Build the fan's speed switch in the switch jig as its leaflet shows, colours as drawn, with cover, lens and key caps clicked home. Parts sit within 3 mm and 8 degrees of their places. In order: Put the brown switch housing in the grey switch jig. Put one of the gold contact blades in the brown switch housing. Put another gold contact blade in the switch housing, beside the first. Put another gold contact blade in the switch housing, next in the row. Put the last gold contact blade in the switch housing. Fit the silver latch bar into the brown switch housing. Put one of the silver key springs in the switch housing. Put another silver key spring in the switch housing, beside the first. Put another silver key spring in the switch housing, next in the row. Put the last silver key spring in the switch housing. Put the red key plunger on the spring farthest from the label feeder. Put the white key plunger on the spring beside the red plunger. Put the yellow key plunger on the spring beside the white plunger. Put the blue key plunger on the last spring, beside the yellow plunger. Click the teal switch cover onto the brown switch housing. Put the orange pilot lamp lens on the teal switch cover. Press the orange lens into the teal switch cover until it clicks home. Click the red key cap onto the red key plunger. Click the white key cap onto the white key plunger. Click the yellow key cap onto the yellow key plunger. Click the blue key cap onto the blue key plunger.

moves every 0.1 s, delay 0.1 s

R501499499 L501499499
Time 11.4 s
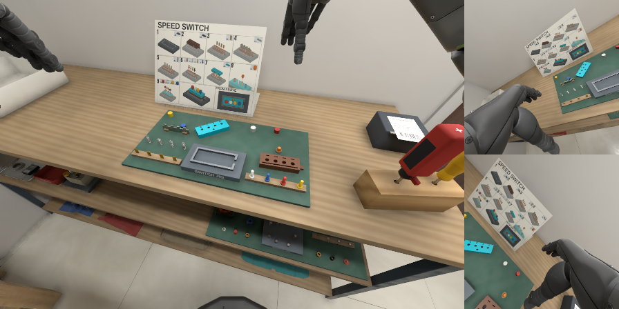C547 R534534360500600500501500600096t515488623i521606624m504606625r487607622l472604602e587528294 L427531315500600500499500400096t515512623i521394624m504394625r487393622l472396602e373525251

B500504497
B500513489
B499526478
B499539468
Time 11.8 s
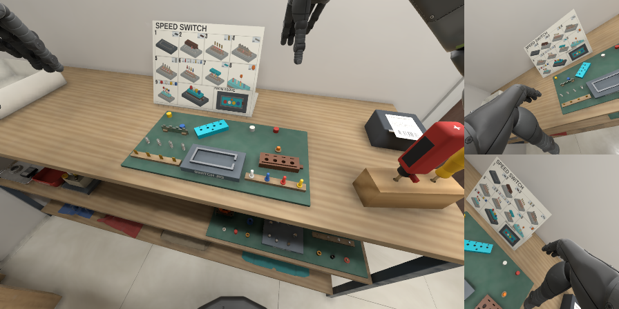C547 R534535360500600500501500600096t515488623i521606624m504606625r487607622l472604602e586528295 L426531315500600500499500400096t515512623i521394624m504394625r487393622l472396602e373525250

B499549461
B500555457
B500556456
B500554456
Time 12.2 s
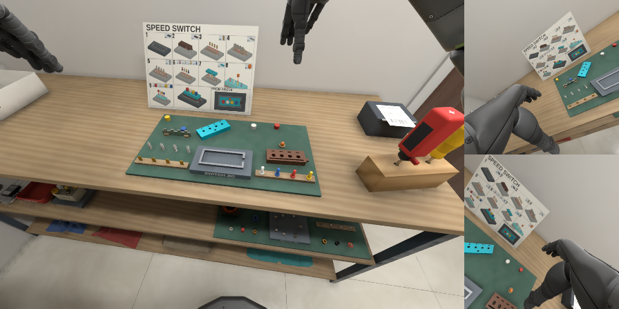C547 R534534360500600500501500600096t515488623i521606624m504606625r487607622l472604602e589528296 L426532315500600500499500400096t515512623i521394624m504394625r487393622l472396602e376526249

B500548459
B499539467
B499529477
B499516487
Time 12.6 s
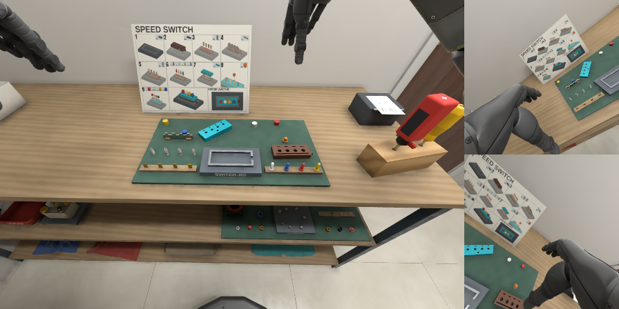C547 R535535360500600500501500600096t515488623i521606624m504606625r487607622l472604602e589528294 L427532315500600500499500400096t515512623i521394624m504394625r487393622l472396602e376525250

hold
hold
hold
hold
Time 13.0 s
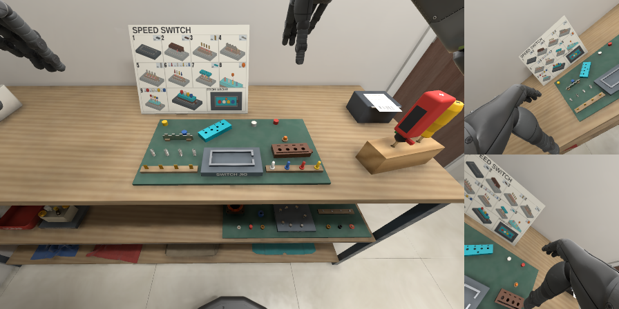C547 R535535360500600500501500600096t515488623i521606624m504606625r487607622l472604602e587528294 L427531315500600500499500400096t515512623i521394624m504394625r487393622l472396602e373525251

hold
hold
hold
hold
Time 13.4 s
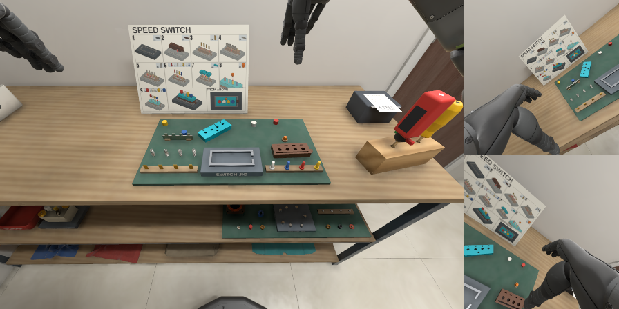C547 R534534360500600500501500600096t515488623i521606624m504606625r487607622l472604602e587528294 L427532315500600500499500400096t515512623i521394624m504394625r487393622l472396602e373525251

hold
Rr500499500
Ri501500500m501500500r500480501l501492504
Ri502500500m502500500r501448487l503463506
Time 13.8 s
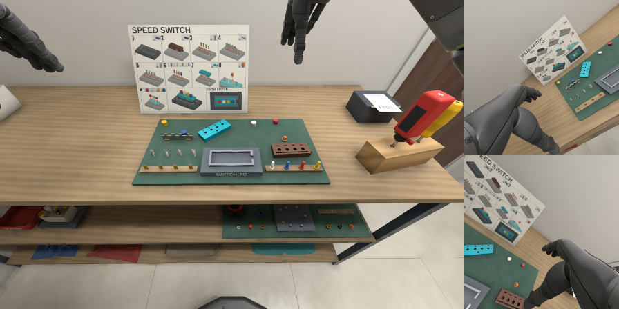C547 R534534360500600500501500600096t515488623i521606624m504606625r487606622l472604602e587528294 L427532315500600500499500400096t515512623i521394624m504394625r487393622l472396602e373525251

Rr502436457l507439486
Ri502500500r502456447l507444457
Rr502484459l505472452
Rr501498485l501496470
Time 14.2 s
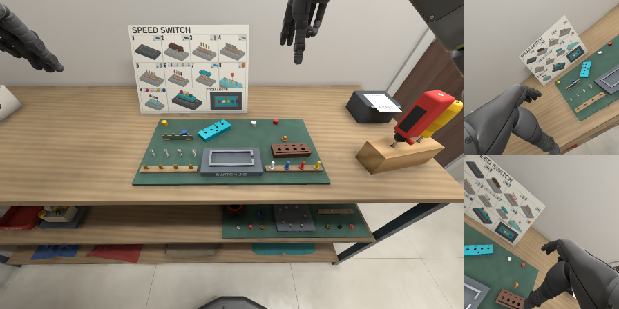C547 R534534360500600500501500600096t515488623i523605624m506606625r489540577l480539579e587528294 L427532315500600500499500400096t515512623i521394624m504394625r487393622l472396602e373525251

Rr500500498l500501493
Rr500500498l500500498
Rr500501497l500500498 Li499500500m500507500r500502500
Rl500500498 Li497500500m500533494r500520501l501508504
Rr500500498 Li495500500m501556473r501552487l503537506
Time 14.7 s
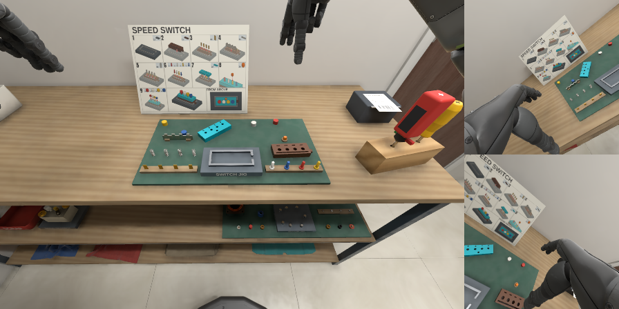C547 R534534360500600500501500600096t515488623i524605624m506606625r490540568l479539561e587528294 L427532315500600500499500400096t515512623i521394624m504395625r487393622l472396602e373525251

Li495500500m502552456r502563458l507561486
Lm502530460r502544447l507556457
Lm501509477r502516459l505528452
Lm501502492r501502485l501504470
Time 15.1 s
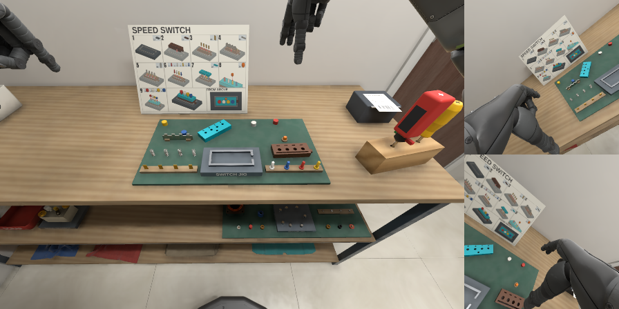C547 R534534360500600500501500600096t515488623i524605624m506606625r490540566l479539560e587528294 L427532315500600500499500400073t515512623i516395624m505452592r489454597l475447601e373525251

Lm500501494r500500498l500499493
Lm500500496r500500498l500500498
Rt500501500i500497501m500499500 Lt500499500i500505501m500500497r500500496l500500498
R503507497t500506501i500490501m500493500 Lt500494502i500512502
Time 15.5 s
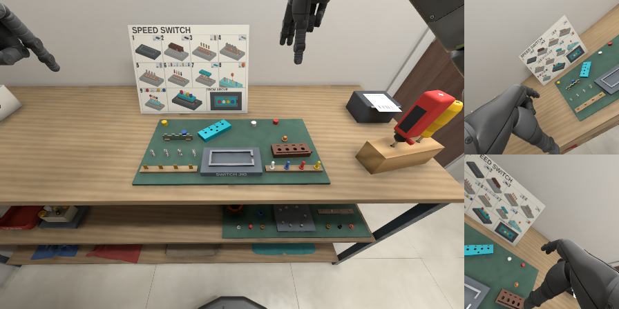C547 R534534360500600500501500600096t515488623i524605624m506606625r490540566l479539560e587528294 L427532315500600500499500400072t515512623i515395624m506457575r490460570l479461562e373525251

R505519494t500512501i500485501m500488500 Lt500489501i500517501r500500498
R509534491500499500500t500514501i500488500m500488500 Lt500485501i500514501
R512545489t500512500i500490500m500488500 Lt500488500i500512500
R514552488500498500500t500512500i500496500m500488500 Lt500490500i500512500
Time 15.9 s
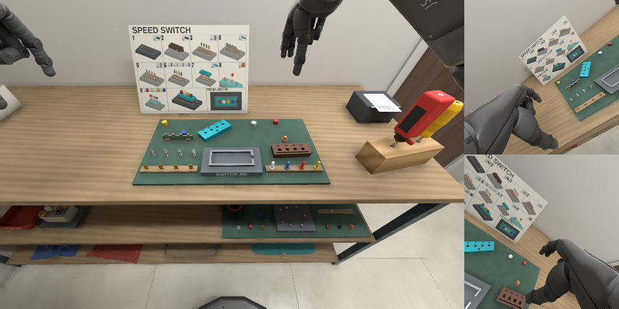C547 R536542358501600500501500600080t515499624i524591626m506596625r490540566l479539560e592532293 L427532315500600500499500400053t515502625i515411625m506457574r490460566l479461559e373525251

R514553487t500506500i500495500m500495500 Lt500489500i500511500
R513552486500498501500t500505500i500496500m501495500 Lt500488500i500512500
R512553486t500504500i500498500m500499500 Lt500490500i500512500
R513553487t499500500m500499500 Lt500490500i500513500
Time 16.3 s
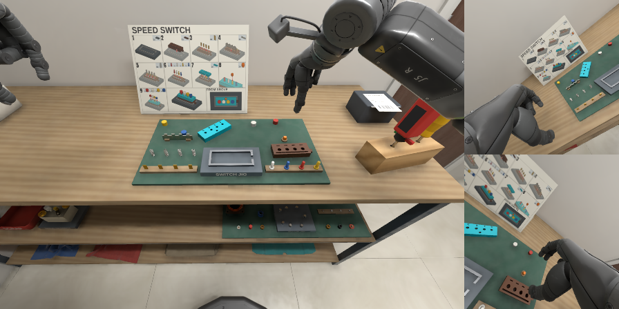C547 R541564353500600500498500600062t515509624i524585626m506586625r490540566l479539560e604546289 L427532315500600500499500400033t515488625i515425626m506457574r490460566l479461559e373525251

R512553488499499500500t500503500i500499500m500498500 Lt500491500i500506500
R510546490500498500500t500499500i500499500m500499500 Lt500490500i500505500
R507535493m500498500 Lt500489500
R504523495t500499500 Lt500498499i501506499
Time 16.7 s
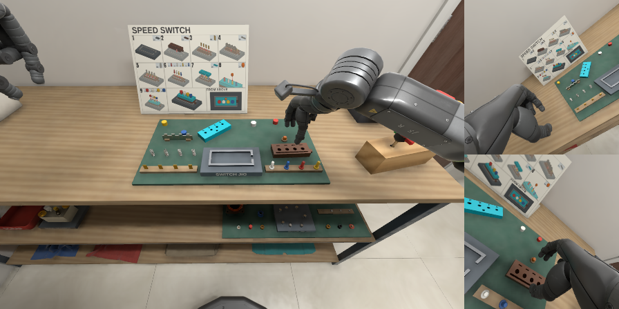C547 R545586349500600500496500600058t515511624i524584626m506584625r490540566l479539560e612557283 L427532315500600500499500400016t515477625i515435626m506457574r490460566l479461559e373525251

R502513497 Lt500499500i500501500
R501507499 Lt500499500i500501500
R500504499 Lt500492498i500505498m500500499r500500499l500500499
Lt500497500i500499500m499500500r500499500l501500500
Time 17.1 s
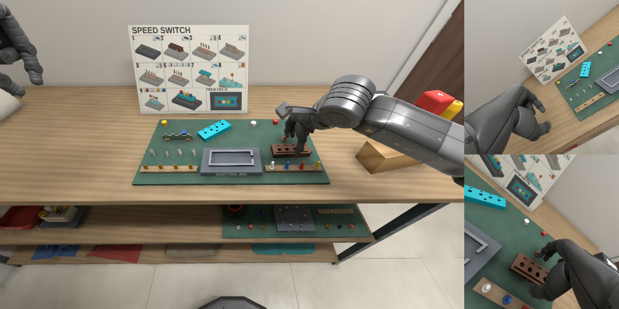C547 R547594348500600500496500600058t515510624i524583626m506583625r490540566l479539560e614560281 L427532315500600500499500400010t515473625i516438626m506457574r490460566l479461559e373525251

Lt500498500m499500500
Lm500500501r500500501l500500501
hold
hold
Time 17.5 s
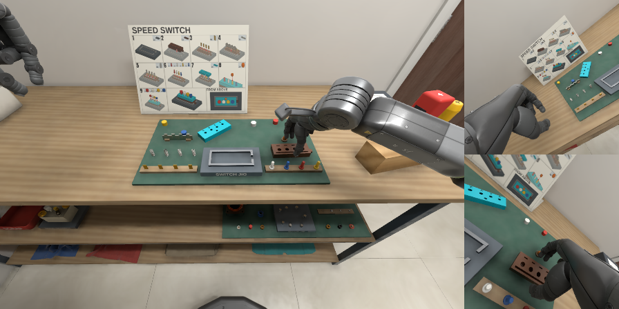C547 R546594347500600500496500600058t515510624i524583626m506583625r490540566l479539560e614560281 L427532315500600500499500400007t515469624i516438625m506457575r490460566l479461560e373525251

R501499500
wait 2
L501498498
hold
L501498498
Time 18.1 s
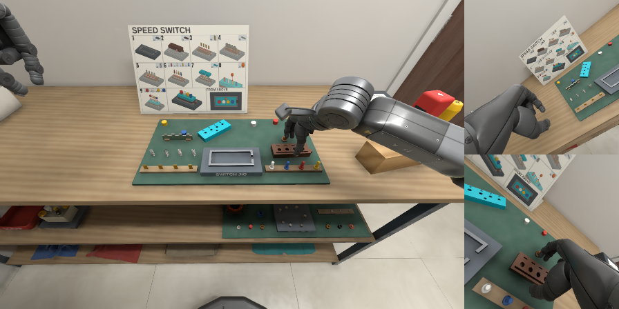C547 R547594348500600500496500600058t515510624i524583626m506583625r490540566l479539560e614560281 L427531315500600500499500400007t515469624i516438625m506457575r490460567l478461560e373525251

hold
hold
R500506499
R499512500
R499513500499500500500
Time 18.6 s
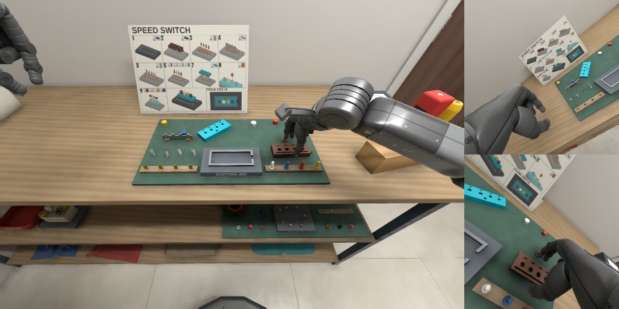C547 R546595348500600500496500600058t515510624i524583626m506583625r490540566l479539560e614561281 L427531315500600500499500400007t515469624i516438625m506457575r490460567l478461560e373525251

R500509500
R500504499
hold
hold
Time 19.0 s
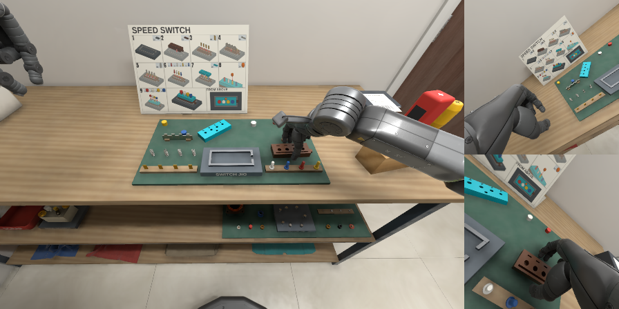C547 R546600348500600499496501600058t515510624i524583626m506583625r490540566l479539560e613563281 L427531315500600500499500400007t515469624i516438625m506457575r490460567l478461560e373525251

hold
hold
hold
R501498499
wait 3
Rt500505500i500495500m500495500
hold
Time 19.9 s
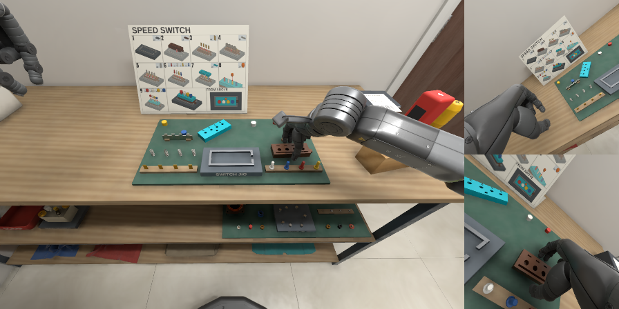C547 R546599348500600499496501600058t515510624i524583626m506583625r490540566l479539560e614562281 L427531315500600500499500400007t515469624i516438625m506457575r490460567l478461560e373525251

Rt500505500m500495500
Rt500504500i500495500m500495500
Rt500504500i500495500m500495500
Rt500504500i500494500m500495500
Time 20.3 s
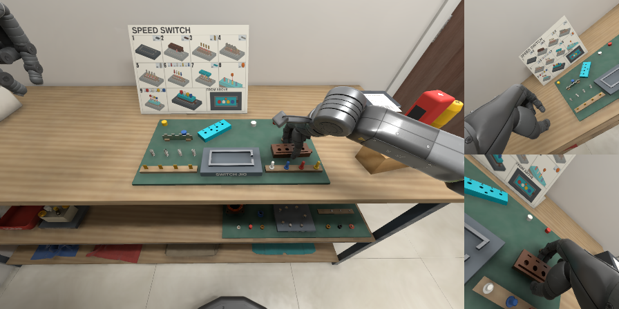C547 R546599348500600499496501600046t515516624i524577626m506577626r490540566l479539560e614562281 L427531315500600500499500400007t515469624i516438625m506457575r490460567l478461560e373525251

Rt500504500i500494500m500501500
Rt500501500i500499500m500499500
Rt500507499i500497499m500496499r500500499l500500499
Rt501513498i499493499m500492498r500500497l500500497
Rt501518496i499491498m500491497l501500497
Rr500500497
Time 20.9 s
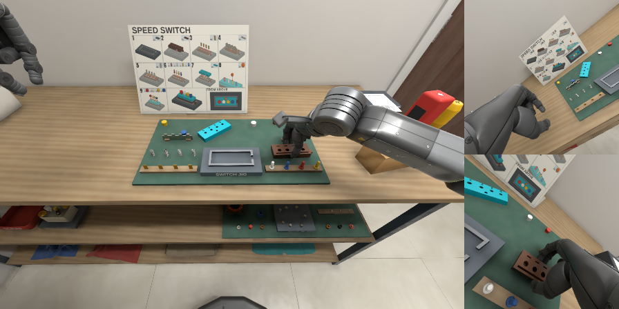C547 R546599348500600499496501600041t515518624i524574626m506574625r490540565l479539559e614562281 L427531315500600500499500400007t515469624i516438625m506457575r490460567l478461560e373525251

R500492499t501518497i499490498m500491498r500500497l501501497
R499482499
R489474496r500500497
R474472492500501500500t502518496r500500497l500500498
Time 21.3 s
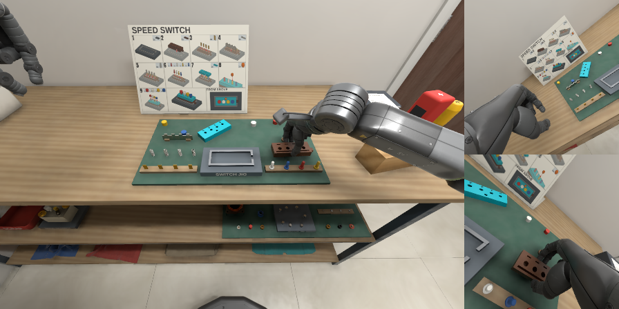C547 R546596348500600500496500600039t515519624i524573625m506573625r490540561l479540555e613561281 L427531315500600500499500400007t515469624i516438625m506457575r490460567l478461560e373525251

R460476489
R452484487500501500500r500501497l500500498
R449490486500501500500
R449492486500502500500
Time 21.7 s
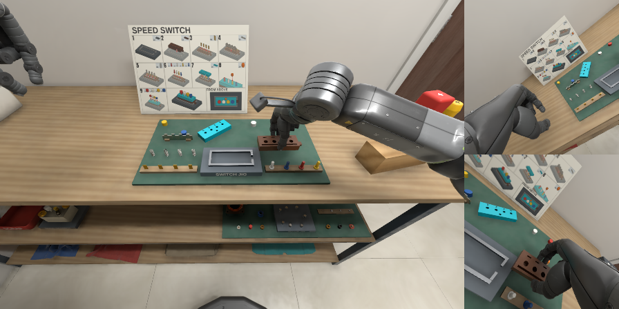C547 R531587344500600500497500600039t515519624i524573625m506573625r490540559l479540553e604557289 L427531315500600500499500400007t515469624i516438625m506457575r490460567l478461560e373525251

R449495486r499501499l500501499
R451498486500501500500
R458502488500501500500
R471507491r500502499l500501499
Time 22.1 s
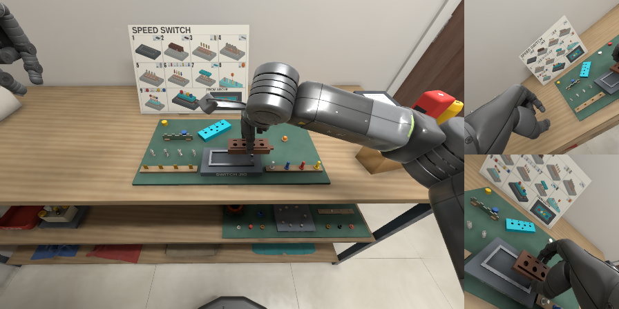C547 R510585339500600499499501600039t515519624i524573625m506573625r490541557l478541552e586554299 L427531315500600500499500400007t515469624i516438625m506457575r490460567l478461560e373525251

R485509494
R494509497
R499506499
R500504499
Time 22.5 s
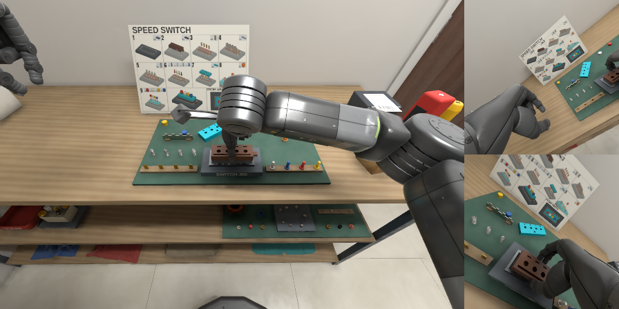C547 R501589337500600499500501600039t515519624i524573625m506573625r490543556l478542551e579555301 L427531315500600500499500400007t515469624i516438625m506457575r490460567l478461560e374525251

hold
hold
hold
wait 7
R501499500501501500500
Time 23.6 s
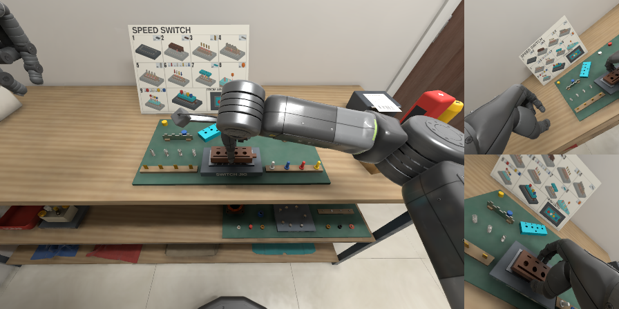C547 R501590337500600499500501600039t515519624i524573625m506573625r490543556l478542551e579556301 L427531315500600500499500400007t515469624i516438625m506457575r490460567l478461560e373525251

R501499501504501499500
R500500501505500499500
R500500500504500499500
R501501499502500500500
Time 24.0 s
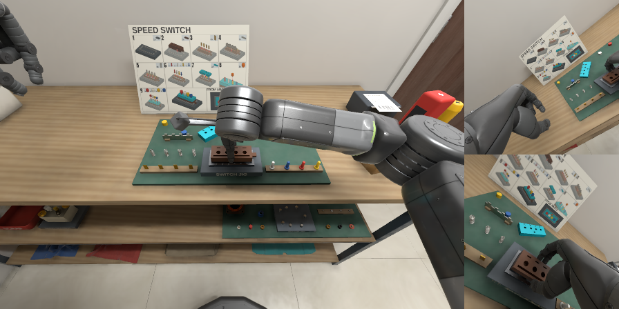C547 R501591337501600503501497600039t515519624i524573625m506573625r490543556l478542551e579556301 L427531315500600500499500400007t515469624i516438625m506457575r490460567l478461560e373525251

R501501499
R501501499
R501500499
R501500498
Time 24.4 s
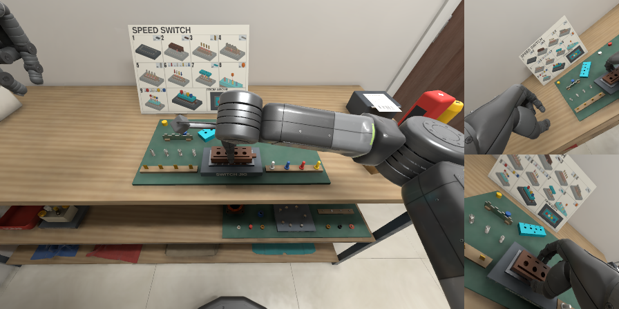C547 R501592337501600505501495600039t515519624i524573625m506573625r490543556l478542551e579556301 L427531315500600500499500400007t515469624i516438625m506457575r490460567l478461560e373525251

hold
R501500498
R501501498
R501501499499500500500
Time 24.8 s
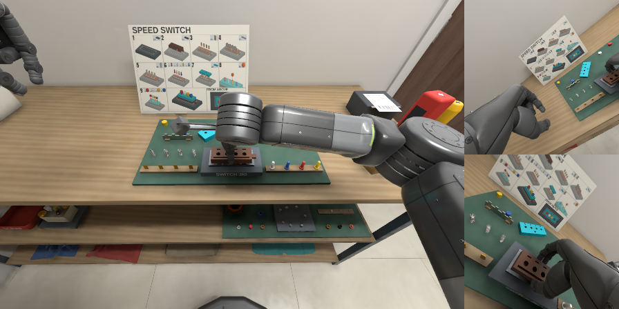C547 R501592337501600505501495600039t515519624i524573625m506573625r490543556l478542551e579557301 L427531315500600500499500400007t515469624i516438625m506457575r490460567l478461560e373525251

R501501500497500500500
R501501500496500500500
R501501500496500500500
R501500500
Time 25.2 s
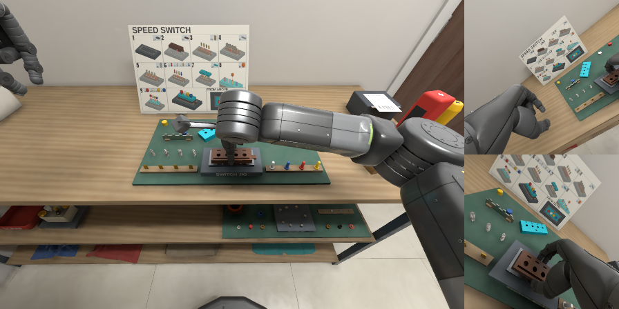C547 R501593337501600501501499600039t515519624i524573625m506573626r490543556l478542551e579557301 L427531315500600500499500400007t515469624i516438625m506457575r490460567l478461560e373525251

hold
hold
R501499499t501509499i500495499m500495499
Rt501500500i500499500m500499500
Rt500499500i500501500m500501500
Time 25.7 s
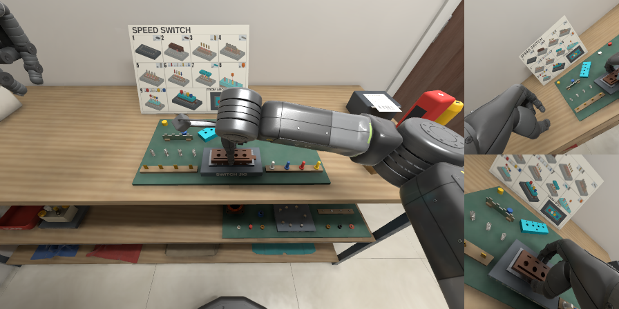C547 R501593337501600500501500600040t515519624i524573625m507573626r490543556l478542551e578557301 L427531315500600500499500400007t515469624i516438625m506457575r490460567l478461560e373525251

Rt500499500i500502500m500502500
Rt500499500i500503500m500503500
Rt500498500i500503500m500503500
Rt500494500i500506500m500506500r500500503l500499503
Rt500496500r500499504
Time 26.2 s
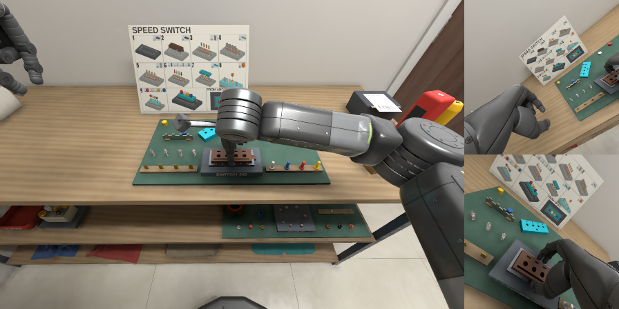C547 R501593337501600500501500600044t515517625i524576626m507576626r490543556l478542551e578557301 L427531315500600500499500400007t515469624i516438625m506457575r490460567l478461560e373525251

Rr500497505l501498506
Rr500498505l500499504
Rr500500504l500500503 L505503500
Rr500501503l500500502 L511511502
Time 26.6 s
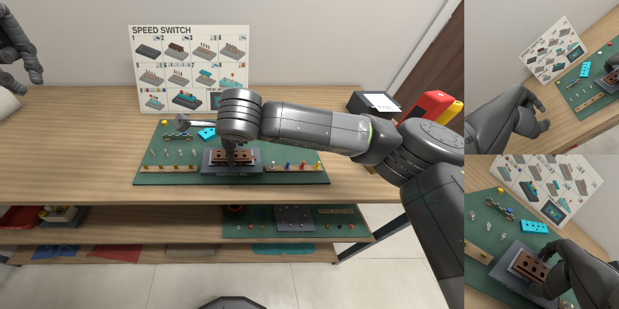C547 R501593337501600500501500600054t515512625i524581626m507581626r490540561l478540556e578557301 L427531315500600500499500400007t515469624i516438625m506457575r490460567l478461560e373525251

R502493499r500500502 L520521506
R503483499r500500502 L528530509
R511473499l501500501e505490499 L532536510
R525467499r500499501 L533537510
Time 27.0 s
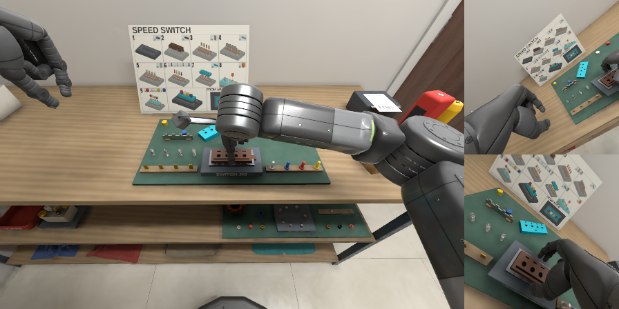C547 R501591337501600500501500600054t515512624i524581626m507581626r490541565l478540558e579556301 L434540318500600500499500400007t515469624i516438625m506457575r490460567l478461560e375526254

R539468498r500499501 L535539511e510499520
R547472497l500499501 L536538511e513497522
R551477497 L535539510
R551479497 L534539511
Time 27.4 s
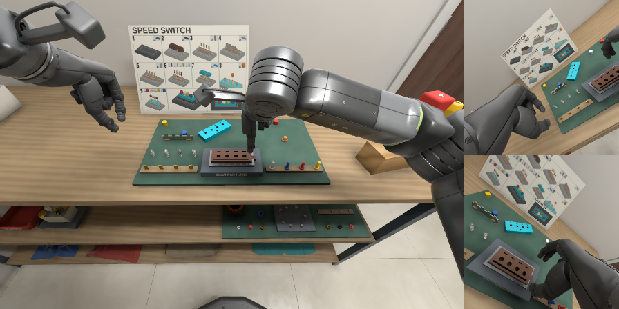C547 R515578337501600500501500600054t515512624i524581626m507581626r490540566l479540559e590551297 L448556323500600500499500400007t515469624i516438625m506457575r490460567l478461560e379525263

R550478498500500501500 L533539511
R549478497 L533538511
R550478497 L532538510
R550478497 L529539509e523507527
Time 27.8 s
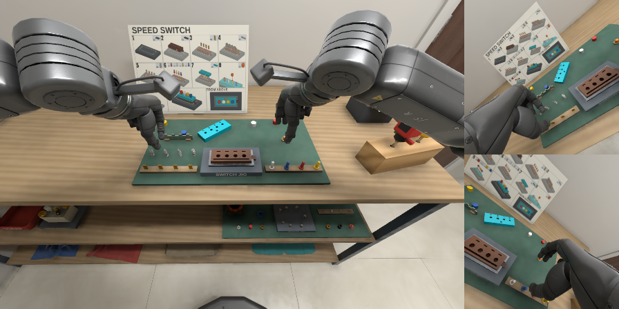C547 R536570336500600500501500600054t515512624i524581626m507581626r490540566l478539560e606549287 L462573327500600499499499400007t515469624i516438625m506457575r490460567l478461560e387527275

R550479497 L522536507
R550479497 L514527504
R545480497 L506518501
R539482498 L502511500
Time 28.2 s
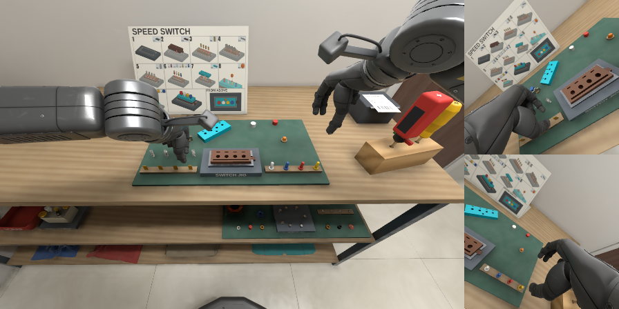C547 R557562335500600500501500600054t515512624i524581626m507581626r490540566l478539560e619548275 L471588331500600499499499400007t515469624i516438625m506457575r490460567l478461560e394531284

R529486498 L500507499
R518491498 L499503499
R510494499 L499501499
hold
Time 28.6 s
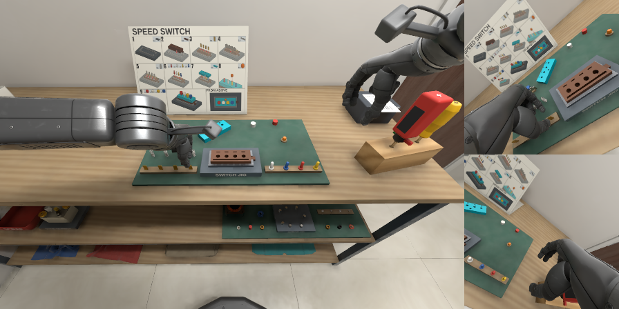C547 R570556334500600500501500600054t515512624i524581626m507581626r490540566l478539560e624547268 L472592331500600500499500400007t515469624i516438625m506457575r490460567l478461560e395533286

hold
hold
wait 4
R498499499 L498499500
hold
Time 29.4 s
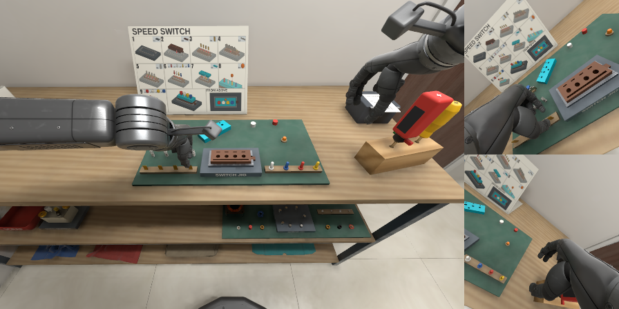C547 R571556334500600500501500600054t515512624i524581626m507581626r490540566l478539560e624547268 L472592331500600500499500400007t515469624i516438625m506457575r490460567l478461560e395533286

hold
hold
L500506498
L500513498
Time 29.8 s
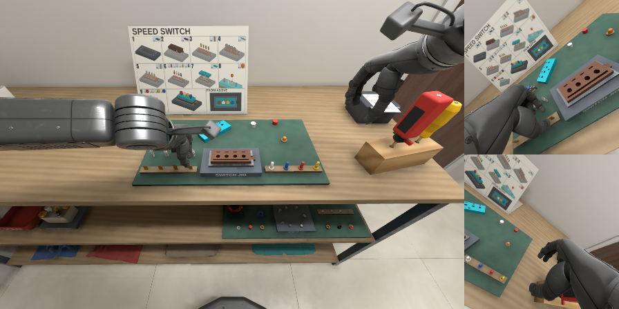C547 R571556334500600500501500600054t515512624i524581626m507581626r490540566l478539560e624547268 L472592331500600500499500400007t515469624i516438625m506457575r490460567l478461560e395534285

L500514498500501500500
L499510499
L499504499
hold
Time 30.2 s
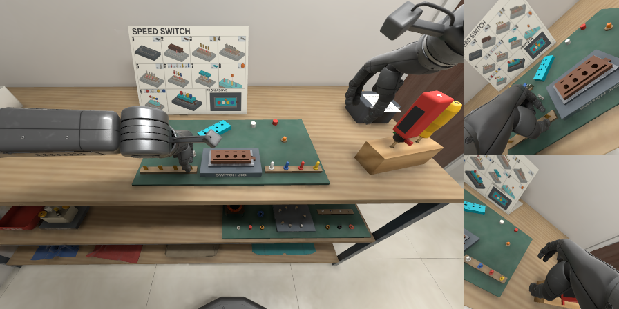C547 R571556334500600500501500600054t515512624i524581626m507581626r490540566l478539560e624547268 L472597331500600500498500400007t515469624i516438625m506457575r490460567l478461560e395536286

L500499499
hold
Lt500497500i500503500
Lt500495500i500505500
Lt500495500i500505500
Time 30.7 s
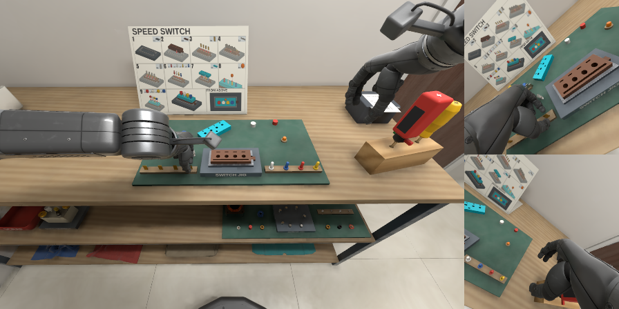C547 R571556334500600500501500600054t515512624i524581626m507581626r490540566l478539560e624547268 L472598331500600500498500400006t515468624i516438626m506457575r490460567l478461560e395537286

Lt500495500i501505500
Lt500496500i501505500
Lt500496500i501505500
Lt499496500i500505500
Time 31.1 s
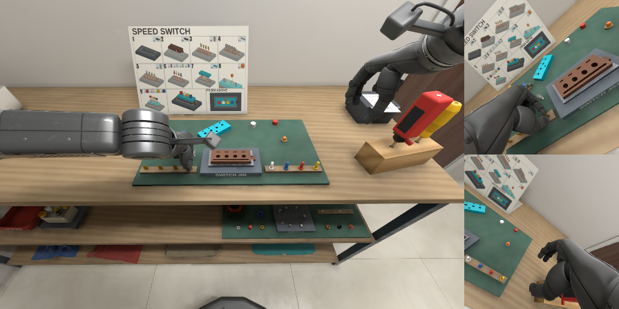C547 R571556334500600500501500600054t515512624i524581626m507581626r490540566l478539560e624547268 L472598331500600500498500400000t515462624i517445626m506457575r490460567l478461560e395537286

Lt500495500
Lt500497499i500505498m500500499r500500499l500500499
Lt501495497i501506497m500500497r500500497l501500497
L499498499t501494497
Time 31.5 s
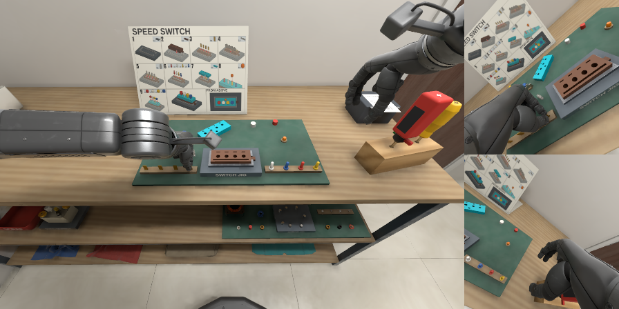C547 R571556334500600500501500600054t515512624i524581626m507581626r490540566l478539560e624547268 L472598331500600500498500400000t515461625i517448626m506457574r490460566l478461559e395537286

L500487499i501503499m500500497r500500497e500491498
L504475500501499500500m500500497r500500497l500500498e504485499
L518467503502497500500e519481508
L533467507503496500500t501493498m500500497r500500497l500500498e533480517
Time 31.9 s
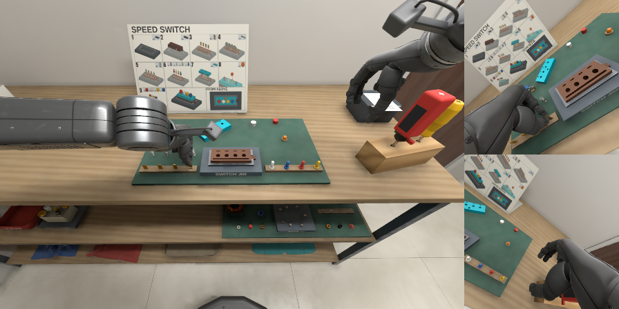C547 R571555334500600500501500600054t515512624i524581626m507581626r490540566l478539560e624547268 L473591331500600501499501400000t515462624i517450625m506456570r490460562l479461556e395533285

L545477511502496500500e544483522
L551485513502496500500m500500497r500499498l500499498e553488524
L555491514503496500500e558492523
L552496512503496500500e556495519
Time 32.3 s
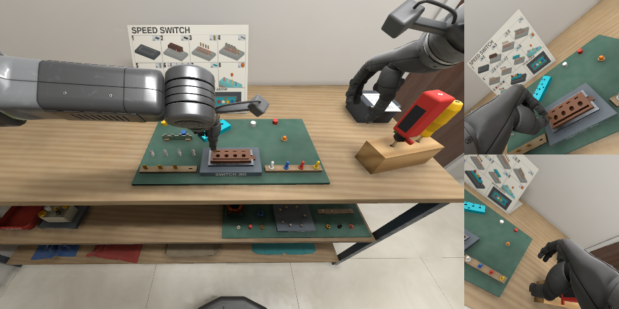C547 R571555334500600500501500600054t515512624i524581626m507581626r490540566l478539560e624547268 L492582336500600504505504400000t515462624i517450625m506456567r490460560l479460554e412526293

R499498498 L541501509503496500500
L528507506
L514509504502499499500
L505508502501499499500
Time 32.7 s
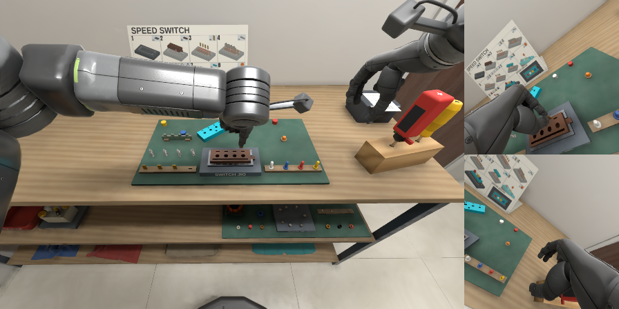C547 R570555334500600500501500600054t515512624i524581626m507581626r490540566l478539560e624547268 L508584340499600507509507401000t515462624i517450625m506456566r490459559l478460554e431526299

L500505500
L499503499
hold
hold
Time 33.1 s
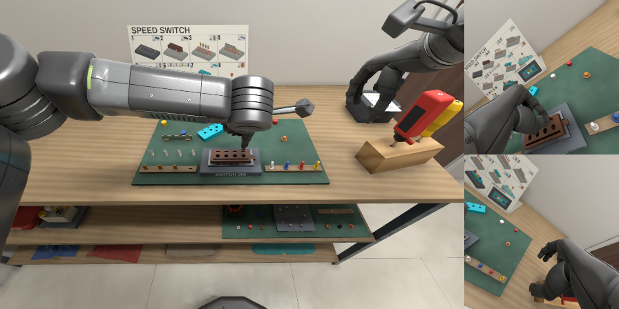C547 R570555334500600500501500600054t515512624i524581626m507581626r490540566l478539560e624547268 L509587340499600507510507401000t515462624i517450625m506456566r490459559l478460554e434527300

hold
hold
Lt502492498i500501499r500499499
hold
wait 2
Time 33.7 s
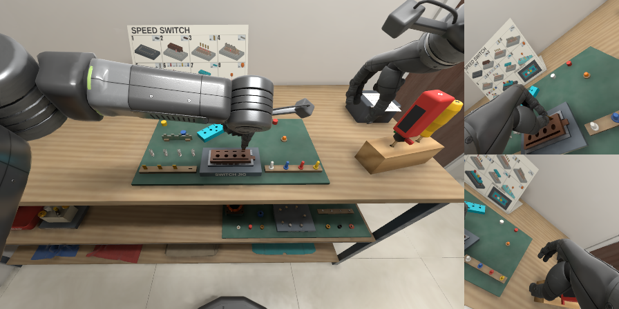C547 R570555334500600500501500600054t515512624i524581626m507581626r490540566l478539560e624547268 L509587340500600507510507401000t515462625i517450625m506456566r490458559l478460553e433527300

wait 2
L499500499500498500500
hold
L499501499
L499501499
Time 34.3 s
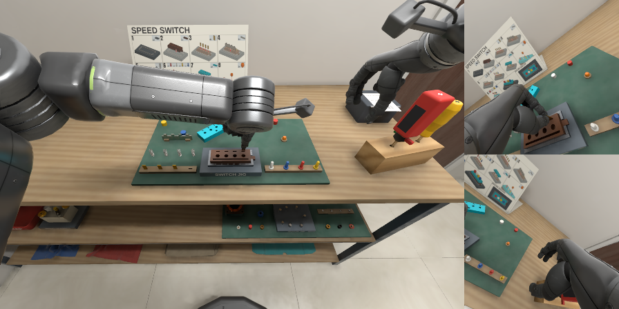C547 R570555334500600500501500600054t515512624i524581626m507581626r490540566l478539560e624547268 L509587340499600507512507401000t515462625i517450625m506456566r490458559l478460553e434528300

L499501499
L499501499
L499501499
hold
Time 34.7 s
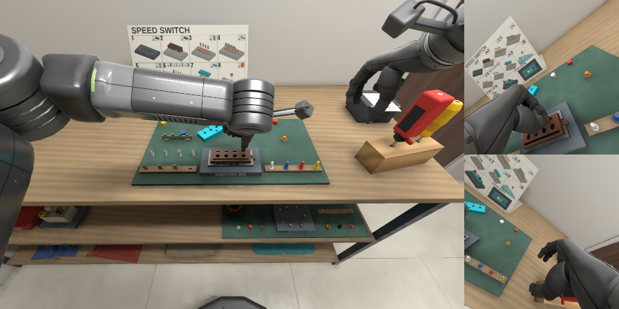C547 R570555334500600500501500600054t515512624i524581626m507581626r490540566l478539560e624547268 L509588341499600507512507401000t515462625i517450625m506456566r490458559l478460553e434528301

L499500499
L499501499
L499499499
hold
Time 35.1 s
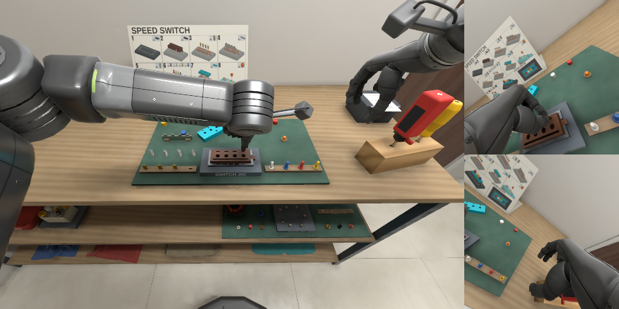C547 R570555334500600500501500600054t515512624i524581626m507581626r490540566l478539560e624547268 L509588341499600507512507401000t515462625i517450625m506456566r490458559l478460553e434528301

hold
hold
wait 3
L499498499
L499497499
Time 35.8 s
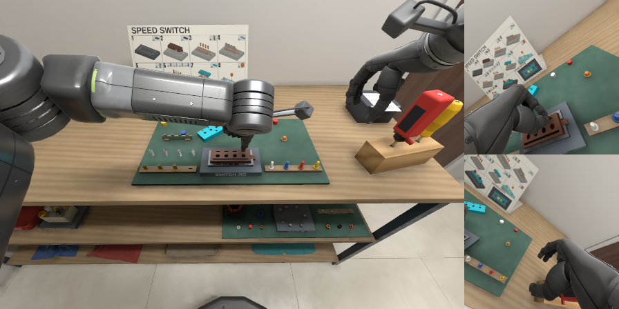C547 R570555334500600500501500600054t515512624i524581626m507581626r490540566l478539560e624547268 L509588341499600507512507401000t515462625i517449625m506456566r490458559l478460553e434528301

L499497498
hold
hold
hold
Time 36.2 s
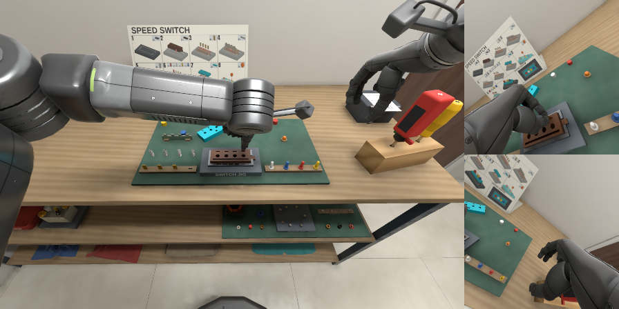C547 R570555334500600500501500600054t515512624i524581626m507581626r490540566l478539560e624547268 L509587340499600507512507401000t515462625i517449625m506456566r490458559l478460553e434528301

L499500499
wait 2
L499500499
hold
L499501499
hold
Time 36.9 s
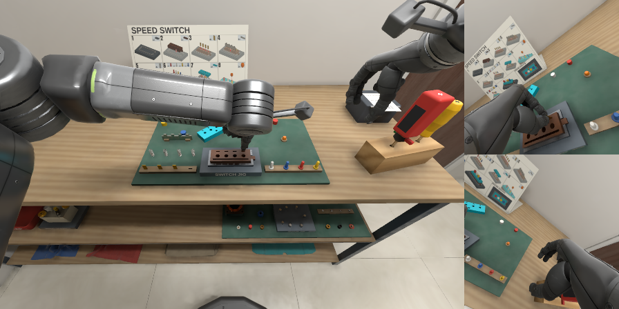C547 R570555334500600500501500600054t515512624i524581626m507581626r490540566l478539560e624547268 L509588340499600507512507401000t515462625i517449625m506456566r490458559l478460553e434528301

L499499499
hold
hold
hold
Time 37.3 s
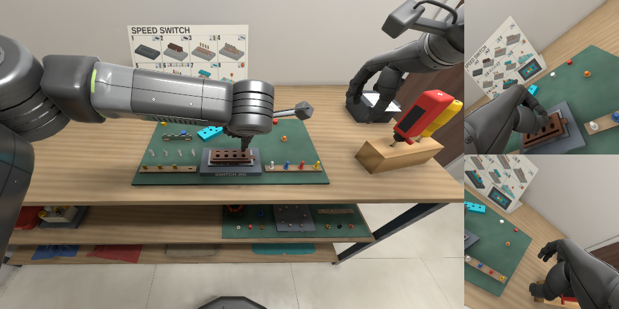C547 R570555334500600500501500600054t515512624i524581626m507581626r490540566l478539560e624547268 L509588340499600507512507401000t515462625i517449625m506456566r490458559l478460553e434528301

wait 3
L499498499
hold
L499497499
hold
L499498500
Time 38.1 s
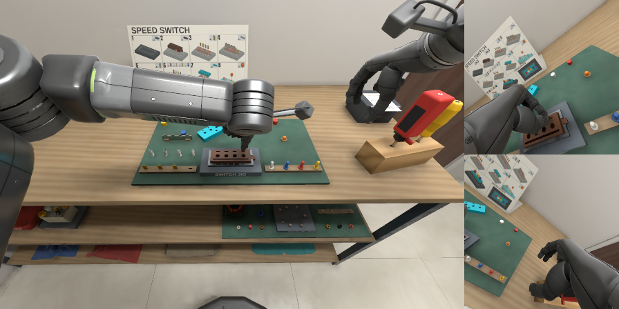C547 R570555334500600500501500600054t515512624i524581626m507581626r490540566l478539560e624547268 L509588340499600507512507401000t515462625i517449625m506456566r490458559l478460553e434528301

hold
L499500499
L499500499
L499500499
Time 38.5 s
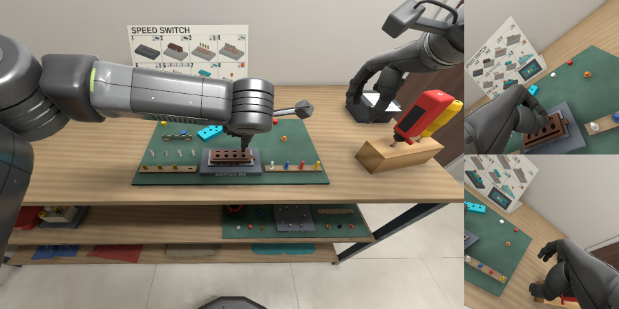C547 R570555334500600500501500600054t515512624i524581626m507581626r490540566l478539560e624547268 L509587340499600507512507401000t515462625i517449625m506456566r490458559l478460553e434528301

L499500499
L499501499
hold
L499500499
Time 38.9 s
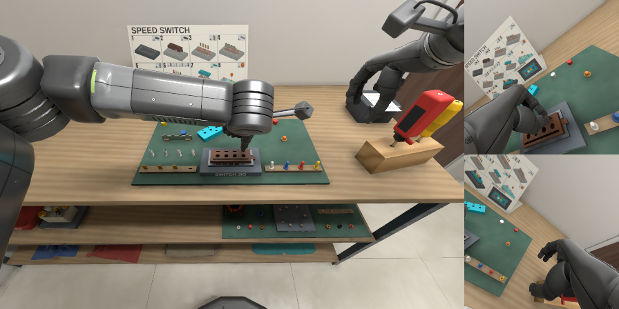C547 R570555334500600500501500600054t515512624i524581626m507581626r490540566l478539560e624547268 L509588340499600507512507401000t515462625i517449625m506456566r490458559l478460553e434528301

L499500499
L499502500498500500500
L499503500497500500500
L499504500497500499500
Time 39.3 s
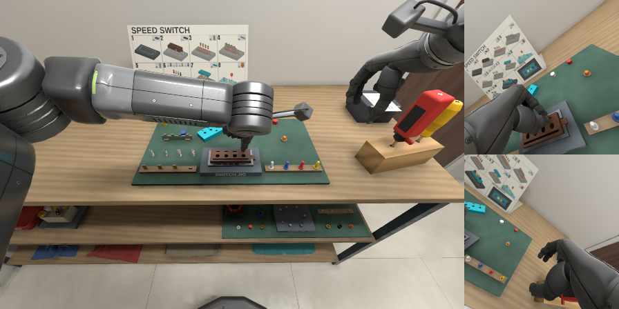C547 R570555334500600500501500600054t515512624i524581626m507581626r490540566l478539560e624547268 L509589340499600506512506401000t515462625i517449625m506456566r490458559l478460553e434529301

L499504499
hold
L499500499
hold
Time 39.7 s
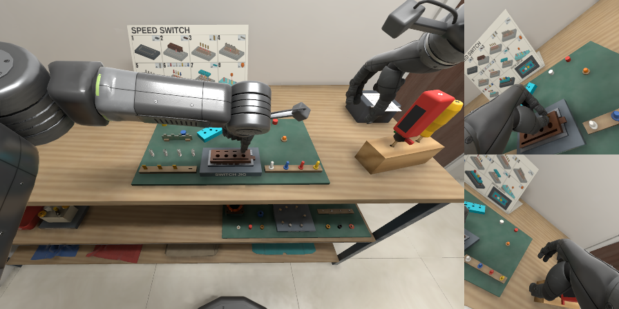C547 R570555334500600500501500600054t515512624i524581626m507581626r490540566l478539560e624547268 L509591340500600503512503401000t515462625i517449625m506456566r490458559l478460553e434530301

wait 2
Rt500499500i499502500m499498499
Rt499493501i497509501m499484492
Rt499484500i494518500m499467474
Rt500479499i494521498m500468461
Rt501482498i494515497m502480460
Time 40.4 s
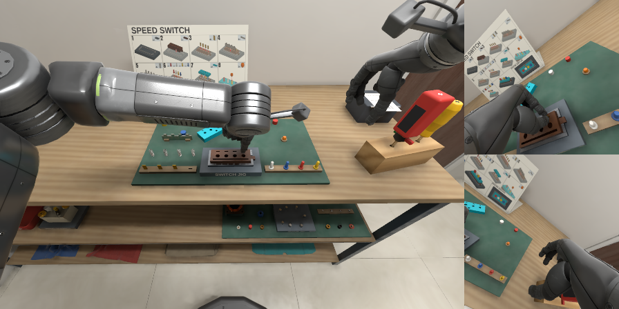C547 R570555334500600500501500600057t515506625i521590627m504564617r490540566l478539560e624547268 L509591341500600503512503401000t515462625i517449625m506456566r490458559l478460553e434530301

Ri496508498m502493477
Rt500496499m500497491
Rm500499495
hold
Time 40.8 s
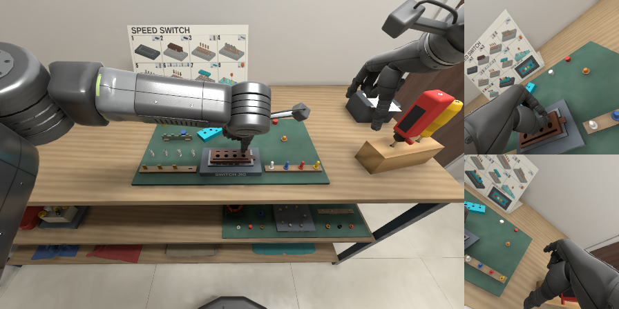C547 R570555334500600500501500600072t515488623i515606624m506544579r490540566l478539560e624547268 L509591341500600503512503401000t515462625i517449625m506456566r490458559l478460553e434530301

Rt500501500i500499500 Lt501493498
Rt500506502i500494502 Lt501497499i500501500
Rt500511501i500488501 Lt500501500i500499500
Rt500515501i500484501
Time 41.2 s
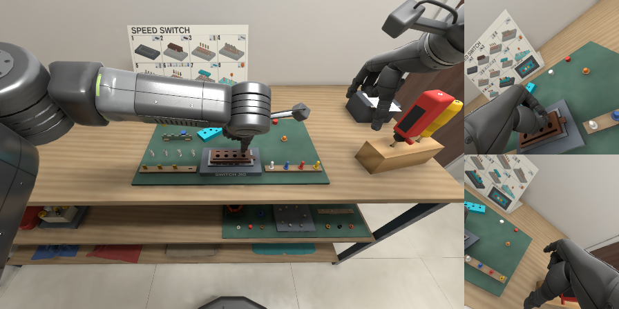C547 R570555334500600500501500600070t515489623i515604624m506544575r490540566l478539560e624547268 L509591341500600503512503401000t515462625i517449626m506456566r490458559l478460553e434530301

Rt500512500 Lt500502500i500498501
Rt500510500i500489500 Lt500502500i499496501
Rt500511500i500488500 Lt500503499i499494501
Rt500513500i500487500 Lt500508500i498488500m500500504r500501503l500500502
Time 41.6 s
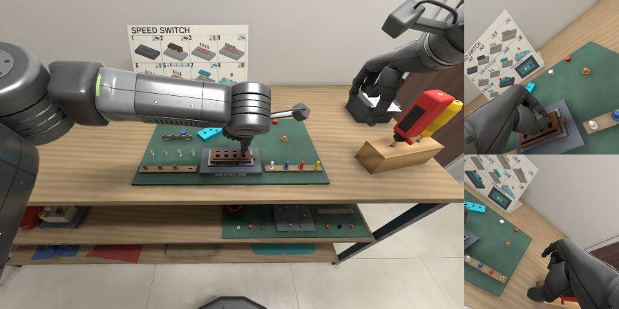C547 R570555334500600500501500600046t515505625i515588625m506544575r490540566l478539560e624547268 L509591341500600503512503401000t515465625i517447626m506456566r490458559l478460553e434530301

Rt500511500i500488500 Lt500506500i499491500m500500506r500502503l500500503
Rt500510500i500488500 Lt500503500m500500503r500502504l500500503
Rt500509500i500489500 Lt500498500i500498500m500500502r500501503l500500503
Rt500509500i500495500 Lt500498500m500500502
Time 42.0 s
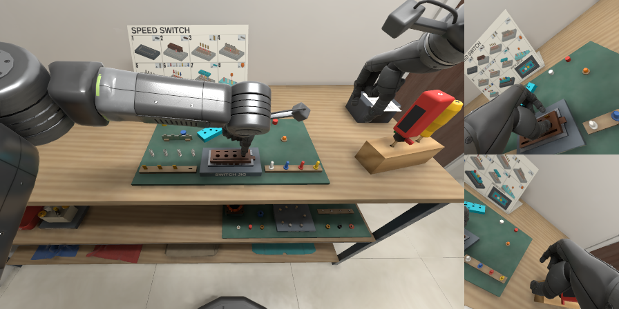C547 R570555334500600500501500600025t515518625i515572625m506544575r490540566l478539560e624547268 L509591341500600503512503401009t515471625i516438626m506456571r490460562l478460556e434530301

Rt500509500i500495500 Li500500499r500500502
Rt500502499i500496499m500500499 Lm500500502r500500502l500500501
Rt500501500i500499500 Lr500499502l501501502
Rt500501500i500499500 Lm500500501
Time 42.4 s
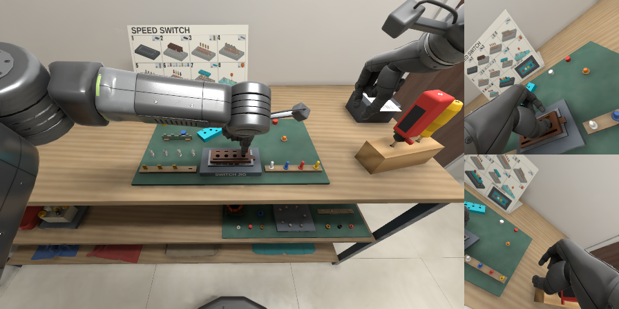C547 R570555334500600500501500600012t515528625i515565625m506543575r490540566l478539560e624547268 L509591341500600503512503401007t515469625i516438625m506456573r490461565l478460558e434530301

Rt501508499i501494499m500500499r500500499l500500499
Rt500503500i500499500m500500501r500501500l501500500
Rt500505499i500496499m500500501
Rt499499501i499503501m500500501
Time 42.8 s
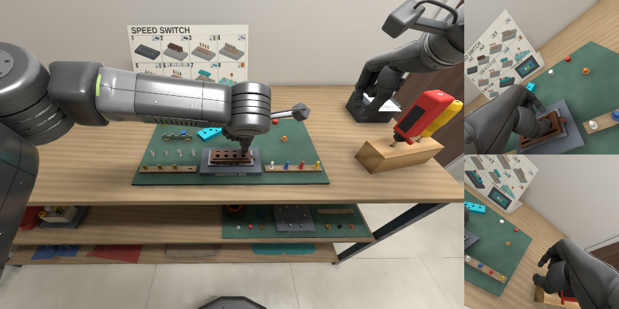C547 R570555334500600500501500600005t516532624i516561625m506543573r490540566l479539559e624547268 L509591341500600503512503401007t515469625i516438625m506456574r491460566l479461560e434530301

Rt499499500
L498491499
Rt500499500 L495481498
L481477495500502500500
L464483492499503500500e464491489
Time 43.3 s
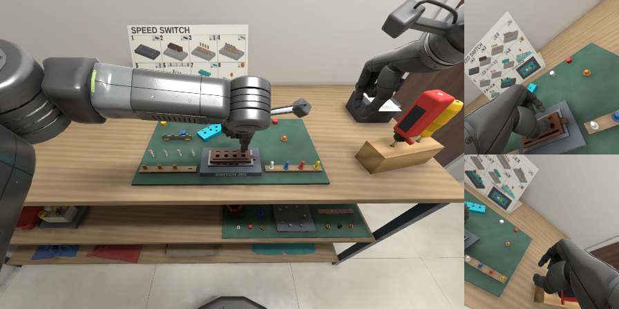C547 R570555334500600500501500600008t515531624i515563626m506543574r490541566l479539559e624547267 L508587340500600503512503401007t515469625i516438625m506456574r491460566l479461560e433529300

L451490490499503500500e453495485
L446498488499504500500e448500481
L445502488499504500500
L446503488499504500500
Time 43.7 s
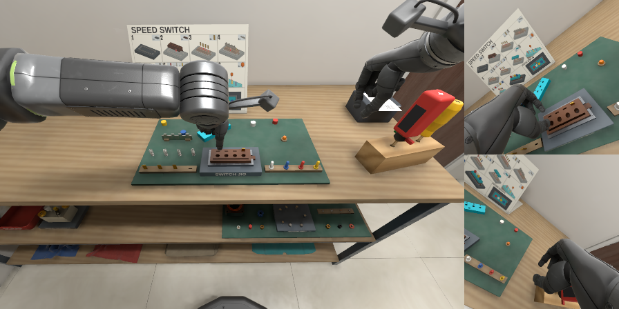C547 R570555334500600500501500600008t515530624i515563626m506543574r490541566l479539560e624547268 L490583337500600503507503400007t515469625i516438625m506456574r491460566l479461560e414527294

L448506488499504500500
L448508488499504500500
L459511490499503500500e465511473
L473514493499502501500
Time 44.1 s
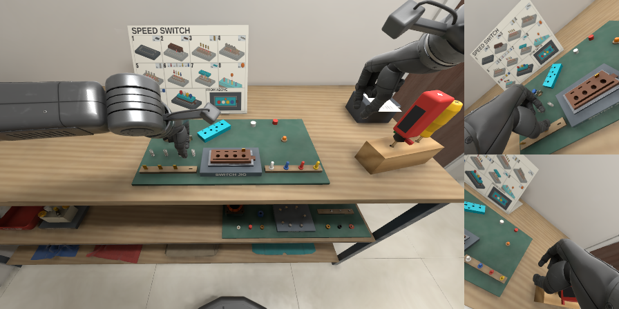C547 R571556334500600500501500600008t515530624i515563626m506543574r490541566l479539560e624547268 L468586332501600502501502400007t515469625i516438625m506456574r491460566l479461560e392532283

L487513497
L495510499
L499506499
L499503499
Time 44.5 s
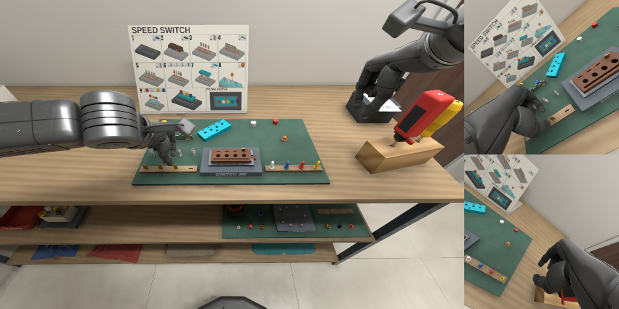C547 R571555334500600500501500600008t515530624i515563626m506543574r490541566l479539560e624547268 L461591331500600501499501400007t515469625i516438625m506456574r491460566l479461560e386535278

L499501499
hold
hold
hold
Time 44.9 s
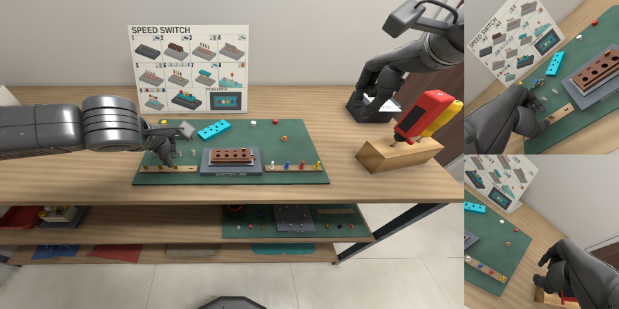C547 R571555334500600500501500600008t515530624i515563626m506543574r490541566l479539560e624547268 L461592331500600501499501400007t515469625i516438625m506456574r491460566l479461560e386536278

hold
L501505499500501499500
L502512498
L501513498
L500510499
L500504499
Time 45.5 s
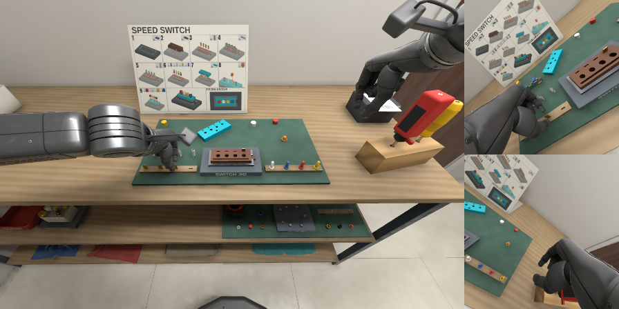C547 R571555334500600500501500600008t515530624i515563626m506543574r490541566l479539560e624547268 L461596331500600500499500400007t515469625i516438625m506456574r491460566l479461560e386538279

hold
hold
Lt500494500i500504501
hold
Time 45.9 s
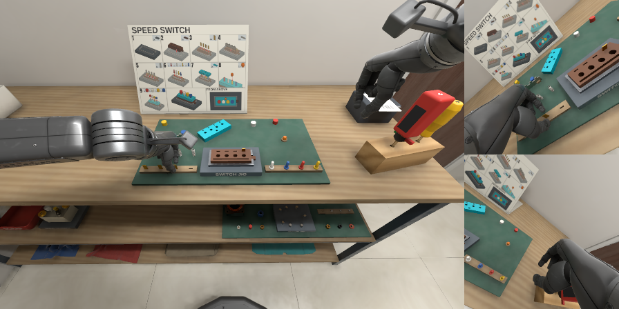C547 R571555334500600500501500600008t515530624i515563626m506543574r490541566l479539560e624547268 L462598331501600500499500400007t515469625i516438625m506456574r491460566l479461560e386539279

Lt500494500i500505500
Lt500494500i501507500
Lt500495500i501507500
Lt500495500i501507499
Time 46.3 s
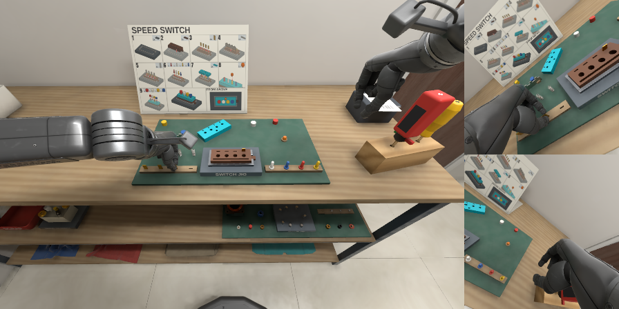C547 R571555334500600500501500600008t515530624i515563626m506543574r490541566l479539560e624547268 L462597331501600500499500400000t515461625i516444627m506456574r491460566l479461560e386539279

L500494499t500495499i501507498
L500484499t501493497i501508497m500500497r499500497l500500497
L508474501500499500500
L522469504501498500500t501492497m500500497e522478514
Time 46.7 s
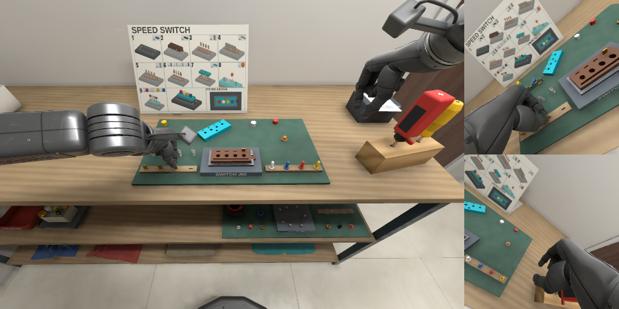C547 R571555334500600500501500600008t515530624i515563626m506543574r490541566l479539560e624547268 L462594331501600500499500400000t515460625i516447626m506456573r490460564l479461558e386537278

L536473507502497500500i501507498m500500497r500500497l500500498
L545481510502496500500m500500497l500500498
L549488511502495500500
L551490511503495500500m500500497r500499498l501499498
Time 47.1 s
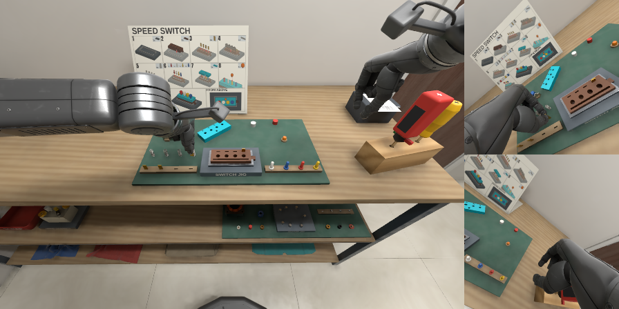C547 R571556334500600500501500600008t515530624i515563626m506543574r490541566l479539560e624547268 L477584334501600503504503400000t515459624i516447626m506456569r490460561l478461556e398530287

L550493510503496500500e552489523
L547496509502496500500
L538501508502497500500
L526507505502498499500
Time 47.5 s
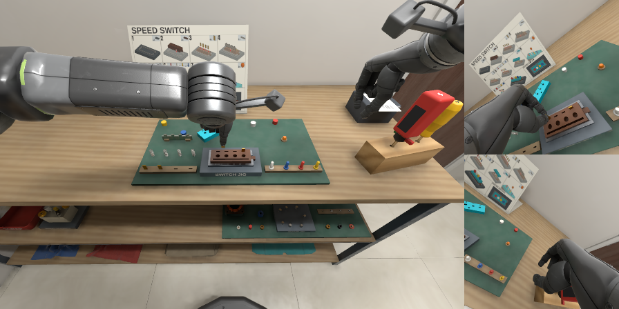C547 R571555334500600500501500600008t515530624i515563626m506543574r490541566l479539560e624547268 L498582339500600505510505401000t515459624i516447626m506456567r490459560l479460554e419526296

L513509503
L505508500501499499500
L501505499
L499503499
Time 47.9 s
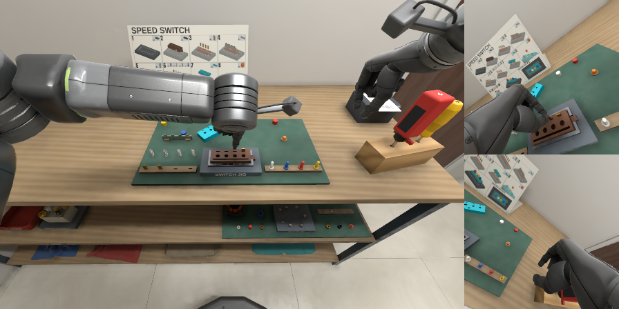C547 R570555334500600500501500600008t515530624i515563626m506543574r490541566l479539560e624547268 L503586340500600507512507401000t515459624i516447626m506456567r490459560l479459554e428528299

hold
hold
hold
hold
L499499499
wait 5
L499499499500501500500
L499500499500503500500
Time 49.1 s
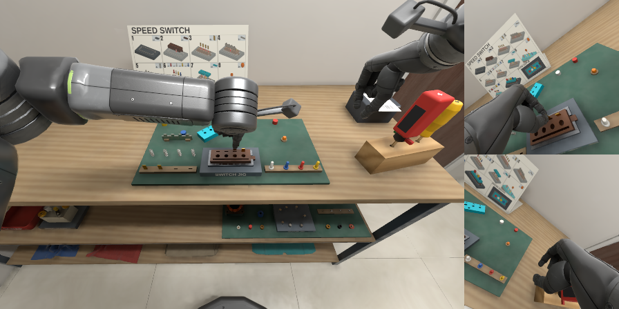C547 R570555334500600500501500600008t515530624i515563626m506543574r490541566l479539560e624547268 L503587340500600507512507401000t515459624i516447626m506456567r490459560l479459554e428529300

L499500500500504500500
L499501500
L500501499
L500501499
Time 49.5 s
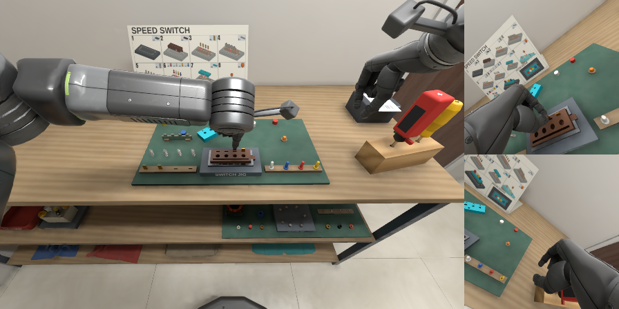C547 R571555334500600500501500600008t515530624i515563626m506543574r490541566l479539560e624547268 L503587340501600507508507401000t515459624i516447626m506456567r490459560l479459554e427529300

hold
L499500499
L499501499
hold
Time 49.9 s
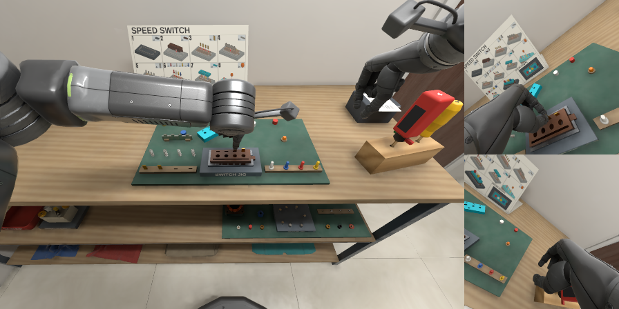C547 R570555334500600500501500600008t515530624i515563626m506543574r490541566l479539559e624547268 L503588340501600507508507401000t515459624i516447626m506456567r490459560l479459554e427530300

L499499499
hold
hold
hold
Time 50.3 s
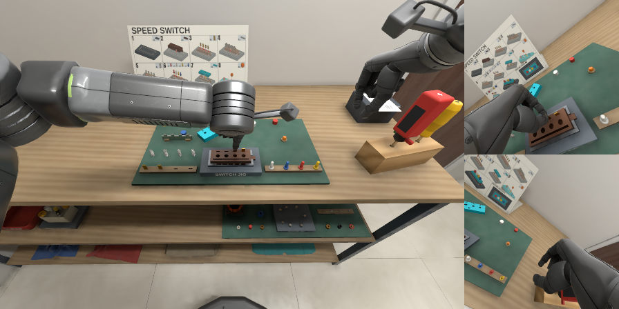C547 R571555334500600500501500600008t515530624i515563626m506543574r490541566l479539560e624547268 L503588340501600507508507401000t515459624i516447626m506456567r490459560l479459554e427530300

hold
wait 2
L499498499
L499497499
hold
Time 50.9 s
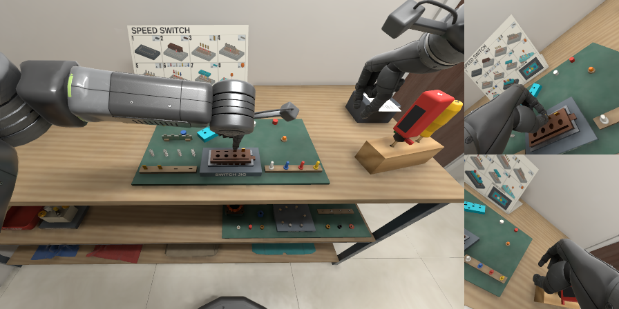C547 R571555334500600500501500600008t515530624i515563626m506543574r490541566l479539560e624547268 L503588340501600507508507401000t515459624i516447626m506456567r490459560l479459554e427530300

L498498499
L498499499500499500500
hold
hold
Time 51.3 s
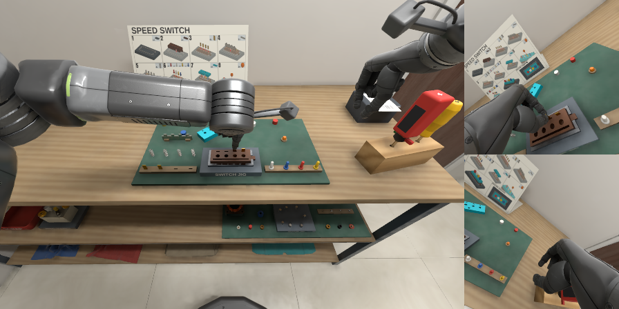C547 R570555334500600500501500600008t515530624i515563626m506543574r490541566l479539560e624547268 L503588340500600507509507401000t515459624i516447626m506456567r490459560l479459554e427530300

L499500499
hold
L499500499
L499500499
L499501499
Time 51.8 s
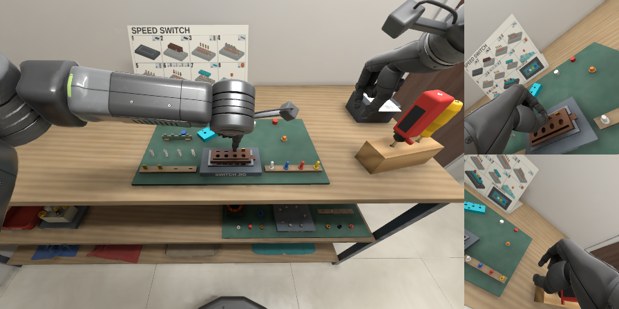C547 R570555334500600500501500600008t515530624i515563626m506543574r490541566l479539560e624547268 L503588340500600507509507401000t515459624i516447626m506456567r490459560l479459554e427530300

hold
L499499499
hold
hold
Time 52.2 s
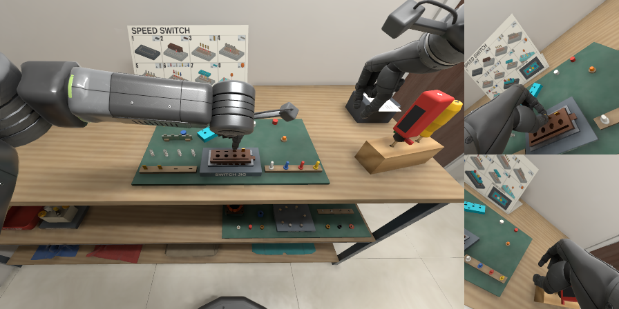C547 R570555334500600500501500600008t515530624i515563626m506543574r490541566l479539560e624547268 L503588340500600507509507401000t515459624i516447626m506456567r490459560l479459554e427530300

hold
hold
hold
hold
L499498499
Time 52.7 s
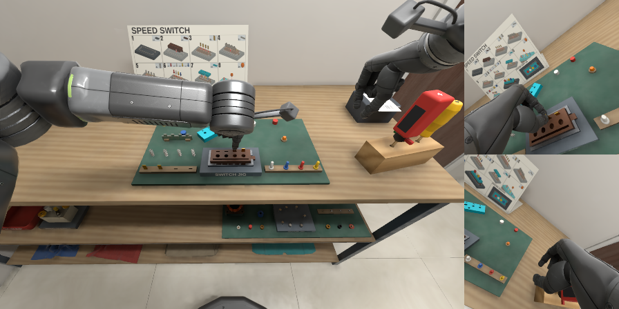C547 R570555334500600500501500600008t515530624i515563626m506543574r490541566l479539560e624547268 L503588340500600507509507401000t515459624i516447626m506456567r490459560l479459554e427530300

L499497499
hold
L500498499
hold
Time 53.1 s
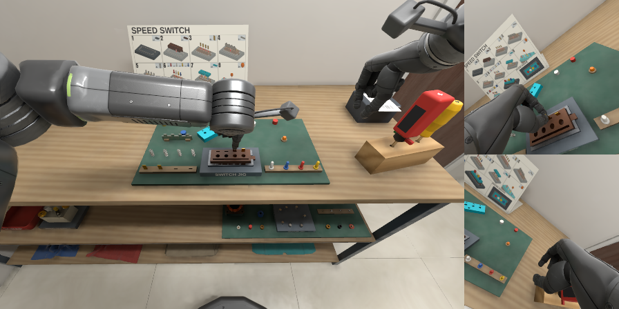C547 R570555334500600500501500600008t515530624i515563626m506543574r490541566l479539560e624547268 L503588340500600507509507401000t515459624i516447626m506456567r490459560l479459554e427530300

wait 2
L499500499
hold
L499501499
hold
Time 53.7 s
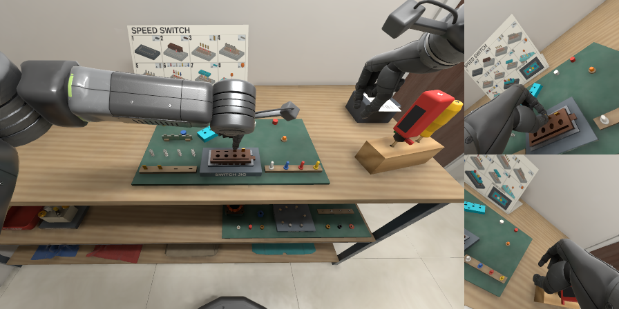C547 R570555334500600500501500600008t515530624i515563626m506543574r490541566l479539560e624547268 L503588340500600507509507401000t515459624i516447626m506456567r490459560l479459554e427530300

L499500499
L499500499501500500500
L499501499502500499500
L499503498503500498500
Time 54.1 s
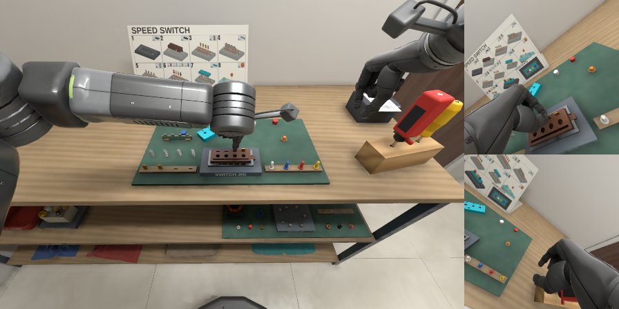C547 R571555334500600500501500600008t515530624i515563626m506543574r490541566l479539560e624547268 L503588340500600507509507401000t515459624i516447626m506456567r490459560l479459554e427530300

L498504497504500498500
L498504498
L499503499
hold
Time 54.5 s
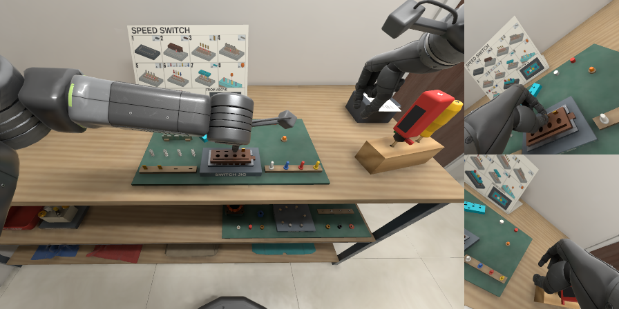C547 R571555334500600500501500600008t515530624i515563626m506543574r490541566l479539560e624547268 L503590340502599512509511401000t515459624i516447626m506456567r490459560l479459554e426531300

L499500499
hold
hold
Lt501497499i501504499
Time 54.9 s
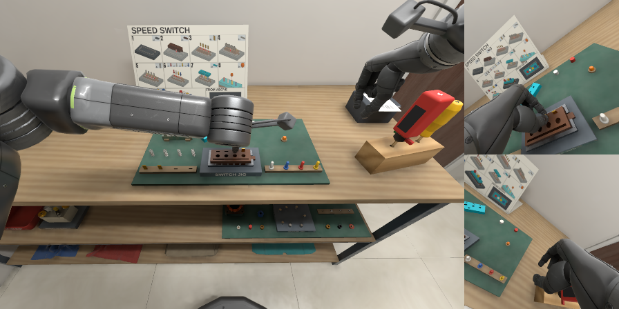C547 R570555334500600500501500600008t515530624i515563626m506543574r490541566l479539560e624547268 L503591340502599512509511401000t515459624i516447626m506456567r490459560l479459554e426532300

Lt501500500i500501500
Lt500501500i500499500
Lt500502500i500498500
Lt500502500i500497500
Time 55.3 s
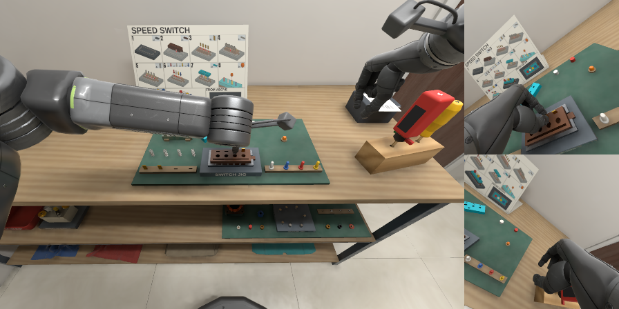C547 R571555334500600500501500600008t515530624i515563626m506543574r490541566l479539560e624547268 L503591340502599512509511401000t515461625i516447626m506456567r490459560l479459554e426532300

Lt500502499i499495500
Lt500508499i498486499m500500503r500500502l500500502
Li498483499m500500505r500501503l500501504
Lt500505500i499491498m500500506r500502503
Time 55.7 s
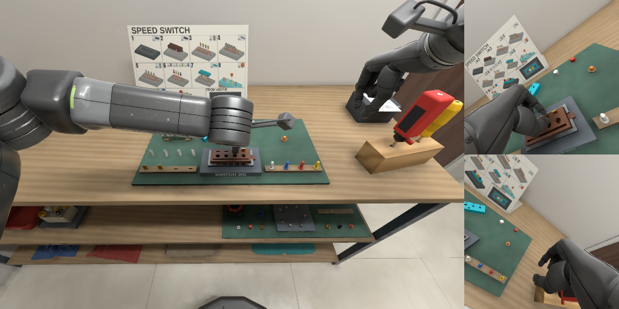C547 R571555334500600500501500600008t515530624i515563626m506543574r490541566l479539560e624547268 L503591340502599512509511401002t515466624i516441627m506456568r490459561l479460555e426532300

Li500499499m500500504r500501503l500501503
Li500504500
Lt500499500m500500502r500500502l500500501
L498492499l500500501
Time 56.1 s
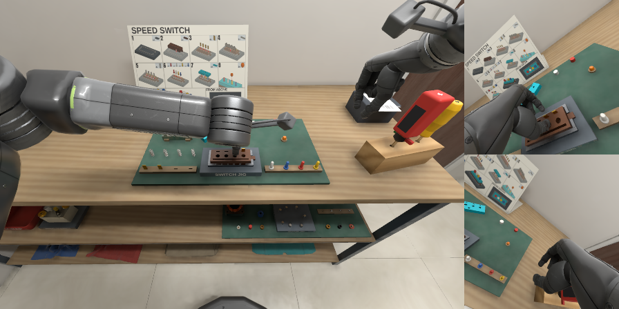C547 R571555334500600500501500600008t515530624i515563626m506543574r490541566l479539560e624547268 L503591340502599512509511401008t515469624i515437625m507457573r490461564l478461559e426532300

L496481498r500499502
L483476496499501500500
L464481493498502500500e464490485
L449489491497502500500e450495479
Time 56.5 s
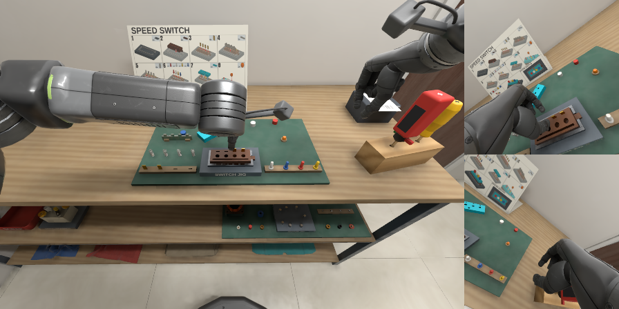C547 R570555334500600500501500600008t515530624i515563626m506543574r490541566l479539560e624547268 L498584339502599511508510401007t515469624i515437625m507457574r490460566l478461559e422529299

L444497490497503501500e449501476
L442501490496503501500
L443503490496503501500
L443504490496503501500
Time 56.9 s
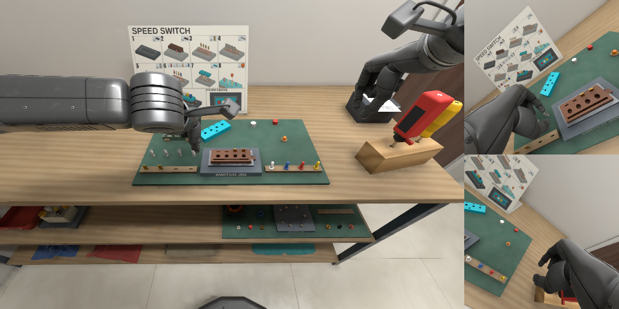C547 R571556334500600500501500600008t515530624i515563626m506543574r490541566l479539560e624547268 L476584336502600506504506400007t515469624i515437625m507457574r490460566l478461559e402529289

L444506489497503502500e456512463
L451510491497502501500e464511465
L464513493497502501500e476513475
L479514496e486511486
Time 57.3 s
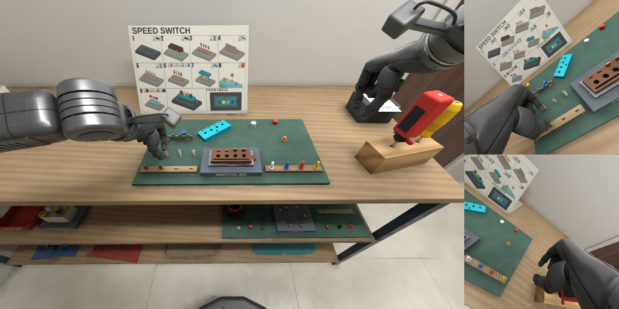C547 R571555334500600500501500600008t515530624i515563626m506543574r490541566l479539560e624547268 L454587332501600502500502400007t515469624i515437625m507457574r490460566l478461559e383535274

L491512498
L498507499
L500504499
L500502499
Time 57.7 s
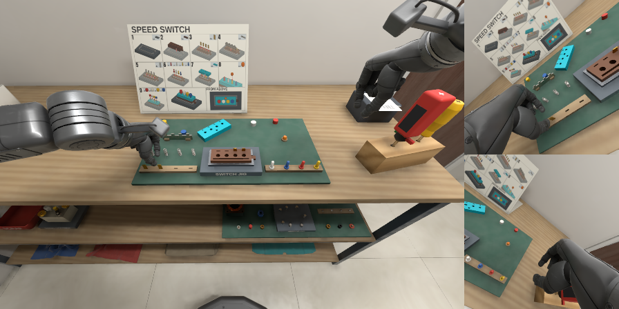C547 R571555334500600500501500600008t515530624i515563626m506543574r490541566l479539560e624547268 L451591331500600500499500400007t515469624i515437625m507457574r490460566l478461559e379538270

hold
hold
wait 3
L501505498500501500500
L502512497
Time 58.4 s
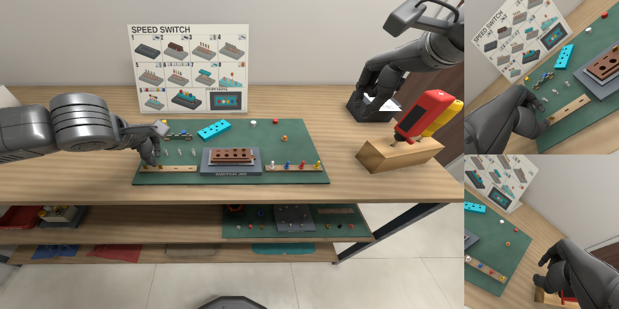C547 R571555334500600500501500600008t515530624i515563626m506543574r490541566l479539560e624547268 L451592331500600500499500400007t515469624i515437625m507457574r490460566l478461559e379538270

L501513497500501500500
L500509498
L500505499
L500501499
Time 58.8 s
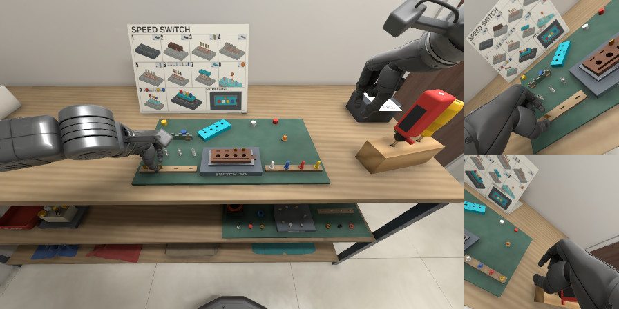C547 R571555334500600500501500600008t515530624i515563626m506543574r490541566l479539560e624547268 L451597330500600500498500400007t515469624i515437625m507457574r490460566l478461559e379540271

hold
hold
Lt500496500i500504500
hold
hold
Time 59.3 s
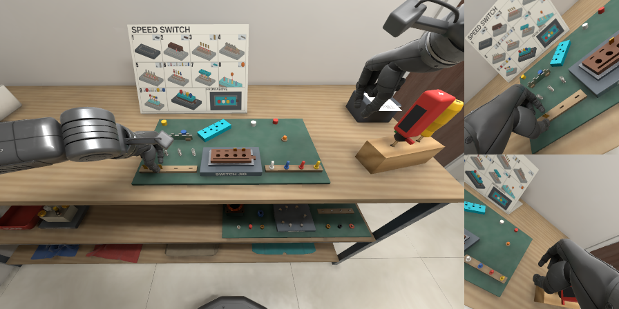C547 R571555334500600500501500600008t515530624i515563626m506543574r490541566l479539560e624547268 L451597330500600500498500400004t515467624i515439625m507457574r490460566l478461559e379541271

Lt500497500i500504500
Lt500497500i500504500
Lt500497500i500504500
Lt500497500i501505500
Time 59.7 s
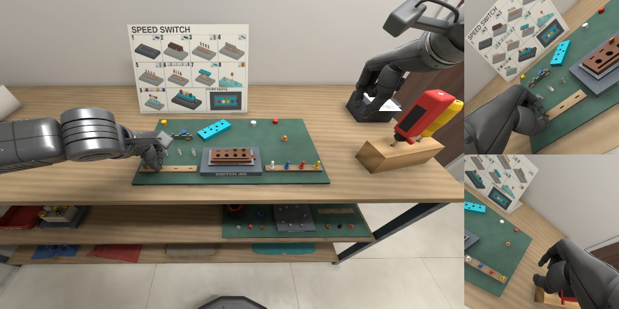C547 R571555334500600500501500600008t515530624i515563626m506543574r490541566l479539560e624547268 L451597330500600500498500400000t515463624i516444625m507457574r490460566l478461559e379541271

Lt500497500i501504500
Lt500497500i501504500
Lt500499499i500502499
Lt501495498i501506497m500500498r500500498l501500499
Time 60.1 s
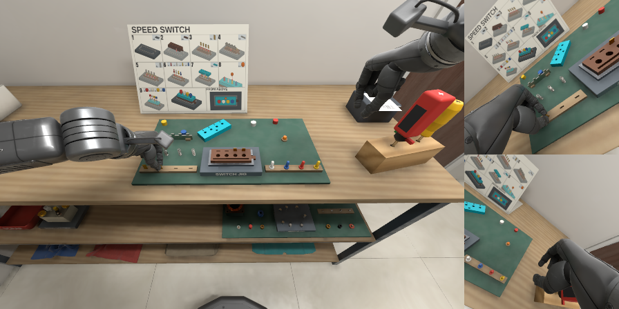C547 R571555334500600500501500600008t515530624i515563626m506543574r490541566l479539560e624547268 L451597330500600500498500400000t515461624i517446626m507457574r490460566l478461559e379541271

Li501506497m500500497r500500497l501500497
L500493499t501492498i501505498
L501483499m500500497r500500497
L511474501501499500500t500492498m500500497r500500497l500500498
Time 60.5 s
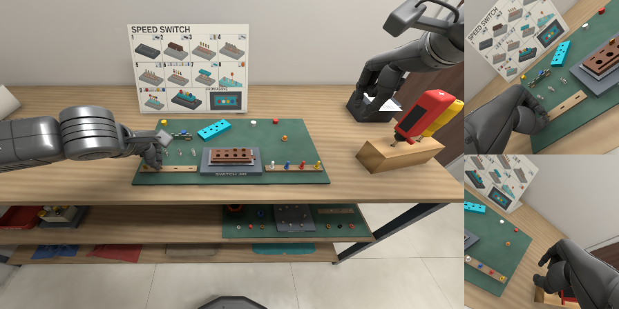C547 R571555334500600500501500600008t515530624i515563626m506543574r490541566l479539560e624547267 L451596330500600500498500400000t515463624i517450625m507457571r490460563l479461557e379540270

L528472505502498500500i500503499m500500497l500500498e521480521
L542477508502497500500e534478532
L550483509502497500500t501492498m500500497r500499498l500499498e541481536
L552488510502497500500e547485536
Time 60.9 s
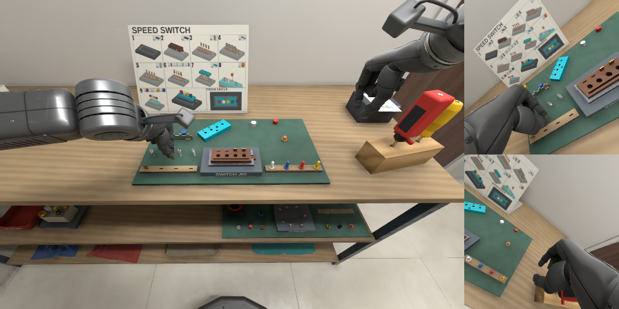C547 R571555334500600500501500600008t515530624i515563626m506543574r490541566l479539560e624547268 L464586333500600502501502400000t515462624i517450625m507456568r490460561l479461555e387534278

L552490510503497500500e550488533
L551491509503497500500e551490529
L551494509503497500500e551492525
L543499508502497499500
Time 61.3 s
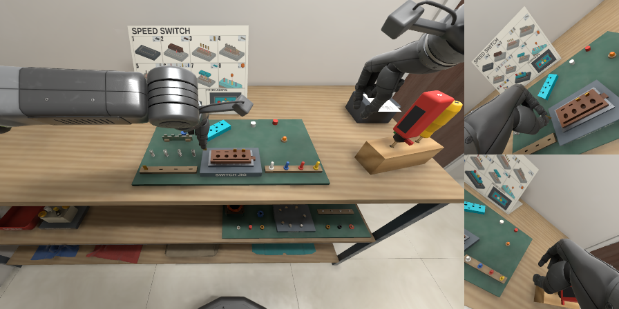C547 R571556334500600500501500600008t515530624i515563626m506543574r490541566l479539560e624547268 L486583338499600506506506400000t515462625i517449625m507456566r490459559l479460554e407528292

L530505505502498499500
L516509503
L506509501
L501506500
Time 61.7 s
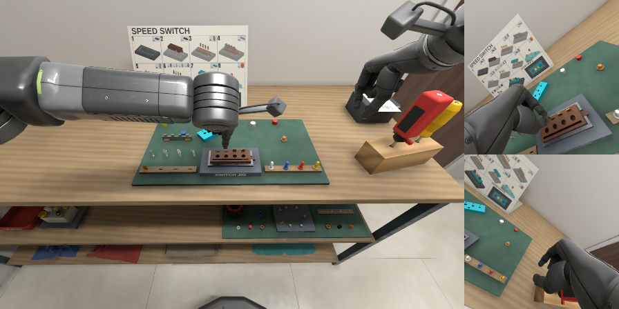C547 R570556334500600500501500600008t515530624i515563626m506543574r490541566l479539560e624547268 L497585340500600507508507401000t515462625i517449625m507456566r490459559l479460553e420528298

L500503499
L499501499
Lt502492498m500499500r499499499
hold
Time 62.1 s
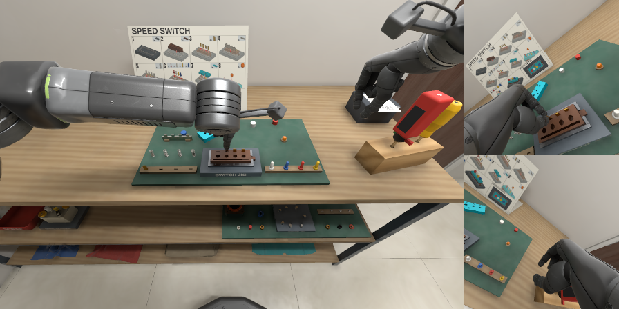C547 R571556334500600500501500600008t515530624i515563626m506543574r490541566l479539560e624547268 L497587340500600508508508401000t515462625i517449625m507456566r490459559l479460553e421530298

hold
hold
hold
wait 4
L499499499500498500500
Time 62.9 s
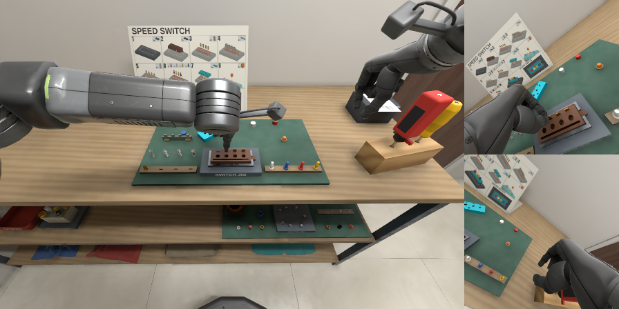C547 R571556334500600500501500600008t515530624i515563626m506543574r490541566l479539560e624547268 L497587340500600508508508401000t515461625i517449625m507456566r490458559l478460553e421530298

L499500499500496500500
L499500498500496500500
L499501498500497500500
hold
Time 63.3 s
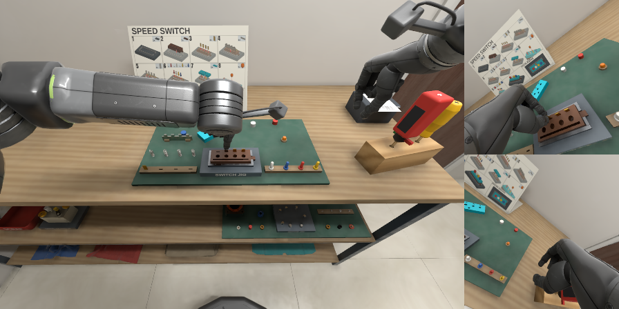C547 R571556334500600500501500600008t515530624i515563626m506543574r490541566l479539560e624547268 L497587340499600508513508401000t515461625i517449626m507456566r490458559l478460553e422530299

L499501499
hold
L499500499
L500500499
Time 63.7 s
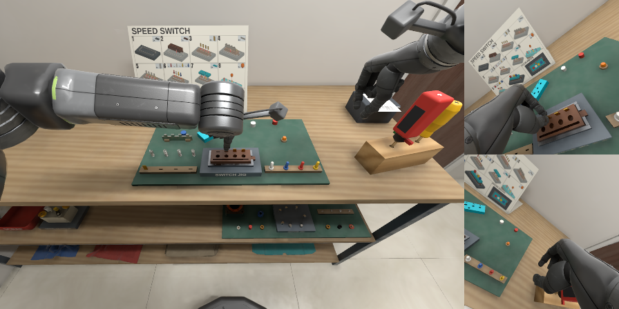C547 R571556334500600500501500600008t515530624i515563626m506543574r490541566l479539560e624547268 L497588340499600508513508401000t515461625i517449626m507456566r490458559l478460553e423530299

hold
L499500500
L498501500
L499502500498500500500
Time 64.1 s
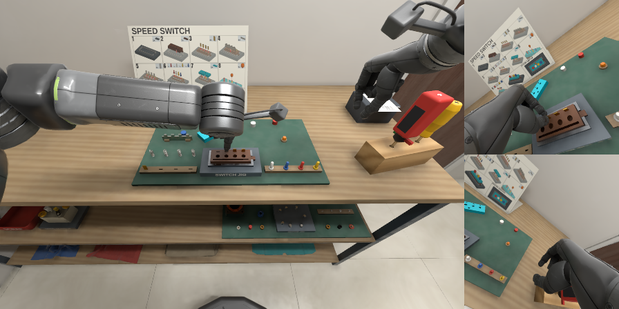C547 R571556334500600500501500600008t515530624i515563626m506543574r490541566l479539560e624547268 L497588340499600508513508401000t515461625i517449626m507456566r490458559l478460553e423530299

L499502500496500500500
L499503501496500499500
L499504500
L499503499499500500500
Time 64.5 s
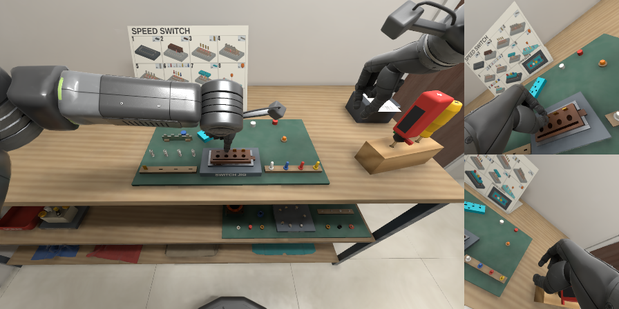C547 R571556334500600500501500600008t515530624i515563626m506543574r490541566l479539560e624547268 L497590341500600503513503401000t515461625i517449626m507456566r490458559l478460553e423531299

hold
hold
hold
Lt501496499i500502500
Lt500501500i500499500
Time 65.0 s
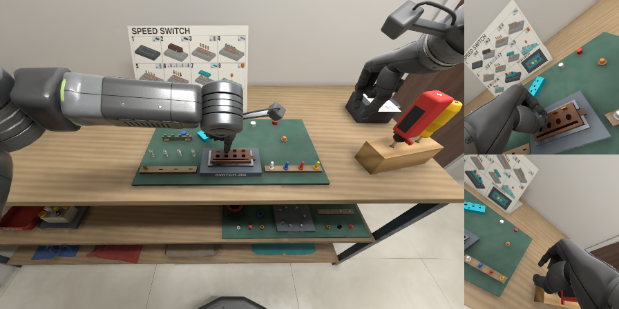C547 R571556334500600500501500600008t515530624i515563626m506543574r490541566l479539560e624547268 L497591341499600502513502401000t515461625i517449626m507456566r490458559l478460553e423532300

hold
Lt500502500i500499500
Lt500502500
Lt500503500i499498501
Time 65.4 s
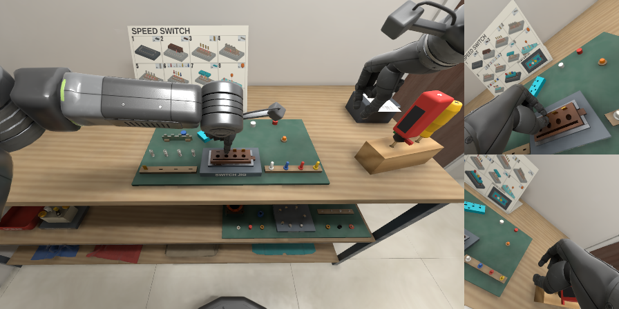C547 R571556334500600500501500600008t515530624i515563626m506543574r490541566l479539560e624547268 L497591341499600502513502401000t515463625i516447626m507456566r490458559l478460553e423532300

Lt500508500i499491500m500501503r500500502l500500502
Lt500506500m500501505r500501505l500501504
Lt500503500m500500506
Lm500500505r500501504l501501504
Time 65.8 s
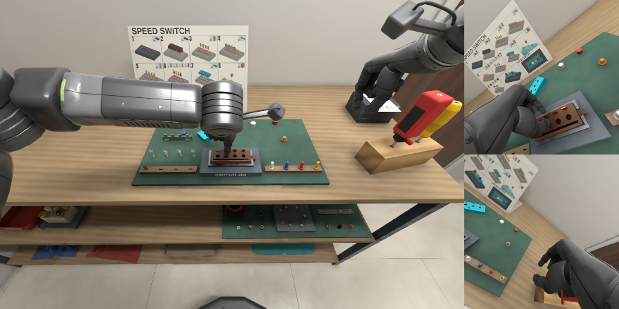C547 R571556334500600500501500600008t515530624i515563626m506543574r490541566l479539560e624547268 L497591341499600502513502401006t515469625i516439626m507457570r490459562l478460556e423532300

Lm500500502
Lm500500502r500500502
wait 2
L498493499
L497483499e497489496
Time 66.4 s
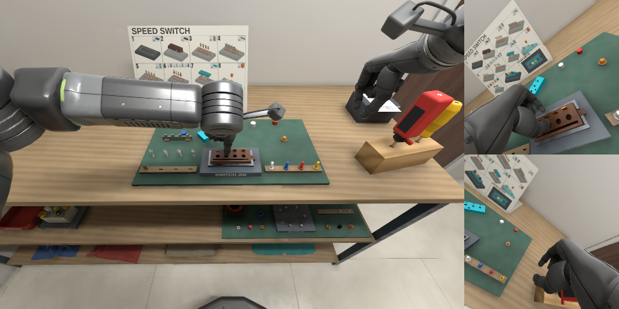C547 R571556334500600500501500600008t515530624i515563626m506543574r490541566l479539560e624547268 L497591341499600502513502401007t515469625i515437626m507456574r490459565l479461559e423532300

L486478497500501500500
L469480494500503500500
L453487491500503500500
L447496490499503500500e449503476
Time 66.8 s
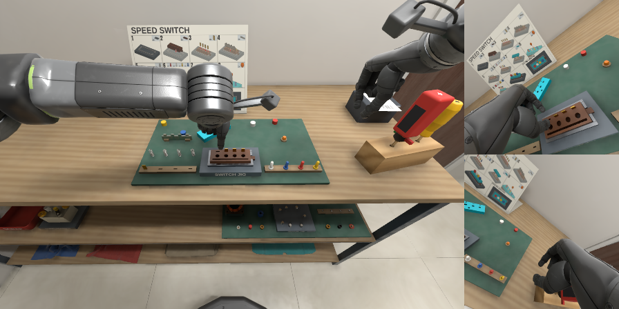C547 R570555334500600500501500600008t515530624i515563626m506543574r490541566l479539560e624547267 L491584339499600502511502401007t515469625i515437626m507456574r490459565l479461559e416528296

L446501490499504500500e449506472
L448502490499504500500e451509469
L447502490499503500500e453511466
L446502490499503500500e456513462
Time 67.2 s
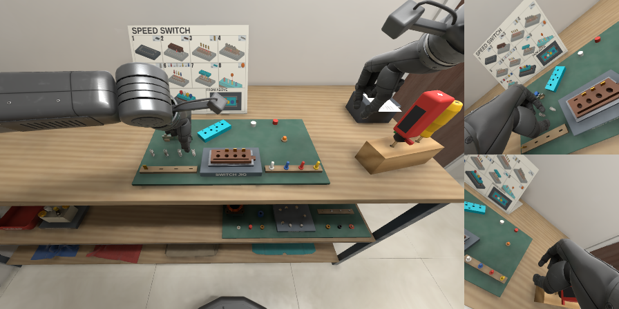C547 R571556334500600500501500600008t515530624i515563626m506543574r490541566l479539560e624547268 L470583336500600502506502400007t515469625i515437626m507456574r490459565l479461559e396531285

L447505490499503500500e460515461
L450508491499503500500
L459510492500503500500
L472513494500502500500
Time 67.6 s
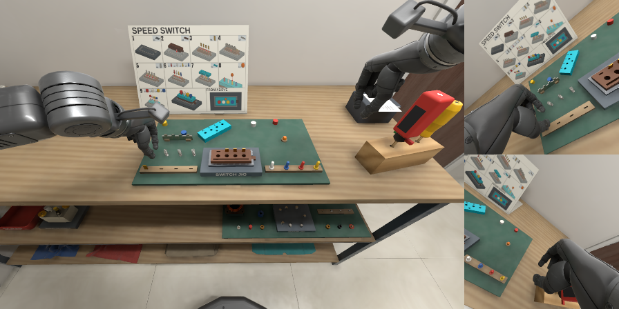C547 R571555334500600500501500600008t515530624i515563626m506543574r490541566l479539560e624547268 L448586332500600500502500400007t515469625i515437626m507456574r490459565l479461559e379537269

L485513497
L494510499
L499506499
L500503499500501500500
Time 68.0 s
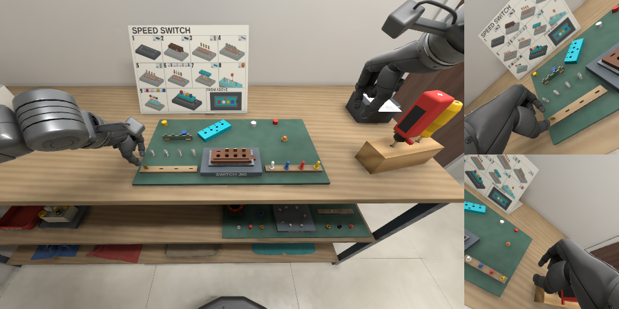C547 R571555334500600500501500600008t515530624i515563626m506543574r490541566l479539560e624547268 L440591331500600500500500400007t515469625i515437626m507456574r490459565l479461559e373541262

hold
L500500499500500500500
hold
hold
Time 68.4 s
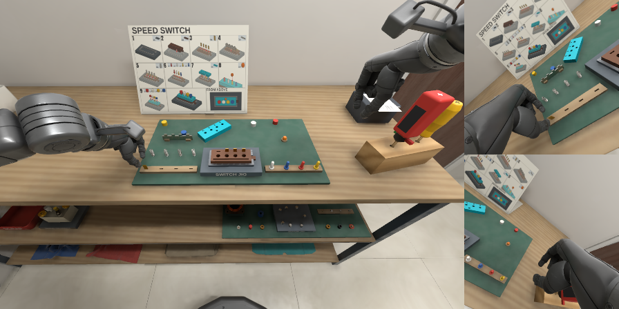C547 R571555334500600500501500600008t515530624i515563626m506543574r490541566l479539560e624547268 L440592331500600500499500400007t515469625i515437626m507456574r490459565l479461559e373542262

hold
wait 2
L501505498
L502512498500501500500
L501513498
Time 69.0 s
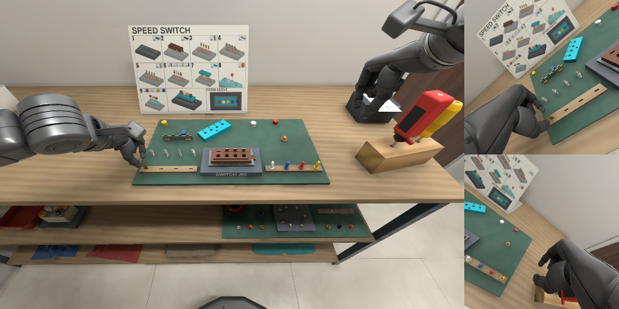C547 R571555334500600500501500600008t515530624i515563626m506543574r490541566l479539560e624547268 L440593331500600500499500400007t515469625i515437626m507456574r490459565l479461559e373542262

L500509499
L500505499
hold
hold
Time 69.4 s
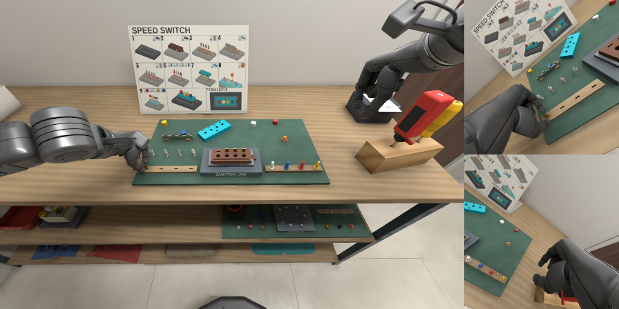C547 R571555334500600500501500600008t515530624i515563626m506543574r490541566l479539560e624547268 L441598331500600500499500400007t515469625i515437626m507456574r490459565l479461559e373544262

hold
Lt500494500i500507500
hold
Lt500494500i501508500
Lt500494500i501508499
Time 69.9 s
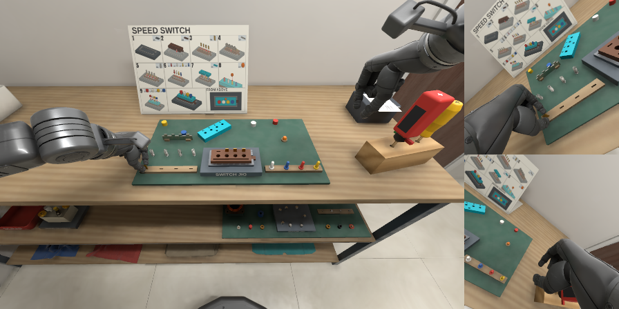C547 R571555334500600500501500600008t515530624i515563626m506543574r490541566l479539560e624547268 L441598331500600500498500400000t515464625i516443626m507456574r490459565l479461559e373544262

L501492499t500494500
L502481499
L512474502501499500500t501495498i501506498m500500499e507485509
L530472505501497500500t501494497i501508497m500500497r500500497l500500498e520478526
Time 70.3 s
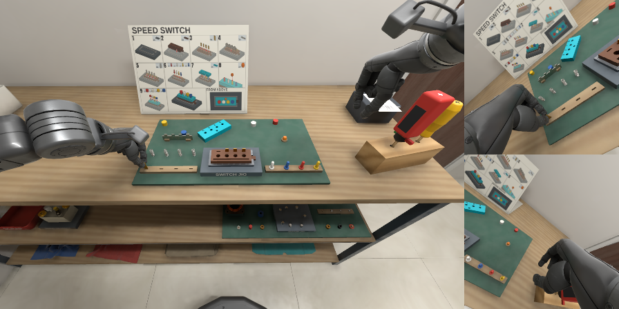C547 R571555334500600500501500600008t515530624i515563626m506543574r490541566l479539560e624547268 L441593331500600500499500400000t515461625i516447626m507456574r490459565l479461559e374543263

L546477508501496500500t501492497i502510497e531477539
L554484509502496500500i502508497m500500497l501500497e539482544
L555489510502497500500m500500497r500500497e543483542
L555490510502497500500m500500497l501499498
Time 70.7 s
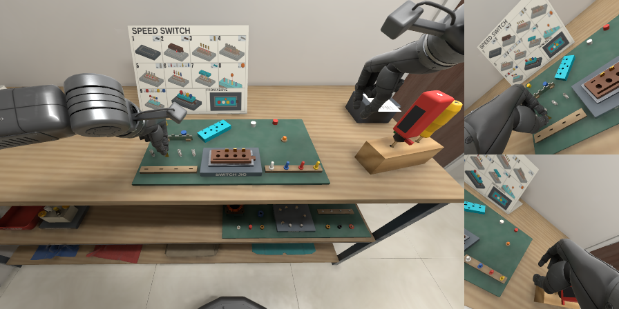C547 R571556334500600500501500600008t515530624i515563626m506543574r490541566l479539560e624547268 L460585334500600502504502400000t515461625i517449625m507456571r490459563l479461557e385534276

L555491509502496500500i500505498m500500497r500500497l500499498
L554493508502496500500
L548498508502497500500e547492525
L536505506502497500500t502490497m500500499r500499499l500499499
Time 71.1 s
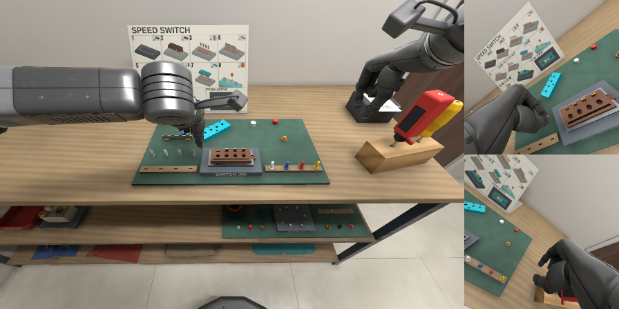C547 R571555334500600500501500600008t515530624i515563626m506543574r490541566l479539560e624547268 L483582339500600505509505401000t514462625i517450625m507456567r490459560l479460554e405529291

L521509503
L509509501
L501506500501500499500
L499504499
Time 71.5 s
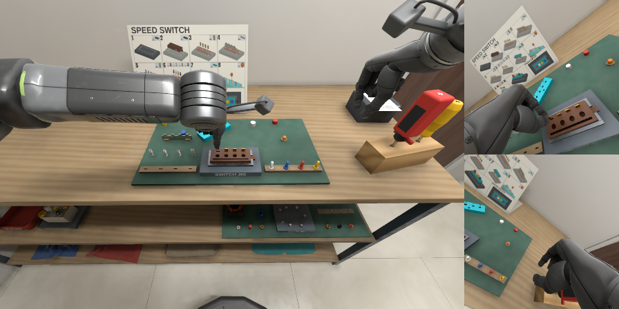C547 R570555334500600500501500600008t515530624i515563626m506543574r490541566l479539560e624547268 L491586340499600506511506401000t514462625i517450625m507456567r490459559l478459554e416529296

L499502499
hold
hold
hold
hold
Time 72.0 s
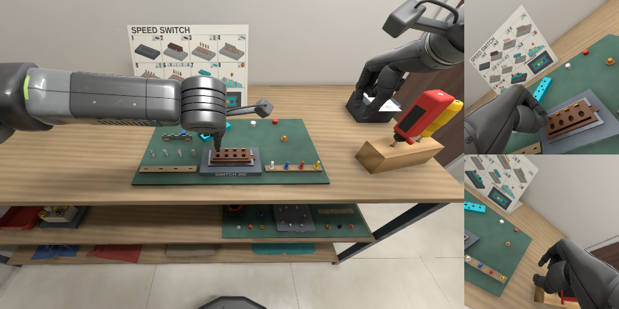C547 R571555334500600500501500600008t515530624i515563626m506543574r490541566l479539560e624547268 L491587340500600506511506401000t514462625i517450625m507456567r490459559l478459554e416530297

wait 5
L499499500498497500500
L499499501496494500500
L499499502495493500500
L499498501496494500500
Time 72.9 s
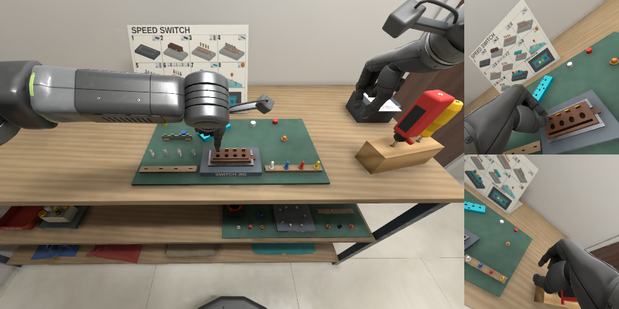C547 R571555334500600500501500600008t515530624i515563626m506543574r490541566l479539560e624547268 L491587341500600503517503401000t514462625i517450625m507456567r490459559l478459554e418530297

hold
hold
hold
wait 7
L499500499500498499500
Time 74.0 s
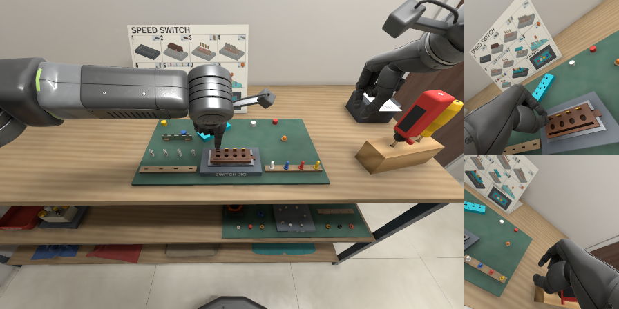C547 R571555334500600500501500600008t515530624i515563626m506543574r490541566l479539560e624547268 L491586341499600500521500402000t514462625i517450625m507456567r490459559l478459554e419530298

L499501499
L500501499500499500500
L500501499
L499501499
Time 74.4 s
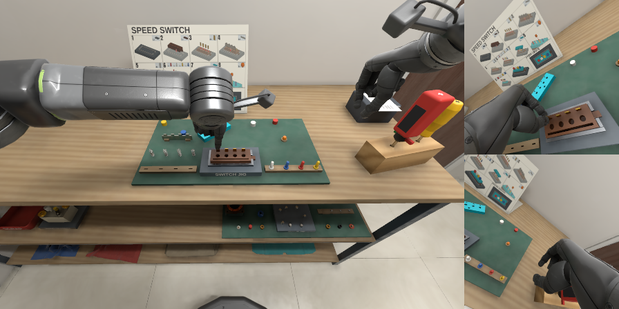C547 R571555334500600500501500600008t515530624i515563626m506543574r490541566l479539560e624547268 L491587341500600500522500403000t514462625i517450625m507456567r490459559l478459554e419530298

L499501499
hold
L499500499
L499500500
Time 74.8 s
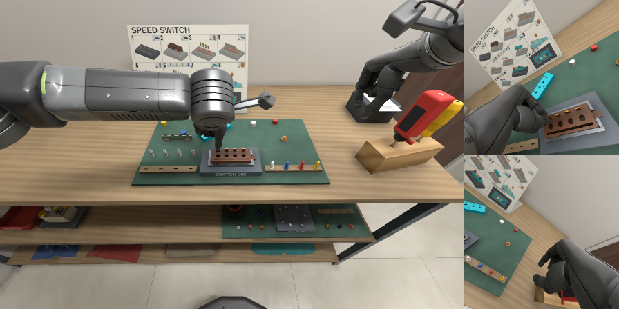C547 R571555334500600500501500600008t515530624i515563626m506543574r490541566l479539560e624547268 L491588341500600500522500403000t514462625i517450625m507456567r490459559l478459554e420530298

L499501499
L499501499
L499501499
L499502499500500499500
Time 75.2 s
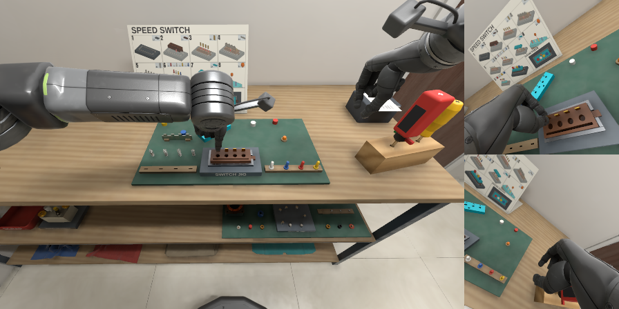C547 R571555334500600500501500600008t515530624i515563626m506543574r490541566l479539560e624547268 L491589341500600500522500403000t514462625i517450625m507456567r490459559l478459554e420531298

L499503499
L499504499
L499503499
hold
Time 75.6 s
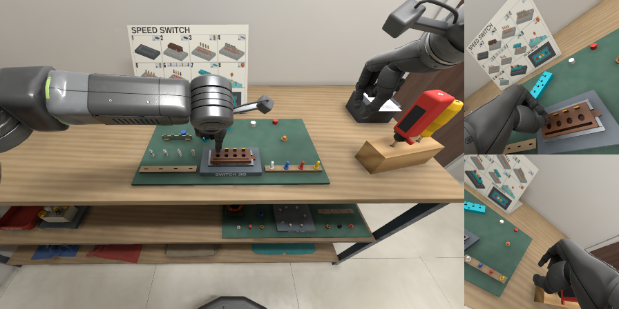C547 R571555334500600500501500600008t515530624i515563626m506543574r490541566l479539560e624547268 L491590341500600500522500402000t514462625i517450625m507456567r490459559l478459554e419532298

L499500499
hold
hold
Lt501495499i500502500
Lt499500500i500499500
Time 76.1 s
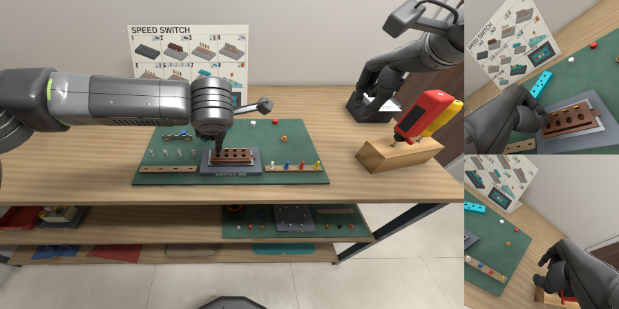C547 R571555334500600500501500600008t515530624i515563626m506543574r490541566l479539560e624547268 L491591341500600500522500402000t514462625i517450625m507456567r490459559l478459554e419532298

Lt500501500i500499500
Lt500502500
Lt501503500i500499501
Lt501503500i500498501
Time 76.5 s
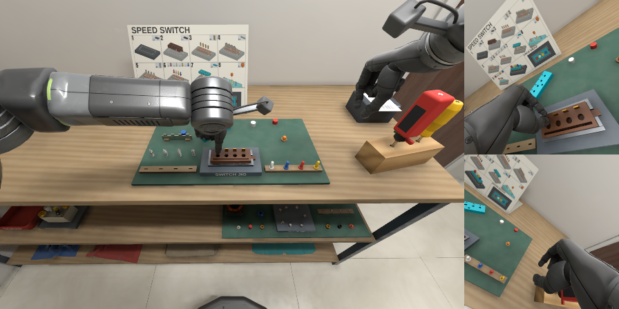C547 R571555334500600500501500600008t515530624i515563626m506543574r490541566l479539560e624547268 L491591341500600500522500403000t514464625i517448625m507456567r490459559l478459554e419532298

Lt501507500i499490501m500500503r500500502l500500502
Lt500507499i498490500m500500505r500500503
Lt500503499m500500506r500500504l501502505
Lt500499499i499496498l501502503
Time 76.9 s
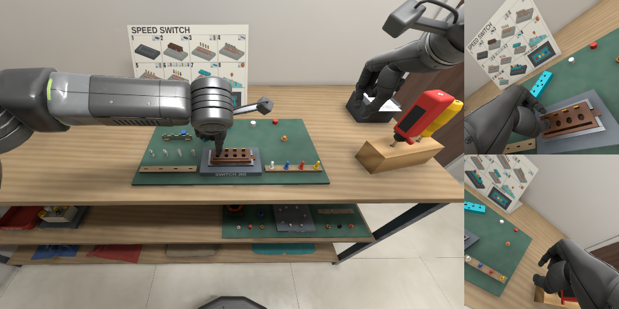C547 R571555334500600500501500600008t515530624i515563626m506543574r490541566l479539560e624547268 L491591341500600500522500403006t515470625i516442627m507456569r490459561l478459555e419532298

Li500498499r500500502l501501503
Lm499500501r500500502
hold
Lm500500501l500500501
L497494500r500501501
L495486502e497490496
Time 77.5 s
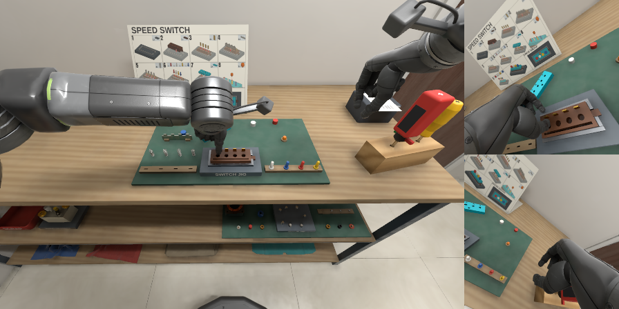C547 R571555334500600500501500600008t515530624i515563626m506543574r490541566l479539560e624547268 L491591341500600500522500403007t515469624i515438625m506456574r490459565l479461559e419532298

L486482507r500501501e490492494
L473486515e481496491
L465493519
L468497518
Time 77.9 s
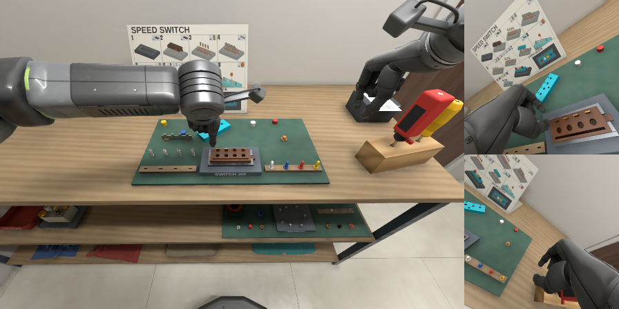C547 R570555334500600500501500600008t515530624i515563626m506543574r490541566l479539560e624547268 L486586344500600500522500403007t515469624i515438626m507456574r490460566l479461559e415530296

L478500511
hold
hold
hold
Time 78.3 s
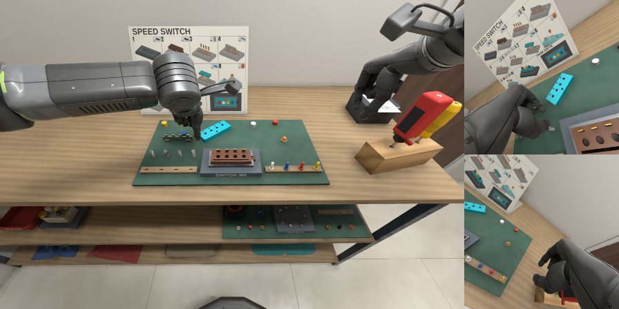C547 R571556334500600500501500600008t515530624i515563626m506543574r490541566l479539560e624547268 L477586350501600500522499402007t515469624i515438626m507456574r490460566l479461559e409532294

L499499499
Lt500501501i500498501m500500501
Lt500510502i500487502m499500511
Lt500525502i502474502m498490532
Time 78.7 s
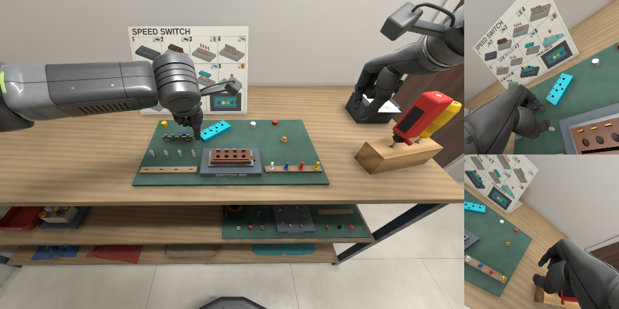C547 R571556334500600500501500600008t515530624i515563626m506543574r490541566l479539560e624547268 L477586350500600500522500402008t515469625i515436626m507456575r490460566l479461559e409532294

Lt500537499i505464499m498459547
Lt500534497i504469497m499446540
Li507481496m501455520
Lm502473503
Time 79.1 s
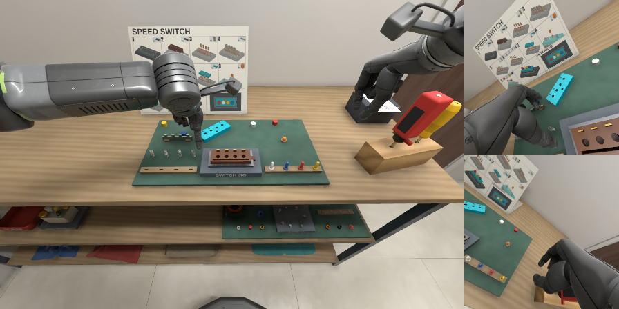C547 R571556334500600500501500600008t515530624i515563626m506543574r490541566l479539560e624547268 L477586350500600500522500403085t515507625i520399626m504414625r490460566l479461559e409532294

Lm502486499
hold
L495499502500501500500t500496501i500504500m500508500
L487501507500503500500t500490501i500509500
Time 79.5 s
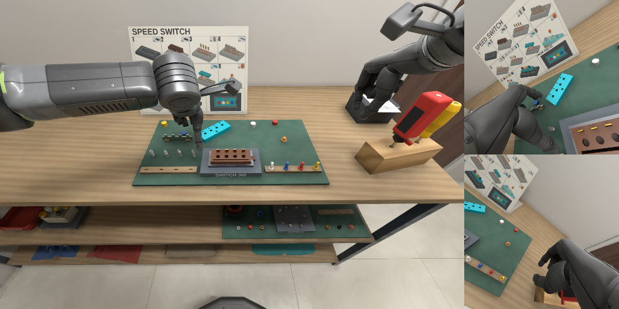C547 R571556334500600500501500600008t515530624i515563626m506543574r490541566l479539560e624547268 L477586350500600500522500402096t515512623i524398625m507395625r490460566l479461559e409532294

L476503513500506500500t500485501i500509500m500511500
L466504518500510500500t500487500m500510499
L462506521501511500500t500489500i500506499m500511500
L462509521501511500500t500488500i500509500m500512500e478511488
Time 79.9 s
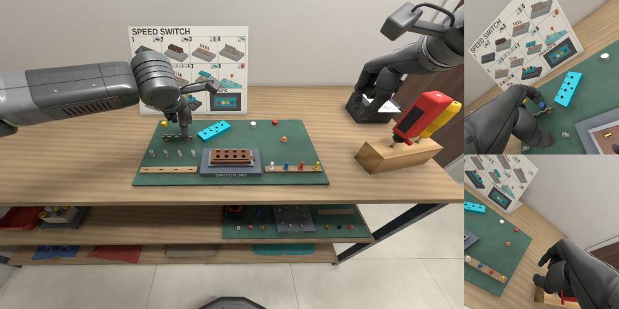C547 R571556334500600500501500600008t515530624i515563626m506543574r490541566l479539560e624547268 L466587357500600499512499401072t515496624i524408626m506410625r490460566l479461559e402535291

L470510517501509500500t500487500i500510499m500512500
L480510511500506500500t500489500i500510500m500512500
L490508505500503500500t500490500i500511500m500512500
L496507501t500491500i500512500m500512500
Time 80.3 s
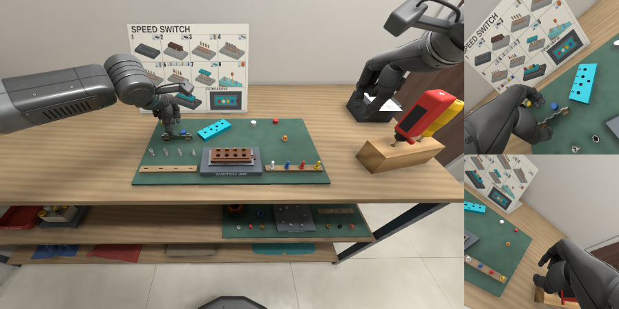C547 R571555334500600500501500600008t515530624i515563626m506543574r490541566l479539560e624546267 L456591363500600499501499400045t515483624i523420625m506425625r490460566l479461559e395538286

L498505500t500491500i500512500m500511500
L499503500t500490500i500512500m500505500
Lt500497500i500505500m500504500
Lt500496500i500505500
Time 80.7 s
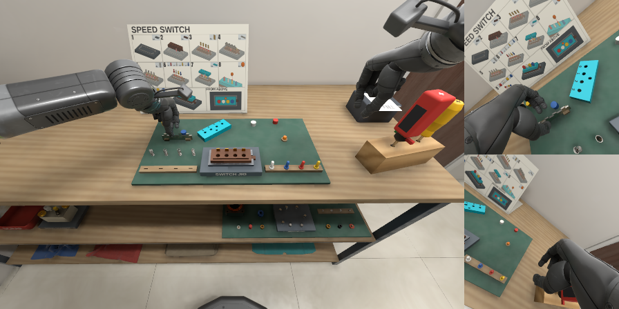C547 R571555334500600500501500600008t515530624i515563626m506543574r490541566l479539560e624546267 L455593363500600500500500400022t515472625i524435626m506436625r490460566l479461559e394539286

Lt500498499i500502499m500503499
Lt501492498i500505499m500505498r500500498l500500499
Lt500499500i500501500m500501500r500500501l500501500
L500499499t500494498i500503499m500502499r500500499l500500499
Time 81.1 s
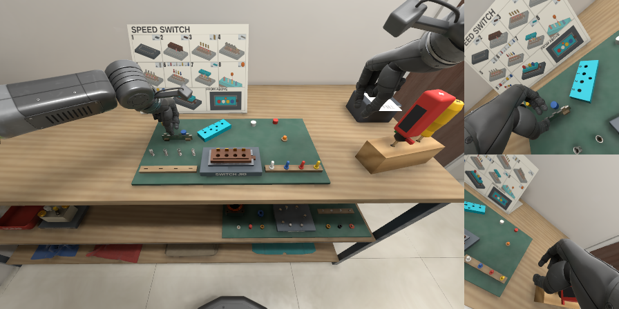C547 R571555334500600500501500600008t515530624i515563626m506543574r490541566l479539560e624546267 L455593363500600500500500400013t515467623i524439625m506440624r490460565l479461559e394540286

Lt499502501i500498500m500497501r500500501l500500501
hold
Li500498501
L500503498500501500500
L501509497
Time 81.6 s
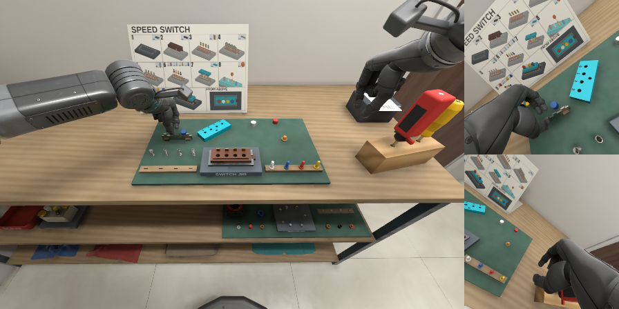C547 R571555334500600500501500600008t515530624i515563626m506543574r490541566l479539560e624546267 L455593363500600500500500400016t515468624i524438625m506438625r490460566l478461560e394540286

L500513497
L500511498
L499507499
hold
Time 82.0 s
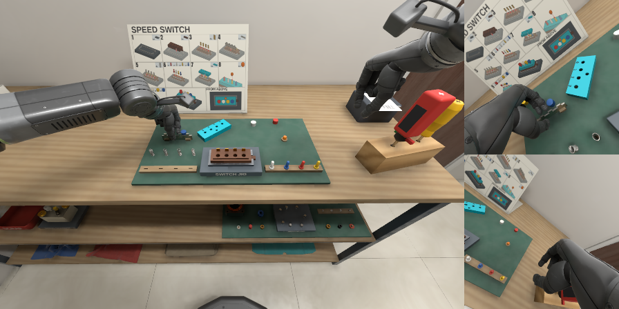C547 R571555334500600500501500600008t515530624i515563626m506543574r490541566l479539560e624546267 L455598363500600500500500400016t515469624i524438625m506438625r490460566l478461560e394542287

hold
hold
L500499499t500495500i500505500m500505500
hold
Lt500495500i500505500m500505500
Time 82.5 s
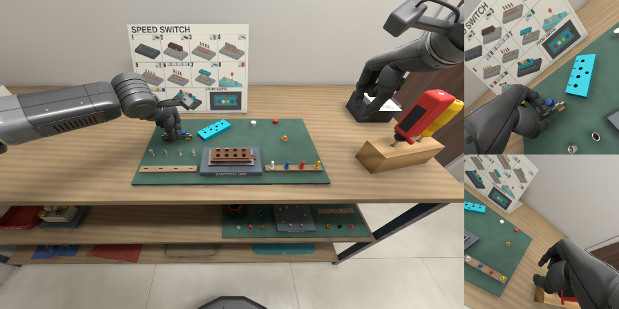C547 R571555334500600500501500600008t515530624i515563626m506543574r490541566l479539560e624546267 L455599363500600500500500400014t515468624i524439626m506438625r490460566l478461560e394542287

Lt500495500i500506500m500505500
Lt500496500i500505500m500505500
Lt500496500i500506500m500505500
Lt500499499i500502499m500501499
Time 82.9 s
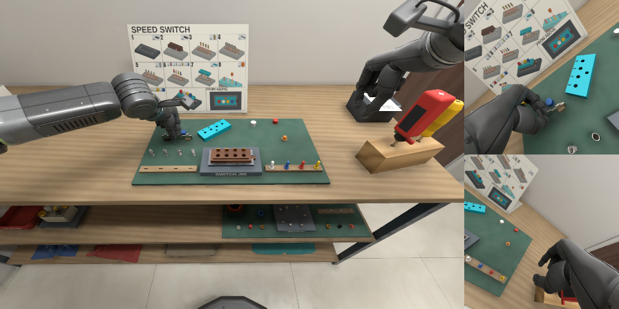C547 R571555334500600500501500600008t515530624i515563626m506543574r490541566l479539560e624546267 L455599363500600500500500400002t515462625i524445626m506445625r490460566l478461560e394542287

Lt501494498i499503498m500502498r500500499l501500499
Lt501490496i498505497m500503497r500500497l501500497
Lt502488496i498506498m500504498
L500493499r500500497
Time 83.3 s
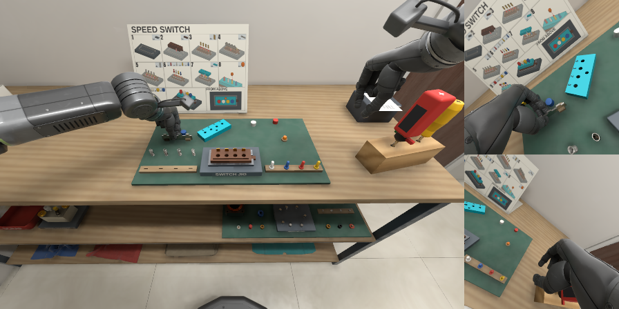C547 R571555334500600500501500600008t515530624i515563626m506543574r490541566l479539560e624546267 L455599363500600500500500400000t515461624i524446625m506446625r490460565l479461559e394542287

L500482499t501490497r500500497l501500497
L506472495501500500500i499507497e501487498
L516466488r500500497e504482499
L528468480501501500500i499506498m499505498r500500497l500500498e508483502
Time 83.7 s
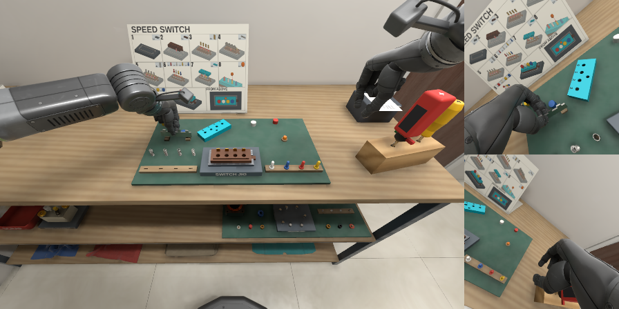C547 R571555334500600500501500600008t515530624i515563626m506543574r490541566l479539560e624546267 L456593362500600500500500400000t515460624i523447626m507446625r490460561l479461555e394540286

L536479474501501500500e513486506
L542488471502501500500t501490496i500502499m499506497r500499497l500500498e517488509
L544494470t500492497i500501499l500499498e521488511
L543495470501501500500t500491496i500502499
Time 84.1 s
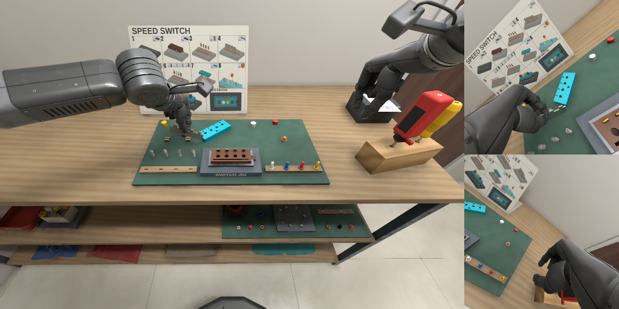C547 R571555334500600500501500600008t515530624i515563626m506543574r490541566l479539560e624547268 L470584353500600502498502400000t515459624i523450625m506446625r490460558l479461553e399533289

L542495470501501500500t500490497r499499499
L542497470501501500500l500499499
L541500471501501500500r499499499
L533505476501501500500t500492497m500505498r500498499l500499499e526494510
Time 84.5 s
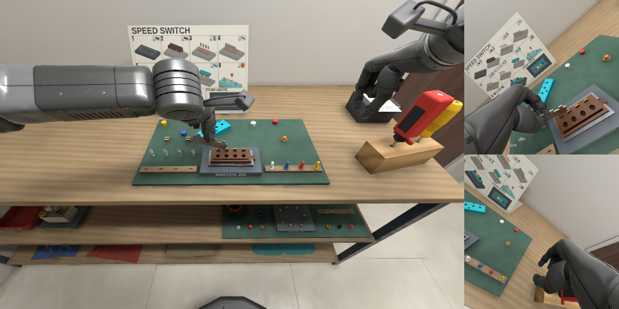C547 R571555334500600500501500600008t515530624i515563626m506543574r490541566l479539560e624547268 L488583340500600504497504400000t516459624i524449625m506446625r490459557l479460552e410530294

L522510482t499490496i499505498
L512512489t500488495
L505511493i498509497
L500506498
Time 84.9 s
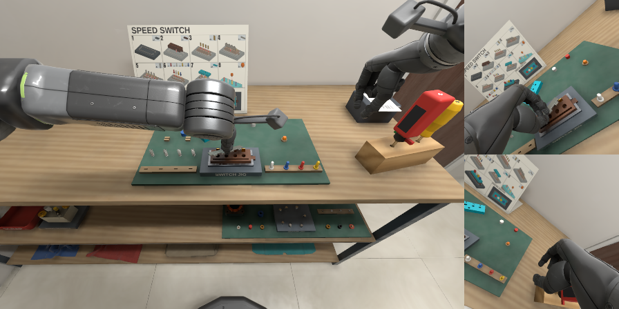C547 R571555334500600500501500600008t515530624i515563626m506543574r490541566l479539560e624547268 L498586333500600506496506400000t516457623i524449625m506449624r490457556l478459551e419529297

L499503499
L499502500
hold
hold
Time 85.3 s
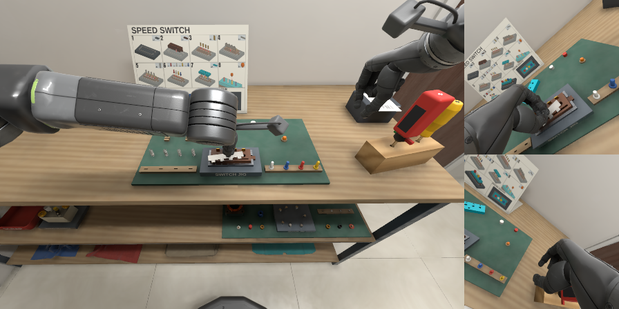C547 R571555334500600500501500600008t515530624i515563626m506543574r490541566l479539560e624547268 L499588333500600505496505400000t516457623i524449625m506449624r490457556l478459551e419530298

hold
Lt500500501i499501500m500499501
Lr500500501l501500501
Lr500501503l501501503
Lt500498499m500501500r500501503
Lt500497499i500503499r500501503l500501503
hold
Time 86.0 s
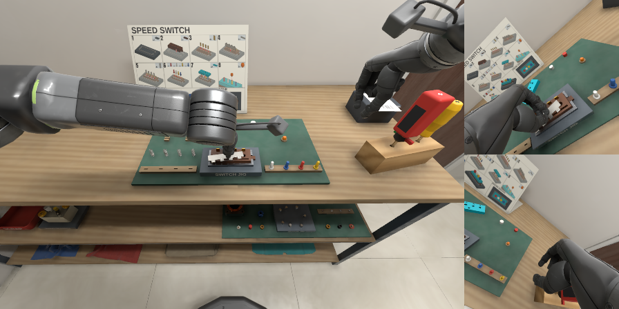C547 R571555334500600500501500600008t515530624i515563626m506543574r490541566l479539560e624547268 L499588333500600505496505400000t515458624i524449625m506448625r490458559l479460554e419530298

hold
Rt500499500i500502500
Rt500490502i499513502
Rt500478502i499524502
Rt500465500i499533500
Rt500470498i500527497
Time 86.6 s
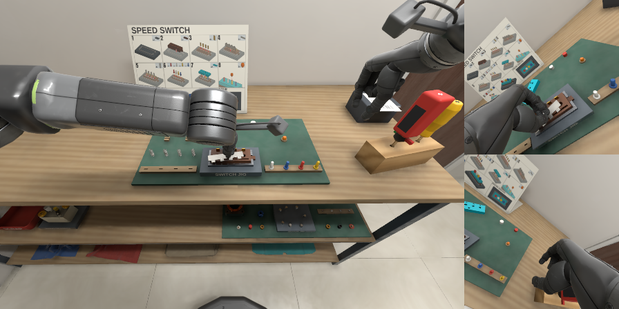C547 R571555334500600500501500600023t515522626i515575628m506543575r490541566l479539560e624547268 L499588333500600505496505400000t515458624i524449625m506449625r490458560l478460555e419530298

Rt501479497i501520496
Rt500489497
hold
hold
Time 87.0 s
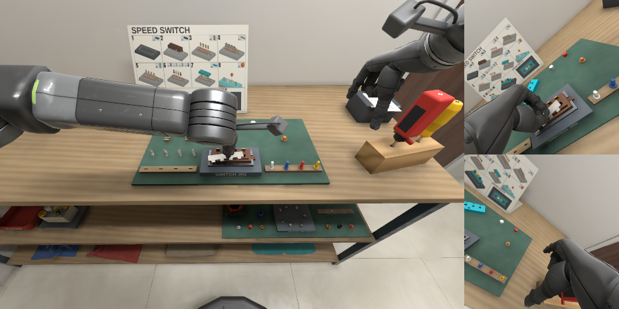C547 R571555334500600500501500600067t515492624i515603624m506543575r490541566l479539560e624547268 L499588333500600505496505400000t515458624i524449625m506449625r490458560l478460555e419530298

R489503499t500508501i500495502 L496487499t500498500i499501500m500499500r500500501l501500501
R477507499t500515502i500489502 L490475499t500503500i500496500m500495500r500501503l500500502
R463512499500499500500t500515499i500489501 L474469499t500509501i501490501m500491501r500501505l501501504
R454516500t500512494i500489499 L458471500t500510500i500489500m500490501l500501504e462491479
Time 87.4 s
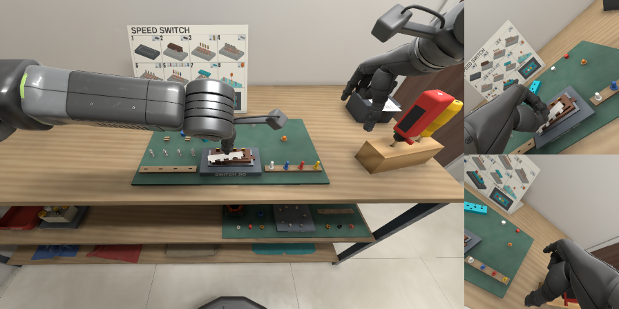C547 R566557334500600500501500600062t515496624i515601625m506543575r490541566l479539560e622547270 L497584333500600505496505400000t515458624i524448626m506447625r490459561l479460555e417528296

R450518500t500510488i500489492 L448474500t500508500r500501503e453495473
R449518499500499500500t501511484i500487485 L445476500m500497500e454499470
R450519499t501510487i501488484 L446479500r500500501e456504469
R450519499i501490489 L446478500e458505466
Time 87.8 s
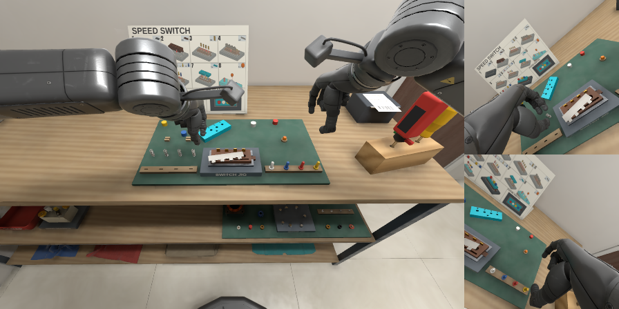C547 R547565335500600500499500600037t516512614i515583618m506543575r490541566l479539560e614548281 L478573333500600505496505400015t515468624i524438626m506438626r490460566l478461559e400526286

R450518499501499500500i501497496 L446479500e463506466
R450519499t500504499i500497499 L445480500e465509465
R450518500t500501500 L446479500e470511467
R451521500500499500500t500504500i500495499m500500498r500500499l500500499 L447479500e475511469
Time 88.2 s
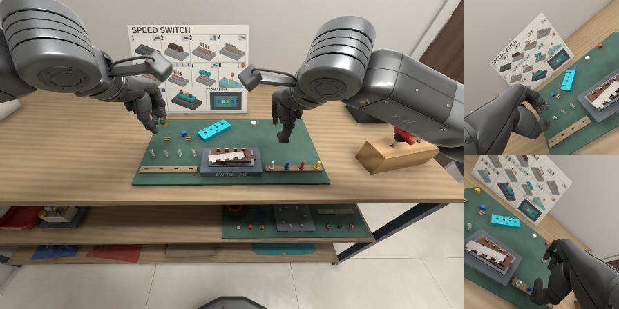C547 R526573335500600500498500600026t516519606i516575608m506543575r490541566l479539560e600550292 L455565334500600505496505400016t515468624i524437626m506438625r490460566l478461559e383529272

R454522500t500502500i500498500m500500499r500499500l499500500 L453481500e480510473
R458523499i500497499r500500499 L459483500e485507477
R471522499t500499500i500500501m500500501r500500501l500500501 L472488500
R485518499t500499500i500498500r499500500l501500500 L484492500
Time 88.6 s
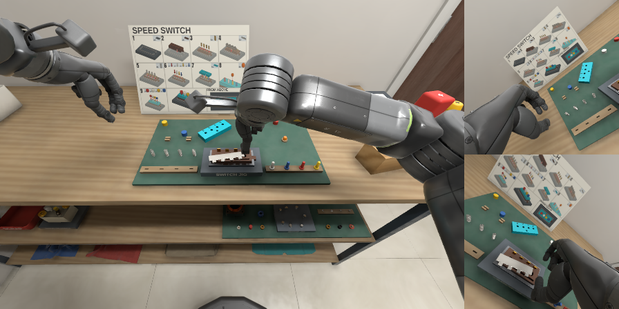C547 R506583335501600500497500600021t516522606i517572607m506543573r490540566l478539559e584553300 L435557334500600505496505400016t515468624i524437626m506438625r490460566l478461559e375533260

R494513499500499501500t501500500i500501500 L494496499
R498509499t500501500i500501500
R500505500t500501500 L502498499501500500500
R501502499r501500500
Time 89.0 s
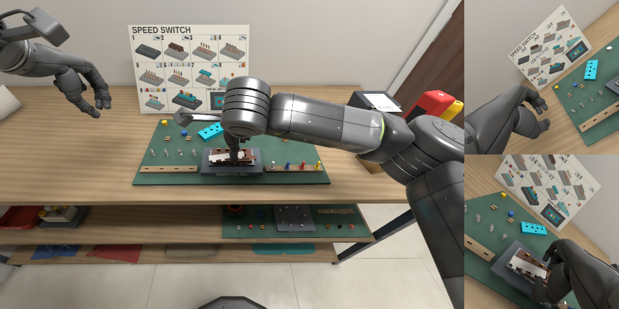C547 R502589335500600499496501600021t517522606i517572607m506544574r489540566l479539559e580556301 L431556335500600505496505400016t515468624i524437626m506438625r490460566l478461559e373533257

L501499499
hold
hold
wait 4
R503499499 L502498499
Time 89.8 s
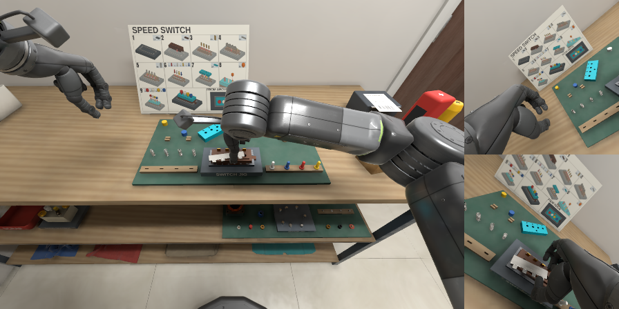C547 R502590335500600500496500600021t517522606i517572608m506544574r490540566l479539559e580556301 L431556335500600506496506400016t515468624i524437626m506438625r490460566l478461559e373534257

L503498499
hold
hold
hold
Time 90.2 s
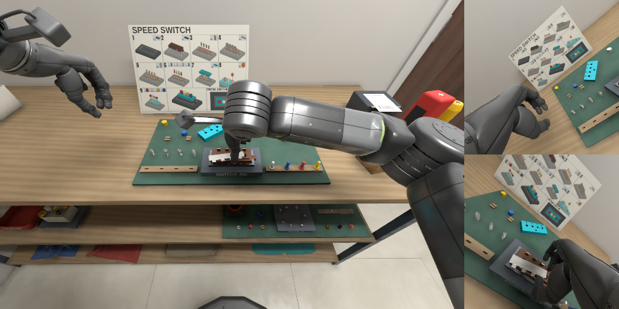C547 R502590335500600500496500600021t517522606i517572608m506544574r490540566l479539559e581556300 L431555335500600506496506400016t515468624i524437626m506438625r490460566l478461559e374533258

R500507499
R500515499
R501515498
R501510499
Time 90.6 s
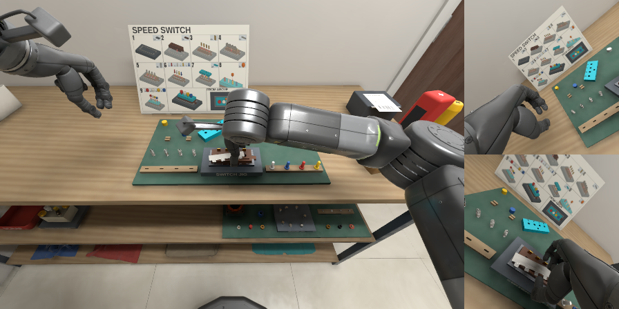C547 R502594335500600499496501600021t517522606i517572608m506544574r490540566l479539559e581558300 L431555335500600506496506400016t515468624i524437626m506438625r490460566l478461559e374533258

R501504499
hold
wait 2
R501500499
hold
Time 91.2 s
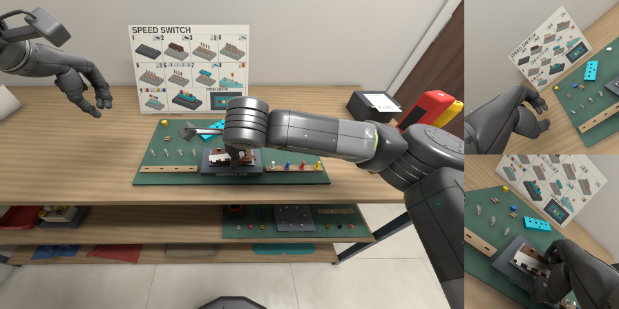C547 R502596335500600500496500600021t517522606i517572608m506544574r490540566l479539559e581560300 L431555335500600506496506400016t515468624i524437626m506438625r490460566l478461559e374533258

R501500499
R501500499
R501501499
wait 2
Rt500502500i500498500
Rt501505500i501496500
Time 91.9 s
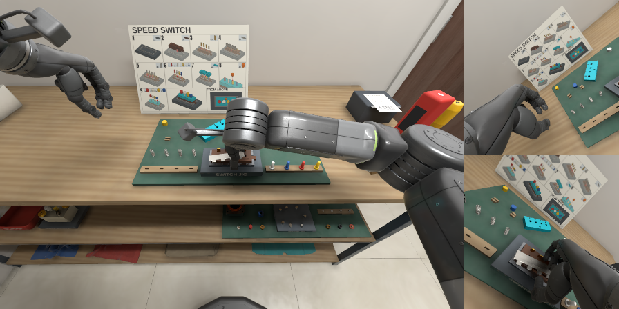C547 R502596335500600500496500600021t517522606i517572607m506544574r490540566l479539559e581560300 L431555335500600506496506400016t515468624i524437626m506438625r490460566l478461559e374533258

hold
R501500499i500496501
Ri500496501
Rt500501500i500496501
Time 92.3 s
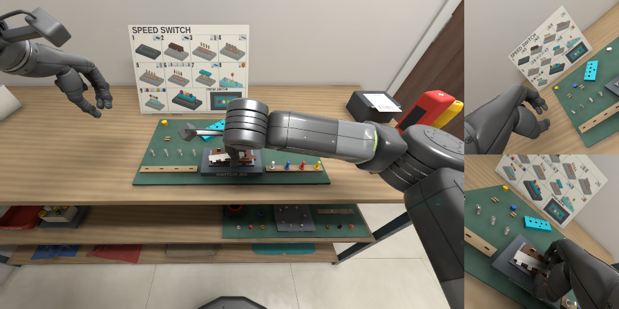C547 R502597335500600500496500600014t517527606i517567607m506544574r490540566l479539559e581560300 L431555335500600506496506400016t515468624i524437626m506438625r490460566l478461559e374533258

Rt500502500i500496501
Rt500503500i500496500
Rt500500499i500499500
R501500499t500502499i501497499m500500497r500500498l500501498
Rr500500497l500500497
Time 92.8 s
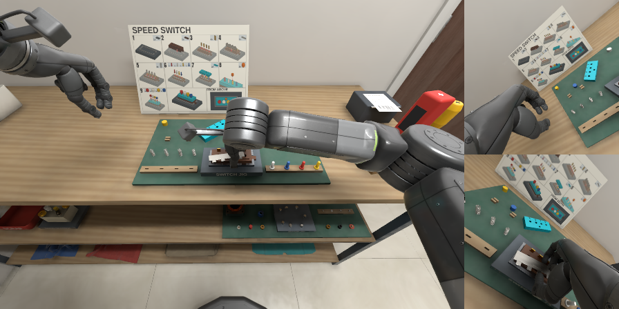C547 R502596335500600500496500600012t517528607i517565608m506544574r490540566l479539559e581560300 L431555335500600506496506400016t515468624i524437626m506438625r490460566l478461559e374533258

Rt500504499i500496499m500500497
Ri500496499m500500497r500500497l501500498
R501499499m500500497r500500497l501501498
Rm500500497l501501498
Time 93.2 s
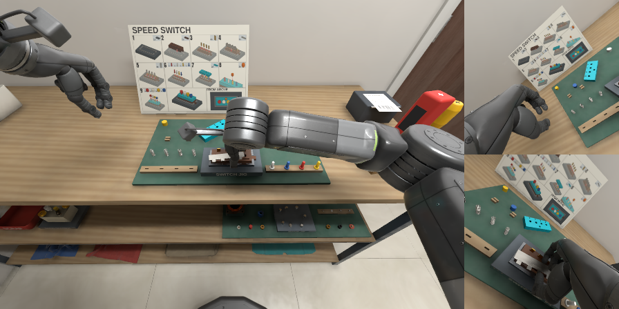C547 R502596335500600500496500600012t518528606i517565608m506544571r491540563l479539556e581560300 L431555335500600506496506400016t515468624i524437626m506438625r490460566l478461559e374533258

Rm500500497r499500497l500500498
hold
R501499499i501495498m500500497r500501498l500501498
R501497499
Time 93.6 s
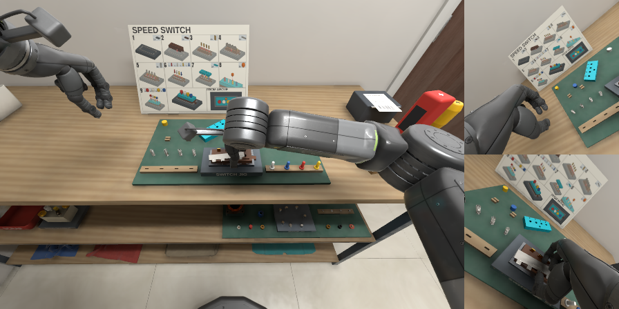C547 R502596335500600500496500600012t518528606i517565608m506544567r490540559l479539554e581560300 L431555335500600506496506400016t515468624i524437626m506438625r490460566l478461559e374533258

R501494499
R501491499m500501499r499501499l500501499
R501489499
R500487499
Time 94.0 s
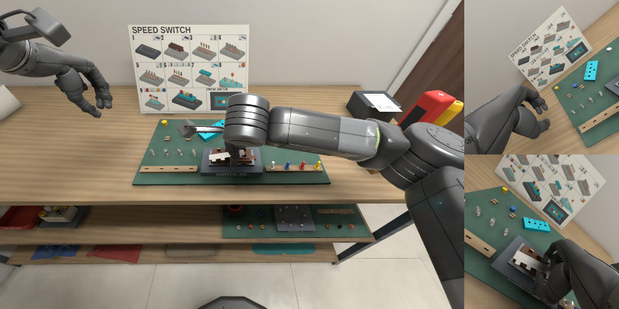C547 R502594335500600500496500600012t518528607i518565608m506544564r490541558l479541552e581559300 L431555335500600506496506400016t515468624i524437626m506438625r490460566l478461559e374533258

R500486499
R501490499
R501496499
hold
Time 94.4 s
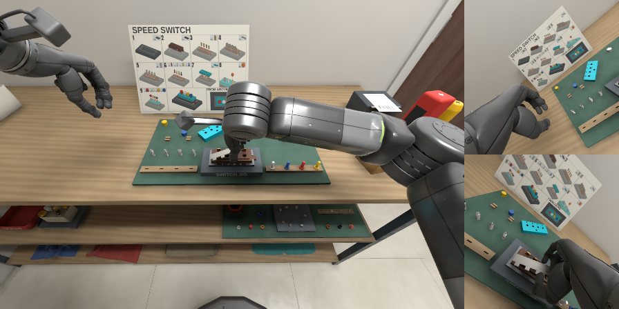C547 R502590335500600500496500600012t518528607i518565608m506545564r490542558l478541552e581556300 L431555335500600506496506400016t515468624i524437626m506438625r490460566l478461559e374533258

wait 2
R507500499
R514501499501501500500
R518502499
R518502499500501500500
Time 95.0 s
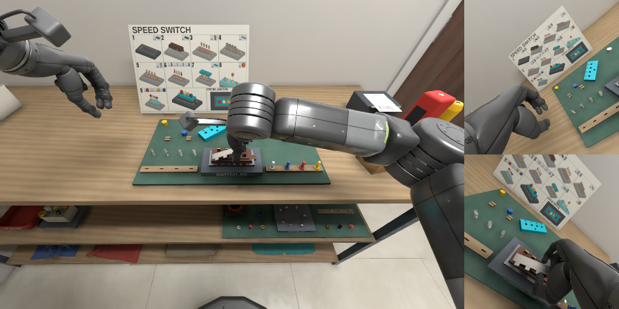C547 R504590335500600500496500600012t518528607i518565608m506545564r490542558l478541552e583557300 L431555335500600506496506400016t515468624i524437626m506438625r490460566l478461559e374533258

R518502500
R518502500500501500500
R519502499500502500500
R518503499
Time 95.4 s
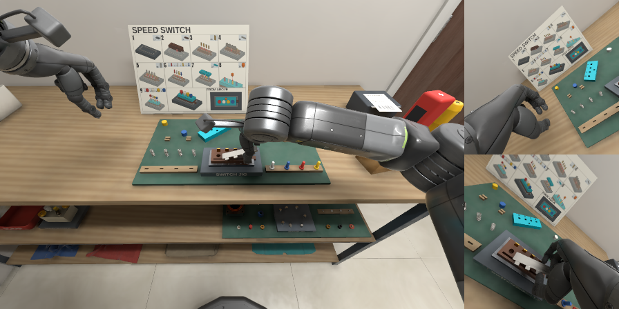C547 R512592335500600500498500600012t518528607i518565608m506545564r490542558l478541552e590557297 L431555335500600506496506400016t515468624i524437626m506438625r490460566l478461559e374533258

R514506499
R509508499
R505507499
R502505499
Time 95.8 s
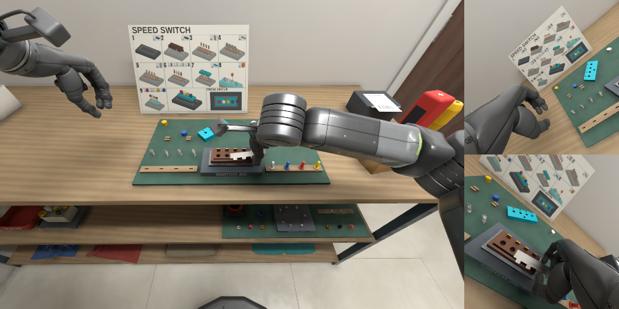C547 R517595335500600500499500600012t518528607i518565608m506545564r490542558l478541552e595559295 L431555335500600506496506400016t515468624i524437626m506438625r490460566l478461559e373533258

R500502499
hold
hold
hold
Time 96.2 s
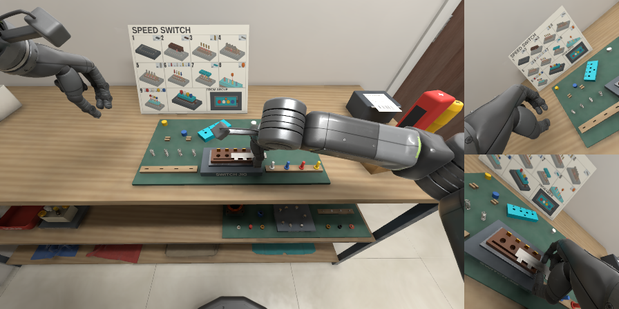C547 R518596335500600500499500600012t517528607i518565608m506545564r490542558l478541552e595560294 L431555335500600506496506400016t515468624i524437626m506438625r490460566l478461559e373533258

Rt500502499i500498499
Rt501500500i500499500
Rt500499500i500501500
Rt500498500i500502500
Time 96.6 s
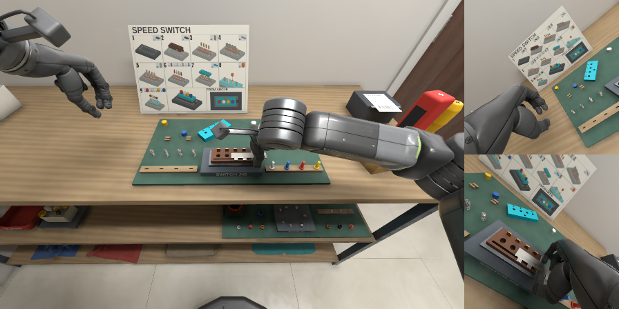C547 R517596335500600500499500600012t518528607i517565608m506545564r490542558l478541552e595560295 L431555335500600506496506400016t515468624i524437626m506438625r490460566l478461559e373533258

Rt499497500i500503500
Rt499494500i499506500m500499503r500500502l500499502
Ri499506500m500499506
Rm500500506r500499506l501497503
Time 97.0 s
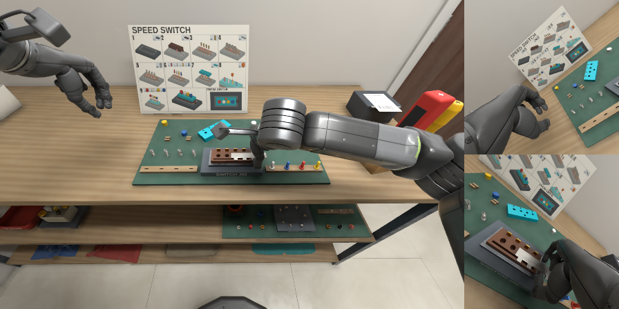C547 R517596335500600500499500600018t517523607i517569608m506544566r490541559l478541553e595560294 L431555335500600506496506400016t515468624i524437626m506438625r490460566l478461559e373533258

Rm500500506l501498503
Rm500500504r500499505l501498503
Rm500500503r500500502l500500502
Rm500500502r500500502l500500502
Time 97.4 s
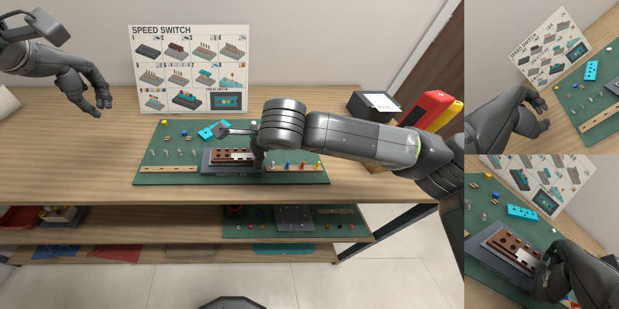C547 R517596335500600500499500600022t517521607i517572608m506544572r490540564l479538556e595560294 L431555335500600506496506400016t515468624i524437626m506438625r490460566l478461559e373533258

hold
Rl500500502
R503499499
R506500499l500501501
R507502499
R505503499
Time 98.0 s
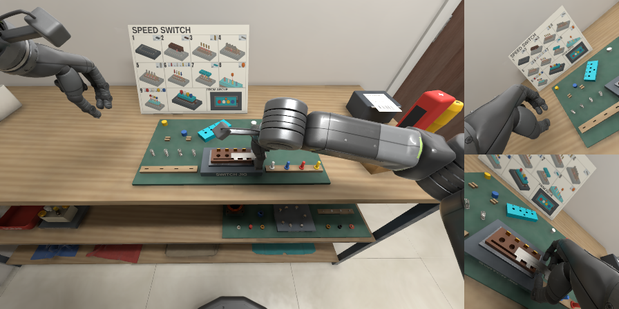C547 R518596335500600500499500600022t517521607i517572608m506544574r490540566l478539559e596560294 L431555335500600506496506400016t515468624i524437626m506438625r490460566l478461559e373533258

R503503499500499500500
hold
hold
hold
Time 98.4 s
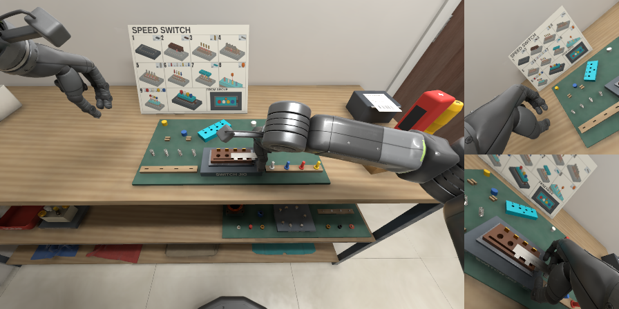C547 R520598335500600500499500600022t517521607i517572608m506544574r490540566l478539559e597561293 L431555335500600506496506400016t515468624i524437626m506438625r490460566l478461559e373533258

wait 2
R501499500t501505500i501495500
R501499501
Rt500505500i500495500
Ri501495500
Ri501495500
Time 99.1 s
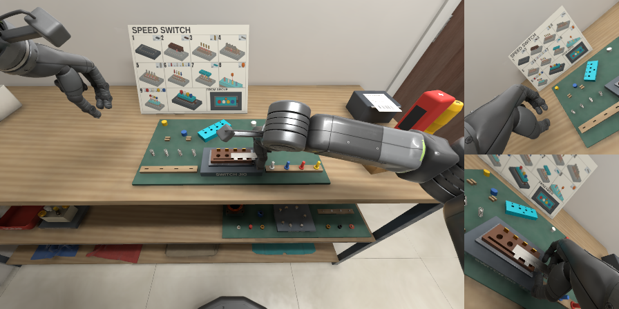C547 R520598336500600500499500600015t517526607i517567608m506544574r490540566l478539559e597561293 L431555335500600506496506400016t515468624i524437626m506438625r490460566l478461559e373533258

Rt500501500i501495500
Rt500502500i500495500
Rt501504500i499500500
Rt500504500
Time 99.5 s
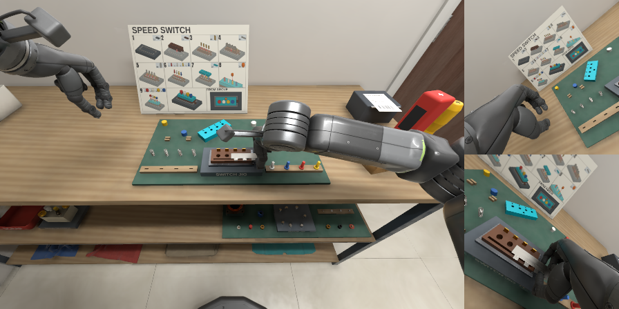C547 R520598336500600500499500600011t517528607i518562608m506544574r490540566l478539559e597560293 L431555335500600506496506400016t515468624i524437626m506438625r490460566l478461559e373533258

Rt500505500
hold
Rt500504499
hold
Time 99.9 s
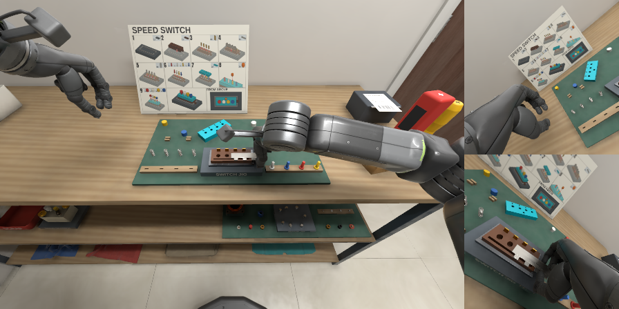C547 R520598336500600500499500600007t517532607i517564608m506544574r490540566l478539559e597561293 L431555335500600506496506400016t515468624i524437626m506438625r490460566l478461559e373533258

Rt500499499i500498499
Rt501501498i501496498m500500499r500500499l501500499
R501496499t501503498i501494497m500500497r500500497l501500497
R501494499t501505498
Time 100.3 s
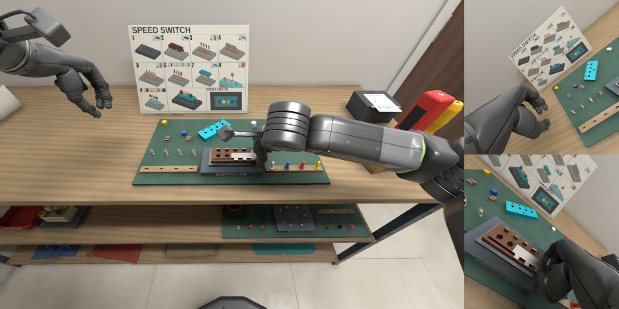C547 R520598335500600500499500600007t517531606i518563608m506544574r490540565l479539559e597561293 L431555335500600506496506400016t515468624i524437626m506438625r490460566l478461559e373533258

R500490499i501495498m500500497r500500497
R500490499m500500497r500500497l501500498
R501492499t500505498m500500497l501501498
Rm500500497r500500497l501501498
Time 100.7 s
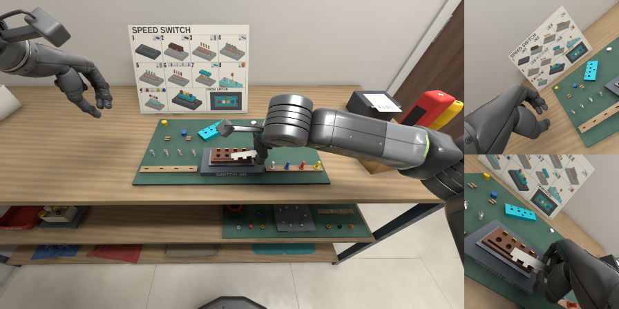C547 R519594335500600500498500600006t518532606i518562607m506544570r490540562l479539556e597559294 L431555335500600506496506400016t515468624i524437626m506438625r490460566l478461559e373533258

Rm500500497r500501497l500500498
hold
Rm500500497r500501497l500500498
hold
R500498499
R498491499m500501498r500501499l500501499
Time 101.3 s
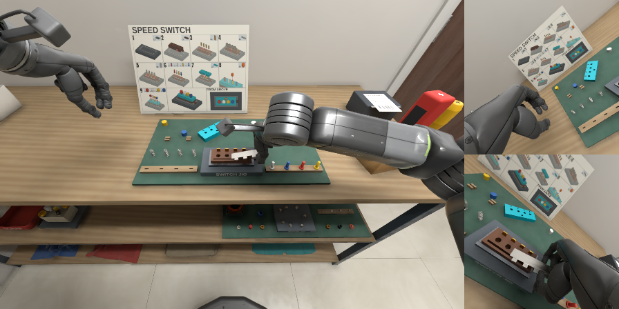C547 R520594335500600500499500600006t517533606i518562607m506544565r490541557l479540552e597559294 L431555335500600506496506400016t515468624i524437626m506438625r490460566l478461559e373533258

R495483499
R492479499
R489479499r499501499l500501499
R485481499
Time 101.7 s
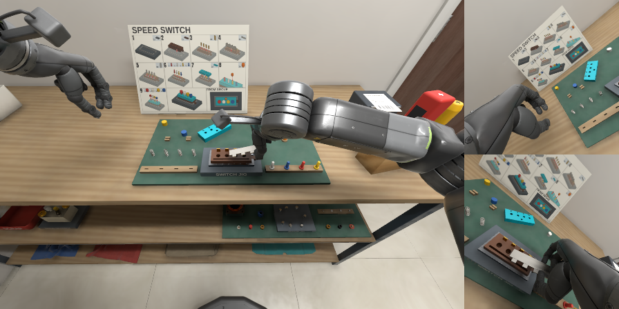C547 R517589335500600500499500600006t517533606i518562607m506545563r490542557l478541552e594556295 L431555335500600506496506400016t515468624i524437626m506438625r490460566l478461559e373533258

R484483499
R482484499
R482485499
R485484499
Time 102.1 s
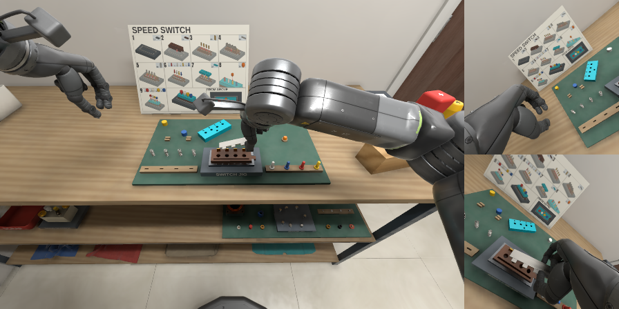C547 R512583335500600500499500600006t517533606i518562607m506545563r489543556l478542551e587551298 L431555335500600506496506400016t515468624i524437626m506438625r490460566l478461559e373533258

R489482499
R493484499
R497488499
R500494499
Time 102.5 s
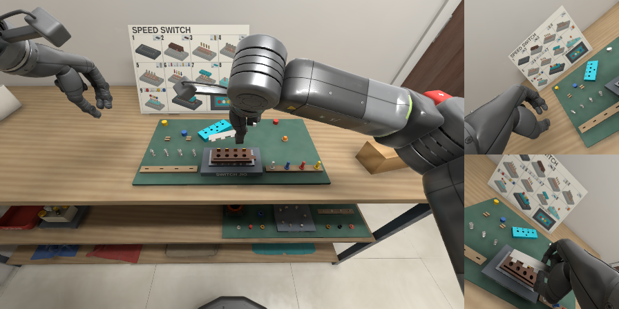C547 R505576335500600500499500600006t517533606i518562607m506545563r489543556l478542551e582547300 L431555335500600506496506400016t515468624i524437626m506438625r490460566l478461559e374533258

R501497499
hold
hold
hold
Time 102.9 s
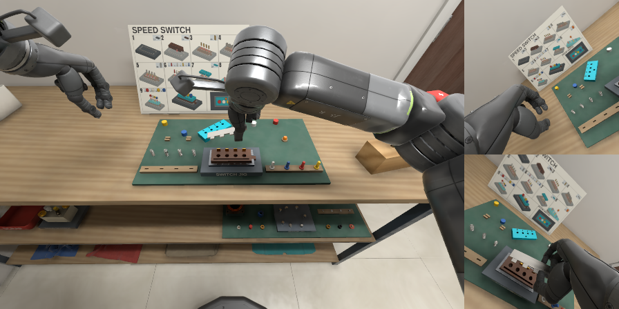C547 R505574335500600500499500600006t517533606i518562607m506545563r489543556l478542551e581546300 L431555335500600506496506400016t515468624i524437626m506438625r490460566l478461559e374533258

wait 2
R501497504496503506500
R501496509491507511500 L503498499500501500500
R502495513488508513500 L513496501503504501500
R502496512488508513500e500512501 L525494504506507503500
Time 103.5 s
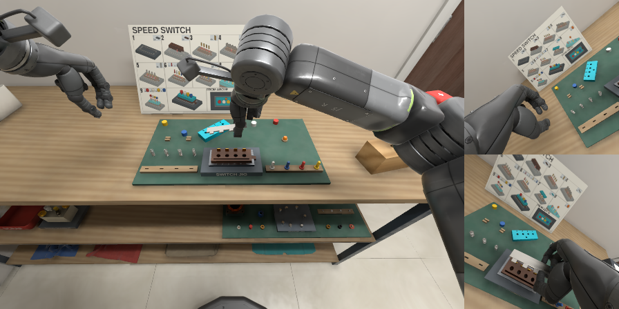C547 R504573338490599492504509600006t517533606i518562607m506545563r489543556l478542551e582548300 L432555335500600506495506400016t515468624i524437626m506438625r490460566l478461559e374533258

R502495512489508513500 L539492506509510504500
R502496511489508513500 L548490507511513504500
R501495511489508513500 L552489508512515504500e519486522
R501496511488508513500 L553488509512516505500
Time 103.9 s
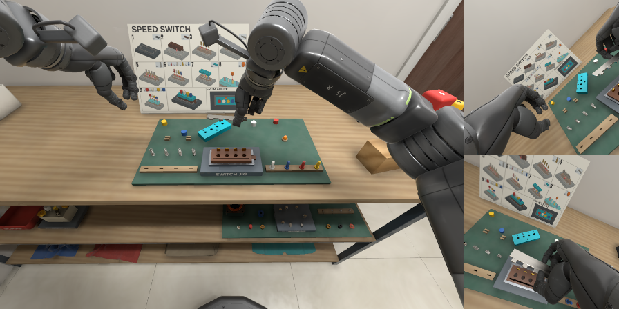C547 R504572342471593478512527596006t517533606i518562607m506545563r489543556l478542551e582551300 L448552338497598519479518404016t515468624i524437626m506438625r490460566l478461559e378530264

R501496511488507513500 L553488508512516505500
R501497511489507513500 L553489508512515504500
R501497511489508513500 L553489509513515504500
R501496511489508513500 L552489509513515504500e525492522
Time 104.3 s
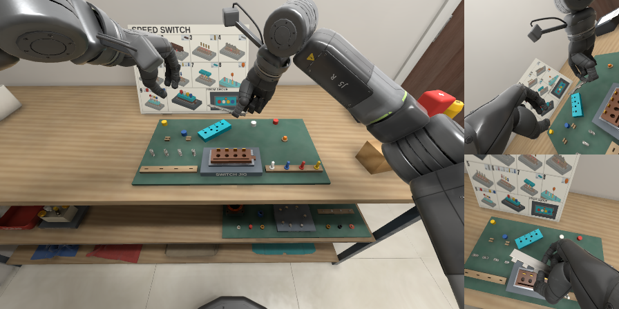C547 R503570347451581467515545588006t517533606i518562607m506545563r489543556l478542551e582555300 L470547343497593537457532415016t515468624i524437626m506438625r490460566l478461559e387525274

R501497511488508513500 L552490509512516504500e527492521
R500497510488508513500 L550493511512515504500e526496521
R500497510489508513500 L542505517512515504500e523506521
R500496510489508513500 L533516523512514504500
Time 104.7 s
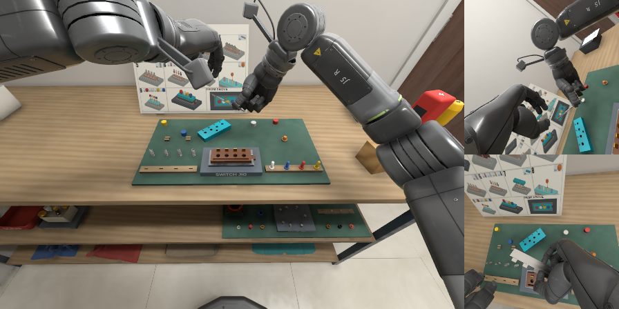C547 R502569352433564461515562577006t517533606i518562607m506545563r489543556l478542551e581559300 L491545348501585552438541433016t515468624i524437626m506438625r490460566l478461559e398523283

R500498510489508513500 L518525523508510503500
R500497510489508513500 L506523518
R500498508490507512500 L500516512
R500497506492505509500 L500509506
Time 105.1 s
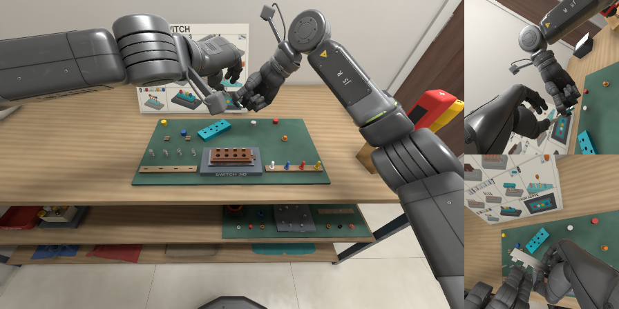C547 R502567356419544461510576564006t517533606i518562607m506545563r489543556l478542551e580562300 L498553357504580559429544445016t515468624i524437626m506438625r490460566l478461559e403528289

R500498503495503505500
hold
hold
hold
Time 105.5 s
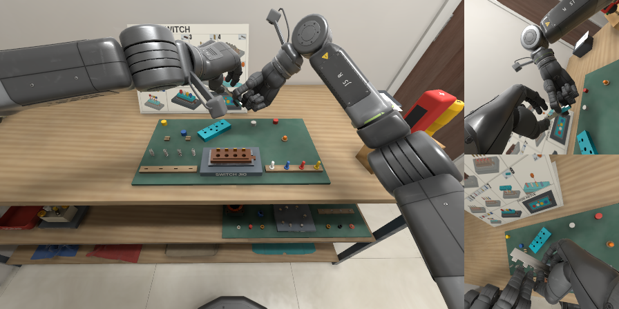C547 R502567358415536462507580559006t517533606i518562607m506545563r489543556l478542551e579563300 L498555358504580560429545445016t515468624i524437626m506438625r490460566l478461559e404530290

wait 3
L500499499
R500498498
R499498498 L499499499
hold
hold
L500499499
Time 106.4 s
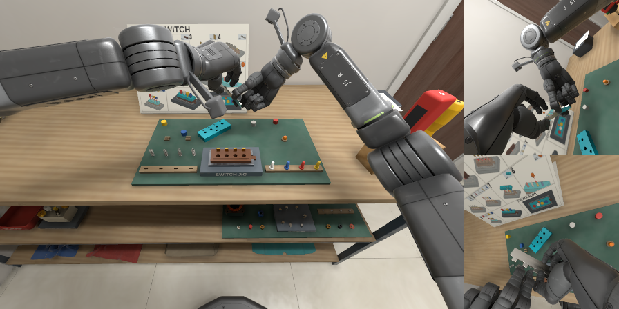C547 R501567358415536462507580559006t517533606i518562607m506545563r489543556l478542551e579563300 L497555358505580560429545445016t515468624i524437626m506438625r490460566l478461559e403530290

hold
L500500500
L501505504500503501500
L502510508500505502500
L502510508
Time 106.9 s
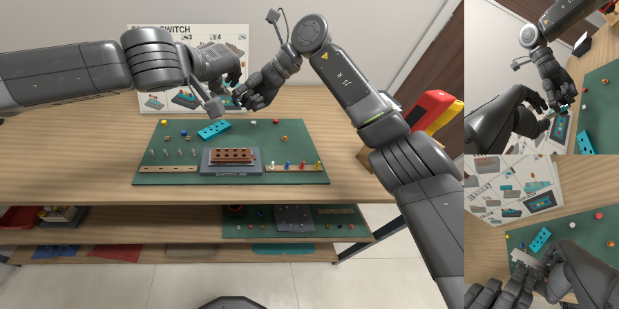C547 R501567358415536462507580559006t517533606i518562607m506545563r489543556l478542551e579563300 L498557360505580559428544447016t515468624i524437626m506438625r490460566l478461559e403531290

L501507506
L501503502
L500500500
hold
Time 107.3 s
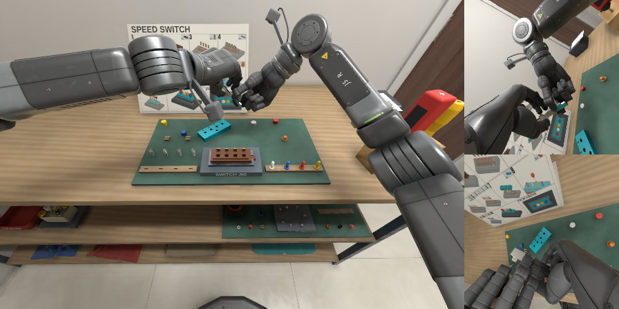C547 R501567357415536462507580559006t517533606i518562607m506545563r489543556l478542551e579563300 L498560362506580559426543448016t515468624i524437626m506438625r490460566l478461559e404533291

Rt501505498
Lt500498500i500504500m500503500
Lt500496500i500506500m500505500
Li500506500m500505500
Lt500496500i500506500m500505500
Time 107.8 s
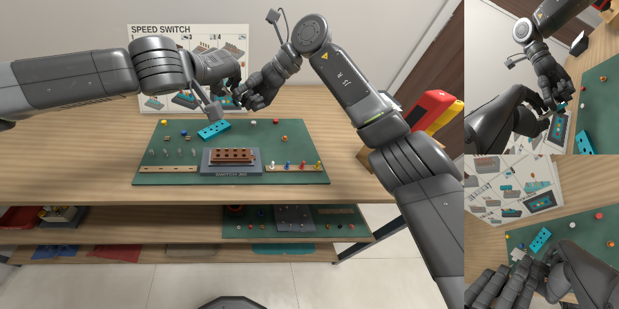C547 R501567357415536462507580559006t518533606i518562607m506545563r489543556l478542551e579563300 L498560362506580559426544448010t515466624i524441626m506441626r490460566l478461559e404533291

Lt500496500i500506500m500505500
Li500506500m500505500
Lt499496500m500505499
Lt500498499m500501499
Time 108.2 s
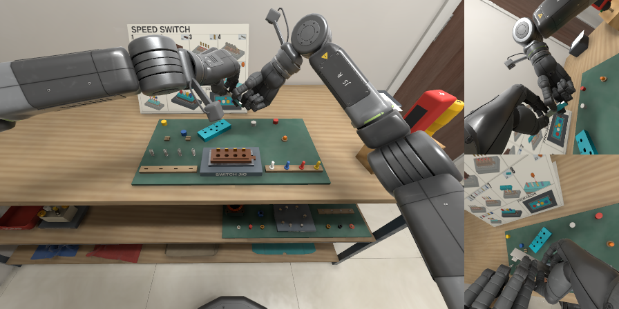C547 R501567357415536462507580559006t518533606i518562607m506545563r489543556l478542551e579563300 L498560362506580559426544448001t516463624i525447627m506447626r490460566l478461559e404533291

Lt500493497i498505497m500503498r500500499l500500499
Lt501487495i497507496m499505497r500500497l501500497
Lt501486495i497508496
Lr500500497
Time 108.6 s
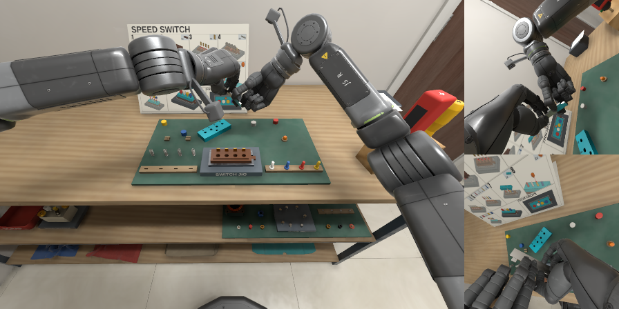C547 R501567357415536462507580559006t518533606i518562607m506545563r489543556l478542551e579563300 L498560362506580559426544448000t515462624i524448625m506448625r490460564l479461558e404533291

Lr500500497l501499498
Ll501500498
Lr500500497l500500498
Rt501504498i500497499 Lr500500497l500500498
Rt500501500i500499500
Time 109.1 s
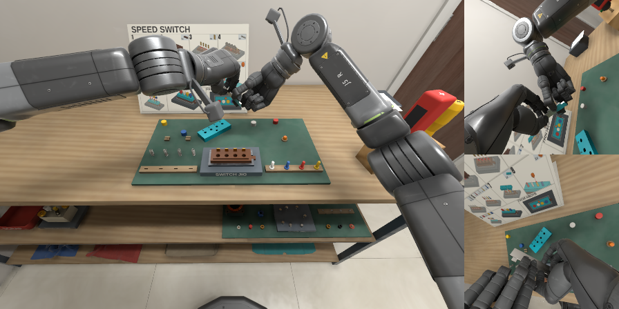C547 R501567357415536462507580559006t518533606i518562607m506545563r489543556l478542551e579563300 L498560362506580559426544448000t515461624i523447626m506448625r490460561l479461555e404533291

Rt500499500i500501500 Lr500499497l500499498
Rt500498500 L500499499500501500500
Rt500498500i500502499
Rt500497501i500502500 Lr499499499l500499499
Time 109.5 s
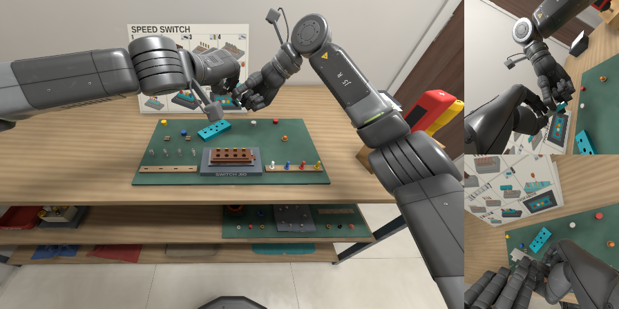C547 R501567357415536462507580559008t518531606i518563608m506545563r489543556l478542551e579563300 L498560362506580559426544449000t515461624i523448625m506448625r491459557l479460552e404533291

Rt499494501i499506500m500500502r500499501l500499501
Rt499493501i499505500m500499506r501497503
Rt499493501r500498506l501498505 Lr500499499l500499499
Rt500498499i500501500m500500506l501499503
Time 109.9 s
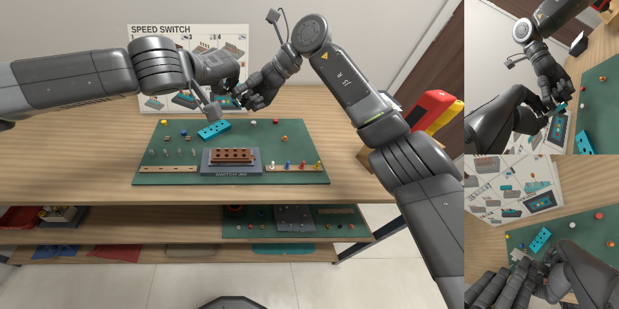C547 R501567358415536462507580559016t517526607i517568607m506544565r490541557l478541552e579563300 L498560362506580559426543449000t515461624i523448625m506448625r490458557l478459552e404533291

Rm500500506r500500503l501499506
Rr500500502
Rt500501500r500500502l500499504
R502498500r500500502l500500502
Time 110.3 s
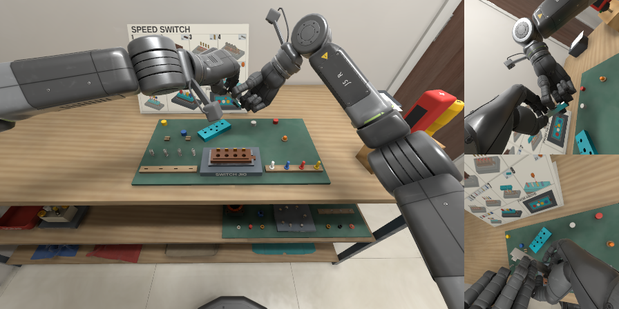C547 R501567357415536462507580559018t517524606i517569607m506544572r490540562l479540556e579563300 L498560362506580559426543449000t515461624i523448625m506448625r490458556l478458551e404533291

R505496501r500500502
R507495501r500500502
R510494502r500500502
R514492505
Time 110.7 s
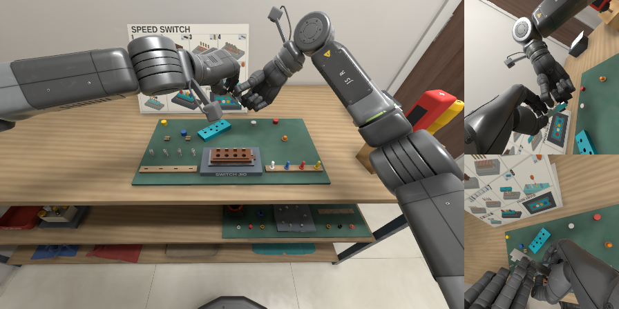C547 R503566358415536462507580559018t517524607i517569607m506544574r490540565l478539559e580563300 L498560362506580559426543449000t515461624i523448625m506448625r490458556l478458551e404533291

R519490506 L500499497500499500500
R521491500504498496500 L501503491497494499500
R523492492508495492500 L501507485493489497500e507497503
R525493487510493489500 L502510480490486496500
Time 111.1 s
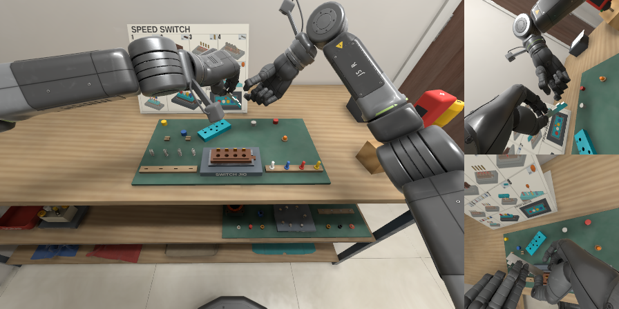C547 R510563360416538462508579561017t517524607i517569607m506544574r490540566l478539559e582560299 L498560361505581558428543446000t515461624i523448625m506448625r490458556l478458551e404533291

R528493486511493488500 L501510479489485496500
R529494486511493487500 L502511479489485496500
R529494486511492487500 L502512479489485496500
R528493486511492487500 L501512479489485496500
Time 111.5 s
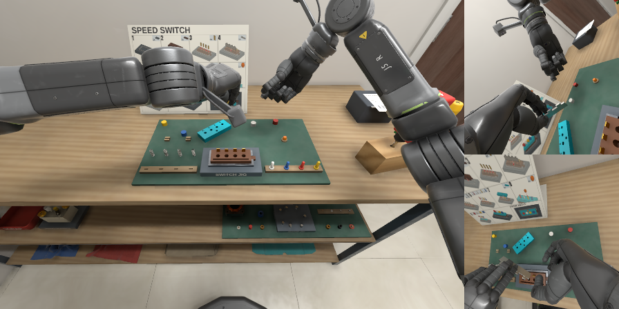C547 R522561355428558462514567573017t517524607i517569607m506544574r490540566l478539559e590556297 L498566353499589546444537426000t515461624i523448625m506447625r490458556l478458551e408532293

R528493486512492487500 L501512479489485496500
R529493485512492487500 L500512479489485495500
R529494485511493487500 L501512479489485496500e512498505
R528493485511493487500 L500513480489484496500e514497505
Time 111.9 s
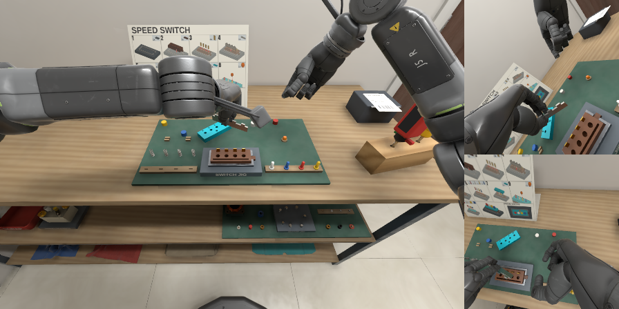C547 R533560350442574465516553583017t517524607i517569607m506544574r490540566l478539559e599553292 L499571345497594533461529412000t515461624i523448625m506447625r490458556l478458551e412533295

R528494485512492487500 L501514481489484496500
R528494486512492487500e522492484 L500517483489485496500
R528494485511492487500e523489481 L500518485489486496500
R528494485511493487500 L499520490492490497500
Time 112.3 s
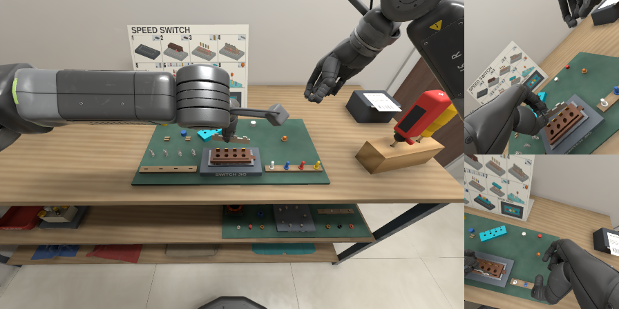C547 R547558344463590475515532593017t517524607i517569607m506544574r490540566l478539559e607550286 L499578335498599515486514402000t515461624i523448625m506447625r490458556l478458551e417533297

R527494485511493487500 L499519495496494498500
R527495485511492487500 L499516498
R526495485511492487500 L499510499
R524495486510493489500 L499505499
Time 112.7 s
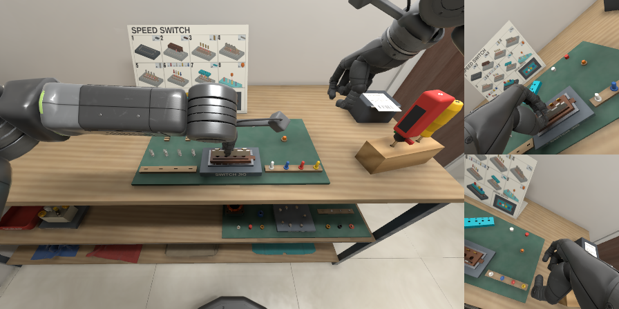C547 R560557339484598487509515599017t517524607i517569607m506544574r490540566l478539559e617548277 L499586333500600507497507400000t515461624i523448625m506447625r490458556l478458551e418537299

R520495488509495491500 L499502499500500500500
R514496491506496493500
R508498494503497495500
R503499497
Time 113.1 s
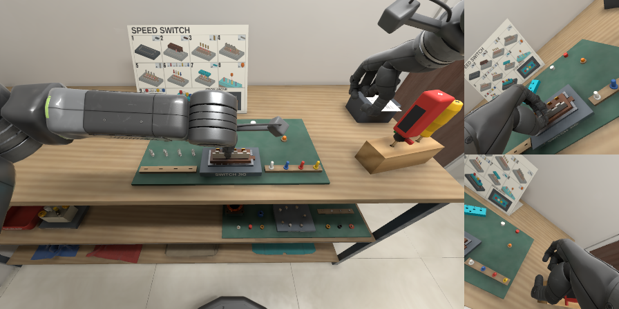C547 R569556334498600499502501600017t517524607i517569607m506544574r490540566l478539559e623549270 L499588333500600507497507400000t515461624i523448625m506447625r490458556l478458551e418538300

hold
Li499507498r500499500
R499498499
R499498499501500500500
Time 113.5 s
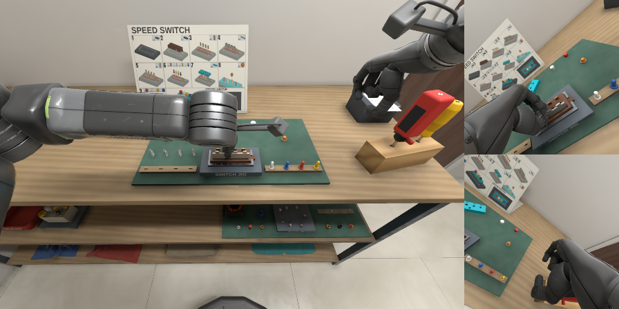C547 R570556334500600500500500600017t517524607i517569607m506544574r490540566l478539559e623549269 L499588333500600507497506400000t515461624i523448626m506447625r490458556l478458551e418538299

hold
L499499499
hold
hold
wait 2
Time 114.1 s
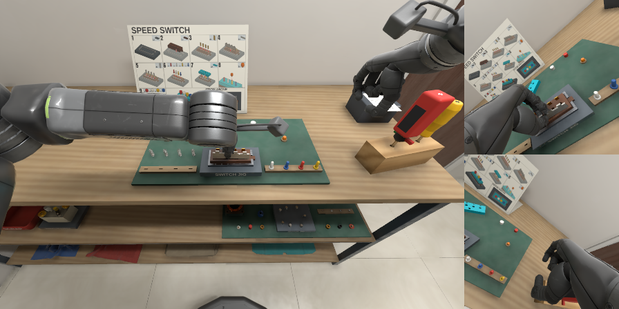C547 R570555334500600500500500600017t517524607i517569607m506544574r490540566l478539559e624549268 L499588333500600507497507400000t515461624i524448626m506447625r490457556l478458551e418538300

R498499499 L498499499
hold
hold
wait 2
L499499500501497503500
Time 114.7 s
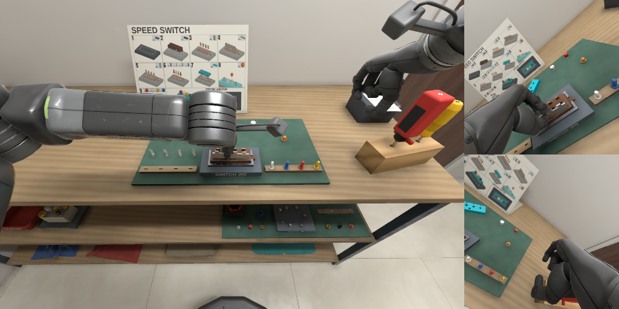C547 R570556334500600500500500600017t517524607i517569607m506544574r490540566l478539559e623549268 L498588333500600507497507400000t515461624i524448626m506447625r490457556l478458551e418538299

L499499500501495505500
L500499500501496504500
L500500500
L499501499
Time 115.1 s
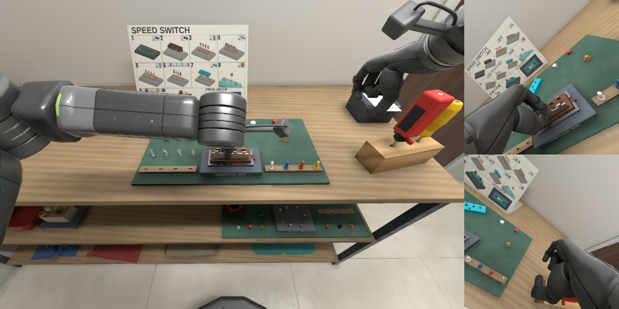C547 R570556334500600500500500600017t517524607i517569607m506544574r490540566l478539559e623549268 L498589333494600508502508400000t515461624i524448626m506447625r490457556l478458551e421537300

hold
L499500498
hold
L499499498
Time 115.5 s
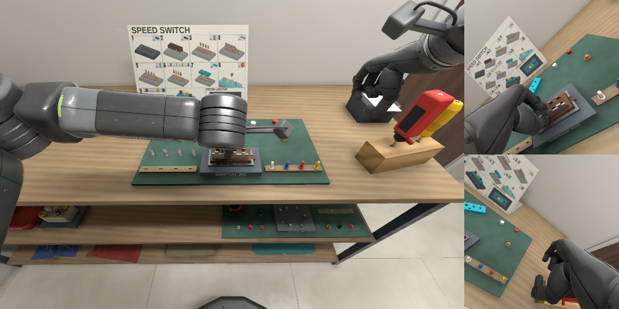C547 R570556334500600500500500600017t517524607i517569607m506544574r490540566l478539559e623549269 L498589333494600508502508400000t515461624i524448626m506447625r490457556l478458551e422537300

L499499498
L500499498
L501500499
L500501500
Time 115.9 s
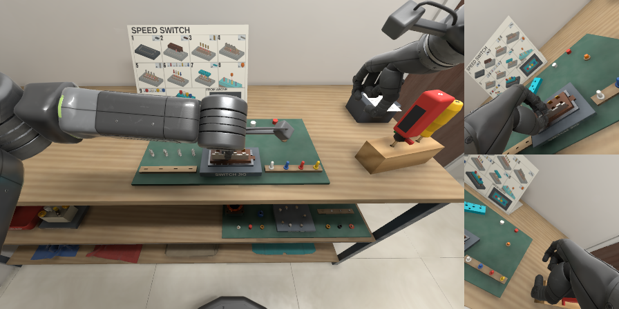C547 R570556334500600500500500600017t517524607i517569607m506544574r490540566l478539559e623549269 L499589333494600508502508400000t515461624i524448626m506447625r490457556l478458551e422537300

L499501500
L499501499500500499500
L498501499500500497500
L498501499500500496500
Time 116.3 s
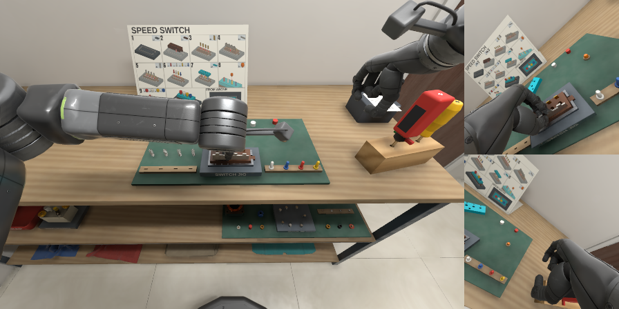C547 R570556334500600500500500600017t517524607i517569607m506544574r490540566l478539559e623549268 L499590333495600507502508400000t515461624i524448626m506447625r490457556l478458551e422538301

L497500499500500496500
L498500499
hold
hold
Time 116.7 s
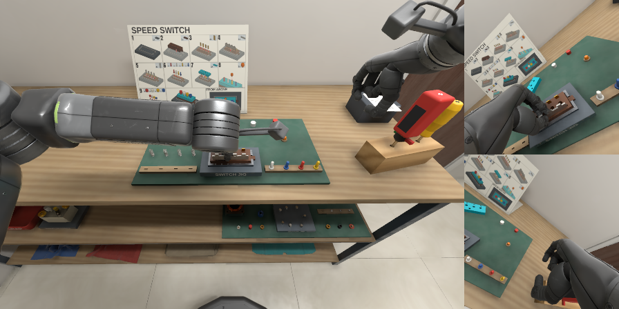C547 R570556334500600500500500600017t517524607i517569607m506544574r490540566l478539559e624549269 L498591333499600507502507400000t515461624i524448626m506447625r490457556l478458551e420539300

hold
Lt501493498i499504498m500502499
Lt500501500i500501500m500501500
Li500499500m500499500
Lt500502500i500498500m500498500
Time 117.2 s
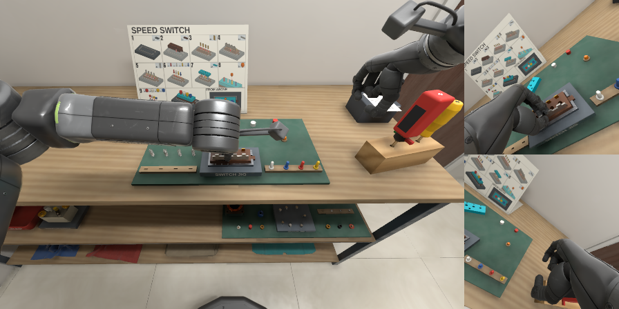C547 R570556334500600500500500600017t517524607i517569607m506544574r490540566l478539559e623549268 L498591333499600507502507400001t515463624i524447626m506447625r490457556l478458551e420540300

Lt500501500i500497500m500497500
Lt500502500i500497500m500497500
Lt500504500i500492500m500495500r500501504l500502503
Lt500503500i499494499m500495500l500501503
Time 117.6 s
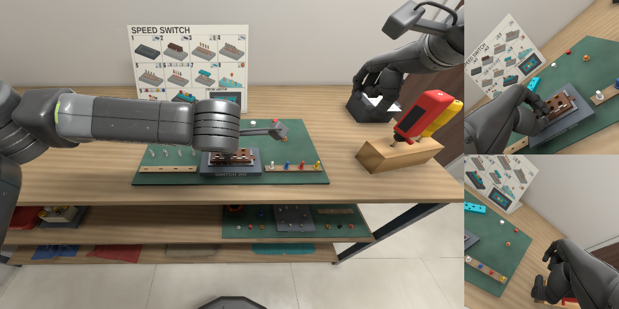C547 R570556334500600500500500600017t517524607i517569607m506544574r490540566l478539559e623549269 L498591333499600507502507400005t515465624i524445626m506444625r490457556l478458551e420540300

Lr500502507l501502506
Lr500500504l500500504
Lr500499503
Lr500500502l500500502
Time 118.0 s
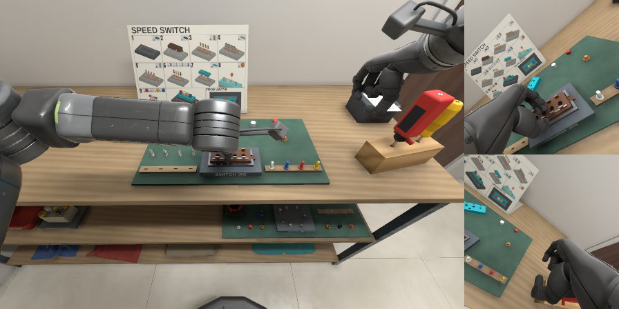C547 R570556334500600500500500600017t517524607i517569607m506544574r490540566l478539559e623549269 L498591333499600507502507400013t515467624i523439625m506439625r490459563l478460557e420540300

L499495499e500494499
L498487499
L492483503r500501501l500500501
L480485508r500501501
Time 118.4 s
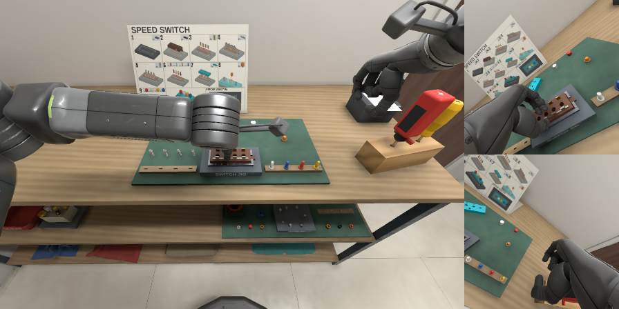C547 R570556334500600500500500600017t517524607i517569607m506544574r490540566l478539559e623549268 L498588333499600507502507400013t515467624i523439625m506439625r490459564l478460558e419537300

L473491511r500501501
L474495511r500500501l501501501
L483498507
L492498503
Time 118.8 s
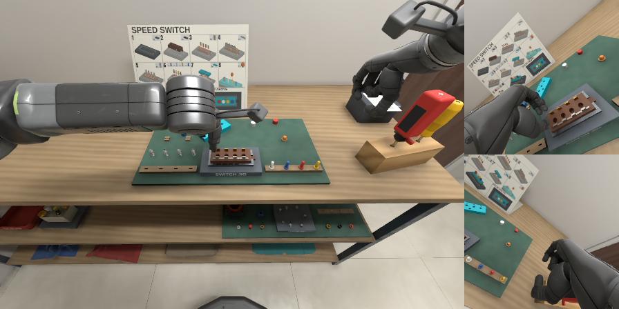C547 R570555334500600500500500600017t517524607i517569607m506544574r490540566l478539559e624549269 L489585338499600507502507400013t515467624i523439625m506439625r490460565l478460559e412537296

hold
hold
hold
Lt500501501i500498501
Lt500511502i500487503m500507494
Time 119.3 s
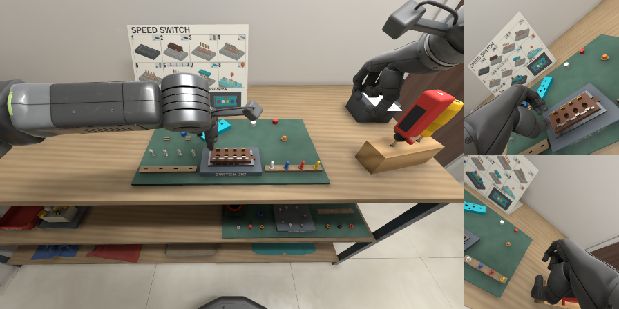C547 R570555334500600500500500600017t517524607i517569607m506544574r490540566l478539559e624549268 L488585338499600507502507400013t515467624i523439625m506439625r490459566l479461560e410537296

Lt500526503i498471503m499518476
Lt500538500i495463499m500516461
Lt501535497i495468496m500509462
Li494482495m501500473
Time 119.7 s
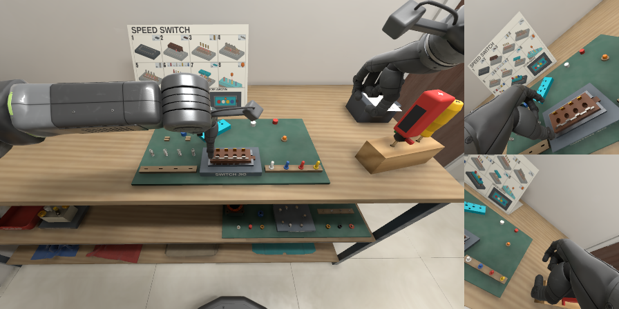C547 R570555334500600500500500600017t517524607i517569607m506544574r490540566l478539559e624549268 L488585338499600507502507400050t514497627i521406628m505457594r490459566l479461560e410537296

Li496493497m501500487
hold
Lm500500498
Rt500499501i500501502
Rt500494509i498508511
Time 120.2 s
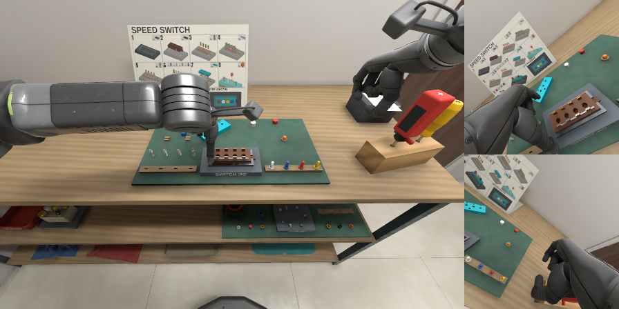C547 R570555334500600500500500600018t517524607i517569607m506544574r490540566l478539559e624549268 L488585338499600507502507400069t515512623i516399625m506457575r490459566l479461560e410537296

Rt501481516i497522517
Rt499471516i498529514
Rt498470508i500524506
Rt499482501i501514499
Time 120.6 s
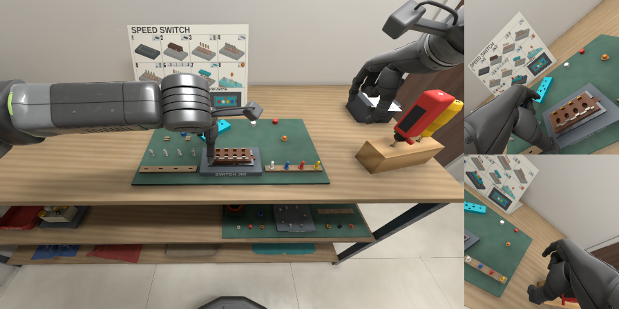C547 R570555334500600500500500600054t517502624i514596625m506544574r490540566l478539559e624549268 L488585338499600507502507400069t515512623i516399625m506456575r490459566l479461560e410537296

Rt499491498i501506498
Rt499497499i500503499
hold
hold
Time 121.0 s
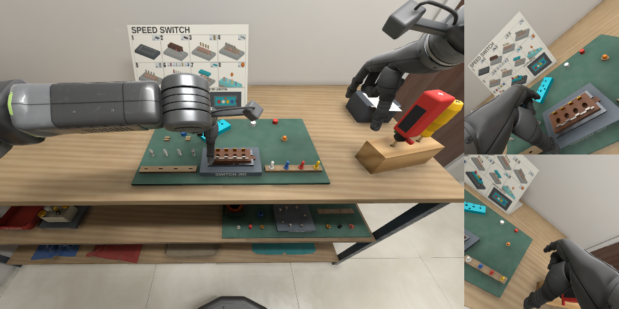C547 R570555334500600500500500600072t516488623i515606623m506544574r490540566l478539559e624549268 L488585338499600507502507400069t515512623i516399625m506456575r490459566l479461560e410537296

Rt500510502i500489502 L494500502500508500500t500492501i500503500
Rt500515502i500483502 L488501504499516500500t500486501i500509500
Rt500516501i500484501 L484502505499520500500t499485501i499510500e474506486
Rt500511500i500488500 L485502505499520500500t499488500
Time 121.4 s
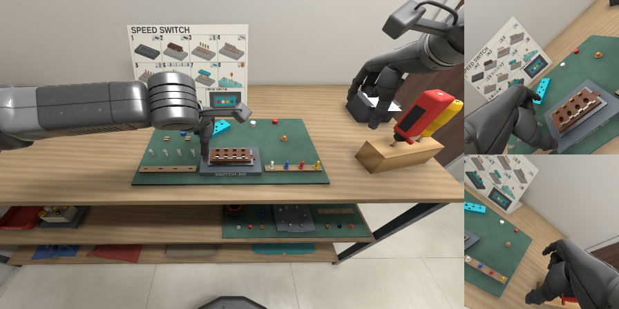C547 R570556334500600500500500600055t515499625i515593626m506544574r490540566l478539559e623549268 L485585339500600506488506401056t516502624i516406627m506456575r490459566l479461560e405539294

Rt500509500i500489500 L487502505499520501500t500488500i500507499
Rt500512500i500488500 L487502506498519501500t500487500i500510500
Rt500512500i500488500 L487502506498519500500t500488500i500511500
Rt500510500i500488500 L487503505498520500500t500490500i500512500
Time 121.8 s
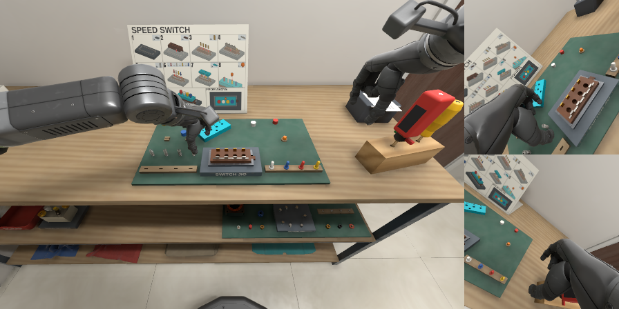C547 R570555334500600500500500600038t515510625i515580626m506544574r490540566l478539559e624549269 L480586342500600504463504407039t515489624i515415625m506456575r490459566l479461560e397541289

Rt500509500i500488500 L486504505499520500500t500491500i500512500
Rt500509500i500495500 L487504505499520500500t500492500i500512500
Rt500510500i500494500 L488506505499520500500t500491500i500511500
Rt500502499i500495499 L489507505499519501500t500497500i500506500e496506497
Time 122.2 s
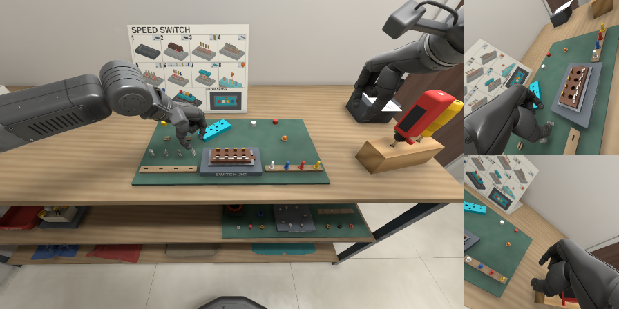C547 R570555334500600500500500600017t515523625i515567626m507544574r490540566l478539559e624549268 L475589345501600502435502424018t515476625i515431626m506456575r490459566l479461560e391545285

Rt500506498i501488498m500500499r500500498l501500499 L492507503499514501500t500496500i500504500
Rt500504500i500498500m500500501r500501500l501500500 L495506501499508500500t500499499i500504499
Rt500507499i500496499m499500500 L497506499t501493498i501509498m500500498r500500499l500500499
Rt500498501i500505501m500500501r500500501 L499503499500501500500t500499500i500502500m500500499r499500500l500500501
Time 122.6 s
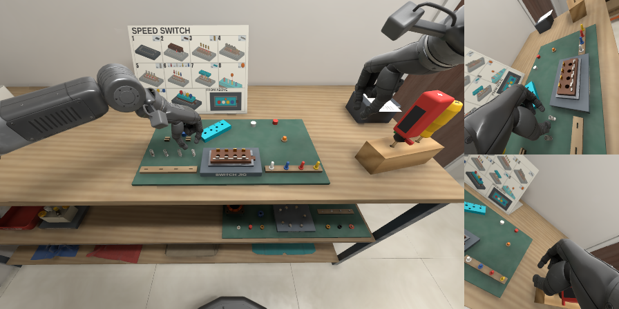C547 R570556334500600500500500600007t515530624i516560625m507544574r490540565l479539559e624549268 L472592346500600500423500436010t515472624i515437625m506456574r490459566l479461559e390548284

Rt500500501i500503500 Lt501494499i501505499m500500499r500500499l500500499
Rt500499501 Lt499501501i499495501m500500501r500500501l500500501
Rt500501500
hold
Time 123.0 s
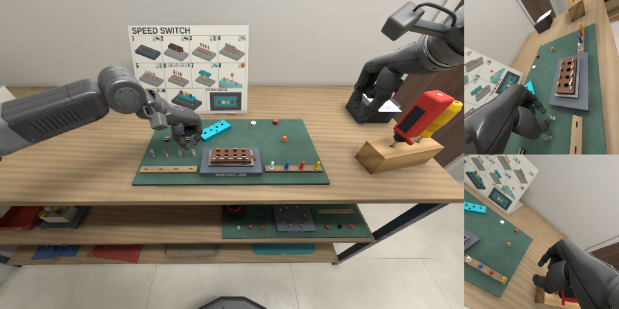C547 R570556334500600500500500600009t515530625i516563625m507544574r490540566l479539559e624549268 L472593346500600500423500436005t515468624i516440625m506456574r490460566l479461559e390548284

hold
L500506498
L501513498
L500514498
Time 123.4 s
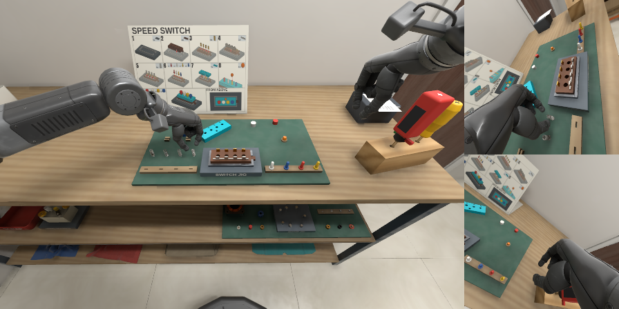C547 R570556334500600500500500600008t515530624i516563625m507544574r490540566l479539559e624549269 L472595346500600500423500436008t515470624i515437625m506456574r490460566l479461560e390549284

L500510498
hold
L500501499
hold
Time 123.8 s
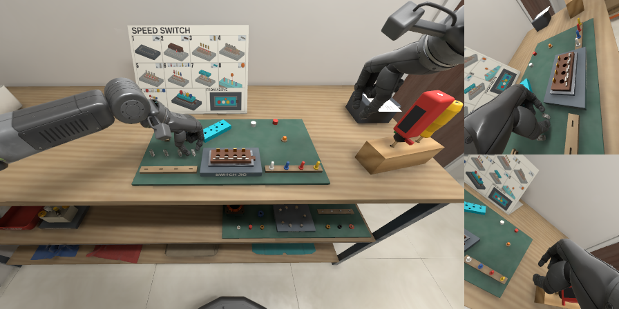C547 R570556334500600500500500600008t515530624i516563625m507544574r490540566l479539559e624549269 L472599346500600500423500436008t515470624i515437625m506456574r490460566l479461560e390551284

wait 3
Lt500495500i500505500
hold
Lt501495500i501506500
Lt500495500i501506500
Lt500496500i501506500
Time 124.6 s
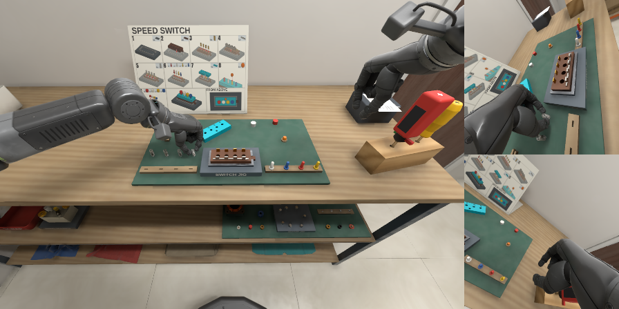C547 R570556334500600500500500600008t515530624i516563625m507544574r490540566l479539559e624549268 L472599346500600500423500436002t515466624i516441626m506456574r490460566l479461560e390551284

Lt500499499i500503499
Lt501494498i501506497m500500498r500500498l500500498
L499499499t501492497i501508496m500500497r500500497l501500497
L499492499t501491497
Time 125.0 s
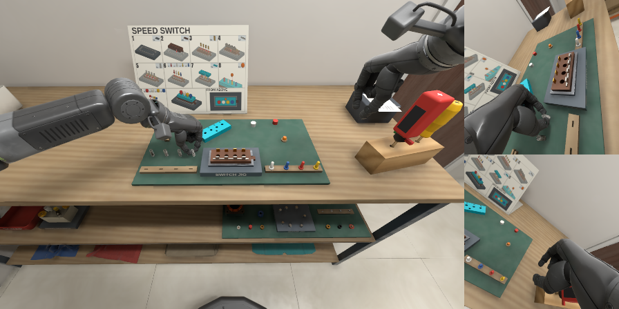C547 R570556334500600500500500600008t515530624i516563625m507544574r490540566l479539559e624549269 L472598346500600500423500436000t515465624i516444626m506456574r490460566l479461560e390551284

L500481499500502500500m500500497r500500497l501499497
L506471497501507500500m500500497r500500497
L515466495501513499500i501508498m500500497l500500498
L525470493500518498500m500500497r500500497l500500498e515490512
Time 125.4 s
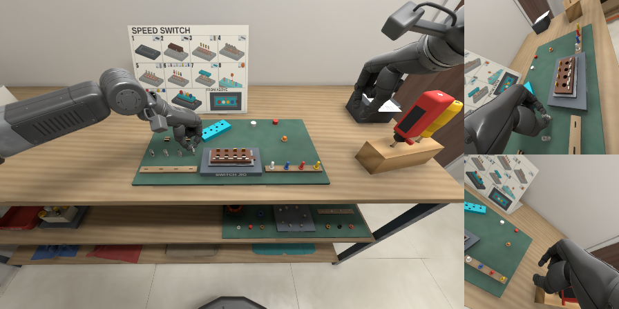C547 R570556334500600500500500600008t515530624i516563625m507544574r490540566l479539559e624549268 L473592345500600500420500440000t515464624i516444625m506456570r490460562l479460556e391549285

L534478491500520498500
L540486489501520499500m500500497r500500497l500499498
L542492488501520498500
L542497488500519498500
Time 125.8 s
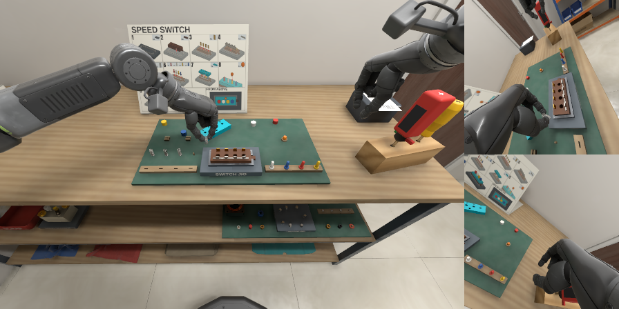C547 R570555334500600500500500600008t515530624i516563625m507544574r490540566l479539559e624549268 L486582342502600501407502463000t515464624i516444626m506456567r490460559l479460554e399546291

L542500488500519498500m500500497r499499499l500499498e532504518
L537503489501518498500
L530508491501516498500
L520511494500511499500t500493498r500498499
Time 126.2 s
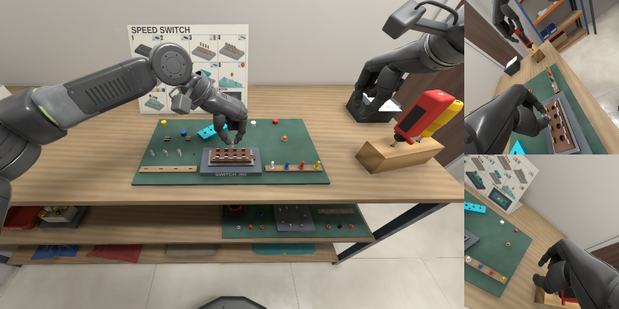C547 R570555334500600500500500600008t515530624i516563625m507544574r490540566l479539559e624549268 L503582337505600500401505490000t515464624i516444626m506456564r490459558l478459552e411548298

L510509497500506499500
L502507498
L499504499
hold
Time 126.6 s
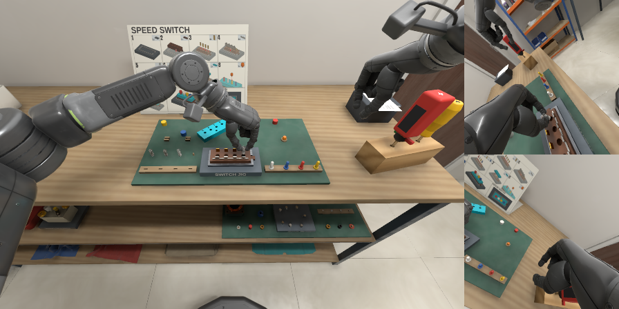C547 R570556334500600500500500600008t515530624i516563625m507544574r490540566l479539559e623549268 L509587336506600500400506501000t515464624i516444626m506456563r490457557l478458551e416551300

L499500499
hold
hold
hold
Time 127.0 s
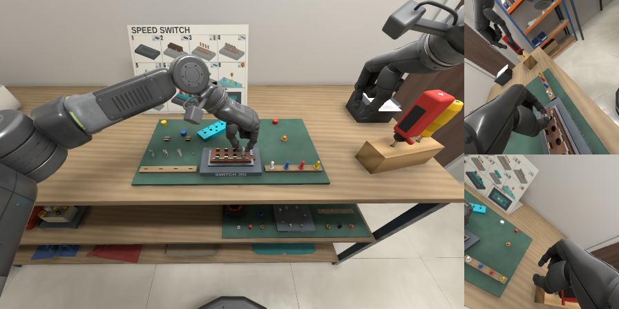C547 R570556334500600500500500600008t515530624i516563625m507544574r490540566l479539559e624549268 L509587336506600500400506501000t515464624i516444626m506456563r490457557l478458551e416552300

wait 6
L500500499
hold
L500501499500501500500
L499501499
L499501498
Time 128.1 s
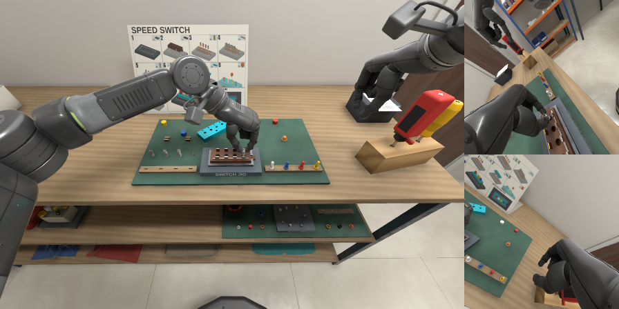C547 R570556334500600500500500600008t515530624i516563625m507544574r490540566l479539559e624549268 L509588336506600500400506501000t515464624i516444626m506456563r490457557l478458551e416552300

L499501498
hold
L499500499
L499500500
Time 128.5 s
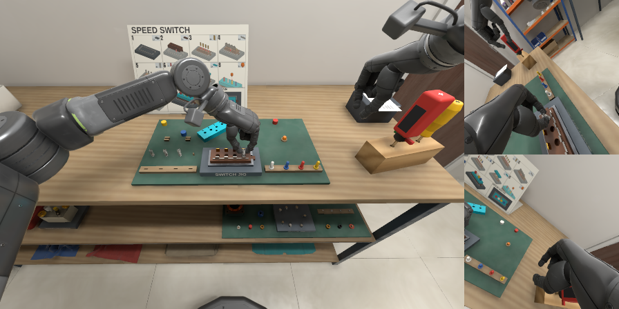C547 R570556334500600500500500600008t515530624i516563625m507544574r490540566l479539559e624549268 L509589336506600500400506502000t515464624i516444626m506456563r490457557l478458551e416553300

L499501500
L499501499
L499499499
hold
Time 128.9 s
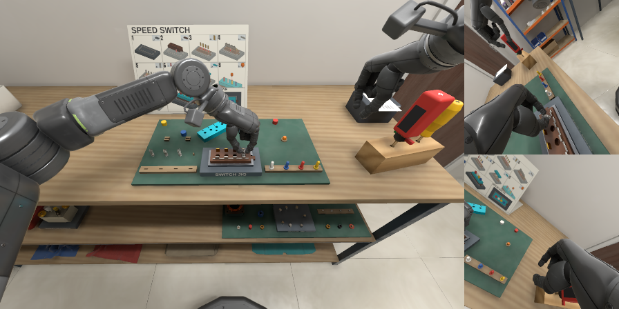C547 R570556334500600500500500600008t515530624i516563625m507544574r490540566l479539559e624549268 L509589336506600500400506502000t515464624i516444626m506456563r490457557l478458551e416553300

hold
hold
hold
hold
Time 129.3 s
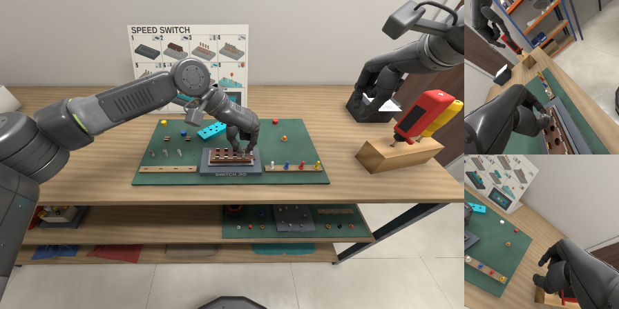C547 R570556334500600500500500600008t515530624i516563625m507544574r490540566l479539559e624549268 L509589336506600500400506502000t515464624i516444626m506456563r490457557l478458551e416553300

hold
L499498498t502493498
L499496498
L499496499502500500500
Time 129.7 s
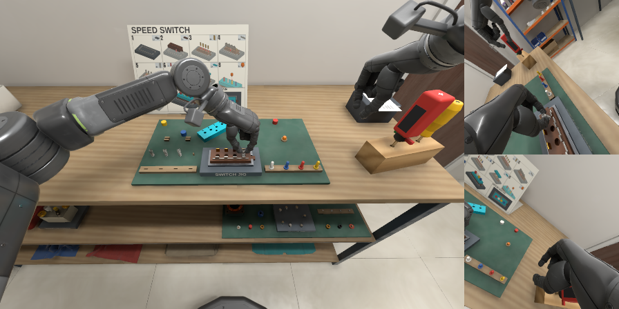C547 R570556334500600500500500600008t515530624i516563625m507544574r490540566l479539559e624549268 L509589336506600500400506502000t515464624i516444626m506456563r490457557l478458551e416553300

L499497499504500500500
L499499499
L499500499
hold
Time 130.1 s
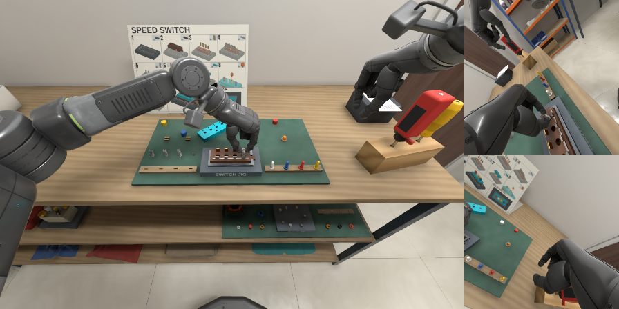C547 R570556334500600500500500600008t515530624i516563625m507544574r490540566l479539559e624549268 L509588336506600503400506502000t516464624i516444626m506456563r490457557l478458551e415552300

L499500499
L499500499
L499500499
L499500499
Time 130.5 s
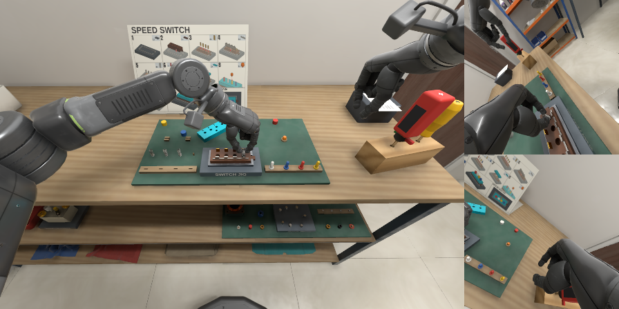C547 R570556334500600500500500600008t515530624i516563625m507544574r490540566l479539559e624549268 L509589336506600503400506502000t516464624i516444626m506456563r490457557l478458551e415552300

L499501499501500500500
hold
L499501498502500500500
L499501498503499500500
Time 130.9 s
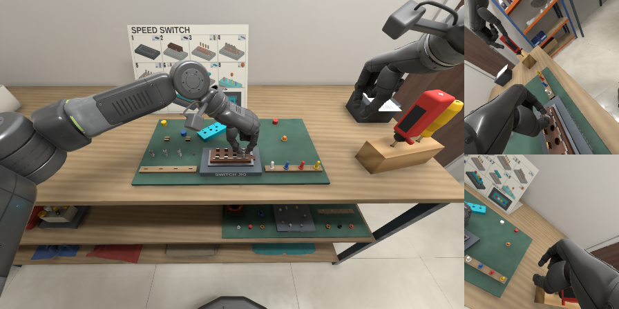C547 R570556334500600500500500600008t515530624i516563625m507544574r490540566l479539559e624549268 L509589336506600504400506502000t516464624i516444626m506456563r490457557l478458551e415553300

L499502498504500500500
L499502498504500500500t500493498i502509497
L499503498
hold
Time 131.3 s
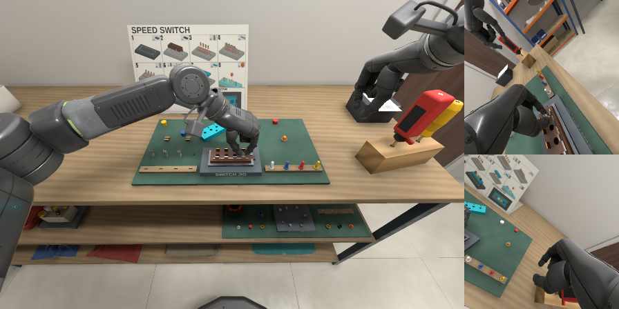C547 R570556334500600500500500600008t515530624i516563625m507544574r490540566l479539559e624549268 L509590336506599509400505502000t516464624i516444626m506456563r490457557l478458551e414553299

hold
hold
Lt500496499i500505498
Lt500499500i500501500
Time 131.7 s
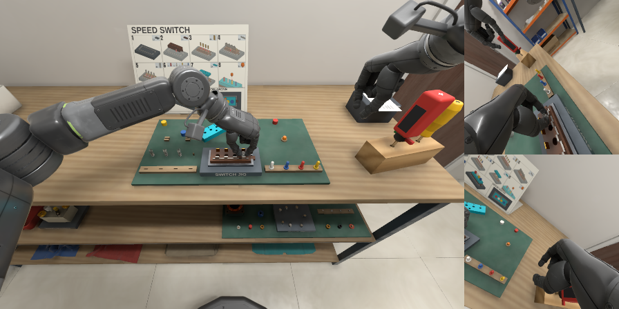C547 R570556334500600500500500600008t515530624i516563625m507544574r490540566l479539559e624549268 L509591335506599509400505502000t516464624i517444626m506456563r490457557l478458551e414553299

Lt500501500i500499500
Lt500501500i500498500
Lt500502500i500498500
Lt500503500i500497500
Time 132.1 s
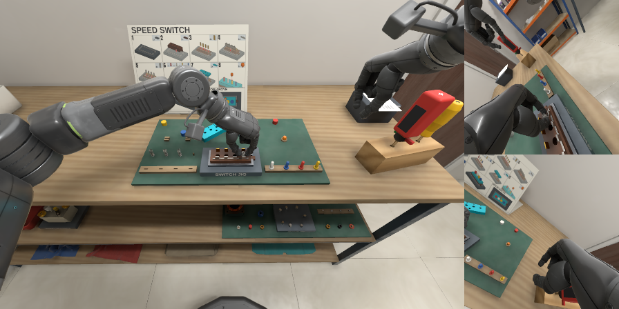C547 R570556334500600500500500600008t515530624i516563625m507544574r490540566l479539559e624549268 L509591335506599509400505502002t515466624i517443626m506456563r490457557l478458551e414553299

hold
Lt500501500i499497500m500501504r500501504l500501503
hold
Lm500502506r500501503l501502506
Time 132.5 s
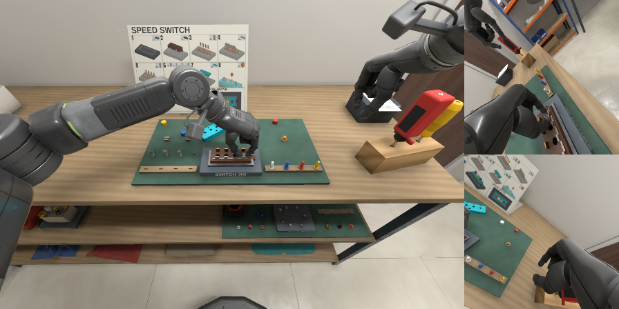C547 R570556334500600500500500600008t515530624i516563625m507544574r490540566l479539559e624549268 L509591335506599509400505502006t515468624i516440626m506456564r490458557l478459552e414553299

Lm500500506r500502504
Lr500502504l500500503
L498494499m500499504l500500502
L496484499500499500500r500500502l500500502
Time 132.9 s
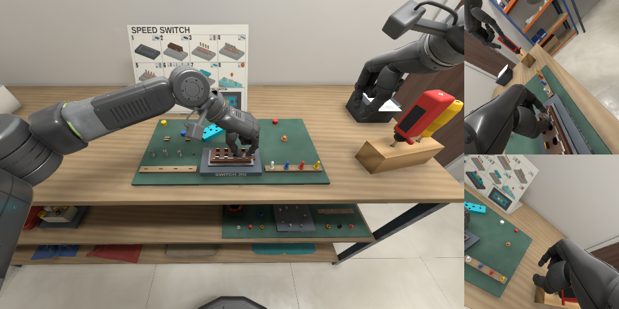C547 R570556334500600500500500600008t515530624i516563625m507544574r490540566l479539559e624549268 L509591335506599509400505502005t515468624i516438626m506457571r490460563l479461557e414553299

L486478502500496500500m500500502r500500502
L469480506498493500500
L454488509497491500500e471494485
L447497510497490501500e468497482
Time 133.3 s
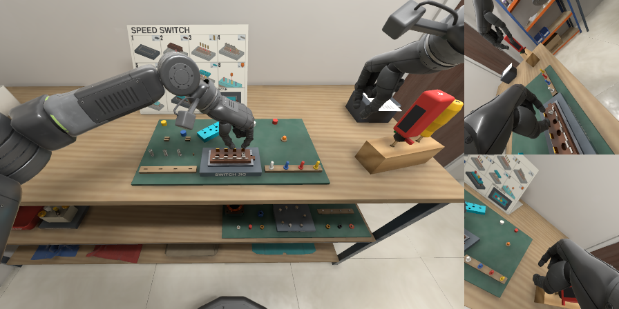C547 R570556334500600500500500600008t515530624i516563625m507544574r490540566l479539559e623549268 L503584337505600509400505496005t515468624i516438626m506457574r490460565l478461559e409550297

L445502510497489501500e467501480
L446504511497489501500e470504480
L447505511497490501500e474504481
L448507511497490501500e477504481
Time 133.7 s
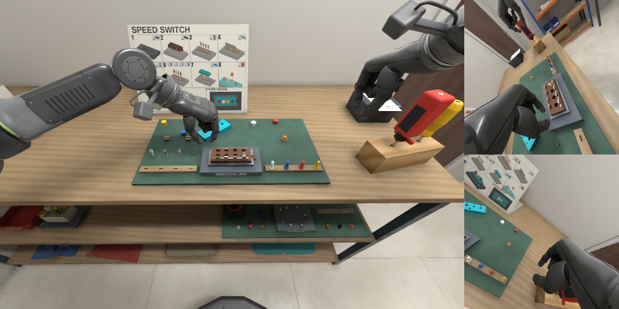C547 R570556334500600500500500600008t515530624i516563625m507544574r490540566l479539559e624549268 L481584341503600505402504481005t515468624i516438626m506457574r490460566l479461559e396550289

L455511509497491501500
L469513506498493501500
L482514503499495501500
L492511501
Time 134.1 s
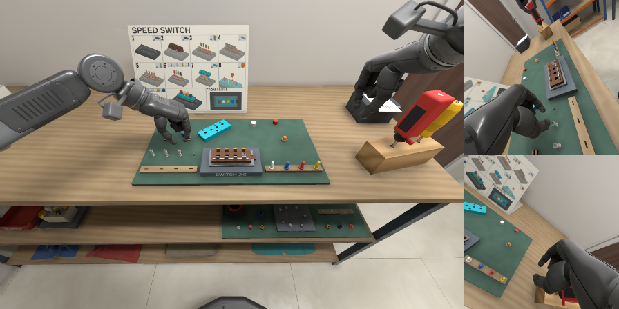C547 R570555334500600500500500600008t515530624i516563625m507544574r490540566l479539559e624549269 L463589346502600501405502469005t515468624i516438626m506457574r490460566l479461559e388552283

L498507500
L500503499
L500502499
L500500499
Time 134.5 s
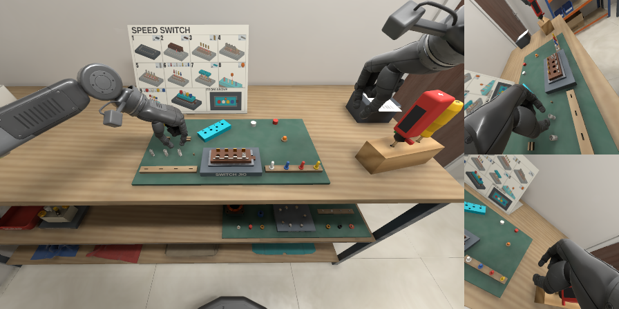C547 R570556334500600500500500600008t515530624i516563625m507544574r490540566l479539559e624549268 L461593346501600501406501466005t515468624i516438626m506457574r490460566l479461559e387554282

hold
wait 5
L501499499
hold
hold
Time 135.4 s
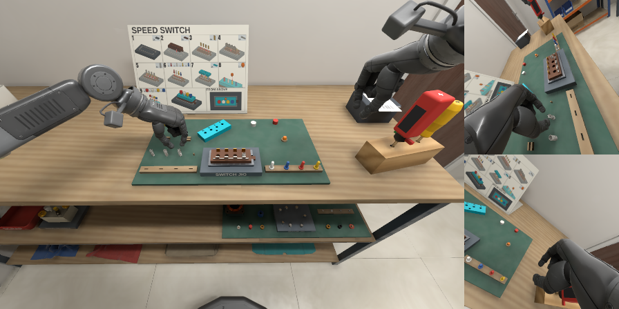C547 R570556334500600500500500600008t515530624i516563625m507544574r490540566l479539559e624549268 L461593346501600501406501467005t515468624i516438626m506457574r490460566l479461559e387554282

hold
L501505498t500502500i500498499
L502511497
L501512497
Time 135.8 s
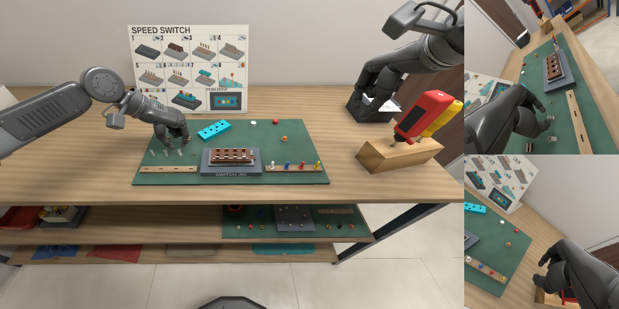C547 R570556334500600500500500600008t515530624i516563625m507544574r490540566l479539559e624549268 L462595346501600501406501467006t515469624i516438625m506457574r490460566l479461559e387555282

L500508498
L500504499
L500501499
hold
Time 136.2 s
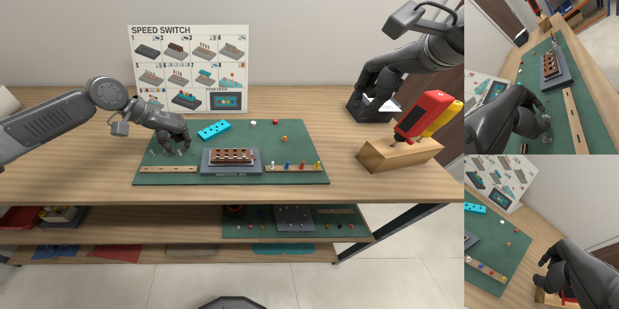C547 R570556334500600500500500600008t515530624i516563625m507544574r490540566l479539559e624549268 L462598346501600501406501467008t515470624i516436625m506457574r490460566l479461559e387556281

hold
Lt500495500i500503501
hold
Lt500495500i500504500
Lt500495500i501506500
Lt500496500i501506500
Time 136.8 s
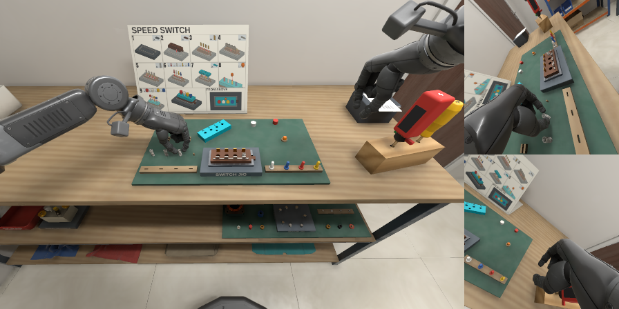C547 R570556334500600500500500600008t515530624i516563625m507544574r490540566l479539559e624549268 L462598346501600501406501467002t515465624i516440626m506457574r490460566l479461559e387556281

Lt499496500i500505500
Lt500497499i500504499
Lt501493497i501507497m500500498r500499498l500500498
L500494499t501492497i501508497m500500497r500500497l501500497
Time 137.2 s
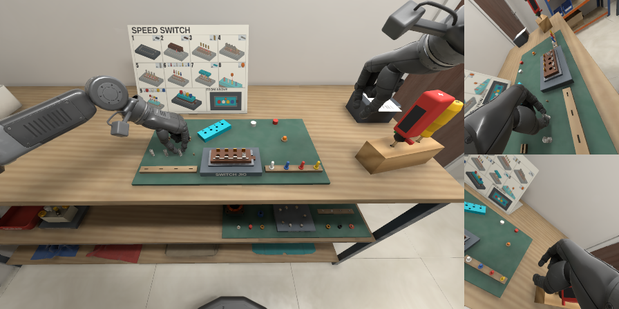C547 R570556334500600500500500600008t515530624i516563625m507544574r490540566l479539559e624549268 L462598346501600501406501467000t515464625i516443626m506457574r490460566l479461559e387556281

L500483499t501490497i501509497m500500497
L507472497500503500500m500500497r500500497l501499497
L519465494500507499500m500500497r500500497e511485511
L532468492500510498500m500500497l500500498e517485515
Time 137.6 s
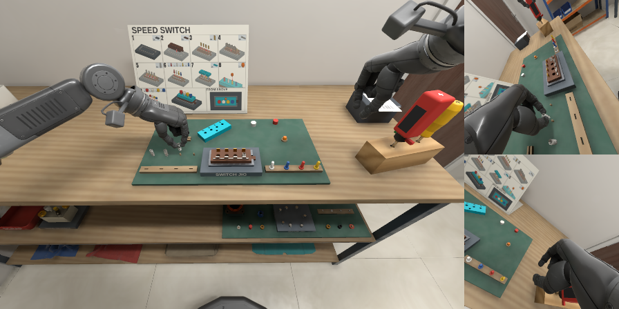C547 R570556334500600500500500600008t515530624i516563625m507544574r490540566l479539559e624549268 L463592345501600501405502468000t515463624i516443626m506457571r490460563l479460556e388554282

L542477490501511498500i502510497m500500497r500500497l500500498
L549487488501511498500
L551493487500511498500t502491498m500500497r500499498l500499498
L550496488500510498500e530499520
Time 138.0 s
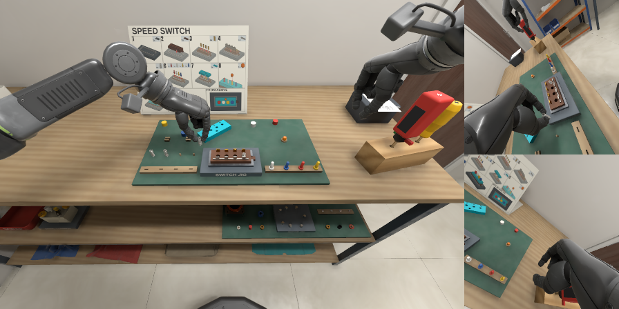C547 R570556334500600500500500600008t515530624i516563625m507544574r490540566l479539559e624549269 L482583341504600501401504485000t515463624i516443626m507456567r490460559l479460553e396550289

L549499489501510498500e530499518
L540503490501509498500m500499498r500499499l500499499e526502515
L527509493500507498500
L514511496500504498500
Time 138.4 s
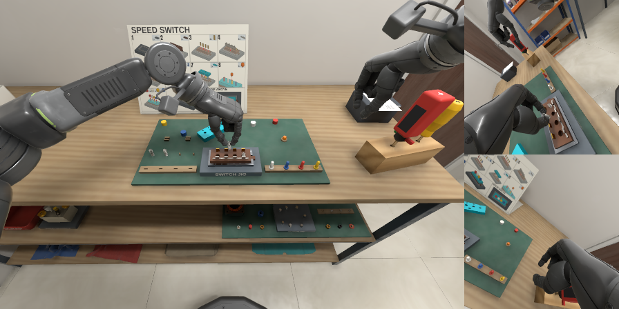C547 R570555334500600500500500600008t515530624i516563625m507544574r490540566l479539559e623548268 L500583336506600501400506498000t515463625i516443626m507456565r490459558l478459552e408550297

L505508498t501491497r499499499
L501505498
L499503499
L499502499
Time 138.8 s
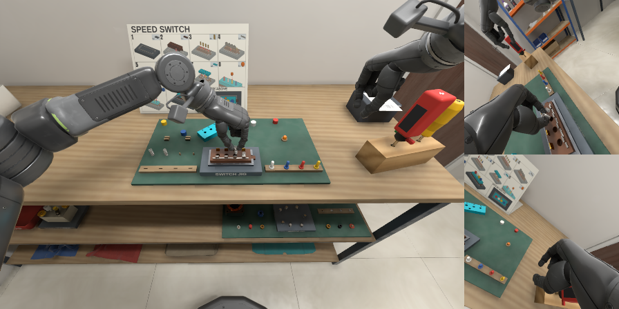C547 R570555334500600500500500600008t515530624i516563625m507544574r490540566l479539559e624548268 L503586336508600501400508501000t515463625i516443626m507455564r490458557l478458552e411552298

hold
hold
hold
hold
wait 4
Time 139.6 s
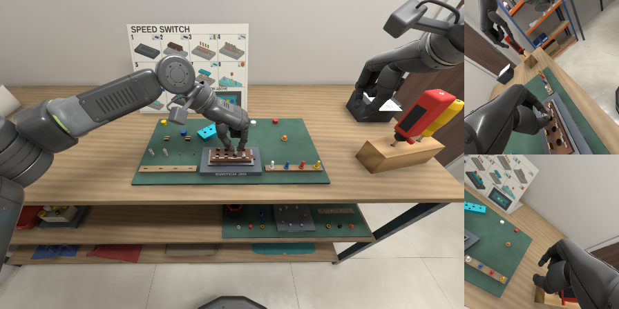C547 R570555334500600500500500600008t515530624i516563625m507544574r490540566l479539559e624548268 L503587336508600501400508501000t515463625i516443626m507455564r490458557l478458552e411553298

hold
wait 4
L498499499500501501500
L497499498
L497500498500500501500
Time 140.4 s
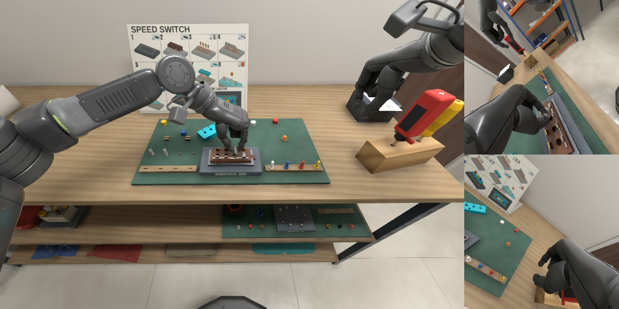C547 R570555334500600500500500600008t515530624i516563625m507544574r490540566l479539559e624548268 L503587336507600501400507501000t515463625i516443626m507455564r490458557l478458552e411553298

L498501498
L499501499
L499502499
hold
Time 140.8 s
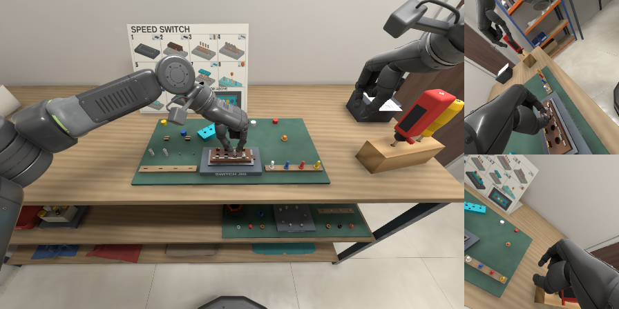C547 R570555334500600500500500600008t515530624i516563625m507544574r490540566l479539559e624548268 L503587336507600501400507501000t515463625i516443626m507455564r490458557l478458552e411553298

L499501499
hold
L499500499t503491497r500499500
L500500499500500501500
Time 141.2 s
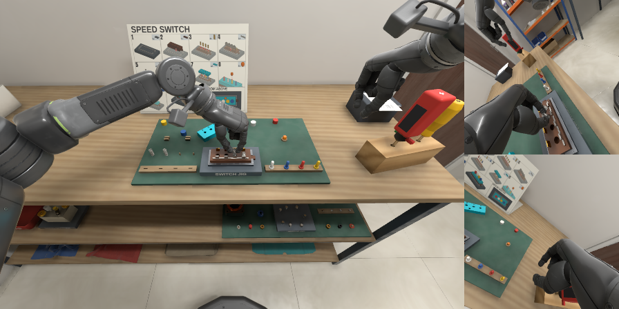C547 R570555334500600500500500600008t515530624i516563625m507544574r490540566l479539559e624548268 L503588336506600501400506501000t515463625i516443626m507455564r490458557l478458552e411553298

L500501499
L500501499499500502500
L500502499499500504500
L501502499499500504500t500491498
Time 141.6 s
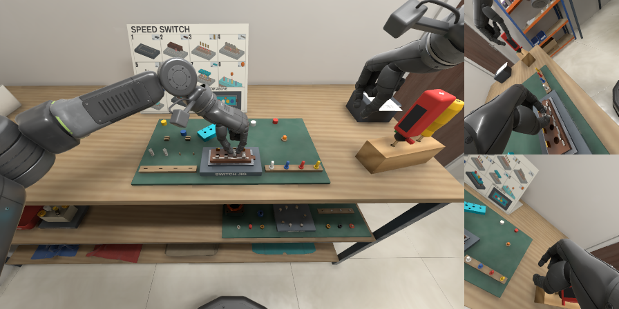C547 R570555334500600500500500600008t515530624i516563625m507544574r490540566l479539559e624548268 L503589336505600500400505501000t517463625i516443626m507455564r490457557l478458552e411553298

L501503500499500503500
L500502499
L499501499
hold
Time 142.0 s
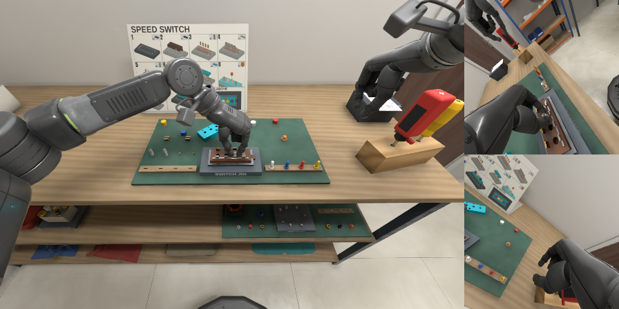C547 R570555334500600500500500600008t515530624i516563625m507544574r490540566l479539559e623548268 L503591336500600498400500501000t516463625i516443626m507455564r490457557l478458552e414552299

hold
hold
Lt500495498i500505498
Lt500500499i500501500
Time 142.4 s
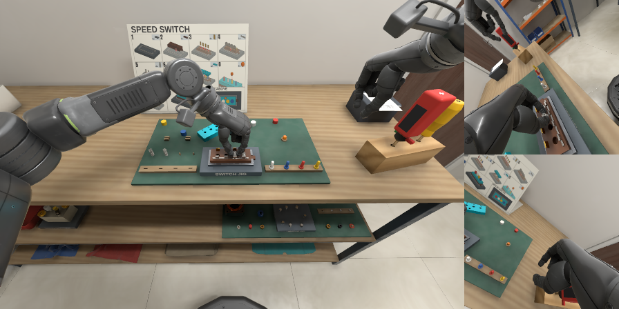C547 R570555334500600500500500600008t515530624i516563625m507544574r490540566l479539559e624548268 L503591336500600499400500501000t516463625i516443626m507455564r490457557l478458552e414552299

Lt500501500i500499500
Lt500502500i500498500
Lt500502500
Lt500503500i500497500
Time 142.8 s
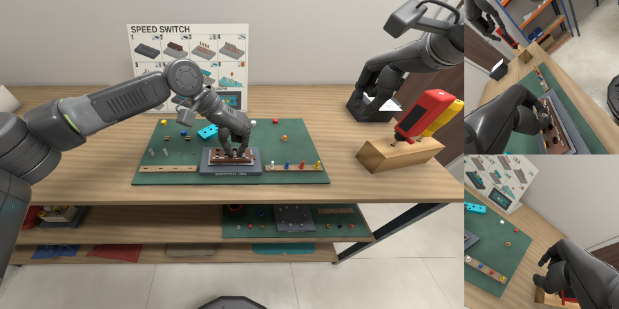C547 R570555334500600500500500600008t515530624i516563625m507544574r490540566l479539559e624548268 L503591336500600499400500501002t516465625i516441626m507455564r490457557l478458552e414552299

Lt500505500i500496500m500500502r500500502l500501501
Lt500503500i500497500m500499504r500500504l501502505
Li499499499m500501504r500502506l500501503
Lm500500503r500501504l501502504
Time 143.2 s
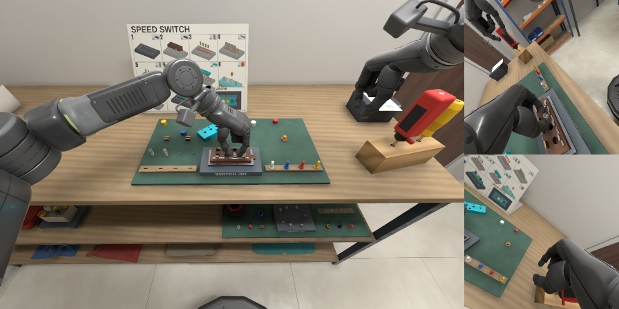C547 R570555334500600500500500600008t515530624i516563625m507544574r490540566l479539559e624548268 L503591336500600499400500501007t516469625i516438626m507455566r490458560l478460554e414552299

Lt499499500m500502505l501502503
Lr500500502
L498492499m500500505r500500502l500500502
L495481499500499500500m500500502r500500502
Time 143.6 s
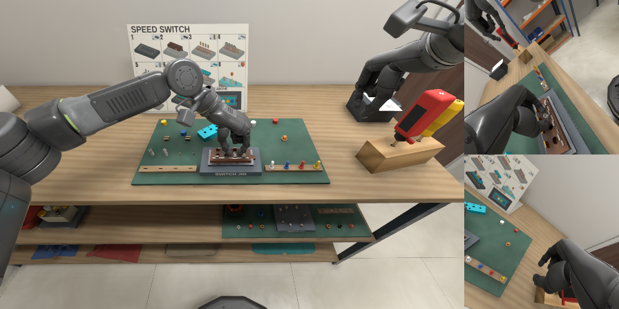C547 R570555334500600500500500600008t515530624i516563625m507544574r490540566l479539559e624548268 L503591336500600498400500501005t515468625i515438625m507457572r490459564l479462558e414552299

L483477502500496500500m499500502e489487494
L464481505501493500500r500501501l500500501e475490487
L449490508501490500500m500500501e466497482
L443498510500490499500r500501501e463502479
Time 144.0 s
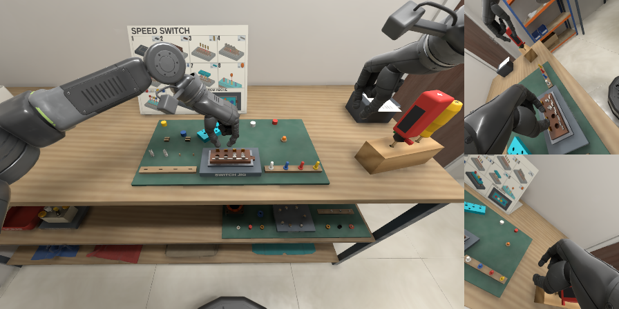C547 R570556334500600500500500600008t515530624i516563625m507544574r490540566l479539559e623549269 L493584338500600500400500494005t515468625i515438625m506457574r490459565l478461559e408549297

L442503510500490500500
L443503510500490500500
L444503509501490500500
L444506509501490500500e474504476
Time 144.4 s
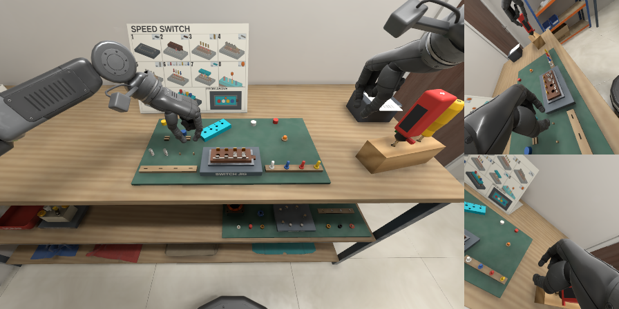C547 R570555334500600500500500600008t515530624i516563625m507544574r490540566l479539559e624548268 L470584342501600500402501479005t515468625i515438625m507457574r490460566l478461559e393550287

L452510508500491501500
L464514506500493501500
L480515503500495500500
L491512501
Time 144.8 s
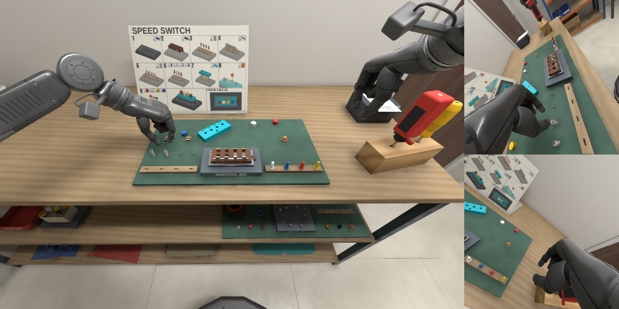C547 R570556334500600500500500600008t515530624i516563625m507544574r490540566l479539559e624549269 L452590346501600500405501468005t515468625i515438625m507457574r490460566l478461559e385553279

L498507500
L500504499
hold
hold
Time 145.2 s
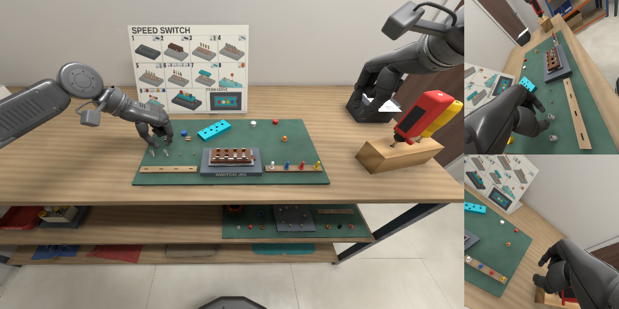C547 R570556334500600500500500600008t515530624i516563625m507544574r490540566l479539559e624549269 L451593346501600500406501467005t515468625i515438625m507457574r490460566l478461559e383555277

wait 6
L501499499
hold
hold
hold
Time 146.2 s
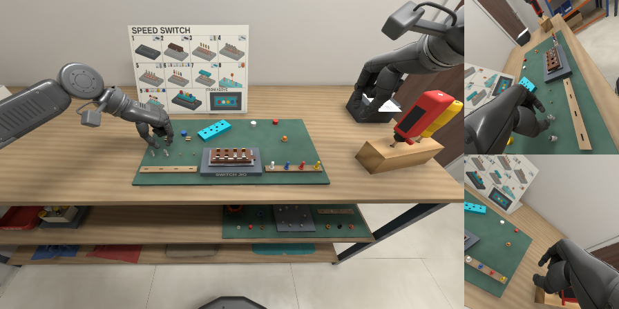C547 R570556334500600500500500600008t515530624i516563625m507544574r490540566l479539559e624549268 L451593346501600500406501466005t515468625i515438625m507457574r490460566l478461559e383555278

L501506498t500502499i500498500
L502512497
L501513498t500502500
L500509499
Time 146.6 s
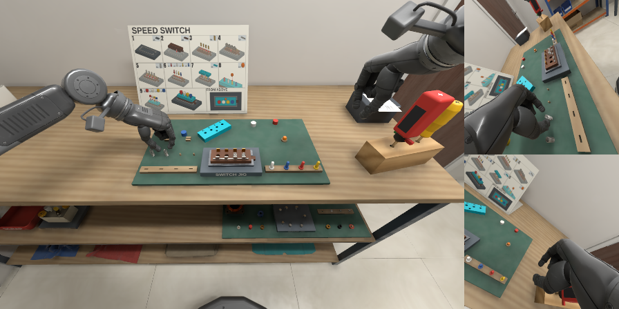C547 R570556334500600500500500600008t515530624i516563625m507544574r490540566l479539559e624549269 L451596346501600500406501467008t515469624i515437625m507457574r490460566l478461559e383556277

L500505499
hold
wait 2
Lt500494500i500504500
L500499498
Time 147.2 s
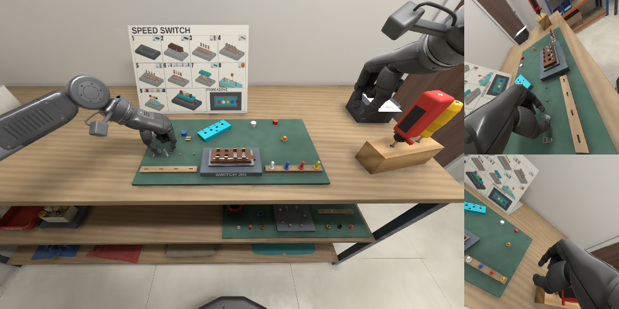C547 R570556334500600500500500600008t515530624i516563625m507544574r490540566l479539559e624549269 L452599346501600500406501466009t515470625i515436625m507457574r490460566l478461559e383557277

Lt500494499i500504500
L500497498t500494499i500504500
L501487499t500495500i500504500
L504477498500501500500t500499500i500503500e503489504
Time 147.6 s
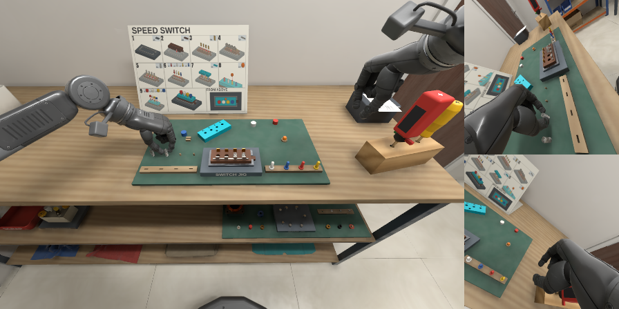C547 R570556334500600500500500600008t515530624i516563625m507544574r490540566l479539559e624549269 L452598345501600500406501467000t515464624i516440625m507457574r490460566l478461559e383557277

L518471496501505500500t501498499i501504499m500500499e508487509
L533472492500509499500t501494497i501508497m500500497r500500497l501499498e515488516
L546479490500510499500t501493497i501507497l501499497
L551486490500510499500t501491498i501507498m500500497r500500497
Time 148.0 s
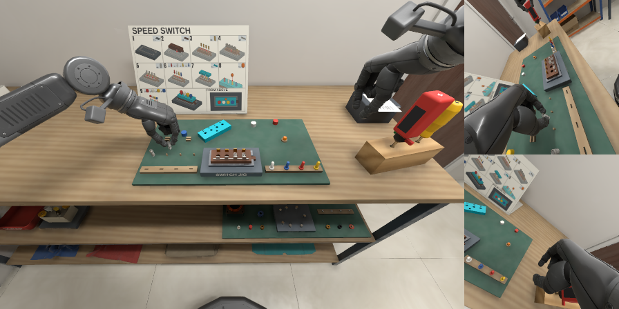C547 R570556334500600500500500600008t515530624i516563625m507544574r490540566l479539559e624549269 L459589344502600501404502473000t515463624i516442625m507457573r490460565l478461559e386553281

L553490489500511499500t501491498m500500497r500500497l501500497
L551491489500511498500m500500497r500500497e529496523
L551493489500510498500m500500497l500500498e529496521
L548497489500510498500m500500497r500500497l500500498e530498520
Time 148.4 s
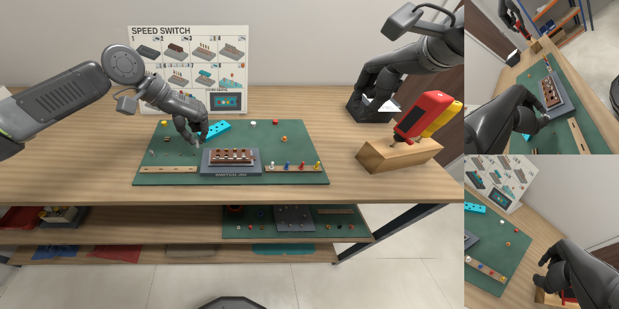C547 R570556334500600500500500600008t515530624i516563625m507544574r490540566l479539559e624549268 L480584340503600500401503488000t515462624i516442626m507456570r490460561l479461555e397551290

L538503491501508499500
L524508495501505499500m500500497r500499498l500499498
L511509497500503499500
L503508498
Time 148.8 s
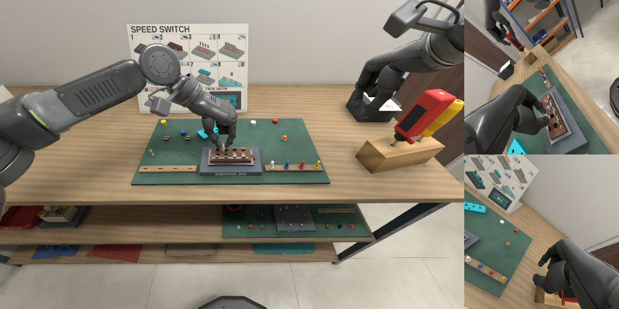C547 R570555334500600500500500600008t515530624i516563625m507544574r490540566l479539559e623548268 L496584336504600500400504499000t515462624i516442626m507456567r490460559l479460553e407550296

L500505499m500499498r500499499l500499499
hold
L499500499
Lr499499499
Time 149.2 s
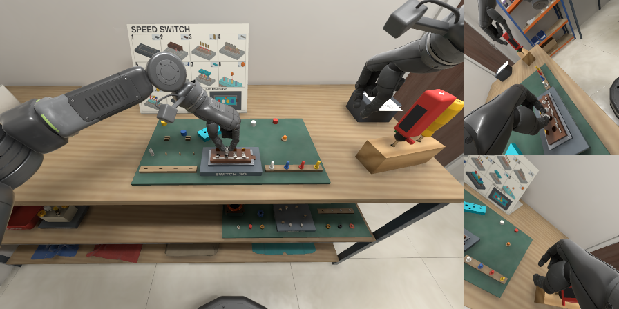C547 R570555334500600500500500600008t515530624i516563625m507544574r490540566l479539559e624548268 L498587336505600500400505501000t515462624i516442626m507455564r490458558l478459552e408552296

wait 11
L498500498
hold
L498500498
L499501498
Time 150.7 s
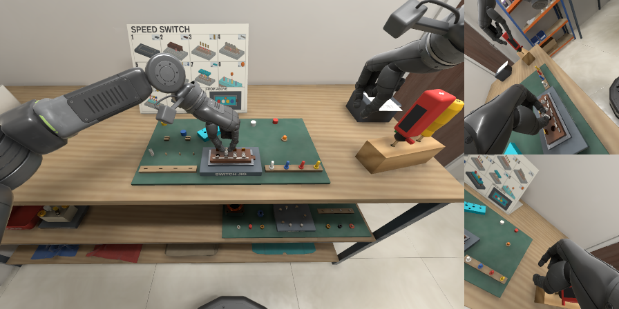C547 R570555334500600500500500600008t515530624i516563625m507544574r490540566l479539559e624548268 L497587336505600500400505501000t515462624i516442626m507455564r489458557l478459552e407552296

hold
L499501499
hold
L499501499
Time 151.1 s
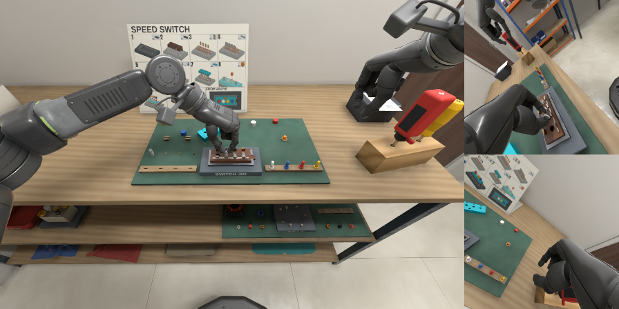C547 R570555334500600500500500600008t515530624i516563625m507544574r490540566l479539559e624548268 L497588335505600500400505501000t515462624i516442626m507455564r489458557l478459552e407553296

hold
hold
L499500499
L499501499500500499500
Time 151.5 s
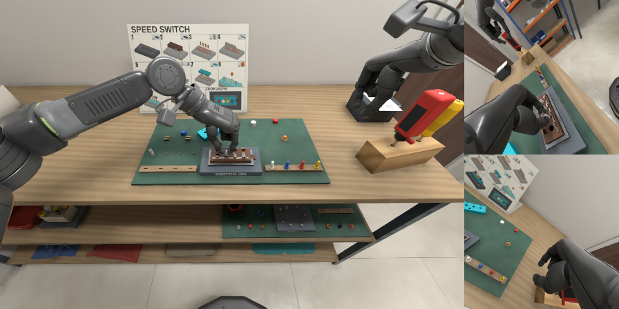C547 R570555334500600500500500600008t515530624i516563625m507544574r490540566l479539559e624548268 L497589335505600500400505501000t515462624i516442626m507455564r489458557l478459552e407553296

L499502499500500498500
L498502500500500497500
L498502499500500497500
L498502499
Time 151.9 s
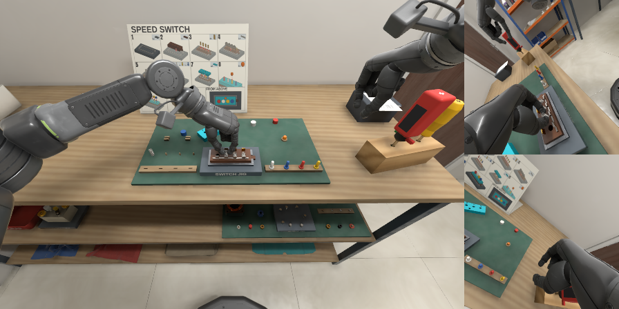C547 R570555334500600500500500600008t515530624i516563625m507544574r490540566l479539559e624548268 L497590335507600500400507501000t515462624i516442626m507455564r489458557l478459552e406554296

L499502499500500499500
L500501499500500499500
hold
hold
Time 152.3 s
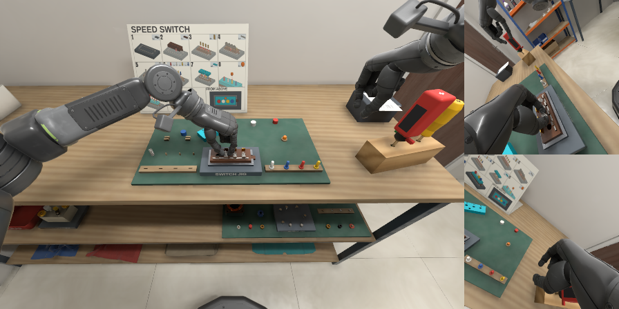C547 R570555334500600500500500600008t515530624i516563625m507544574r490540566l479539559e624548268 L497591335509600499400509500000t515462624i516442626m507455564r489458557l478459552e405556295

hold
Lt500496499i500504499
L499498499t501500500i500501500
Lt500501500i500499500
Lt500502500i500498500
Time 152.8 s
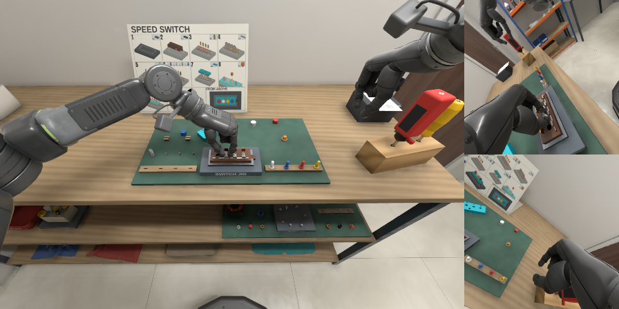C547 R570555334500600500500500600008t515530624i516563625m507544574r490540566l479539559e624548268 L497591335509600499400509500000t515463625i516441626m507455564r489458557l478459552e405556295

Lt500502500i500498500
Lt500503500i500497500
Lt500503500m500500502r500501501l500501501
Lt500503500m500502504r501502503l501502503
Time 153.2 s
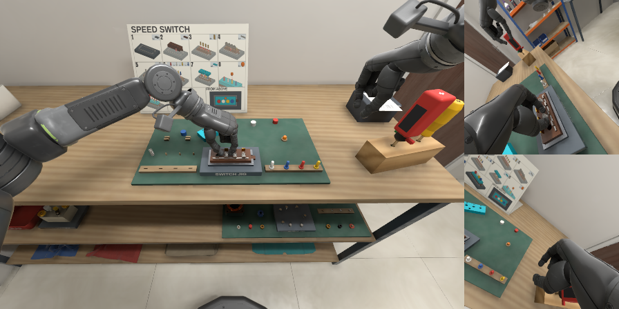C547 R570555334500600500500500600008t515530624i516563625m507544574r490540566l479539559e624548268 L497591335509600499400509500004t515466625i516439626m507455564r489458557l478459552e405556295

Lm500502505r500502506l501503503
Lm500502505l501501505
Lm500501504r500500504
Lr500499503
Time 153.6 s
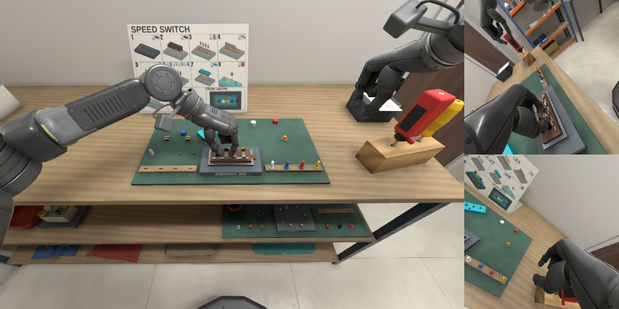C547 R570555334500600500500500600008t515530624i516563625m507544574r490540566l479539559e624548268 L497591335509600499400509500005t515468624i516437626m507458569r490460562l479461556e405556295

L498494499m499500502r500500502l500500502
L497483499m499500502r500500502l500500502
L486478501500500501500
L469481504m500499502r500500501e487490492
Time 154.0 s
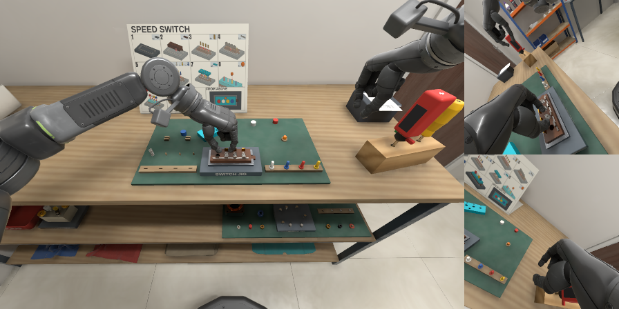C547 R570555334500600500500500600008t515530624i516563625m507544574r490540566l479539559e624548268 L496587335509600499400509501005t515468624i516437626m506458572r490460565l478461559e405555295

L455488507500500502500e480493487
L449495509501500502500e478498485
L448501509500500502500m500499501e479502485
L446503509500500503500
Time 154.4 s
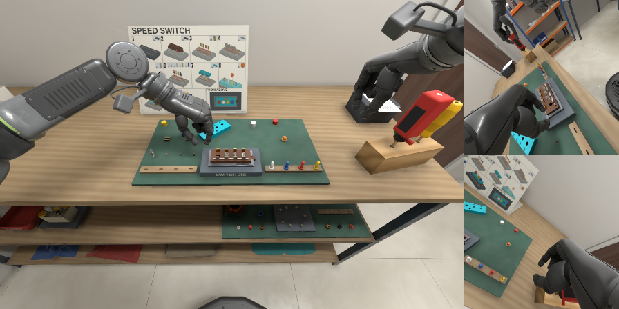C547 R570556334500600500500500600008t515530624i516563625m507544574r490540566l479539559e624549269 L478583339507600500400507500006t515468624i516437626m506457574r490460566l478461559e398552291

L447503508
L448503508500500503500
L449504508
L451507508500500503500e489500489
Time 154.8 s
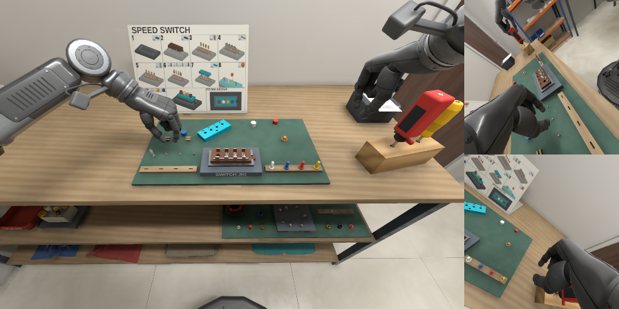C547 R570556334500600500500500600008t515530624i516563625m507544574r490540566l479539559e624549268 L456585343503600500400503500006t515468624i516437626m506457574r490460566l478461559e390554284

L459511506e491500491
L472513504501500502500
L486513502
L495510500
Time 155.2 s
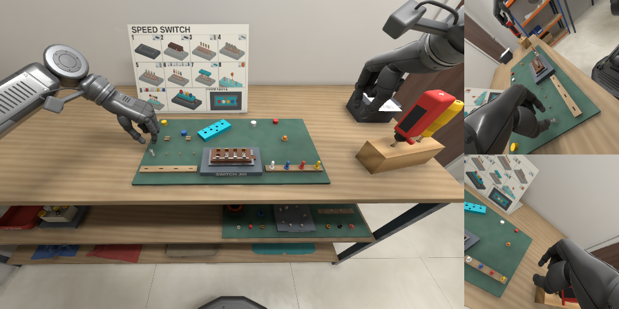C547 R570555334500600500500500600008t515530624i516563625m507544574r490540566l479539559e624549268 L441590346501600501400501500006t515468624i516437626m506456574r490460566l478461559e386554280

L500506499
L501503499
L500501499
hold
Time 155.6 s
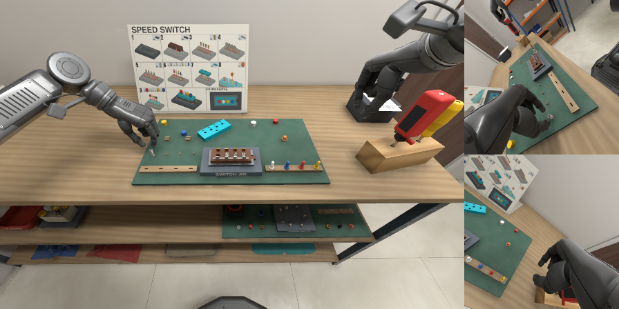C547 R570555334500600500500500600008t515530624i516563625m507544574r490540566l479539559e624549268 L440593346501600501400501500006t515468624i516437626m506456574r490460566l478461559e385556280

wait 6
L501499499
hold
hold
hold
L501505498t500502500i499499500
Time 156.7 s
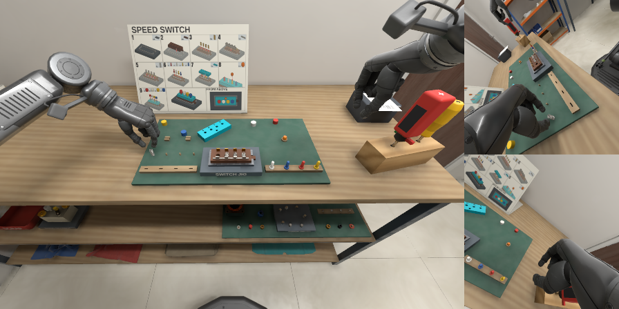C547 R570555334500600500500500600008t515530624i516563625m507544574r490540566l479539559e624549268 L440593346501600501400501500006t515468624i516437626m506456574r490460566l478461559e385556280

L502512497
L501513498
L500509499
L500504499
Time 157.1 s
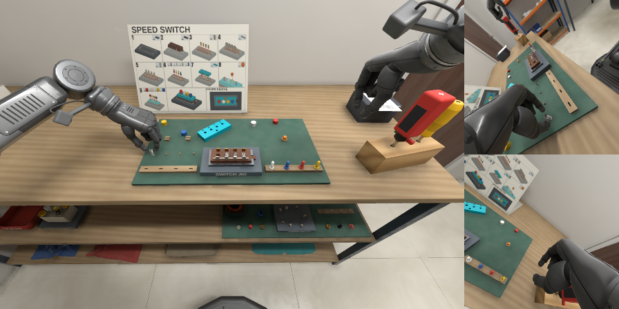C547 R570555334500600500500500600008t515530624i516563625m507544574r490540566l479539559e624549268 L441597346501600501400501500008t515470625i515437626m506456574r490460566l478461559e385558279

hold
hold
L500499498t501496500i501505500
L500499497t500494500i501507500
Li501507500
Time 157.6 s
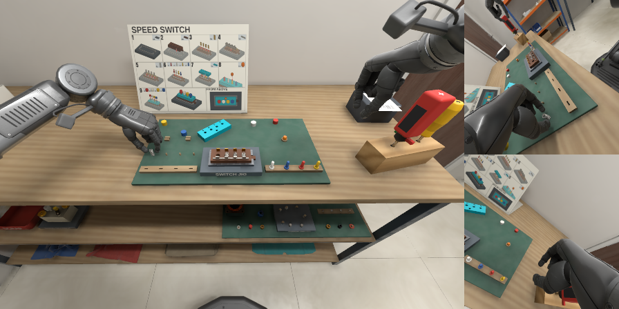C547 R570555334500600500500500600008t515530624i516563625m507544574r490540566l479539559e624549268 L441598345501600501400501500008t515470625i515437626m506456574r490460566l478461559e385558279

L500497499t500495500i501508500
L501487499t500495500i501507499
L505476498t500495500
L521471495t500494499
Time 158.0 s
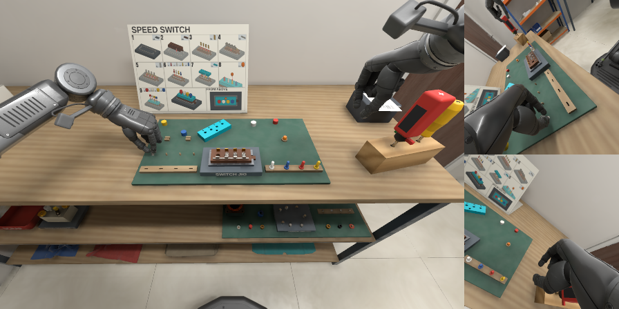C547 R570555334500600500500500600008t515530624i516563625m507544574r490540566l479539559e624549268 L441597345501600501400501500000t515463625i516446626m506456574r490460566l478461559e385558279

L538474492500500499500t500497499i500503499e510488511
L550480491500500498500t501493498i501508498m500500498r500500499l500500499e514490514
L554487490500500498500t501492497i502509497m500500497r500500497l501500497e516494515
L555490489500500498500m500500497e519497517
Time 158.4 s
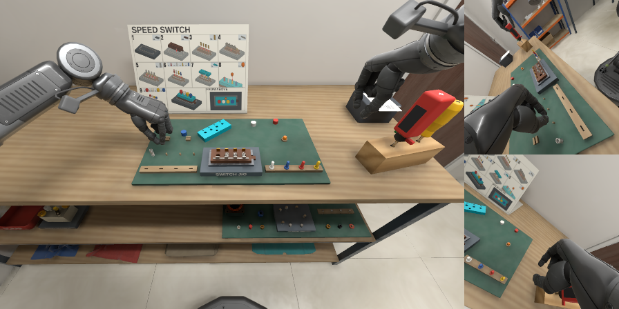C547 R570555334500600500500500600008t515530624i516563625m507544574r490540566l479539559e624549269 L454586343502600501400502500000t515460624i517449625m506456574r490460566l478461559e388553283

L554491489500500498500i501508497m500500497r500500497e521496518
L555492489500500498500m500500497r500500497l501499498e523496518
L553496490500500498500t500496499i500504499m500500497l500500498e525497518
L543501492m500500497r500499497l500499498e521500514
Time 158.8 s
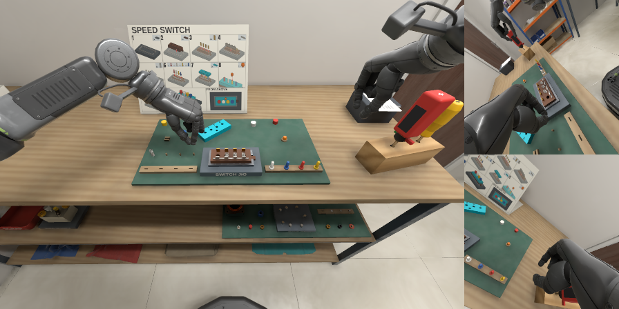C547 R570556334500600500500500600008t515530624i516563625m507544574r490540566l479539559e624549268 L478583338504600500400504500000t515460624i517450625m506456570r490460562l479461556e397551290

L529507493500500498500t501497499e514503509
L514510496m500500499r500499499
L505509498
L501506499m500500501r500500501
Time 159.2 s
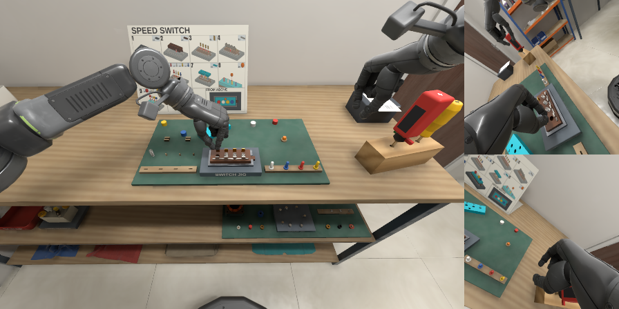C547 R570556334500600500500500600008t515530624i516563625m507544574r490540566l479539559e623549268 L491586336506600500400506501000t515461624i517449625m506456567r490459560l479460554e403552294

L500503499
L499500499l500500501
hold
hold
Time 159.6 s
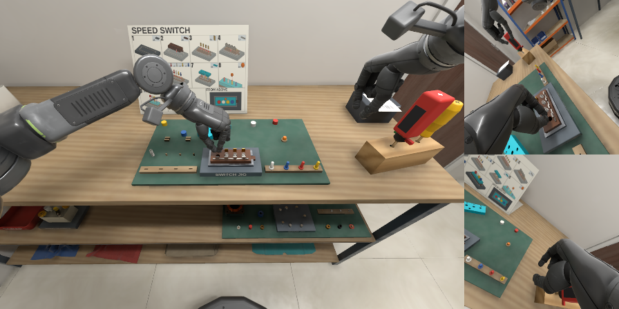C547 R570556334500600500500500600008t515530624i516563625m507544574r490540566l479539559e624549268 L492588336506600500400506500000t515461624i517450625m506456568r490459560l479460555e403553294

Lt500496498i501503499
hold
hold
Li500503499
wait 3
L491493501t500497499
L480488502500500501500t500500499i500499500m500500501r500500501l501500501
L465489505t500506500i499491501m500500504r500501503l501501503
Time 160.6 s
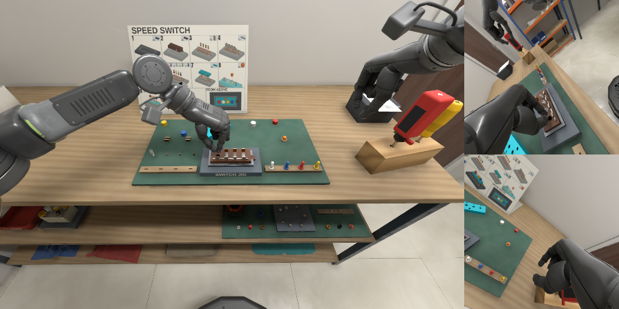C547 R570556334500600500500500600008t515530624i516563625m507544574r490540566l479539559e624549268 L490587336506600500400506501000t515461624i517449625m506456568r490459561l478460555e402553294

L455494507500500501500t500510500i498486500m500500506r500502503l500501504
L447498509500500502500i498487500r500501503l500501503e479500485
L446499509t500506501r500500502e481498485
L445499510500500502500l500500501e483499486
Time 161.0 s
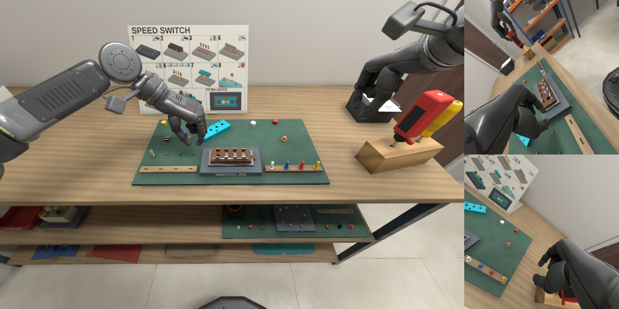C547 R570556334500600500500500600008t515530624i516563625m507544574r490540566l479539559e624549268 L473584339504600500400504500007t515469624i516438626m506456574r490461564l479461559e395553288

L446500509500500502500r500499502e485501487
L449504508500500502500r500500501e488502489
L453508508500500502500t500499500e490503490
L465514505
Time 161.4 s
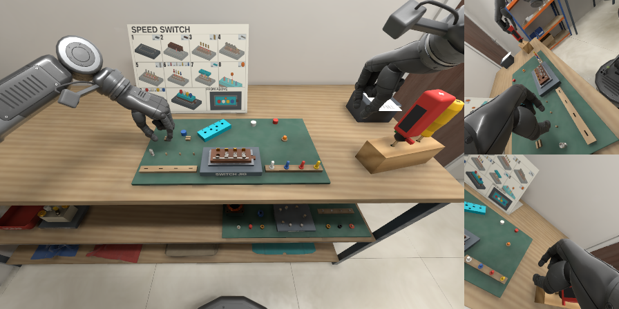C547 R570555334500600500500500600008t515530624i516563625m507544574r490540566l479539559e624548268 L454584343502600500400502500011t515472624i515435626m506456574r490460566l478461560e388553282

L480517503
L492513501500500501500
L498508500
L500505499
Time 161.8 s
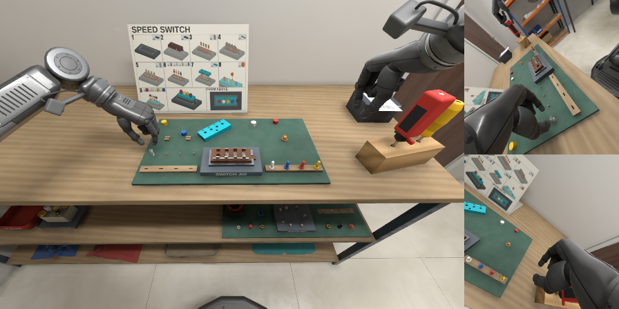C547 R570555334500600500500500600008t515530624i516563625m507544574r490540566l479539559e624549268 L441591346501600500400501500010t515471624i515435626m506456574r490460566l478461560e386555280

L500503499
hold
hold
hold
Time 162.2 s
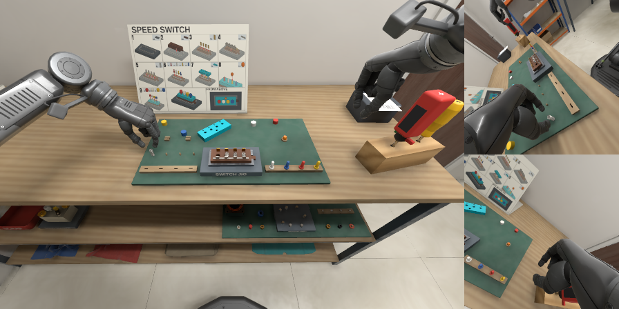C547 R570555334500600500500500600008t515530624i516563625m507544574r490540566l479539559e624549268 L441593346500600500400500500010t515471624i515435626m506456574r490460566l478461560e386556280

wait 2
L500506499
L500512498
L499513498
L500509499
hold
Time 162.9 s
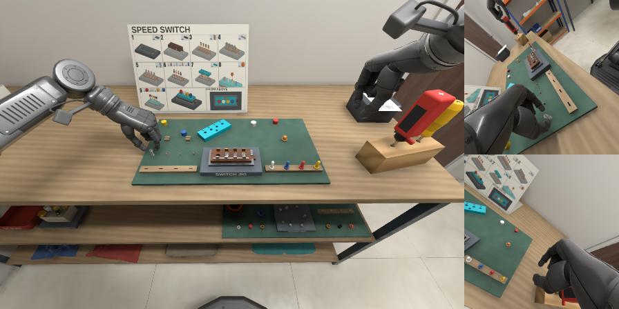C547 R570555334500600500500500600008t515530624i516563625m507544574r490540566l479539559e624549268 L441597345500600500400500500010t515471624i515435626m506456574r490460566l478461560e385558279

L500501499
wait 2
Lt500495500i500505500
L500499498
Lt500495500
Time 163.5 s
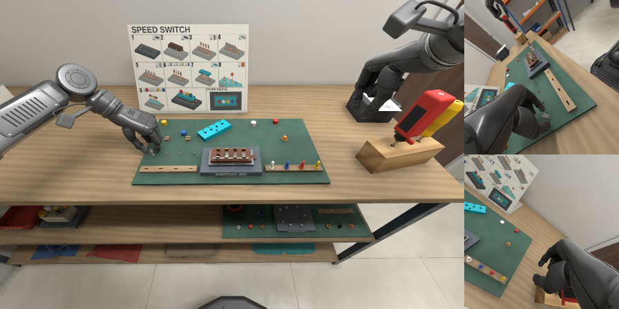C547 R570555334500600500500500600008t515530624i516563625m507544574r490540566l479539559e624549268 L441598345500600500400500500009t515470624i515436626m506456574r490460566l478461560e385558279

Lt500495500i501505500
Lt500495500i501505500
Lt500495500i501505500
Lt500498499i500502499
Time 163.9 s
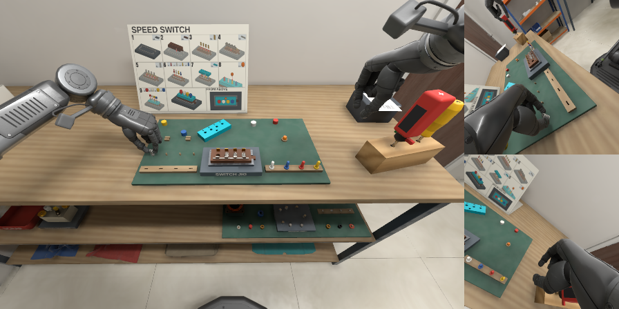C547 R570555334500600500500500600008t515530624i516563625m507544574r490540566l479539559e624549268 L441598345500600500400500500000t515464625i516441626m506456574r490460566l478461560e385558279

L500497499t501494497i501507497m500500498r500500498l501500499
L501487499t501492497i501508497m500500497r500500497l501500497
L506476498i501509497
L522471495t501492498m500500497r500500497e506487506
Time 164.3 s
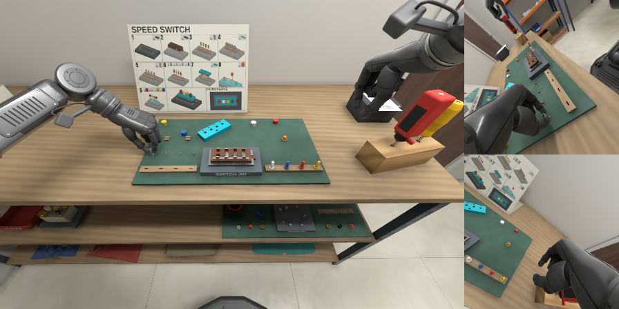C547 R570555334500600500500500600008t515530624i516563625m507544574r490540566l479539559e624549268 L441597345500600500400500500000t515463624i516443625m506456573r490460564l479461559e385558279

L538474492500500499500t501493498i501507498m500500497r500500497l500500498e509488509
L549480490500500498500t501495499i501504499m500500497l500500498e513491513
L554488490m500500497r500499498l500499498e516496515
L555491490500500498500e519496517
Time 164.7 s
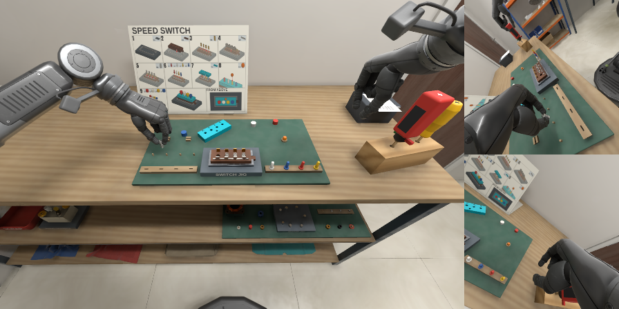C547 R570556334500600500500500600008t515530624i516563625m507544574r490540566l479539559e624549269 L454587343502600500400502500000t515464624i516443626m506456569r490460561l479461556e388554283

L555491489m500500499e521496518
L555491488500500498500e523496518
L553495489500500498500e524497517
L542501491500500498500
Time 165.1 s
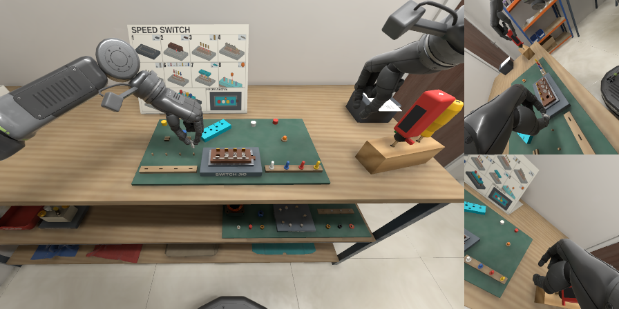C547 R570556334500600500500500600008t515530624i516563625m507544574r490540566l479539559e624549268 L478583338503600500400503500000t515464625i516443626m506456567r491459560l479460554e397551290

L528507494
L514510497
L505509498500500499500
L501506498
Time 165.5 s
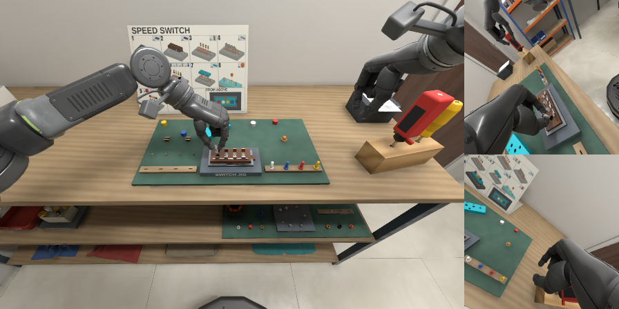C547 R570556334500600500500500600008t515530624i516563625m507544574r490540566l479539559e624549268 L491586336505600500400505500000t515464625i516443626m506456567r491459560l479460554e403552294

L499503499
L499500499
hold
hold
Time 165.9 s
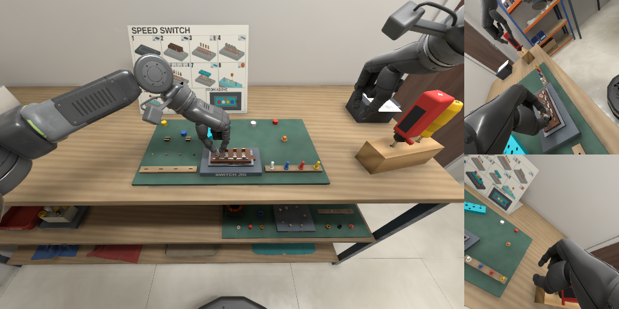C547 R570556334500600500500500600008t515530624i516563625m507544574r490540566l479539559e624549268 L491588336505600499400505500000t515464625i516443626m506456567r491459560l479460554e403554294

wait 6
L499500499
hold
L498500499
L498501499
L499501498
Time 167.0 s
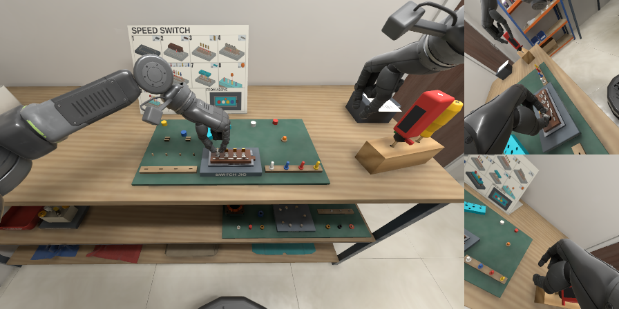C547 R570556334500600500500500600008t515530624i516563625m507544574r490540566l479539559e624549268 L491588336505600500400505500000t515464625i516443626m506456567r491459560l479460554e403554294

L500501498
L500501499t502495499i500504499m500500501
L499501499
hold
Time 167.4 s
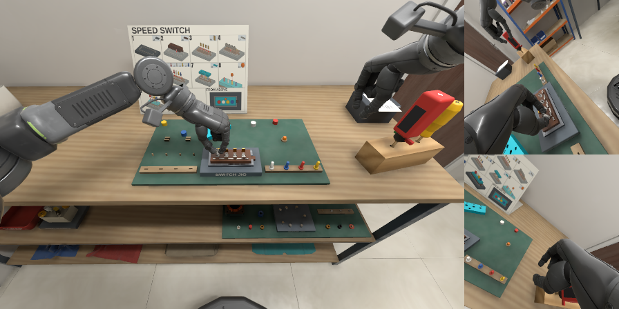C547 R570556334500600500500500600008t515530624i516563625m507544574r490540566l479539559e624549268 L491589336505600500400505501000t515463625i516443626m506456568r491459560l479460554e403554294

L499500499
hold
L500501499
L500502499500500501500
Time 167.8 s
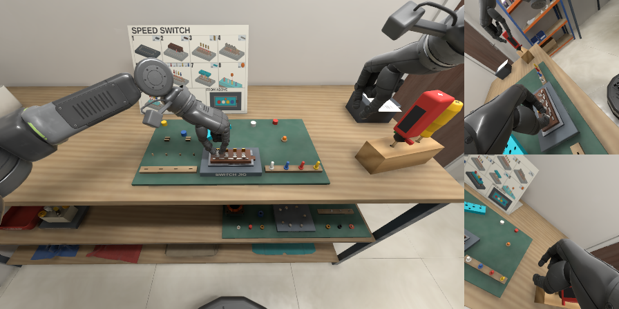C547 R570556334500600500500500600008t515530624i516563625m507544574r490540566l479539559e624549268 L491589336505600500400505500000t516463625i516442626m506456568r491459560l479460554e403554294

L500502499500500502500
L500502500500500503500
L500502499
L500502499
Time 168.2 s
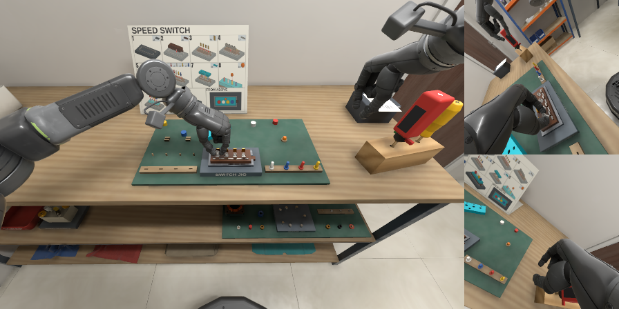C547 R570556334500600500500500600008t515530624i516563625m507544574r490540566l479539559e624549268 L491591336503600499400503500000t516463625i516442626m506456568r491459560l479460554e404554294

hold
hold
hold
R494507498 Lt500498499i500503499
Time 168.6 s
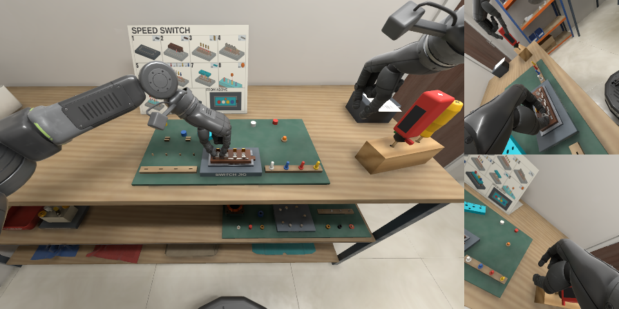C547 R570556334500600500500500600008t515530624i516563625m507544574r490540566l479539559e624549268 L491591336502600499400502501000t516463625i516442626m506456568r491459560l479460554e404554295

R487516497 Lt500501500i500501500
R480527496 Li500499500
R474534495 L499497499t500501500i500498500
R472539494 L498488499500498500500t500502500i499497500
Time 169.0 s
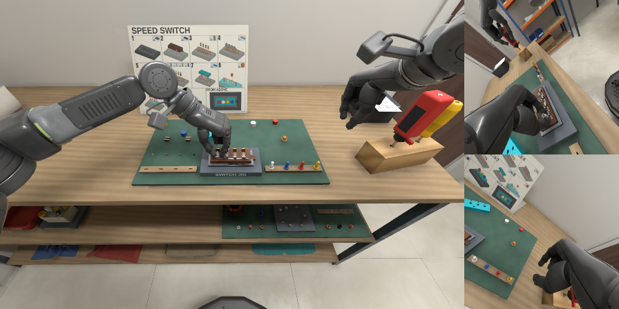C547 R565564333500600500500500600008t515530624i516563625m507544574r490540566l479539559e623551269 L491591336502600499400502501001t515465625i516441626m506456568r491459560l479460554e404554295

R471541494 L496478499500495500500t500503500i499497500e497486498
R474539494 L489473497500490500500t500504500i499496500r500500501l500500501
R477537494 L482473496500485500500i500498500m500500502r500500502l500500502
R484528496 L476476496500482500500t500501500m500501504r499499503
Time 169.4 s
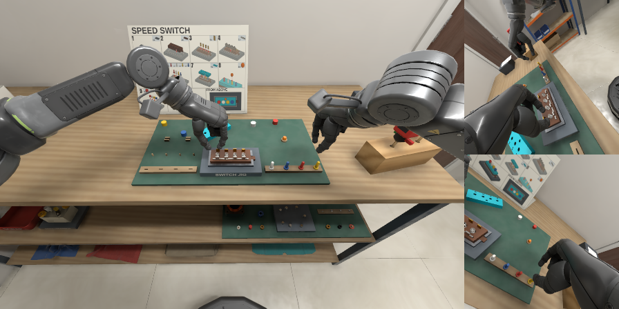C547 R553581331500600500500500600008t515530624i516563625m507544574r490540566l479539559e621558272 L488583335502600499400502490006t515468625i515438626m506456569r491459560l479460555e402550293

R490520497 L473479496500481500500r499499503l500500502
R496511499 L471481495499481500500m500501503r500500502l500500502
R499507499 L470483495499481500500m500500502r500500502
R500504499 L470483495500481501500i500501500l500500501e479487478
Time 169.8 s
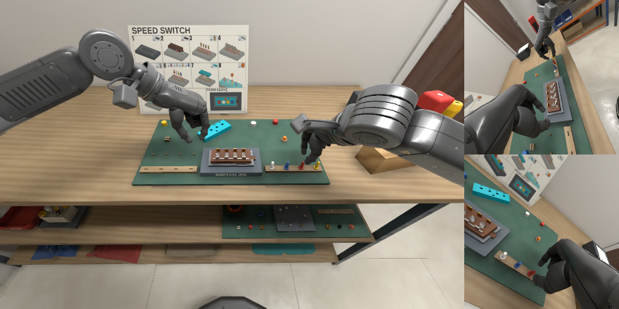C547 R550589331500600500500500600008t515530624i516563625m507544574r490540566l479539559e620562274 L477575334502600499407502464006t515468625i515437626m507457573r490459564l478460557e392545286

R500502499 L470483495500481501500i500501499r500500502l500500501
R500500499 L471483495500482500500
L470484495500482500500r500501501
L471483495500482501500l501501501
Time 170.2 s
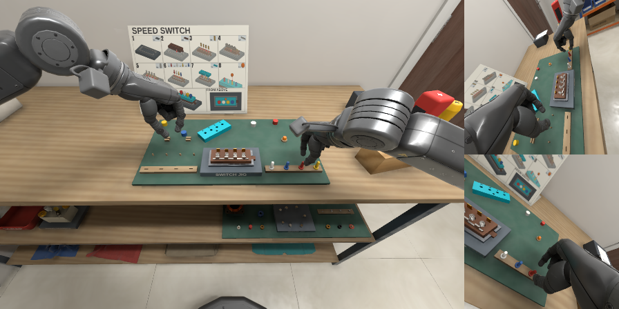C547 R550590331500600500500500600008t515530624i516563625m507544574r490540566l479539559e620563273 L465568333502600500420502439006t515468625i516439625m507457574r490459566l478460559e383541276

L471483495499482501500
L471483495500482501500
L471483495500481500500
L471483495500481500500
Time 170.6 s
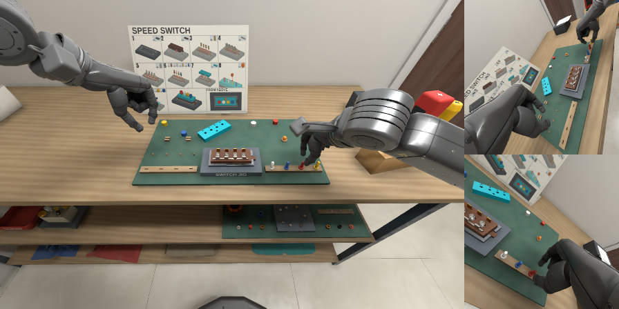C547 R550591331500600500500500600008t515530624i516563625m507544574r490540566l479539559e620563273 L452562331501600500439501421006t515468625i516439625m507457574r490460566l479461559e378539268

L470483495500481501500
L470483495500482501500e494493485
L471483495499482501500
L471483495499481501500
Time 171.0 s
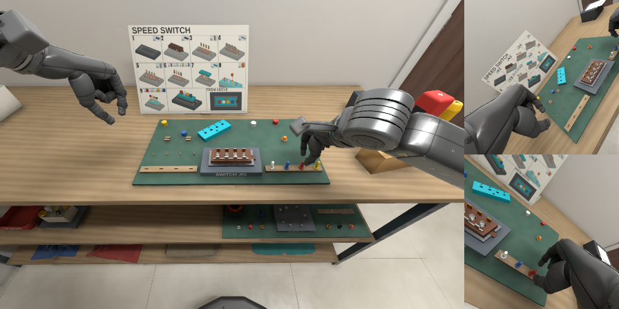C547 R550590331500600500500500600008t515530624i516563625m507544574r490540566l479539559e620563273 L440555329501600501463501407006t515468625i516439625m507457574r490460566l479461559e374537261

L471483495500481501500
L472484496500482500500
L474484496500483500500
L480488496500487501500
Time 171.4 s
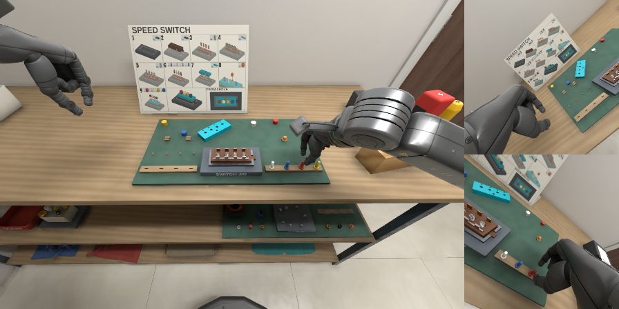C547 R550590331500600500500500600008t515530624i516563625m507544574r490540566l479539559e620563274 L428548328501600500489500401006t515468625i516439625m507457574r490460566l479461559e372536257

L487491497500492501500
L494495498
L499497499500499500500
L501499499
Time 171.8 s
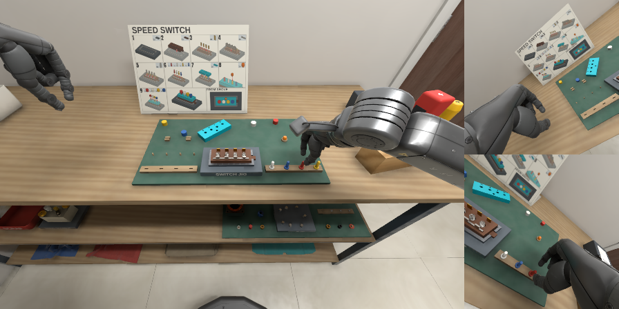C547 R550590331500600500500500600008t515530624i516563625m507544574r490540566l479539559e620563274 L423545327501600500499500400006t515468625i516439625m507457574r490460566l479461559e372535255

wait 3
R501499499
hold
hold
R501499499
hold
hold
R501506499
R501512499
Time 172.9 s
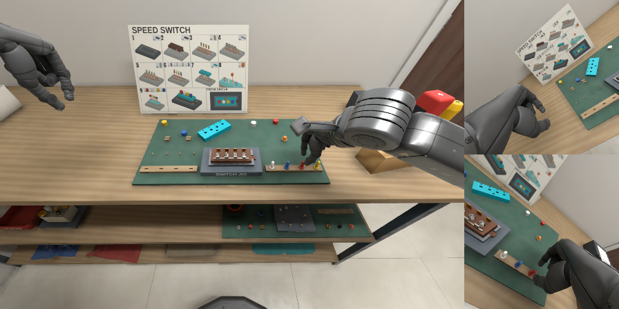C547 R550590331500600500500500600008t515530624i516563625m507544574r490540566l479539559e620563273 L423546327501600500499500400006t515468625i516439625m507457574r490460566l479461559e372535255

R501513499
R500509499
R500505499
hold
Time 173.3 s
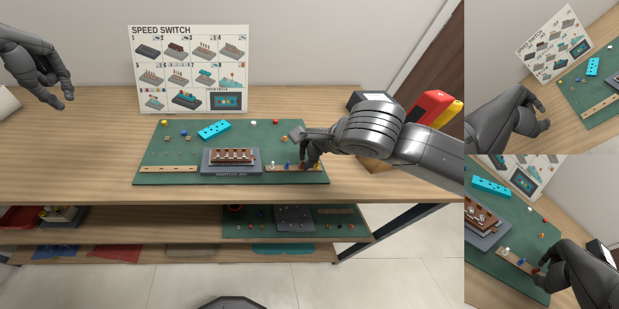C547 R550595331500600500500500600008t515530624i516563625m507544574r490540566l479539559e621565272 L423546327501600500499500400006t515468625i516439625m507457574r490460566l479461559e372535255

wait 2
R500499499t500505500i500497501
R499499499
Rt500505500i500496500
Rt500505500i501494500
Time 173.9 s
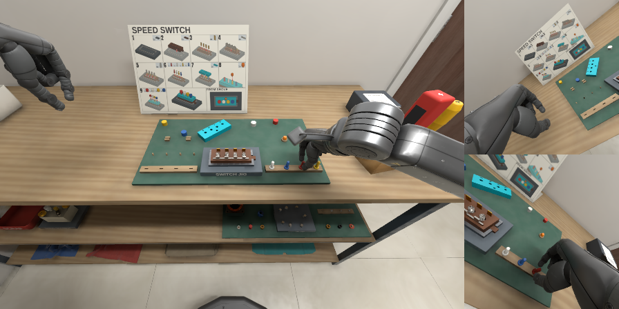C547 R550596331500600500500500600004t515533624i516561626m507544574r490540566l479539559e621565272 L423546327501600500499500400006t515468625i516439625m507457574r490460566l479461559e372535255

Rt500504500i501494500
Rt499504500i500495500
Rt500501499i500497499
R500497499t500506498i500494498m500500498r500500499l500500499
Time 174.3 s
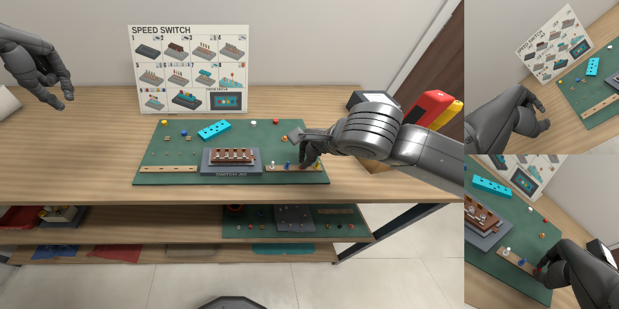C547 R550596331500600500500500600000t515537625i516557626m507544574r490540566l479539559e620565272 L423546327501600500499500400006t515468625i516439625m507457574r490460566l479461559e372535255

R500488499t501507497i501493497m500500497r500500497l500500497
R497477500t501508498
R483470500i501493498m500500497r500500497
R468469502501500500500m500500497r500500497l500500498
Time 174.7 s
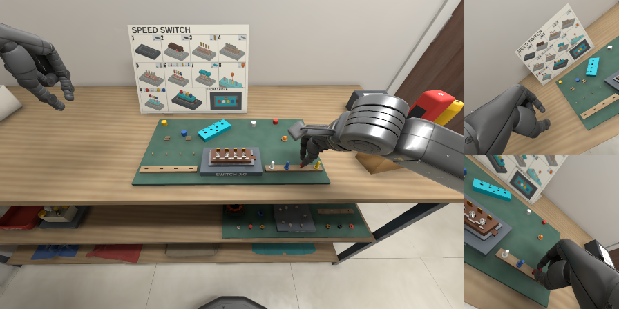C547 R550591331500600500500500600000t515538624i516556625m507544572r490540564l479540557e620563274 L423546327501600500499500400006t515468625i516439625m507457574r490460566l479461559e372535255

R455477503m500500497l500500498
R448485503m500500497r500500497l500501498
R446490503501500500500i501492497m500500497l501501498
R446491503m500500497r500501498l500501498
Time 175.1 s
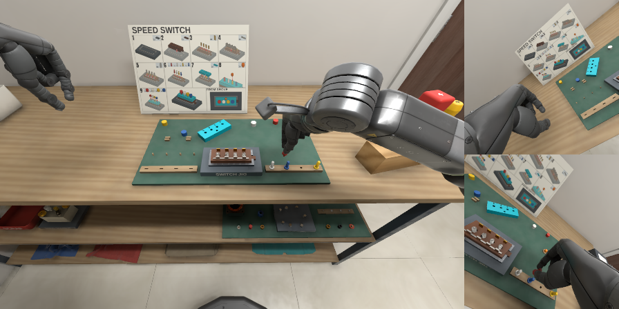C547 R533582332500600501500499600000t515538624i516556626m507544568r490540561l479540555e606559288 L423546327501600500499500400006t515468625i516439625m507457574r490460566l479461559e372535255

R446492503502500500500e453479525
R446492503e453477521
R448493504m500501499r500501499
R450498503501500501500
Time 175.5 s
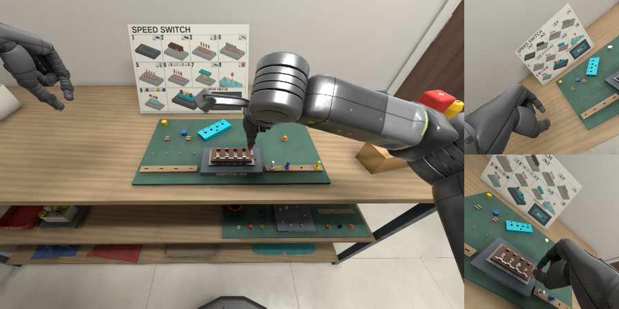C547 R510579334500600503500497600000t515538624i516555626m507544566r490541559l478541553e586552299 L423545327501600500499500400006t515468625i516439625m507457574r490460566l479461559e372535255

R462503502
R475508501e477497504
R489509500e490495501
R497508499e497495500
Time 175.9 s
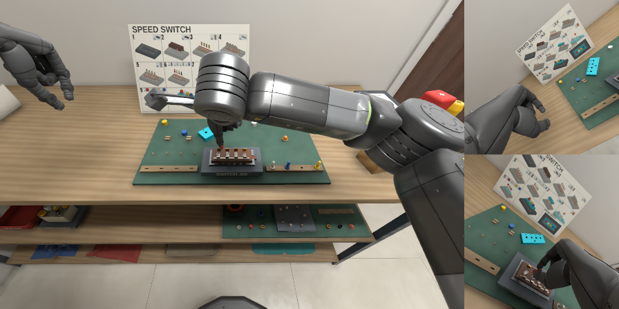C547 R493580336500600503500497600000t515538624i516555626m507545565r490542558l478541553e571549303 L423546327501600500499500400006t515468625i516439625m507457574r490460566l479461559e372535255

R500505499 L501499499
R501502499
hold
R501500499
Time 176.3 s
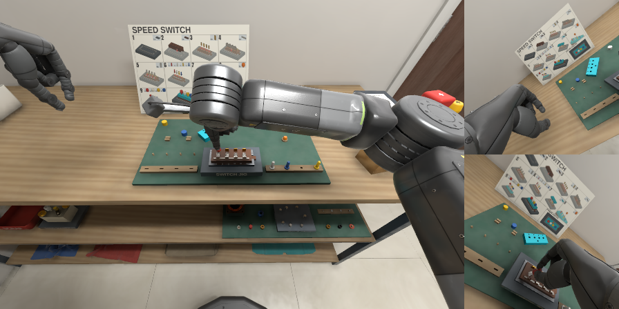C547 R492583336500600504500496600000t515538624i516555626m507545565r490542558l478541553e571548303 L423546327501600500499500400006t515468625i516439625m507457574r490460566l479461559e372535255

hold
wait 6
R500499499500500499500
R499500500
R498500500500500499500
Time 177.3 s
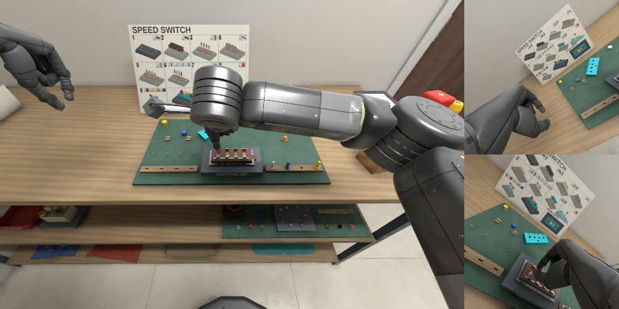C547 R492583336500600504500496600000t515538624i516555626m507545565r490542558l478541553e570549303 L423546327501600500499500400006t515468625i516439625m507457574r490460566l479461559e372535255

R500501500
R501501499
hold
R501500499
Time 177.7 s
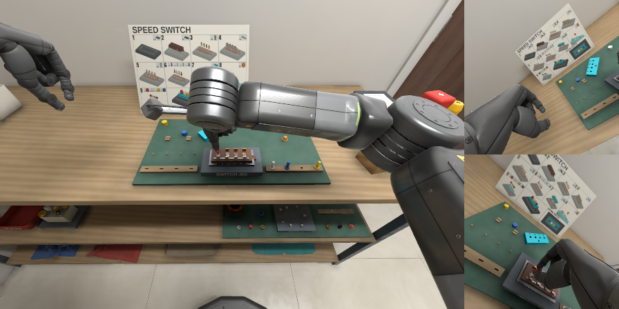C547 R492584336501600504500496600000t515538624i516555626m507545565r490542558l478541553e570549303 L423546327501600500499500400006t515468625i516439625m507457574r490460566l479461559e372535255

R501501499
R501502499
hold
R501502499
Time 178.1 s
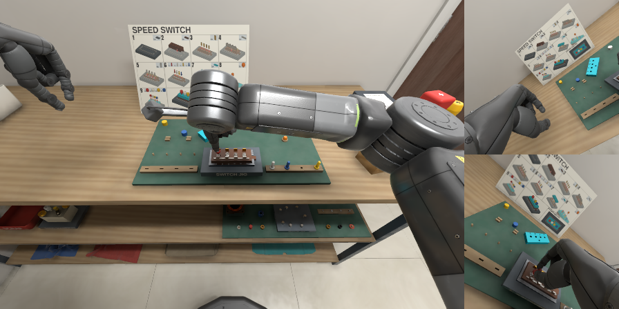C547 R491585336501600504500496600000t515538624i516555626m507545565r490542558l478541553e570549303 L423546327501600500499500400006t515468625i516439625m507457574r490460566l479461559e372535255

R501503499
R501503499
R501501499
hold
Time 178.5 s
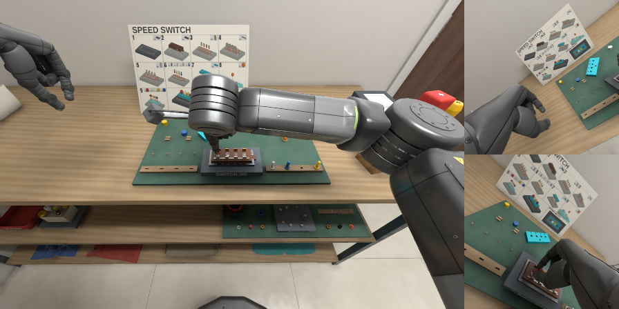C547 R491586336501600504500496600000t515538624i516555626m507545565r490542558l478541553e570550303 L423546327501600500499500400006t515468625i516439625m507457574r490460566l479461559e372535255

hold
hold
Lt499504501i500493502m499500505
Lt499518502i500480503m499496522
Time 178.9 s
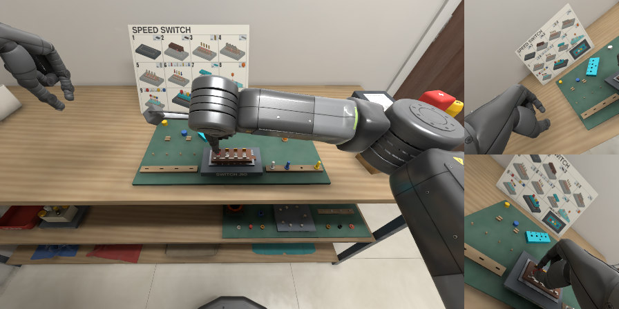C547 R491586336501600504500496600000t515538624i516555626m507545565r490542558l478541553e570550303 L423546327501600500499500400006t515468625i516439625m507457574r490460566l479461559e372535255

Lt499533501i503467502m498473544
Rt502508497i501494498r499501499l500501499 Lt500538498i507464498m499449545
Lt501528496i507474496m499447529
Li506487497m502460509
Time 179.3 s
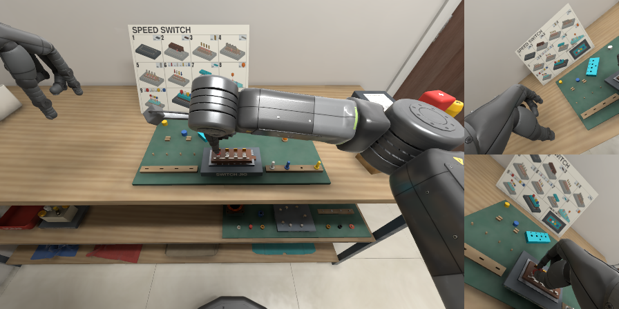C547 R491586336501600504500496600000t515538624i516555626m507545565r490542558l478541553e570550303 L423546327501600500499500400061t514497627i518407628m504435617r490460566l479461559e372535255

Lm502480500
hold
hold
Rt501506498 Lt500496501i500501500m500501500
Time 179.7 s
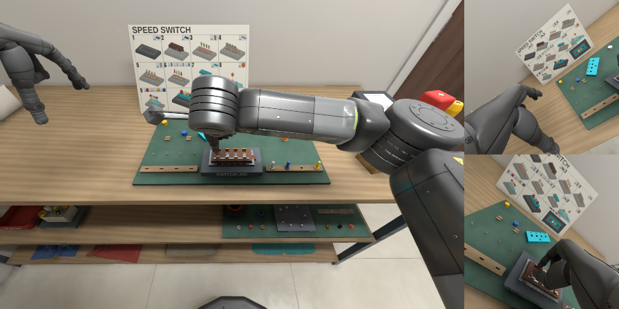C547 R491586336501600504500496600000t516538624i516556626m507545565r490542557l478542552e570550303 L423546327501600500499500400096t515512623i524396625m506394625r490460566l479461559e372535255

Rt500503499i500497499 Lt500489501i500507500m500507500
Rt500499500i500501500 Lt500484501i500511500m500512500
Lt500487501m500512500
Rt500498500i500502500 Lt500488500i500510500m500512500
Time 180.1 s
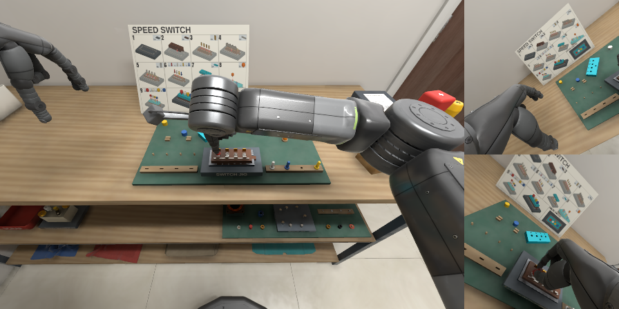C547 R491586336501600504500496600000t516538624i516557626m507545565r490542557l478542552e570550303 L423546327501600500499500400085t515502624i524404626m506400625r490460566l479461559e372535255

Rt500498500i499502500 Lt499494500i500506500m500512500
Rt500496500i499504500 Lt500495500i500506500m500505500
Rt500496500i499505500m500500502r500499504l500499501 Lt500498500i500504500m500505500
Rt500496500m500497505l501497503 Lt500498500i500501500m500501500
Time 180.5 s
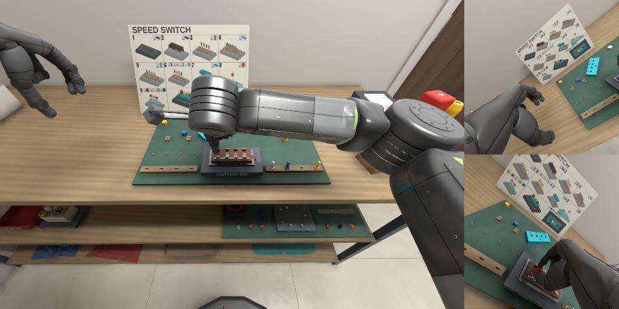C547 R491586336501600504500496600002t515535624i516559626m507545565r490542557l478542552e570550303 L423546327501600500499500400063t515491625i524413625m506414625r490460566l479461559e372535255

Rm500498505l500499503 Lt500501500i500501500m500501500
Rm500500503r500500502l501498504 Lt500498500i500502500m500501500
Rm500500502r500500502 Lt500492499i500505500m500505499r500500498l500500498
Rm499500502l501499503 Lt500501500i500501500m500501500r500500501l500501500
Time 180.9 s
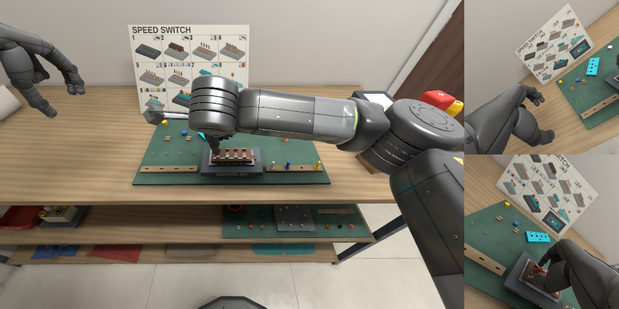C547 R491586336501600504500496600007t515531624i515563626m507543570r490541561l478540555e570550303 L423546327501600500499500400060t515490625i524415625m506415625r490460566l479461559e372535255

R502490499m499500502r500500502 Lt500502500i500501500r500500501l500500501
R503479499m500500502r500500502l500500502 Li500499500r500500501l500500501
R517476497m500500502r500500502
R537484494499500500500m500500502
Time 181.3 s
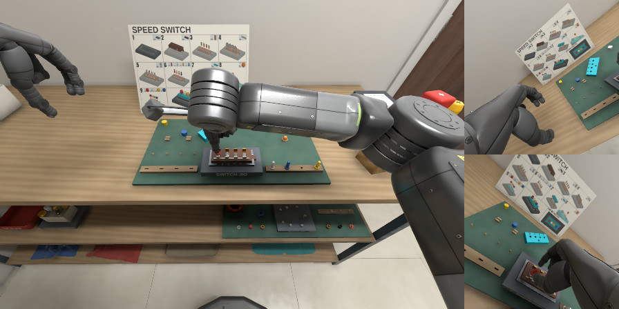C547 R492583336501600504500496600007t515531624i515563626m506543572r490541564l479539558e570548303 L423546327501600500499500400058t515490625i524417625m506416625r490460566l479461560e372535255

R552495492r500499501
R556503492498500501500
R555510492r500499501
R554514492
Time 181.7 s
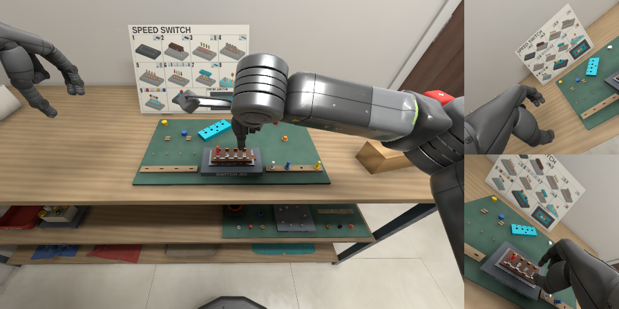C547 R510580333501600502500498600007t515531624i515563626m506543574r490540565l478539559e587547298 L423546327501600500499500400058t515490625i524417625m506416625r490460566l479461559e372535255

R543515493499500500500
R530516495
R517515497499500500500
R508511499
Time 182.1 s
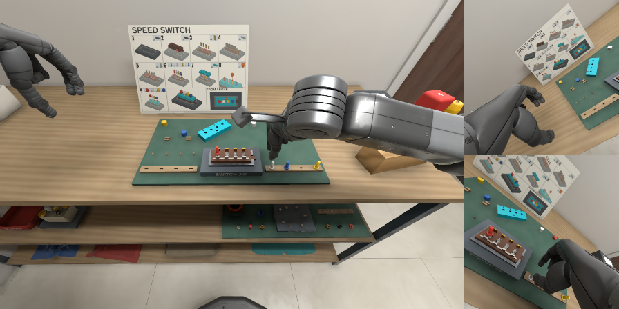C547 R528586331500600501501499600007t515531624i515563626m506543574r490540566l478539559e604552289 L423546327501600500499500400058t515490625i524417625m506416625r490460566l479461559e372535255

R502507499
R500503499
R500501499
hold
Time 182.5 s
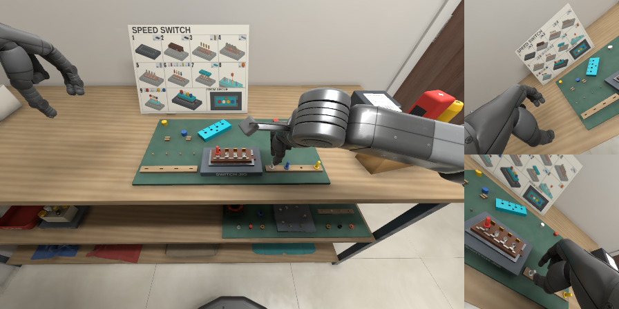C547 R530590331500600501500499600007t515531624i515563626m506543574r490540566l478539559e606554288 L423546327501600500499500400058t515490625i524417625m506416625r490460566l479461559e372535255

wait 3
R501506499
R501513499
R501514499
R501509500
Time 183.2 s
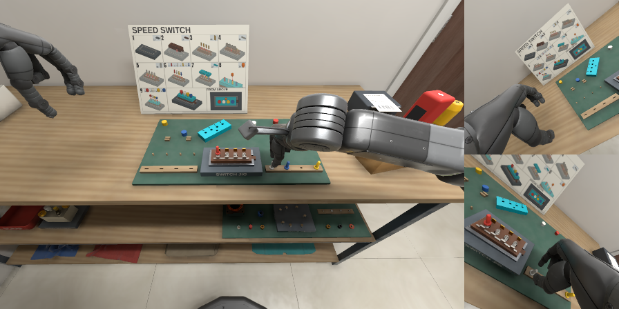C547 R530593331500600500500500600007t515531624i515563626m506543574r490540566l478539559e606556288 L423546327501600500499500400058t515490625i524417625m506416625r490460566l479461559e372535255

R501505499
hold
hold
hold
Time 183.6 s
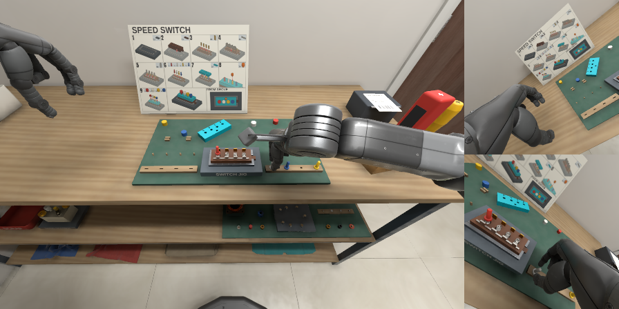C547 R530596331500600500500500600007t515531624i515563626m506543574r490540566l478539559e607557287 L423546327501600500499500400058t515490625i524417625m506416625r490460566l479461559e372535255

Rt500504501i501493500
hold
Rt500504500i501493499
Rt500506499i501493499
Rt500506500i501494500
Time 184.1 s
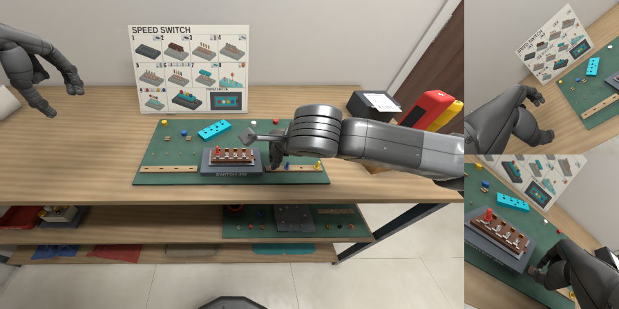C547 R530596331500600500500500600000t515535625i516556626m506543574r490540566l478539559e607557287 L423546327501600500499500400058t515490625i524417625m506416625r490460566l479461559e372535255

Rt500503499i500498499
Rt500507498i501493497m500500498r500500498l501501499
Rt501507497m500500497r500500497l501501497
R500493499t501509497i502491497m500500497
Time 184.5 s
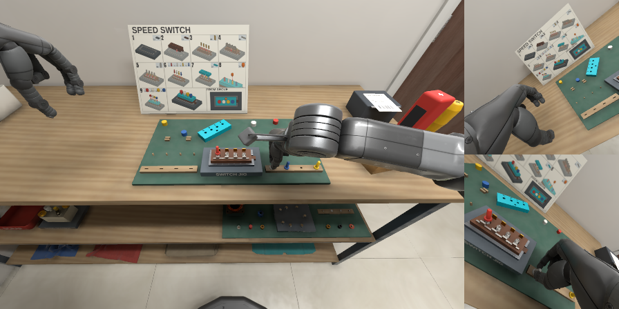C547 R530596331500600500500500600000t515536625i516555625m506543573r490540565l479539558e607557287 L423546327501600500499500400058t515490625i524417625m506416625r490460566l479461559e372535255

R500483499m500500497r500500497
R493472501m500500497r500500497l500500498
R482465502501500500500m500500497l500500498
R468467504m500500497r500500497l500501498
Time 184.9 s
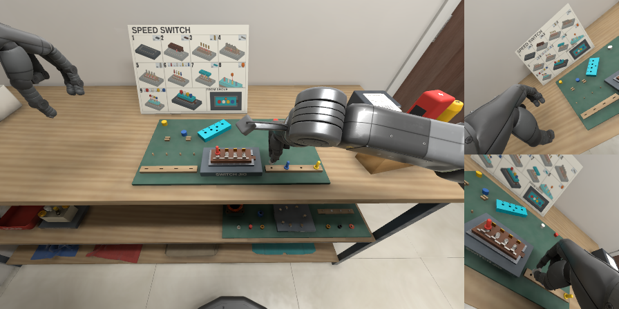C547 R527588331500600501501499600000t515537624i517555626m506543569r490540561l479540555e605554288 L423546327501600500499500400058t515490625i524417625m506416625r490460566l479461559e372535255

R457476506501500500500
R452487507502500500500t501508498m500500497r500501498l500501498
R451493507
R460499506502500500500t501507498i500493498m500501498r500501499
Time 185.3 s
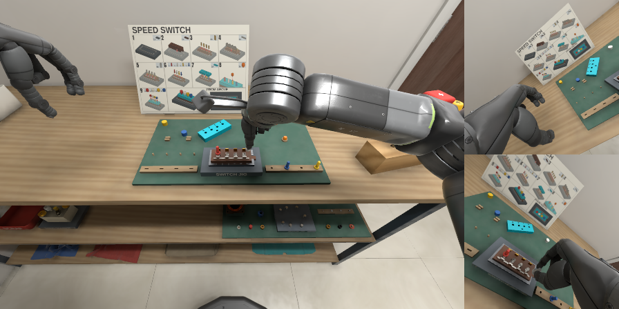C547 R510580334500600503500497600000t515537624i517555626m506544566r490540559l478541553e589548297 L423546327501600500499500400058t515490625i524417625m506416625r490460566l479461559e372535255

R471505504t501505499i500494499m500501500r500501500
R484507502i500494498m500500502l501500501
R493507500i501493498r500501501
R499506499r500500501
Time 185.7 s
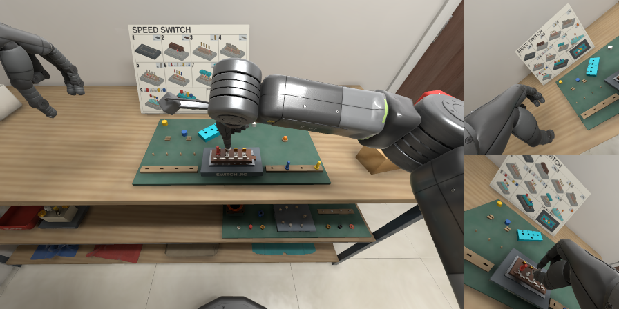C547 R499582336501600504500496600000t515536625i516555626m506544566r490541559l479541553e577547301 L423546327501600500499500400058t515490625i524417625m506416625r490460566l479461559e372535255

R501504499t501507498i501494498m500500501l500500501
hold
hold
hold
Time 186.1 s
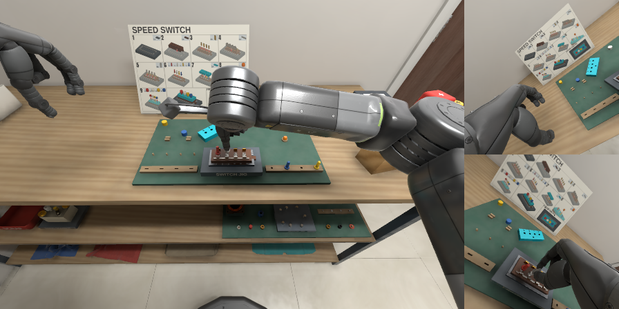C547 R498583336500600504500496600000t516536625i516555626m506544567r490541560l478541554e577548302 L423546327501600500499500400058t515490625i524417625m506416625r490460566l479461559e372535255

Ri501493498
hold
Rm500500499
hold
Ri501492497r500500499
Rl500500499
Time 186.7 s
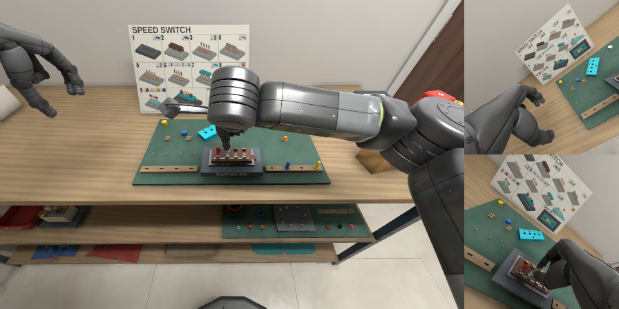C547 R498583336500600504500496600000t516536625i516555626m506544567r490541560l478541554e577548302 L423546327501600500499500400058t515490625i524417625m506416625r490460566l479461559e372535255

Rt500507498
Rm500500499r500501499
hold
Rt501508498
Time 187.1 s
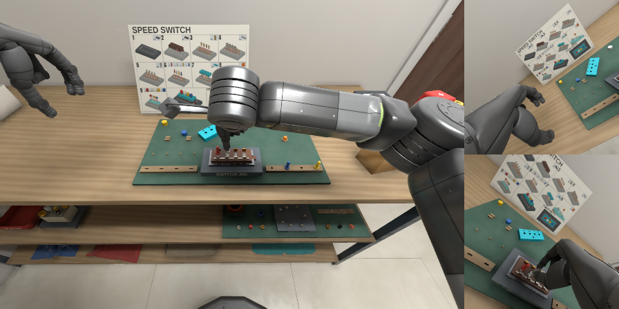C547 R498583336500600504500496600000t515536625i516555626m506544566r490541559l478541553e577548302 L423546327501600500499500400058t515490625i524417625m506416625r490460566l479461559e372535255

R500499499
R499500499
R499500499501500500500i501492497m500501499r500500499
R500500499t501509497l500500499
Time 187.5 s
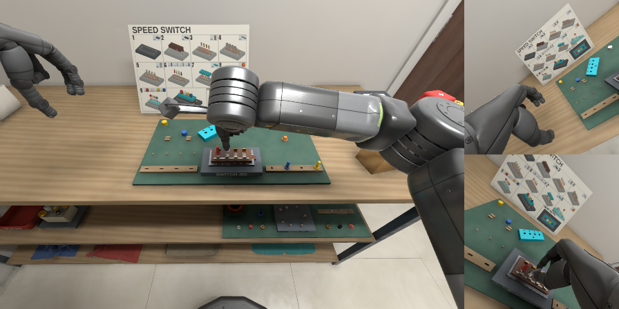C547 R498583336500600504500496600000t515536625i516555626m506544566r490542558l478541553e576548302 L423546327501600500499500400058t515490625i524417625m506416625r490460566l479461559e372535255

R501500498
hold
R501501499
R501501499
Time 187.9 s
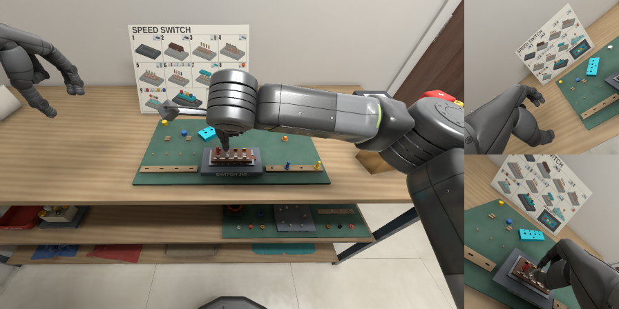C547 R498584336500600505500495600000t515537625i516555626m506545565r490542557l478541552e576548302 L423546327501600500499500400058t515490625i524417625m506416625r490460566l479461559e372535255

R501502499
R501501499
R501502499
R501503500
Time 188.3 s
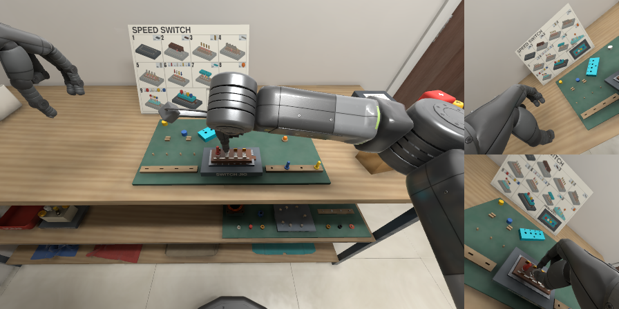C547 R498585336500600505500495600000t515537625i516555626m506545565r490542557l478541552e576549302 L423546327501600500499500400058t515490625i524417625m506416625r490460566l479461559e372535255

R501503500
hold
hold
R501499499
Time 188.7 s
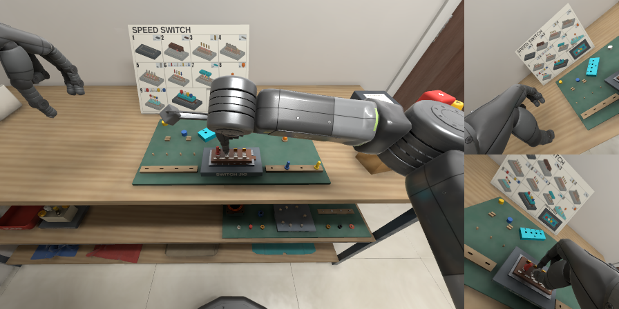C547 R498586336501600505500495600000t515537625i516555626m506545565r490542557l478541552e576550302 L423546327501600500499500400058t515490625i524417625m506416625r490460566l479461559e372535255

hold
hold
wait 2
Rt501504499i501495499
Rt500501500i500499500
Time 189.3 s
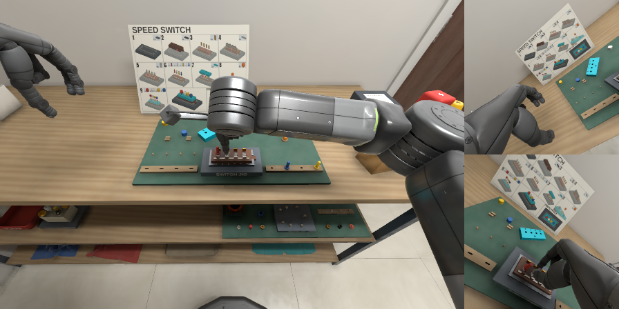C547 R498586336500600505500495600000t515537625i516555626m506545565r490542557l478541552e576550302 L423546327501600500499500400058t515490625i524417625m506416625r490460566l479461559e372535255

Rt500499500i500501500
Rt500498500i500501500
Rt500498500i500502500
Rt500497500i500503500
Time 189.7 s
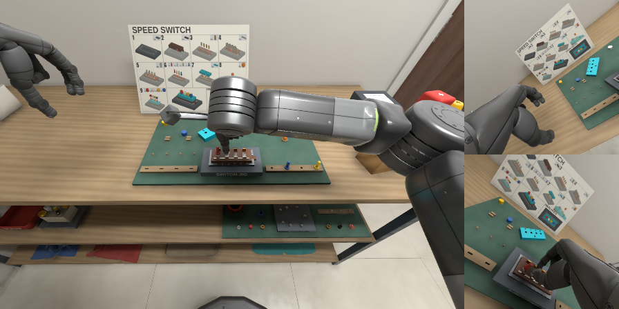C547 R498586336500600505500495600001t515535625i516557626m506545565r490542557l478541552e576550302 L423546327501600500499500400058t515490625i524417625m506416625r490460566l479461559e372535255

Rt500495499i499506499m500499503r500500502l500500502
Rt500497499m500498504
Rt500498500m500500503r500498506l501499505
Rm500498504
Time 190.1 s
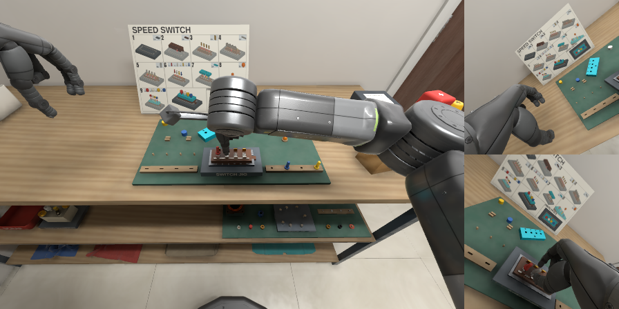C547 R498586336500600505500495600007t515531624i515562625m506544568r490542559l478541554e576550302 L423546327501600500499500400058t515490625i524417625m506416625r490460566l479461559e372535255

Rm500499504r499500504l500500503
Rr500500502l500500502
R502493499m500500502r500500502
R502482499m500501502l501499502e498495500
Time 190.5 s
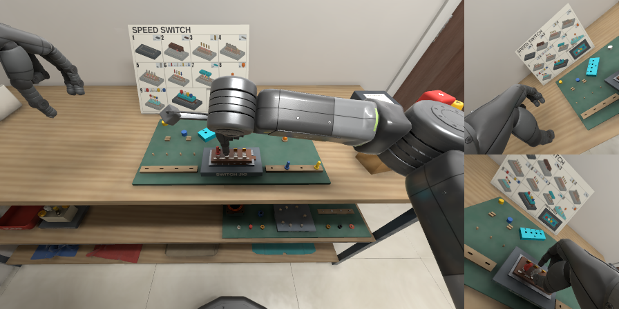C547 R498586336501600505500495600007t515531625i515563625m506542572r490541564l478540558e576550302 L423546327501600500499500400058t515490625i524417625m506416625r490460566l479461559e372535255

R512475498r500500502
R531478496499500500500r500500501
R548487496
R557497495499500500500
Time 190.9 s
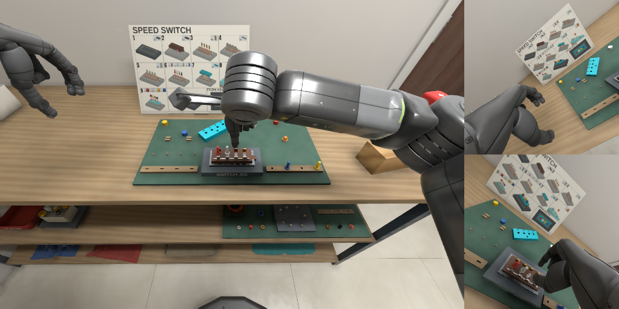C547 R506578336501600504501496600008t515531625i515563625m507543574r490540566l479539560e581547300 L423546327501600500499500400058t515490625i524417625m506416625r490460566l479461559e372535255

R558504494499500500500
R558506494498500500500
R556506495
R557505495499500500500
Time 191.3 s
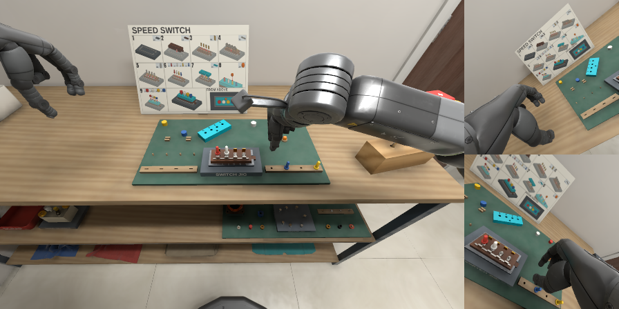C547 R530580334500600502500498600008t515531625i515563625m507543574r490540566l479539560e602549290 L423546327501600500499500400058t515490625i524417625m506416625r490460566l479461559e372535255

R557506494499500500500
R557508495499500500500
R550512495499500500500
R536515496499500500500
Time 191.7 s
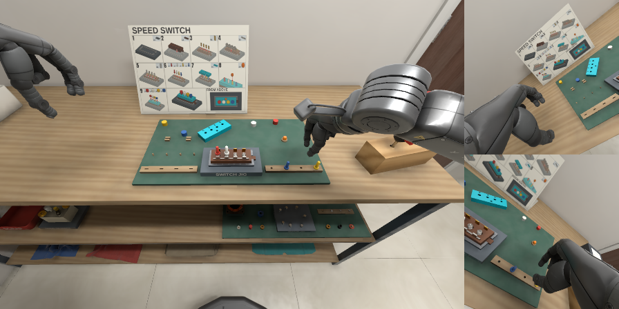C547 R553583332500600501500499600008t515531625i515563625m507543574r490540566l479539560e620553274 L423546327501600500499500400058t515490625i524417625m506416625r490460566l479461559e372535255

R522516498
R510512499
R503508499
R500504499
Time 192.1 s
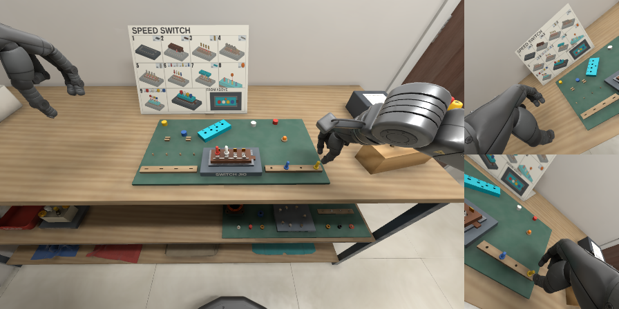C547 R561589331500600500500500600008t515531625i515563625m507543574r490540566l479539560e627556264 L423546327501600500499500400058t515490625i524417625m506416625r490460566l479461559e372535255

R500502499
hold
hold
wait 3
R500506499
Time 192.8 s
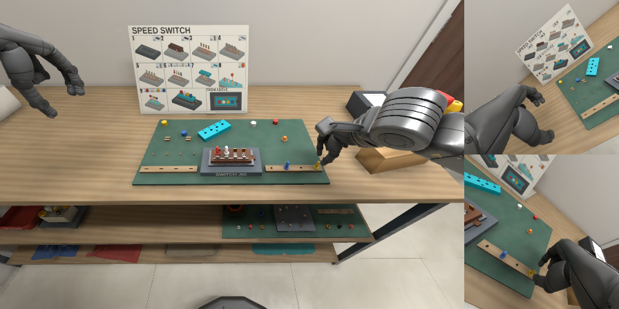C547 R561590331500600500500500600008t515531625i515563625m507543574r490540566l479539560e627556264 L423546327501600500499500400058t515490625i524417625m506416625r490460566l479461559e372535255

R500512499
R500513499
R500509499
R500505499
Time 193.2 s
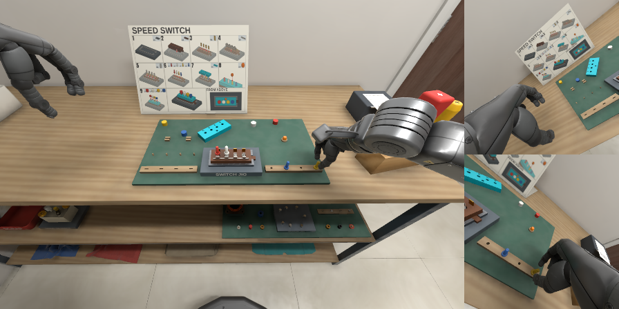C547 R561595331500600500500500600008t515531625i515563625m507543574r490540566l479539560e627558264 L423546327501600500499500400058t515490625i524417625m506416625r490460566l479461559e372535255

hold
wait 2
Rt500506499i501496500
hold
Rt500506500i501496500
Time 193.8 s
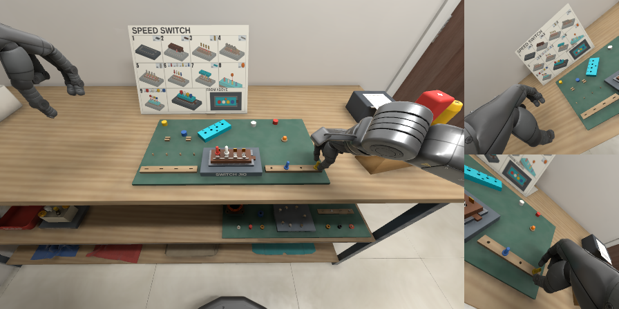C547 R561596331500600500500500600007t515531625i515563625m507543574r490540566l479539560e627558263 L423546327501600500499500400058t515490625i524417625m506416625r490460566l479461559e372535255

Ri500496500
Rt500503500i500496500
Rt500504500i500496500
Rt500502499i500498499
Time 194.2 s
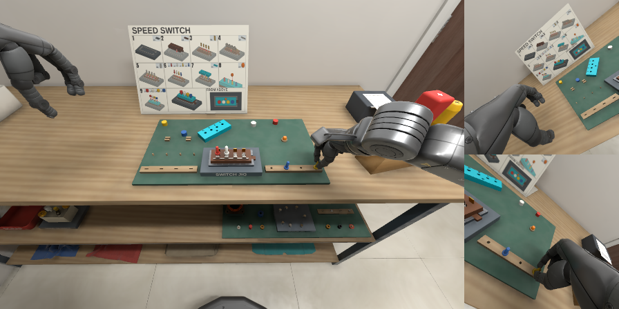C547 R561596331500600500500500600000t515537625i516558625m507543574r490540566l479539560e627558263 L423546327501600500499500400058t515490625i524417625m506416625r490460566l479461559e372535255

Rt500506498i501494498m500500498r500500498l500500498
R500493499m500500497r500500497
R499483499t500507498i501494498l501500497
R490474500i501494498m500500497r500500497
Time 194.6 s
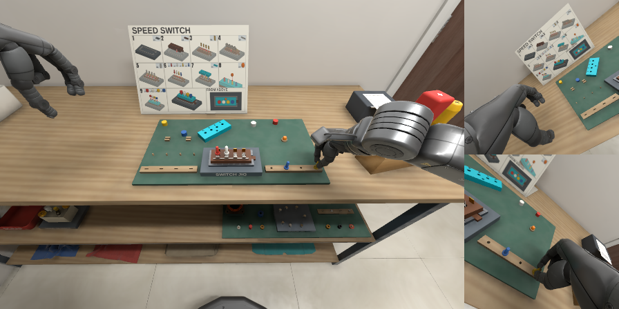C547 R561595331500600500500500600000t515538624i516557625m507544572r490540564l479539558e627558264 L423546327501600500499500400058t515490625i524417625m506416625r490460566l479461559e372535255

R475471502t501507498m500500497r500500497l501501497
R460475503501500500500i501494498m500500497
R451482504m500500497r500500497l500500498
R448489503m500500497l500500498
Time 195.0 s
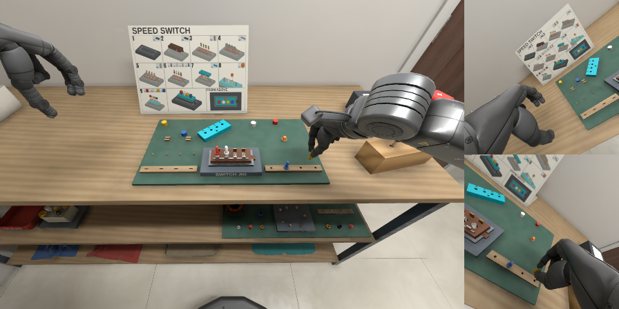C547 R551585332500600501500499600000t515538624i516557625m507544569r490540561l479540555e621555273 L423546327500600500499500400058t515490625i524417625m506416625r490460566l479461559e372535255

R447490503501500500500m500500497r500501498
R448491503
R448490504502500500500
R448492504m500501499r499501499l500501499
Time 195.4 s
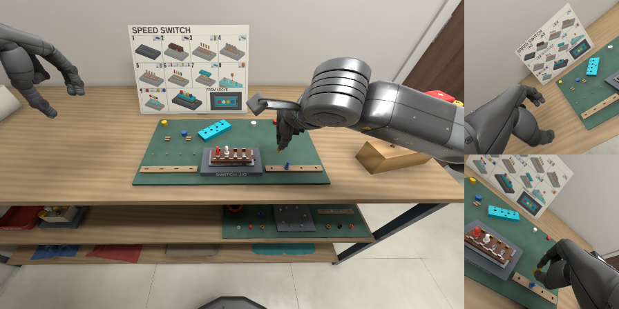C547 R530580334500600502500498600000t515538624i516557625m507544565r491541559l479540553e604552289 L423546327501600500499500400058t515490625i524417625m506416625r490460566l479461559e372535255

R449495504
R457501503
R471506501501500500500
R484509500
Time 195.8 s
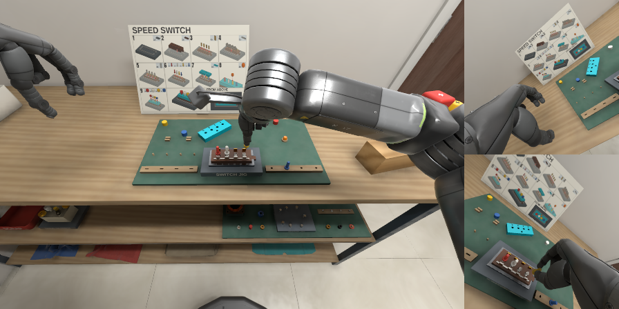C547 R509579336501600503500497600000t515538624i516557625m507545564r490542558l479541552e586549299 L423546327501600500499500400058t515490625i524417625m506416625r490460566l479461559e372535255

R494508500
R499506499
R501503499
R501502499
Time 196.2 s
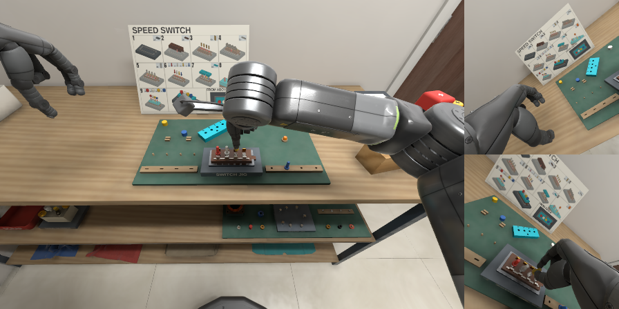C547 R504583336501600504501496600000t515538624i516557625m507545564r490542558l479541552e582550300 L423546327501600500499500400058t515490625i524417625m506416625r490460566l479461559e372535255

hold
hold
hold
hold
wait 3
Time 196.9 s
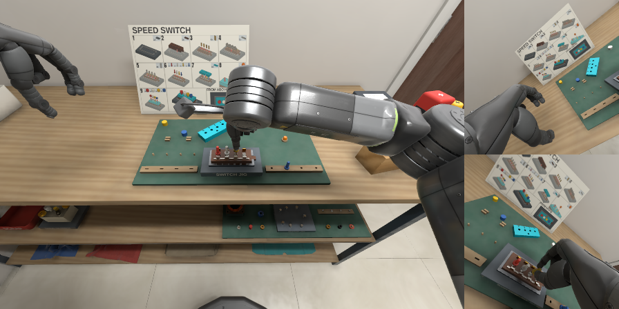C547 R504583336501600504500496600000t515538624i516557625m507545564r490542558l479541552e582551300 L423546327501600500499500400058t515490625i524417625m506416625r490460566l479461559e372535255

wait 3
R500500498
R499500497
hold
R501500499
hold
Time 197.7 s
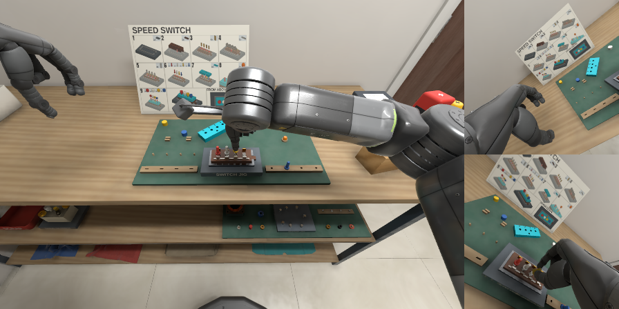C547 R504584336501600504500496600000t515538624i516557625m507545564r490542558l479541552e581551300 L423546327501600500499500400058t515490625i524417625m506416625r490460566l479461559e372535255

R501501499
R501501499
R501501499
R501501499
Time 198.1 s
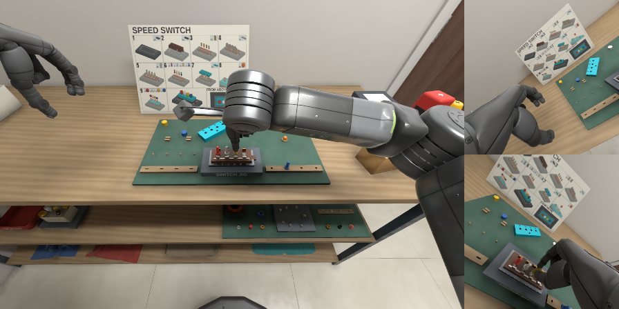C547 R504584336501600504500496600000t515538624i516557625m507545564r490542558l479541552e582551300 L423546327501600500499500400058t515490625i524417625m506416625r490460566l479461559e372535255

R501502499
R501503499
R501503499
hold
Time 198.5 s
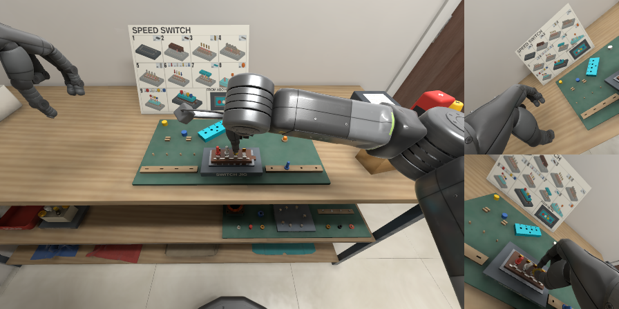C547 R504586336501600504500496600000t515538624i516557625m507545564r490542558l479541552e582552300 L423546327501600500499500400058t515490625i524417625m506416625r490460566l479461559e372535255

Rt502507498r500501499
hold
hold
Rt500504499i500497499
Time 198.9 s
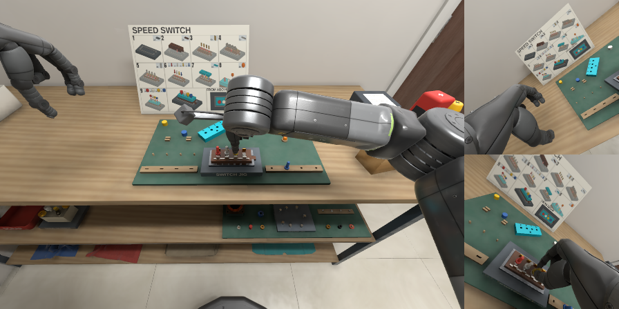C547 R504586336501600504500496600000t516538624i516557625m507545564r490542557l479541552e582552300 L423546327501600500499500400058t515490625i524417625m506416625r490460566l479461559e372535255

Rt499500500i500499500r500499500
Rt499499500i500501500
Rt500498500i500502500
Rt500498500i500502500
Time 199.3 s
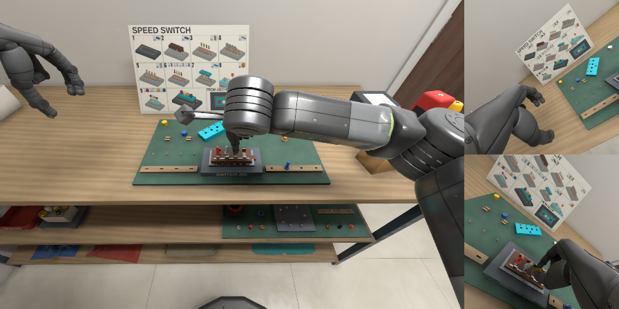C547 R504586336501600504500496600000t515537625i516558626m507545564r490542557l479541552e582552300 L423546327501600500499500400058t515490625i524417625m506416625r490460566l479461559e372535255

Rt500497500i499503500
Rt500495500i499504500m500500502r500500502l500500501
Rm500499505
Rm500500504r500499506l500498505
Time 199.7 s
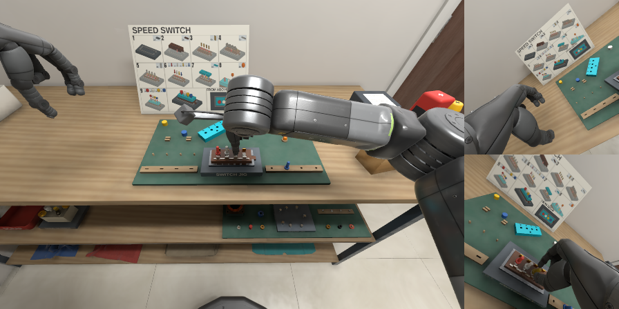C547 R504586336501600504500496600005t515533625i515561625m507545565r490541558l478541553e582552300 L423546327501600500499500400058t515490625i524417625m506416625r490460566l479461559e372535255

Rm499499506
Rm499500505r500500504l500500503
Rm500499504r500500502l501500502
R501493499m500500502r500500502l501500502
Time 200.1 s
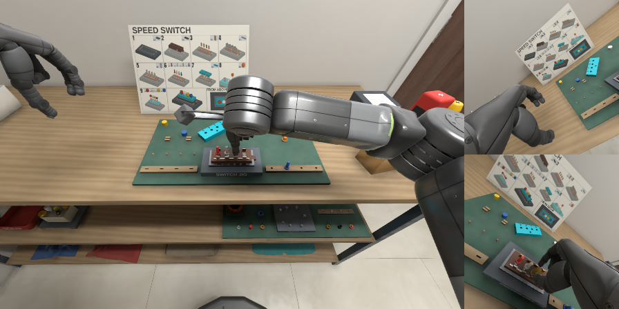C547 R504586336501600504500496600007t515531624i515563625m506544572r490541564l478540557e582552300 L423546327501600500499500400058t515490625i524417625m506416625r490460566l479461559e372535255

R502482499m500500501
R513477498m500500501r500500502
R531482495499500500500l500500501
R547493493
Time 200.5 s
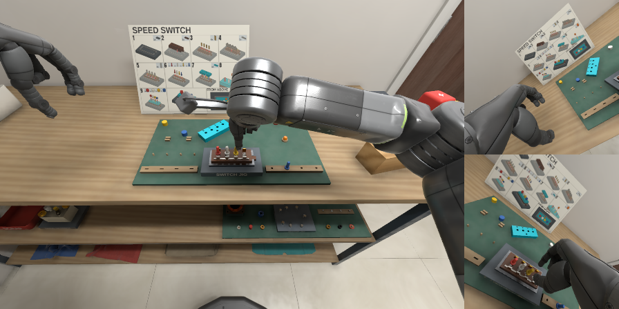C547 R507580336501600504500496600007t515531624i515563625m506543574r490540566l479539559e583549300 L423546327501600500499500400058t515490625i524417625m506416625r490460566l479461559e372535255

R555502492498500501500
R555510492
R552514492
R543516493499500500500
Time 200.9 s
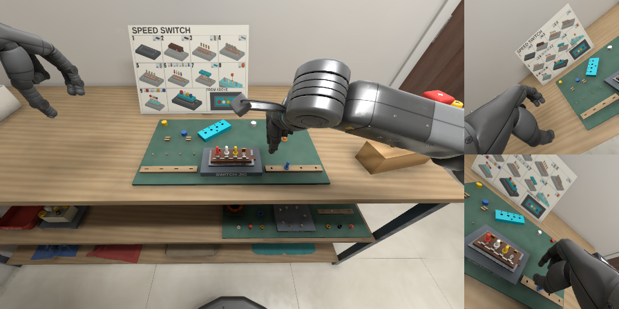C547 R528582332500600502501498600007t515531624i515563625m506543574r490541566l479539560e602551291 L423546327501600500499500400058t515490625i524417625m506416625r490460566l479461559e372535255

R531516495
R517514498499500500500
R508511499
R502507499
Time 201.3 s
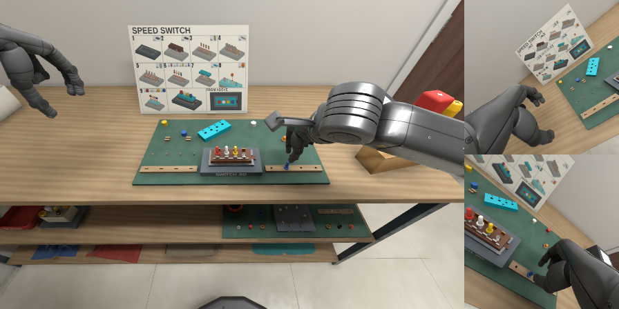C547 R540588331500600500500500600007t515531624i515563625m506543574r490541566l479539560e614555281 L423546327501600500499500400058t515490625i524417625m506416625r490460566l479461559e372535255

R500504499
hold
R501500499
hold
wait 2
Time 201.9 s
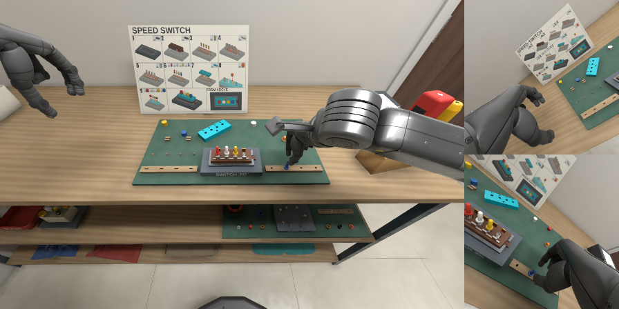C547 R540590331500600500500500600007t515531624i515563625m506543574r490541566l479539560e614556281 L423546327501600500499500400058t515490625i524417625m506416625r490460566l479461559e372535255

hold
R500506499
R500512499
R501513498
R501509499
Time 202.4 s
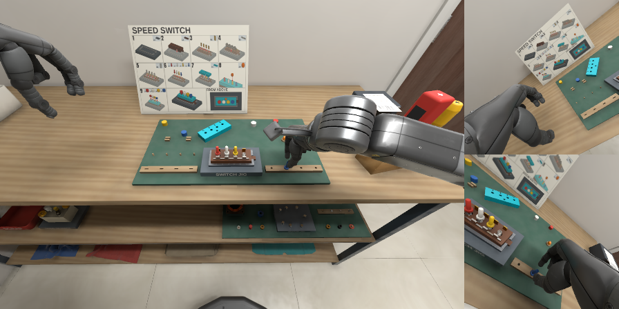C547 R540594331500600500500500600007t515531624i515563625m506543574r490541566l479539560e614558280 L423546327501600500499500400058t515490625i524417625m506416625r490460566l479461559e372535255

R501504499
R500501499
hold
hold
Rt500503500i500497500
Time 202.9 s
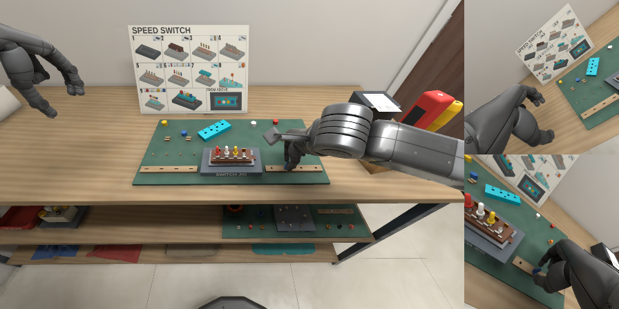C547 R540596331500600500500500600007t515531624i515563625m506543574r490541566l479539560e615559280 L423546327501600500499500400058t515490625i524417625m506416625r490460566l479461559e372535255

Rt500505500i501495500
Rt500505500i501495500
Rt500505500i501494500
Rt500505500i500495500
Rt500505500i500494500
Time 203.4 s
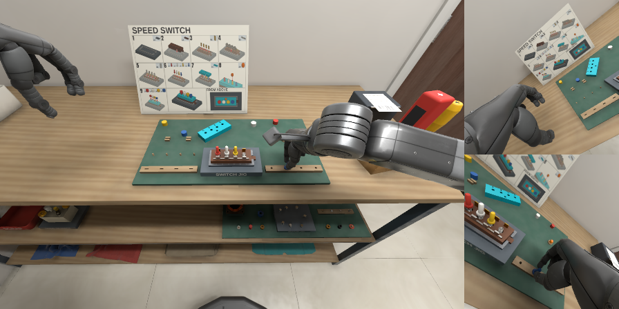C547 R540596331500600500500500600000t515536625i516558626m506543574r490541566l479539560e615559280 L423546327501600500499500400058t515490625i524417625m506416625r490460566l479461559e372535255

Rt500503499i500496499r500500499
R501499499t501507497i502492496m500500497r500500497l500500498
R501498499l501500497
R499488499t501508497i501494497m500500497r500500497
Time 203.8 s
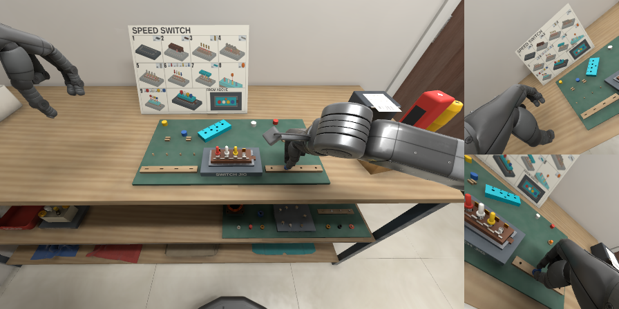C547 R540596331500600500500500600000t515536625i516555627m506543574r490541565l479539559e615559280 L423546327501600500499500400058t515490625i524417625m506416625r490460566l479461559e372535255

R493476500m500500497r500500497l501501497
R477470503501500500500m500500497r500500497
R460471506
R449475508502500499500t501506498m500500497r500500497l500500498
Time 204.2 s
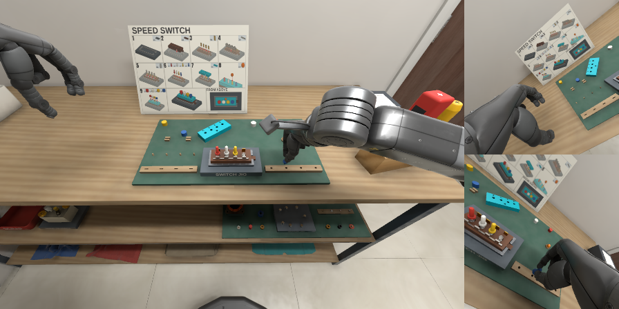C547 R538590331500600500501500600000t515538624i516556626m506543570r490540562l479540556e611556284 L423546327501600500499500400058t515490625i524417625m506416625r490460566l479461559e372535255

R447481508
R455489507502500500500
R467496505i501493497m500501498r500501498l500501499
R482503502
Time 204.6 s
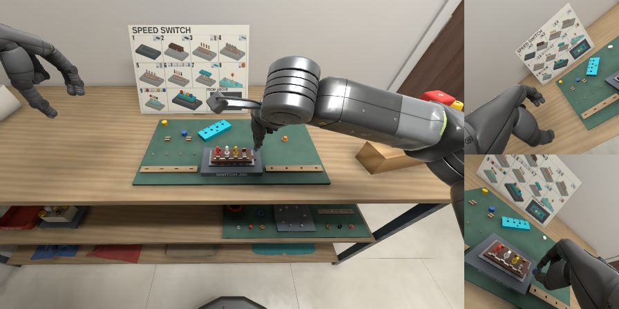C547 R516580335501600503501497600000t515538624i516556626m507544567r490540559l479540553e592550296 L423546327501600500499500400058t515490625i524417625m506416625r490460566l479461559e372535255

R493506500
R498506500
R500503499
hold
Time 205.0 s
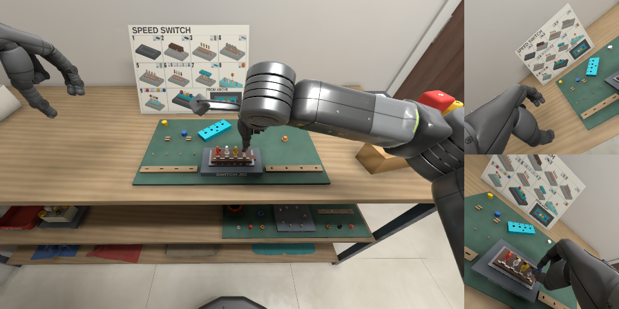C547 R510582336500600503501497600000t515537624i516556625m507545565r490541558l479541553e587551298 L423546327501600500499500400058t515490625i524417625m506416625r490460566l479461559e372535255

hold
hold
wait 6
R500499500499500498500
R499500500497500495500
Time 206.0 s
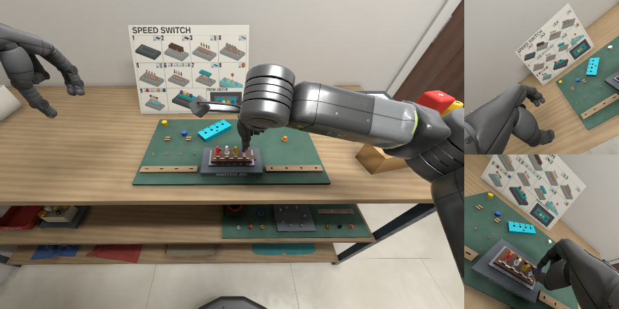C547 R510583336500600503501497600000t515538624i516556625m507545565r490541558l479541553e587551298 L423546327501600500499500400058t515490625i524417625m506416625r490460566l479461559e372535255

R498501499497500495500
R499502499
R501502499
R501502499500500500500
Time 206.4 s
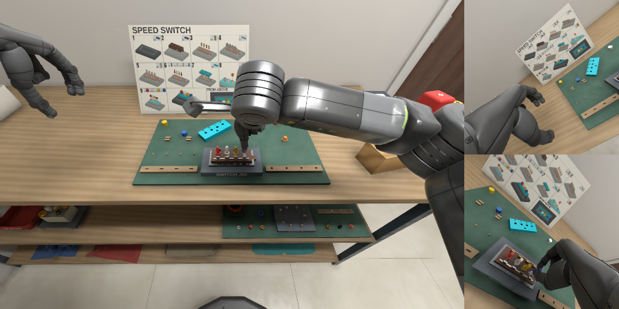C547 R510584336506600500501500600000t515538624i516556625m507545565r490541558l479541553e584550299 L423546327501600500499500400058t515490625i524417625m506416625r490460566l479461559e372535255

R501501499
R501501499
R501501499
R501502499
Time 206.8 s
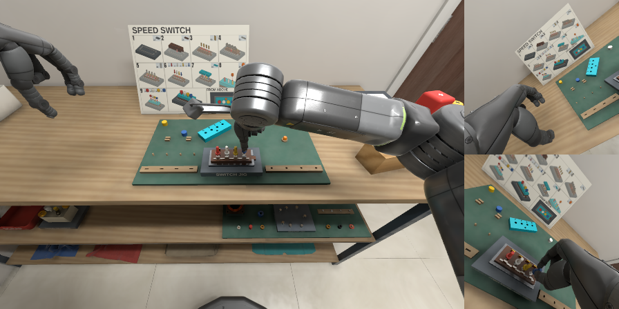C547 R510585336506600500501500600000t515538624i516556625m507545565r490541558l479541553e584550299 L423546327501600500499500400058t515490625i524417625m506416625r490460566l479461559e372535255

R501502499
R501503499
R501503499
hold
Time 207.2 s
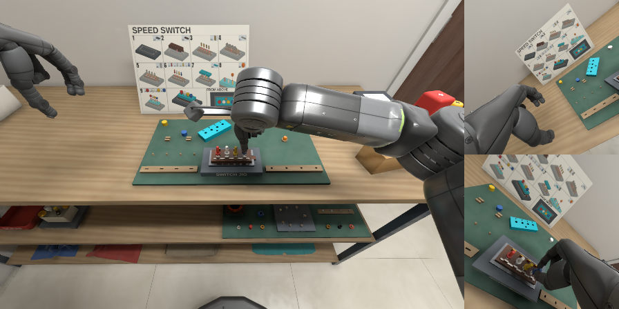C547 R510586336506600500501500600000t515538624i516556625m507545565r490541558l479541553e584551299 L423546327501600500499500400058t515490625i524417625m506416625r490460566l479461559e372535255

hold
hold
hold
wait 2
Rt501504499i501496499r500501500 L509504505500497501500
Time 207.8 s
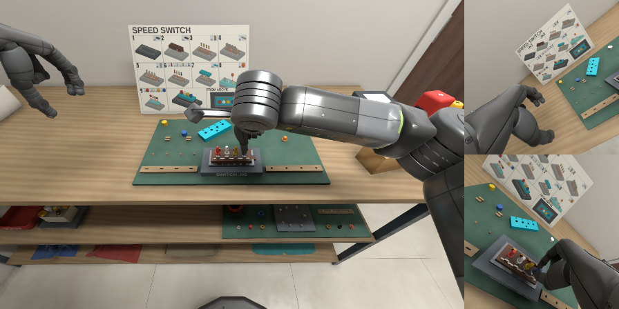C547 R510587336506600500501500600000t515538624i516556625m507545565r490541558l479541553e584551299 L423546327501600500499500400058t515490625i524417625m506416625r490460566l479461559e372535255

Rt500501500i500499500r500501500 L519510512500494501500
Rt500499500i500501500r500499500 L530518520500492500500e515490524
R502497500t500498500i500501500r500499500 L537522525500490500500e519491530
R502488499t500498500i500502500 L540524527500488500500e525491536
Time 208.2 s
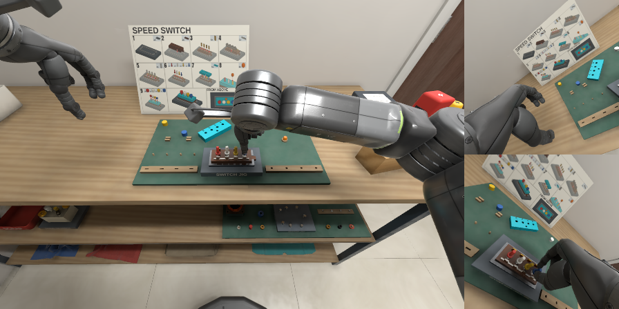C547 R510587336506600500501500600000t515536624i516557626m507545565r490541558l479541553e585551299 L432552334500600500508500400058t515490625i524417625m506416625r490460566l479461559e375533261

R504477499t500497500i499503500 L540525527500488500500
R516467498t500497500i499504500 L540524527501488500500
R531467497500500501500t500497500i499504500m500499503r500500503l500499502 L541526527501488500500
R543471498500500502500m500499505r500500504l500500503 L541525527501488500500
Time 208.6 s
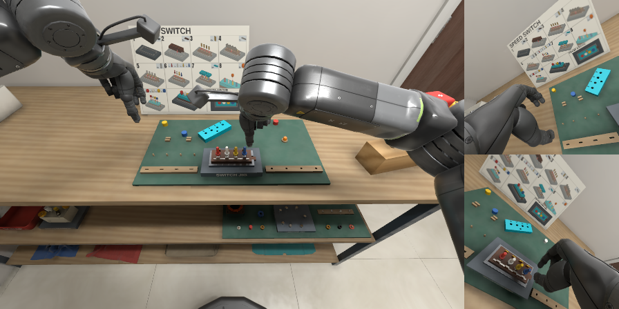C547 R514577336506600500501500600004t515533624i516560625m507545565r490541558l479541553e586547298 L448562345500600500525500403058t515490625i524417625m506416625r490460566l479461559e388530277

R551477498m500501504r500499503l500499503 L541525527500488500500
R554480498500500501500t501499500i500501500m500501504r500500502l500500503 L541525528500488500500e547502533
R553481497500500502500t500499500m500500502r500500502 L541525528501488500500
R552482497m499500502r500500502l500500502 L540524527501488500500
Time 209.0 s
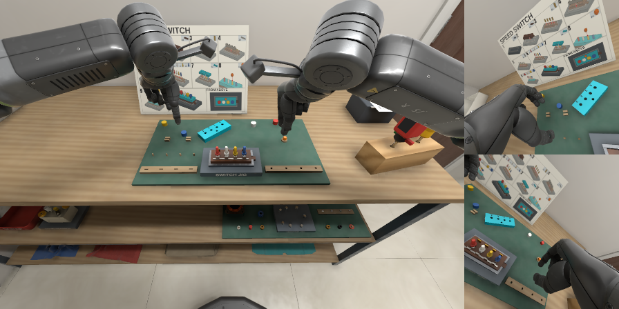C547 R534568335503600500501500600007t515532624i515562626m507545570r490540562l478540557e602544289 L465573357500600499542499409058t515490625i524417625m506416625r490460566l479461559e405531291

R552482498500500501500t500499500m499500502r500500502l500500502 L539525527501488500500
R552482498500500501500r500500502 L537528526501488500500
R550482498500500501500m500500502r500500502 L533529524501489500500
R545484498500500501500r500500502l501499501 L524526517501491500500
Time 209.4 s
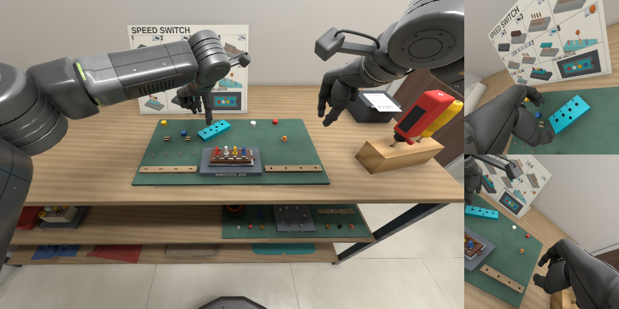C547 R556561335501600500500500600008t515531624i515563626m506544573r490541564l478540559e617545277 L481585368500600500557500418058t515490625i524417625m506416625r490460566l479461559e427536301

R536486498m500499501 L514521510501494500500e528511506
R524490498m500499501 L505515504501497500500
R513493498500500500500 L501509501
R506496499 L499505500500499500500
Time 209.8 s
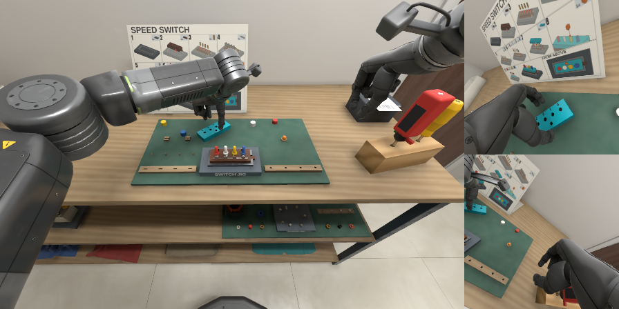C547 R569556334500600500500500600008t515531624i515563626m506543574r491540566l479539560e624545267 L486593373500600500563500423058t515490625i524417625m506416625r490460566l479461559e439541304

L499503499
hold
hold
hold
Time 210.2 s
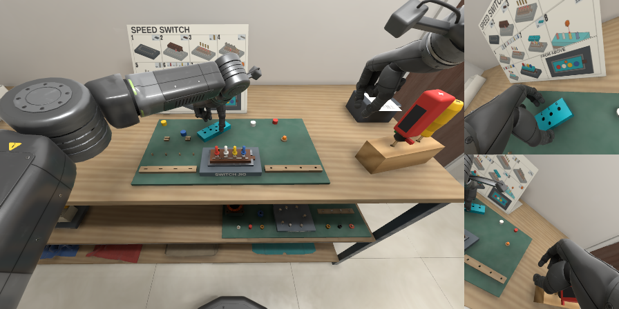C547 R571555334500600500501500600008t515531624i515563626m506543574r491540566l479539560e625545266 L487595373500600500564500423058t515490625i524417625m506416625r490460566l479461559e440542304

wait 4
R497499499 L498498499
hold
hold
hold
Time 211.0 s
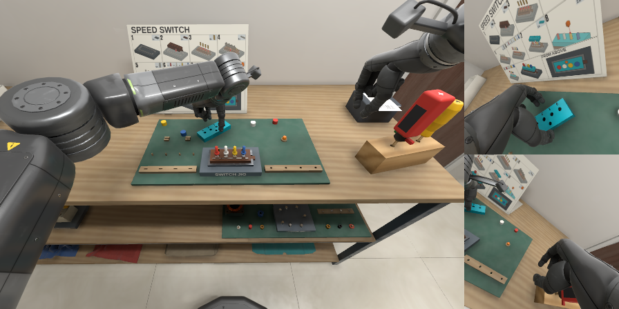C547 R570555334500600500500500600008t515531624i515563626m506543574r491540566l479539560e624545266 L486594373500600500564500423058t515490625i524417625m506416625r490460566l479461559e439542304

L499506499
L499513498
L498514498
L498509499
L499505499
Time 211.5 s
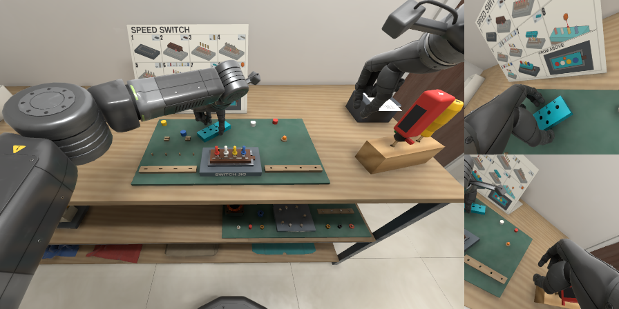C547 R570555334500600500500500600008t515531624i515563626m506543574r491540566l479539560e624545266 L486599372499600500564500423058t515490625i524417625m506416625r490460566l479461559e439544304

hold
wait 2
Lt500495500i500505500m500505500
hold
Lt500495500i500505500m500505500
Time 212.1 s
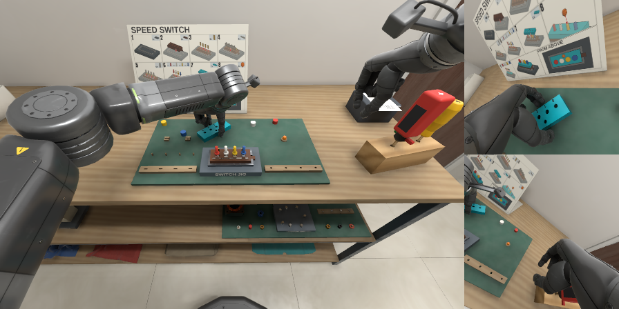C547 R570555334500600500501500600008t515531624i515563626m506543574r491540566l479539560e624545266 L486600372500600500564500423057t515489625i524418625m506417625r490460566l479461559e439545305

Lt500496500i500505500m500505500
Lt500496500i500505500m500505500
Lt500496500i500505500m500505500
Lt500496500i500505500m500505500
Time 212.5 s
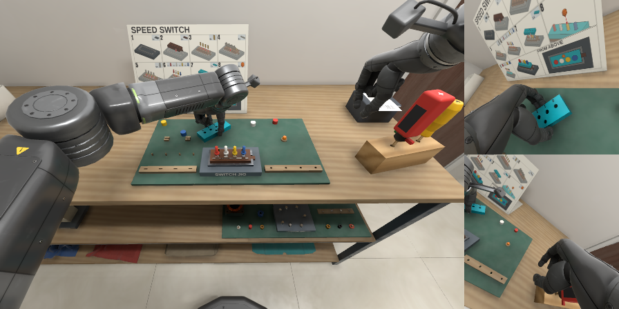C547 R570555334500600500501500600008t515531624i515563626m506543574r491540566l479539560e624545266 L486600372500600500564500423044t515484625i524425625m506424625r490460566l479461559e439545305

Lt500501500i500501500m500505500
Lt500494499i500503499m500503499
Lt501481496i499508498m500507497r500500497l500500498
Lt502469492i499513497m500511496l501500497
Lt503468491i498515497m500513496r500500497
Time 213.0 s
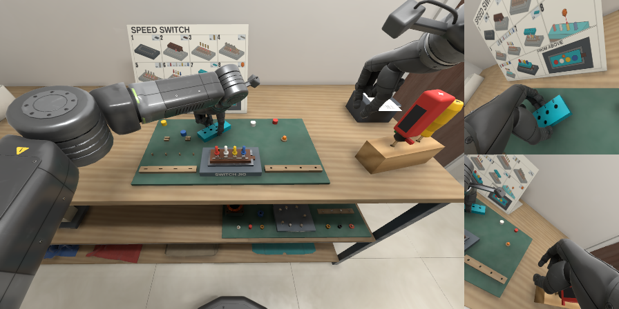C547 R570555334500600500501500600008t515531624i515563626m506543574r491540566l479539560e624545266 L486600372500600500564500423039t515482624i524428625m506427625r490460565l478461558e439545305

L499494499500502499500t503468491i498516496m499515495r500500497l501499497
L499486499500505499500i498517496m499516495r500500497
L499482499500510500500r500500497l500500498
L499486498500515500500r500500497l500500498
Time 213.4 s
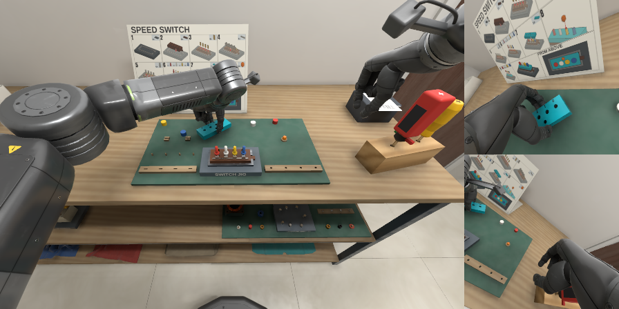C547 R570555334500600500501500600008t515531624i515563626m506543574r491540566l479539560e624545266 L486597373500600500560500420038t515481624i523428625m506428625r490460561l479460555e438544304

L499490497500518500500e483493497
L499490497501519500500t503468490m500515495r500499497l500499498e482493496
L500490497500520500500e483495496
L500490497500520499500
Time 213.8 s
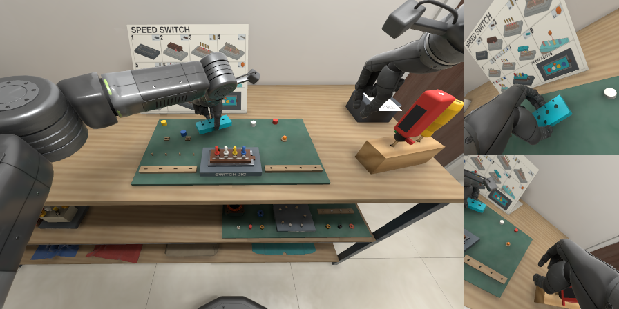C547 R570556334500600500500500600008t515531624i515563626m506543574r491540566l479539560e624545266 L486593372500600500537501407038t515481624i524428625m506428625r490460558l479460553e431541303

L500491496500520499500r500499499l500499499
L500490496500519500500
R499498499 L500491496500519500500
L501491495500520499500r499499499l500499499
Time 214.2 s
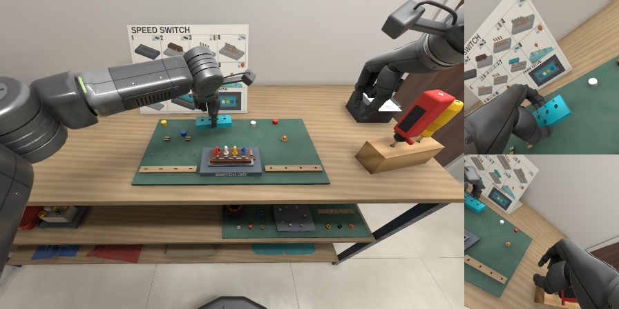C547 R570556334500600500500500600008t515531624i515563626m506543574r491540566l479539560e625545266 L487589371500600500509500400038t515481624i524428625m507428625r490459557l478459552e424540301

L501492494500520499500
L501492494501520500500e488499496
L501492494501519500500
L501492494500519500500
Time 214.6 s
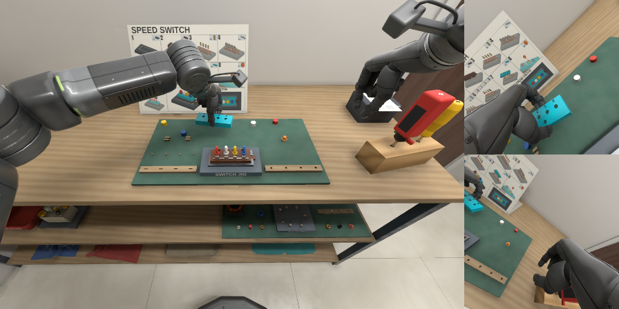C547 R570555334500600500501500600008t515531624i515563626m506543574r491540566l479539560e625545266 L488586369500600501481501402038t515481624i524428625m507428625r490458556l478458551e418540299

L502493493500519499500
L501493493500520499500
L501493492500520500500
L501494493500520500500
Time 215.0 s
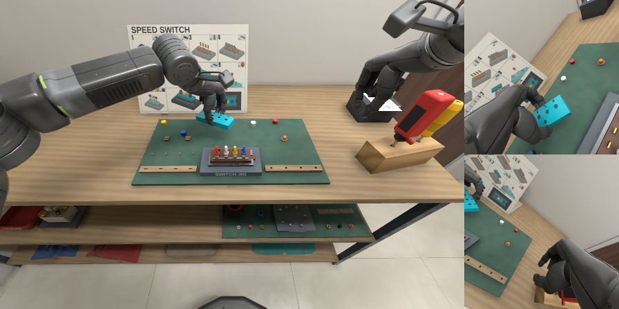C547 R570555334500600500501500600008t515531624i515563626m506543574r491540566l479539560e625545266 L489584366500600501454501411038t515481624i524428625m507428625r490458556l478458551e413541298

L502495492500519500500
L502494492500520499500
L502494492500519500500e498503499
L501495492500519500500
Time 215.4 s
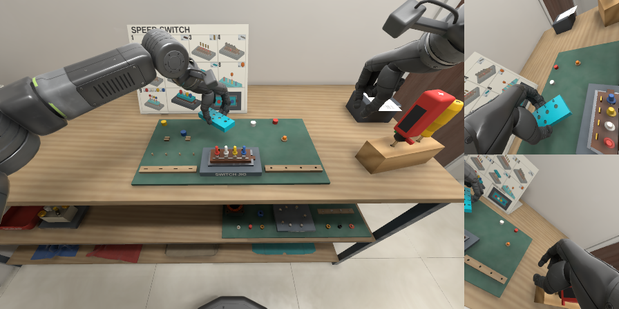C547 R570555334500600500501500600008t515531624i515563626m506543574r491540566l479539560e625545266 L490582363501600500431501428038t515481624i524428625m507428625r490458556l478458551e412544298

L502495492500520500500
L502496491500520500500
L502496491500520500500
L502496491500520500500
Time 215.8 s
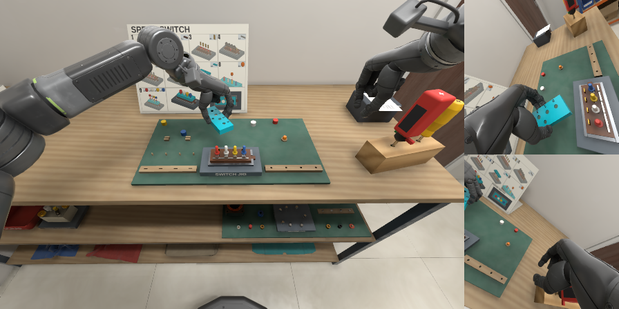C547 R570555334500600500501500600008t515531624i515563626m506543574r491540566l479539560e625545266 L491580360500600501413501450038t515481624i524428625m507428625r490458556l478458551e412546298

L503496491500519500500
L503496491500519500500
L502497491500519500500
L502497491500520500500e512501504
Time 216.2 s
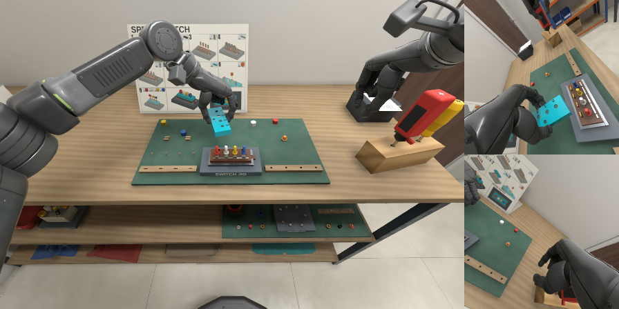C547 R570555334500600500501500600008t515531624i515563626m506543574r491540566l479539560e625545266 L492579357500600500403500476038t515481624i524428625m507428625r490458556l478458551e415548299

L502497491500520500500e513499504
L502496491500520500500
L502497491500520500500
L502497492500519500500t504468491r500499500
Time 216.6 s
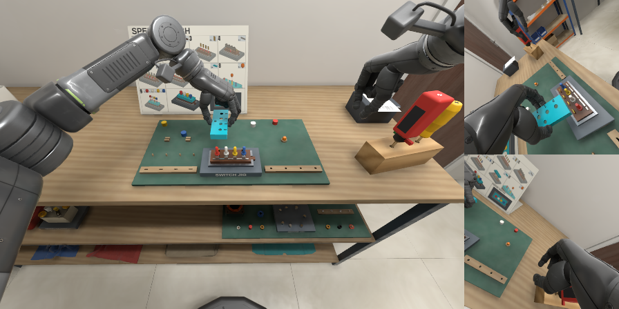C547 R570556334500600500500500600008t515531624i515563626m506543574r491540566l479539560e625545267 L493579354500600500400500505038t515481624i524428625m507428625r490458556l478458551e420549301

L502497491500519500500
L503497491500519500500
L502497491500520500500
L502497491500520500500
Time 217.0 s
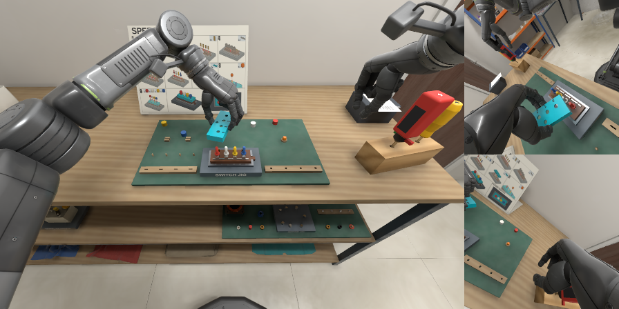C547 R570556334500600500501500600008t515531624i515563626m506543574r491540566l479539560e625545266 L495578351501600500406501533038t516481624i524428625m507428625r490457556l478458551e426549303

L502497490500520500500
L503498490500519500500
L502498491500519500500
L502497491500519500500e521493503
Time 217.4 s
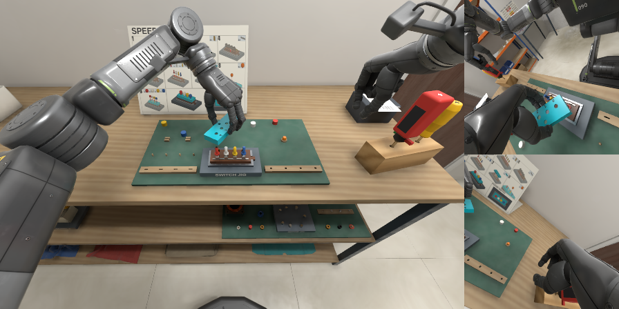C547 R570556334500600500501500600008t515531624i515563626m506543574r491540566l479539560e624545266 L496577347501600500419501558038t516481624i524428625m507428625r490457556l478458551e433549304

L502497491500520500500e521492502
L502498491500520501500
L502499491500519501500
L502499490500519500500e520492500
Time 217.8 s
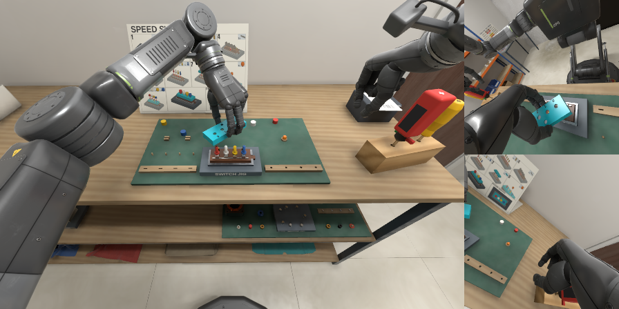C547 R570555334500600500501500600008t515531624i515563626m506543574r491540566l479539560e624545266 L497576343501600500439501579038t516481624i524428625m507428625r490457556l478458551e441546305

L502499490500519500500e518489498
L502499490500519500500e518483497
L503501490500520500500e519479496
L502500491501520500500e519476495
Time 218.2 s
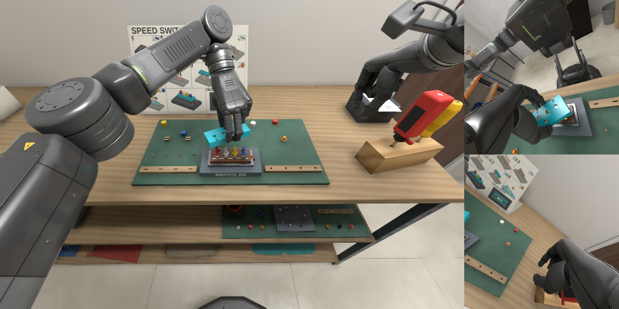C547 R570556334500600500500500600008t515531624i515563626m506543574r491540566l479539560e624545267 L499577340501600499463501593038t516481624i524428625m507428625r490457556l478458551e448542304

L502502492501520500500e521477493
L501503492500520500500e524478491
L501505494500516500500e522485492
L500505496500512500500e516493494
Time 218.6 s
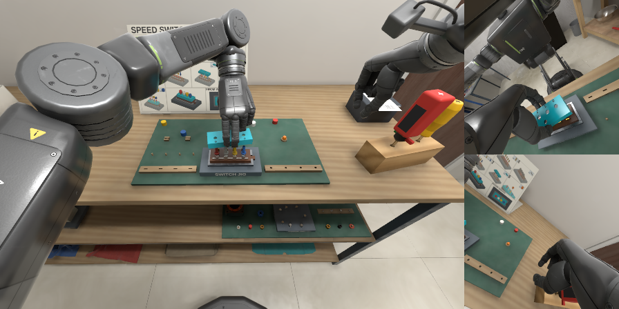C547 R570555334500600500501500600008t515531624i515563626m506543574r491540566l479539560e624545266 L500578337501600500491500600038t516481624i524428625m507428625r490457556l478458551e456531301

L499506497500507500500
L498504498
hold
L499500498
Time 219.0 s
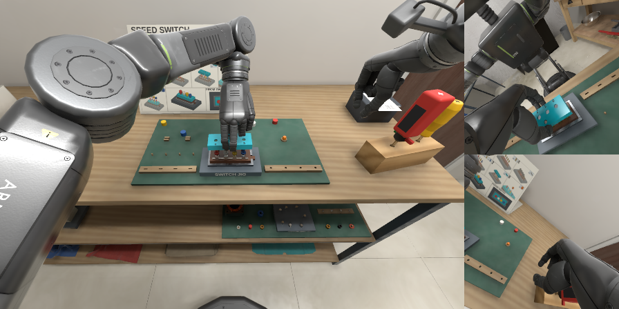C547 R570555334500600500501500600008t515531624i515563626m506543574r491540566l479539560e624545267 L500580337501600500500500600038t516481624i524428625m507428625r490457556l478458551e459529300

hold
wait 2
L498499499
hold
hold
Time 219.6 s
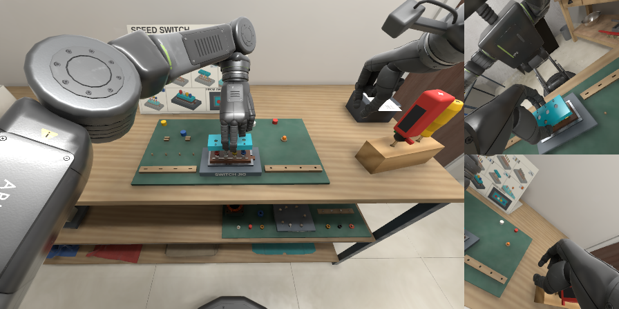C547 R570555334500600500500500600008t515531624i515563626m506543574r491540566l479539560e624545267 L500581337501600500500500600038t516481624i524428625m507428625r490457556l478458551e459529300

hold
L500499498500501501500
L500500499501502501500
L500501499501502501500
L499501498
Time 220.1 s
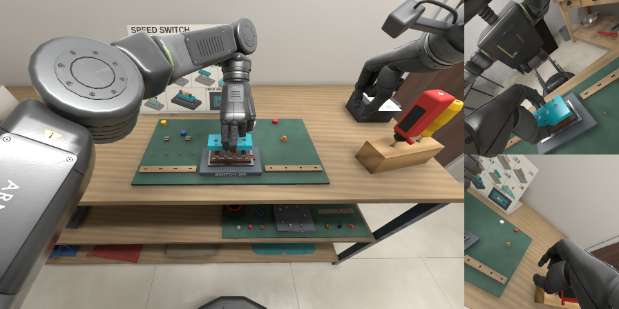C547 R570555334500600500501500600008t515531624i515563626m506543574r491540566l479539560e624545267 L500581337500600500501500600038t516481624i524428625m507428625r490457556l478458551e460530300

L499502498
L499503499
L499504499
L499505498
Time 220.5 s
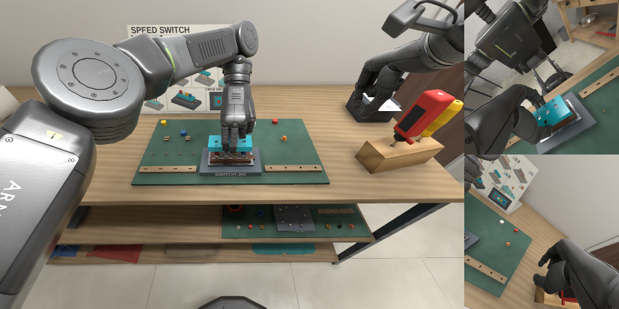C547 R570555334500600500501500600008t515531624i515563626m506543574r491540566l479539560e624545267 L500582337499600500502500600038t516481624i524428625m507428625r490457556l478458551e460530300

L499505498e499509504
L499504499t502468490i499516496m499515495e499510503
L498504499e500508503
L498504498e500506503
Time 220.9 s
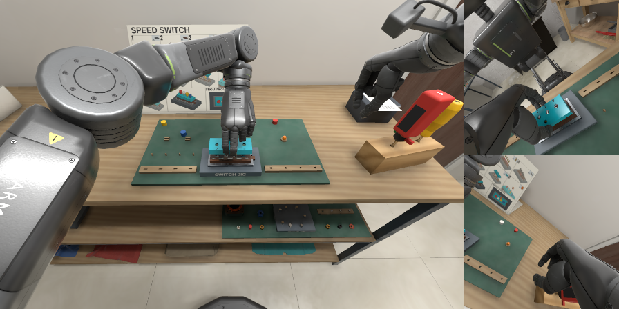C547 R570555334500600500500500600008t515531624i515563626m506543574r491540566l479539560e624545267 L500585337499600500502500600038t516481624i524428625m507428625r490457556l478458551e459532301

L499504498e500508503
L499505499e500508502
L499499499e504500500
hold
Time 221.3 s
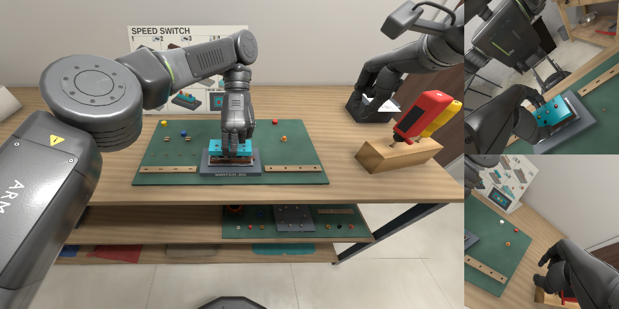C547 R570556334500600500500500600008t515531624i515563626m506543574r491540566l479539560e624545267 L500586337499600501502499600038t515481624i525428625m506428625r490457556l478458551e458535302

L499499499
hold
hold
hold
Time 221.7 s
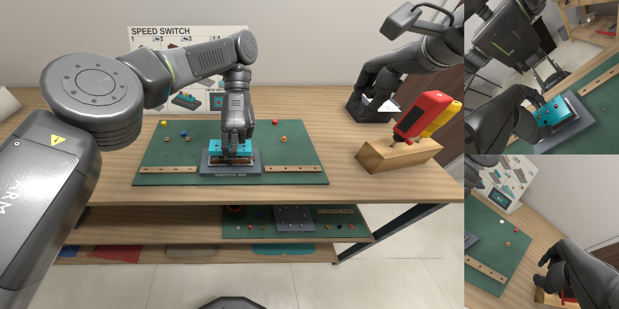C547 R570556334500600500500500600008t515531624i515563626m506543574r491540566l479539560e624545267 L500586337499600500502500600038t515481624i525428625m506428625r490457556l478458551e458534302

R499498499 L499500499
L499502499
L499503499
L499505499e499509502
L499499499e502502500
hold
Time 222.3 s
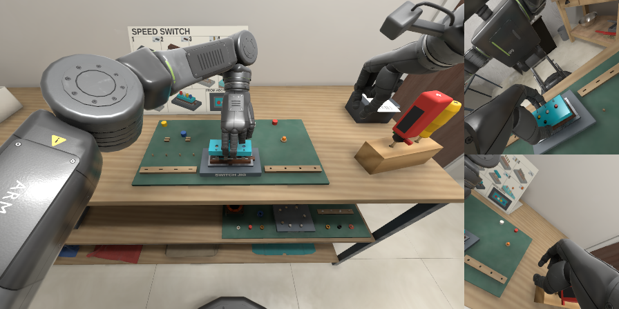C547 R570556335500600500501500600008t515531624i515563626m506543574r491540566l479539560e624545267 L500586337499600501502499600038t515481624i525428625m506428625r490457556l478458551e458535302

hold
hold
hold
hold
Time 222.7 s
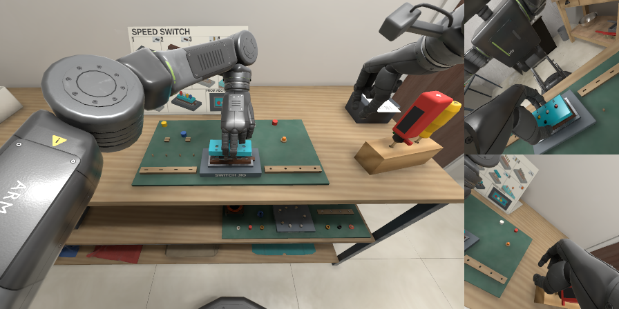C547 R570556335500600500500500600008t515531624i515563626m506543574r491540566l479539560e624545267 L500586337499600500502500600038t515481624i525428625m506428625r490457556l478458551e458534302

L499494499t504468490
L499489499e507493497
L499487498e508490497
L499489498e507491496
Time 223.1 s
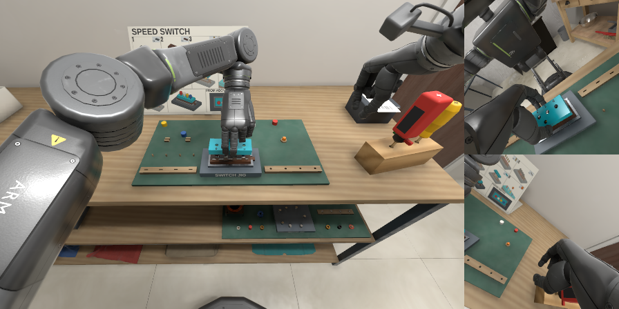C547 R570556335500600500501500600008t515531624i515563626m506543574r491540566l479539560e624545267 L500584337499600500502500600038t516481624i525428625m506428625r490457556l478458551e459533301

L499493498e506495497
L499495499e507497498
Le505500499
hold
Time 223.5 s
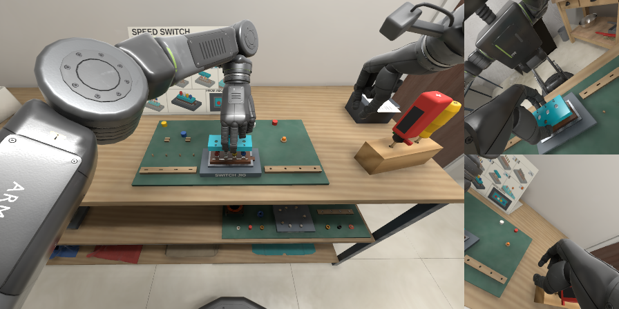C547 R570556334500600500501500600008t515531624i515563626m506543574r491540566l479539560e624545267 L500581337499600500502500600038t516481624i525428625m506428625r490457556l478458551e461529300

hold
hold
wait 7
L498500497
hold
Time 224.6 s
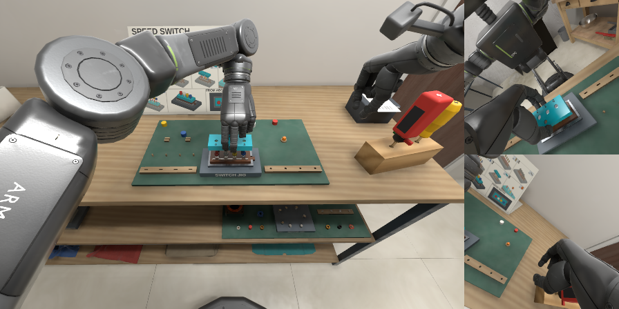C547 R570556334500600500500500600008t515531624i515563626m506543574r491540566l479539560e624545267 L500581337499600500502500600038t516481624i525428625m506428625r490457556l478458551e461529300

hold
hold
hold
L499500499499499500500
hold
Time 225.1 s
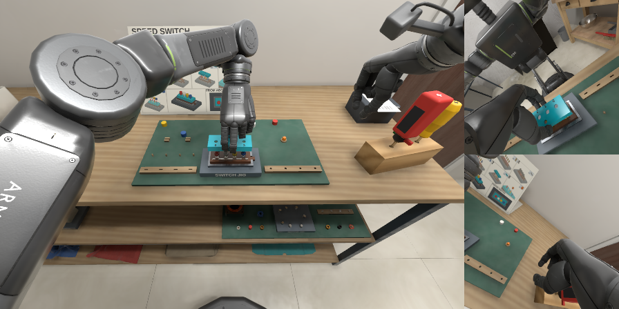C547 R570556334500600500500500600008t515531624i515563626m506543574r491540566l479539560e624545267 L500581337499600500502500600038t516481624i525428625m506428625r490457556l478458551e461529300

L499501498e499507502
L499501498e497507502
L499503498e498507502
L499504498e500506502
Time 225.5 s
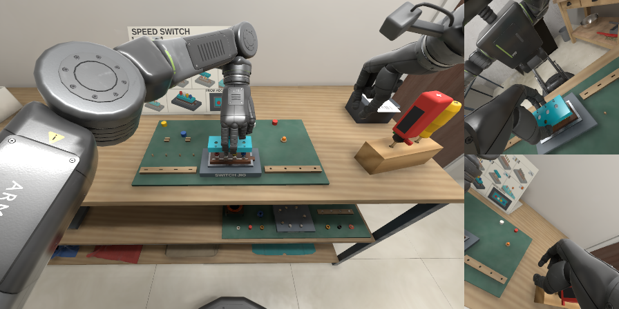C547 R570556334500600500501500600008t515531624i515563626m506543574r491540566l479539560e624545267 L500582337499600500501500600038t516481624i525428625m506428625r490457556l478458551e460531301

L499504499e500506501
L499503499e500508502
L499504498
L498504499
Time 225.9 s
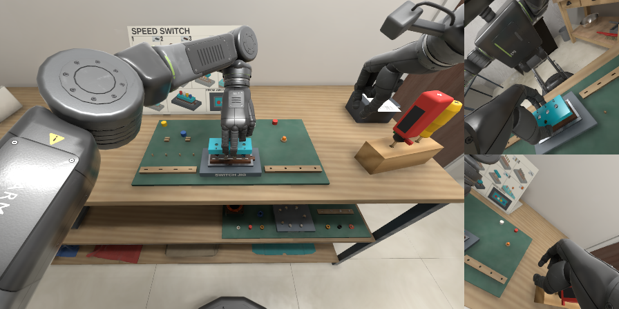C547 R570556334500600500500500600008t515531624i515563626m506543574r491540566l479539560e624545267 L500584337499600500501500600038t516481624i525428625m506428625r490457556l478458551e459533301

L498505499
L499504499e499508501
L499504498e498508502
L499504498e499508502
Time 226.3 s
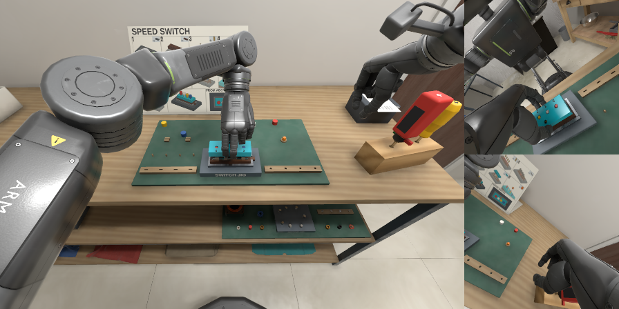C547 R570556334500600500500500600008t515531624i515563626m506543574r491540566l479539560e624545267 L500586337499600500501500600038t516481624i525428625m506428625r490457556l478458551e458535302

L499504499e501507501
L499504499e501507501
L499504498e500507501
L499504498e499508501
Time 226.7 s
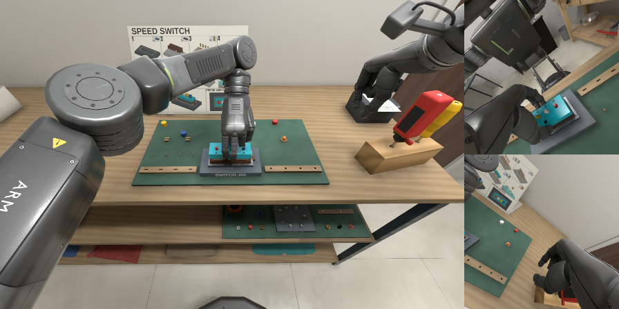C547 R570556334500600500500500600008t515531624i515563626m506543574r491540566l479539560e624545267 L500589337499600500501500600038t516481624i525428625m506428625r490457556l478458551e457537303

L499504499e500508501
L499503499
hold
hold
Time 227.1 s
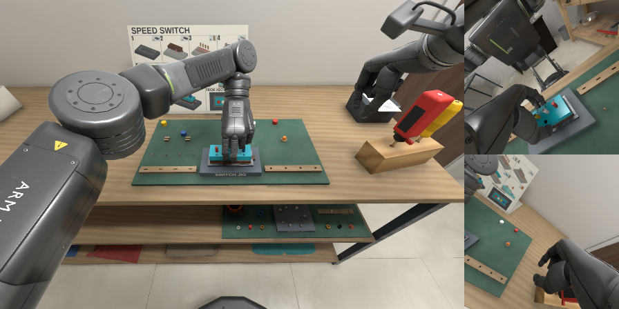C547 R570556334500600500501500600008t515531624i515563626m506543574r491540566l479539560e624545267 L500590336499600499501501600038t516481624i525428625m506428625r490457556l478458551e456539303

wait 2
L499501499
L499503499
L499504498
L499506499e500510501
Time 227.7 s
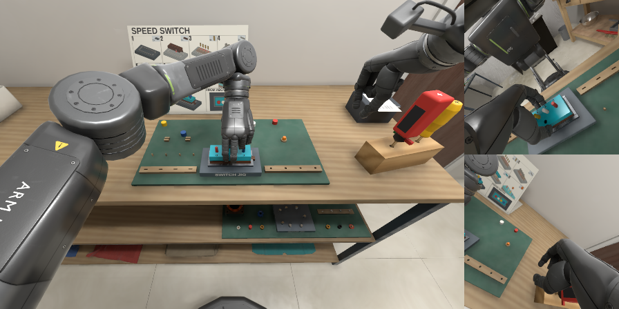C547 R570556334500600500501500600008t515531624i515563626m506543574r491540566l479539560e624545267 L500591337499600500501500600038t516481624i525428625m506428625r490457556l478458551e456540303

L499508499e499513501
L498510499e500512502
L499511499e500511501
L499513500
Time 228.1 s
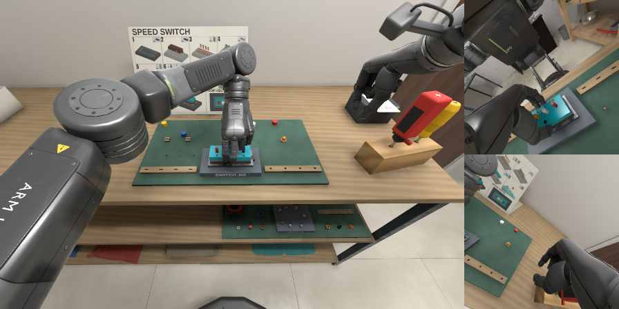C547 R570556335500600500500500600008t515531624i515563626m506543574r491540566l479539560e624545267 L500592337499600500501500600038t516481624i525429625m506428625r490457556l478458551e456542304

L499513500
L499513500t502468491
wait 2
L499507500t501483497i499508499m500507498
L499502500t501500500i500501500m500501500e502498500
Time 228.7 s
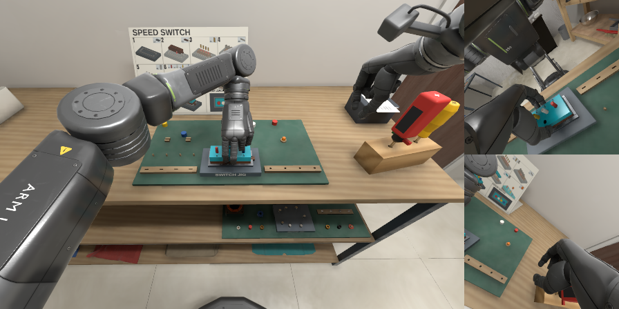C547 R570556335500600500500500600008t515531624i515563626m506543574r491540566l479539560e624546268 L500592337499600500501500600038t516481624i525429625m506429624r490457556l478458551e456544305

L499500500t500501500i500499500m500499500e502495499
L498497500t500502500i500499500m500499500e503493499
L498488499t500502500i500498500m500498500e504487497
L499480499t500502500i500498500m500498500e509479494
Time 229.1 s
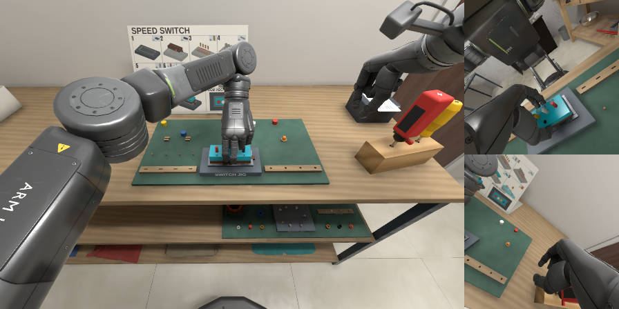C547 R570556335500600500501500600008t515531624i515563626m506543574r491540566l479539560e624545267 L500591337499600499501501600042t516483624i525426625m506426625r490457556l478458551e456541303

L503479500t500505500i500493500m500493500r500501502l501502502e522475491
L505484501i499493500r500502506l500501502e529479489
L505489502t499503500i499495500r500501505l500501504e526488489
Lr500501503l500501503e514497494
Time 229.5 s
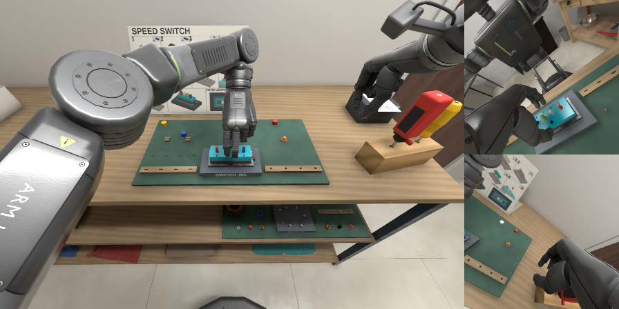C547 R570556334500600500501500600008t515531624i515563626m506543574r491540566l479539560e624545267 L501584337499600500501500600052t516487624i525420625m507420625r490458558l478459552e463532300

Lt499500500r500500502l501503504
Lr500500502l501502503
Lt500499500r500500502l501501504
Lr500500502
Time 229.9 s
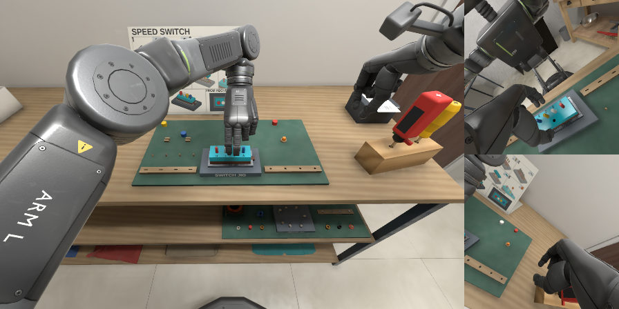C547 R570556335500600500501500600008t515531624i515563626m506543574r491540566l479539560e624545267 L502583338499600500501500600055t515488624i524419625m507419625r490459562l479461557e466530299

L499499498500499500500r500500502
L499496498500492500500r500500502
L498493499500485500500e484499503
L498492499500481499500r500501501e477499505
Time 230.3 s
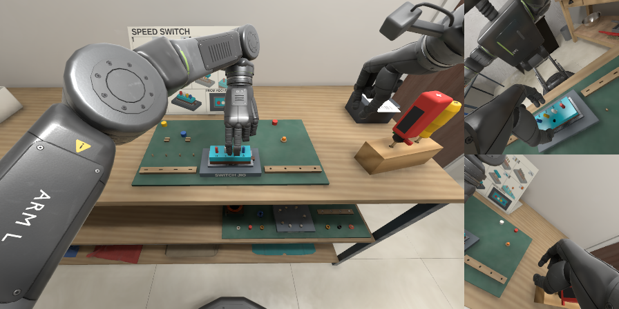C547 R570556334500600500500500600008t515531624i515563626m506543574r491540566l479539560e624545267 L502583338499600500497500600054t515488624i524419625m507419625r490459565l479461559e465530299

L499493499500480499500e474501505
L500492501500480499500e478502504
L502494502500480500500e481505503
L503495503500480500500e483505503
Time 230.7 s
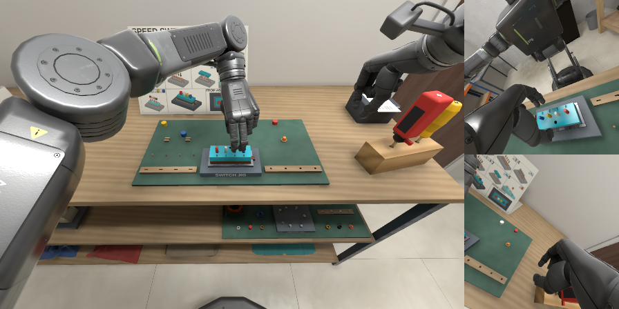C547 R570556334500600500500500600008t515531624i515563626m506543574r491540566l479539560e624545267 L502580338500600499469500595054t515488624i524419625m507419625r490460566l479461559e455529301

L503497503500481500500e483507503
L501498502501487499500
L500499500
hold
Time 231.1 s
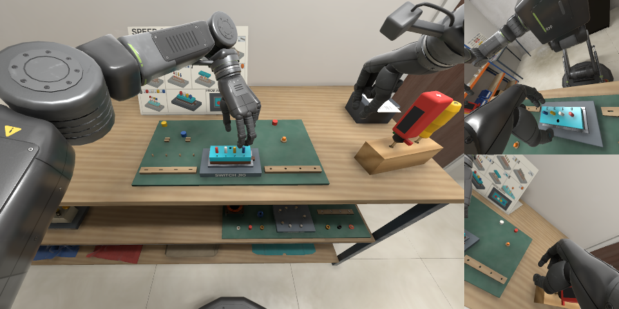C547 R570556335500600500500500600008t515531624i515563626m506543574r491540566l479539560e624545267 L504579340500600500446500584054t515488624i524419625m507419625r490460566l479461559e448531302

L500499499500500500500
L499499499
Lm500500501
Lt500502501i499497501m499504499
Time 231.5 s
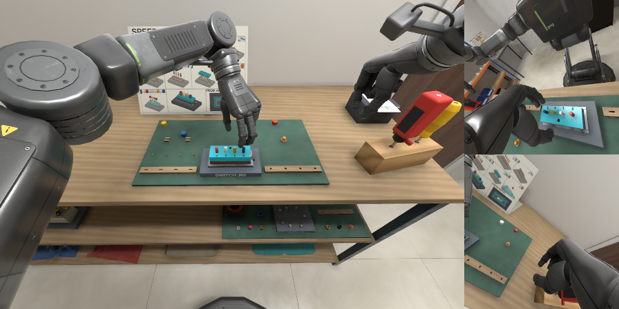C547 R570556334500600500501500600008t515531624i515563626m506543574r491540566l479539560e624545267 L504579340500600500445500584054t515488624i524419625m507419625r490460566l479461559e448531302

Lt500509501i497489501m499517491
Lt500518500i494481500m499531473
Lt500521498i494480498m500532458
Lt500516498i498486498m499521464
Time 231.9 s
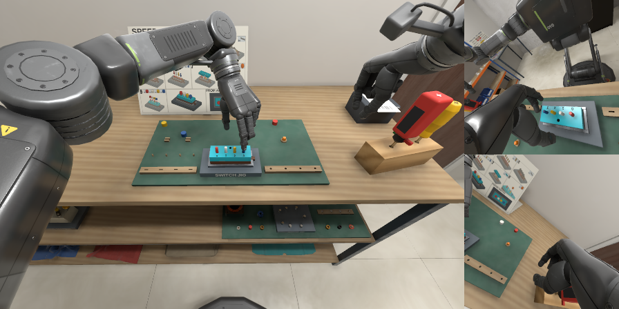C547 R570556334500600500501500600008t515531624i515563626m506543574r491540566l479539560e624545267 L504579340500600500446500584061t515500625i520404627m507443608r490460566l479461559e448531302

Li497493498m500508479
Li497498499m501502493
Lm501500494
R500498498t500498500i499502500 L500499499500499500500t500498500i498502500
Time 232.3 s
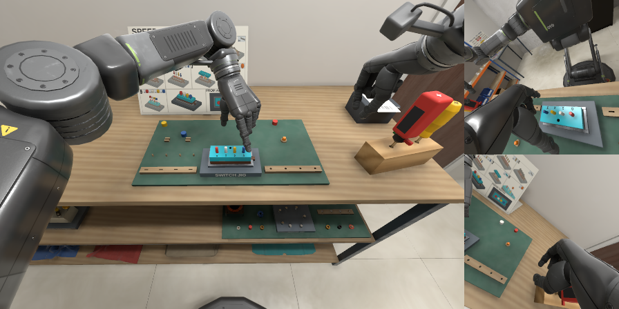C547 R570556334500600500500500600008t515531624i515563626m506543574r491540566l479539560e624545267 L504579340500600500446500584071t515512623i517395624m506457579r490460566l479461559e448531302

R503493495t500494500i499506500 L504500501500493500500t500493501i499507501e499507502
R507486490 L510502504500486500500t500488501i499511501e497511503
R513477485 L512503506500481500500t500485501i500514501e495513504
R518469480i500502500 L513502507500480499500t500487500i500514500e494512503
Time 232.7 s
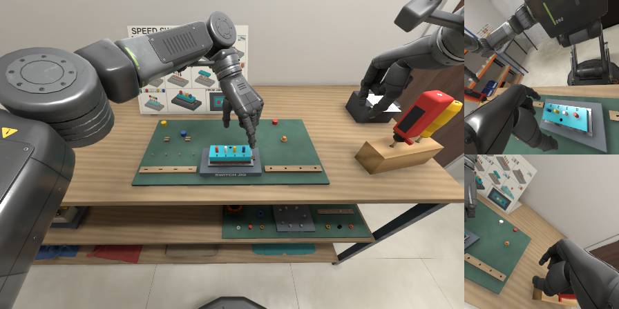C547 R572552332500600500500500600015t515526624i515568626m506543574r491540566l479539560e625544265 L507579341499600500435500576058t515503624i515404625m506456574r490460566l479461559e447532302

R521466477 L513501507500480499500t500488500i500513500e495512503
R521466477 L513502507500480500500t500487500i500513500e495510501
R518471481 L513503507501480500500t500486500i500513500
R513476485 L514502507501480499500t500488500i500512500
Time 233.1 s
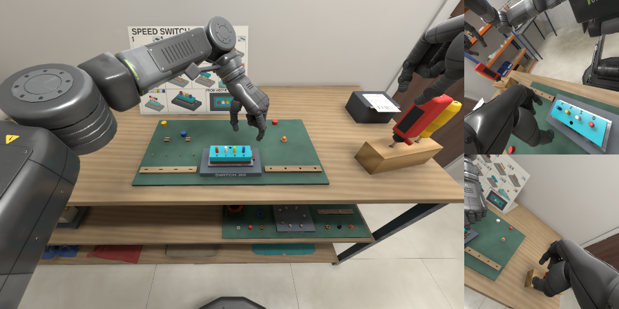C547 R581539323500600500501500600016t515525624i515569626m506543574r491540566l479539560e628541260 L513581345500600499416500554034t515487624i515420625m506456574r490460566l479461559e444537304

R508484489 L513502507501481499500t500491500i500512500
R505489492 L513502507500481500500t500492500i500504500
L513502507500480500500t500493500i500505500
R500497498 L514502506501480499500t500497500i500503500e499493499
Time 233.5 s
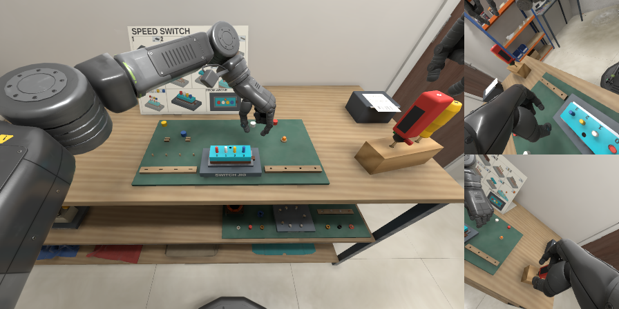C547 R585533319500600500501500600016t515525624i515569626m506543574r491540566l479539560e628539258 L519582348499600499404500528016t515475624i515432625m506457574r490460566l479461559e442537304

L513502506501480499500t500501500i500501500
L513502507500480500500t500495499i500506499m500500499r500500499
L513502507500481500500t500499500i500501500m499500500r500500501
L514502506501481500500t500495499i500504499m500500499r500499500
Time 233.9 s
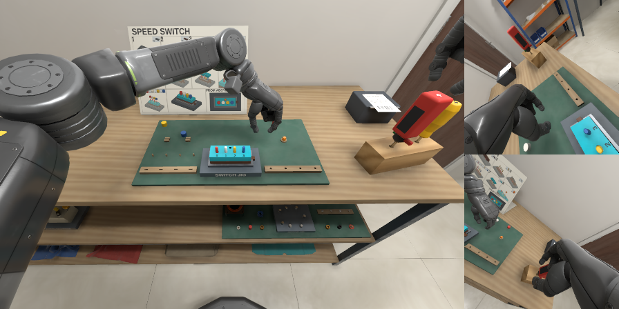C547 R585533319500600500501500600016t515525624i515569626m506543574r491540566l479539560e628539258 L525584352500600499400500499011t515472624i515436625m506457574r490460566l479461559e442534303

L514502506501480500500t500500501i500499500m500500501r500500501
L513502507500480499500e513487497
L513502507500480499500e514487496
L513502507501480500500t500501500e516489496
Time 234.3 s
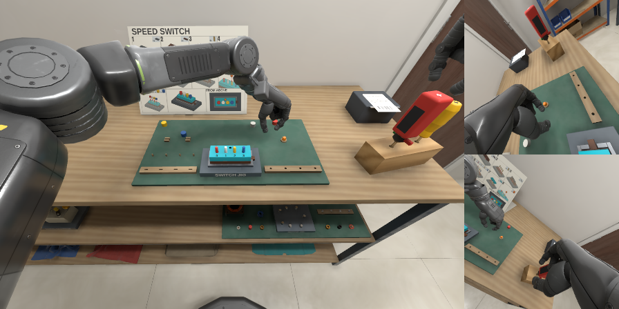C547 R585533319500600500501500600016t515525624i515569626m506543574r491540566l479539560e628539258 L531585355500600499404500471010t515471625i515436625m506457574r490460566l479461559e446530302

L513503506501480500500e518490496
L513502507501481500500e520493496
L513503506500480500500e519499497
L513504506500480500500e519503498
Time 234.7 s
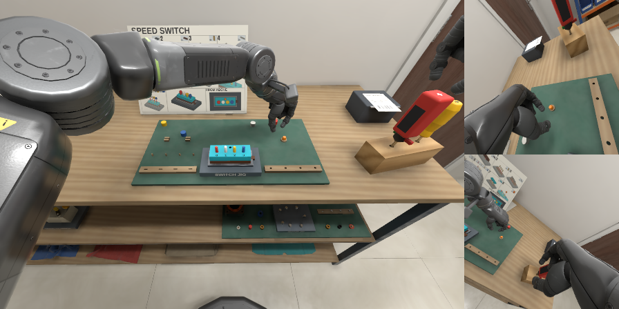C547 R585533319500600500501500600016t515525624i515569626m506543574r491540566l479539560e628538258 L537587358500600500416500445010t515472625i515435625m506457575r490460567l479461559e453525300

L512506506500480500500e519507499
L512508506501480500500e519509499
L510509505501480500500e521508499
L509512503500481500500e519510498
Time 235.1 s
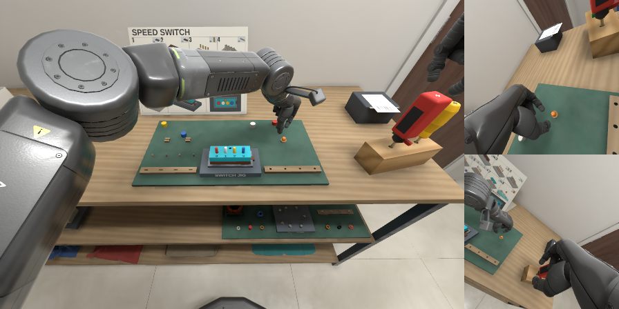C547 R585534320500600500501500600016t515525624i515569626m506543574r491540566l479539560e628539258 L541590361500600500433500426011t515472625i515435625m506457575r490460567l479461559e460528300

L505510503500486500500e514512500
L502507501500492500500e508511501
L500505499e502509501
L499503499e501508502
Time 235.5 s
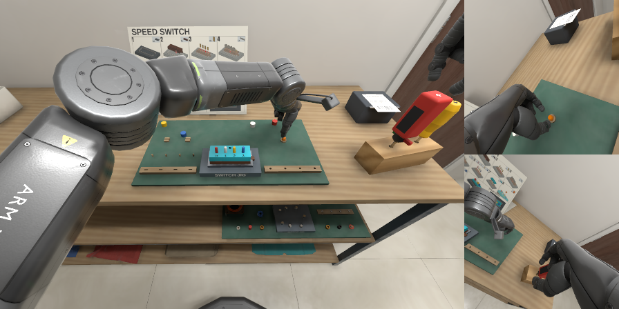C547 R585533319500600500501500600016t515525624i515569626m506543574r491540566l479539560e628538258 L544594362500600499450499414011t515472625i515435625m506457575r490460567l479461559e465531300

hold
L499500499
hold
hold
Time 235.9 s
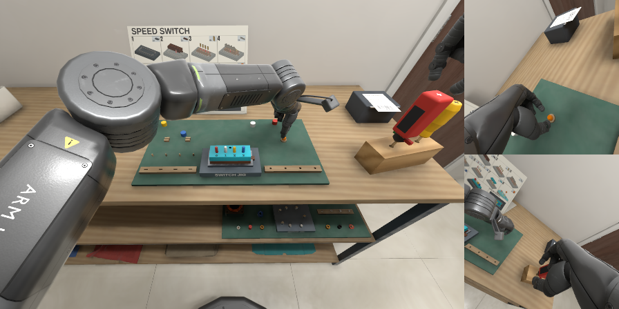C547 R585533319500600500501500600016t515525624i515569626m506543574r491540566l479539560e628538258 L544595362500600500450499414011t515472625i515435625m506457575r490460567l479461559e465533300

hold
L499505497501499499500e498506502
L500511497e498513504
L500512498e499516504
L499509499e500513503
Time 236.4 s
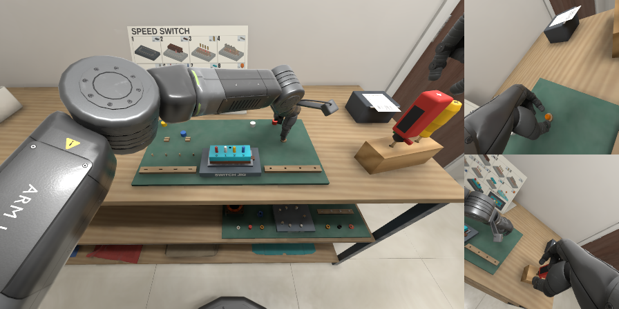C547 R585533319500600500501500600016t515525624i515569626m506543574r491540566l479539560e628538258 L544598362500600500450500413011t515472625i515435625m506457575r490460567l479461559e464535301

L499504499
L499501498
hold
hold
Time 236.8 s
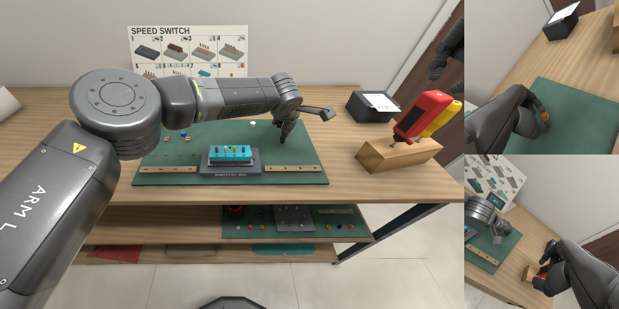C547 R585533319500600500501500600016t515525624i515569626m506543574r491540566l479539560e628538258 L545600361500600500450500413011t515472625i515435625m506457575r490460567l479461559e464538301

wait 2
L499498500
hold
L499498499
hold
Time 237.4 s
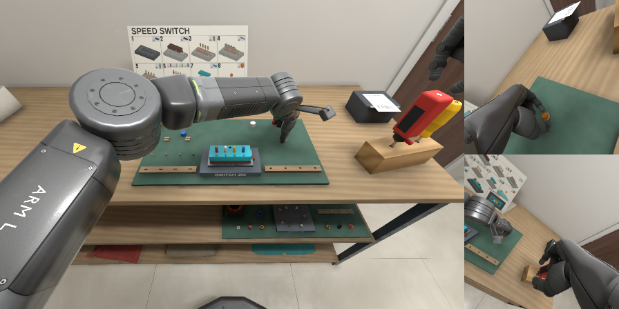C547 R585533319500600500501500600016t515525624i515569626m506543574r491540566l479539560e628538258 L545600362500600500450500413011t515472625i515435625m506457575r490460567l479461559e464538302

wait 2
Lt500494500i500503501
hold
Lt500494500i500504500
Lt500494500i500507500
Lt500495500i501506500
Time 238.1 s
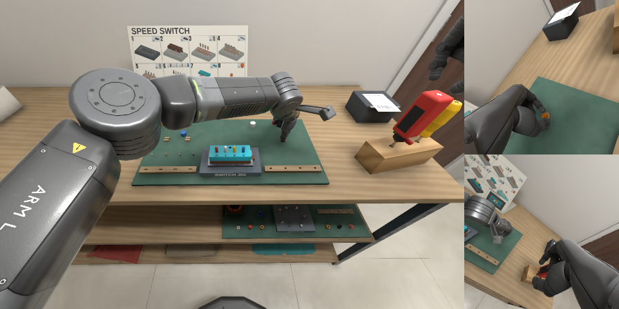C547 R585533319500600500501500600016t515525624i515569626m506543574r491540566l479539560e628538258 L544600362500600500450500413004t515466625i515438626m506457575r490460567l479461559e464538302

Li500504500
Lt501495498i501505498m500500499r500500499
Lt501493497i501507497m500500497r500500497l500500498
L498493499500502500500l501500497
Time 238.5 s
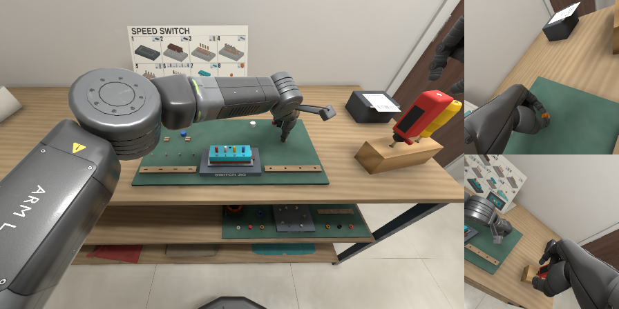C547 R585533319500600500501500600016t515525624i515569626m506543574r491540566l479539560e628538258 L545600362500600500450500413001t515464625i516441626m506457575r490460566l479461559e464538302

L497482498500504500500t500490497i501509497m500500497r500500497e494501501
L491474495500509500500i501509498m500500497r500500497l501499497e481502503
L482474490500515500500t501490498m500500497r500500497e469504506
L474478488500518499500m500500497r500500497l500500498
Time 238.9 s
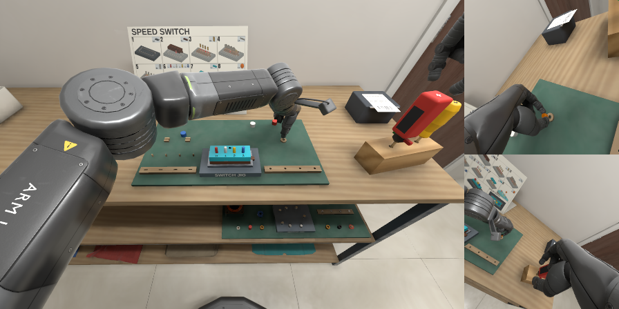C547 R585533319500600500500500600016t515525624i515569626m506543574r491540566l479539560e628538258 L544596361500600500447500415000t515464624i516442625m506456571r490460563l479461557e460538302

L470483485500520499500m500500497r500500497l500500498
L467487483500520499500m500500497l500499498
L466490483500520500500
L466491483500520500500m500500497r500499499
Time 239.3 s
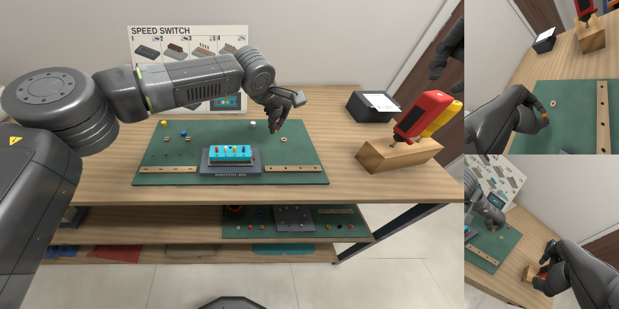C547 R585533319500600500500500600016t515525624i515569626m506543574r491540566l479539560e628538258 L532587355501600501424502435000t515464625i516442626m506456567r490460559l479460553e442538304

L467491483500521499500
L467491483500520499500e467508495
L467492483499520500500m500499499r499499499l500499499e472506494
L466492483500520500500
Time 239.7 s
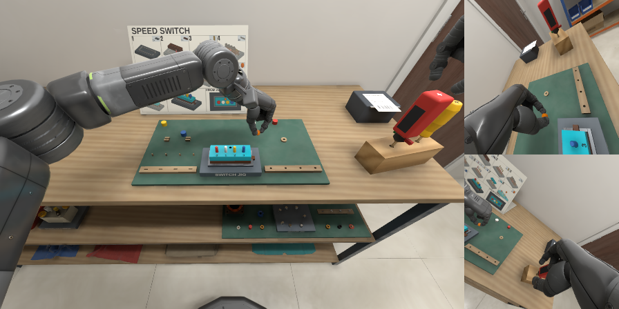C547 R585533319500600500500500600016t515525624i515569626m506543574r491540566l479539560e628538258 L518584349502600501409503459000t515464625i516442626m507456565r490459559l479460553e426542302

L466493482500520500500
L468499483499519500500
R499499499 L473504486499518500500
L481509490499513500500
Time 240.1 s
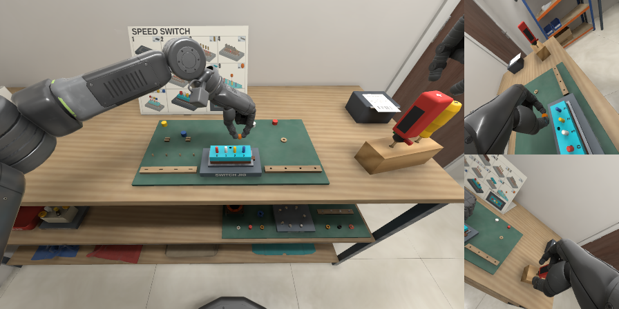C547 R585533319500600500500500600016t515525624i515569626m506543574r491540566l479539560e628539258 L505582343503600501401503486000t515464625i516442626m507455564r490459558l478459552e415546300

L489509494499508500500
L496506497
L498504499
L499502499500500500500
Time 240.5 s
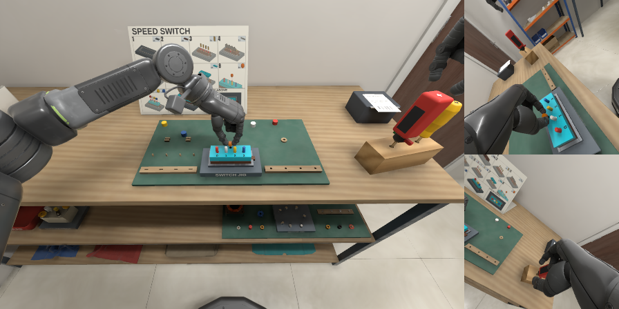C547 R585533319500600500501500600016t515525624i515569626m506543574r491540566l479539560e628539258 L500585340503600500400503499000t515464625i516442626m507455564r490459558l478459552e412550299

hold
hold
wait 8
L500499499500500501500
L501499499
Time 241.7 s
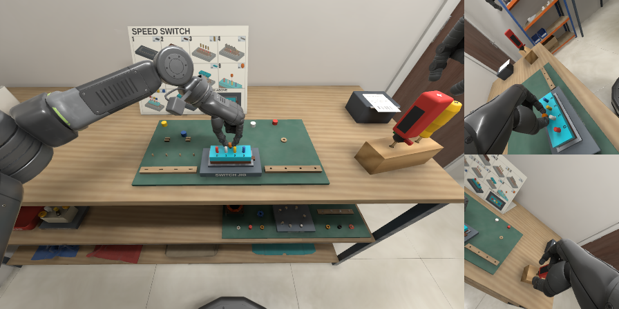C547 R585533319500600500501500600016t515525624i515569626m506543574r491540566l479539560e628539258 L500586340503600500400503499000t515464625i516442626m507455564r490459558l478459552e412550299

L501499499501500501500
hold
L499500499
hold
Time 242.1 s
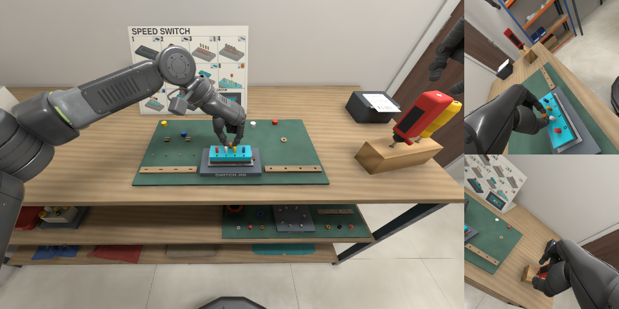C547 R585533319500600500501500600016t515525624i515569626m506543574r491540566l479539560e628539258 L500586340501600501400501499000t515464625i516442626m507455564r490459558l478459552e412550299

L499501499
L499501499t503490497r500499499
L499502499
hold
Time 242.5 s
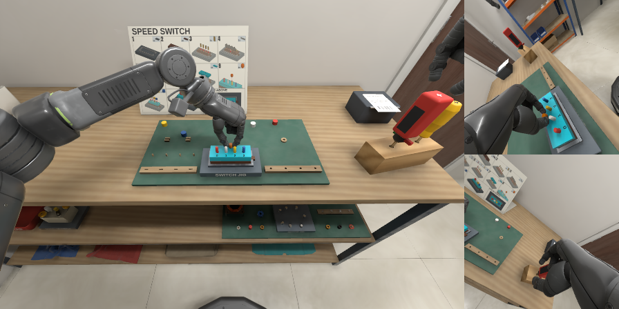C547 R585533319500600500501500600016t515525624i515569626m506543574r491540566l479539560e628539258 L500587340501600501400501499000t515464625i516442626m507455564r490458558l478459552e412550299

hold
hold
Lt500495499i501505499
Lt499500500i500501500
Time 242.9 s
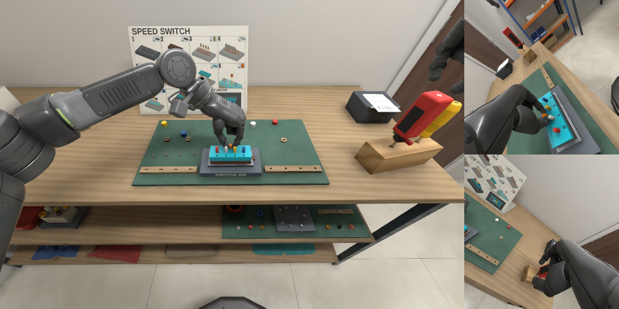C547 R585533319500600500501500600016t515525624i515569626m506543574r491540566l479539560e628539258 L500587340501600501400501499000t516464625i516442626m507455564r490458557l478459552e412550299

Lt500501500i500499500
Lt500502500i500498500
Lt501502500
Lt500503500i499497500
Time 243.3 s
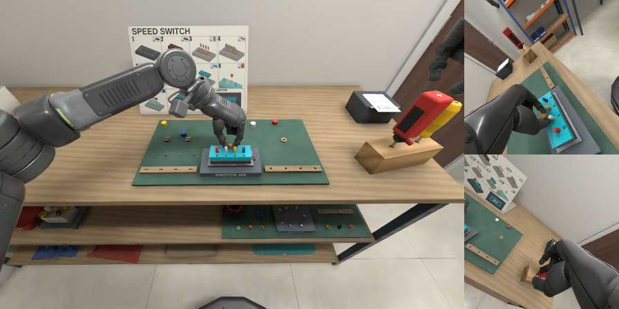C547 R585533319500600500501500600016t515525624i515569626m506543574r491540566l479539560e628539258 L500587340501600501400501499003t516466625i516440627m507455564r490458557l478459552e412550299

Lt500505499i499495499m500500502r500502502l500501502
Lt499504499i499497499m500503504r500501504l500500503
Lt499502499i500498499m500502505l500501503
Lm500500503r500500502
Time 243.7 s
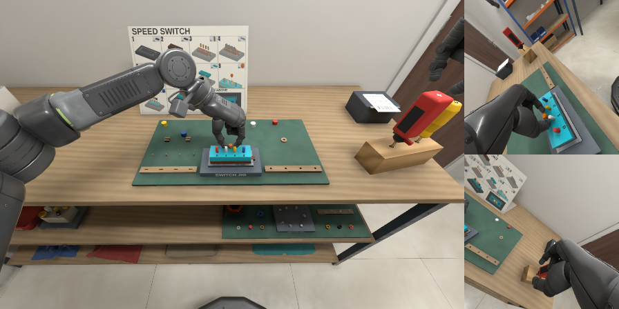C547 R585533319500600500501500600016t515525624i515569626m506543574r491540566l479539560e628539258 L500587340501600501400501499009t516470625i515436626m507456566r490459559l478459553e412550299

L498496499m500500502r500500502l501502504
L497490499i500501500m500500502r500500502
L494488500500500501500i500501500m500500502r500500502l501501504e499491499
L491493501m500500502r500500502
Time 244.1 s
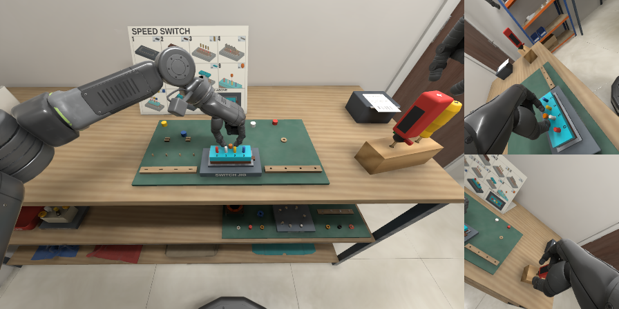C547 R585533319500600500501500600016t515525624i515569626m506543574r491540566l479539560e628539258 L500586340502600501400502499008t515470624i515436625m507457570r490459562l479461557e412550299

L490498501m500500502r500500502
L491499501m499500502r500500502
L494499501m499500502
Lm500500502
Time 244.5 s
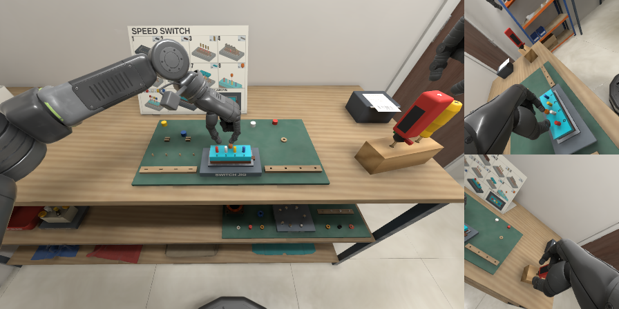C547 R585533319500600500501500600016t515525624i515569626m506543574r491540566l479539560e628539258 L496584341500600500400500499008t515470624i515437625m507457572r490459565l479461559e411548298

Lm500499502r500501501
hold
hold
L499500499
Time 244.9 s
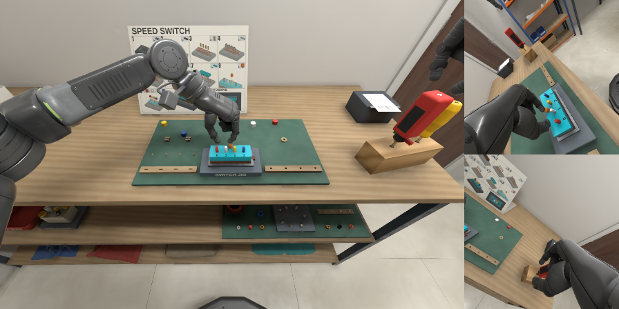C547 R585533319500600500501500600016t515525624i515569626m506543574r491540566l479539560e628539258 L496584341500600500400500499008t515470624i515437625m506456574r490460566l479461560e411548298

L499502499
L499503499
L499503499
L498504499
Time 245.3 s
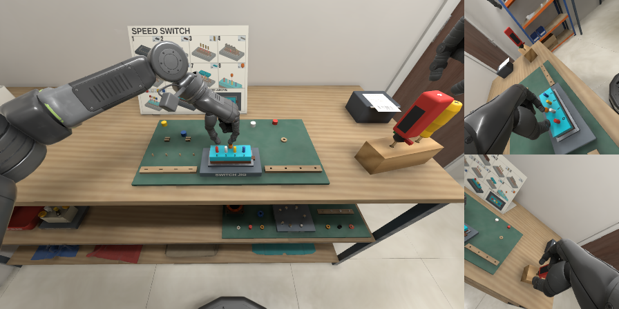C547 R585533319500600500501500600016t515525624i515569626m506543574r491540566l479539560e628539258 L496585341501600501400501499008t515470624i515437625m506456574r490460566l479461560e410549298

L498506499
L498508499
L497510499
hold
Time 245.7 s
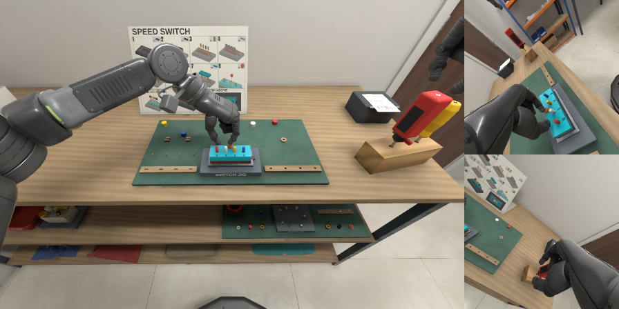C547 R585533320500600500501500600016t515525624i515569626m506543574r491540566l479539560e628539258 L496585342502600501400502499008t515470624i515438625m506456574r490460566l479461560e410550298

L497509499i500498501
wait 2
R494505507 L497498498t500505500i499491501
R488512515 L496486498499499502500i499490501
R481520525 L492474497499493501500i499491500e495481496
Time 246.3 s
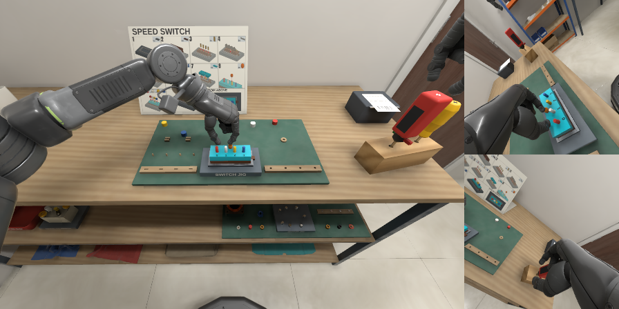C547 R585533320500600500501500600016t515525624i515569626m506543574r491540566l479539560e628539259 L496586342502600501400502499008t515470624i516437625m506456574r490460566l479461560e410550298

R477524530 L485467496500487501500i500499500
R475527533 L477471493501483500500i500502500
R473529535 L471477493500481500500i500503500
R474530536 L468483493500481500500
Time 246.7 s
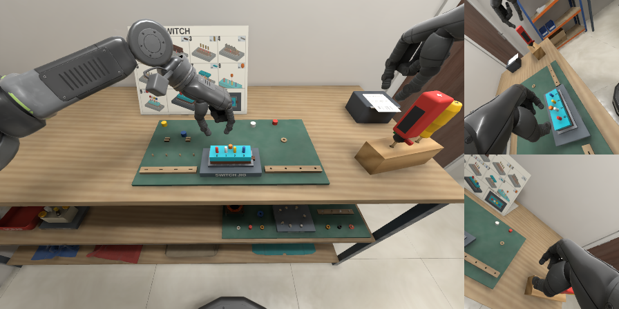C547 R576544333500600500500500600016t515525624i515569626m506543574r491540566l479539560e624541266 L490575340500600501401500483017t515475624i515429626m506456574r490460566l479461560e404542294

R474530536 L467485493500481500500
R474530536 L467486493500480500500
R474530536 L467485493499480500500
R475529535 L467486492499481500500e479489477
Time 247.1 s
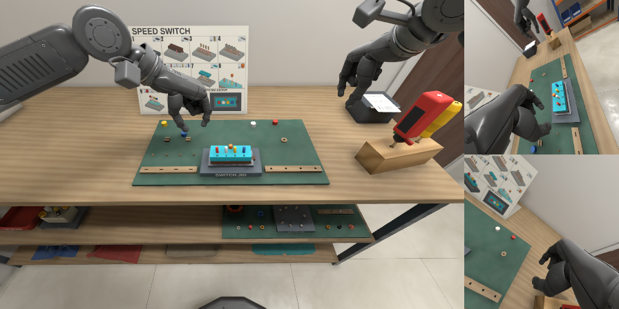C547 R566557348500600499500501600016t515525624i515569626m506543574r491540566l479539560e617545276 L477568337500600501410501456017t515475624i515431626m506456574r490460566l479461560e393539285

R475530536 L467485492500481500500
R475529535 L468486492500482500500
R475530535 L468486493500482500500
R476530536 L467486493500481501500
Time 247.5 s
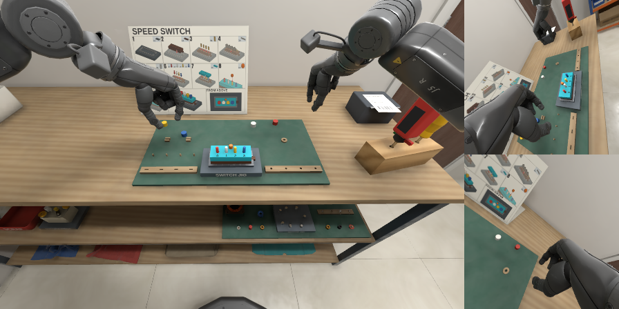C547 R556570364500600499500501600016t515525624i515569626m506543574r491540566l479539560e607550286 L464563335501600500425501433017t515475624i515431626m506456574r490460566l479461560e384535275

R476529535 L468485493500481501500
R478531533 L469485493500481500500
R480532529 L468486493500481500500
R486528520 L468486492500481500500
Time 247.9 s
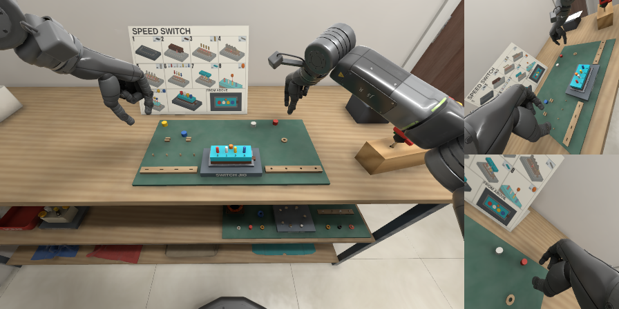C547 R546583379500600499500501600016t515525624i515569626m506543574r491540566l479539560e595554295 L450557332501600501447501415017t515475624i515431626m506456574r490460566l479461560e378535266

R492522512 L468485492499481500500e492496483
R498514505 L469485492499481501500e494494485
R501509501 L470485493500481501500
R500504500 L470486493500481501500
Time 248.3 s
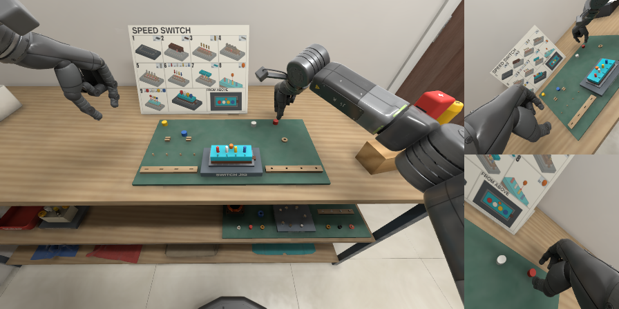C547 R542593385500600499500501600016t515525624i515569626m506543574r491540566l479539560e589558298 L436551330501600500472500404017t515475624i515431626m506456574r490460566l479461560e374533258

L472487493500483500500
R501501499 L479490495500487500500
L487493496500491501500
L494496498
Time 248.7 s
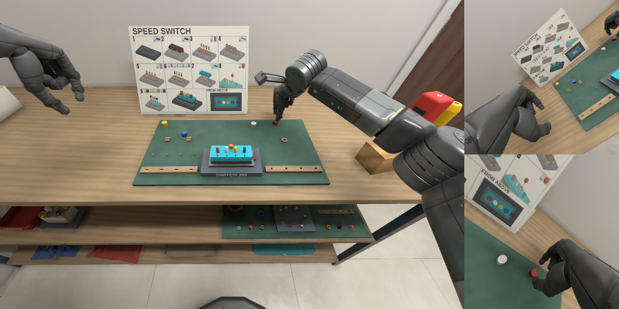C547 R541595385500600500500500600016t515525624i515569626m506543574r491540566l479539560e588559298 L425547328501600501496501400017t515475624i515431626m506456574r490460566l479461560e372534254

hold
hold
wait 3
R502498499 L503499498
hold
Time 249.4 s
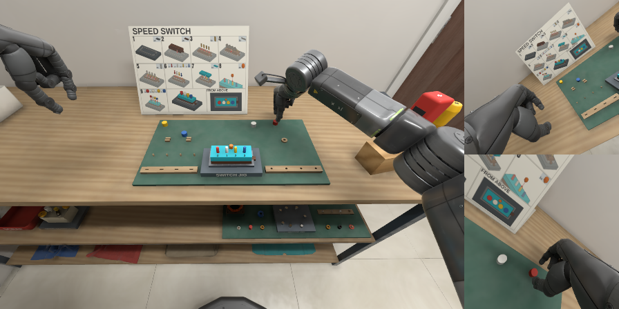C547 R542595385500600500500500600016t515525624i515569626m506543574r491540566l479539560e589559298 L423546327500600500500500400017t515475624i515431626m506456574r490460566l479461560e372533254

R502499499
hold
hold
R501506498
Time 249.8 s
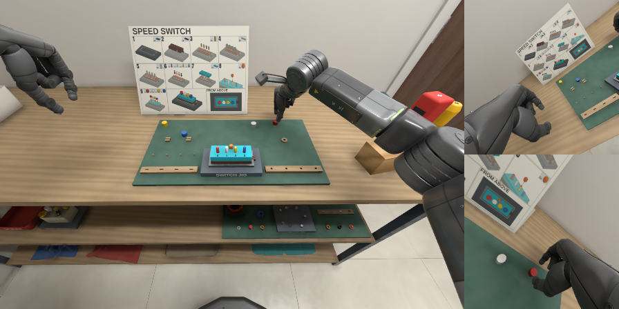C547 R542595385500600500500500600016t515525624i515569626m506543574r491540566l479539560e589559297 L423546327500600500500500400017t515475624i515431626m506456574r490460566l479461560e372533254

R501512498
R501513499
R500509499
R500505499
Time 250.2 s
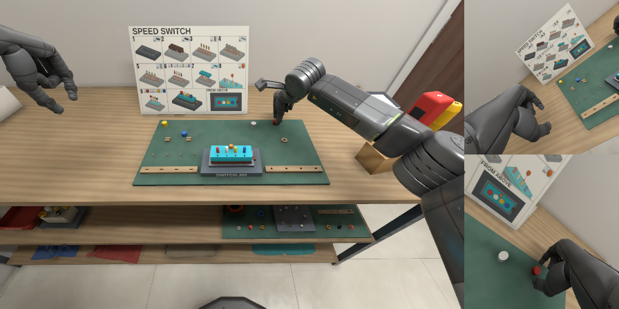C547 R542600385500600500501500600016t515525624i515569626m506543574r491540566l479539560e589561297 L423546327500600500500500400017t515475624i515431626m506456574r490460566l479461560e372533254

hold
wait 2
Rt500505500i500494500
R500499499
Ri500494500
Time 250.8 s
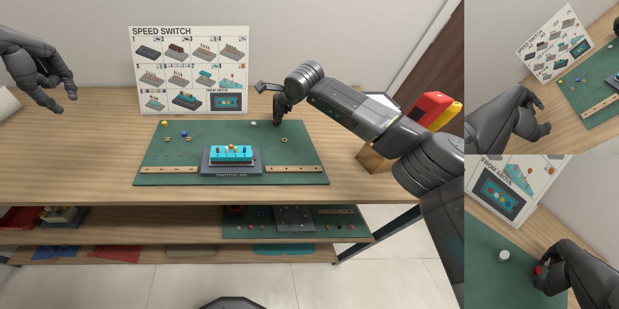C547 R542601385500600500500500600013t515527624i515566626m506543574r491540566l479539560e589562297 L423546327500600500500500400017t515475624i515431626m506456574r490460566l479461560e372533254

Rt500504500i501494500
Rt500503500i501494500
Rt500503500i500498500
Rt501509497i501489496m500500499r500500499l500500499
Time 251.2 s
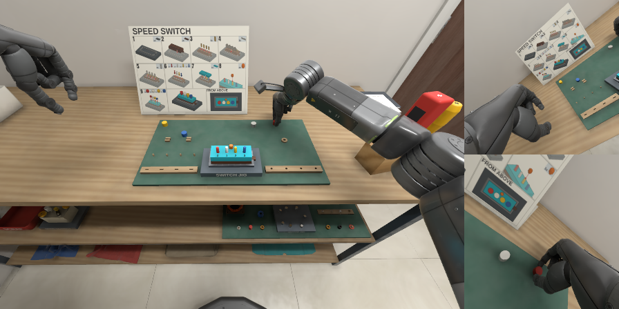C547 R542601385500600500500500600007t515530624i516561626m506543574r491540566l479539560e589562297 L423546327500600500500500400017t515475624i515431626m506456574r490460566l479461560e372533254

R501497499t502520493i503479491m500500497r500500497l500500497
R500488498t503529488i505471486
R496478494i505473487m500500497r500500497
R486472484i505473487m500500497r499500497l501501498
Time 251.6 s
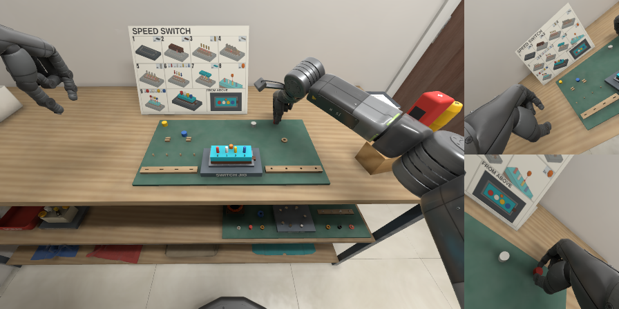C547 R541599385500600500501500600005t515531624i516559625m506544572r491540564l479539557e589561297 L423546327500600500500500400017t515475624i515431626m506456574r490460566l479461560e372533254

R476472474t504528489m500500497l501501498
R468477467501500500500t506527489i504472487m500500497r500500497l501501498
R465482463m500500497r500501497l500500498
R463486461
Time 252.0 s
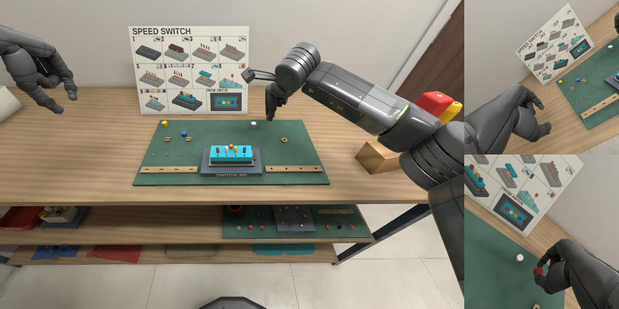C547 R530588374500600501501499600004t513532624i517559625m506544568r490540560l479540555e589556297 L423546327500600500500500400017t515475624i515431626m506456574r490460566l479461560e372533254

R463485462500500500500i505473487m500500497r500501497l500500498
R463485462
R463486461500500500500t505528488m500500497r500501498l500501498
R463486461
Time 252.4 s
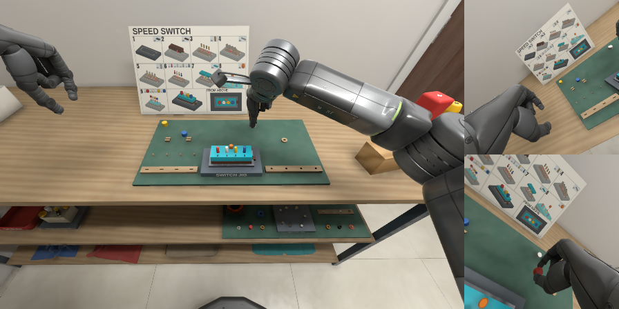C547 R515582359500600502501498600005t515532624i516559625m506544565r490541557l479540552e586553299 L423546327500600500500500400017t515475624i515431626m506456574r490460566l479461560e372533254

R464486463500500500500
R464488462m500501499r499501499l500501499
R466491464501500500500
R474499472
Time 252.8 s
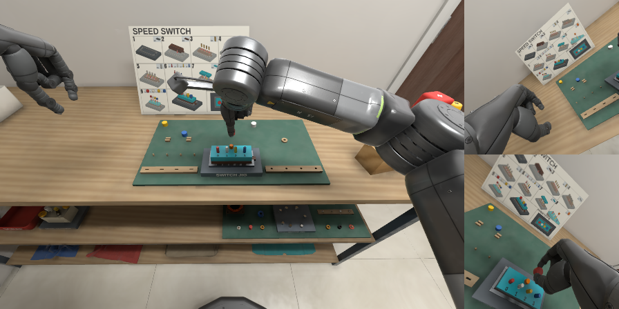C547 R499577343500600503501497600005t515532624i516559625m506544563r490542556l478541551e576549302 L423546327500600500500500400017t515475624i515431626m506456574r490460566l479461560e372533254

R483505481e487492502
R492508490e495492500
R497507495e498498500
R500505498 L502498499
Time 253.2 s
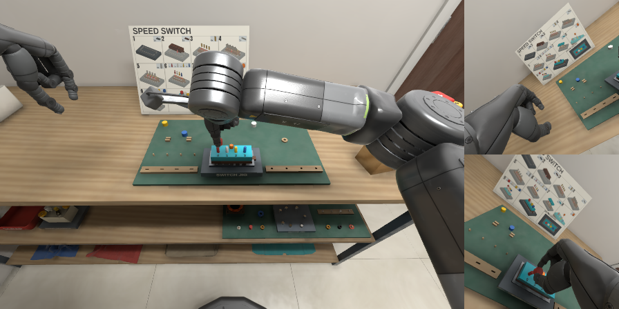C547 R492580337500600504501496600005t515532624i516559625m506545563r490543556l478542551e571546303 L424546327500600500500500400017t515475624i515431626m506456574r490460566l479461560e372533254

R501503499
hold
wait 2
L501499499
hold
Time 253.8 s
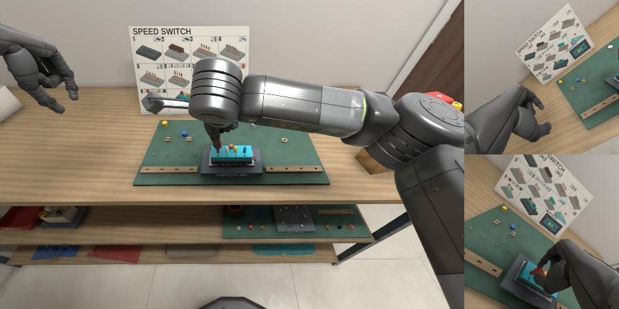C547 R492581337500600503501497600005t515532624i516559625m506545563r490543556l478542551e570547303 L424546327500600501500501400017t515475624i515431626m506456574r490460566l479461560e372533254

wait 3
R500500500
R499500501
R499501500
R500502499
R501503499
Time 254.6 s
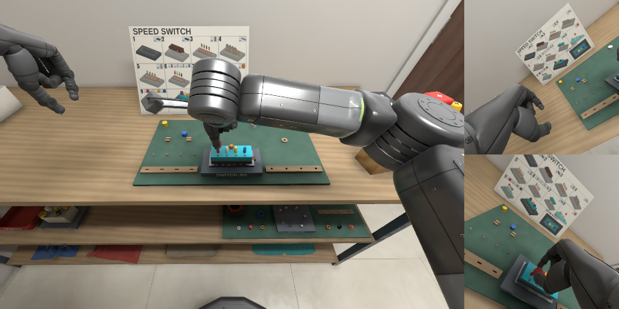C547 R492582337500600503501497600005t515532624i516559625m506545563r490543556l478542551e570547303 L424546327500600500500500400017t515475624i515431626m506456574r490460566l479461560e372533254

R501503499
R501502499
R501501499
Rt506528488
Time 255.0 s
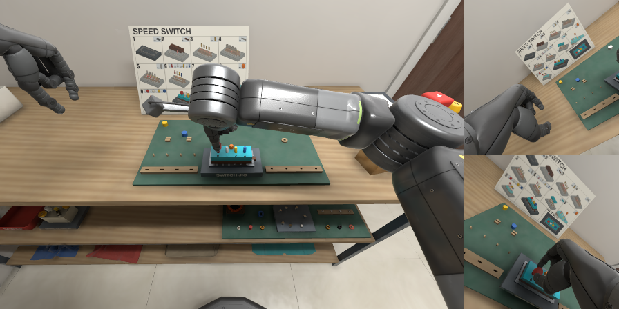C547 R492583337500600503501497600005t515532624i516559625m506545563r490543556l478542551e570548303 L424546327500600500500500400017t515475624i515431626m506456574r490460566l479461560e372533254

hold
hold
hold
R501500499
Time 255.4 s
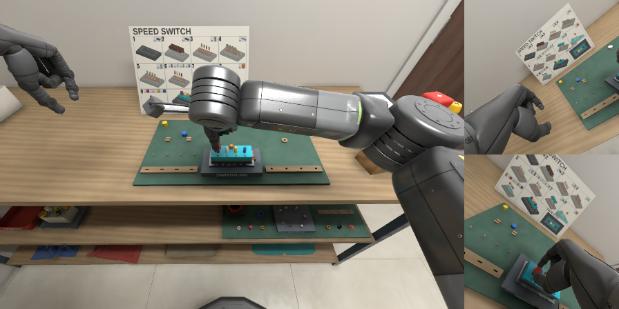C547 R492583337500600503501497600005t517532624i516559625m506545563r490543556l478542551e570548303 L424546327500600500500500400017t515475624i515431626m506456574r490460566l479461560e372533254

R501501499
R501503499t501528489
R501503499
R501504499
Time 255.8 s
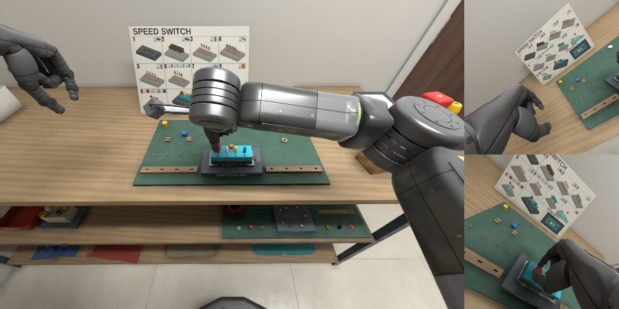C547 R492584337500600503501497600005t518532624i516559625m506545563r490543556l478542551e570549303 L424546327500600500500500400017t515475624i515431626m506456574r490460566l479461560e372533254

R501505499
R501506499
R501507499500500500500
R502508499
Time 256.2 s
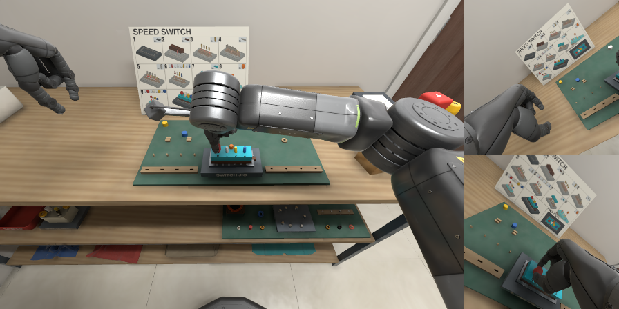C547 R492585337500600504501496600005t517532624i516559625m506545563r490543556l478542551e570549303 L424546328500600501500501400017t515475624i515431626m506456574r490460566l479461560e372533255

hold
hold
R501506498
hold
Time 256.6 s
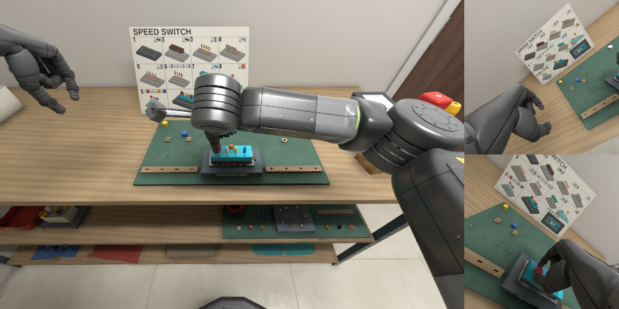C547 R492586338500600504501496600005t517532624i516559625m506545563r490543556l478542551e571550304 L424546328500600500500500400017t515475624i515431626m506456574r490460566l479461560e372533255

R501505498t500514496i502485495
R502503499t501500500i500499500
R502501499t500499500i500501500
R501500499t500499500i500502500
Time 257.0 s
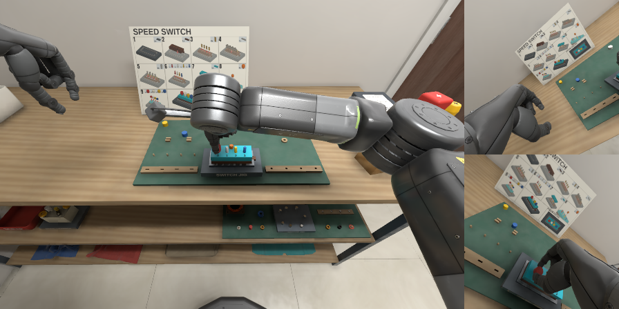C547 R492585337500600504501496600006t517531624i516559626m506545563r490543556l478542551e570550303 L424546328500600500500500400017t515475624i515431626m506456574r490460566l479461560e372533255

R501493499t500499500i500502500
R501482498t500498500i500502500
R506477507t499494500i499507500m500500502r500500503l500499503
R515479521t498496500m500499507r500499504
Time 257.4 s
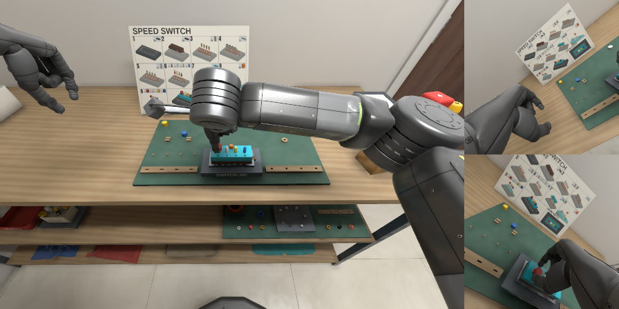C547 R492583337500600504501496600009t517529624i516562626m506545563r490543556l478542551e570548303 L424546327500600500500500400017t515475624i515431626m506456574r490460566l479461560e372533254

R524489534499500500500m500500505r500498507l501498506
R528501541m500500503l501499503
R530510544499500500500m500498504r500500504l500500503
R529512543m500498504r500500502l500500502
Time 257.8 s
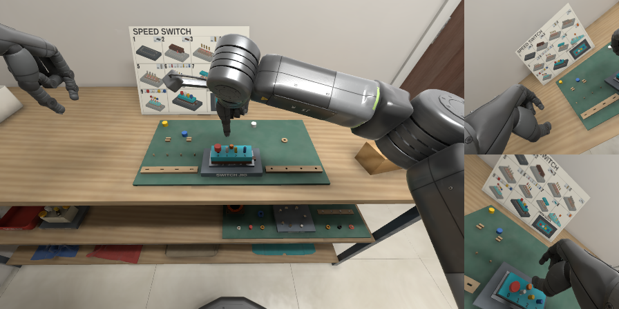C547 R500578350500600502501498600017t516525624i515569626m506544568r490541562l478540556e575546302 L424546327500600501500501400017t515475624i515431626m506456574r490460566l479461560e372533254

R529512543500500501500m500499504r500500502
R529513542500500501500
R529514541500500500500m500501502r500500502l501500501
R527517540500500500500
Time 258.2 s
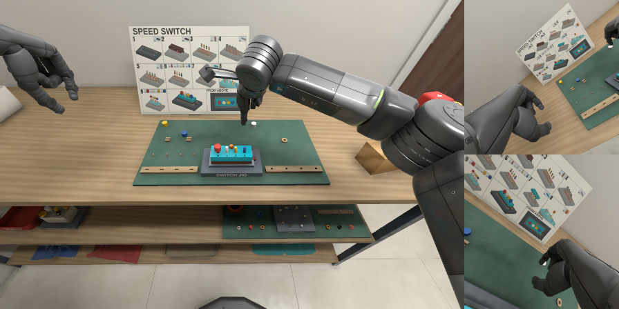C547 R512584368500600501501499600016t515525624i515569626m507542572r490541565l478540558e579549301 L424546327500600501500501400017t515475624i515431626m506456574r490460566l479461560e372533254

R521519532500500500500
R514519521l500499501
R508515510r500499500
R504511503
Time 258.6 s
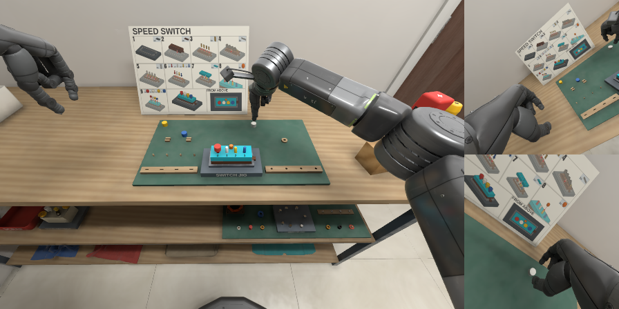C547 R521591381500600500501500600016t515525624i515569626m507543574r490541566l479540559e578553301 L424546327500600500500500400017t515475624i515431626m506456574r490460566l479461560e372533254

R502506500500500500500
R500503499
R500501499
hold
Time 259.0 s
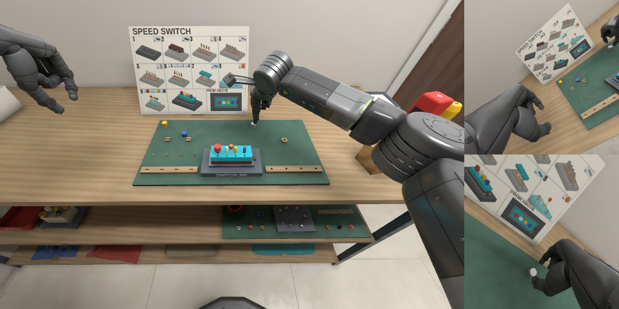C547 R522595382500600500501500600016t515525624i515569626m507543574r490540566l478539560e578554302 L424546327500600501500501400017t515475624i515431626m506456574r490460566l479461560e372533254

hold
hold
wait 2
R500506498
R500513498e499512500
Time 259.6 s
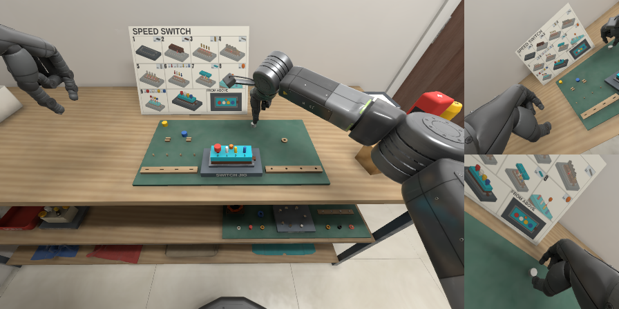C547 R522595382500600500501500600016t515525624i515569626m507543574r490540566l478539560e578555301 L424546327500600500500500400017t515475624i515431626m506456574r490460566l479461560e372533254

R500515498
R501510499
hold
R501500499
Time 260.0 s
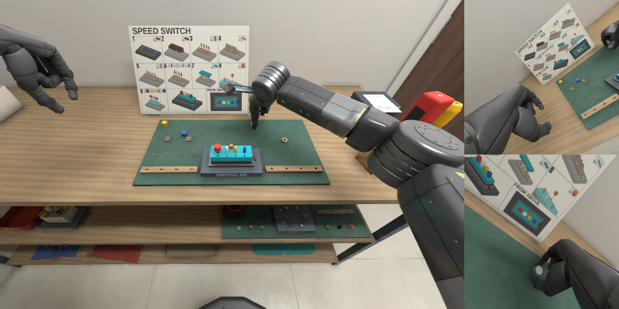C547 R521601382500600500501500600016t515525624i515569626m507543574r490540566l478539560e578558301 L424546327500600500500500400017t515475624i515431626m506456574r490460566l479461560e372533254

hold
hold
Rt499502500i500495499
Rt500504500i501493499
Rt500504500i501494500
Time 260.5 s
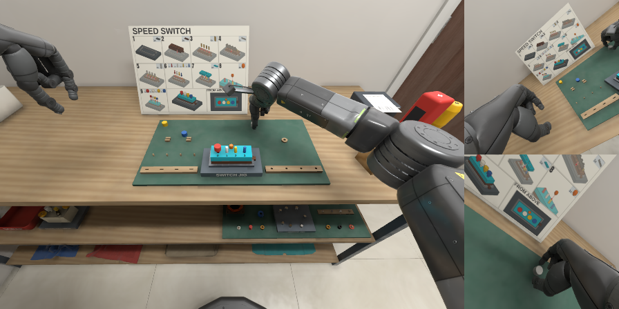C547 R521601382500600500501500600014t515526624i515567625m507543574r490540566l478539560e578558301 L424546327500600500500500400017t515475624i515431626m506456574r490460566l479461560e372533254

Rt500504500i500496500
Rt500504500i500496500
Ri500495500
Rt500500499i500499500
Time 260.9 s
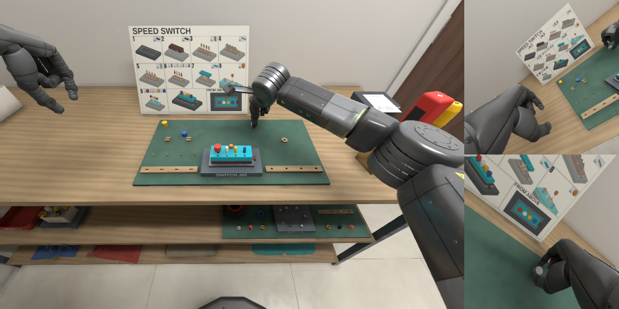C547 R521601382500600500501500600008t515530624i515562626m507543574r490540566l478539560e578558301 L424546327500600500500500400017t515475624i515431626m506456574r490460566l479461560e372533254

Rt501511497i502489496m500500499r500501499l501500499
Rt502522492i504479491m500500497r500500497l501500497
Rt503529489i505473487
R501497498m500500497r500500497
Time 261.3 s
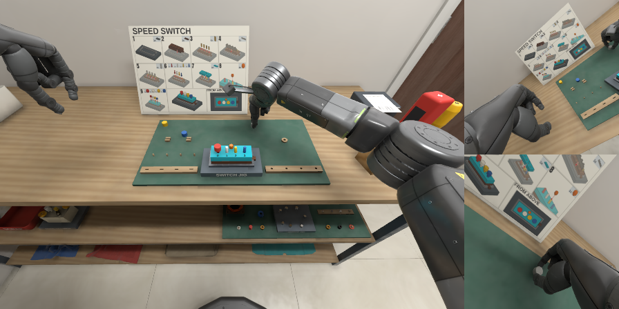C547 R521601382500600500501500600005t515531624i516559625m507543572r490540564l479539558e578558301 L424546327500600500500500400017t515475624i515431626m506456574r490460566l479461560e372533254

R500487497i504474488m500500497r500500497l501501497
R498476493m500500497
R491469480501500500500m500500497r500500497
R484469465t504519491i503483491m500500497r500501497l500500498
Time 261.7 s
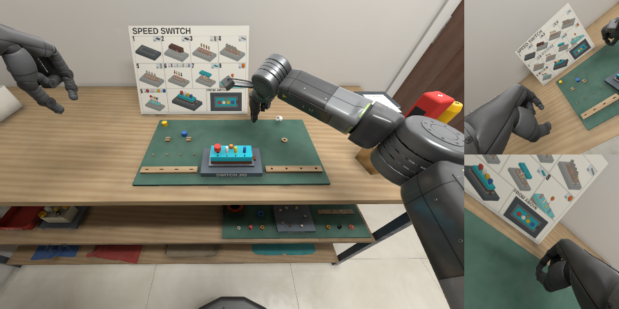C547 R520595380500600500501500600000t514541621i518550622m507543568r490540561l479540555e578556301 L424546327500600500500500400017t515475624i515431626m506456574r490460566l479461560e372533254

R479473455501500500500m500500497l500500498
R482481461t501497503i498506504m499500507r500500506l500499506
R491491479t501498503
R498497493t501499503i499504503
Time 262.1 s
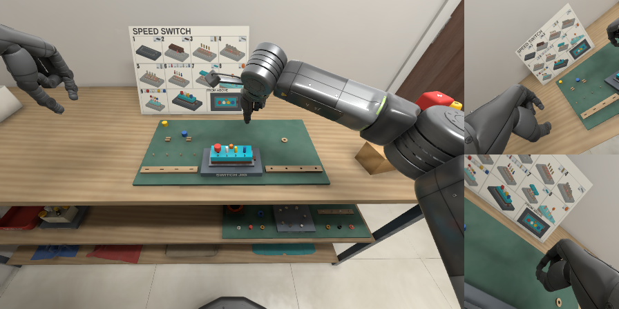C547 R513585365500600502501498600000t514540623i517552624m506543569r490540562l479539556e581551301 L424546327500600501500501400017t515475624i515431626m506456574r490460566l479461560e372533254

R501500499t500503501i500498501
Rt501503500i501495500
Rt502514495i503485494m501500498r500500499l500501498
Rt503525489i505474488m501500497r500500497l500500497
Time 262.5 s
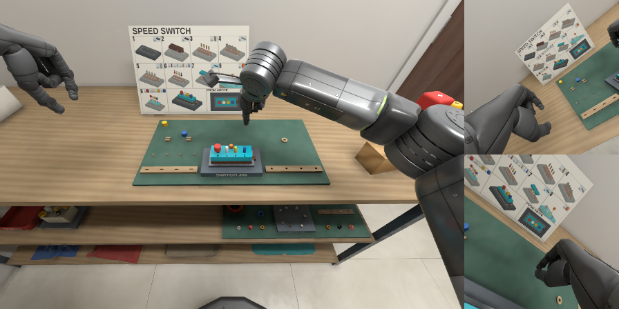C547 R512585365500600501501499600000t515541625i517553626m506543574r490540566l479539560e581551300 L424546327500600500500500400017t515475624i515431626m506456574r490460566l479461560e372533254

Rt502522491i503479490l501500497
Rt501512496i501488496m500500497r500500497l501501497
R507498500500501499500t502508497i501492497l501501499
R517495500500502497500t501496499i500503499m500500501r500500501l500500501
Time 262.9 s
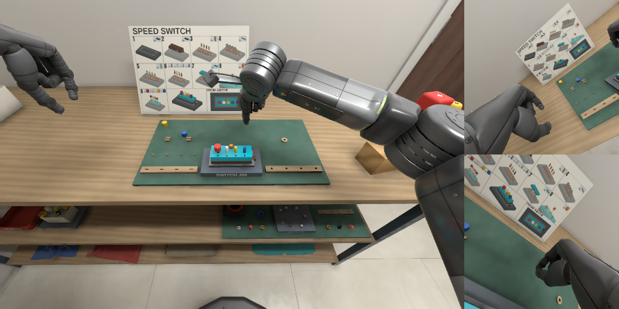C547 R513585365500600501501499600000t514543624i517552626m507543570r490540562l479540556e581551301 L424546327500600500500500400017t515475624i515431626m506456574r490460566l479461560e372533254

R530492501499503494500t501484500i499516501m500500504r500500502
R541490501498504491500t500481499i498524501
R548489502498505490500t500484500i498517500r500500502l500500502
R551489503498505489500t500492500r500500502
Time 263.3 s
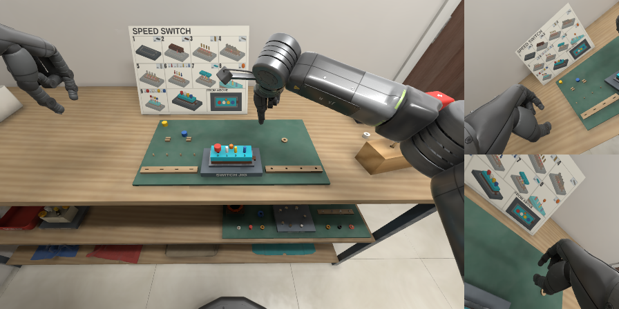C547 R526582365510599499506500600014t515527624i516568627m507543574r490540564l479539558e585548299 L424546327500600500500500400017t515475624i515431626m506456574r490460566l479461560e372533254

R552489503497505488500l500500502
R552488502497505488500
R552489502498506489500
R552490503498506489500t500501500 L501499499
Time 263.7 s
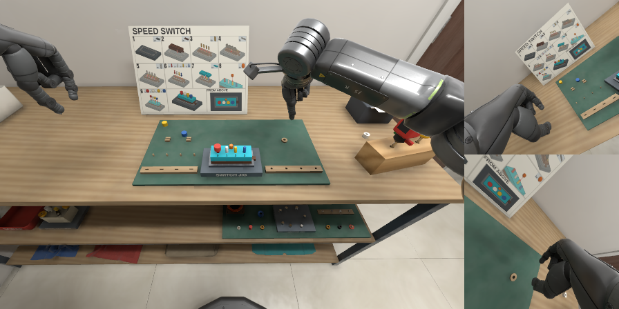C547 R548578366526596494513503599020t515522624i515571626m507543574r490540566l479539560e592543295 L423546327500600500500500400017t515475624i515431626m506456574r490460566l479461560e372533254

R552490503498505489500
R551491503498505489500
R553492502498506488500
R553493502498505488500
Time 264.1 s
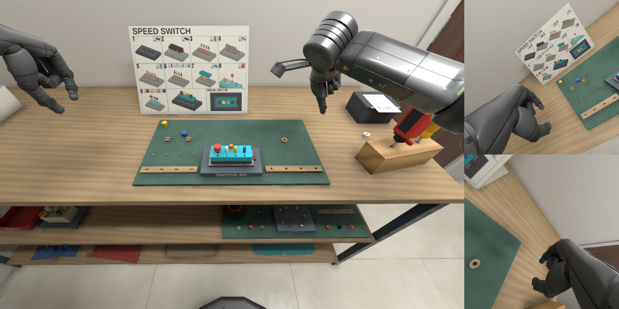C547 R570574368540591488522503598019t515523624i515571626m507543574r490540566l479539560e598540292 L423546327500600500500500400017t515475624i515431626m506456574r490460566l479461560e372533254

R552496502498505489500
R552498503498505489500
R553501503498505488500
R553505502498505488500
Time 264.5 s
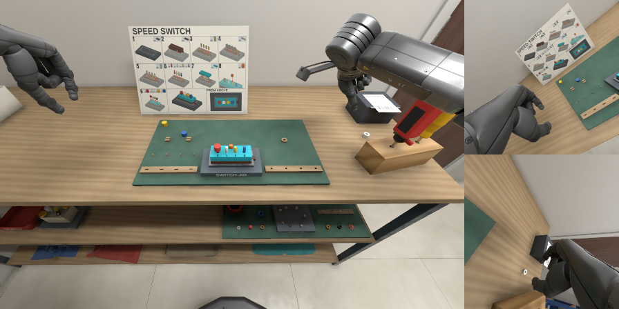C547 R592573369553583482529502596019t515523624i515571626m507543574r490540566l479539560e603539288 L423546327500600500500500400017t515475624i515431626m506456574r490460566l479461560e372533254

R549508501498505489500
R542507501498505491500
R531505501499503493500
R521502500499502495500
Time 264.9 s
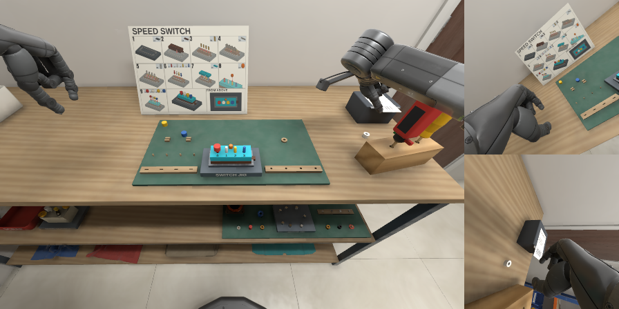C547 R612576369563574475536501593019t515523624i515571626m507543574r490540566l479539560e605541287 L423546327500600500500500400017t515475624i515431626m506456574r490460566l479461560e372533254

R512501499
R506500499500500498500
R504500499
hold
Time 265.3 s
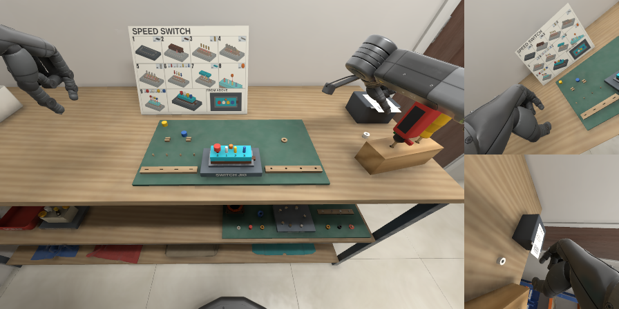C547 R617576369566571474537500593019t515523624i515571626m507543574r490540566l479539560e606541286 L423546327500600500500500400017t515475624i515431626m506456574r490460566l479461560e372533254

hold
hold
hold
R500499499
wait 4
R499499499
hold
hold
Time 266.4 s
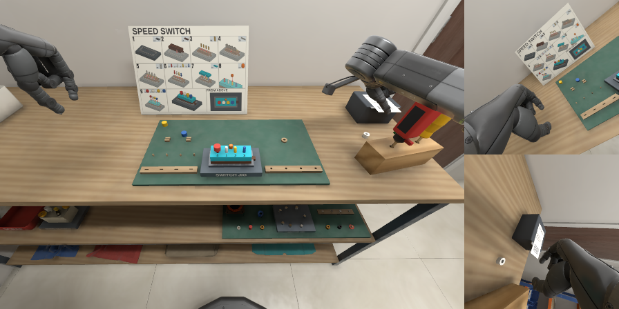C547 R617576369566571474537500593019t515523624i515571626m507543574r490540566l479539560e606541286 L423546327500600500500500400017t515475624i515431626m506456574r490460566l479461560e372533254

hold
R500508499
R500518499
R501527499500501500500
R500529499
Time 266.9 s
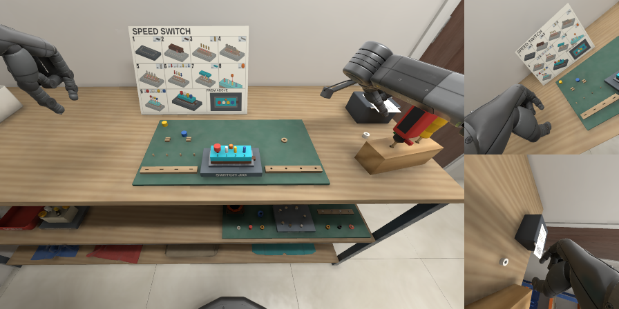C547 R617580369566571474537500593019t515523624i515571626m507543574r490540566l479539560e606543286 L423546327500600501500501400017t515475624i515431626m506456574r490460566l479461560e372533254

R500531499
R500531499
R500530499
R499527499
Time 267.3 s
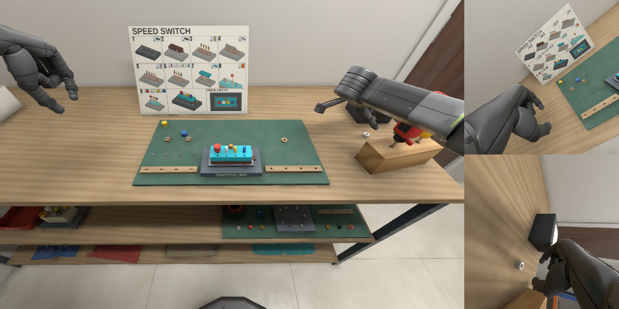C547 R617593369566571473538500592019t515523624i515571626m507543574r490540566l479539560e606548287 L423546327500600500500500400017t515475624i515431626m506456574r490460566l479461560e372533254

R500519500
R500513500
R500507499
R500505498
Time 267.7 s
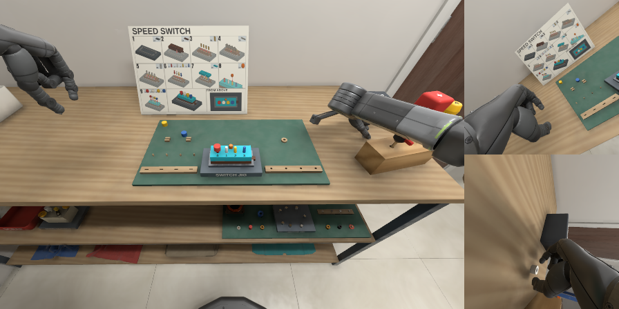C547 R617602370566571473538500592019t515523624i515571626m507543574r490540566l479539560e606552288 L423546327500600500500500400017t515475624i515431626m506456574r490460566l479461560e372533254

hold
R500500499
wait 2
Rt500503500i500497500
R500499500
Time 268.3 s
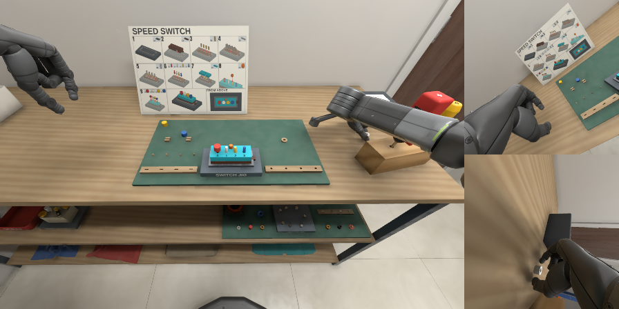C547 R616604369566571473538500592019t515523624i515571626m507543574r490540566l479539560e606553288 L423546327500600500500500400017t515475624i515431626m506456574r490460566l479461560e372533254

Ri500497500
Rt500503500i500496500
hold
Ri500496500
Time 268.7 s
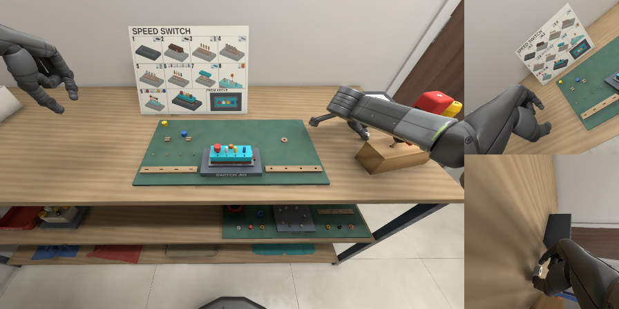C547 R616604370565571473538500592015t515526624i515568626m507543574r490540566l479539560e605553288 L423546327500600500500500400017t515475624i515431626m506456574r490460566l479461560e372533254

Rt500503500i500496500
R500499499i500496500
Ri500496500
Rt500503500i500496500
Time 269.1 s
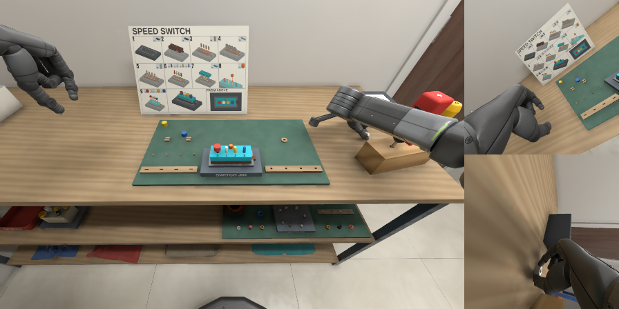C547 R616604370565571473538500592008t515530624i516563626m507543574r490540566l479539560e605553288 L423546327500600500500500400017t515475624i515431626m506456574r490460566l479461560e372533254

Ri501495500
Rt500499500i500499499
Rt500503499i501495498r500500499l500500499
Rt501508498i501491497m500500497r500500497l501500497
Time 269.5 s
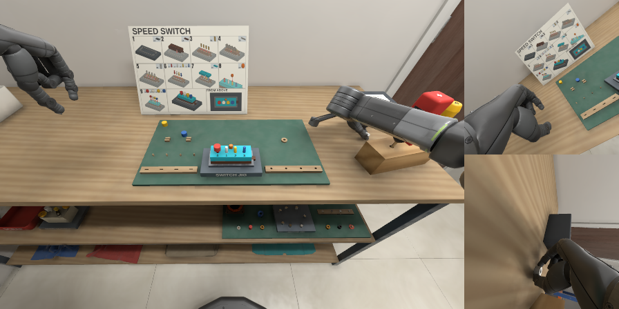C547 R616604370566571473538500592008t515529624i516561626m507543574r490540566l479539560e605553288 L423546327500600500500500400017t515475624i515431626m506456574r490460566l479461560e372533254

Ri501492498
Rm500500497r500500497
Rt501508498i501492498m500500497r500500497l501500498
Rm500500497l500500498
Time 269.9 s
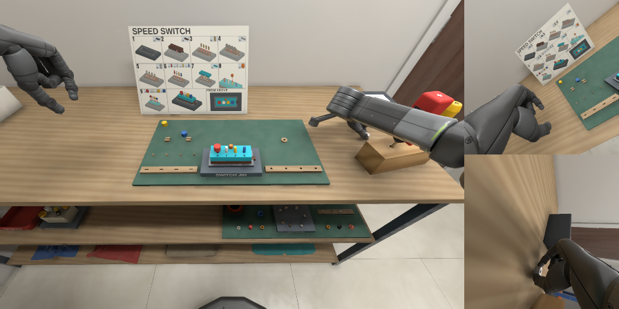C547 R616604370566571473538500592006t515531624i516559625m507544571r490540563l479539557e605553288 L423546327500600500500500400017t515475624i515431626m506456574r490460566l479461560e372533254

Rm500500497r500500497l500500498
R500495499m500500497r500500497l500500498
R500491499
R500486499m500500497r500501497l500501498
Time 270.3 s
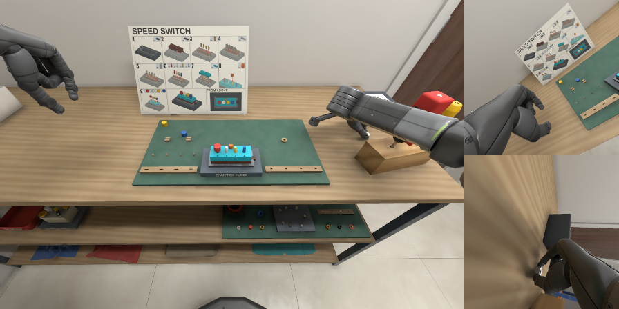C547 R616603370566571473538500593006t515531624i516559626m507544567r490540559l479539554e605553288 L423546327500600500500500400017t515475624i515431626m506456574r490460566l479461560e372533254

R500484498
R501485498m500500497l500501498
R501488499
R500493500m500501498r499501499l500501499
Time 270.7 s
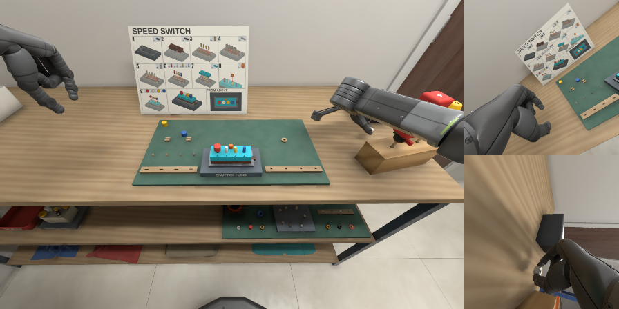C547 R616598369566571473538500593006t515531624i516559626m507544564r491541557l479540552e606551288 L423546327500600500500500400017t515475624i515431626m506456574r490460566l479461560e372533254

hold
hold
Rr500502499
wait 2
R491492498 L508501504496496496500
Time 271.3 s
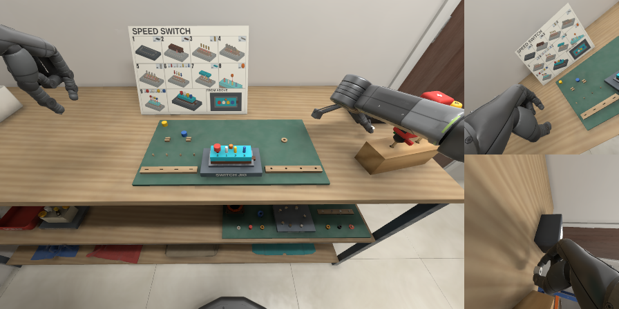C547 R616597370565571473538500592007t515531624i516559626m507545563r490543556l478541551e606550288 L423546327500600500500500400017t515475624i515431626m506456574r490460566l479461560e372533254

R480484498 L516504510492493492500
R467476500e486493509 L520506513490490490500
R459472499500500501500 L521507514489489489500
R459473497502499507500 L521506513490489488500
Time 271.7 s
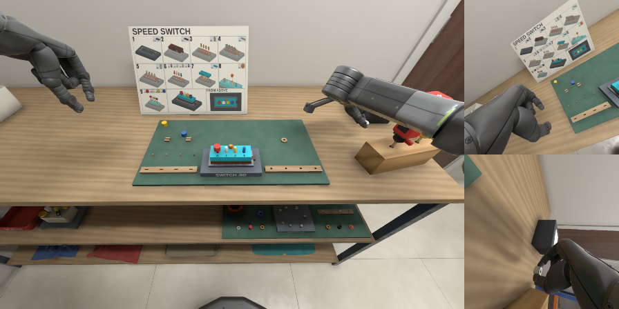C547 R606590370565571474538500593007t515531624i516559626m507545563r490543556l478541551e603548289 L430548331512599490510489401017t515475624i515431626m506456574r490460566l479461560e375531260

R463475496504498514500 L522507513489490488500
R468479496505497517500 L522507513489490488500
R469482496506497518500 L523507513489490489500
R468484495506497519500 L523507514490489488500
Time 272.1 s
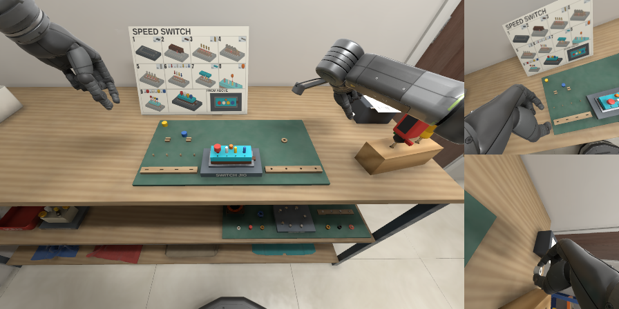C547 R590581369552583480535501594007t515531624i516559626m507545563r490543556l478541551e601544290 L440552337531592477521470407017t515475624i515431626m506456574r490460566l479461560e381530269

R468485495506497519500 L522507513490489488500
R468487494505496518500 L521507513489489489500
R466488494505496518500 L521507513489489489500e515499516
R466490493506497519500 L522508513489489488500e514502516
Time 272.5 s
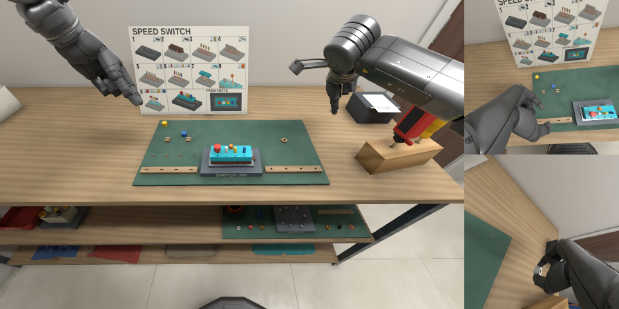C547 R576576368529595490529501596007t515531624i516559626m507545563r490543556l478541551e604543288 L450555342549581469528452417017t515475624i515431626m506456574r490460566l479461560e387531276

R467491493506497519500 L522508513490489488500
R467492493506497519500 L522508512490490489500
R466493493505496519500 L522508512489490489500
R467494492505496518500 L522508512489489488500
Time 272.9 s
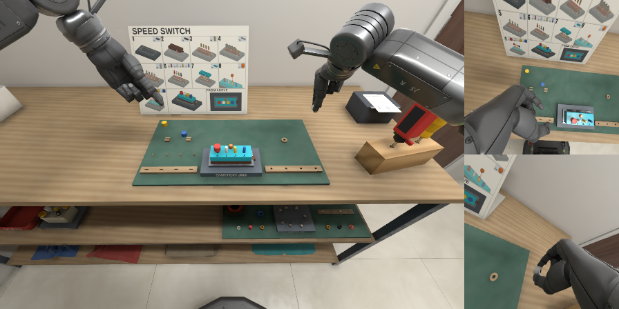C547 R560573366503600499525500597007t515531624i516559626m507545563r490543556l478541551e606545287 L460558348566567466531435431017t515475624i515431626m506456574r490460566l479461560e392532282

R467493493506497518500 L522508512489489488500
R466494493506497519500 L522508512489489488500
R466493493506496519500 L522508511489489488500
R466494493506496518500 L522509511490489489500
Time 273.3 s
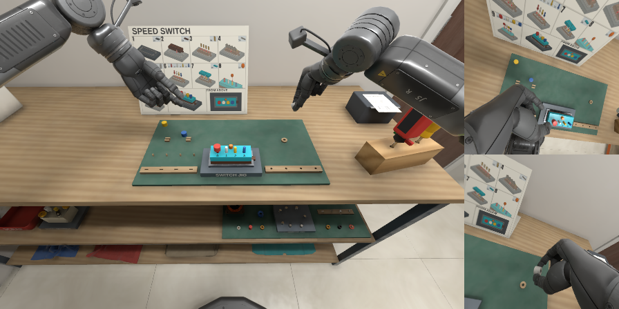C547 R545571363476597507520498598007t515531624i516559626m507545563r490543556l478541551e608549285 L470561353582548468528419448017t515475624i515431626m506456574r490460566l479461560e397536288

R466494493506497518500 L522509511490489489500
R466495493506497519500 L523508510489489488500e512510511
R466495493505496519500 L524507509489489488500e510510508
R466495493506496519500 L525507507489489488500e510512509
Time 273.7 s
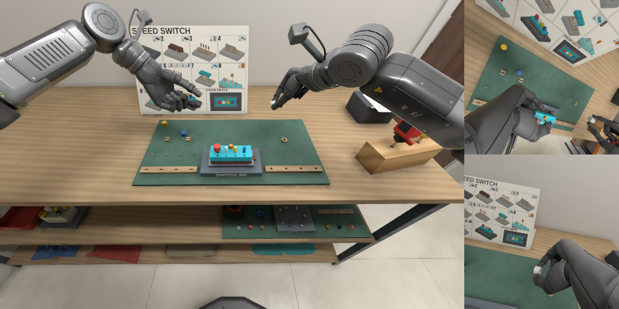C547 R530568361451586513516494598007t515531624i516559626m507545563r490543556l478541551e609554285 L480564358592529476520408466017t515475624i515431626m506456574r490460566l479461560e402541292

R467494493506497518500 L525507504489490488500e508514507
R470496494505497516500 L526505501489490488500
R474496495504497514500 L527503498490490489500
R481498496503498510500 L527502497494493493500
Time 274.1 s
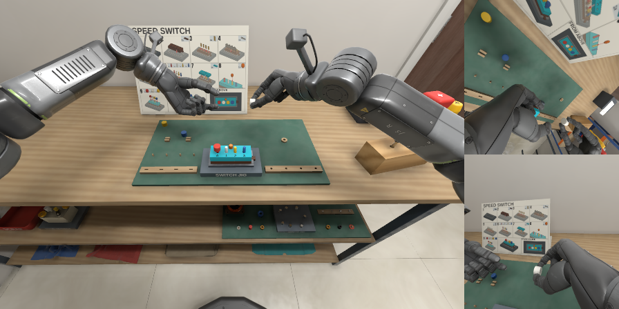C547 R516566359432571517513490599007t515531624i516559626m507545563r490543556l478541551e608561285 L491566360599510487508402484017t515475624i515431626m506456574r490460566l479461560e405546294

R489498497502499506500 L525501497
R495498498 L519500497
R499498499501500501500 L512500498
L505500499
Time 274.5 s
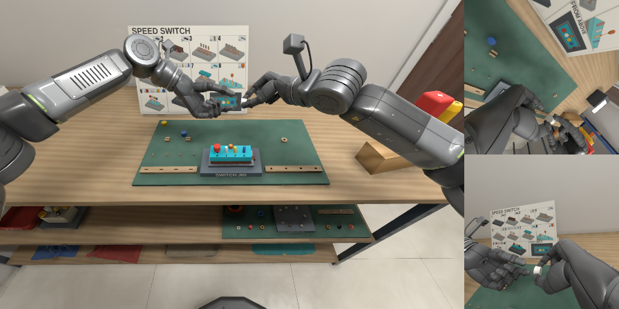C547 R511565359426565517513489599007t515531624i516559626m507545563r490543556l478541551e606565286 L500567360599506491505401487017t515475624i515431626m506456574r490460566l479461560e407548296

hold
hold
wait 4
L499498498
hold
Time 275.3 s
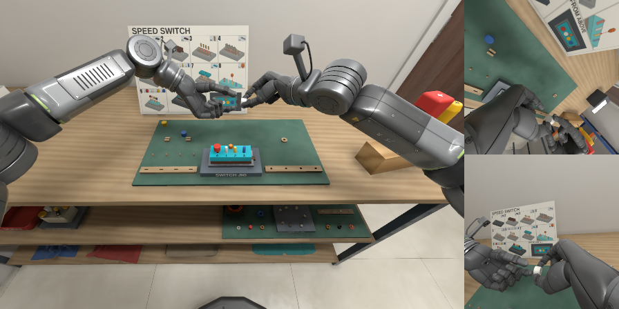C547 R511565359426565517513488598007t515531624i516559626m507545563r490543556l478541551e607565286 L501567360599506491505401487017t515475624i515431626m506456574r490460566l479461560e408548296

L499499499
L499499499
hold
L501498498
L506498497
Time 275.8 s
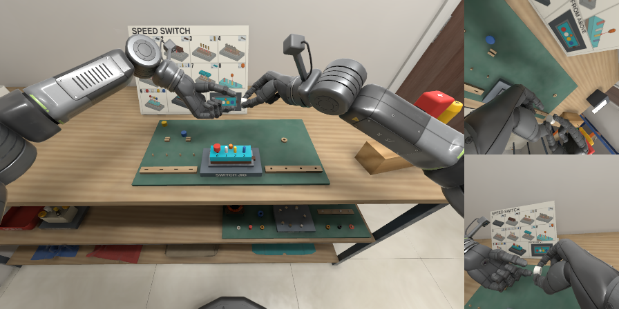C547 R511565359426565517513488598007t515531624i516559626m507545563r490543556l478541551e607565286 L500567360599506491505401487017t515475624i515431626m506456574r490460566l479461560e408548296

L511498496500499500500
L513499497
L511499498
L508500499
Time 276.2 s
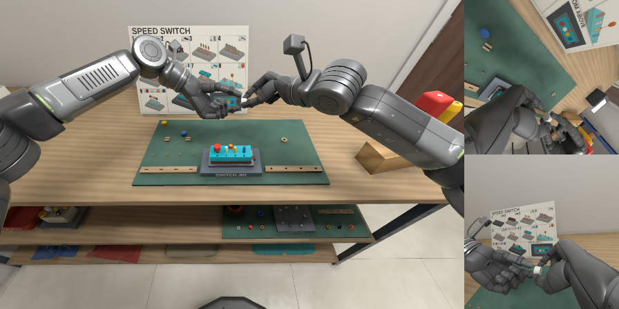C547 R511565359426565517513488598007t515531624i516559626m507545563r490543556l478541551e607565286 L505567359599506492505401487017t515475624i515431626m506456574r490460566l479461560e409548297

L505500499
L503499499
hold
hold
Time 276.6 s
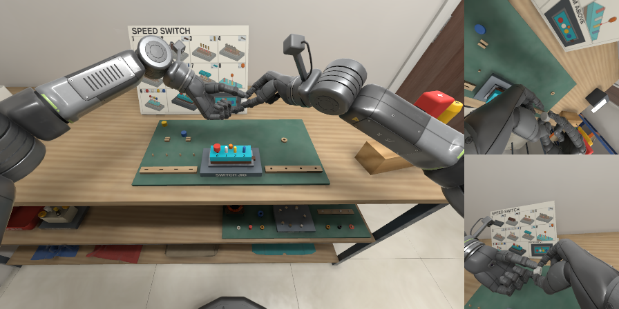C547 R511565359426565517513488598007t515531624i516559626m507545563r490543556l478541551e607565286 L507567359599506492505401487017t515475624i515431626m506456574r490460566l479461560e411548298

hold
Lt500496500i500506500
hold
Lt500496500i501507500
Lt500496500i501507500
Lt500496500i501507500
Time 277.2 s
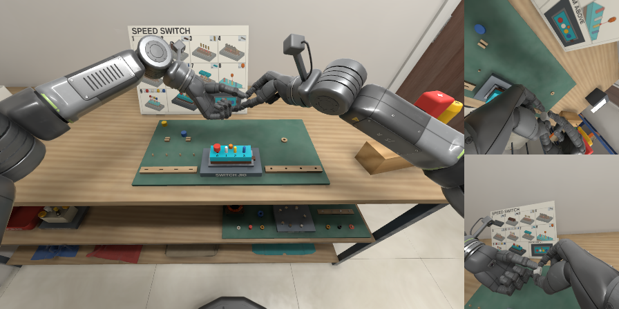C547 R511565359426565517513488598007t515531624i516559626m507545563r490543556l478541551e607565286 L507567359599506492505401487010t515471624i515436626m506456574r490460566l479461560e411548298

Li500505500
Lt500498499i500505498
L500499498t500492497i501510496m500500498r500499498l500500498
Lt501487496i503515494m500500497r500500497
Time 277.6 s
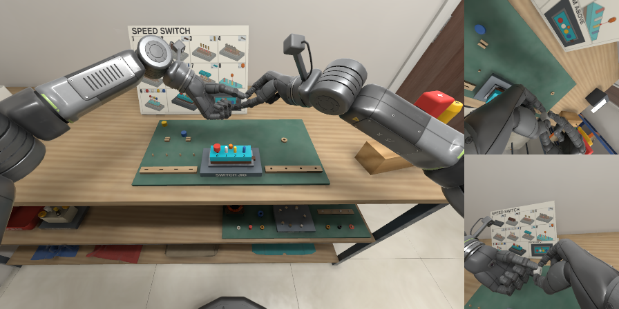C547 R511565359426565517513488598007t515531624i516559626m507545563r490543556l478541551e607565286 L507567359599506492505401487007t515470625i515440626m506456574r490460566l479461560e411548298

Lt501485496l501500497
Lm500500497r500500497
Lm500500497r500500497l501499497
Lm500500497
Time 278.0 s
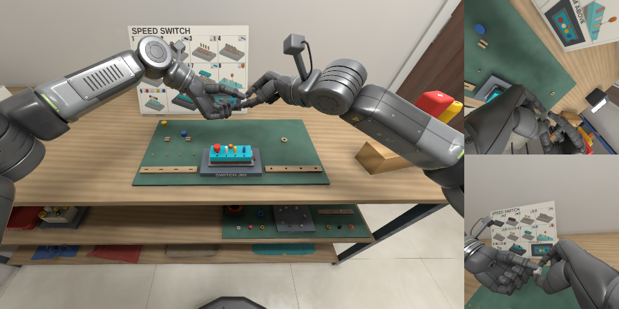C547 R511565359426565517513488598007t516531624i516559626m507545563r490543556l478541551e607565286 L507567359599506492505401487006t515469624i517441625m506456571r490460563l479461557e411548298

Lm500500497r500500497l500500498
Lm500500497l500500498
Rt500504499i501496499
Rt499500500i500499500 Lm500500497r500499497l500499498
Rt500499500i500501500
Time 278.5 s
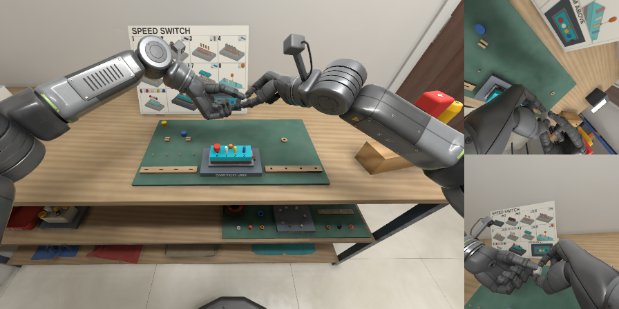C547 R511565359426565517513488598007t515530624i516559626m507545563r490543556l478541551e607565286 L507567359599506492505401487006t515469624i517441625m506456567r490460559l479460553e411548298

Rt500498500i499502500
Rt500498500i499503500 Lm500499498r500499499l500499499
Rt500498500
Rt500495500i500507500m500499504r500498504l500499502
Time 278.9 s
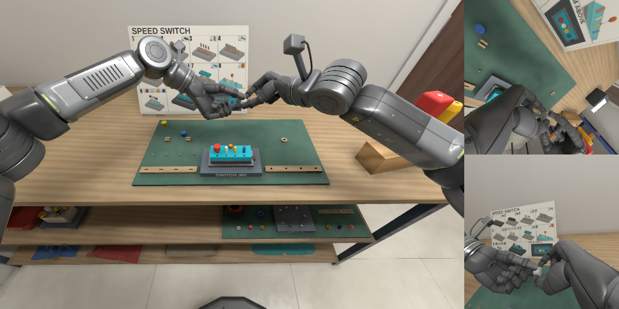C547 R511565359426565517513488598010t515528624i515561626m507545563r490543556l478541551e607565286 L507567359599506492505401487006t515469624i517441625m506456564r490459557l479459552e411548298

Rt500497500l501498505 Lt502486496m500500499r499499499l500499499
Rt500499500m499499508r500498507
Rm499500505r500499505l500499503
Rm500500504r500500504l500500502
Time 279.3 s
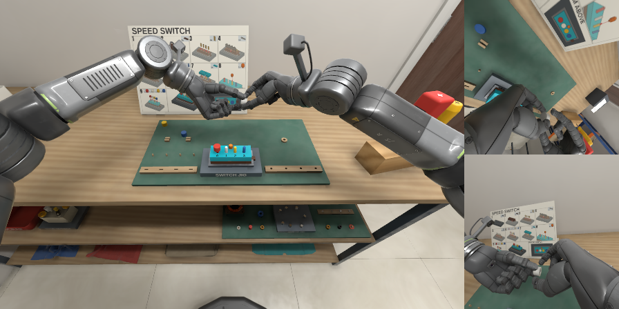C547 R511565359426565517513488598016t515525624i515568626m507544567r490541560l479539555e607565286 L507567359599506492505401487006t515469624i517441625m506455563r490458556l478458551e411548298

Rm500500502r500500502l500500502
R501499499m500500502r500500502
R503499498m500500502r500500502l500500502
R507499498m500500502
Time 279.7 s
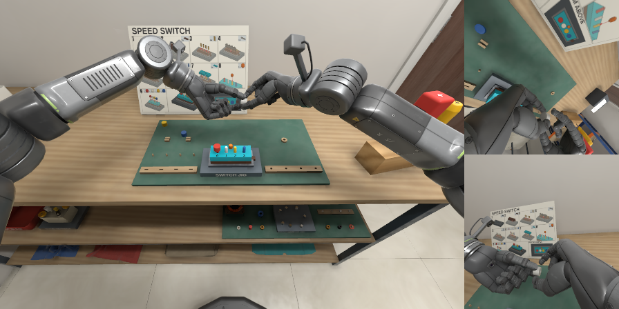C547 R512565359426565517513488598016t515525624i515568626m506543572r490540564l478539558e607565286 L507567359599506492505401487006t515469624i517441625m506455563r490458556l478458551e411548298

R510499498m500500502r500500501
R513500498l501500501
R518500498
R522499495499500498500 L499499498502502502500
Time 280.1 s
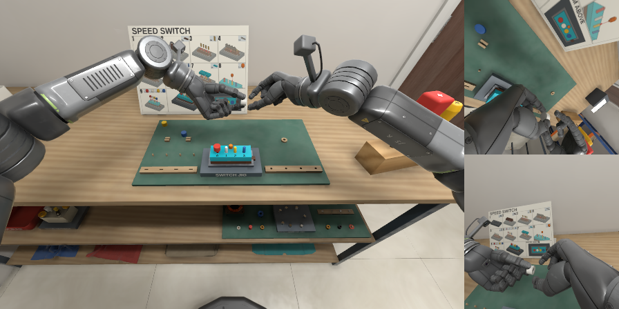C547 R516566358426565518513488598016t515525624i515568626m506543574r490540566l479539559e610565283 L507567359599506492505401487006t515469624i517441625m506455563r490458556l478458551e411548298

R524496491499499493500 L498499495507506506500e504490502
R526492488498499488500 L497498493510509510500
R531490485497499484500 L497498492511510512500
R534489483497498482500 L497498492511510512500
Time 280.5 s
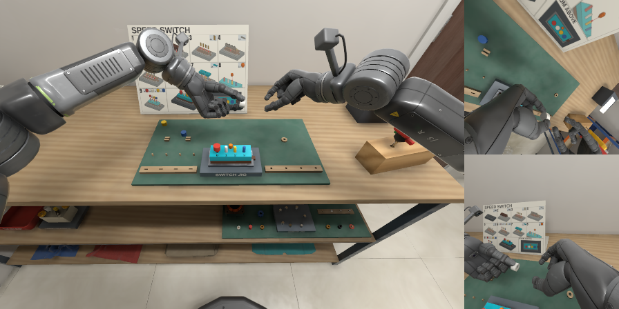C547 R527564354434574515511489599016t515525624i515568626m506543574r490540566l479539560e615561278 L506567357597517484513404477006t515469624i517441625m506455563r490458556l478458551e411544297

R535490482496498482500 L497499492511511512500t503486496r500499500
R535490482496498481500 L497498492511511512500
R535490482496498481500 L497499492511510512500
R535490482496498481500 L497498491512510511500
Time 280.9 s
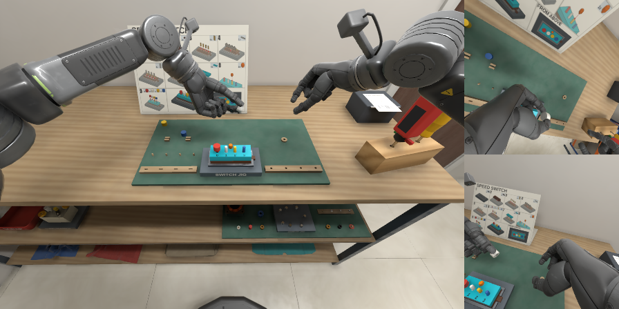C547 R543561347455589510506492600016t515525624i515568626m506543574r490540566l479539560e620553273 L504568353589536474524412459006t517469624i517441625m506455563r490457556l478458551e413539298

R535490482497499482500 L497499491511510511500
R535490482497499482500 L497499491511510512500
R534490483496498481500 L498499492511510512500
R531491484496498483500 L498499491511511512500
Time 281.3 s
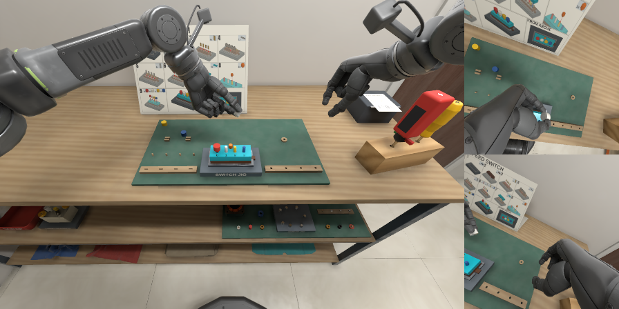C547 R559558340479598505503496600016t515525624i515568626m506543574r490540566l479539560e623548269 L503568350577555469530425441006t517469624i517441625m506455563r490457556l478458551e414535297

R525493487497499486500 L497499491511511512500
R518495490498500490500 L498499491511510511500e503487497
R511496494499500493500 L498499491511510511500e503485496
R505497496500500496500 L497500491512510512500
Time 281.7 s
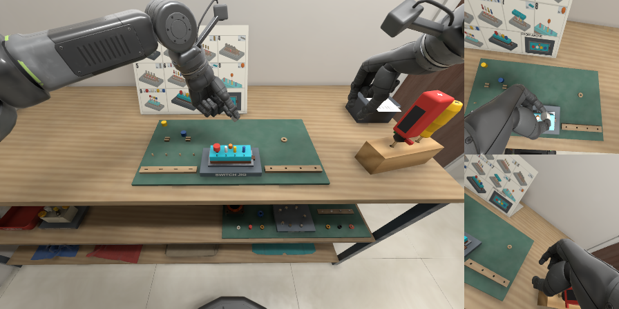C547 R570556335497600500501500600016t515525624i515568626m506543574r490540566l479539560e625545266 L502569347562572468531440426006t517469624i517441625m506455563r490457556l478458551e415530296

L497500491512510512500
L498501491511510511500
L498500491511510511500
L498501490511510512500
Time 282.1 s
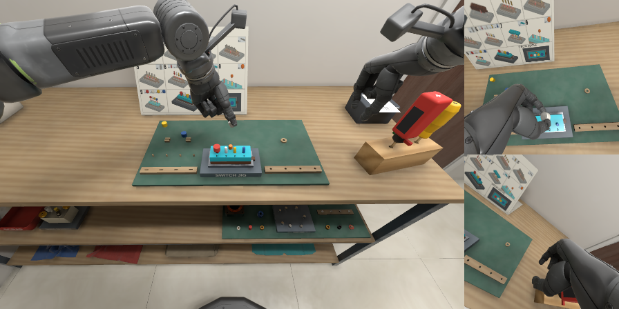C547 R571556335500600500501500600016t515525624i515568626m506543574r490540566l479539560e625544266 L500571344545586474527459413006t517469624i517441625m506455563r490457556l478458551e416525295

L498500490511510512500
L498501490511510512500
L498502490511511512500
R499499499 L498503490511511511500
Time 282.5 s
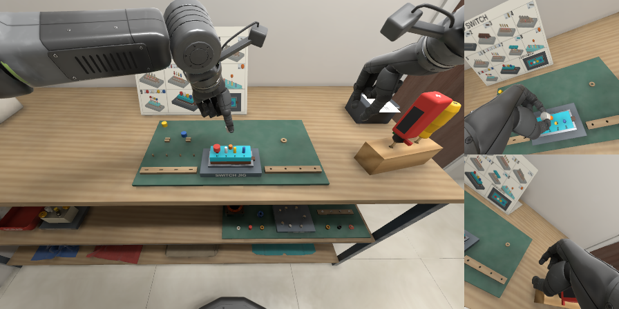C547 R571556335499600500501500600016t515525624i515568626m506543574r490540566l479539560e625544266 L499572341526595483519478404006t517469624i517441625m506455563r490457556l478458551e417521294

L498503491511510511500
L498504491511510512500
L499505491511510512500e507490497
L499508493509509509500e506493498
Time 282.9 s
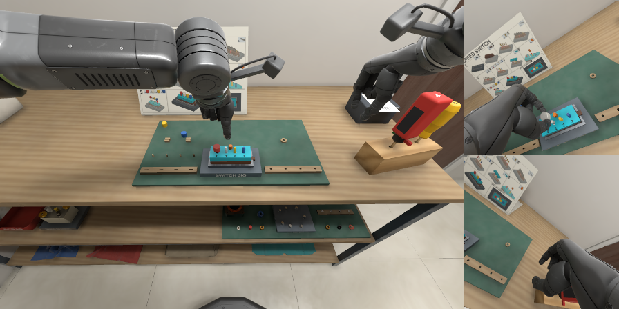C547 R571556335499600500501500600016t515525624i515568626m506543574r490540566l479539560e625544266 L498574338508600496507496400006t517469624i517441625m506455563r490457556l478458551e419517293

L499514495506506506500
L498515497
L498512498
L499507499500500500500
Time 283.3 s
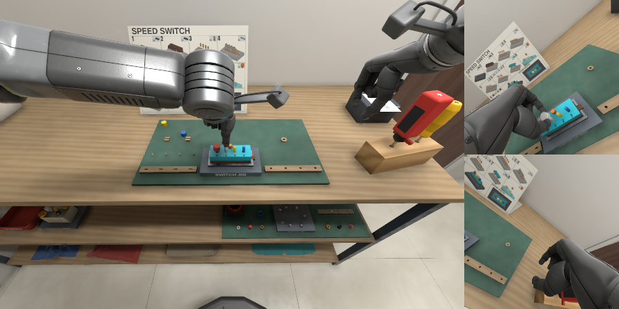C547 R570556334499600500501500600016t515525624i515568626m506543574r490540566l479539560e625544266 L497579336500600504499504400006t517469624i517441625m506455563r490457556l478458551e420516292

hold
L500501499
hold
Lt500485495
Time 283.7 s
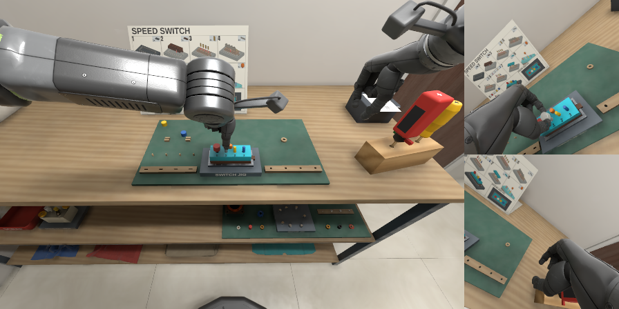C547 R571556334499600500501500600016t515525624i515568626m506543574r490540566l479539560e625544266 L497581336500600504499504400006t517469624i517441625m506455563r490457556l478458551e421517293

hold
hold
L499499499
hold
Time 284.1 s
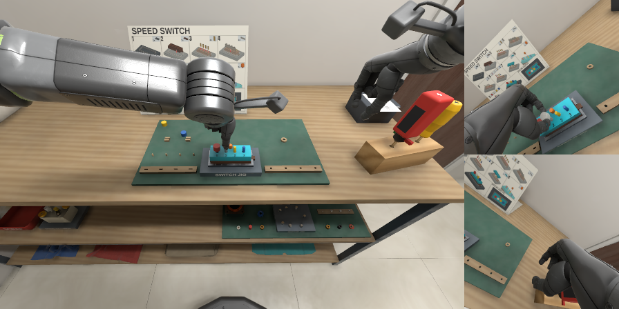C547 R571556334499600500501500600016t515525624i515568626m506543574r490540566l479539560e625544266 L497581336500600503499503400006t516469624i517441626m506455563r490457556l478458551e421517293

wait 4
Lt502486496
R498498499
hold
hold
hold
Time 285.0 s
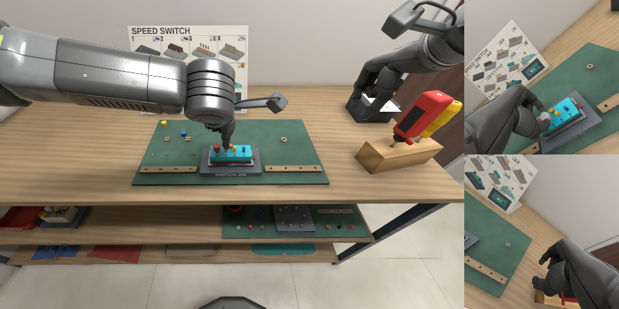C547 R570556334499600500501500600016t515525624i515568626m506543574r490540566l479539560e625544266 L497581336500600503499503400006t516469624i517441626m506455563r490457556l478458551e421517293

L498499500498500499500
L498500501495500497500
L498501501494500496500
L498501501
L499502500
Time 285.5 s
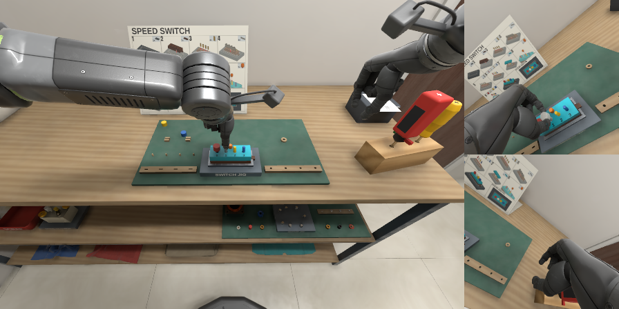C547 R570555334499600500501500600016t515525624i515568626m506543574r490540566l479539560e625544266 L497582337503600498499498400006t516469624i517441626m506455563r490457556l478458551e419519293

L499503499
L499504498
L499503499
hold
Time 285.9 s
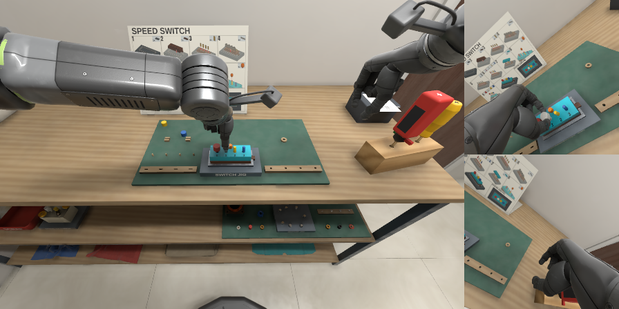C547 R570555334499600500501500600016t515525624i515568626m506543574r490540566l479539560e625544266 L497583337503600497499497400006t516469624i517441626m506455563r490457556l478458551e419520294

hold
hold
Lt503478492i503521492m500500501l500501501
Lt504472489i504527488
L499500499t504472488i504527487
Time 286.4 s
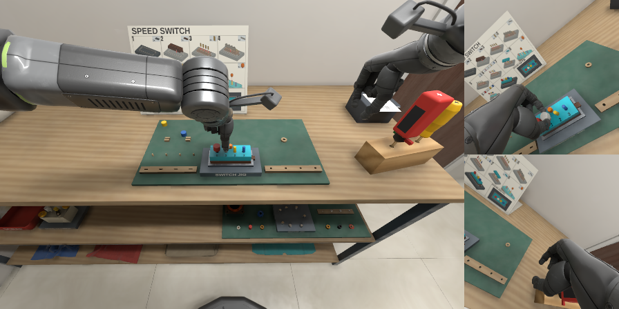C547 R570555334499600500501500600016t515525624i515568626m506543574r490540566l479539560e625544266 L497584337503600497499497400006t516469624i517441626m506455563r490457556l478458551e419520294

L499502499t504471488i502529486m500500499l501500500
L499504499
L499504499
L499504498
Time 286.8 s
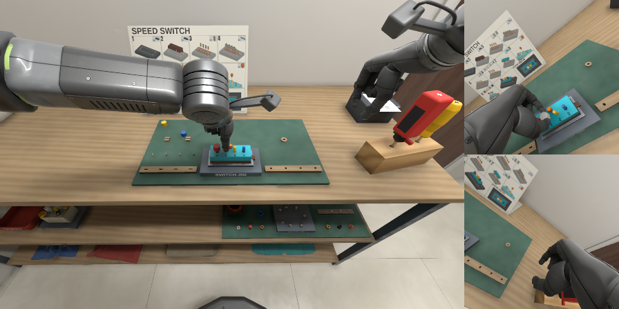C547 R570555334499600500501500600016t515525624i515568626m506543574r490540566l479539560e625544266 L497585337503600497499497400005t517468624i516441626m506455563r490457556l478459551e419521294

L499505498
L499506499
L499508499
hold
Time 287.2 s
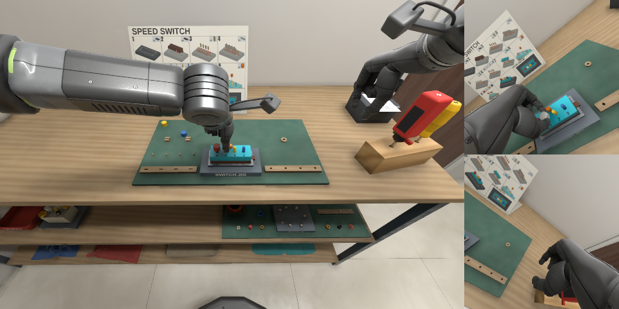C547 R570556335499600500501500600016t515525624i515568626m506543574r490540566l479539560e625544266 L497586337504600498499498400004t517468624i517441626m506455562r490457556l478459551e419521295

L499505498499500500500
hold
hold
L499503498t501485495i502515495
L499501498t500499500i500501500
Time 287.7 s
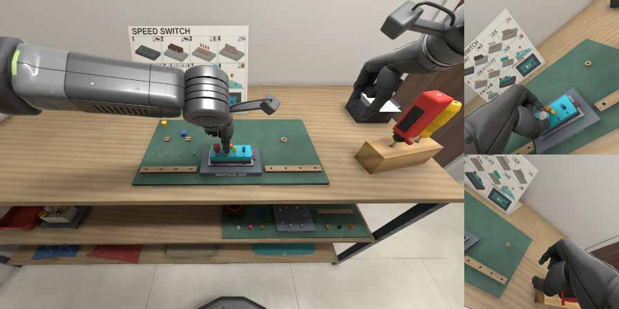C547 R570556335499600500501500600016t515525624i515568626m506543574r490540566l479539560e625544266 L497586337504600498499498400004t517468624i517442625m506455562r490457556l478459551e419522295

Lt500501500i500499500e500497499
L498498499t500502500i500499500
L499487499t500502500i500498500
L496476501t500502500i500498500
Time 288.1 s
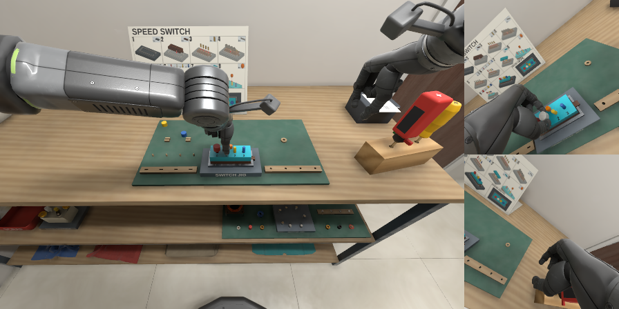C547 R570556335499600500501500600016t515525624i515568626m506543574r490540566l479539560e625544266 L497586337504600497499497400008t517470624i516440626m506455562r490457556l478459551e419521294

L484474511t499506500i499492499m500501504r500502503l500501501
L469481523501500500500t499504500r500503504l501502505
L459493532501500501500t499503500i499495500m500501508r500502506e476506492
L456504534t499500500m500500506l500501503e478510494
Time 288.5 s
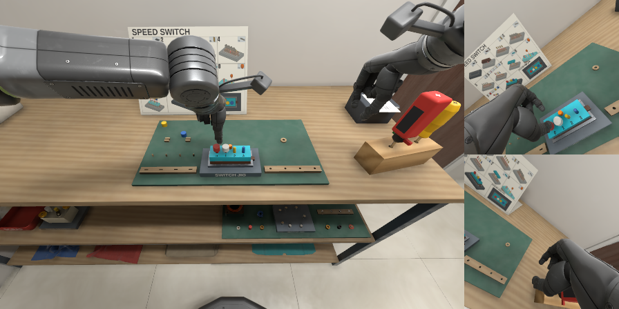C547 R570556335499600500501500600016t515525624i515568626m506543574r490540566l479539560e625544266 L491578342503600497499497400015t516475624i516433625m506456565r490459558l478460553e414519292

L455509535m500500506l500500502
L456509534501500501500m500501503r500500502l500500502
L455510534m500500502r500500502
L455510535502499501500m500500502r500500502l501500502
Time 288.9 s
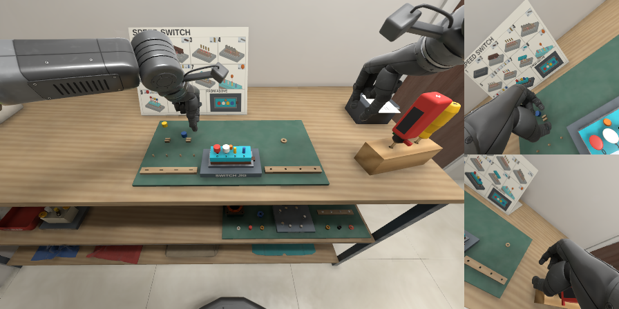C547 R570556335499600500501500600016t515525624i515568626m506543574r490540566l479539560e625544266 L473581357502600498499498400016t516475624i515432626m506457572r490460563l478461557e405525290

L455510535r500500502e490514499
L455510535r500500502l500500502e494511500
L456511534501500501500l500500501
L459513532
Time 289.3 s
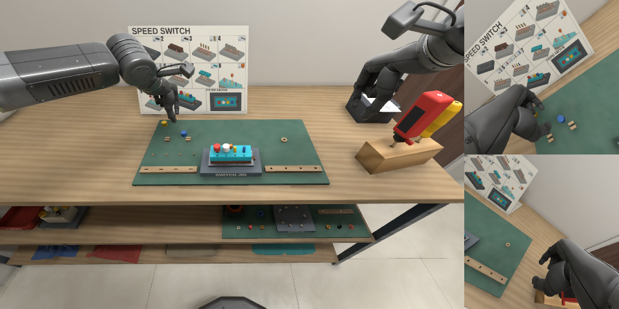C547 R570556334500600500501500600016t515525624i515568626m506543574r490540566l479539560e625544266 L457585370501600499500499400016t516475624i515432626m507457574r490460565l479461559e401530289

L469516524
L479518516502500500500
L490514508
L495510503
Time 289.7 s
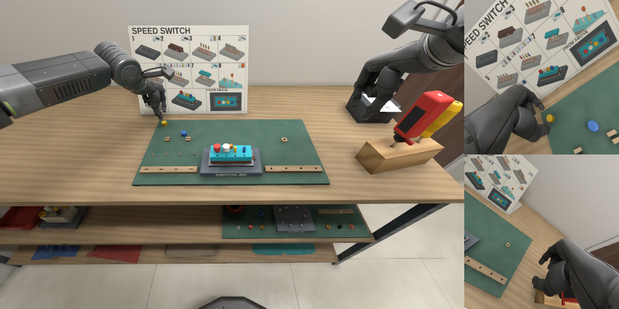C547 R570555334500600500501500600016t515525624i515568626m506543574r490540566l479539560e625544266 L442592383501600499500499400016t516475624i515432626m507457574r490460566l478461559e401537290

L499505500
L500503499
hold
hold
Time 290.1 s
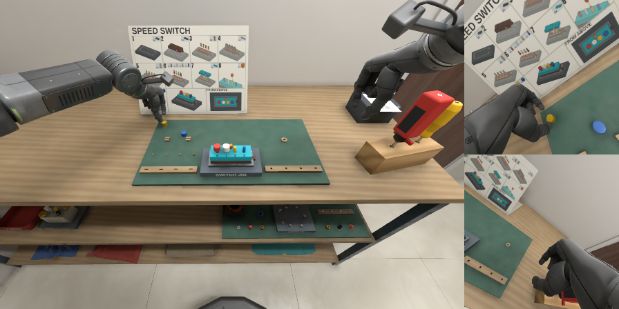C547 R570555334500600500501500600016t515525624i515568626m506543574r490540566l479539560e625544266 L440595384500600500500500400016t516475624i515432626m507457574r490460566l478461559e400539291

hold
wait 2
L500506498
L500512497
L500514497
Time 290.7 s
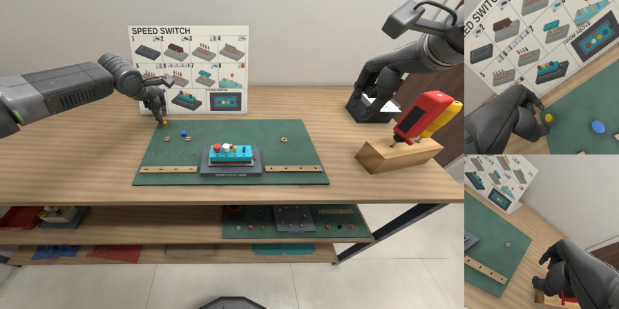C547 R570555334499600500501500600016t515525624i515568626m506543574r490540566l479539560e625544266 L440597384500600500500500400016t516475624i515432626m507457574r490460566l478461559e400539291

L500510498
hold
L499500499
hold
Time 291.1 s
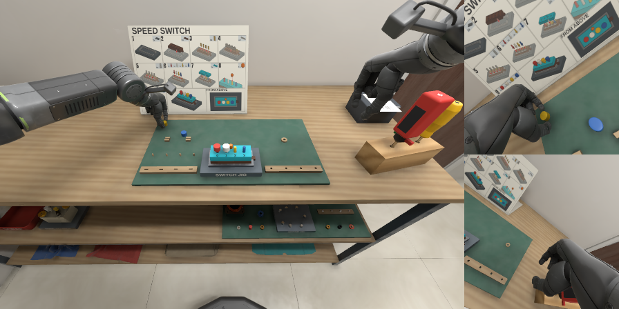C547 R570555334500600500501500600016t515525624i515568626m506543574r490540566l479539560e625544266 L441601384500600500500500400016t516475624i515432626m507457574r490460566l478461559e400541291

hold
L499500500t500496500i500506500
L499501500
Lt499496500i500507499
Lt499496500i500507499
hold
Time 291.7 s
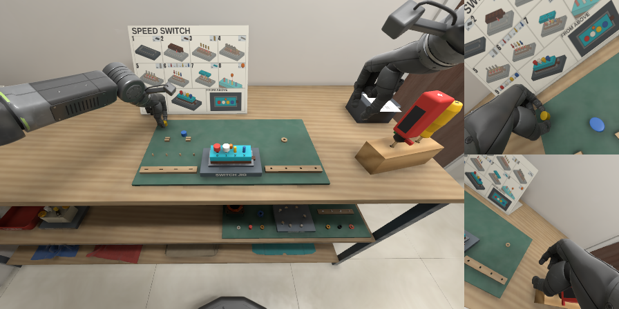C547 R570555334500600500501500600016t515525624i515568626m506543574r490540566l479539560e625544266 L440601384500600500500500400009t516471624i515437626m507457574r490460566l478461559e400542291

Lt500499500i500501500
Lt501493498i501506498m500500499r500500499l500500499
L499497499t502488496i502511496m500500497r500500497l501500497
L500488498t502486496i502513495e502492500
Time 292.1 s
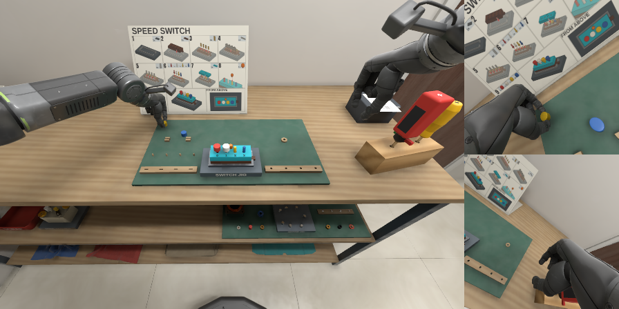C547 R570555334500600500501500600016t515525624i515568626m506543574r490540566l479539560e625544266 L440601384500600500500500400007t515470624i515440625m507457574r490460566l478461559e400542291

L502476497t501486496i502514495m500500497r500500497
L512466490m500500497r500500497l501499498
L522463482i502513496m500500497l501500498
L533468475t502486496m500500497r500500497l500500498
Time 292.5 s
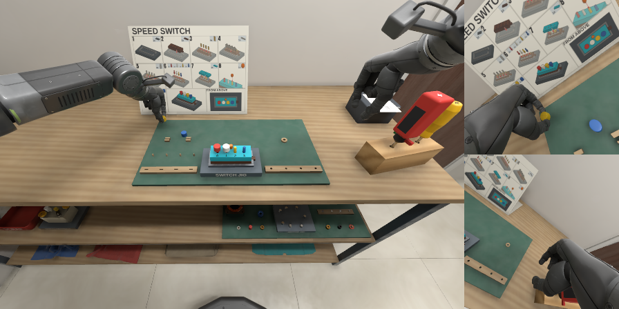C547 R570556334500600500501500600016t515525624i515568626m506543574r490540566l479539560e625544266 L442594382501600501500501400006t515469624i516441625m507456570r490460562l479461556e400537290

L538478471m500500497r500499497l500500498e505481497
L542486468e508483500
L543489467m500500497r500499497l500499498e509485500
L543492467e513487503
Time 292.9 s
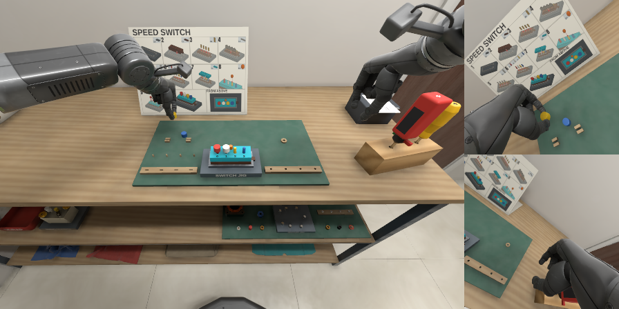C547 R570556335500600500501500600016t515525624i515568626m506543574r490540566l479539560e625544266 L457583371500600501500501400006t515469624i516441625m507456567r490459559l479460554e401529289

L543490468m500500497r500499498l500499498e516486504
L544491466e518487505
L543490467e520486505
L543490467500501499500m500499499r499499499l500499499e524487506
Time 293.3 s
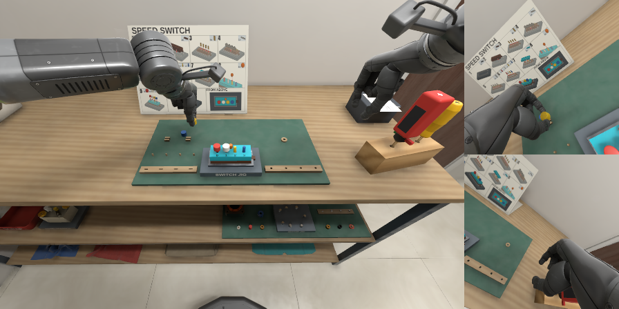C547 R570555334499600500501500600016t515525624i515568626m506543574r490540566l479539560e625544266 L473580359500600501500501400006t515469624i516441625m507456564r490458557l478459552e408523290

L543491467e525488506
L542494467500500500500e528488506
L540495470e530489506
L530503476e524495506
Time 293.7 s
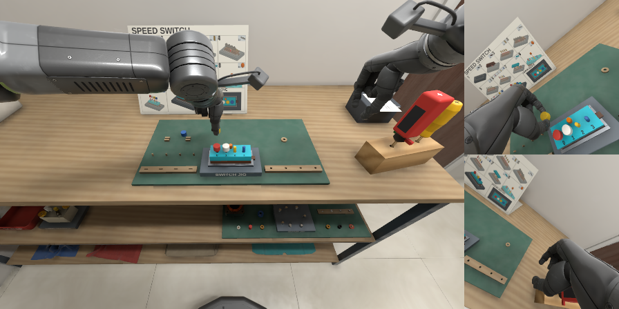C547 R570555334499600500501500600016t515525624i515568626m506543574r490540566l479539560e625544266 L493577344501600502499502400006t515469624i516441625m507455563r489457556l478458551e418518292

L520509484e517499505
L509509492e510502504
L503508496
L499505498500500499500
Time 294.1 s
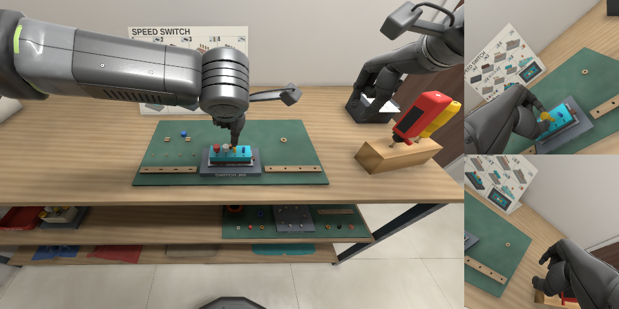C547 R570556335499600500501500600016t515525624i515568626m506543574r490540566l479539560e625544266 L503580337501600502499502400006t515469624i516441625m507455563r489457556l478458551e426516294

L499502499
L499500499
hold
hold
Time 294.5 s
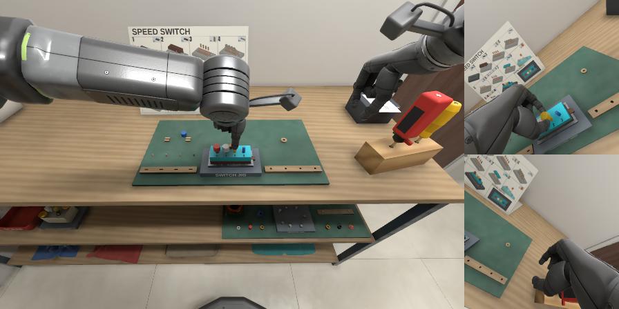C547 R570556335499600500501500600016t515525624i515568626m506543574r490540566l479539560e625544266 L503581337501600501500501400006t515469624i516441625m507455563r489457556l478458551e426517295

hold
hold
hold
Lt503486496
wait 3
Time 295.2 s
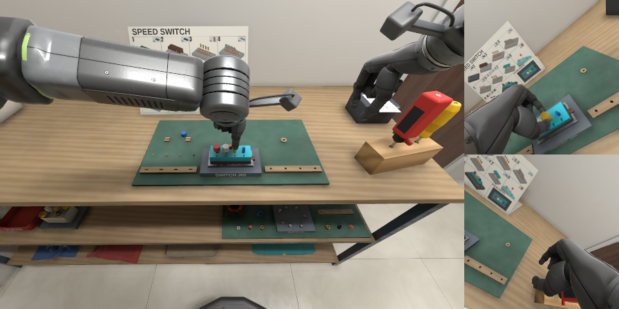C547 R570556335499600500501500600016t515525624i515568626m506543574r490540566l479539560e625544266 L503581337501600501499501400006t516469624i516441625m507455563r489457556l478458551e426517295

hold
L498499499
hold
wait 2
L499499500500500501500
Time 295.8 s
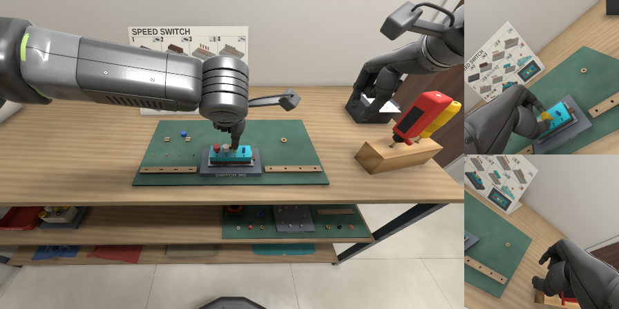C547 R570556335499600500501500600016t515525624i515568626m506543574r490540566l479539560e625544266 L503581337501600501499501400006t516469624i516441625m507455563r489457556l478458551e425518295

L499500500501500502500
L498501500
L498501499
L499502499
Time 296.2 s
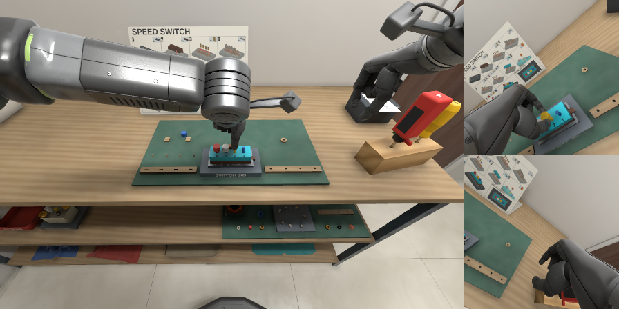C547 R570556335499600500501500600016t515525624i515568626m506543574r490540566l479539560e625544266 L503582337499600502499502400006t516469624i516441625m507455563r489457556l478458551e426517295

L499503499
L499504499
L499503499
hold
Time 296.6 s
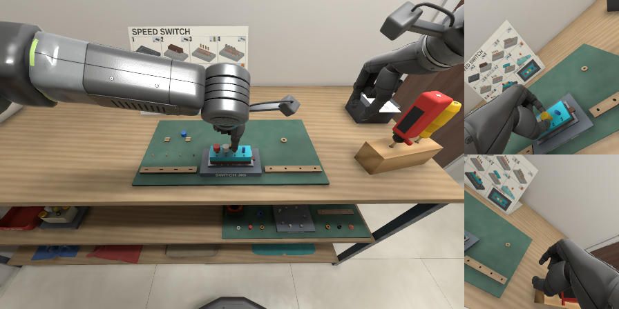C547 R570556335499600500501500600016t515525624i515568626m506543574r490540566l479539560e625544266 L503584337499600502499502400006t516469624i516441625m507455563r489457556l478458551e426518295

hold
hold
Lt502479493i504520492l501500501
Lt503472489i505527487
L499500499
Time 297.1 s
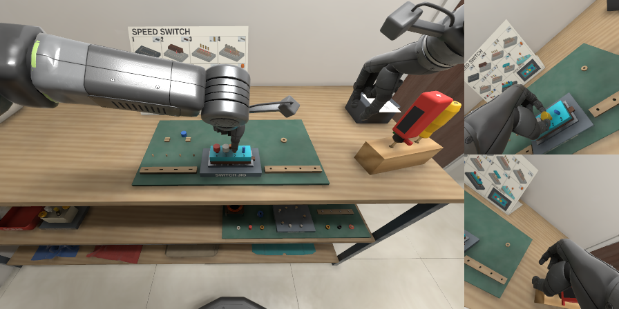C547 R570556335499600500501500600016t515525624i515568626m506543574r490540566l479539560e625544266 L503584337499600502499502400006t516469624i517441625m507455563r489457556l478458551e426518295

L499502499t504472489i503528486
L499504499
L499504499
L499503499
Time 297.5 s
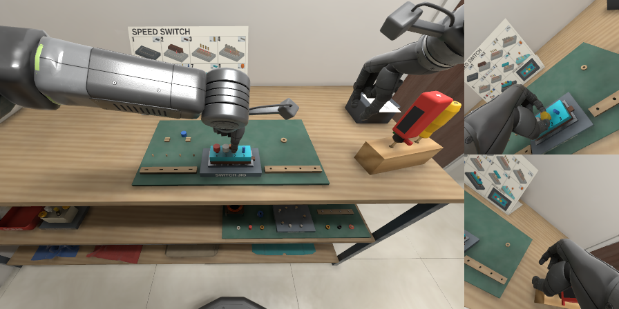C547 R570556335499600500501500600016t515525624i515568626m506543574r490540566l479539560e625544266 L503585337500600502499502400005t515468624i517441625m507455563r489457556l478458551e426519296

L499504499
L499506499t506471488l500500499
L499507499
hold
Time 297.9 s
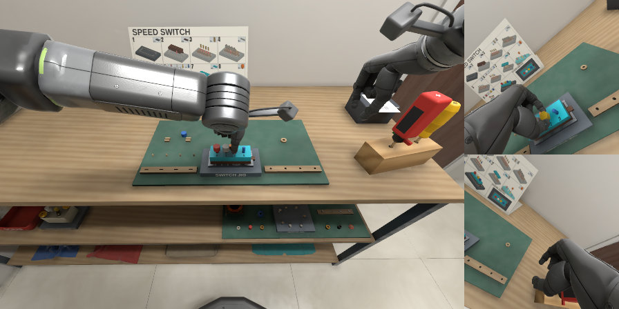C547 R570556335499600500501500600016t515525624i515568626m506543574r490540566l479539560e625544266 L503586337500600503499503400004t515468624i517442625m507455563r489457556l478458551e426520296

L499505498
hold
L498505498
hold
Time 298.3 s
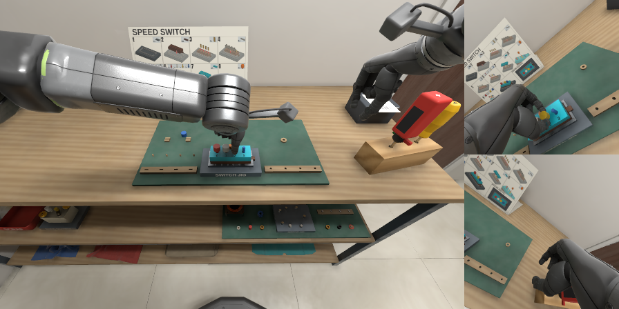C547 R570556335499600500501500600016t515525624i515568626m506543574r490540566l479539560e625544266 L503587337500600503499503400004t515468624i517442625m507455563r489457556l478458551e426520296

R502495496 L498503499t503485496i502514495
R507488491 L499501499t499500500i500501500
R512481486 L499500498t500501500i500499500
R515478484 L499500498t500501500i500498500
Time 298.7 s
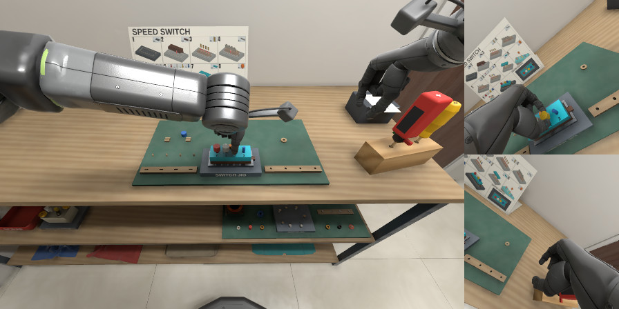C547 R572553333499600500501500600016t515525624i515568626m506543574r490540566l479539560e625544265 L503586337500600502499502400006t515469624i517441625m507455563r489457556l478458551e426520296

R513479485 L499493498t501501500i500498500
R509485489 L498482499t500502500i499498500
R504491493 L491474505t500505500i499493500m500501504r500500503l500501503e493488492
L477474516500500500500i499493500m500502507r500501504
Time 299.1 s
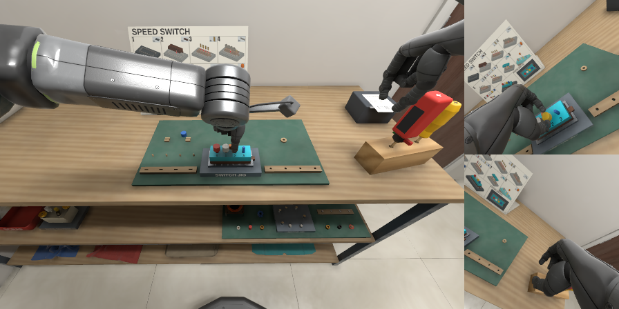C547 R577546328499600501501499600016t515525624i515568626m506543574r490540566l479539560e627542261 L503582337500600502499502400010t515471624i517438625m507455563r489457556l478458551e426519296

L465483525t500503500i499495500m499501509r500502507l501502506
L458495530499500500500l501501503
L456504532m500500502r500500504l501502504
L456506533m500500502r500500502l501501503e476513495
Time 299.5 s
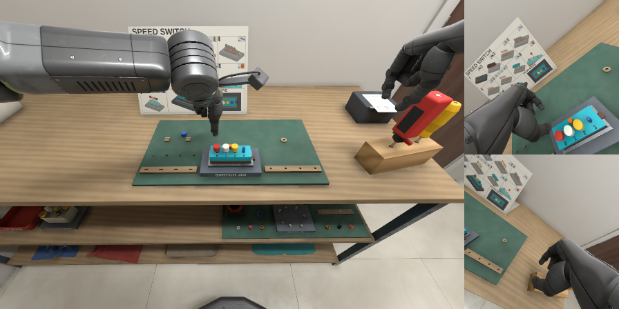C547 R578546327499600500501500600016t515525624i515568626m506543574r490540566l479539560e628542261 L488577348499600501499501400016t515475624i516432625m506457572r490459563l478460556e416519292

Re500498499 L456507532m500500502r500500502e479512495
R500498498 L456508531500500499500e482512496
L458514530r500500502l500500501e483517498
L462524527e488520501
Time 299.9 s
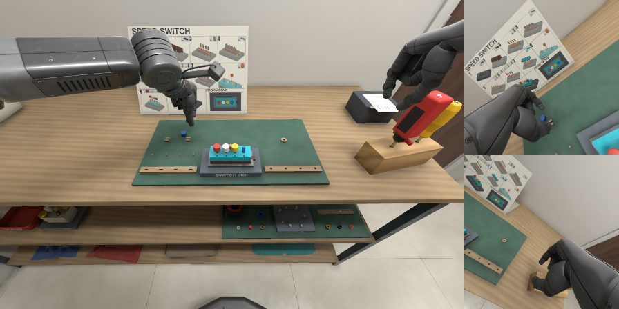C547 R578546327499600501501499600016t515525624i515568626m506543574r490540566l479539560e628541260 L471581362500600500499500400016t515475624i515432625m506457574r490459565l479461559e407524290

L471528521
L483527512500499500500
L493520504
L497513501
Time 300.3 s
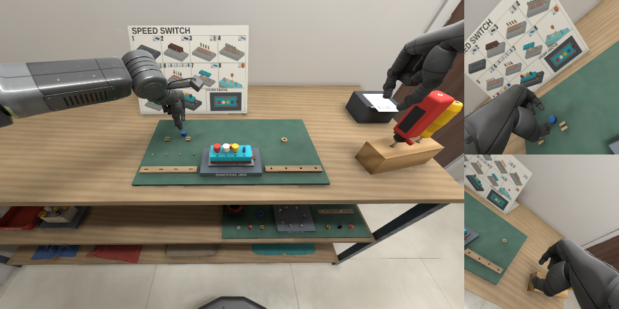C547 R578546327499600500501500600016t515525624i515568626m506543574r490540566l479539560e628541260 L461592369500600500500500400016t515475624i515432625m506457574r490459566l478461559e403531290

L499507500
L499505499
hold
hold
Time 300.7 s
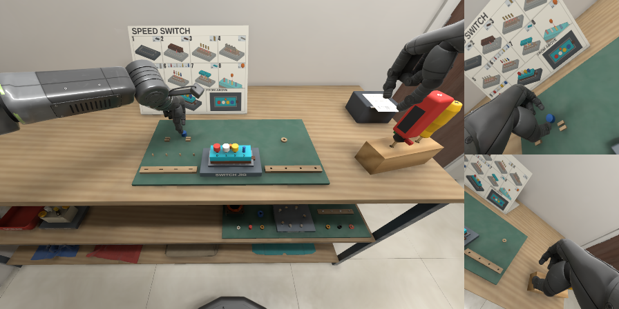C547 R578545327499600500501500600016t515525624i515568626m506543574r490540566l479539560e628541260 L460596370500600500500500400016t515475624i515432625m506457574r490459566l478461559e403534291

hold
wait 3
L500506499
L500513498
L500514498
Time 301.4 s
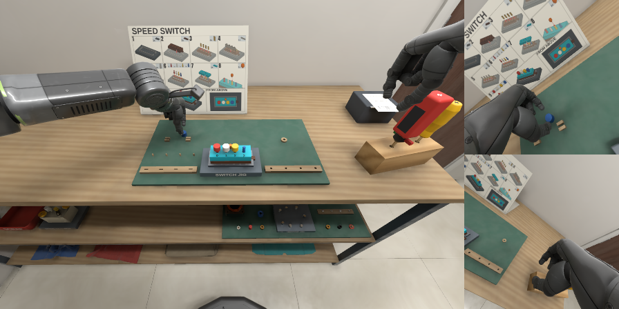C547 R578546327499600500501500600016t515525624i515568626m506543574r490540566l479539560e628541260 L460597370500600500500500400016t515475624i515432625m506457574r490459566l478461559e403534291

L500509499
L500504499
hold
L499499499
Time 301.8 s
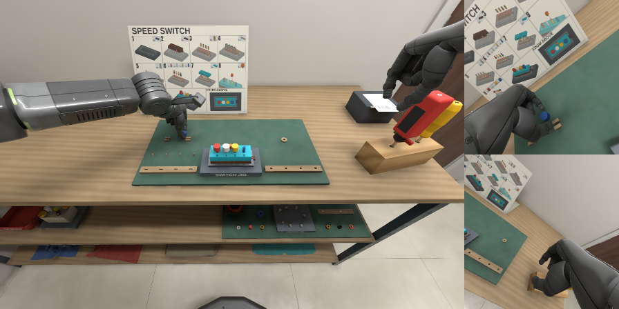C547 R578546327499600500501500600016t515525624i515568626m506543574r490540566l479539560e628541260 L461601370500600500500500400016t515475624i515432625m506457574r490459566l478461559e403536292

hold
Lt500498500i500502500
Lt500495500i500504500
hold
Lt500496500i500504500
Lt500496500i500504500
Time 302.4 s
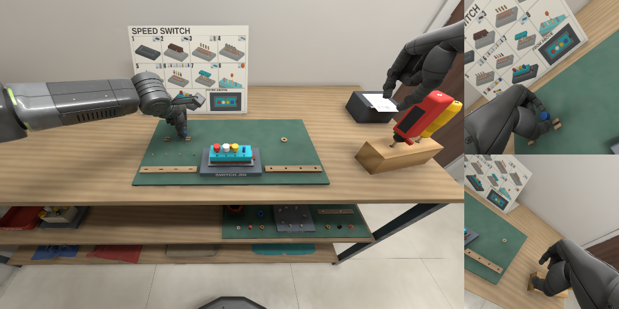C547 R578546327499600500501500600016t515525624i515568626m506543574r490540566l479539560e628541260 L460601370500600500500500400011t515472624i516435625m506457574r490459566l478461559e403536292

Li500504500
Lt500496500i500505500
Lt500498499i500503499
Lt500493498i501508498m500500499r500500498l501499499
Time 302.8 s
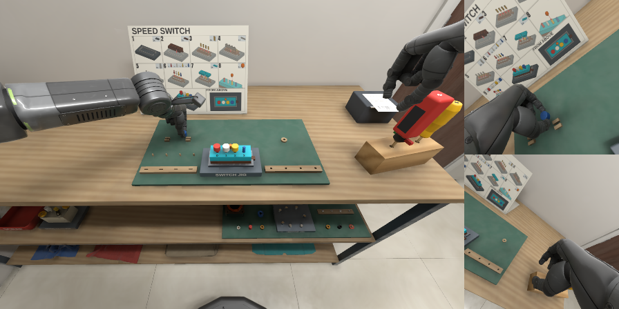C547 R578546327499600500501500600016t515525624i515568626m506543574r490540566l479539560e628541260 L460601370500600500500500400006t515469625i515438626m506457574r490459566l478461559e403536292

Lt501487496i502513495m500500497r500500497l501500497
L500497499t501486496
L500487499t501485495i502514495m500500497r500500497l501500497
L502474497i502513496m500500497r500500497l501499497e502485497
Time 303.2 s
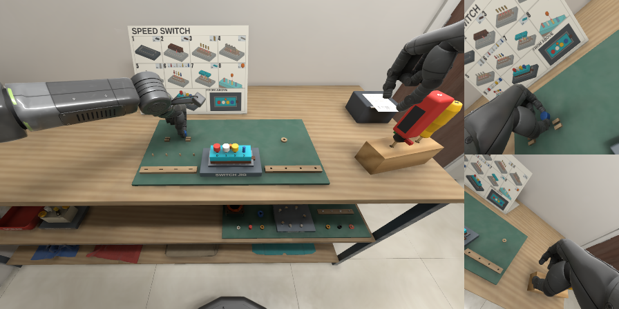C547 R578546327499600500501500600016t515525624i515568626m506543574r490540566l479539560e628541260 L461601370500600500500500400005t515468624i516440625m506457571r490459563l479461557e403536292

L510462491m500500497
L520457485t501486496m500500497r500500497l500500498
L532462478m500500497l500500498
L539471473
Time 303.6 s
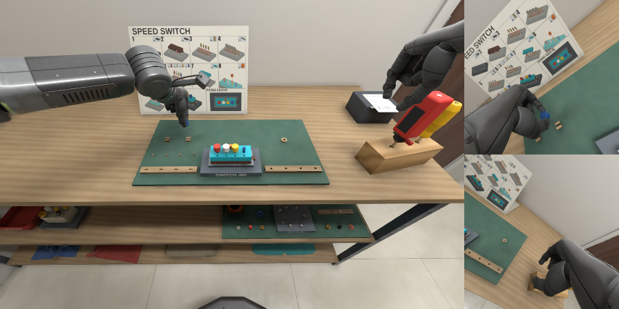C547 R578546327499600500501500600016t515525624i515568626m506543574r490540566l479539560e628541260 L466586366500600501500501400005t515467624i515439625m506456568r490459560l479460554e404529290

L544481469m500500497r500499497l500499498e521480503
L546486468
L547490467501500500500
L547492467m500499498r500499499l500499499
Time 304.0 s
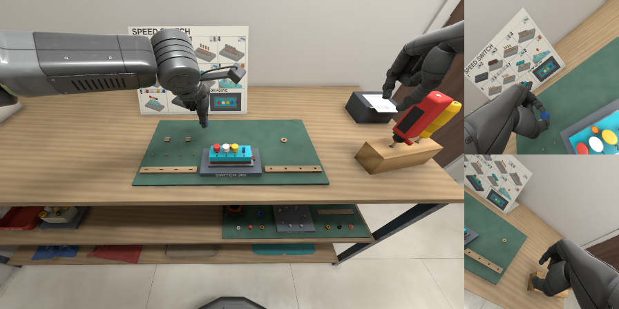C547 R578546327499600500501500600016t515525624i515568626m506543574r490540566l479539560e628541260 L485578353500600501500501400005t515467624i515439625m506456565r490459557l479460552e412521292

L546494467e534487506
L544496469e535488505
L536502475e529494505
L525508482e522500505
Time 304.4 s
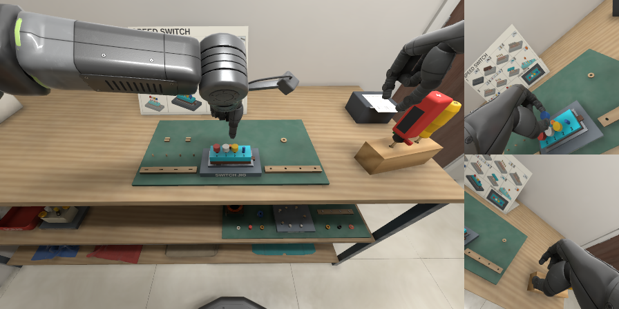C547 R578546327499600500501500600016t515525624i515568626m506543574r490540566l479539560e628541260 L504577340500600502500502400005t515467624i515439625m507455563r490458557l478459551e426516294

L512510490
L504509495
L500505498500501499500
L500503498
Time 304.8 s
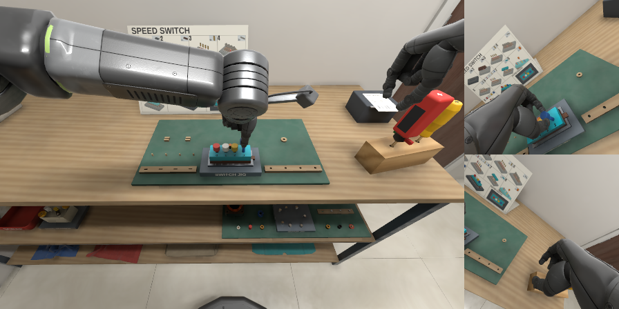C547 R578545327499600500501500600016t515525624i515568626m506543574r490540566l479539560e627541260 L509581336500600501500501400005t515467624i515439625m507455563r490458557l478459551e432516295

L499500499
hold
hold
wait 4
L499499499501500500500
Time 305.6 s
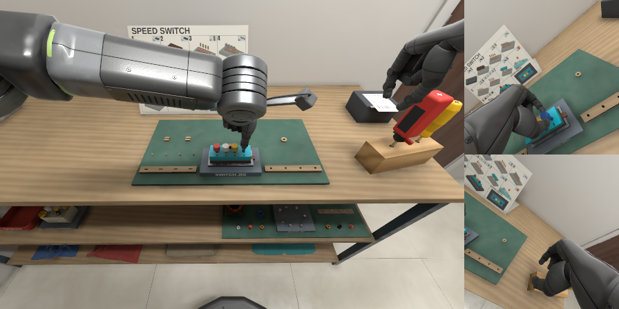C547 R578545327499600500501500600016t515525624i515568626m506543574r490540566l479539560e628541260 L509581336501600501499501400005t515467624i515439625m507455563r490458557l478459551e431517296

L499500499502500500500
L500501498502500501500
L500501498
L499501499
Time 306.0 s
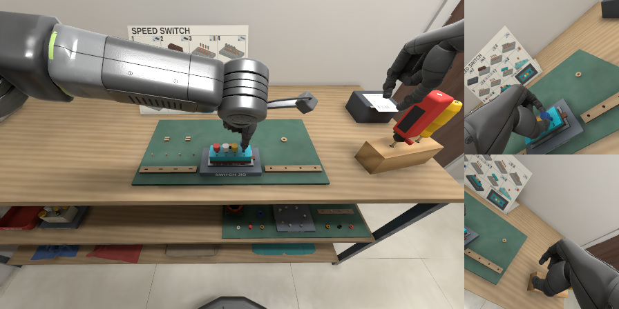C547 R578545327499600500501500600016t515525624i515568626m506543574r490540566l479539560e628541260 L509582336500600503499503400005t515467624i515439625m507455563r490458557l478459551e432517296

L498503499
L499504499
L499503499
hold
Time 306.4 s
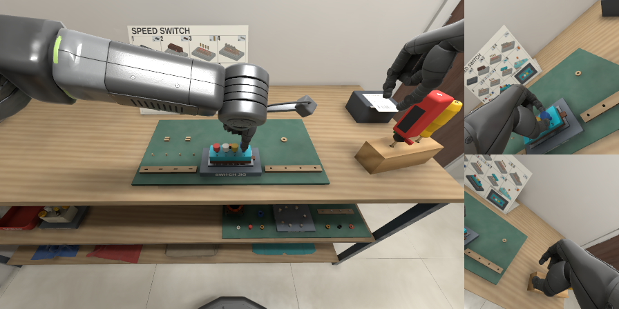C547 R578545327499600500501500600016t515525624i515568626m506543574r490540566l479539560e628541260 L509583336500600504499503400005t515467624i515439625m507455563r490458557l478459551e432517296

hold
hold
Lt502479492i504521491r500499500
Lt503473489i505528487
L499500499t503472489r500499499
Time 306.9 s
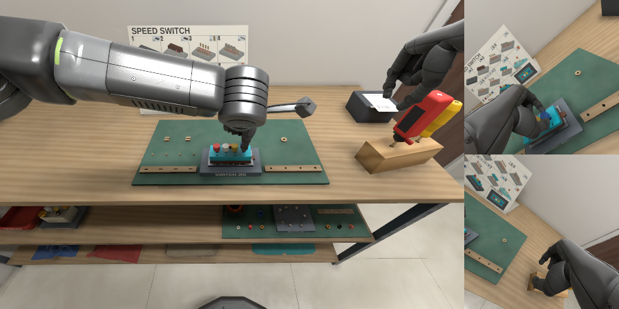C547 R578545327499600500501500600016t515525624i515568626m506543574r490540566l479539560e628541260 L509583336500600503499503400005t515467624i516439625m507455563r490458557l478459551e432518296

L499502499t504472488
L499503499
L499503499
L499503499
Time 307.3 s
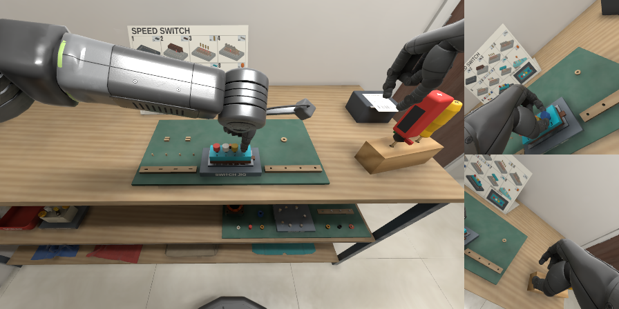C547 R578545327499600500501500600016t515525624i515568626m506543574r490540566l479539560e628541260 L509585336500600503499503400004t514467624i517440625m507455563r490457556l478459551e432518296

L499504498
L499505498
L499506499
L499507499
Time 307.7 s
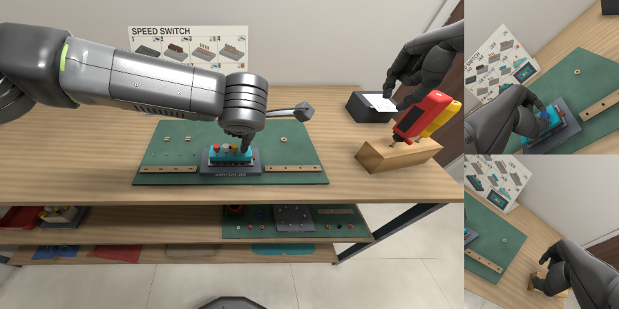C547 R578546327499600500501500600016t515525624i515568626m506543574r490540566l479539560e628541260 L509585337500600504499504400004t515466624i517439625m507455563r490457556l478459551e432519297

hold
Lt506473489i504528487
hold
hold
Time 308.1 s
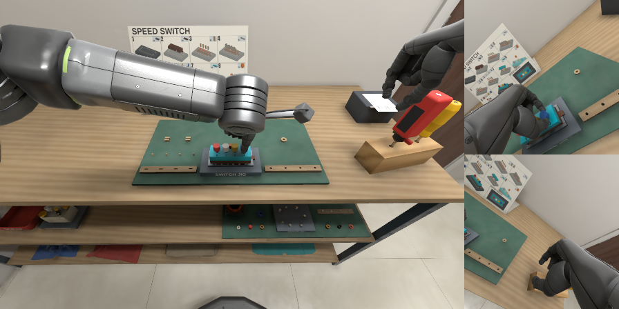C547 R578546327499600500501500600016t515525624i515568626m506543574r490540566l479539560e628541261 L509586337500600504499504400004t514466623i517440625m507455563r490457556l478459551e432519297

hold
hold
L499502499t503479492i504521491
L499500499t500493498i501507498
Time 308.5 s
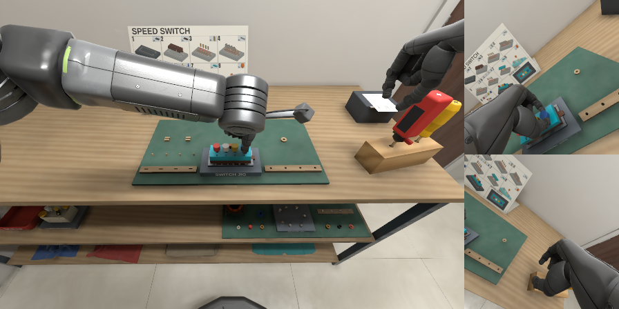C547 R578546327499600500501500600016t515525624i515568626m506543574r490540566l479539560e628541261 L509586337500600504499504400004t517467624i516440625m507455563r490457556l478459551e432519297

L499500499t499500500i500499500
L498498499t499501500
L498489498t500502500i500499500
L497477499t500502500i500498500e496489494
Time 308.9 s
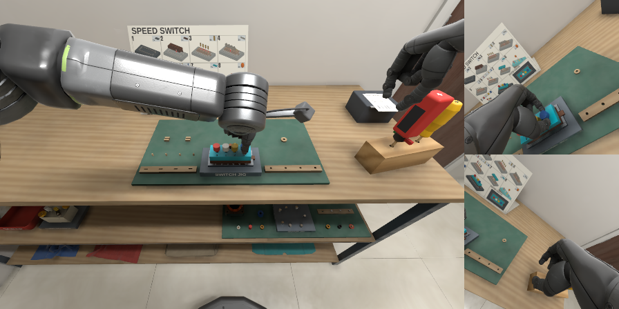C547 R578546327499600500501500600016t515525624i515568626m506543574r490540566l479539560e627541260 L509585336500600503499503400007t516469624i515437625m507455563r490457556l478459551e432519297

L488467499t500506500i500495500m500500502r500501501l500501501e488483489
L476464498t499505500m500501505r500501502l501502503
L464467498499499499500m500501504r500502506l501502505
L455472499m500501507r500501504
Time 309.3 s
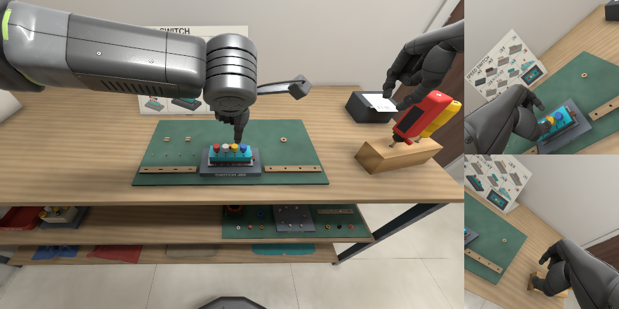C547 R578546327499600500501500600016t515525624i515568626m506543574r490540566l479539560e627541260 L503573336500600504499504400014t516474624i515433625m507456566r490458557l478460552e427514293

L451476499498500500500r500503504e458496480
L452478499m500500505r500502503l500500503
L453478499r500501503l500500504
L454479499499500500500t499500500m500500502r500500502l500500503
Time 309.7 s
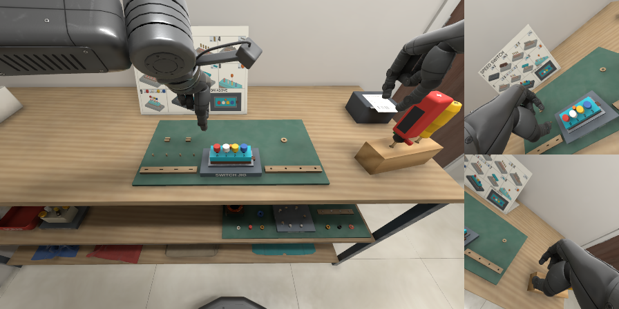C547 R578546327499600500501500600016t515525624i515568626m506543574r490540566l479539560e628541260 L483563336500600502500502400015t516474624i515432625m507457572r490461563l479461557e409512285

L459481499m500500502r500500502
L467485499499500501500r500500502e479501483
L477490499r500499501
L486492499r500499501
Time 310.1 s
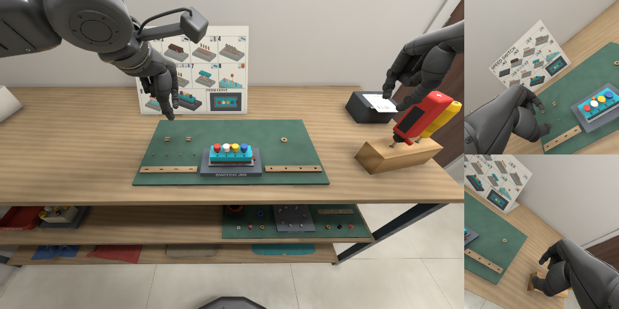C547 R578546327499600500501500600016t515525624i515568626m506543574r490540566l479539560e628541260 L468556336500600501500501400015t515474624i515432625m507457574r490461565l479461559e397514277

L493496499
hold
hold
hold
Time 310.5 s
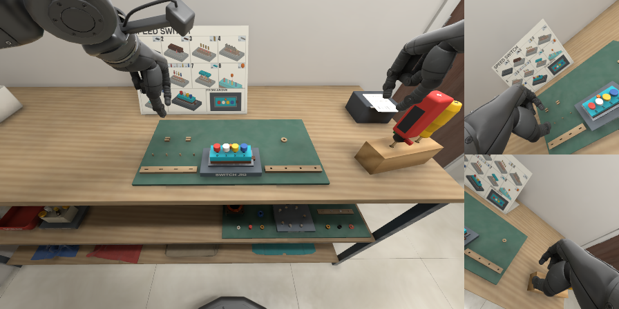C547 R578546327499600500501500600016t515525624i515568626m506543574r490540566l479539560e628541260 L465555336500600500500500400015t515474624i515432625m507457574r490460566l479461559e394514275

hold
hold
hold
hold
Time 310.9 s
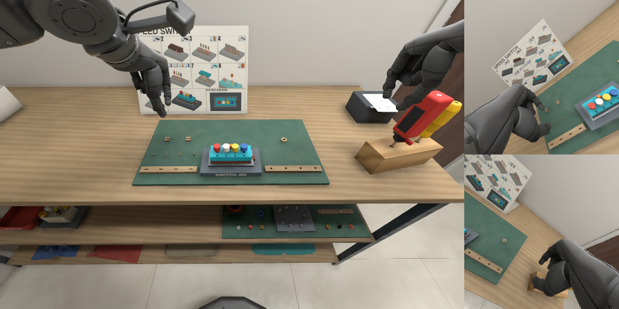C547 R578546327499600500501500600016t515525624i515568626m506543574r490540566l479539560e628541260 L465555336499600500500500400015t515474624i515432625m507457574r490460566l479461559e395514275

hold
hold
hold
hold
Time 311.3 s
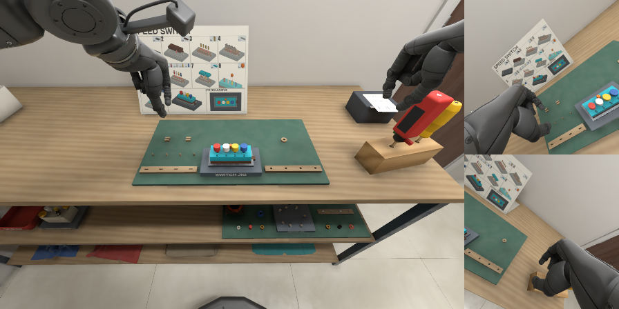C547 R578546327499600500501500600016t515525624i515568626m506543574r490540566l479539560e628541260 L465555336499600500500500400015t515474624i515432625m507457574r490460566l479461559e395514275

done
